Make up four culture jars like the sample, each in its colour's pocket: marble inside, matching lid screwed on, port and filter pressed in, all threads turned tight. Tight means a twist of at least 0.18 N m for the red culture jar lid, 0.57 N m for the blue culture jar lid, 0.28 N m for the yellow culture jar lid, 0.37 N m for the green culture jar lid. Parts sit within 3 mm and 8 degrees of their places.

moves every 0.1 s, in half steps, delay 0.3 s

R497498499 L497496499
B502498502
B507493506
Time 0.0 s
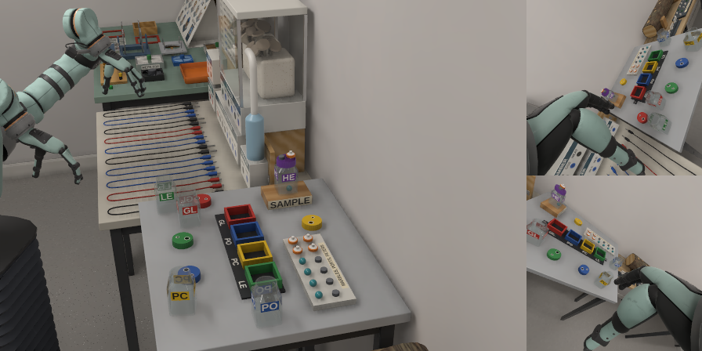C529 R384664553499600500598501482081t513490603i518589604m503590605e329641493 L402654650500600500402500518081t513510603i518411604m503410605e360649715

R499498498 L499498498 B515487512
B523480519
B530474525
B535469530
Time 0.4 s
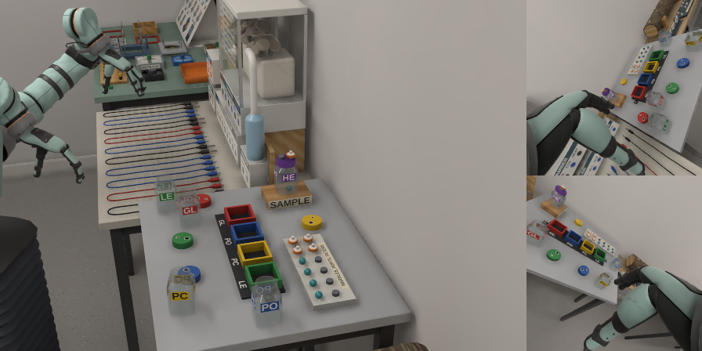C529 R387664553500600500599500484081t513490603i518589604m503590605e334641490 L402654650500600500401500516081t513510603i518411604m503410605e361649713

B540464534
B545461537
B548459539
B550457541
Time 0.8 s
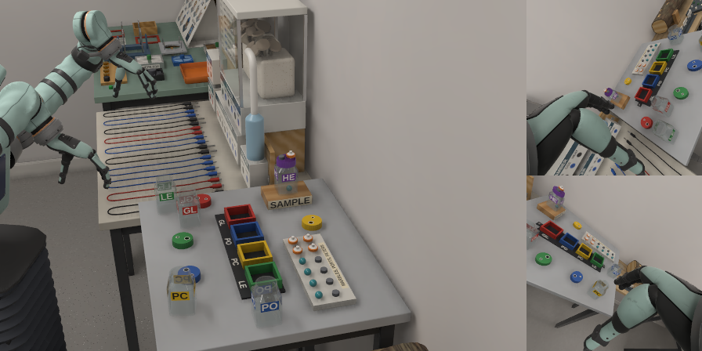C529 R406664546499600500600501493081t513490603i518589604m503590605e357641480 L412654644500600500400500507081t513510603i518411604m503410605e364649704

B551457542
B551457542
B548458541
B545461538
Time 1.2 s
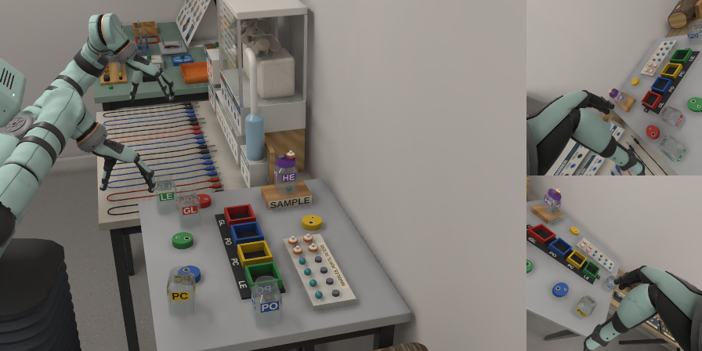C529 R432664540499600500600501505081t513490603i518589604m503590605e391641468 L426654638500600500400500495081t513510603i518411604m503410605e370649692

B542464535
B537468531
B531473526
B524478520
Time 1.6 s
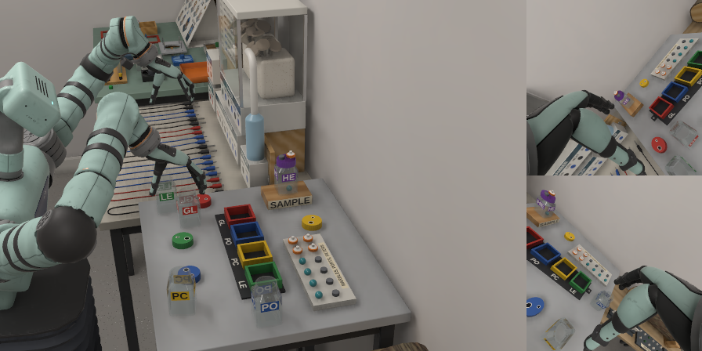C529 R456664537499600500599501517081t513490603i518589604m503590605e425641462 L439654634500600500401500483081t513510603i518411604m503410605e377649682

B517484514
B510491508
hold
hold
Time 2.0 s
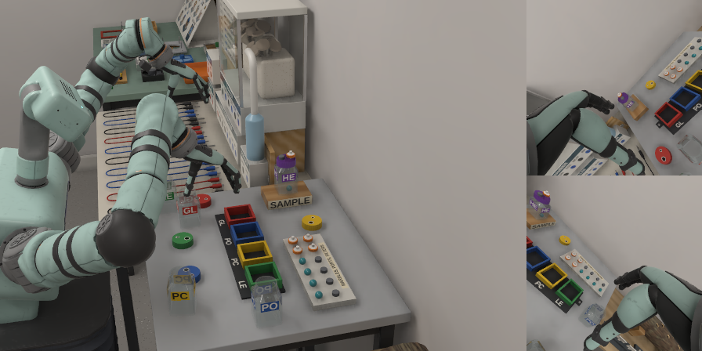C529 R471665537499600500597501523081t513490603i518589604m503590605e443641460 L447654633500600500403500476081t513510603i518411604m503410605e381649676

hold
hold
hold
hold
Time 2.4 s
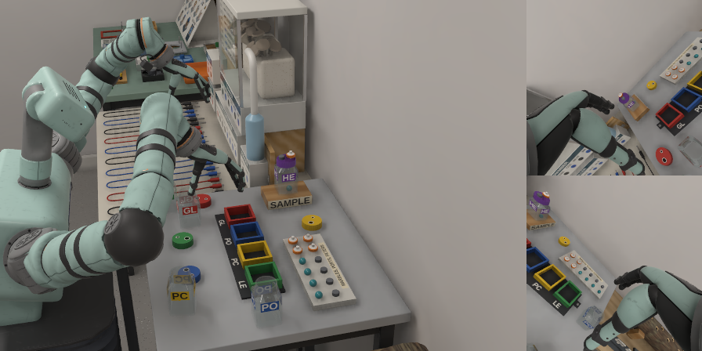C529 R470664537499600500597501524081t513490603i518589604m503590605e445641460 L446654633500600500403500476081t513510603i518411604m503410605e382649676

hold
hold
hold
hold
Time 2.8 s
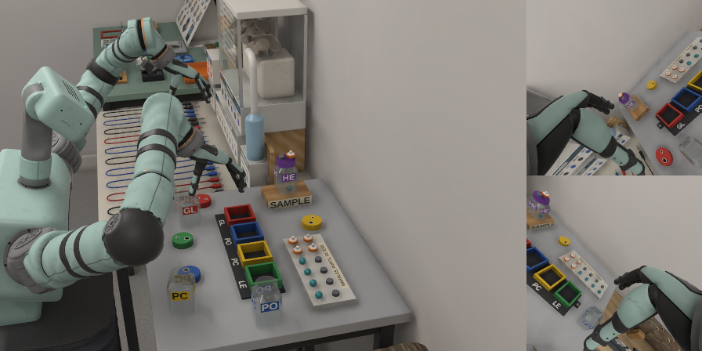C529 R471664537499600500597501524081t513490603i518589604m503590605e445641460 L447654633500600500403500476081t513510603i518411604m503410605e382649676

hold
hold
Li501500500m501500500
Li502500500
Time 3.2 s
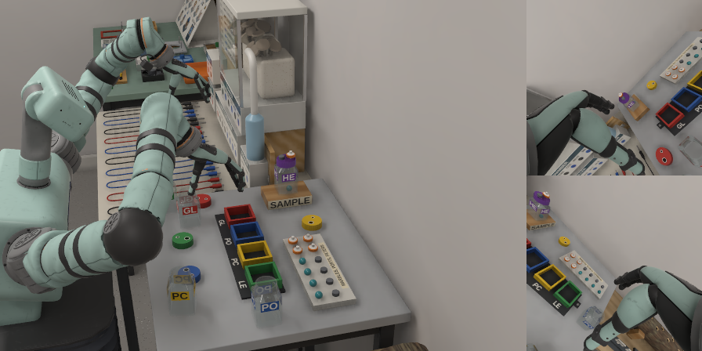C529 R471664537499600500597501524081t513490603i518589604m503590605e445641460 L447654633500600500403500476081t513510603i518411604m503410605e382649676

Lm502500500
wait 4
R498494482499504498500 L496520493500520500500t500496501i500507501m500504500
R500492460499508498500 L494546487500540500500m500505500
R504502438500510500500 L493564483499556498500t500495501m500505500
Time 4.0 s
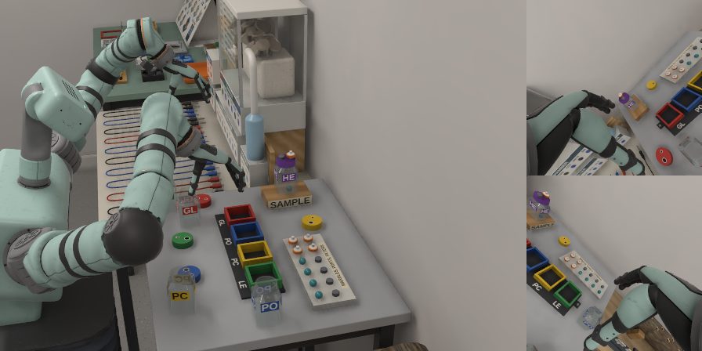C529 R471664537499600500597501524081t513490603i518589604m503590605e445641460 L447654633500600500403500476081t513510603i520411604m506410605e382649676

R505512423500512500500 L491576480499568498500t500496501m500501500
R506520412500514500500 L491582478500572500500t500487502i500505501m500505501
R507522408500516500500 L491582480500572500500t500498500i500501500m500502500
R507526408500516500500 L493582479498572501500t500491501i500505501m500506500
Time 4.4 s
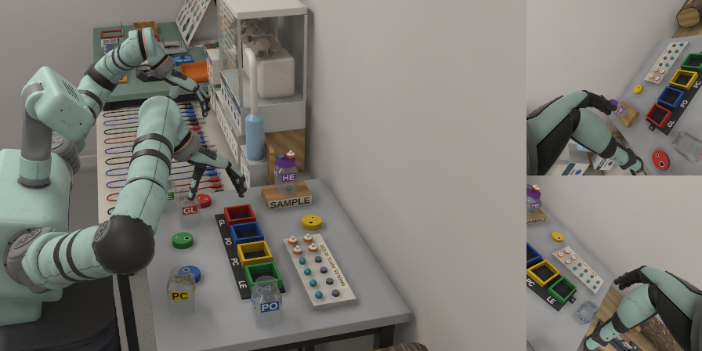C529 R472665527500600500598500518081t513490603i518589604m503590605e439644450 L446666631500600500400500510076t513506604i520418605m506415605e376659681

R506526412498516501500 L494582481498572501500t500505499i500497500m500500499
R506526420498514501500 L492584482500572500500m500499500
R506524431500512500500 L493580483502568499500i500497499
R503522442500512500500 L493570485500560500500
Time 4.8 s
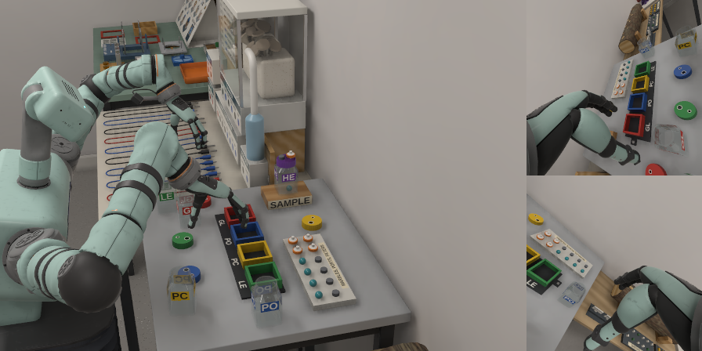C529 R474671507500600501600500506081t513490603i518589604m503590605e426651436 L445685626500600500420500560064t513498606i520422606m505420605e374669684

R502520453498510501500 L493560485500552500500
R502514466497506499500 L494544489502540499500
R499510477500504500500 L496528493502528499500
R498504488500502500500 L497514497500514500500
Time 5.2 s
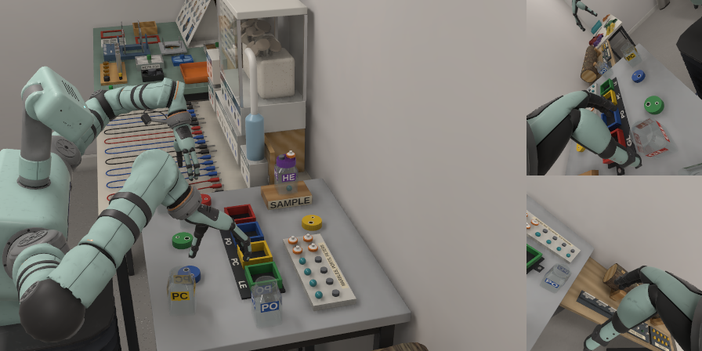C529 R475676493500600501600500497081t513490603i518589604m503590605e416655430 L443702622500600499458501591072t513503605i520418605m506418605e380682684

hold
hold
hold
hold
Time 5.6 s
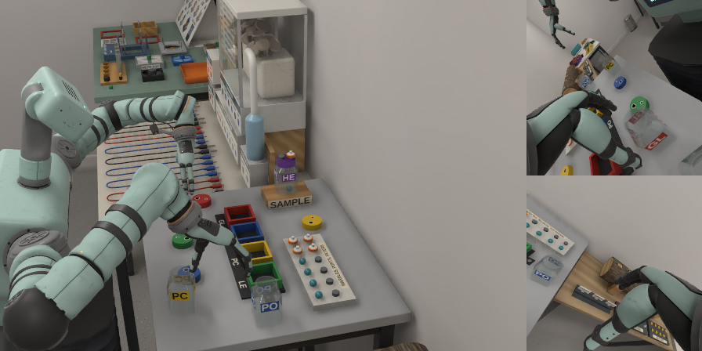C529 R476679489500600500600500494081t513490603i518589604m503590605e414656429 L443708621500600499475501597073t513503605i520418605m506418605e382685683

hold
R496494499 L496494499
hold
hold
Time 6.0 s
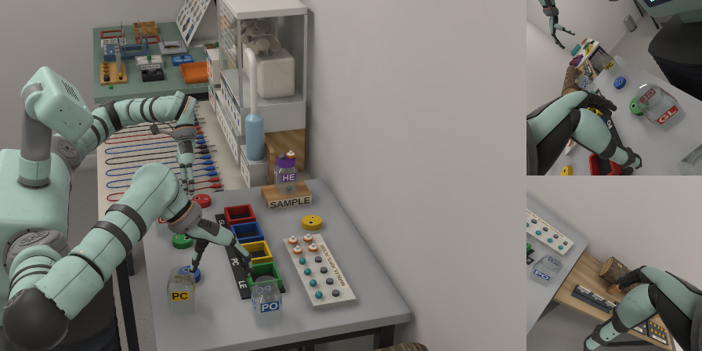C529 R476679489500600500600500494081t513490603i518589604m503590605e414656429 L443708621500600500475500597073t513503605i520418605m506418605e382685683

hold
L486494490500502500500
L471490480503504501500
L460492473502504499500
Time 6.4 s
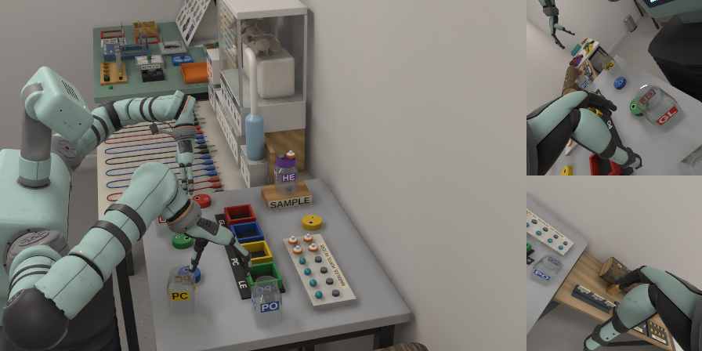C529 R475678489500600500600500494081t513490603i518589604m503590605e414656429 L443708621500600500475500597073t513503605i520418605m506418605e382685683

L454496468500506500500
L457498470
L464500473498504501500
L473504481498504501500
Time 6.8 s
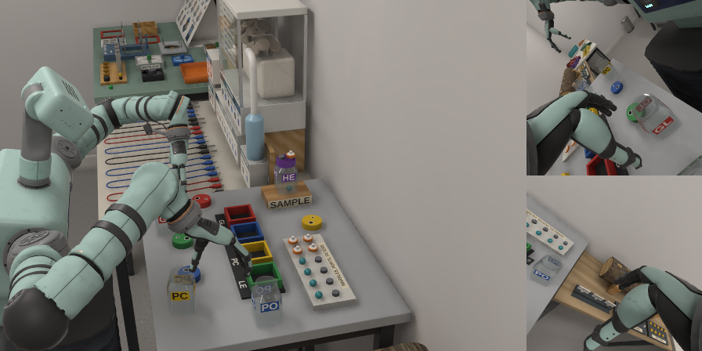C529 R475678489500600500600500494081t513490603i518589604m503590605e414656429 L437707616500600501477499597073t513503605i520418605m506418605e380683684

L479504488500504500500
hold
hold
hold
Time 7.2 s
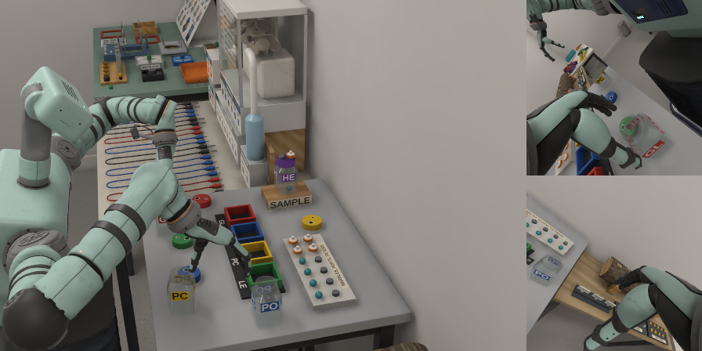C529 R475678489500600500600500494081t513490603i518589604m503590605e414656429 L430708611500600500480500598073t513503605i520418605m506418605e378683684

L497522499498498501500e500524500
L497548499
L498556501
L498550501
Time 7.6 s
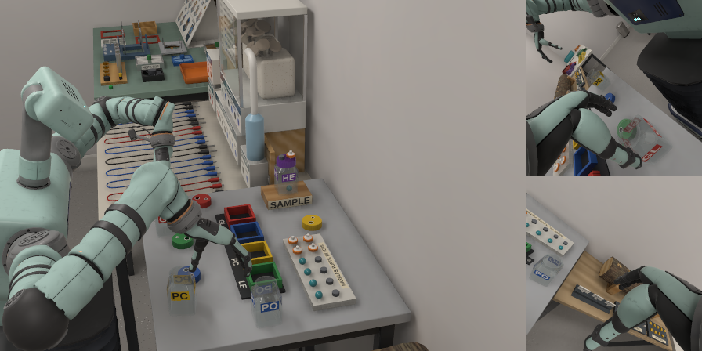C529 R475678489500600500600500494081t513490603i518589604m503590605e414656429 L429708611500600500481500598073t513503605i520418605m506418605e378685684

L497538499
L497526499
L498512501
hold
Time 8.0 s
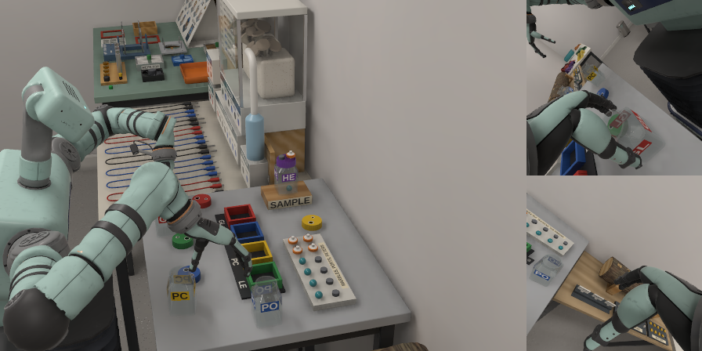C529 R475678489500600500600500494081t513490603i518589604m503590605e414656429 L429721611500600500480500598073t513503605i520418605m506418605e377691684

L498498501
hold
Lt500498500i500503500m500502500
Lt500496500i500505500m500505500
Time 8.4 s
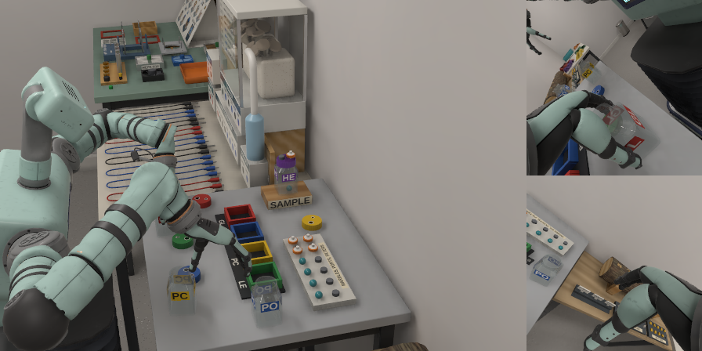C529 R475678489500600500600500494081t513490603i518589604m503590605e414656429 L429723611500600500480500598072t513503605i520419605m506418605e376693684

Li500505500
Lt500497500i500505500m500505500
Lt500497500i500506500m500505500
Lt500497500i500505500m500505500
Lt500497500i500505500m500505500
Lt500497500i500499500m500505500
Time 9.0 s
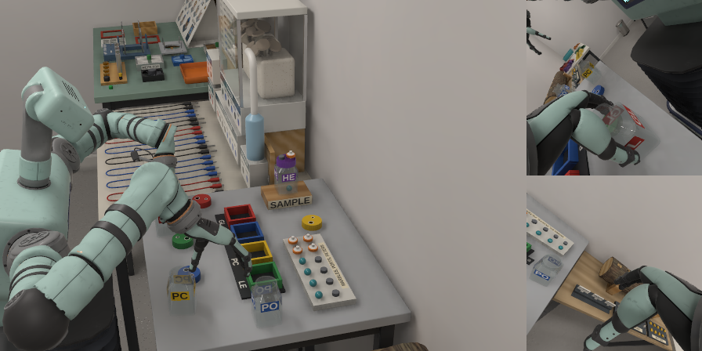C529 R475678489500600500600500494081t513490603i518589604m503590605e414656429 L429723611500600500480500598061t513499605i520426605m505425605e376693684

Lt500502500m500505500
Lt500496500i500503500m500502499
Lt500484500i500509500m500506499
Lt501473497i499514499m500510498
L498494501t501472496i499513498m500513497
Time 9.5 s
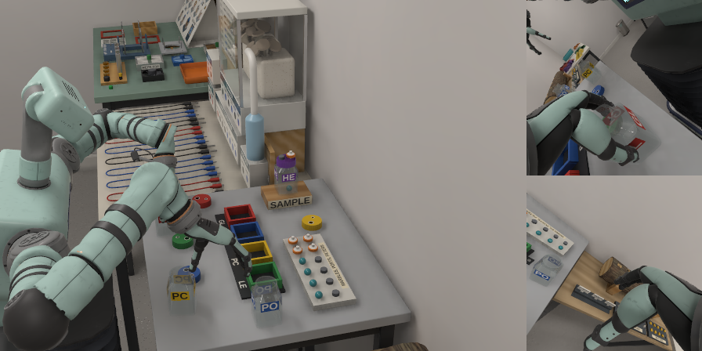C529 R475678489500600500600500494081t513490603i518589604m503590605e414656429 L429723611500600500480500598057t513498605i520427605m505430606e376693684

L500476500t502472496i499515498m499514497
L504458501
L529446506500498500500
L558442511m500514497
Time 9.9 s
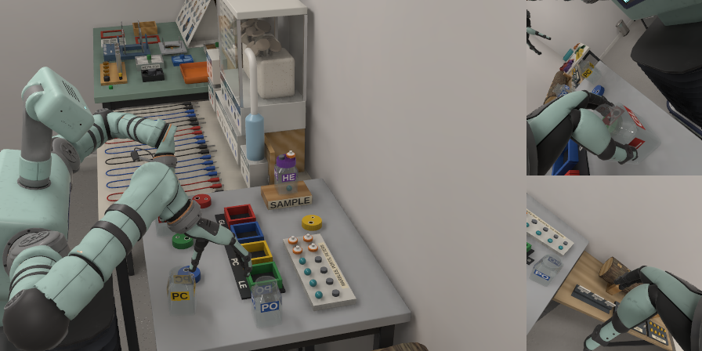C529 R475678489500600500600500494081t513490603i518589604m503590605e414656429 L429723611500600500480500598052t513494605i520430605m506429605e377691684

L581454517500498500500
L595470521
L601480523499496498500
L601484523
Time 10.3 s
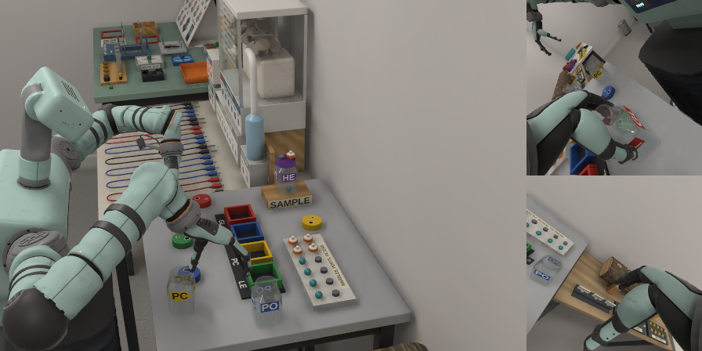C529 R475678489500600500600500494081t513490603i518589604m503590605e414656429 L438712613500600500479500598052t513495605i520430605m505430605e387688682

L595492521501496497500
L585500517
L572510515
L557516514501498497500
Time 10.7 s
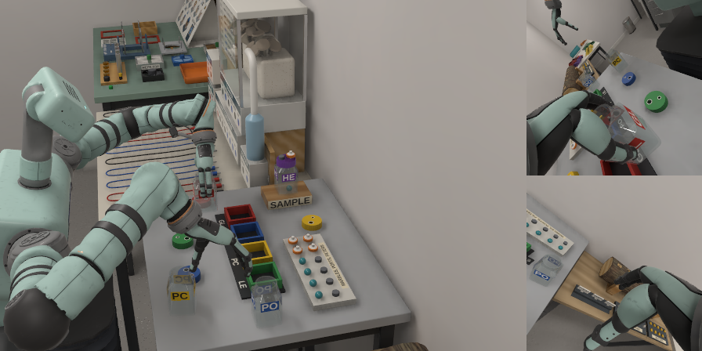C529 R476678489500600500600500494081t513490603i518589604m503590605e414656429 L461708618499600499477501597052t513495605i520430605m506430605e401689675

L534520508
L516520503
L505512503
hold
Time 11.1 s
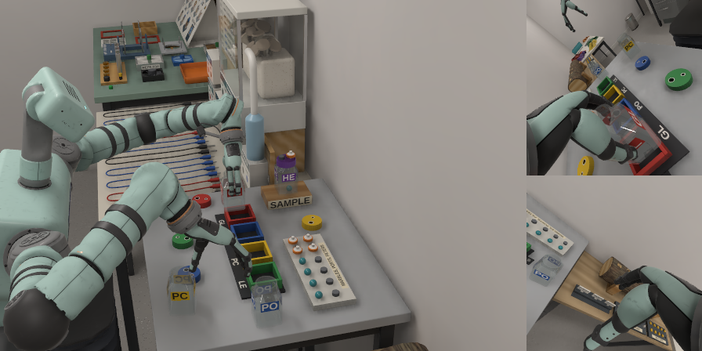C529 R476679489500600500600500494081t513490603i518589604m503590605e414656429 L476711621499600500476500597052t513495605i520430605m506430605e410691669

hold
hold
L497498499500498500500
L497500497
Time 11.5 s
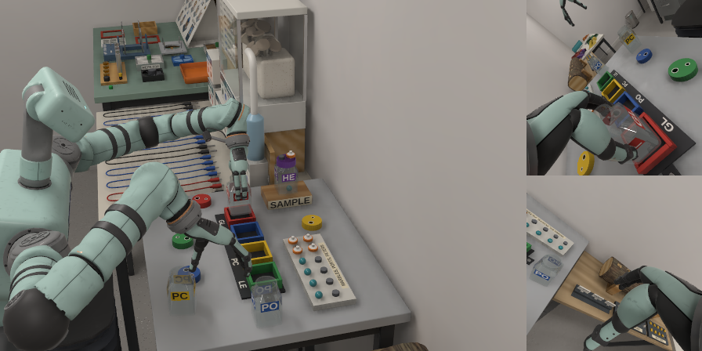C529 R475678489500600500600500494081t513490603i518589604m503590605e414656429 L477714621500600500476500597052t513495605i520430605m506430605e410692669

L497502499
L497506499
L498508501
L498508501
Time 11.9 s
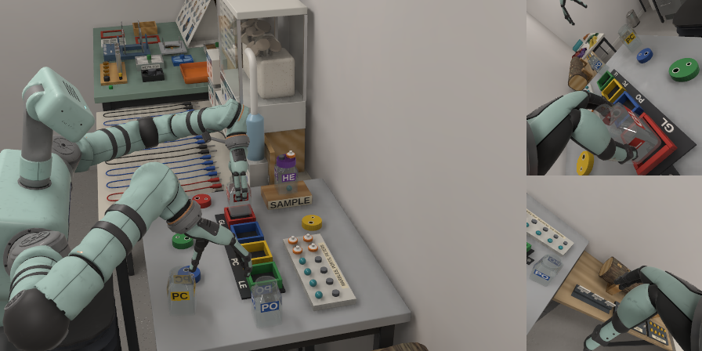C529 R476678489500600500600500494081t513490603i518589604m503590605e414656429 L477714621500600500475500597052t513495605i520430605m506430605e410692669

L497506499
L497506499
L498508501
L496508501
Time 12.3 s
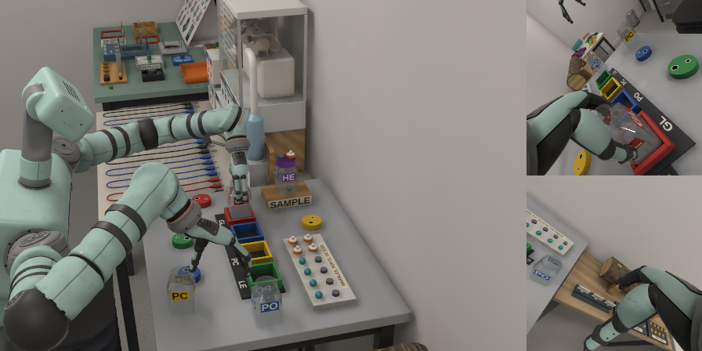C529 R476678489500600500600500494081t513490603i518589604m503590605e414656429 L478717621500600500475500597052t513495605i520430605m506430605e410694669

L496506501
L498506501
L498508501
L498506501
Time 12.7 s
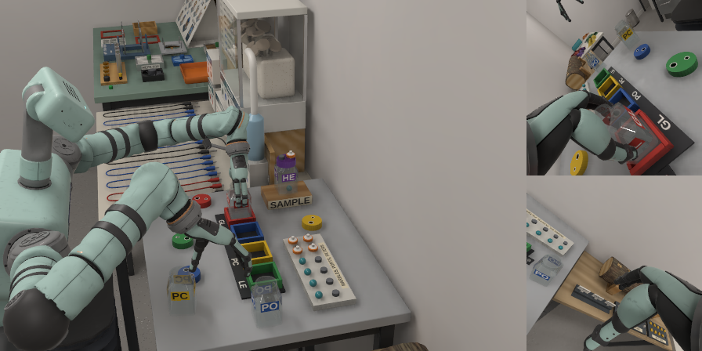C529 R476678489500600500600500494081t513490603i518589604m503590605e414656429 L477719621500600500475500597052t513495605i520430605m506430605e409695669

L497504499
L497502499
hold
hold
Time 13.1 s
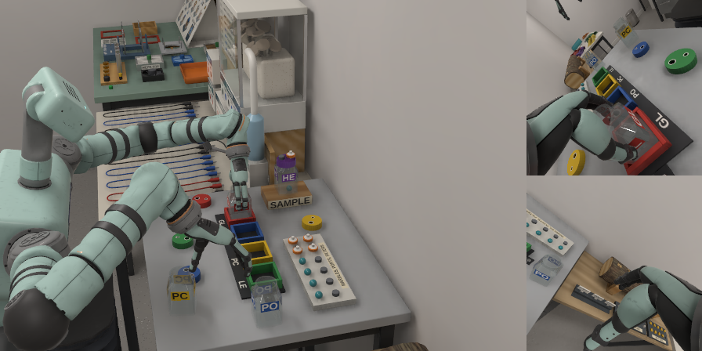C529 R476678489500600500600500494081t513490603i518589604m503590605e414656429 L478722621500600500475500597052t513495605i520430605m506430605e409697669

L498498501500498500500t501483499i499509500m500509499
Lt500497500i500502500m500502500
L496498501500498500500t500501500i500499500m500499500
L496498501500496500500t500501500i500498500m500498500
L499498503t500501500i500498500m500498500
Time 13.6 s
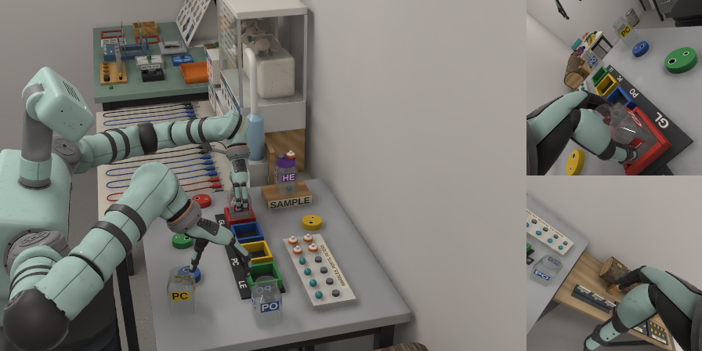C529 R475678489500600500600500494081t513490603i518589604m503590605e414656429 L478722621500600500474500597053t513495605i520430605m506430605e409697669

L499494503500498500500t500502500i500497500m500497500
L497480503t500507500i500491500m500491500
L496460499500496500500i500491500m500491500
L494440487500484500500t500503500
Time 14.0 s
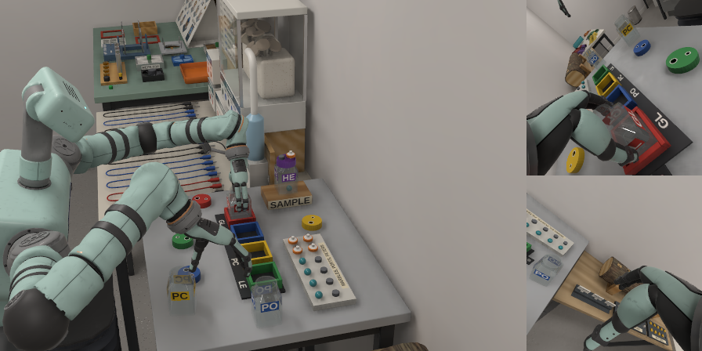C529 R475678489500600500600500494081t513490603i518589604m503590605e414656429 L478722621500600500472500596058t513498605i520427605m506427605e408697669

L488428470499474498500
L482436449499468498500
L474456431500466500500
L471478421500466500500
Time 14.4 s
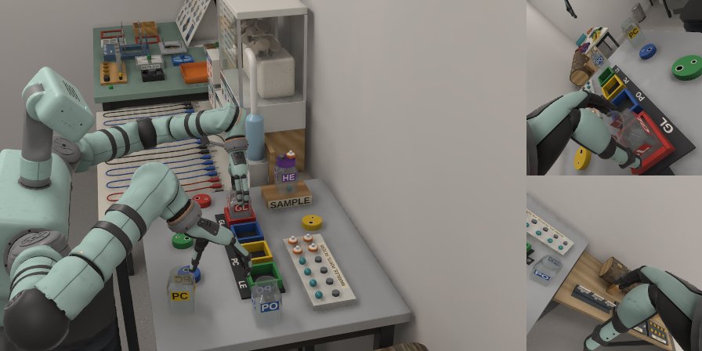C529 R476678489500600500600500494081t513490603i518589604m503590605e414656429 L477712619500600500464500593073t513504605i520418605m506418605e408690671

L471492415498464501500e519492486
L470500411498464501500
L468500412498466501500
L468500412498466501500
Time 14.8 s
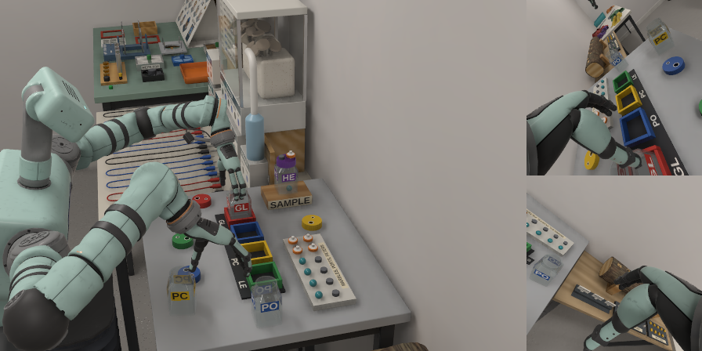C529 R475678489500600500600500494081t513490603i518589604m503590605e414656429 L472705604500600501441500581072t512503605i520418605m506418605e410685670

L468500412498464501500
L468500412498464501500
L468500412498464501500
L469500413498466501500
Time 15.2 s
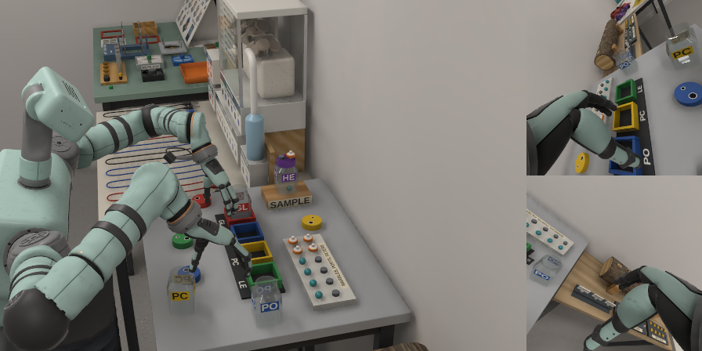C529 R476678489500600500600500494081t513490603i518589604m503590605e414656429 L465706584500600501422500562072t512503605i520418605m506418605e419679662

L470500413500466500500e549458409
L468500412500464500500
L469500413498464501500
L470500417497466499500
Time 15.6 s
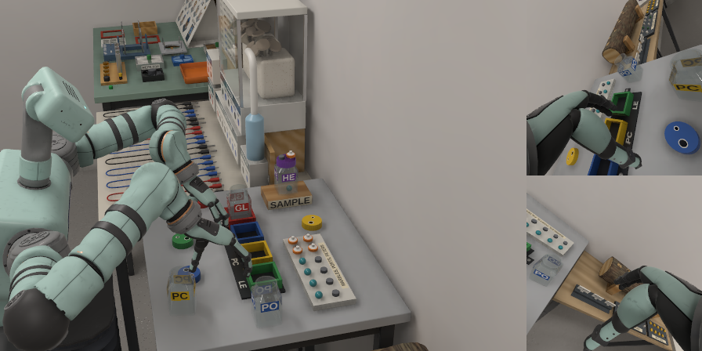C529 R476678489500600500600500494081t513490603i518589604m503590605e414656429 L460706566500600500409500542072t512503605i520418605m506418605e427671650

L472502423497468499500
L475502434500472500500
L479500446500478500500
L484498461498484501500
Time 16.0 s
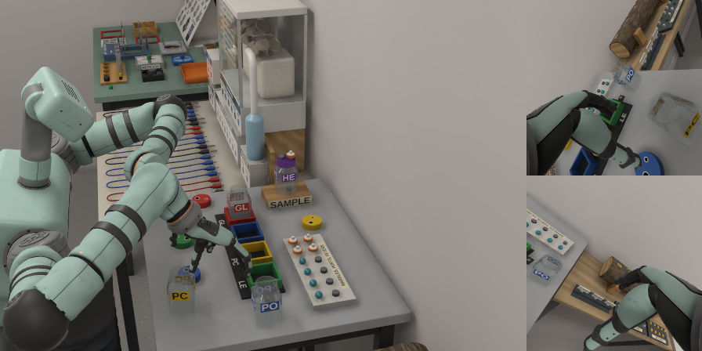C529 R476679488500600500600500494081t513490603i518589604m503590605e414656429 L453707545500600501401500514072t512503605i520418605m506418605e435656620

L488498474498488501500e498498461
L492498488
hold
hold
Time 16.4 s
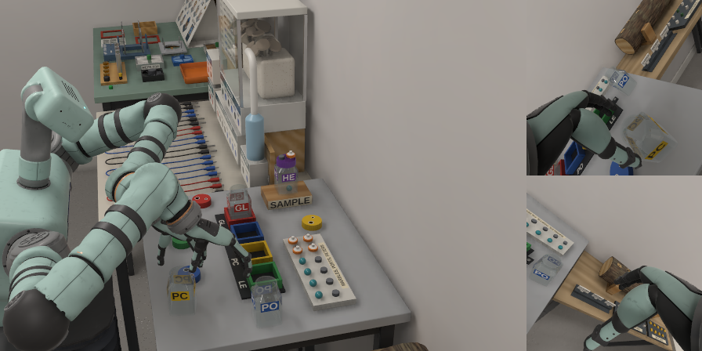C529 R475679488500600500600500494081t513490603i518589604m503590605e414655429 L450708534500600501400500498072t512503605i520418605m506418605e433651606

hold
hold
L498522501
L501548502499502498500
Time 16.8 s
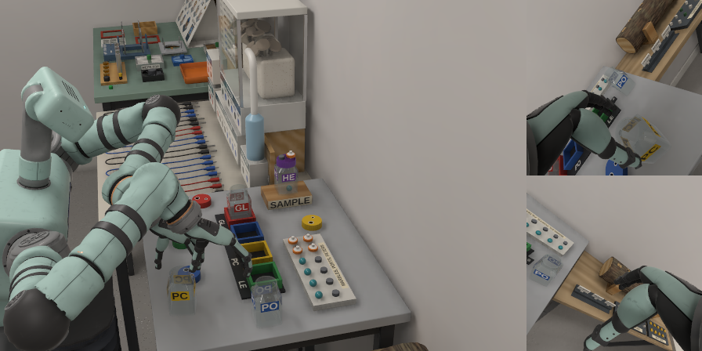C529 R476678489500600500600500494081t513490603i518589604m503590605e414655429 L449708533500600500400500496072t512503605i520418605m506418605e433651605

L499554503
L499550503
L496538501
L496526501
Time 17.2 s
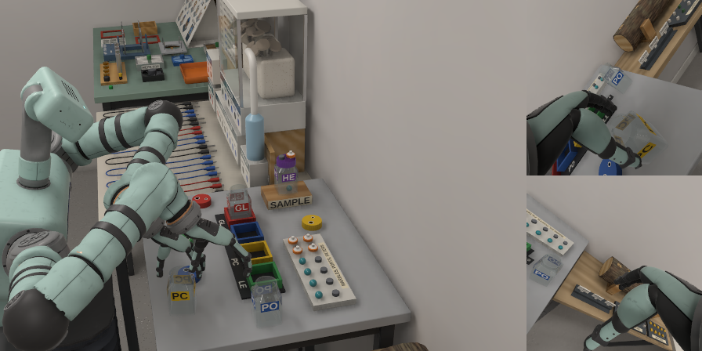C529 R476679489500600500600500494081t513490603i518589604m503590605e414656429 L450717533501600500400501497072t512503605i520418605m506418605e435656604

L496512501
hold
hold
hold
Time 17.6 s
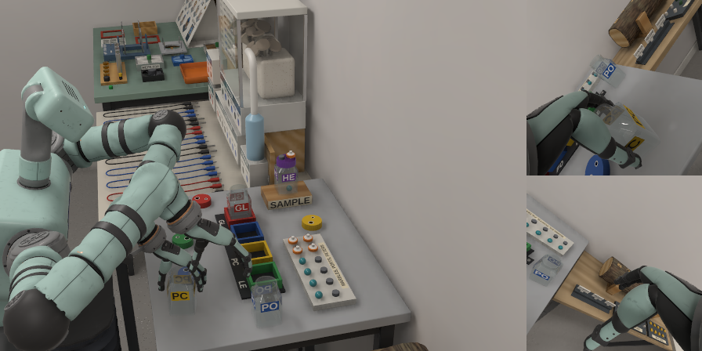C529 R476678489500600500600500494081t513490603i518589604m503590605e414656429 L449723532501600500400501497072t512503605i520418605m506418605e436660603

hold
Lt500499500i500503500m500503500
Lt500496500i500505500m500505500
Li500505500
L499498503t500497500i500505500m500505500
Lt500497500i500505500m500505500
Lt500497500i500505500m500505500
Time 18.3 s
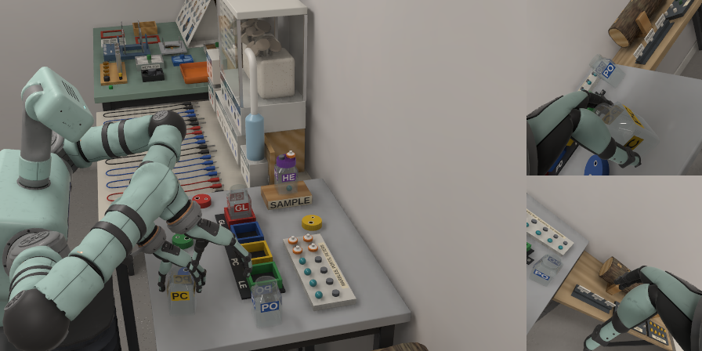C529 R476678489500600500600500494081t513490603i518589604m503590605e414655429 L449723532501600500400501497064t513499605i520423605m506422605e436660603

Li500505500m500505500
Lt500497500i500505500m500505500
Lt500502500i500499500m500505500
Lt500495500i500502500m500502499
Lt501483500i499507500m499506499
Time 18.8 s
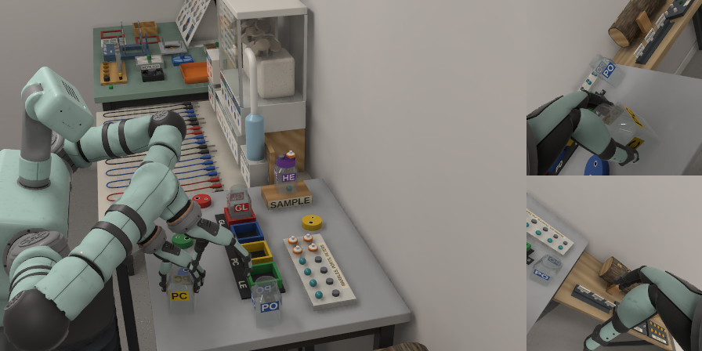C529 R476679489500600500600500494081t513490603i518589604m503590605e414656429 L450724533501600500400501497056t513497605i520429605m506428605e436660603

Lt501472497i499513499m499510498
L498494501t501472497i499513499m499512498
L499478503498500501500t501472496i499515498m500514497
L502460508t502473496e498492515
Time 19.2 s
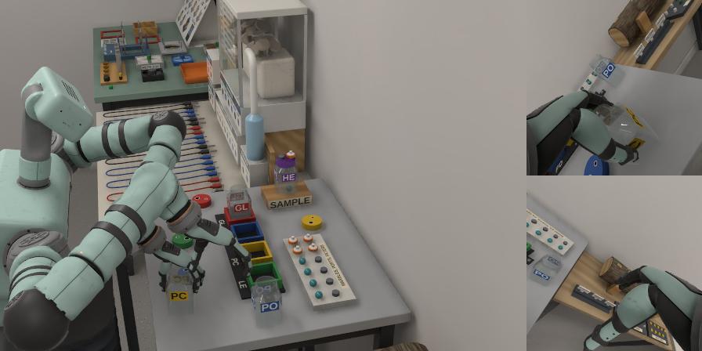C529 R476678489500600500600500494081t513490603i518589604m503590605e414656429 L449724533501600500400501497053t513495605i520430605m505430605e436660603

L522454529500496500500
L541456550500492500500
L554462565500490500500
L563468573500490500500
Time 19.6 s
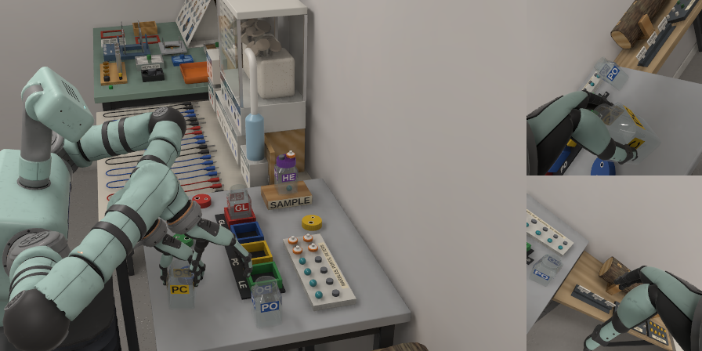C529 R475678488500600500600500494081t513490603i518589604m503590605e414655429 L452717535500600500400500496052t513495605i520430605m506430605e436658608

L564472576500490500500
L564474576500490500500
L566480576502490499500
L564486576501490497500e494526548
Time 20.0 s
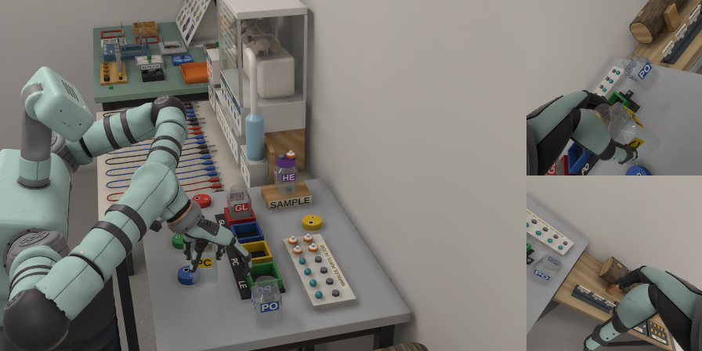C529 R476679489500600500600500494081t513490603i518589604m503590605e414655429 L465710550500600499401500489052t513495605i520430605m506430605e434657622

L558496572499490498500
L554506565500490500500
L544510553500492500500
L534514540501494497500
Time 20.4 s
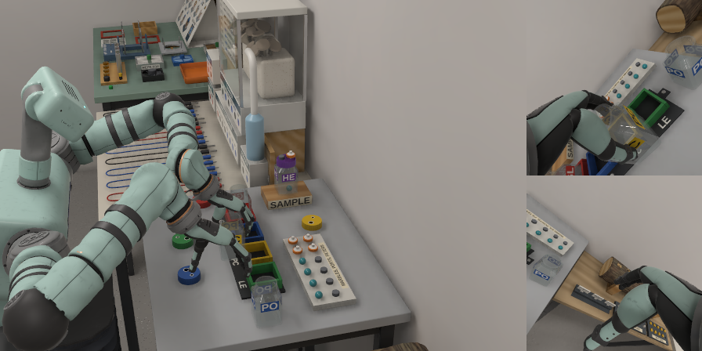C529 R476678489500600500600500494081t513490603i518589604m503590605e414655429 L480708567500600499402500481052t513495605i520430605m506430605e433661634

L520516525501496497500
L509516514
L500508506
hold
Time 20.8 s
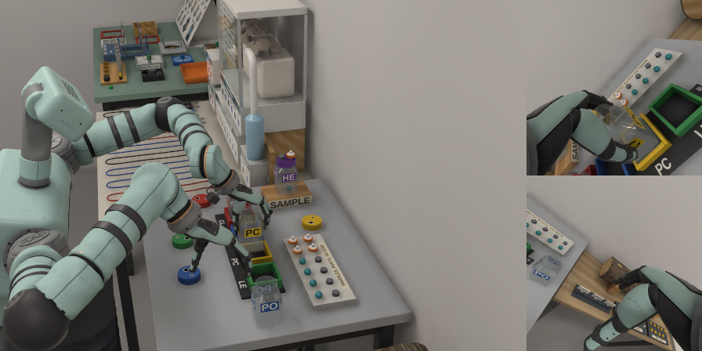C529 R476679489500600500600500494081t513490603i518589604m503590605e414655429 L488712576500600500403500477052t513495605i520430605m506430605e432666638

hold
hold
L498496501500498500500
L500498500
L500502500500498500500
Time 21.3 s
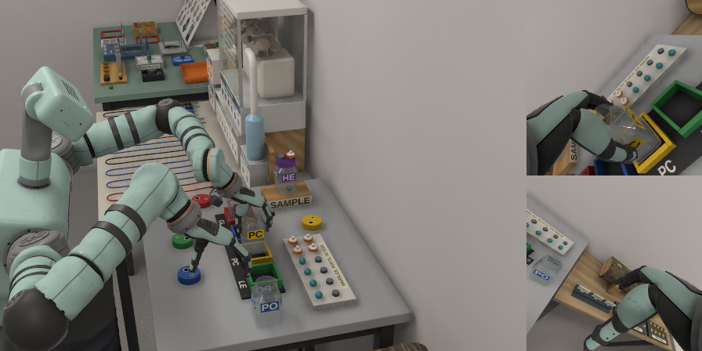C529 R476678489500600500600500494081t513490603i518589604m503590605e414655429 L489714577500600500403500476052t513495605i520430605m506430605e432667639

L498504501
L499506503
L497508503
L496508501
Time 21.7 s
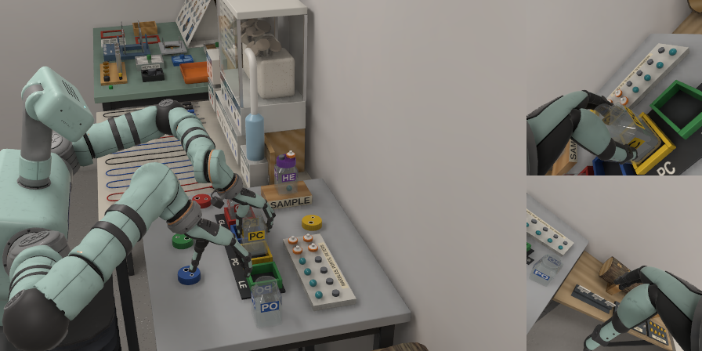C529 R476679489500600500600500494081t513490603i518589604m503590605e414655429 L489715576500600500403500475052t513495605i520430605m506430605e432667638

L498506501
L498506501
L496506501
L496506501
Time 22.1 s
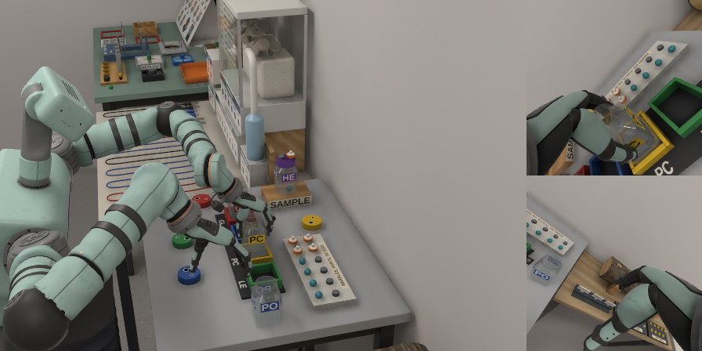C529 R476678489500600500600500494081t513490603i518589604m503590605e414655429 L489717576500600500403500475052t513495605i520430605m506430605e433669638

L496508501
L497508503
L499508503
L498506501
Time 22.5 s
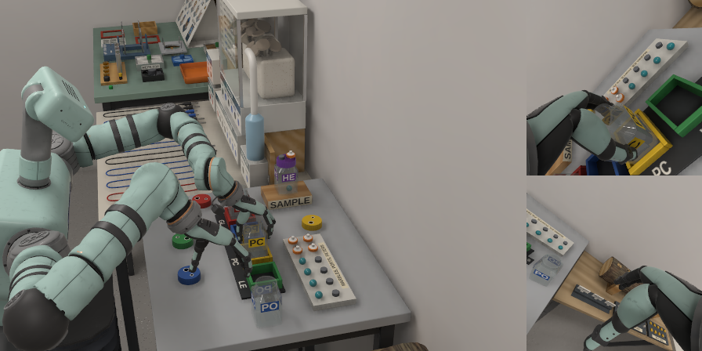C529 R476678489500600500600500494081t513490603i518589604m503590605e414655429 L489719576500600500403500475052t513495605i520430605m506430605e433670638

L496502501
L496500501
hold
hold
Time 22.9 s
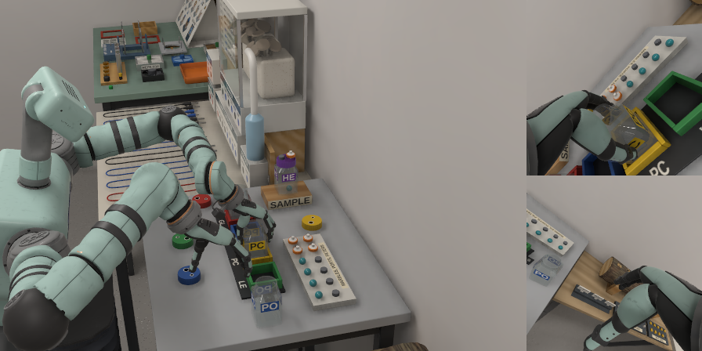C529 R476678489500600500600500494081t513490603i518589604m503590605e414655429 L489722577500600500403500475052t513495605i520430605m506430605e433672638

hold
L498496501500498500500t501475497i499513499m500512498
L498498501t500489500i499506500m500506500
L496498501500498500500t500501500i500499500m499500500
L496498501500496500500m500499500
L496498501t500501500i500498500m500498500
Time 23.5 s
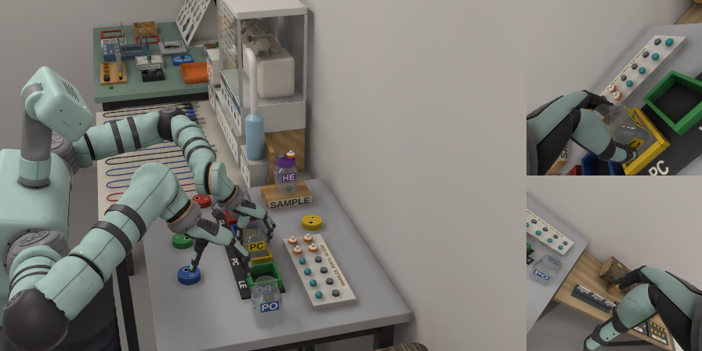C529 R476678489500600500600500494081t513490603i518589604m503590605e414655429 L489722576500600500403500474052t512495605i520430605m506430605e433672638

L494494502500498500500t500502500i500498500m500498500
L494478502500500500500t501504500i500496500m500497500
L496460499500508500500t501507500i500490500m500489500
L500444481500532500500t500505500i500492500m500491500
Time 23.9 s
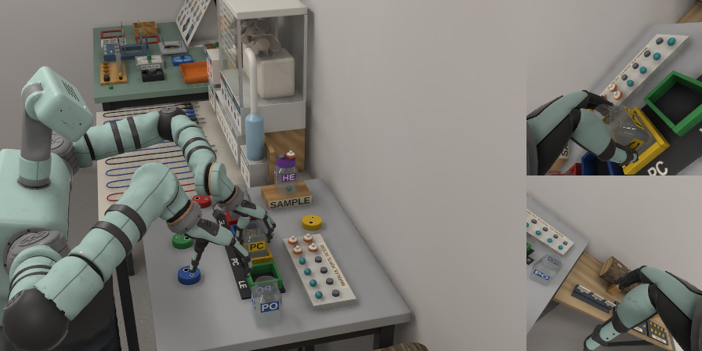C529 R476679489500600500600500494081t513490603i518589604m503590605e414655429 L489722576500600500404500472057t512497605i520428605m506427606e433671637

L503438457500554500500t500502500
L507454437498566501500m500499500
L511476421497570499500
L511486415499572498500
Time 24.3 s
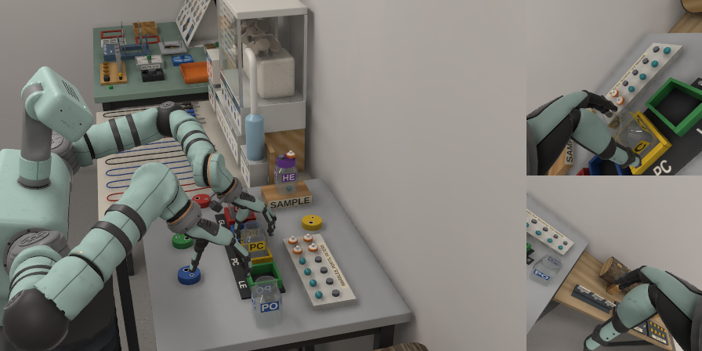C529 R475678489500600500600500494081t513490603i518589604m503590605e414655429 L489713573500600500401500489073t513504605i520419606m506418606e433669638

L511486415499572498500
L508488413497570499500
L508490413498570501500
L509492415498570501500
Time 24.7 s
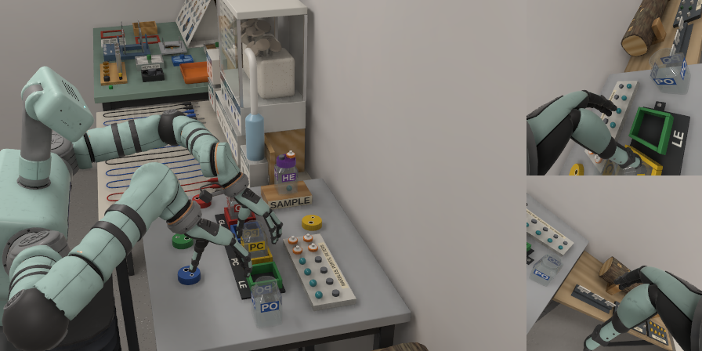C529 R476679489500600500600500494081t513490603i518589604m503590605e414655429 L492708556500600501409499541073t513503605i520418605m506418606e437675629

L510496417497568499500
L508502426499560498500
L504506440499550498500
L501506458499538498500
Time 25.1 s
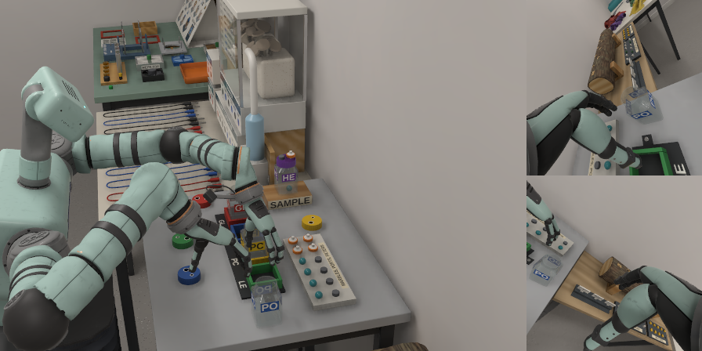C529 R476678489500600500600500494081t513490603i518589604m503590605e414655429 L495706537499600500443499582073t513503605i520418605m506418606e439679609

L500504473499526498500
L498500486499512498500
hold
L497498503499500498500
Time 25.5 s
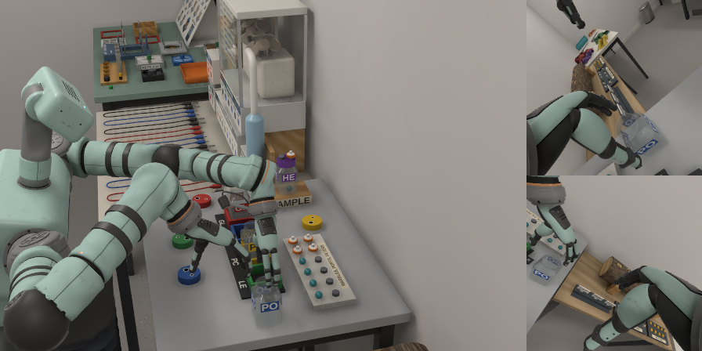C529 R476679488500600500600500494081t513490603i518589604m503590605e414655429 L497708524499600501474499597073t513503605i520418605m506418606e437677590

hold
hold
hold
hold
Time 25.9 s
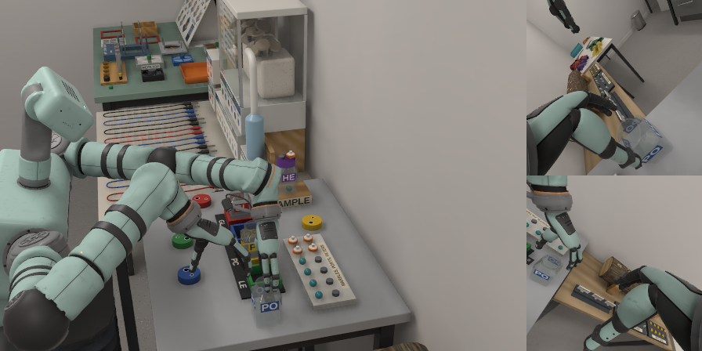C529 R476678489500600500600500494081t513490603i518589604m503590605e414655429 L497708523500600500477500597073t513503605i520418605m506418606e436677589

L493496504
L491496505
hold
L495496504
hold
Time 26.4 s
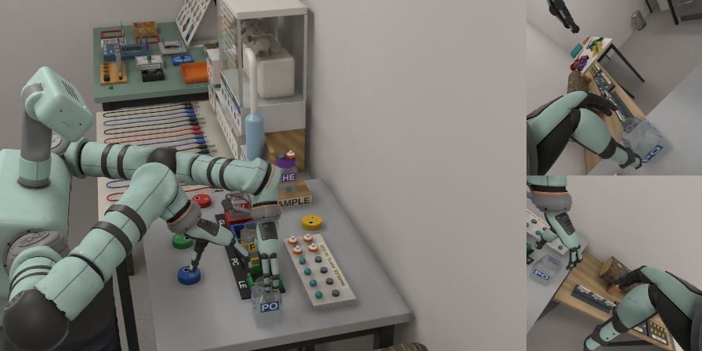C529 R476678489500600500600500494081t513490603i518589604m503590605e414655429 L497708523500600500477500597073t513503605i520418605m506418606e437678590

hold
L494522502
L497546503
L497554503
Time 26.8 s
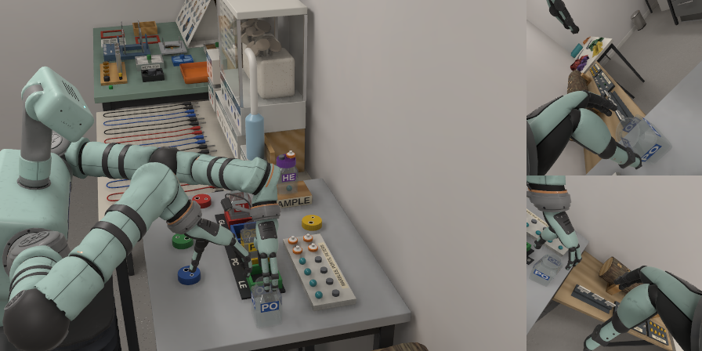C529 R476679489500600500600500494081t513490603i518589604m503590605e414655429 L496708523500600500477500597073t513503605i520418605m506418606e437678590

L494550502e502524506
L494538502e502512506
L497526503e499508498
L497510503
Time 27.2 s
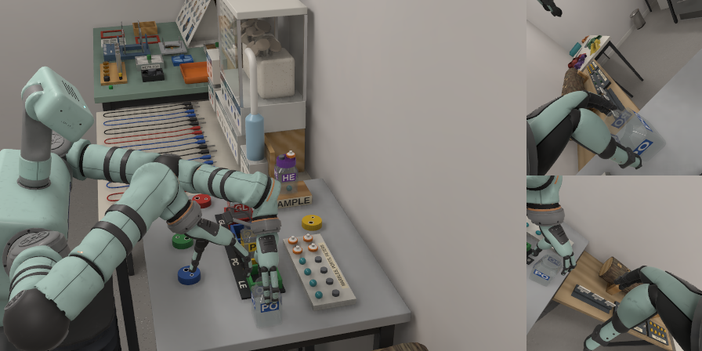C529 R476679489500600500600500494081t513490603i518589604m503590605e414655429 L496720523500600500477500597073t513503605i520418605m506418606e437684592

hold
hold
Lt500496500i500504500m500504500
hold
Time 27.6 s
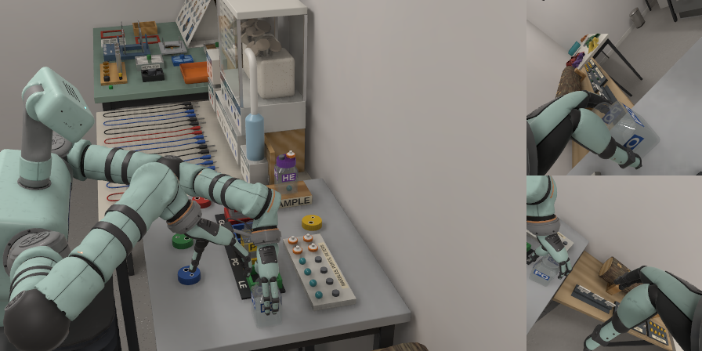C529 R475678489500600500600500494081t513490603i518589604m503590605e414656429 L497723523500600500477500597073t513503605i520418605m506418606e437685593

Li500504500m500504500
Lt500497500i500504500m500504500
Lt500497500i500504500m500504500
Lt500497500i500504500m500504500
Lt500497500i500504500m500505500
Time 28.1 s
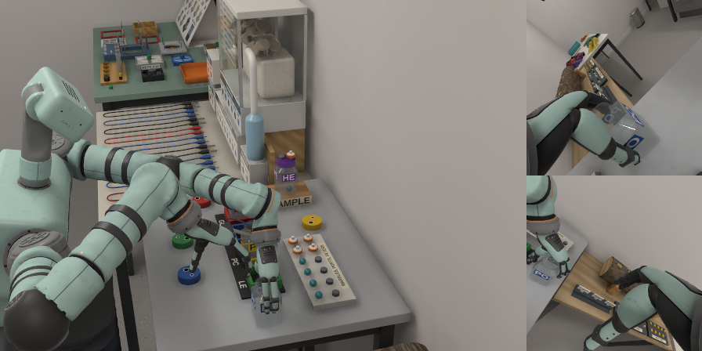C529 R476679489500600500600500494081t513490603i518589604m503590605e414656429 L497723523500600500477500597065t513499605i520422605m506421606e437685593

Lt500497500i500505500m500505500
Lt500497500m500505500
Li500501500m500502499
Lt500485500i499506500m500506499
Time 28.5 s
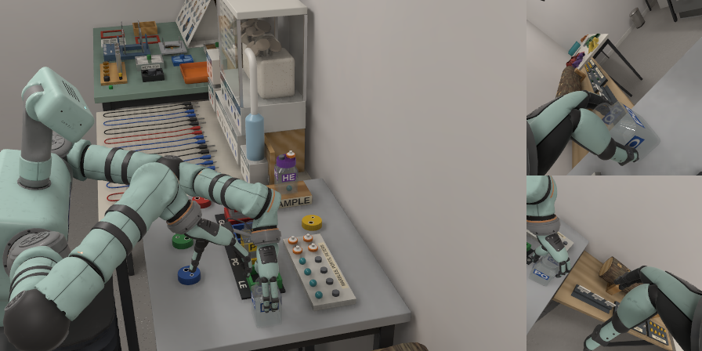C529 R476679489500600500600500494081t513490603i518589604m503590605e414656429 L497723523500600500477500597056t513496605i520427605m505427606e437685593

Lt501475497i499511499m500511497
L495486504t502472496i499513499m500513497
L495466504t502472495i499515498m499514497
L491446519499500498500m499515497
L487432546
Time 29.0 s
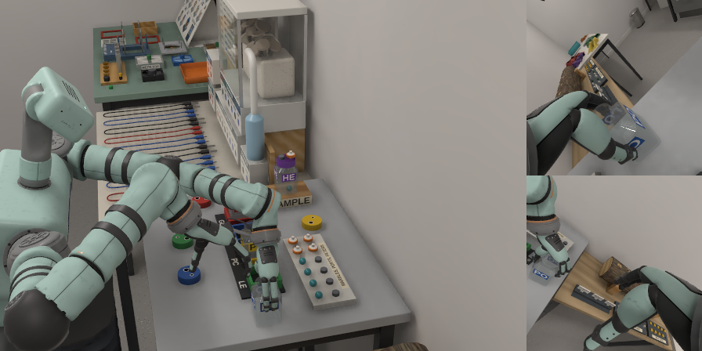C529 R476679489500600500600500494081t513490603i518589604m503590605e414656429 L497723523500600500477500597053t513494605i520429605m506429605e437685593

L486426567
L483428581
L481430588
L480432590e495470577
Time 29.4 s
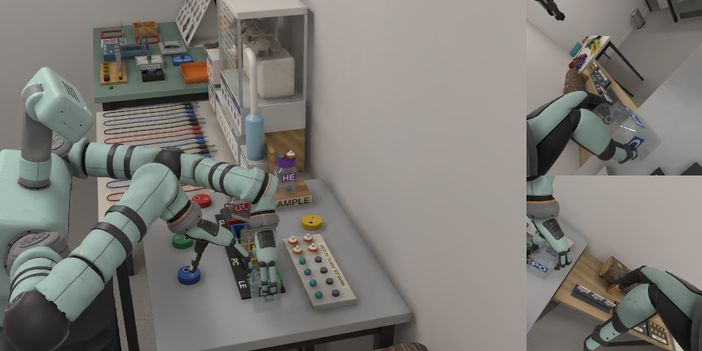C529 R476679488500600500600500494081t513490603i518589604m503590605e414656429 L495712530501600500477500597052t513494605i520429605m505429605e439680604

L480436590
L479440595
L481450598
L480464603501498502500
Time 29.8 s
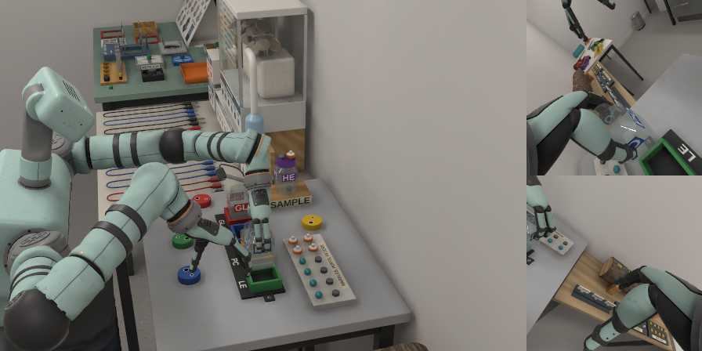C529 R476678489500600500600500494081t513490603i518589604m503590605e414656429 L492697549501600500477500597052t513494605i520429605m505429605e438674622

L479476607
L478488610
L479510605
L481536594
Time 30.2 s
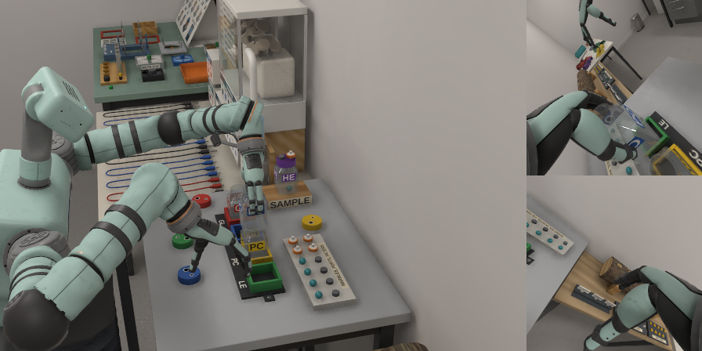C529 R476679489500600500600500494081t513490603i518589604m503590605e414656429 L488688570501600500476500597052t513494605i520429605m505429605e433672639

L484556576
L488572554
L492574536
L495564523
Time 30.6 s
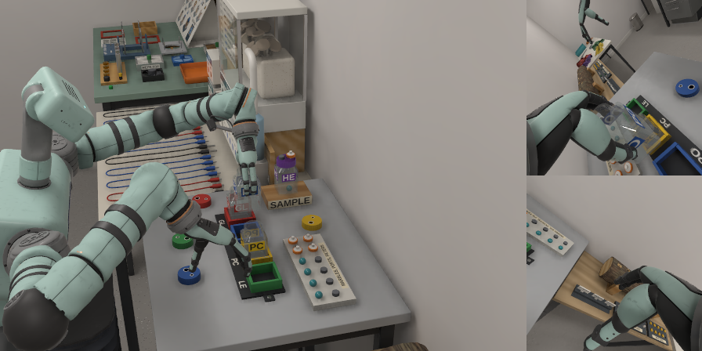C529 R475678489500600500600500494081t513490603i518589604m503590605e414656429 L484693591501600500476500597052t513494605i520429605m505429605e425679654

L494550514
L494536508500500500500
L497520503
L498506501
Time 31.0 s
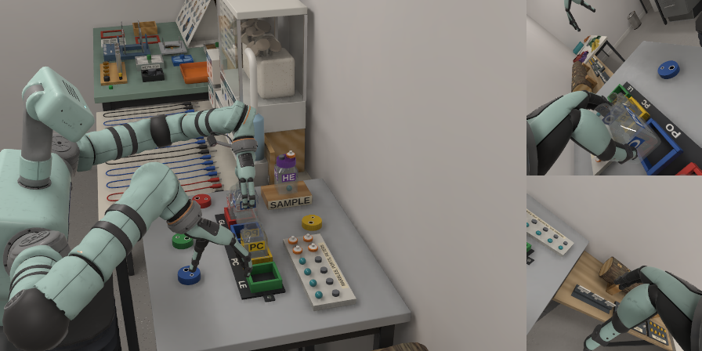C529 R476678489500600500600500494081t513490603i518589604m503590605e414656429 L483709599500600500476500597052t513494605i520429605m505429605e421689659

hold
hold
hold
hold
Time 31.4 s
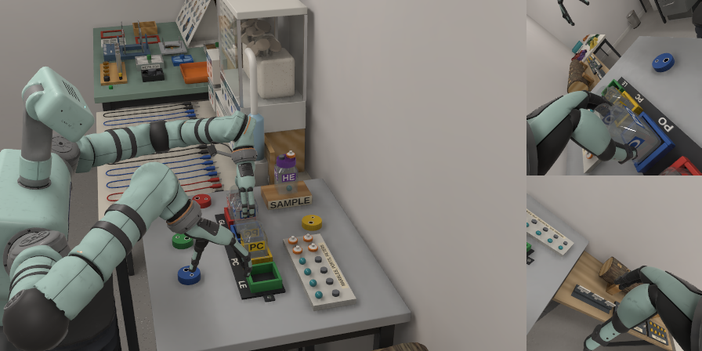C529 R476678489500600500600500494081t513490603i518589604m503590605e414656429 L483714599500600500476500597052t513494605i520429605m505429605e420691659

L498496501
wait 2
L497496499
L497498499
L499500498
L497504499
L498506501t500472495m500514497
L498506501
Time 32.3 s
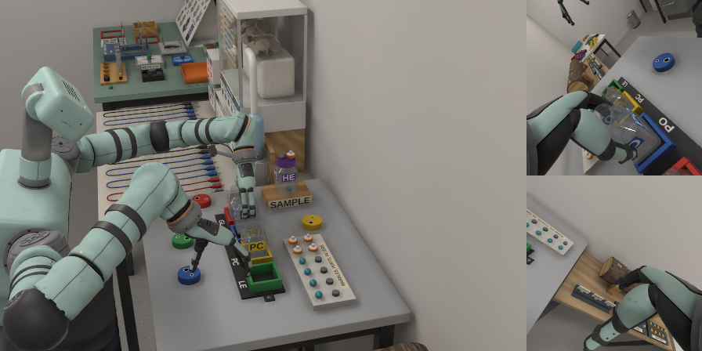C529 R476678489500600500600500494081t513490603i518589604m503590605e414656429 L483714599500600500476500597052t513494605i520429605m505429605e421691659

L496506501
L496506501
L498506501
L498508501
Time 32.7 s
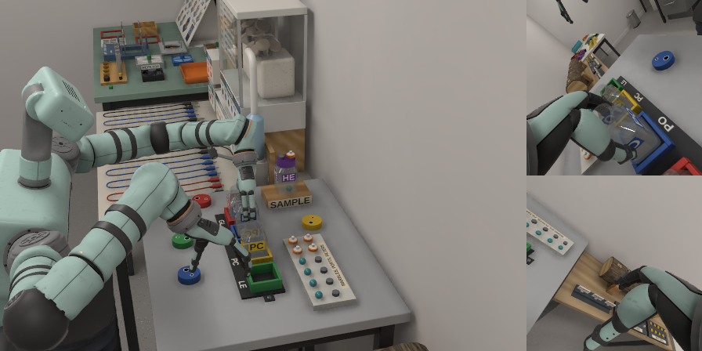C529 R476678489500600500600500494081t513490603i518589604m503590605e414656429 L483716599500600500476500597052t512494604i520430605m505429605e420692659

L496508501t503472496
L496508501
L498508501
L498506501
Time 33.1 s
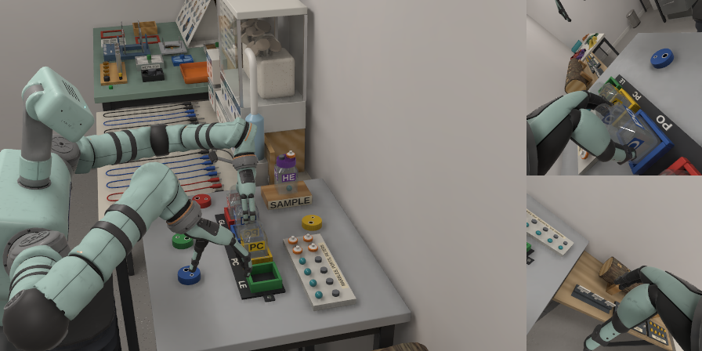C529 R476678489500600500600500494081t513490603i518589604m503590605e414656429 L483718599500600500476500597052t511494604i520430605m506429605e420694659

L496506501
L496504501
L498502501
L498500501
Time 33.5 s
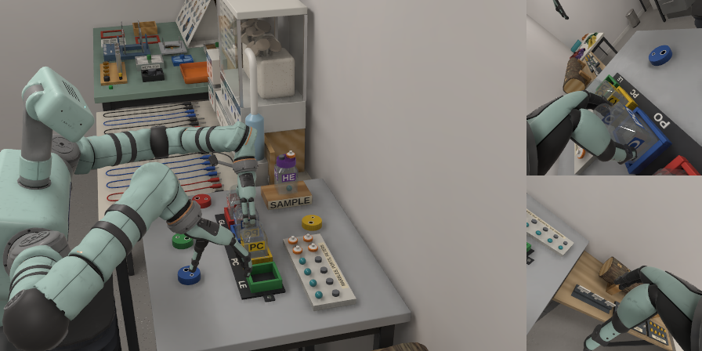C529 R476678489500600500600500494081t513490603i518589604m503590605e414656429 L483721599500600500476500597052t512494605i520430605m506429605e420695659

hold
hold
L496498501500498500500t502480498i499510499m500510498
L498498501500496500500t500494500i500503500m500503500
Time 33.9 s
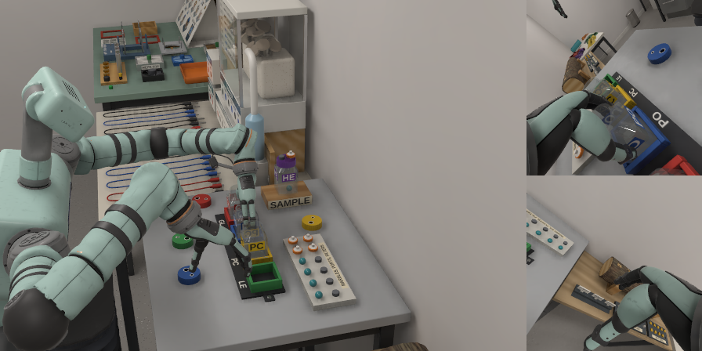C529 R476678489500600500600500494081t513490603i518589604m503590605e414656429 L483722599500600500476500597052t512494605i520430605m506429605e420696659

Lt500501500i500499500m500499500
L496498501500498500500t500501500i500499500m500499500
Lt500501500i500498500m500498500
L497494503500498500500t500502500i500498500m500498500
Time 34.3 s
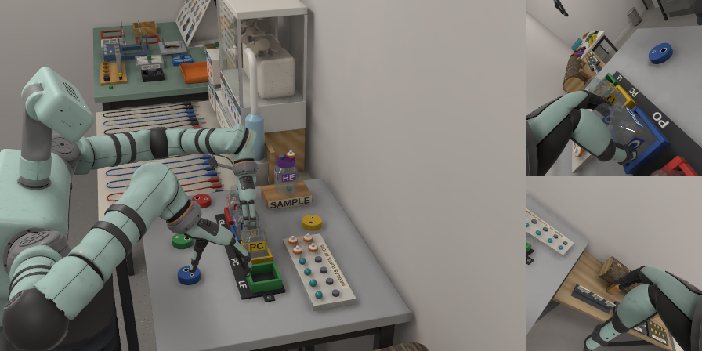C529 R475678489500600500600500494081t513490603i518589604m503590605e414656429 L483722599500600500474500597055t512496604i520429605m506428605e420696659

L499478503t500505500i500494500m500494500
L499458503t500507500i500491500m500491500
L496436501
L496416501500502500500
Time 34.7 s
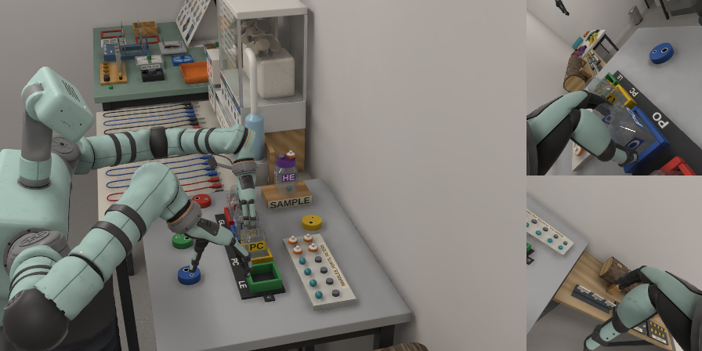C529 R476679489500600500600500494081t513490603i518589604m503590605e414656429 L483720599500600500473500596061t512499604i520425605m506425605e420695659

L498410501t501500500
L498412501500502500500
L498424501500502500500
L498438501
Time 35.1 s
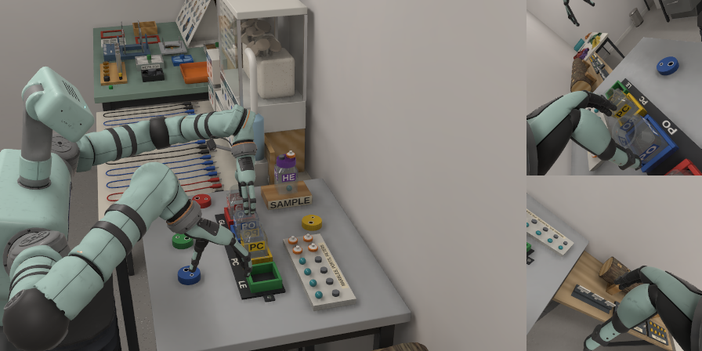C529 R475678489500600500600500494081t513490603i518589604m503590605e414656429 L483704599500600500474500597074t512504604i520418605m506418605e422685658

L496454501500502500500
L496466501
L498480501
hold
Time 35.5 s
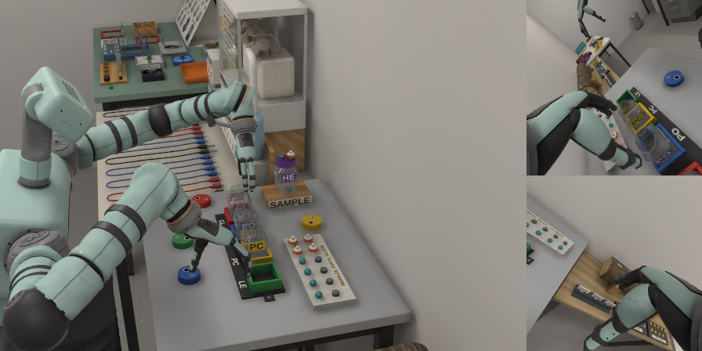C529 R476678489500600500600500494081t513490603i518589604m503590605e414656429 L483691599500600500475500597073t513503604i520418605m506418605e423676656

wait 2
L496498501
L495498504
L489494512499494503500
L477490528496482508500e482508522
L462488546495472512500e470516537
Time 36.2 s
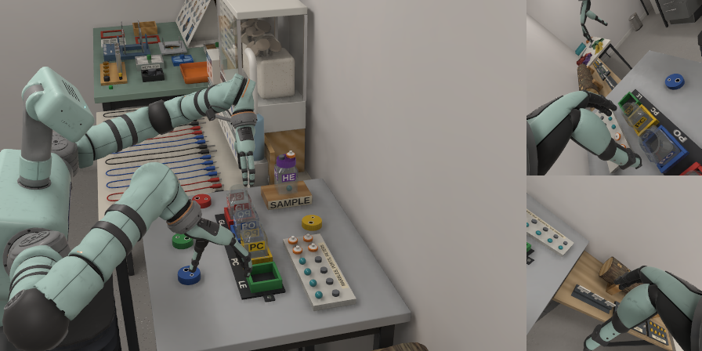C529 R476678489500600500600500494081t513490603i518589604m503590605e414656429 L483689599500600500476500597073t513503604i520418605m506418605e423675656

L446484563497460516500e455520550
L432480576498448520500e442520556
L419478582498436521500e427516561
L407478584502428520500e412510561
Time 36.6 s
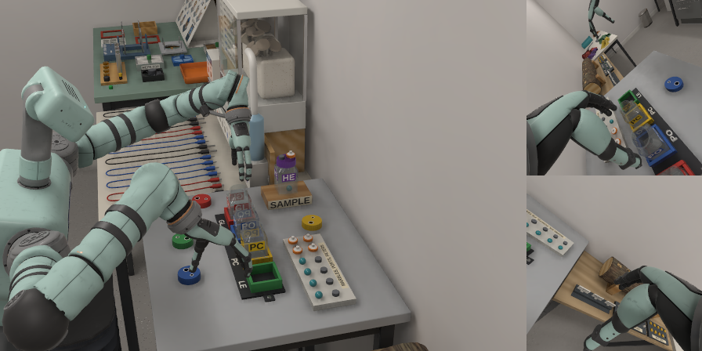C529 R476678489500600500600500494081t513490603i518589604m503590605e414655429 L478687605495600498464500593073t513503604i520418605m506418605e419676661

L400480582505422517500e404502555
L397482572509416514500e394492550
L397486560511414509500e398480536
L404490547515416502500e403472524
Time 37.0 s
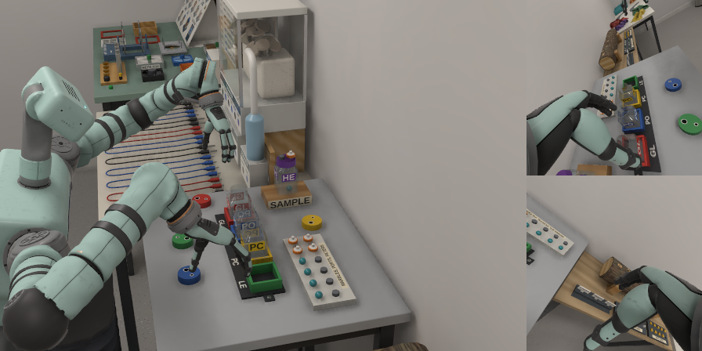C529 R475678489500600500600500494081t513490603i518589604m503590605e413655429 L458683624483598491421492561073t513503604i520418605m506418605e396680678

L414494533518422496500e412466513
L428496523518430492500e427462506
L440498517517442488500e441462498
L453500511515456489500e453470498
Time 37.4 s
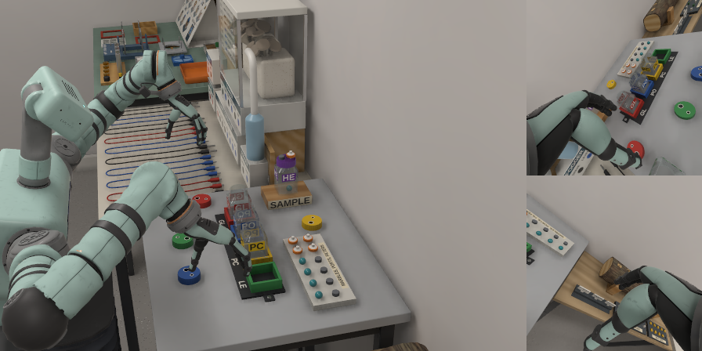C529 R475678489500600500600500494081t513490603i518589604m503590605e414655429 L437681636487599489401487500073t513503604i520418605m506418605e373674685

L468500506512470492500e471472494
L482498504507484496500
hold
hold
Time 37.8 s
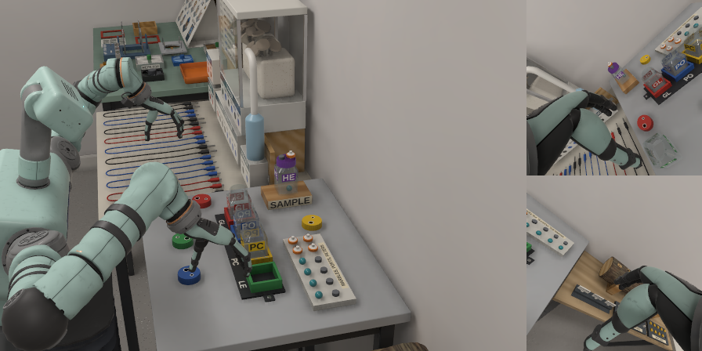C529 R475678489500600500600500494081t513490603i518589604m503590605e414656429 L426681639499600498408498460073t513503604i520418605m506418605e362667684

hold
L496512499500530500500e525570513
L496528499499558498500e538628515
L497536503497566499500e529634506
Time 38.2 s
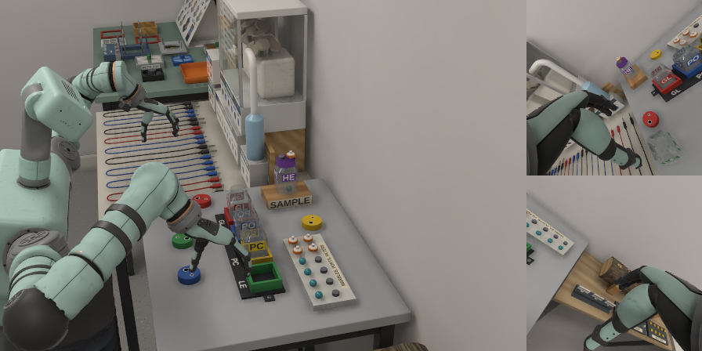C529 R476678489500600500600500494081t513490603i518589604m503590605e414656429 L425681640500600500410500456073t513503604i520418605m506418605e361666684

L499534503500568500500e522612495
L498534501500570500500e515594487
L497532499501570502500e512582486
L497532497502568499500e509564482
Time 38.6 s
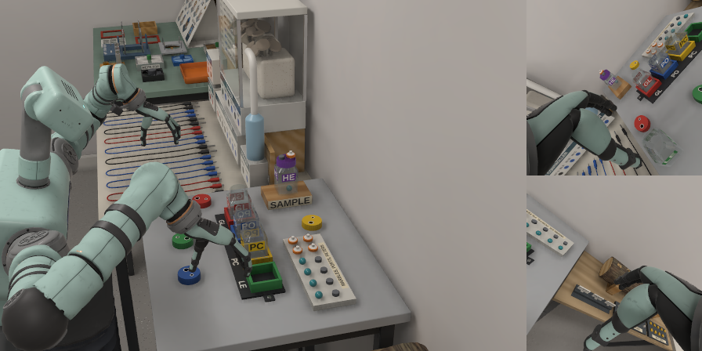C529 R476678489500600500600500494081t513490603i518589604m503590605e414655429 L425686639500600499401500489073t513503604i520418605m506418605e367687686

L497534499502568499500e509554482
L497534499502570499500e505538488
L497534499500570500500e498520494
L499532498500568500500e499508496
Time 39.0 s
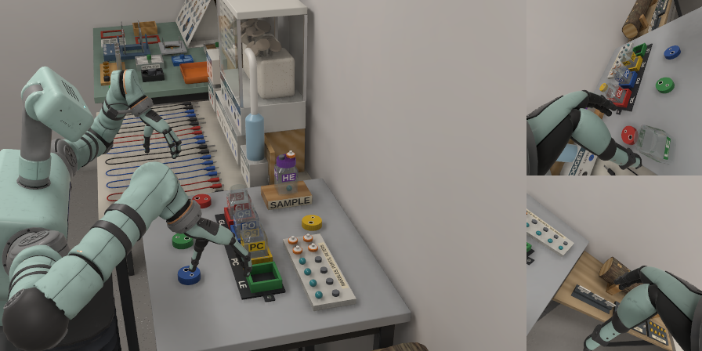C529 R475678489500600500600500494081t513490603i518589604m503590605e414655429 L425695639500600499412500547073t513503604i520418605m506418605e370709682

L500532500502566499500e504500499
L497528499502562499500e503490503
L497522499500552500500e502484506
L498512501500530500500e501488504
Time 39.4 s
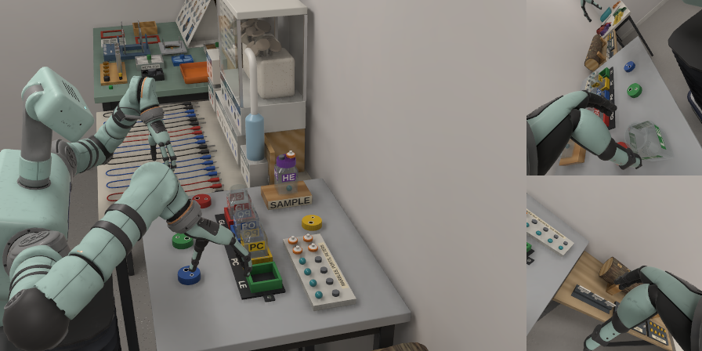C529 R476678489500600500600500494081t513490603i518589604m503590605e414656429 L425703639500600499448500585073t513503604i520418605m506418605e369712681

hold
hold
L497496499
hold
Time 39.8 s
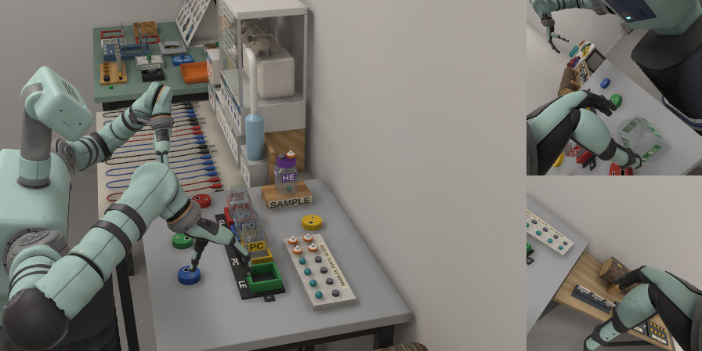C529 R476678489500600500600500494081t513490603i518589604m503590605e414656429 L425708639499600500477500597073t513503604i520418605m506418605e369709682

hold
hold
L499498498
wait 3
L497522499
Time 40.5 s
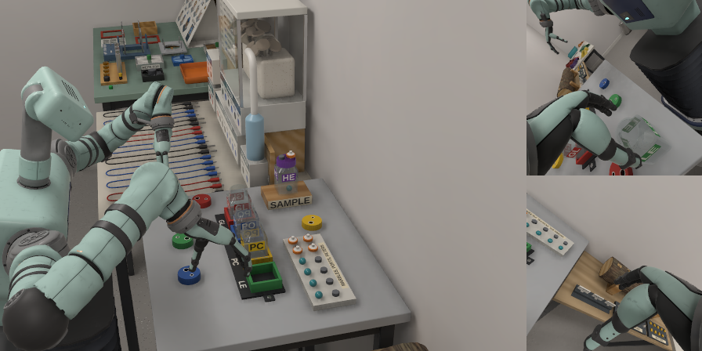C529 R475678489500600500600500494081t513490603i518589604m503590605e414656429 L425708639499600500477500597073t513503604i520418605m506418605e369709682

L497548499501500497500
L498554501
L498550501
L497538499e494540481
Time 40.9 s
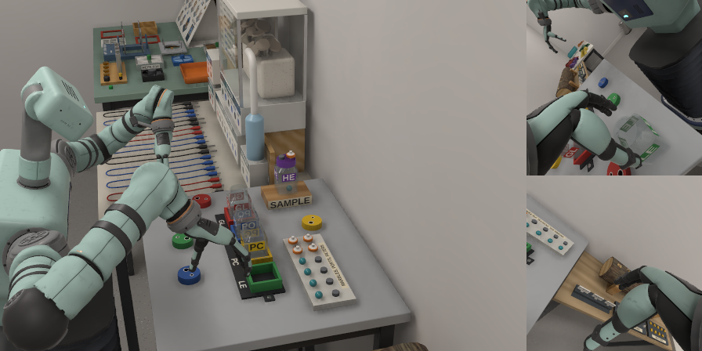C529 R475678489500600500600500494081t513490603i518589604m503590605e414656429 L425714639500600500477500597073t513503604i520418605m506418605e368714680

L497526499
L497512499
hold
hold
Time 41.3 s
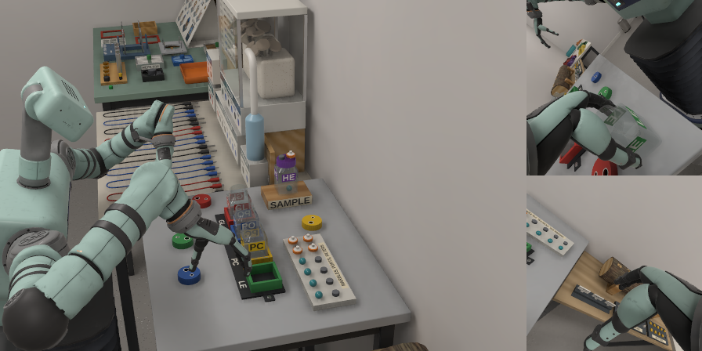C529 R475678489500600500600500494081t513490603i518589604m503590605e414655429 L425723639500600500477500597073t513503604i520418605m506418605e366722676

Lt500497500i500503500m500502500
Lt500495500i500505500m500505500
Lt500495500i500505500
Lt500495500i500505500m500505500
Lt500495500i500506500m500505500
Lt500495500i500505500m500505500
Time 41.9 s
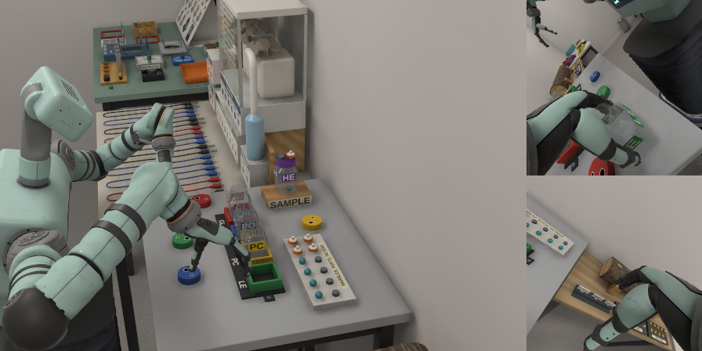C529 R475678489500600500600500494081t513490603i518589604m503590605e414655429 L425723639500600500477500597064t513499605i520422605m506422605e366722676

Lt500495500i500505500m500505500
Lt499500500i499500500m500505500
Lt500495500i500503500m500502499
Lt501483499i499508500m499506499
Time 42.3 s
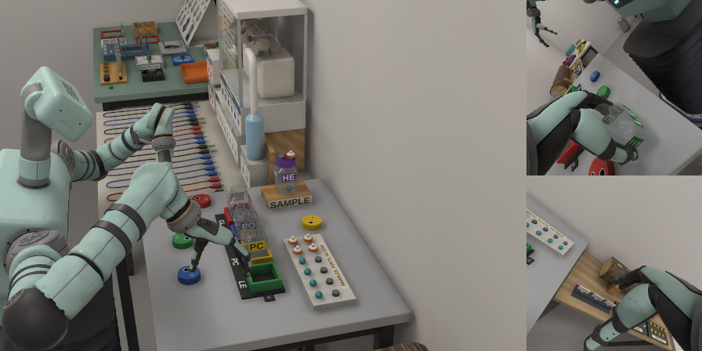C529 R475678489500600500600500494081t513490603i518589604m503590605e414655429 L425723639500600500477500597055t513495604i520427605m506427606e366722676

Lt502473496i499513499m499511498
Lt502471495i499514499m500513498
L497494499t502471495i499516499m500514498
L499478498
L505460494498500501500m499515497
L517448476i499516498
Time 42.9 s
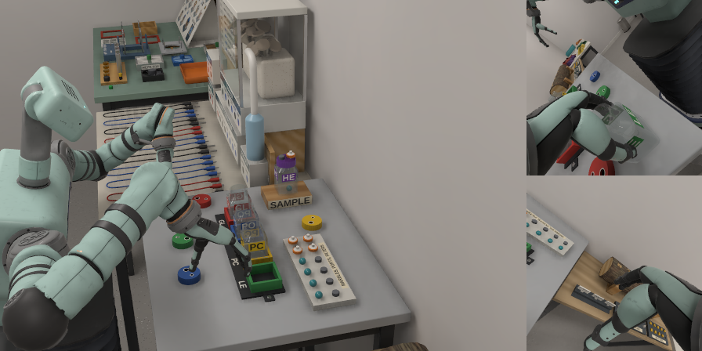C529 R475678489500600500600500494081t513490603i518589604m503590605e414655429 L425723639500600500477500597052t513493604i520428605m505428605e366722676

L534440456e569462506
L548444439e589468495
L555452428e598472484
L558456423499498498500e600476473
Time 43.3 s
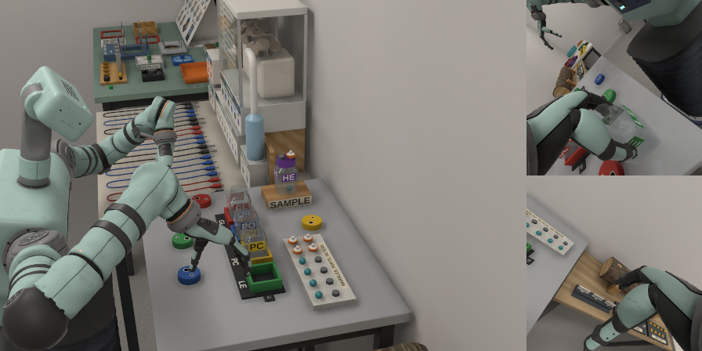C529 R475678489500600500600500494081t513490603i518589604m503590605e414655429 L428715636500600500477500597052t513493605i520429605m505429605e375714679

L559456423e600474464
L559458421e597474457
L559458421e593474450
L559458423e587472443
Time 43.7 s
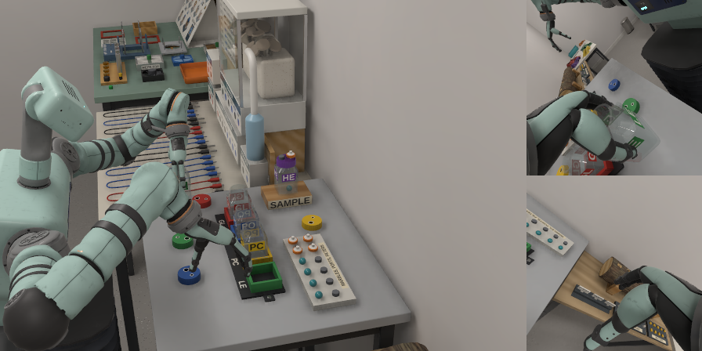C529 R476678489500600500600500494081t513490603i518589604m503590605e414656429 L441705620500600500476499597052t513493605i520429605m505429605e396708674

L559460423t501470494m500513497e579470439
L558460423e575470432
L558458423e570470428
L559460423e564468423
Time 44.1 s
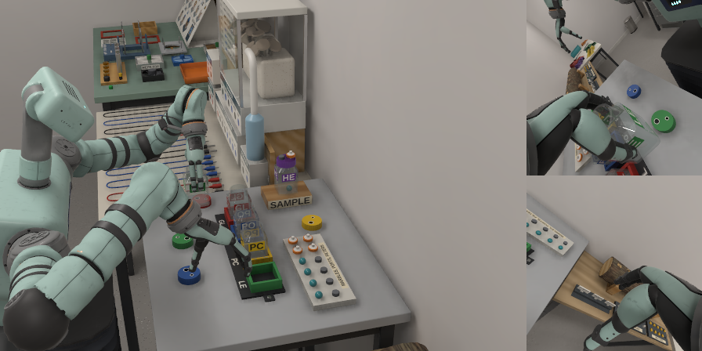C529 R476678489500600500600500494081t513490603i518589604m503590605e414656429 L455697603499600500476500597052t513493605i520429605m505429605e415700662

L561466420e556470419
L561476420e549474415
L561484420e541480410
L561496420e534488408
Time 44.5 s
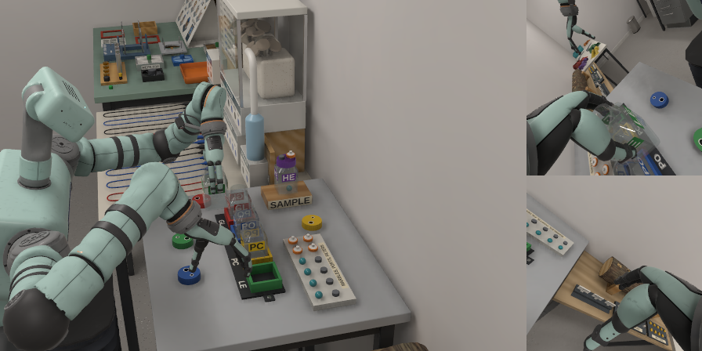C529 R476679489500600500600500494081t513490603i518589604m503590605e414656429 L468689586499600500476500597052t512493605i520429605m505428605e429692646

L559512421
L554538431
L543560443499498498500
L530572457
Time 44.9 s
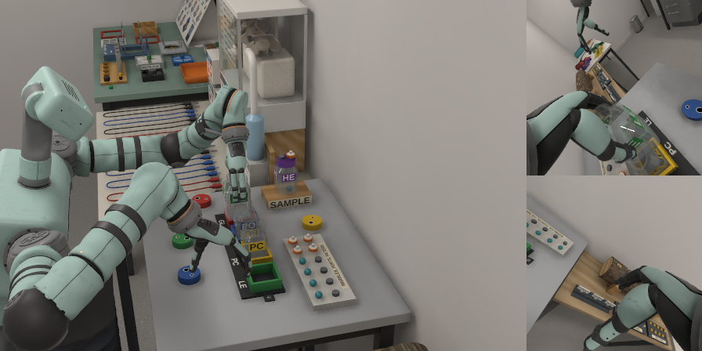C529 R476679489500600500600500494081t513490603i518589604m503590605e414656429 L483687569499600500476500597052t512493605i520429605m505428605e437688626

L521572468e498534473
L514566479e496528487
L508554487
L502540493
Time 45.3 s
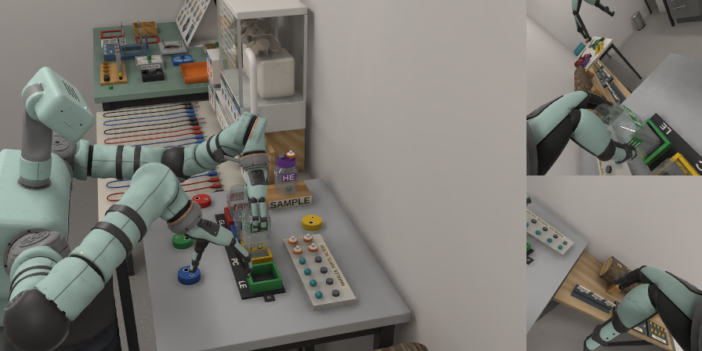C529 R476679489500600500600500494081t513490603i518589604m503590605e414656429 L492701557499600500475500597052t512493605i520429605m505428605e438694617

L499528498
L498514501
hold
hold
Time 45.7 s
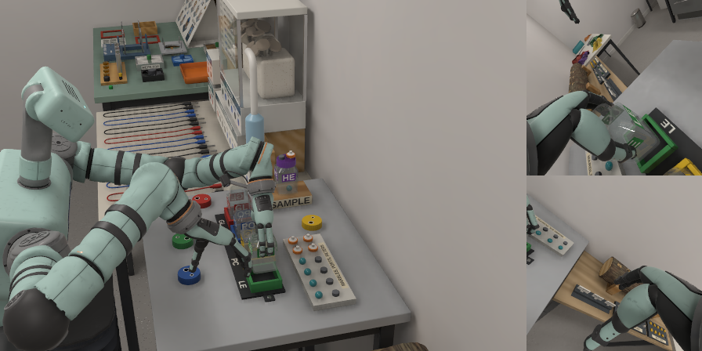C529 R476678489500600500600500494081t513490603i518589604m503590605e414655429 L494712554500600500475500597052t512493605i520429605m505428605e437699615

hold
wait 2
L495494504
hold
hold
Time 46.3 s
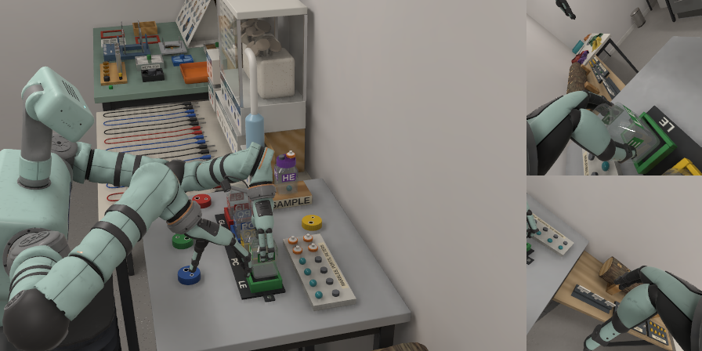C529 R476679489500600500600500494081t513490603i518589604m503590605e414655429 L494714554500600500475500597052t512493605i520429605m505428605e437700615

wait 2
L496498501
L496500499e501496504
L496504499e500496506
L497506503e499500504
L497506503e499502503
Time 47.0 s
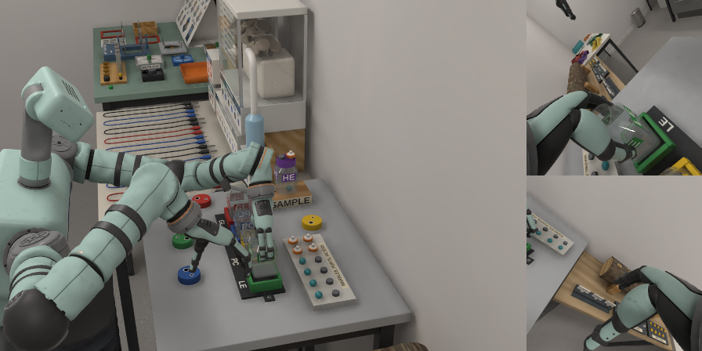C529 R476679489500600500600500494081t513490603i518589604m503590605e414655429 L494714554500600500475500597052t512493605i520429605m505428605e437700616

L496508501e498504501
L498508501
L496506501
L496506501
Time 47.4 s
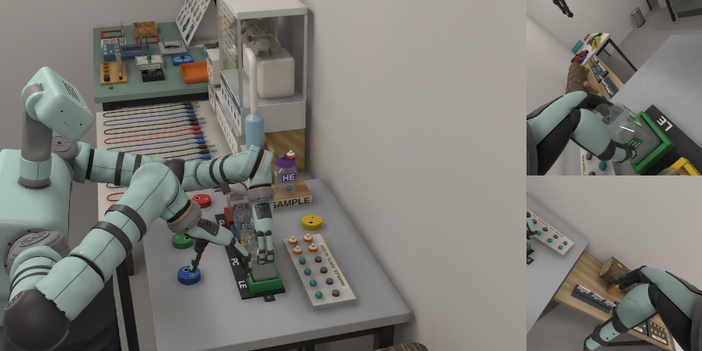C529 R476679489500600500600500494081t513490603i518589604m503590605e414656429 L494716554500600500475500597052t512493605i520429605m505428605e437700617

L497506503
L497508503t503471494
L498508501
L498506501
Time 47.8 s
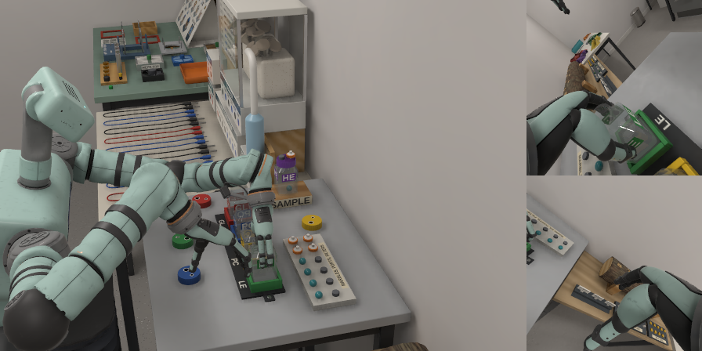C529 R476679489500600500600500494081t513490603i518589604m503590605e414656429 L494719554500600500475500597052t512493605i520429605m505428605e436702618

L496506501
L496504501
L496500501
hold
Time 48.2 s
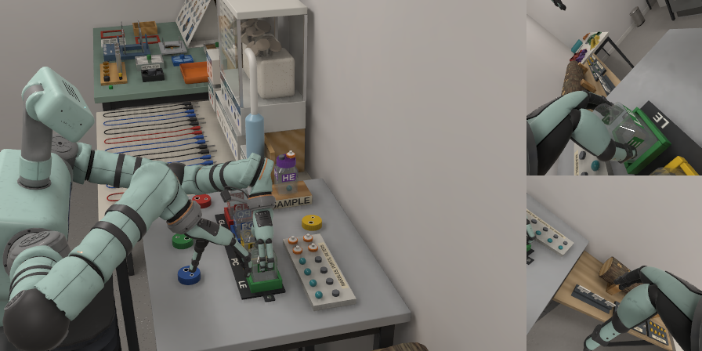C529 R476679489500600500600500494081t513490603i518589604m503590605e414656429 L494721554500600500475500597052t513493604i520429605m505428605e436703617

hold
L497498503500498500500t501478497i499512499m500510498
L497498503500496500500t500492500i500504500m500504500
Lt500501500i500499500m500499500
L499498503500498500500t500501500i500499500m500499500
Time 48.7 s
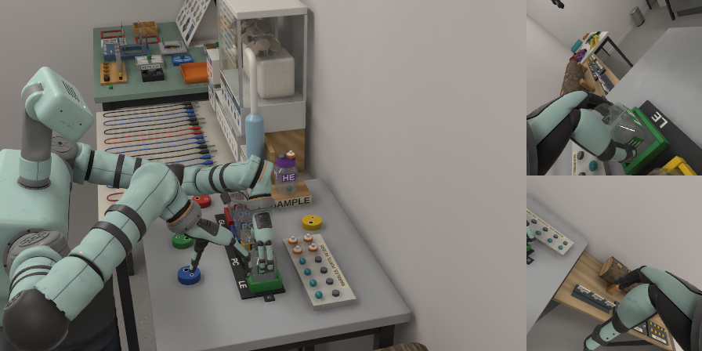C529 R476678489500600500600500494081t513490603i518589604m503590605e414656429 L494722554500600500475500597052t513493604i520429605m505428605e436704618

L499498503500496500500t500501500i500498500m500498500
L499496503t500502500i500498500m500498500
L499484503t500506500i500495500m500495500
L499470503t500510500i500490500m500490500
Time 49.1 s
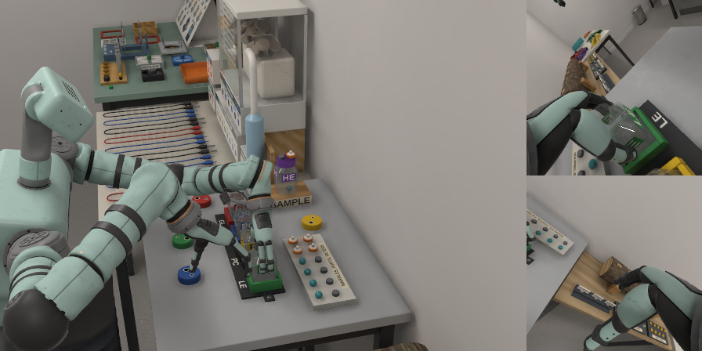C529 R475678489500600500600500494081t513490603i518589604m503590605e414656429 L494722554500600500473500596056t513495604i520427605m505426605e435704618

L496458501t500507500i500493500m500493500
L496450501500502500500t500503500i500497500m500497500
L496450501500504500500
L496456501498504501500t500499500
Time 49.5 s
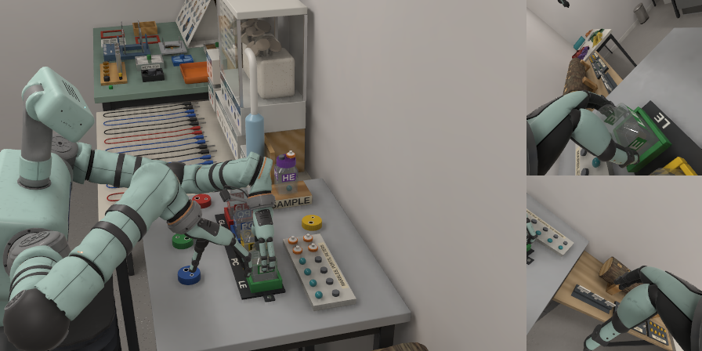C529 R476679489500600500600500494081t513490603i518589604m503590605e414656429 L494718555500600500472500596072t513503604i520418605m506419605e436701618

L496468501
L499476503499502498500
L499486503
L496492501
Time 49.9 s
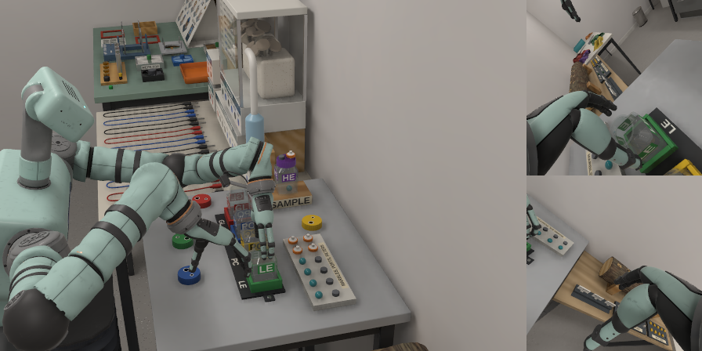C529 R475678489500600500600500494081t513490603i518589604m503590605e414656429 L494710554499600500474500597074t512504604i520417605m506418605e438696617

L496496501
hold
L499498504500498500500t500497500i500502500m500502500
L514494512500486500500t500491500i500508500m500508500
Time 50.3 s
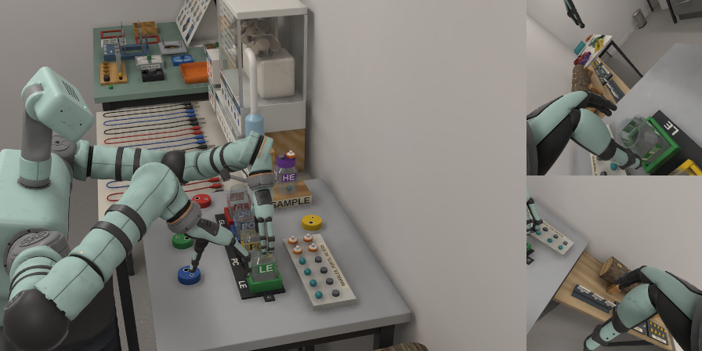C529 R476678489500600500600500494081t513490603i518589604m503590605e414656429 L494707554500600500475500597073t513504604i520417605m506418605e438694617

L534496523500470500500t500488500i500511500m500512500
L551514534500454500500t500488500i500511500m500512500
L561534540500444500500t500489500i500511500m500512500
L558548538500442500500t500489500i500511500m500511500
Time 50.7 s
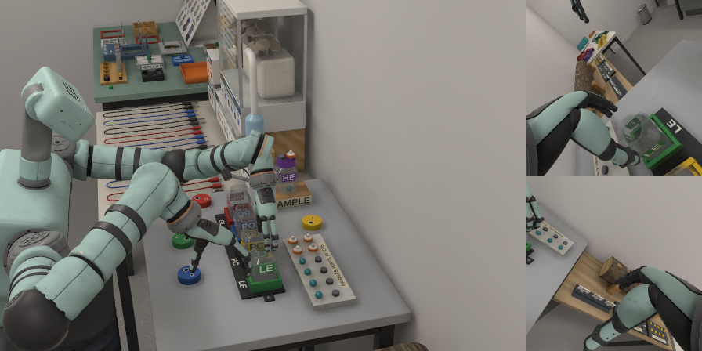C529 R476678489500600500600500494081t513490603i518589604m503590605e414656429 L498707557500600500464500593058t513496605i520425606m506425605e438693618

L553554534502444499500t500498500i500501500m500502500
L543548529501450497500t500493499i500503499m500503499
L532540521499460498500t500498500i500504500m500503500
L522528516499470498500t500499500i500503500m500502500
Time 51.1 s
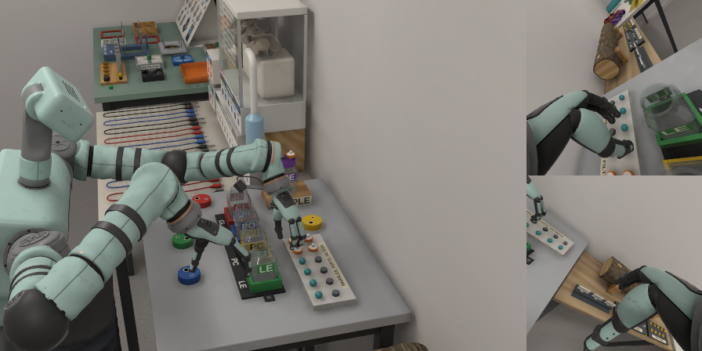C529 R476679489500600500600500494081t513490603i518589604m503590605e414656429 L512717565499600500429499570035t513484605i520436606m506437606e438695619

L514520512501480497500t501495499i499505499m500504499
L504508507499490498500t500499500i500501500m500501500
L499500503t500495499i500503499m500503499
Lt500502501i500499501m500499501
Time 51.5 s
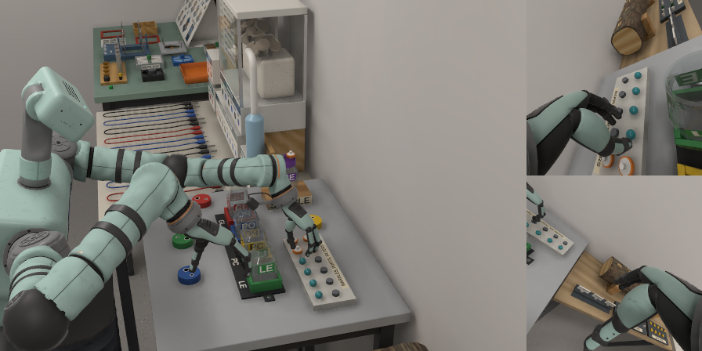C529 R476678489500600500600500494081t513490603i518589604m503590605e414656429 L518724569500600500414500551029t513482604i520440605m505440605e437697618

hold
L496500501
L496514501502500499500t500501500
L496526499
L497526499
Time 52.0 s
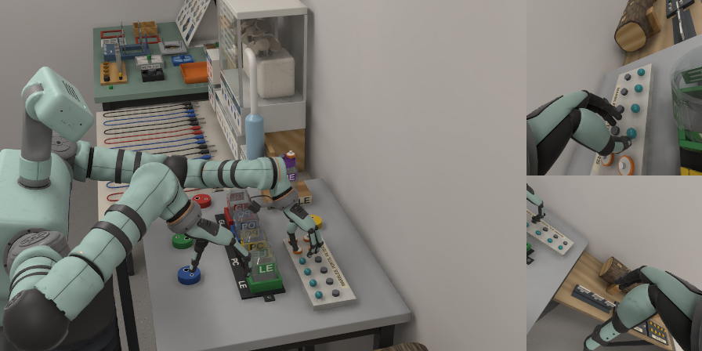C529 R476678489500600500600500494081t513490603i518589604m503590605e414656429 L518725569500600500413500550029t513481605i520440606m506440606e437698618

L498520501
L496508501
hold
hold
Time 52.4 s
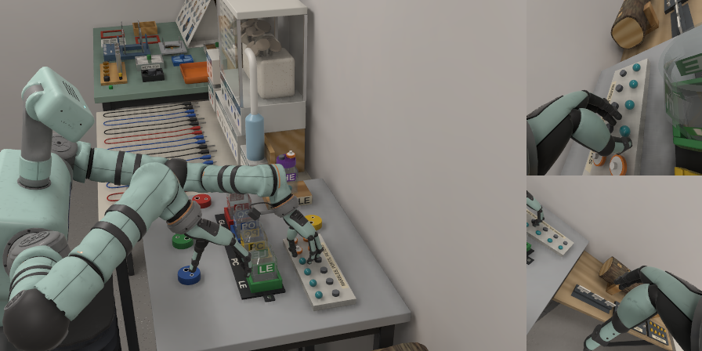C529 R476679489500600500600500494081t513490603i518589604m503590605e414656429 L518730568500600500413500550029t513482605i520440606m506440606e437700618

L496498501
L496502501
L496506501
L496508501
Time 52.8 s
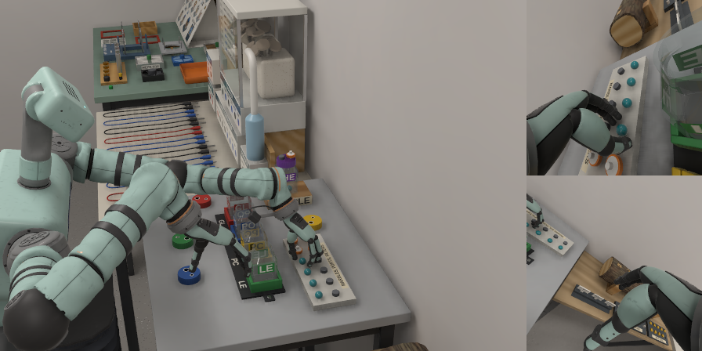C529 R476678489500600500600500494081t513490603i518589604m503590605e414656429 L518731568500600500413500550029t513482605i520440606m506440606e436701618

L496496501
hold
Li501501499
hold
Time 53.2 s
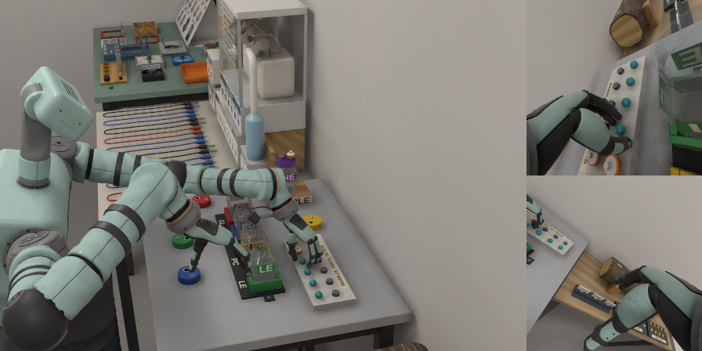C529 R475678489500600500600500494081t513490603i518589604m503590605e414656429 L518731568500600500413500550029t513481605i520439606m505440606e436701618

hold
Li500499500
hold
hold
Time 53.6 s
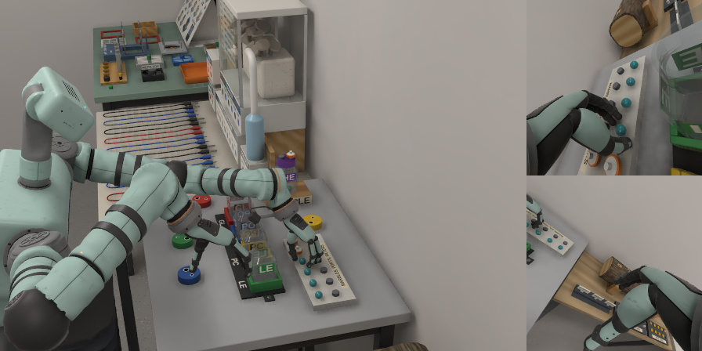C529 R476679489500600500600500494081t513490603i518589604m503590605e414656429 L518732568500600500413500550029t513482605i520441605m505440606e436701618

Lm500500499
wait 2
Lt500496500i500502500m500503500
Lt500495500i500504500m500504500
Lt500495500
Lt500495500i500504500m500504500
Lt500496500i500504500m500504500
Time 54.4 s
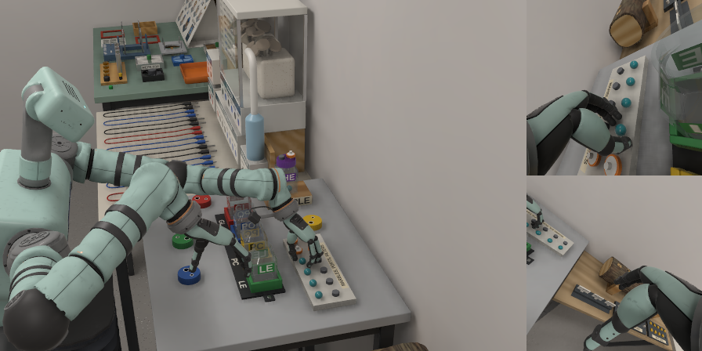C529 R476678489500600500600500494081t513490603i518589604m503590605e414656429 L518732568500600500413500550024t513479605i520442605m505442605e436701618

Lt500496500i500504500m500504500
L499496503t500501500i500504501m500504501
Li500504500m500504500
L496496501i500505500m500505500
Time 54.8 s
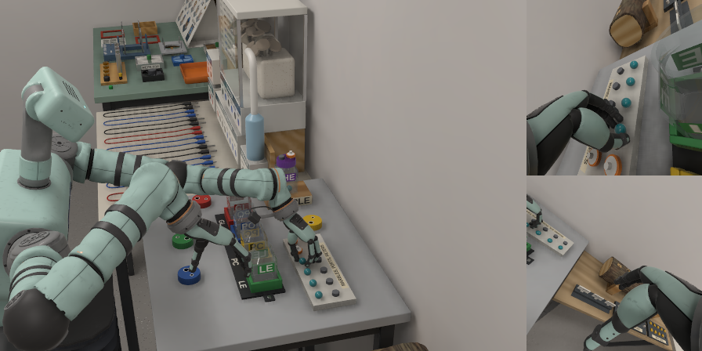C529 R475678489500600500600500494081t513490603i518589604m503590605e414656429 L518731568500600500413500550015t513474605i520446605m505447605e436701618

Li500506500m500501500
Li500506500
Lt500496499i499501499m500502499
Lt501491498i498503498m500504498
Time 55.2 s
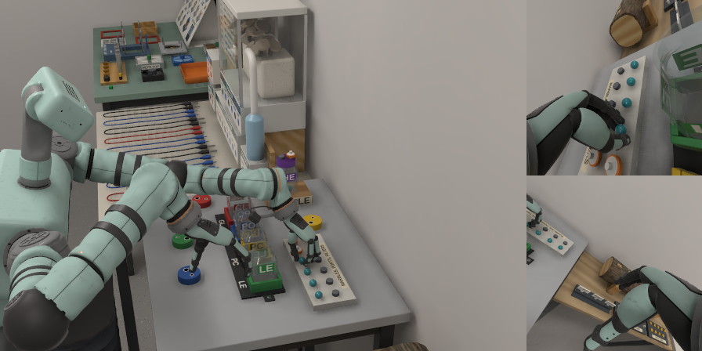C529 R476679489500600500600500494081t513490603i518589604m503590605e414656429 L518731568500600500413500550014t513477605i521451606m505450606e436701618

Lt501488497i498504498m500505498
L496492501t501490497
L497476503
L490458509t501491498
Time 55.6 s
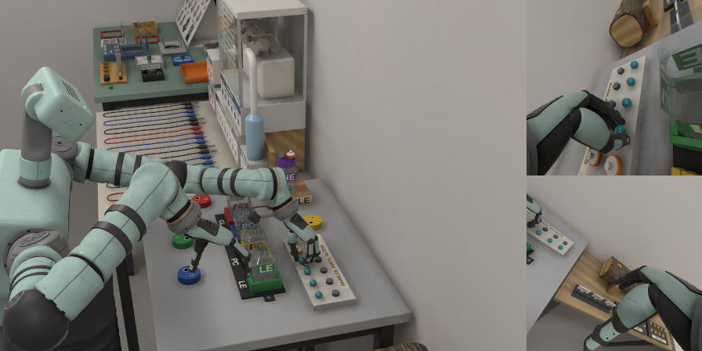C529 R476678489500600500600500494081t513490603i518589604m503590605e414656429 L518731568500600500413500550012t513476605i520452606m506451605e436701618

L474448529498500501500
L460444552
L450442566
L445442572t501489497i499506498m499505498
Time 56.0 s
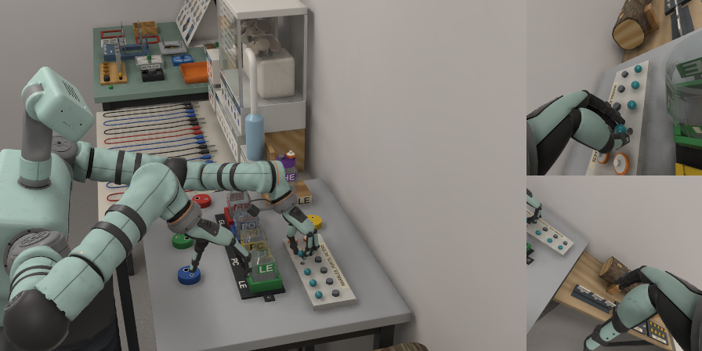C529 R476679488500600500600500494081t513490603i518589604m503590605e414656429 L516724571500600500413500550012t513475604i520451606m506451605e436699622

L443444572t501488497m499506498
L441444573501500502500t501487496i499507497
L442446575
L441454577
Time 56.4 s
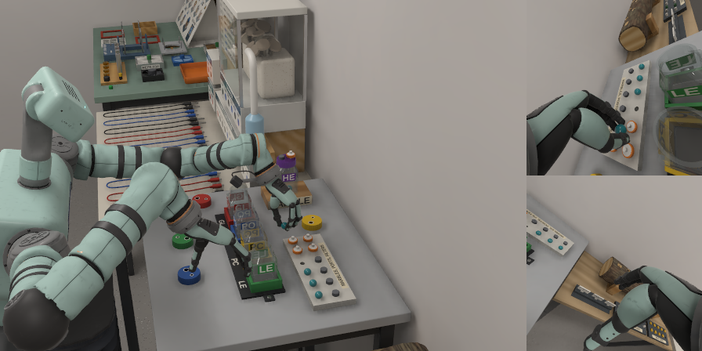C529 R476678489500600500600500494081t513490603i518589604m503590605e414656429 L505712586501600500413501550011t513475604i520452606m505451605e431699638

L438472582m500506497
L436488583
L439500578
L446508569
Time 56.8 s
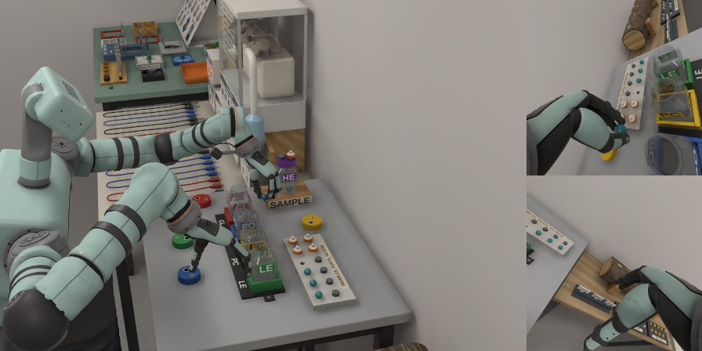C529 R476678489500600500600500494081t513490603i518589604m503590605e414656429 L494704600501600500413501550011t513475604i520452605m505451605e426696651

L455512558
L466514544e460518527
L477518528
L488518514t500490497i499505498m500505498
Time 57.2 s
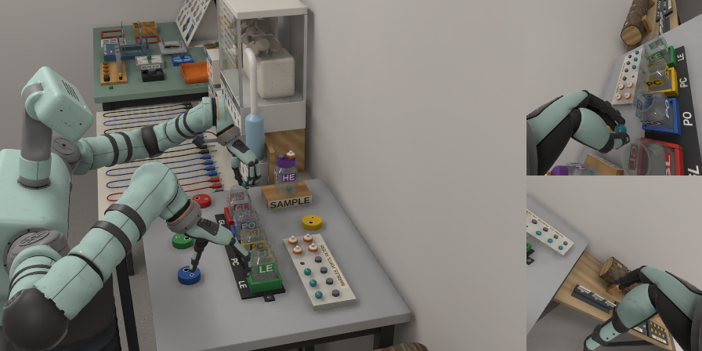C529 R475678489500600500600500494081t513490603i518589604m503590605e414656429 L481705617500600500413500550011t513475604i520452605m505451605e410698668

L494510506t500491498i499504499m500504498
hold
hold
hold
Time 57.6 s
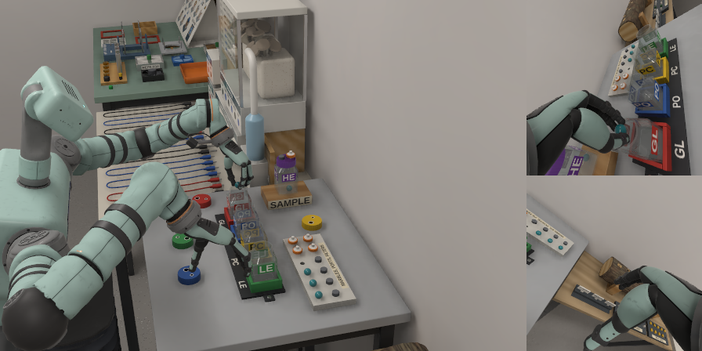C529 R476678489500600500600500494081t513490603i518589604m503590605e414655429 L477709622500600500413500550011t513475604i521452605m506451605e406701670

hold
hold
L499498498
hold
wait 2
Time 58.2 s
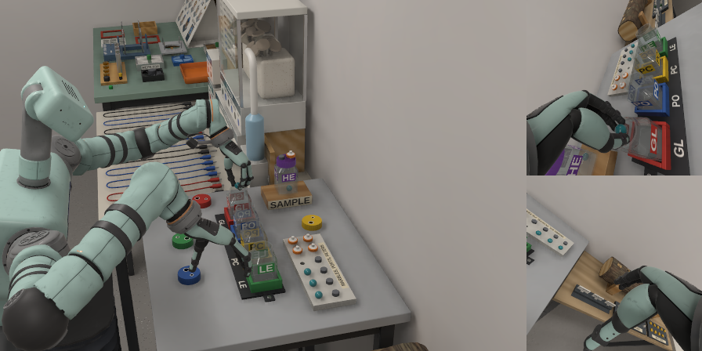C529 R475678489500600500600500494081t513490603i518589604m503590605e414655429 L478709621500600500413500550011t513475605i521452605m506451605e406701670

L496496499500498500500t500496499i499502499m500502499
Lt500501500i500499500m500499500
L497498499499496498500
L498498501t500501500i500498500m500498500
L496496501500498500500t500502500i500498500m500498500
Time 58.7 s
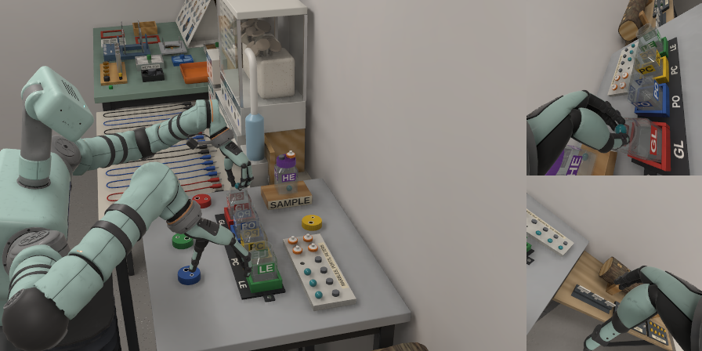C529 R475678489500600500600500494081t513490603i518589604m503590605e414655429 L477709621499600500413500549013t512476605i520451605m506450605e406701670

L497494499t500503500i500497500m500497500
L502482493502498499500t500507500i500490500m500491500
L511472482t500504500
L527474458500500500500t500502500
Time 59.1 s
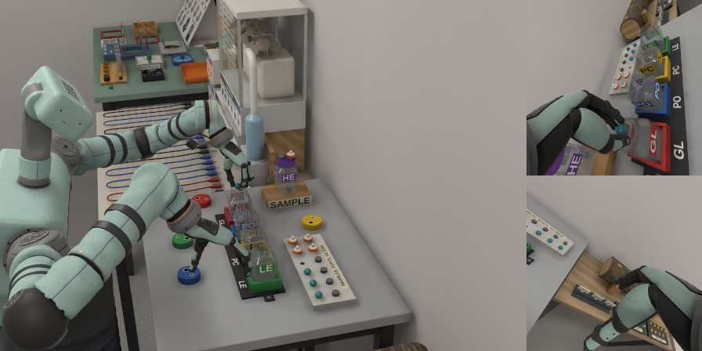C529 R475678489500600500600500494081t513490603i518589604m503590605e414655429 L477709621500600500412500547018t512478605i521449606m506448605e406701670

L542482434
L554490418e569496434
L558496410499502498500e568502424
L557506409t500499500e561502420
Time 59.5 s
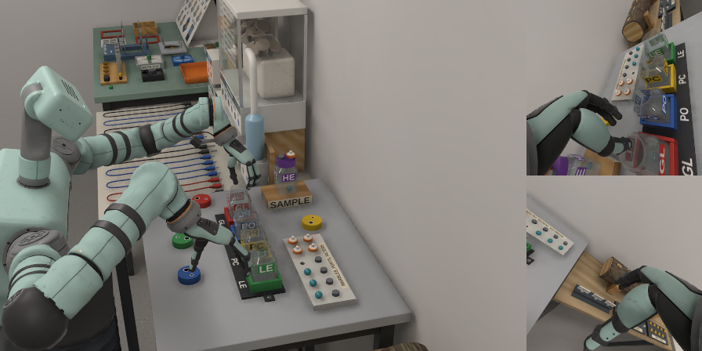C529 R475678489500600500600500494081t513490603i518589604m503590605e414655429 L484704612500600500412499547030t512482605i521440606m506440605e414697664

L556514411499502498500e552502419
L553524414e545506417
L553532416e536510415
L554538418
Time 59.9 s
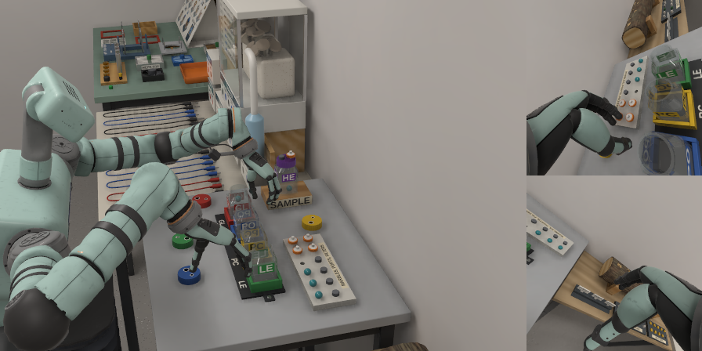C529 R476678489500600500600500494081t513490603i518589604m503590605e414656429 L497706593499600500412499548030t512482605i521439606m506440605e428696647

L553542421499502498500
L548540426
L544538432
L536532442
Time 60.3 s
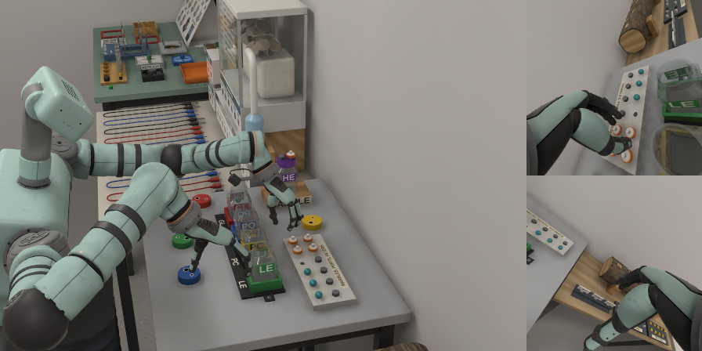C529 R476679489500600500600500494081t513490603i518589604m503590605e414655429 L510714574499600500413499549029t512481605i521439606m506440605e435697628

L529524453
L521516466
L512512477
L505506490
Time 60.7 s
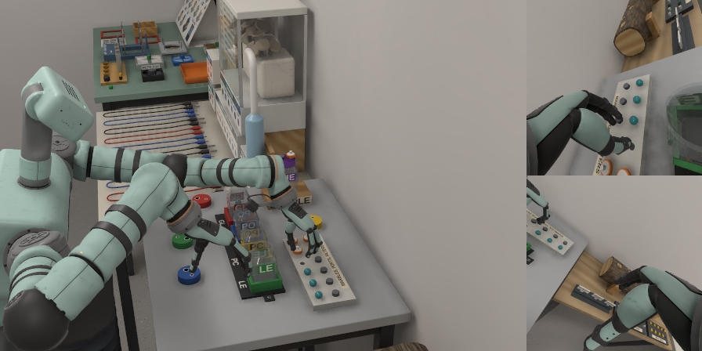C529 R476679489500600500600500494081t513490603i518589604m503590605e414655429 L518722561499600500413499549029t512481605i521439606m506440605e438694611

hold
hold
hold
hold
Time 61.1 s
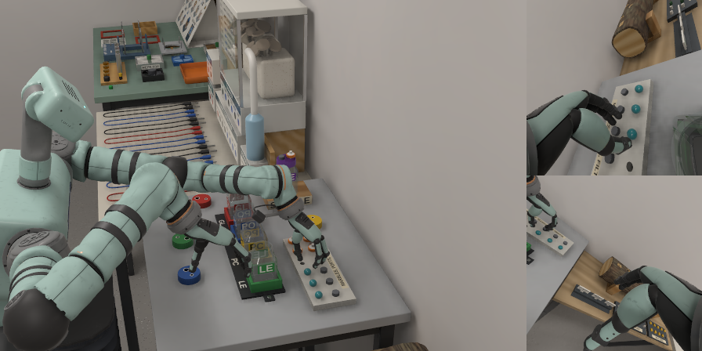C529 R476679489500600500600500494081t513490603i518589604m503590605e414655429 L521724558500600500413500549029t512481605i521439606m506440605e438692606

hold
L494496502
hold
L495496504
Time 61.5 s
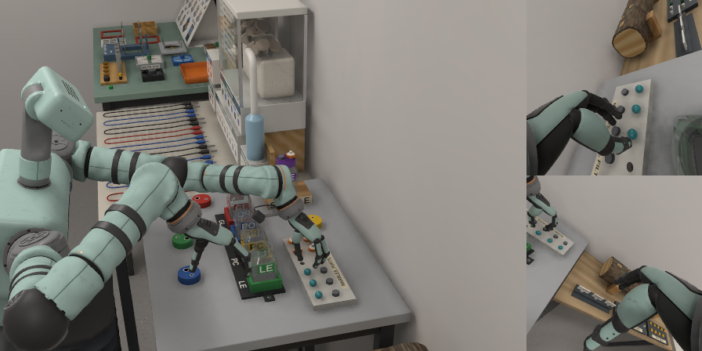C529 R476678489500600500600500494081t513490603i518589604m503590605e414655429 L521724558500600500413500549029t512481605i521439606m506440605e438693606

hold
hold
L496496501
hold
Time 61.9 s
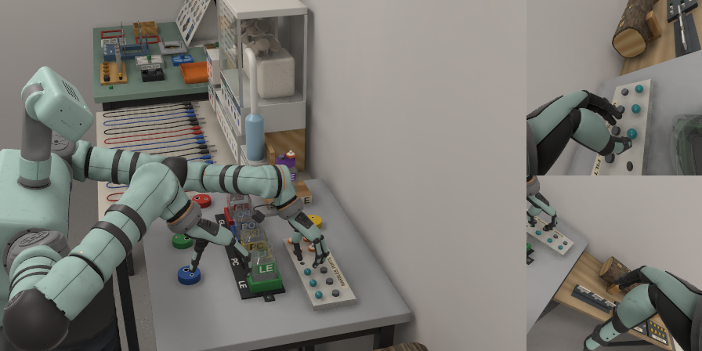C529 R476678489500600500600500494081t513490603i518589604m503590605e414655429 L521724558500600500413500549029t512481605i521439606m506440605e438693607

L496502501500502500500
L496518501
L496532501
L496530501
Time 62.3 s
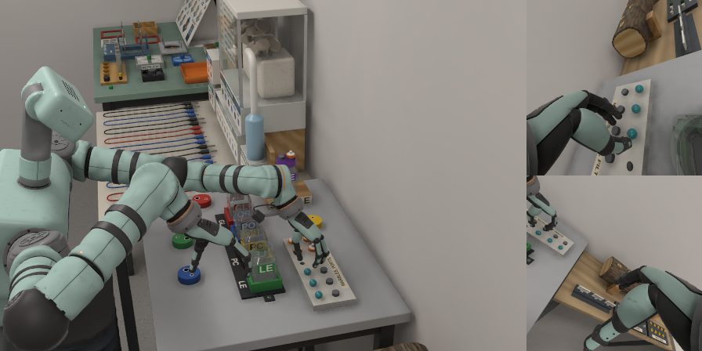C529 R476678489500600500600500494081t513490603i518589604m503590605e414655429 L521724558500600500413500550029t512481605i521439606m506440605e438693607

L496520501
L494508502
hold
hold
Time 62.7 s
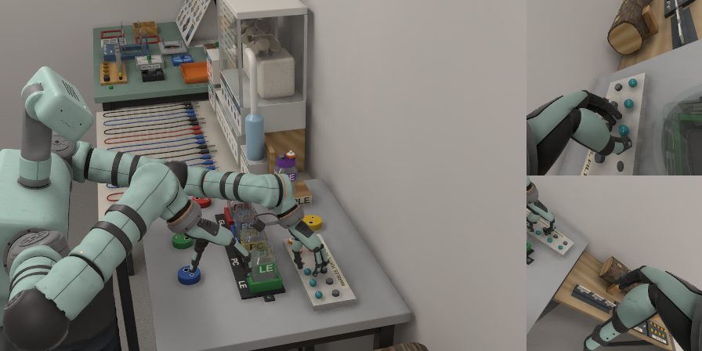C529 R476679489500600500600500494081t513490603i518589604m503590605e414655429 L521731558500600500413500550029t512481605i521439606m506440605e438696606

L496496501
hold
Lt500497500i499503500m500502500
Lt500494500i499506500m500505500
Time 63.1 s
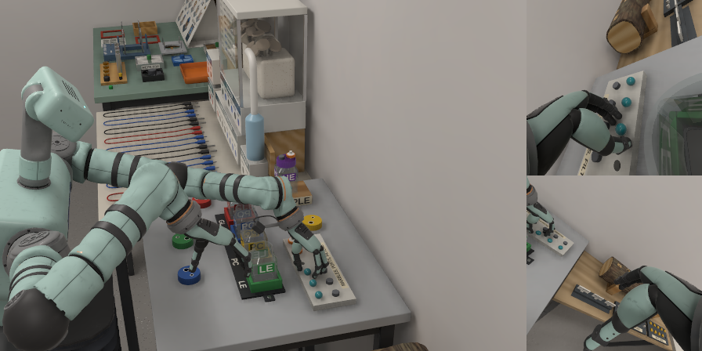C529 R476678489500600500600500494081t513490603i518589604m503590605e414655429 L521731558500600500413500550029t512481605i521439606m506440605e438697606

Li500506500m500505500
Lt500495500i500506500m500505500
Lt500495500i500506500m500505500
Lt500495500i500506500m500505500
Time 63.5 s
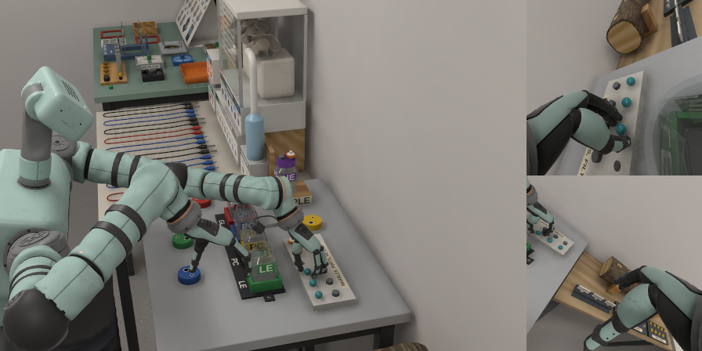C529 R476678489500600500600500494081t513490603i518589604m503590605e414655429 L521731558500600500413500550020t512477605i520444606m506444605e438697606

Lt500500499i500506500m500506500
Li500501499m500506499
Lt501493498i499504498m499502498
Lt501486497i499505498m499502498
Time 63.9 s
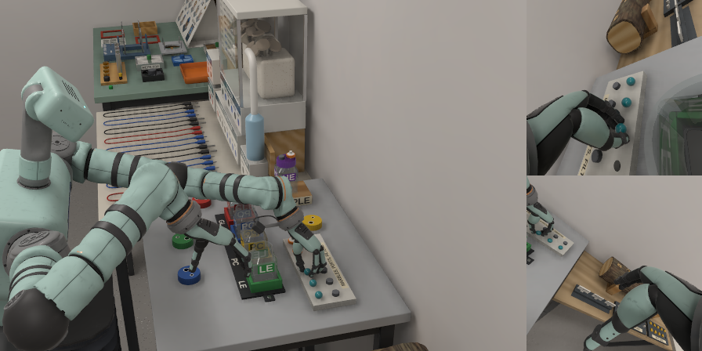C529 R475678489500600500600500494081t513490603i518589604m503590605e414655429 L521731558500600500413500550013t512475605i520449606m506449606e438697606

hold
L495482504t501488497m500503499
L492462507497502499500i499506498
L478448522i498507498m500505498
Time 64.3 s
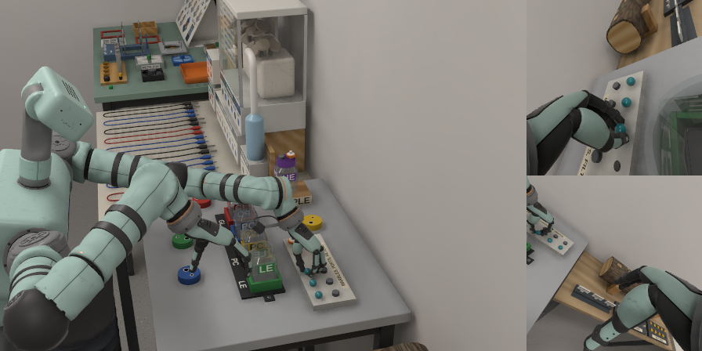C529 R476679489500600500600500494081t513490603i518589604m503590605e414655429 L521731558500600500413500550011t512474605i520450606m505449605e438697606

L459440544500500500500
L445436559t502488497i498508498
L441436565t502487496i499508497m500506497
L439436565
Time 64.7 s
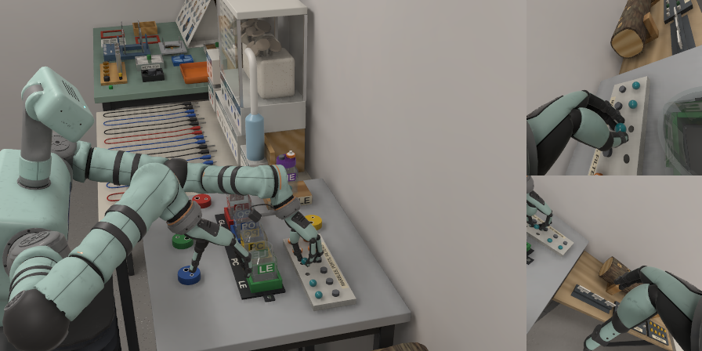C529 R476679488500600500600500494081t513490603i518589604m503590605e414655429 L516722562501600500414501550011t512473605i520449606m505449605e437697615

L439436565
L436446570
L433462574
L433482574
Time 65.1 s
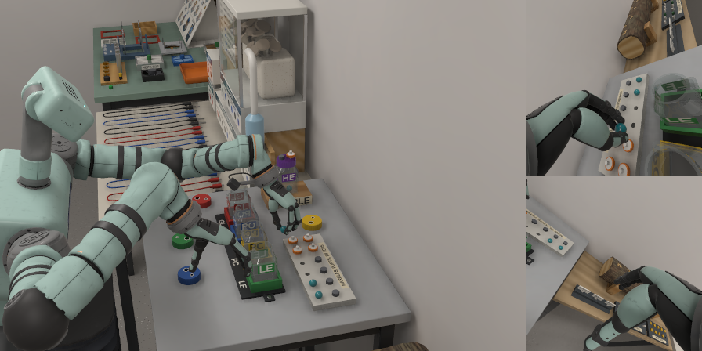C529 R475678489500600500600500494081t513490603i518589604m503590605e414655429 L505710574501600500414501550011t512473605i521450606m506449605e435697629

L436498570
L445508559
L456514547
L470518530
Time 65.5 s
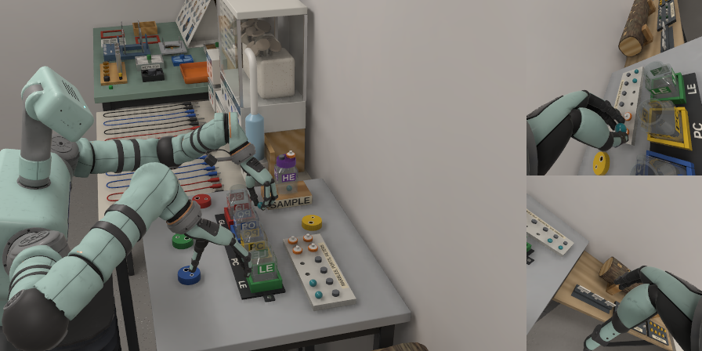C529 R475678489500600500600500494081t513490603i518589604m503590605e414655429 L490704592501600500414501550011t512473605i521450605m506449605e426698650

L482520516
L492512509
L497502503
hold
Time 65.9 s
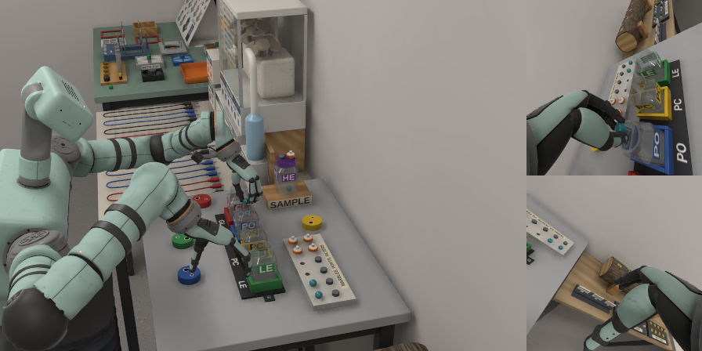C529 R475678489500600500600500494081t513490603i518589604m503590605e413655429 L483708598501600500414501550011t512473605i521450605m506449605e420700657

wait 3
L498498501
L500500500
hold
Lt503486495i498508497m499505498
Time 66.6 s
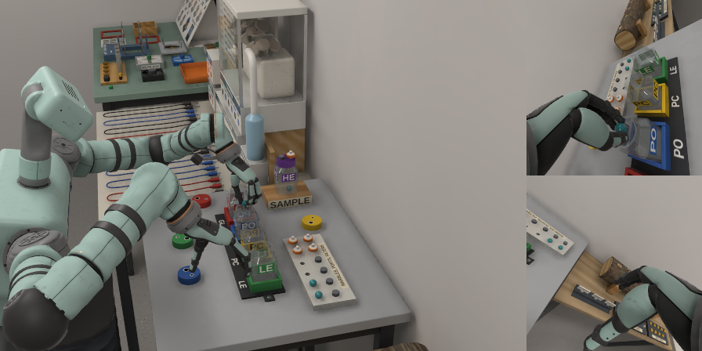C529 R476678489500600500600500494081t513490603i518589604m503590605e414655429 L483709599500600500414500550011t512473605i521450605m506449605e419702657

L496496501
Lt503488497i498507498m500504499
Lt501495499i499503499m500502499
L495496504500498500500t499500500i501500500m501500500
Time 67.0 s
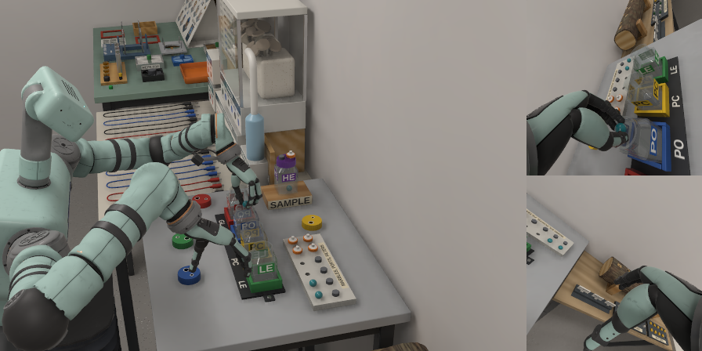C529 R476678489500600500600500494081t513490603i518589604m503590605e414655429 L483709599500600500414500550010t512473604i521450605m505449605e419702657

L495496504500496500500t499501500i500499500m500499500
Lt500502500i500498500m500498500
L496498501500498500500t500502500i500498500m500498500
L498496501500498500500t500504500i500495500m500495500
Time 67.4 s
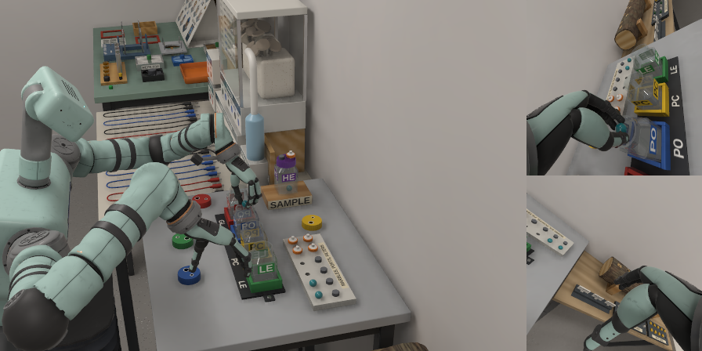C529 R476678489500600500600500494081t513490603i518589604m503590605e414655429 L483709599500600500413500549013t512475605i521449606m506448605e419702658

L501486497500498500500t500507500i500492500m500493500
L503474491500498500500i499494500
L518472471500496500500
L537480451499494498500t501501500
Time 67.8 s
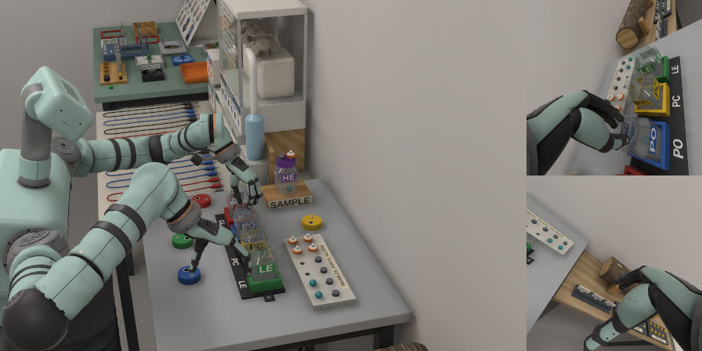C529 R476678489500600500600500494081t513490603i518589604m503590605e414655429 L483708599500600500412500548022t512478605i521443606m506443605e419701658

L550488434499494498500
L556494424500494500500
L557500421500494500500
L556508424499494498500
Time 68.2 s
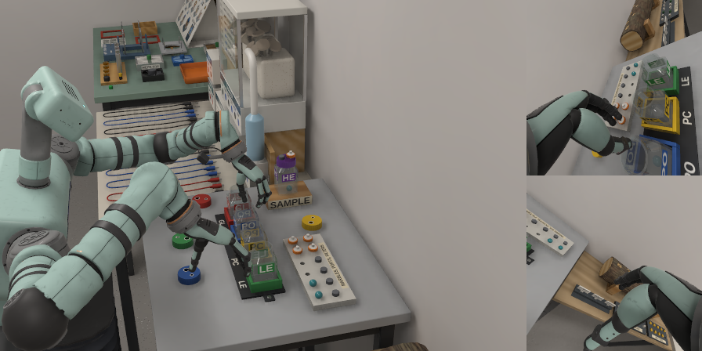C529 R475678489500600500600500494081t513490603i518589604m503590605e414655429 L491704589500600500410500545029t513482605i520440606m506440605e427696648

L554518426499494496500
L552528427499492496500
L551538429501492497500
L550544434501494497500
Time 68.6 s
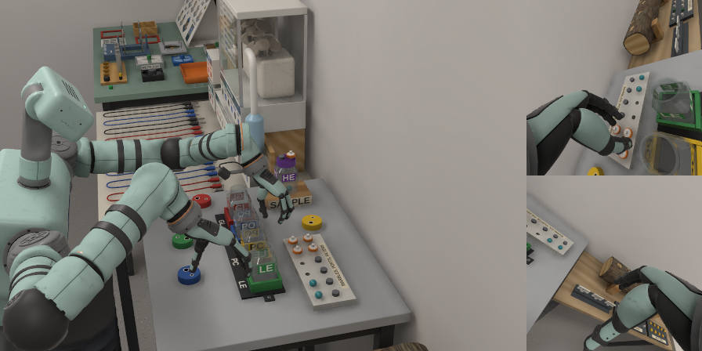C529 R476679489500600500600500494081t513490603i518589604m503590605e414655429 L504707572499600500409499540029t513482605i520440606m506440605e436693630

L544542440499494496500
L539538446499494496500
L534534454499496498500
L526528462499496498500
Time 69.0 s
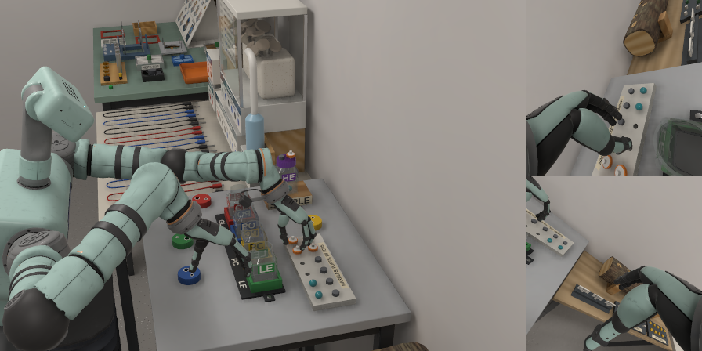C529 R476679488500600500600500494081t513490603i518589604m503590605e414655429 L515716557499600500407499536029t513482605i520440606m506440605e439691611

L518520471
L511514482499498498500
L504506492
hold
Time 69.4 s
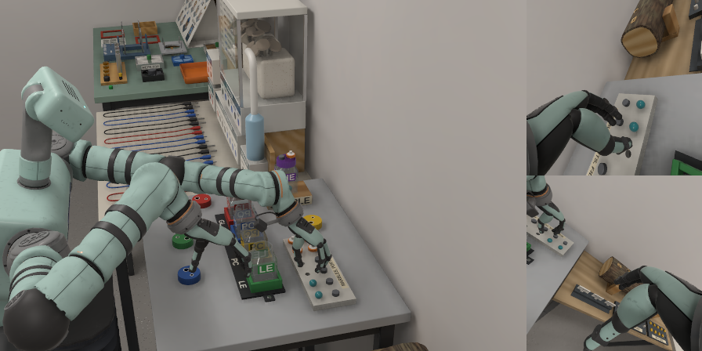C529 R476679489500600500600500494081t513490603i518589604m503590605e414655429 L522723548499600500406499533029t513482605i520440606m506440605e438687595

hold
hold
hold
hold
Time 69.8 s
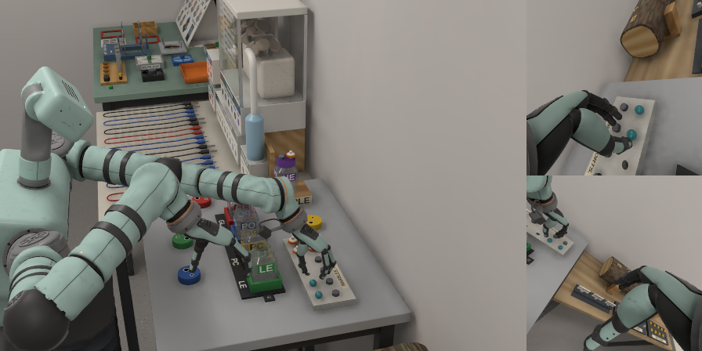C529 R476678489500600500600500494081t513490603i518589604m503590605e414655429 L523724547500600500405500533029t513482605i520440606m506440605e437685590

L494516502
L494532502499498498500
L495532504e501512502
L495522504
L495508504
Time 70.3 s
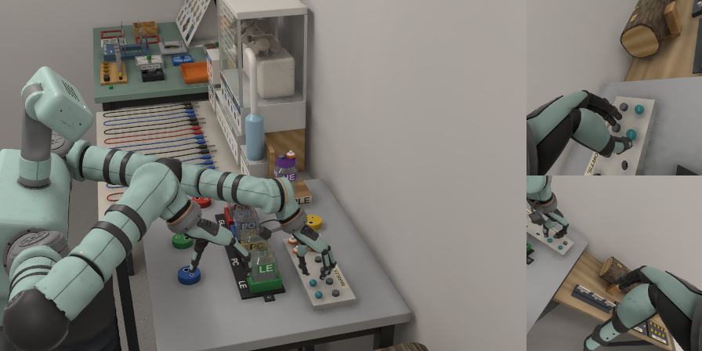C529 R475678489500600500600500494081t513490603i518589604m503590605e414655429 L524727547500600500405500532029t513482605i520440606m506440605e436687590

L492500502
hold
Lt500500499
Lt500496500i500505500m500503500
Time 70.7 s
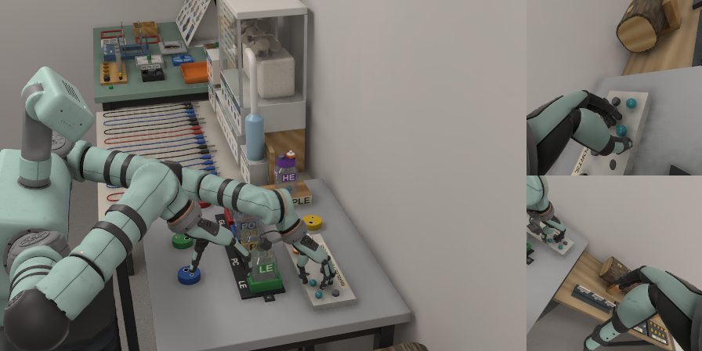C529 R476678489500600500600500494081t513490603i518589604m503590605e414655429 L524731547500600500405500532029t513482605i520440606m506440605e437688591

Lt500494500i500507500m500505500
Lt500495500i500507499m500505500
Lt500495500i500508499m500505500
Lt500495500i500506500m500505500
Lt500497500i500505500m500505500
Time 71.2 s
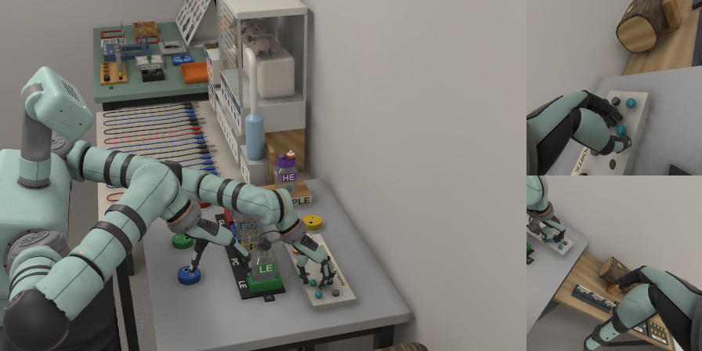C529 R476678489500600500600500494081t513490603i518589604m503590605e414655429 L524731547500600500405501532021t513478605i520445606m506443605e437688591

Lt500500499i499500500m500505500
Lm500505500
Lt500495499i499503499m500501499
Lt500489498i500506499m500502499
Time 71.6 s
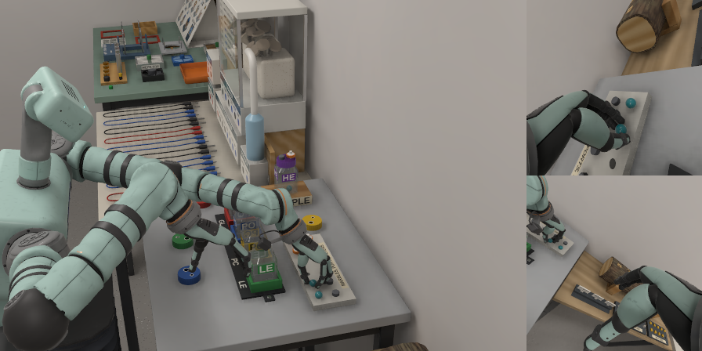C529 R475678489500600500600500494081t513490603i518589604m503590605e414655429 L523731547500600500405500532013t513476605i520450606m506449605e437688591

Lt501485497i499507498m499503498
Lt501485496i499507498m499505498
L495494504m500505497
L495478504i499508497
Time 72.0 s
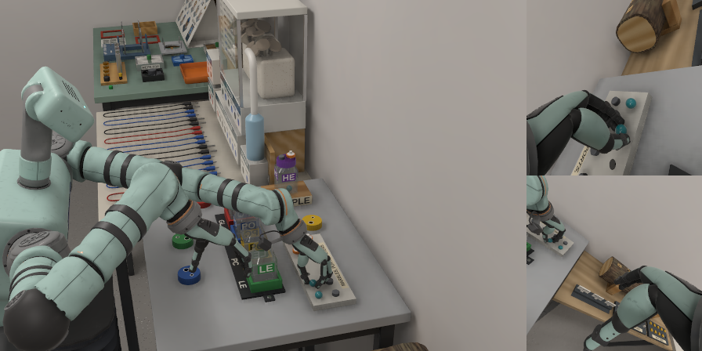C529 R475678489500600500600500494081t513490603i518589604m503590605e414655429 L524731547500600500405500532012t513475605i520451606m506450605e437688591

L489458506e507478517
L473448521e515486567
L455446537e515500600
L442444550501500502500e507504603
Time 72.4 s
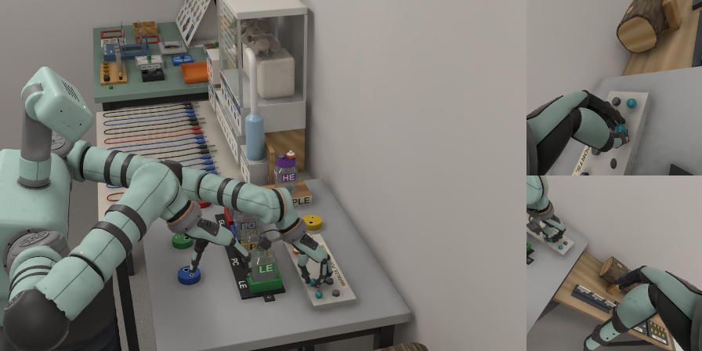C529 R476679489500600500600500494081t513490603i518589604m503590605e414655429 L524729547500600500405500532011t512474605i521451606m506450605e437686593

L434438556e499502597
L431434560e492494593
L427436561t503486496e485486586
L427448561e480484582
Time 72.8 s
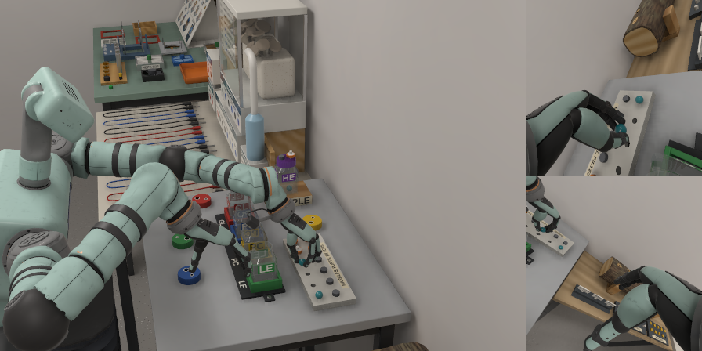C529 R476679489500600500600500494081t513490603i518589604m503590605e414656429 L514717555501600500405501531011t512474605i521452605m506450605e439686617

L431464560501502502500
L439484553
L449504543
L464516532
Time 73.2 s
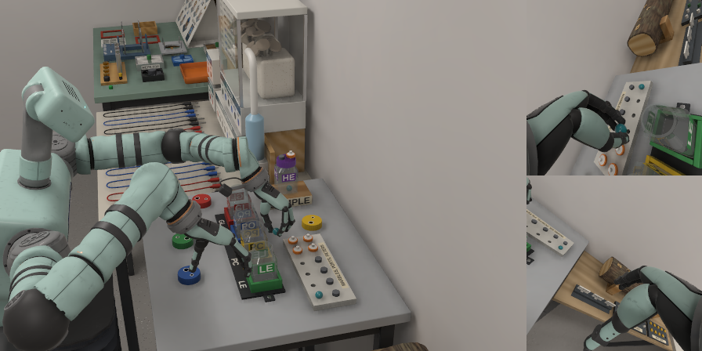C529 R475678489500600500600500494081t513490603i518589604m503590605e414655429 L499706568501600500405501532011t513474605i521452606m506450605e434683636

L479520519
L488514508
hold
hold
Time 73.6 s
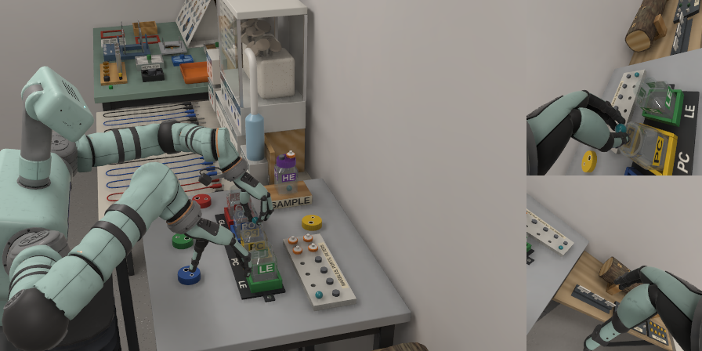C529 R476678489500600500600500494081t513490603i518589604m503590605e414655429 L489708576501600501405500532011t513474605i521452606m506450605e430685646

Lt503487496m499505498
L499496503498498501500t502494499i499504499m500502500
Lt499500500i500499500m501500500
L496496501499498498500t500501500m500499500
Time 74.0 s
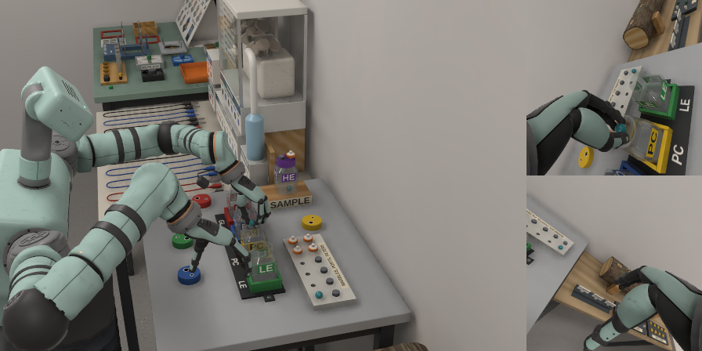C529 R476678489500600500600500494081t513490603i518589604m503590605e414655429 L488709576500600501405500532011t513474605i521452606m506450605e430686646

L496496501499498498500t500501500i500498500m500498500
L498498501500496500500t500502500i500498500m500498500
L497496503t500503500i500497500m500497500
L492482507t500508500i500490500m500492500
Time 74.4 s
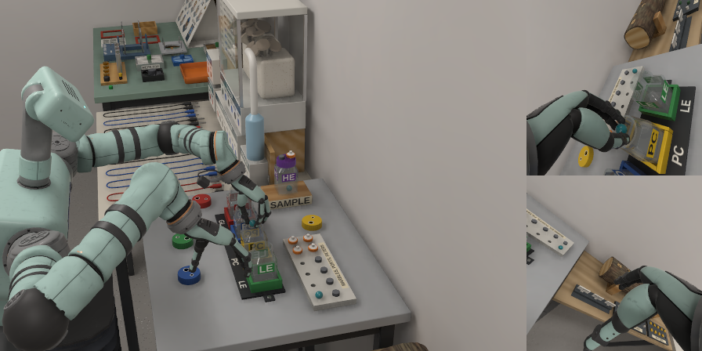C529 R476678489500600500600500494081t513490603i518589604m503590605e414655429 L488709576500600500405500531014t513476605i521450606m506449605e430686646

L486470515t500509499i499491500
L470468537t500504499
L451472557t500499500i499498500
L441476573t500498500m499499500
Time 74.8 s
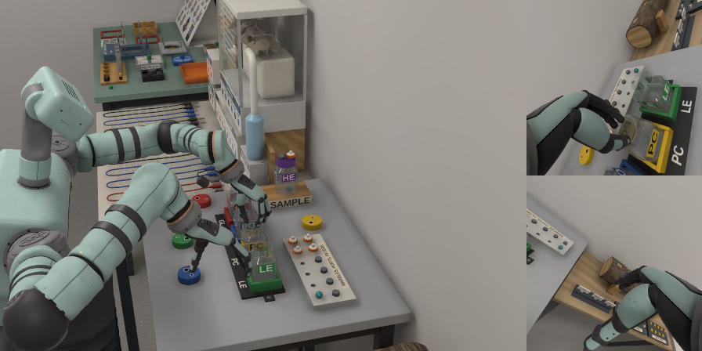C529 R476679489500600500600500494081t513490603i518589604m503590605e414655429 L488708577500600500404500529021t513479605i521446606m506445605e430684646

L437478579
L434478582t500499500
L434480582501502502500e425494568
L435482581e421496561
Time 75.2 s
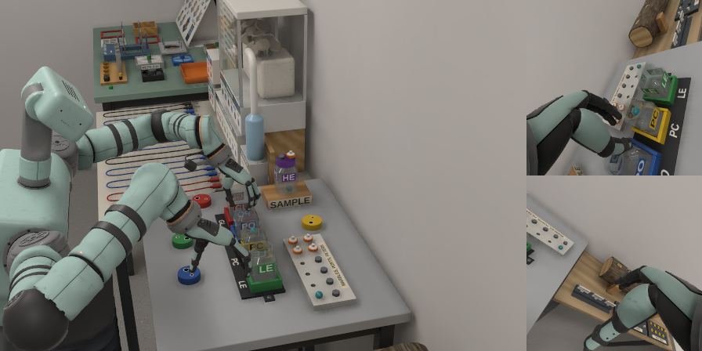C529 R475678489500600500600500494081t513490603i518589604m503590605e414655429 L477702590501600500404501529030t513482605i520439606m506440605e418680662

L435482581
L433482580
L433482580
L434482582501502502500
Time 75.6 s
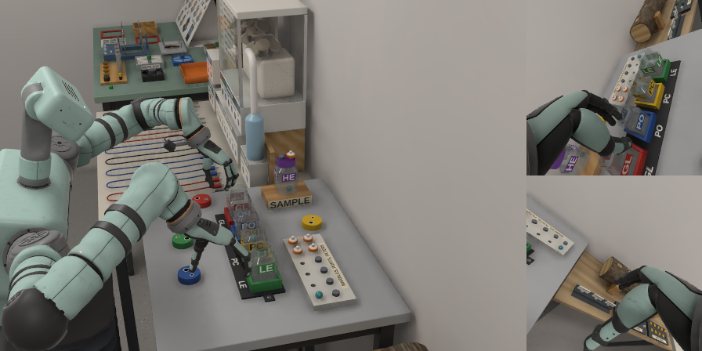C529 R475678489500600500600500494081t513490603i518589604m503590605e414655429 L465698606501600500405501530029t513482605i520439606m505440605e405679673

L434484582
L437484579
L438484576
L437486572501502502500e351358434
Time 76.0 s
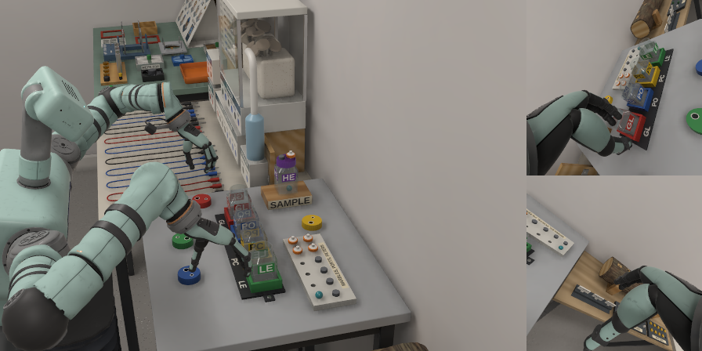C529 R475678489500600500600500494081t513490603i518589604m503590605e414655429 L449695625501600499405501531029t513482605i520439606m505440605e373671684

L437486574e375380418
L440486576e409442437
L444490570502500499500e432486463
L452494561e450506482
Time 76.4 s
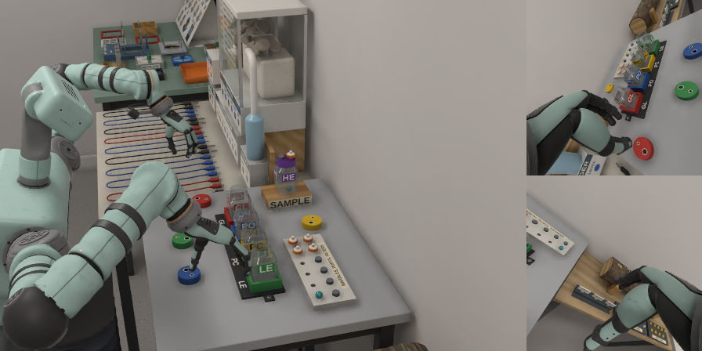C529 R475678489500600500600500494081t513490603i518589604m503590605e414655429 L436692642500600499405500532029t513482605i520439606m505440605e342646672

L459498551e464516492
L468498537501502502500e478516496
L478498524e487512500
L487498511e494506502
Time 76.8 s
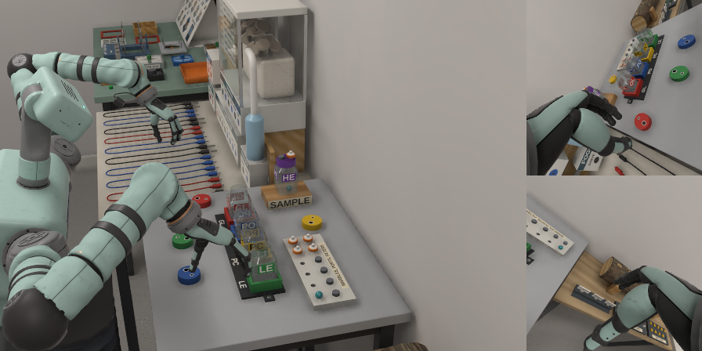C529 R476678489500600500600500494081t513490603i518589604m503590605e414655429 L425691656501600499405501531029t513482605i520439606m505440605e329645666

hold
hold
hold
L498496501
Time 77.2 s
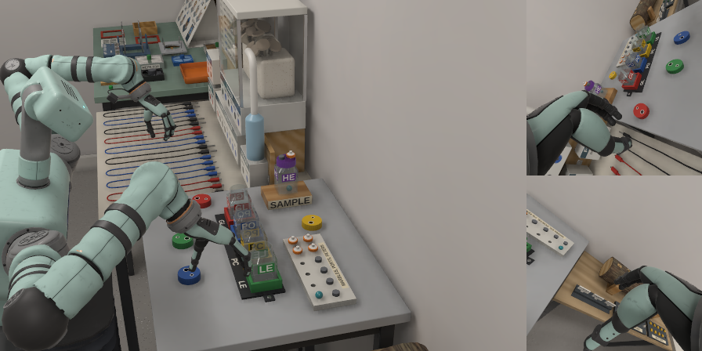C529 R475678489500600500600500494081t513490603i518589604m503590605e414655429 L421691661500600499405501532029t513482605i520439606m505440605e326647666

hold
hold
hold
Ri501500500
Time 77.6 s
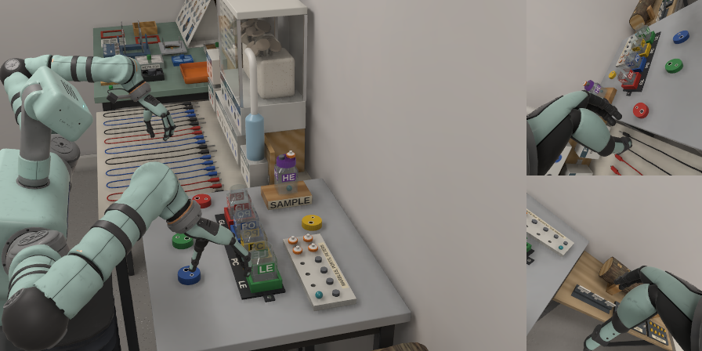C529 R475678489500600500600500494081t513490603i518589604m503590605e414655429 L421691661500600499405500532029t513482605i520439606m505440605e327647666

Rm501500500
Ri502500500m502500500
hold
hold
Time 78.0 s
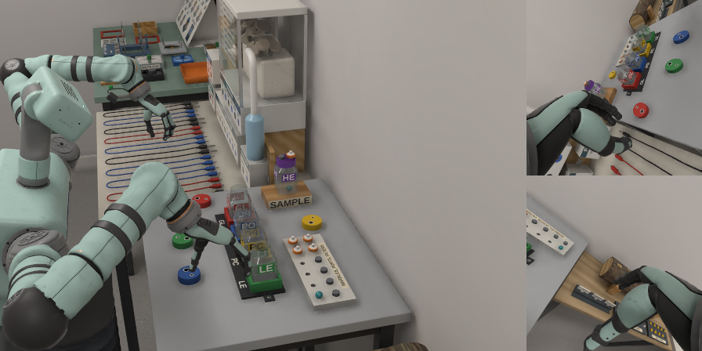C529 R475678489500600500600500494081t513490603i518589604m503590605e414655429 L421691661500600499405500532029t513482605i520439606m505440605e327647666

hold
hold
hold
hold
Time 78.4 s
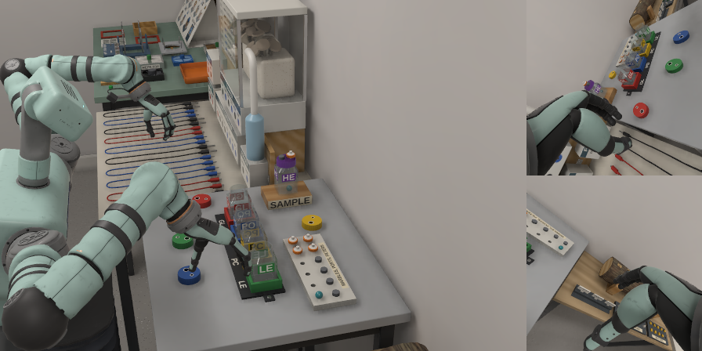C529 R475678489500600500600500494081t513490603i520589604m505590605e414655429 L421691661500600499405500532029t513482605i520439606m505440605e327647666

hold
R499498503502500499500
R501502510506500500500
R504506520513500502500
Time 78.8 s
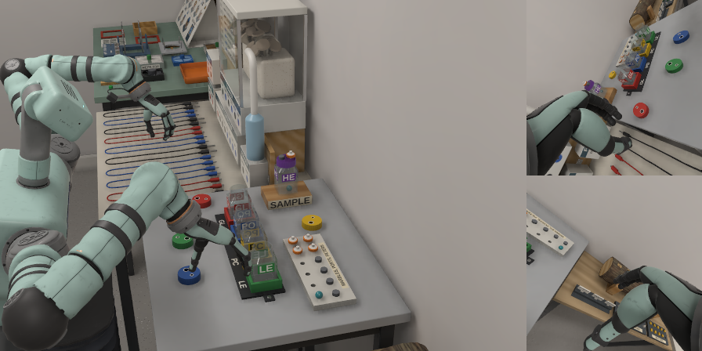C529 R475678489500600500600500494081t513490603i520589604m505590605e414655429 L421691661500600499405500532029t513482605i520439606m505440605e327647666

R507508527520500502500
R508512537526502504500
R506514546533504506500
R507514555540506508500
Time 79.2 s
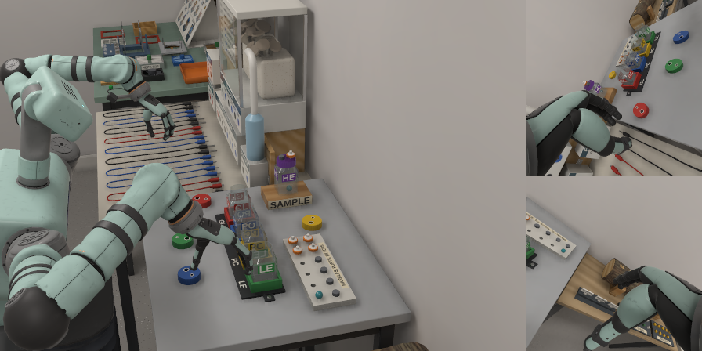C529 R476679492499600505600501494081t513490603i520589604m505590605e415655429 L420691661500600499405500532029t513482605i520439606m505440605e327647666

R507512563548508512500
R505508570558510517500
R504504574566514523500
R506498578573520532500
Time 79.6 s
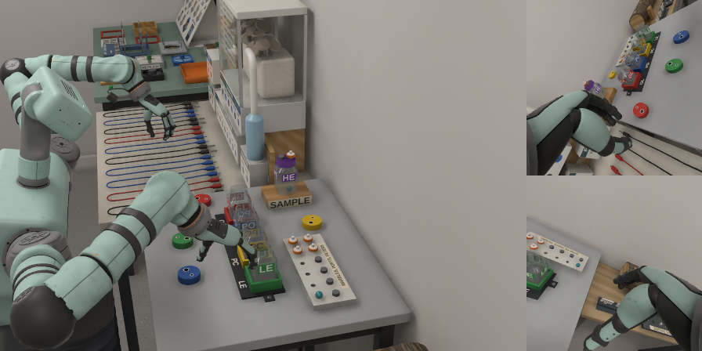C529 R478683505494594534599509492081t513490603i520589604m505590605e418656430 L421691661500600499405500532029t513482605i520439606m505440605e327647666

R507490575579526538500
R513480569586530546500
R523472560593536555500
R537466543597542562500
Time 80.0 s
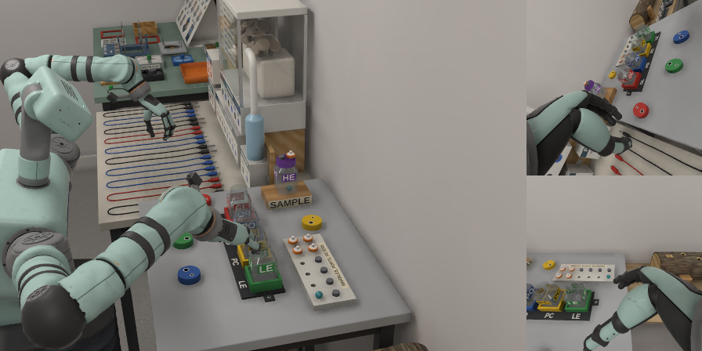C529 R480683523485563576593534490081t513490603i520589604m505590605e421657431 L421691661500600499405500532029t513482605i520439606m505440605e327647666

R551464522599546567500
R566470498603550574500
R582476474610552576500
R601468454616554577500
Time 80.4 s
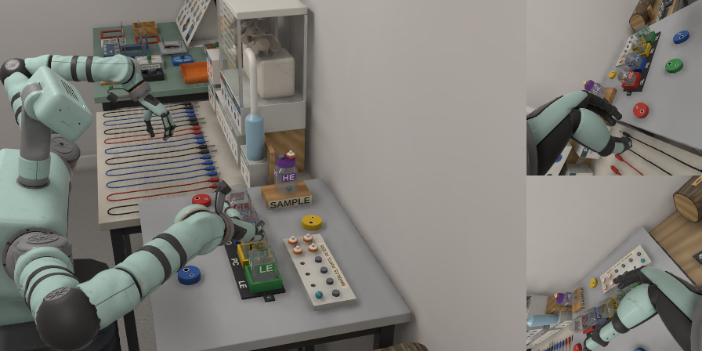C529 R487675535499494600567574505081t513490603i520589604m505590605e426660432 L421691661500600499405500532029t513482605i520439606m505440605e326647666

R612440450617550572500
R609406461612538561500
R596388478605528555500
R581392489603520554500e563508554
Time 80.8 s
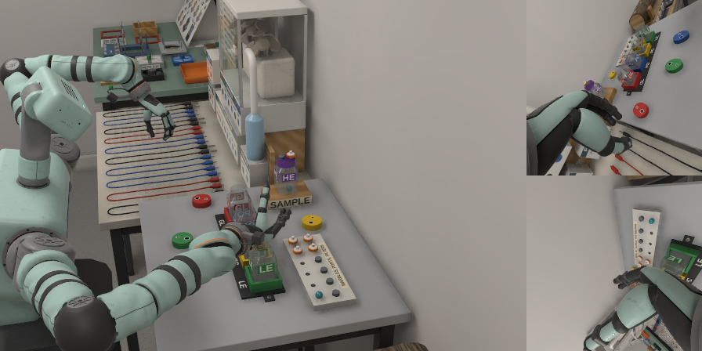C529 R509666528555438557531578555081t513490603i520589604m505590605e433666435 L421691661500600499405500532029t513482605i520439606m505440605e326647666

R568406495602512556500e559508555
R555428502599504561500e557508560
R540446515594498567500e550506560
R526462530589492569500e548500565
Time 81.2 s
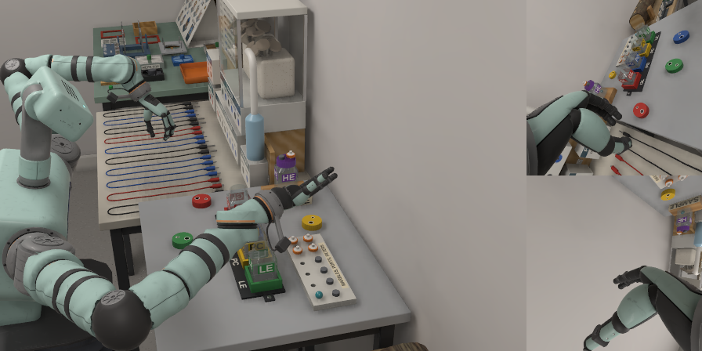C529 R531645522587451495521526594081t513490603i520589604m505590605e446668445 L421691661500600499405500532029t513482605i520439606m505440605e326647666

R513476542581486571500e540502561
R506498546572486574500e536504560
R504530541554490577500e531504557
R503564529533494580500e524504549
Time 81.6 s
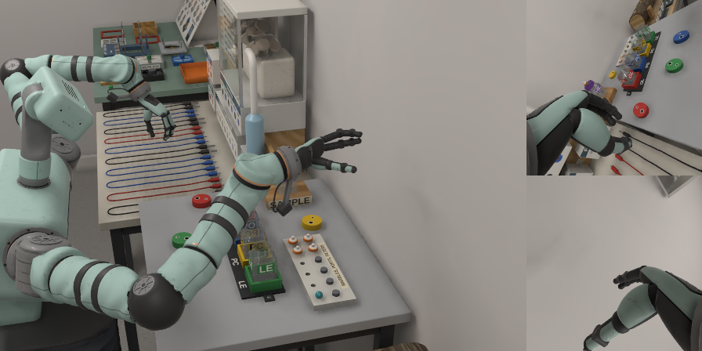C529 R540637526598511483520468593081t513490603i520589604m505590605e456668458 L421691661500600499405500532029t513482605i520439606m505440605e326647665

R498590515516498579500e520504542
R490600507505498576500e516506537
R478594505497494570500e513508534
R468580504494492561500e512506530
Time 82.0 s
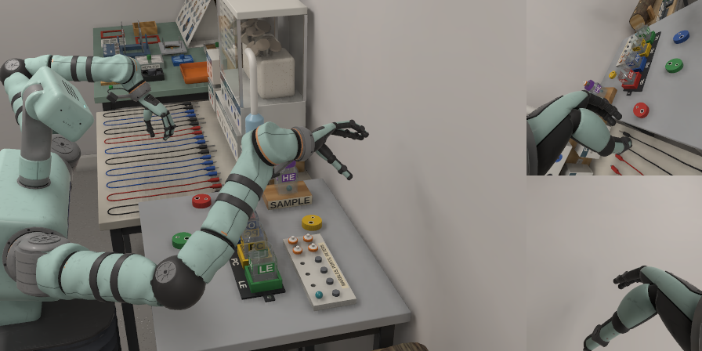C529 R541649535574568501540455580081t513490603i520589604m505590605e461669469 L420691661500600499405500532029t513482605i520439606m505440605e326647665

R463566503494490554500e509506529
R465550503495488545500e508504527
R467538502497488537500e507506523
R471528503497490530500
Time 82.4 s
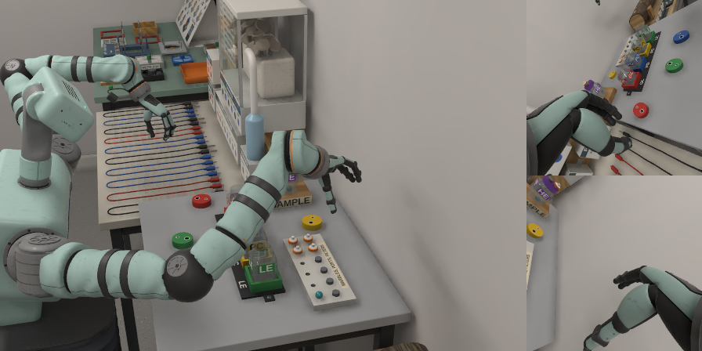C529 R535671536532595501553481583081t513490603i520589604m505590605e463671475 L421691661500600499405500532029t513482605i520439606m505440605e326647665

R477518501496490522500
R483512499498492515500
R491504497
R495500497
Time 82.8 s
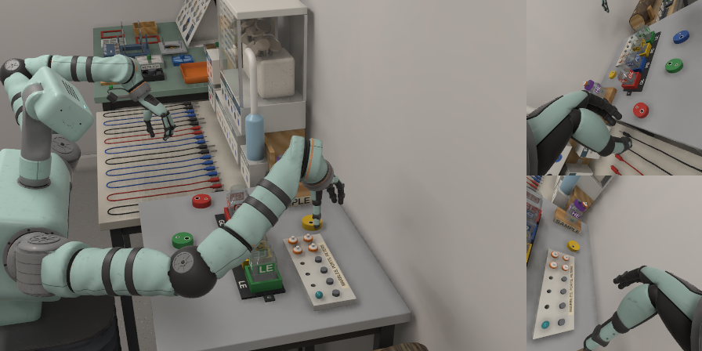C529 R527679537505600500548497588081t513490603i520589604m505590605e464671478 L421691661500600499405500532029t513482605i520439606m505440605e326647665

R497498499501500502500
hold
R497498499500500500500
Rt500502501i500495501m500498500
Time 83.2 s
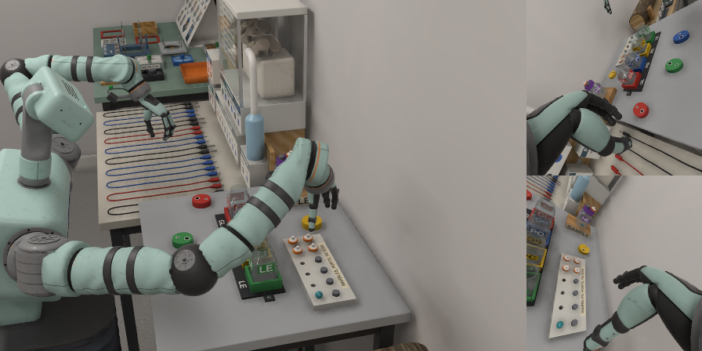C529 R526681537500600500546500589081t513490603i520589604m505590605e464671479 L420691661500600499405500532029t513482605i520439606m505440605e326647665

R497516497t500507501i500490501m500492500
R497538497499500498500t500512501i500486501m500488500
R497560497t500512501i500488500m500488500
R497578497i500489500m500488500
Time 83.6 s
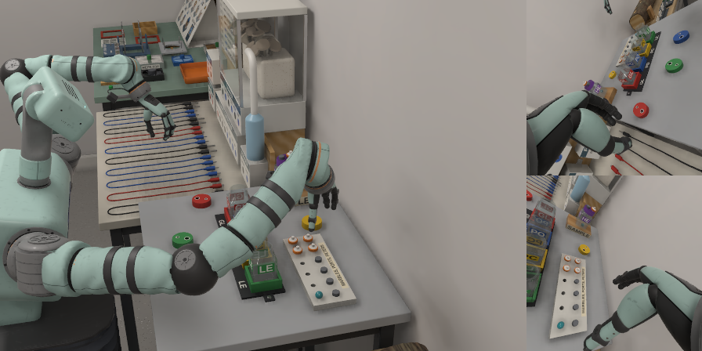C529 R525683537500600500546500589081t513491604i520583605m505587605e464673478 L420691661500600499405500532029t513482605i520439606m505440605e326647665

R497588497t500505499i500489500m500488500
R497592499t500503498i500489500m500488500
R497586499t500507499i500495500m500489500
R497578497t500510500i500496500m500495500
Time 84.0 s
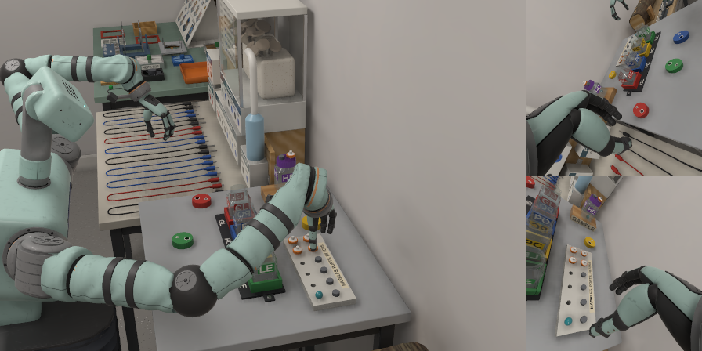C529 R525697537501600500546500589055t513504606i520570606m505573605e464680474 L421691661500600499405500532029t513482605i520439606m505440605e326647665

R497564497t500511500m500496500
R497552497t500502500i500496500
R497538499t500500499i500499500m500499500
R497526499t500503500
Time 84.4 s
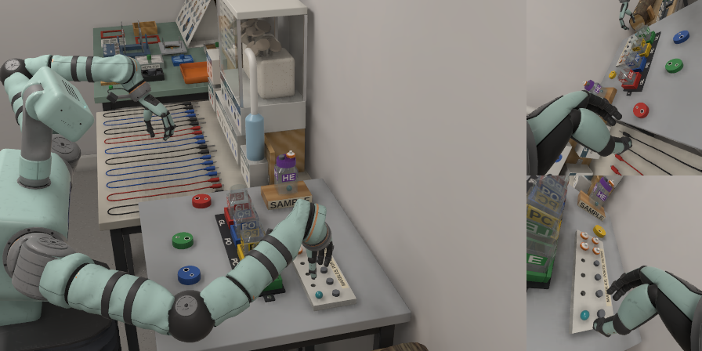C529 R525717537501600500546500589035t513514605i520561606m505561605e462693471 L421691661500600499405500532029t513482605i520439606m505440605e326647665

R497514499t500505499i500498499m500498499
Rt500501500i500501500m501500500
Rt500502500i500501500m500501500
Rm500501500
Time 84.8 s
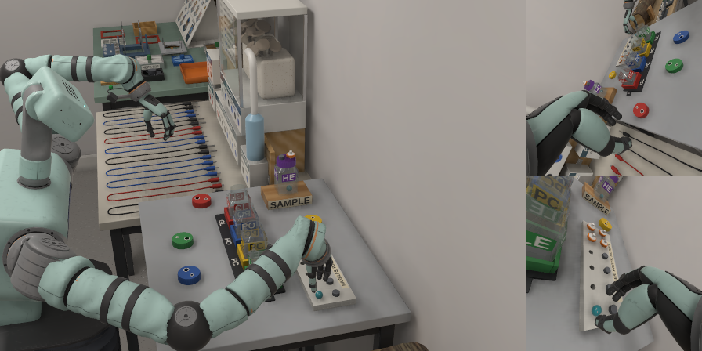C529 R525724536501600500546500589030t513517604i520559605m505560605e461697470 L421691661500600499405500532029t513482605i520439606m505440605e326647665

R497498499
R499510498
R501526497
R499528498501500502500
R499520498
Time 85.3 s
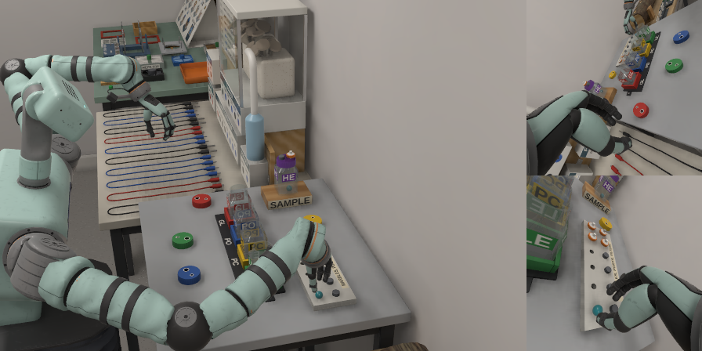C529 R525725536501600500546500589029t513518604i520560605m505560605e461698470 L420691661500600499405500532029t513482605i520439606m505440605e326647665

R499508498
R497500499
hold
hold
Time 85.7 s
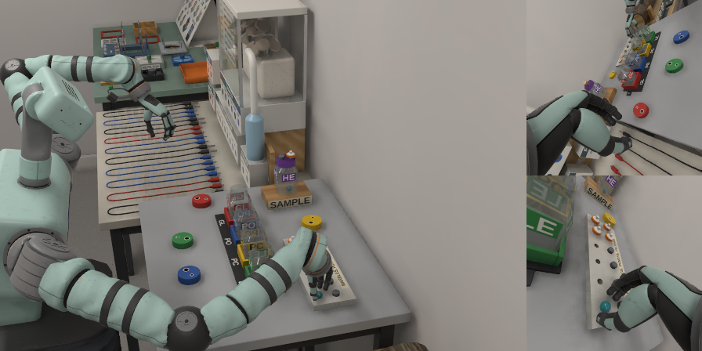C529 R526730536500600500546500589029t513519604i520560605m505560605e461700471 L421691661500600499405500532029t513482605i520439606m505440605e326647665

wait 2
R497500499
R497504499
R499506498
R499508498
R497508499
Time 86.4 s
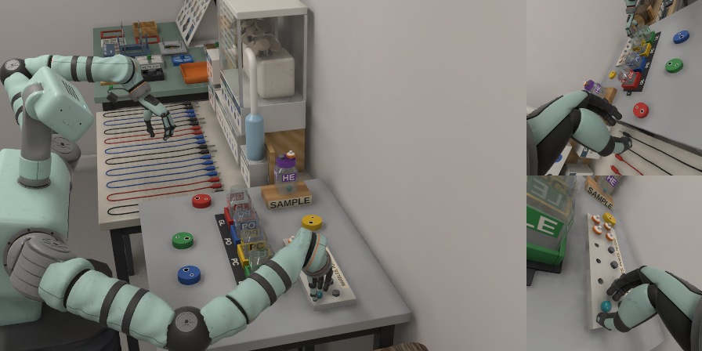C529 R525731536500600500546500589029t513519604i520560605m505560605e460700471 L421691661500600499405500532029t513482605i520439606m505440605e326647665

R497496499
hold
hold
hold
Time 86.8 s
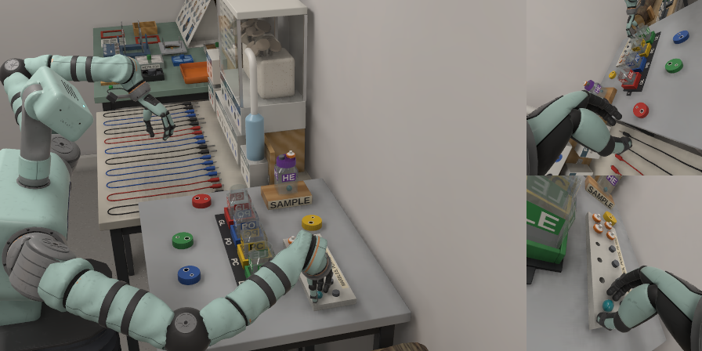C529 R525732537500600500546500589029t513519604i520560605m505560605e460701471 L420691661500600499405500532029t513482605i520439606m505440605e326647665

hold
hold
R499498498t500502500i500497500m500498500
Rt500504500i500495500m500496500
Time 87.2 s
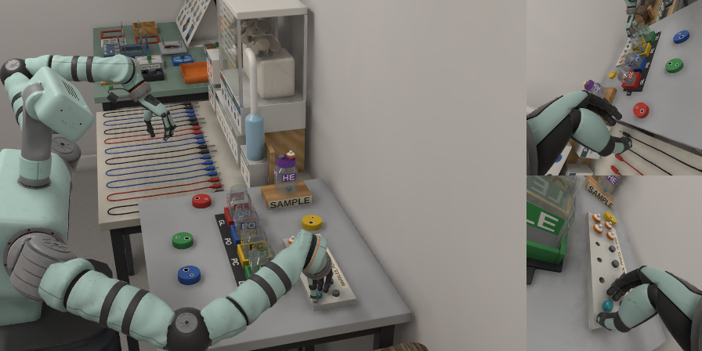C529 R526732537500600500546500589029t513519604i520560605m505560605e460701471 L421691661500600499405500532029t513482605i520439606m505440605e326647665

Rt500504500i500495500m500496500
R497498499499498498500t500504500i500494500m500496500
Rt500504500i500494500m500496500
R497498499500500500500i500494500m500496500
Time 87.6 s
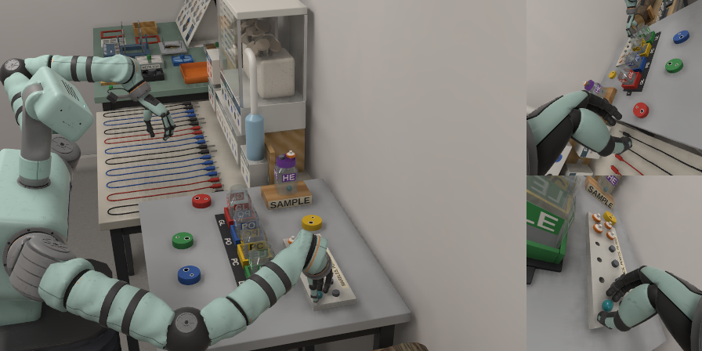C529 R526732536500600500546500589024t513521604i520557605m505558605e460701471 L420691661500600499405500532029t513482605i520439606m505440605e326647665

Rt500501500i500494499m500496500
Rt500498500i500494500m500495500
Ri500499500
Rm500495500
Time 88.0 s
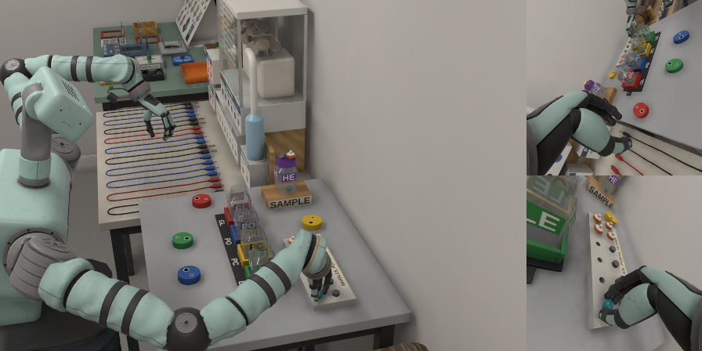C529 R526732537500600500546500589015t513524604i520550606m505552605e460701471 L420691661500600499405500532029t513482605i520439606m505440605e326647665

Rt500502500i500497499m500499500
Rt500507499i499495499m500498499
Rt501511498i499493498m500497498
Rt501513496i498493497m499495497
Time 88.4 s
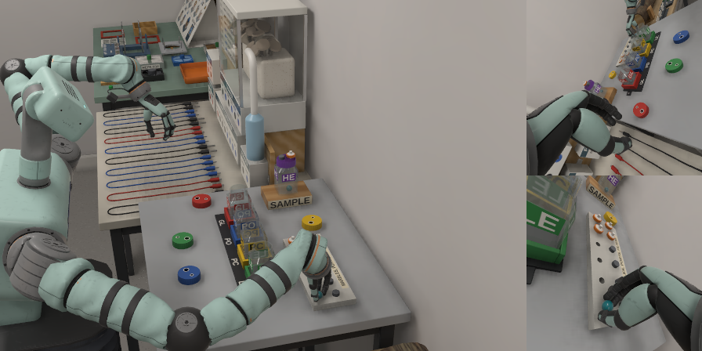C529 R526732537500600500546500589014t513522604i520549606m506549606e460701471 L421691661500600499405500532029t513482605i520439606m505440605e326647665

R499496496
R497480497t501513497i498492498m500494498
R494462500m500494498
R476450512
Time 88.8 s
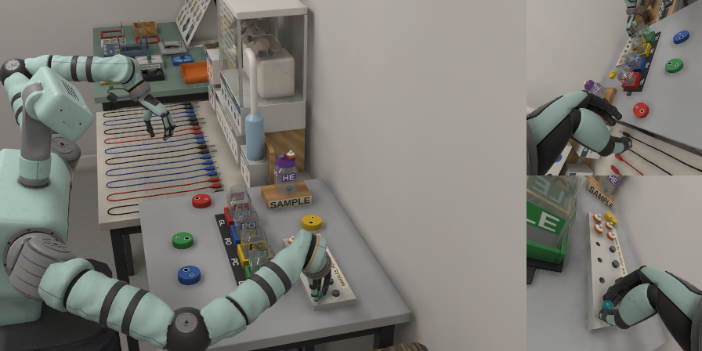C529 R526732536500600500546500589011t513524604i520547605m505549605e460701471 L420691661500600499405500532029t513482605i520439606m505440605e326647665

R455442525
R441438531
R435434533502500499500
R436434535
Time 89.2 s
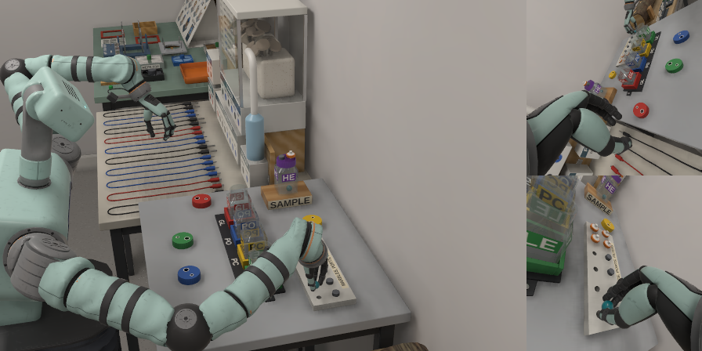C529 R521722539500600500546500589011t512524605i520547606m505548605e461696469 L421691661500600499405500532029t513482605i520439606m505440605e326647665

R436438535
R436454535
R441472531
R448492527
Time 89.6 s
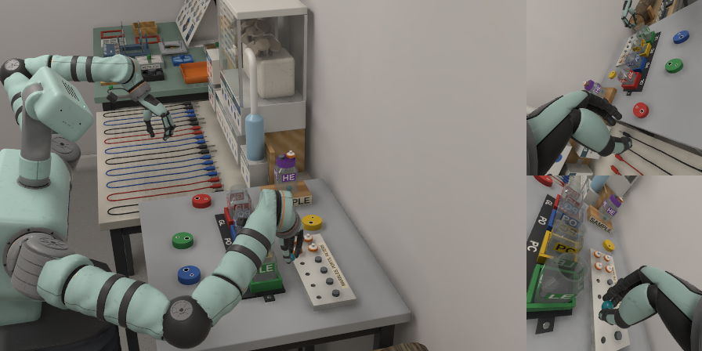C529 R507708547501600500546499589011t512524605i520547606m505548605e461689467 L420691661500600499405500532029t513482605i520439606m505440605e326647665

R459510521
R473518513
R485518507
hold
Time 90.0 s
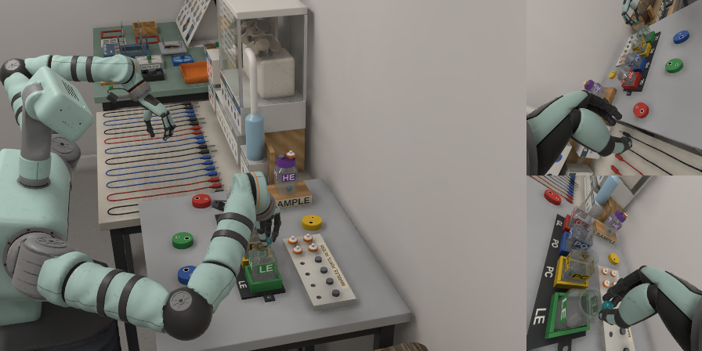C529 R495707554501600500546500589011t512524605i520547606m505548605e461687468 L420691661500600499405500532029t513482605i520439606m505440605e326647666

R497500499
hold
R499498496
Rt501510497i499494497m500496498
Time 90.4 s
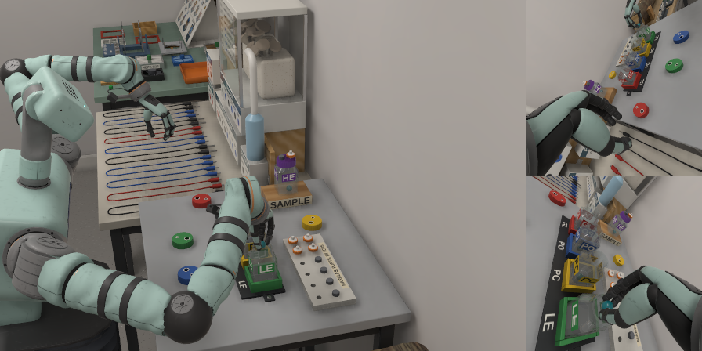C529 R494709555500600500546500589011t512524605i520547606m505548605e461689468 L421691661500600499405500532029t513482605i520439606m505440605e326647665

R499498498500498500500t500503499i500498499m500499499
R500496500t500499500i500501500m500501500
R500496500500498500500t500499500i499502500m500501500
R499498498500498500500t500499500i499502500m500502500
R499498496500498500500t500498500i500503500m500503500
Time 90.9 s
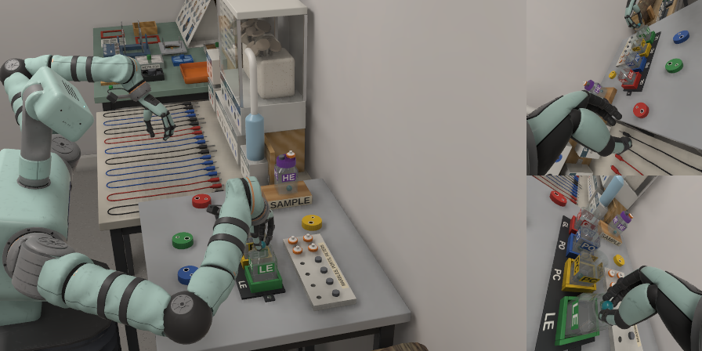C529 R494709555500600500545500589013t512523605i521547606m505549605e461689468 L421691661500600499405500532029t513482605i520439606m505440605e326647665

R497494497500496500500t500495500i500507500m500507500
R491482499t501489499i500514499m500511500
R482472502500498500500t501483499i500517499m500515500
R455478504500496500500t501483499i500518499m500517500
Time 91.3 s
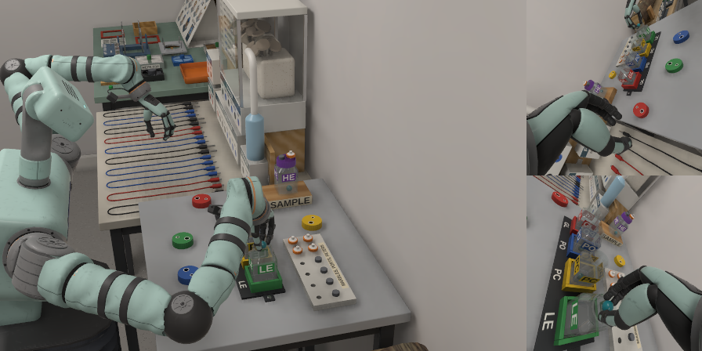C529 R494709555500600500543500590019t512521605i520551606m505553605e461689468 L421691661500600499405500532029t513482605i520439606m505440605e326647665

R429494508500492500500t500484500i500517500m500518500
R414516508500490500500t500491500i500512500
R409532510501492502500t500497500
R409544510501492502500t500501500
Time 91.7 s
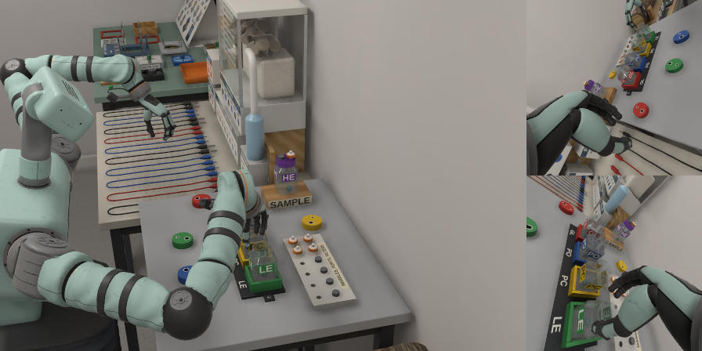C529 R485706556501600500539500592058t513502604i520573605m505573605e461686467 L421691661500600499405500532029t513482605i520439606m505440605e326647665

R413548509501490502500e496536501
R421548508501490502500
R431544507500492500500
R441536506500492500500
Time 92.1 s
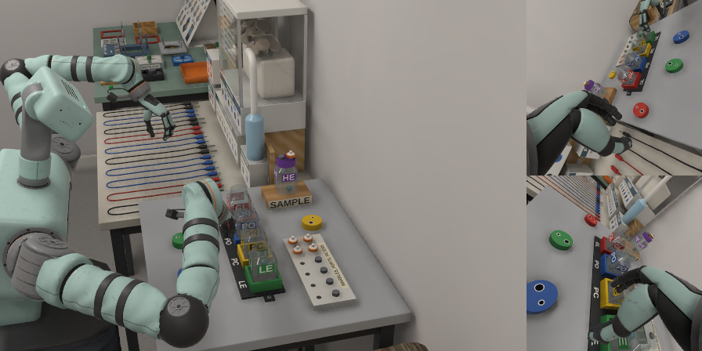C529 R465715558500600500533500594067t513499604i520579605m505579605e460691465 L420691661500600499405500532029t513482605i520439606m505440605e326647666

R453528504501494502500
R465520503501496502500
R475514500
R487506500500498500500
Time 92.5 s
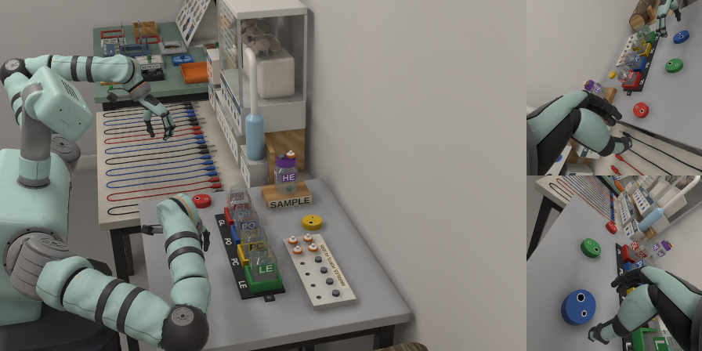C529 R452724560500600500528500596067t513499604i520579605m505579605e460697467 L420691661500600499405500532029t513482605i520439606m505440605e326647666

R496500499
hold
hold
hold
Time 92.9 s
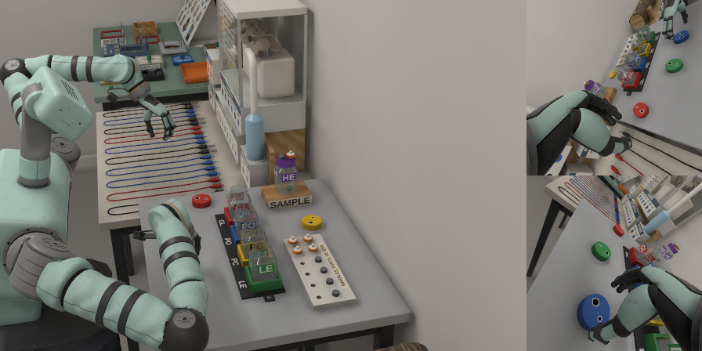C529 R449726560500600500527500596067t513499604i520579605m505579605e460699467 L421691661500600499405500532029t513482605i520439606m505440605e326647666

hold
R499498496
hold
hold
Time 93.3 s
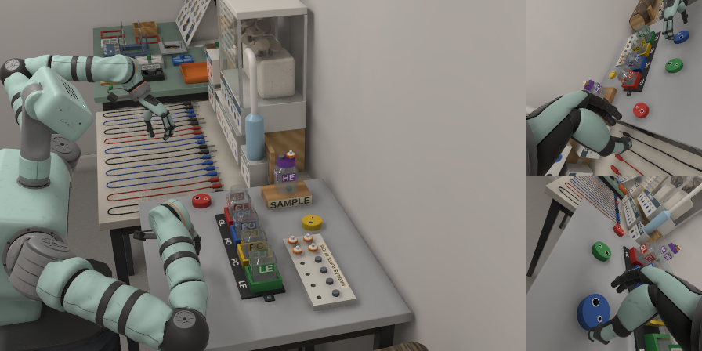C529 R449726560500600500527500596067t513499604i520579605m505579605e460699467 L421691661500600499405500532029t513482605i520439606m505440605e326647666

hold
hold
R497500499
R497518499
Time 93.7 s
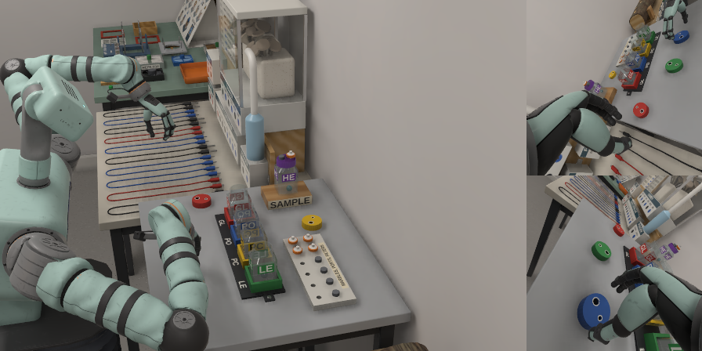C529 R449726560500600500527500596067t513499604i520579605m505579605e459699467 L420691661500600499405500532029t513482605i520439606m505440605e326647666

R499538496
R499538496
R499528498
R497514499
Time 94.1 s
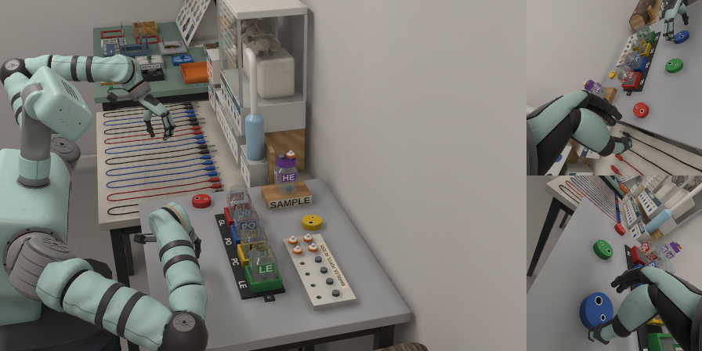C529 R449731560500600500527500596067t513499604i520579605m505579605e458702466 L420691661500600499405500532029t513482605i520439606m505440605e326647666

hold
hold
hold
hold
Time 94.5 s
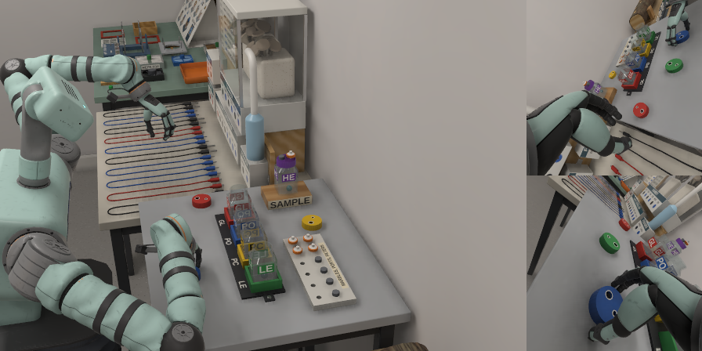C529 R449735560500600500527500596067t513499604i520579605m505579605e457705466 L421691661500600499405500532029t513482605i520439606m505440605e326647666

Rt500502500i500498500m500499500
Rt500506500i500494500m500495500
Rt500506500
Rt500506500i500494500m500495500
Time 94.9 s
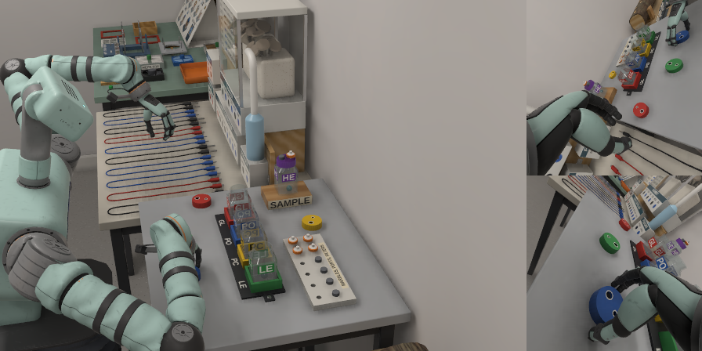C529 R449735560500600500527500596066t513500604i520579605m505579605e457705466 L421691661500600499405500532029t513482605i520439606m505440605e326647666

Rt500506500i500494500m500495500
Rt500505500i500494500m500495500
Rt500501500i500498500m500495500
Rm500499500
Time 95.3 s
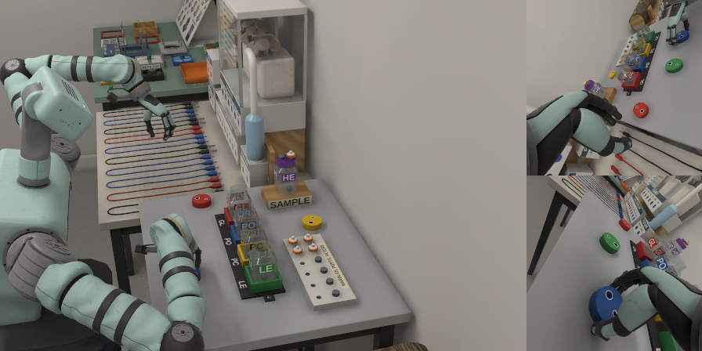C529 R449735560500600500527500596053t513507604i520571605m505573605e457705466 L420691661500600499405500532029t513482605i520439606m505440605e326647666

Rt501516499i499492500m500494499
Rt502531494i499485498m500487497
Rt503540489i498481497m500482495
R500488500500496500500t503538489
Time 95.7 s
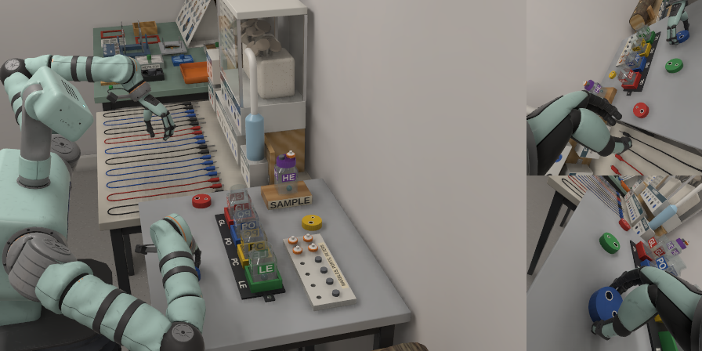C529 R449735560500600500527500596050t513508604i520569605m505570605e457705466 L421691661500600499405500532029t513482605i520439606m505440605e326647666

R503470503500492500500t503538488i498479496m499480495
R516456518500480500500
R530450537500466500500e521480540
R543444549500456500500e524482557
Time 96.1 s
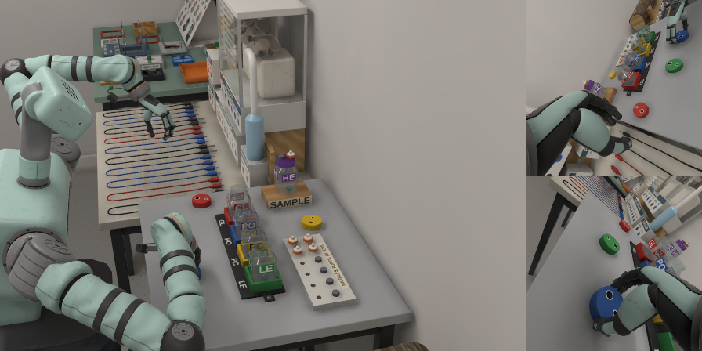C529 R450732560500600500524500597047t513510604i520569605m505570605e458703467 L421691661500600499405500532029t513482605i520439606m505440605e326647666

R550440558500450500500e526478569
R550438560500448500500e524474583
R548438560502448499500
R550440560502448499500
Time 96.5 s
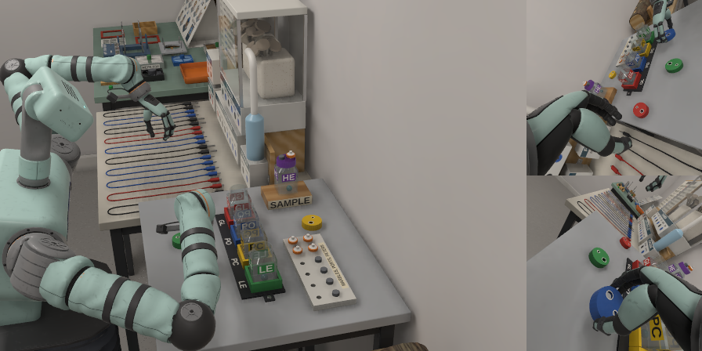C529 R459721571500600499492501600047t513510605i520569605m505570605e463698478 L421691661500600499405500532029t513482605i520439606m505440605e326647666

R552442557499450498500
R549452556499452498500
R547470555502456499500
R543490549501464497500
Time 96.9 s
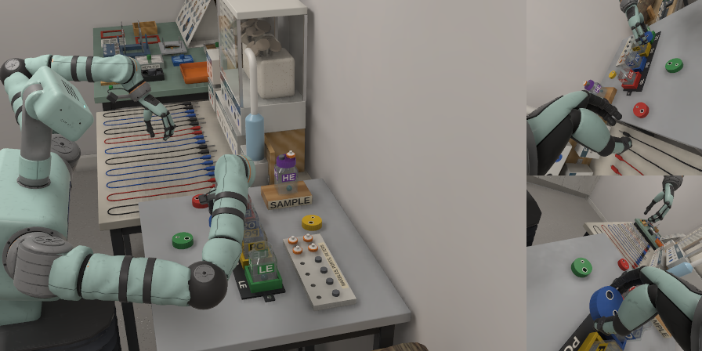C529 R470708585499600499454500589047t513510605i520569605m505570605e467689500 L421691661500600499405500532029t513482605i520439606m505440605e326647665

R538504540499470498500
R527512527499478498500
R516514516501486496500
R509508508501492496500
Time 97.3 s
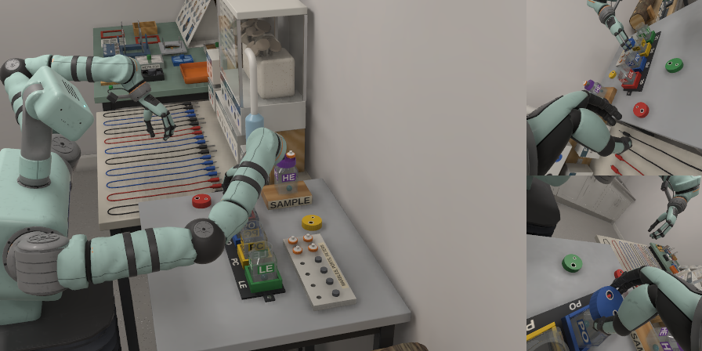C529 R480705596498600500430499571047t513510605i520569605m505570605e462681523 L421691661500600499405500532029t513482605i520439606m505440605e326647665

R504502499499498498500
hold
hold
hold
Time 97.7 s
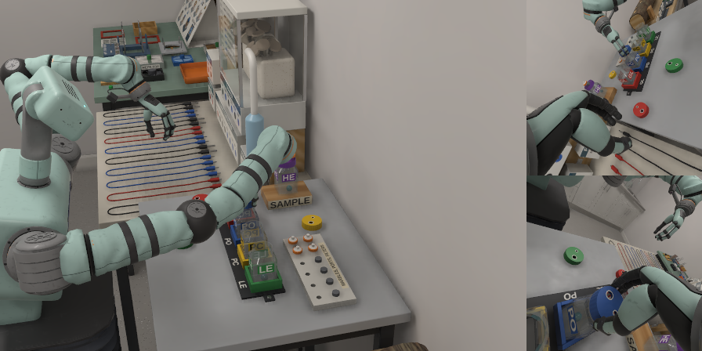C529 R483707599500600500424500566047t513510605i520569605m505570605e459679530 L420691661500600499405500532029t513482605i520439606m505440605e326647665

hold
hold
R494496495
hold
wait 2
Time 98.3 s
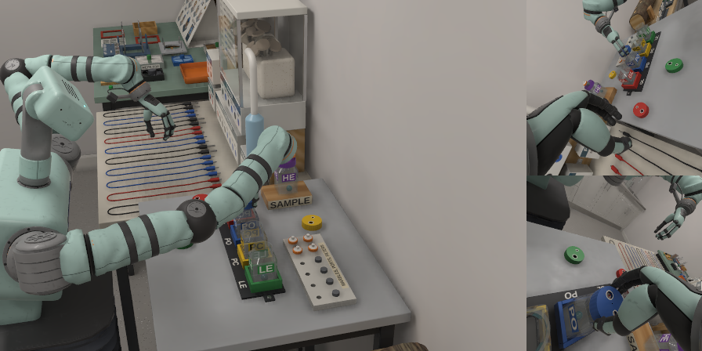C529 R483707599500600500425500566047t513510605i520569605m505570605e459679530 L420691661500600499405500532029t513482605i520439606m505440605e326647665

R498498494500494500500
R498500494500486500500
R496502495500488500500
R496504495500494500500
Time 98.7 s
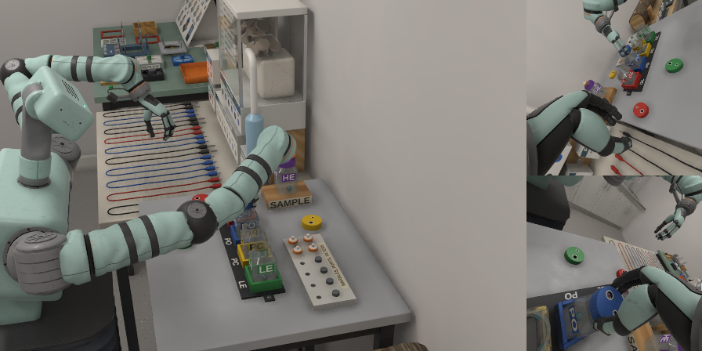C529 R483708599500600500424500564047t513510605i520569605m505570605e459679530 L421691661500600499405500532029t513482605i520439606m505440605e326647665

R496508495
R497508497
R497506497
R497506497
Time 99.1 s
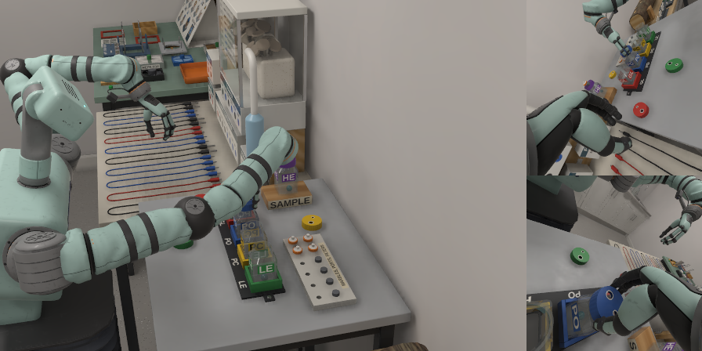C529 R483709599500600500420500560047t513510605i520569605m505570605e458679532 L420691661500600499405500532029t513482605i520439606m505440605e326647665

R497504497
hold
hold
R499502496500542500500
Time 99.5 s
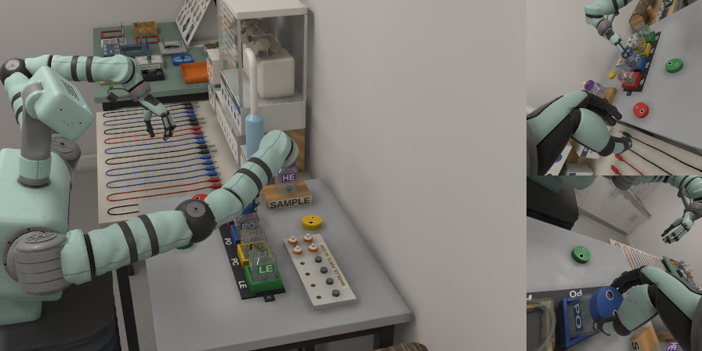C529 R483711599500600500420500560047t513510605i520569605m505570605e458680532 L420691661500600499405500532029t513482605i520439606m505440605e326647665

R498502494500586500500
R498502492502602499500
R496502495502604499500
R495502497502604499500
R495502497502606499500
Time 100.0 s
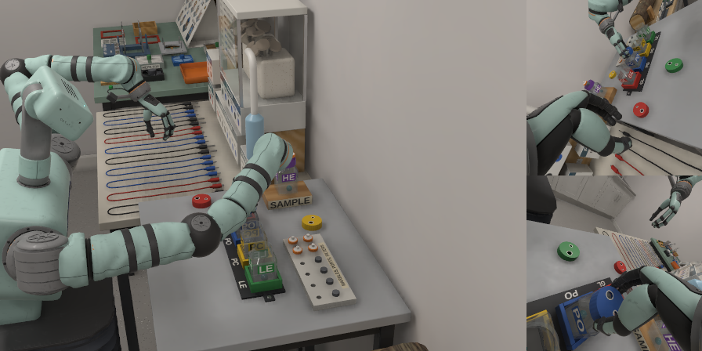C529 R483711598500600499451501587047t512510604i521569605m505570605e465686515 L420691661500600499405500532029t513482605i520439606m505440605e326647666

R497502497502606499500
R497502497502606499500
R495500497502606499500
R495500497502604499500
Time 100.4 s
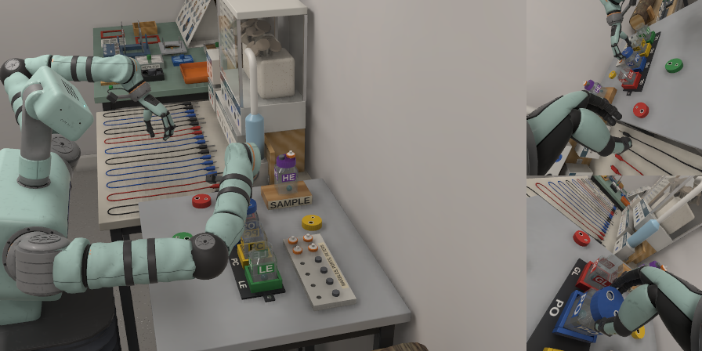C529 R482711599500600500528500596047t511510604i521569605m505570605e467680505 L420691661500600499405500532029t513482605i520439606m505440605e326647666

R497502497500606500500
R497500497500606500500
R497500499499606498500
R497500499499606498500
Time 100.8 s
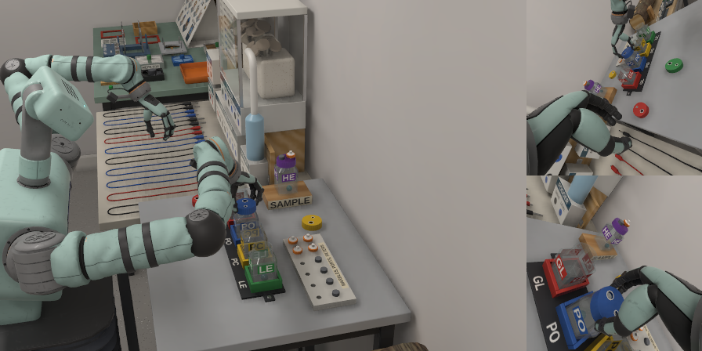C529 R482711599500600500588500548046t511511604i521569605m505570605e464667514 L421691661500600499405500532029t513482605i520439606m505440605e326647666

R497500497500606500500t506538488i497478496
R495500497500600500500
R496498499499566498500
hold
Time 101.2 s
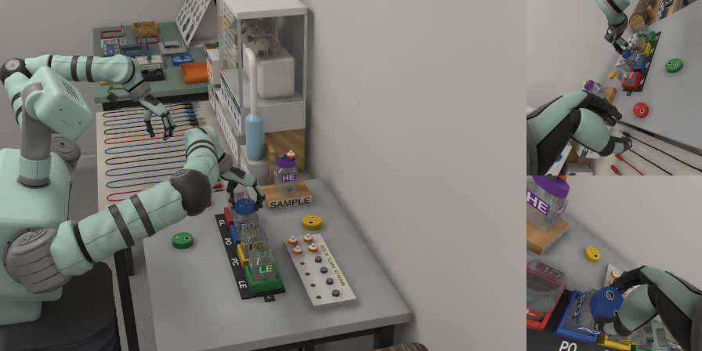C529 R482712599500600500595500470047t512510604i521569605m505570605e453657534 L420691661500600499405500532029t513482605i520439606m505440605e326647665

hold
R497500497502502499500
hold
R495498497500500500500
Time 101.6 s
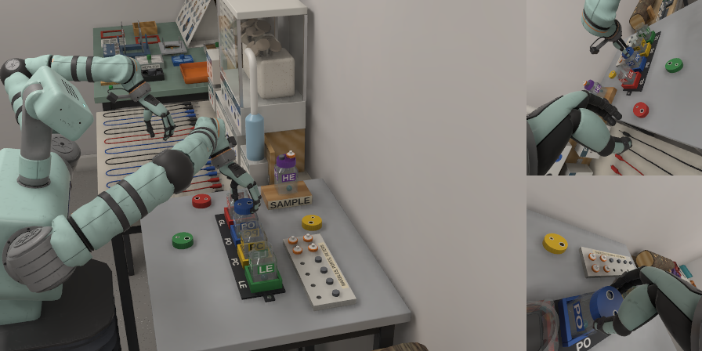C529 R482711599500600500577500436047t513510604i520569605m505570605e447656542 L421691661500600499405500532029t513482605i520439606m505440605e326647665

hold
R497500499
Rt502531492i498482497m501484496
Rt501512499i499493500m500494499
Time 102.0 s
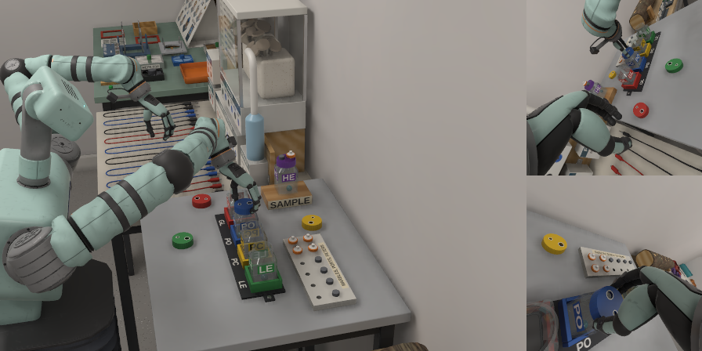C529 R482711599500600500576500436047t514510604i520569605m505570605e447656542 L420691661500600499405500532029t513482605i520439606m505440605e326647665

R497500497500498500500t500499500i500501500m500501500
Rt500499500i500501500
R499500496500498500500t500499500i500501500m500502500
R499500496500496500500t500498500i500502500m500502500
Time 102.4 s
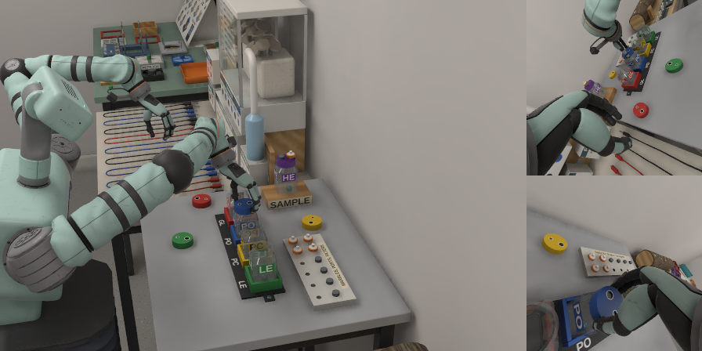C529 R482711599500600500577500436048t514509605i520570605m505571605e448656542 L420691661500600499405500532029t513482605i520439606m505440605e326647665

R499498496500492500500t500495499i500505500m500505500
R499496496500460500500t499491500i500510500m500508500
R499496496500424500500t499494500i500507500m500506500
R498498494501406502500i500502500m500502500e560534416
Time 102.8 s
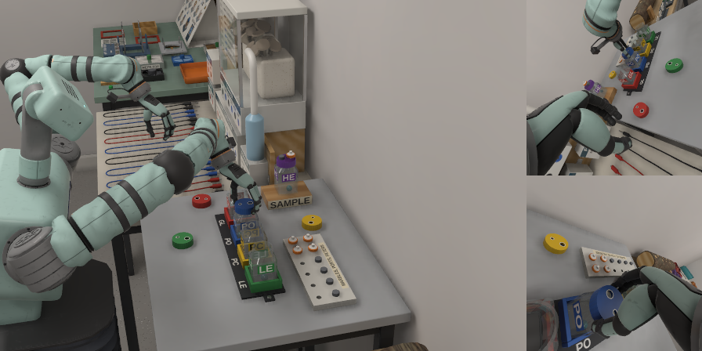C529 R482712599500600500579500438054t514507605i520573605m505573605e448656541 L421691661500600499405500532029t513482605i520439606m505440605e326647666

R499498496501402502500t500501500i500497500m500498500
R499498498500402500500
R499498498500402500500
R497498497501402502500
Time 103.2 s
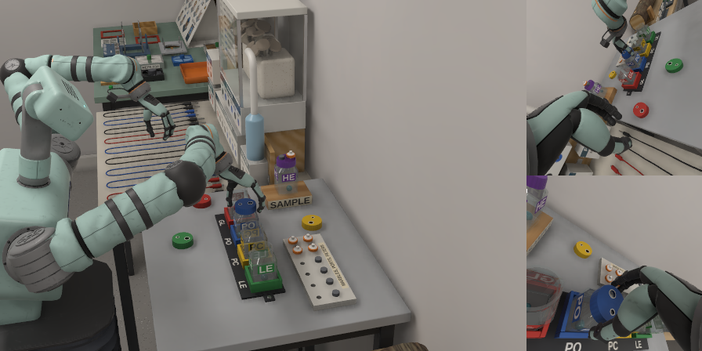C529 R482712599500600500598500482067t513500604i520580606m505580605e457659528 L420691661500600499405500532029t513482605i520439606m505440605e326647665

R499498496501402502500
R499498498501402502500
R499500498501402502500
R499500498500400500500
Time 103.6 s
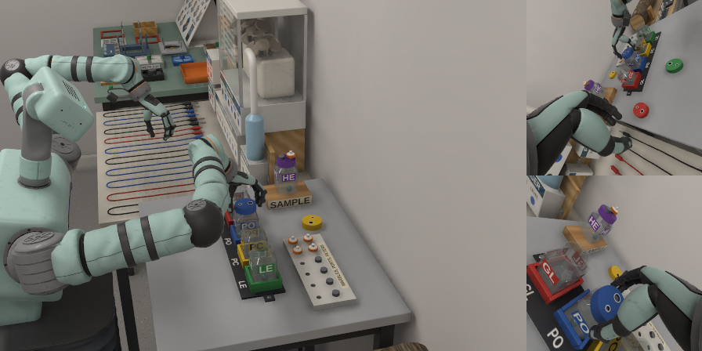C529 R482712599500600500579500562064t513501604i520578606m505577605e466675508 L420691661500600499405500532029t513482605i520439606m505440605e326647665

R499500498500400500500
R499498498499402503500
R499498496500406500500
R497498497502438499500
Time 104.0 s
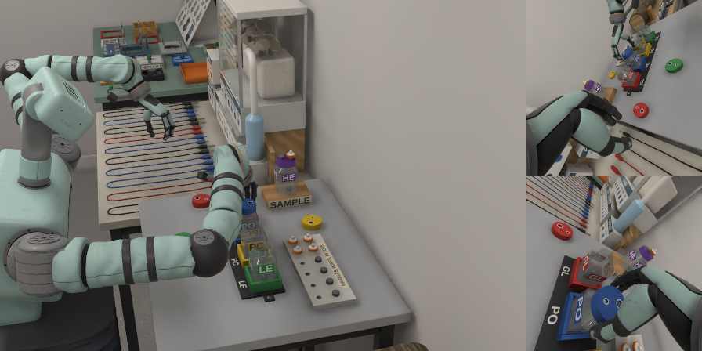C529 R482712599500600500515500599064t513501604i520578606m505577605e466685506 L421691661500600499405500532029t513482605i520439606m505440605e326647665

hold
R497496497499496498500
hold
hold
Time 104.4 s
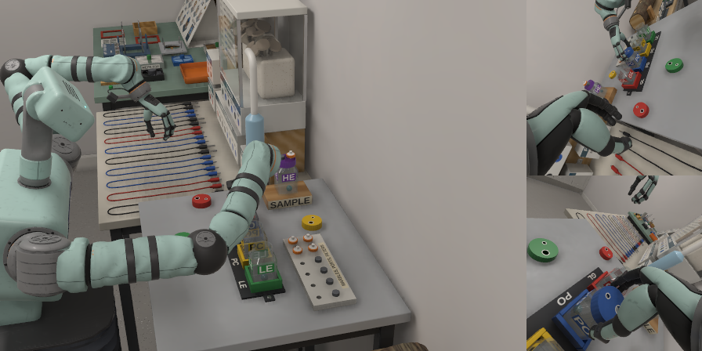C529 R482712599499600501461499592064t513501604i520578606m505577605e465686514 L421691661500600499405500532029t513482605i520439606m505440605e326647665

hold
hold
R499498498
hold
hold
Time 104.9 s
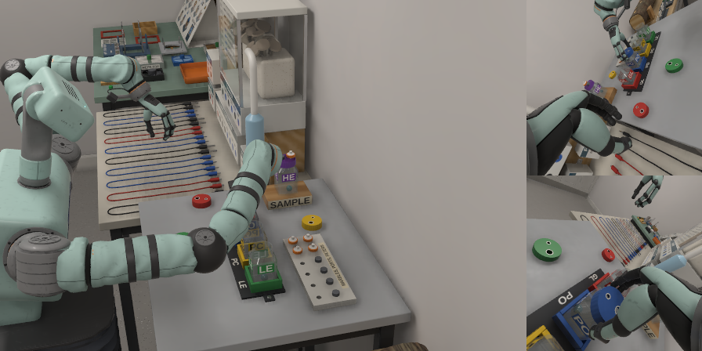C529 R482712599500600500460500592064t513501604i520578606m505577605e465686514 L421691661500600499405500532029t513482605i520439606m505440605e326647665

Rt500503500i500499500m501498500
Rt500506500i500496500m501495500
Rm500495500
Rt500505500i500496500m500495500
Rt500505500i500496500m500495500
Rt500505500i500496500m500495500
Rt500499500i500496500m500500499
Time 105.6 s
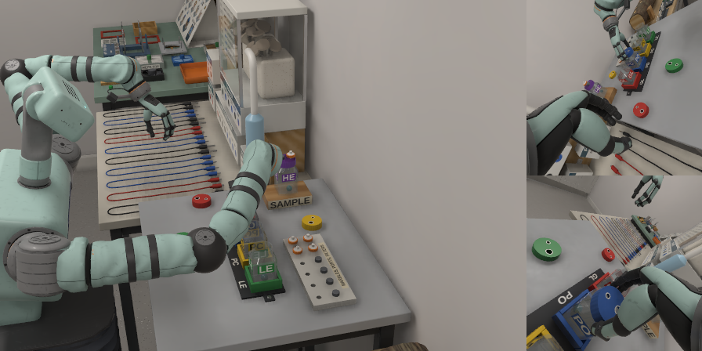C529 R482712599500600500460500592055t513506604i520574606m505573605e465686514 L420691661500600499405500532029t513482605i520439606m505440605e326647665

Rt500499500i500496500
Rt500509500m500496499
R499496498t502531494i499488498m499485497
Rt504547484i498478496m499477494
Rt505551478i498474494m499474492
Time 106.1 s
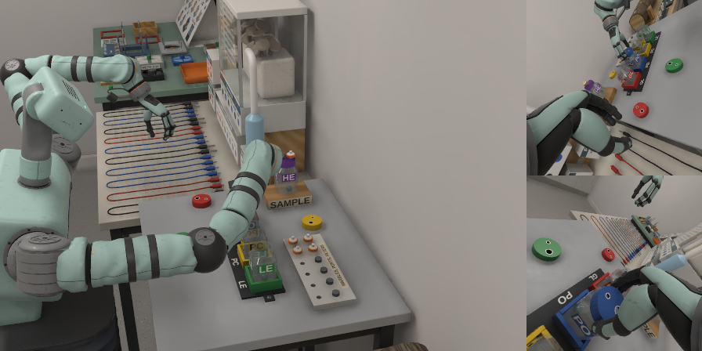C529 R482712599500600500460500592052t513506604i520570606m506571605e465686514 L420691661500600499405500532029t513482605i520439606m505440605e326647665

R497496497500506500500t505551477i497472493m500472491
R497496499500540500500
R499498498500578500500m500472490
R499498496502596499500t507551476
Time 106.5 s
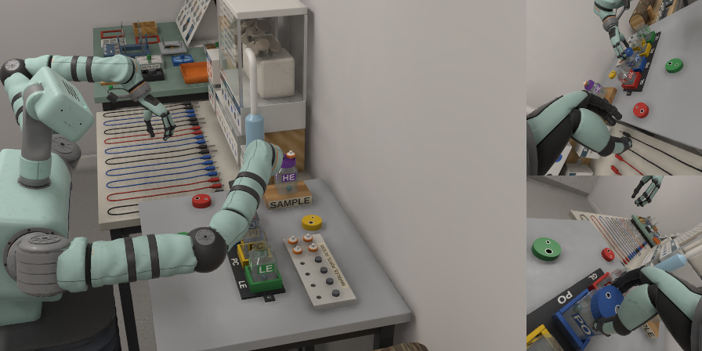C529 R482712599500600500461500592046t513511605i521569605m504570605e465686514 L421691661500600499405500532029t513482605i520439606m505440605e326647665

R497498497502600499500e504470472
R497496499502600499500
R497496499502600499500
R499496496502602499500
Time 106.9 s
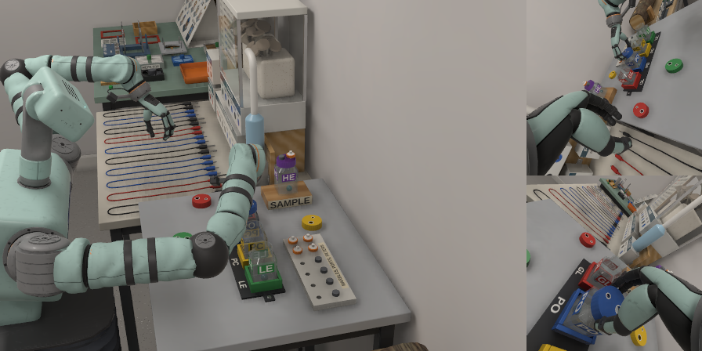C529 R482712599500600499519501598046t512511605i521569605m505570605e467681505 L420691661500600499405500532029t513482605i520439606m505440605e326647665

R499496496502602499500
R497496497502602499500
R497496499500602500500
R497496499500602500500
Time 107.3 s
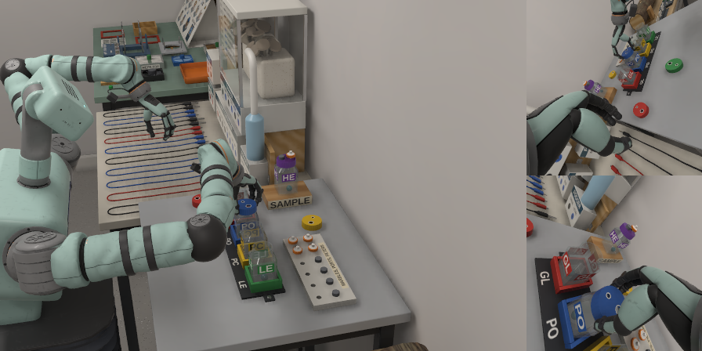C529 R482712599500600500582500558046t512511605i521569605m504570605e465670511 L420691661500600499405500532029t513482605i520439606m505440605e326647666

R499496496499602498500
R497496497499602498500
R497496497500596500500
R497494497500562500500
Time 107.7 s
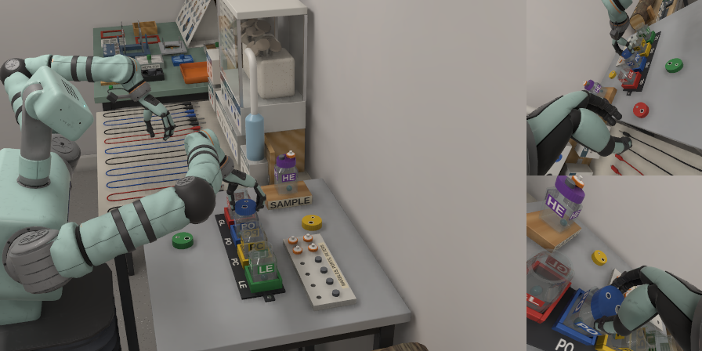C529 R482712599500600500599500484046t512511605i521569605m504570605e456658530 L421691661500600499405500532029t513482605i520439606m505440605e326647666

hold
hold
R497496497501500497500
R497496497
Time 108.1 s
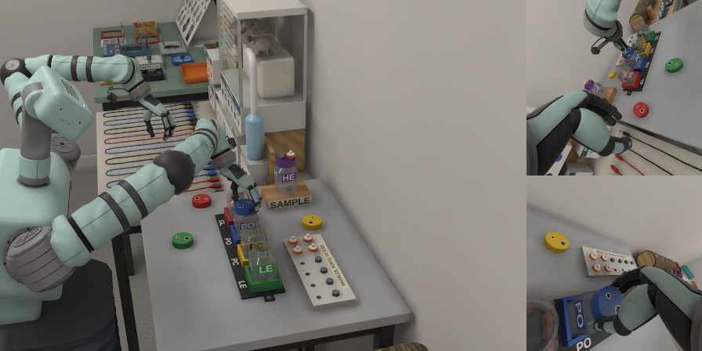C529 R482712599499600500576500435046t512511605i521569605m504570605e448657542 L420691662500600499405500532029t513482605i520439606m505440605e326647666

hold
hold
hold
Rt504534490i497482497m500482495
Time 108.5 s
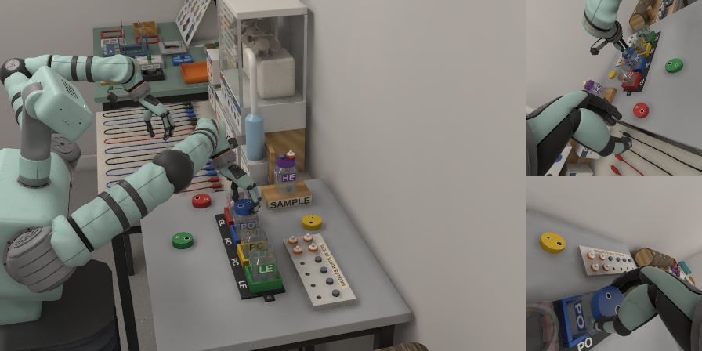C529 R482712599501600500575500434046t512511605i521569605m504570605e447657542 L420691661500600499405500532029t513482605i520439606m505440605e326647665

R499496496500498500500t501506500i500497500m500497500
Rt500499500i500501500m500501500
R497496499500498500500t500499500i500502500m500502500
R497496499500496500500i500502500m500502500
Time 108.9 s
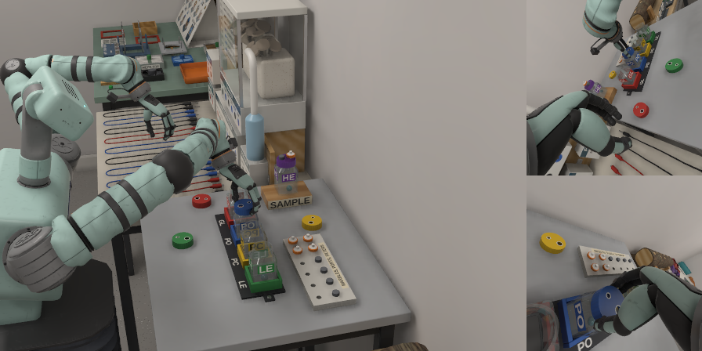C529 R482712599500600500575500434047t512510605i520569605m504570605e447657542 L421691661500600499405500532029t513482605i520439606m505440605e326647665

R497496497500490500500t500499499i500502500m500502500
R497496497500458500500t500494499i500507500m500507500
R499498496500422500500t500489499i499512500m501511500
R499498496500406500500t500493500m501509500
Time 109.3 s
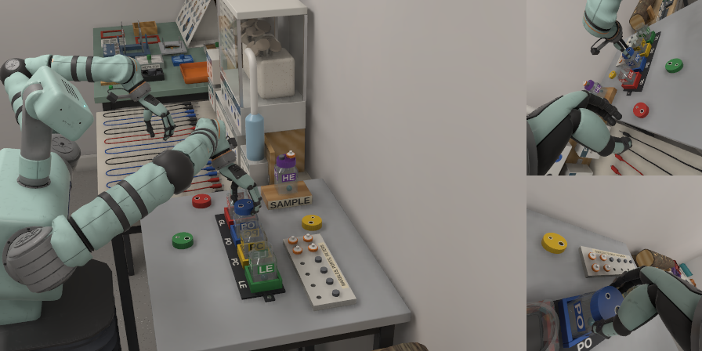C529 R482712599500600500577500436052t512507605i521571605m504572605e448656541 L420691661500600499405500532029t513482605i520439606m505440605e326647665

R499496496501402502500t500498501i499503500m501503500
R499496496501402502500t500502501i500497500m500498500
R499498498500402500500i500495500m500496500
R497500499500404500500i500496500m500496500
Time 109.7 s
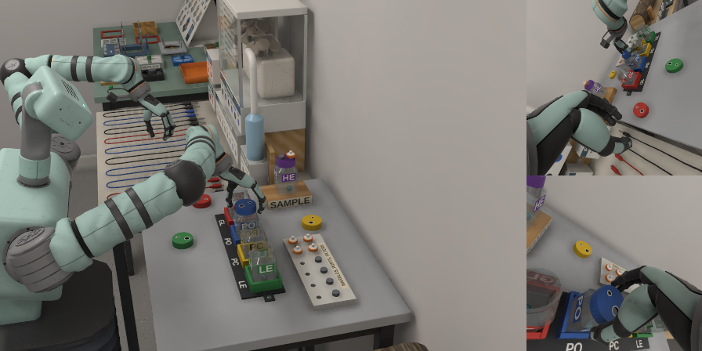C529 R482712599500600500599500490072t512499604i520583606m505582605e459660524 L420691661500600499405500532029t513482605i520439606m505440605e326647666

R499500496500404500500m500497500
R499498496499402503500e513566456
R499498498499402503500
R499500498501402502500
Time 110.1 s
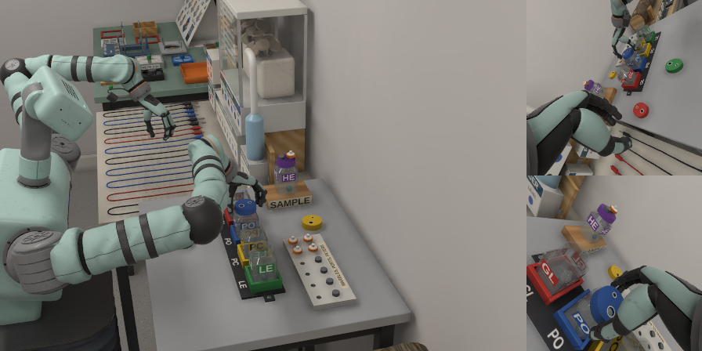C529 R482712599500600500580500560065t512501605i520578606m505578605e466673508 L420691661500600499405500532029t513482605i520439606m505440605e326647666

R499500498501402502500
R499498498500402500500
R497498499500410500500
R497498499502444499500
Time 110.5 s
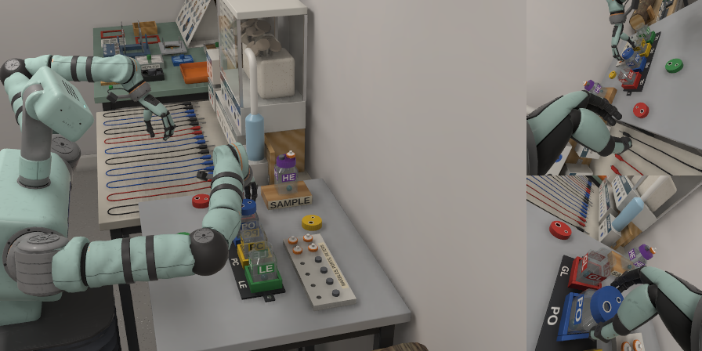C529 R482712599500600500527501596064t512501605i520577606m505577605e467682505 L421691661500600499405500532029t513482605i520439606m505440605e326647665

R497496497502480499500
hold
hold
Rt500501500i500499500m500497500
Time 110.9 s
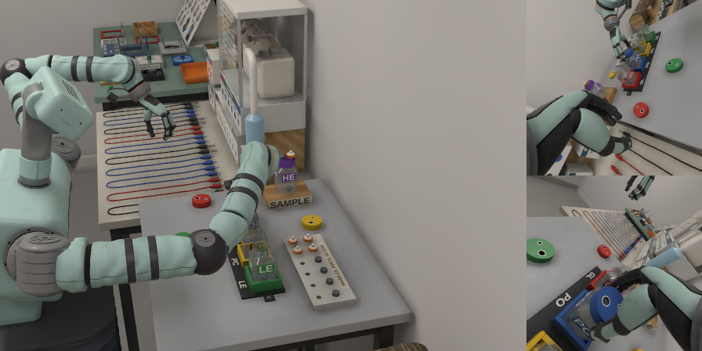C529 R482712599500600501466499594064t512501605i520577606m505577605e465686513 L421691661500600499405500532029t513482605i520439606m505440605e326647665

Rt500503500i500496500m500495500
Rm500495500
Rt500503500i500496500m500495500
Rt500503500i500496500m500495500
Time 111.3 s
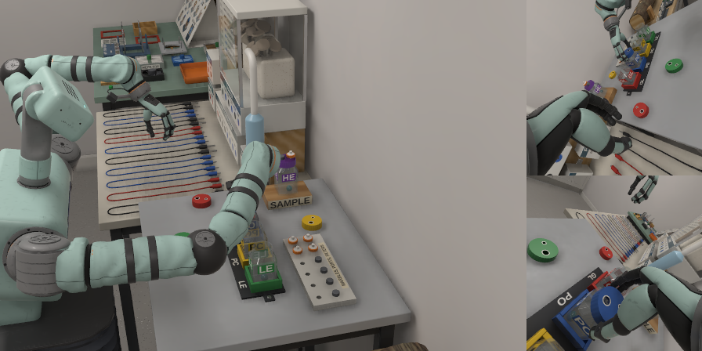C529 R482712599500600501465499594064t512501605i520577606m505577605e465686513 L420691661500600499405500532029t513482605i520439606m505440605e326647665

Rt500503500i500496500m500495500
Rt500503500i500496500m501500500
Rt500498500i500496500m500501500
Ri500496500
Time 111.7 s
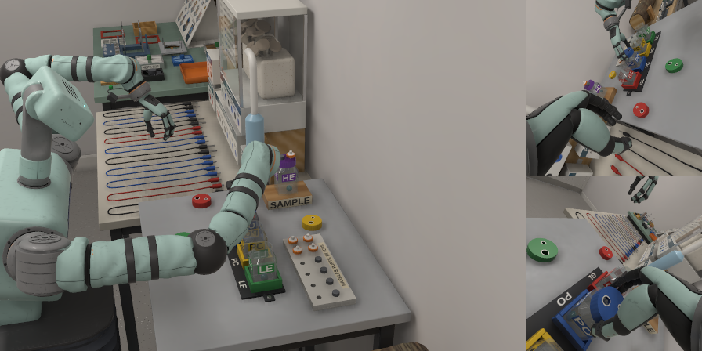C529 R482712599500600500465499594054t512505605i520571606m505570605e465686513 L420691661500600499405500532029t513482605i520439606m505440605e326647665

Rt501509500m500494499
Rt502531495i499487498m500484496
Rt504548484i498477494m499477492
R499496498500506500500t505551481i498474493m499475491
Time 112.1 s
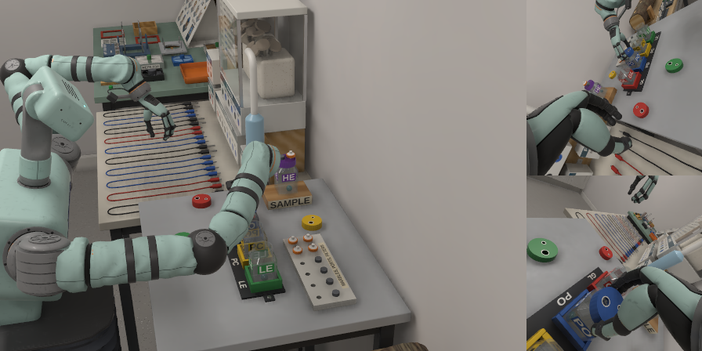C529 R482712599500600500465499594053t512504605i520568606m505570605e465686513 L420691661500600499405500532029t513482605i520439606m505440605e326647665

R499496498500536500500t506551479i497471492m499473490
R497496497500570500500i497471491
R496496495500584500500t506551478m500473490
R499496496502586499500
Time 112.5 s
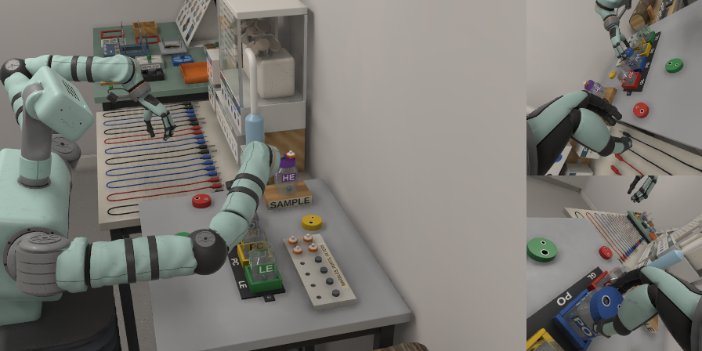C529 R482712599500600500471500596047t512508605i521567605m505568605e466686511 L421691661500600499405500532029t513482605i520439606m505440605e326647665

R499496496501586497500
R497496497500586500500e497460511
R497496497500586500500
R497496497500588500500
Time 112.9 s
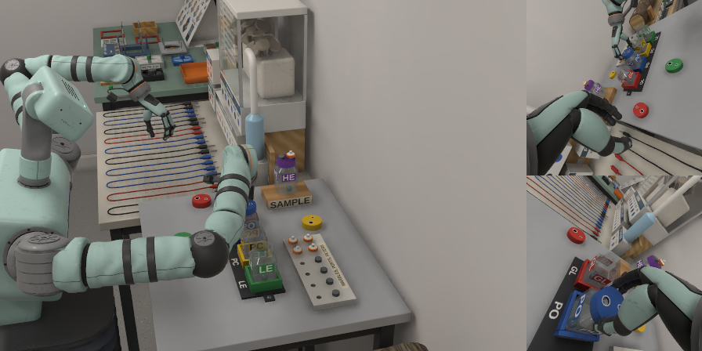C529 R482712599500600500524500597046t512509605i520567605m505568605e467681504 L420691661500600499405500532029t513482605i520439606m505440605e326647665

R499496496499588498500
R497494497499582498500
R497494497499564498500
R497494497500544500500
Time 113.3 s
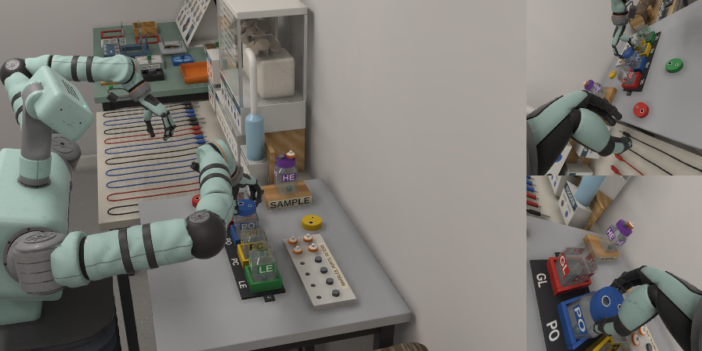C529 R482712599499600501584500555046t511509605i520567605m505568605e465669512 L421691661500600499405500532029t513482605i520439606m505440605e326647665

R497494497500534500500
R496494495498532501500t513550479i496472492m499472490
R496494495498532501500t516550478m498471489
R496494495500532500500
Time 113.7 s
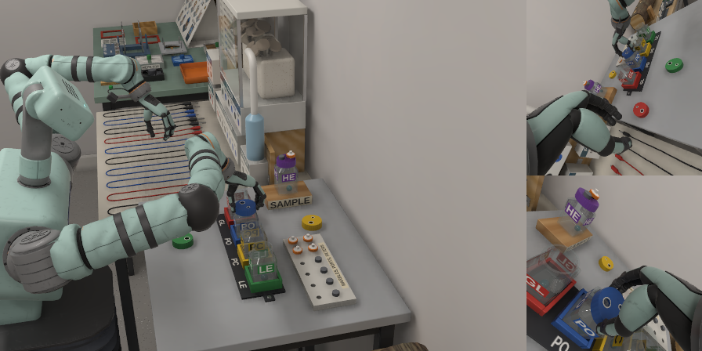C529 R482712599500600501599500515046t506509604i521566605m506568605e461662520 L421691661500600499405500532029t513482605i520439606m505440605e326647665

R496494495500534500500
R496494495499534503500t518550478
R496494495499534503500
R496494493500534500500t520551478
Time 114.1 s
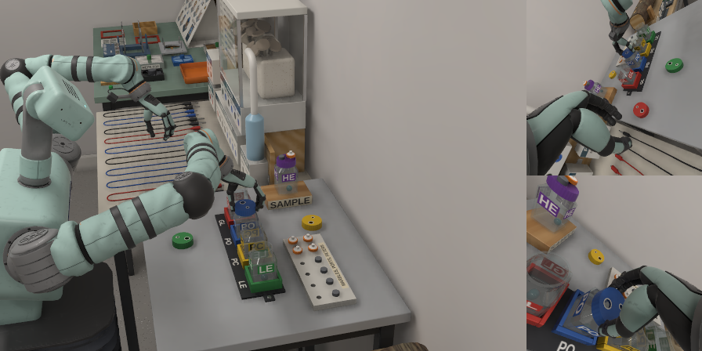C529 R483712599501600501600499493045t504509604i521566605m506569605e458659526 L421691661500600499405500532029t513482605i520439606m505440605e326647665

R494494494500528500500
R496496495500500500500t523551477
hold
hold
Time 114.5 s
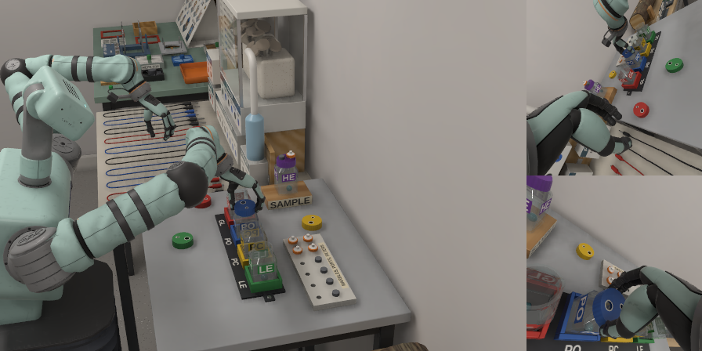C529 R483712599501600500596499472045t502509604i522565605m506569605e455657531 L421691661500600499405500532029t513482605i520439606m505440605e326647665

Rt521552476
R497496497
hold
R497496497500512500500
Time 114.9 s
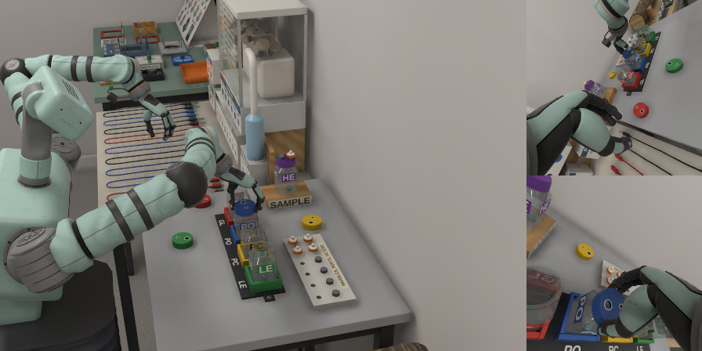C529 R483712599502600501597498476045t505509604i522565605m506569605e456657529 L421691661500600499405500532029t513482605i520439606m505440605e326647665

R497496497500524500500
R498496494500530500500t520551476i495472491
R496496495501532502500
R497496497500498500500
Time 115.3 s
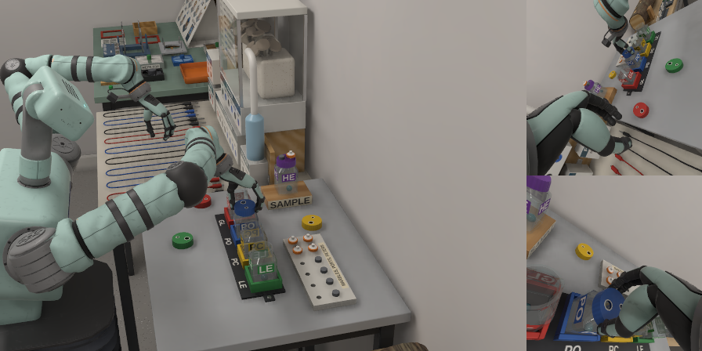C529 R483712599502600501596498473045t506509604i521565605m506569605e454657531 L421691661500600499405500532029t513482605i520439606m505440605e326647665

hold
hold
Rt518552476i498473492
hold
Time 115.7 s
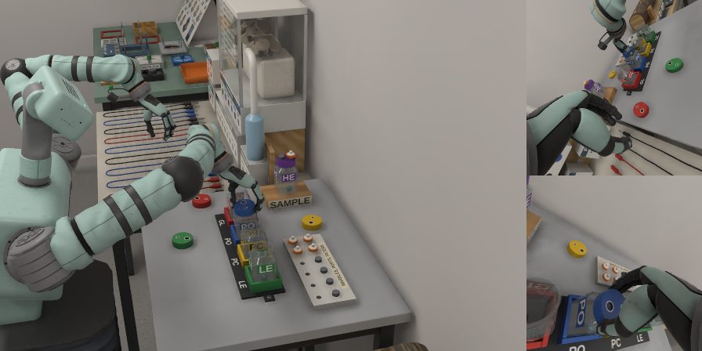C529 R483712599502600501595498469045t509509604i519565605m505568605e454657531 L421691661500600499405500532029t513482605i520439606m505440605e326647665

Rt517550479i498475493m500474490 Lt500501500
Rt509524496i499488498m500487497 L510506491500496500500t500506500i500494500m500494500
R499496496499504504500t499500500i499500500m499500500 L524518482502488499500t500512500i500489500m500488500e524504517
R499498498497500505500t500499500i499501500m499501500 L538538475502480499500t500516500i500484500m500484500
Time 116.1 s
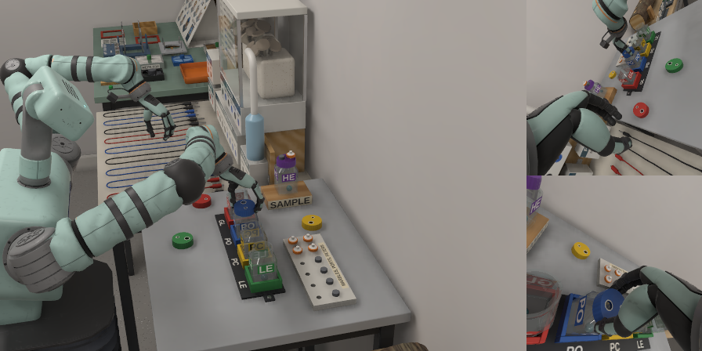C529 R483712599502600501595498470046t510509604i519566605m505568605e454657531 L421691661500600499405500532029t513482605i520439606m505440605e326647665

Rt501499500i499502500m499501500 L552556471502474499500t500514500i500487500m500487500
R497496497500498500500t502499500i499502500m500502500 L557570467500470500500i500492499
R497496497500496500500t501497499i499503500m500503500 L558574463500470500500
R498484494500496500500t502492499i500510500m500509500 L558572463499470498500
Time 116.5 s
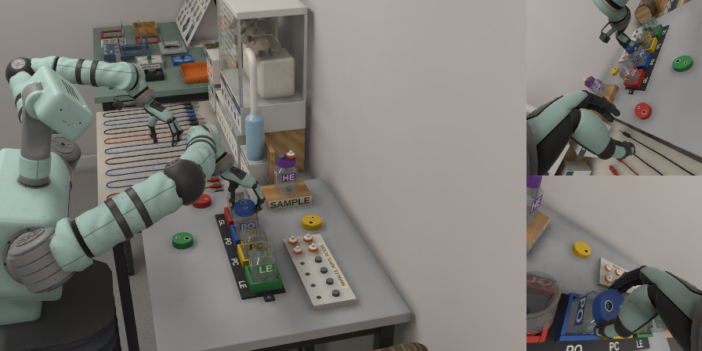C529 R483712599500600500596500470050t508506604i519567605m505570605e454657532 L427698658500600500402500521056t513494605i520426606m505426606e334647670

R498466494t502491499i501517499m500513499 L553566469501472497500
R493458471500494500500t502494500m501510499 L544558474501476497500
R488458437500486500500t502499501i501504500m501504500 L535548478501478497500
R486468410500482500500i501497501m500499501 L526536481501484497500
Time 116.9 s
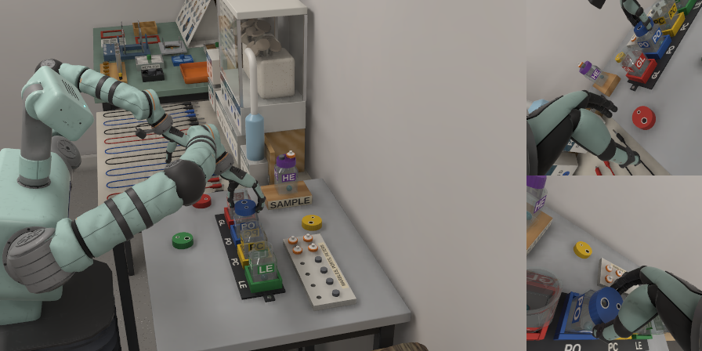C529 R483710599500600500596500473062t510501604i519575606m505577606e454655530 L440714651499600500400499499067t513501605i520421605m505421605e353658681

R484476396500480500500t501502501i500494501m500496501 L517526486501488497500
R482480390501480502500i500496500m500496500e518494385 L508514491
R482482390499480503500e512504377
R483484392498480501500t500501500e499504379
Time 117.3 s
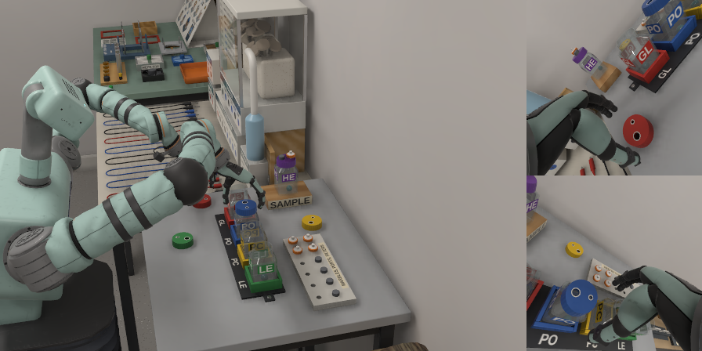C529 R481703585501600500599499484072t513498604i520582606m505583606e459648510 L448725647500600500401500485067t513501605i520421605m505421605e364671685

R485484392498480501500e491512377
R484480390498480501500
R482484388497480503500
R482484390499480503500
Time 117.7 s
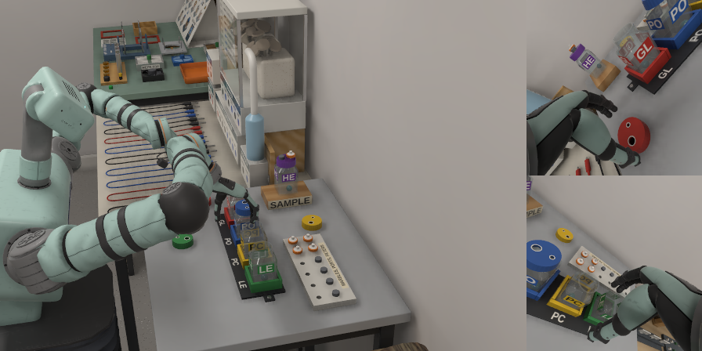C529 R477700561501600501600499499067t513499605i520579605m505579605e459649483 L449726646500600500401500483067t513501605i520421605m505421605e364672685

R485484392498480501500
R485484392498480501500
R482484390498480501500
R482484390498480501500
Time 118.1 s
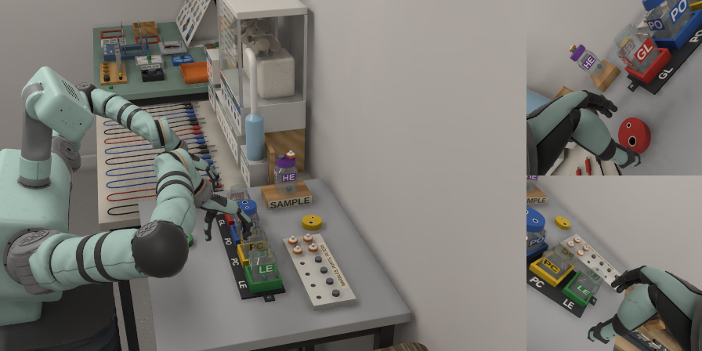C529 R474696538500600501599499515067t513499605i520579605m505579605e448653455 L449726646500600500401500483067t513501605i520421605m505421605e364672685

R482484390498480501500
R483486392498480501500
R485486392499480503500
R485488398499480503500
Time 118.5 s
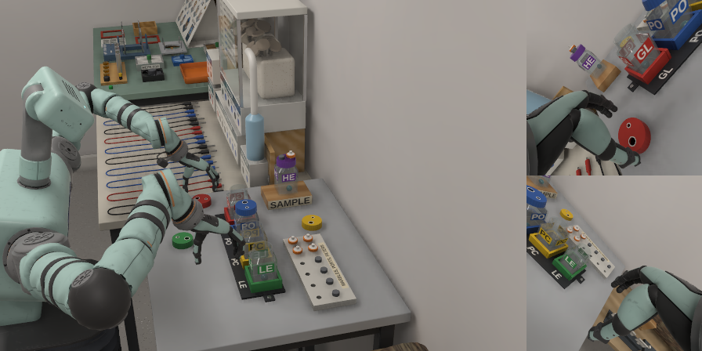C529 R471693514500600501595499530067t513499605i520579605m505579605e423656432 L449726646500600500401500483067t513501605i520421605m505421605e364672685

R485492406498482501500 L500498500
R487494418498484501500
R489496432498486501500e448516493
R492498448498490501500
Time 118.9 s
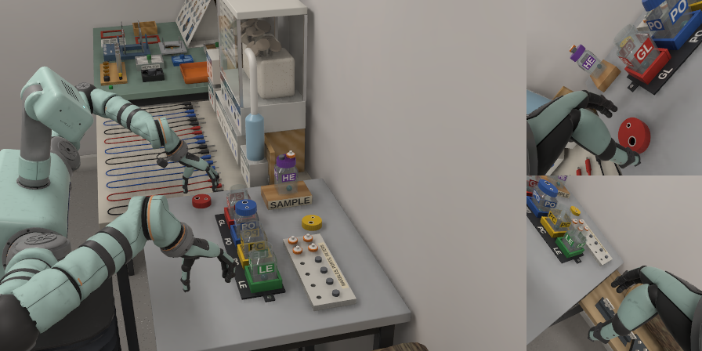C529 R468691491500600501590500544067t513499605i520579605m505579605e395657425 L448726646500600500401500483067t513501605i520421605m505421605e365673685

R493498464498492501500
R495496478
hold
hold
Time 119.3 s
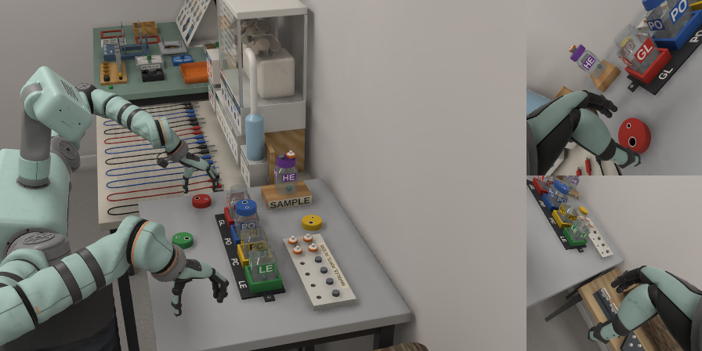C529 R466691477500600501585500552067t513499605i520579605m505579605e386660424 L449726646500600500401500483067t513501605i520421605m505421605e365673685

hold
hold
hold
R496498501
hold
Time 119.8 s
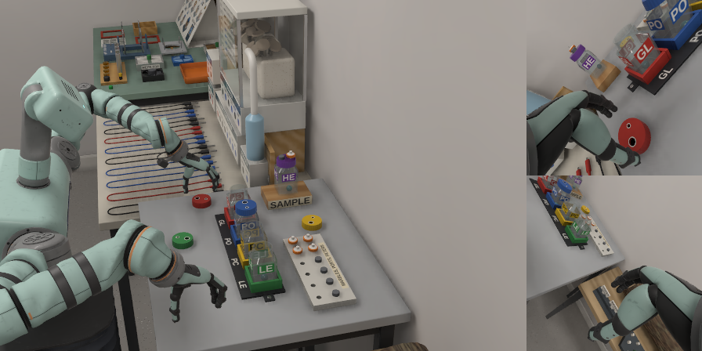C529 R466691476500600500585500553067t513499605i520579605m505579605e385660424 L449726646500600500401500483067t513501605i520421605m505421605e365673685

hold
R498496501 L498520501500496500500
L498540501500492500500
L498538501e513520500
L497528499
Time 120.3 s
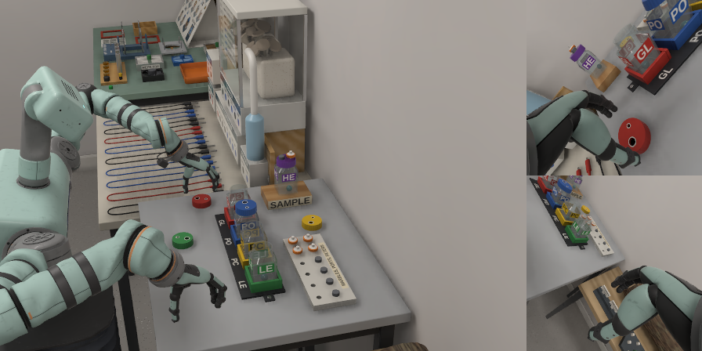C529 R465691476500600500585500553067t513499605i520579605m505579605e385660424 L449727646500600500402500483067t513501605i520421605m505421605e365673685

L497514499500500500500
hold
hold
Lt500498500i500504500m500503500
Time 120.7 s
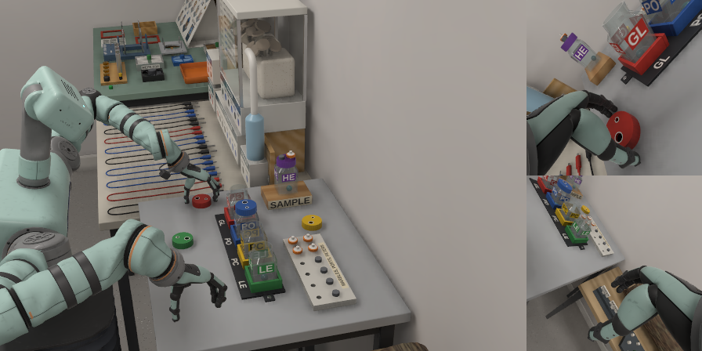C529 R466691476500600500585500553067t513499605i520579605m505579605e385660424 L449735646500600500402500480067t513501605i520421605m505421605e367677685

Lt500496500i500506500m500505500
Lt500496500i500506500
Lt500496500i500506500m500505500
Lt500496500i500506500m500505500
Lt500496500i500506500m500505500
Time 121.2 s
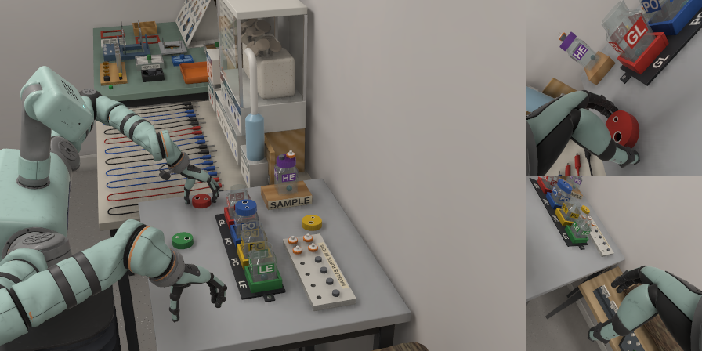C529 R466691476500600500585500553067t513499605i520579605m505579605e385660424 L449735646500600500402500480059t513498605i520426605m505425605e367677685

Lt500496500i500505500m500505500
Lt500501500i500500501m500505500
Lt500499500i500501500m500501500
Lt501484499i499507499m500506498
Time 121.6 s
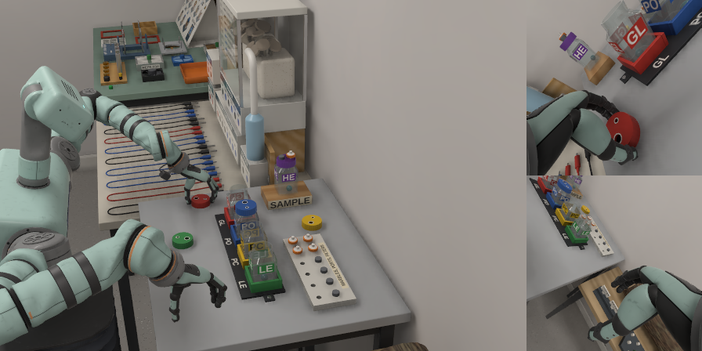C529 R465691476500600500585500553067t513499605i520579605m505579605e385660424 L449735646500600500402500480051t513495605i520432605m505431606e367677685

Lt502469495i499515498m500512497
Lt503460490i498519496m500518495
L498494501
L501480497500498500500t503461489i498521495m500520494
L508464491500494500500
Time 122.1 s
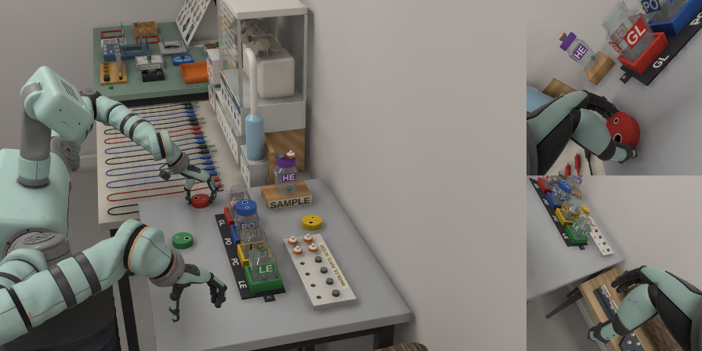C529 R465691476500600500585500553067t513499605i520579605m505579605e385660424 L449735646500600500402500480047t513492605i520433605m505432605e367677685

L522448478500488500500
L536436468500482500500
L544428461500478500500
L548424458500476500500
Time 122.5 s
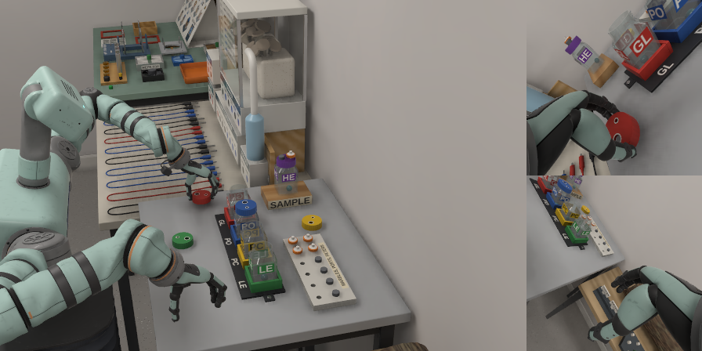C529 R465691476500600500585500553067t513499605i520579605m505579605e385660424 L450730645500600500403500476047t513492605i521434605m506432605e368676685

L547422456500476500500
L546426454500478500500
L548444453502478499500
L549466455501480497500
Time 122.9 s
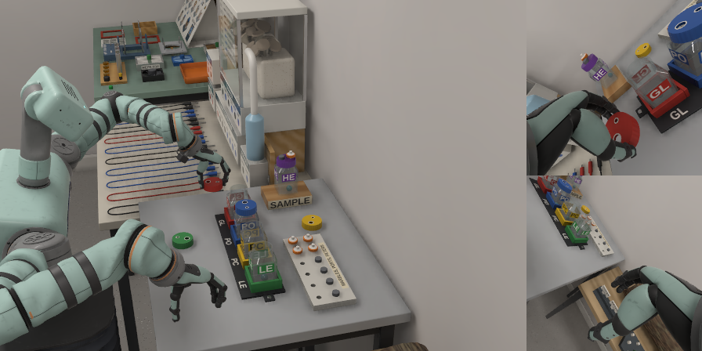C529 R466691476500600500585500553067t513499605i520579605m505579605e385660424 L462712635499600499409499458047t513492605i521434605m506432605e390677680

L544488461499484498500
L535504466500488500500
L524512476499490498500
L514512485499494498500
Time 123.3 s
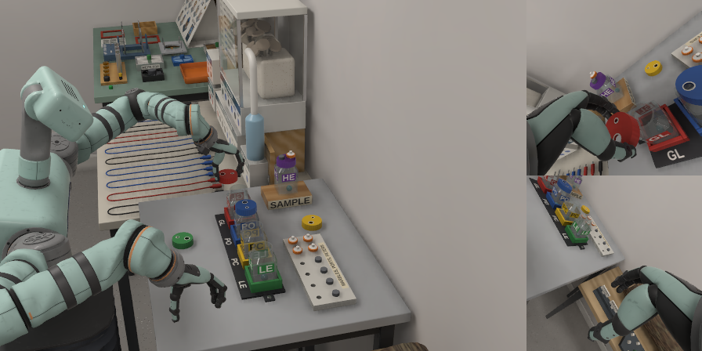C529 R466691476500600500585500553067t513499605i520579605m505579605e385660424 L473705625499600500417499445047t513492605i521434605m506432605e407672671

L505506494
hold
hold
L498496501t505461488m499520494
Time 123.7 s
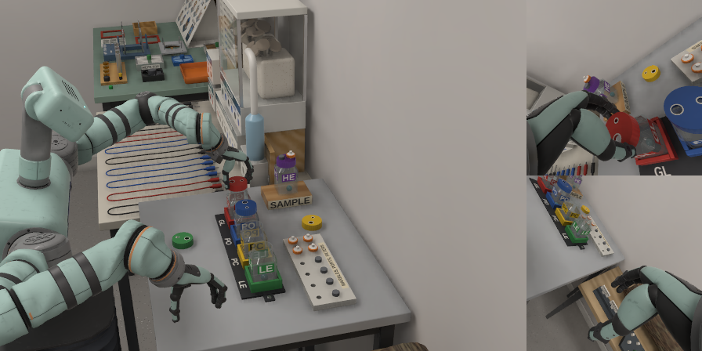C529 R466691476500600500585500553067t513499605i520579605m505579605e385660424 L477707621500600500419500441047t513492605i521434605m506432605e413673667

L498496501500498500500
L501498502500490500500
L503500501502484499500
L501504502
L498506501499496498500
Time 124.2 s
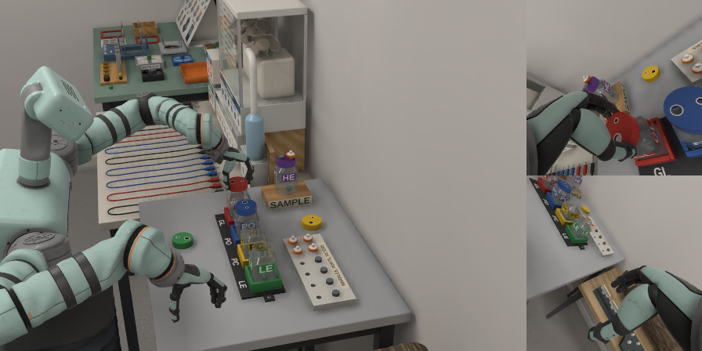C529 R466691476500600500585500553067t513499605i520579605m505579605e385660424 L477707621500600500420500440046t514492605i521433605m506433605e413672666

L496508501
L496508501500500500500
L496510501
L499510503
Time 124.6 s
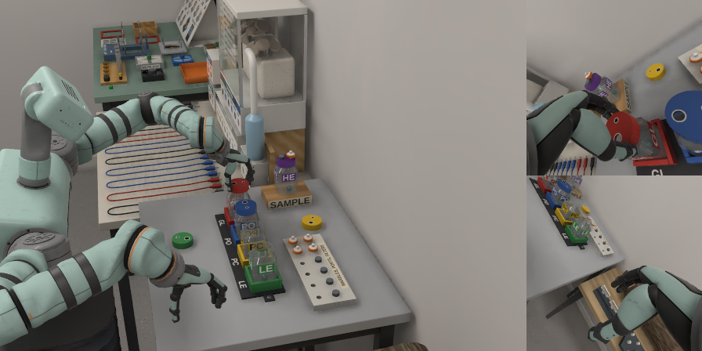C529 R466691476500600500585500553067t513499605i520579605m505579605e385660424 L478709621500600500425500434046t514492604i521433605m506433605e414672665

hold
L496500501
hold
Lt502461489m499519495
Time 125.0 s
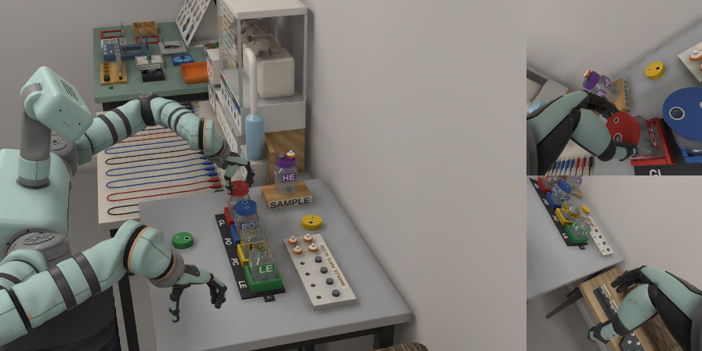C529 R466691476500600500585500553067t513499605i520579605m505579605e385660424 L478711621500600500424500434047t515493604i521434605m506433605e414673665

L498500501500502500500
L498500501500530500500
L496500499500568500500
L496502501500592500500
L496502501500598500500
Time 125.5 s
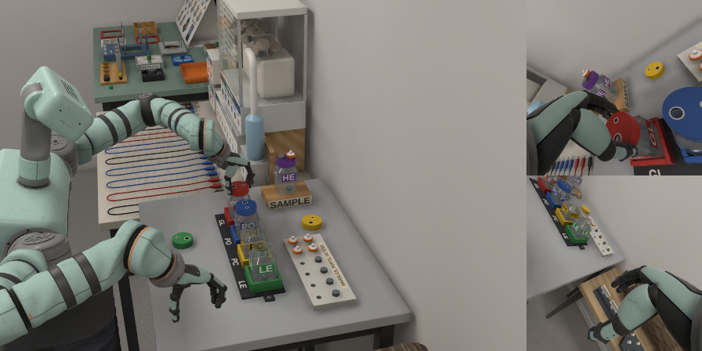C529 R466691476500600500585500553067t513499605i520579605m505579605e385660424 L478711621500600500422500437046t514492604i521434605m505433605e413675667

L496500501499598498500
L496500501499598498500e473550515
L496500501499598498500
L496500501500598500500t501461489
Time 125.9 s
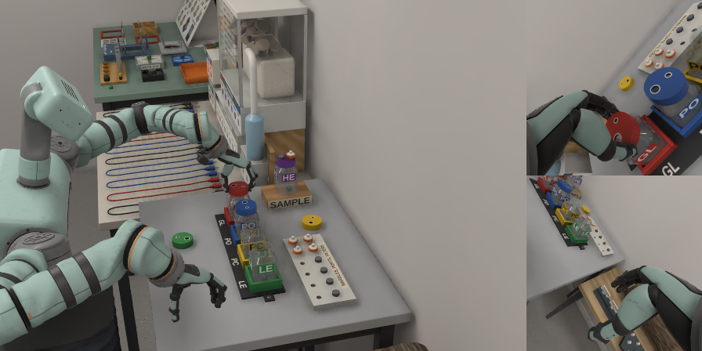C529 R465691476500600500585500553067t513499605i520579605m505579605e385660424 L478711621499600500400499499046t514492604i521433605m505433605e404686674

L496500501500598500500
L496500501498600501500e537524470
L496500501497598499500
L496500501499598498500
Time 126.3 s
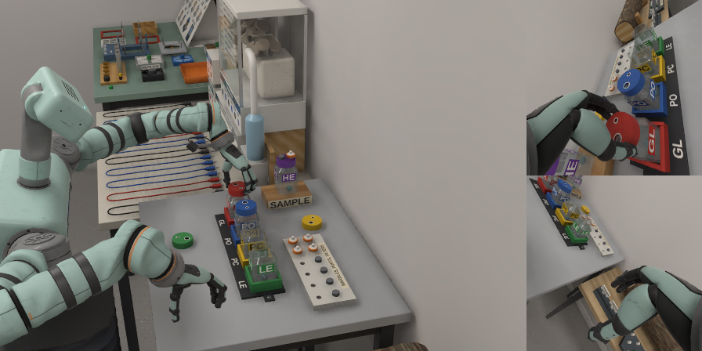C529 R466691476500600500585500553067t513499605i520579605m505579605e385660424 L478711621500600501420499560046t514492604i521433605m505433605e403692674

L496500501500600500500
L496500501500598500500
L498500501499568498500
L498500501499530498500
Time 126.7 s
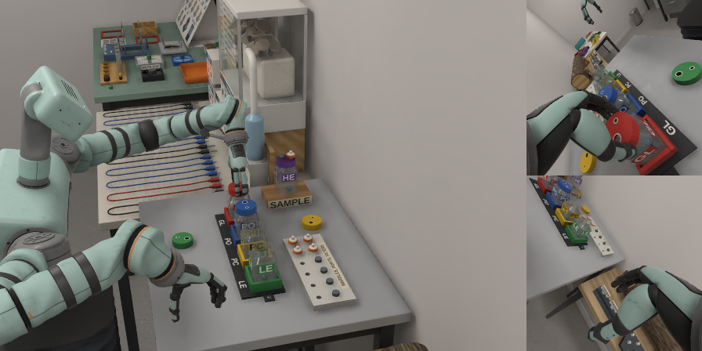C529 R465691476500600500585500553067t513499605i520579605m505579605e385660424 L477711621500600500491500600046t513492604i521434605m505433605e415692664

hold
L498500501
Lt502464491i498518496m500518495
Lt500483498i499508499m500508498
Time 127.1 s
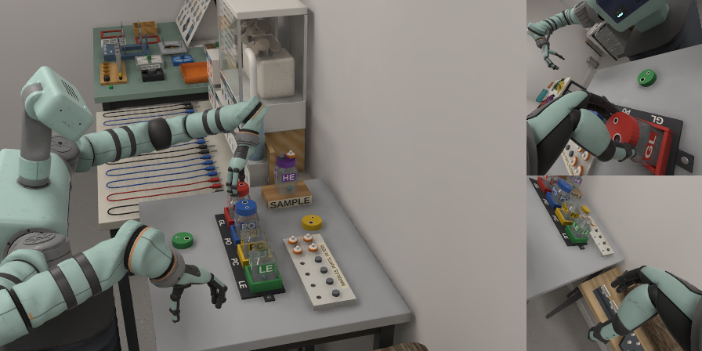C529 R466691476500600500585500553067t513499605i520579605m505579605e385660424 L477711621500600500531500595046t513492604i521434605m505433605e420689659

L498500501501498502500t500501500i500499500m500500501
Lt500501500m500499500
L499500503500498500500t500501500i500498500m500498500
L499500503499496498500t500501500i500498500m500498500
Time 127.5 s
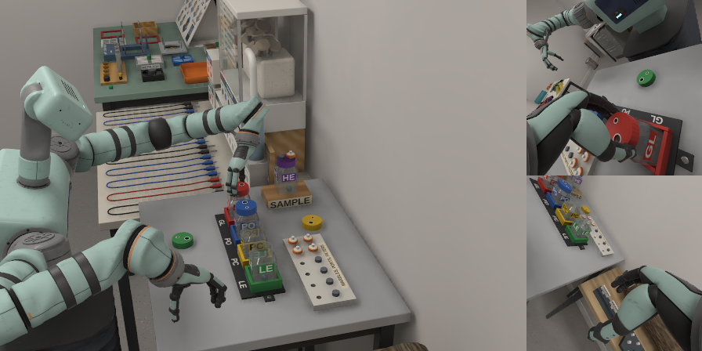C529 R465691476500600500585500553067t513499605i520579605m505579605e385660424 L477711621500600500530500595049t512494604i521433605m505432606e420689659

L499498503500496500500t500503500i500496500m500497500
L499498503500470500500t500506500i500491500m500491500
L499498503500430500500t500505500i499492500
L497496503500410500500t500502500i499496500m500496499
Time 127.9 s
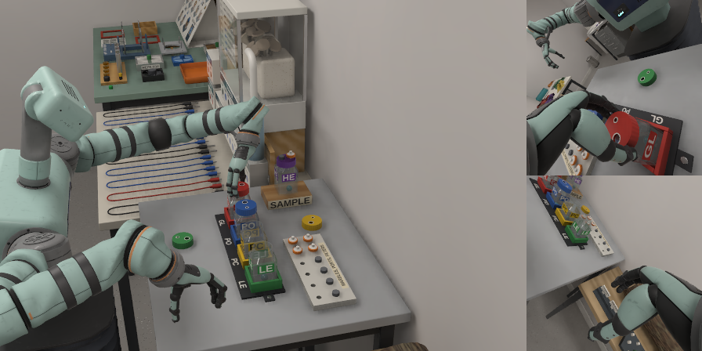C529 R466691476500600500585500553067t513499605i520579605m505579605e385660424 L477712621500600500528500596054t512496604i521430605m505429606e420689660

L496496501499404498500t500499500e446522542
L498496501499404498500
L498496501497404499500
L498498501498404501500
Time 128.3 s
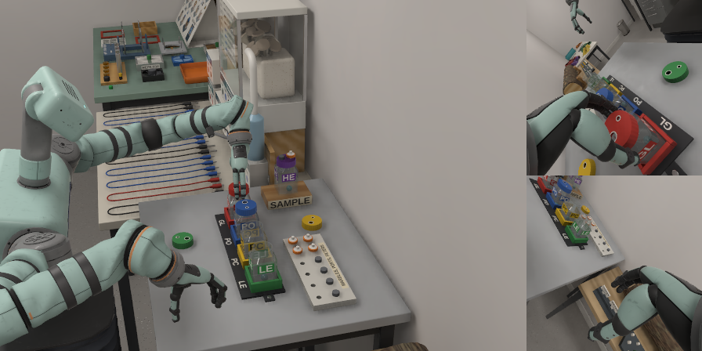C529 R465691476500600500585500553067t513499605i520579605m505579605e385660424 L477712621500600501467499594065t512500604i520423605m505423605e409694669

L498498501500406500500e480478517
L497496499500406500500
L497496499500404500500
L498496501500404500500
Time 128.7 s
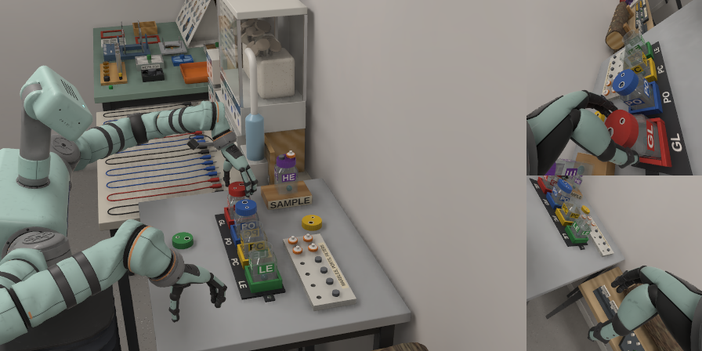C529 R465691476500600500585500553067t513499605i520579605m505579605e385660424 L477712621500600500412499548064t512499604i520423605m505423605e402690675

L498498501499404498500
L499498498499404498500
L499496498500404500500
L498496501500404500500
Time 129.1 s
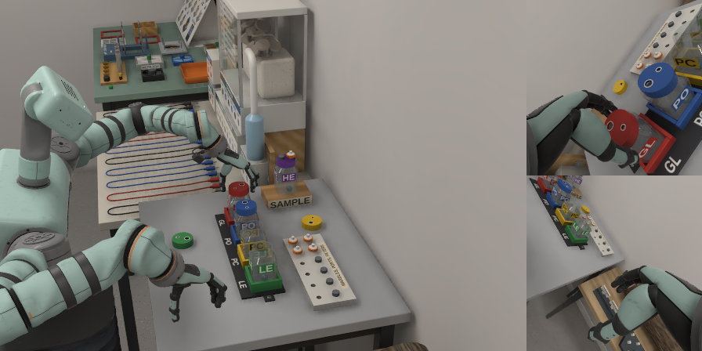C529 R465691476500600500585500553067t513499605i520579605m505579605e385660424 L477712621500600500403500477064t512499604i520423605m505423605e406681672

L497496499500404500500
L498496501500432500500
L498494501500470500500
hold
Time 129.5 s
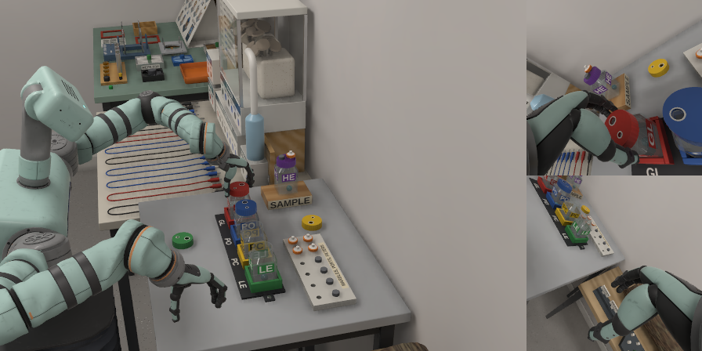C529 R466691476500600500585500553067t513499605i520579605m505579605e385660424 L477712621501600500443500418064t512499604i520423605m505423605e417667661

hold
L497498503t500498500i500501500m501501500
Lt500494500i500505500m501505500
Li500505500
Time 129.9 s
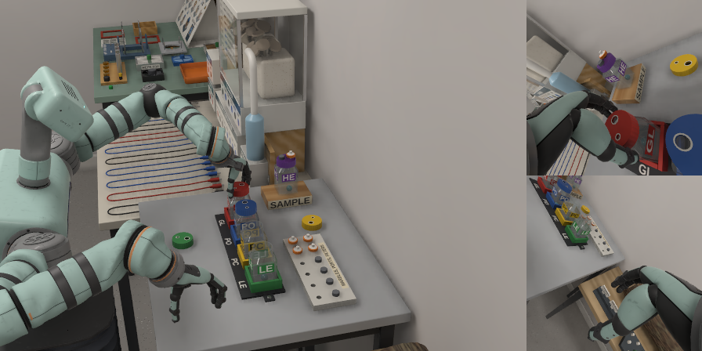C529 R465691476500600500585500553067t513499605i520579605m505579605e385660424 L477711621501600500454500411064t512499604i520423605m505423605e419663658

Lt500495500i500505500m500505500
Lt500495500i500505500m500505500
Lt500495500i500505500m500505500
Lt500498500i500501500m500501500
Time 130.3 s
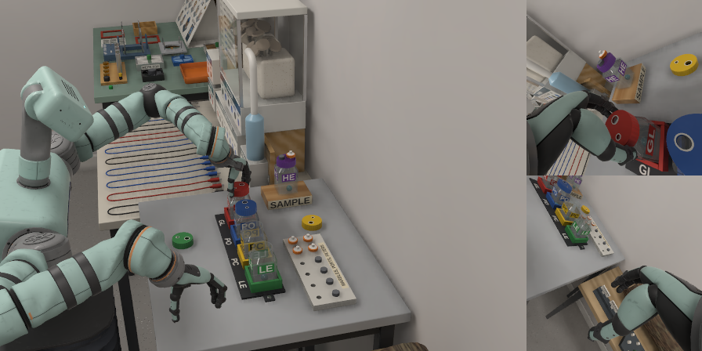C529 R466691476500600500585500553067t513499605i520579605m505579605e385660424 L477711621500600500454500411053t512493604i520428605m506428605e419663658

Lt501480498i499509500m499508499
Lt503463491i499518498m499516496
Lt504455484i498523495m499522493
L498498501500502500500i498523495
L498498501500530500500t505456483i498526494m500523493
L498498501500568500500
L497500503498590501500
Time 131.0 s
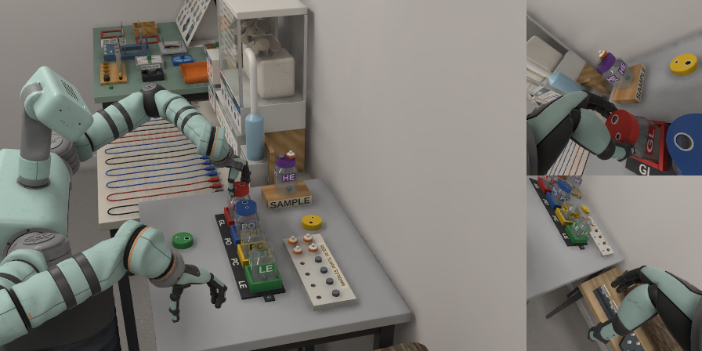C529 R466691476500600500585500553067t513499605i520579605m505579605e385660424 L477711621500600500454500411047t512490604i520430605m505431605e419664658

L497500503500596500500
L496500501499598498500
L498498501499598498500
L498498501499598498500
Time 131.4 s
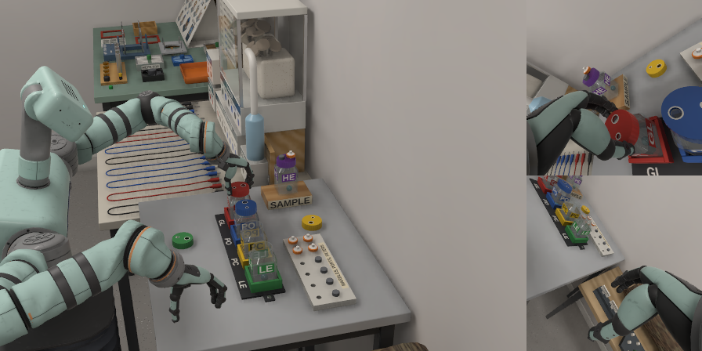C529 R465691476500600500585500553067t513499605i520579605m505579605e385660424 L477712621499600500416499446046t512489605i521430605m506431605e411677669

L498498501500598500500
L498498501500596500500
L498500501497596499500
L496500501497596499500
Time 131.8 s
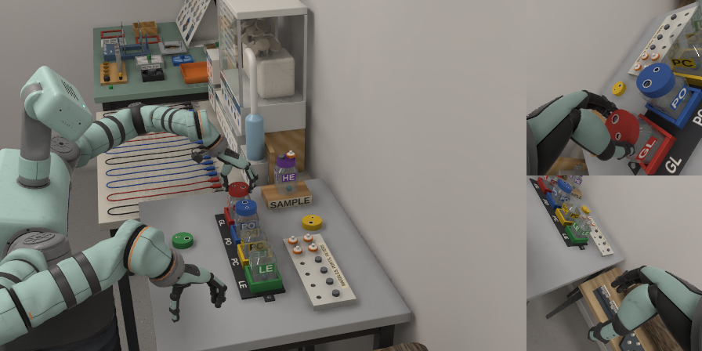C529 R465691476500600500585500553067t513499605i520579605m505579605e385660424 L477712621500600501402499517046t512489605i521430605m506431605e402686675

L498498501499596498500e537526472
L497498499500598500500
L497500499500598500500
L497500499500596500500
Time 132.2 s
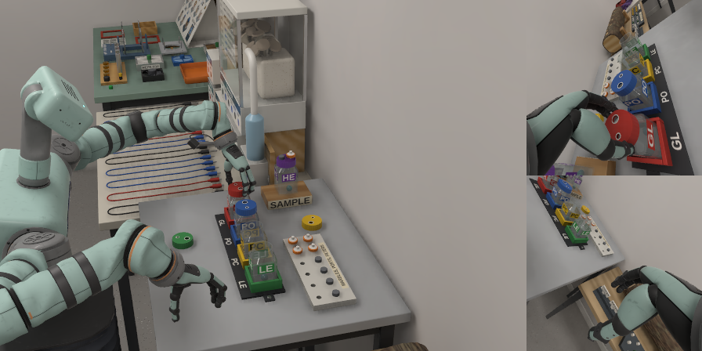C529 R465691476500600500585500553067t513499605i520579605m505579605e385660424 L477712621500600500438500579046t512489605i521430605m506431605e405692672

L497500499502594499500t506456482i496526494
L498498501501568497500
L498498501499528498500
hold
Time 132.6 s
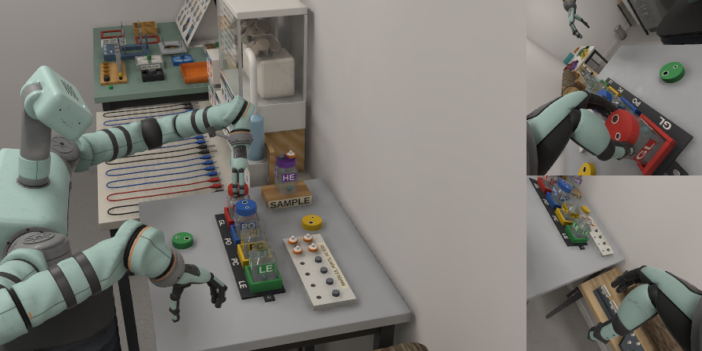C529 R466691476500600500585500553067t513499605i520579605m505579605e385660424 L477712621499600500508501600046t512490604i521431605m506431605e418690662

hold
hold
L496498501
hold
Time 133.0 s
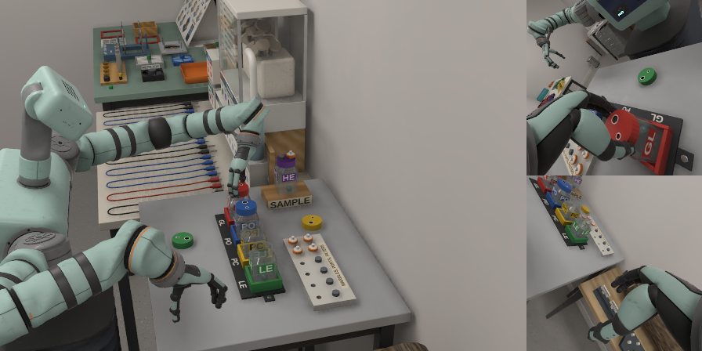C529 R466691476500600500585500553067t513499605i520579605m505579605e385660424 L478712621500600499529501596046t513490604i519430605m505431605e420689660

hold
Lt504463488i499521496m500518495
L496498501500498500500t501485498i499508499m500507499
Lt500501500i500499500m500499500
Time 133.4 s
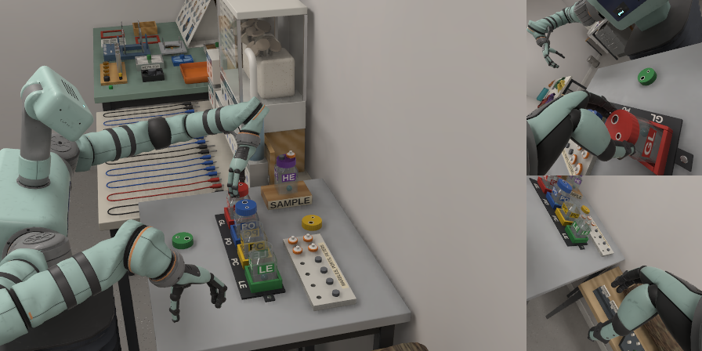C529 R466691476500600500585500553067t513499605i520579605m505579605e385660424 L478712621500600500528500596046t513490604i519430605m505431605e420689660

L496498501500498500500t500501500
L496498501500496500500t500501500i500498500m500498500
L498498501500490500500t501501500i500498500m500498500
L498498501500458500500t501504499i500495500m500495500
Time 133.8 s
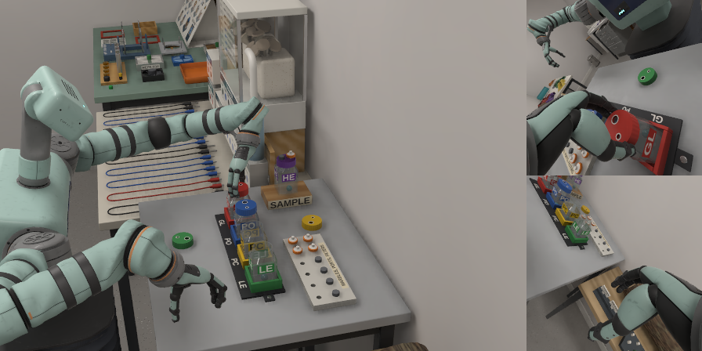C529 R466691476500600500585500553067t513499605i520579605m505579605e385660424 L477712621500600500527500596050t513492604i520429605m505430605e419689660

L496498501500422500500t501510499i500490500m500490500
L495496504500406500500t500508500i500493500m500493500
L497496503500404500500t500503500i500498500m500498500e446514542
L498496501497404499500t500498501i500503500m500502500
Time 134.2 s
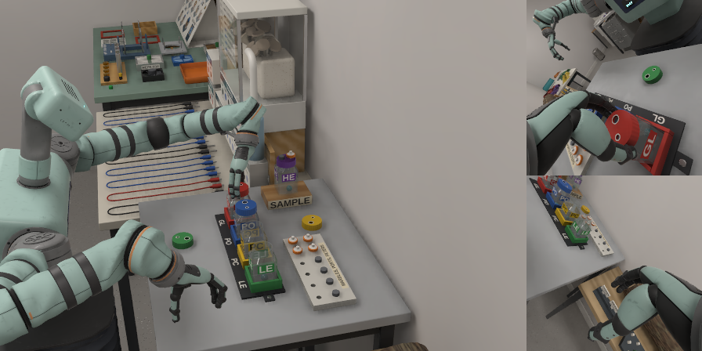C529 R466691476500600500585500553067t513499605i520579605m505579605e385660424 L478712621500600501504499600057t513495604i520425605m505426605e414691665

L499496498497404499500
L497496499500404500500
L498498501500404500500
L498496501499404498500e504472499
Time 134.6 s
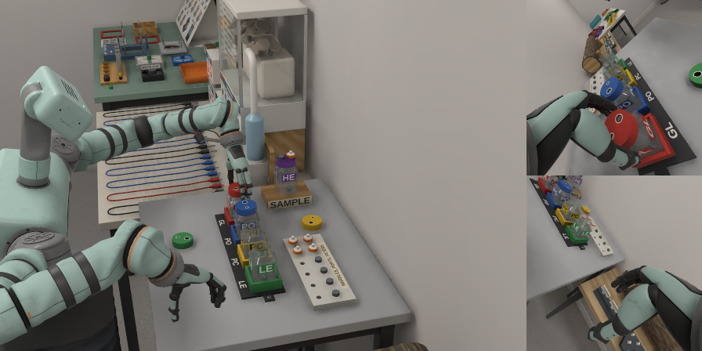C529 R465691476500600500585500553067t513499605i520579605m505579605e385660424 L477712621500600500436500577066t513500604i520422605m505422605e403691674

L497496499500402500500
L497498499500402500500
L500498500500404500500
L500496500500404500500
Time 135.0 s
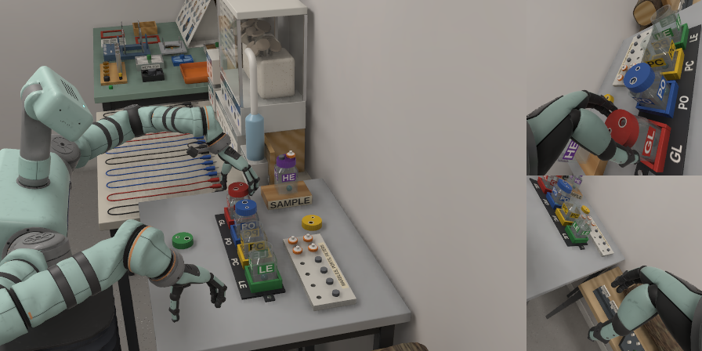C529 R465691476500600500585500553067t513499605i520579605m505579605e385660424 L477712621500600501403500523064t513499605i520422605m505422605e401685675

L497496499500402500500
L498496501500402500500
L498496501502410499500
L498494501502444499500
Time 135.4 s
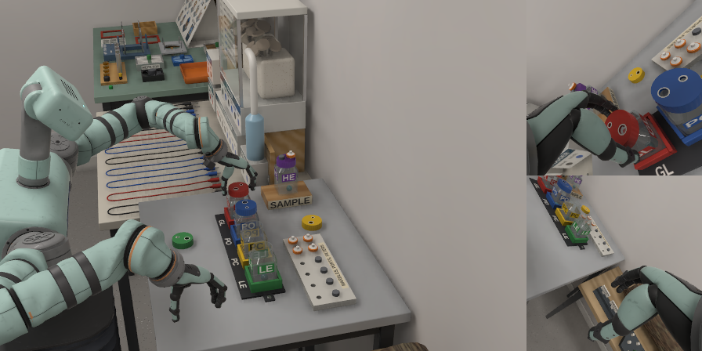C529 R466691476500600500585500553067t513499605i520579605m505579605e385659424 L477712621500600500418500443064t513499605i520422605m505422605e413672666

L498494501500480500500
hold
hold
L496498501
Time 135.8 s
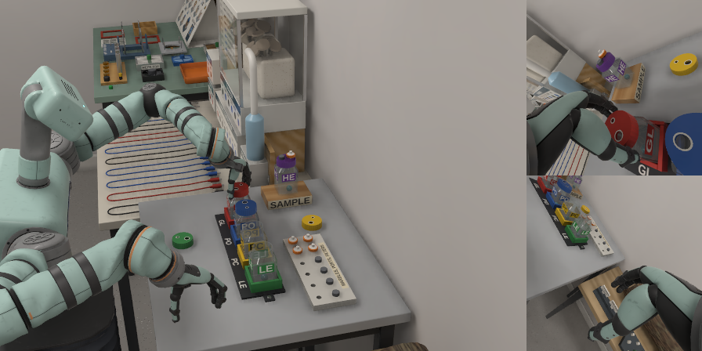C529 R466691475500600500585500553067t513499605i520579605m505579605e385660424 L478712621501600500457501410064t513499605i520422605m505422605e419662657

Lt500498500i500503500m500503500
Lt500496500i500505500m500505500
Li500505500m500505500
Lt499496500i500505500m500505500
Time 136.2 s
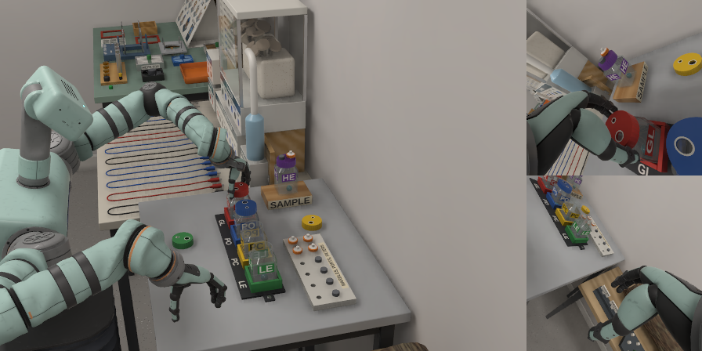C529 R465691476500600500585500553067t513499605i520579605m505579605e385660424 L477712621501600500457500409064t513499605i520422605m505422605e419662657

Lt499496500i500505500m500505500
Lt500496500i500505500m500505500
Lt500496500i500501500m500502500
Lt501485499i499507500m500507499
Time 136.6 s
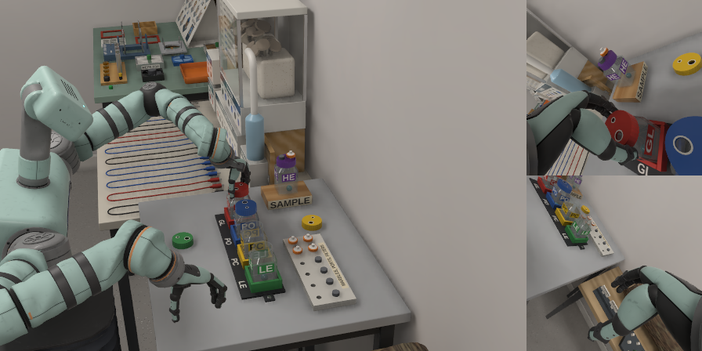C529 R466691476500600500585500553067t513499605i520579605m505579605e385660424 L477712621500600500457500410053t513495605i520429605m505428605e419662657

Lt502468493i499516498m500515496
Lt504456485i498524495m499522493
L496498501500506500500
L498498501500544500500t504456484i498526494m500525492
L498498501500584500500
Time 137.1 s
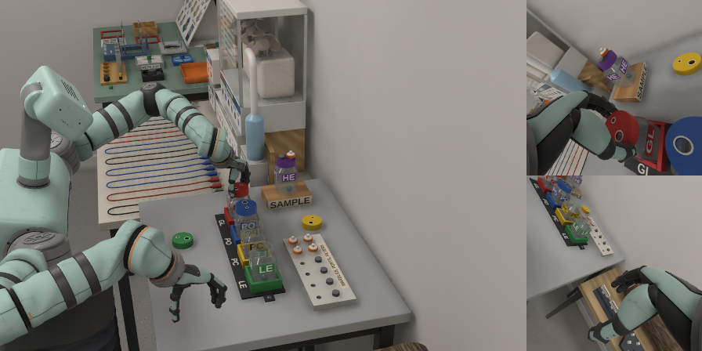C529 R466691476500600500585500553067t513499605i520579605m505579605e385660424 L477712621500600500457500410047t513491605i520431605m505431605e419662657

L495498504498600501500m500525492
L497498503498604501500
L498498501499606498500
L496498501499606498500
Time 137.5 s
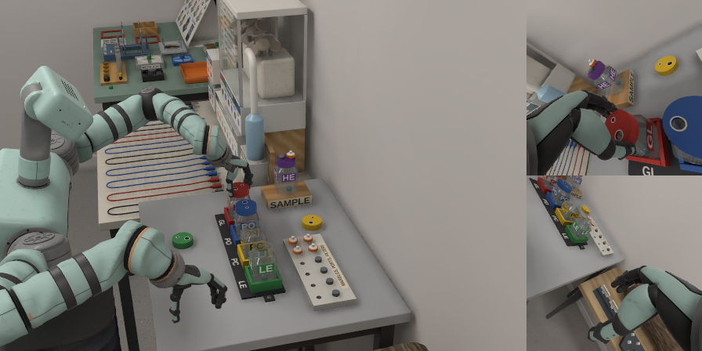C529 R466691476500600500585500553067t513499605i520579605m505579605e385660424 L477712621500600500424500435046t514490605i521432605m506431605e412674667

L496498501499606498500
L499498503499606498500
L499498503497604499500
L498496501497598499500
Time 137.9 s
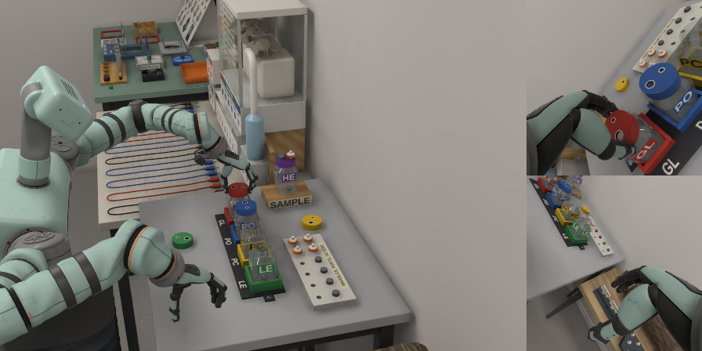C529 R466691476500600500585500553067t513499605i520579605m505579605e385660424 L477712621499600501400499509046t514490605i521432605m505431605e402685675

L498496501499574498500
L498496501500546500500
L497496499500534500500
L496496499502532499500
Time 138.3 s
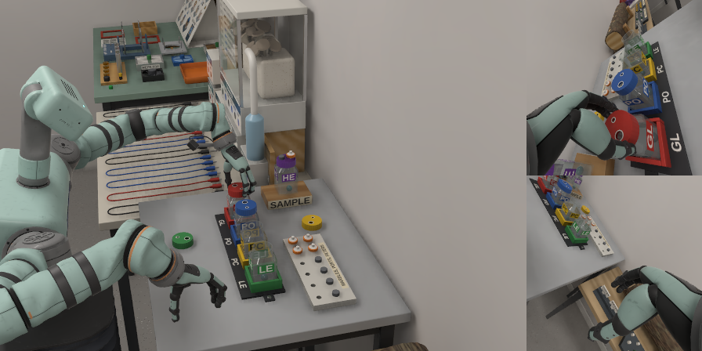C529 R466691476500600500585500553067t513499605i520579605m505579605e385660424 L477712621500600499433500574046t514490605i521432605m505431605e403690674

L496496499502532499500t500455483i497525494m500523493
L498496501500532500500
L498496501500532500500
L496496499500532500500
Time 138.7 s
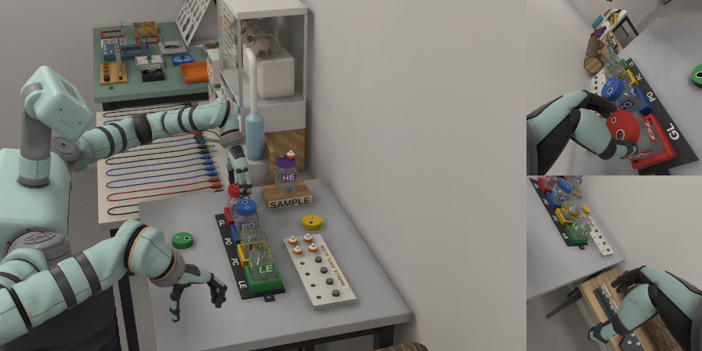C529 R466691476500600500585500553067t513499605i520579605m505579605e385660424 L477712621500600500455500589046t517491605i521432605m505432605e407691671

L496496499500530500500
L496496499500532500500t497455483
L496496499500534500500
L496496499500532500500
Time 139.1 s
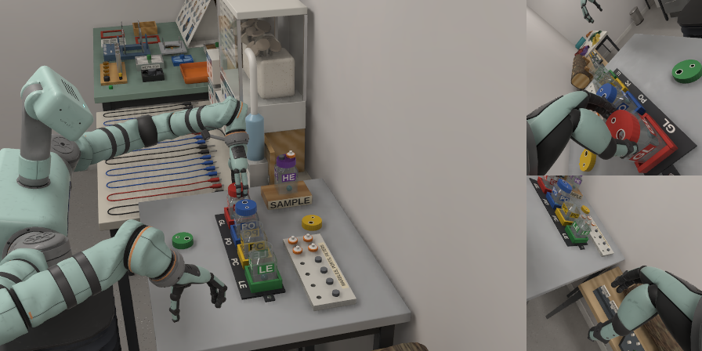C529 R466691476500600500585500553067t513499605i520579605m505579605e385660424 L477712621500600500477500597046t518491605i520432605m504432605e411691668

L496496499500496500500t490455483
L494496500t487455483m502520493
Lt487455482
hold
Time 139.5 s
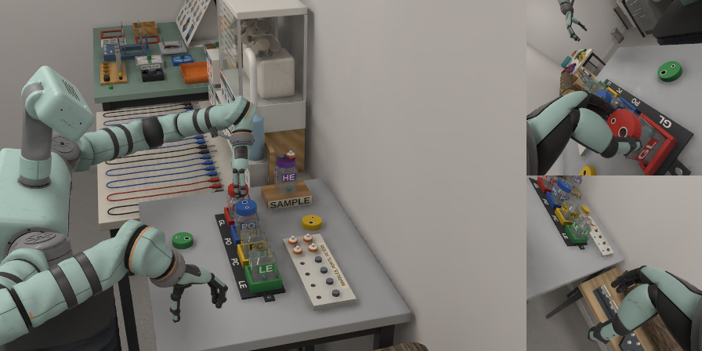C529 R466691476500600500585500553067t513499605i520579605m505579605e385660424 L478712621500600499495501600045t524491604i518432605m503435605e413691666

Lt488454482
Lt492459487i500521496m501517495
L496496501502502499500t494485498i500508499m501507498
L496496501502500499500t500501500i500499500m500499500
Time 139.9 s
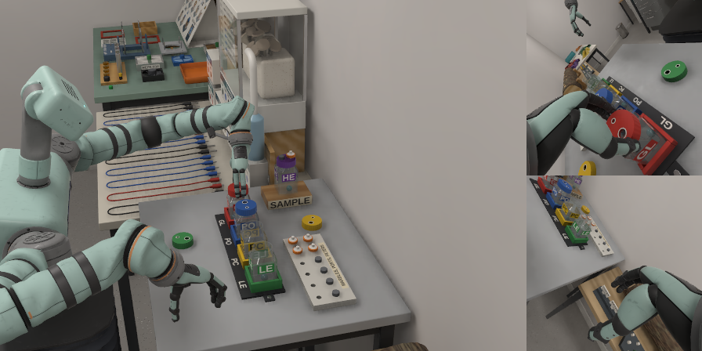C529 R466691476500600500585500553067t513499605i520579605m505579605e385660424 L478712621500600499488501599045t521491605i518432605m504434605e412691667

L496496499502498499500t500501500i500499500
L496496499500498500500t500501500i500499500m500499500
L496496501500498500500t499501500i500498500m500498500
L496496501500496500500t498504499i500495500m500495500
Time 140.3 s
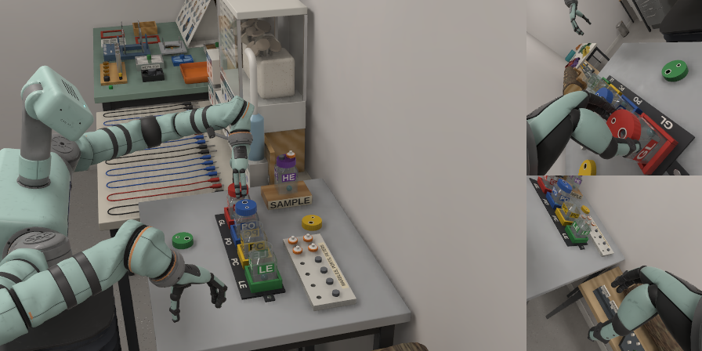C529 R466691476500600500585500553067t513499605i520579605m505579605e385660424 L478712621500600500486500599049t522493605i518430605m503432605e412691667

L498482501500492500500t495509499i501489500m501489500
L501466502500488500500t494508500i501489500m502486500
L515460500500468500500t494504501i501495500m502493500
L534460496500446500500i501501500m501499500
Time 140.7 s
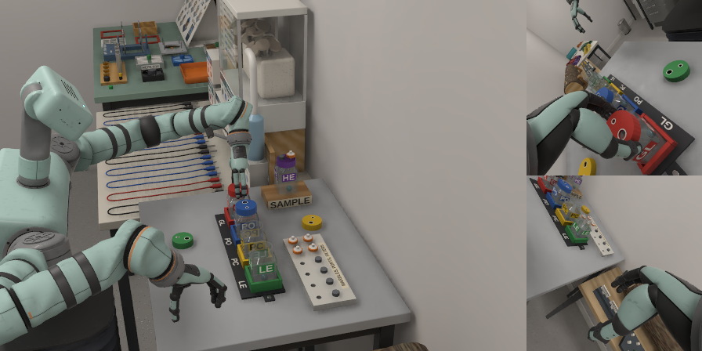C529 R466691476500600500585500553067t513499605i520579605m505579605e385660424 L477712621500600500483500599056t521496604i518426606m503428605e411690668

L549474495500436500500t497499500i501503500m500503500
L557488495500434500500m500502500
L559500494499434498500t499499500
L560510496499434498500
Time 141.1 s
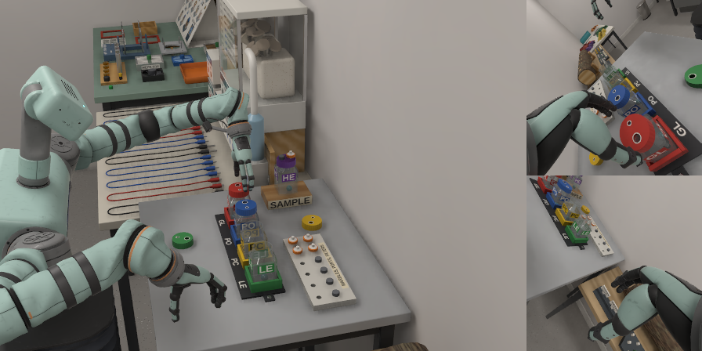C529 R465691476500600500585500553067t513499605i520579605m505579605e385660424 L483704621499600501454499589070t514502605i520420606m505419605e412685667

L555520495501432497500
L553526494501432497500
L551530495499434498500
L551534495499434498500
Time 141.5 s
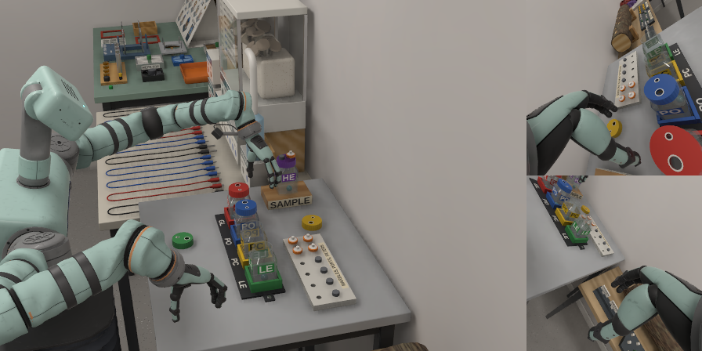C529 R466691476500600500585500553067t513499605i520579605m505579605e385660424 L496705620499600500417499556067t513501605i520421606m505421605e416683664

L549536495502432499500
L549534495502434499500
L547536496501434497500
L547536496501434497500
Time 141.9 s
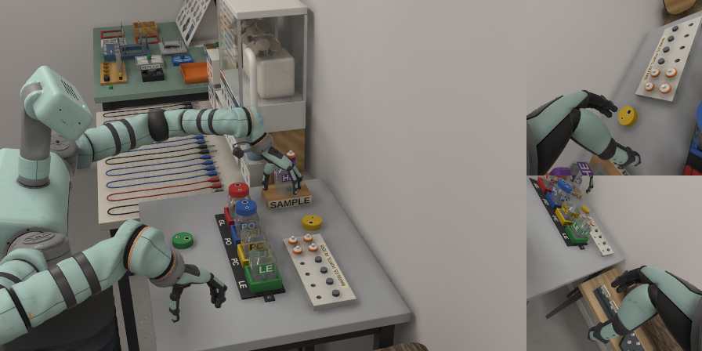C529 R466691476500600500585500553067t513499605i520579605m505579605e385660424 L508713618499600499400499508067t513501605i520421606m505421605e423682656

L545534496502438499500
L539532496502442499500
L530524497502454499500
L520516498501468497500
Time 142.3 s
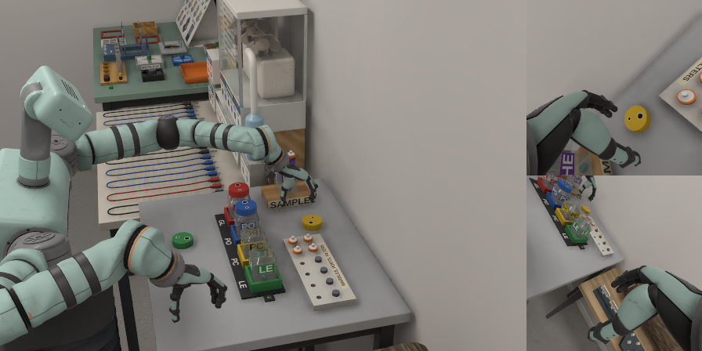C529 R466691476500600500585500553067t513499605i520579605m505579605e385660424 L519721617499600499409499460067t513501605i520421606m505421605e433683640

L508508500501482497500
hold
hold
hold
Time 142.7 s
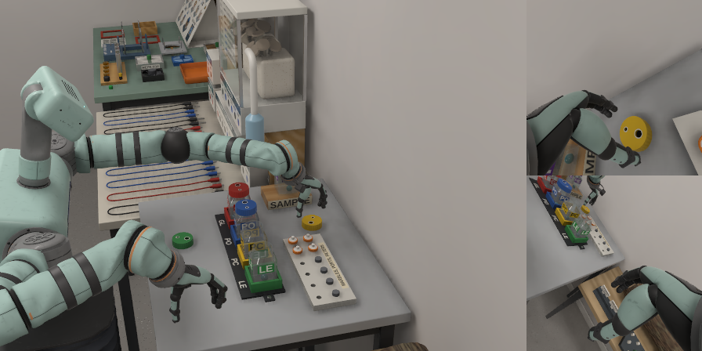C529 R466691476500600500585500553067t513499605i520579605m505579605e385660424 L526726617500600499425499434067t513501605i520421606m505421605e437683626

hold
hold
L494496502
hold
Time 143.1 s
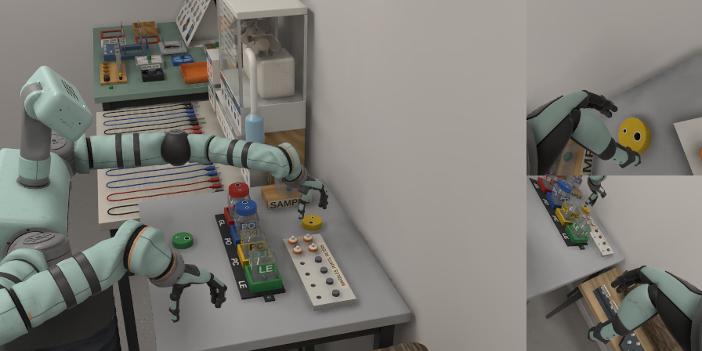C529 R466691476500600500585500553067t513499605i520579605m505579605e385660424 L526726617500600500426500433067t513501605i520421606m505421605e437684626

hold
hold
L496520499
L496540499500498500500
L496540501
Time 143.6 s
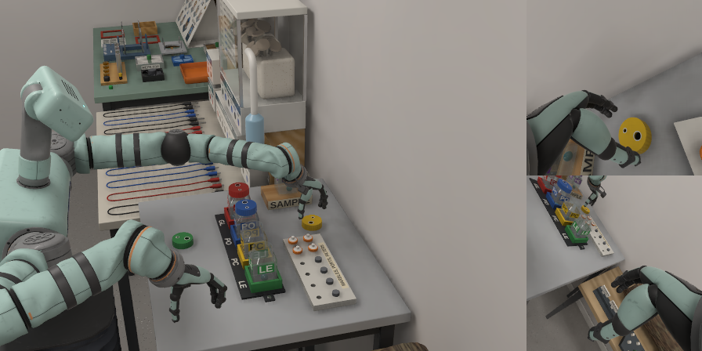C529 R466691476500600500585500553067t513499605i520579605m505579605e385660424 L526726617500600500426500433067t513501605i520421606m505421605e437684627

L496528501
L496512501
hold
hold
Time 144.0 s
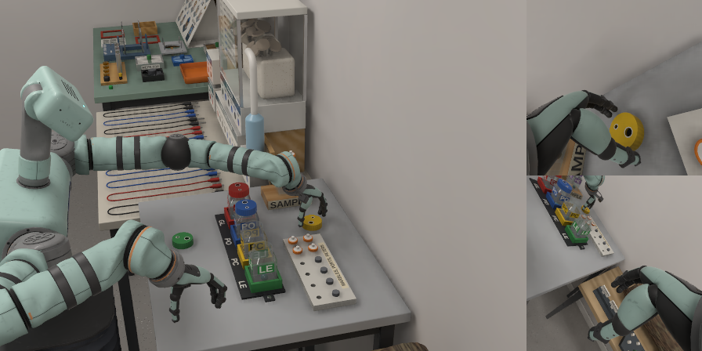C529 R466691476500600500585500553067t513499605i520579605m505579605e385660424 L526734617500600500426500432067t513501605i520421606m505421605e437688625

Lt500499500i500502500m500502500
Lt500496500i500504500m500505500
Li500504500
Lt500497500i500504500m500505500
Lt500497500i500504500m500505500
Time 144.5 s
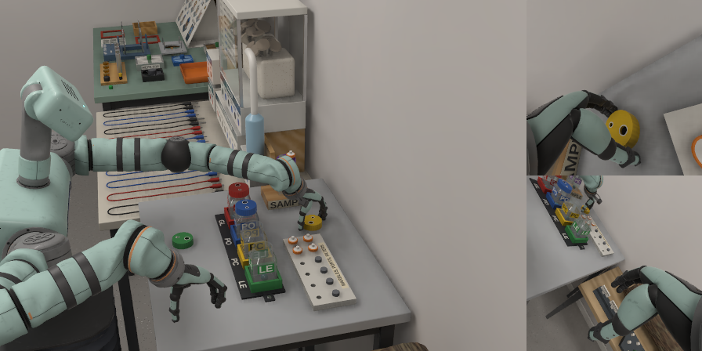C529 R466691476500600500585500553067t513499605i520579605m505579605e385660424 L526735617500600500426500432066t513500605i520422606m505422605e437688625

Lt500497500i500504500m500505500
Lt500497500i500504500m500505500
Lt500497500i500504500m500505500
Lt500497500i500504500m500505500
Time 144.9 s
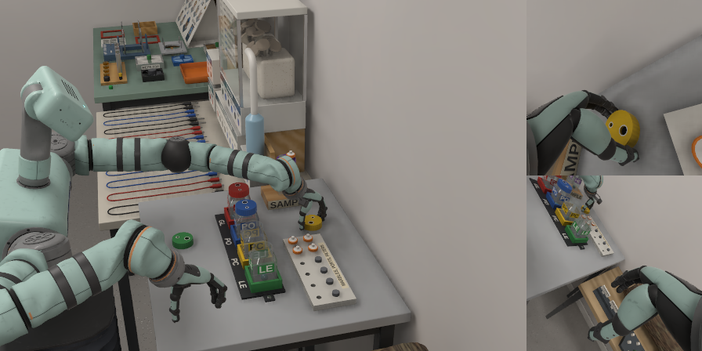C529 R466691476500600500585500553067t513499605i520579605m505579605e385660424 L526735617500600500426500432056t513496605i520427606m505428606e437688625

Lt499501500i500505500m500500499
Lt500493500i500503500m500503499
Lt501477498i499508499m500510498
Lt503463492i498515497m500516495
Lt503462490i498518496m500518494
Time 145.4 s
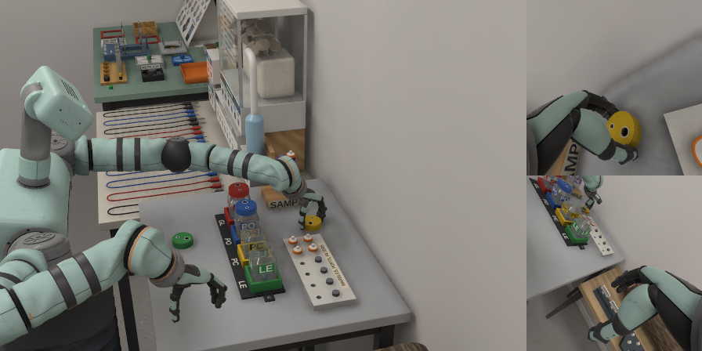C529 R466691476500600500585500553067t513499605i520579605m505579605e385660424 L526735617500600500426500432051t513496605i520432606m505432605e437688625

L494494500t503462489i498520496m500520494
L491480497500506500500
L484462490500514500500
L471452474499524498500
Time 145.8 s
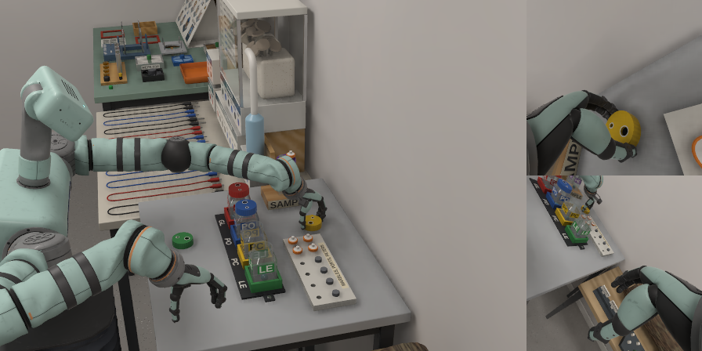C529 R466691476500600500585500553067t513499605i520579605m505579605e385660424 L526735617500600500426500432047t513492605i520432605m505433605e437688626

L458450461499532498500
L453450456500536500500e485480545
L452450454499538503500
L451452452499538503500
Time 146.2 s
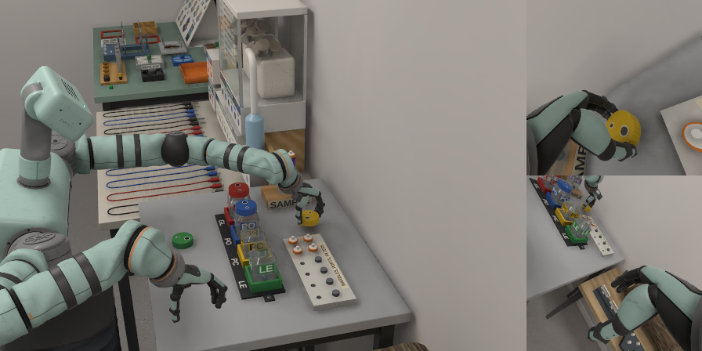C529 R466691476500600500585500553067t513499605i520579605m505579605e385660424 L522727612501600500418501443047t513492605i521432605m505433605e435685635

L451452452498538501500
L454452454498538501500
L454452454501536502500
L452452454501536502500
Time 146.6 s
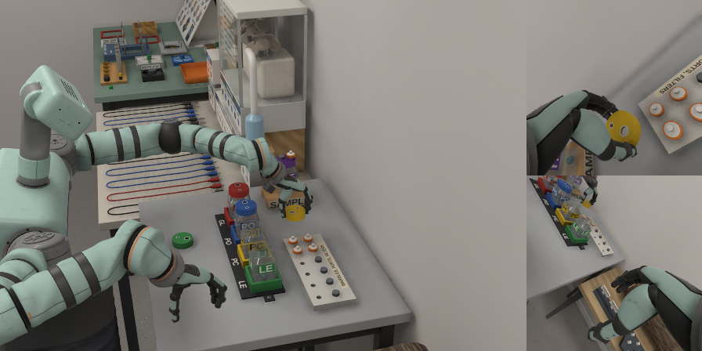C529 R466691476500600500585500553067t513499605i520579605m505579605e385659424 L512717602501600500405501468047t513492605i521432605m505433605e431681643

L451452452498538501500
L450464449498538501500
L448480449498536501500
L451496452498534501500
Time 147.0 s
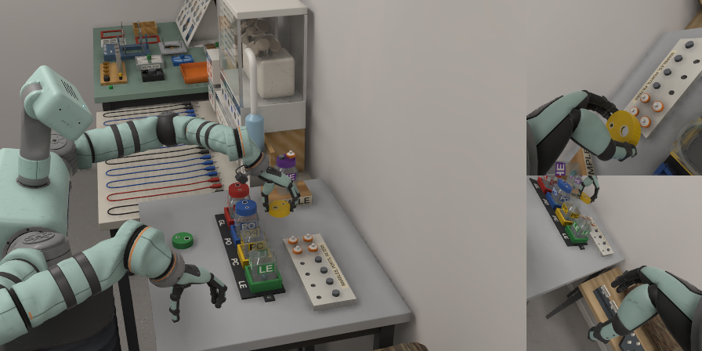C529 R466691476500600500585500553067t513499605i520579605m505579605e385659424 L502707591500600501400500496047t513492605i521432605m505433605e430677646

L457508457499530503500
L467512468501522502500
L479512479500514500500
L489506491
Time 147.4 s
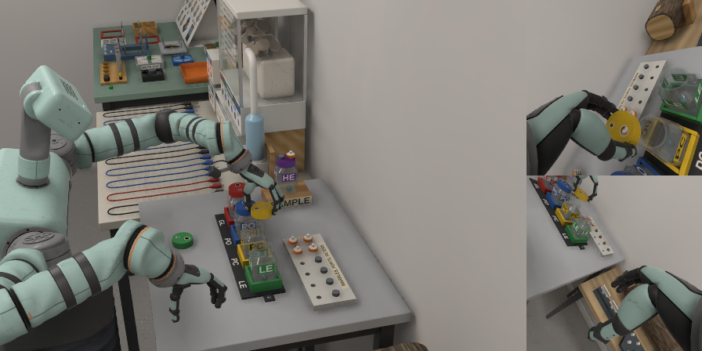C529 R466691476500600500585500553067t513499605i520579605m505579605e385659424 L492705580501600500403501522047t513492605i521432605m505433605e429679647

hold
hold
hold
hold
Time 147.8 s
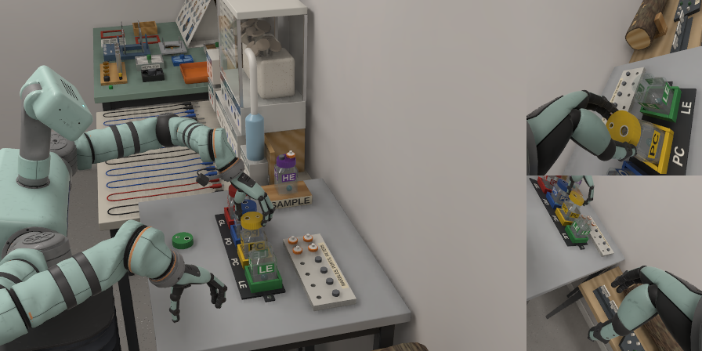C529 R466691476500600500585500553067t513499605i520579605m505579605e385659424 L488707576500600500405500531047t513492605i521432605m505433605e429680647

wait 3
L499498503
L501498502
L501502502
L499506503
L497508503
L496508501
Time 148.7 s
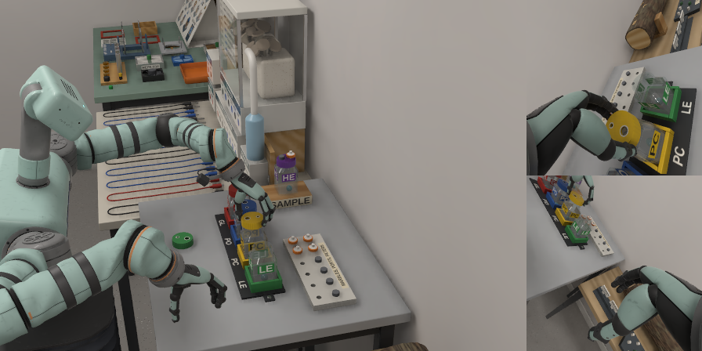C529 R466691476500600500585500553067t513499605i520579605m505579605e385659424 L489708576500600500405500531047t513492605i521432605m505433605e429681647

L496506501
L498506501
L498504501
hold
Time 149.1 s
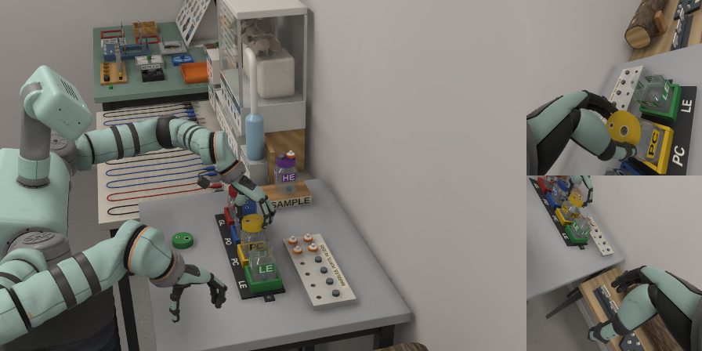C529 R466691476500600500585500553067t513499605i520579605m505579605e385659424 L489710577500600500405500531047t513492605i521432605m505433605e429682647

hold
L496498501500544500500
L498498501500588500500
L499500503500600500500
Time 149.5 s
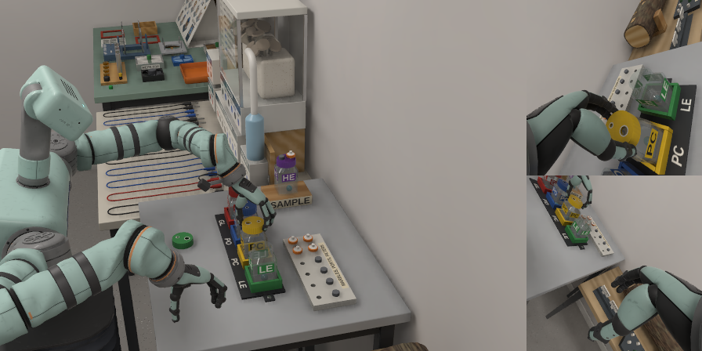C529 R466691476500600500585500553067t513499605i520579605m505579605e385659424 L489711577500600500405500531047t513492605i521432605m505433605e429682647

L498500501498602501500
L496498499498602501500
L496498499499602498500
L496500499499602498500
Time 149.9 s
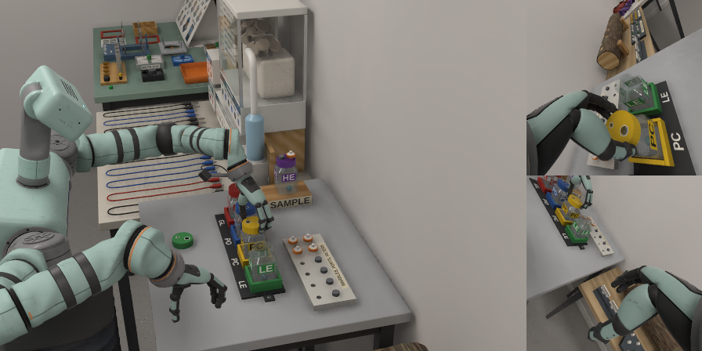C529 R466691476500600500585500553067t513499605i520579605m505579605e385659424 L489711576500600501433499574047t514492605i520432605m505433605e429688647

L496500499500602500500
L496500499500604500500
L496500499500596500500
L494498500499558498500
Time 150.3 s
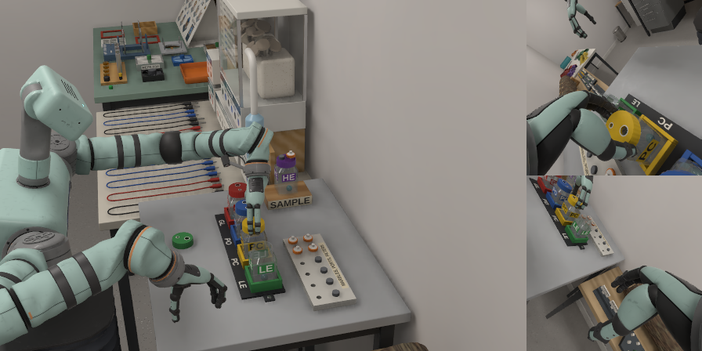C529 R466691476500600500585500553067t513499605i520579605m505579605e385659424 L489711576500600500513500599047t514492605i520432605m505433605e436687631

L494498502501520497500
hold
hold
Lt500470494i498515498m500514497
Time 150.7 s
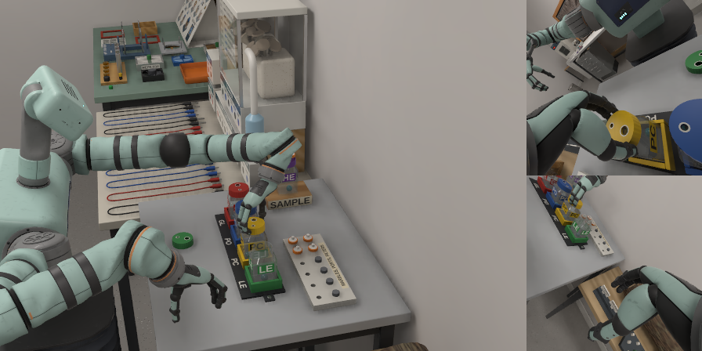C529 R466691475500600500585500553067t513499605i520579605m505579605e385659424 L489711576500600499563501578047t515493605i520433605m505434605e439681617

L497498503500498500500t500490499i499505499m500505499
L497498503500496500500t500501500i500499500m500499500
L495498504t500501500i500499500
L495498504500498500500t501501500i500499500m500499500
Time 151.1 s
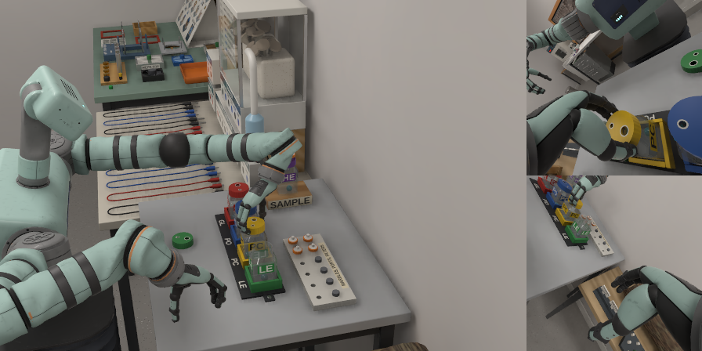C529 R466691476500600500585500553067t513499605i520579605m505579605e385659424 L489711576500600500564500577047t514493605i520432605m505433605e439680616

L495498504500490500500t501501500i500498500m500498500
L497498503500456500500t501505500i500494500m500495500
L497496503500422500500t500507500i500491500m500490500
L495496504500408500500t499504500i500494500m500493500
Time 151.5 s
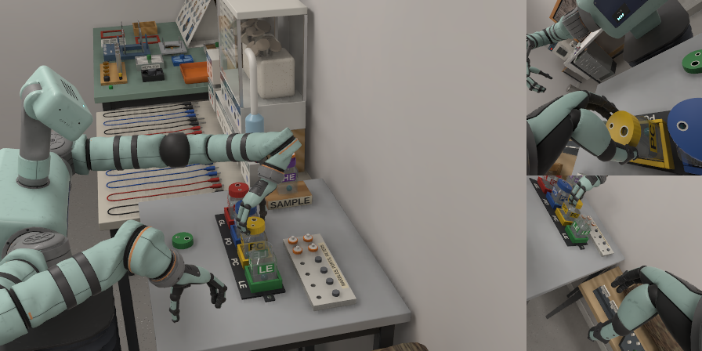C529 R466691476500600500585500553067t513499605i520579605m505579605e385659424 L488711576500600500562500579052t514495604i521430605m505431605e439681618

L497496503498404501500t498500500i499498500
L498496501497402499500e470526570
L498496501497402499500t499498500
L496496501497404499500
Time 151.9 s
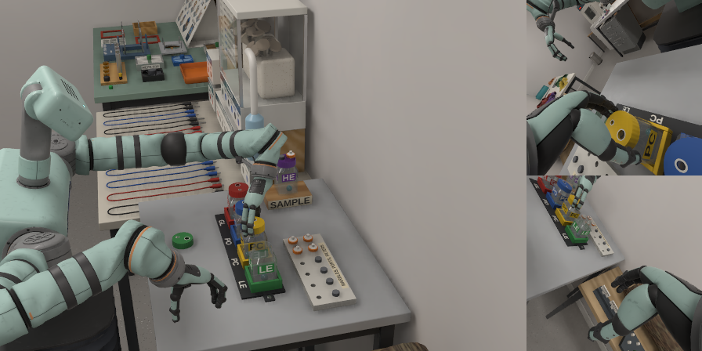C529 R466691476500600500585500553067t513499605i520579605m505579605e385659424 L488711577500600501509499600066t514501604i521422605m505423605e433689637

L496496501500406500500
L496496501498404501500e495470512
L497498499498404501500
L498498501500404500500
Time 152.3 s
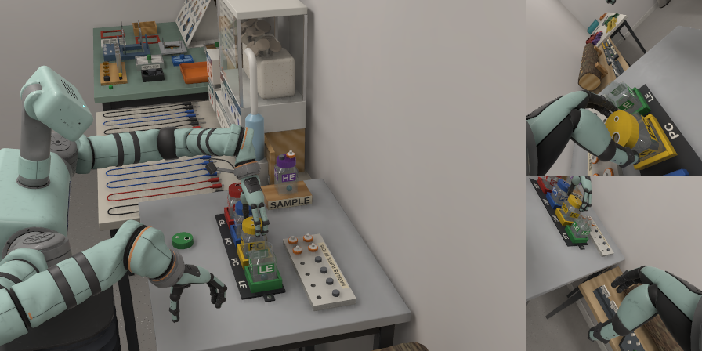C529 R466691476500600500585500553067t513499605i520579605m505579605e385659424 L488711577500600501439499579064t513499604i520423605m505423605e428687648

L498496501500404500500
L498496501500402500500
L498496501500402500500
L498496501500404500500
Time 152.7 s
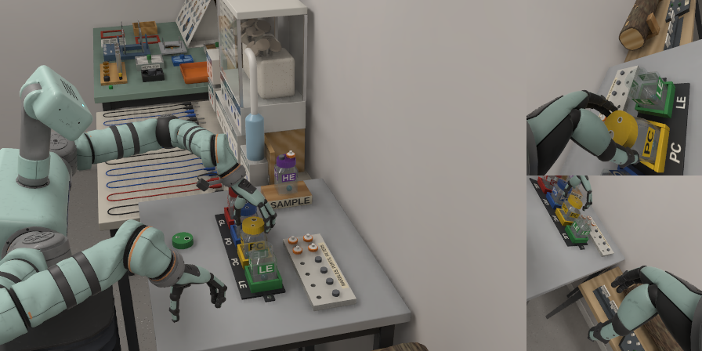C529 R466691476500600500585500553067t513499605i520579605m505579605e385659424 L488712576500600500402499518064t513499604i520423605m505423605e430677645

L496496501500404500500
L496496501500402500500
L496496499500410500500
L497494499502444499500
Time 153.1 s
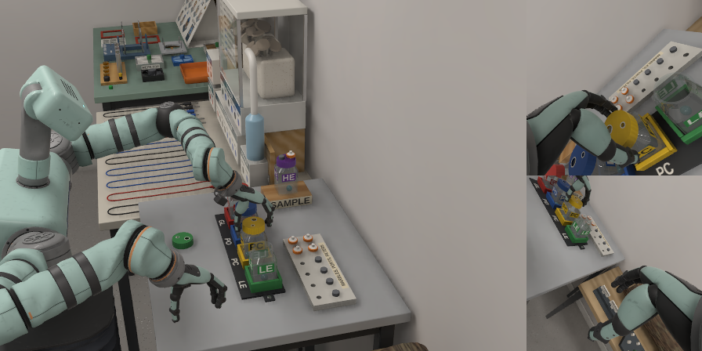C529 R466691476500600500585500553067t513499605i520579605m505579605e385659424 L488712576500600500415500448064t513499604i520423605m505423605e434663629

L498496501500480500500
L497496503
hold
Lt500497500i500502500m501503500
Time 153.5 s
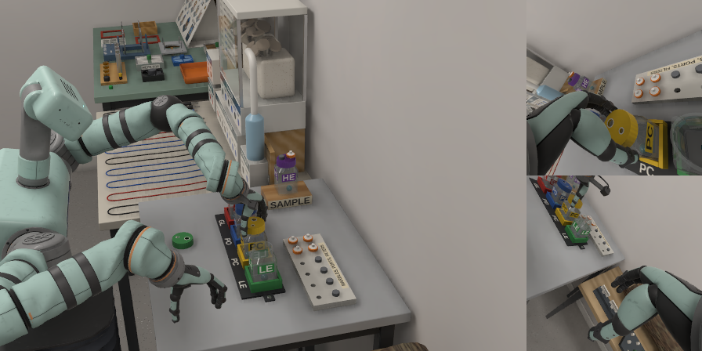C529 R466691475500600500585500553067t513499605i520579605m505579605e385659424 L488711576500600500453501412064t513499604i520423605m505423605e435655616

Lt500494500i500505500m501505500
hold
Lt500495500i500505500m500505500
Lt500495500i500505500m500505500
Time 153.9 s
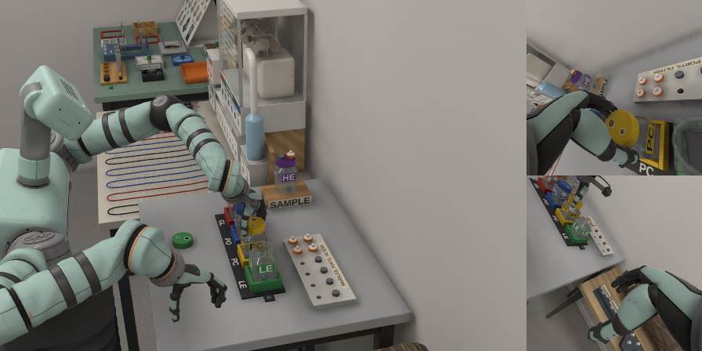C529 R466691476500600500585500553067t513499605i520579605m505579605e385659424 L488711576500600500453500412061t513498604i520424605m505424605e435655616

Lt500495500i500505500m499500500
Lt500492500i500503500m500503499
Lt501475496i499511499m500512497
Lt503460488i499520497m500521495
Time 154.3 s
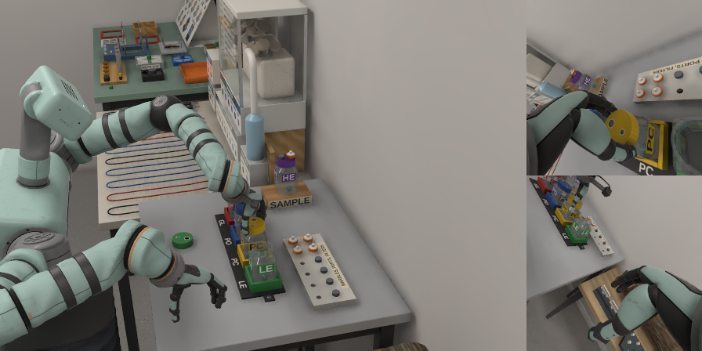C529 R466691476500600500585500553067t513499605i520579605m505579605e385659424 L488711576500600500453500412051t513493604i520429605m506429605e435655616

Lt504456485i498524496m499523494
L497498503500506500500t505456483i498526495m499524493
L497498503500540500500m499524493
L498498501500578500500
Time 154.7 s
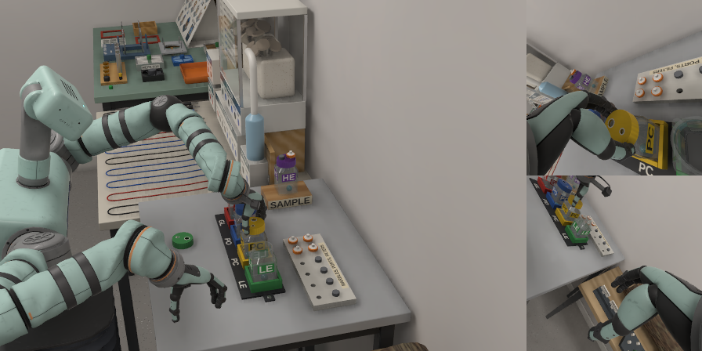C529 R466691476500600500585500553067t513499605i520579605m505579605e385659424 L488711576500600500453500412047t513489604i520430605m506430605e435655616

L497498503500594500500
L497500503500596500500
L498498501497596499500
L497498499497596499500
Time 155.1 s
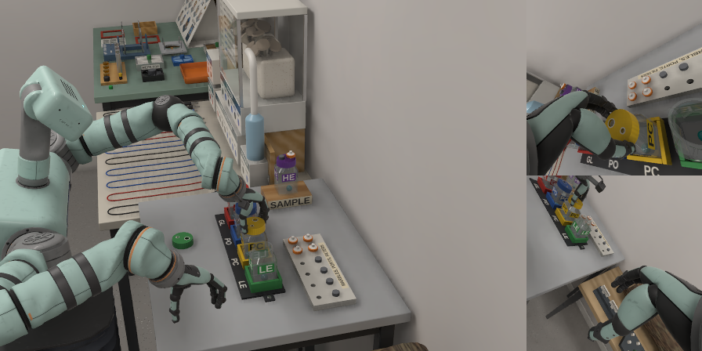C529 R466691476500600500585500553067t513499605i520579605m505579605e385659424 L488711576500600500423500437046t514489605i520430605m505430605e434662630

L496498501500596500500
L497500503500596500500
L499500503497596499500
L498498501498596501500
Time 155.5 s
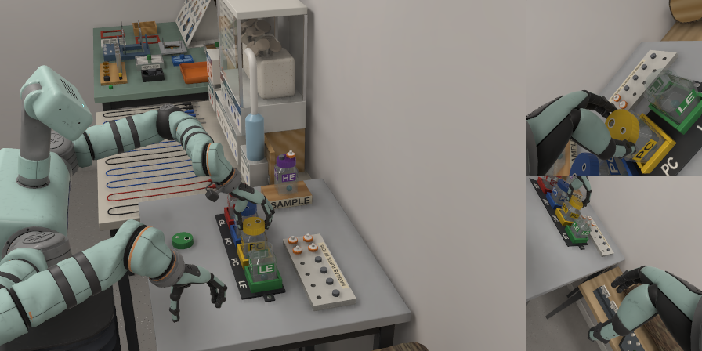C529 R466691476500600500585500553067t513499605i520579605m505579605e385659424 L488711576500600500400500504046t514489605i520430605m505430605e430677645

L498498501500596500500t502456482
L498500501499596498500
L498500501497596499500
L498498501500596500500
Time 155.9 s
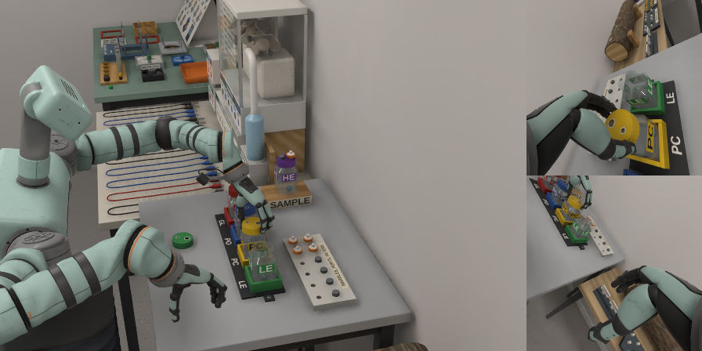C529 R466691476500600500585500553067t513499605i520579605m505579605e385659424 L488711577499600501429499570046t514489605i520430605m505431605e428686648

L496498501500596500500
L496498499500598500500
L496498499499598498500
L496498499499590498500
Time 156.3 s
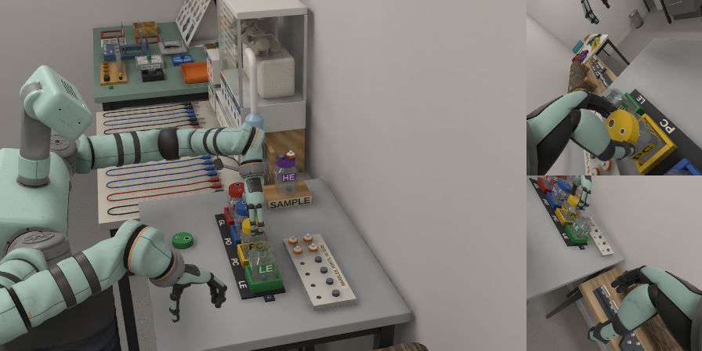C529 R466691476500600500585500553067t513499605i520579605m505579605e385659424 L488712577499600500493500600046t512490604i520430605m505431605e433688638

L496498499501556497500
hold
hold
hold
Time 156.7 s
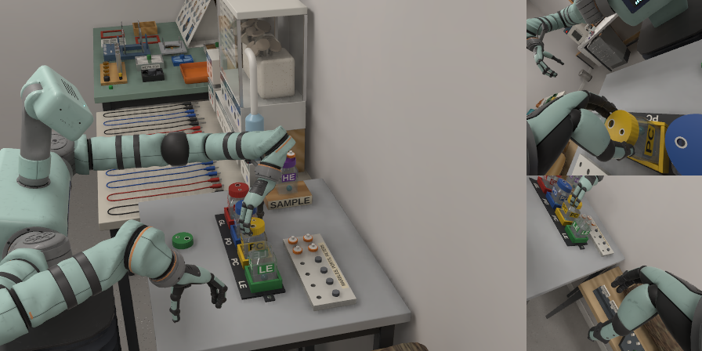C529 R466691476500600500585500553067t513499605i520579605m505579605e385659424 L489712577499600499553501585046t511490604i520431605m505431605e438682622

Lt504464490i498518497m500517496
Lt501487499i499506500m500506499
L496496501500498500500t500501500i500499500m500499500
L496498501500496500500t500501500i500499500m500499500
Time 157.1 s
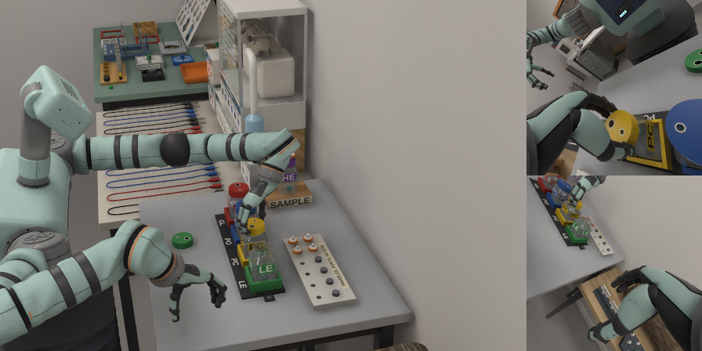C529 R466691476500600500585500553067t513499605i520579605m505579605e385659424 L489712576500600500560500580046t511490604i520431606m505431605e438681619

Lt500501500i500498500m500498500
L497496503500490500500t500501500i500498500m500498500
L497496503500456500500t500504499i500495500m500495500
L495498504500422500500t501509499i500491500m500491500
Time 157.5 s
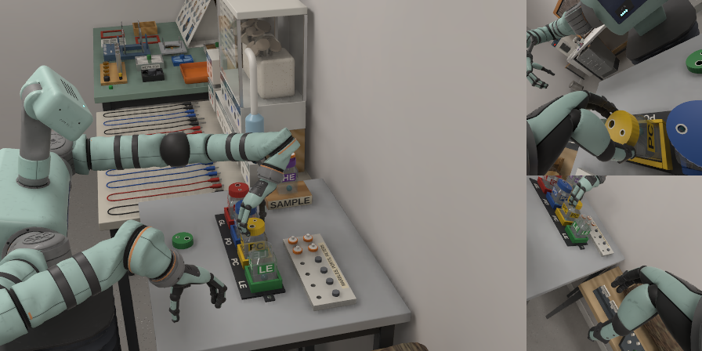C529 R465691476500600500585500553067t513499605i520579605m505579605e385659424 L488712576500600500559500581052t511493604i520429606m505429605e438681619

L495498504500408500500t501506500i500494500m500493500
L497496503498404501500t501502501i500498500m500498500
L498496501498402501500i500502500m500502500
L497496499500402500500t501498500e472502557
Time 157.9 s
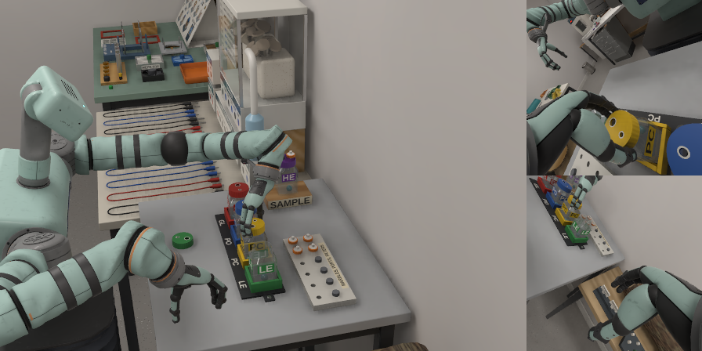C529 R466691476500600500585500553067t513499605i520579605m505579605e385659424 L488712576500600501522499598064t512499604i520422606m505422605e434687635

L496496501499404498500
L496498501497404499500t500499500
L496498501498404501500
L498496501498404501500
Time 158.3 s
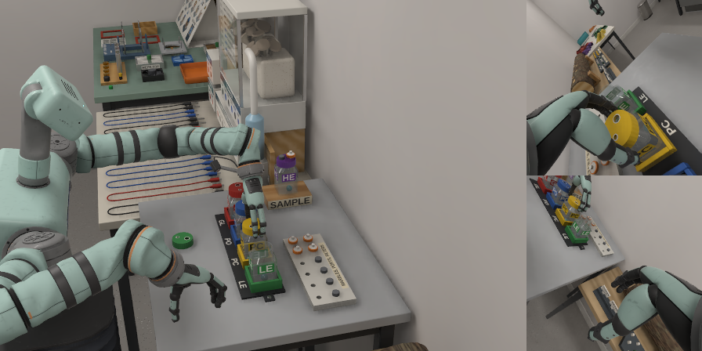C529 R465691476500600500585500553067t513499605i520579605m505579605e385660424 L488712576499600501450499587064t513499604i520423606m505423605e429687648

L498496501500404500500
L498496501500404500500
L498496501500404500500
L498496501500402500500
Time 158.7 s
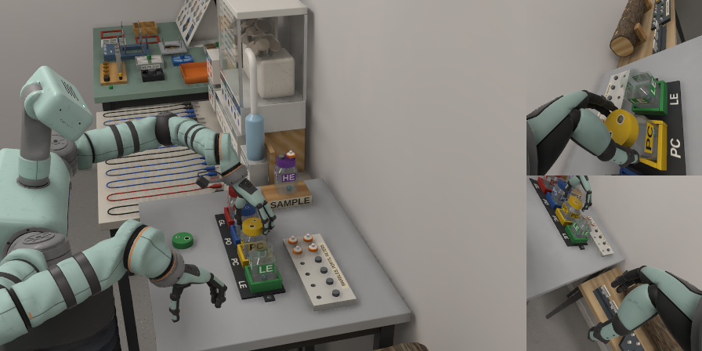C529 R465691476500600500585500553067t513499605i520579605m505579605e385660424 L488712577500600500405500531063t513499605i520423606m505423605e429676647

L498496501500402500500
L496498501500402500500
L496498499501404502500
L496496499501410502500
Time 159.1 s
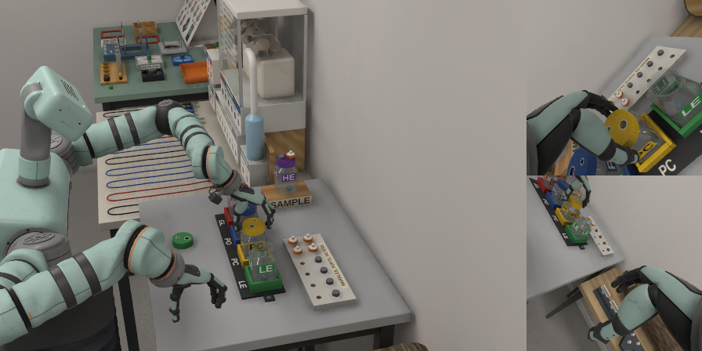C529 R466691476500600500585500553067t513499605i520579605m505579605e385660424 L488712577500600500409500459063t513499605i520423606m505423605e434663632

L496494501502444499500
L498494501502480499500
hold
L497498503
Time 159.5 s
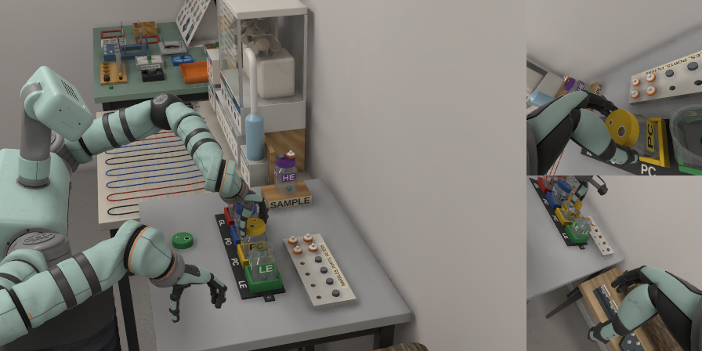C529 R466691476500600500585500553067t513499605i520579605m505579605e385660424 L488712576500600500454500411063t513499605i520423606m505423605e434653615

hold
hold
hold
L496498501
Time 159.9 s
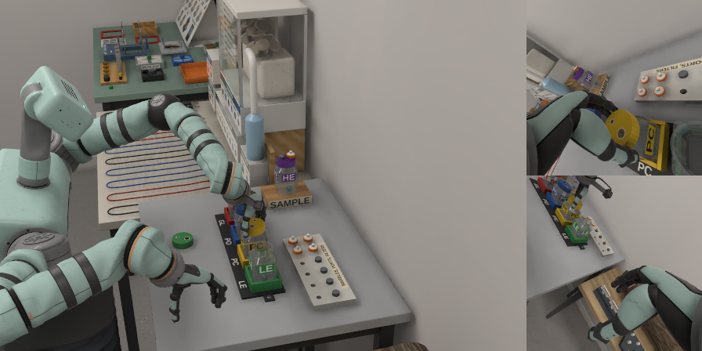C529 R466691476500600500585500553067t513499605i520579605m505579605e385660424 L488712577500600500458500409063t513499605i520423606m505423605e434653614

L496498501
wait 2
Lt500495500i500503500m500505500
hold
Li500503500m500505500
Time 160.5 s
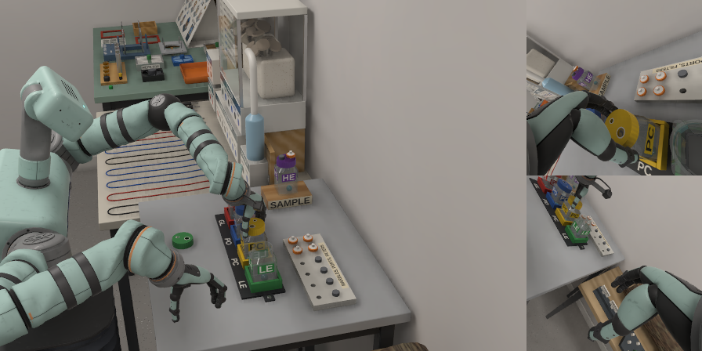C529 R466691476500600500585500553067t513499605i520579605m505579605e385660424 L488712576500600500458500409063t513499605i520423606m505423605e434653614

Lt500496500i500503500m500505500
Lt500496500i500503500m500505500
Lt500496500i500503500m501500500
Lt500501500i500503500
Lt500493500i500502500m500504499
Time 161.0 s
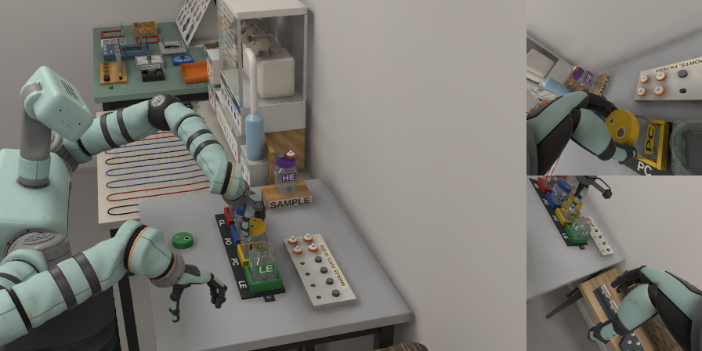C529 R466691476500600500585500553067t513499605i520579605m505579605e385660424 L488712576500600500458500409051t513492605i520428606m505429606e434653614

Lt501475496i499510499m499514497
Lt503460488i498519497m499521494
L498498501500524500500t504456484i498522496m500523493
L496498501498568501500t505456483i498524495m500525492
L496498501498596501500
L497498503497604499500t504457483i497525495m500526492
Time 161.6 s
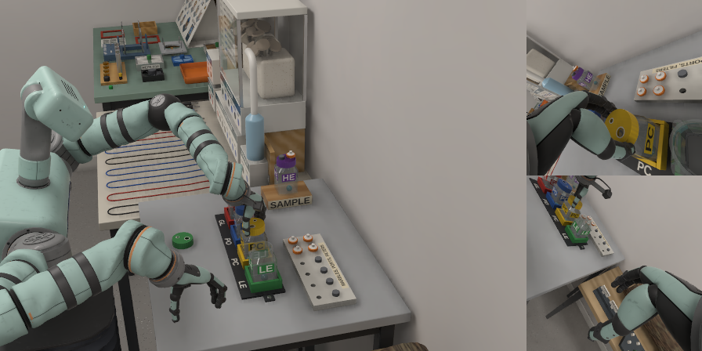C529 R466691476500600500585500553067t513499605i520579605m505579605e385660424 L488712576500600501451501413047t513489604i520429605m504430605e434654616

L498498501497606499500
L498496501498606501500
L496496501500606500500
L496498501499608498500
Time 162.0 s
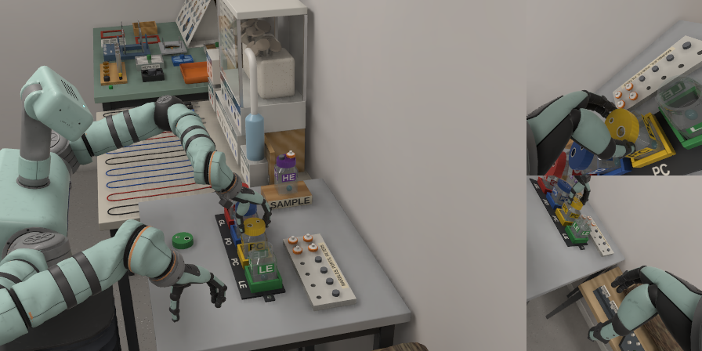C529 R466691476500600500585500553067t513499605i520579605m505579605e385660424 L488712576500600500408500461046t514489605i520429605m504431605e433662632

L496498501497606499500
L499496503498606501500
L499498503498606501500
L498498501498606501500
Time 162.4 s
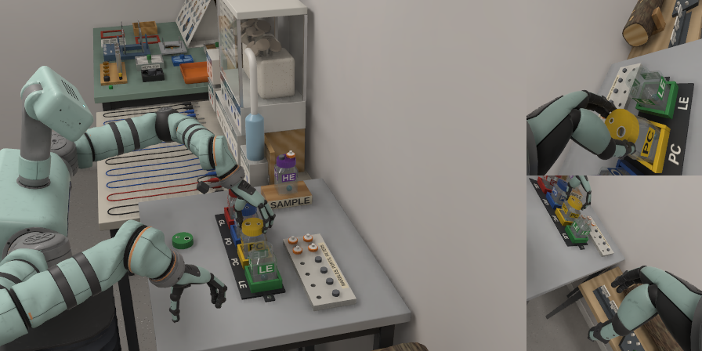C529 R466691476500600500585500553067t513499605i520579605m505579605e385660424 L488712576500600501413499549046t514489605i520429605m504431605e428680649

L497496499497588499500
L497496499497558499500t502456482i498524495m501524492
L496496499499538498500
L494496500501532497500
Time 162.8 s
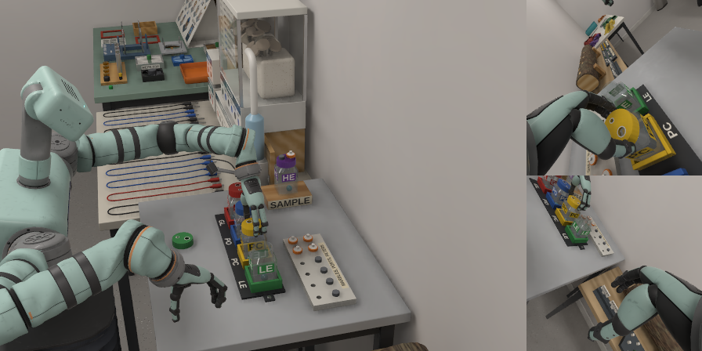C529 R466691476500600500585500553067t513499605i520579605m505579605e385660424 L488712577499600500470500595046t516490605i520430605m504432605e430687645

L496496499502532499500t497455482m501523493
L496496499500532500500
L494496500499532498500
L494496500499534498500
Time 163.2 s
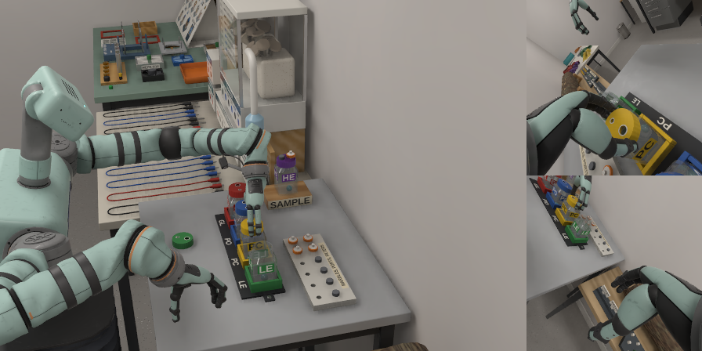C529 R466691476500600500585500553067t513499605i520579605m505579605e385660424 L489712577500600500495500600046t518490605i520430605m504432605e433687640

L496496499500528500500t495455482
L496496499500520500500
L494496500502516499500t492455482
L494496500502514499500
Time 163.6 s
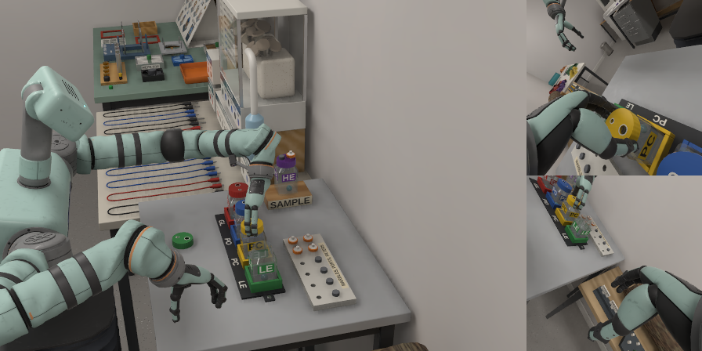C529 R466691476500600500585500553067t513499605i520579605m505579605e385660424 L489712576500600499514501599046t519490605i519430605m504432605e434687636

L494496502500514500500t490455482
L496496501500500500500t488455482
hold
Lt487455481
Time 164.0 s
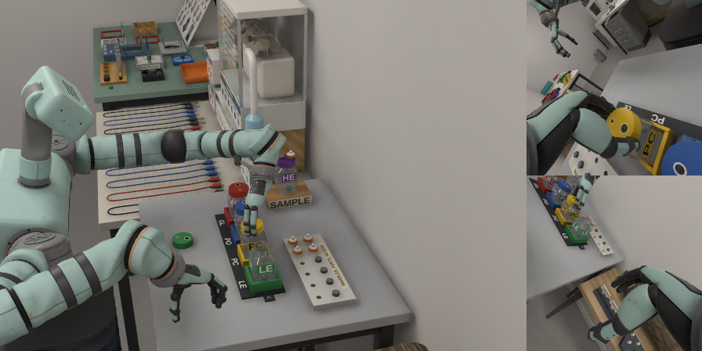C529 R466691476500600500585500553067t513499605i520579605m505579605e385660424 L489712576499600500523500597045t522489604i518430605m503433605e435686632

hold
hold
R493496523500490500500 L494496502499502498500t493458485i500520497m502519494
R487496550500480500500 L494496502499500498500t494483497i501508499m501508498
R482502571500472500500 L494496502498500501500t500501500i500499500m500500501
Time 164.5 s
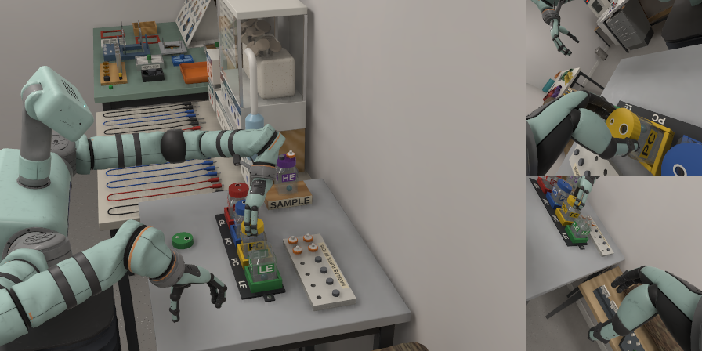C529 R466691476500600500585500553067t513499605i520579605m505579605e385660424 L489712576500600500519500598046t519490605i519430605m503433605e435686633

R480512584500466500500 L494496502498500501500t500501500m500499500
R480518588500462500500 L496496501500500500500t500501500i499498500m500498500
R480520588500462500500 L496494501500498500500t499501500i500498500m500498500
R480520588502462499500 L496480501500496500500t499503500i500496500m500496500
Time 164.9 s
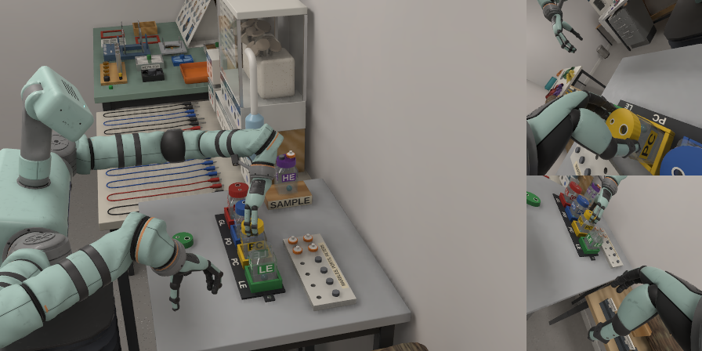C529 R463692490500600500572501569067t513499605i520579605m505579605e393658424 L489712576500600500517500599050t521492604i519428605m502432606e435686635

R480520588502462499500 L494464506500494500500t496510499i501491500m502490499
R480522588502462499500 L477460526500484500500t494511499i501490500m502490499
R480522590502464499500 L459462551500474500500t494506500i501494500m502494500
R478522591500464500500 L448470567500468500500t496501500i501500500
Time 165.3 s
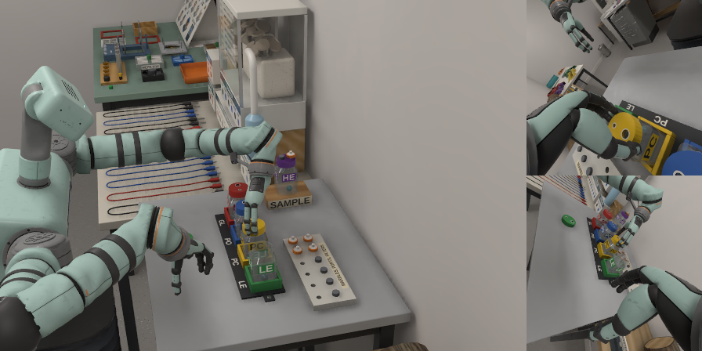C529 R459698509500600499549501587067t513499605i520579605m505579605e409657427 L488708577500600500514500599059t519496604i519423605m503426606e434684636

R478522589500462500500e596500552 L441478573500466500500t498498501i500503500
R480522588502462499500e593500561 L439482574498466501500i500504500m501501500
R481522588502464499500 L437482572499466503500i500502500
R481524586500464500500 L439484574501466502500
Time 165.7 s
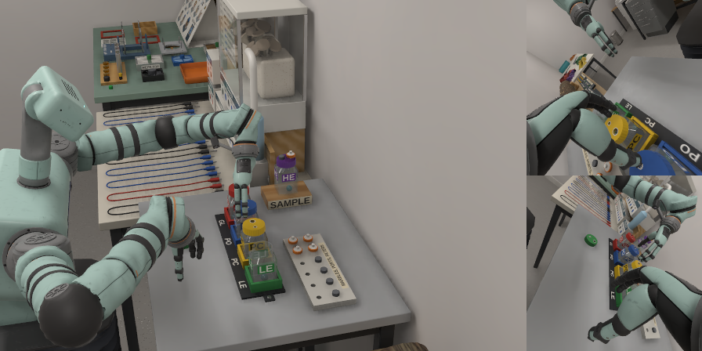C529 R454703529500600499523501597067t513499605i520579605m505579605e430657436 L478702589501600500491500600070t513502604i520419606m505420605e424683655

R481522586502464499500 L439484574501466502500
R481522586502464499500 L439484574501466502500
R479522586502462499500 L439482574501466502500
R479524586502462499500 L439482574499464503500
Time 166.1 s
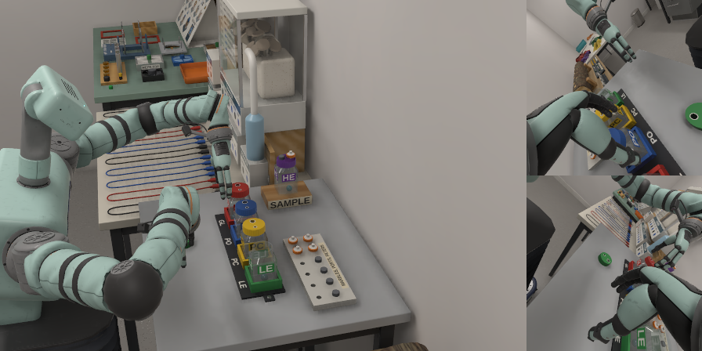C529 R451709548500600499495501600067t513499605i520579605m505579605e449659453 L465699605501600500465500594067t513501605i520421606m505421605e407680672

R480526584500464500500e547528603 L439482572499464503500
R482526583500464500500 L439482572500466500500
R482526583501464497500 L441484571500466500500
R482528581502464499500 L441484571501466502500
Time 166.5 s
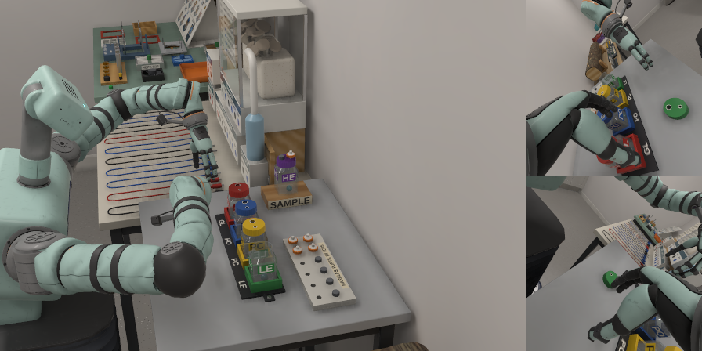C529 R447714565499600499470500595067t513499605i520579605m505579605e460664468 L454696620501600500444501583067t513501605i520421606m506421605e390676680

R482528577502466499500 L440484569501466502500
R485526566502470499500 L440484569501466502500
R490520554502474499500 L440486569503466501500e393418441
R493514538502480499500 L443488566503468501500
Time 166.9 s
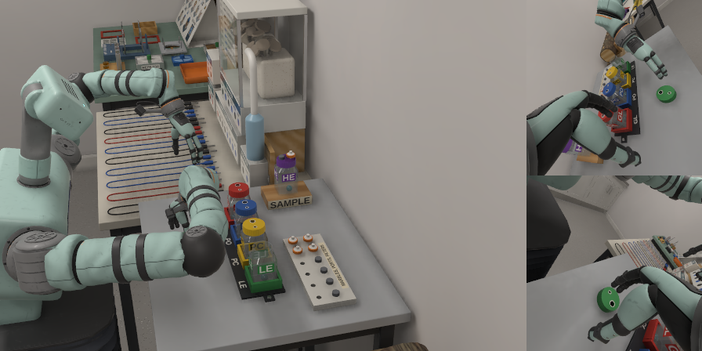C529 R443721584499600499444501583067t513499605i520579605m505579605e466671491 L441693636501600499424501565067t513501605i520421606m506421605e363664683

R494510527502488499500 L448490562500470500500
R496504514501494497500 L454494554500474500500e446488467
L461496544501478502500e461506483
L472496530503484501500e476506489
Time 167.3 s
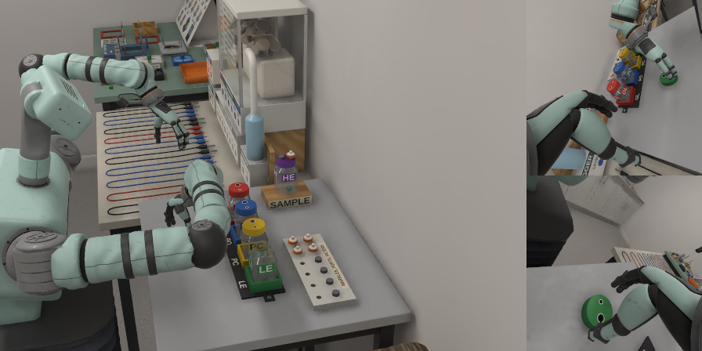C529 R440726596499600499430500571067t513499605i520579605m505579605e466679509 L427691653501600500409501541067t513501605i520421606m506421605e334644668

L481496519503488501500e486504494
L488496510e496502499
Le503502501
hold
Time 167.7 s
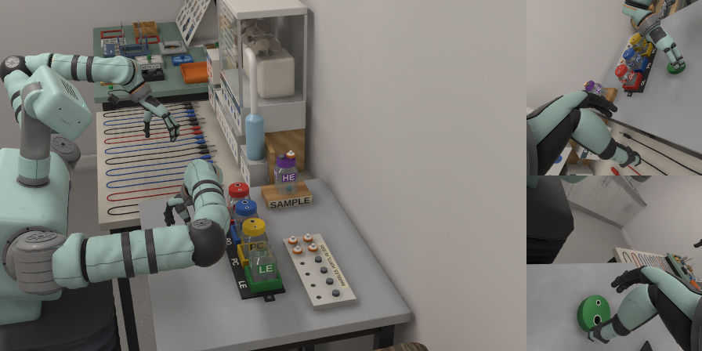C529 R440726597500600500429500570067t513499605i520579605m505579605e466679510 L421691661501600500404501529067t513501605i520421606m506421605e326645664

hold
hold
hold
L499496496
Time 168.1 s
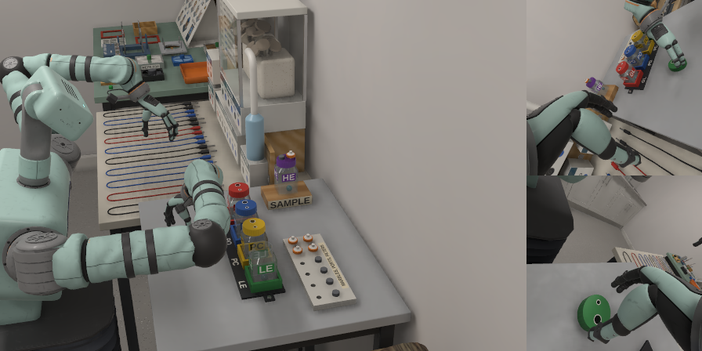C529 R440726597500600500429500570067t513499605i520579605m505579605e466679510 L420691661500600500404500528067t513501605i520421606m506421605e326645664

R499498496 L500494494
hold
R499496496
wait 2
R499520498
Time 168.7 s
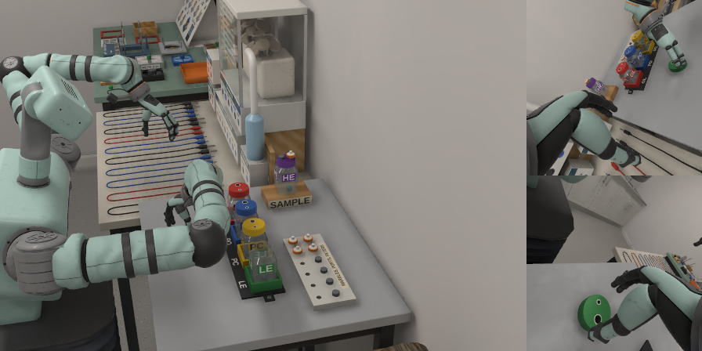C529 R440726596500600500429500571067t513499605i520579605m505579605e466679510 L421690661500600500404500528067t513501605i520421606m506421605e326645664

R501540497500502500500
R501538497
R499528498e499516503
R497514499e499506503
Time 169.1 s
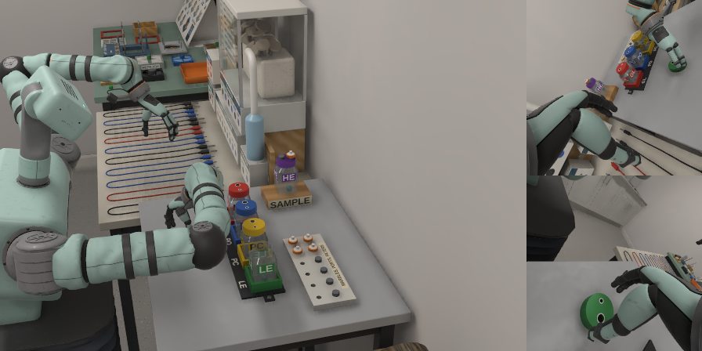C529 R441731596500600500430500571067t513499605i520579605m505579605e466682510 L420690661500600500404500528067t513501605i520421606m506421605e326645664

hold
hold
hold
Rt500502500i500497500m500497500
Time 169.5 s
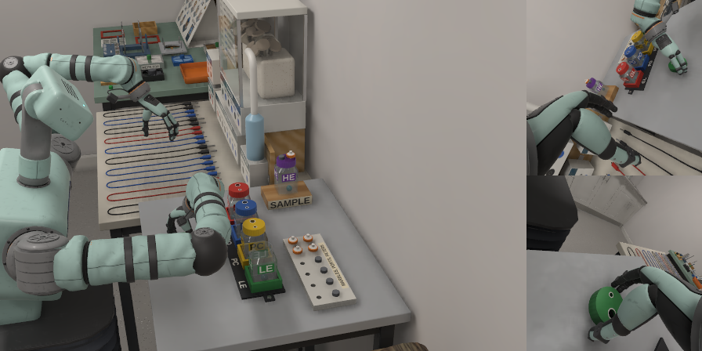C529 R441735597500600500430500571067t513499605i520579605m505579605e466684510 L421690661500600500404500528067t513501605i520421606m506421605e326645664

Rt500504500i500495500m500495500
Rt500504500i500495500m500495500
Rt500504500i500495500m500495500
Rt500504500i500495500m500495500
Rt500504500i500495500m500495500
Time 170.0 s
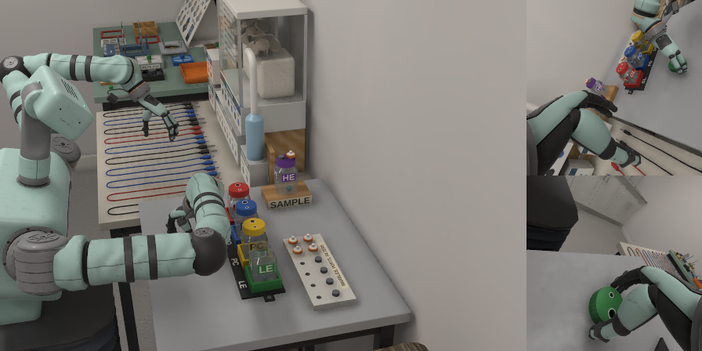C529 R441735597500600500430500571060t513503605i520575605m505575605e466684510 L421690661500600500404500528067t513501605i520421606m506421605e326645664

Rt500504500i500495500m500495500
Rt500499500i500495500m500495500
Rt500505500i500497500m500497500
Rt501522498i499492499m500492498
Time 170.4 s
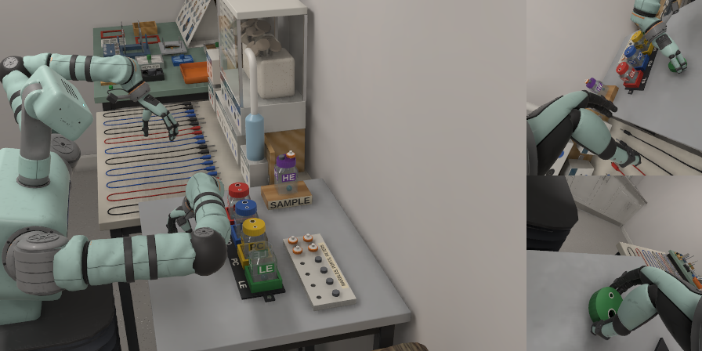C529 R441735597500600500430500571051t513506605i520569605m505570605e466684510 L421690661500600500404500528067t513501605i520421606m506421605e326645664

Rt502536492i499486498m500486496
Rt503539490i499483497m500483495
R499494496500502500500t503539489i499480496m499480494
R506480492500512500500
R512464486502526499500
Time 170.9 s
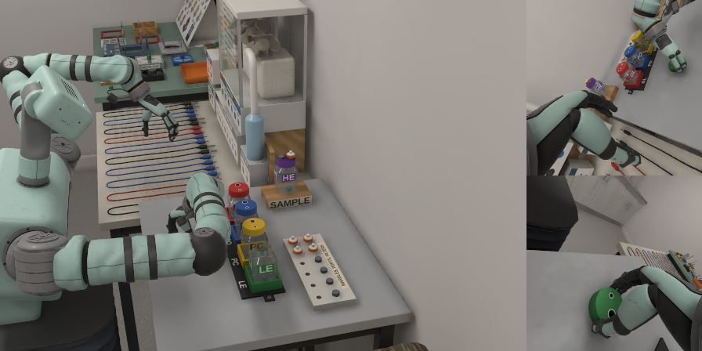C529 R441735597500600500430500571047t513508605i520568605m505569605e466684510 L421690661500600500404500528067t513501605i520421606m506421605e326645664

R526454475502548499500
R539452465500564500500
R544452461501570502500
R544454461501572502500e488422447
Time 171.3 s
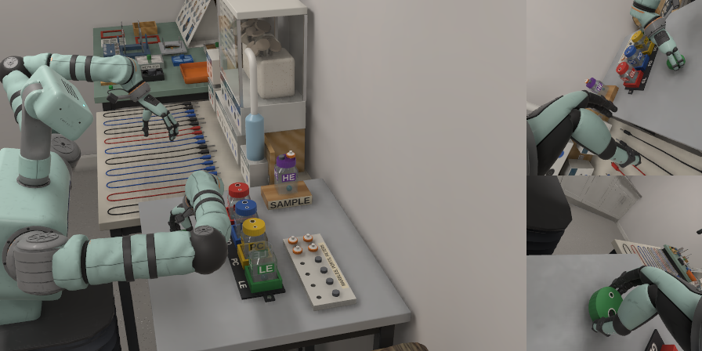C529 R443730595500600500441500581047t513509605i521568605m504569605e467677503 L421691661500600500404500528067t513501605i520421606m506421605e326645664

R544454461500572500500
R544454461500572500500
R544454461500572500500
R544454459500572500500
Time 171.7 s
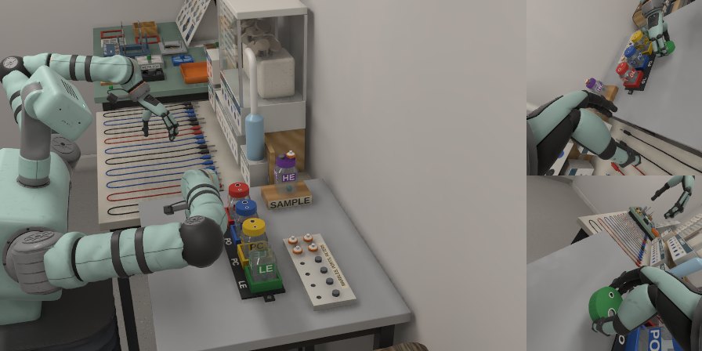C529 R452722587500600500484500599047t513509605i521568605m504569605e465665493 L421690661500600500404500528067t513501605i520421606m506421605e326645664

R544454459500572500500
R546454460500574500500
R546456460500574500500
R548462458498574501500
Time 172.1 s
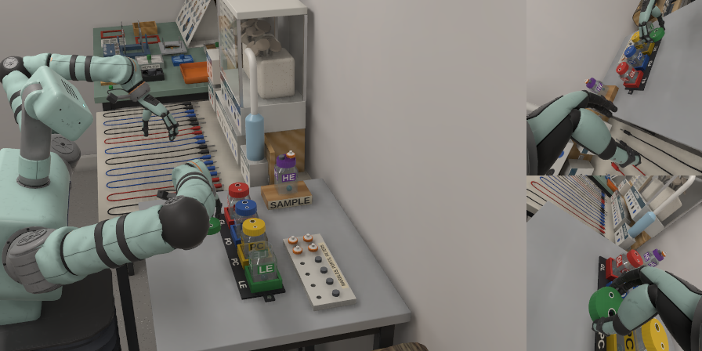C529 R463711578500600500544500590047t513509605i521568605m504569605e458647484 L421690661500600500404500528067t513501605i520421606m506421605e326645664

R551476455497572499500i497479496m501480494
R555490453497572499500
R555500453500574500500
R555506453500572500500
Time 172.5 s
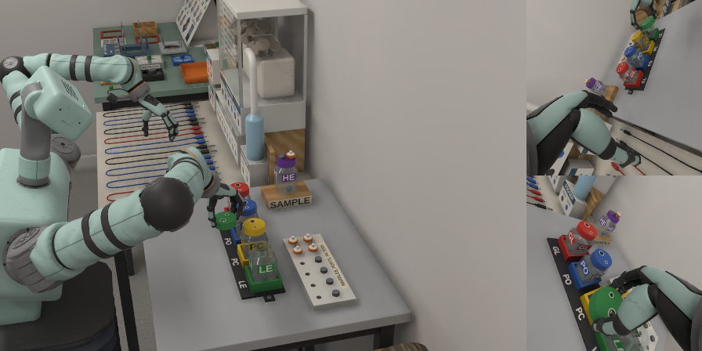C529 R473703570499600501581500558047t513509605i521568605m504569605e454640484 L421690661500600500404500528067t513501605i520421606m506421605e326645664

R551512455497568499500
R542516460497560499500
R531518471498546501500
R519516481500530500500
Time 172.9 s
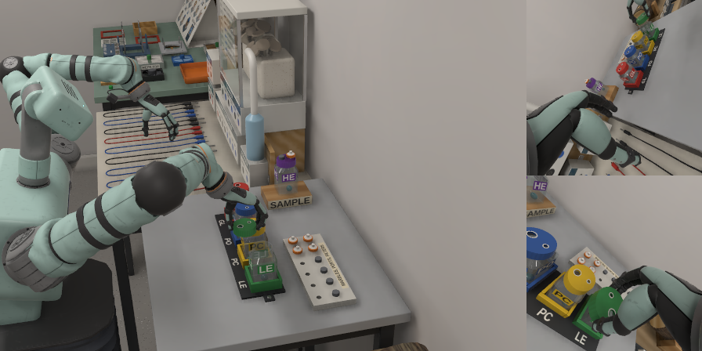C529 R487703559500600501600500501047t513509605i521567605m506569605e451634489 L421690661500600500404500528067t513501605i520421606m506421605e326645664

R509508489499514498500
hold
hold
R497496499500500500500
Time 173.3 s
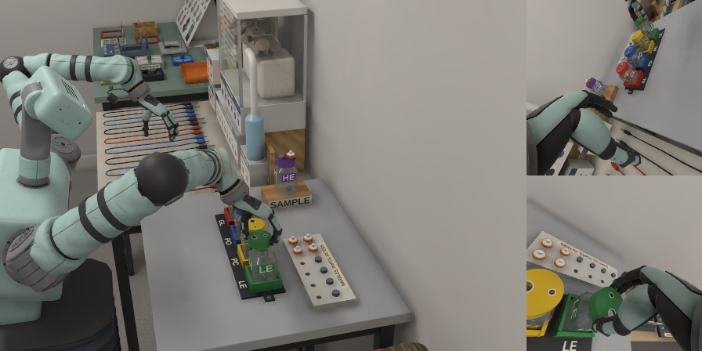C529 R493707554500600500596500470047t513509605i521567605m506569605e452634494 L421691661500600500404500528067t513501605i520421606m506421605e326645664

hold
R497498499
R499500498
R502502499
R500504500
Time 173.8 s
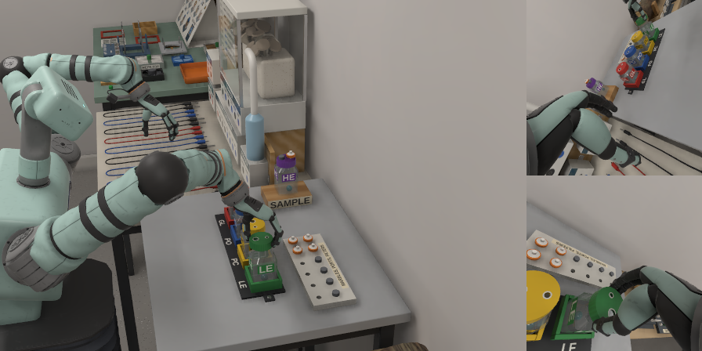C529 R493707554500600500595500470047t513509605i521567605m506569605e452634494 L421690661500600500404500528067t513501605i520421606m506421605e326645664

R499506498
R499508498
R497508499
R497508497
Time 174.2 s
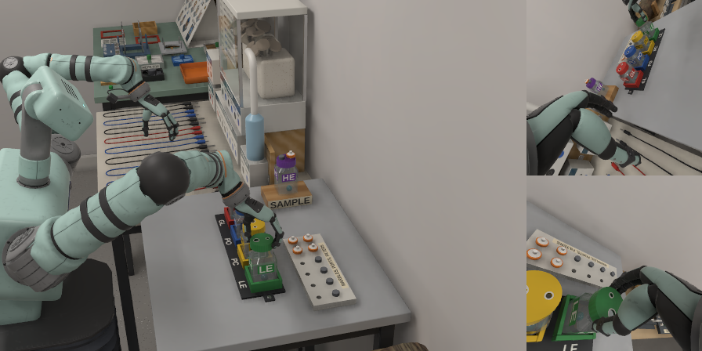C529 R494709554500600500595500470047t513509605i521567605m506569605e452635495 L421690661500600500404500528067t513501605i520421606m506421605e326645664

R499506496
hold
hold
R499500496501544502500e490486554
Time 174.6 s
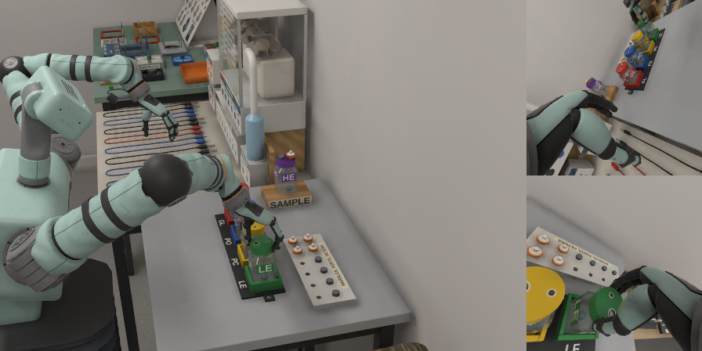C529 R494711554500600500595500470047t513509605i521567605m506569605e453636495 L421690661500600500404500528067t513501605i520421606m506421605e326645664

R499500496500590500500
R497498499499604498500
R497498499499598498500
R499498498500560500500
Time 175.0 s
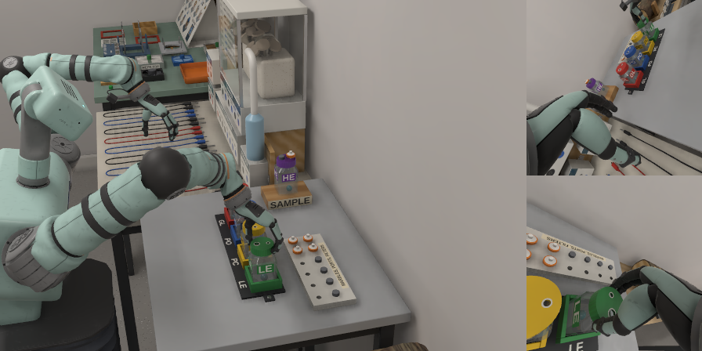C529 R494711554499600501580501440047t513509605i521567605m506569605e450633506 L421690661500600501404500528067t513501605i520421606m506421605e326645664

R499498496500520500500
R496498495
hold
R497498499t505539488
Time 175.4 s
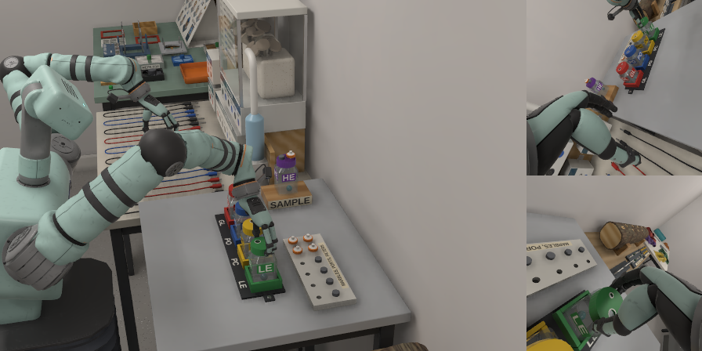C529 R494711554499600501545501411047t512509605i521567605m506569605e448634518 L421691661500600500404500528067t513501605i520421606m506421605e326645664

Rt503530493i498484497m499485496
Rt501510499i499495499m500495499
R497498497500498500500t499500500i500501500m500501500
Rt499499500i500501500m500501500
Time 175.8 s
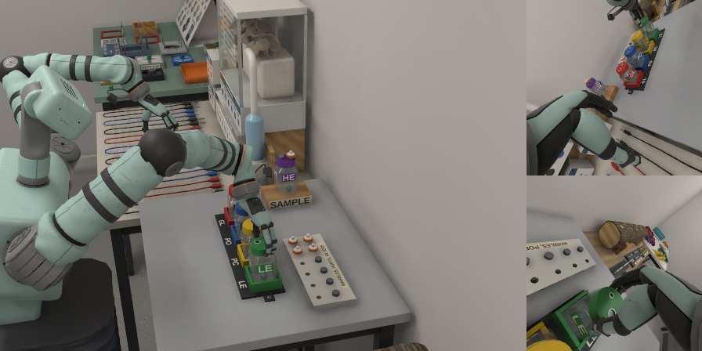C529 R494711554500600500545500411047t513508605i521567605m506569605e448634518 L421690661500600500404500528067t513501605i520421606m506421605e326645664

R497498497500498500500t499499500i500501500m500502500
R497498497500498500500t500498500i500502500m500502500
R497498497500490500500t500494500i500505500m500505500
R499498496500456500500t500493500i499510500m500508500
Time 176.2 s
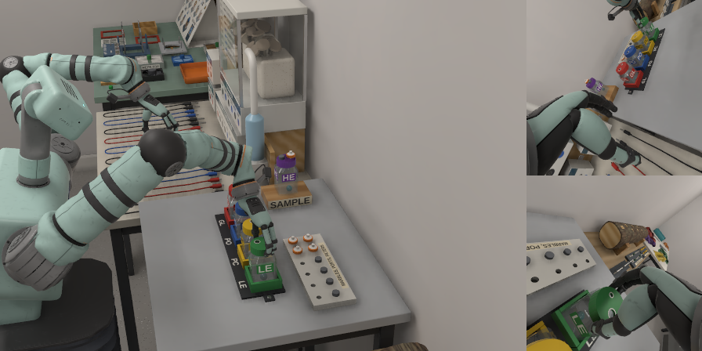C529 R494711554500600500546500411052t513506605i521570605m506571605e448633518 L421690661500600500404500528067t513501605i520421606m506421605e326645664

R499498498500422500500t500496500i499508500m499506500
R497498497500408500500t500499500i499502500m499502500
R497496497502404499500t500501500
R499498498503404501500m500499500
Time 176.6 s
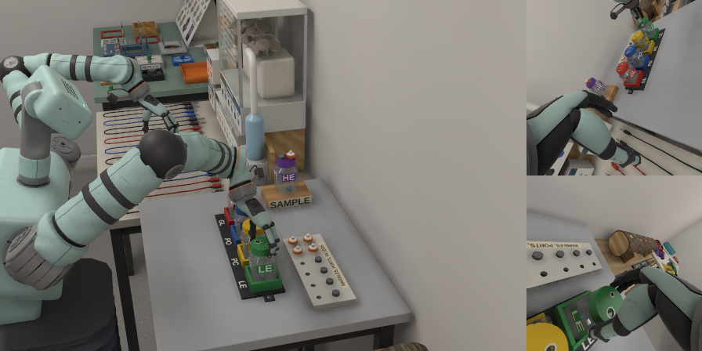C529 R494711554499600500572500431066t513500605i520579605m506578605e449632510 L421691661500600500404500528067t513501605i520421606m506421605e326645664

R499498498500404500500t500501500
R499498498500404500500
R499498496501404502500t500501500
R499498496501404502500
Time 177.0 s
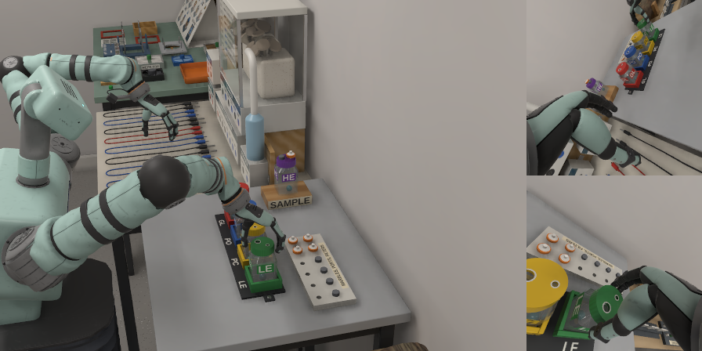C529 R493711554500600499600500497064t513501605i520577605m505578605e454638487 L421690661500600500404500528067t513501605i520421606m506421605e326645664

R499498496501404502500
R501500496501404502500
R501500497503404501500
R502498499503404501500
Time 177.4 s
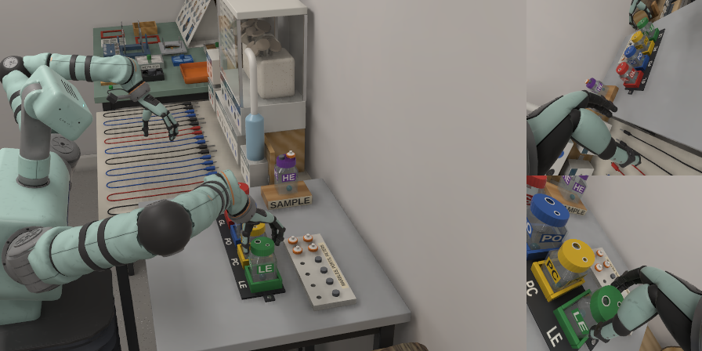C529 R493711554500600498581501558064t513501605i520577605m505578605e455646473 L421690661500600500404500528067t513501605i520421606m506421605e326645664

R500498500503410501500
R497498499503442501500
L497498499
hold
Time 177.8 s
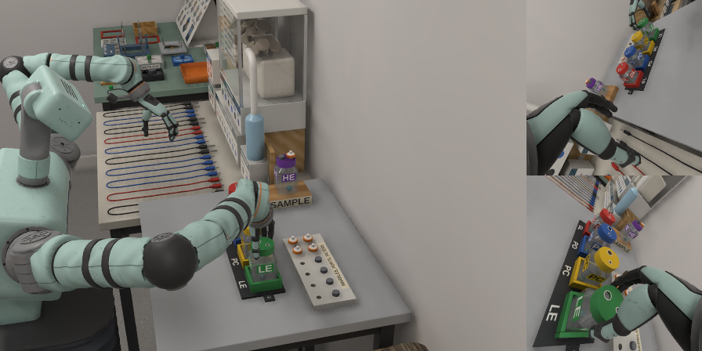C529 R494711554501600499514501599063t513501605i520577605m505577605e458661467 L421690661500600500404500528067t513501605i520421606m506421605e326645664

hold
Rt500502500i500498500m500497500
Rt500504500i500496500m500495500
Rt500504500i500496500m500495500
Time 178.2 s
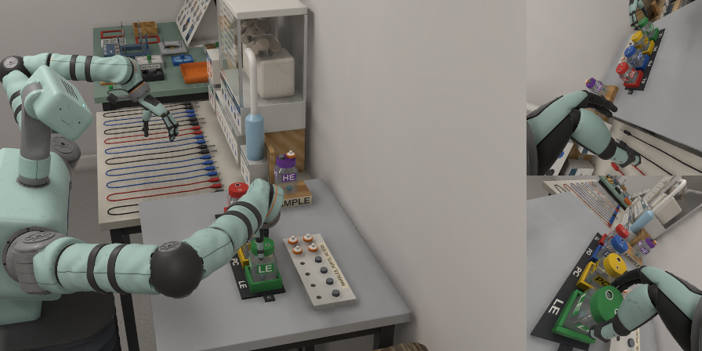C529 R494711554500600500505500600063t513501605i520577605m505577605e459663467 L421691661500600500404500528067t513501605i520421606m506421605e326645664

Rt500504500i500496500m500495500
Rt500504500i500496500m500495500
Rt500504500i500496500m500500499
Rt500504500i500496500m500501500
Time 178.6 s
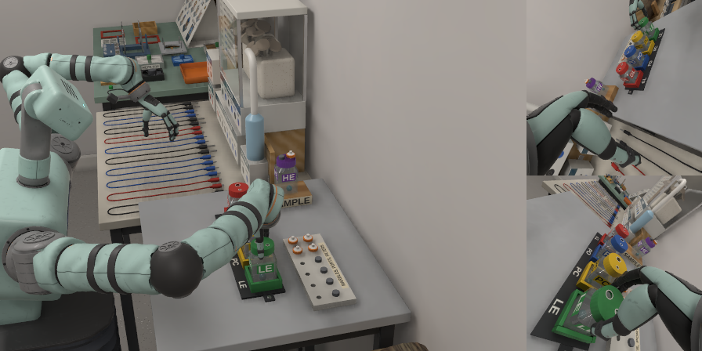C529 R494711554500600500505500600055t513505605i520573605m505572605e459663467 L421691661500600500404500528067t513501605i520421606m506421605e326645664

Rt500507500m500496500
Rt501524496i499488499m500486498
Rt503540488i498479496m499479494
R497498499500506500500t504544485i498477496m499477493
R499498498500542500500t504544483i498474494m500475492
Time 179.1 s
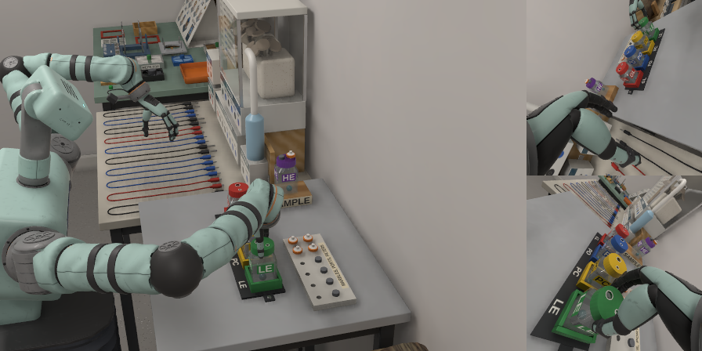C529 R494711554500600500505500600049t513509605i520570605m505570605e459663467 L421691661500600500404500528067t513501605i520421606m506421605e326645664

R499496498500580500500t505544483
R497498499500594500500
R497498499500598500500
R497496499499600498500e492438547
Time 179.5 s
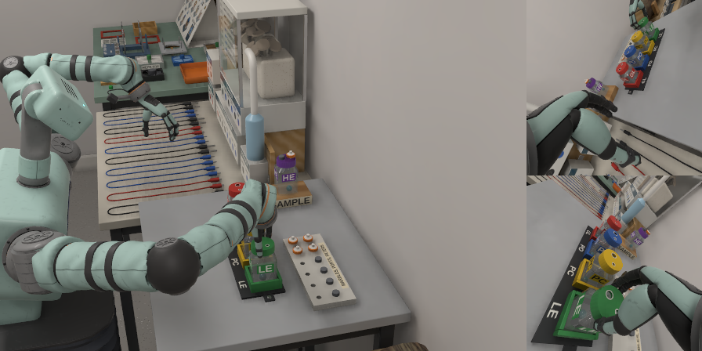C529 R494711554500600499536501593047t512510605i520569605m506570605e457657466 L421691661500600500404500528067t513501605i520421606m506421605e326645664

R497496499501600497500
R497496499501600497500
R497496499499600498500e495450596
R499496498497600499500t507544482
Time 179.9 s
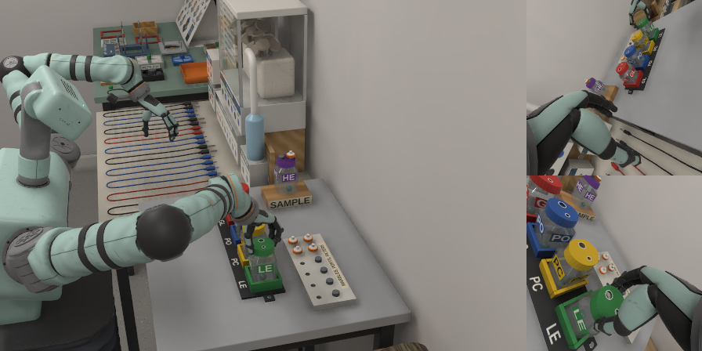C529 R494712554499600500590501544047t512510605i521569605m506570605e454644474 L421691661500600500404500528067t513501605i520421606m506421605e326645664

R499496498498600501500
R499496498500600500500
R497496499499600498500
R497496499497598499500
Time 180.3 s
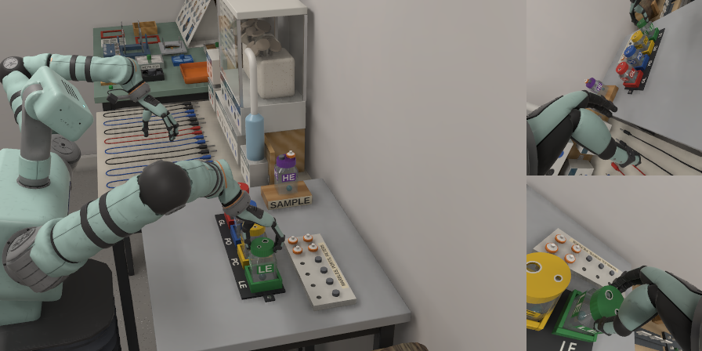C529 R494712554499600501595501470047t513510604i521569605m506569605e452635496 L421691661500600500404500528067t513501605i520421606m506421605e326645664

R497496499498592501500
R497496499500556500500
R497496499499518498500
hold
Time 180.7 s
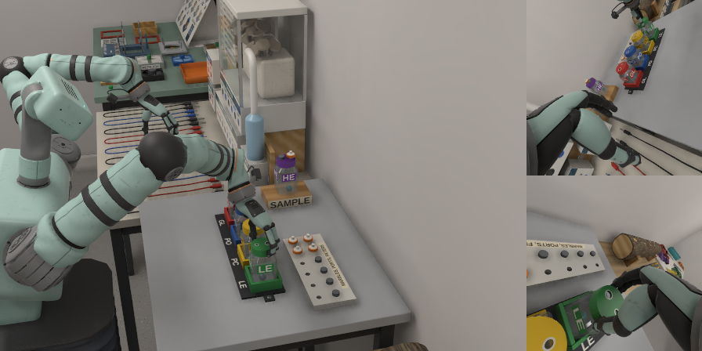C529 R494712554499600501550501413047t513510604i521569605m506569605e448633517 L421691661500600500404500528067t513501605i520421606m506421605e326645664

hold
R497496499500500500500
R499496498t504535490i498481497m498482495
Rt501513499i499493500m499493499
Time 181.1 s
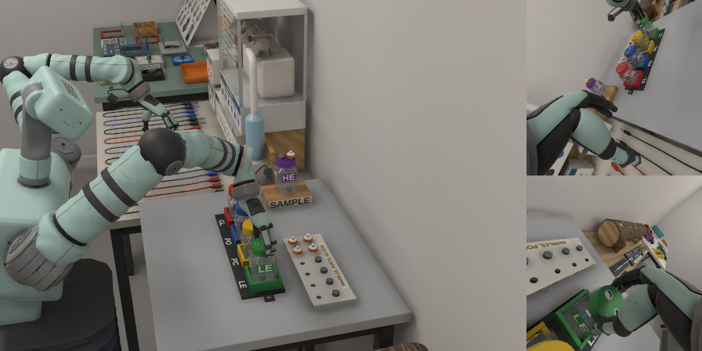C529 R494712554500600501543500410047t513510604i521569605m506569605e447634519 L421691661500600500404500528067t513501605i520421606m506421605e326645664

R499496496500498500500t500499500i500501500m501500500
Rt500499500i500501500m501501500
R497496497500498500500t500499500i500502500m501502500
R497496497500496500500t500499500i500502500m500502500
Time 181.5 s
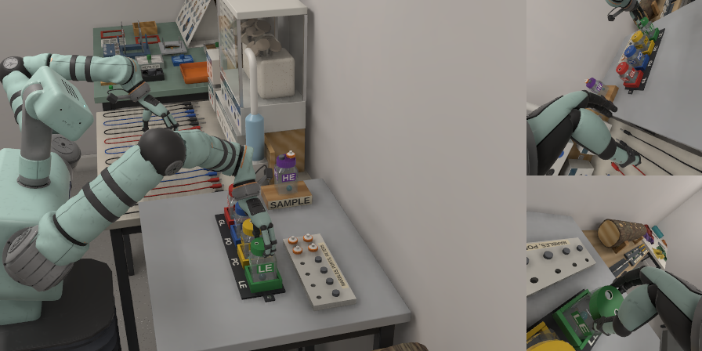C529 R494712554500600500543500410049t513508604i521570605m505570605e447634519 L421691661500600500404500528067t513501605i520421606m506421605e326645664

R497496497500490500500t500496499i500506500m500505500
R499498496500458500500t500491499i500510500m500510500
R499498498500422500500t500494500i499506500m499507500
R499498496500408500500t499498501i499501500m499502500
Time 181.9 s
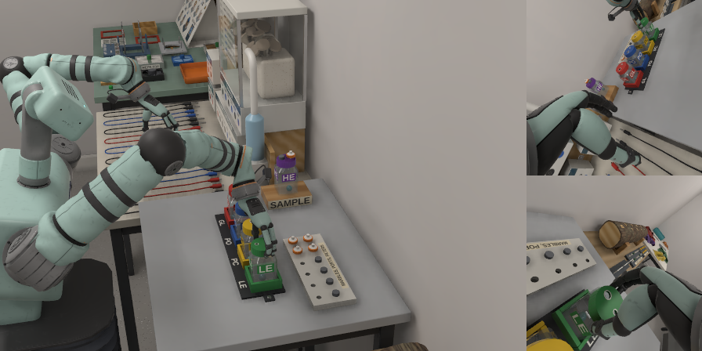C529 R494712554500600500547500412055t513505604i521573606m506573605e448633518 L421691661500600500404500528067t513501605i520421606m506421605e326645664

R499498496500404500500i499497500m499498500
R497498499501404502500t500502500
R497498499501404502500
R499498498502404499500
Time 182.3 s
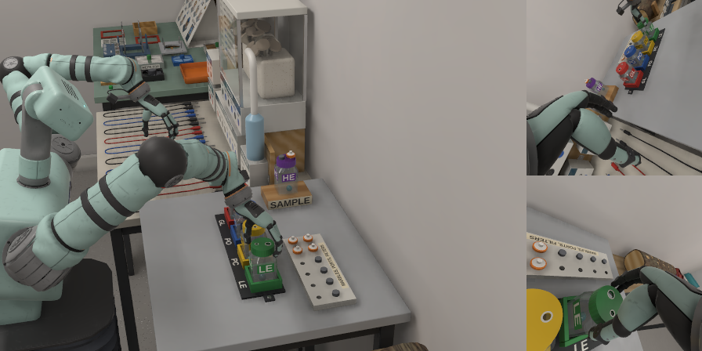C529 R494712554500600499591500459066t513500605i520578606m505579605e451633500 L421691661500600500404500528067t513501605i520421606m506421605e326645664

R499498496502404499500
R499498496501404502500
R499498496501404502500
R501498496501404502500
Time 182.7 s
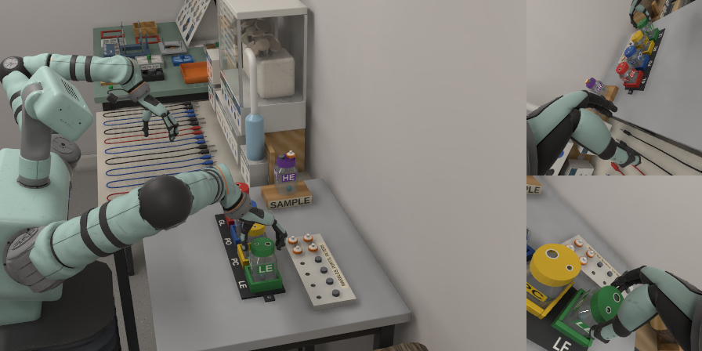C529 R493712554500600499595500532063t513501604i520577606m505578606e454643478 L421691661500600500404500528067t513501605i520421606m506421605e326645664

R501498497501404502500
R499498498501404502500
R499498498503412501500
R500498500503444501500
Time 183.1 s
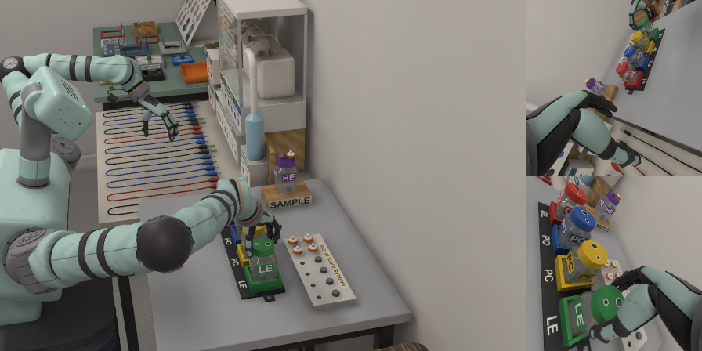C529 R494712554500600498549501587063t513501604i520577606m505578606e456654467 L421690661500600500404500528067t513501605i520421606m506421605e326645664

R498498501503480501500
hold
hold
Rt500504500i500498500m500498500
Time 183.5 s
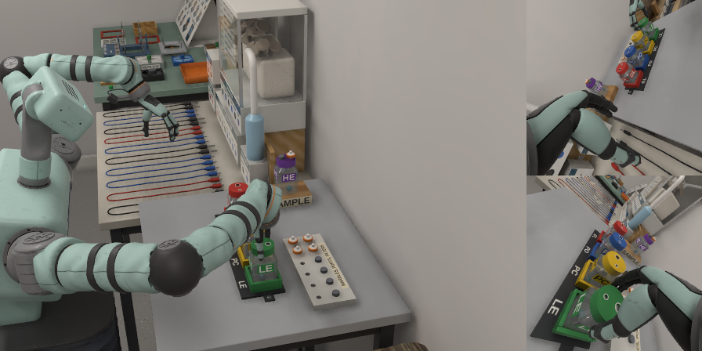C529 R494712554500600500508500600063t513501604i520577606m505578606e459662467 L421691661500600500404500528067t513501605i520421606m506421605e326645664

Rt500506500i500496500m500495500
Rt500506500
Rt500506500i500496500m500495500
Rt500505500i500496500m500495500
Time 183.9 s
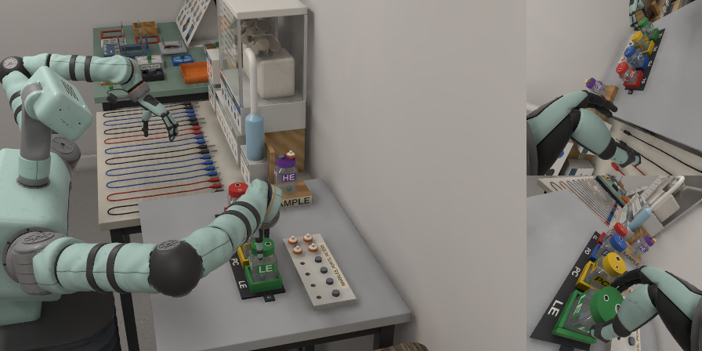C529 R494712554500600500508500600058t513504604i520575606m505576606e459662467 L421691661500600500404500528067t513501605i520421606m506421605e326645664

Rt499500500i500496500m500495500
Rt500499500i500496500m500500499
Rt500510500i500497500m500496499
Rt502529495i499490499m500488497
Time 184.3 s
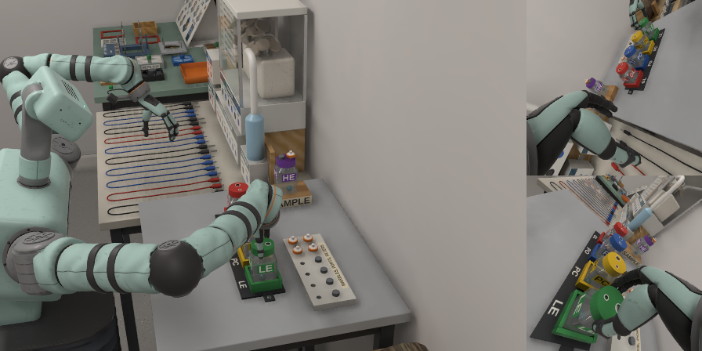C529 R494712554500600500508500600051t513508604i520571606m505571606e459662467 L421691661500600500404500528067t513501605i520421606m506421605e326645664

Rt504543487i499481497m500480495
R499498496500506500500t504545484i498478496m500477494
R499498498500542500500t504545483i498476495m499475493
R497498499499578498500e479438500
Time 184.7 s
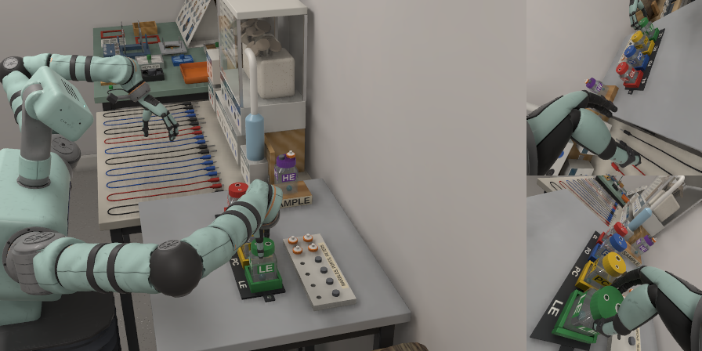C529 R494712554500600500508500600047t513511604i520570606m505571605e459662467 L421691661500600500404500528067t513501605i520421606m506421605e326645664

R497498499499594498500t505544482
R497498499500596500500
R499498498502598499500
R499498498502598499500
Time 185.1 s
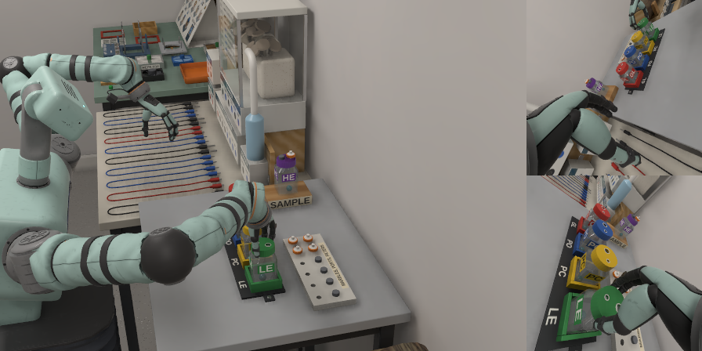C529 R494712554500600499554501584046t513511605i520569605m504570605e455651468 L420690661500600500404500528067t513501605i520421606m506421605e326645664

R499496498502598499500
R499496498502598499500e493452592
R499498498500598500500
R497498499500598500500
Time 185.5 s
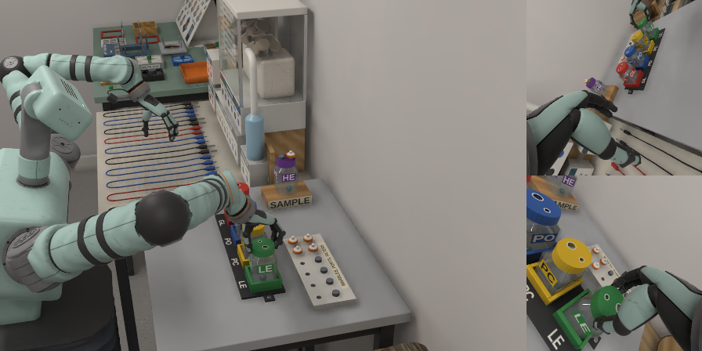C529 R494712554499600500597501526046t514511605i520570605m504570605e454640480 L421691661500600500404500528067t513501605i520421606m506421605e326645664

R497498499499598498500
R499498498499598498500
R499498498500598500500
R499496498499590498500
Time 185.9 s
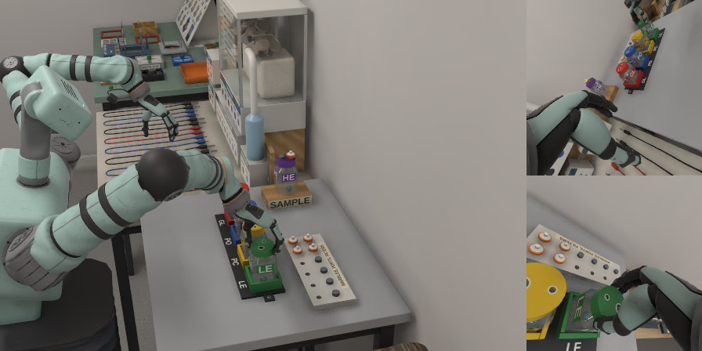C529 R494712554499600500588501453046t514511605i520569605m504570605e450632502 L421691661500600500404500528067t513501605i520421606m506421605e326645664

R497496499499554498500
R497496497500518500500
hold
hold
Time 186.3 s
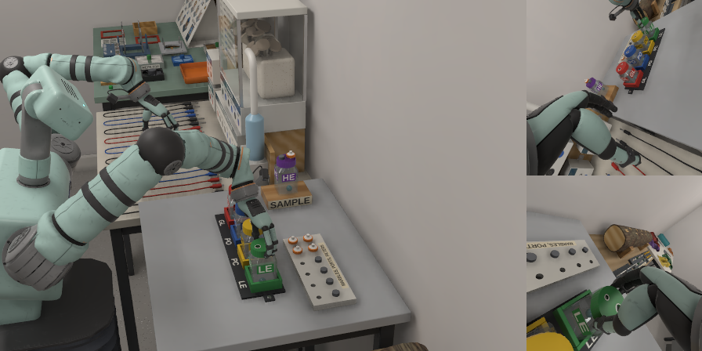C529 R494712555500600500546500411046t514511605i520569605m504570605e447633519 L421691661500600500404500528067t513501605i520421606m506421605e326645664

hold
Rt503545482m501476492
hold
Rt502541486i498478496m500478494
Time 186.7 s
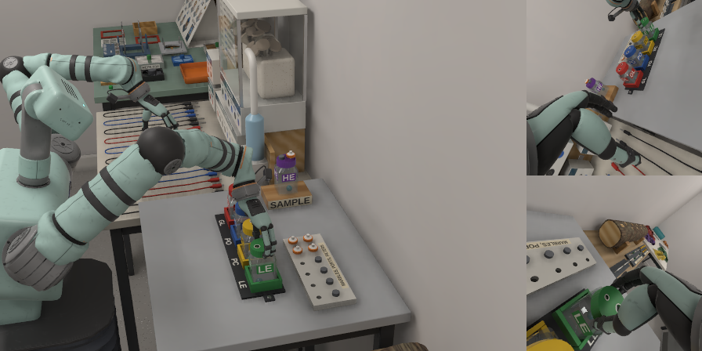C529 R494712554499600501545501410046t514511605i520569605m504570605e447633519 L421691661500600500404500528067t513501605i520421606m506421605e326645664

Rt501520496i499490499m500489498
R497496497500498500500t501500500i499500500m499500500
Rt501499500i500501500m499501500
R499496498499498498500t501499500i500502500m499502500
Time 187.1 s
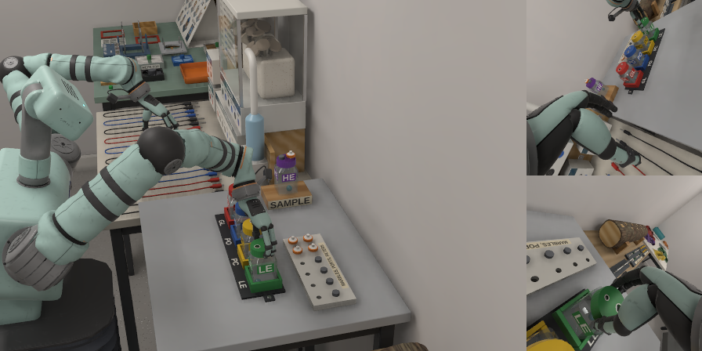C529 R494712554499600500545501410047t512510605i520569605m505570606e447633519 L421691661500600500404500528067t513501605i520421606m506421605e326645664

R499496498499496498500t501500500i500502500m500502500
R497498497500496500500t501498500i500504500m500504500
R497498497500470500500t500490499i500509500m501509500
R499498498500430500500t499491500m501507500
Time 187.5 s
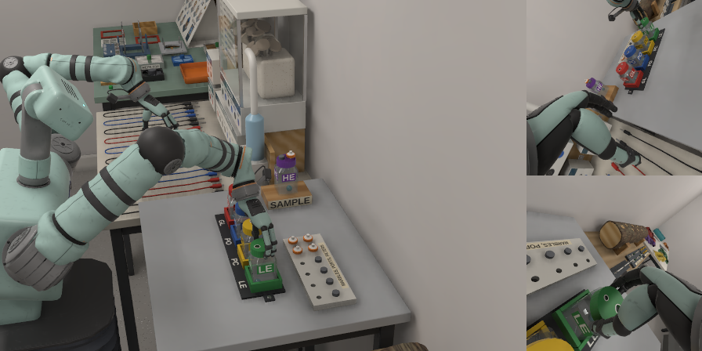C529 R494712554500600500547500411052t513507604i520572605m504573606e447633519 L421691661500600500404500528067t513501605i520421606m506421605e326645664

R499496496501408502500t499496500i500504500m501503500
R497498497501404502500i500499500m501499500
R497498499502404499500t500502500i500497500m500497500
R499498498502402499500
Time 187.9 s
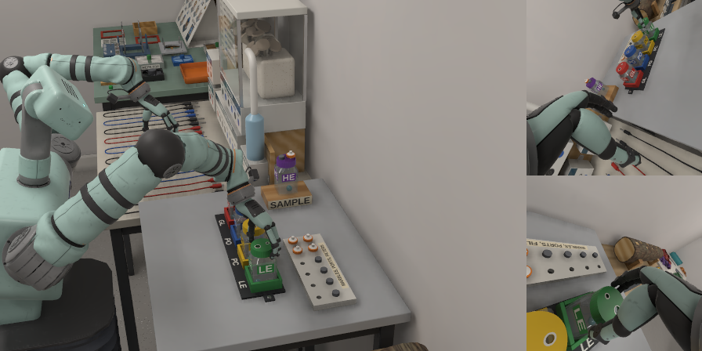C529 R494712554499600499580500440068t513499604i520580606m505580606e449632508 L421691661500600500404500528067t513501605i520421606m506421605e326645664

R499498498500404500500t500501500
R499498496501404502500
R499498496501402502500
R499498496501404502500
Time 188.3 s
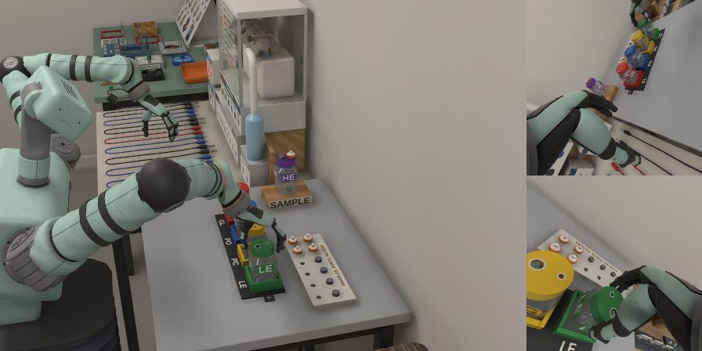C529 R494712554500600499599500510064t513501604i520577606m505577606e453638485 L421691661500600500404500528067t513501605i520421606m506421605e326645664

R499498496501404502500
R501498497503402501500
R501498497503404501500
R501498497501406502500
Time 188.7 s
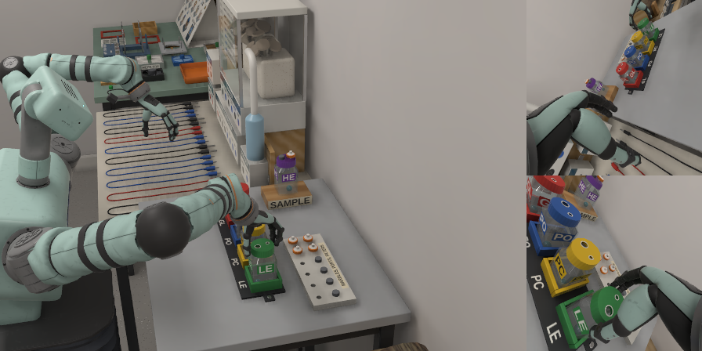C529 R493712554500600498566501575064t513501604i520577606m505577606e455649469 L421690661500600500404500528067t513501605i520421606m506421605e326645664

R500498500503432501500
R498498501503470501500
hold
hold
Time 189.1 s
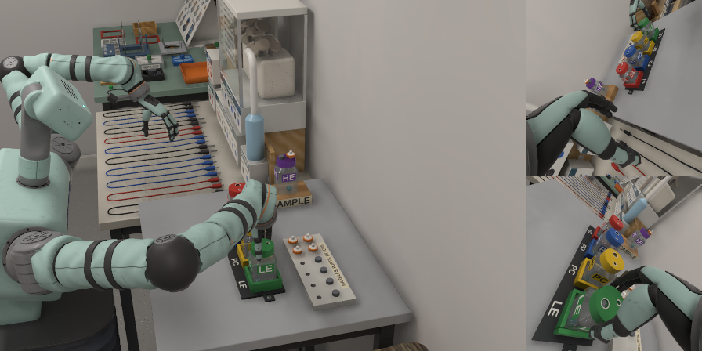C529 R494712554500600500508500600064t513501604i520577606m505577606e459661467 L421691661500600500404500528067t513501605i520421606m506421605e326645664

Rt500502500m500499500
R497498499t500506500i500496500m500495500
hold
Rt500505500i500496500m500495500
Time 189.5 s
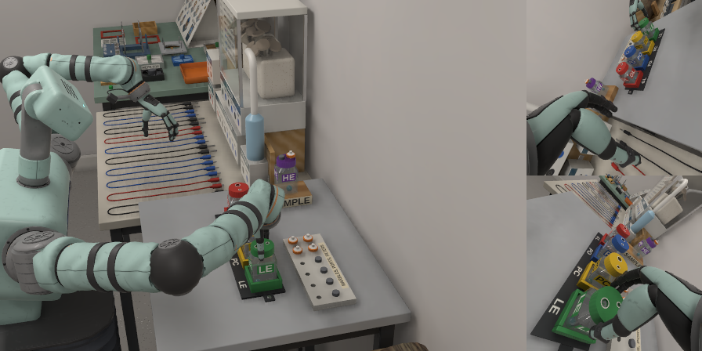C529 R494712554500600500505500600063t513501604i520577606m505577606e459662468 L420690661500600500404500528067t513501605i520421606m506421605e326645664

Rt500505500i500496500m500495500
Rt499500500i500496500m500495500
Rt500499500i500496500m500499500
Ri500496500
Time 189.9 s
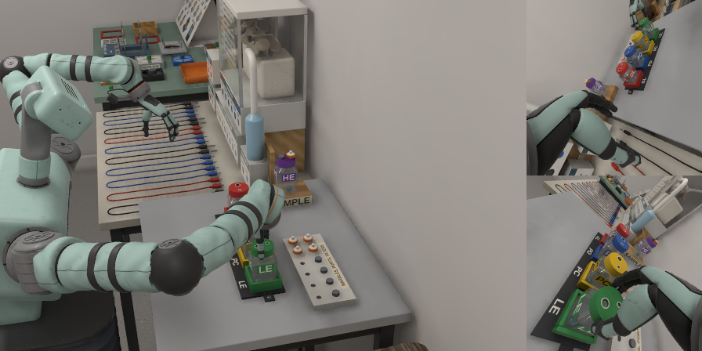C529 R494712554500600500505500600053t513506604i520573606m505572606e459662468 L421691661500600500404500528067t513501605i520421606m506421605e326645664

Ri500499500
Rt501514499i499495499m500493498
Rt502532494i499487498m500485496
Rt504545486i498478496m500478493
Rt504544485i498478496m500478493
R499498498500532500500t504545483i497475494m500475492
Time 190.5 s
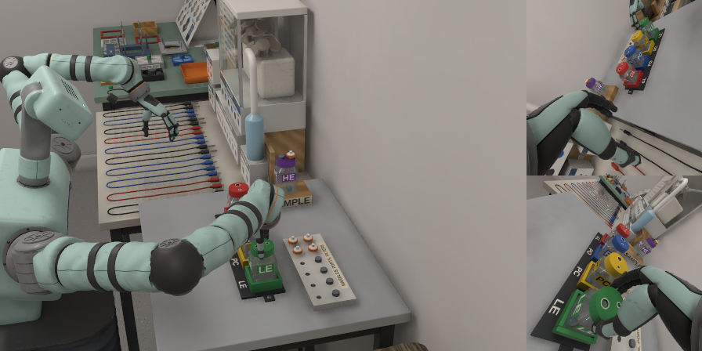C529 R494712554500600500505500600047t513509604i520569605m505569605e459662468 L421691661500600500404500528067t513501605i520421606m506421605e326645664

R499498498499578498500e478440496
R497496497499600498500
R497496497502602499500
R499496498502602499500
R499496498500606500500
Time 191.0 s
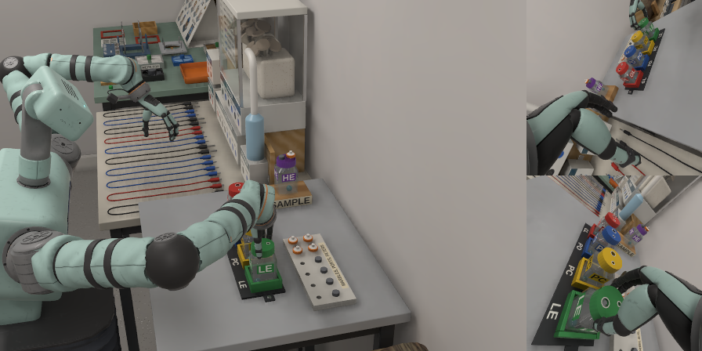C529 R494712554500600499541501591046t512510604i521569605m506569605e455651468 L420691661500600500404500528067t513501605i520421606m506421605e326645664

R497496499499608498500
R497496499499608498500
R497494499499588498500
R497494499497556499500e489474573
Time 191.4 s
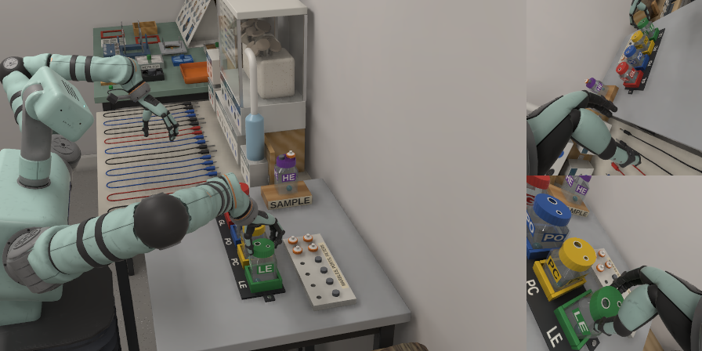C529 R494712554498600500594501535046t512510604i521568605m506569605e453639481 L421691661500600500404500528067t513501605i520421606m506421605e326645664

R499496496497538499500t509545483
R498496494499534498500
R496494495500532500500
R497494497500532500500t514545483m498474491
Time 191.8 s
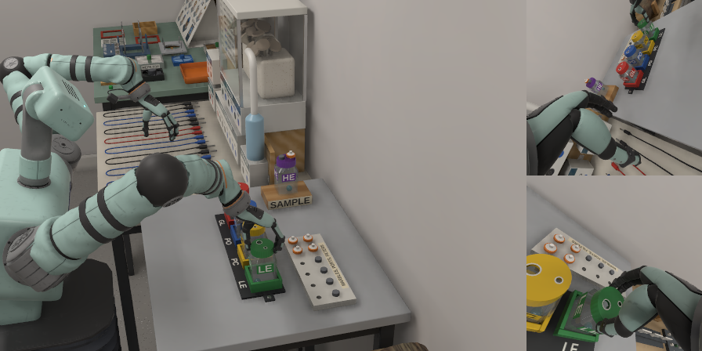C529 R494712555499600500598501479046t507510604i521568605m506570605e451632496 L421691661500600500404500528067t513501605i520421606m506421605e326645664

R497496497500528500500
R497494497500518500500t517545483
R497494497500514500500
R497496497500514500500t518545482m496473491
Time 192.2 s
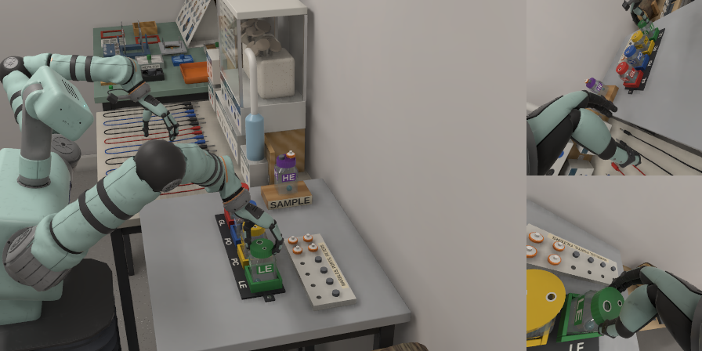C529 R494712554500600500591500458046t505510604i522567605m508570605e449631503 L421691661500600500404500528067t513501605i520421606m506421605e326645664

R497494497500514500500
R497494497498514501500t520545482
R497496497498514501500
R497494497500514500500
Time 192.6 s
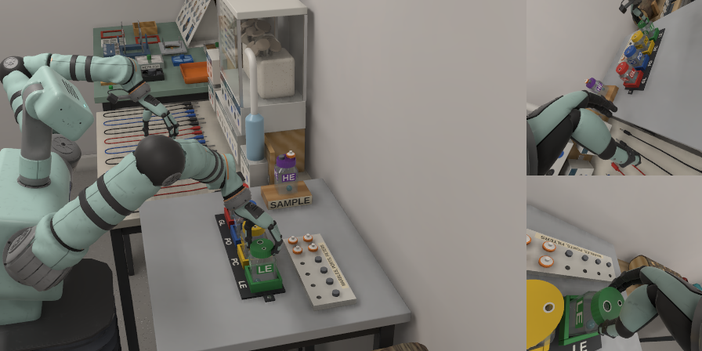C529 R494712554500600500586500450046t505510604i522567605m506570605e449631505 L421691661500600500404500528067t513501605i520421606m506421605e326645664

R497494497502514499500
R497498499500496500500t519546481i496475494m499474491
hold
R497496497
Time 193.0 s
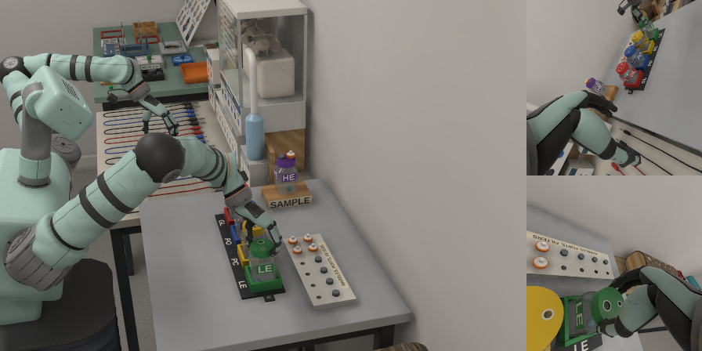C529 R494712554500600500583500444046t507510604i521568605m505569605e448631507 L421691661500600500404500528067t513501605i520421606m506421605e326645664

hold
hold
R497496497500504500500t511525495i497487498m499487497
R497496497499502498500t501500500i500499500m500499500
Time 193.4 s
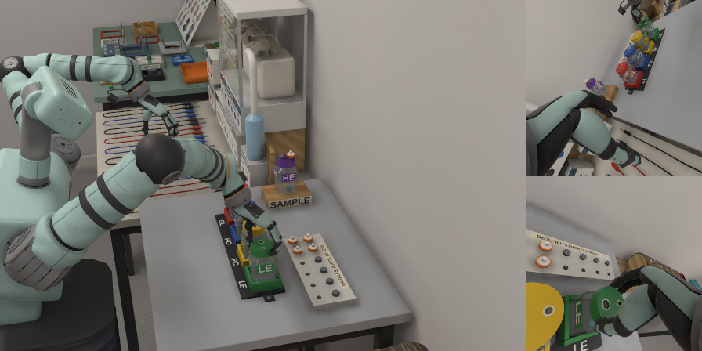C529 R494712554500600500585500448046t510510604i521568605m505569605e449631506 L421691661500600500404500528067t513501605i520421606m506421605e326645664

R497496497499500498500t500499500i500501500m500501500
R497496497500500500500t500499500i500502500m500501500
R499496496500498500500t501499500i500502500m500502500
R499494498t501499500i500502500m500503500
R499480498t502492499i499507500m500508500
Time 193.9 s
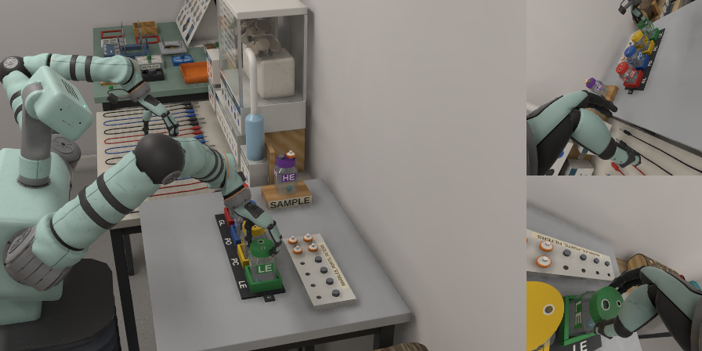C529 R494712554500600500586500449051t509507604i522570605m505570606e449631506 L421691661500600500404500528067t513501605i520421606m506421605e326645664

R497466499500502500500t502490500i499512500m500512500
R497462497502506499500t502493500i499509500m500508500
R499466496502510499500t501498501i499503500m500502500
R499480496t501501501i499498500m500498500
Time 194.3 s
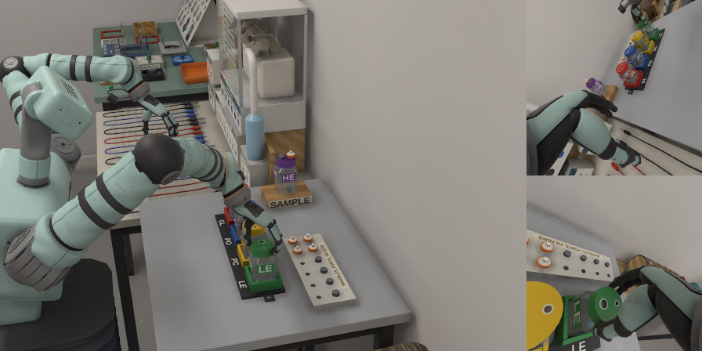C529 R494710554500600499587500450061t511502604i521575606m505576606e447629505 L421691661500600500404500528067t513501605i520421606m506421605e326645664

Rt501502500i499497500
hold
hold
R517494507500494500500t500501500i500498500m500498500
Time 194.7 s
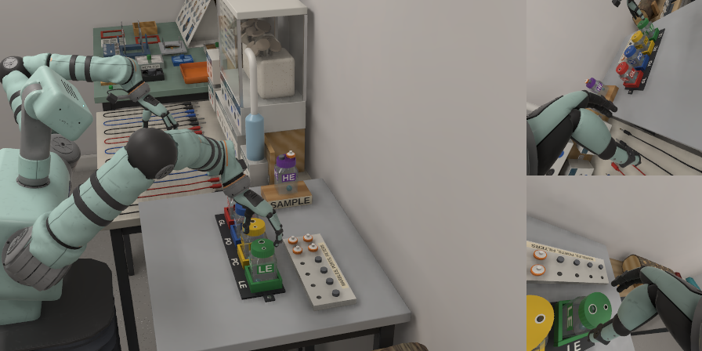C529 R494704554500600500584500446069t512498605i520580606m505580606e446627505 L421691661500600500404500528067t513501605i520421606m506421605e326645664

R537492518500488500500t500507500i500493500m500493500
R556504526500482500500t500512500i500489500m500489500
R569518533500478500500t500512500i500489500m500489500
R573536533500474500500t500511500i500489500m500488500
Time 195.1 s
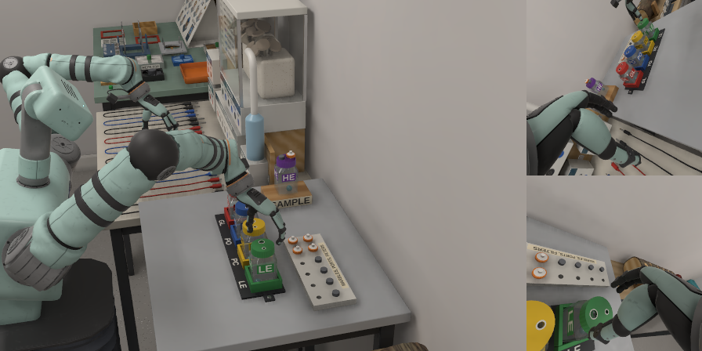C529 R498704556500600500586500450063t513501605i520576606m505577606e448630506 L420691661500600500404500528067t513501605i520421606m506421605e326645664

R571548532502472499500t500511500i500489500m500488500
R563550528501474497500t500509500i500494500m500494500
R554546525501476497500t500503500i500495500m500495500
R545540522501480497500i500499500m500498500
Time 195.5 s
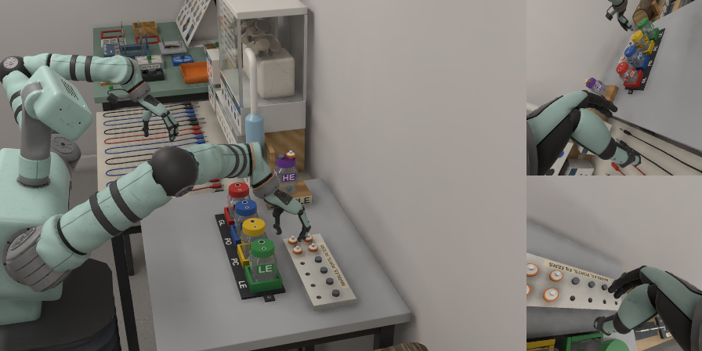C529 R514711564499600499594501466034t513515605i520562606m505563606e456643510 L421691661500600500404500528067t513501605i520421606m506421605e326645664

R537534518501484497500t500503499i500496499m500496499
R527524512502488499500t500502500i500499500m500499500
R517516507502492499500t500503499i500498499m500498499
R507508502t500501500i500501500m500501500
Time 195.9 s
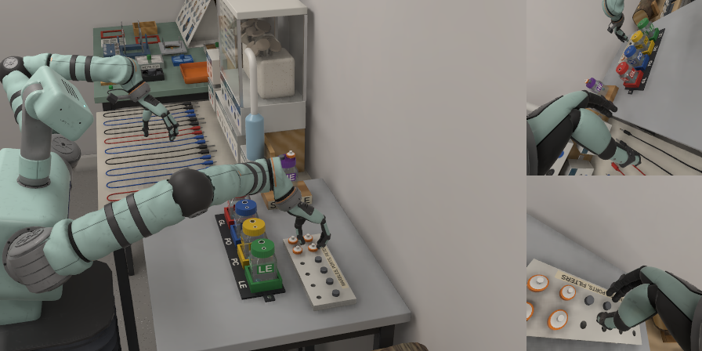C529 R525721570499600499598500481025t513520604i520557605m505558606e461655514 L421691661500600500404500528067t513501605i520421606m506421605e326645664

R502500499501498497500
hold
R497496497t500499500
hold
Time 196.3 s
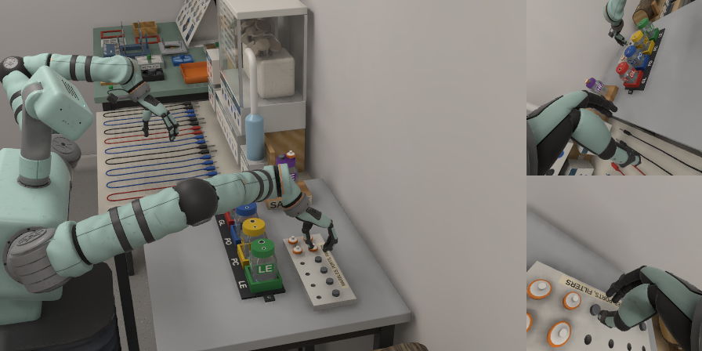C529 R527724571500600500599500485023t513522604i520557605m505557605e461659515 L421691661500600500404500528067t513501605i520421606m506421605e326645664

R497500497
R499516496
R499534496
R497534499
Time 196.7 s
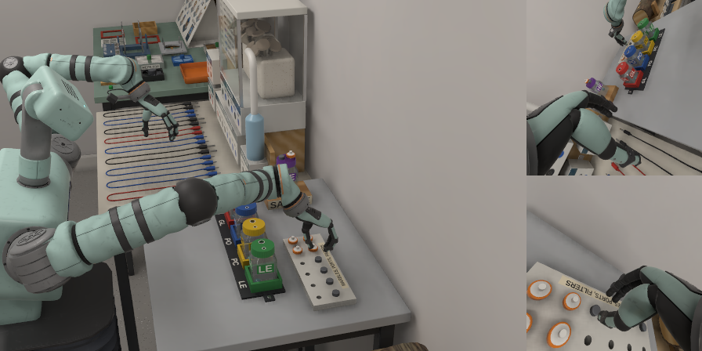C529 R527724571500600500599500485024t513521604i520557605m505558605e461659515 L421691661500600500404500528067t513501605i520421606m506421605e326645664

R497526499
R497512497
hold
hold
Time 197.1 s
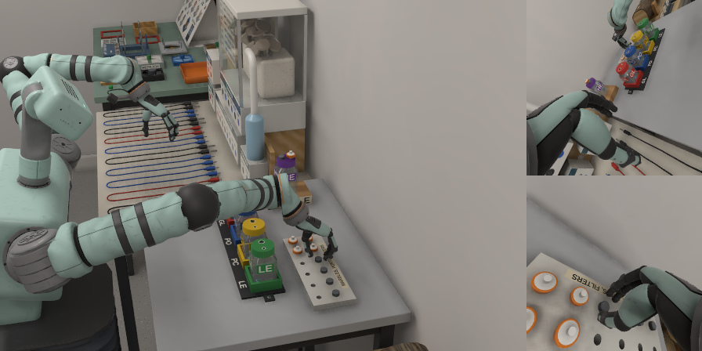C529 R527731571500600500599500485024t513521604i520557605m505558605e462663516 L421691661500600500404500528067t513501605i520421606m506421605e326645664

hold
Rt500502500i500498500m500497500
Rt500504500i500496500m500495500
Ri500496500m500495500
Rt500504500i500496500m500495500
Rt500503500i500496500m500495500
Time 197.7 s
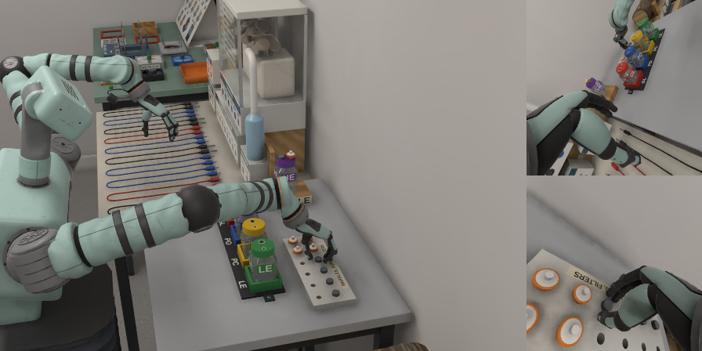C529 R527732571500600500599500485022t513522604i520556605m505556605e462663516 L421691661500600500404500528067t513501605i520421606m506421605e326645664

Rt500503500i500495500m500495500
Rt500499500i500495500m500499499
Ri500495500m500500499
Rt500504499i500499499m500497499
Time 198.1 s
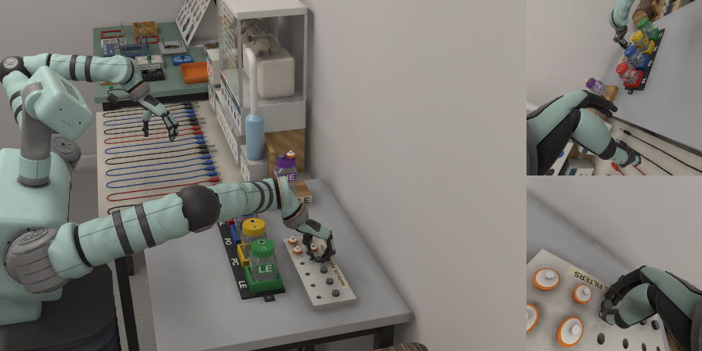C529 R527732571500600500599500485013t513526604i520551605m505551606e462663516 L421691661500600500404500528067t513501605i520421606m506421605e326645664

Rt500509498i499498499m500495499
R497494497501498502500t500508498i499499499m500496499
R497476499t501508498i499497499m500496498
R493458504502494499500
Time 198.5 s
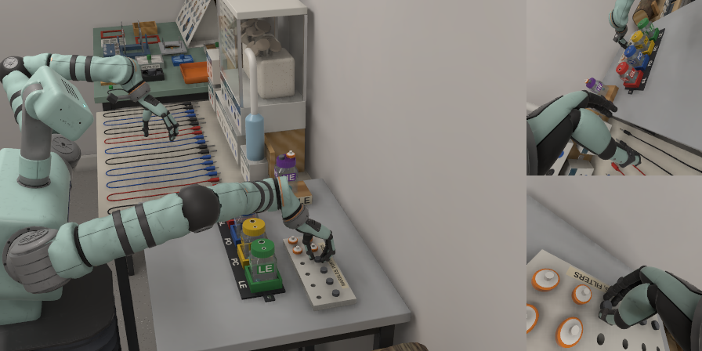C529 R527732571500600500599500485011t513525604i520549605m505549605e462663516 L421691661500600500404500528067t513501605i520421606m506421605e326645664

R472448525502484499500t500507498e490466501
R452444547500476500500
R437444560500472500500
R433448565500470500500
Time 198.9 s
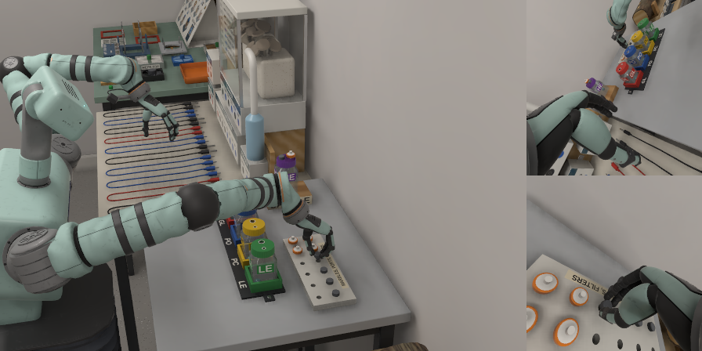C529 R526726572500600501599500489010t513526604i520549605m505549605e461658515 L421691661500600500404500528067t513501605i520421606m506421605e326645664

R433450567500470500500t500508498i499496498m500496498
R433450567501470502500t500509497m500495498
R431452568501468502500
R430456570500468500500t500510497
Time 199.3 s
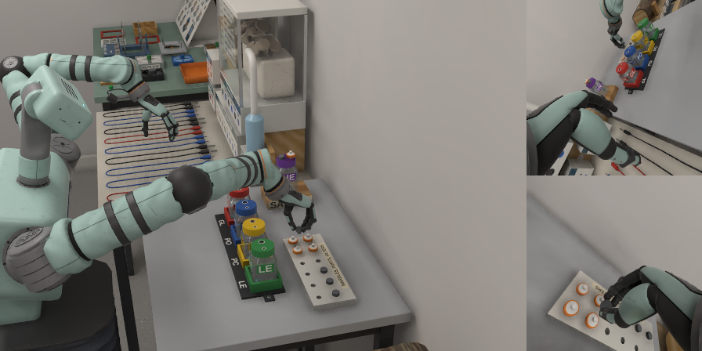C529 R514716584500600500600500508010t513526604i520549605m505549605e459652517 L420691661500600500404500528067t513501605i520421606m506421605e326645664

R428462571500470500500
R426468572503470501500e480492542
R430482570503472501500
R436494564500474500500
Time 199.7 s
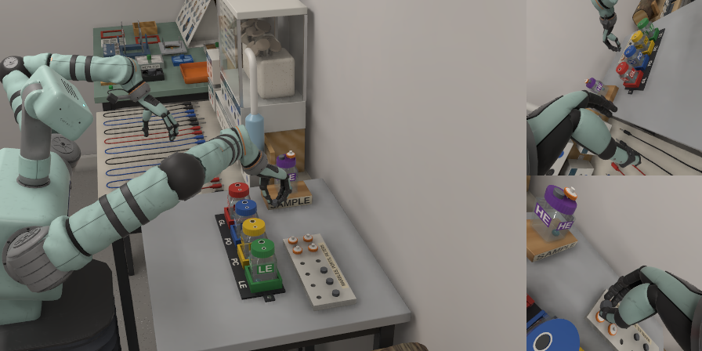C529 R497705602500600499594500534010t513527604i520549605m505549605e454647524 L421691661500600500404500528067t513501605i520421606m506421605e326645664

R445502553500476500500
R454504542502480499500
R465504530502486499500
R477500520501492502500
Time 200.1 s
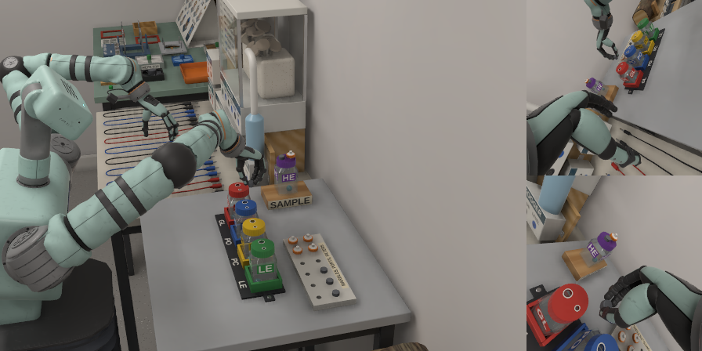C529 R483703618500600499585501553010t513527604i520549605m505549605e450648532 L420691661500600500404500528067t513501605i520421606m506421605e326645664

R488500508501496502500
R496498501
hold
hold
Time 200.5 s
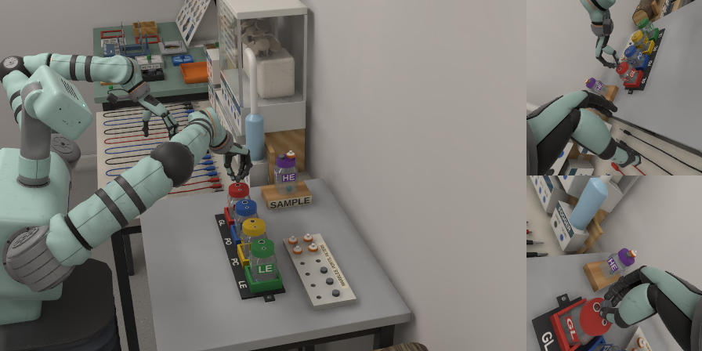C529 R476704624499600499579501561010t513527604i520549605m505549605e449649536 L421691661500600500404500528067t513501605i520421606m506421605e326645664

hold
R501498496501500497500
R503500497
R501504497
R499506498
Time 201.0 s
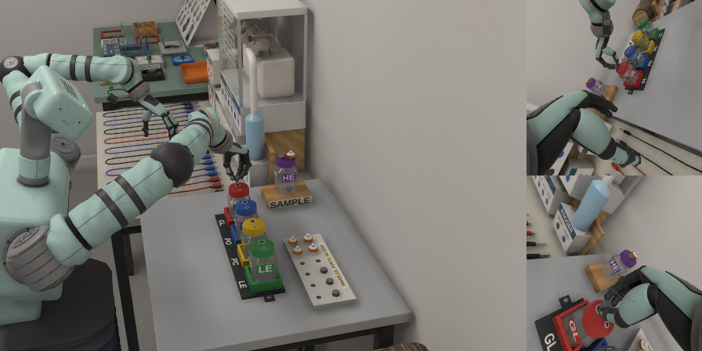C529 R476704624499600500579501561010t513527604i520549605m505549605e449649536 L421691661500600500404500528067t513501605i520421606m506421605e326645664

R499508496
R497508497
R497506497t499509497i500496499m500494497
R499506496499500498500
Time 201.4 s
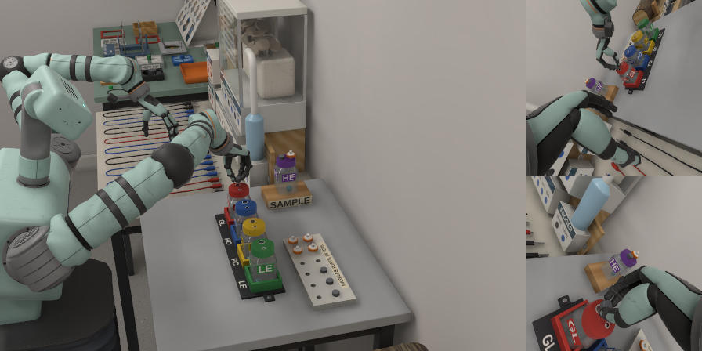C529 R477705625500600500579500561010t513527604i520549605m505549605e449650536 L421691661500600500404500528067t513501605i520421606m506421605e326645664

R499496496500500500500
hold
hold
hold
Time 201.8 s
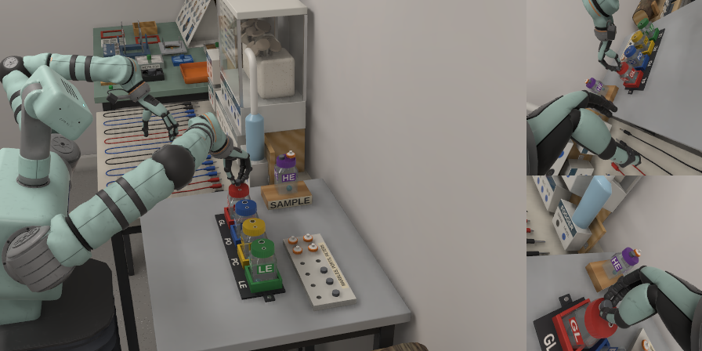C529 R477707624500600500579500561010t513526604i520549605m506549605e449651536 L420691661500600500404500528067t513501605i520421606m506421605e326645664

hold
hold
hold
R499498498499500498500
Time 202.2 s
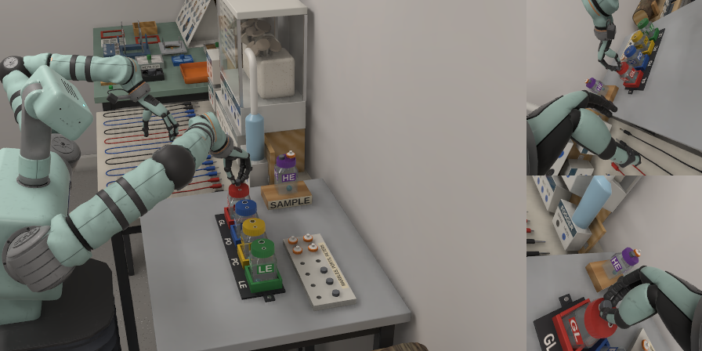C529 R477707624500600500579500561010t513526604i520549605m506549605e449651536 L421691661500600500404500528067t513501605i520421606m506421605e326645664

R499502498
R497504499t501510497i499497499
hold
R499500496
R499498496
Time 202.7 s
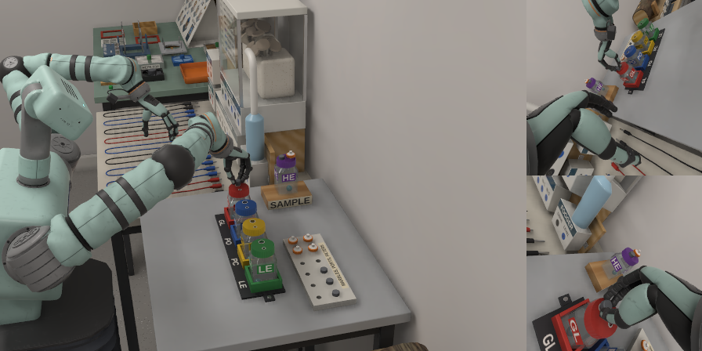C529 R477707624501600500579500561010t513526604i520549605m506548605e449651536 L420691661500600500404500528067t513501605i520421606m506421605e326645664

hold
hold
Rt500506499i500498500m499497499
Rt500501500i500499500m500499500
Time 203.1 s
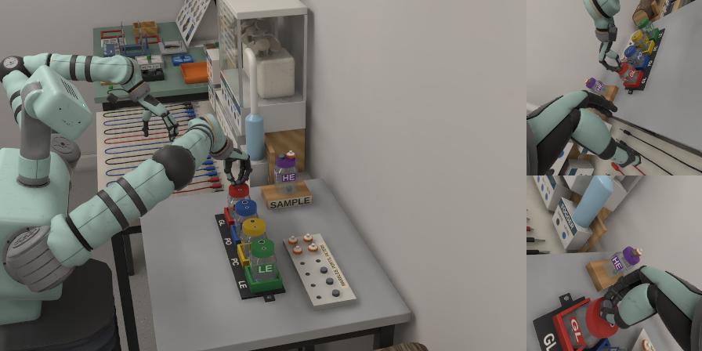C529 R477708624501600500579500561010t513526604i520549605m506548605e449651536 L421691661500600500404500528067t513501605i520421606m506421605e326645664

Rt500499500i500501500m500501500
Rt500499500i500502500m500502500
Rt500498500i500503500m500502500
Rt500498500i500503500m500503500
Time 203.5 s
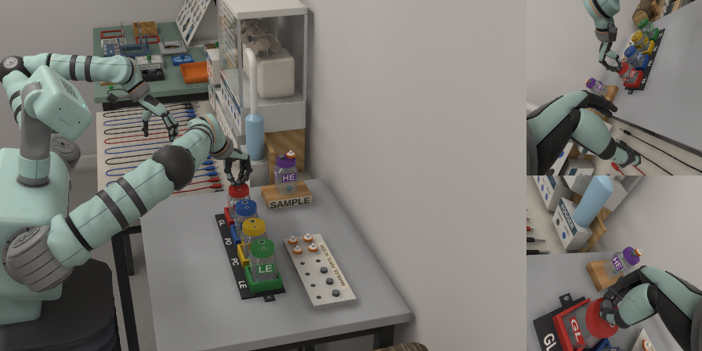C529 R477708624501600500579500561011t513525604i520549605m506549605e449651536 L421691661500600500404500528067t513501605i520421606m506421605e326645664

Rt500496500i500504500m500504500
Rt500497500i500504500m500505500
Rt500499500i500504500m500505500
hold
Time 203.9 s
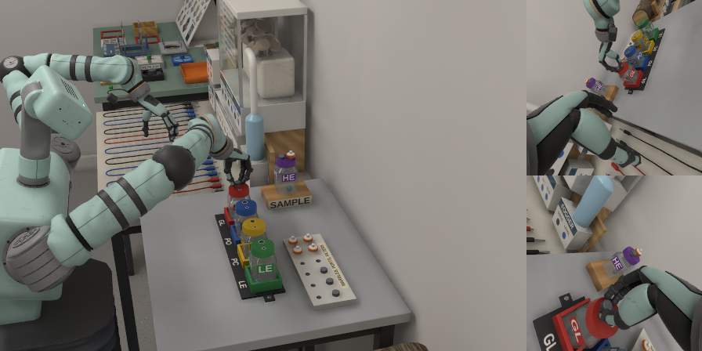C529 R477708624501600500579500561017t513523604i520552605m506552605e449651536 L421691661500600500404500528067t513501605i520421606m506421605e326645664

R499492496
R499480496501500502500
R505476503
R519484513
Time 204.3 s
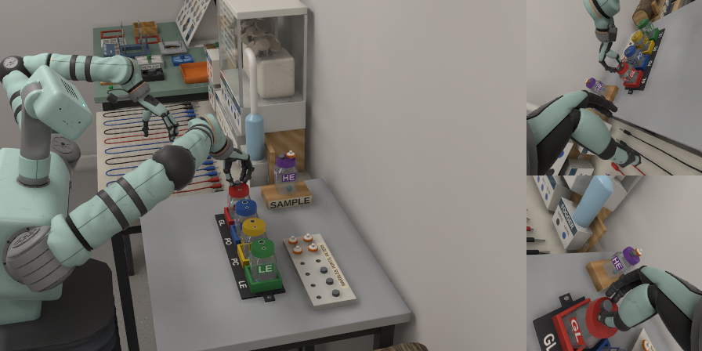C529 R477708624501600500579500561023t513521604i520557605m506557605e449651536 L421691661500600500404500528067t513501605i520421606m506421605e326645664

R521492514
R513498507
R502504499
R499504496
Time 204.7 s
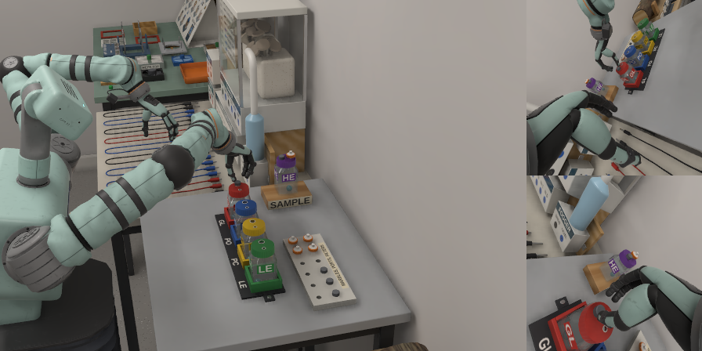C529 R480705626499600500579500561023t513521604i520557605m506557605e448653539 L420691661500600500404500528067t513501605i520421606m506421605e326645664

R499506496
R497510497
R497516497t499500500
R499524498
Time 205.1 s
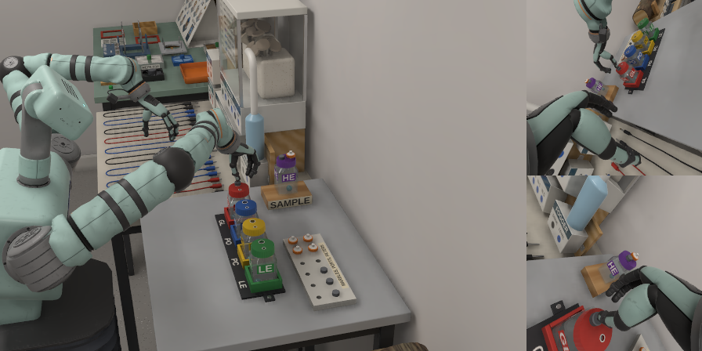C529 R481706627500600500579500561023t513521604i520557605m506557605e448654539 L421691661500600500404500528067t513501605i520421606m506421605e326645664

R502526499t499498501
hold
hold
R504502499t499497502
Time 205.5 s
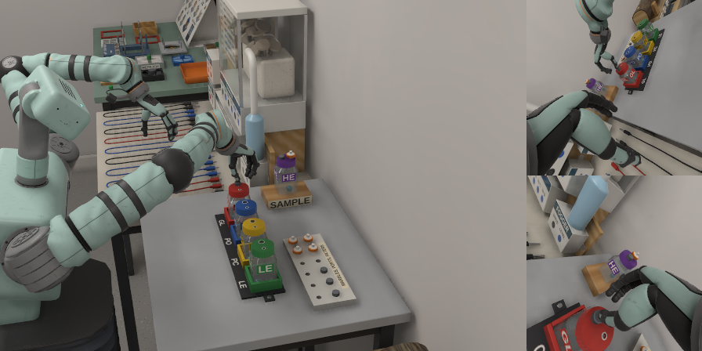C529 R480706627499600500579500561021t513523603i520557605m506557605e449655539 L420690660500600500404500528067t513501605i520421606m506421605e326645664

R506482494499496498500t499496502
R523474467501490497500
R538472435501484497500t500499500
R549484417501482497500t500501499e541498424
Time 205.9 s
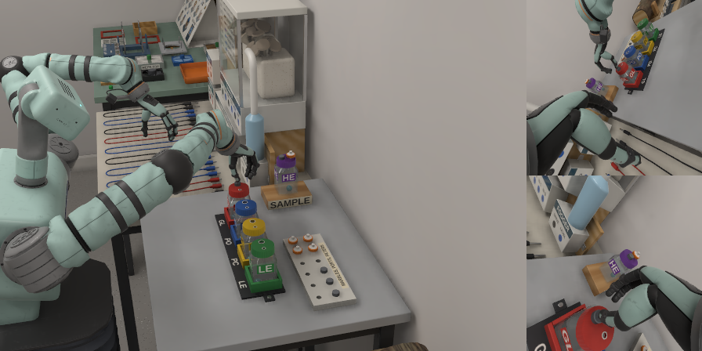C529 R481706627499600500579501561023t513522605i520557605m506557605e449655539 L421691661500600500404500528067t513501605i520421606m506421605e327645665

R556500413502480499500t500502499e539510418
R559514414500480500500
R560520418498480501500
R558524419499480503500
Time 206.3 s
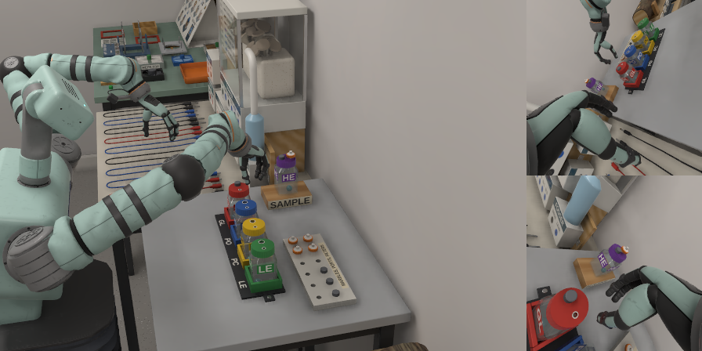C529 R491703613500600501571499570024t512520605i520557605m506557605e458654521 L420690661500600500404500529067t513501605i520421606m506421605e326645664

R556528417501480502500
R555528416500480500500
R556530417500478500500
R556532419500478500500
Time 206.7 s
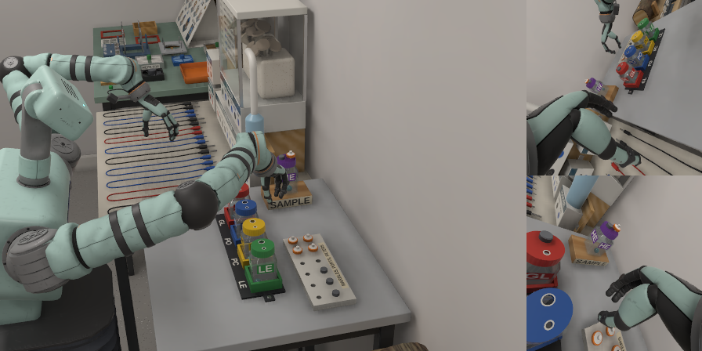C529 R504708596499600500559500581023t512521604i520557605m506557605e464662505 L421691661500600500404500528067t513501605i520421606m506421605e326645664

R555532422498480501500
R550530426498482501500
R545528431499484498500
R536524442499486498500
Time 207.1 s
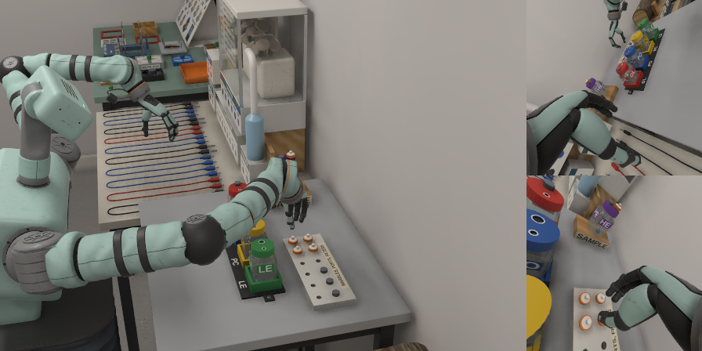C529 R517715578499600501545500589023t512521604i520557605m506557605e467673495 L421690661500600500404500528067t513501605i520421606m506421605e326645664

R530520455500488500500
R521514466500492500500
R514508477500494500500
R507502487
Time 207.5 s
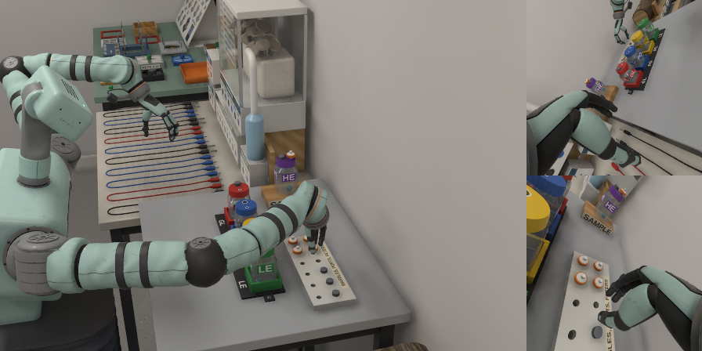C529 R527721564500600500535500594023t512521604i520557605m506557605e467680493 L421690661500600500404500528067t513501605i520421606m506421605e326645664

hold
hold
hold
hold
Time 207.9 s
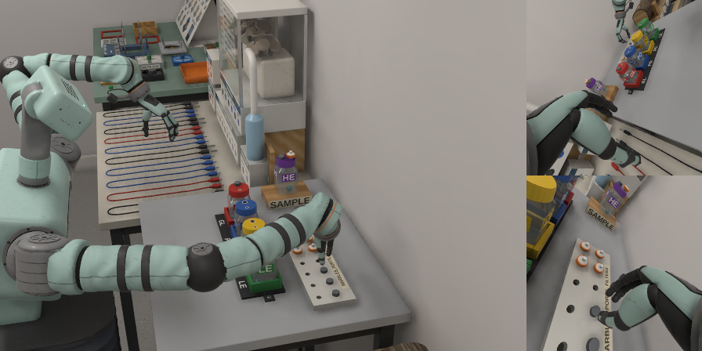C529 R530724560499600500531500595023t512521604i520557605m506557605e467681493 L421691661500600500404500528067t513501605i520421606m506421605e326645664

R497518497499500498500e501504504
R497536497
R499534496499500498500
R499526496
R497512497
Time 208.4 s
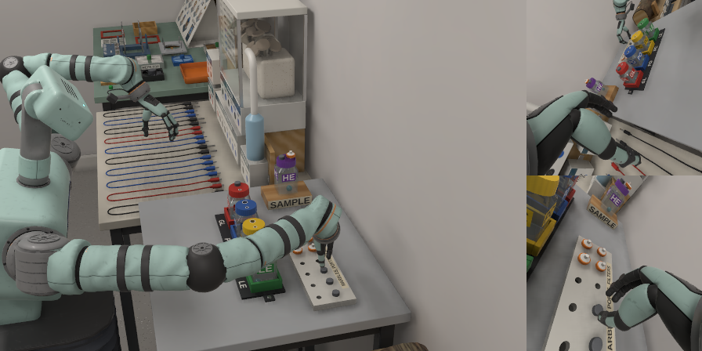C529 R530727560500600500531500595023t512521604i520557605m506557605e467681493 L421691661500600500404500528067t513501605i520421606m506421605e326645664

hold
R497498499
hold
Rt500502500i500498500m500498500
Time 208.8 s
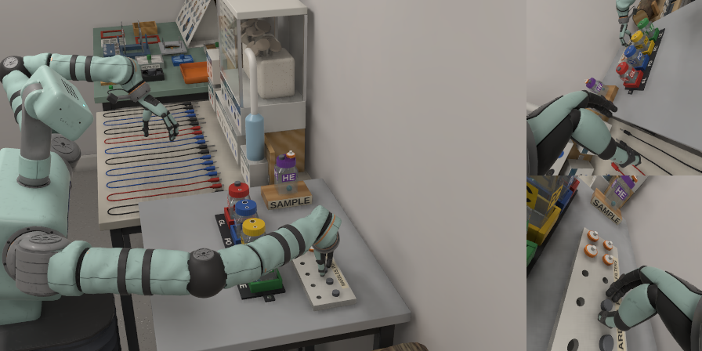C529 R530732560501600500531500595023t512521604i520557605m506557605e467684493 L421691661500600500404500528067t513501605i520421606m506421605e326645664

Rt500504500i500496500m500495500
Rt500504500
Rt500504500i500495500m500495500
Rt500504500i500496500m500495500
Rt500504500i500495500m500495500
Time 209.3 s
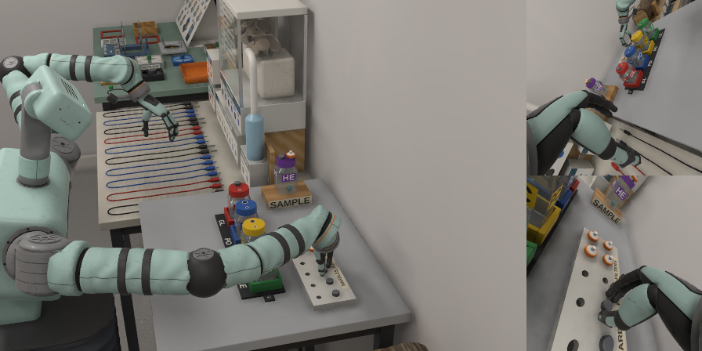C529 R530732560501600500531500595018t512523604i520554605m506554605e467684493 L421691661500600500404500528067t513501605i520421606m506421605e326645664

Rt500499500i500495500m499500500
Rt500502499i499499499m500499499
Rt501507498i499499499m500497498
Rt501512497i499498499m500495498
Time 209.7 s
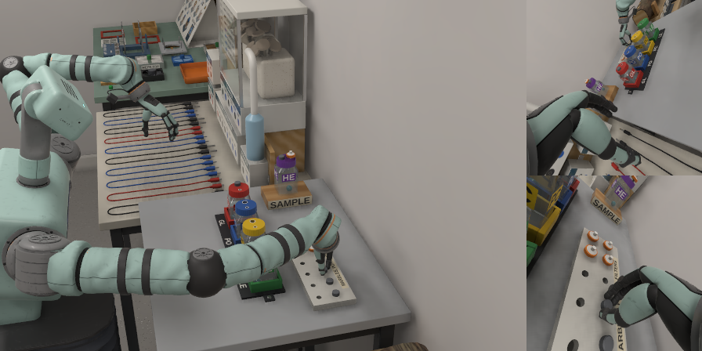C529 R530732560501600500531500595012t513525605i521550606m506550606e467684493 L421691661500600500404500528067t513501605i520421606m506421605e326645664

R497494497t501510498m500496499
R497480497t501508498
R494464502501500502500
R474454519i499496498
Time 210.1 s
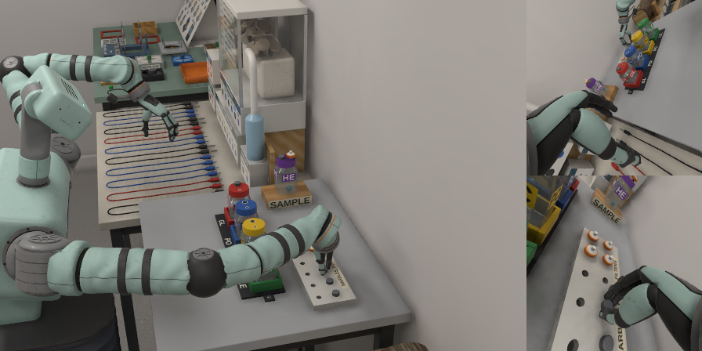C529 R530732560500600500531500595011t513527604i520550605m506550605e467684493 L421691661500600500404500528067t513501605i520421606m506421605e326645664

R453450536
R441450546
R435452554t500509498i499495499m499495498
R432456557t501510497m499494497e497460509
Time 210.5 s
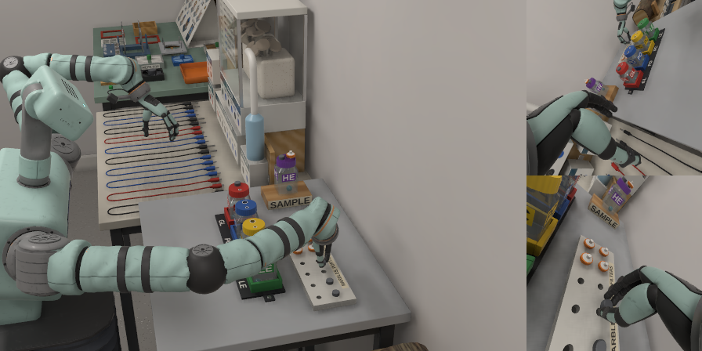C529 R528726562500600500531500595011t513527604i520550605m506550605e467681492 L421691661500600500404500528067t513501605i520421606m506421605e326645664

R431456555502500499500
R431454555
R431454555t500510497m500495498
R430460558
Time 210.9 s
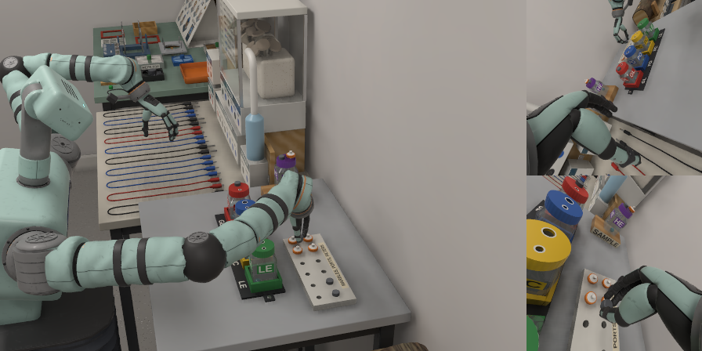C529 R514716574500600499531501595010t513527604i520550605m505550605e466673492 L421691661500600500404500528067t513501605i520421606m506421605e326645664

R432464557
R435474552
R441484546
R449492539
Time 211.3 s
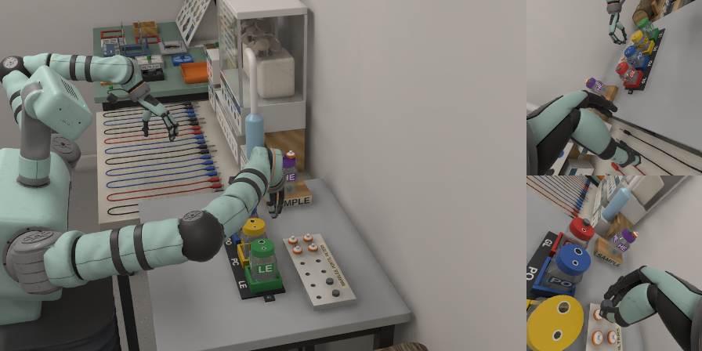C529 R497706589500600500531500595010t513527604i520550605m505550605e465663498 L421691661500600500404500528067t513501605i520421606m506421605e326645664

R458498532
R470502524
R478500515
R487498506
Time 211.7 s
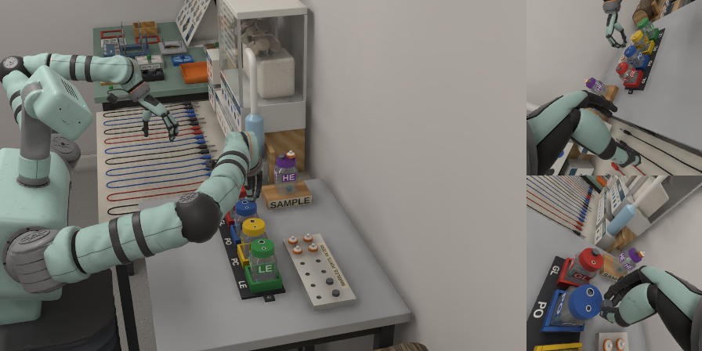C529 R485703599500600500531500595010t513527604i520550605m505550605e464659505 L421691661500600500404500528067t513501605i520421606m506421605e326645664

R496498499
hold
hold
hold
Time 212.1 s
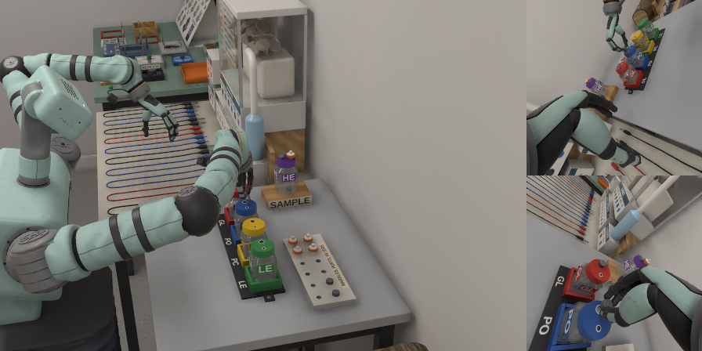C529 R482704602500600500531500595010t513527604i520550605m505550605e463659507 L421691661500600500404500528067t513501605i520421606m506421605e326645664

R501498496
R503500495
R501504497
R499508498e499500504
R497508497
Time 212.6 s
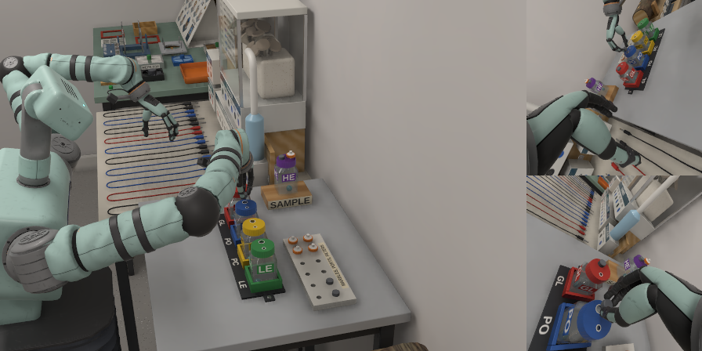C529 R482704602500600500531500595010t513527604i520550605m505550605e463659507 L421691661500600500404500528067t513501605i520421606m506421605e326645664

R497506497
R499508496
R499506498
hold
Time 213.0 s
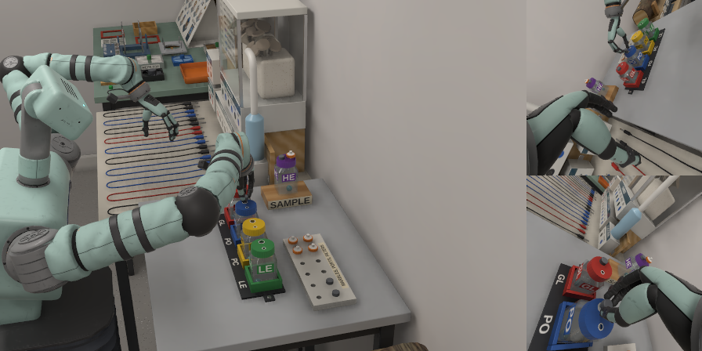C529 R482707602500600500531500595010t513527604i520550605m505550605e463659507 L421691661500600500404500528067t513501605i520421606m506421605e326645664

hold
R497498497
Rt499509497
Rt500504499i500498499m500498499
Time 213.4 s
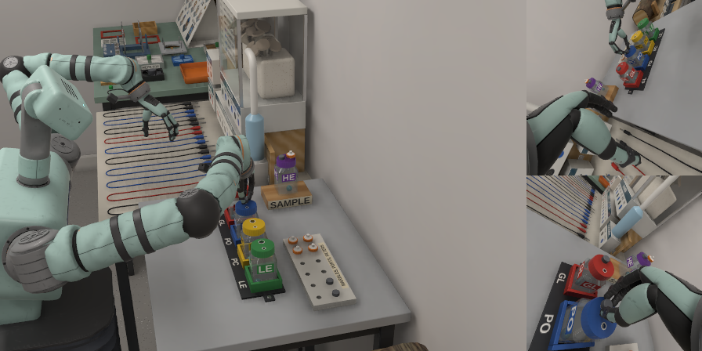C529 R482708602500600500531500595010t513527604i520550605m505550605e463660507 L421691661500600500404500528067t513501605i520421606m506421605e326645664

Rt501500500i500501500m500501500
Rt501499500
Rt500499500i500502500m500501500
Rt500498500i500502500m500502500
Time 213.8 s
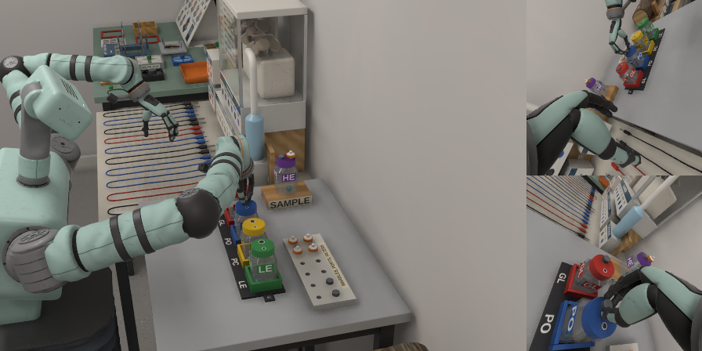C529 R482708602500600500531500595011t513526604i520551605m505550605e464660507 L421691661500600500404500528067t513501605i520421606m506421605e326645664

Rt500497500i500504500m500504500
Rt500495500i500505500m500506500
Rt500497500
hold
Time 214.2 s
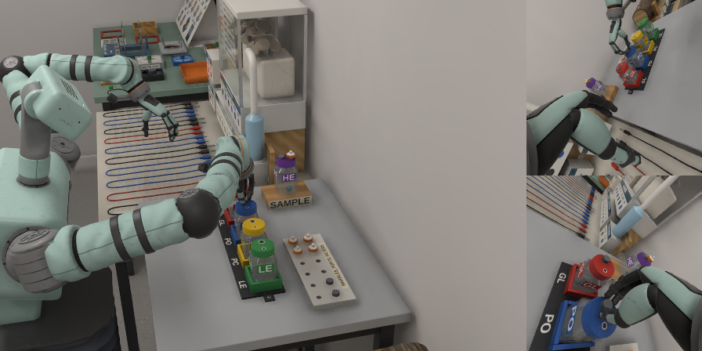C529 R482708602500600500531500595016t513524605i520553605m505553605e464660507 L421691661500600500404500528067t513501605i520421606m506421605e326645664

hold
R499490498
R499478498
R500478508
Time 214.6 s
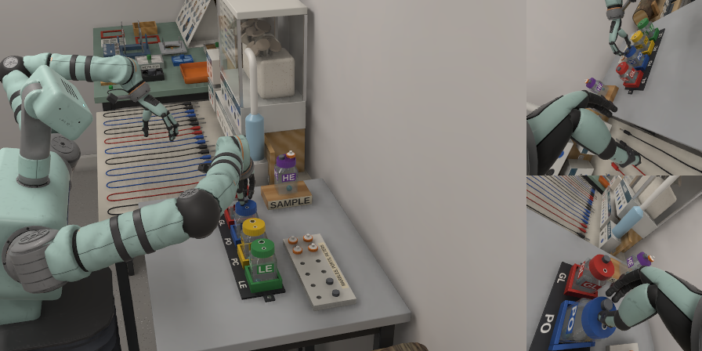C529 R482708602500600500531500595023t513521605i520557605m505557605e464660507 L421691661500600500404500528067t513501605i520421606m506421605e326645664

R508486525
R508494525
R504500511
R500504500
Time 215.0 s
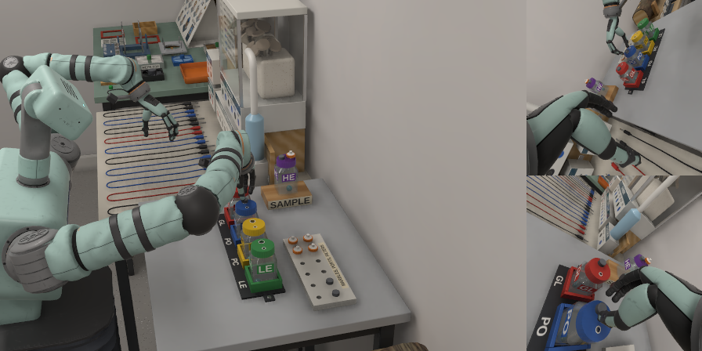C529 R483705605500600500531500595024t513521605i520557605m505558605e463659510 L420690661500600500404500528067t513501605i520421606m506421605e326645664

R499504496
R499506496
R497512497
R497520499
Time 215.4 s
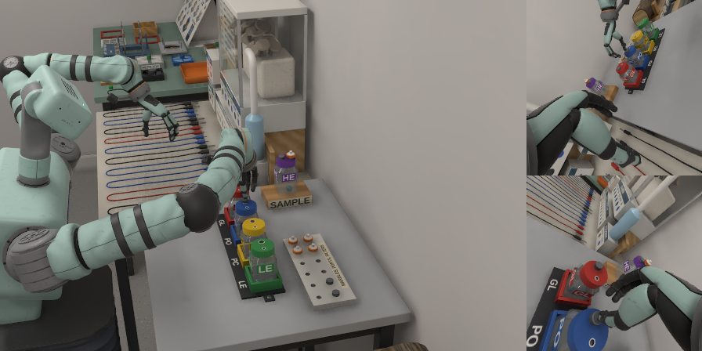C529 R484706607500600500531500595023t513521604i520557605m505558605e463660512 L421691661500600500404500528067t513501605i520421606m506421605e326645664

R499526498
R501526497
Rt502498501
Rt502497502
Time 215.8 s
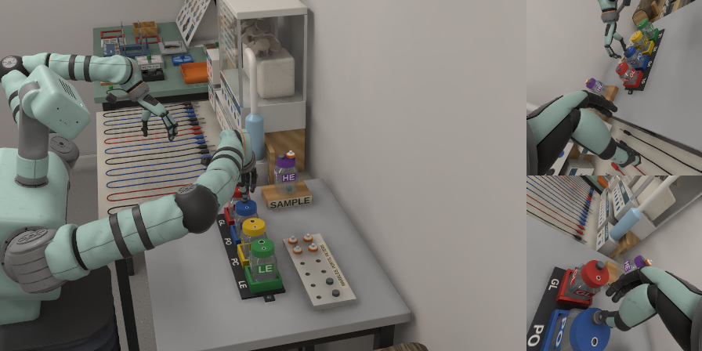C529 R483706606500600500531500595022t511523604i520557605m505558605e463661512 L420690660500600500404500528067t513501605i520421606m506421605e326644664

Rt503496502
hold
R504512499t503496502
R503488497t504495502
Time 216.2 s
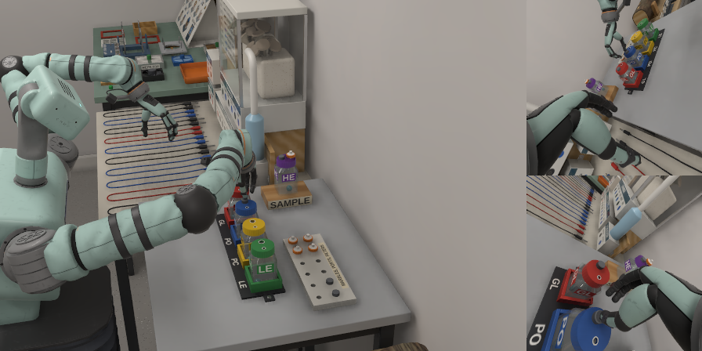C529 R483706606500600499531501595022t511523604i520557605m505558605e463661512 L420691661500600500404500528067t513501605i520421606m506421605e327645665

R518476478502504499500
R540474448504506499500t501498501
R554488424502506499500t499501499
R561508416502508499500t498502499
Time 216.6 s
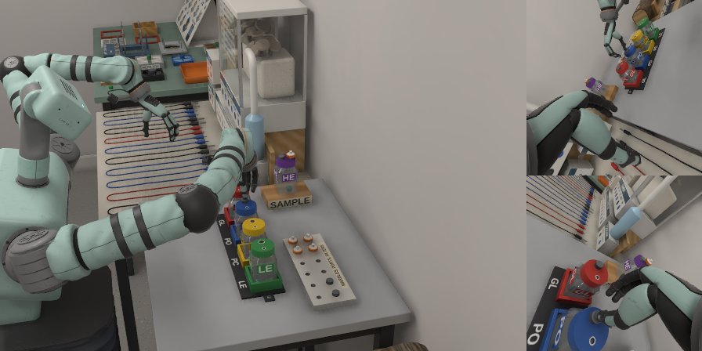C529 R486704605499600499532501595025t515519605i520557605m505558605e463660511 L421691661500600500404500528067t513501605i520421606m506421605e326645664

R564522417500508500500t498502499e508522447
R567528420499508498500e506522452
R566530423499508498500e505528456
R563528421500508500500e502526460
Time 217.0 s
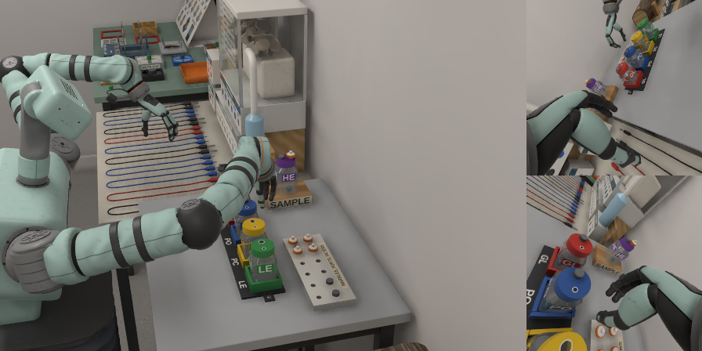C529 R499706588500600500537500593024t513521605i520557605m505558605e465663497 L420690660500600500404500528067t513501605i520421606m506421605e326645664

R563530419500508500500
R563530419500508500500
R559532423498508501500
R556532430498506501500
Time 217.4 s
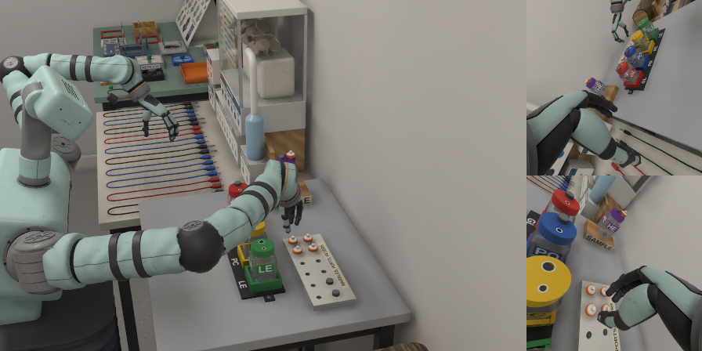C529 R514713571500600501543499590024t513521605i520557605m505558605e465669487 L421690661500600500404500528067t513501605i520421606m506421605e326645664

R548528441499506498500
R539522450499506498500
R528518462
R519514473500502500500
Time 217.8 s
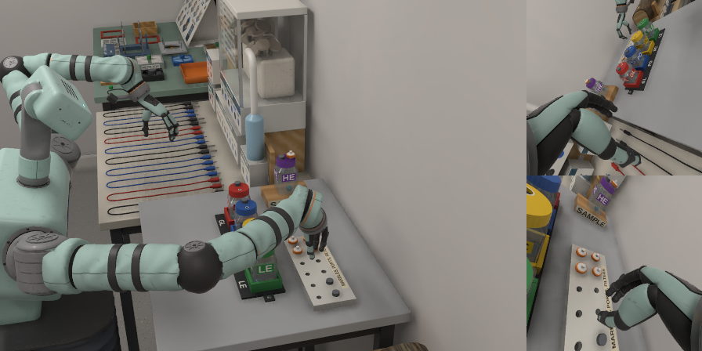C529 R527720556500600500547500588024t513521605i520557605m505558605e466675483 L421691661500600500404500528067t513501605i520421606m506421605e326645664

R510506484
R504502492500502500500
hold
R497496499
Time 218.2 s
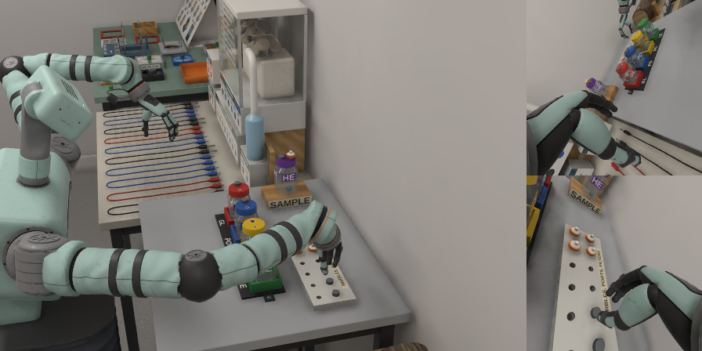C529 R532724550500600500549500587024t513521605i520557605m505558605e466678483 L421690661500600500404500528067t513501605i520421606m506421605e326645664

hold
hold
R497518499
R499536498
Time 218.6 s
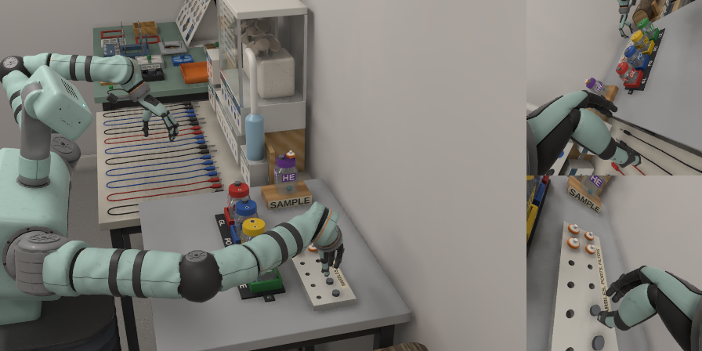C529 R533724549500600500550500587024t513521605i520557605m505558605e466678483 L421691661500600500404500528067t513501605i520421606m506421605e326645664

R499536498
R497526497499498498500
R497512499
hold
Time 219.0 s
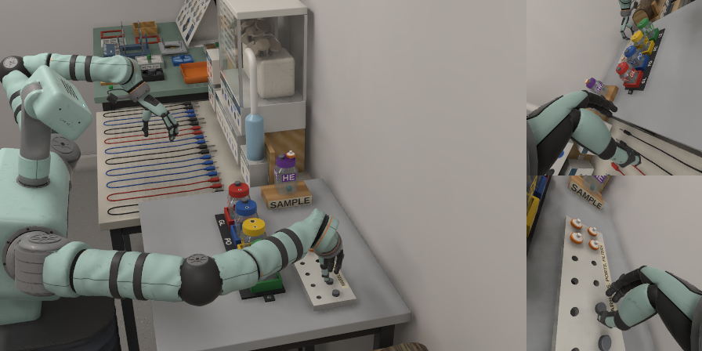C529 R533729549500600500550500587024t513521605i520557605m505558605e466681483 L421691661500600500404500528067t513501605i520421606m506421605e326645664

hold
hold
hold
hold
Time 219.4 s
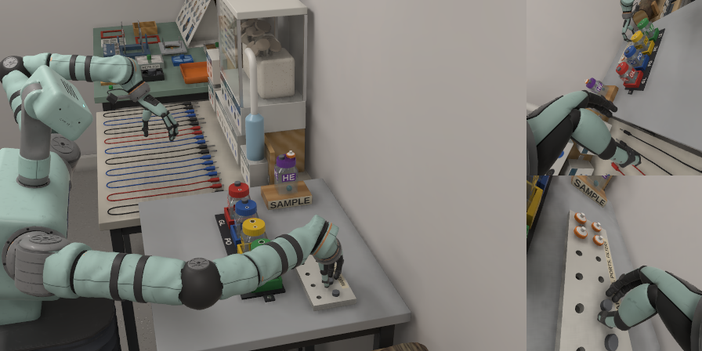C529 R533732549500600500549500587024t513521605i520557605m505558605e466683483 L421691661500600500404500528067t513501605i520421606m506421605e326645664

Rt500505500i500495500m500495500
hold
Rt500505500i500495500m500495500
Rt500505500i500495500m500495500
Rt500505500i500495500m500495500
Rt500503500i500494500m500495500
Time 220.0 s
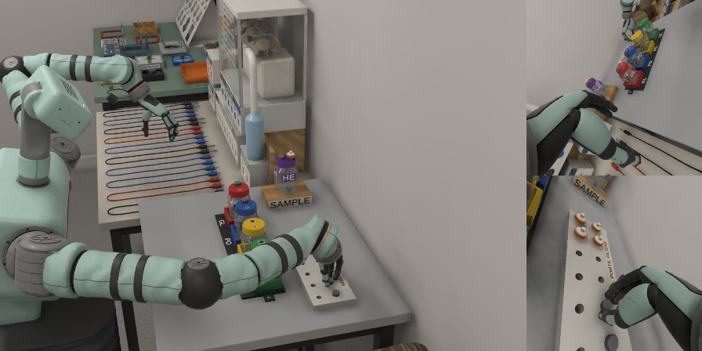C529 R533732549500600500549500587015t513525605i520553605m505553605e466683483 L421691661500600500404500528067t513501605i520421606m506421605e326645664

Rt500504499i499498499m500499499
Rt501508497i499497498m500498498
Rt501513496i498496498m500496498
Rm500495498
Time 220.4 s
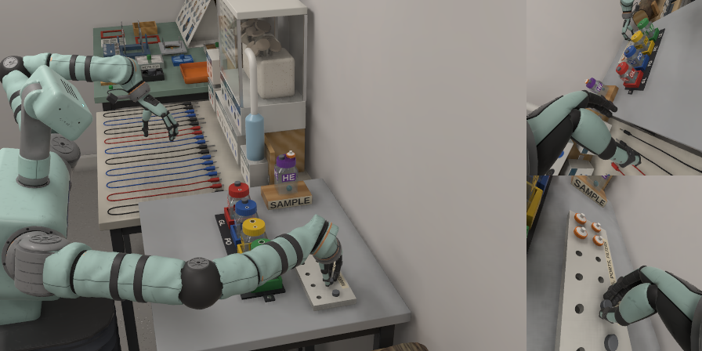C529 R533732550500600500549500587011t512526605i521549606m505550606e466683483 L421691661500600500404500528067t513501605i520421606m506421605e326645664

R497488499i499494499
R497470499i499494498e501482502
R483454507e498470494
R459446523e496464489
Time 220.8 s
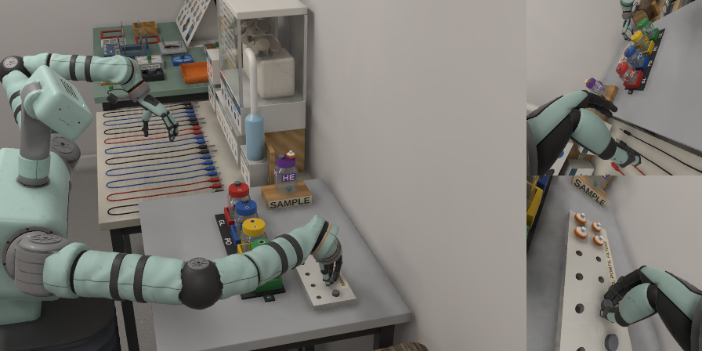C529 R533731549500600500549500587010t512528604i520550606m506550605e466682483 L421691661500600500404500528067t513501605i520421606m506421605e326645664

R440444536
R430444543
R426444546
R427444548
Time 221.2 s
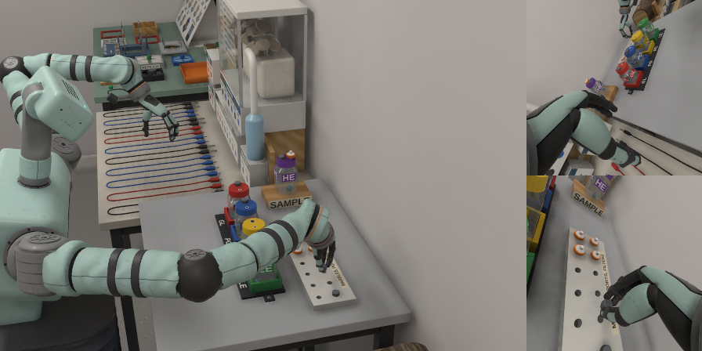C529 R525721554501600500549500587010t512528604i520550605m506550605e465674480 L421690661500600500404500528067t513501605i520421606m506421605e326645664

R426446546
R425446547503500501500
R428454546
R432466543e495462525
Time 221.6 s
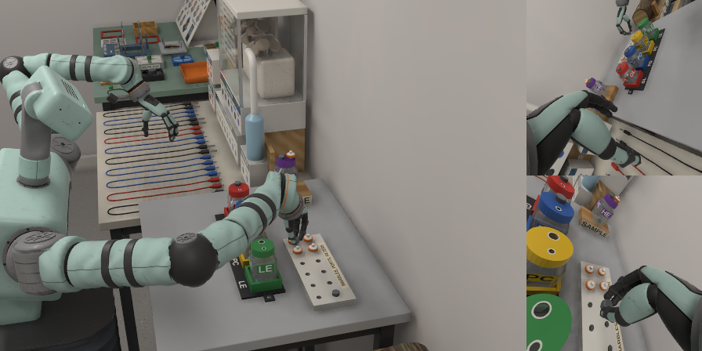C529 R509709565501600499549500587010t512528604i520550605m506550605e463664480 L421691661500600500404500528067t513501605i520421606m506421605e326645664

R439482538500500500500e495468523
R447498531e500488519
R459508523e502496520
R472508517e502500514
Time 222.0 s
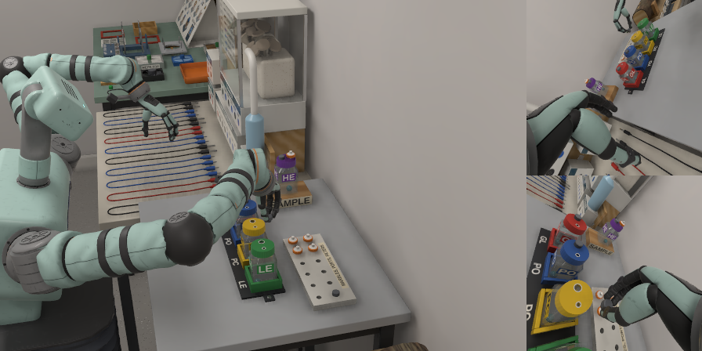C529 R496702574501600500549500587010t512528604i520550605m506550605e462658482 L421691661500600500404500528067t513501605i520421606m506421605e326645664

R482500510
R490500501
hold
hold
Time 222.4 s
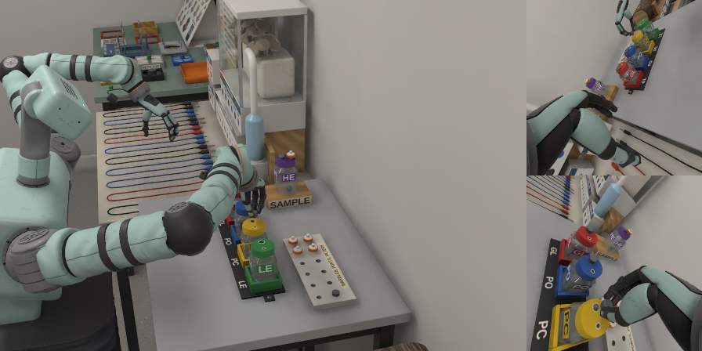C529 R488704580501600500549500587010t512528604i520550605m506550605e462655486 L421691661500600500404500528067t513501605i520421606m506421605e326645664

hold
R499500498
R499502496501500502500
R499504496
R499506496
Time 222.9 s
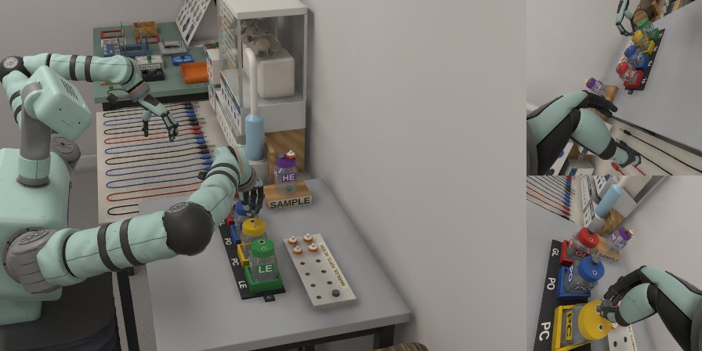C529 R488704580501600500549500587010t512528604i520550605m506550605e462655486 L421691661500600500404500528067t513501605i520421606m506421605e326645664

R497508499
R497508499
R497508497
R499506496
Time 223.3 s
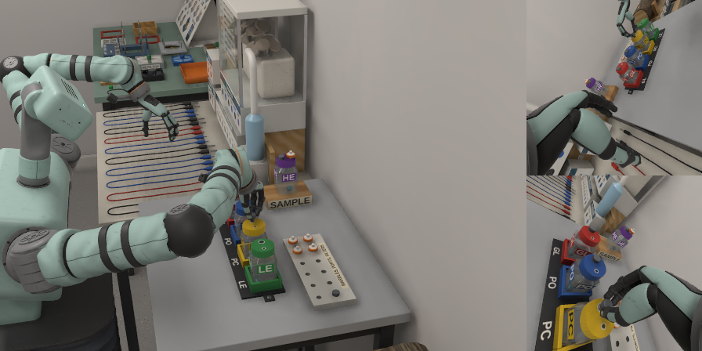C529 R488706579500600500549500587010t512528604i520550605m506550605e462656486 L421691661500600500404500528067t513501605i520421606m506421605e326645664

hold
hold
Rt502510497
R497498499t501505499i500498499m500497499
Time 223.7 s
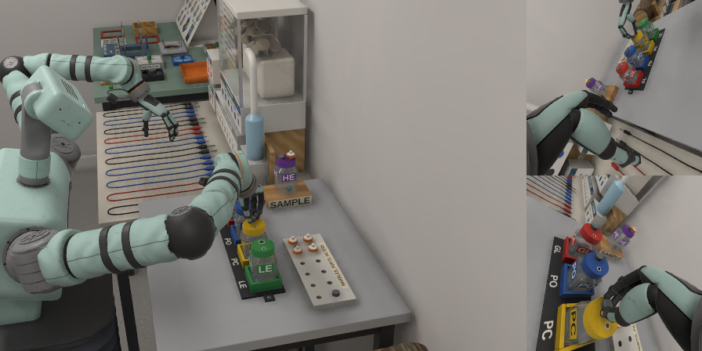C529 R488708579500600500549500587010t512528604i520550605m506550605e463657486 L421691661500600500404500528067t513501605i520421606m506421605e326645664

Rt500499500i500501500m500501500
hold
Rt500499500i500502500m500502500
Rt500498500i500502500m500502500
Rt500497500i500503500m500504500
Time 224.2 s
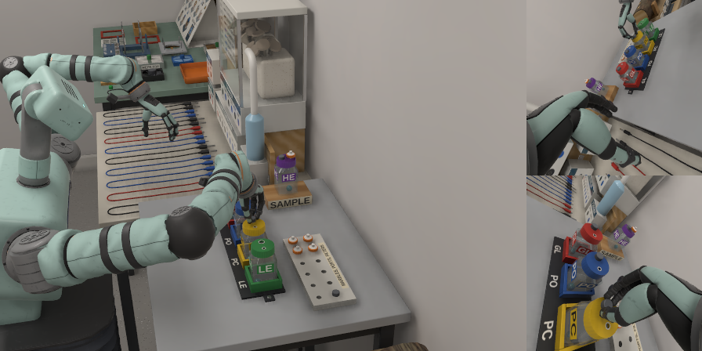C529 R488708579500600500549500587012t512526605i520551605m506551605e463657486 L421691661500600500404500528067t513501605i520421606m506421605e326645664

Rt500495500i500505500m500506500
Rt500497500m500504500
hold
hold
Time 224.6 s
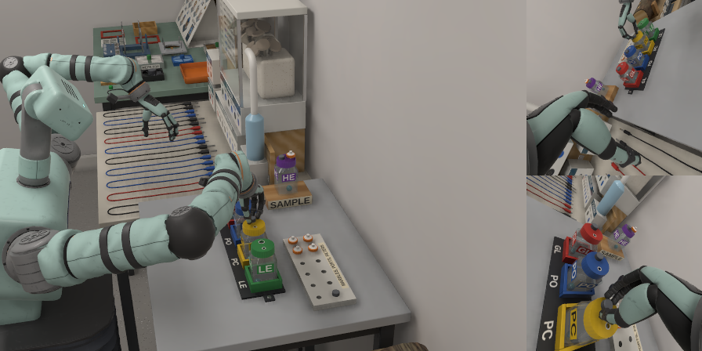C529 R488708579500600500549500587016t512524605i520553605m506553605e463657486 L421691661500600500404500528067t513501605i520421606m506421605e326645664

R499490496
R499480496
R504478507499500498500
R514486525
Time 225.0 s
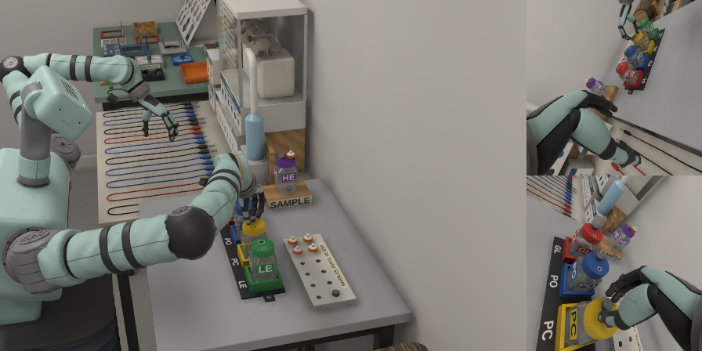C529 R488708579500600500549500587023t512522605i520557605m506557605e463657486 L421691661500600500404500528067t513501605i520421606m506421605e326645664

R514494525
R506500511
R500502500
R498504494
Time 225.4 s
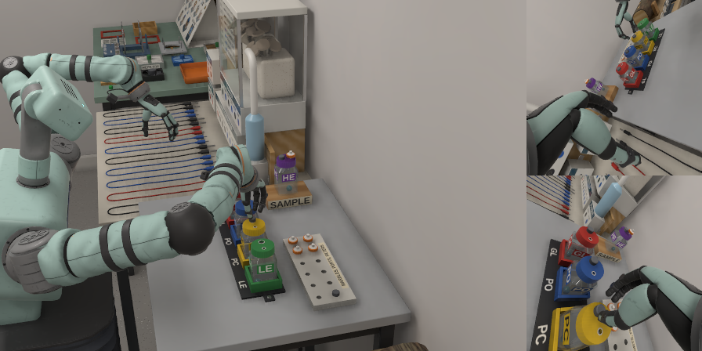C529 R490705583500600500549500587023t512522605i520557605m506557605e463657491 L420691661500600500404500528067t513501605i520421606m506421605e326645664

R498508494
R497514499
R499520498
R501526497t501498500
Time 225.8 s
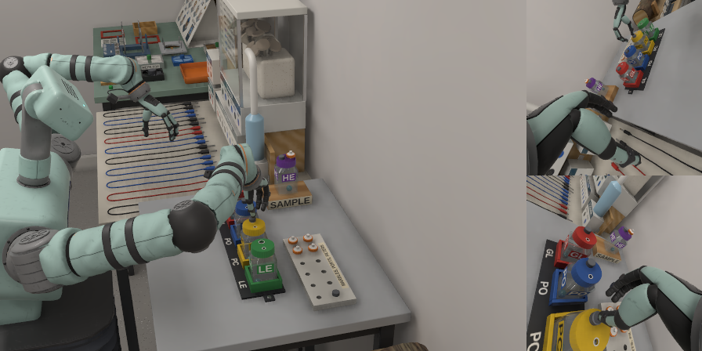C529 R490706584500600500549500587022t512522605i520557605m506557605e463657491 L421690661500600500404500528067t513501605i520421606m506421605e326645664

R501526497
Rt503498501
Rt503497502
Rt504497502
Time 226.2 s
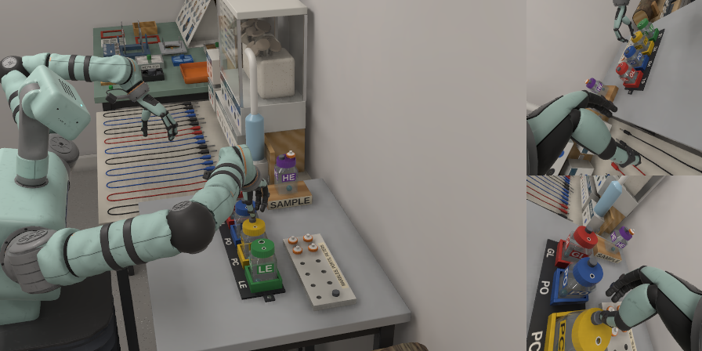C529 R490706584500600500549500587022t511523604i520557605m506557605e463658491 L420690661500600500404500528067t513501605i520421606m506421605e326645664

Rt504497502
R503512497t505496502
R503488497
R521478479502504499500
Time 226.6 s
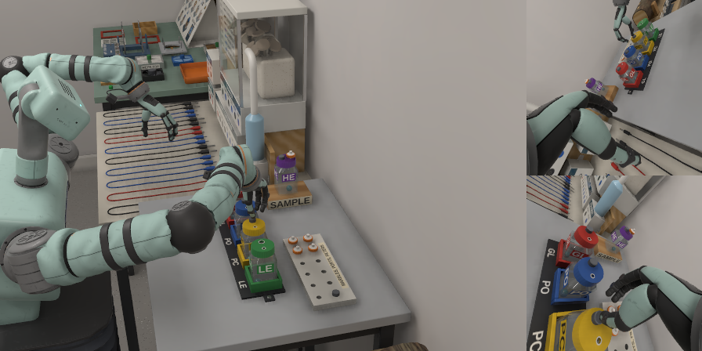C529 R490706584500600499549501587022t511523604i520557605m506557605e463658491 L420691661500600500404500528067t513501605i520421606m506421605e327645665

R544478448502506499500t501499500
R559494429502508499500t498501499
R566514423502510499500t498502499
R570530423499510498500
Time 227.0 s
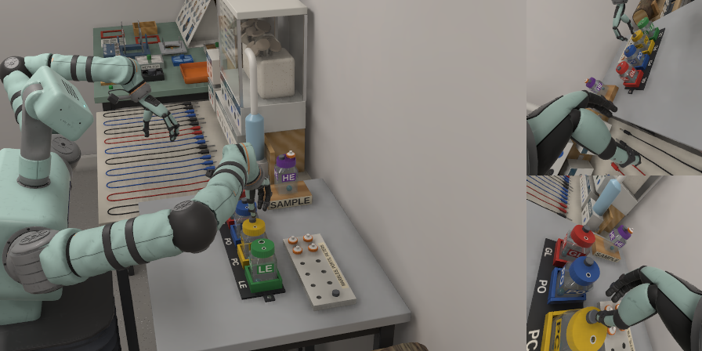C529 R494704581500600499551501586025t515519605i520557605m506557605e463657487 L421691661500600500404500529067t513501605i520421606m506421605e326645664

R571534427499508498500t499501500e501530470
R571534427500508500500e501528477
R571534425500510500500e500528479
R566534429499510498500
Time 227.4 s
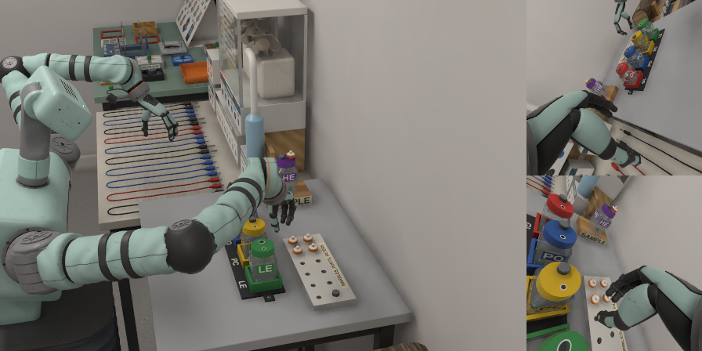C529 R507707566500600500556500583024t514521605i520557605m506557605e463662480 L420690661500600500404500528067t513501605i520421606m506421605e326645664

R559536435499508498500
R552534444500508500500
R542530455500506500500
R533522464499504498500
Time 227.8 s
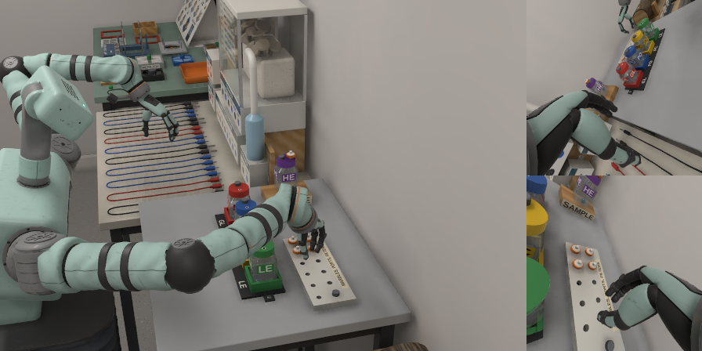C529 R525716549500600500562500579023t513521605i520557605m506557605e463670475 L421690661500600500404500528067t513501605i520421606m506421605e326645664

R521514474499504498500
R512508484
hold
hold
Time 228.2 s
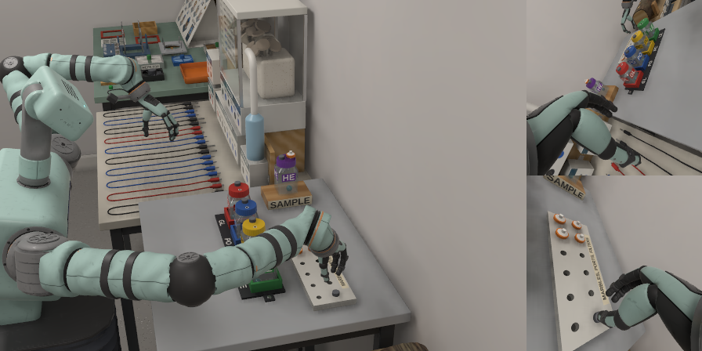C529 R534723540500600500565500576023t513521605i520557605m506557605e464675475 L421691661500600500404500528067t513501605i520421606m506421605e326645664

hold
hold
hold
R498496501
hold
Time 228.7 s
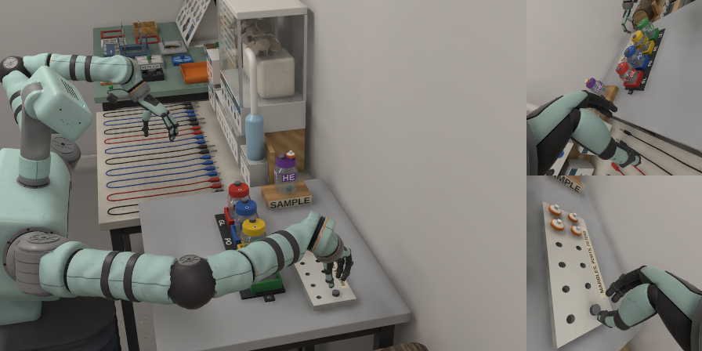C529 R535724539500600500565500576023t513521605i520557605m506557605e464675475 L421691661500600500404500528067t513501605i520421606m506421605e326645664

hold
R497500499
R497518499
R497536499503500501500
R497536499
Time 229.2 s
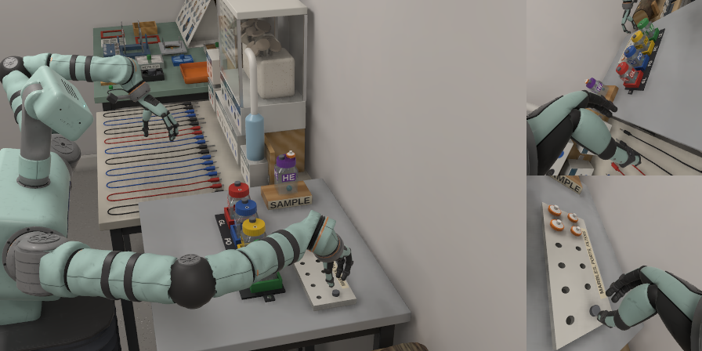C529 R535724539500600500565500576023t513521605i520557605m506557605e464675475 L421691661500600500404500528067t513501605i520421606m506421605e326645664

R497524499
R497512499
hold
R497498499
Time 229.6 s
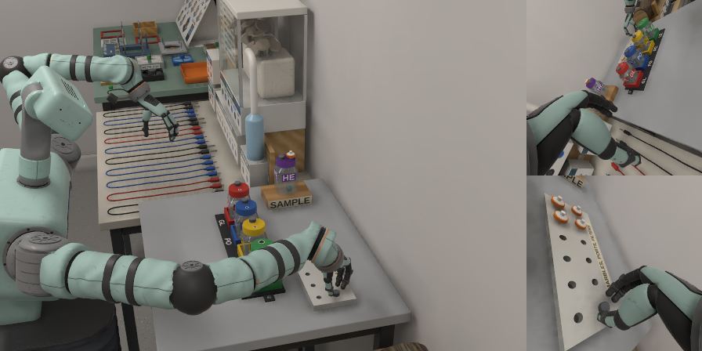C529 R535731539499600501566500576023t513521605i520557605m506557605e464679475 L421691661500600500404500528067t513501605i520421606m506421605e326645664

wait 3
Rt500506500i500495500m500495500
hold
Ri500494500m500494500
Rt500506500i499494500m500494500
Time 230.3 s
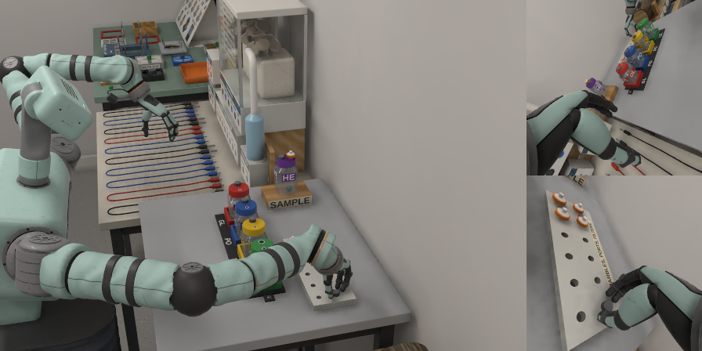C529 R535732539500600501565500576023t513521605i520557605m506557605e464680475 L421691661500600500404500528067t513501605i520421606m506421605e326645664

Rt500506500i500494500m500494500
Rt500501500i500494500m500500499
Rt500506498i500498499m499497498
Rt501510497i499497498m499495498
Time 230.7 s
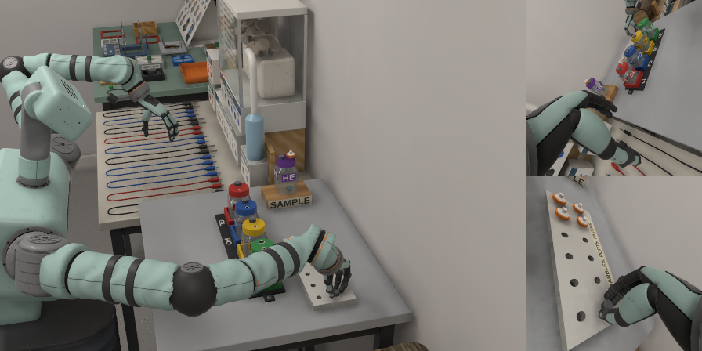C529 R535731539500600501565500576012t513526605i520550606m506551606e464680475 L421691661500600500404500528067t513501605i520421606m506421605e326645664

Rt501514496i498496498m499493498
Rt501514496
R497488499i499495498
R496470499
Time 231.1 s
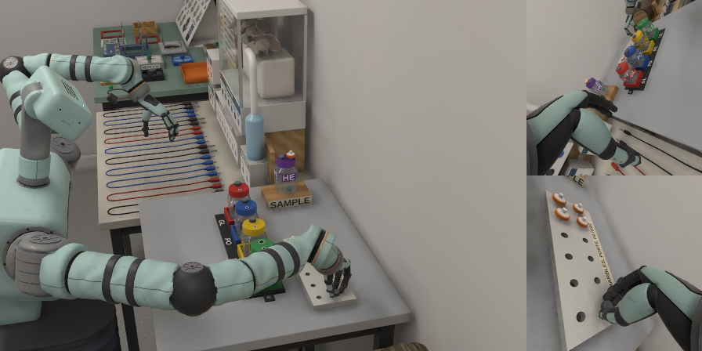C529 R535732539500600500565500576010t513526605i521548605m505550606e464680475 L421691661500600500404500528067t513501605i520421606m506421605e326645664

R481452506i499494498m500494497
R454442519e490458482
R431436528e487446479
R422434531
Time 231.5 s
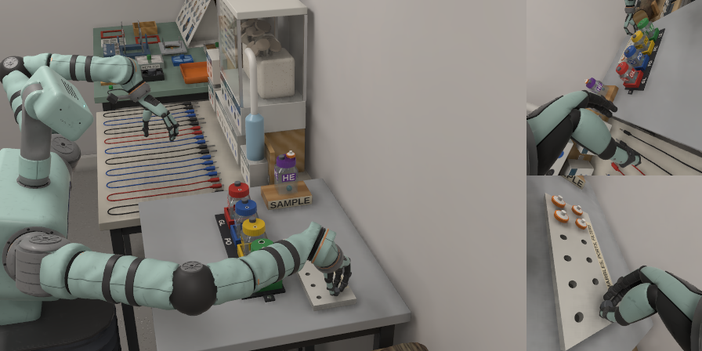C529 R535729539500600501565500576009t513527605i520548605m505550606e464678475 L421691661500600500404500528067t513501605i520421606m506421605e326645664

R418436534
R417436535
R420440533
R424448532
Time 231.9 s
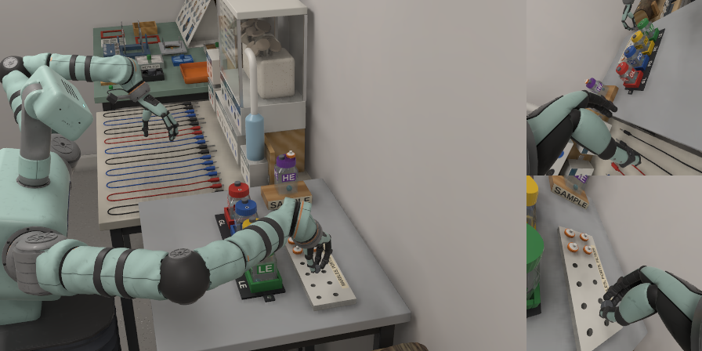C529 R520714546500600501566499576009t513527605i520548605m505550606e460665469 L420690661500600500404500528067t513501605i520421606m506421605e326645664

R431466528
R439490526500500500500
R450504520
R464506513
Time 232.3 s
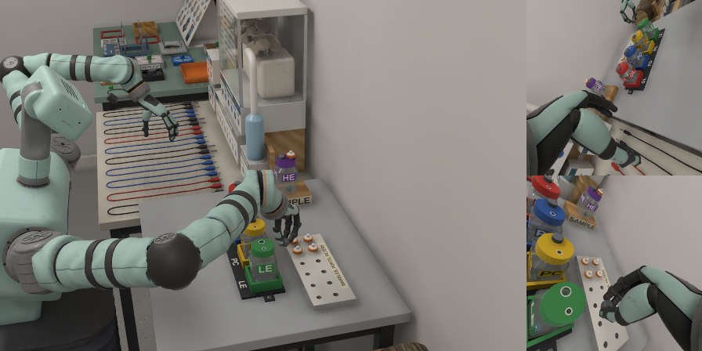C529 R503703553500600500566500576009t513527605i520548605m505550606e457657468 L421691661500600500404500528067t513501605i520421606m506421605e326645664

R477504507
hold
hold
hold
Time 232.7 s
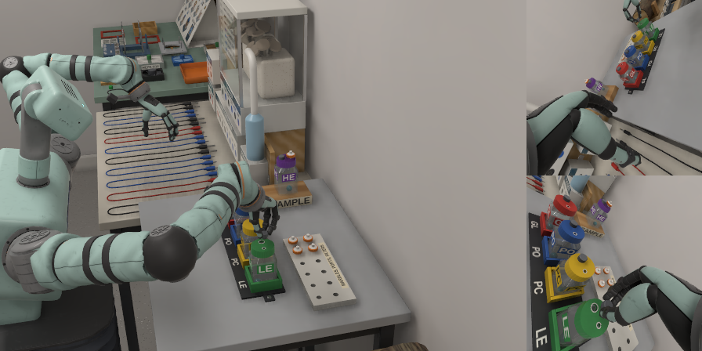C529 R494704557500600500566500575009t513527605i520548605m505550606e457655468 L421691661500600500404500528067t513501605i520421606m506421605e326645664

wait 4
R499498498
R499500498
R499502498
R499506498
R497508499
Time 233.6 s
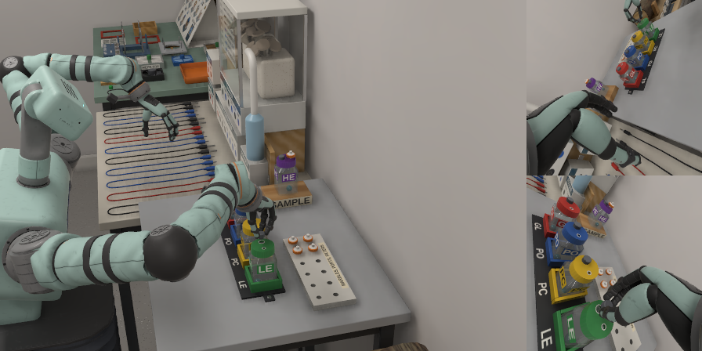C529 R493704558500600500566500576009t513527605i520548605m505550606e457655468 L421691661500600500404500528067t513501605i520421606m506421605e326645664

R497508499
R497508499
R497506499
R499504496
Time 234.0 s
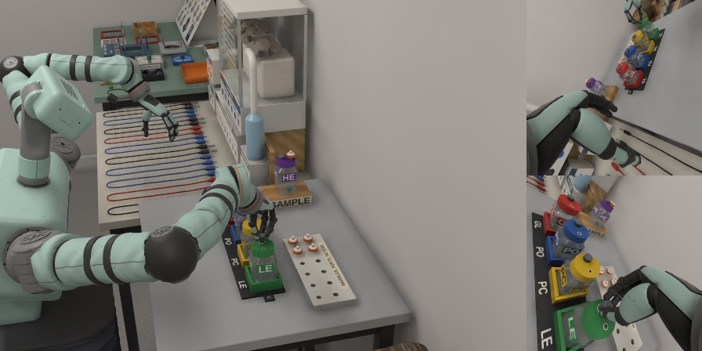C529 R493706558500600500566500576009t513527605i520548605m505550606e457656468 L421691661500600500404500528067t513501605i520421606m506421605e326645664

Rt500513496
hold
hold
Rt500508498i499496499m500496499
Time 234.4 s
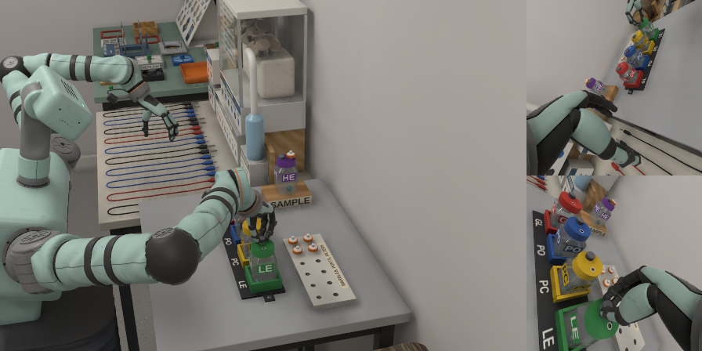C529 R493708557500600500566500576009t513527605i520548605m505549606e458657468 L421691661500600500404500528067t513501605i520421606m506421605e326645664

Rt500502500i500499500m500499500
Rt500499500i500501500m500501500
Rt500499500i500501500m500501500
Rt500498500i500502500m500502500
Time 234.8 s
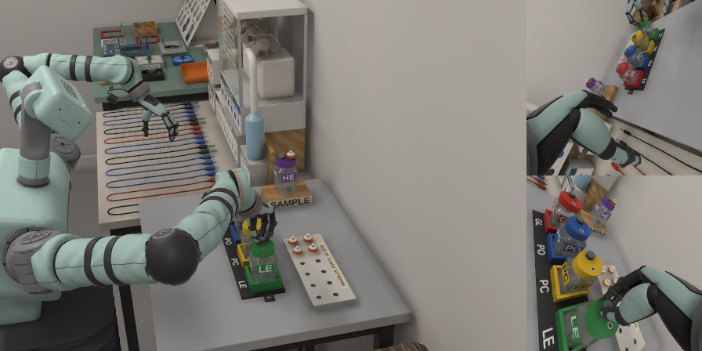C529 R493708557500600500566500576010t513527605i520549606m505550606e458657468 L421691661500600500404500528067t513501605i520421606m506421605e326645664

Rt500498500i500503500m500503500
Rt500494499i500508499m500506499
Rt500496499
Rt500498500i500505500
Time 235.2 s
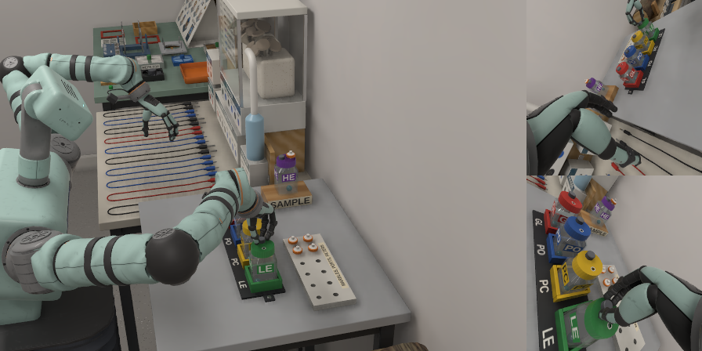C529 R493708557500600500566500576015t513524605i520551606m505552606e458657468 L421691661500600500404500528067t513501605i520421606m506421605e326645664

hold
R497494499t500501500
R497484499
R503478503
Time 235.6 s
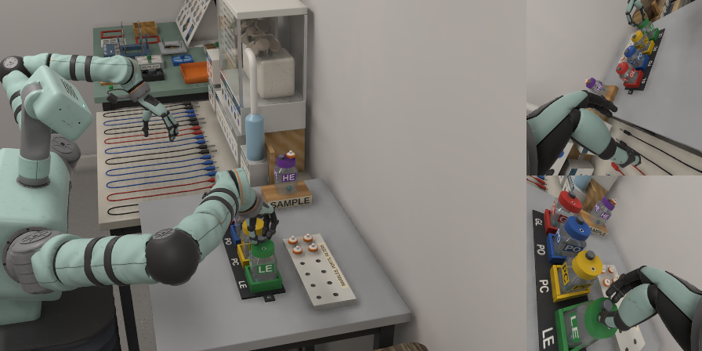C529 R493708557500600500566500576025t513520605i521558605m505557605e458657468 L421691661500600500404500528067t513501605i520421606m506421605e326645664

R515482514
R521492521e510496531
R512500513
R503502503500500500500
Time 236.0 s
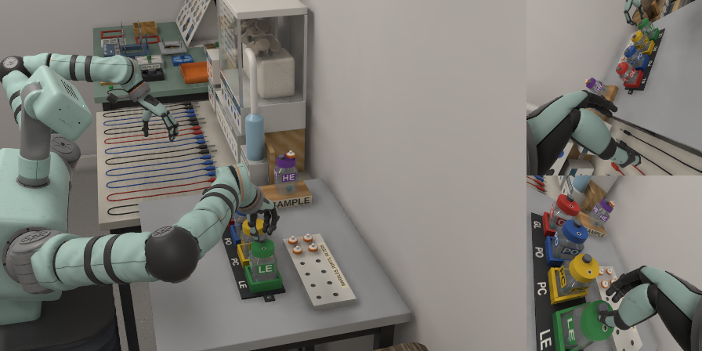C529 R495705559500600500566500576024t513521605i520558606m505557605e458656470 L420690661500600500404500528067t513501605i520421606m506421605e326645664

R499504498
R497506497
R497510497
R499518496
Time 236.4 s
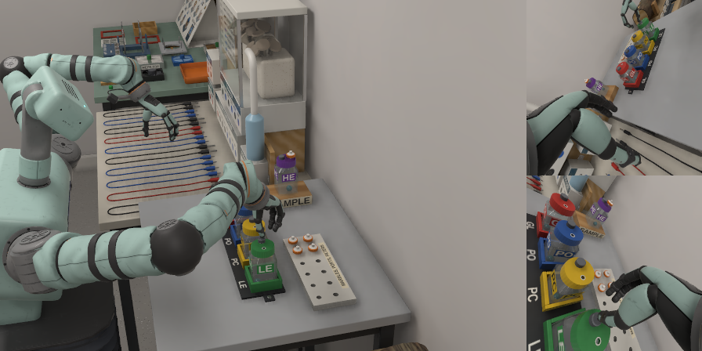C529 R497706561500600500565500576024t513521605i520558606m505557605e459656473 L421691661500600500404500528067t513501605i520421606m506421605e326645664

R499524498
R501528497t501498500
Rt502497501
hold
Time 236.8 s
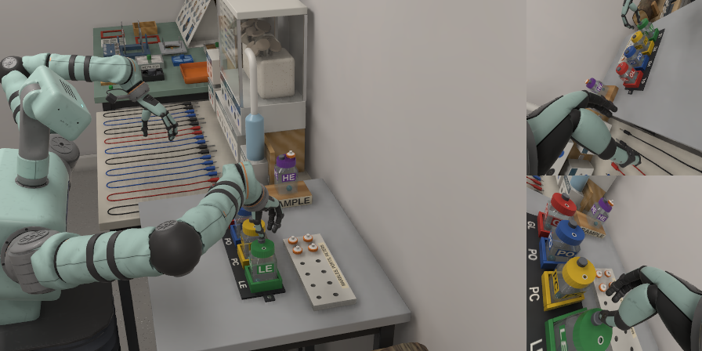C529 R496706561500600500565500576022t511523604i520558606m505557605e459656473 L420690661500600500404500528067t513501605i520421606m506421605e326645664

Rt503496502
Rt503496502
R503518497t503491502i499503500m500504500
R503502497t503490502
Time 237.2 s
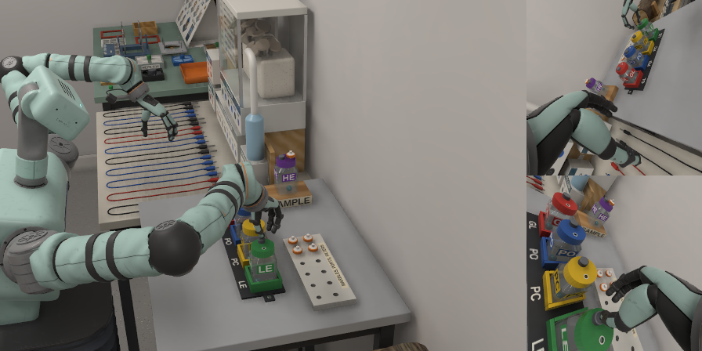C529 R496706561499600500565501576022t511523603i520558606m505557605e459656473 L420691661500600500404500528067t513501605i520421606m506421605e327645665

R508486504t503489502
R523482526501494497500i500501500
R536490547501490497500t500498500
R544514560501490497500t499503499
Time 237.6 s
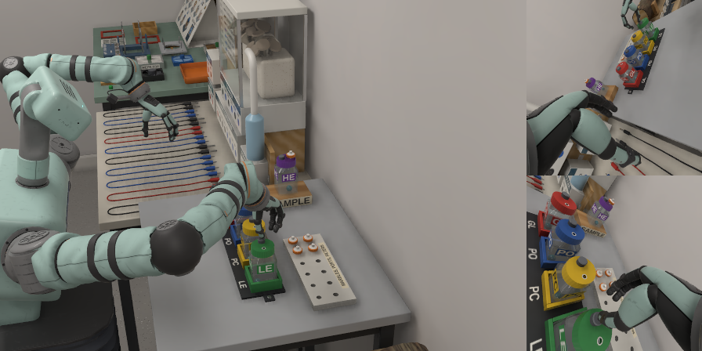C529 R498706562499600499565501576032t514516605i520561606m505561605e459656474 L421691661500600500404500528067t513501605i520421606m506421605e326645664

R550534564501488497500t498504499
R551544563502488499500
R548546560502490499500t499502500
R544542553501490497500
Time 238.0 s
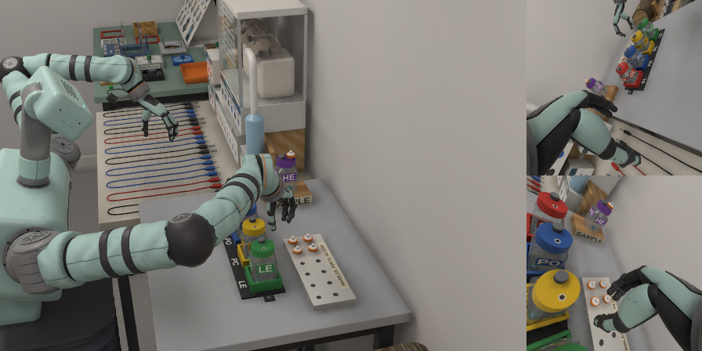C529 R507708574499600499559501581033t514516604i520561606m505561605e464662488 L420690661500600500404500528067t513501605i520421606m506421605e326645664

R537536545501490497500
R528532537501492497500
R524526528
R517520520499496498500
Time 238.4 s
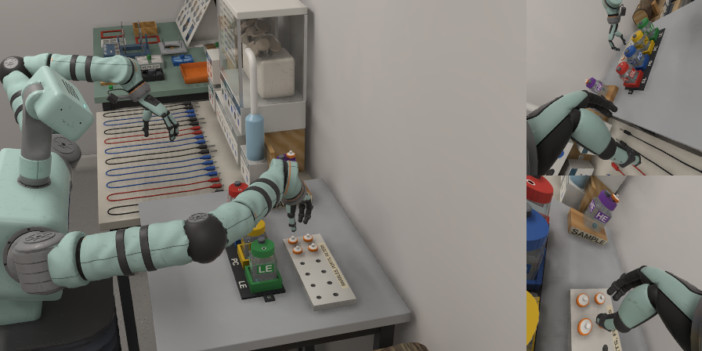C529 R518718587499600500552501585031t513517604i520561606m505561605e466673505 L421691661500600500404500528067t513501605i520421606m506421605e326645664

R511512513
R504506505
hold
R497496497502500499500
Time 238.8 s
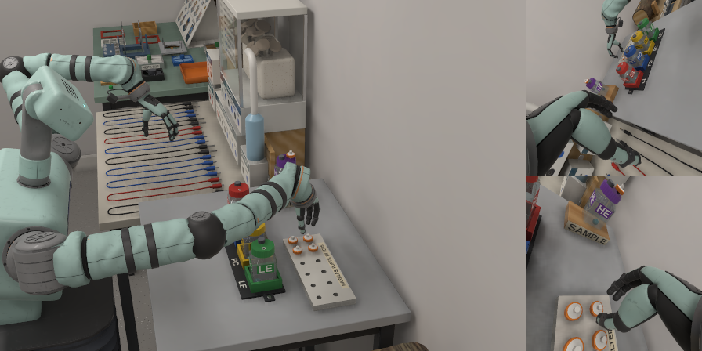C529 R522723592499600499549501587031t513518604i520561606m505561605e465677514 L421691661500600500404500528067t513501605i520421606m506421605e326645664

hold
R499504496
R499522496
R499534496502500499500
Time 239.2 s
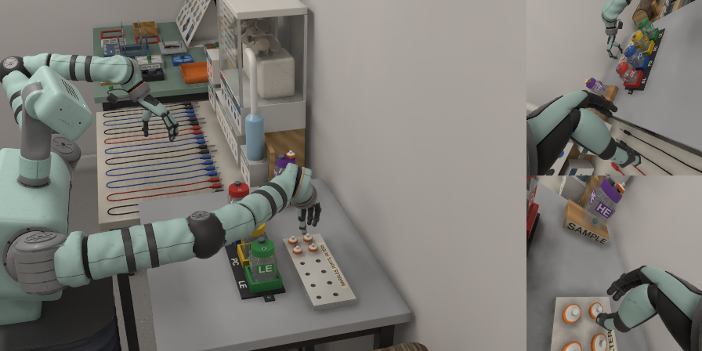C529 R522723592500600500549500587031t513518604i520561606m505561605e464678516 L421690661500600500404500528067t513501605i520421606m506421605e326645664

R497532497
R497522497
R497510497
hold
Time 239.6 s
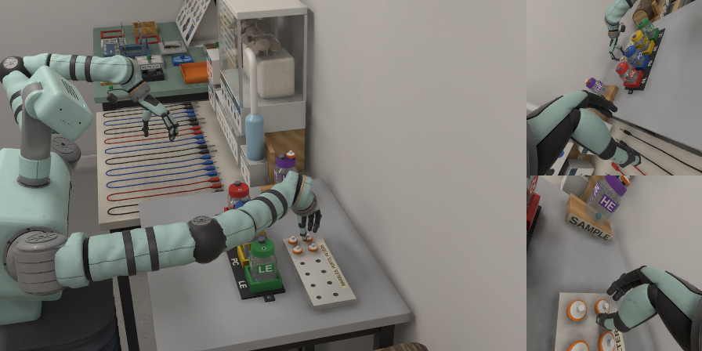C529 R522730592500600501549499587031t513518604i520561606m505561605e465682515 L421691661500600500404500528067t513501605i520421606m506421605e326645664

hold
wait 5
Rt500504500i500495500m500496500
Rt500505500i500494500m500495500
Ri500494500m500495500
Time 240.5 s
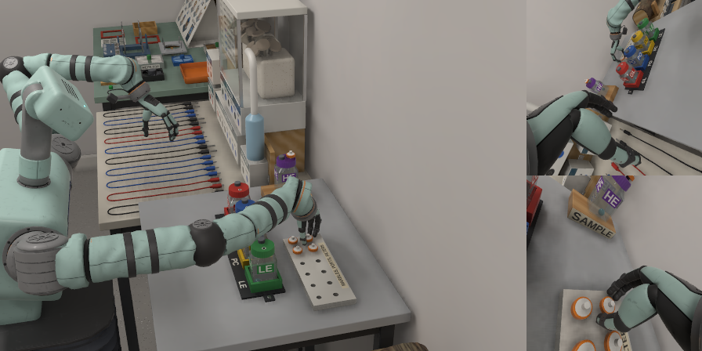C529 R522731592500600501549500587031t513518604i520561606m505561605e465683515 L421691661500600500404500528067t513501605i520421606m506421605e326645664

Rt500504500i500494500m500495500
Rt500499500i500494500m500495500
Rt500499500i500499500m500495500
Rt500504499i500497499m500499499
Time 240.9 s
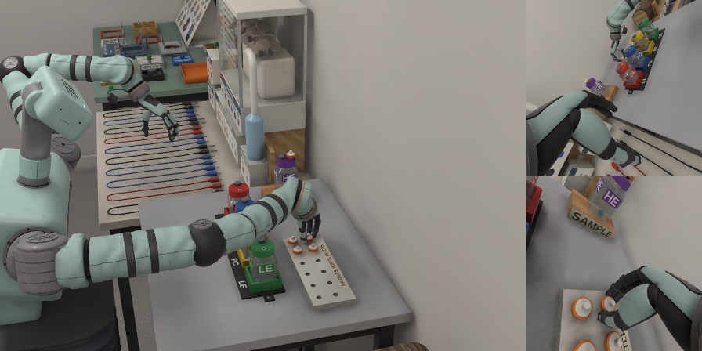C529 R522731592500600501549500587021t513522605i520555606m505556605e465683515 L421691661500600500404500528067t513501605i520421606m506421605e326645664

Rt501512498i499496499m500499499
Rt501515496i499494498m500498498
Rt501511497i499495498
R497492497t501511498i499493498m500495499
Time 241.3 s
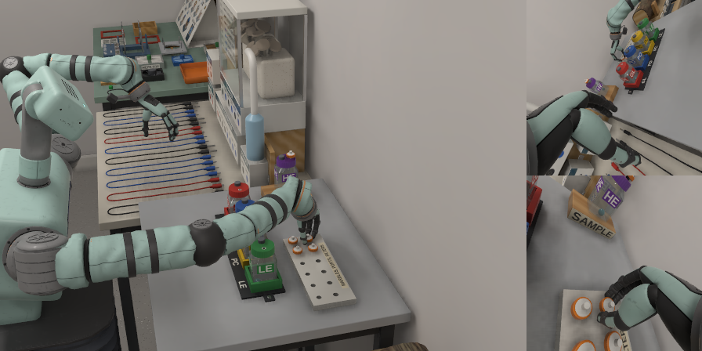C529 R522731592500600501549500587020t513521605i520553606m505553605e465683515 L421691661500600500404500528067t513501605i520421606m506421605e326645664

R497476497t501510498m500495499
R490458501498504501500e497472503
R471446513498514501500e497454497
R451442524500522500500e498444492
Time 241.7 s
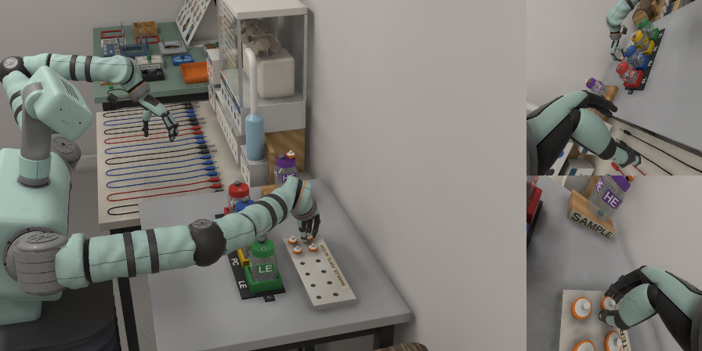C529 R522730592500600501549499587018t512523605i520553606m505554605e465682515 L421691661500600500404500528067t513501605i520421606m506421605e326645664

R435442533500526500500t502513497i499493498m500495498
R430442537500528500500t502514496i499492497m500494497
R427442540500528500500
R427444540502530499500t502515496
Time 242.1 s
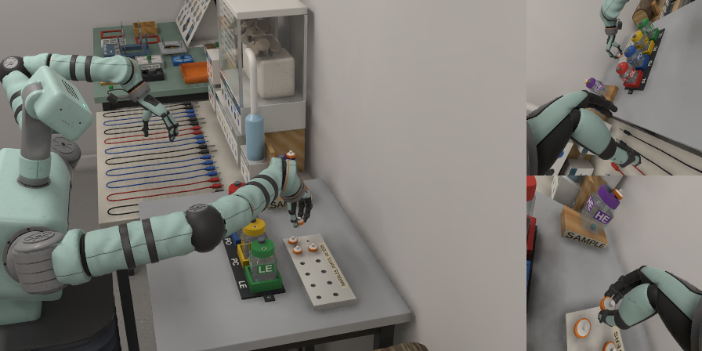C529 R515720597500600500559500581018t512523605i520553606m505554605e465673514 L421691661500600500404500528067t513501605i520421606m506421605e326645664

R425446541502530499500
R427452540501528502500
R430464537501526502500
R436478535500522500500e463466547
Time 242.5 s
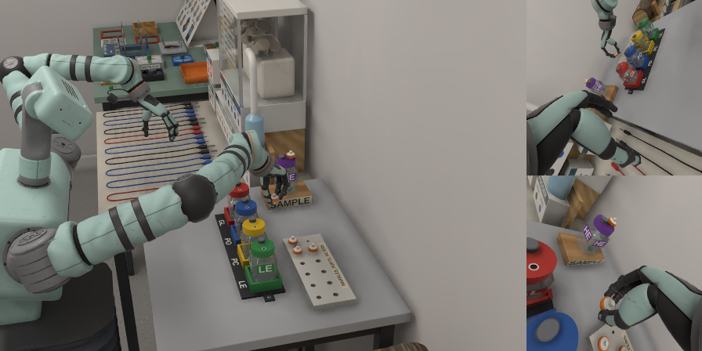C529 R499708606501600500576499566017t513523605i521553605m506553605e461658518 L421691661500600500404500528067t513501605i520421606m506421605e326645664

R446494528500518500500
R457502522500514500500
R469506516501510502500
R480506509503508501500
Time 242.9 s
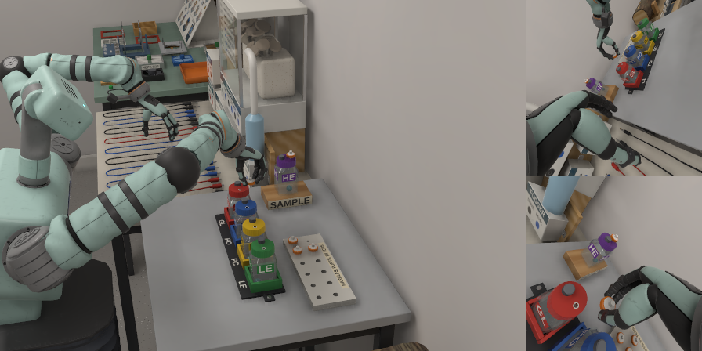C529 R483702615500600500587500549017t513523605i521553605m506553605e451647530 L421691661500600500404500528067t513501605i520421606m506421605e326645664

R490502501
hold
R497496497
hold
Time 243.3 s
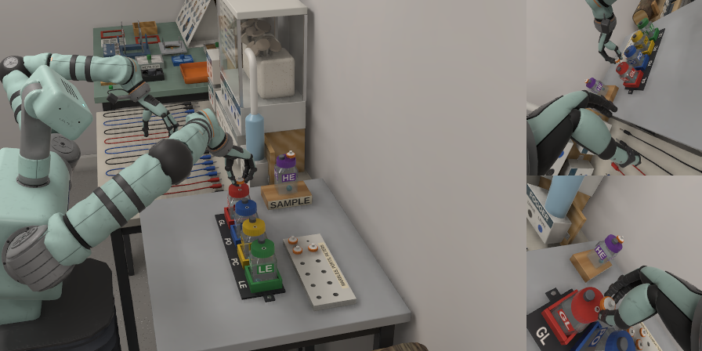C529 R478704618500600500590500544017t513523605i521553605m506553605e449646533 L421691661500600500404500528067t513501605i520421606m506421605e326645664

hold
R497498499499500498500
R497502499
R497504497
R499506496
R499508496
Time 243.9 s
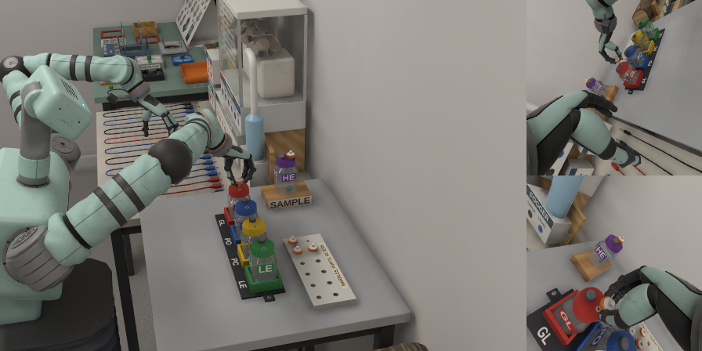C529 R478704618500600500590500544017t513523605i521553605m506553605e448646534 L421691661500600500404500528067t513501605i520421606m506421605e326645664

R497510497
R497508499t503515496i498492498
R499504498
hold
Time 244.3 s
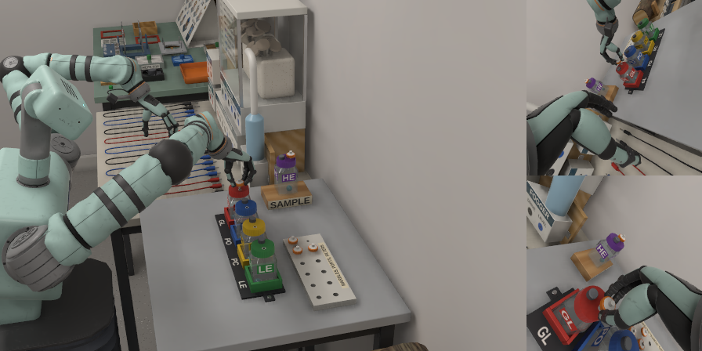C529 R478706618500600500590500544017t513523605i521553605m506553605e449647534 L421691661500600500404500528067t513501605i520421606m506421605e326645664

R497498497
hold
hold
Rt502513496m499495499
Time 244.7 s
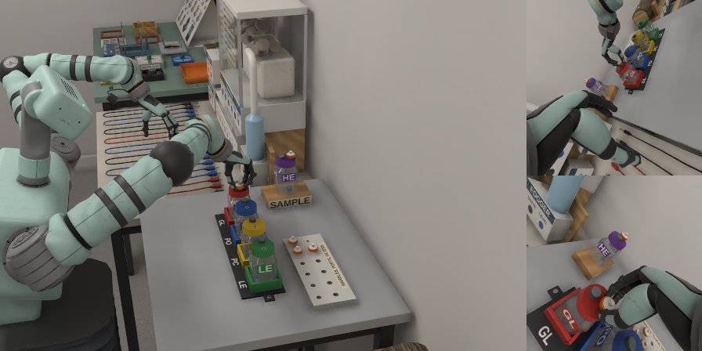C529 R478707618500600500590500544018t514523605i520553606m506553605e449648534 L421691661500600500404500528067t513501605i520421606m506421605e326645664

Rt501506498i499496499m500498499
Rt500499500i500501500m501500500
Rt500499500i500501500m500501500
Rt500499500i500502500m500502500
Rt500498500i500502500m500502500
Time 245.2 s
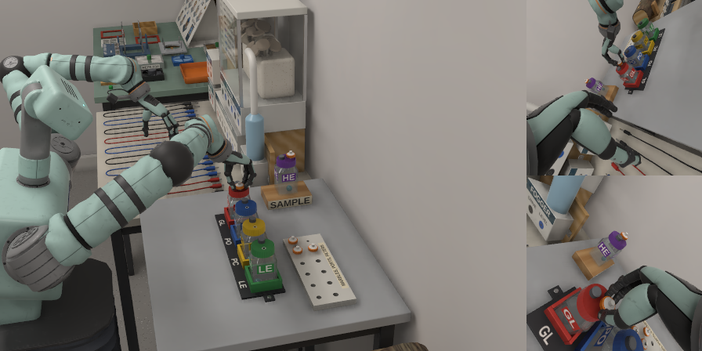C529 R478708618500600500590500544019t514522604i520553606m506554605e449648534 L421691661500600500404500528067t513501605i520421606m506421605e326645664

Rt500496500i500504500m500504500
Ri500506500m500505500
Rt500499500i500504499m500503500
hold
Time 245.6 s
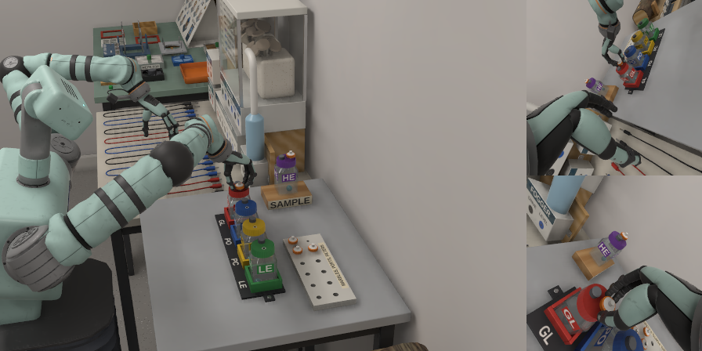C529 R478707618500600500590500544023t513520605i520556606m506556605e449648534 L421691661500600500404500528067t513501605i520421606m506421605e326645664

hold
R499488496t499500500
R497476497
R497476497
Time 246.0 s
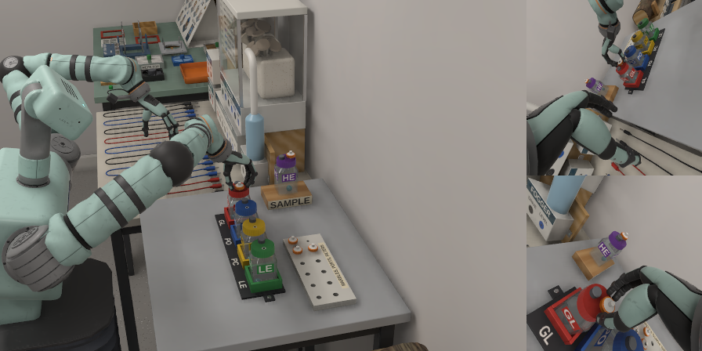C529 R478708618500600500590500544029t513518605i520560605m506560605e449648534 L421691661500600500404500528067t513501605i520421606m506421605e326645664

hold
hold
hold
hold
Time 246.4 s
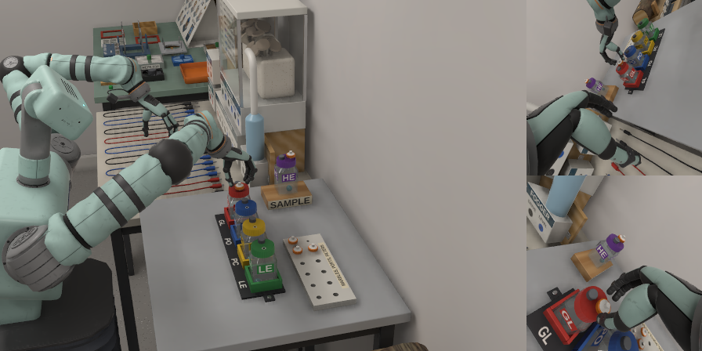C529 R478704618500600500590500544029t513518605i520561605m506560605e448646533 L421691661500600500404500528067t513501605i520421606m506421605e326645664

Rt500502500m500499500
Rt500506500i500496500m500495500
hold
Rt500505500i500496500m500495500
Rt500505500i500496500m500495500
Rt500505500i500496500m500495500
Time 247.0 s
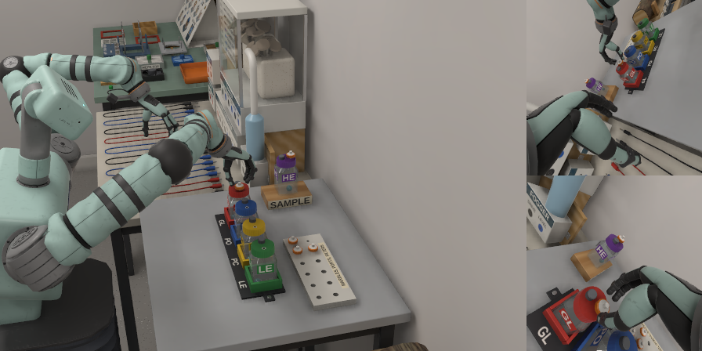C529 R478704618500600500590500544024t513521605i520559605m506557605e448646533 L421691661500600500404500528067t513501605i520421606m506421605e326645664

Rt500505500i500496500m500495500
Rt500505500i500496500m500496500
Rt500503500i500496500
Ri499496500
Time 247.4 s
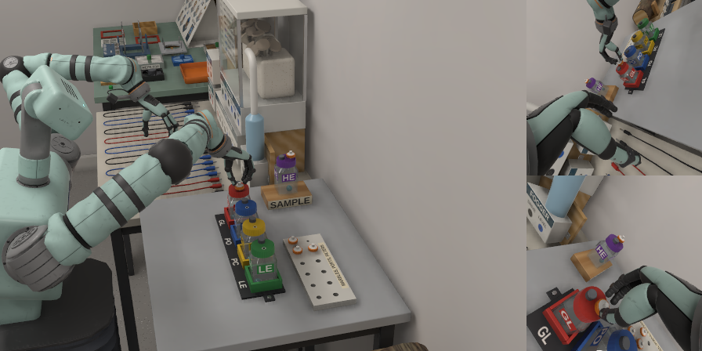C529 R478704618500600500590500544013t513527605i520554605m506551605e449646533 L421691661500600500404500528067t513501605i520421606m506421605e326645664

Rt500504499i499499500m499498499
R499500498t500501500i500498500m499500500
R499504498499500503500
R499508496t500499500
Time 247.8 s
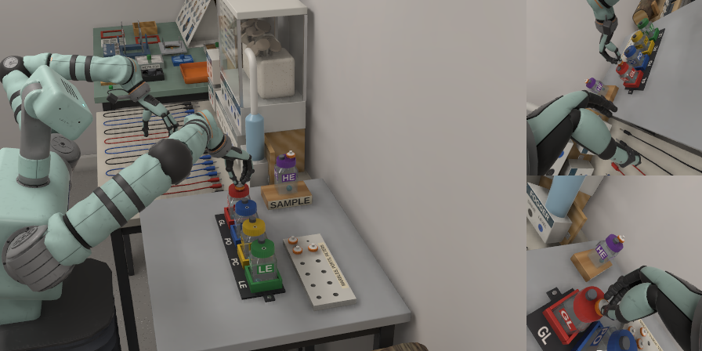C529 R478704618500600500590500544005t513531605i520549605m506548605e449646533 L421691661500600500404500528067t513501605i520421606m506421605e326645664

R499512496
R499518496
R497524497500500500500m501501501
R499526498
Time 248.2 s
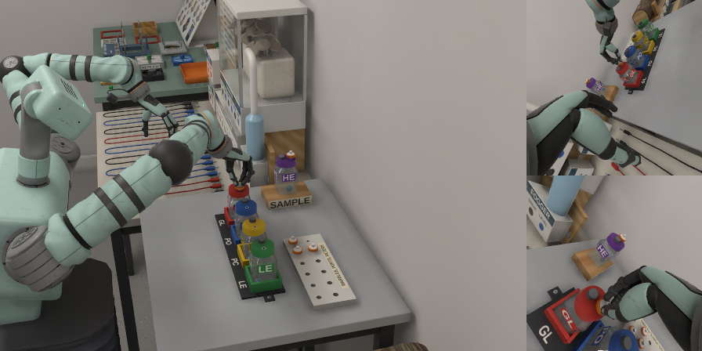C529 R478705618499600499590501544004t513531605i520548605m505547605e449647534 L420691661500600500404500528067t513501605i520421606m506421605e326645664

R499526498m501502502
Ri499499500m501503502
hold
Rt501500500i499501501m500506503
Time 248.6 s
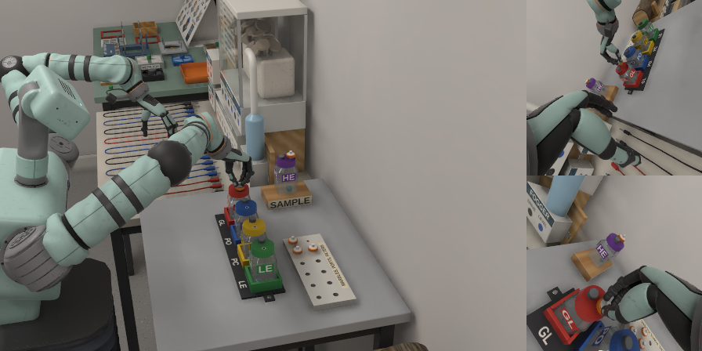C529 R478706618501600501590499544004t512530605i520548605m505546604e449648534 L420690661500600500404500528067t513501605i520421606m506421605e326645665

R499508496t501493500i499508501m501513503
R501486496499498503500t501486499i499516500m501521502
R524472478498496501500t501484499i499518500m500523502
R548466453500492500500t500492500i500510500m499509500
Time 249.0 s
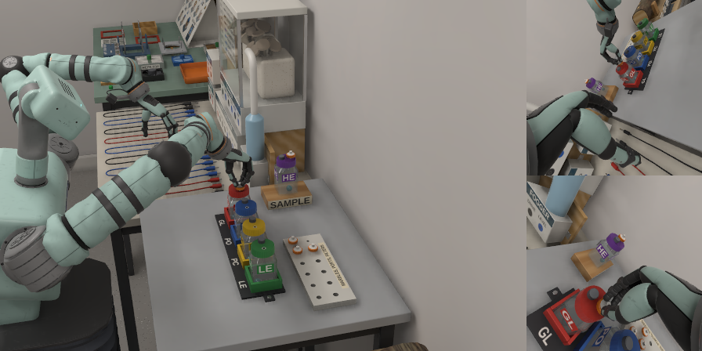C529 R478705618500600500590500544006t513529604i520549605m505548604e449648534 L420691661500600500404500528067t513501605i520421606m506421605e327645665

R562480436500490500500t500498500i501501500m499498499
R573500431500490500500i501497500m500494499e532516442
R574526435500488500500
R569548440500488500500
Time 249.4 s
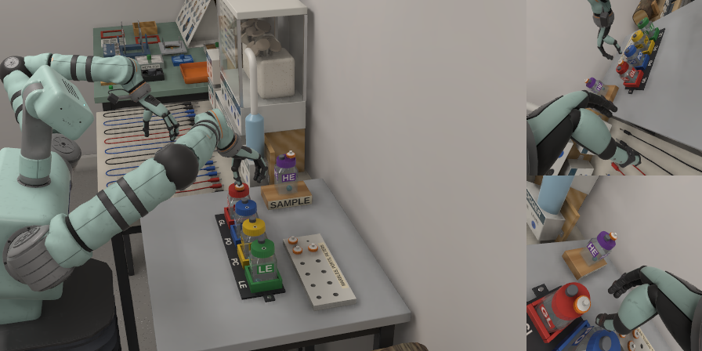C529 R488701610500600500587501549036t513516604i519564606m505566606e454647525 L421691661500600500404500529067t513501605i520421606m506421605e326645664

R560558450500490500500
R549562455500492500500
R539554463500492500500
R530544470500494500500
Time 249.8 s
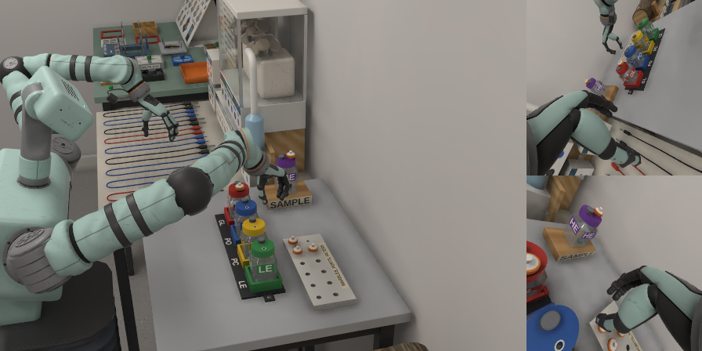C529 R503711597499600500583501556032t513517604i520561605m506562605e461655513 L421691661500600500404500528067t513501605i520421606m506421605e326645664

R524534476499496498500
R515524483499496498500
R507512489
hold
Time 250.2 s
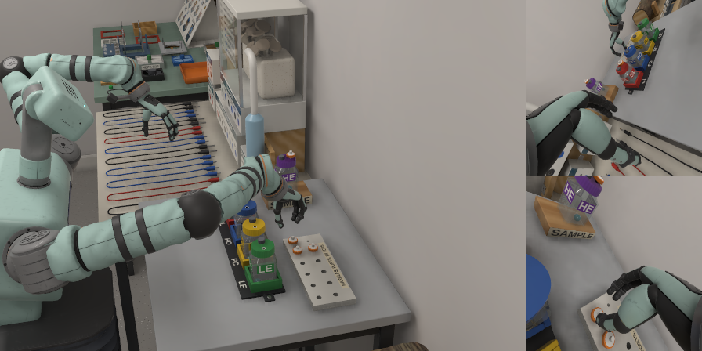C529 R511721591500600499580501560032t513517604i520561605m506562605e464664509 L421690661500600500404500528067t513501605i520421606m506421605e326645664

hold
hold
hold
R499518498
R499536498503500501500
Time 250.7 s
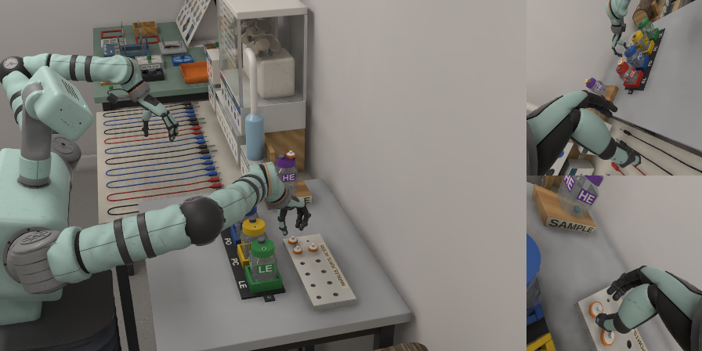C529 R512723590500600499579500561032t513517604i520561605m506562605e465665508 L421691661500600500404500528067t513501605i520421606m506421605e326645664

R499536498
R499526496e500512506
R497512497
hold
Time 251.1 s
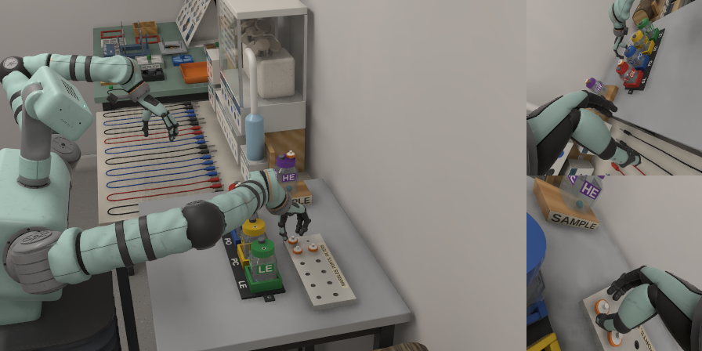C529 R512729590499600500579501561032t513517604i520561605m506561605e465667508 L421691661500600500404500528067t513501605i520421606m506421605e326645664

hold
hold
hold
hold
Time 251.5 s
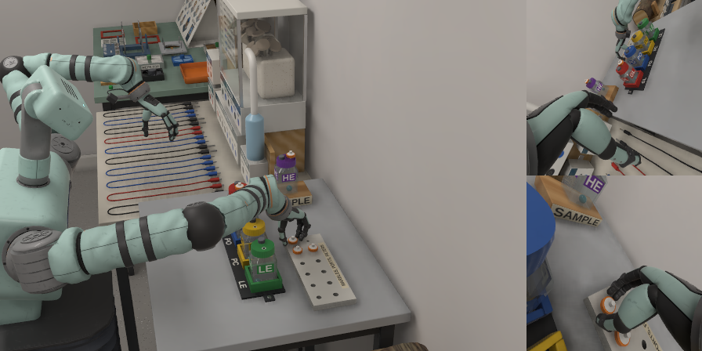C529 R512731590499600500579500561032t513517604i520561605m506561605e465669509 L420691661500600500404500528067t513501605i520421606m506421605e326645664

Rt499503501i500494500m500495500
hold
Rt500504500i500494500m500495500
Rt500506500i500494500m500495500
Ri500494500m500495500
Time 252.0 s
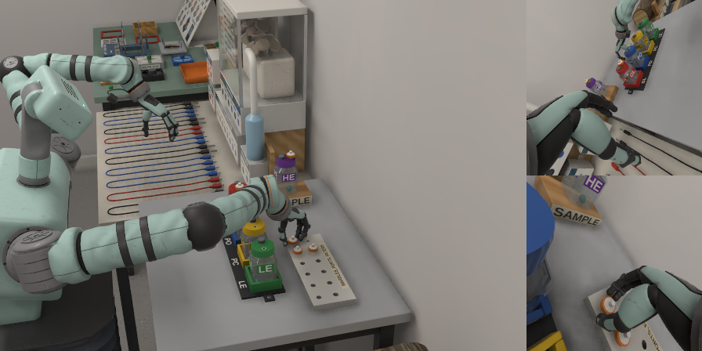C529 R512731590499600500579500561026t513519605i520557606m506558605e465669509 L421691661500600500404500528067t513501605i520421606m506421605e326645664

Rt500500499i500496500m500497500
Rt500505499i499497499m500498499
Rt501511497i499496498m499496498
Rt502516496i499494497m499495497
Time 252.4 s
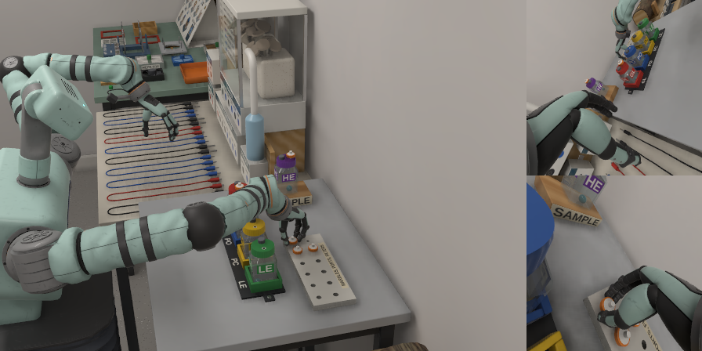C529 R512731590499600500579500561020t513521605i520553606m506554606e465669509 L421691661500600500404500528067t513501605i520421606m506421605e326645664

Ri499494498
R497488499i499493498m500493498
R497468499499500498500t501514496
R483448499499504498500i499492498
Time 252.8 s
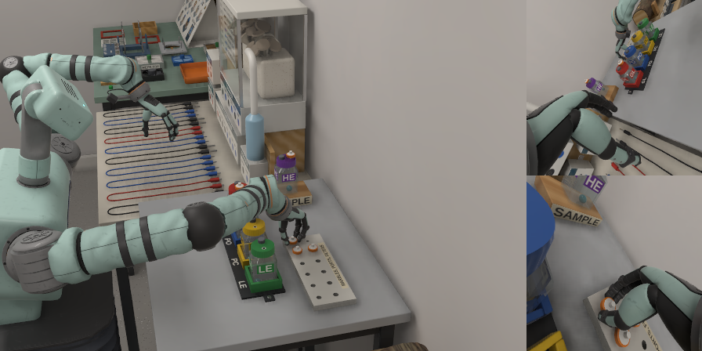C529 R512731590499600500579500561018t513523604i520553605m505554605e465669509 L421691661500600500404500528067t513501605i520421606m506421605e326645664

R461432504499508498500
R444424509500512500500
R436418510500514500500
R436420510500514500500
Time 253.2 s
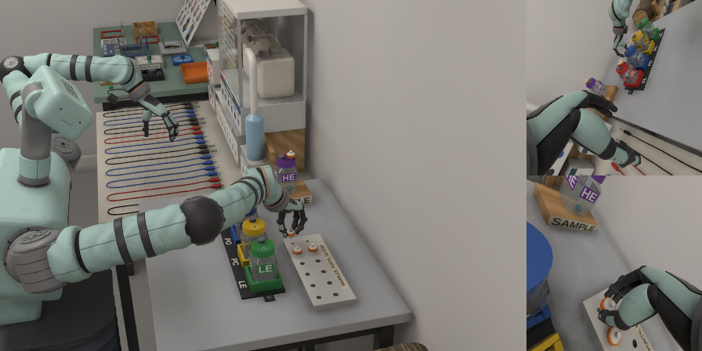C529 R508722591501600500581500558018t513523604i521552606m505554606e464662508 L421691661500600500404500528067t513501605i520421606m506421605e326645664

R438428509501514502500e472438511
R442448510501510502500
R444474509500508500500
R452494507500508500500
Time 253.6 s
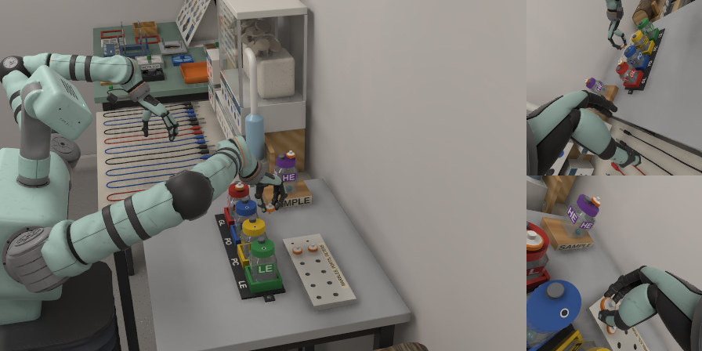C529 R495705593500600500587499549018t513523604i521552606m505554606e458647509 L421691661500600500404500528067t513501605i520421606m506421605e326645664

R464506505
R477506501500502500500
hold
hold
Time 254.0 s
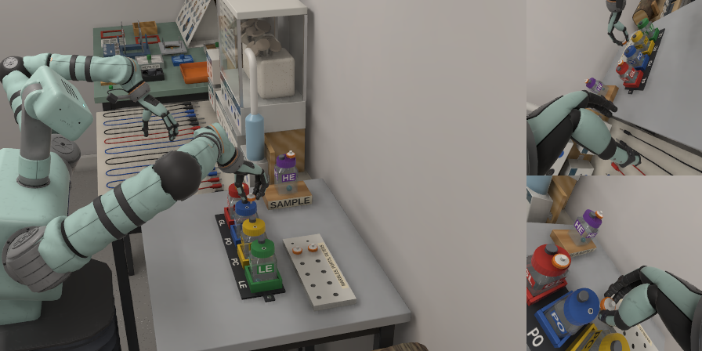C529 R485703595501600500589499545018t513523604i521552606m505554606e455642511 L421691661500600500404500528067t513501605i520421606m506421605e326645664

hold
R497498499499500503500
R496500501
R499502503
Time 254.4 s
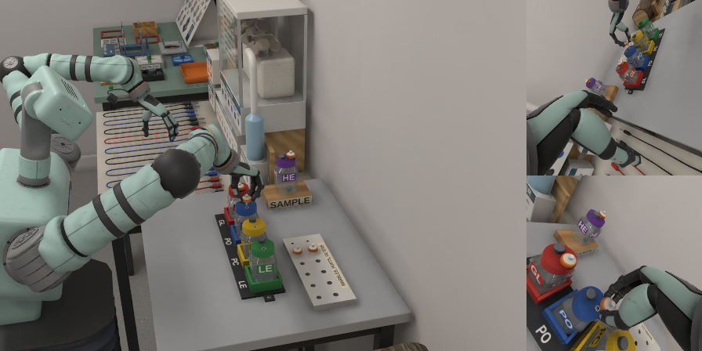C529 R484704595501600500590499544018t513523604i521552606m505554606e455641512 L421691661500600500404500528067t513501605i520421606m506421605e326645664

R500506500
R497508499
R497508497
R499506496
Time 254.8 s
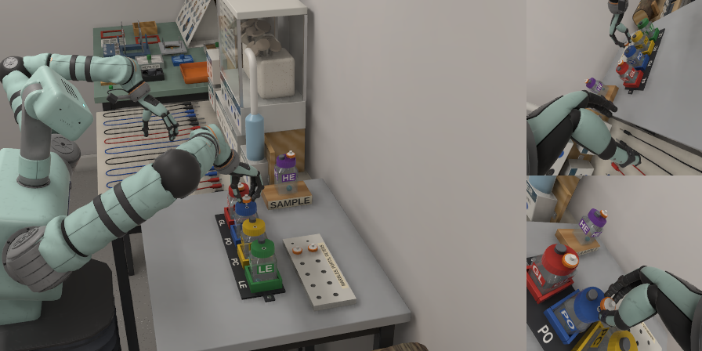C529 R484705596500600499590501544018t513523604i521552606m505554606e455642513 L421691661500600500404500528067t513501605i520421606m506421605e326645664

R499506496
R497504499
hold
hold
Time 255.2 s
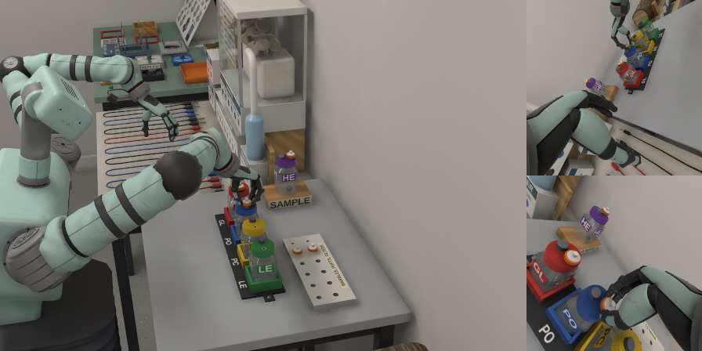C529 R484707596500600500590501544018t512523604i521552606m505554606e456643513 L421691661500600500404500528067t513501605i520421606m506421605e326645664

Rt502512497i498493498
Rt501505499i499497499m500497499
Rt500499500i501500500m500501500
Ri500501500
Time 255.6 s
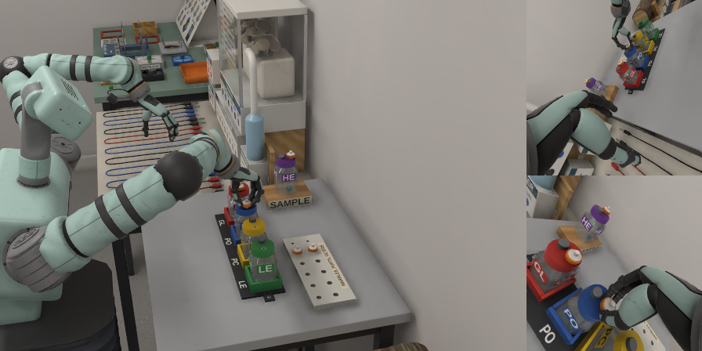C529 R483707596500600500590501544018t512523604i521552606m505554606e456643513 L421691661500600500404500528067t513501605i520421606m506421605e326645664

Rt500499500i500502500m500502500
Rt500498500i500503500m500502500
Rt500496500i500504500m500504500
Ri500506500m500504500
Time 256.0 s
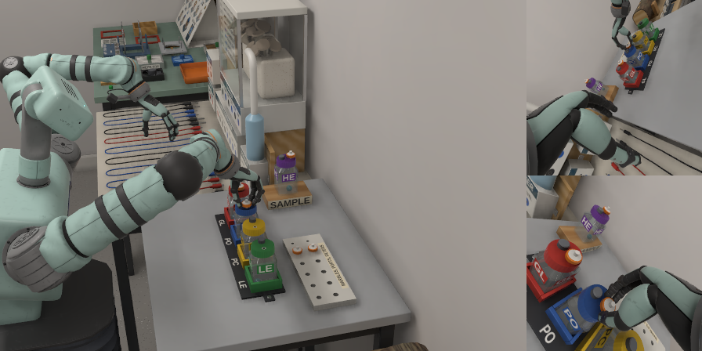C529 R483707596500600500590501544021t512521604i521554606m505555606e456643513 L421691661500600500404500528067t513501605i520421606m506421605e326645664

Rt500499500
hold
Ri499501500
R499488496
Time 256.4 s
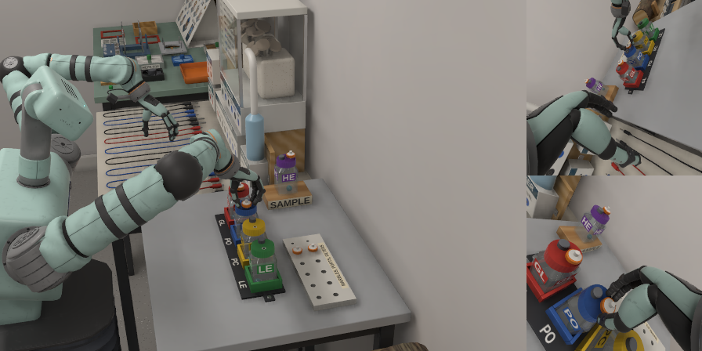C529 R483707596500600500590501544030t512518604i521560606m505560606e456643513 L421691661500600500404500528067t513501605i520421606m506421605e326645664

R498476494
R498478494502500499500
R499488496
hold
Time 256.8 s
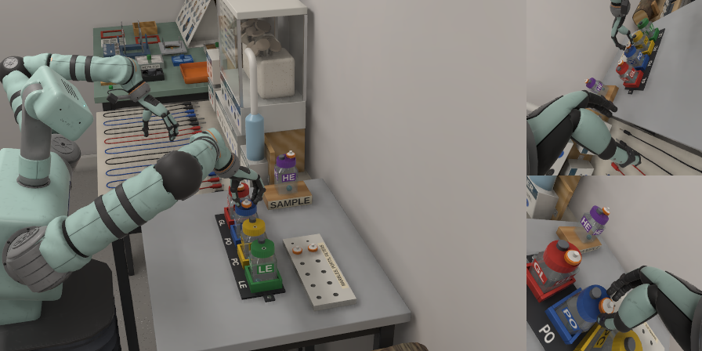C529 R484705596500600500590501544030t512518604i520561606m505560606e455642512 L421691661500600500404500528067t513501605i520421606m506421605e326645664

hold
hold
hold
Rt501504500i500495499m500495499
Rt501505500i500494499m500494499
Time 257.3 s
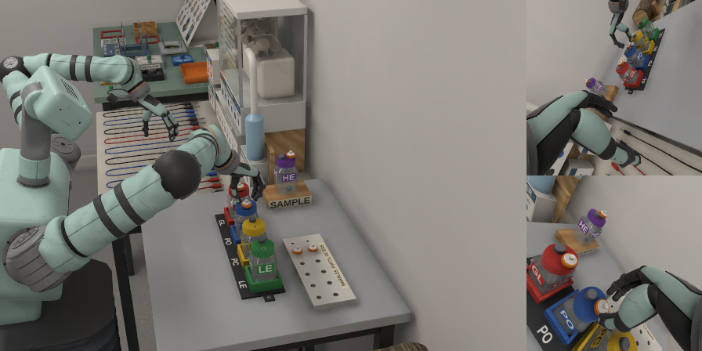C529 R484704596500600500590500544030t512518604i520561606m505560606e455642512 L421691661500600500404500528067t513501605i520421606m506421605e326645664

Rt500505500i500494500m500494500
Rt500504500i500496500m500495500
Rt500504500i500496500m500495500
Rt500504500i500495500m500495500
Rt500504500m500496500
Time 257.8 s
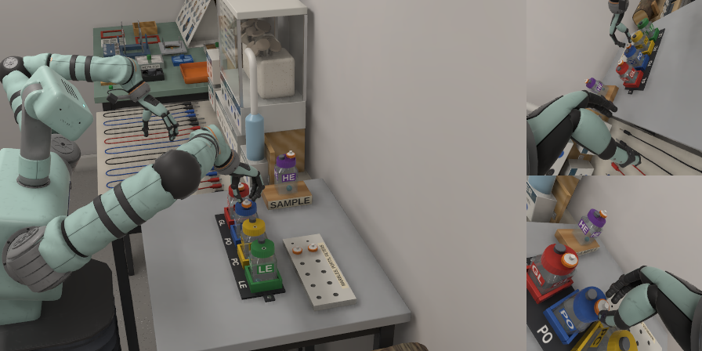C529 R484704596500600500590500544018t513524604i520554605m505554605e455642512 L421691661500600500404500528067t513501605i520421606m506421605e326645664

Rt500504500i500496500m500497500
Rt500501500i500499500m500499500
Rt500505499i500497499m500497499
R497498499t500502500i500499500m500499500
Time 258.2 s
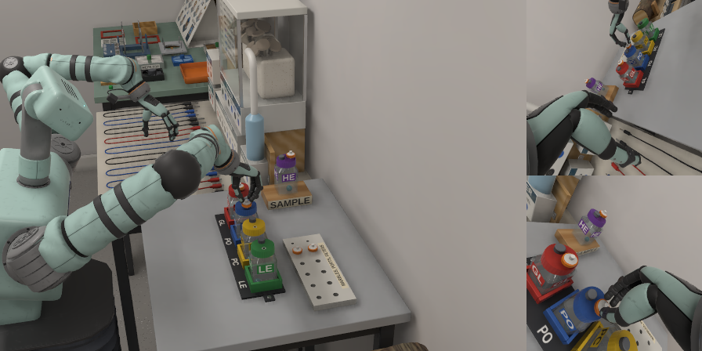C529 R484704596500600500590500544008t513528604i520549605m505548605e455642512 L421691661500600500404500528067t513501605i520421606m506421605e326645664

R497502499t500503499i500498499m500498499
R499508496t500505498i500497499m500497499
R499512496t500500501i500501500m500501500
R499516496t500500501m500501500
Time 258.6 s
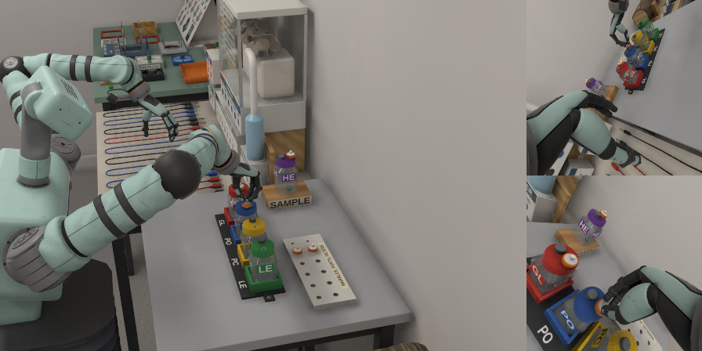C529 R484705596500600500590500544003t513531604i520547605m505547605e455642512 L421691661500600500404500528067t513501605i520421606m506421605e326645664

R499522498t500504499i499500500m500499500
R499526498498500501500t501506498m500498500
Ri500499500
hold
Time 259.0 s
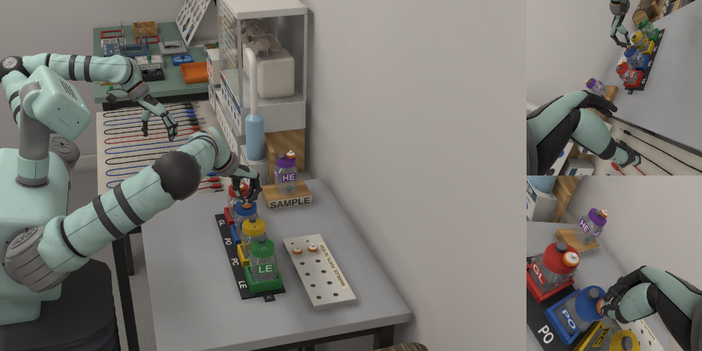C529 R483705596501600501590499544004t513530605i520546604m505546604e456643512 L420690661500600500404500528067t513501605i520421606m506421605e326645664

hold
R499504496t501507498
R505486494499494503500t501504499i500502501m500501501
R528474483500484500500t500496500i500508501m500508501
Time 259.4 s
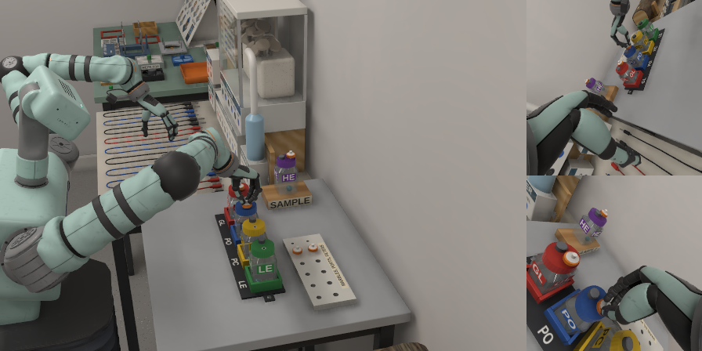C529 R483706596501600501590499544003t512530605i519546604m505546604e456643513 L420691661500600500404500528067t513501605i520421606m506421605e327645665

R551470467500474500500t500488500i501513501m500514501
R562490457500468500500t500486500i500512500m500513500
R568516457500468500500t500490500i500508500m500508500
R568538462500468500500
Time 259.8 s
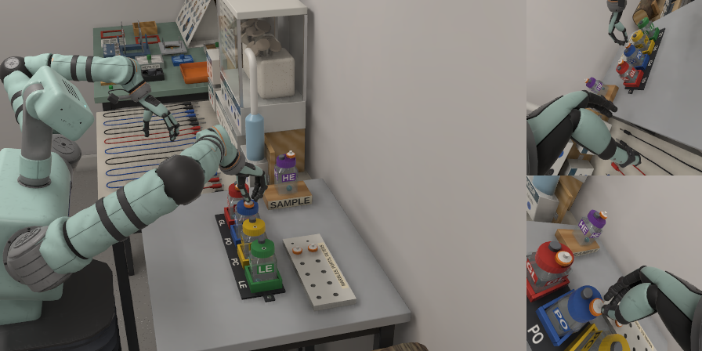C529 R490702593500600500584501554013t513527604i520553605m505553605e458645506 L421691661500600500404500528067t513501605i520421606m506421605e326645664

R561552466500468500500
R552556471501470497500
R542554474501472497500
R533546477500476500500
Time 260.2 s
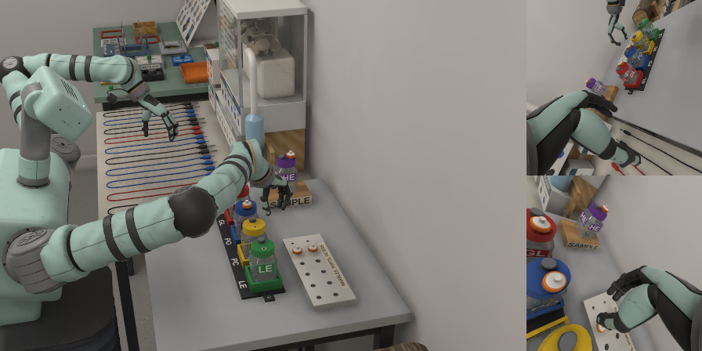C529 R505710585499600500568501573030t513518604i520561605m506561605e464658498 L421691661500600500404500528067t513501605i520421606m506421605e326645664

R526538481500480500500
R517528486500484500500
R512518490499490498500
R506508494
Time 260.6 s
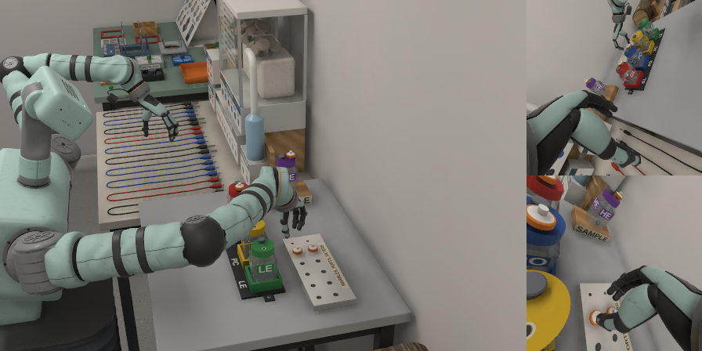C529 R513720580500600500553500585031t513517604i520561605m506561605e466670495 L421690661500600500404500528067t513501605i520421606m506421605e326645664

R501500496500498500500
hold
hold
R497518499e499506504
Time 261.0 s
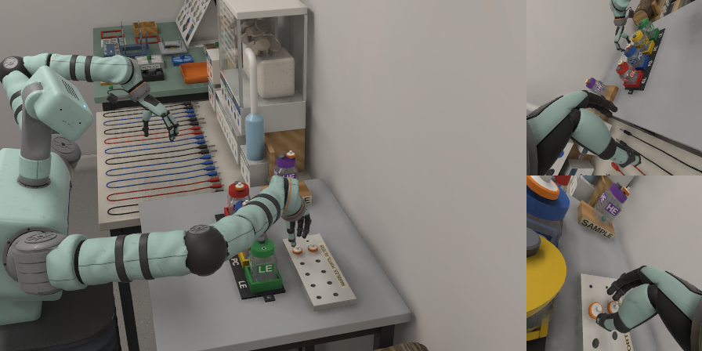C529 R515723579500600500549500587031t513517604i520561605m506561605e467673495 L421691661500600500404500528067t513501605i520421606m506421605e326645664

R497536499502500499500
R497536497
R497526497
R497512497
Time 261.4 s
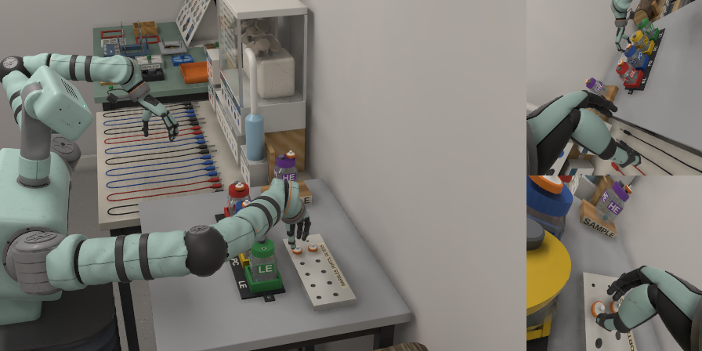C529 R515728579500600500549500587031t513517604i520561605m506561605e467675496 L421691661500600500404500528067t513501605i520421606m506421605e326645664

hold
hold
Rt500503500i500498500m500498500
Rt500505500i500495500m500496500
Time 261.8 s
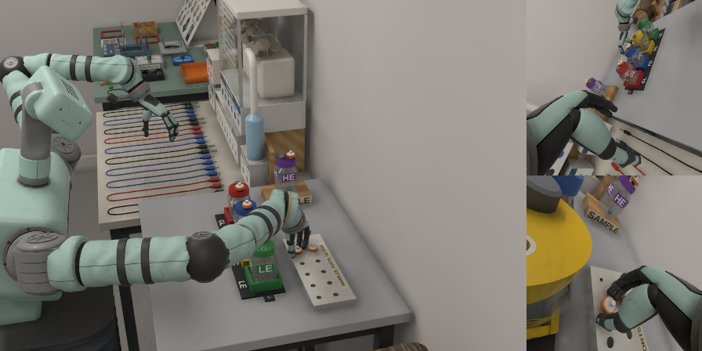C529 R515732579500600500549500587031t513517604i520561605m506561605e467677495 L421691661500600500404500528067t513501605i520421606m506421605e326645664

Rt500505500m500496500
Rt500504500i500495500m500496500
Rt500504500i500495500m500496500
Rt500499500i500495500m500495500
Rt500502500i500499500m500499500
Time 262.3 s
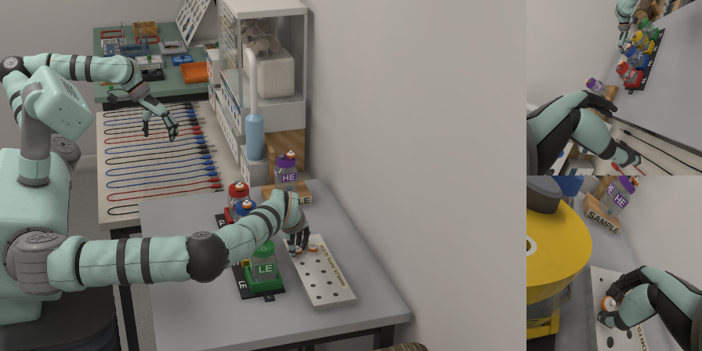C529 R515732579500600500549500587022t513522604i520556605m505557605e467677495 L421691661500600500404500528067t513501605i520421606m506421605e326645664

Rt501508498i499498499m500498499
Rt501514496i499496498m500497498
Rt501514496i499495498m500495498
R499494498t501513496i499493498m499494497
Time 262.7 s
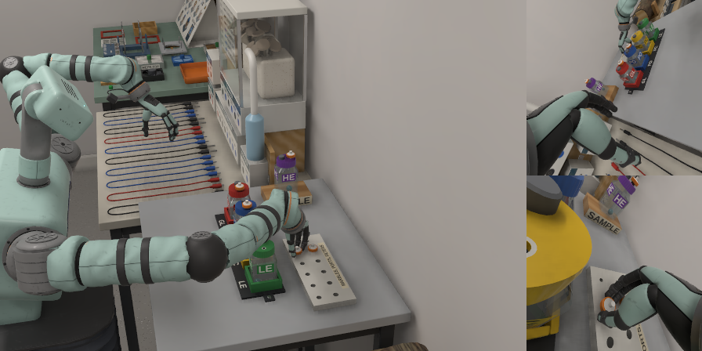C529 R515731579500600500549500587020t513522605i520554606m506555605e467677495 L421691661500600500404500528067t513501605i520421606m506421605e326645664

R499480498500502500500m499493498
R496460495500504500500t501512497
R485444480499514498500m500494498
R474432464499526498500
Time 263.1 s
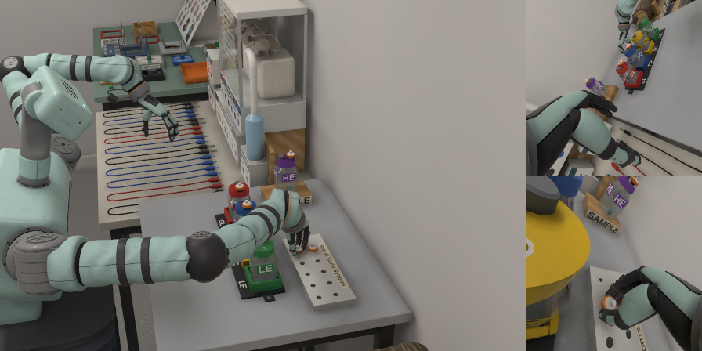C529 R515730579500600500550500587018t513524604i520554605m505555605e467676495 L421691661500600500404500528067t513501605i520421606m506421605e326645664

R467426454500532500500
R463426451501532502500
R463426449501534502500e474430458
R462430447500534500500
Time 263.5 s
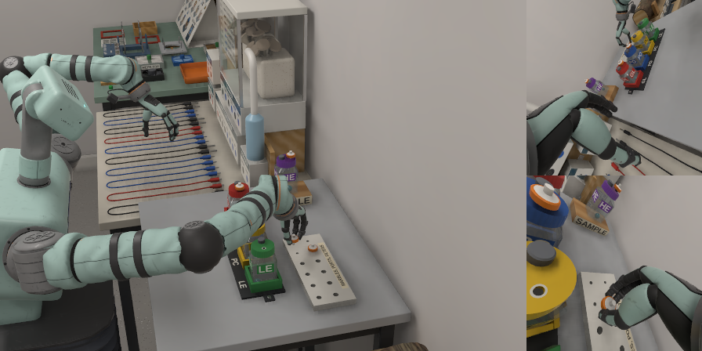C529 R510716573501600500563499577018t513524604i520554605m505554605e465664487 L421691661500600500404500528067t513501605i520421606m506421605e326645664

R459444444498532501500
R459462442499530503500
R462484447501524502500
R469502455500520500500
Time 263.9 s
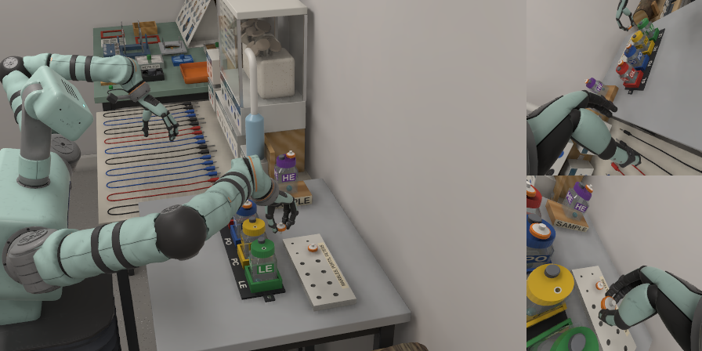C529 R502702562501600500580499559018t513524604i520554605m505554605e458650477 L421691661500600500404500528067t513501605i520421606m506421605e326645664

R479514467498516501500
R486514481499510503500
R493506490
R496500495
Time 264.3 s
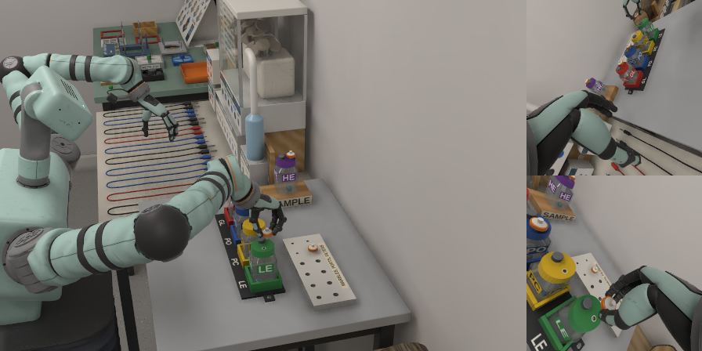C529 R496702552501600501589499546018t513524604i520554605m505554605e454647470 L421690661500600500404500528067t513501605i520421606m506421605e326645664

hold
R497498499
hold
hold
hold
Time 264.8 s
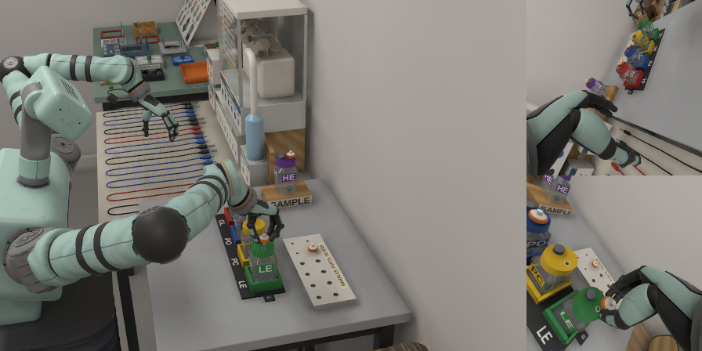C529 R495704551500600500590500544018t513524604i520554605m505554605e453647469 L421691661500600500404500528067t513501605i520421606m506421605e326645664

R500498500
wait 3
R497498497
R497500499
R497502499
R497506499
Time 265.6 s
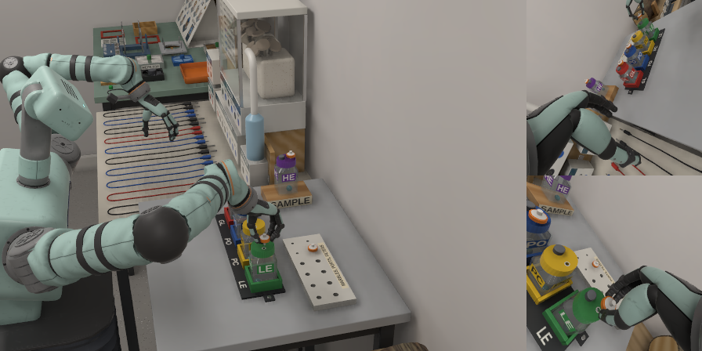C529 R495704551500600500590500544018t513524604i520554605m505554605e454647469 L421691661500600500404500528067t513501605i520421606m506421605e326645664

R497508499499500498500
R497508499
R497508497t500513496
R499508496
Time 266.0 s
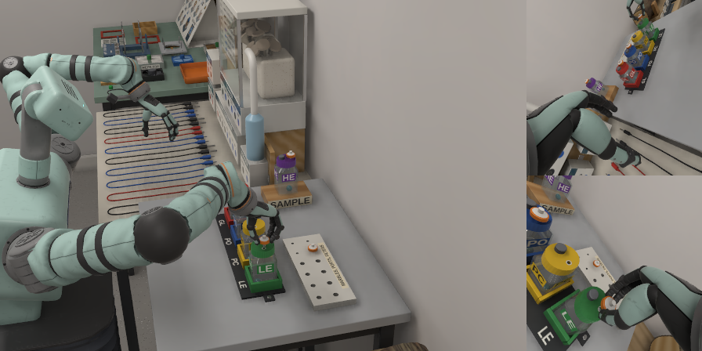C529 R495705551500600500590500544018t513524604i520554605m505554605e454647470 L421691661500600500404500528067t513501605i520421606m506421605e326645664

R499506498
hold
R499498498
hold
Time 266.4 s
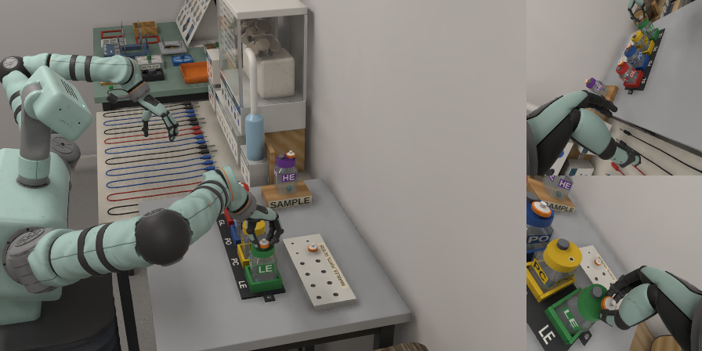C529 R495708551500600500590500544018t512524604i520554605m505555605e455648470 L421691661500600500404500528067t513501605i520421606m506421605e326645664

hold
Rt501510497i499495498m500495498
Rt500504499i500498499m500498499
Rt500499500i500501500m500501500
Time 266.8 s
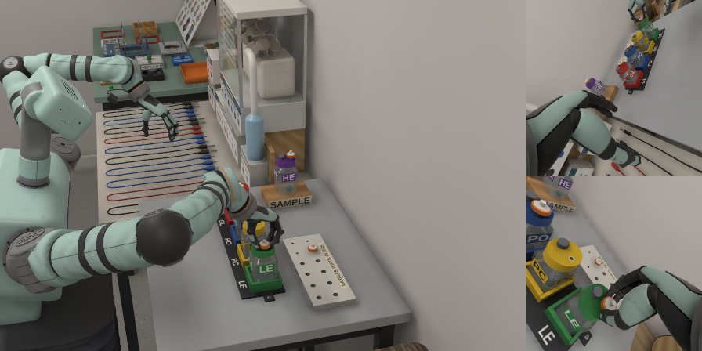C529 R495708551501600500590500544018t512524604i520554605m505555605e455648470 L421691661500600500404500528067t513501605i520421606m506421605e326645664

Rt500499500i500501500m500501500
Rt500499500i500502500m500502500
Rt500498500i500503500m500502500
Rt500497500i500503500m500503500
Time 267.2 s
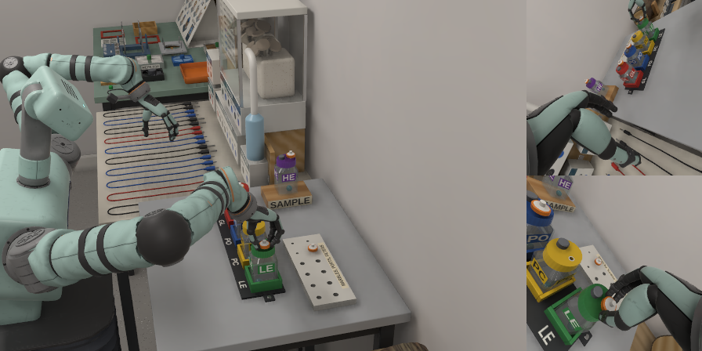C529 R495708551500600500590500544020t512522604i520555605m505556605e455648470 L421691661500600500404500528067t513501605i520421606m506421605e326645664

hold
Rt501498500i500502500m500502500
hold
R497496499
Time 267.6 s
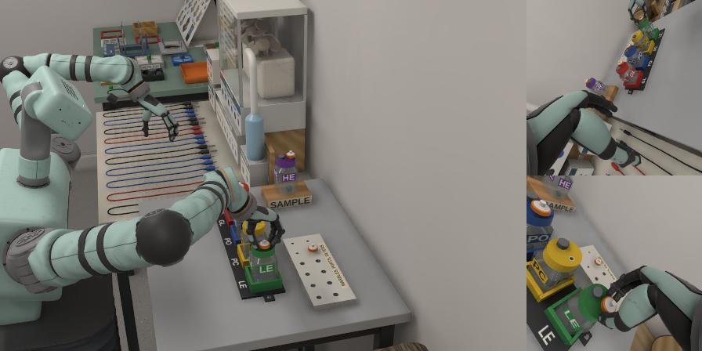C529 R495708551501600500590500544027t512519604i520558605m505559605e455648470 L421691661500600500404500528067t513501605i520421606m506421605e326645664

R497484499i500501500
R499474496503500501500
R499478496
hold
hold
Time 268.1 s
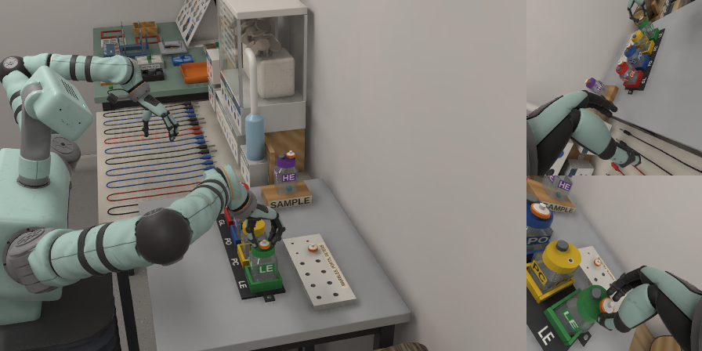C529 R495705551500600500590500544028t512519604i520560605m505560605e454648469 L421691661500600500404500528067t513501605i520421606m506421605e326645664

hold
Rt500504500i500496500m500495500
hold
Rt500504500i500496500m500495500
Rt500504500i500496500m500495500
Ri500496500m500495500
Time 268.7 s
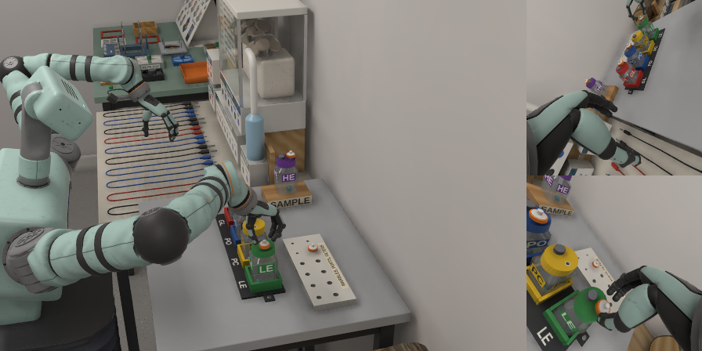C529 R495704551500600501590500544025t513520604i520558605m505557605e454647469 L421691661500600500404500528067t513501605i520421606m506421605e326645664

Rt500503500i500496500m500495500
Rt500503500i500496500m500496500
Rt500504500i500496500
Rt500504500i500496500
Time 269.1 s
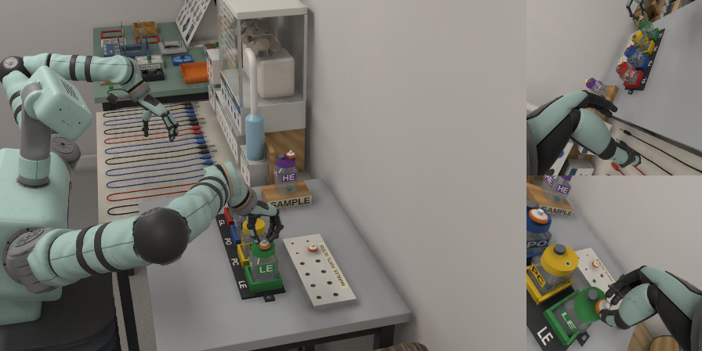C529 R495704551500600501590500544015t513525604i520553605m505551605e454647469 L421691661500600500404500528067t513501605i520421606m506421605e326645664

Rt500504500
Rt500502499m500498499
Rt500501500m500499500
R499500498t500501500
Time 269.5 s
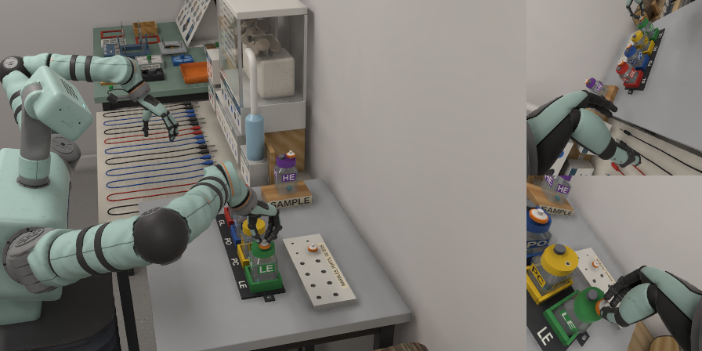C529 R495704551500600501590500544007t513529604i520549605m505548605e454647469 L421691661500600500404500528067t513501605i520421606m506421605e326645664

R499504498498500501500t500505499i499498499m500498499
R497508497t500506498i499497499
R497512499m500498499
R499518498
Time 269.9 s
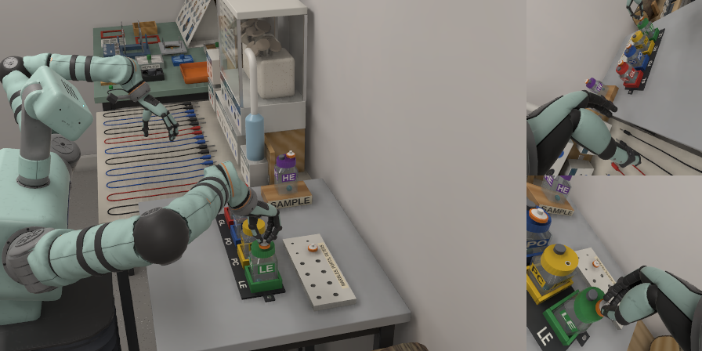C529 R495705551500600500590500544003t513531604i520547605m505547605e454647469 L421691661500600500404500528067t513501605i520421606m506421605e326645664

R499524496
R499528496
hold
R501526496
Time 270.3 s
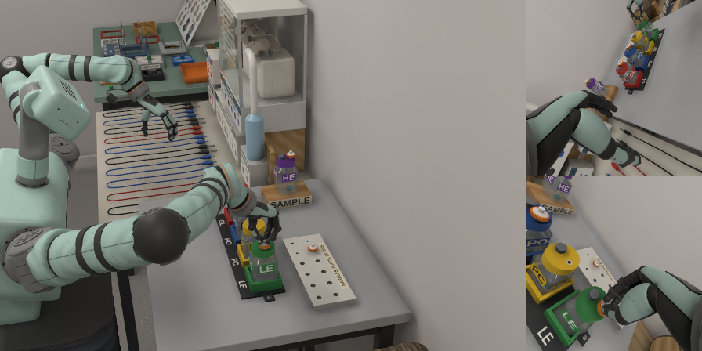C529 R495705551501600500590499544001t513532603i519545604m505545603e454648470 L420690661500600500404500528067t513501605i520421606m506421605e326645664

hold
hold
R501502496t500502499
R504478501498502501500t500501500
R521456521500506500500t500499500i500501500m500501500
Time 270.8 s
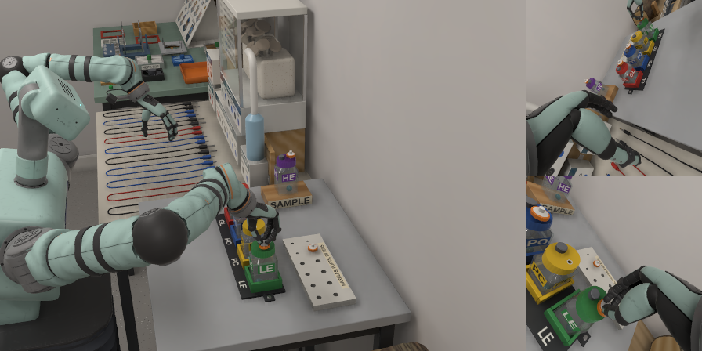C529 R495706551501600501590499544000t513532603i519545604m505545603e454648470 L420691661500600500404500528067t513501605i520421606m506421605e327645665

R538448540500510500500t500498500i500502500m500501499e509478556
R548484554499510498500t500492501i500508501m500508501e522496575
R557528562499510498500t500487501i501514501m500514501e531520585
R562554562500512500500
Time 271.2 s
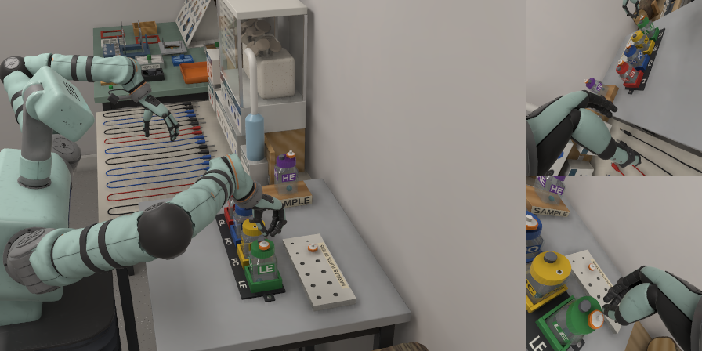C529 R500699556499600500592501540002t513531603i519546604m505546603e455645476 L421691661500600500404500528067t513501605i520421606m506421605e326645664

R561564560501512497500i501508500m500508500
R557564553501510497500m500504501
R549556548501508497500t500498500
R538548540501508497500
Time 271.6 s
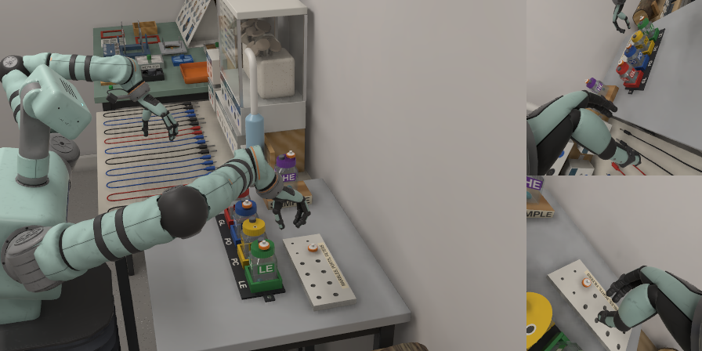C529 R513709570499600499595501532027t513519604i520559605m505559604e461652495 L421691661500600500404500528067t513501605i520421606m506421605e326644664

R531540532501508497500
R522530522
R514522512501502497500
R506512505
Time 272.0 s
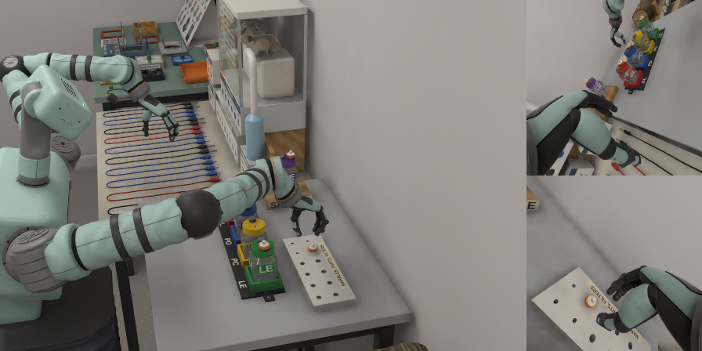C529 R523720580499600499596501526031t513518604i520561605m505561605e464662509 L421691661500600500404500528067t513501605i520421606m506421605e326644664

hold
R497498497
hold
R499502496
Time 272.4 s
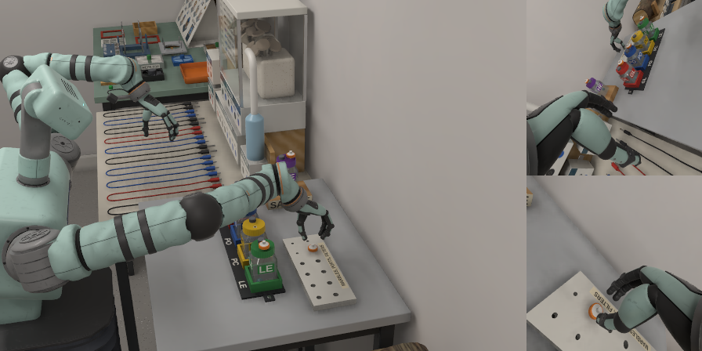C529 R525723582500600499597500526031t513518604i520561605m505561605e464665513 L421691661500600500404500528067t513501605i520421606m506421605e326644664

R499518496502500499500
R497534497
R497534497
R497526497
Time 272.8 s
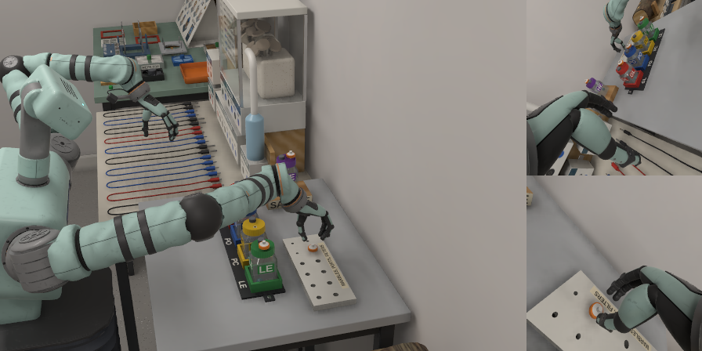C529 R525725582500600500597500526031t513518604i520561605m505561605e464666512 L421691661500600500404500528067t513501605i520421606m506421605e326644664

R497512497
hold
hold
hold
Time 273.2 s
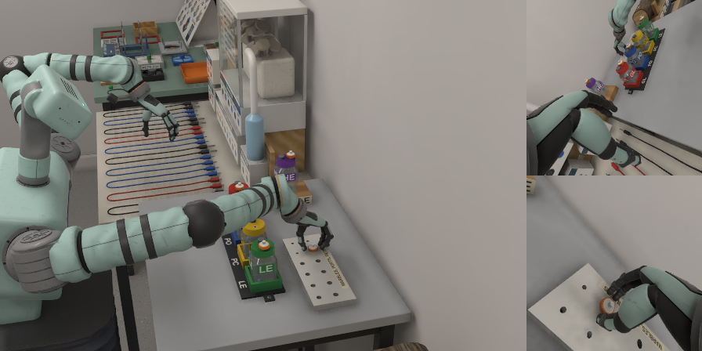C529 R525732582500600500597500526031t513518604i520561605m505561605e464670512 L421691661500600500404500528067t513501605i520421606m506421605e326644664

hold
Rt500505500i500496500m500495500
hold
Ri500496500m500495500
Rt500504500i500496500m500495500
Ri500496500m500495500
Rt500499500i500496500m500500499
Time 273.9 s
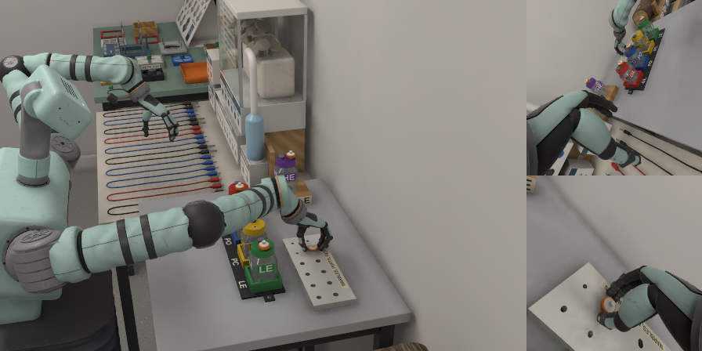C529 R525732581500600500597500526023t513521604i520557605m505557605e464670512 L421691661500600500404500528067t513501605i520421606m506421605e326644664

Rt500503499i499500500m500498499
Rt501509498i499498499m500496498
Rt501513497i499497499m500494498
Rt500510498m500495499
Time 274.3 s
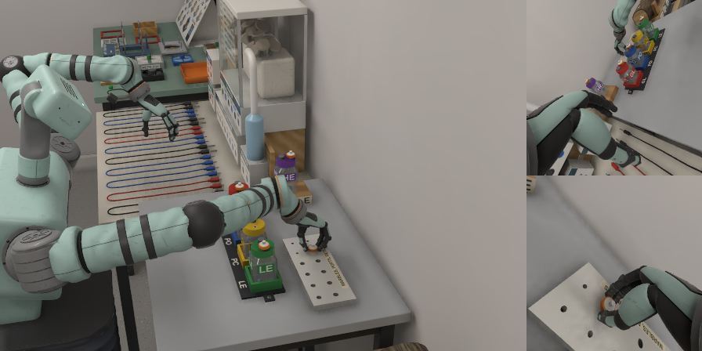C529 R525731581500600500597500526021t513521605i520554605m505555605e464670512 L421691661500600500404500528067t513501605i520421606m506421605e326644664

R497488497m500494498
R497472497i499495499
R486456494
R465442490t500510498e496454480
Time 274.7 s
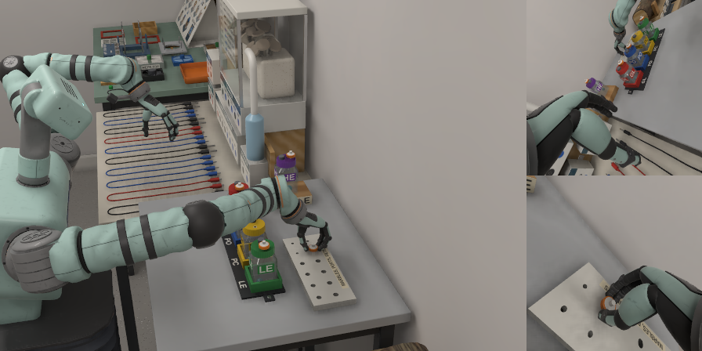C529 R525731581500600500597500526019t513523604i520555605m505555606e464669512 L421691661500600500404500528067t513501605i520421606m506421605e326644664

R447434485t501510497e491438471
R436432482t501512497m500494498
R431430482501502502500t501513496i500495498m500493497
R431430482
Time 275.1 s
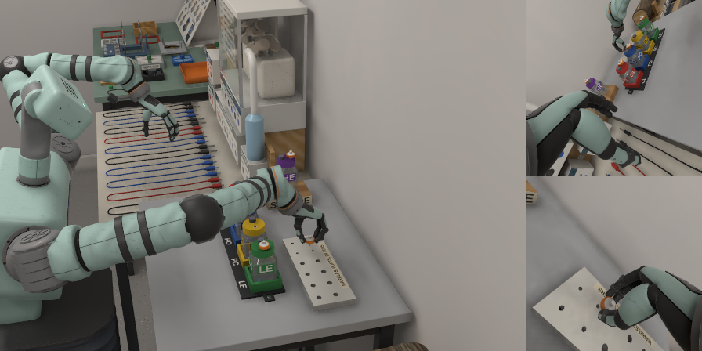C529 R521723581500600500597500526019t513523604i520554605m505554605e464663509 L421691661500600500404500528067t513501605i520421606m506421605e326645664

R432438484
R434450483
R438468484
R445488486
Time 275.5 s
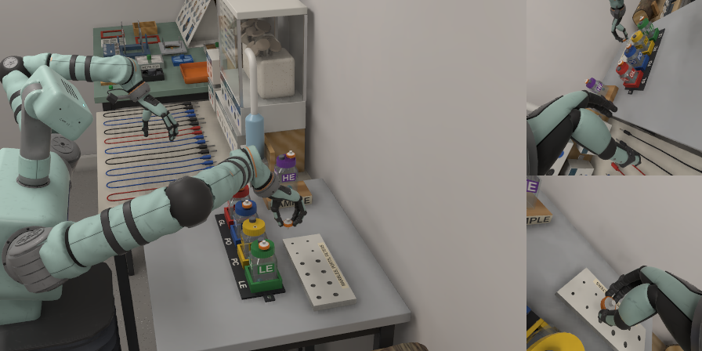C529 R505707577501600501597499525018t513523604i520554605m505554605e459646499 L421691661500600500404500528067t513501605i520421606m506421605e326645664

R457502489
R468508491
R481506493
hold
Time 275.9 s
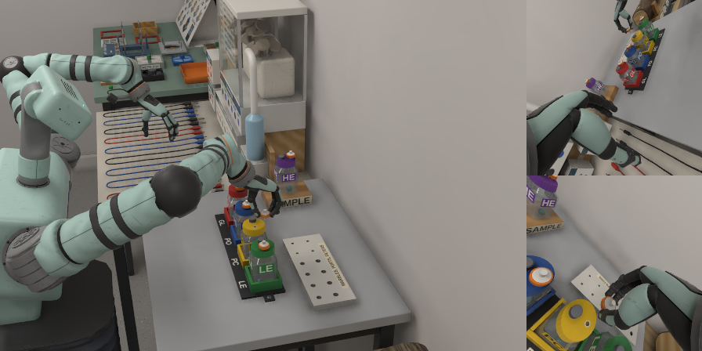C529 R493702574500600500597500525018t513523604i520554605m506554605e456641495 L421691661500600500404500528067t513501605i520421606m506421605e326645664

R497498497
hold
hold
hold
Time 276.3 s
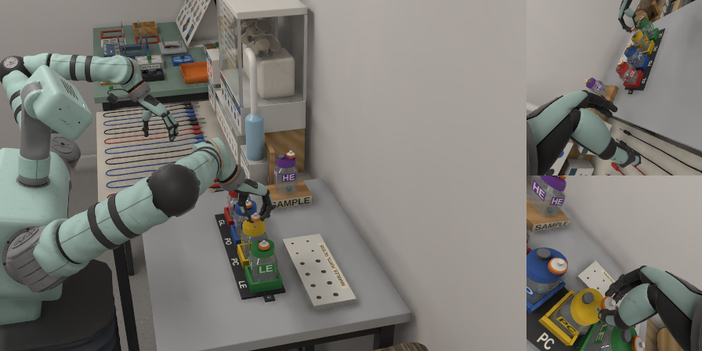C529 R489704573500600500597500525018t513523604i520554605m506554605e456640495 L421691661500600500404500528067t513501605i520421606m506421605e326645664

R496498499
R496502499
R497506499
R497508499
R497508497
R499508496
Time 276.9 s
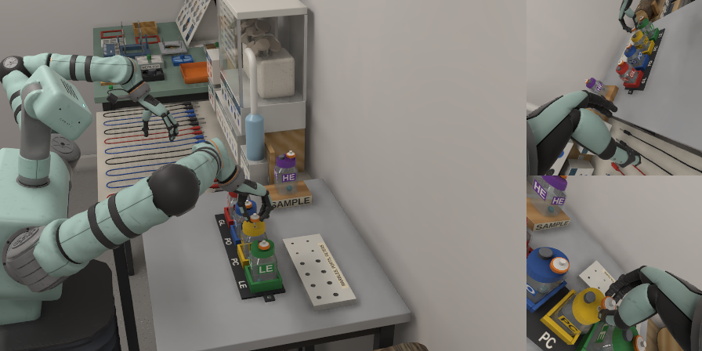C529 R489705573500600500597500525018t513523604i520554605m506554605e456641495 L421691661500600500404500528067t513501605i520421606m506421605e326645664

R499506498
R499504498
hold
R497498497
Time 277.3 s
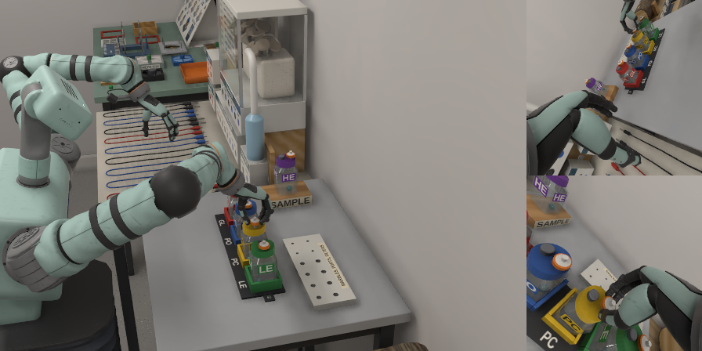C529 R489707573500600500597500525018t513524604i520554605m506554605e457642496 L421691661500600500404500528067t513501605i520421606m506421605e326645664

Rt500509498i499497500m500495499
hold
Rt500506499i499498500m500496499
Rt500502499i500499499m500498499
Rt500499500i500500499m500500499
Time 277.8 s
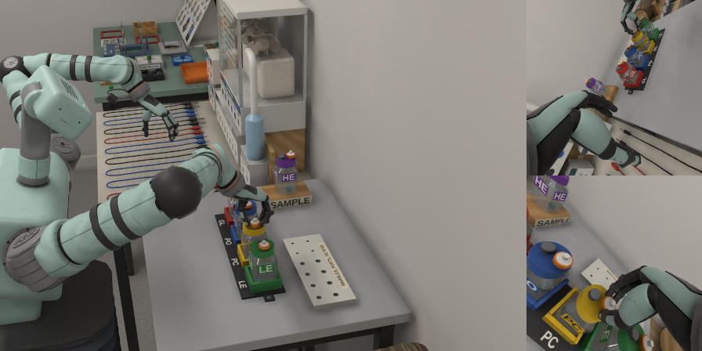C529 R489708573500600500597500525019t513523604i520555605m506555606e457642495 L421691661500600500404500528067t513501605i520421606m506421605e326645664

Rt500499500i500501500m500501500
Rt500499500i500502500m500502500
Rt500498500i500502500m500502500
Rt500497500i500503500m500503500
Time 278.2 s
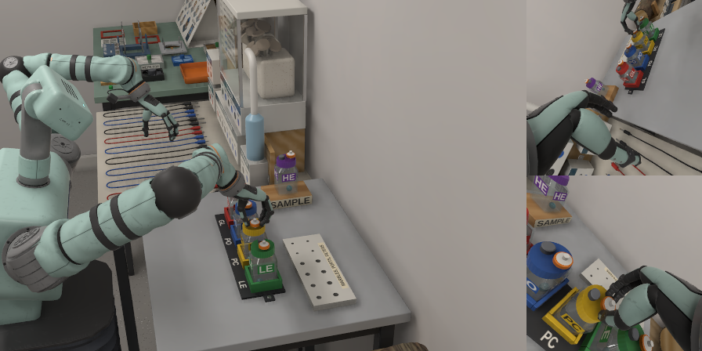C529 R489708573500600500597500525021t513522604i520555605m506556605e457642495 L421691661500600500404500528067t513501605i520421606m506421605e326645664

R499498498t500498500i500502500m500503500
Ri500502500
hold
R497494497
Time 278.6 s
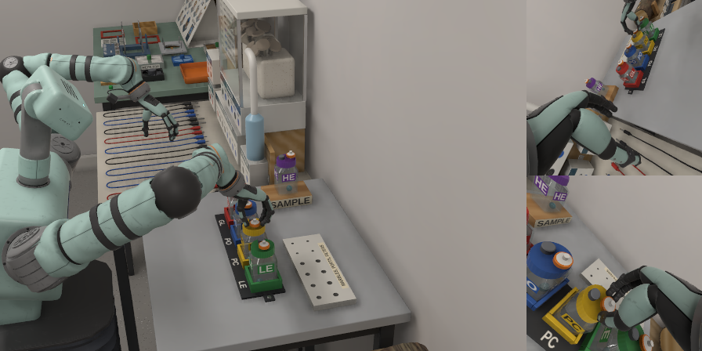C529 R489707573500600500597500525025t513520604i520558605m506558606e457642495 L421691661500600500404500528067t513501605i520421606m506421605e326645664

R497484497
R499474496
R501480496
R499492496499500498500
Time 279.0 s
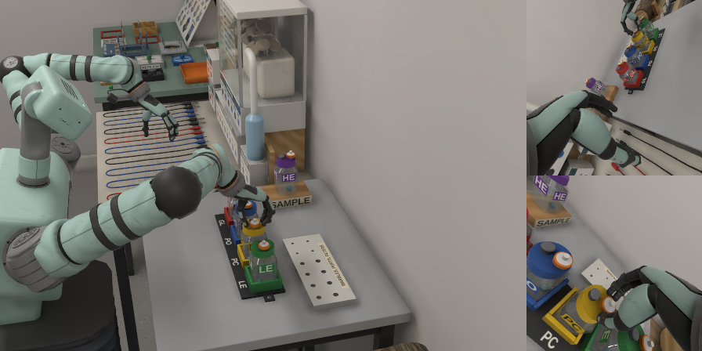C529 R489707573500600500597500525028t513519604i520559605m506560606e457642495 L421691661500600500404500528067t513501605i520421606m506421605e326645664

hold
hold
Rt500503500i500498500m500496499
Rt500505500i500496500m500494499
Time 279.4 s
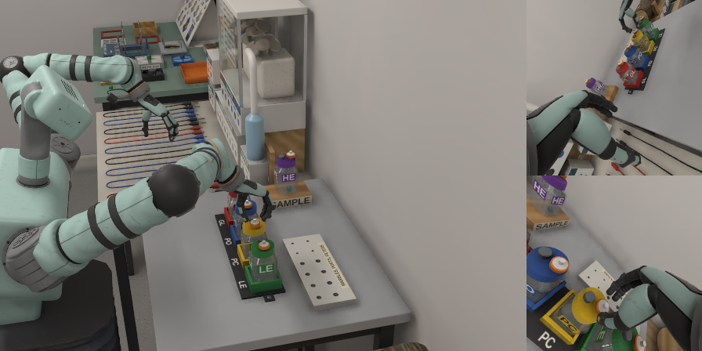C529 R489704573500600500597500525028t513519604i520560605m506560606e456640495 L421691661500600500404500528067t513501605i520421606m506421605e326645664

Rt500505500
R499496498t500504500i500496500m500495500
Rt500504500i500496500m500496500
Ri500496500m500496500
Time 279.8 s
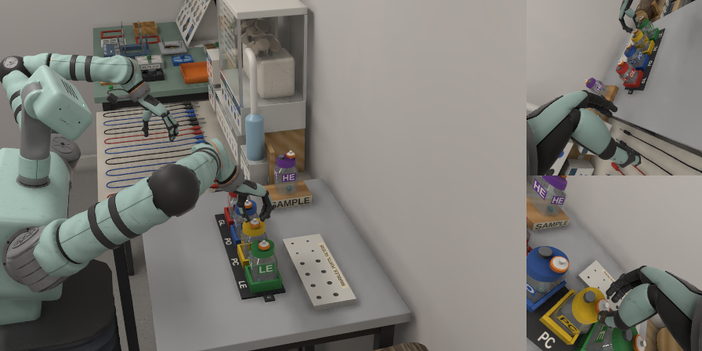C529 R489704573500600500597500525020t513523604i520556605m506555605e456640495 L421691661500600500404500528067t513501605i520421606m506421605e326645664

Rt500504500i500496500m500496500
Rt500504500i500496500m500496500
Rt500501500i500499500m499500500
Rt500504499i499498500m499498500
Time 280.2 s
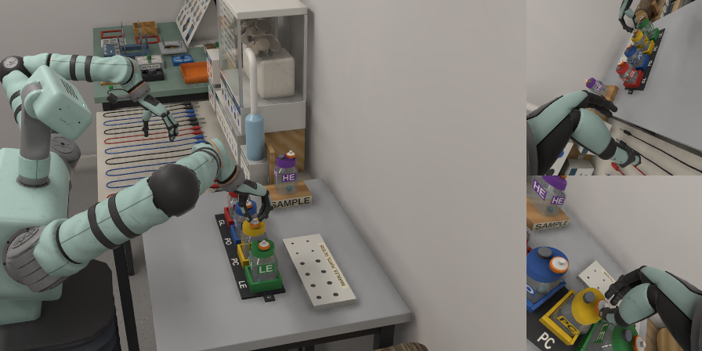C529 R489704573500600500597500525011t513527604i520552605m506550605e456640495 L421691661500600500404500528067t513501605i520421606m506421605e326645664

Rt499502500m500499500
Rt500502500
Rt500506498i500497499m500497499
Ri500497499
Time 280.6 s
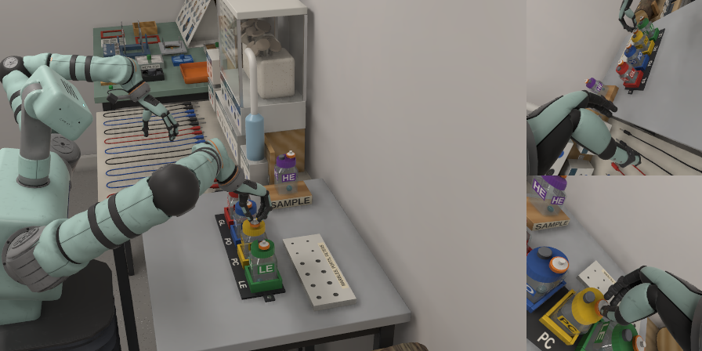C529 R489704573500600500597500525005t513531604i520549605m505548605e456640495 L421691661500600500404500528067t513501605i520421606m506421605e326645664

hold
R499502498t500502500
R499506498t500502500
R499512496501500502500
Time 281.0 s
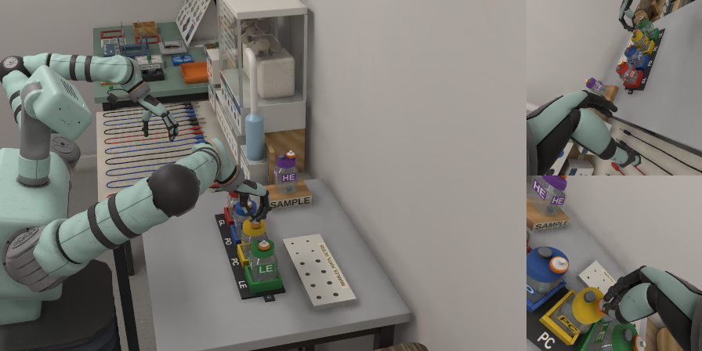C529 R489704573500600500597500525000t513534603i520547604m505546604e456640495 L421691661500600500404500528067t513501605i520421606m506421605e326645664

R499518496t501504499
R499522498
R501526497i500499500m500499500
R501526497
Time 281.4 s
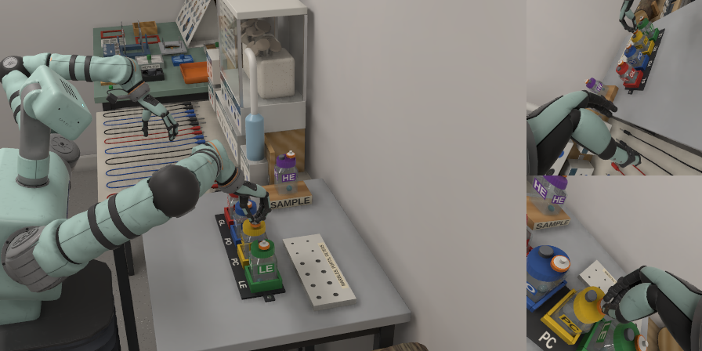C529 R489705573500600500597500525000t513533604i520546604m505545604e457641495 L420690661500600500404500528067t513501605i520421606m506421605e326645664

hold
hold
R501504497t500502499
R498482494t500501500
R477456480t500499500i500501500m500501500e479466479
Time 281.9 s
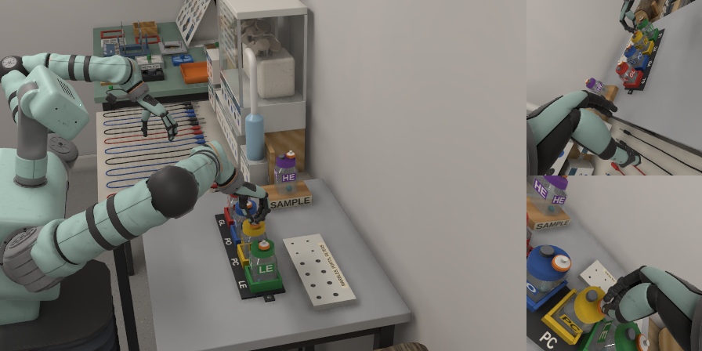C529 R489706573500600501597499525000t513533604i520546604m505545603e457642495 L420691661500600500404500528067t513501605i520421606m506421605e327645665

R451438463t500498500i500502500m500502500
R432434452t500492500i500508500m500508500
R427440449t500487501i500514501m500514501
R434450451t500488501m500513501
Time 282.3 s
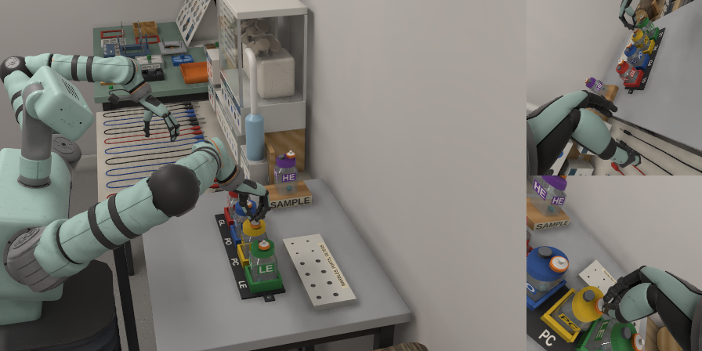C529 R487700571499600500597500525000t513532604i520546604m505545604e453636491 L421691661500600500404500529067t513501605i520421606m506421605e326645664

R444458457
R453466463t500496500
R458474467i500501500m500502500
R467480475500500500500
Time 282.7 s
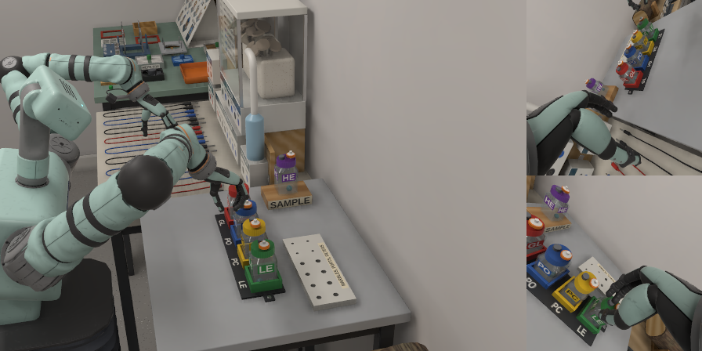C529 R473689562500600501597499525023t513522605i520558605m505557605e446629482 L420690661500600500404500528067t513501605i520421606m506421605e326645664

R476486483
R486492490
hold
hold
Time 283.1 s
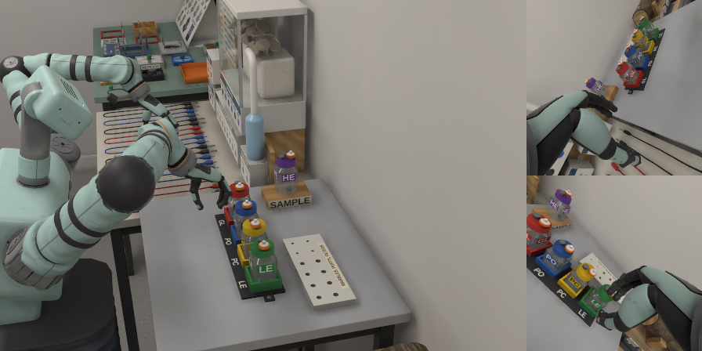C529 R464684555501600501597499525030t513518605i520561605m505561605e440625474 L420690661500600500404500528067t513501605i520421606m506421605e326645664

hold
hold
hold
hold
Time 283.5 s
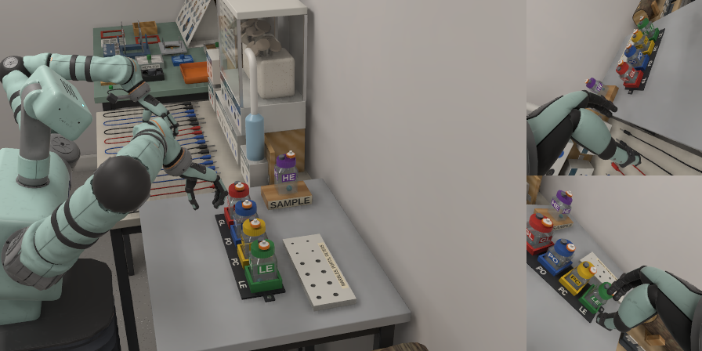C529 R463683554500600500597500525030t513518605i520561605m505561605e440625474 L421691661500600500404500528067t513501605i520421606m506421605e326645664

hold
hold
hold
hold
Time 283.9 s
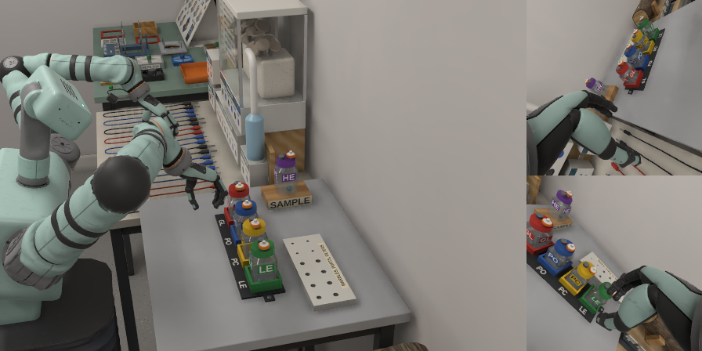C529 R463683554500600500597500525030t513518605i520561605m505561605e440625474 L421691661500600500404500528067t513501605i520421606m506421605e326645664

hold
hold
hold
hold
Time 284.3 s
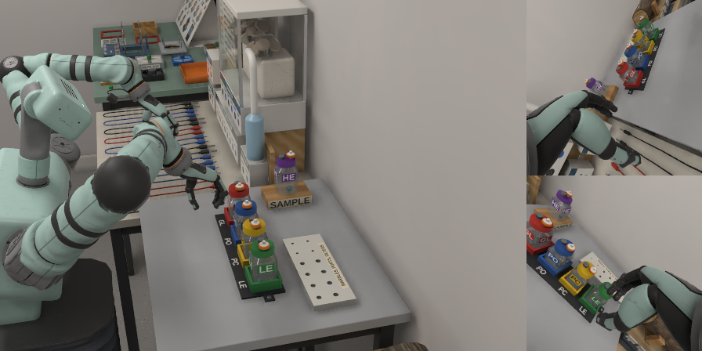C529 R463683554500600500597500525030t513518605i520561605m505561605e440625474 L421691661500600500404500528067t513501605i520421606m506421605e326645664

done
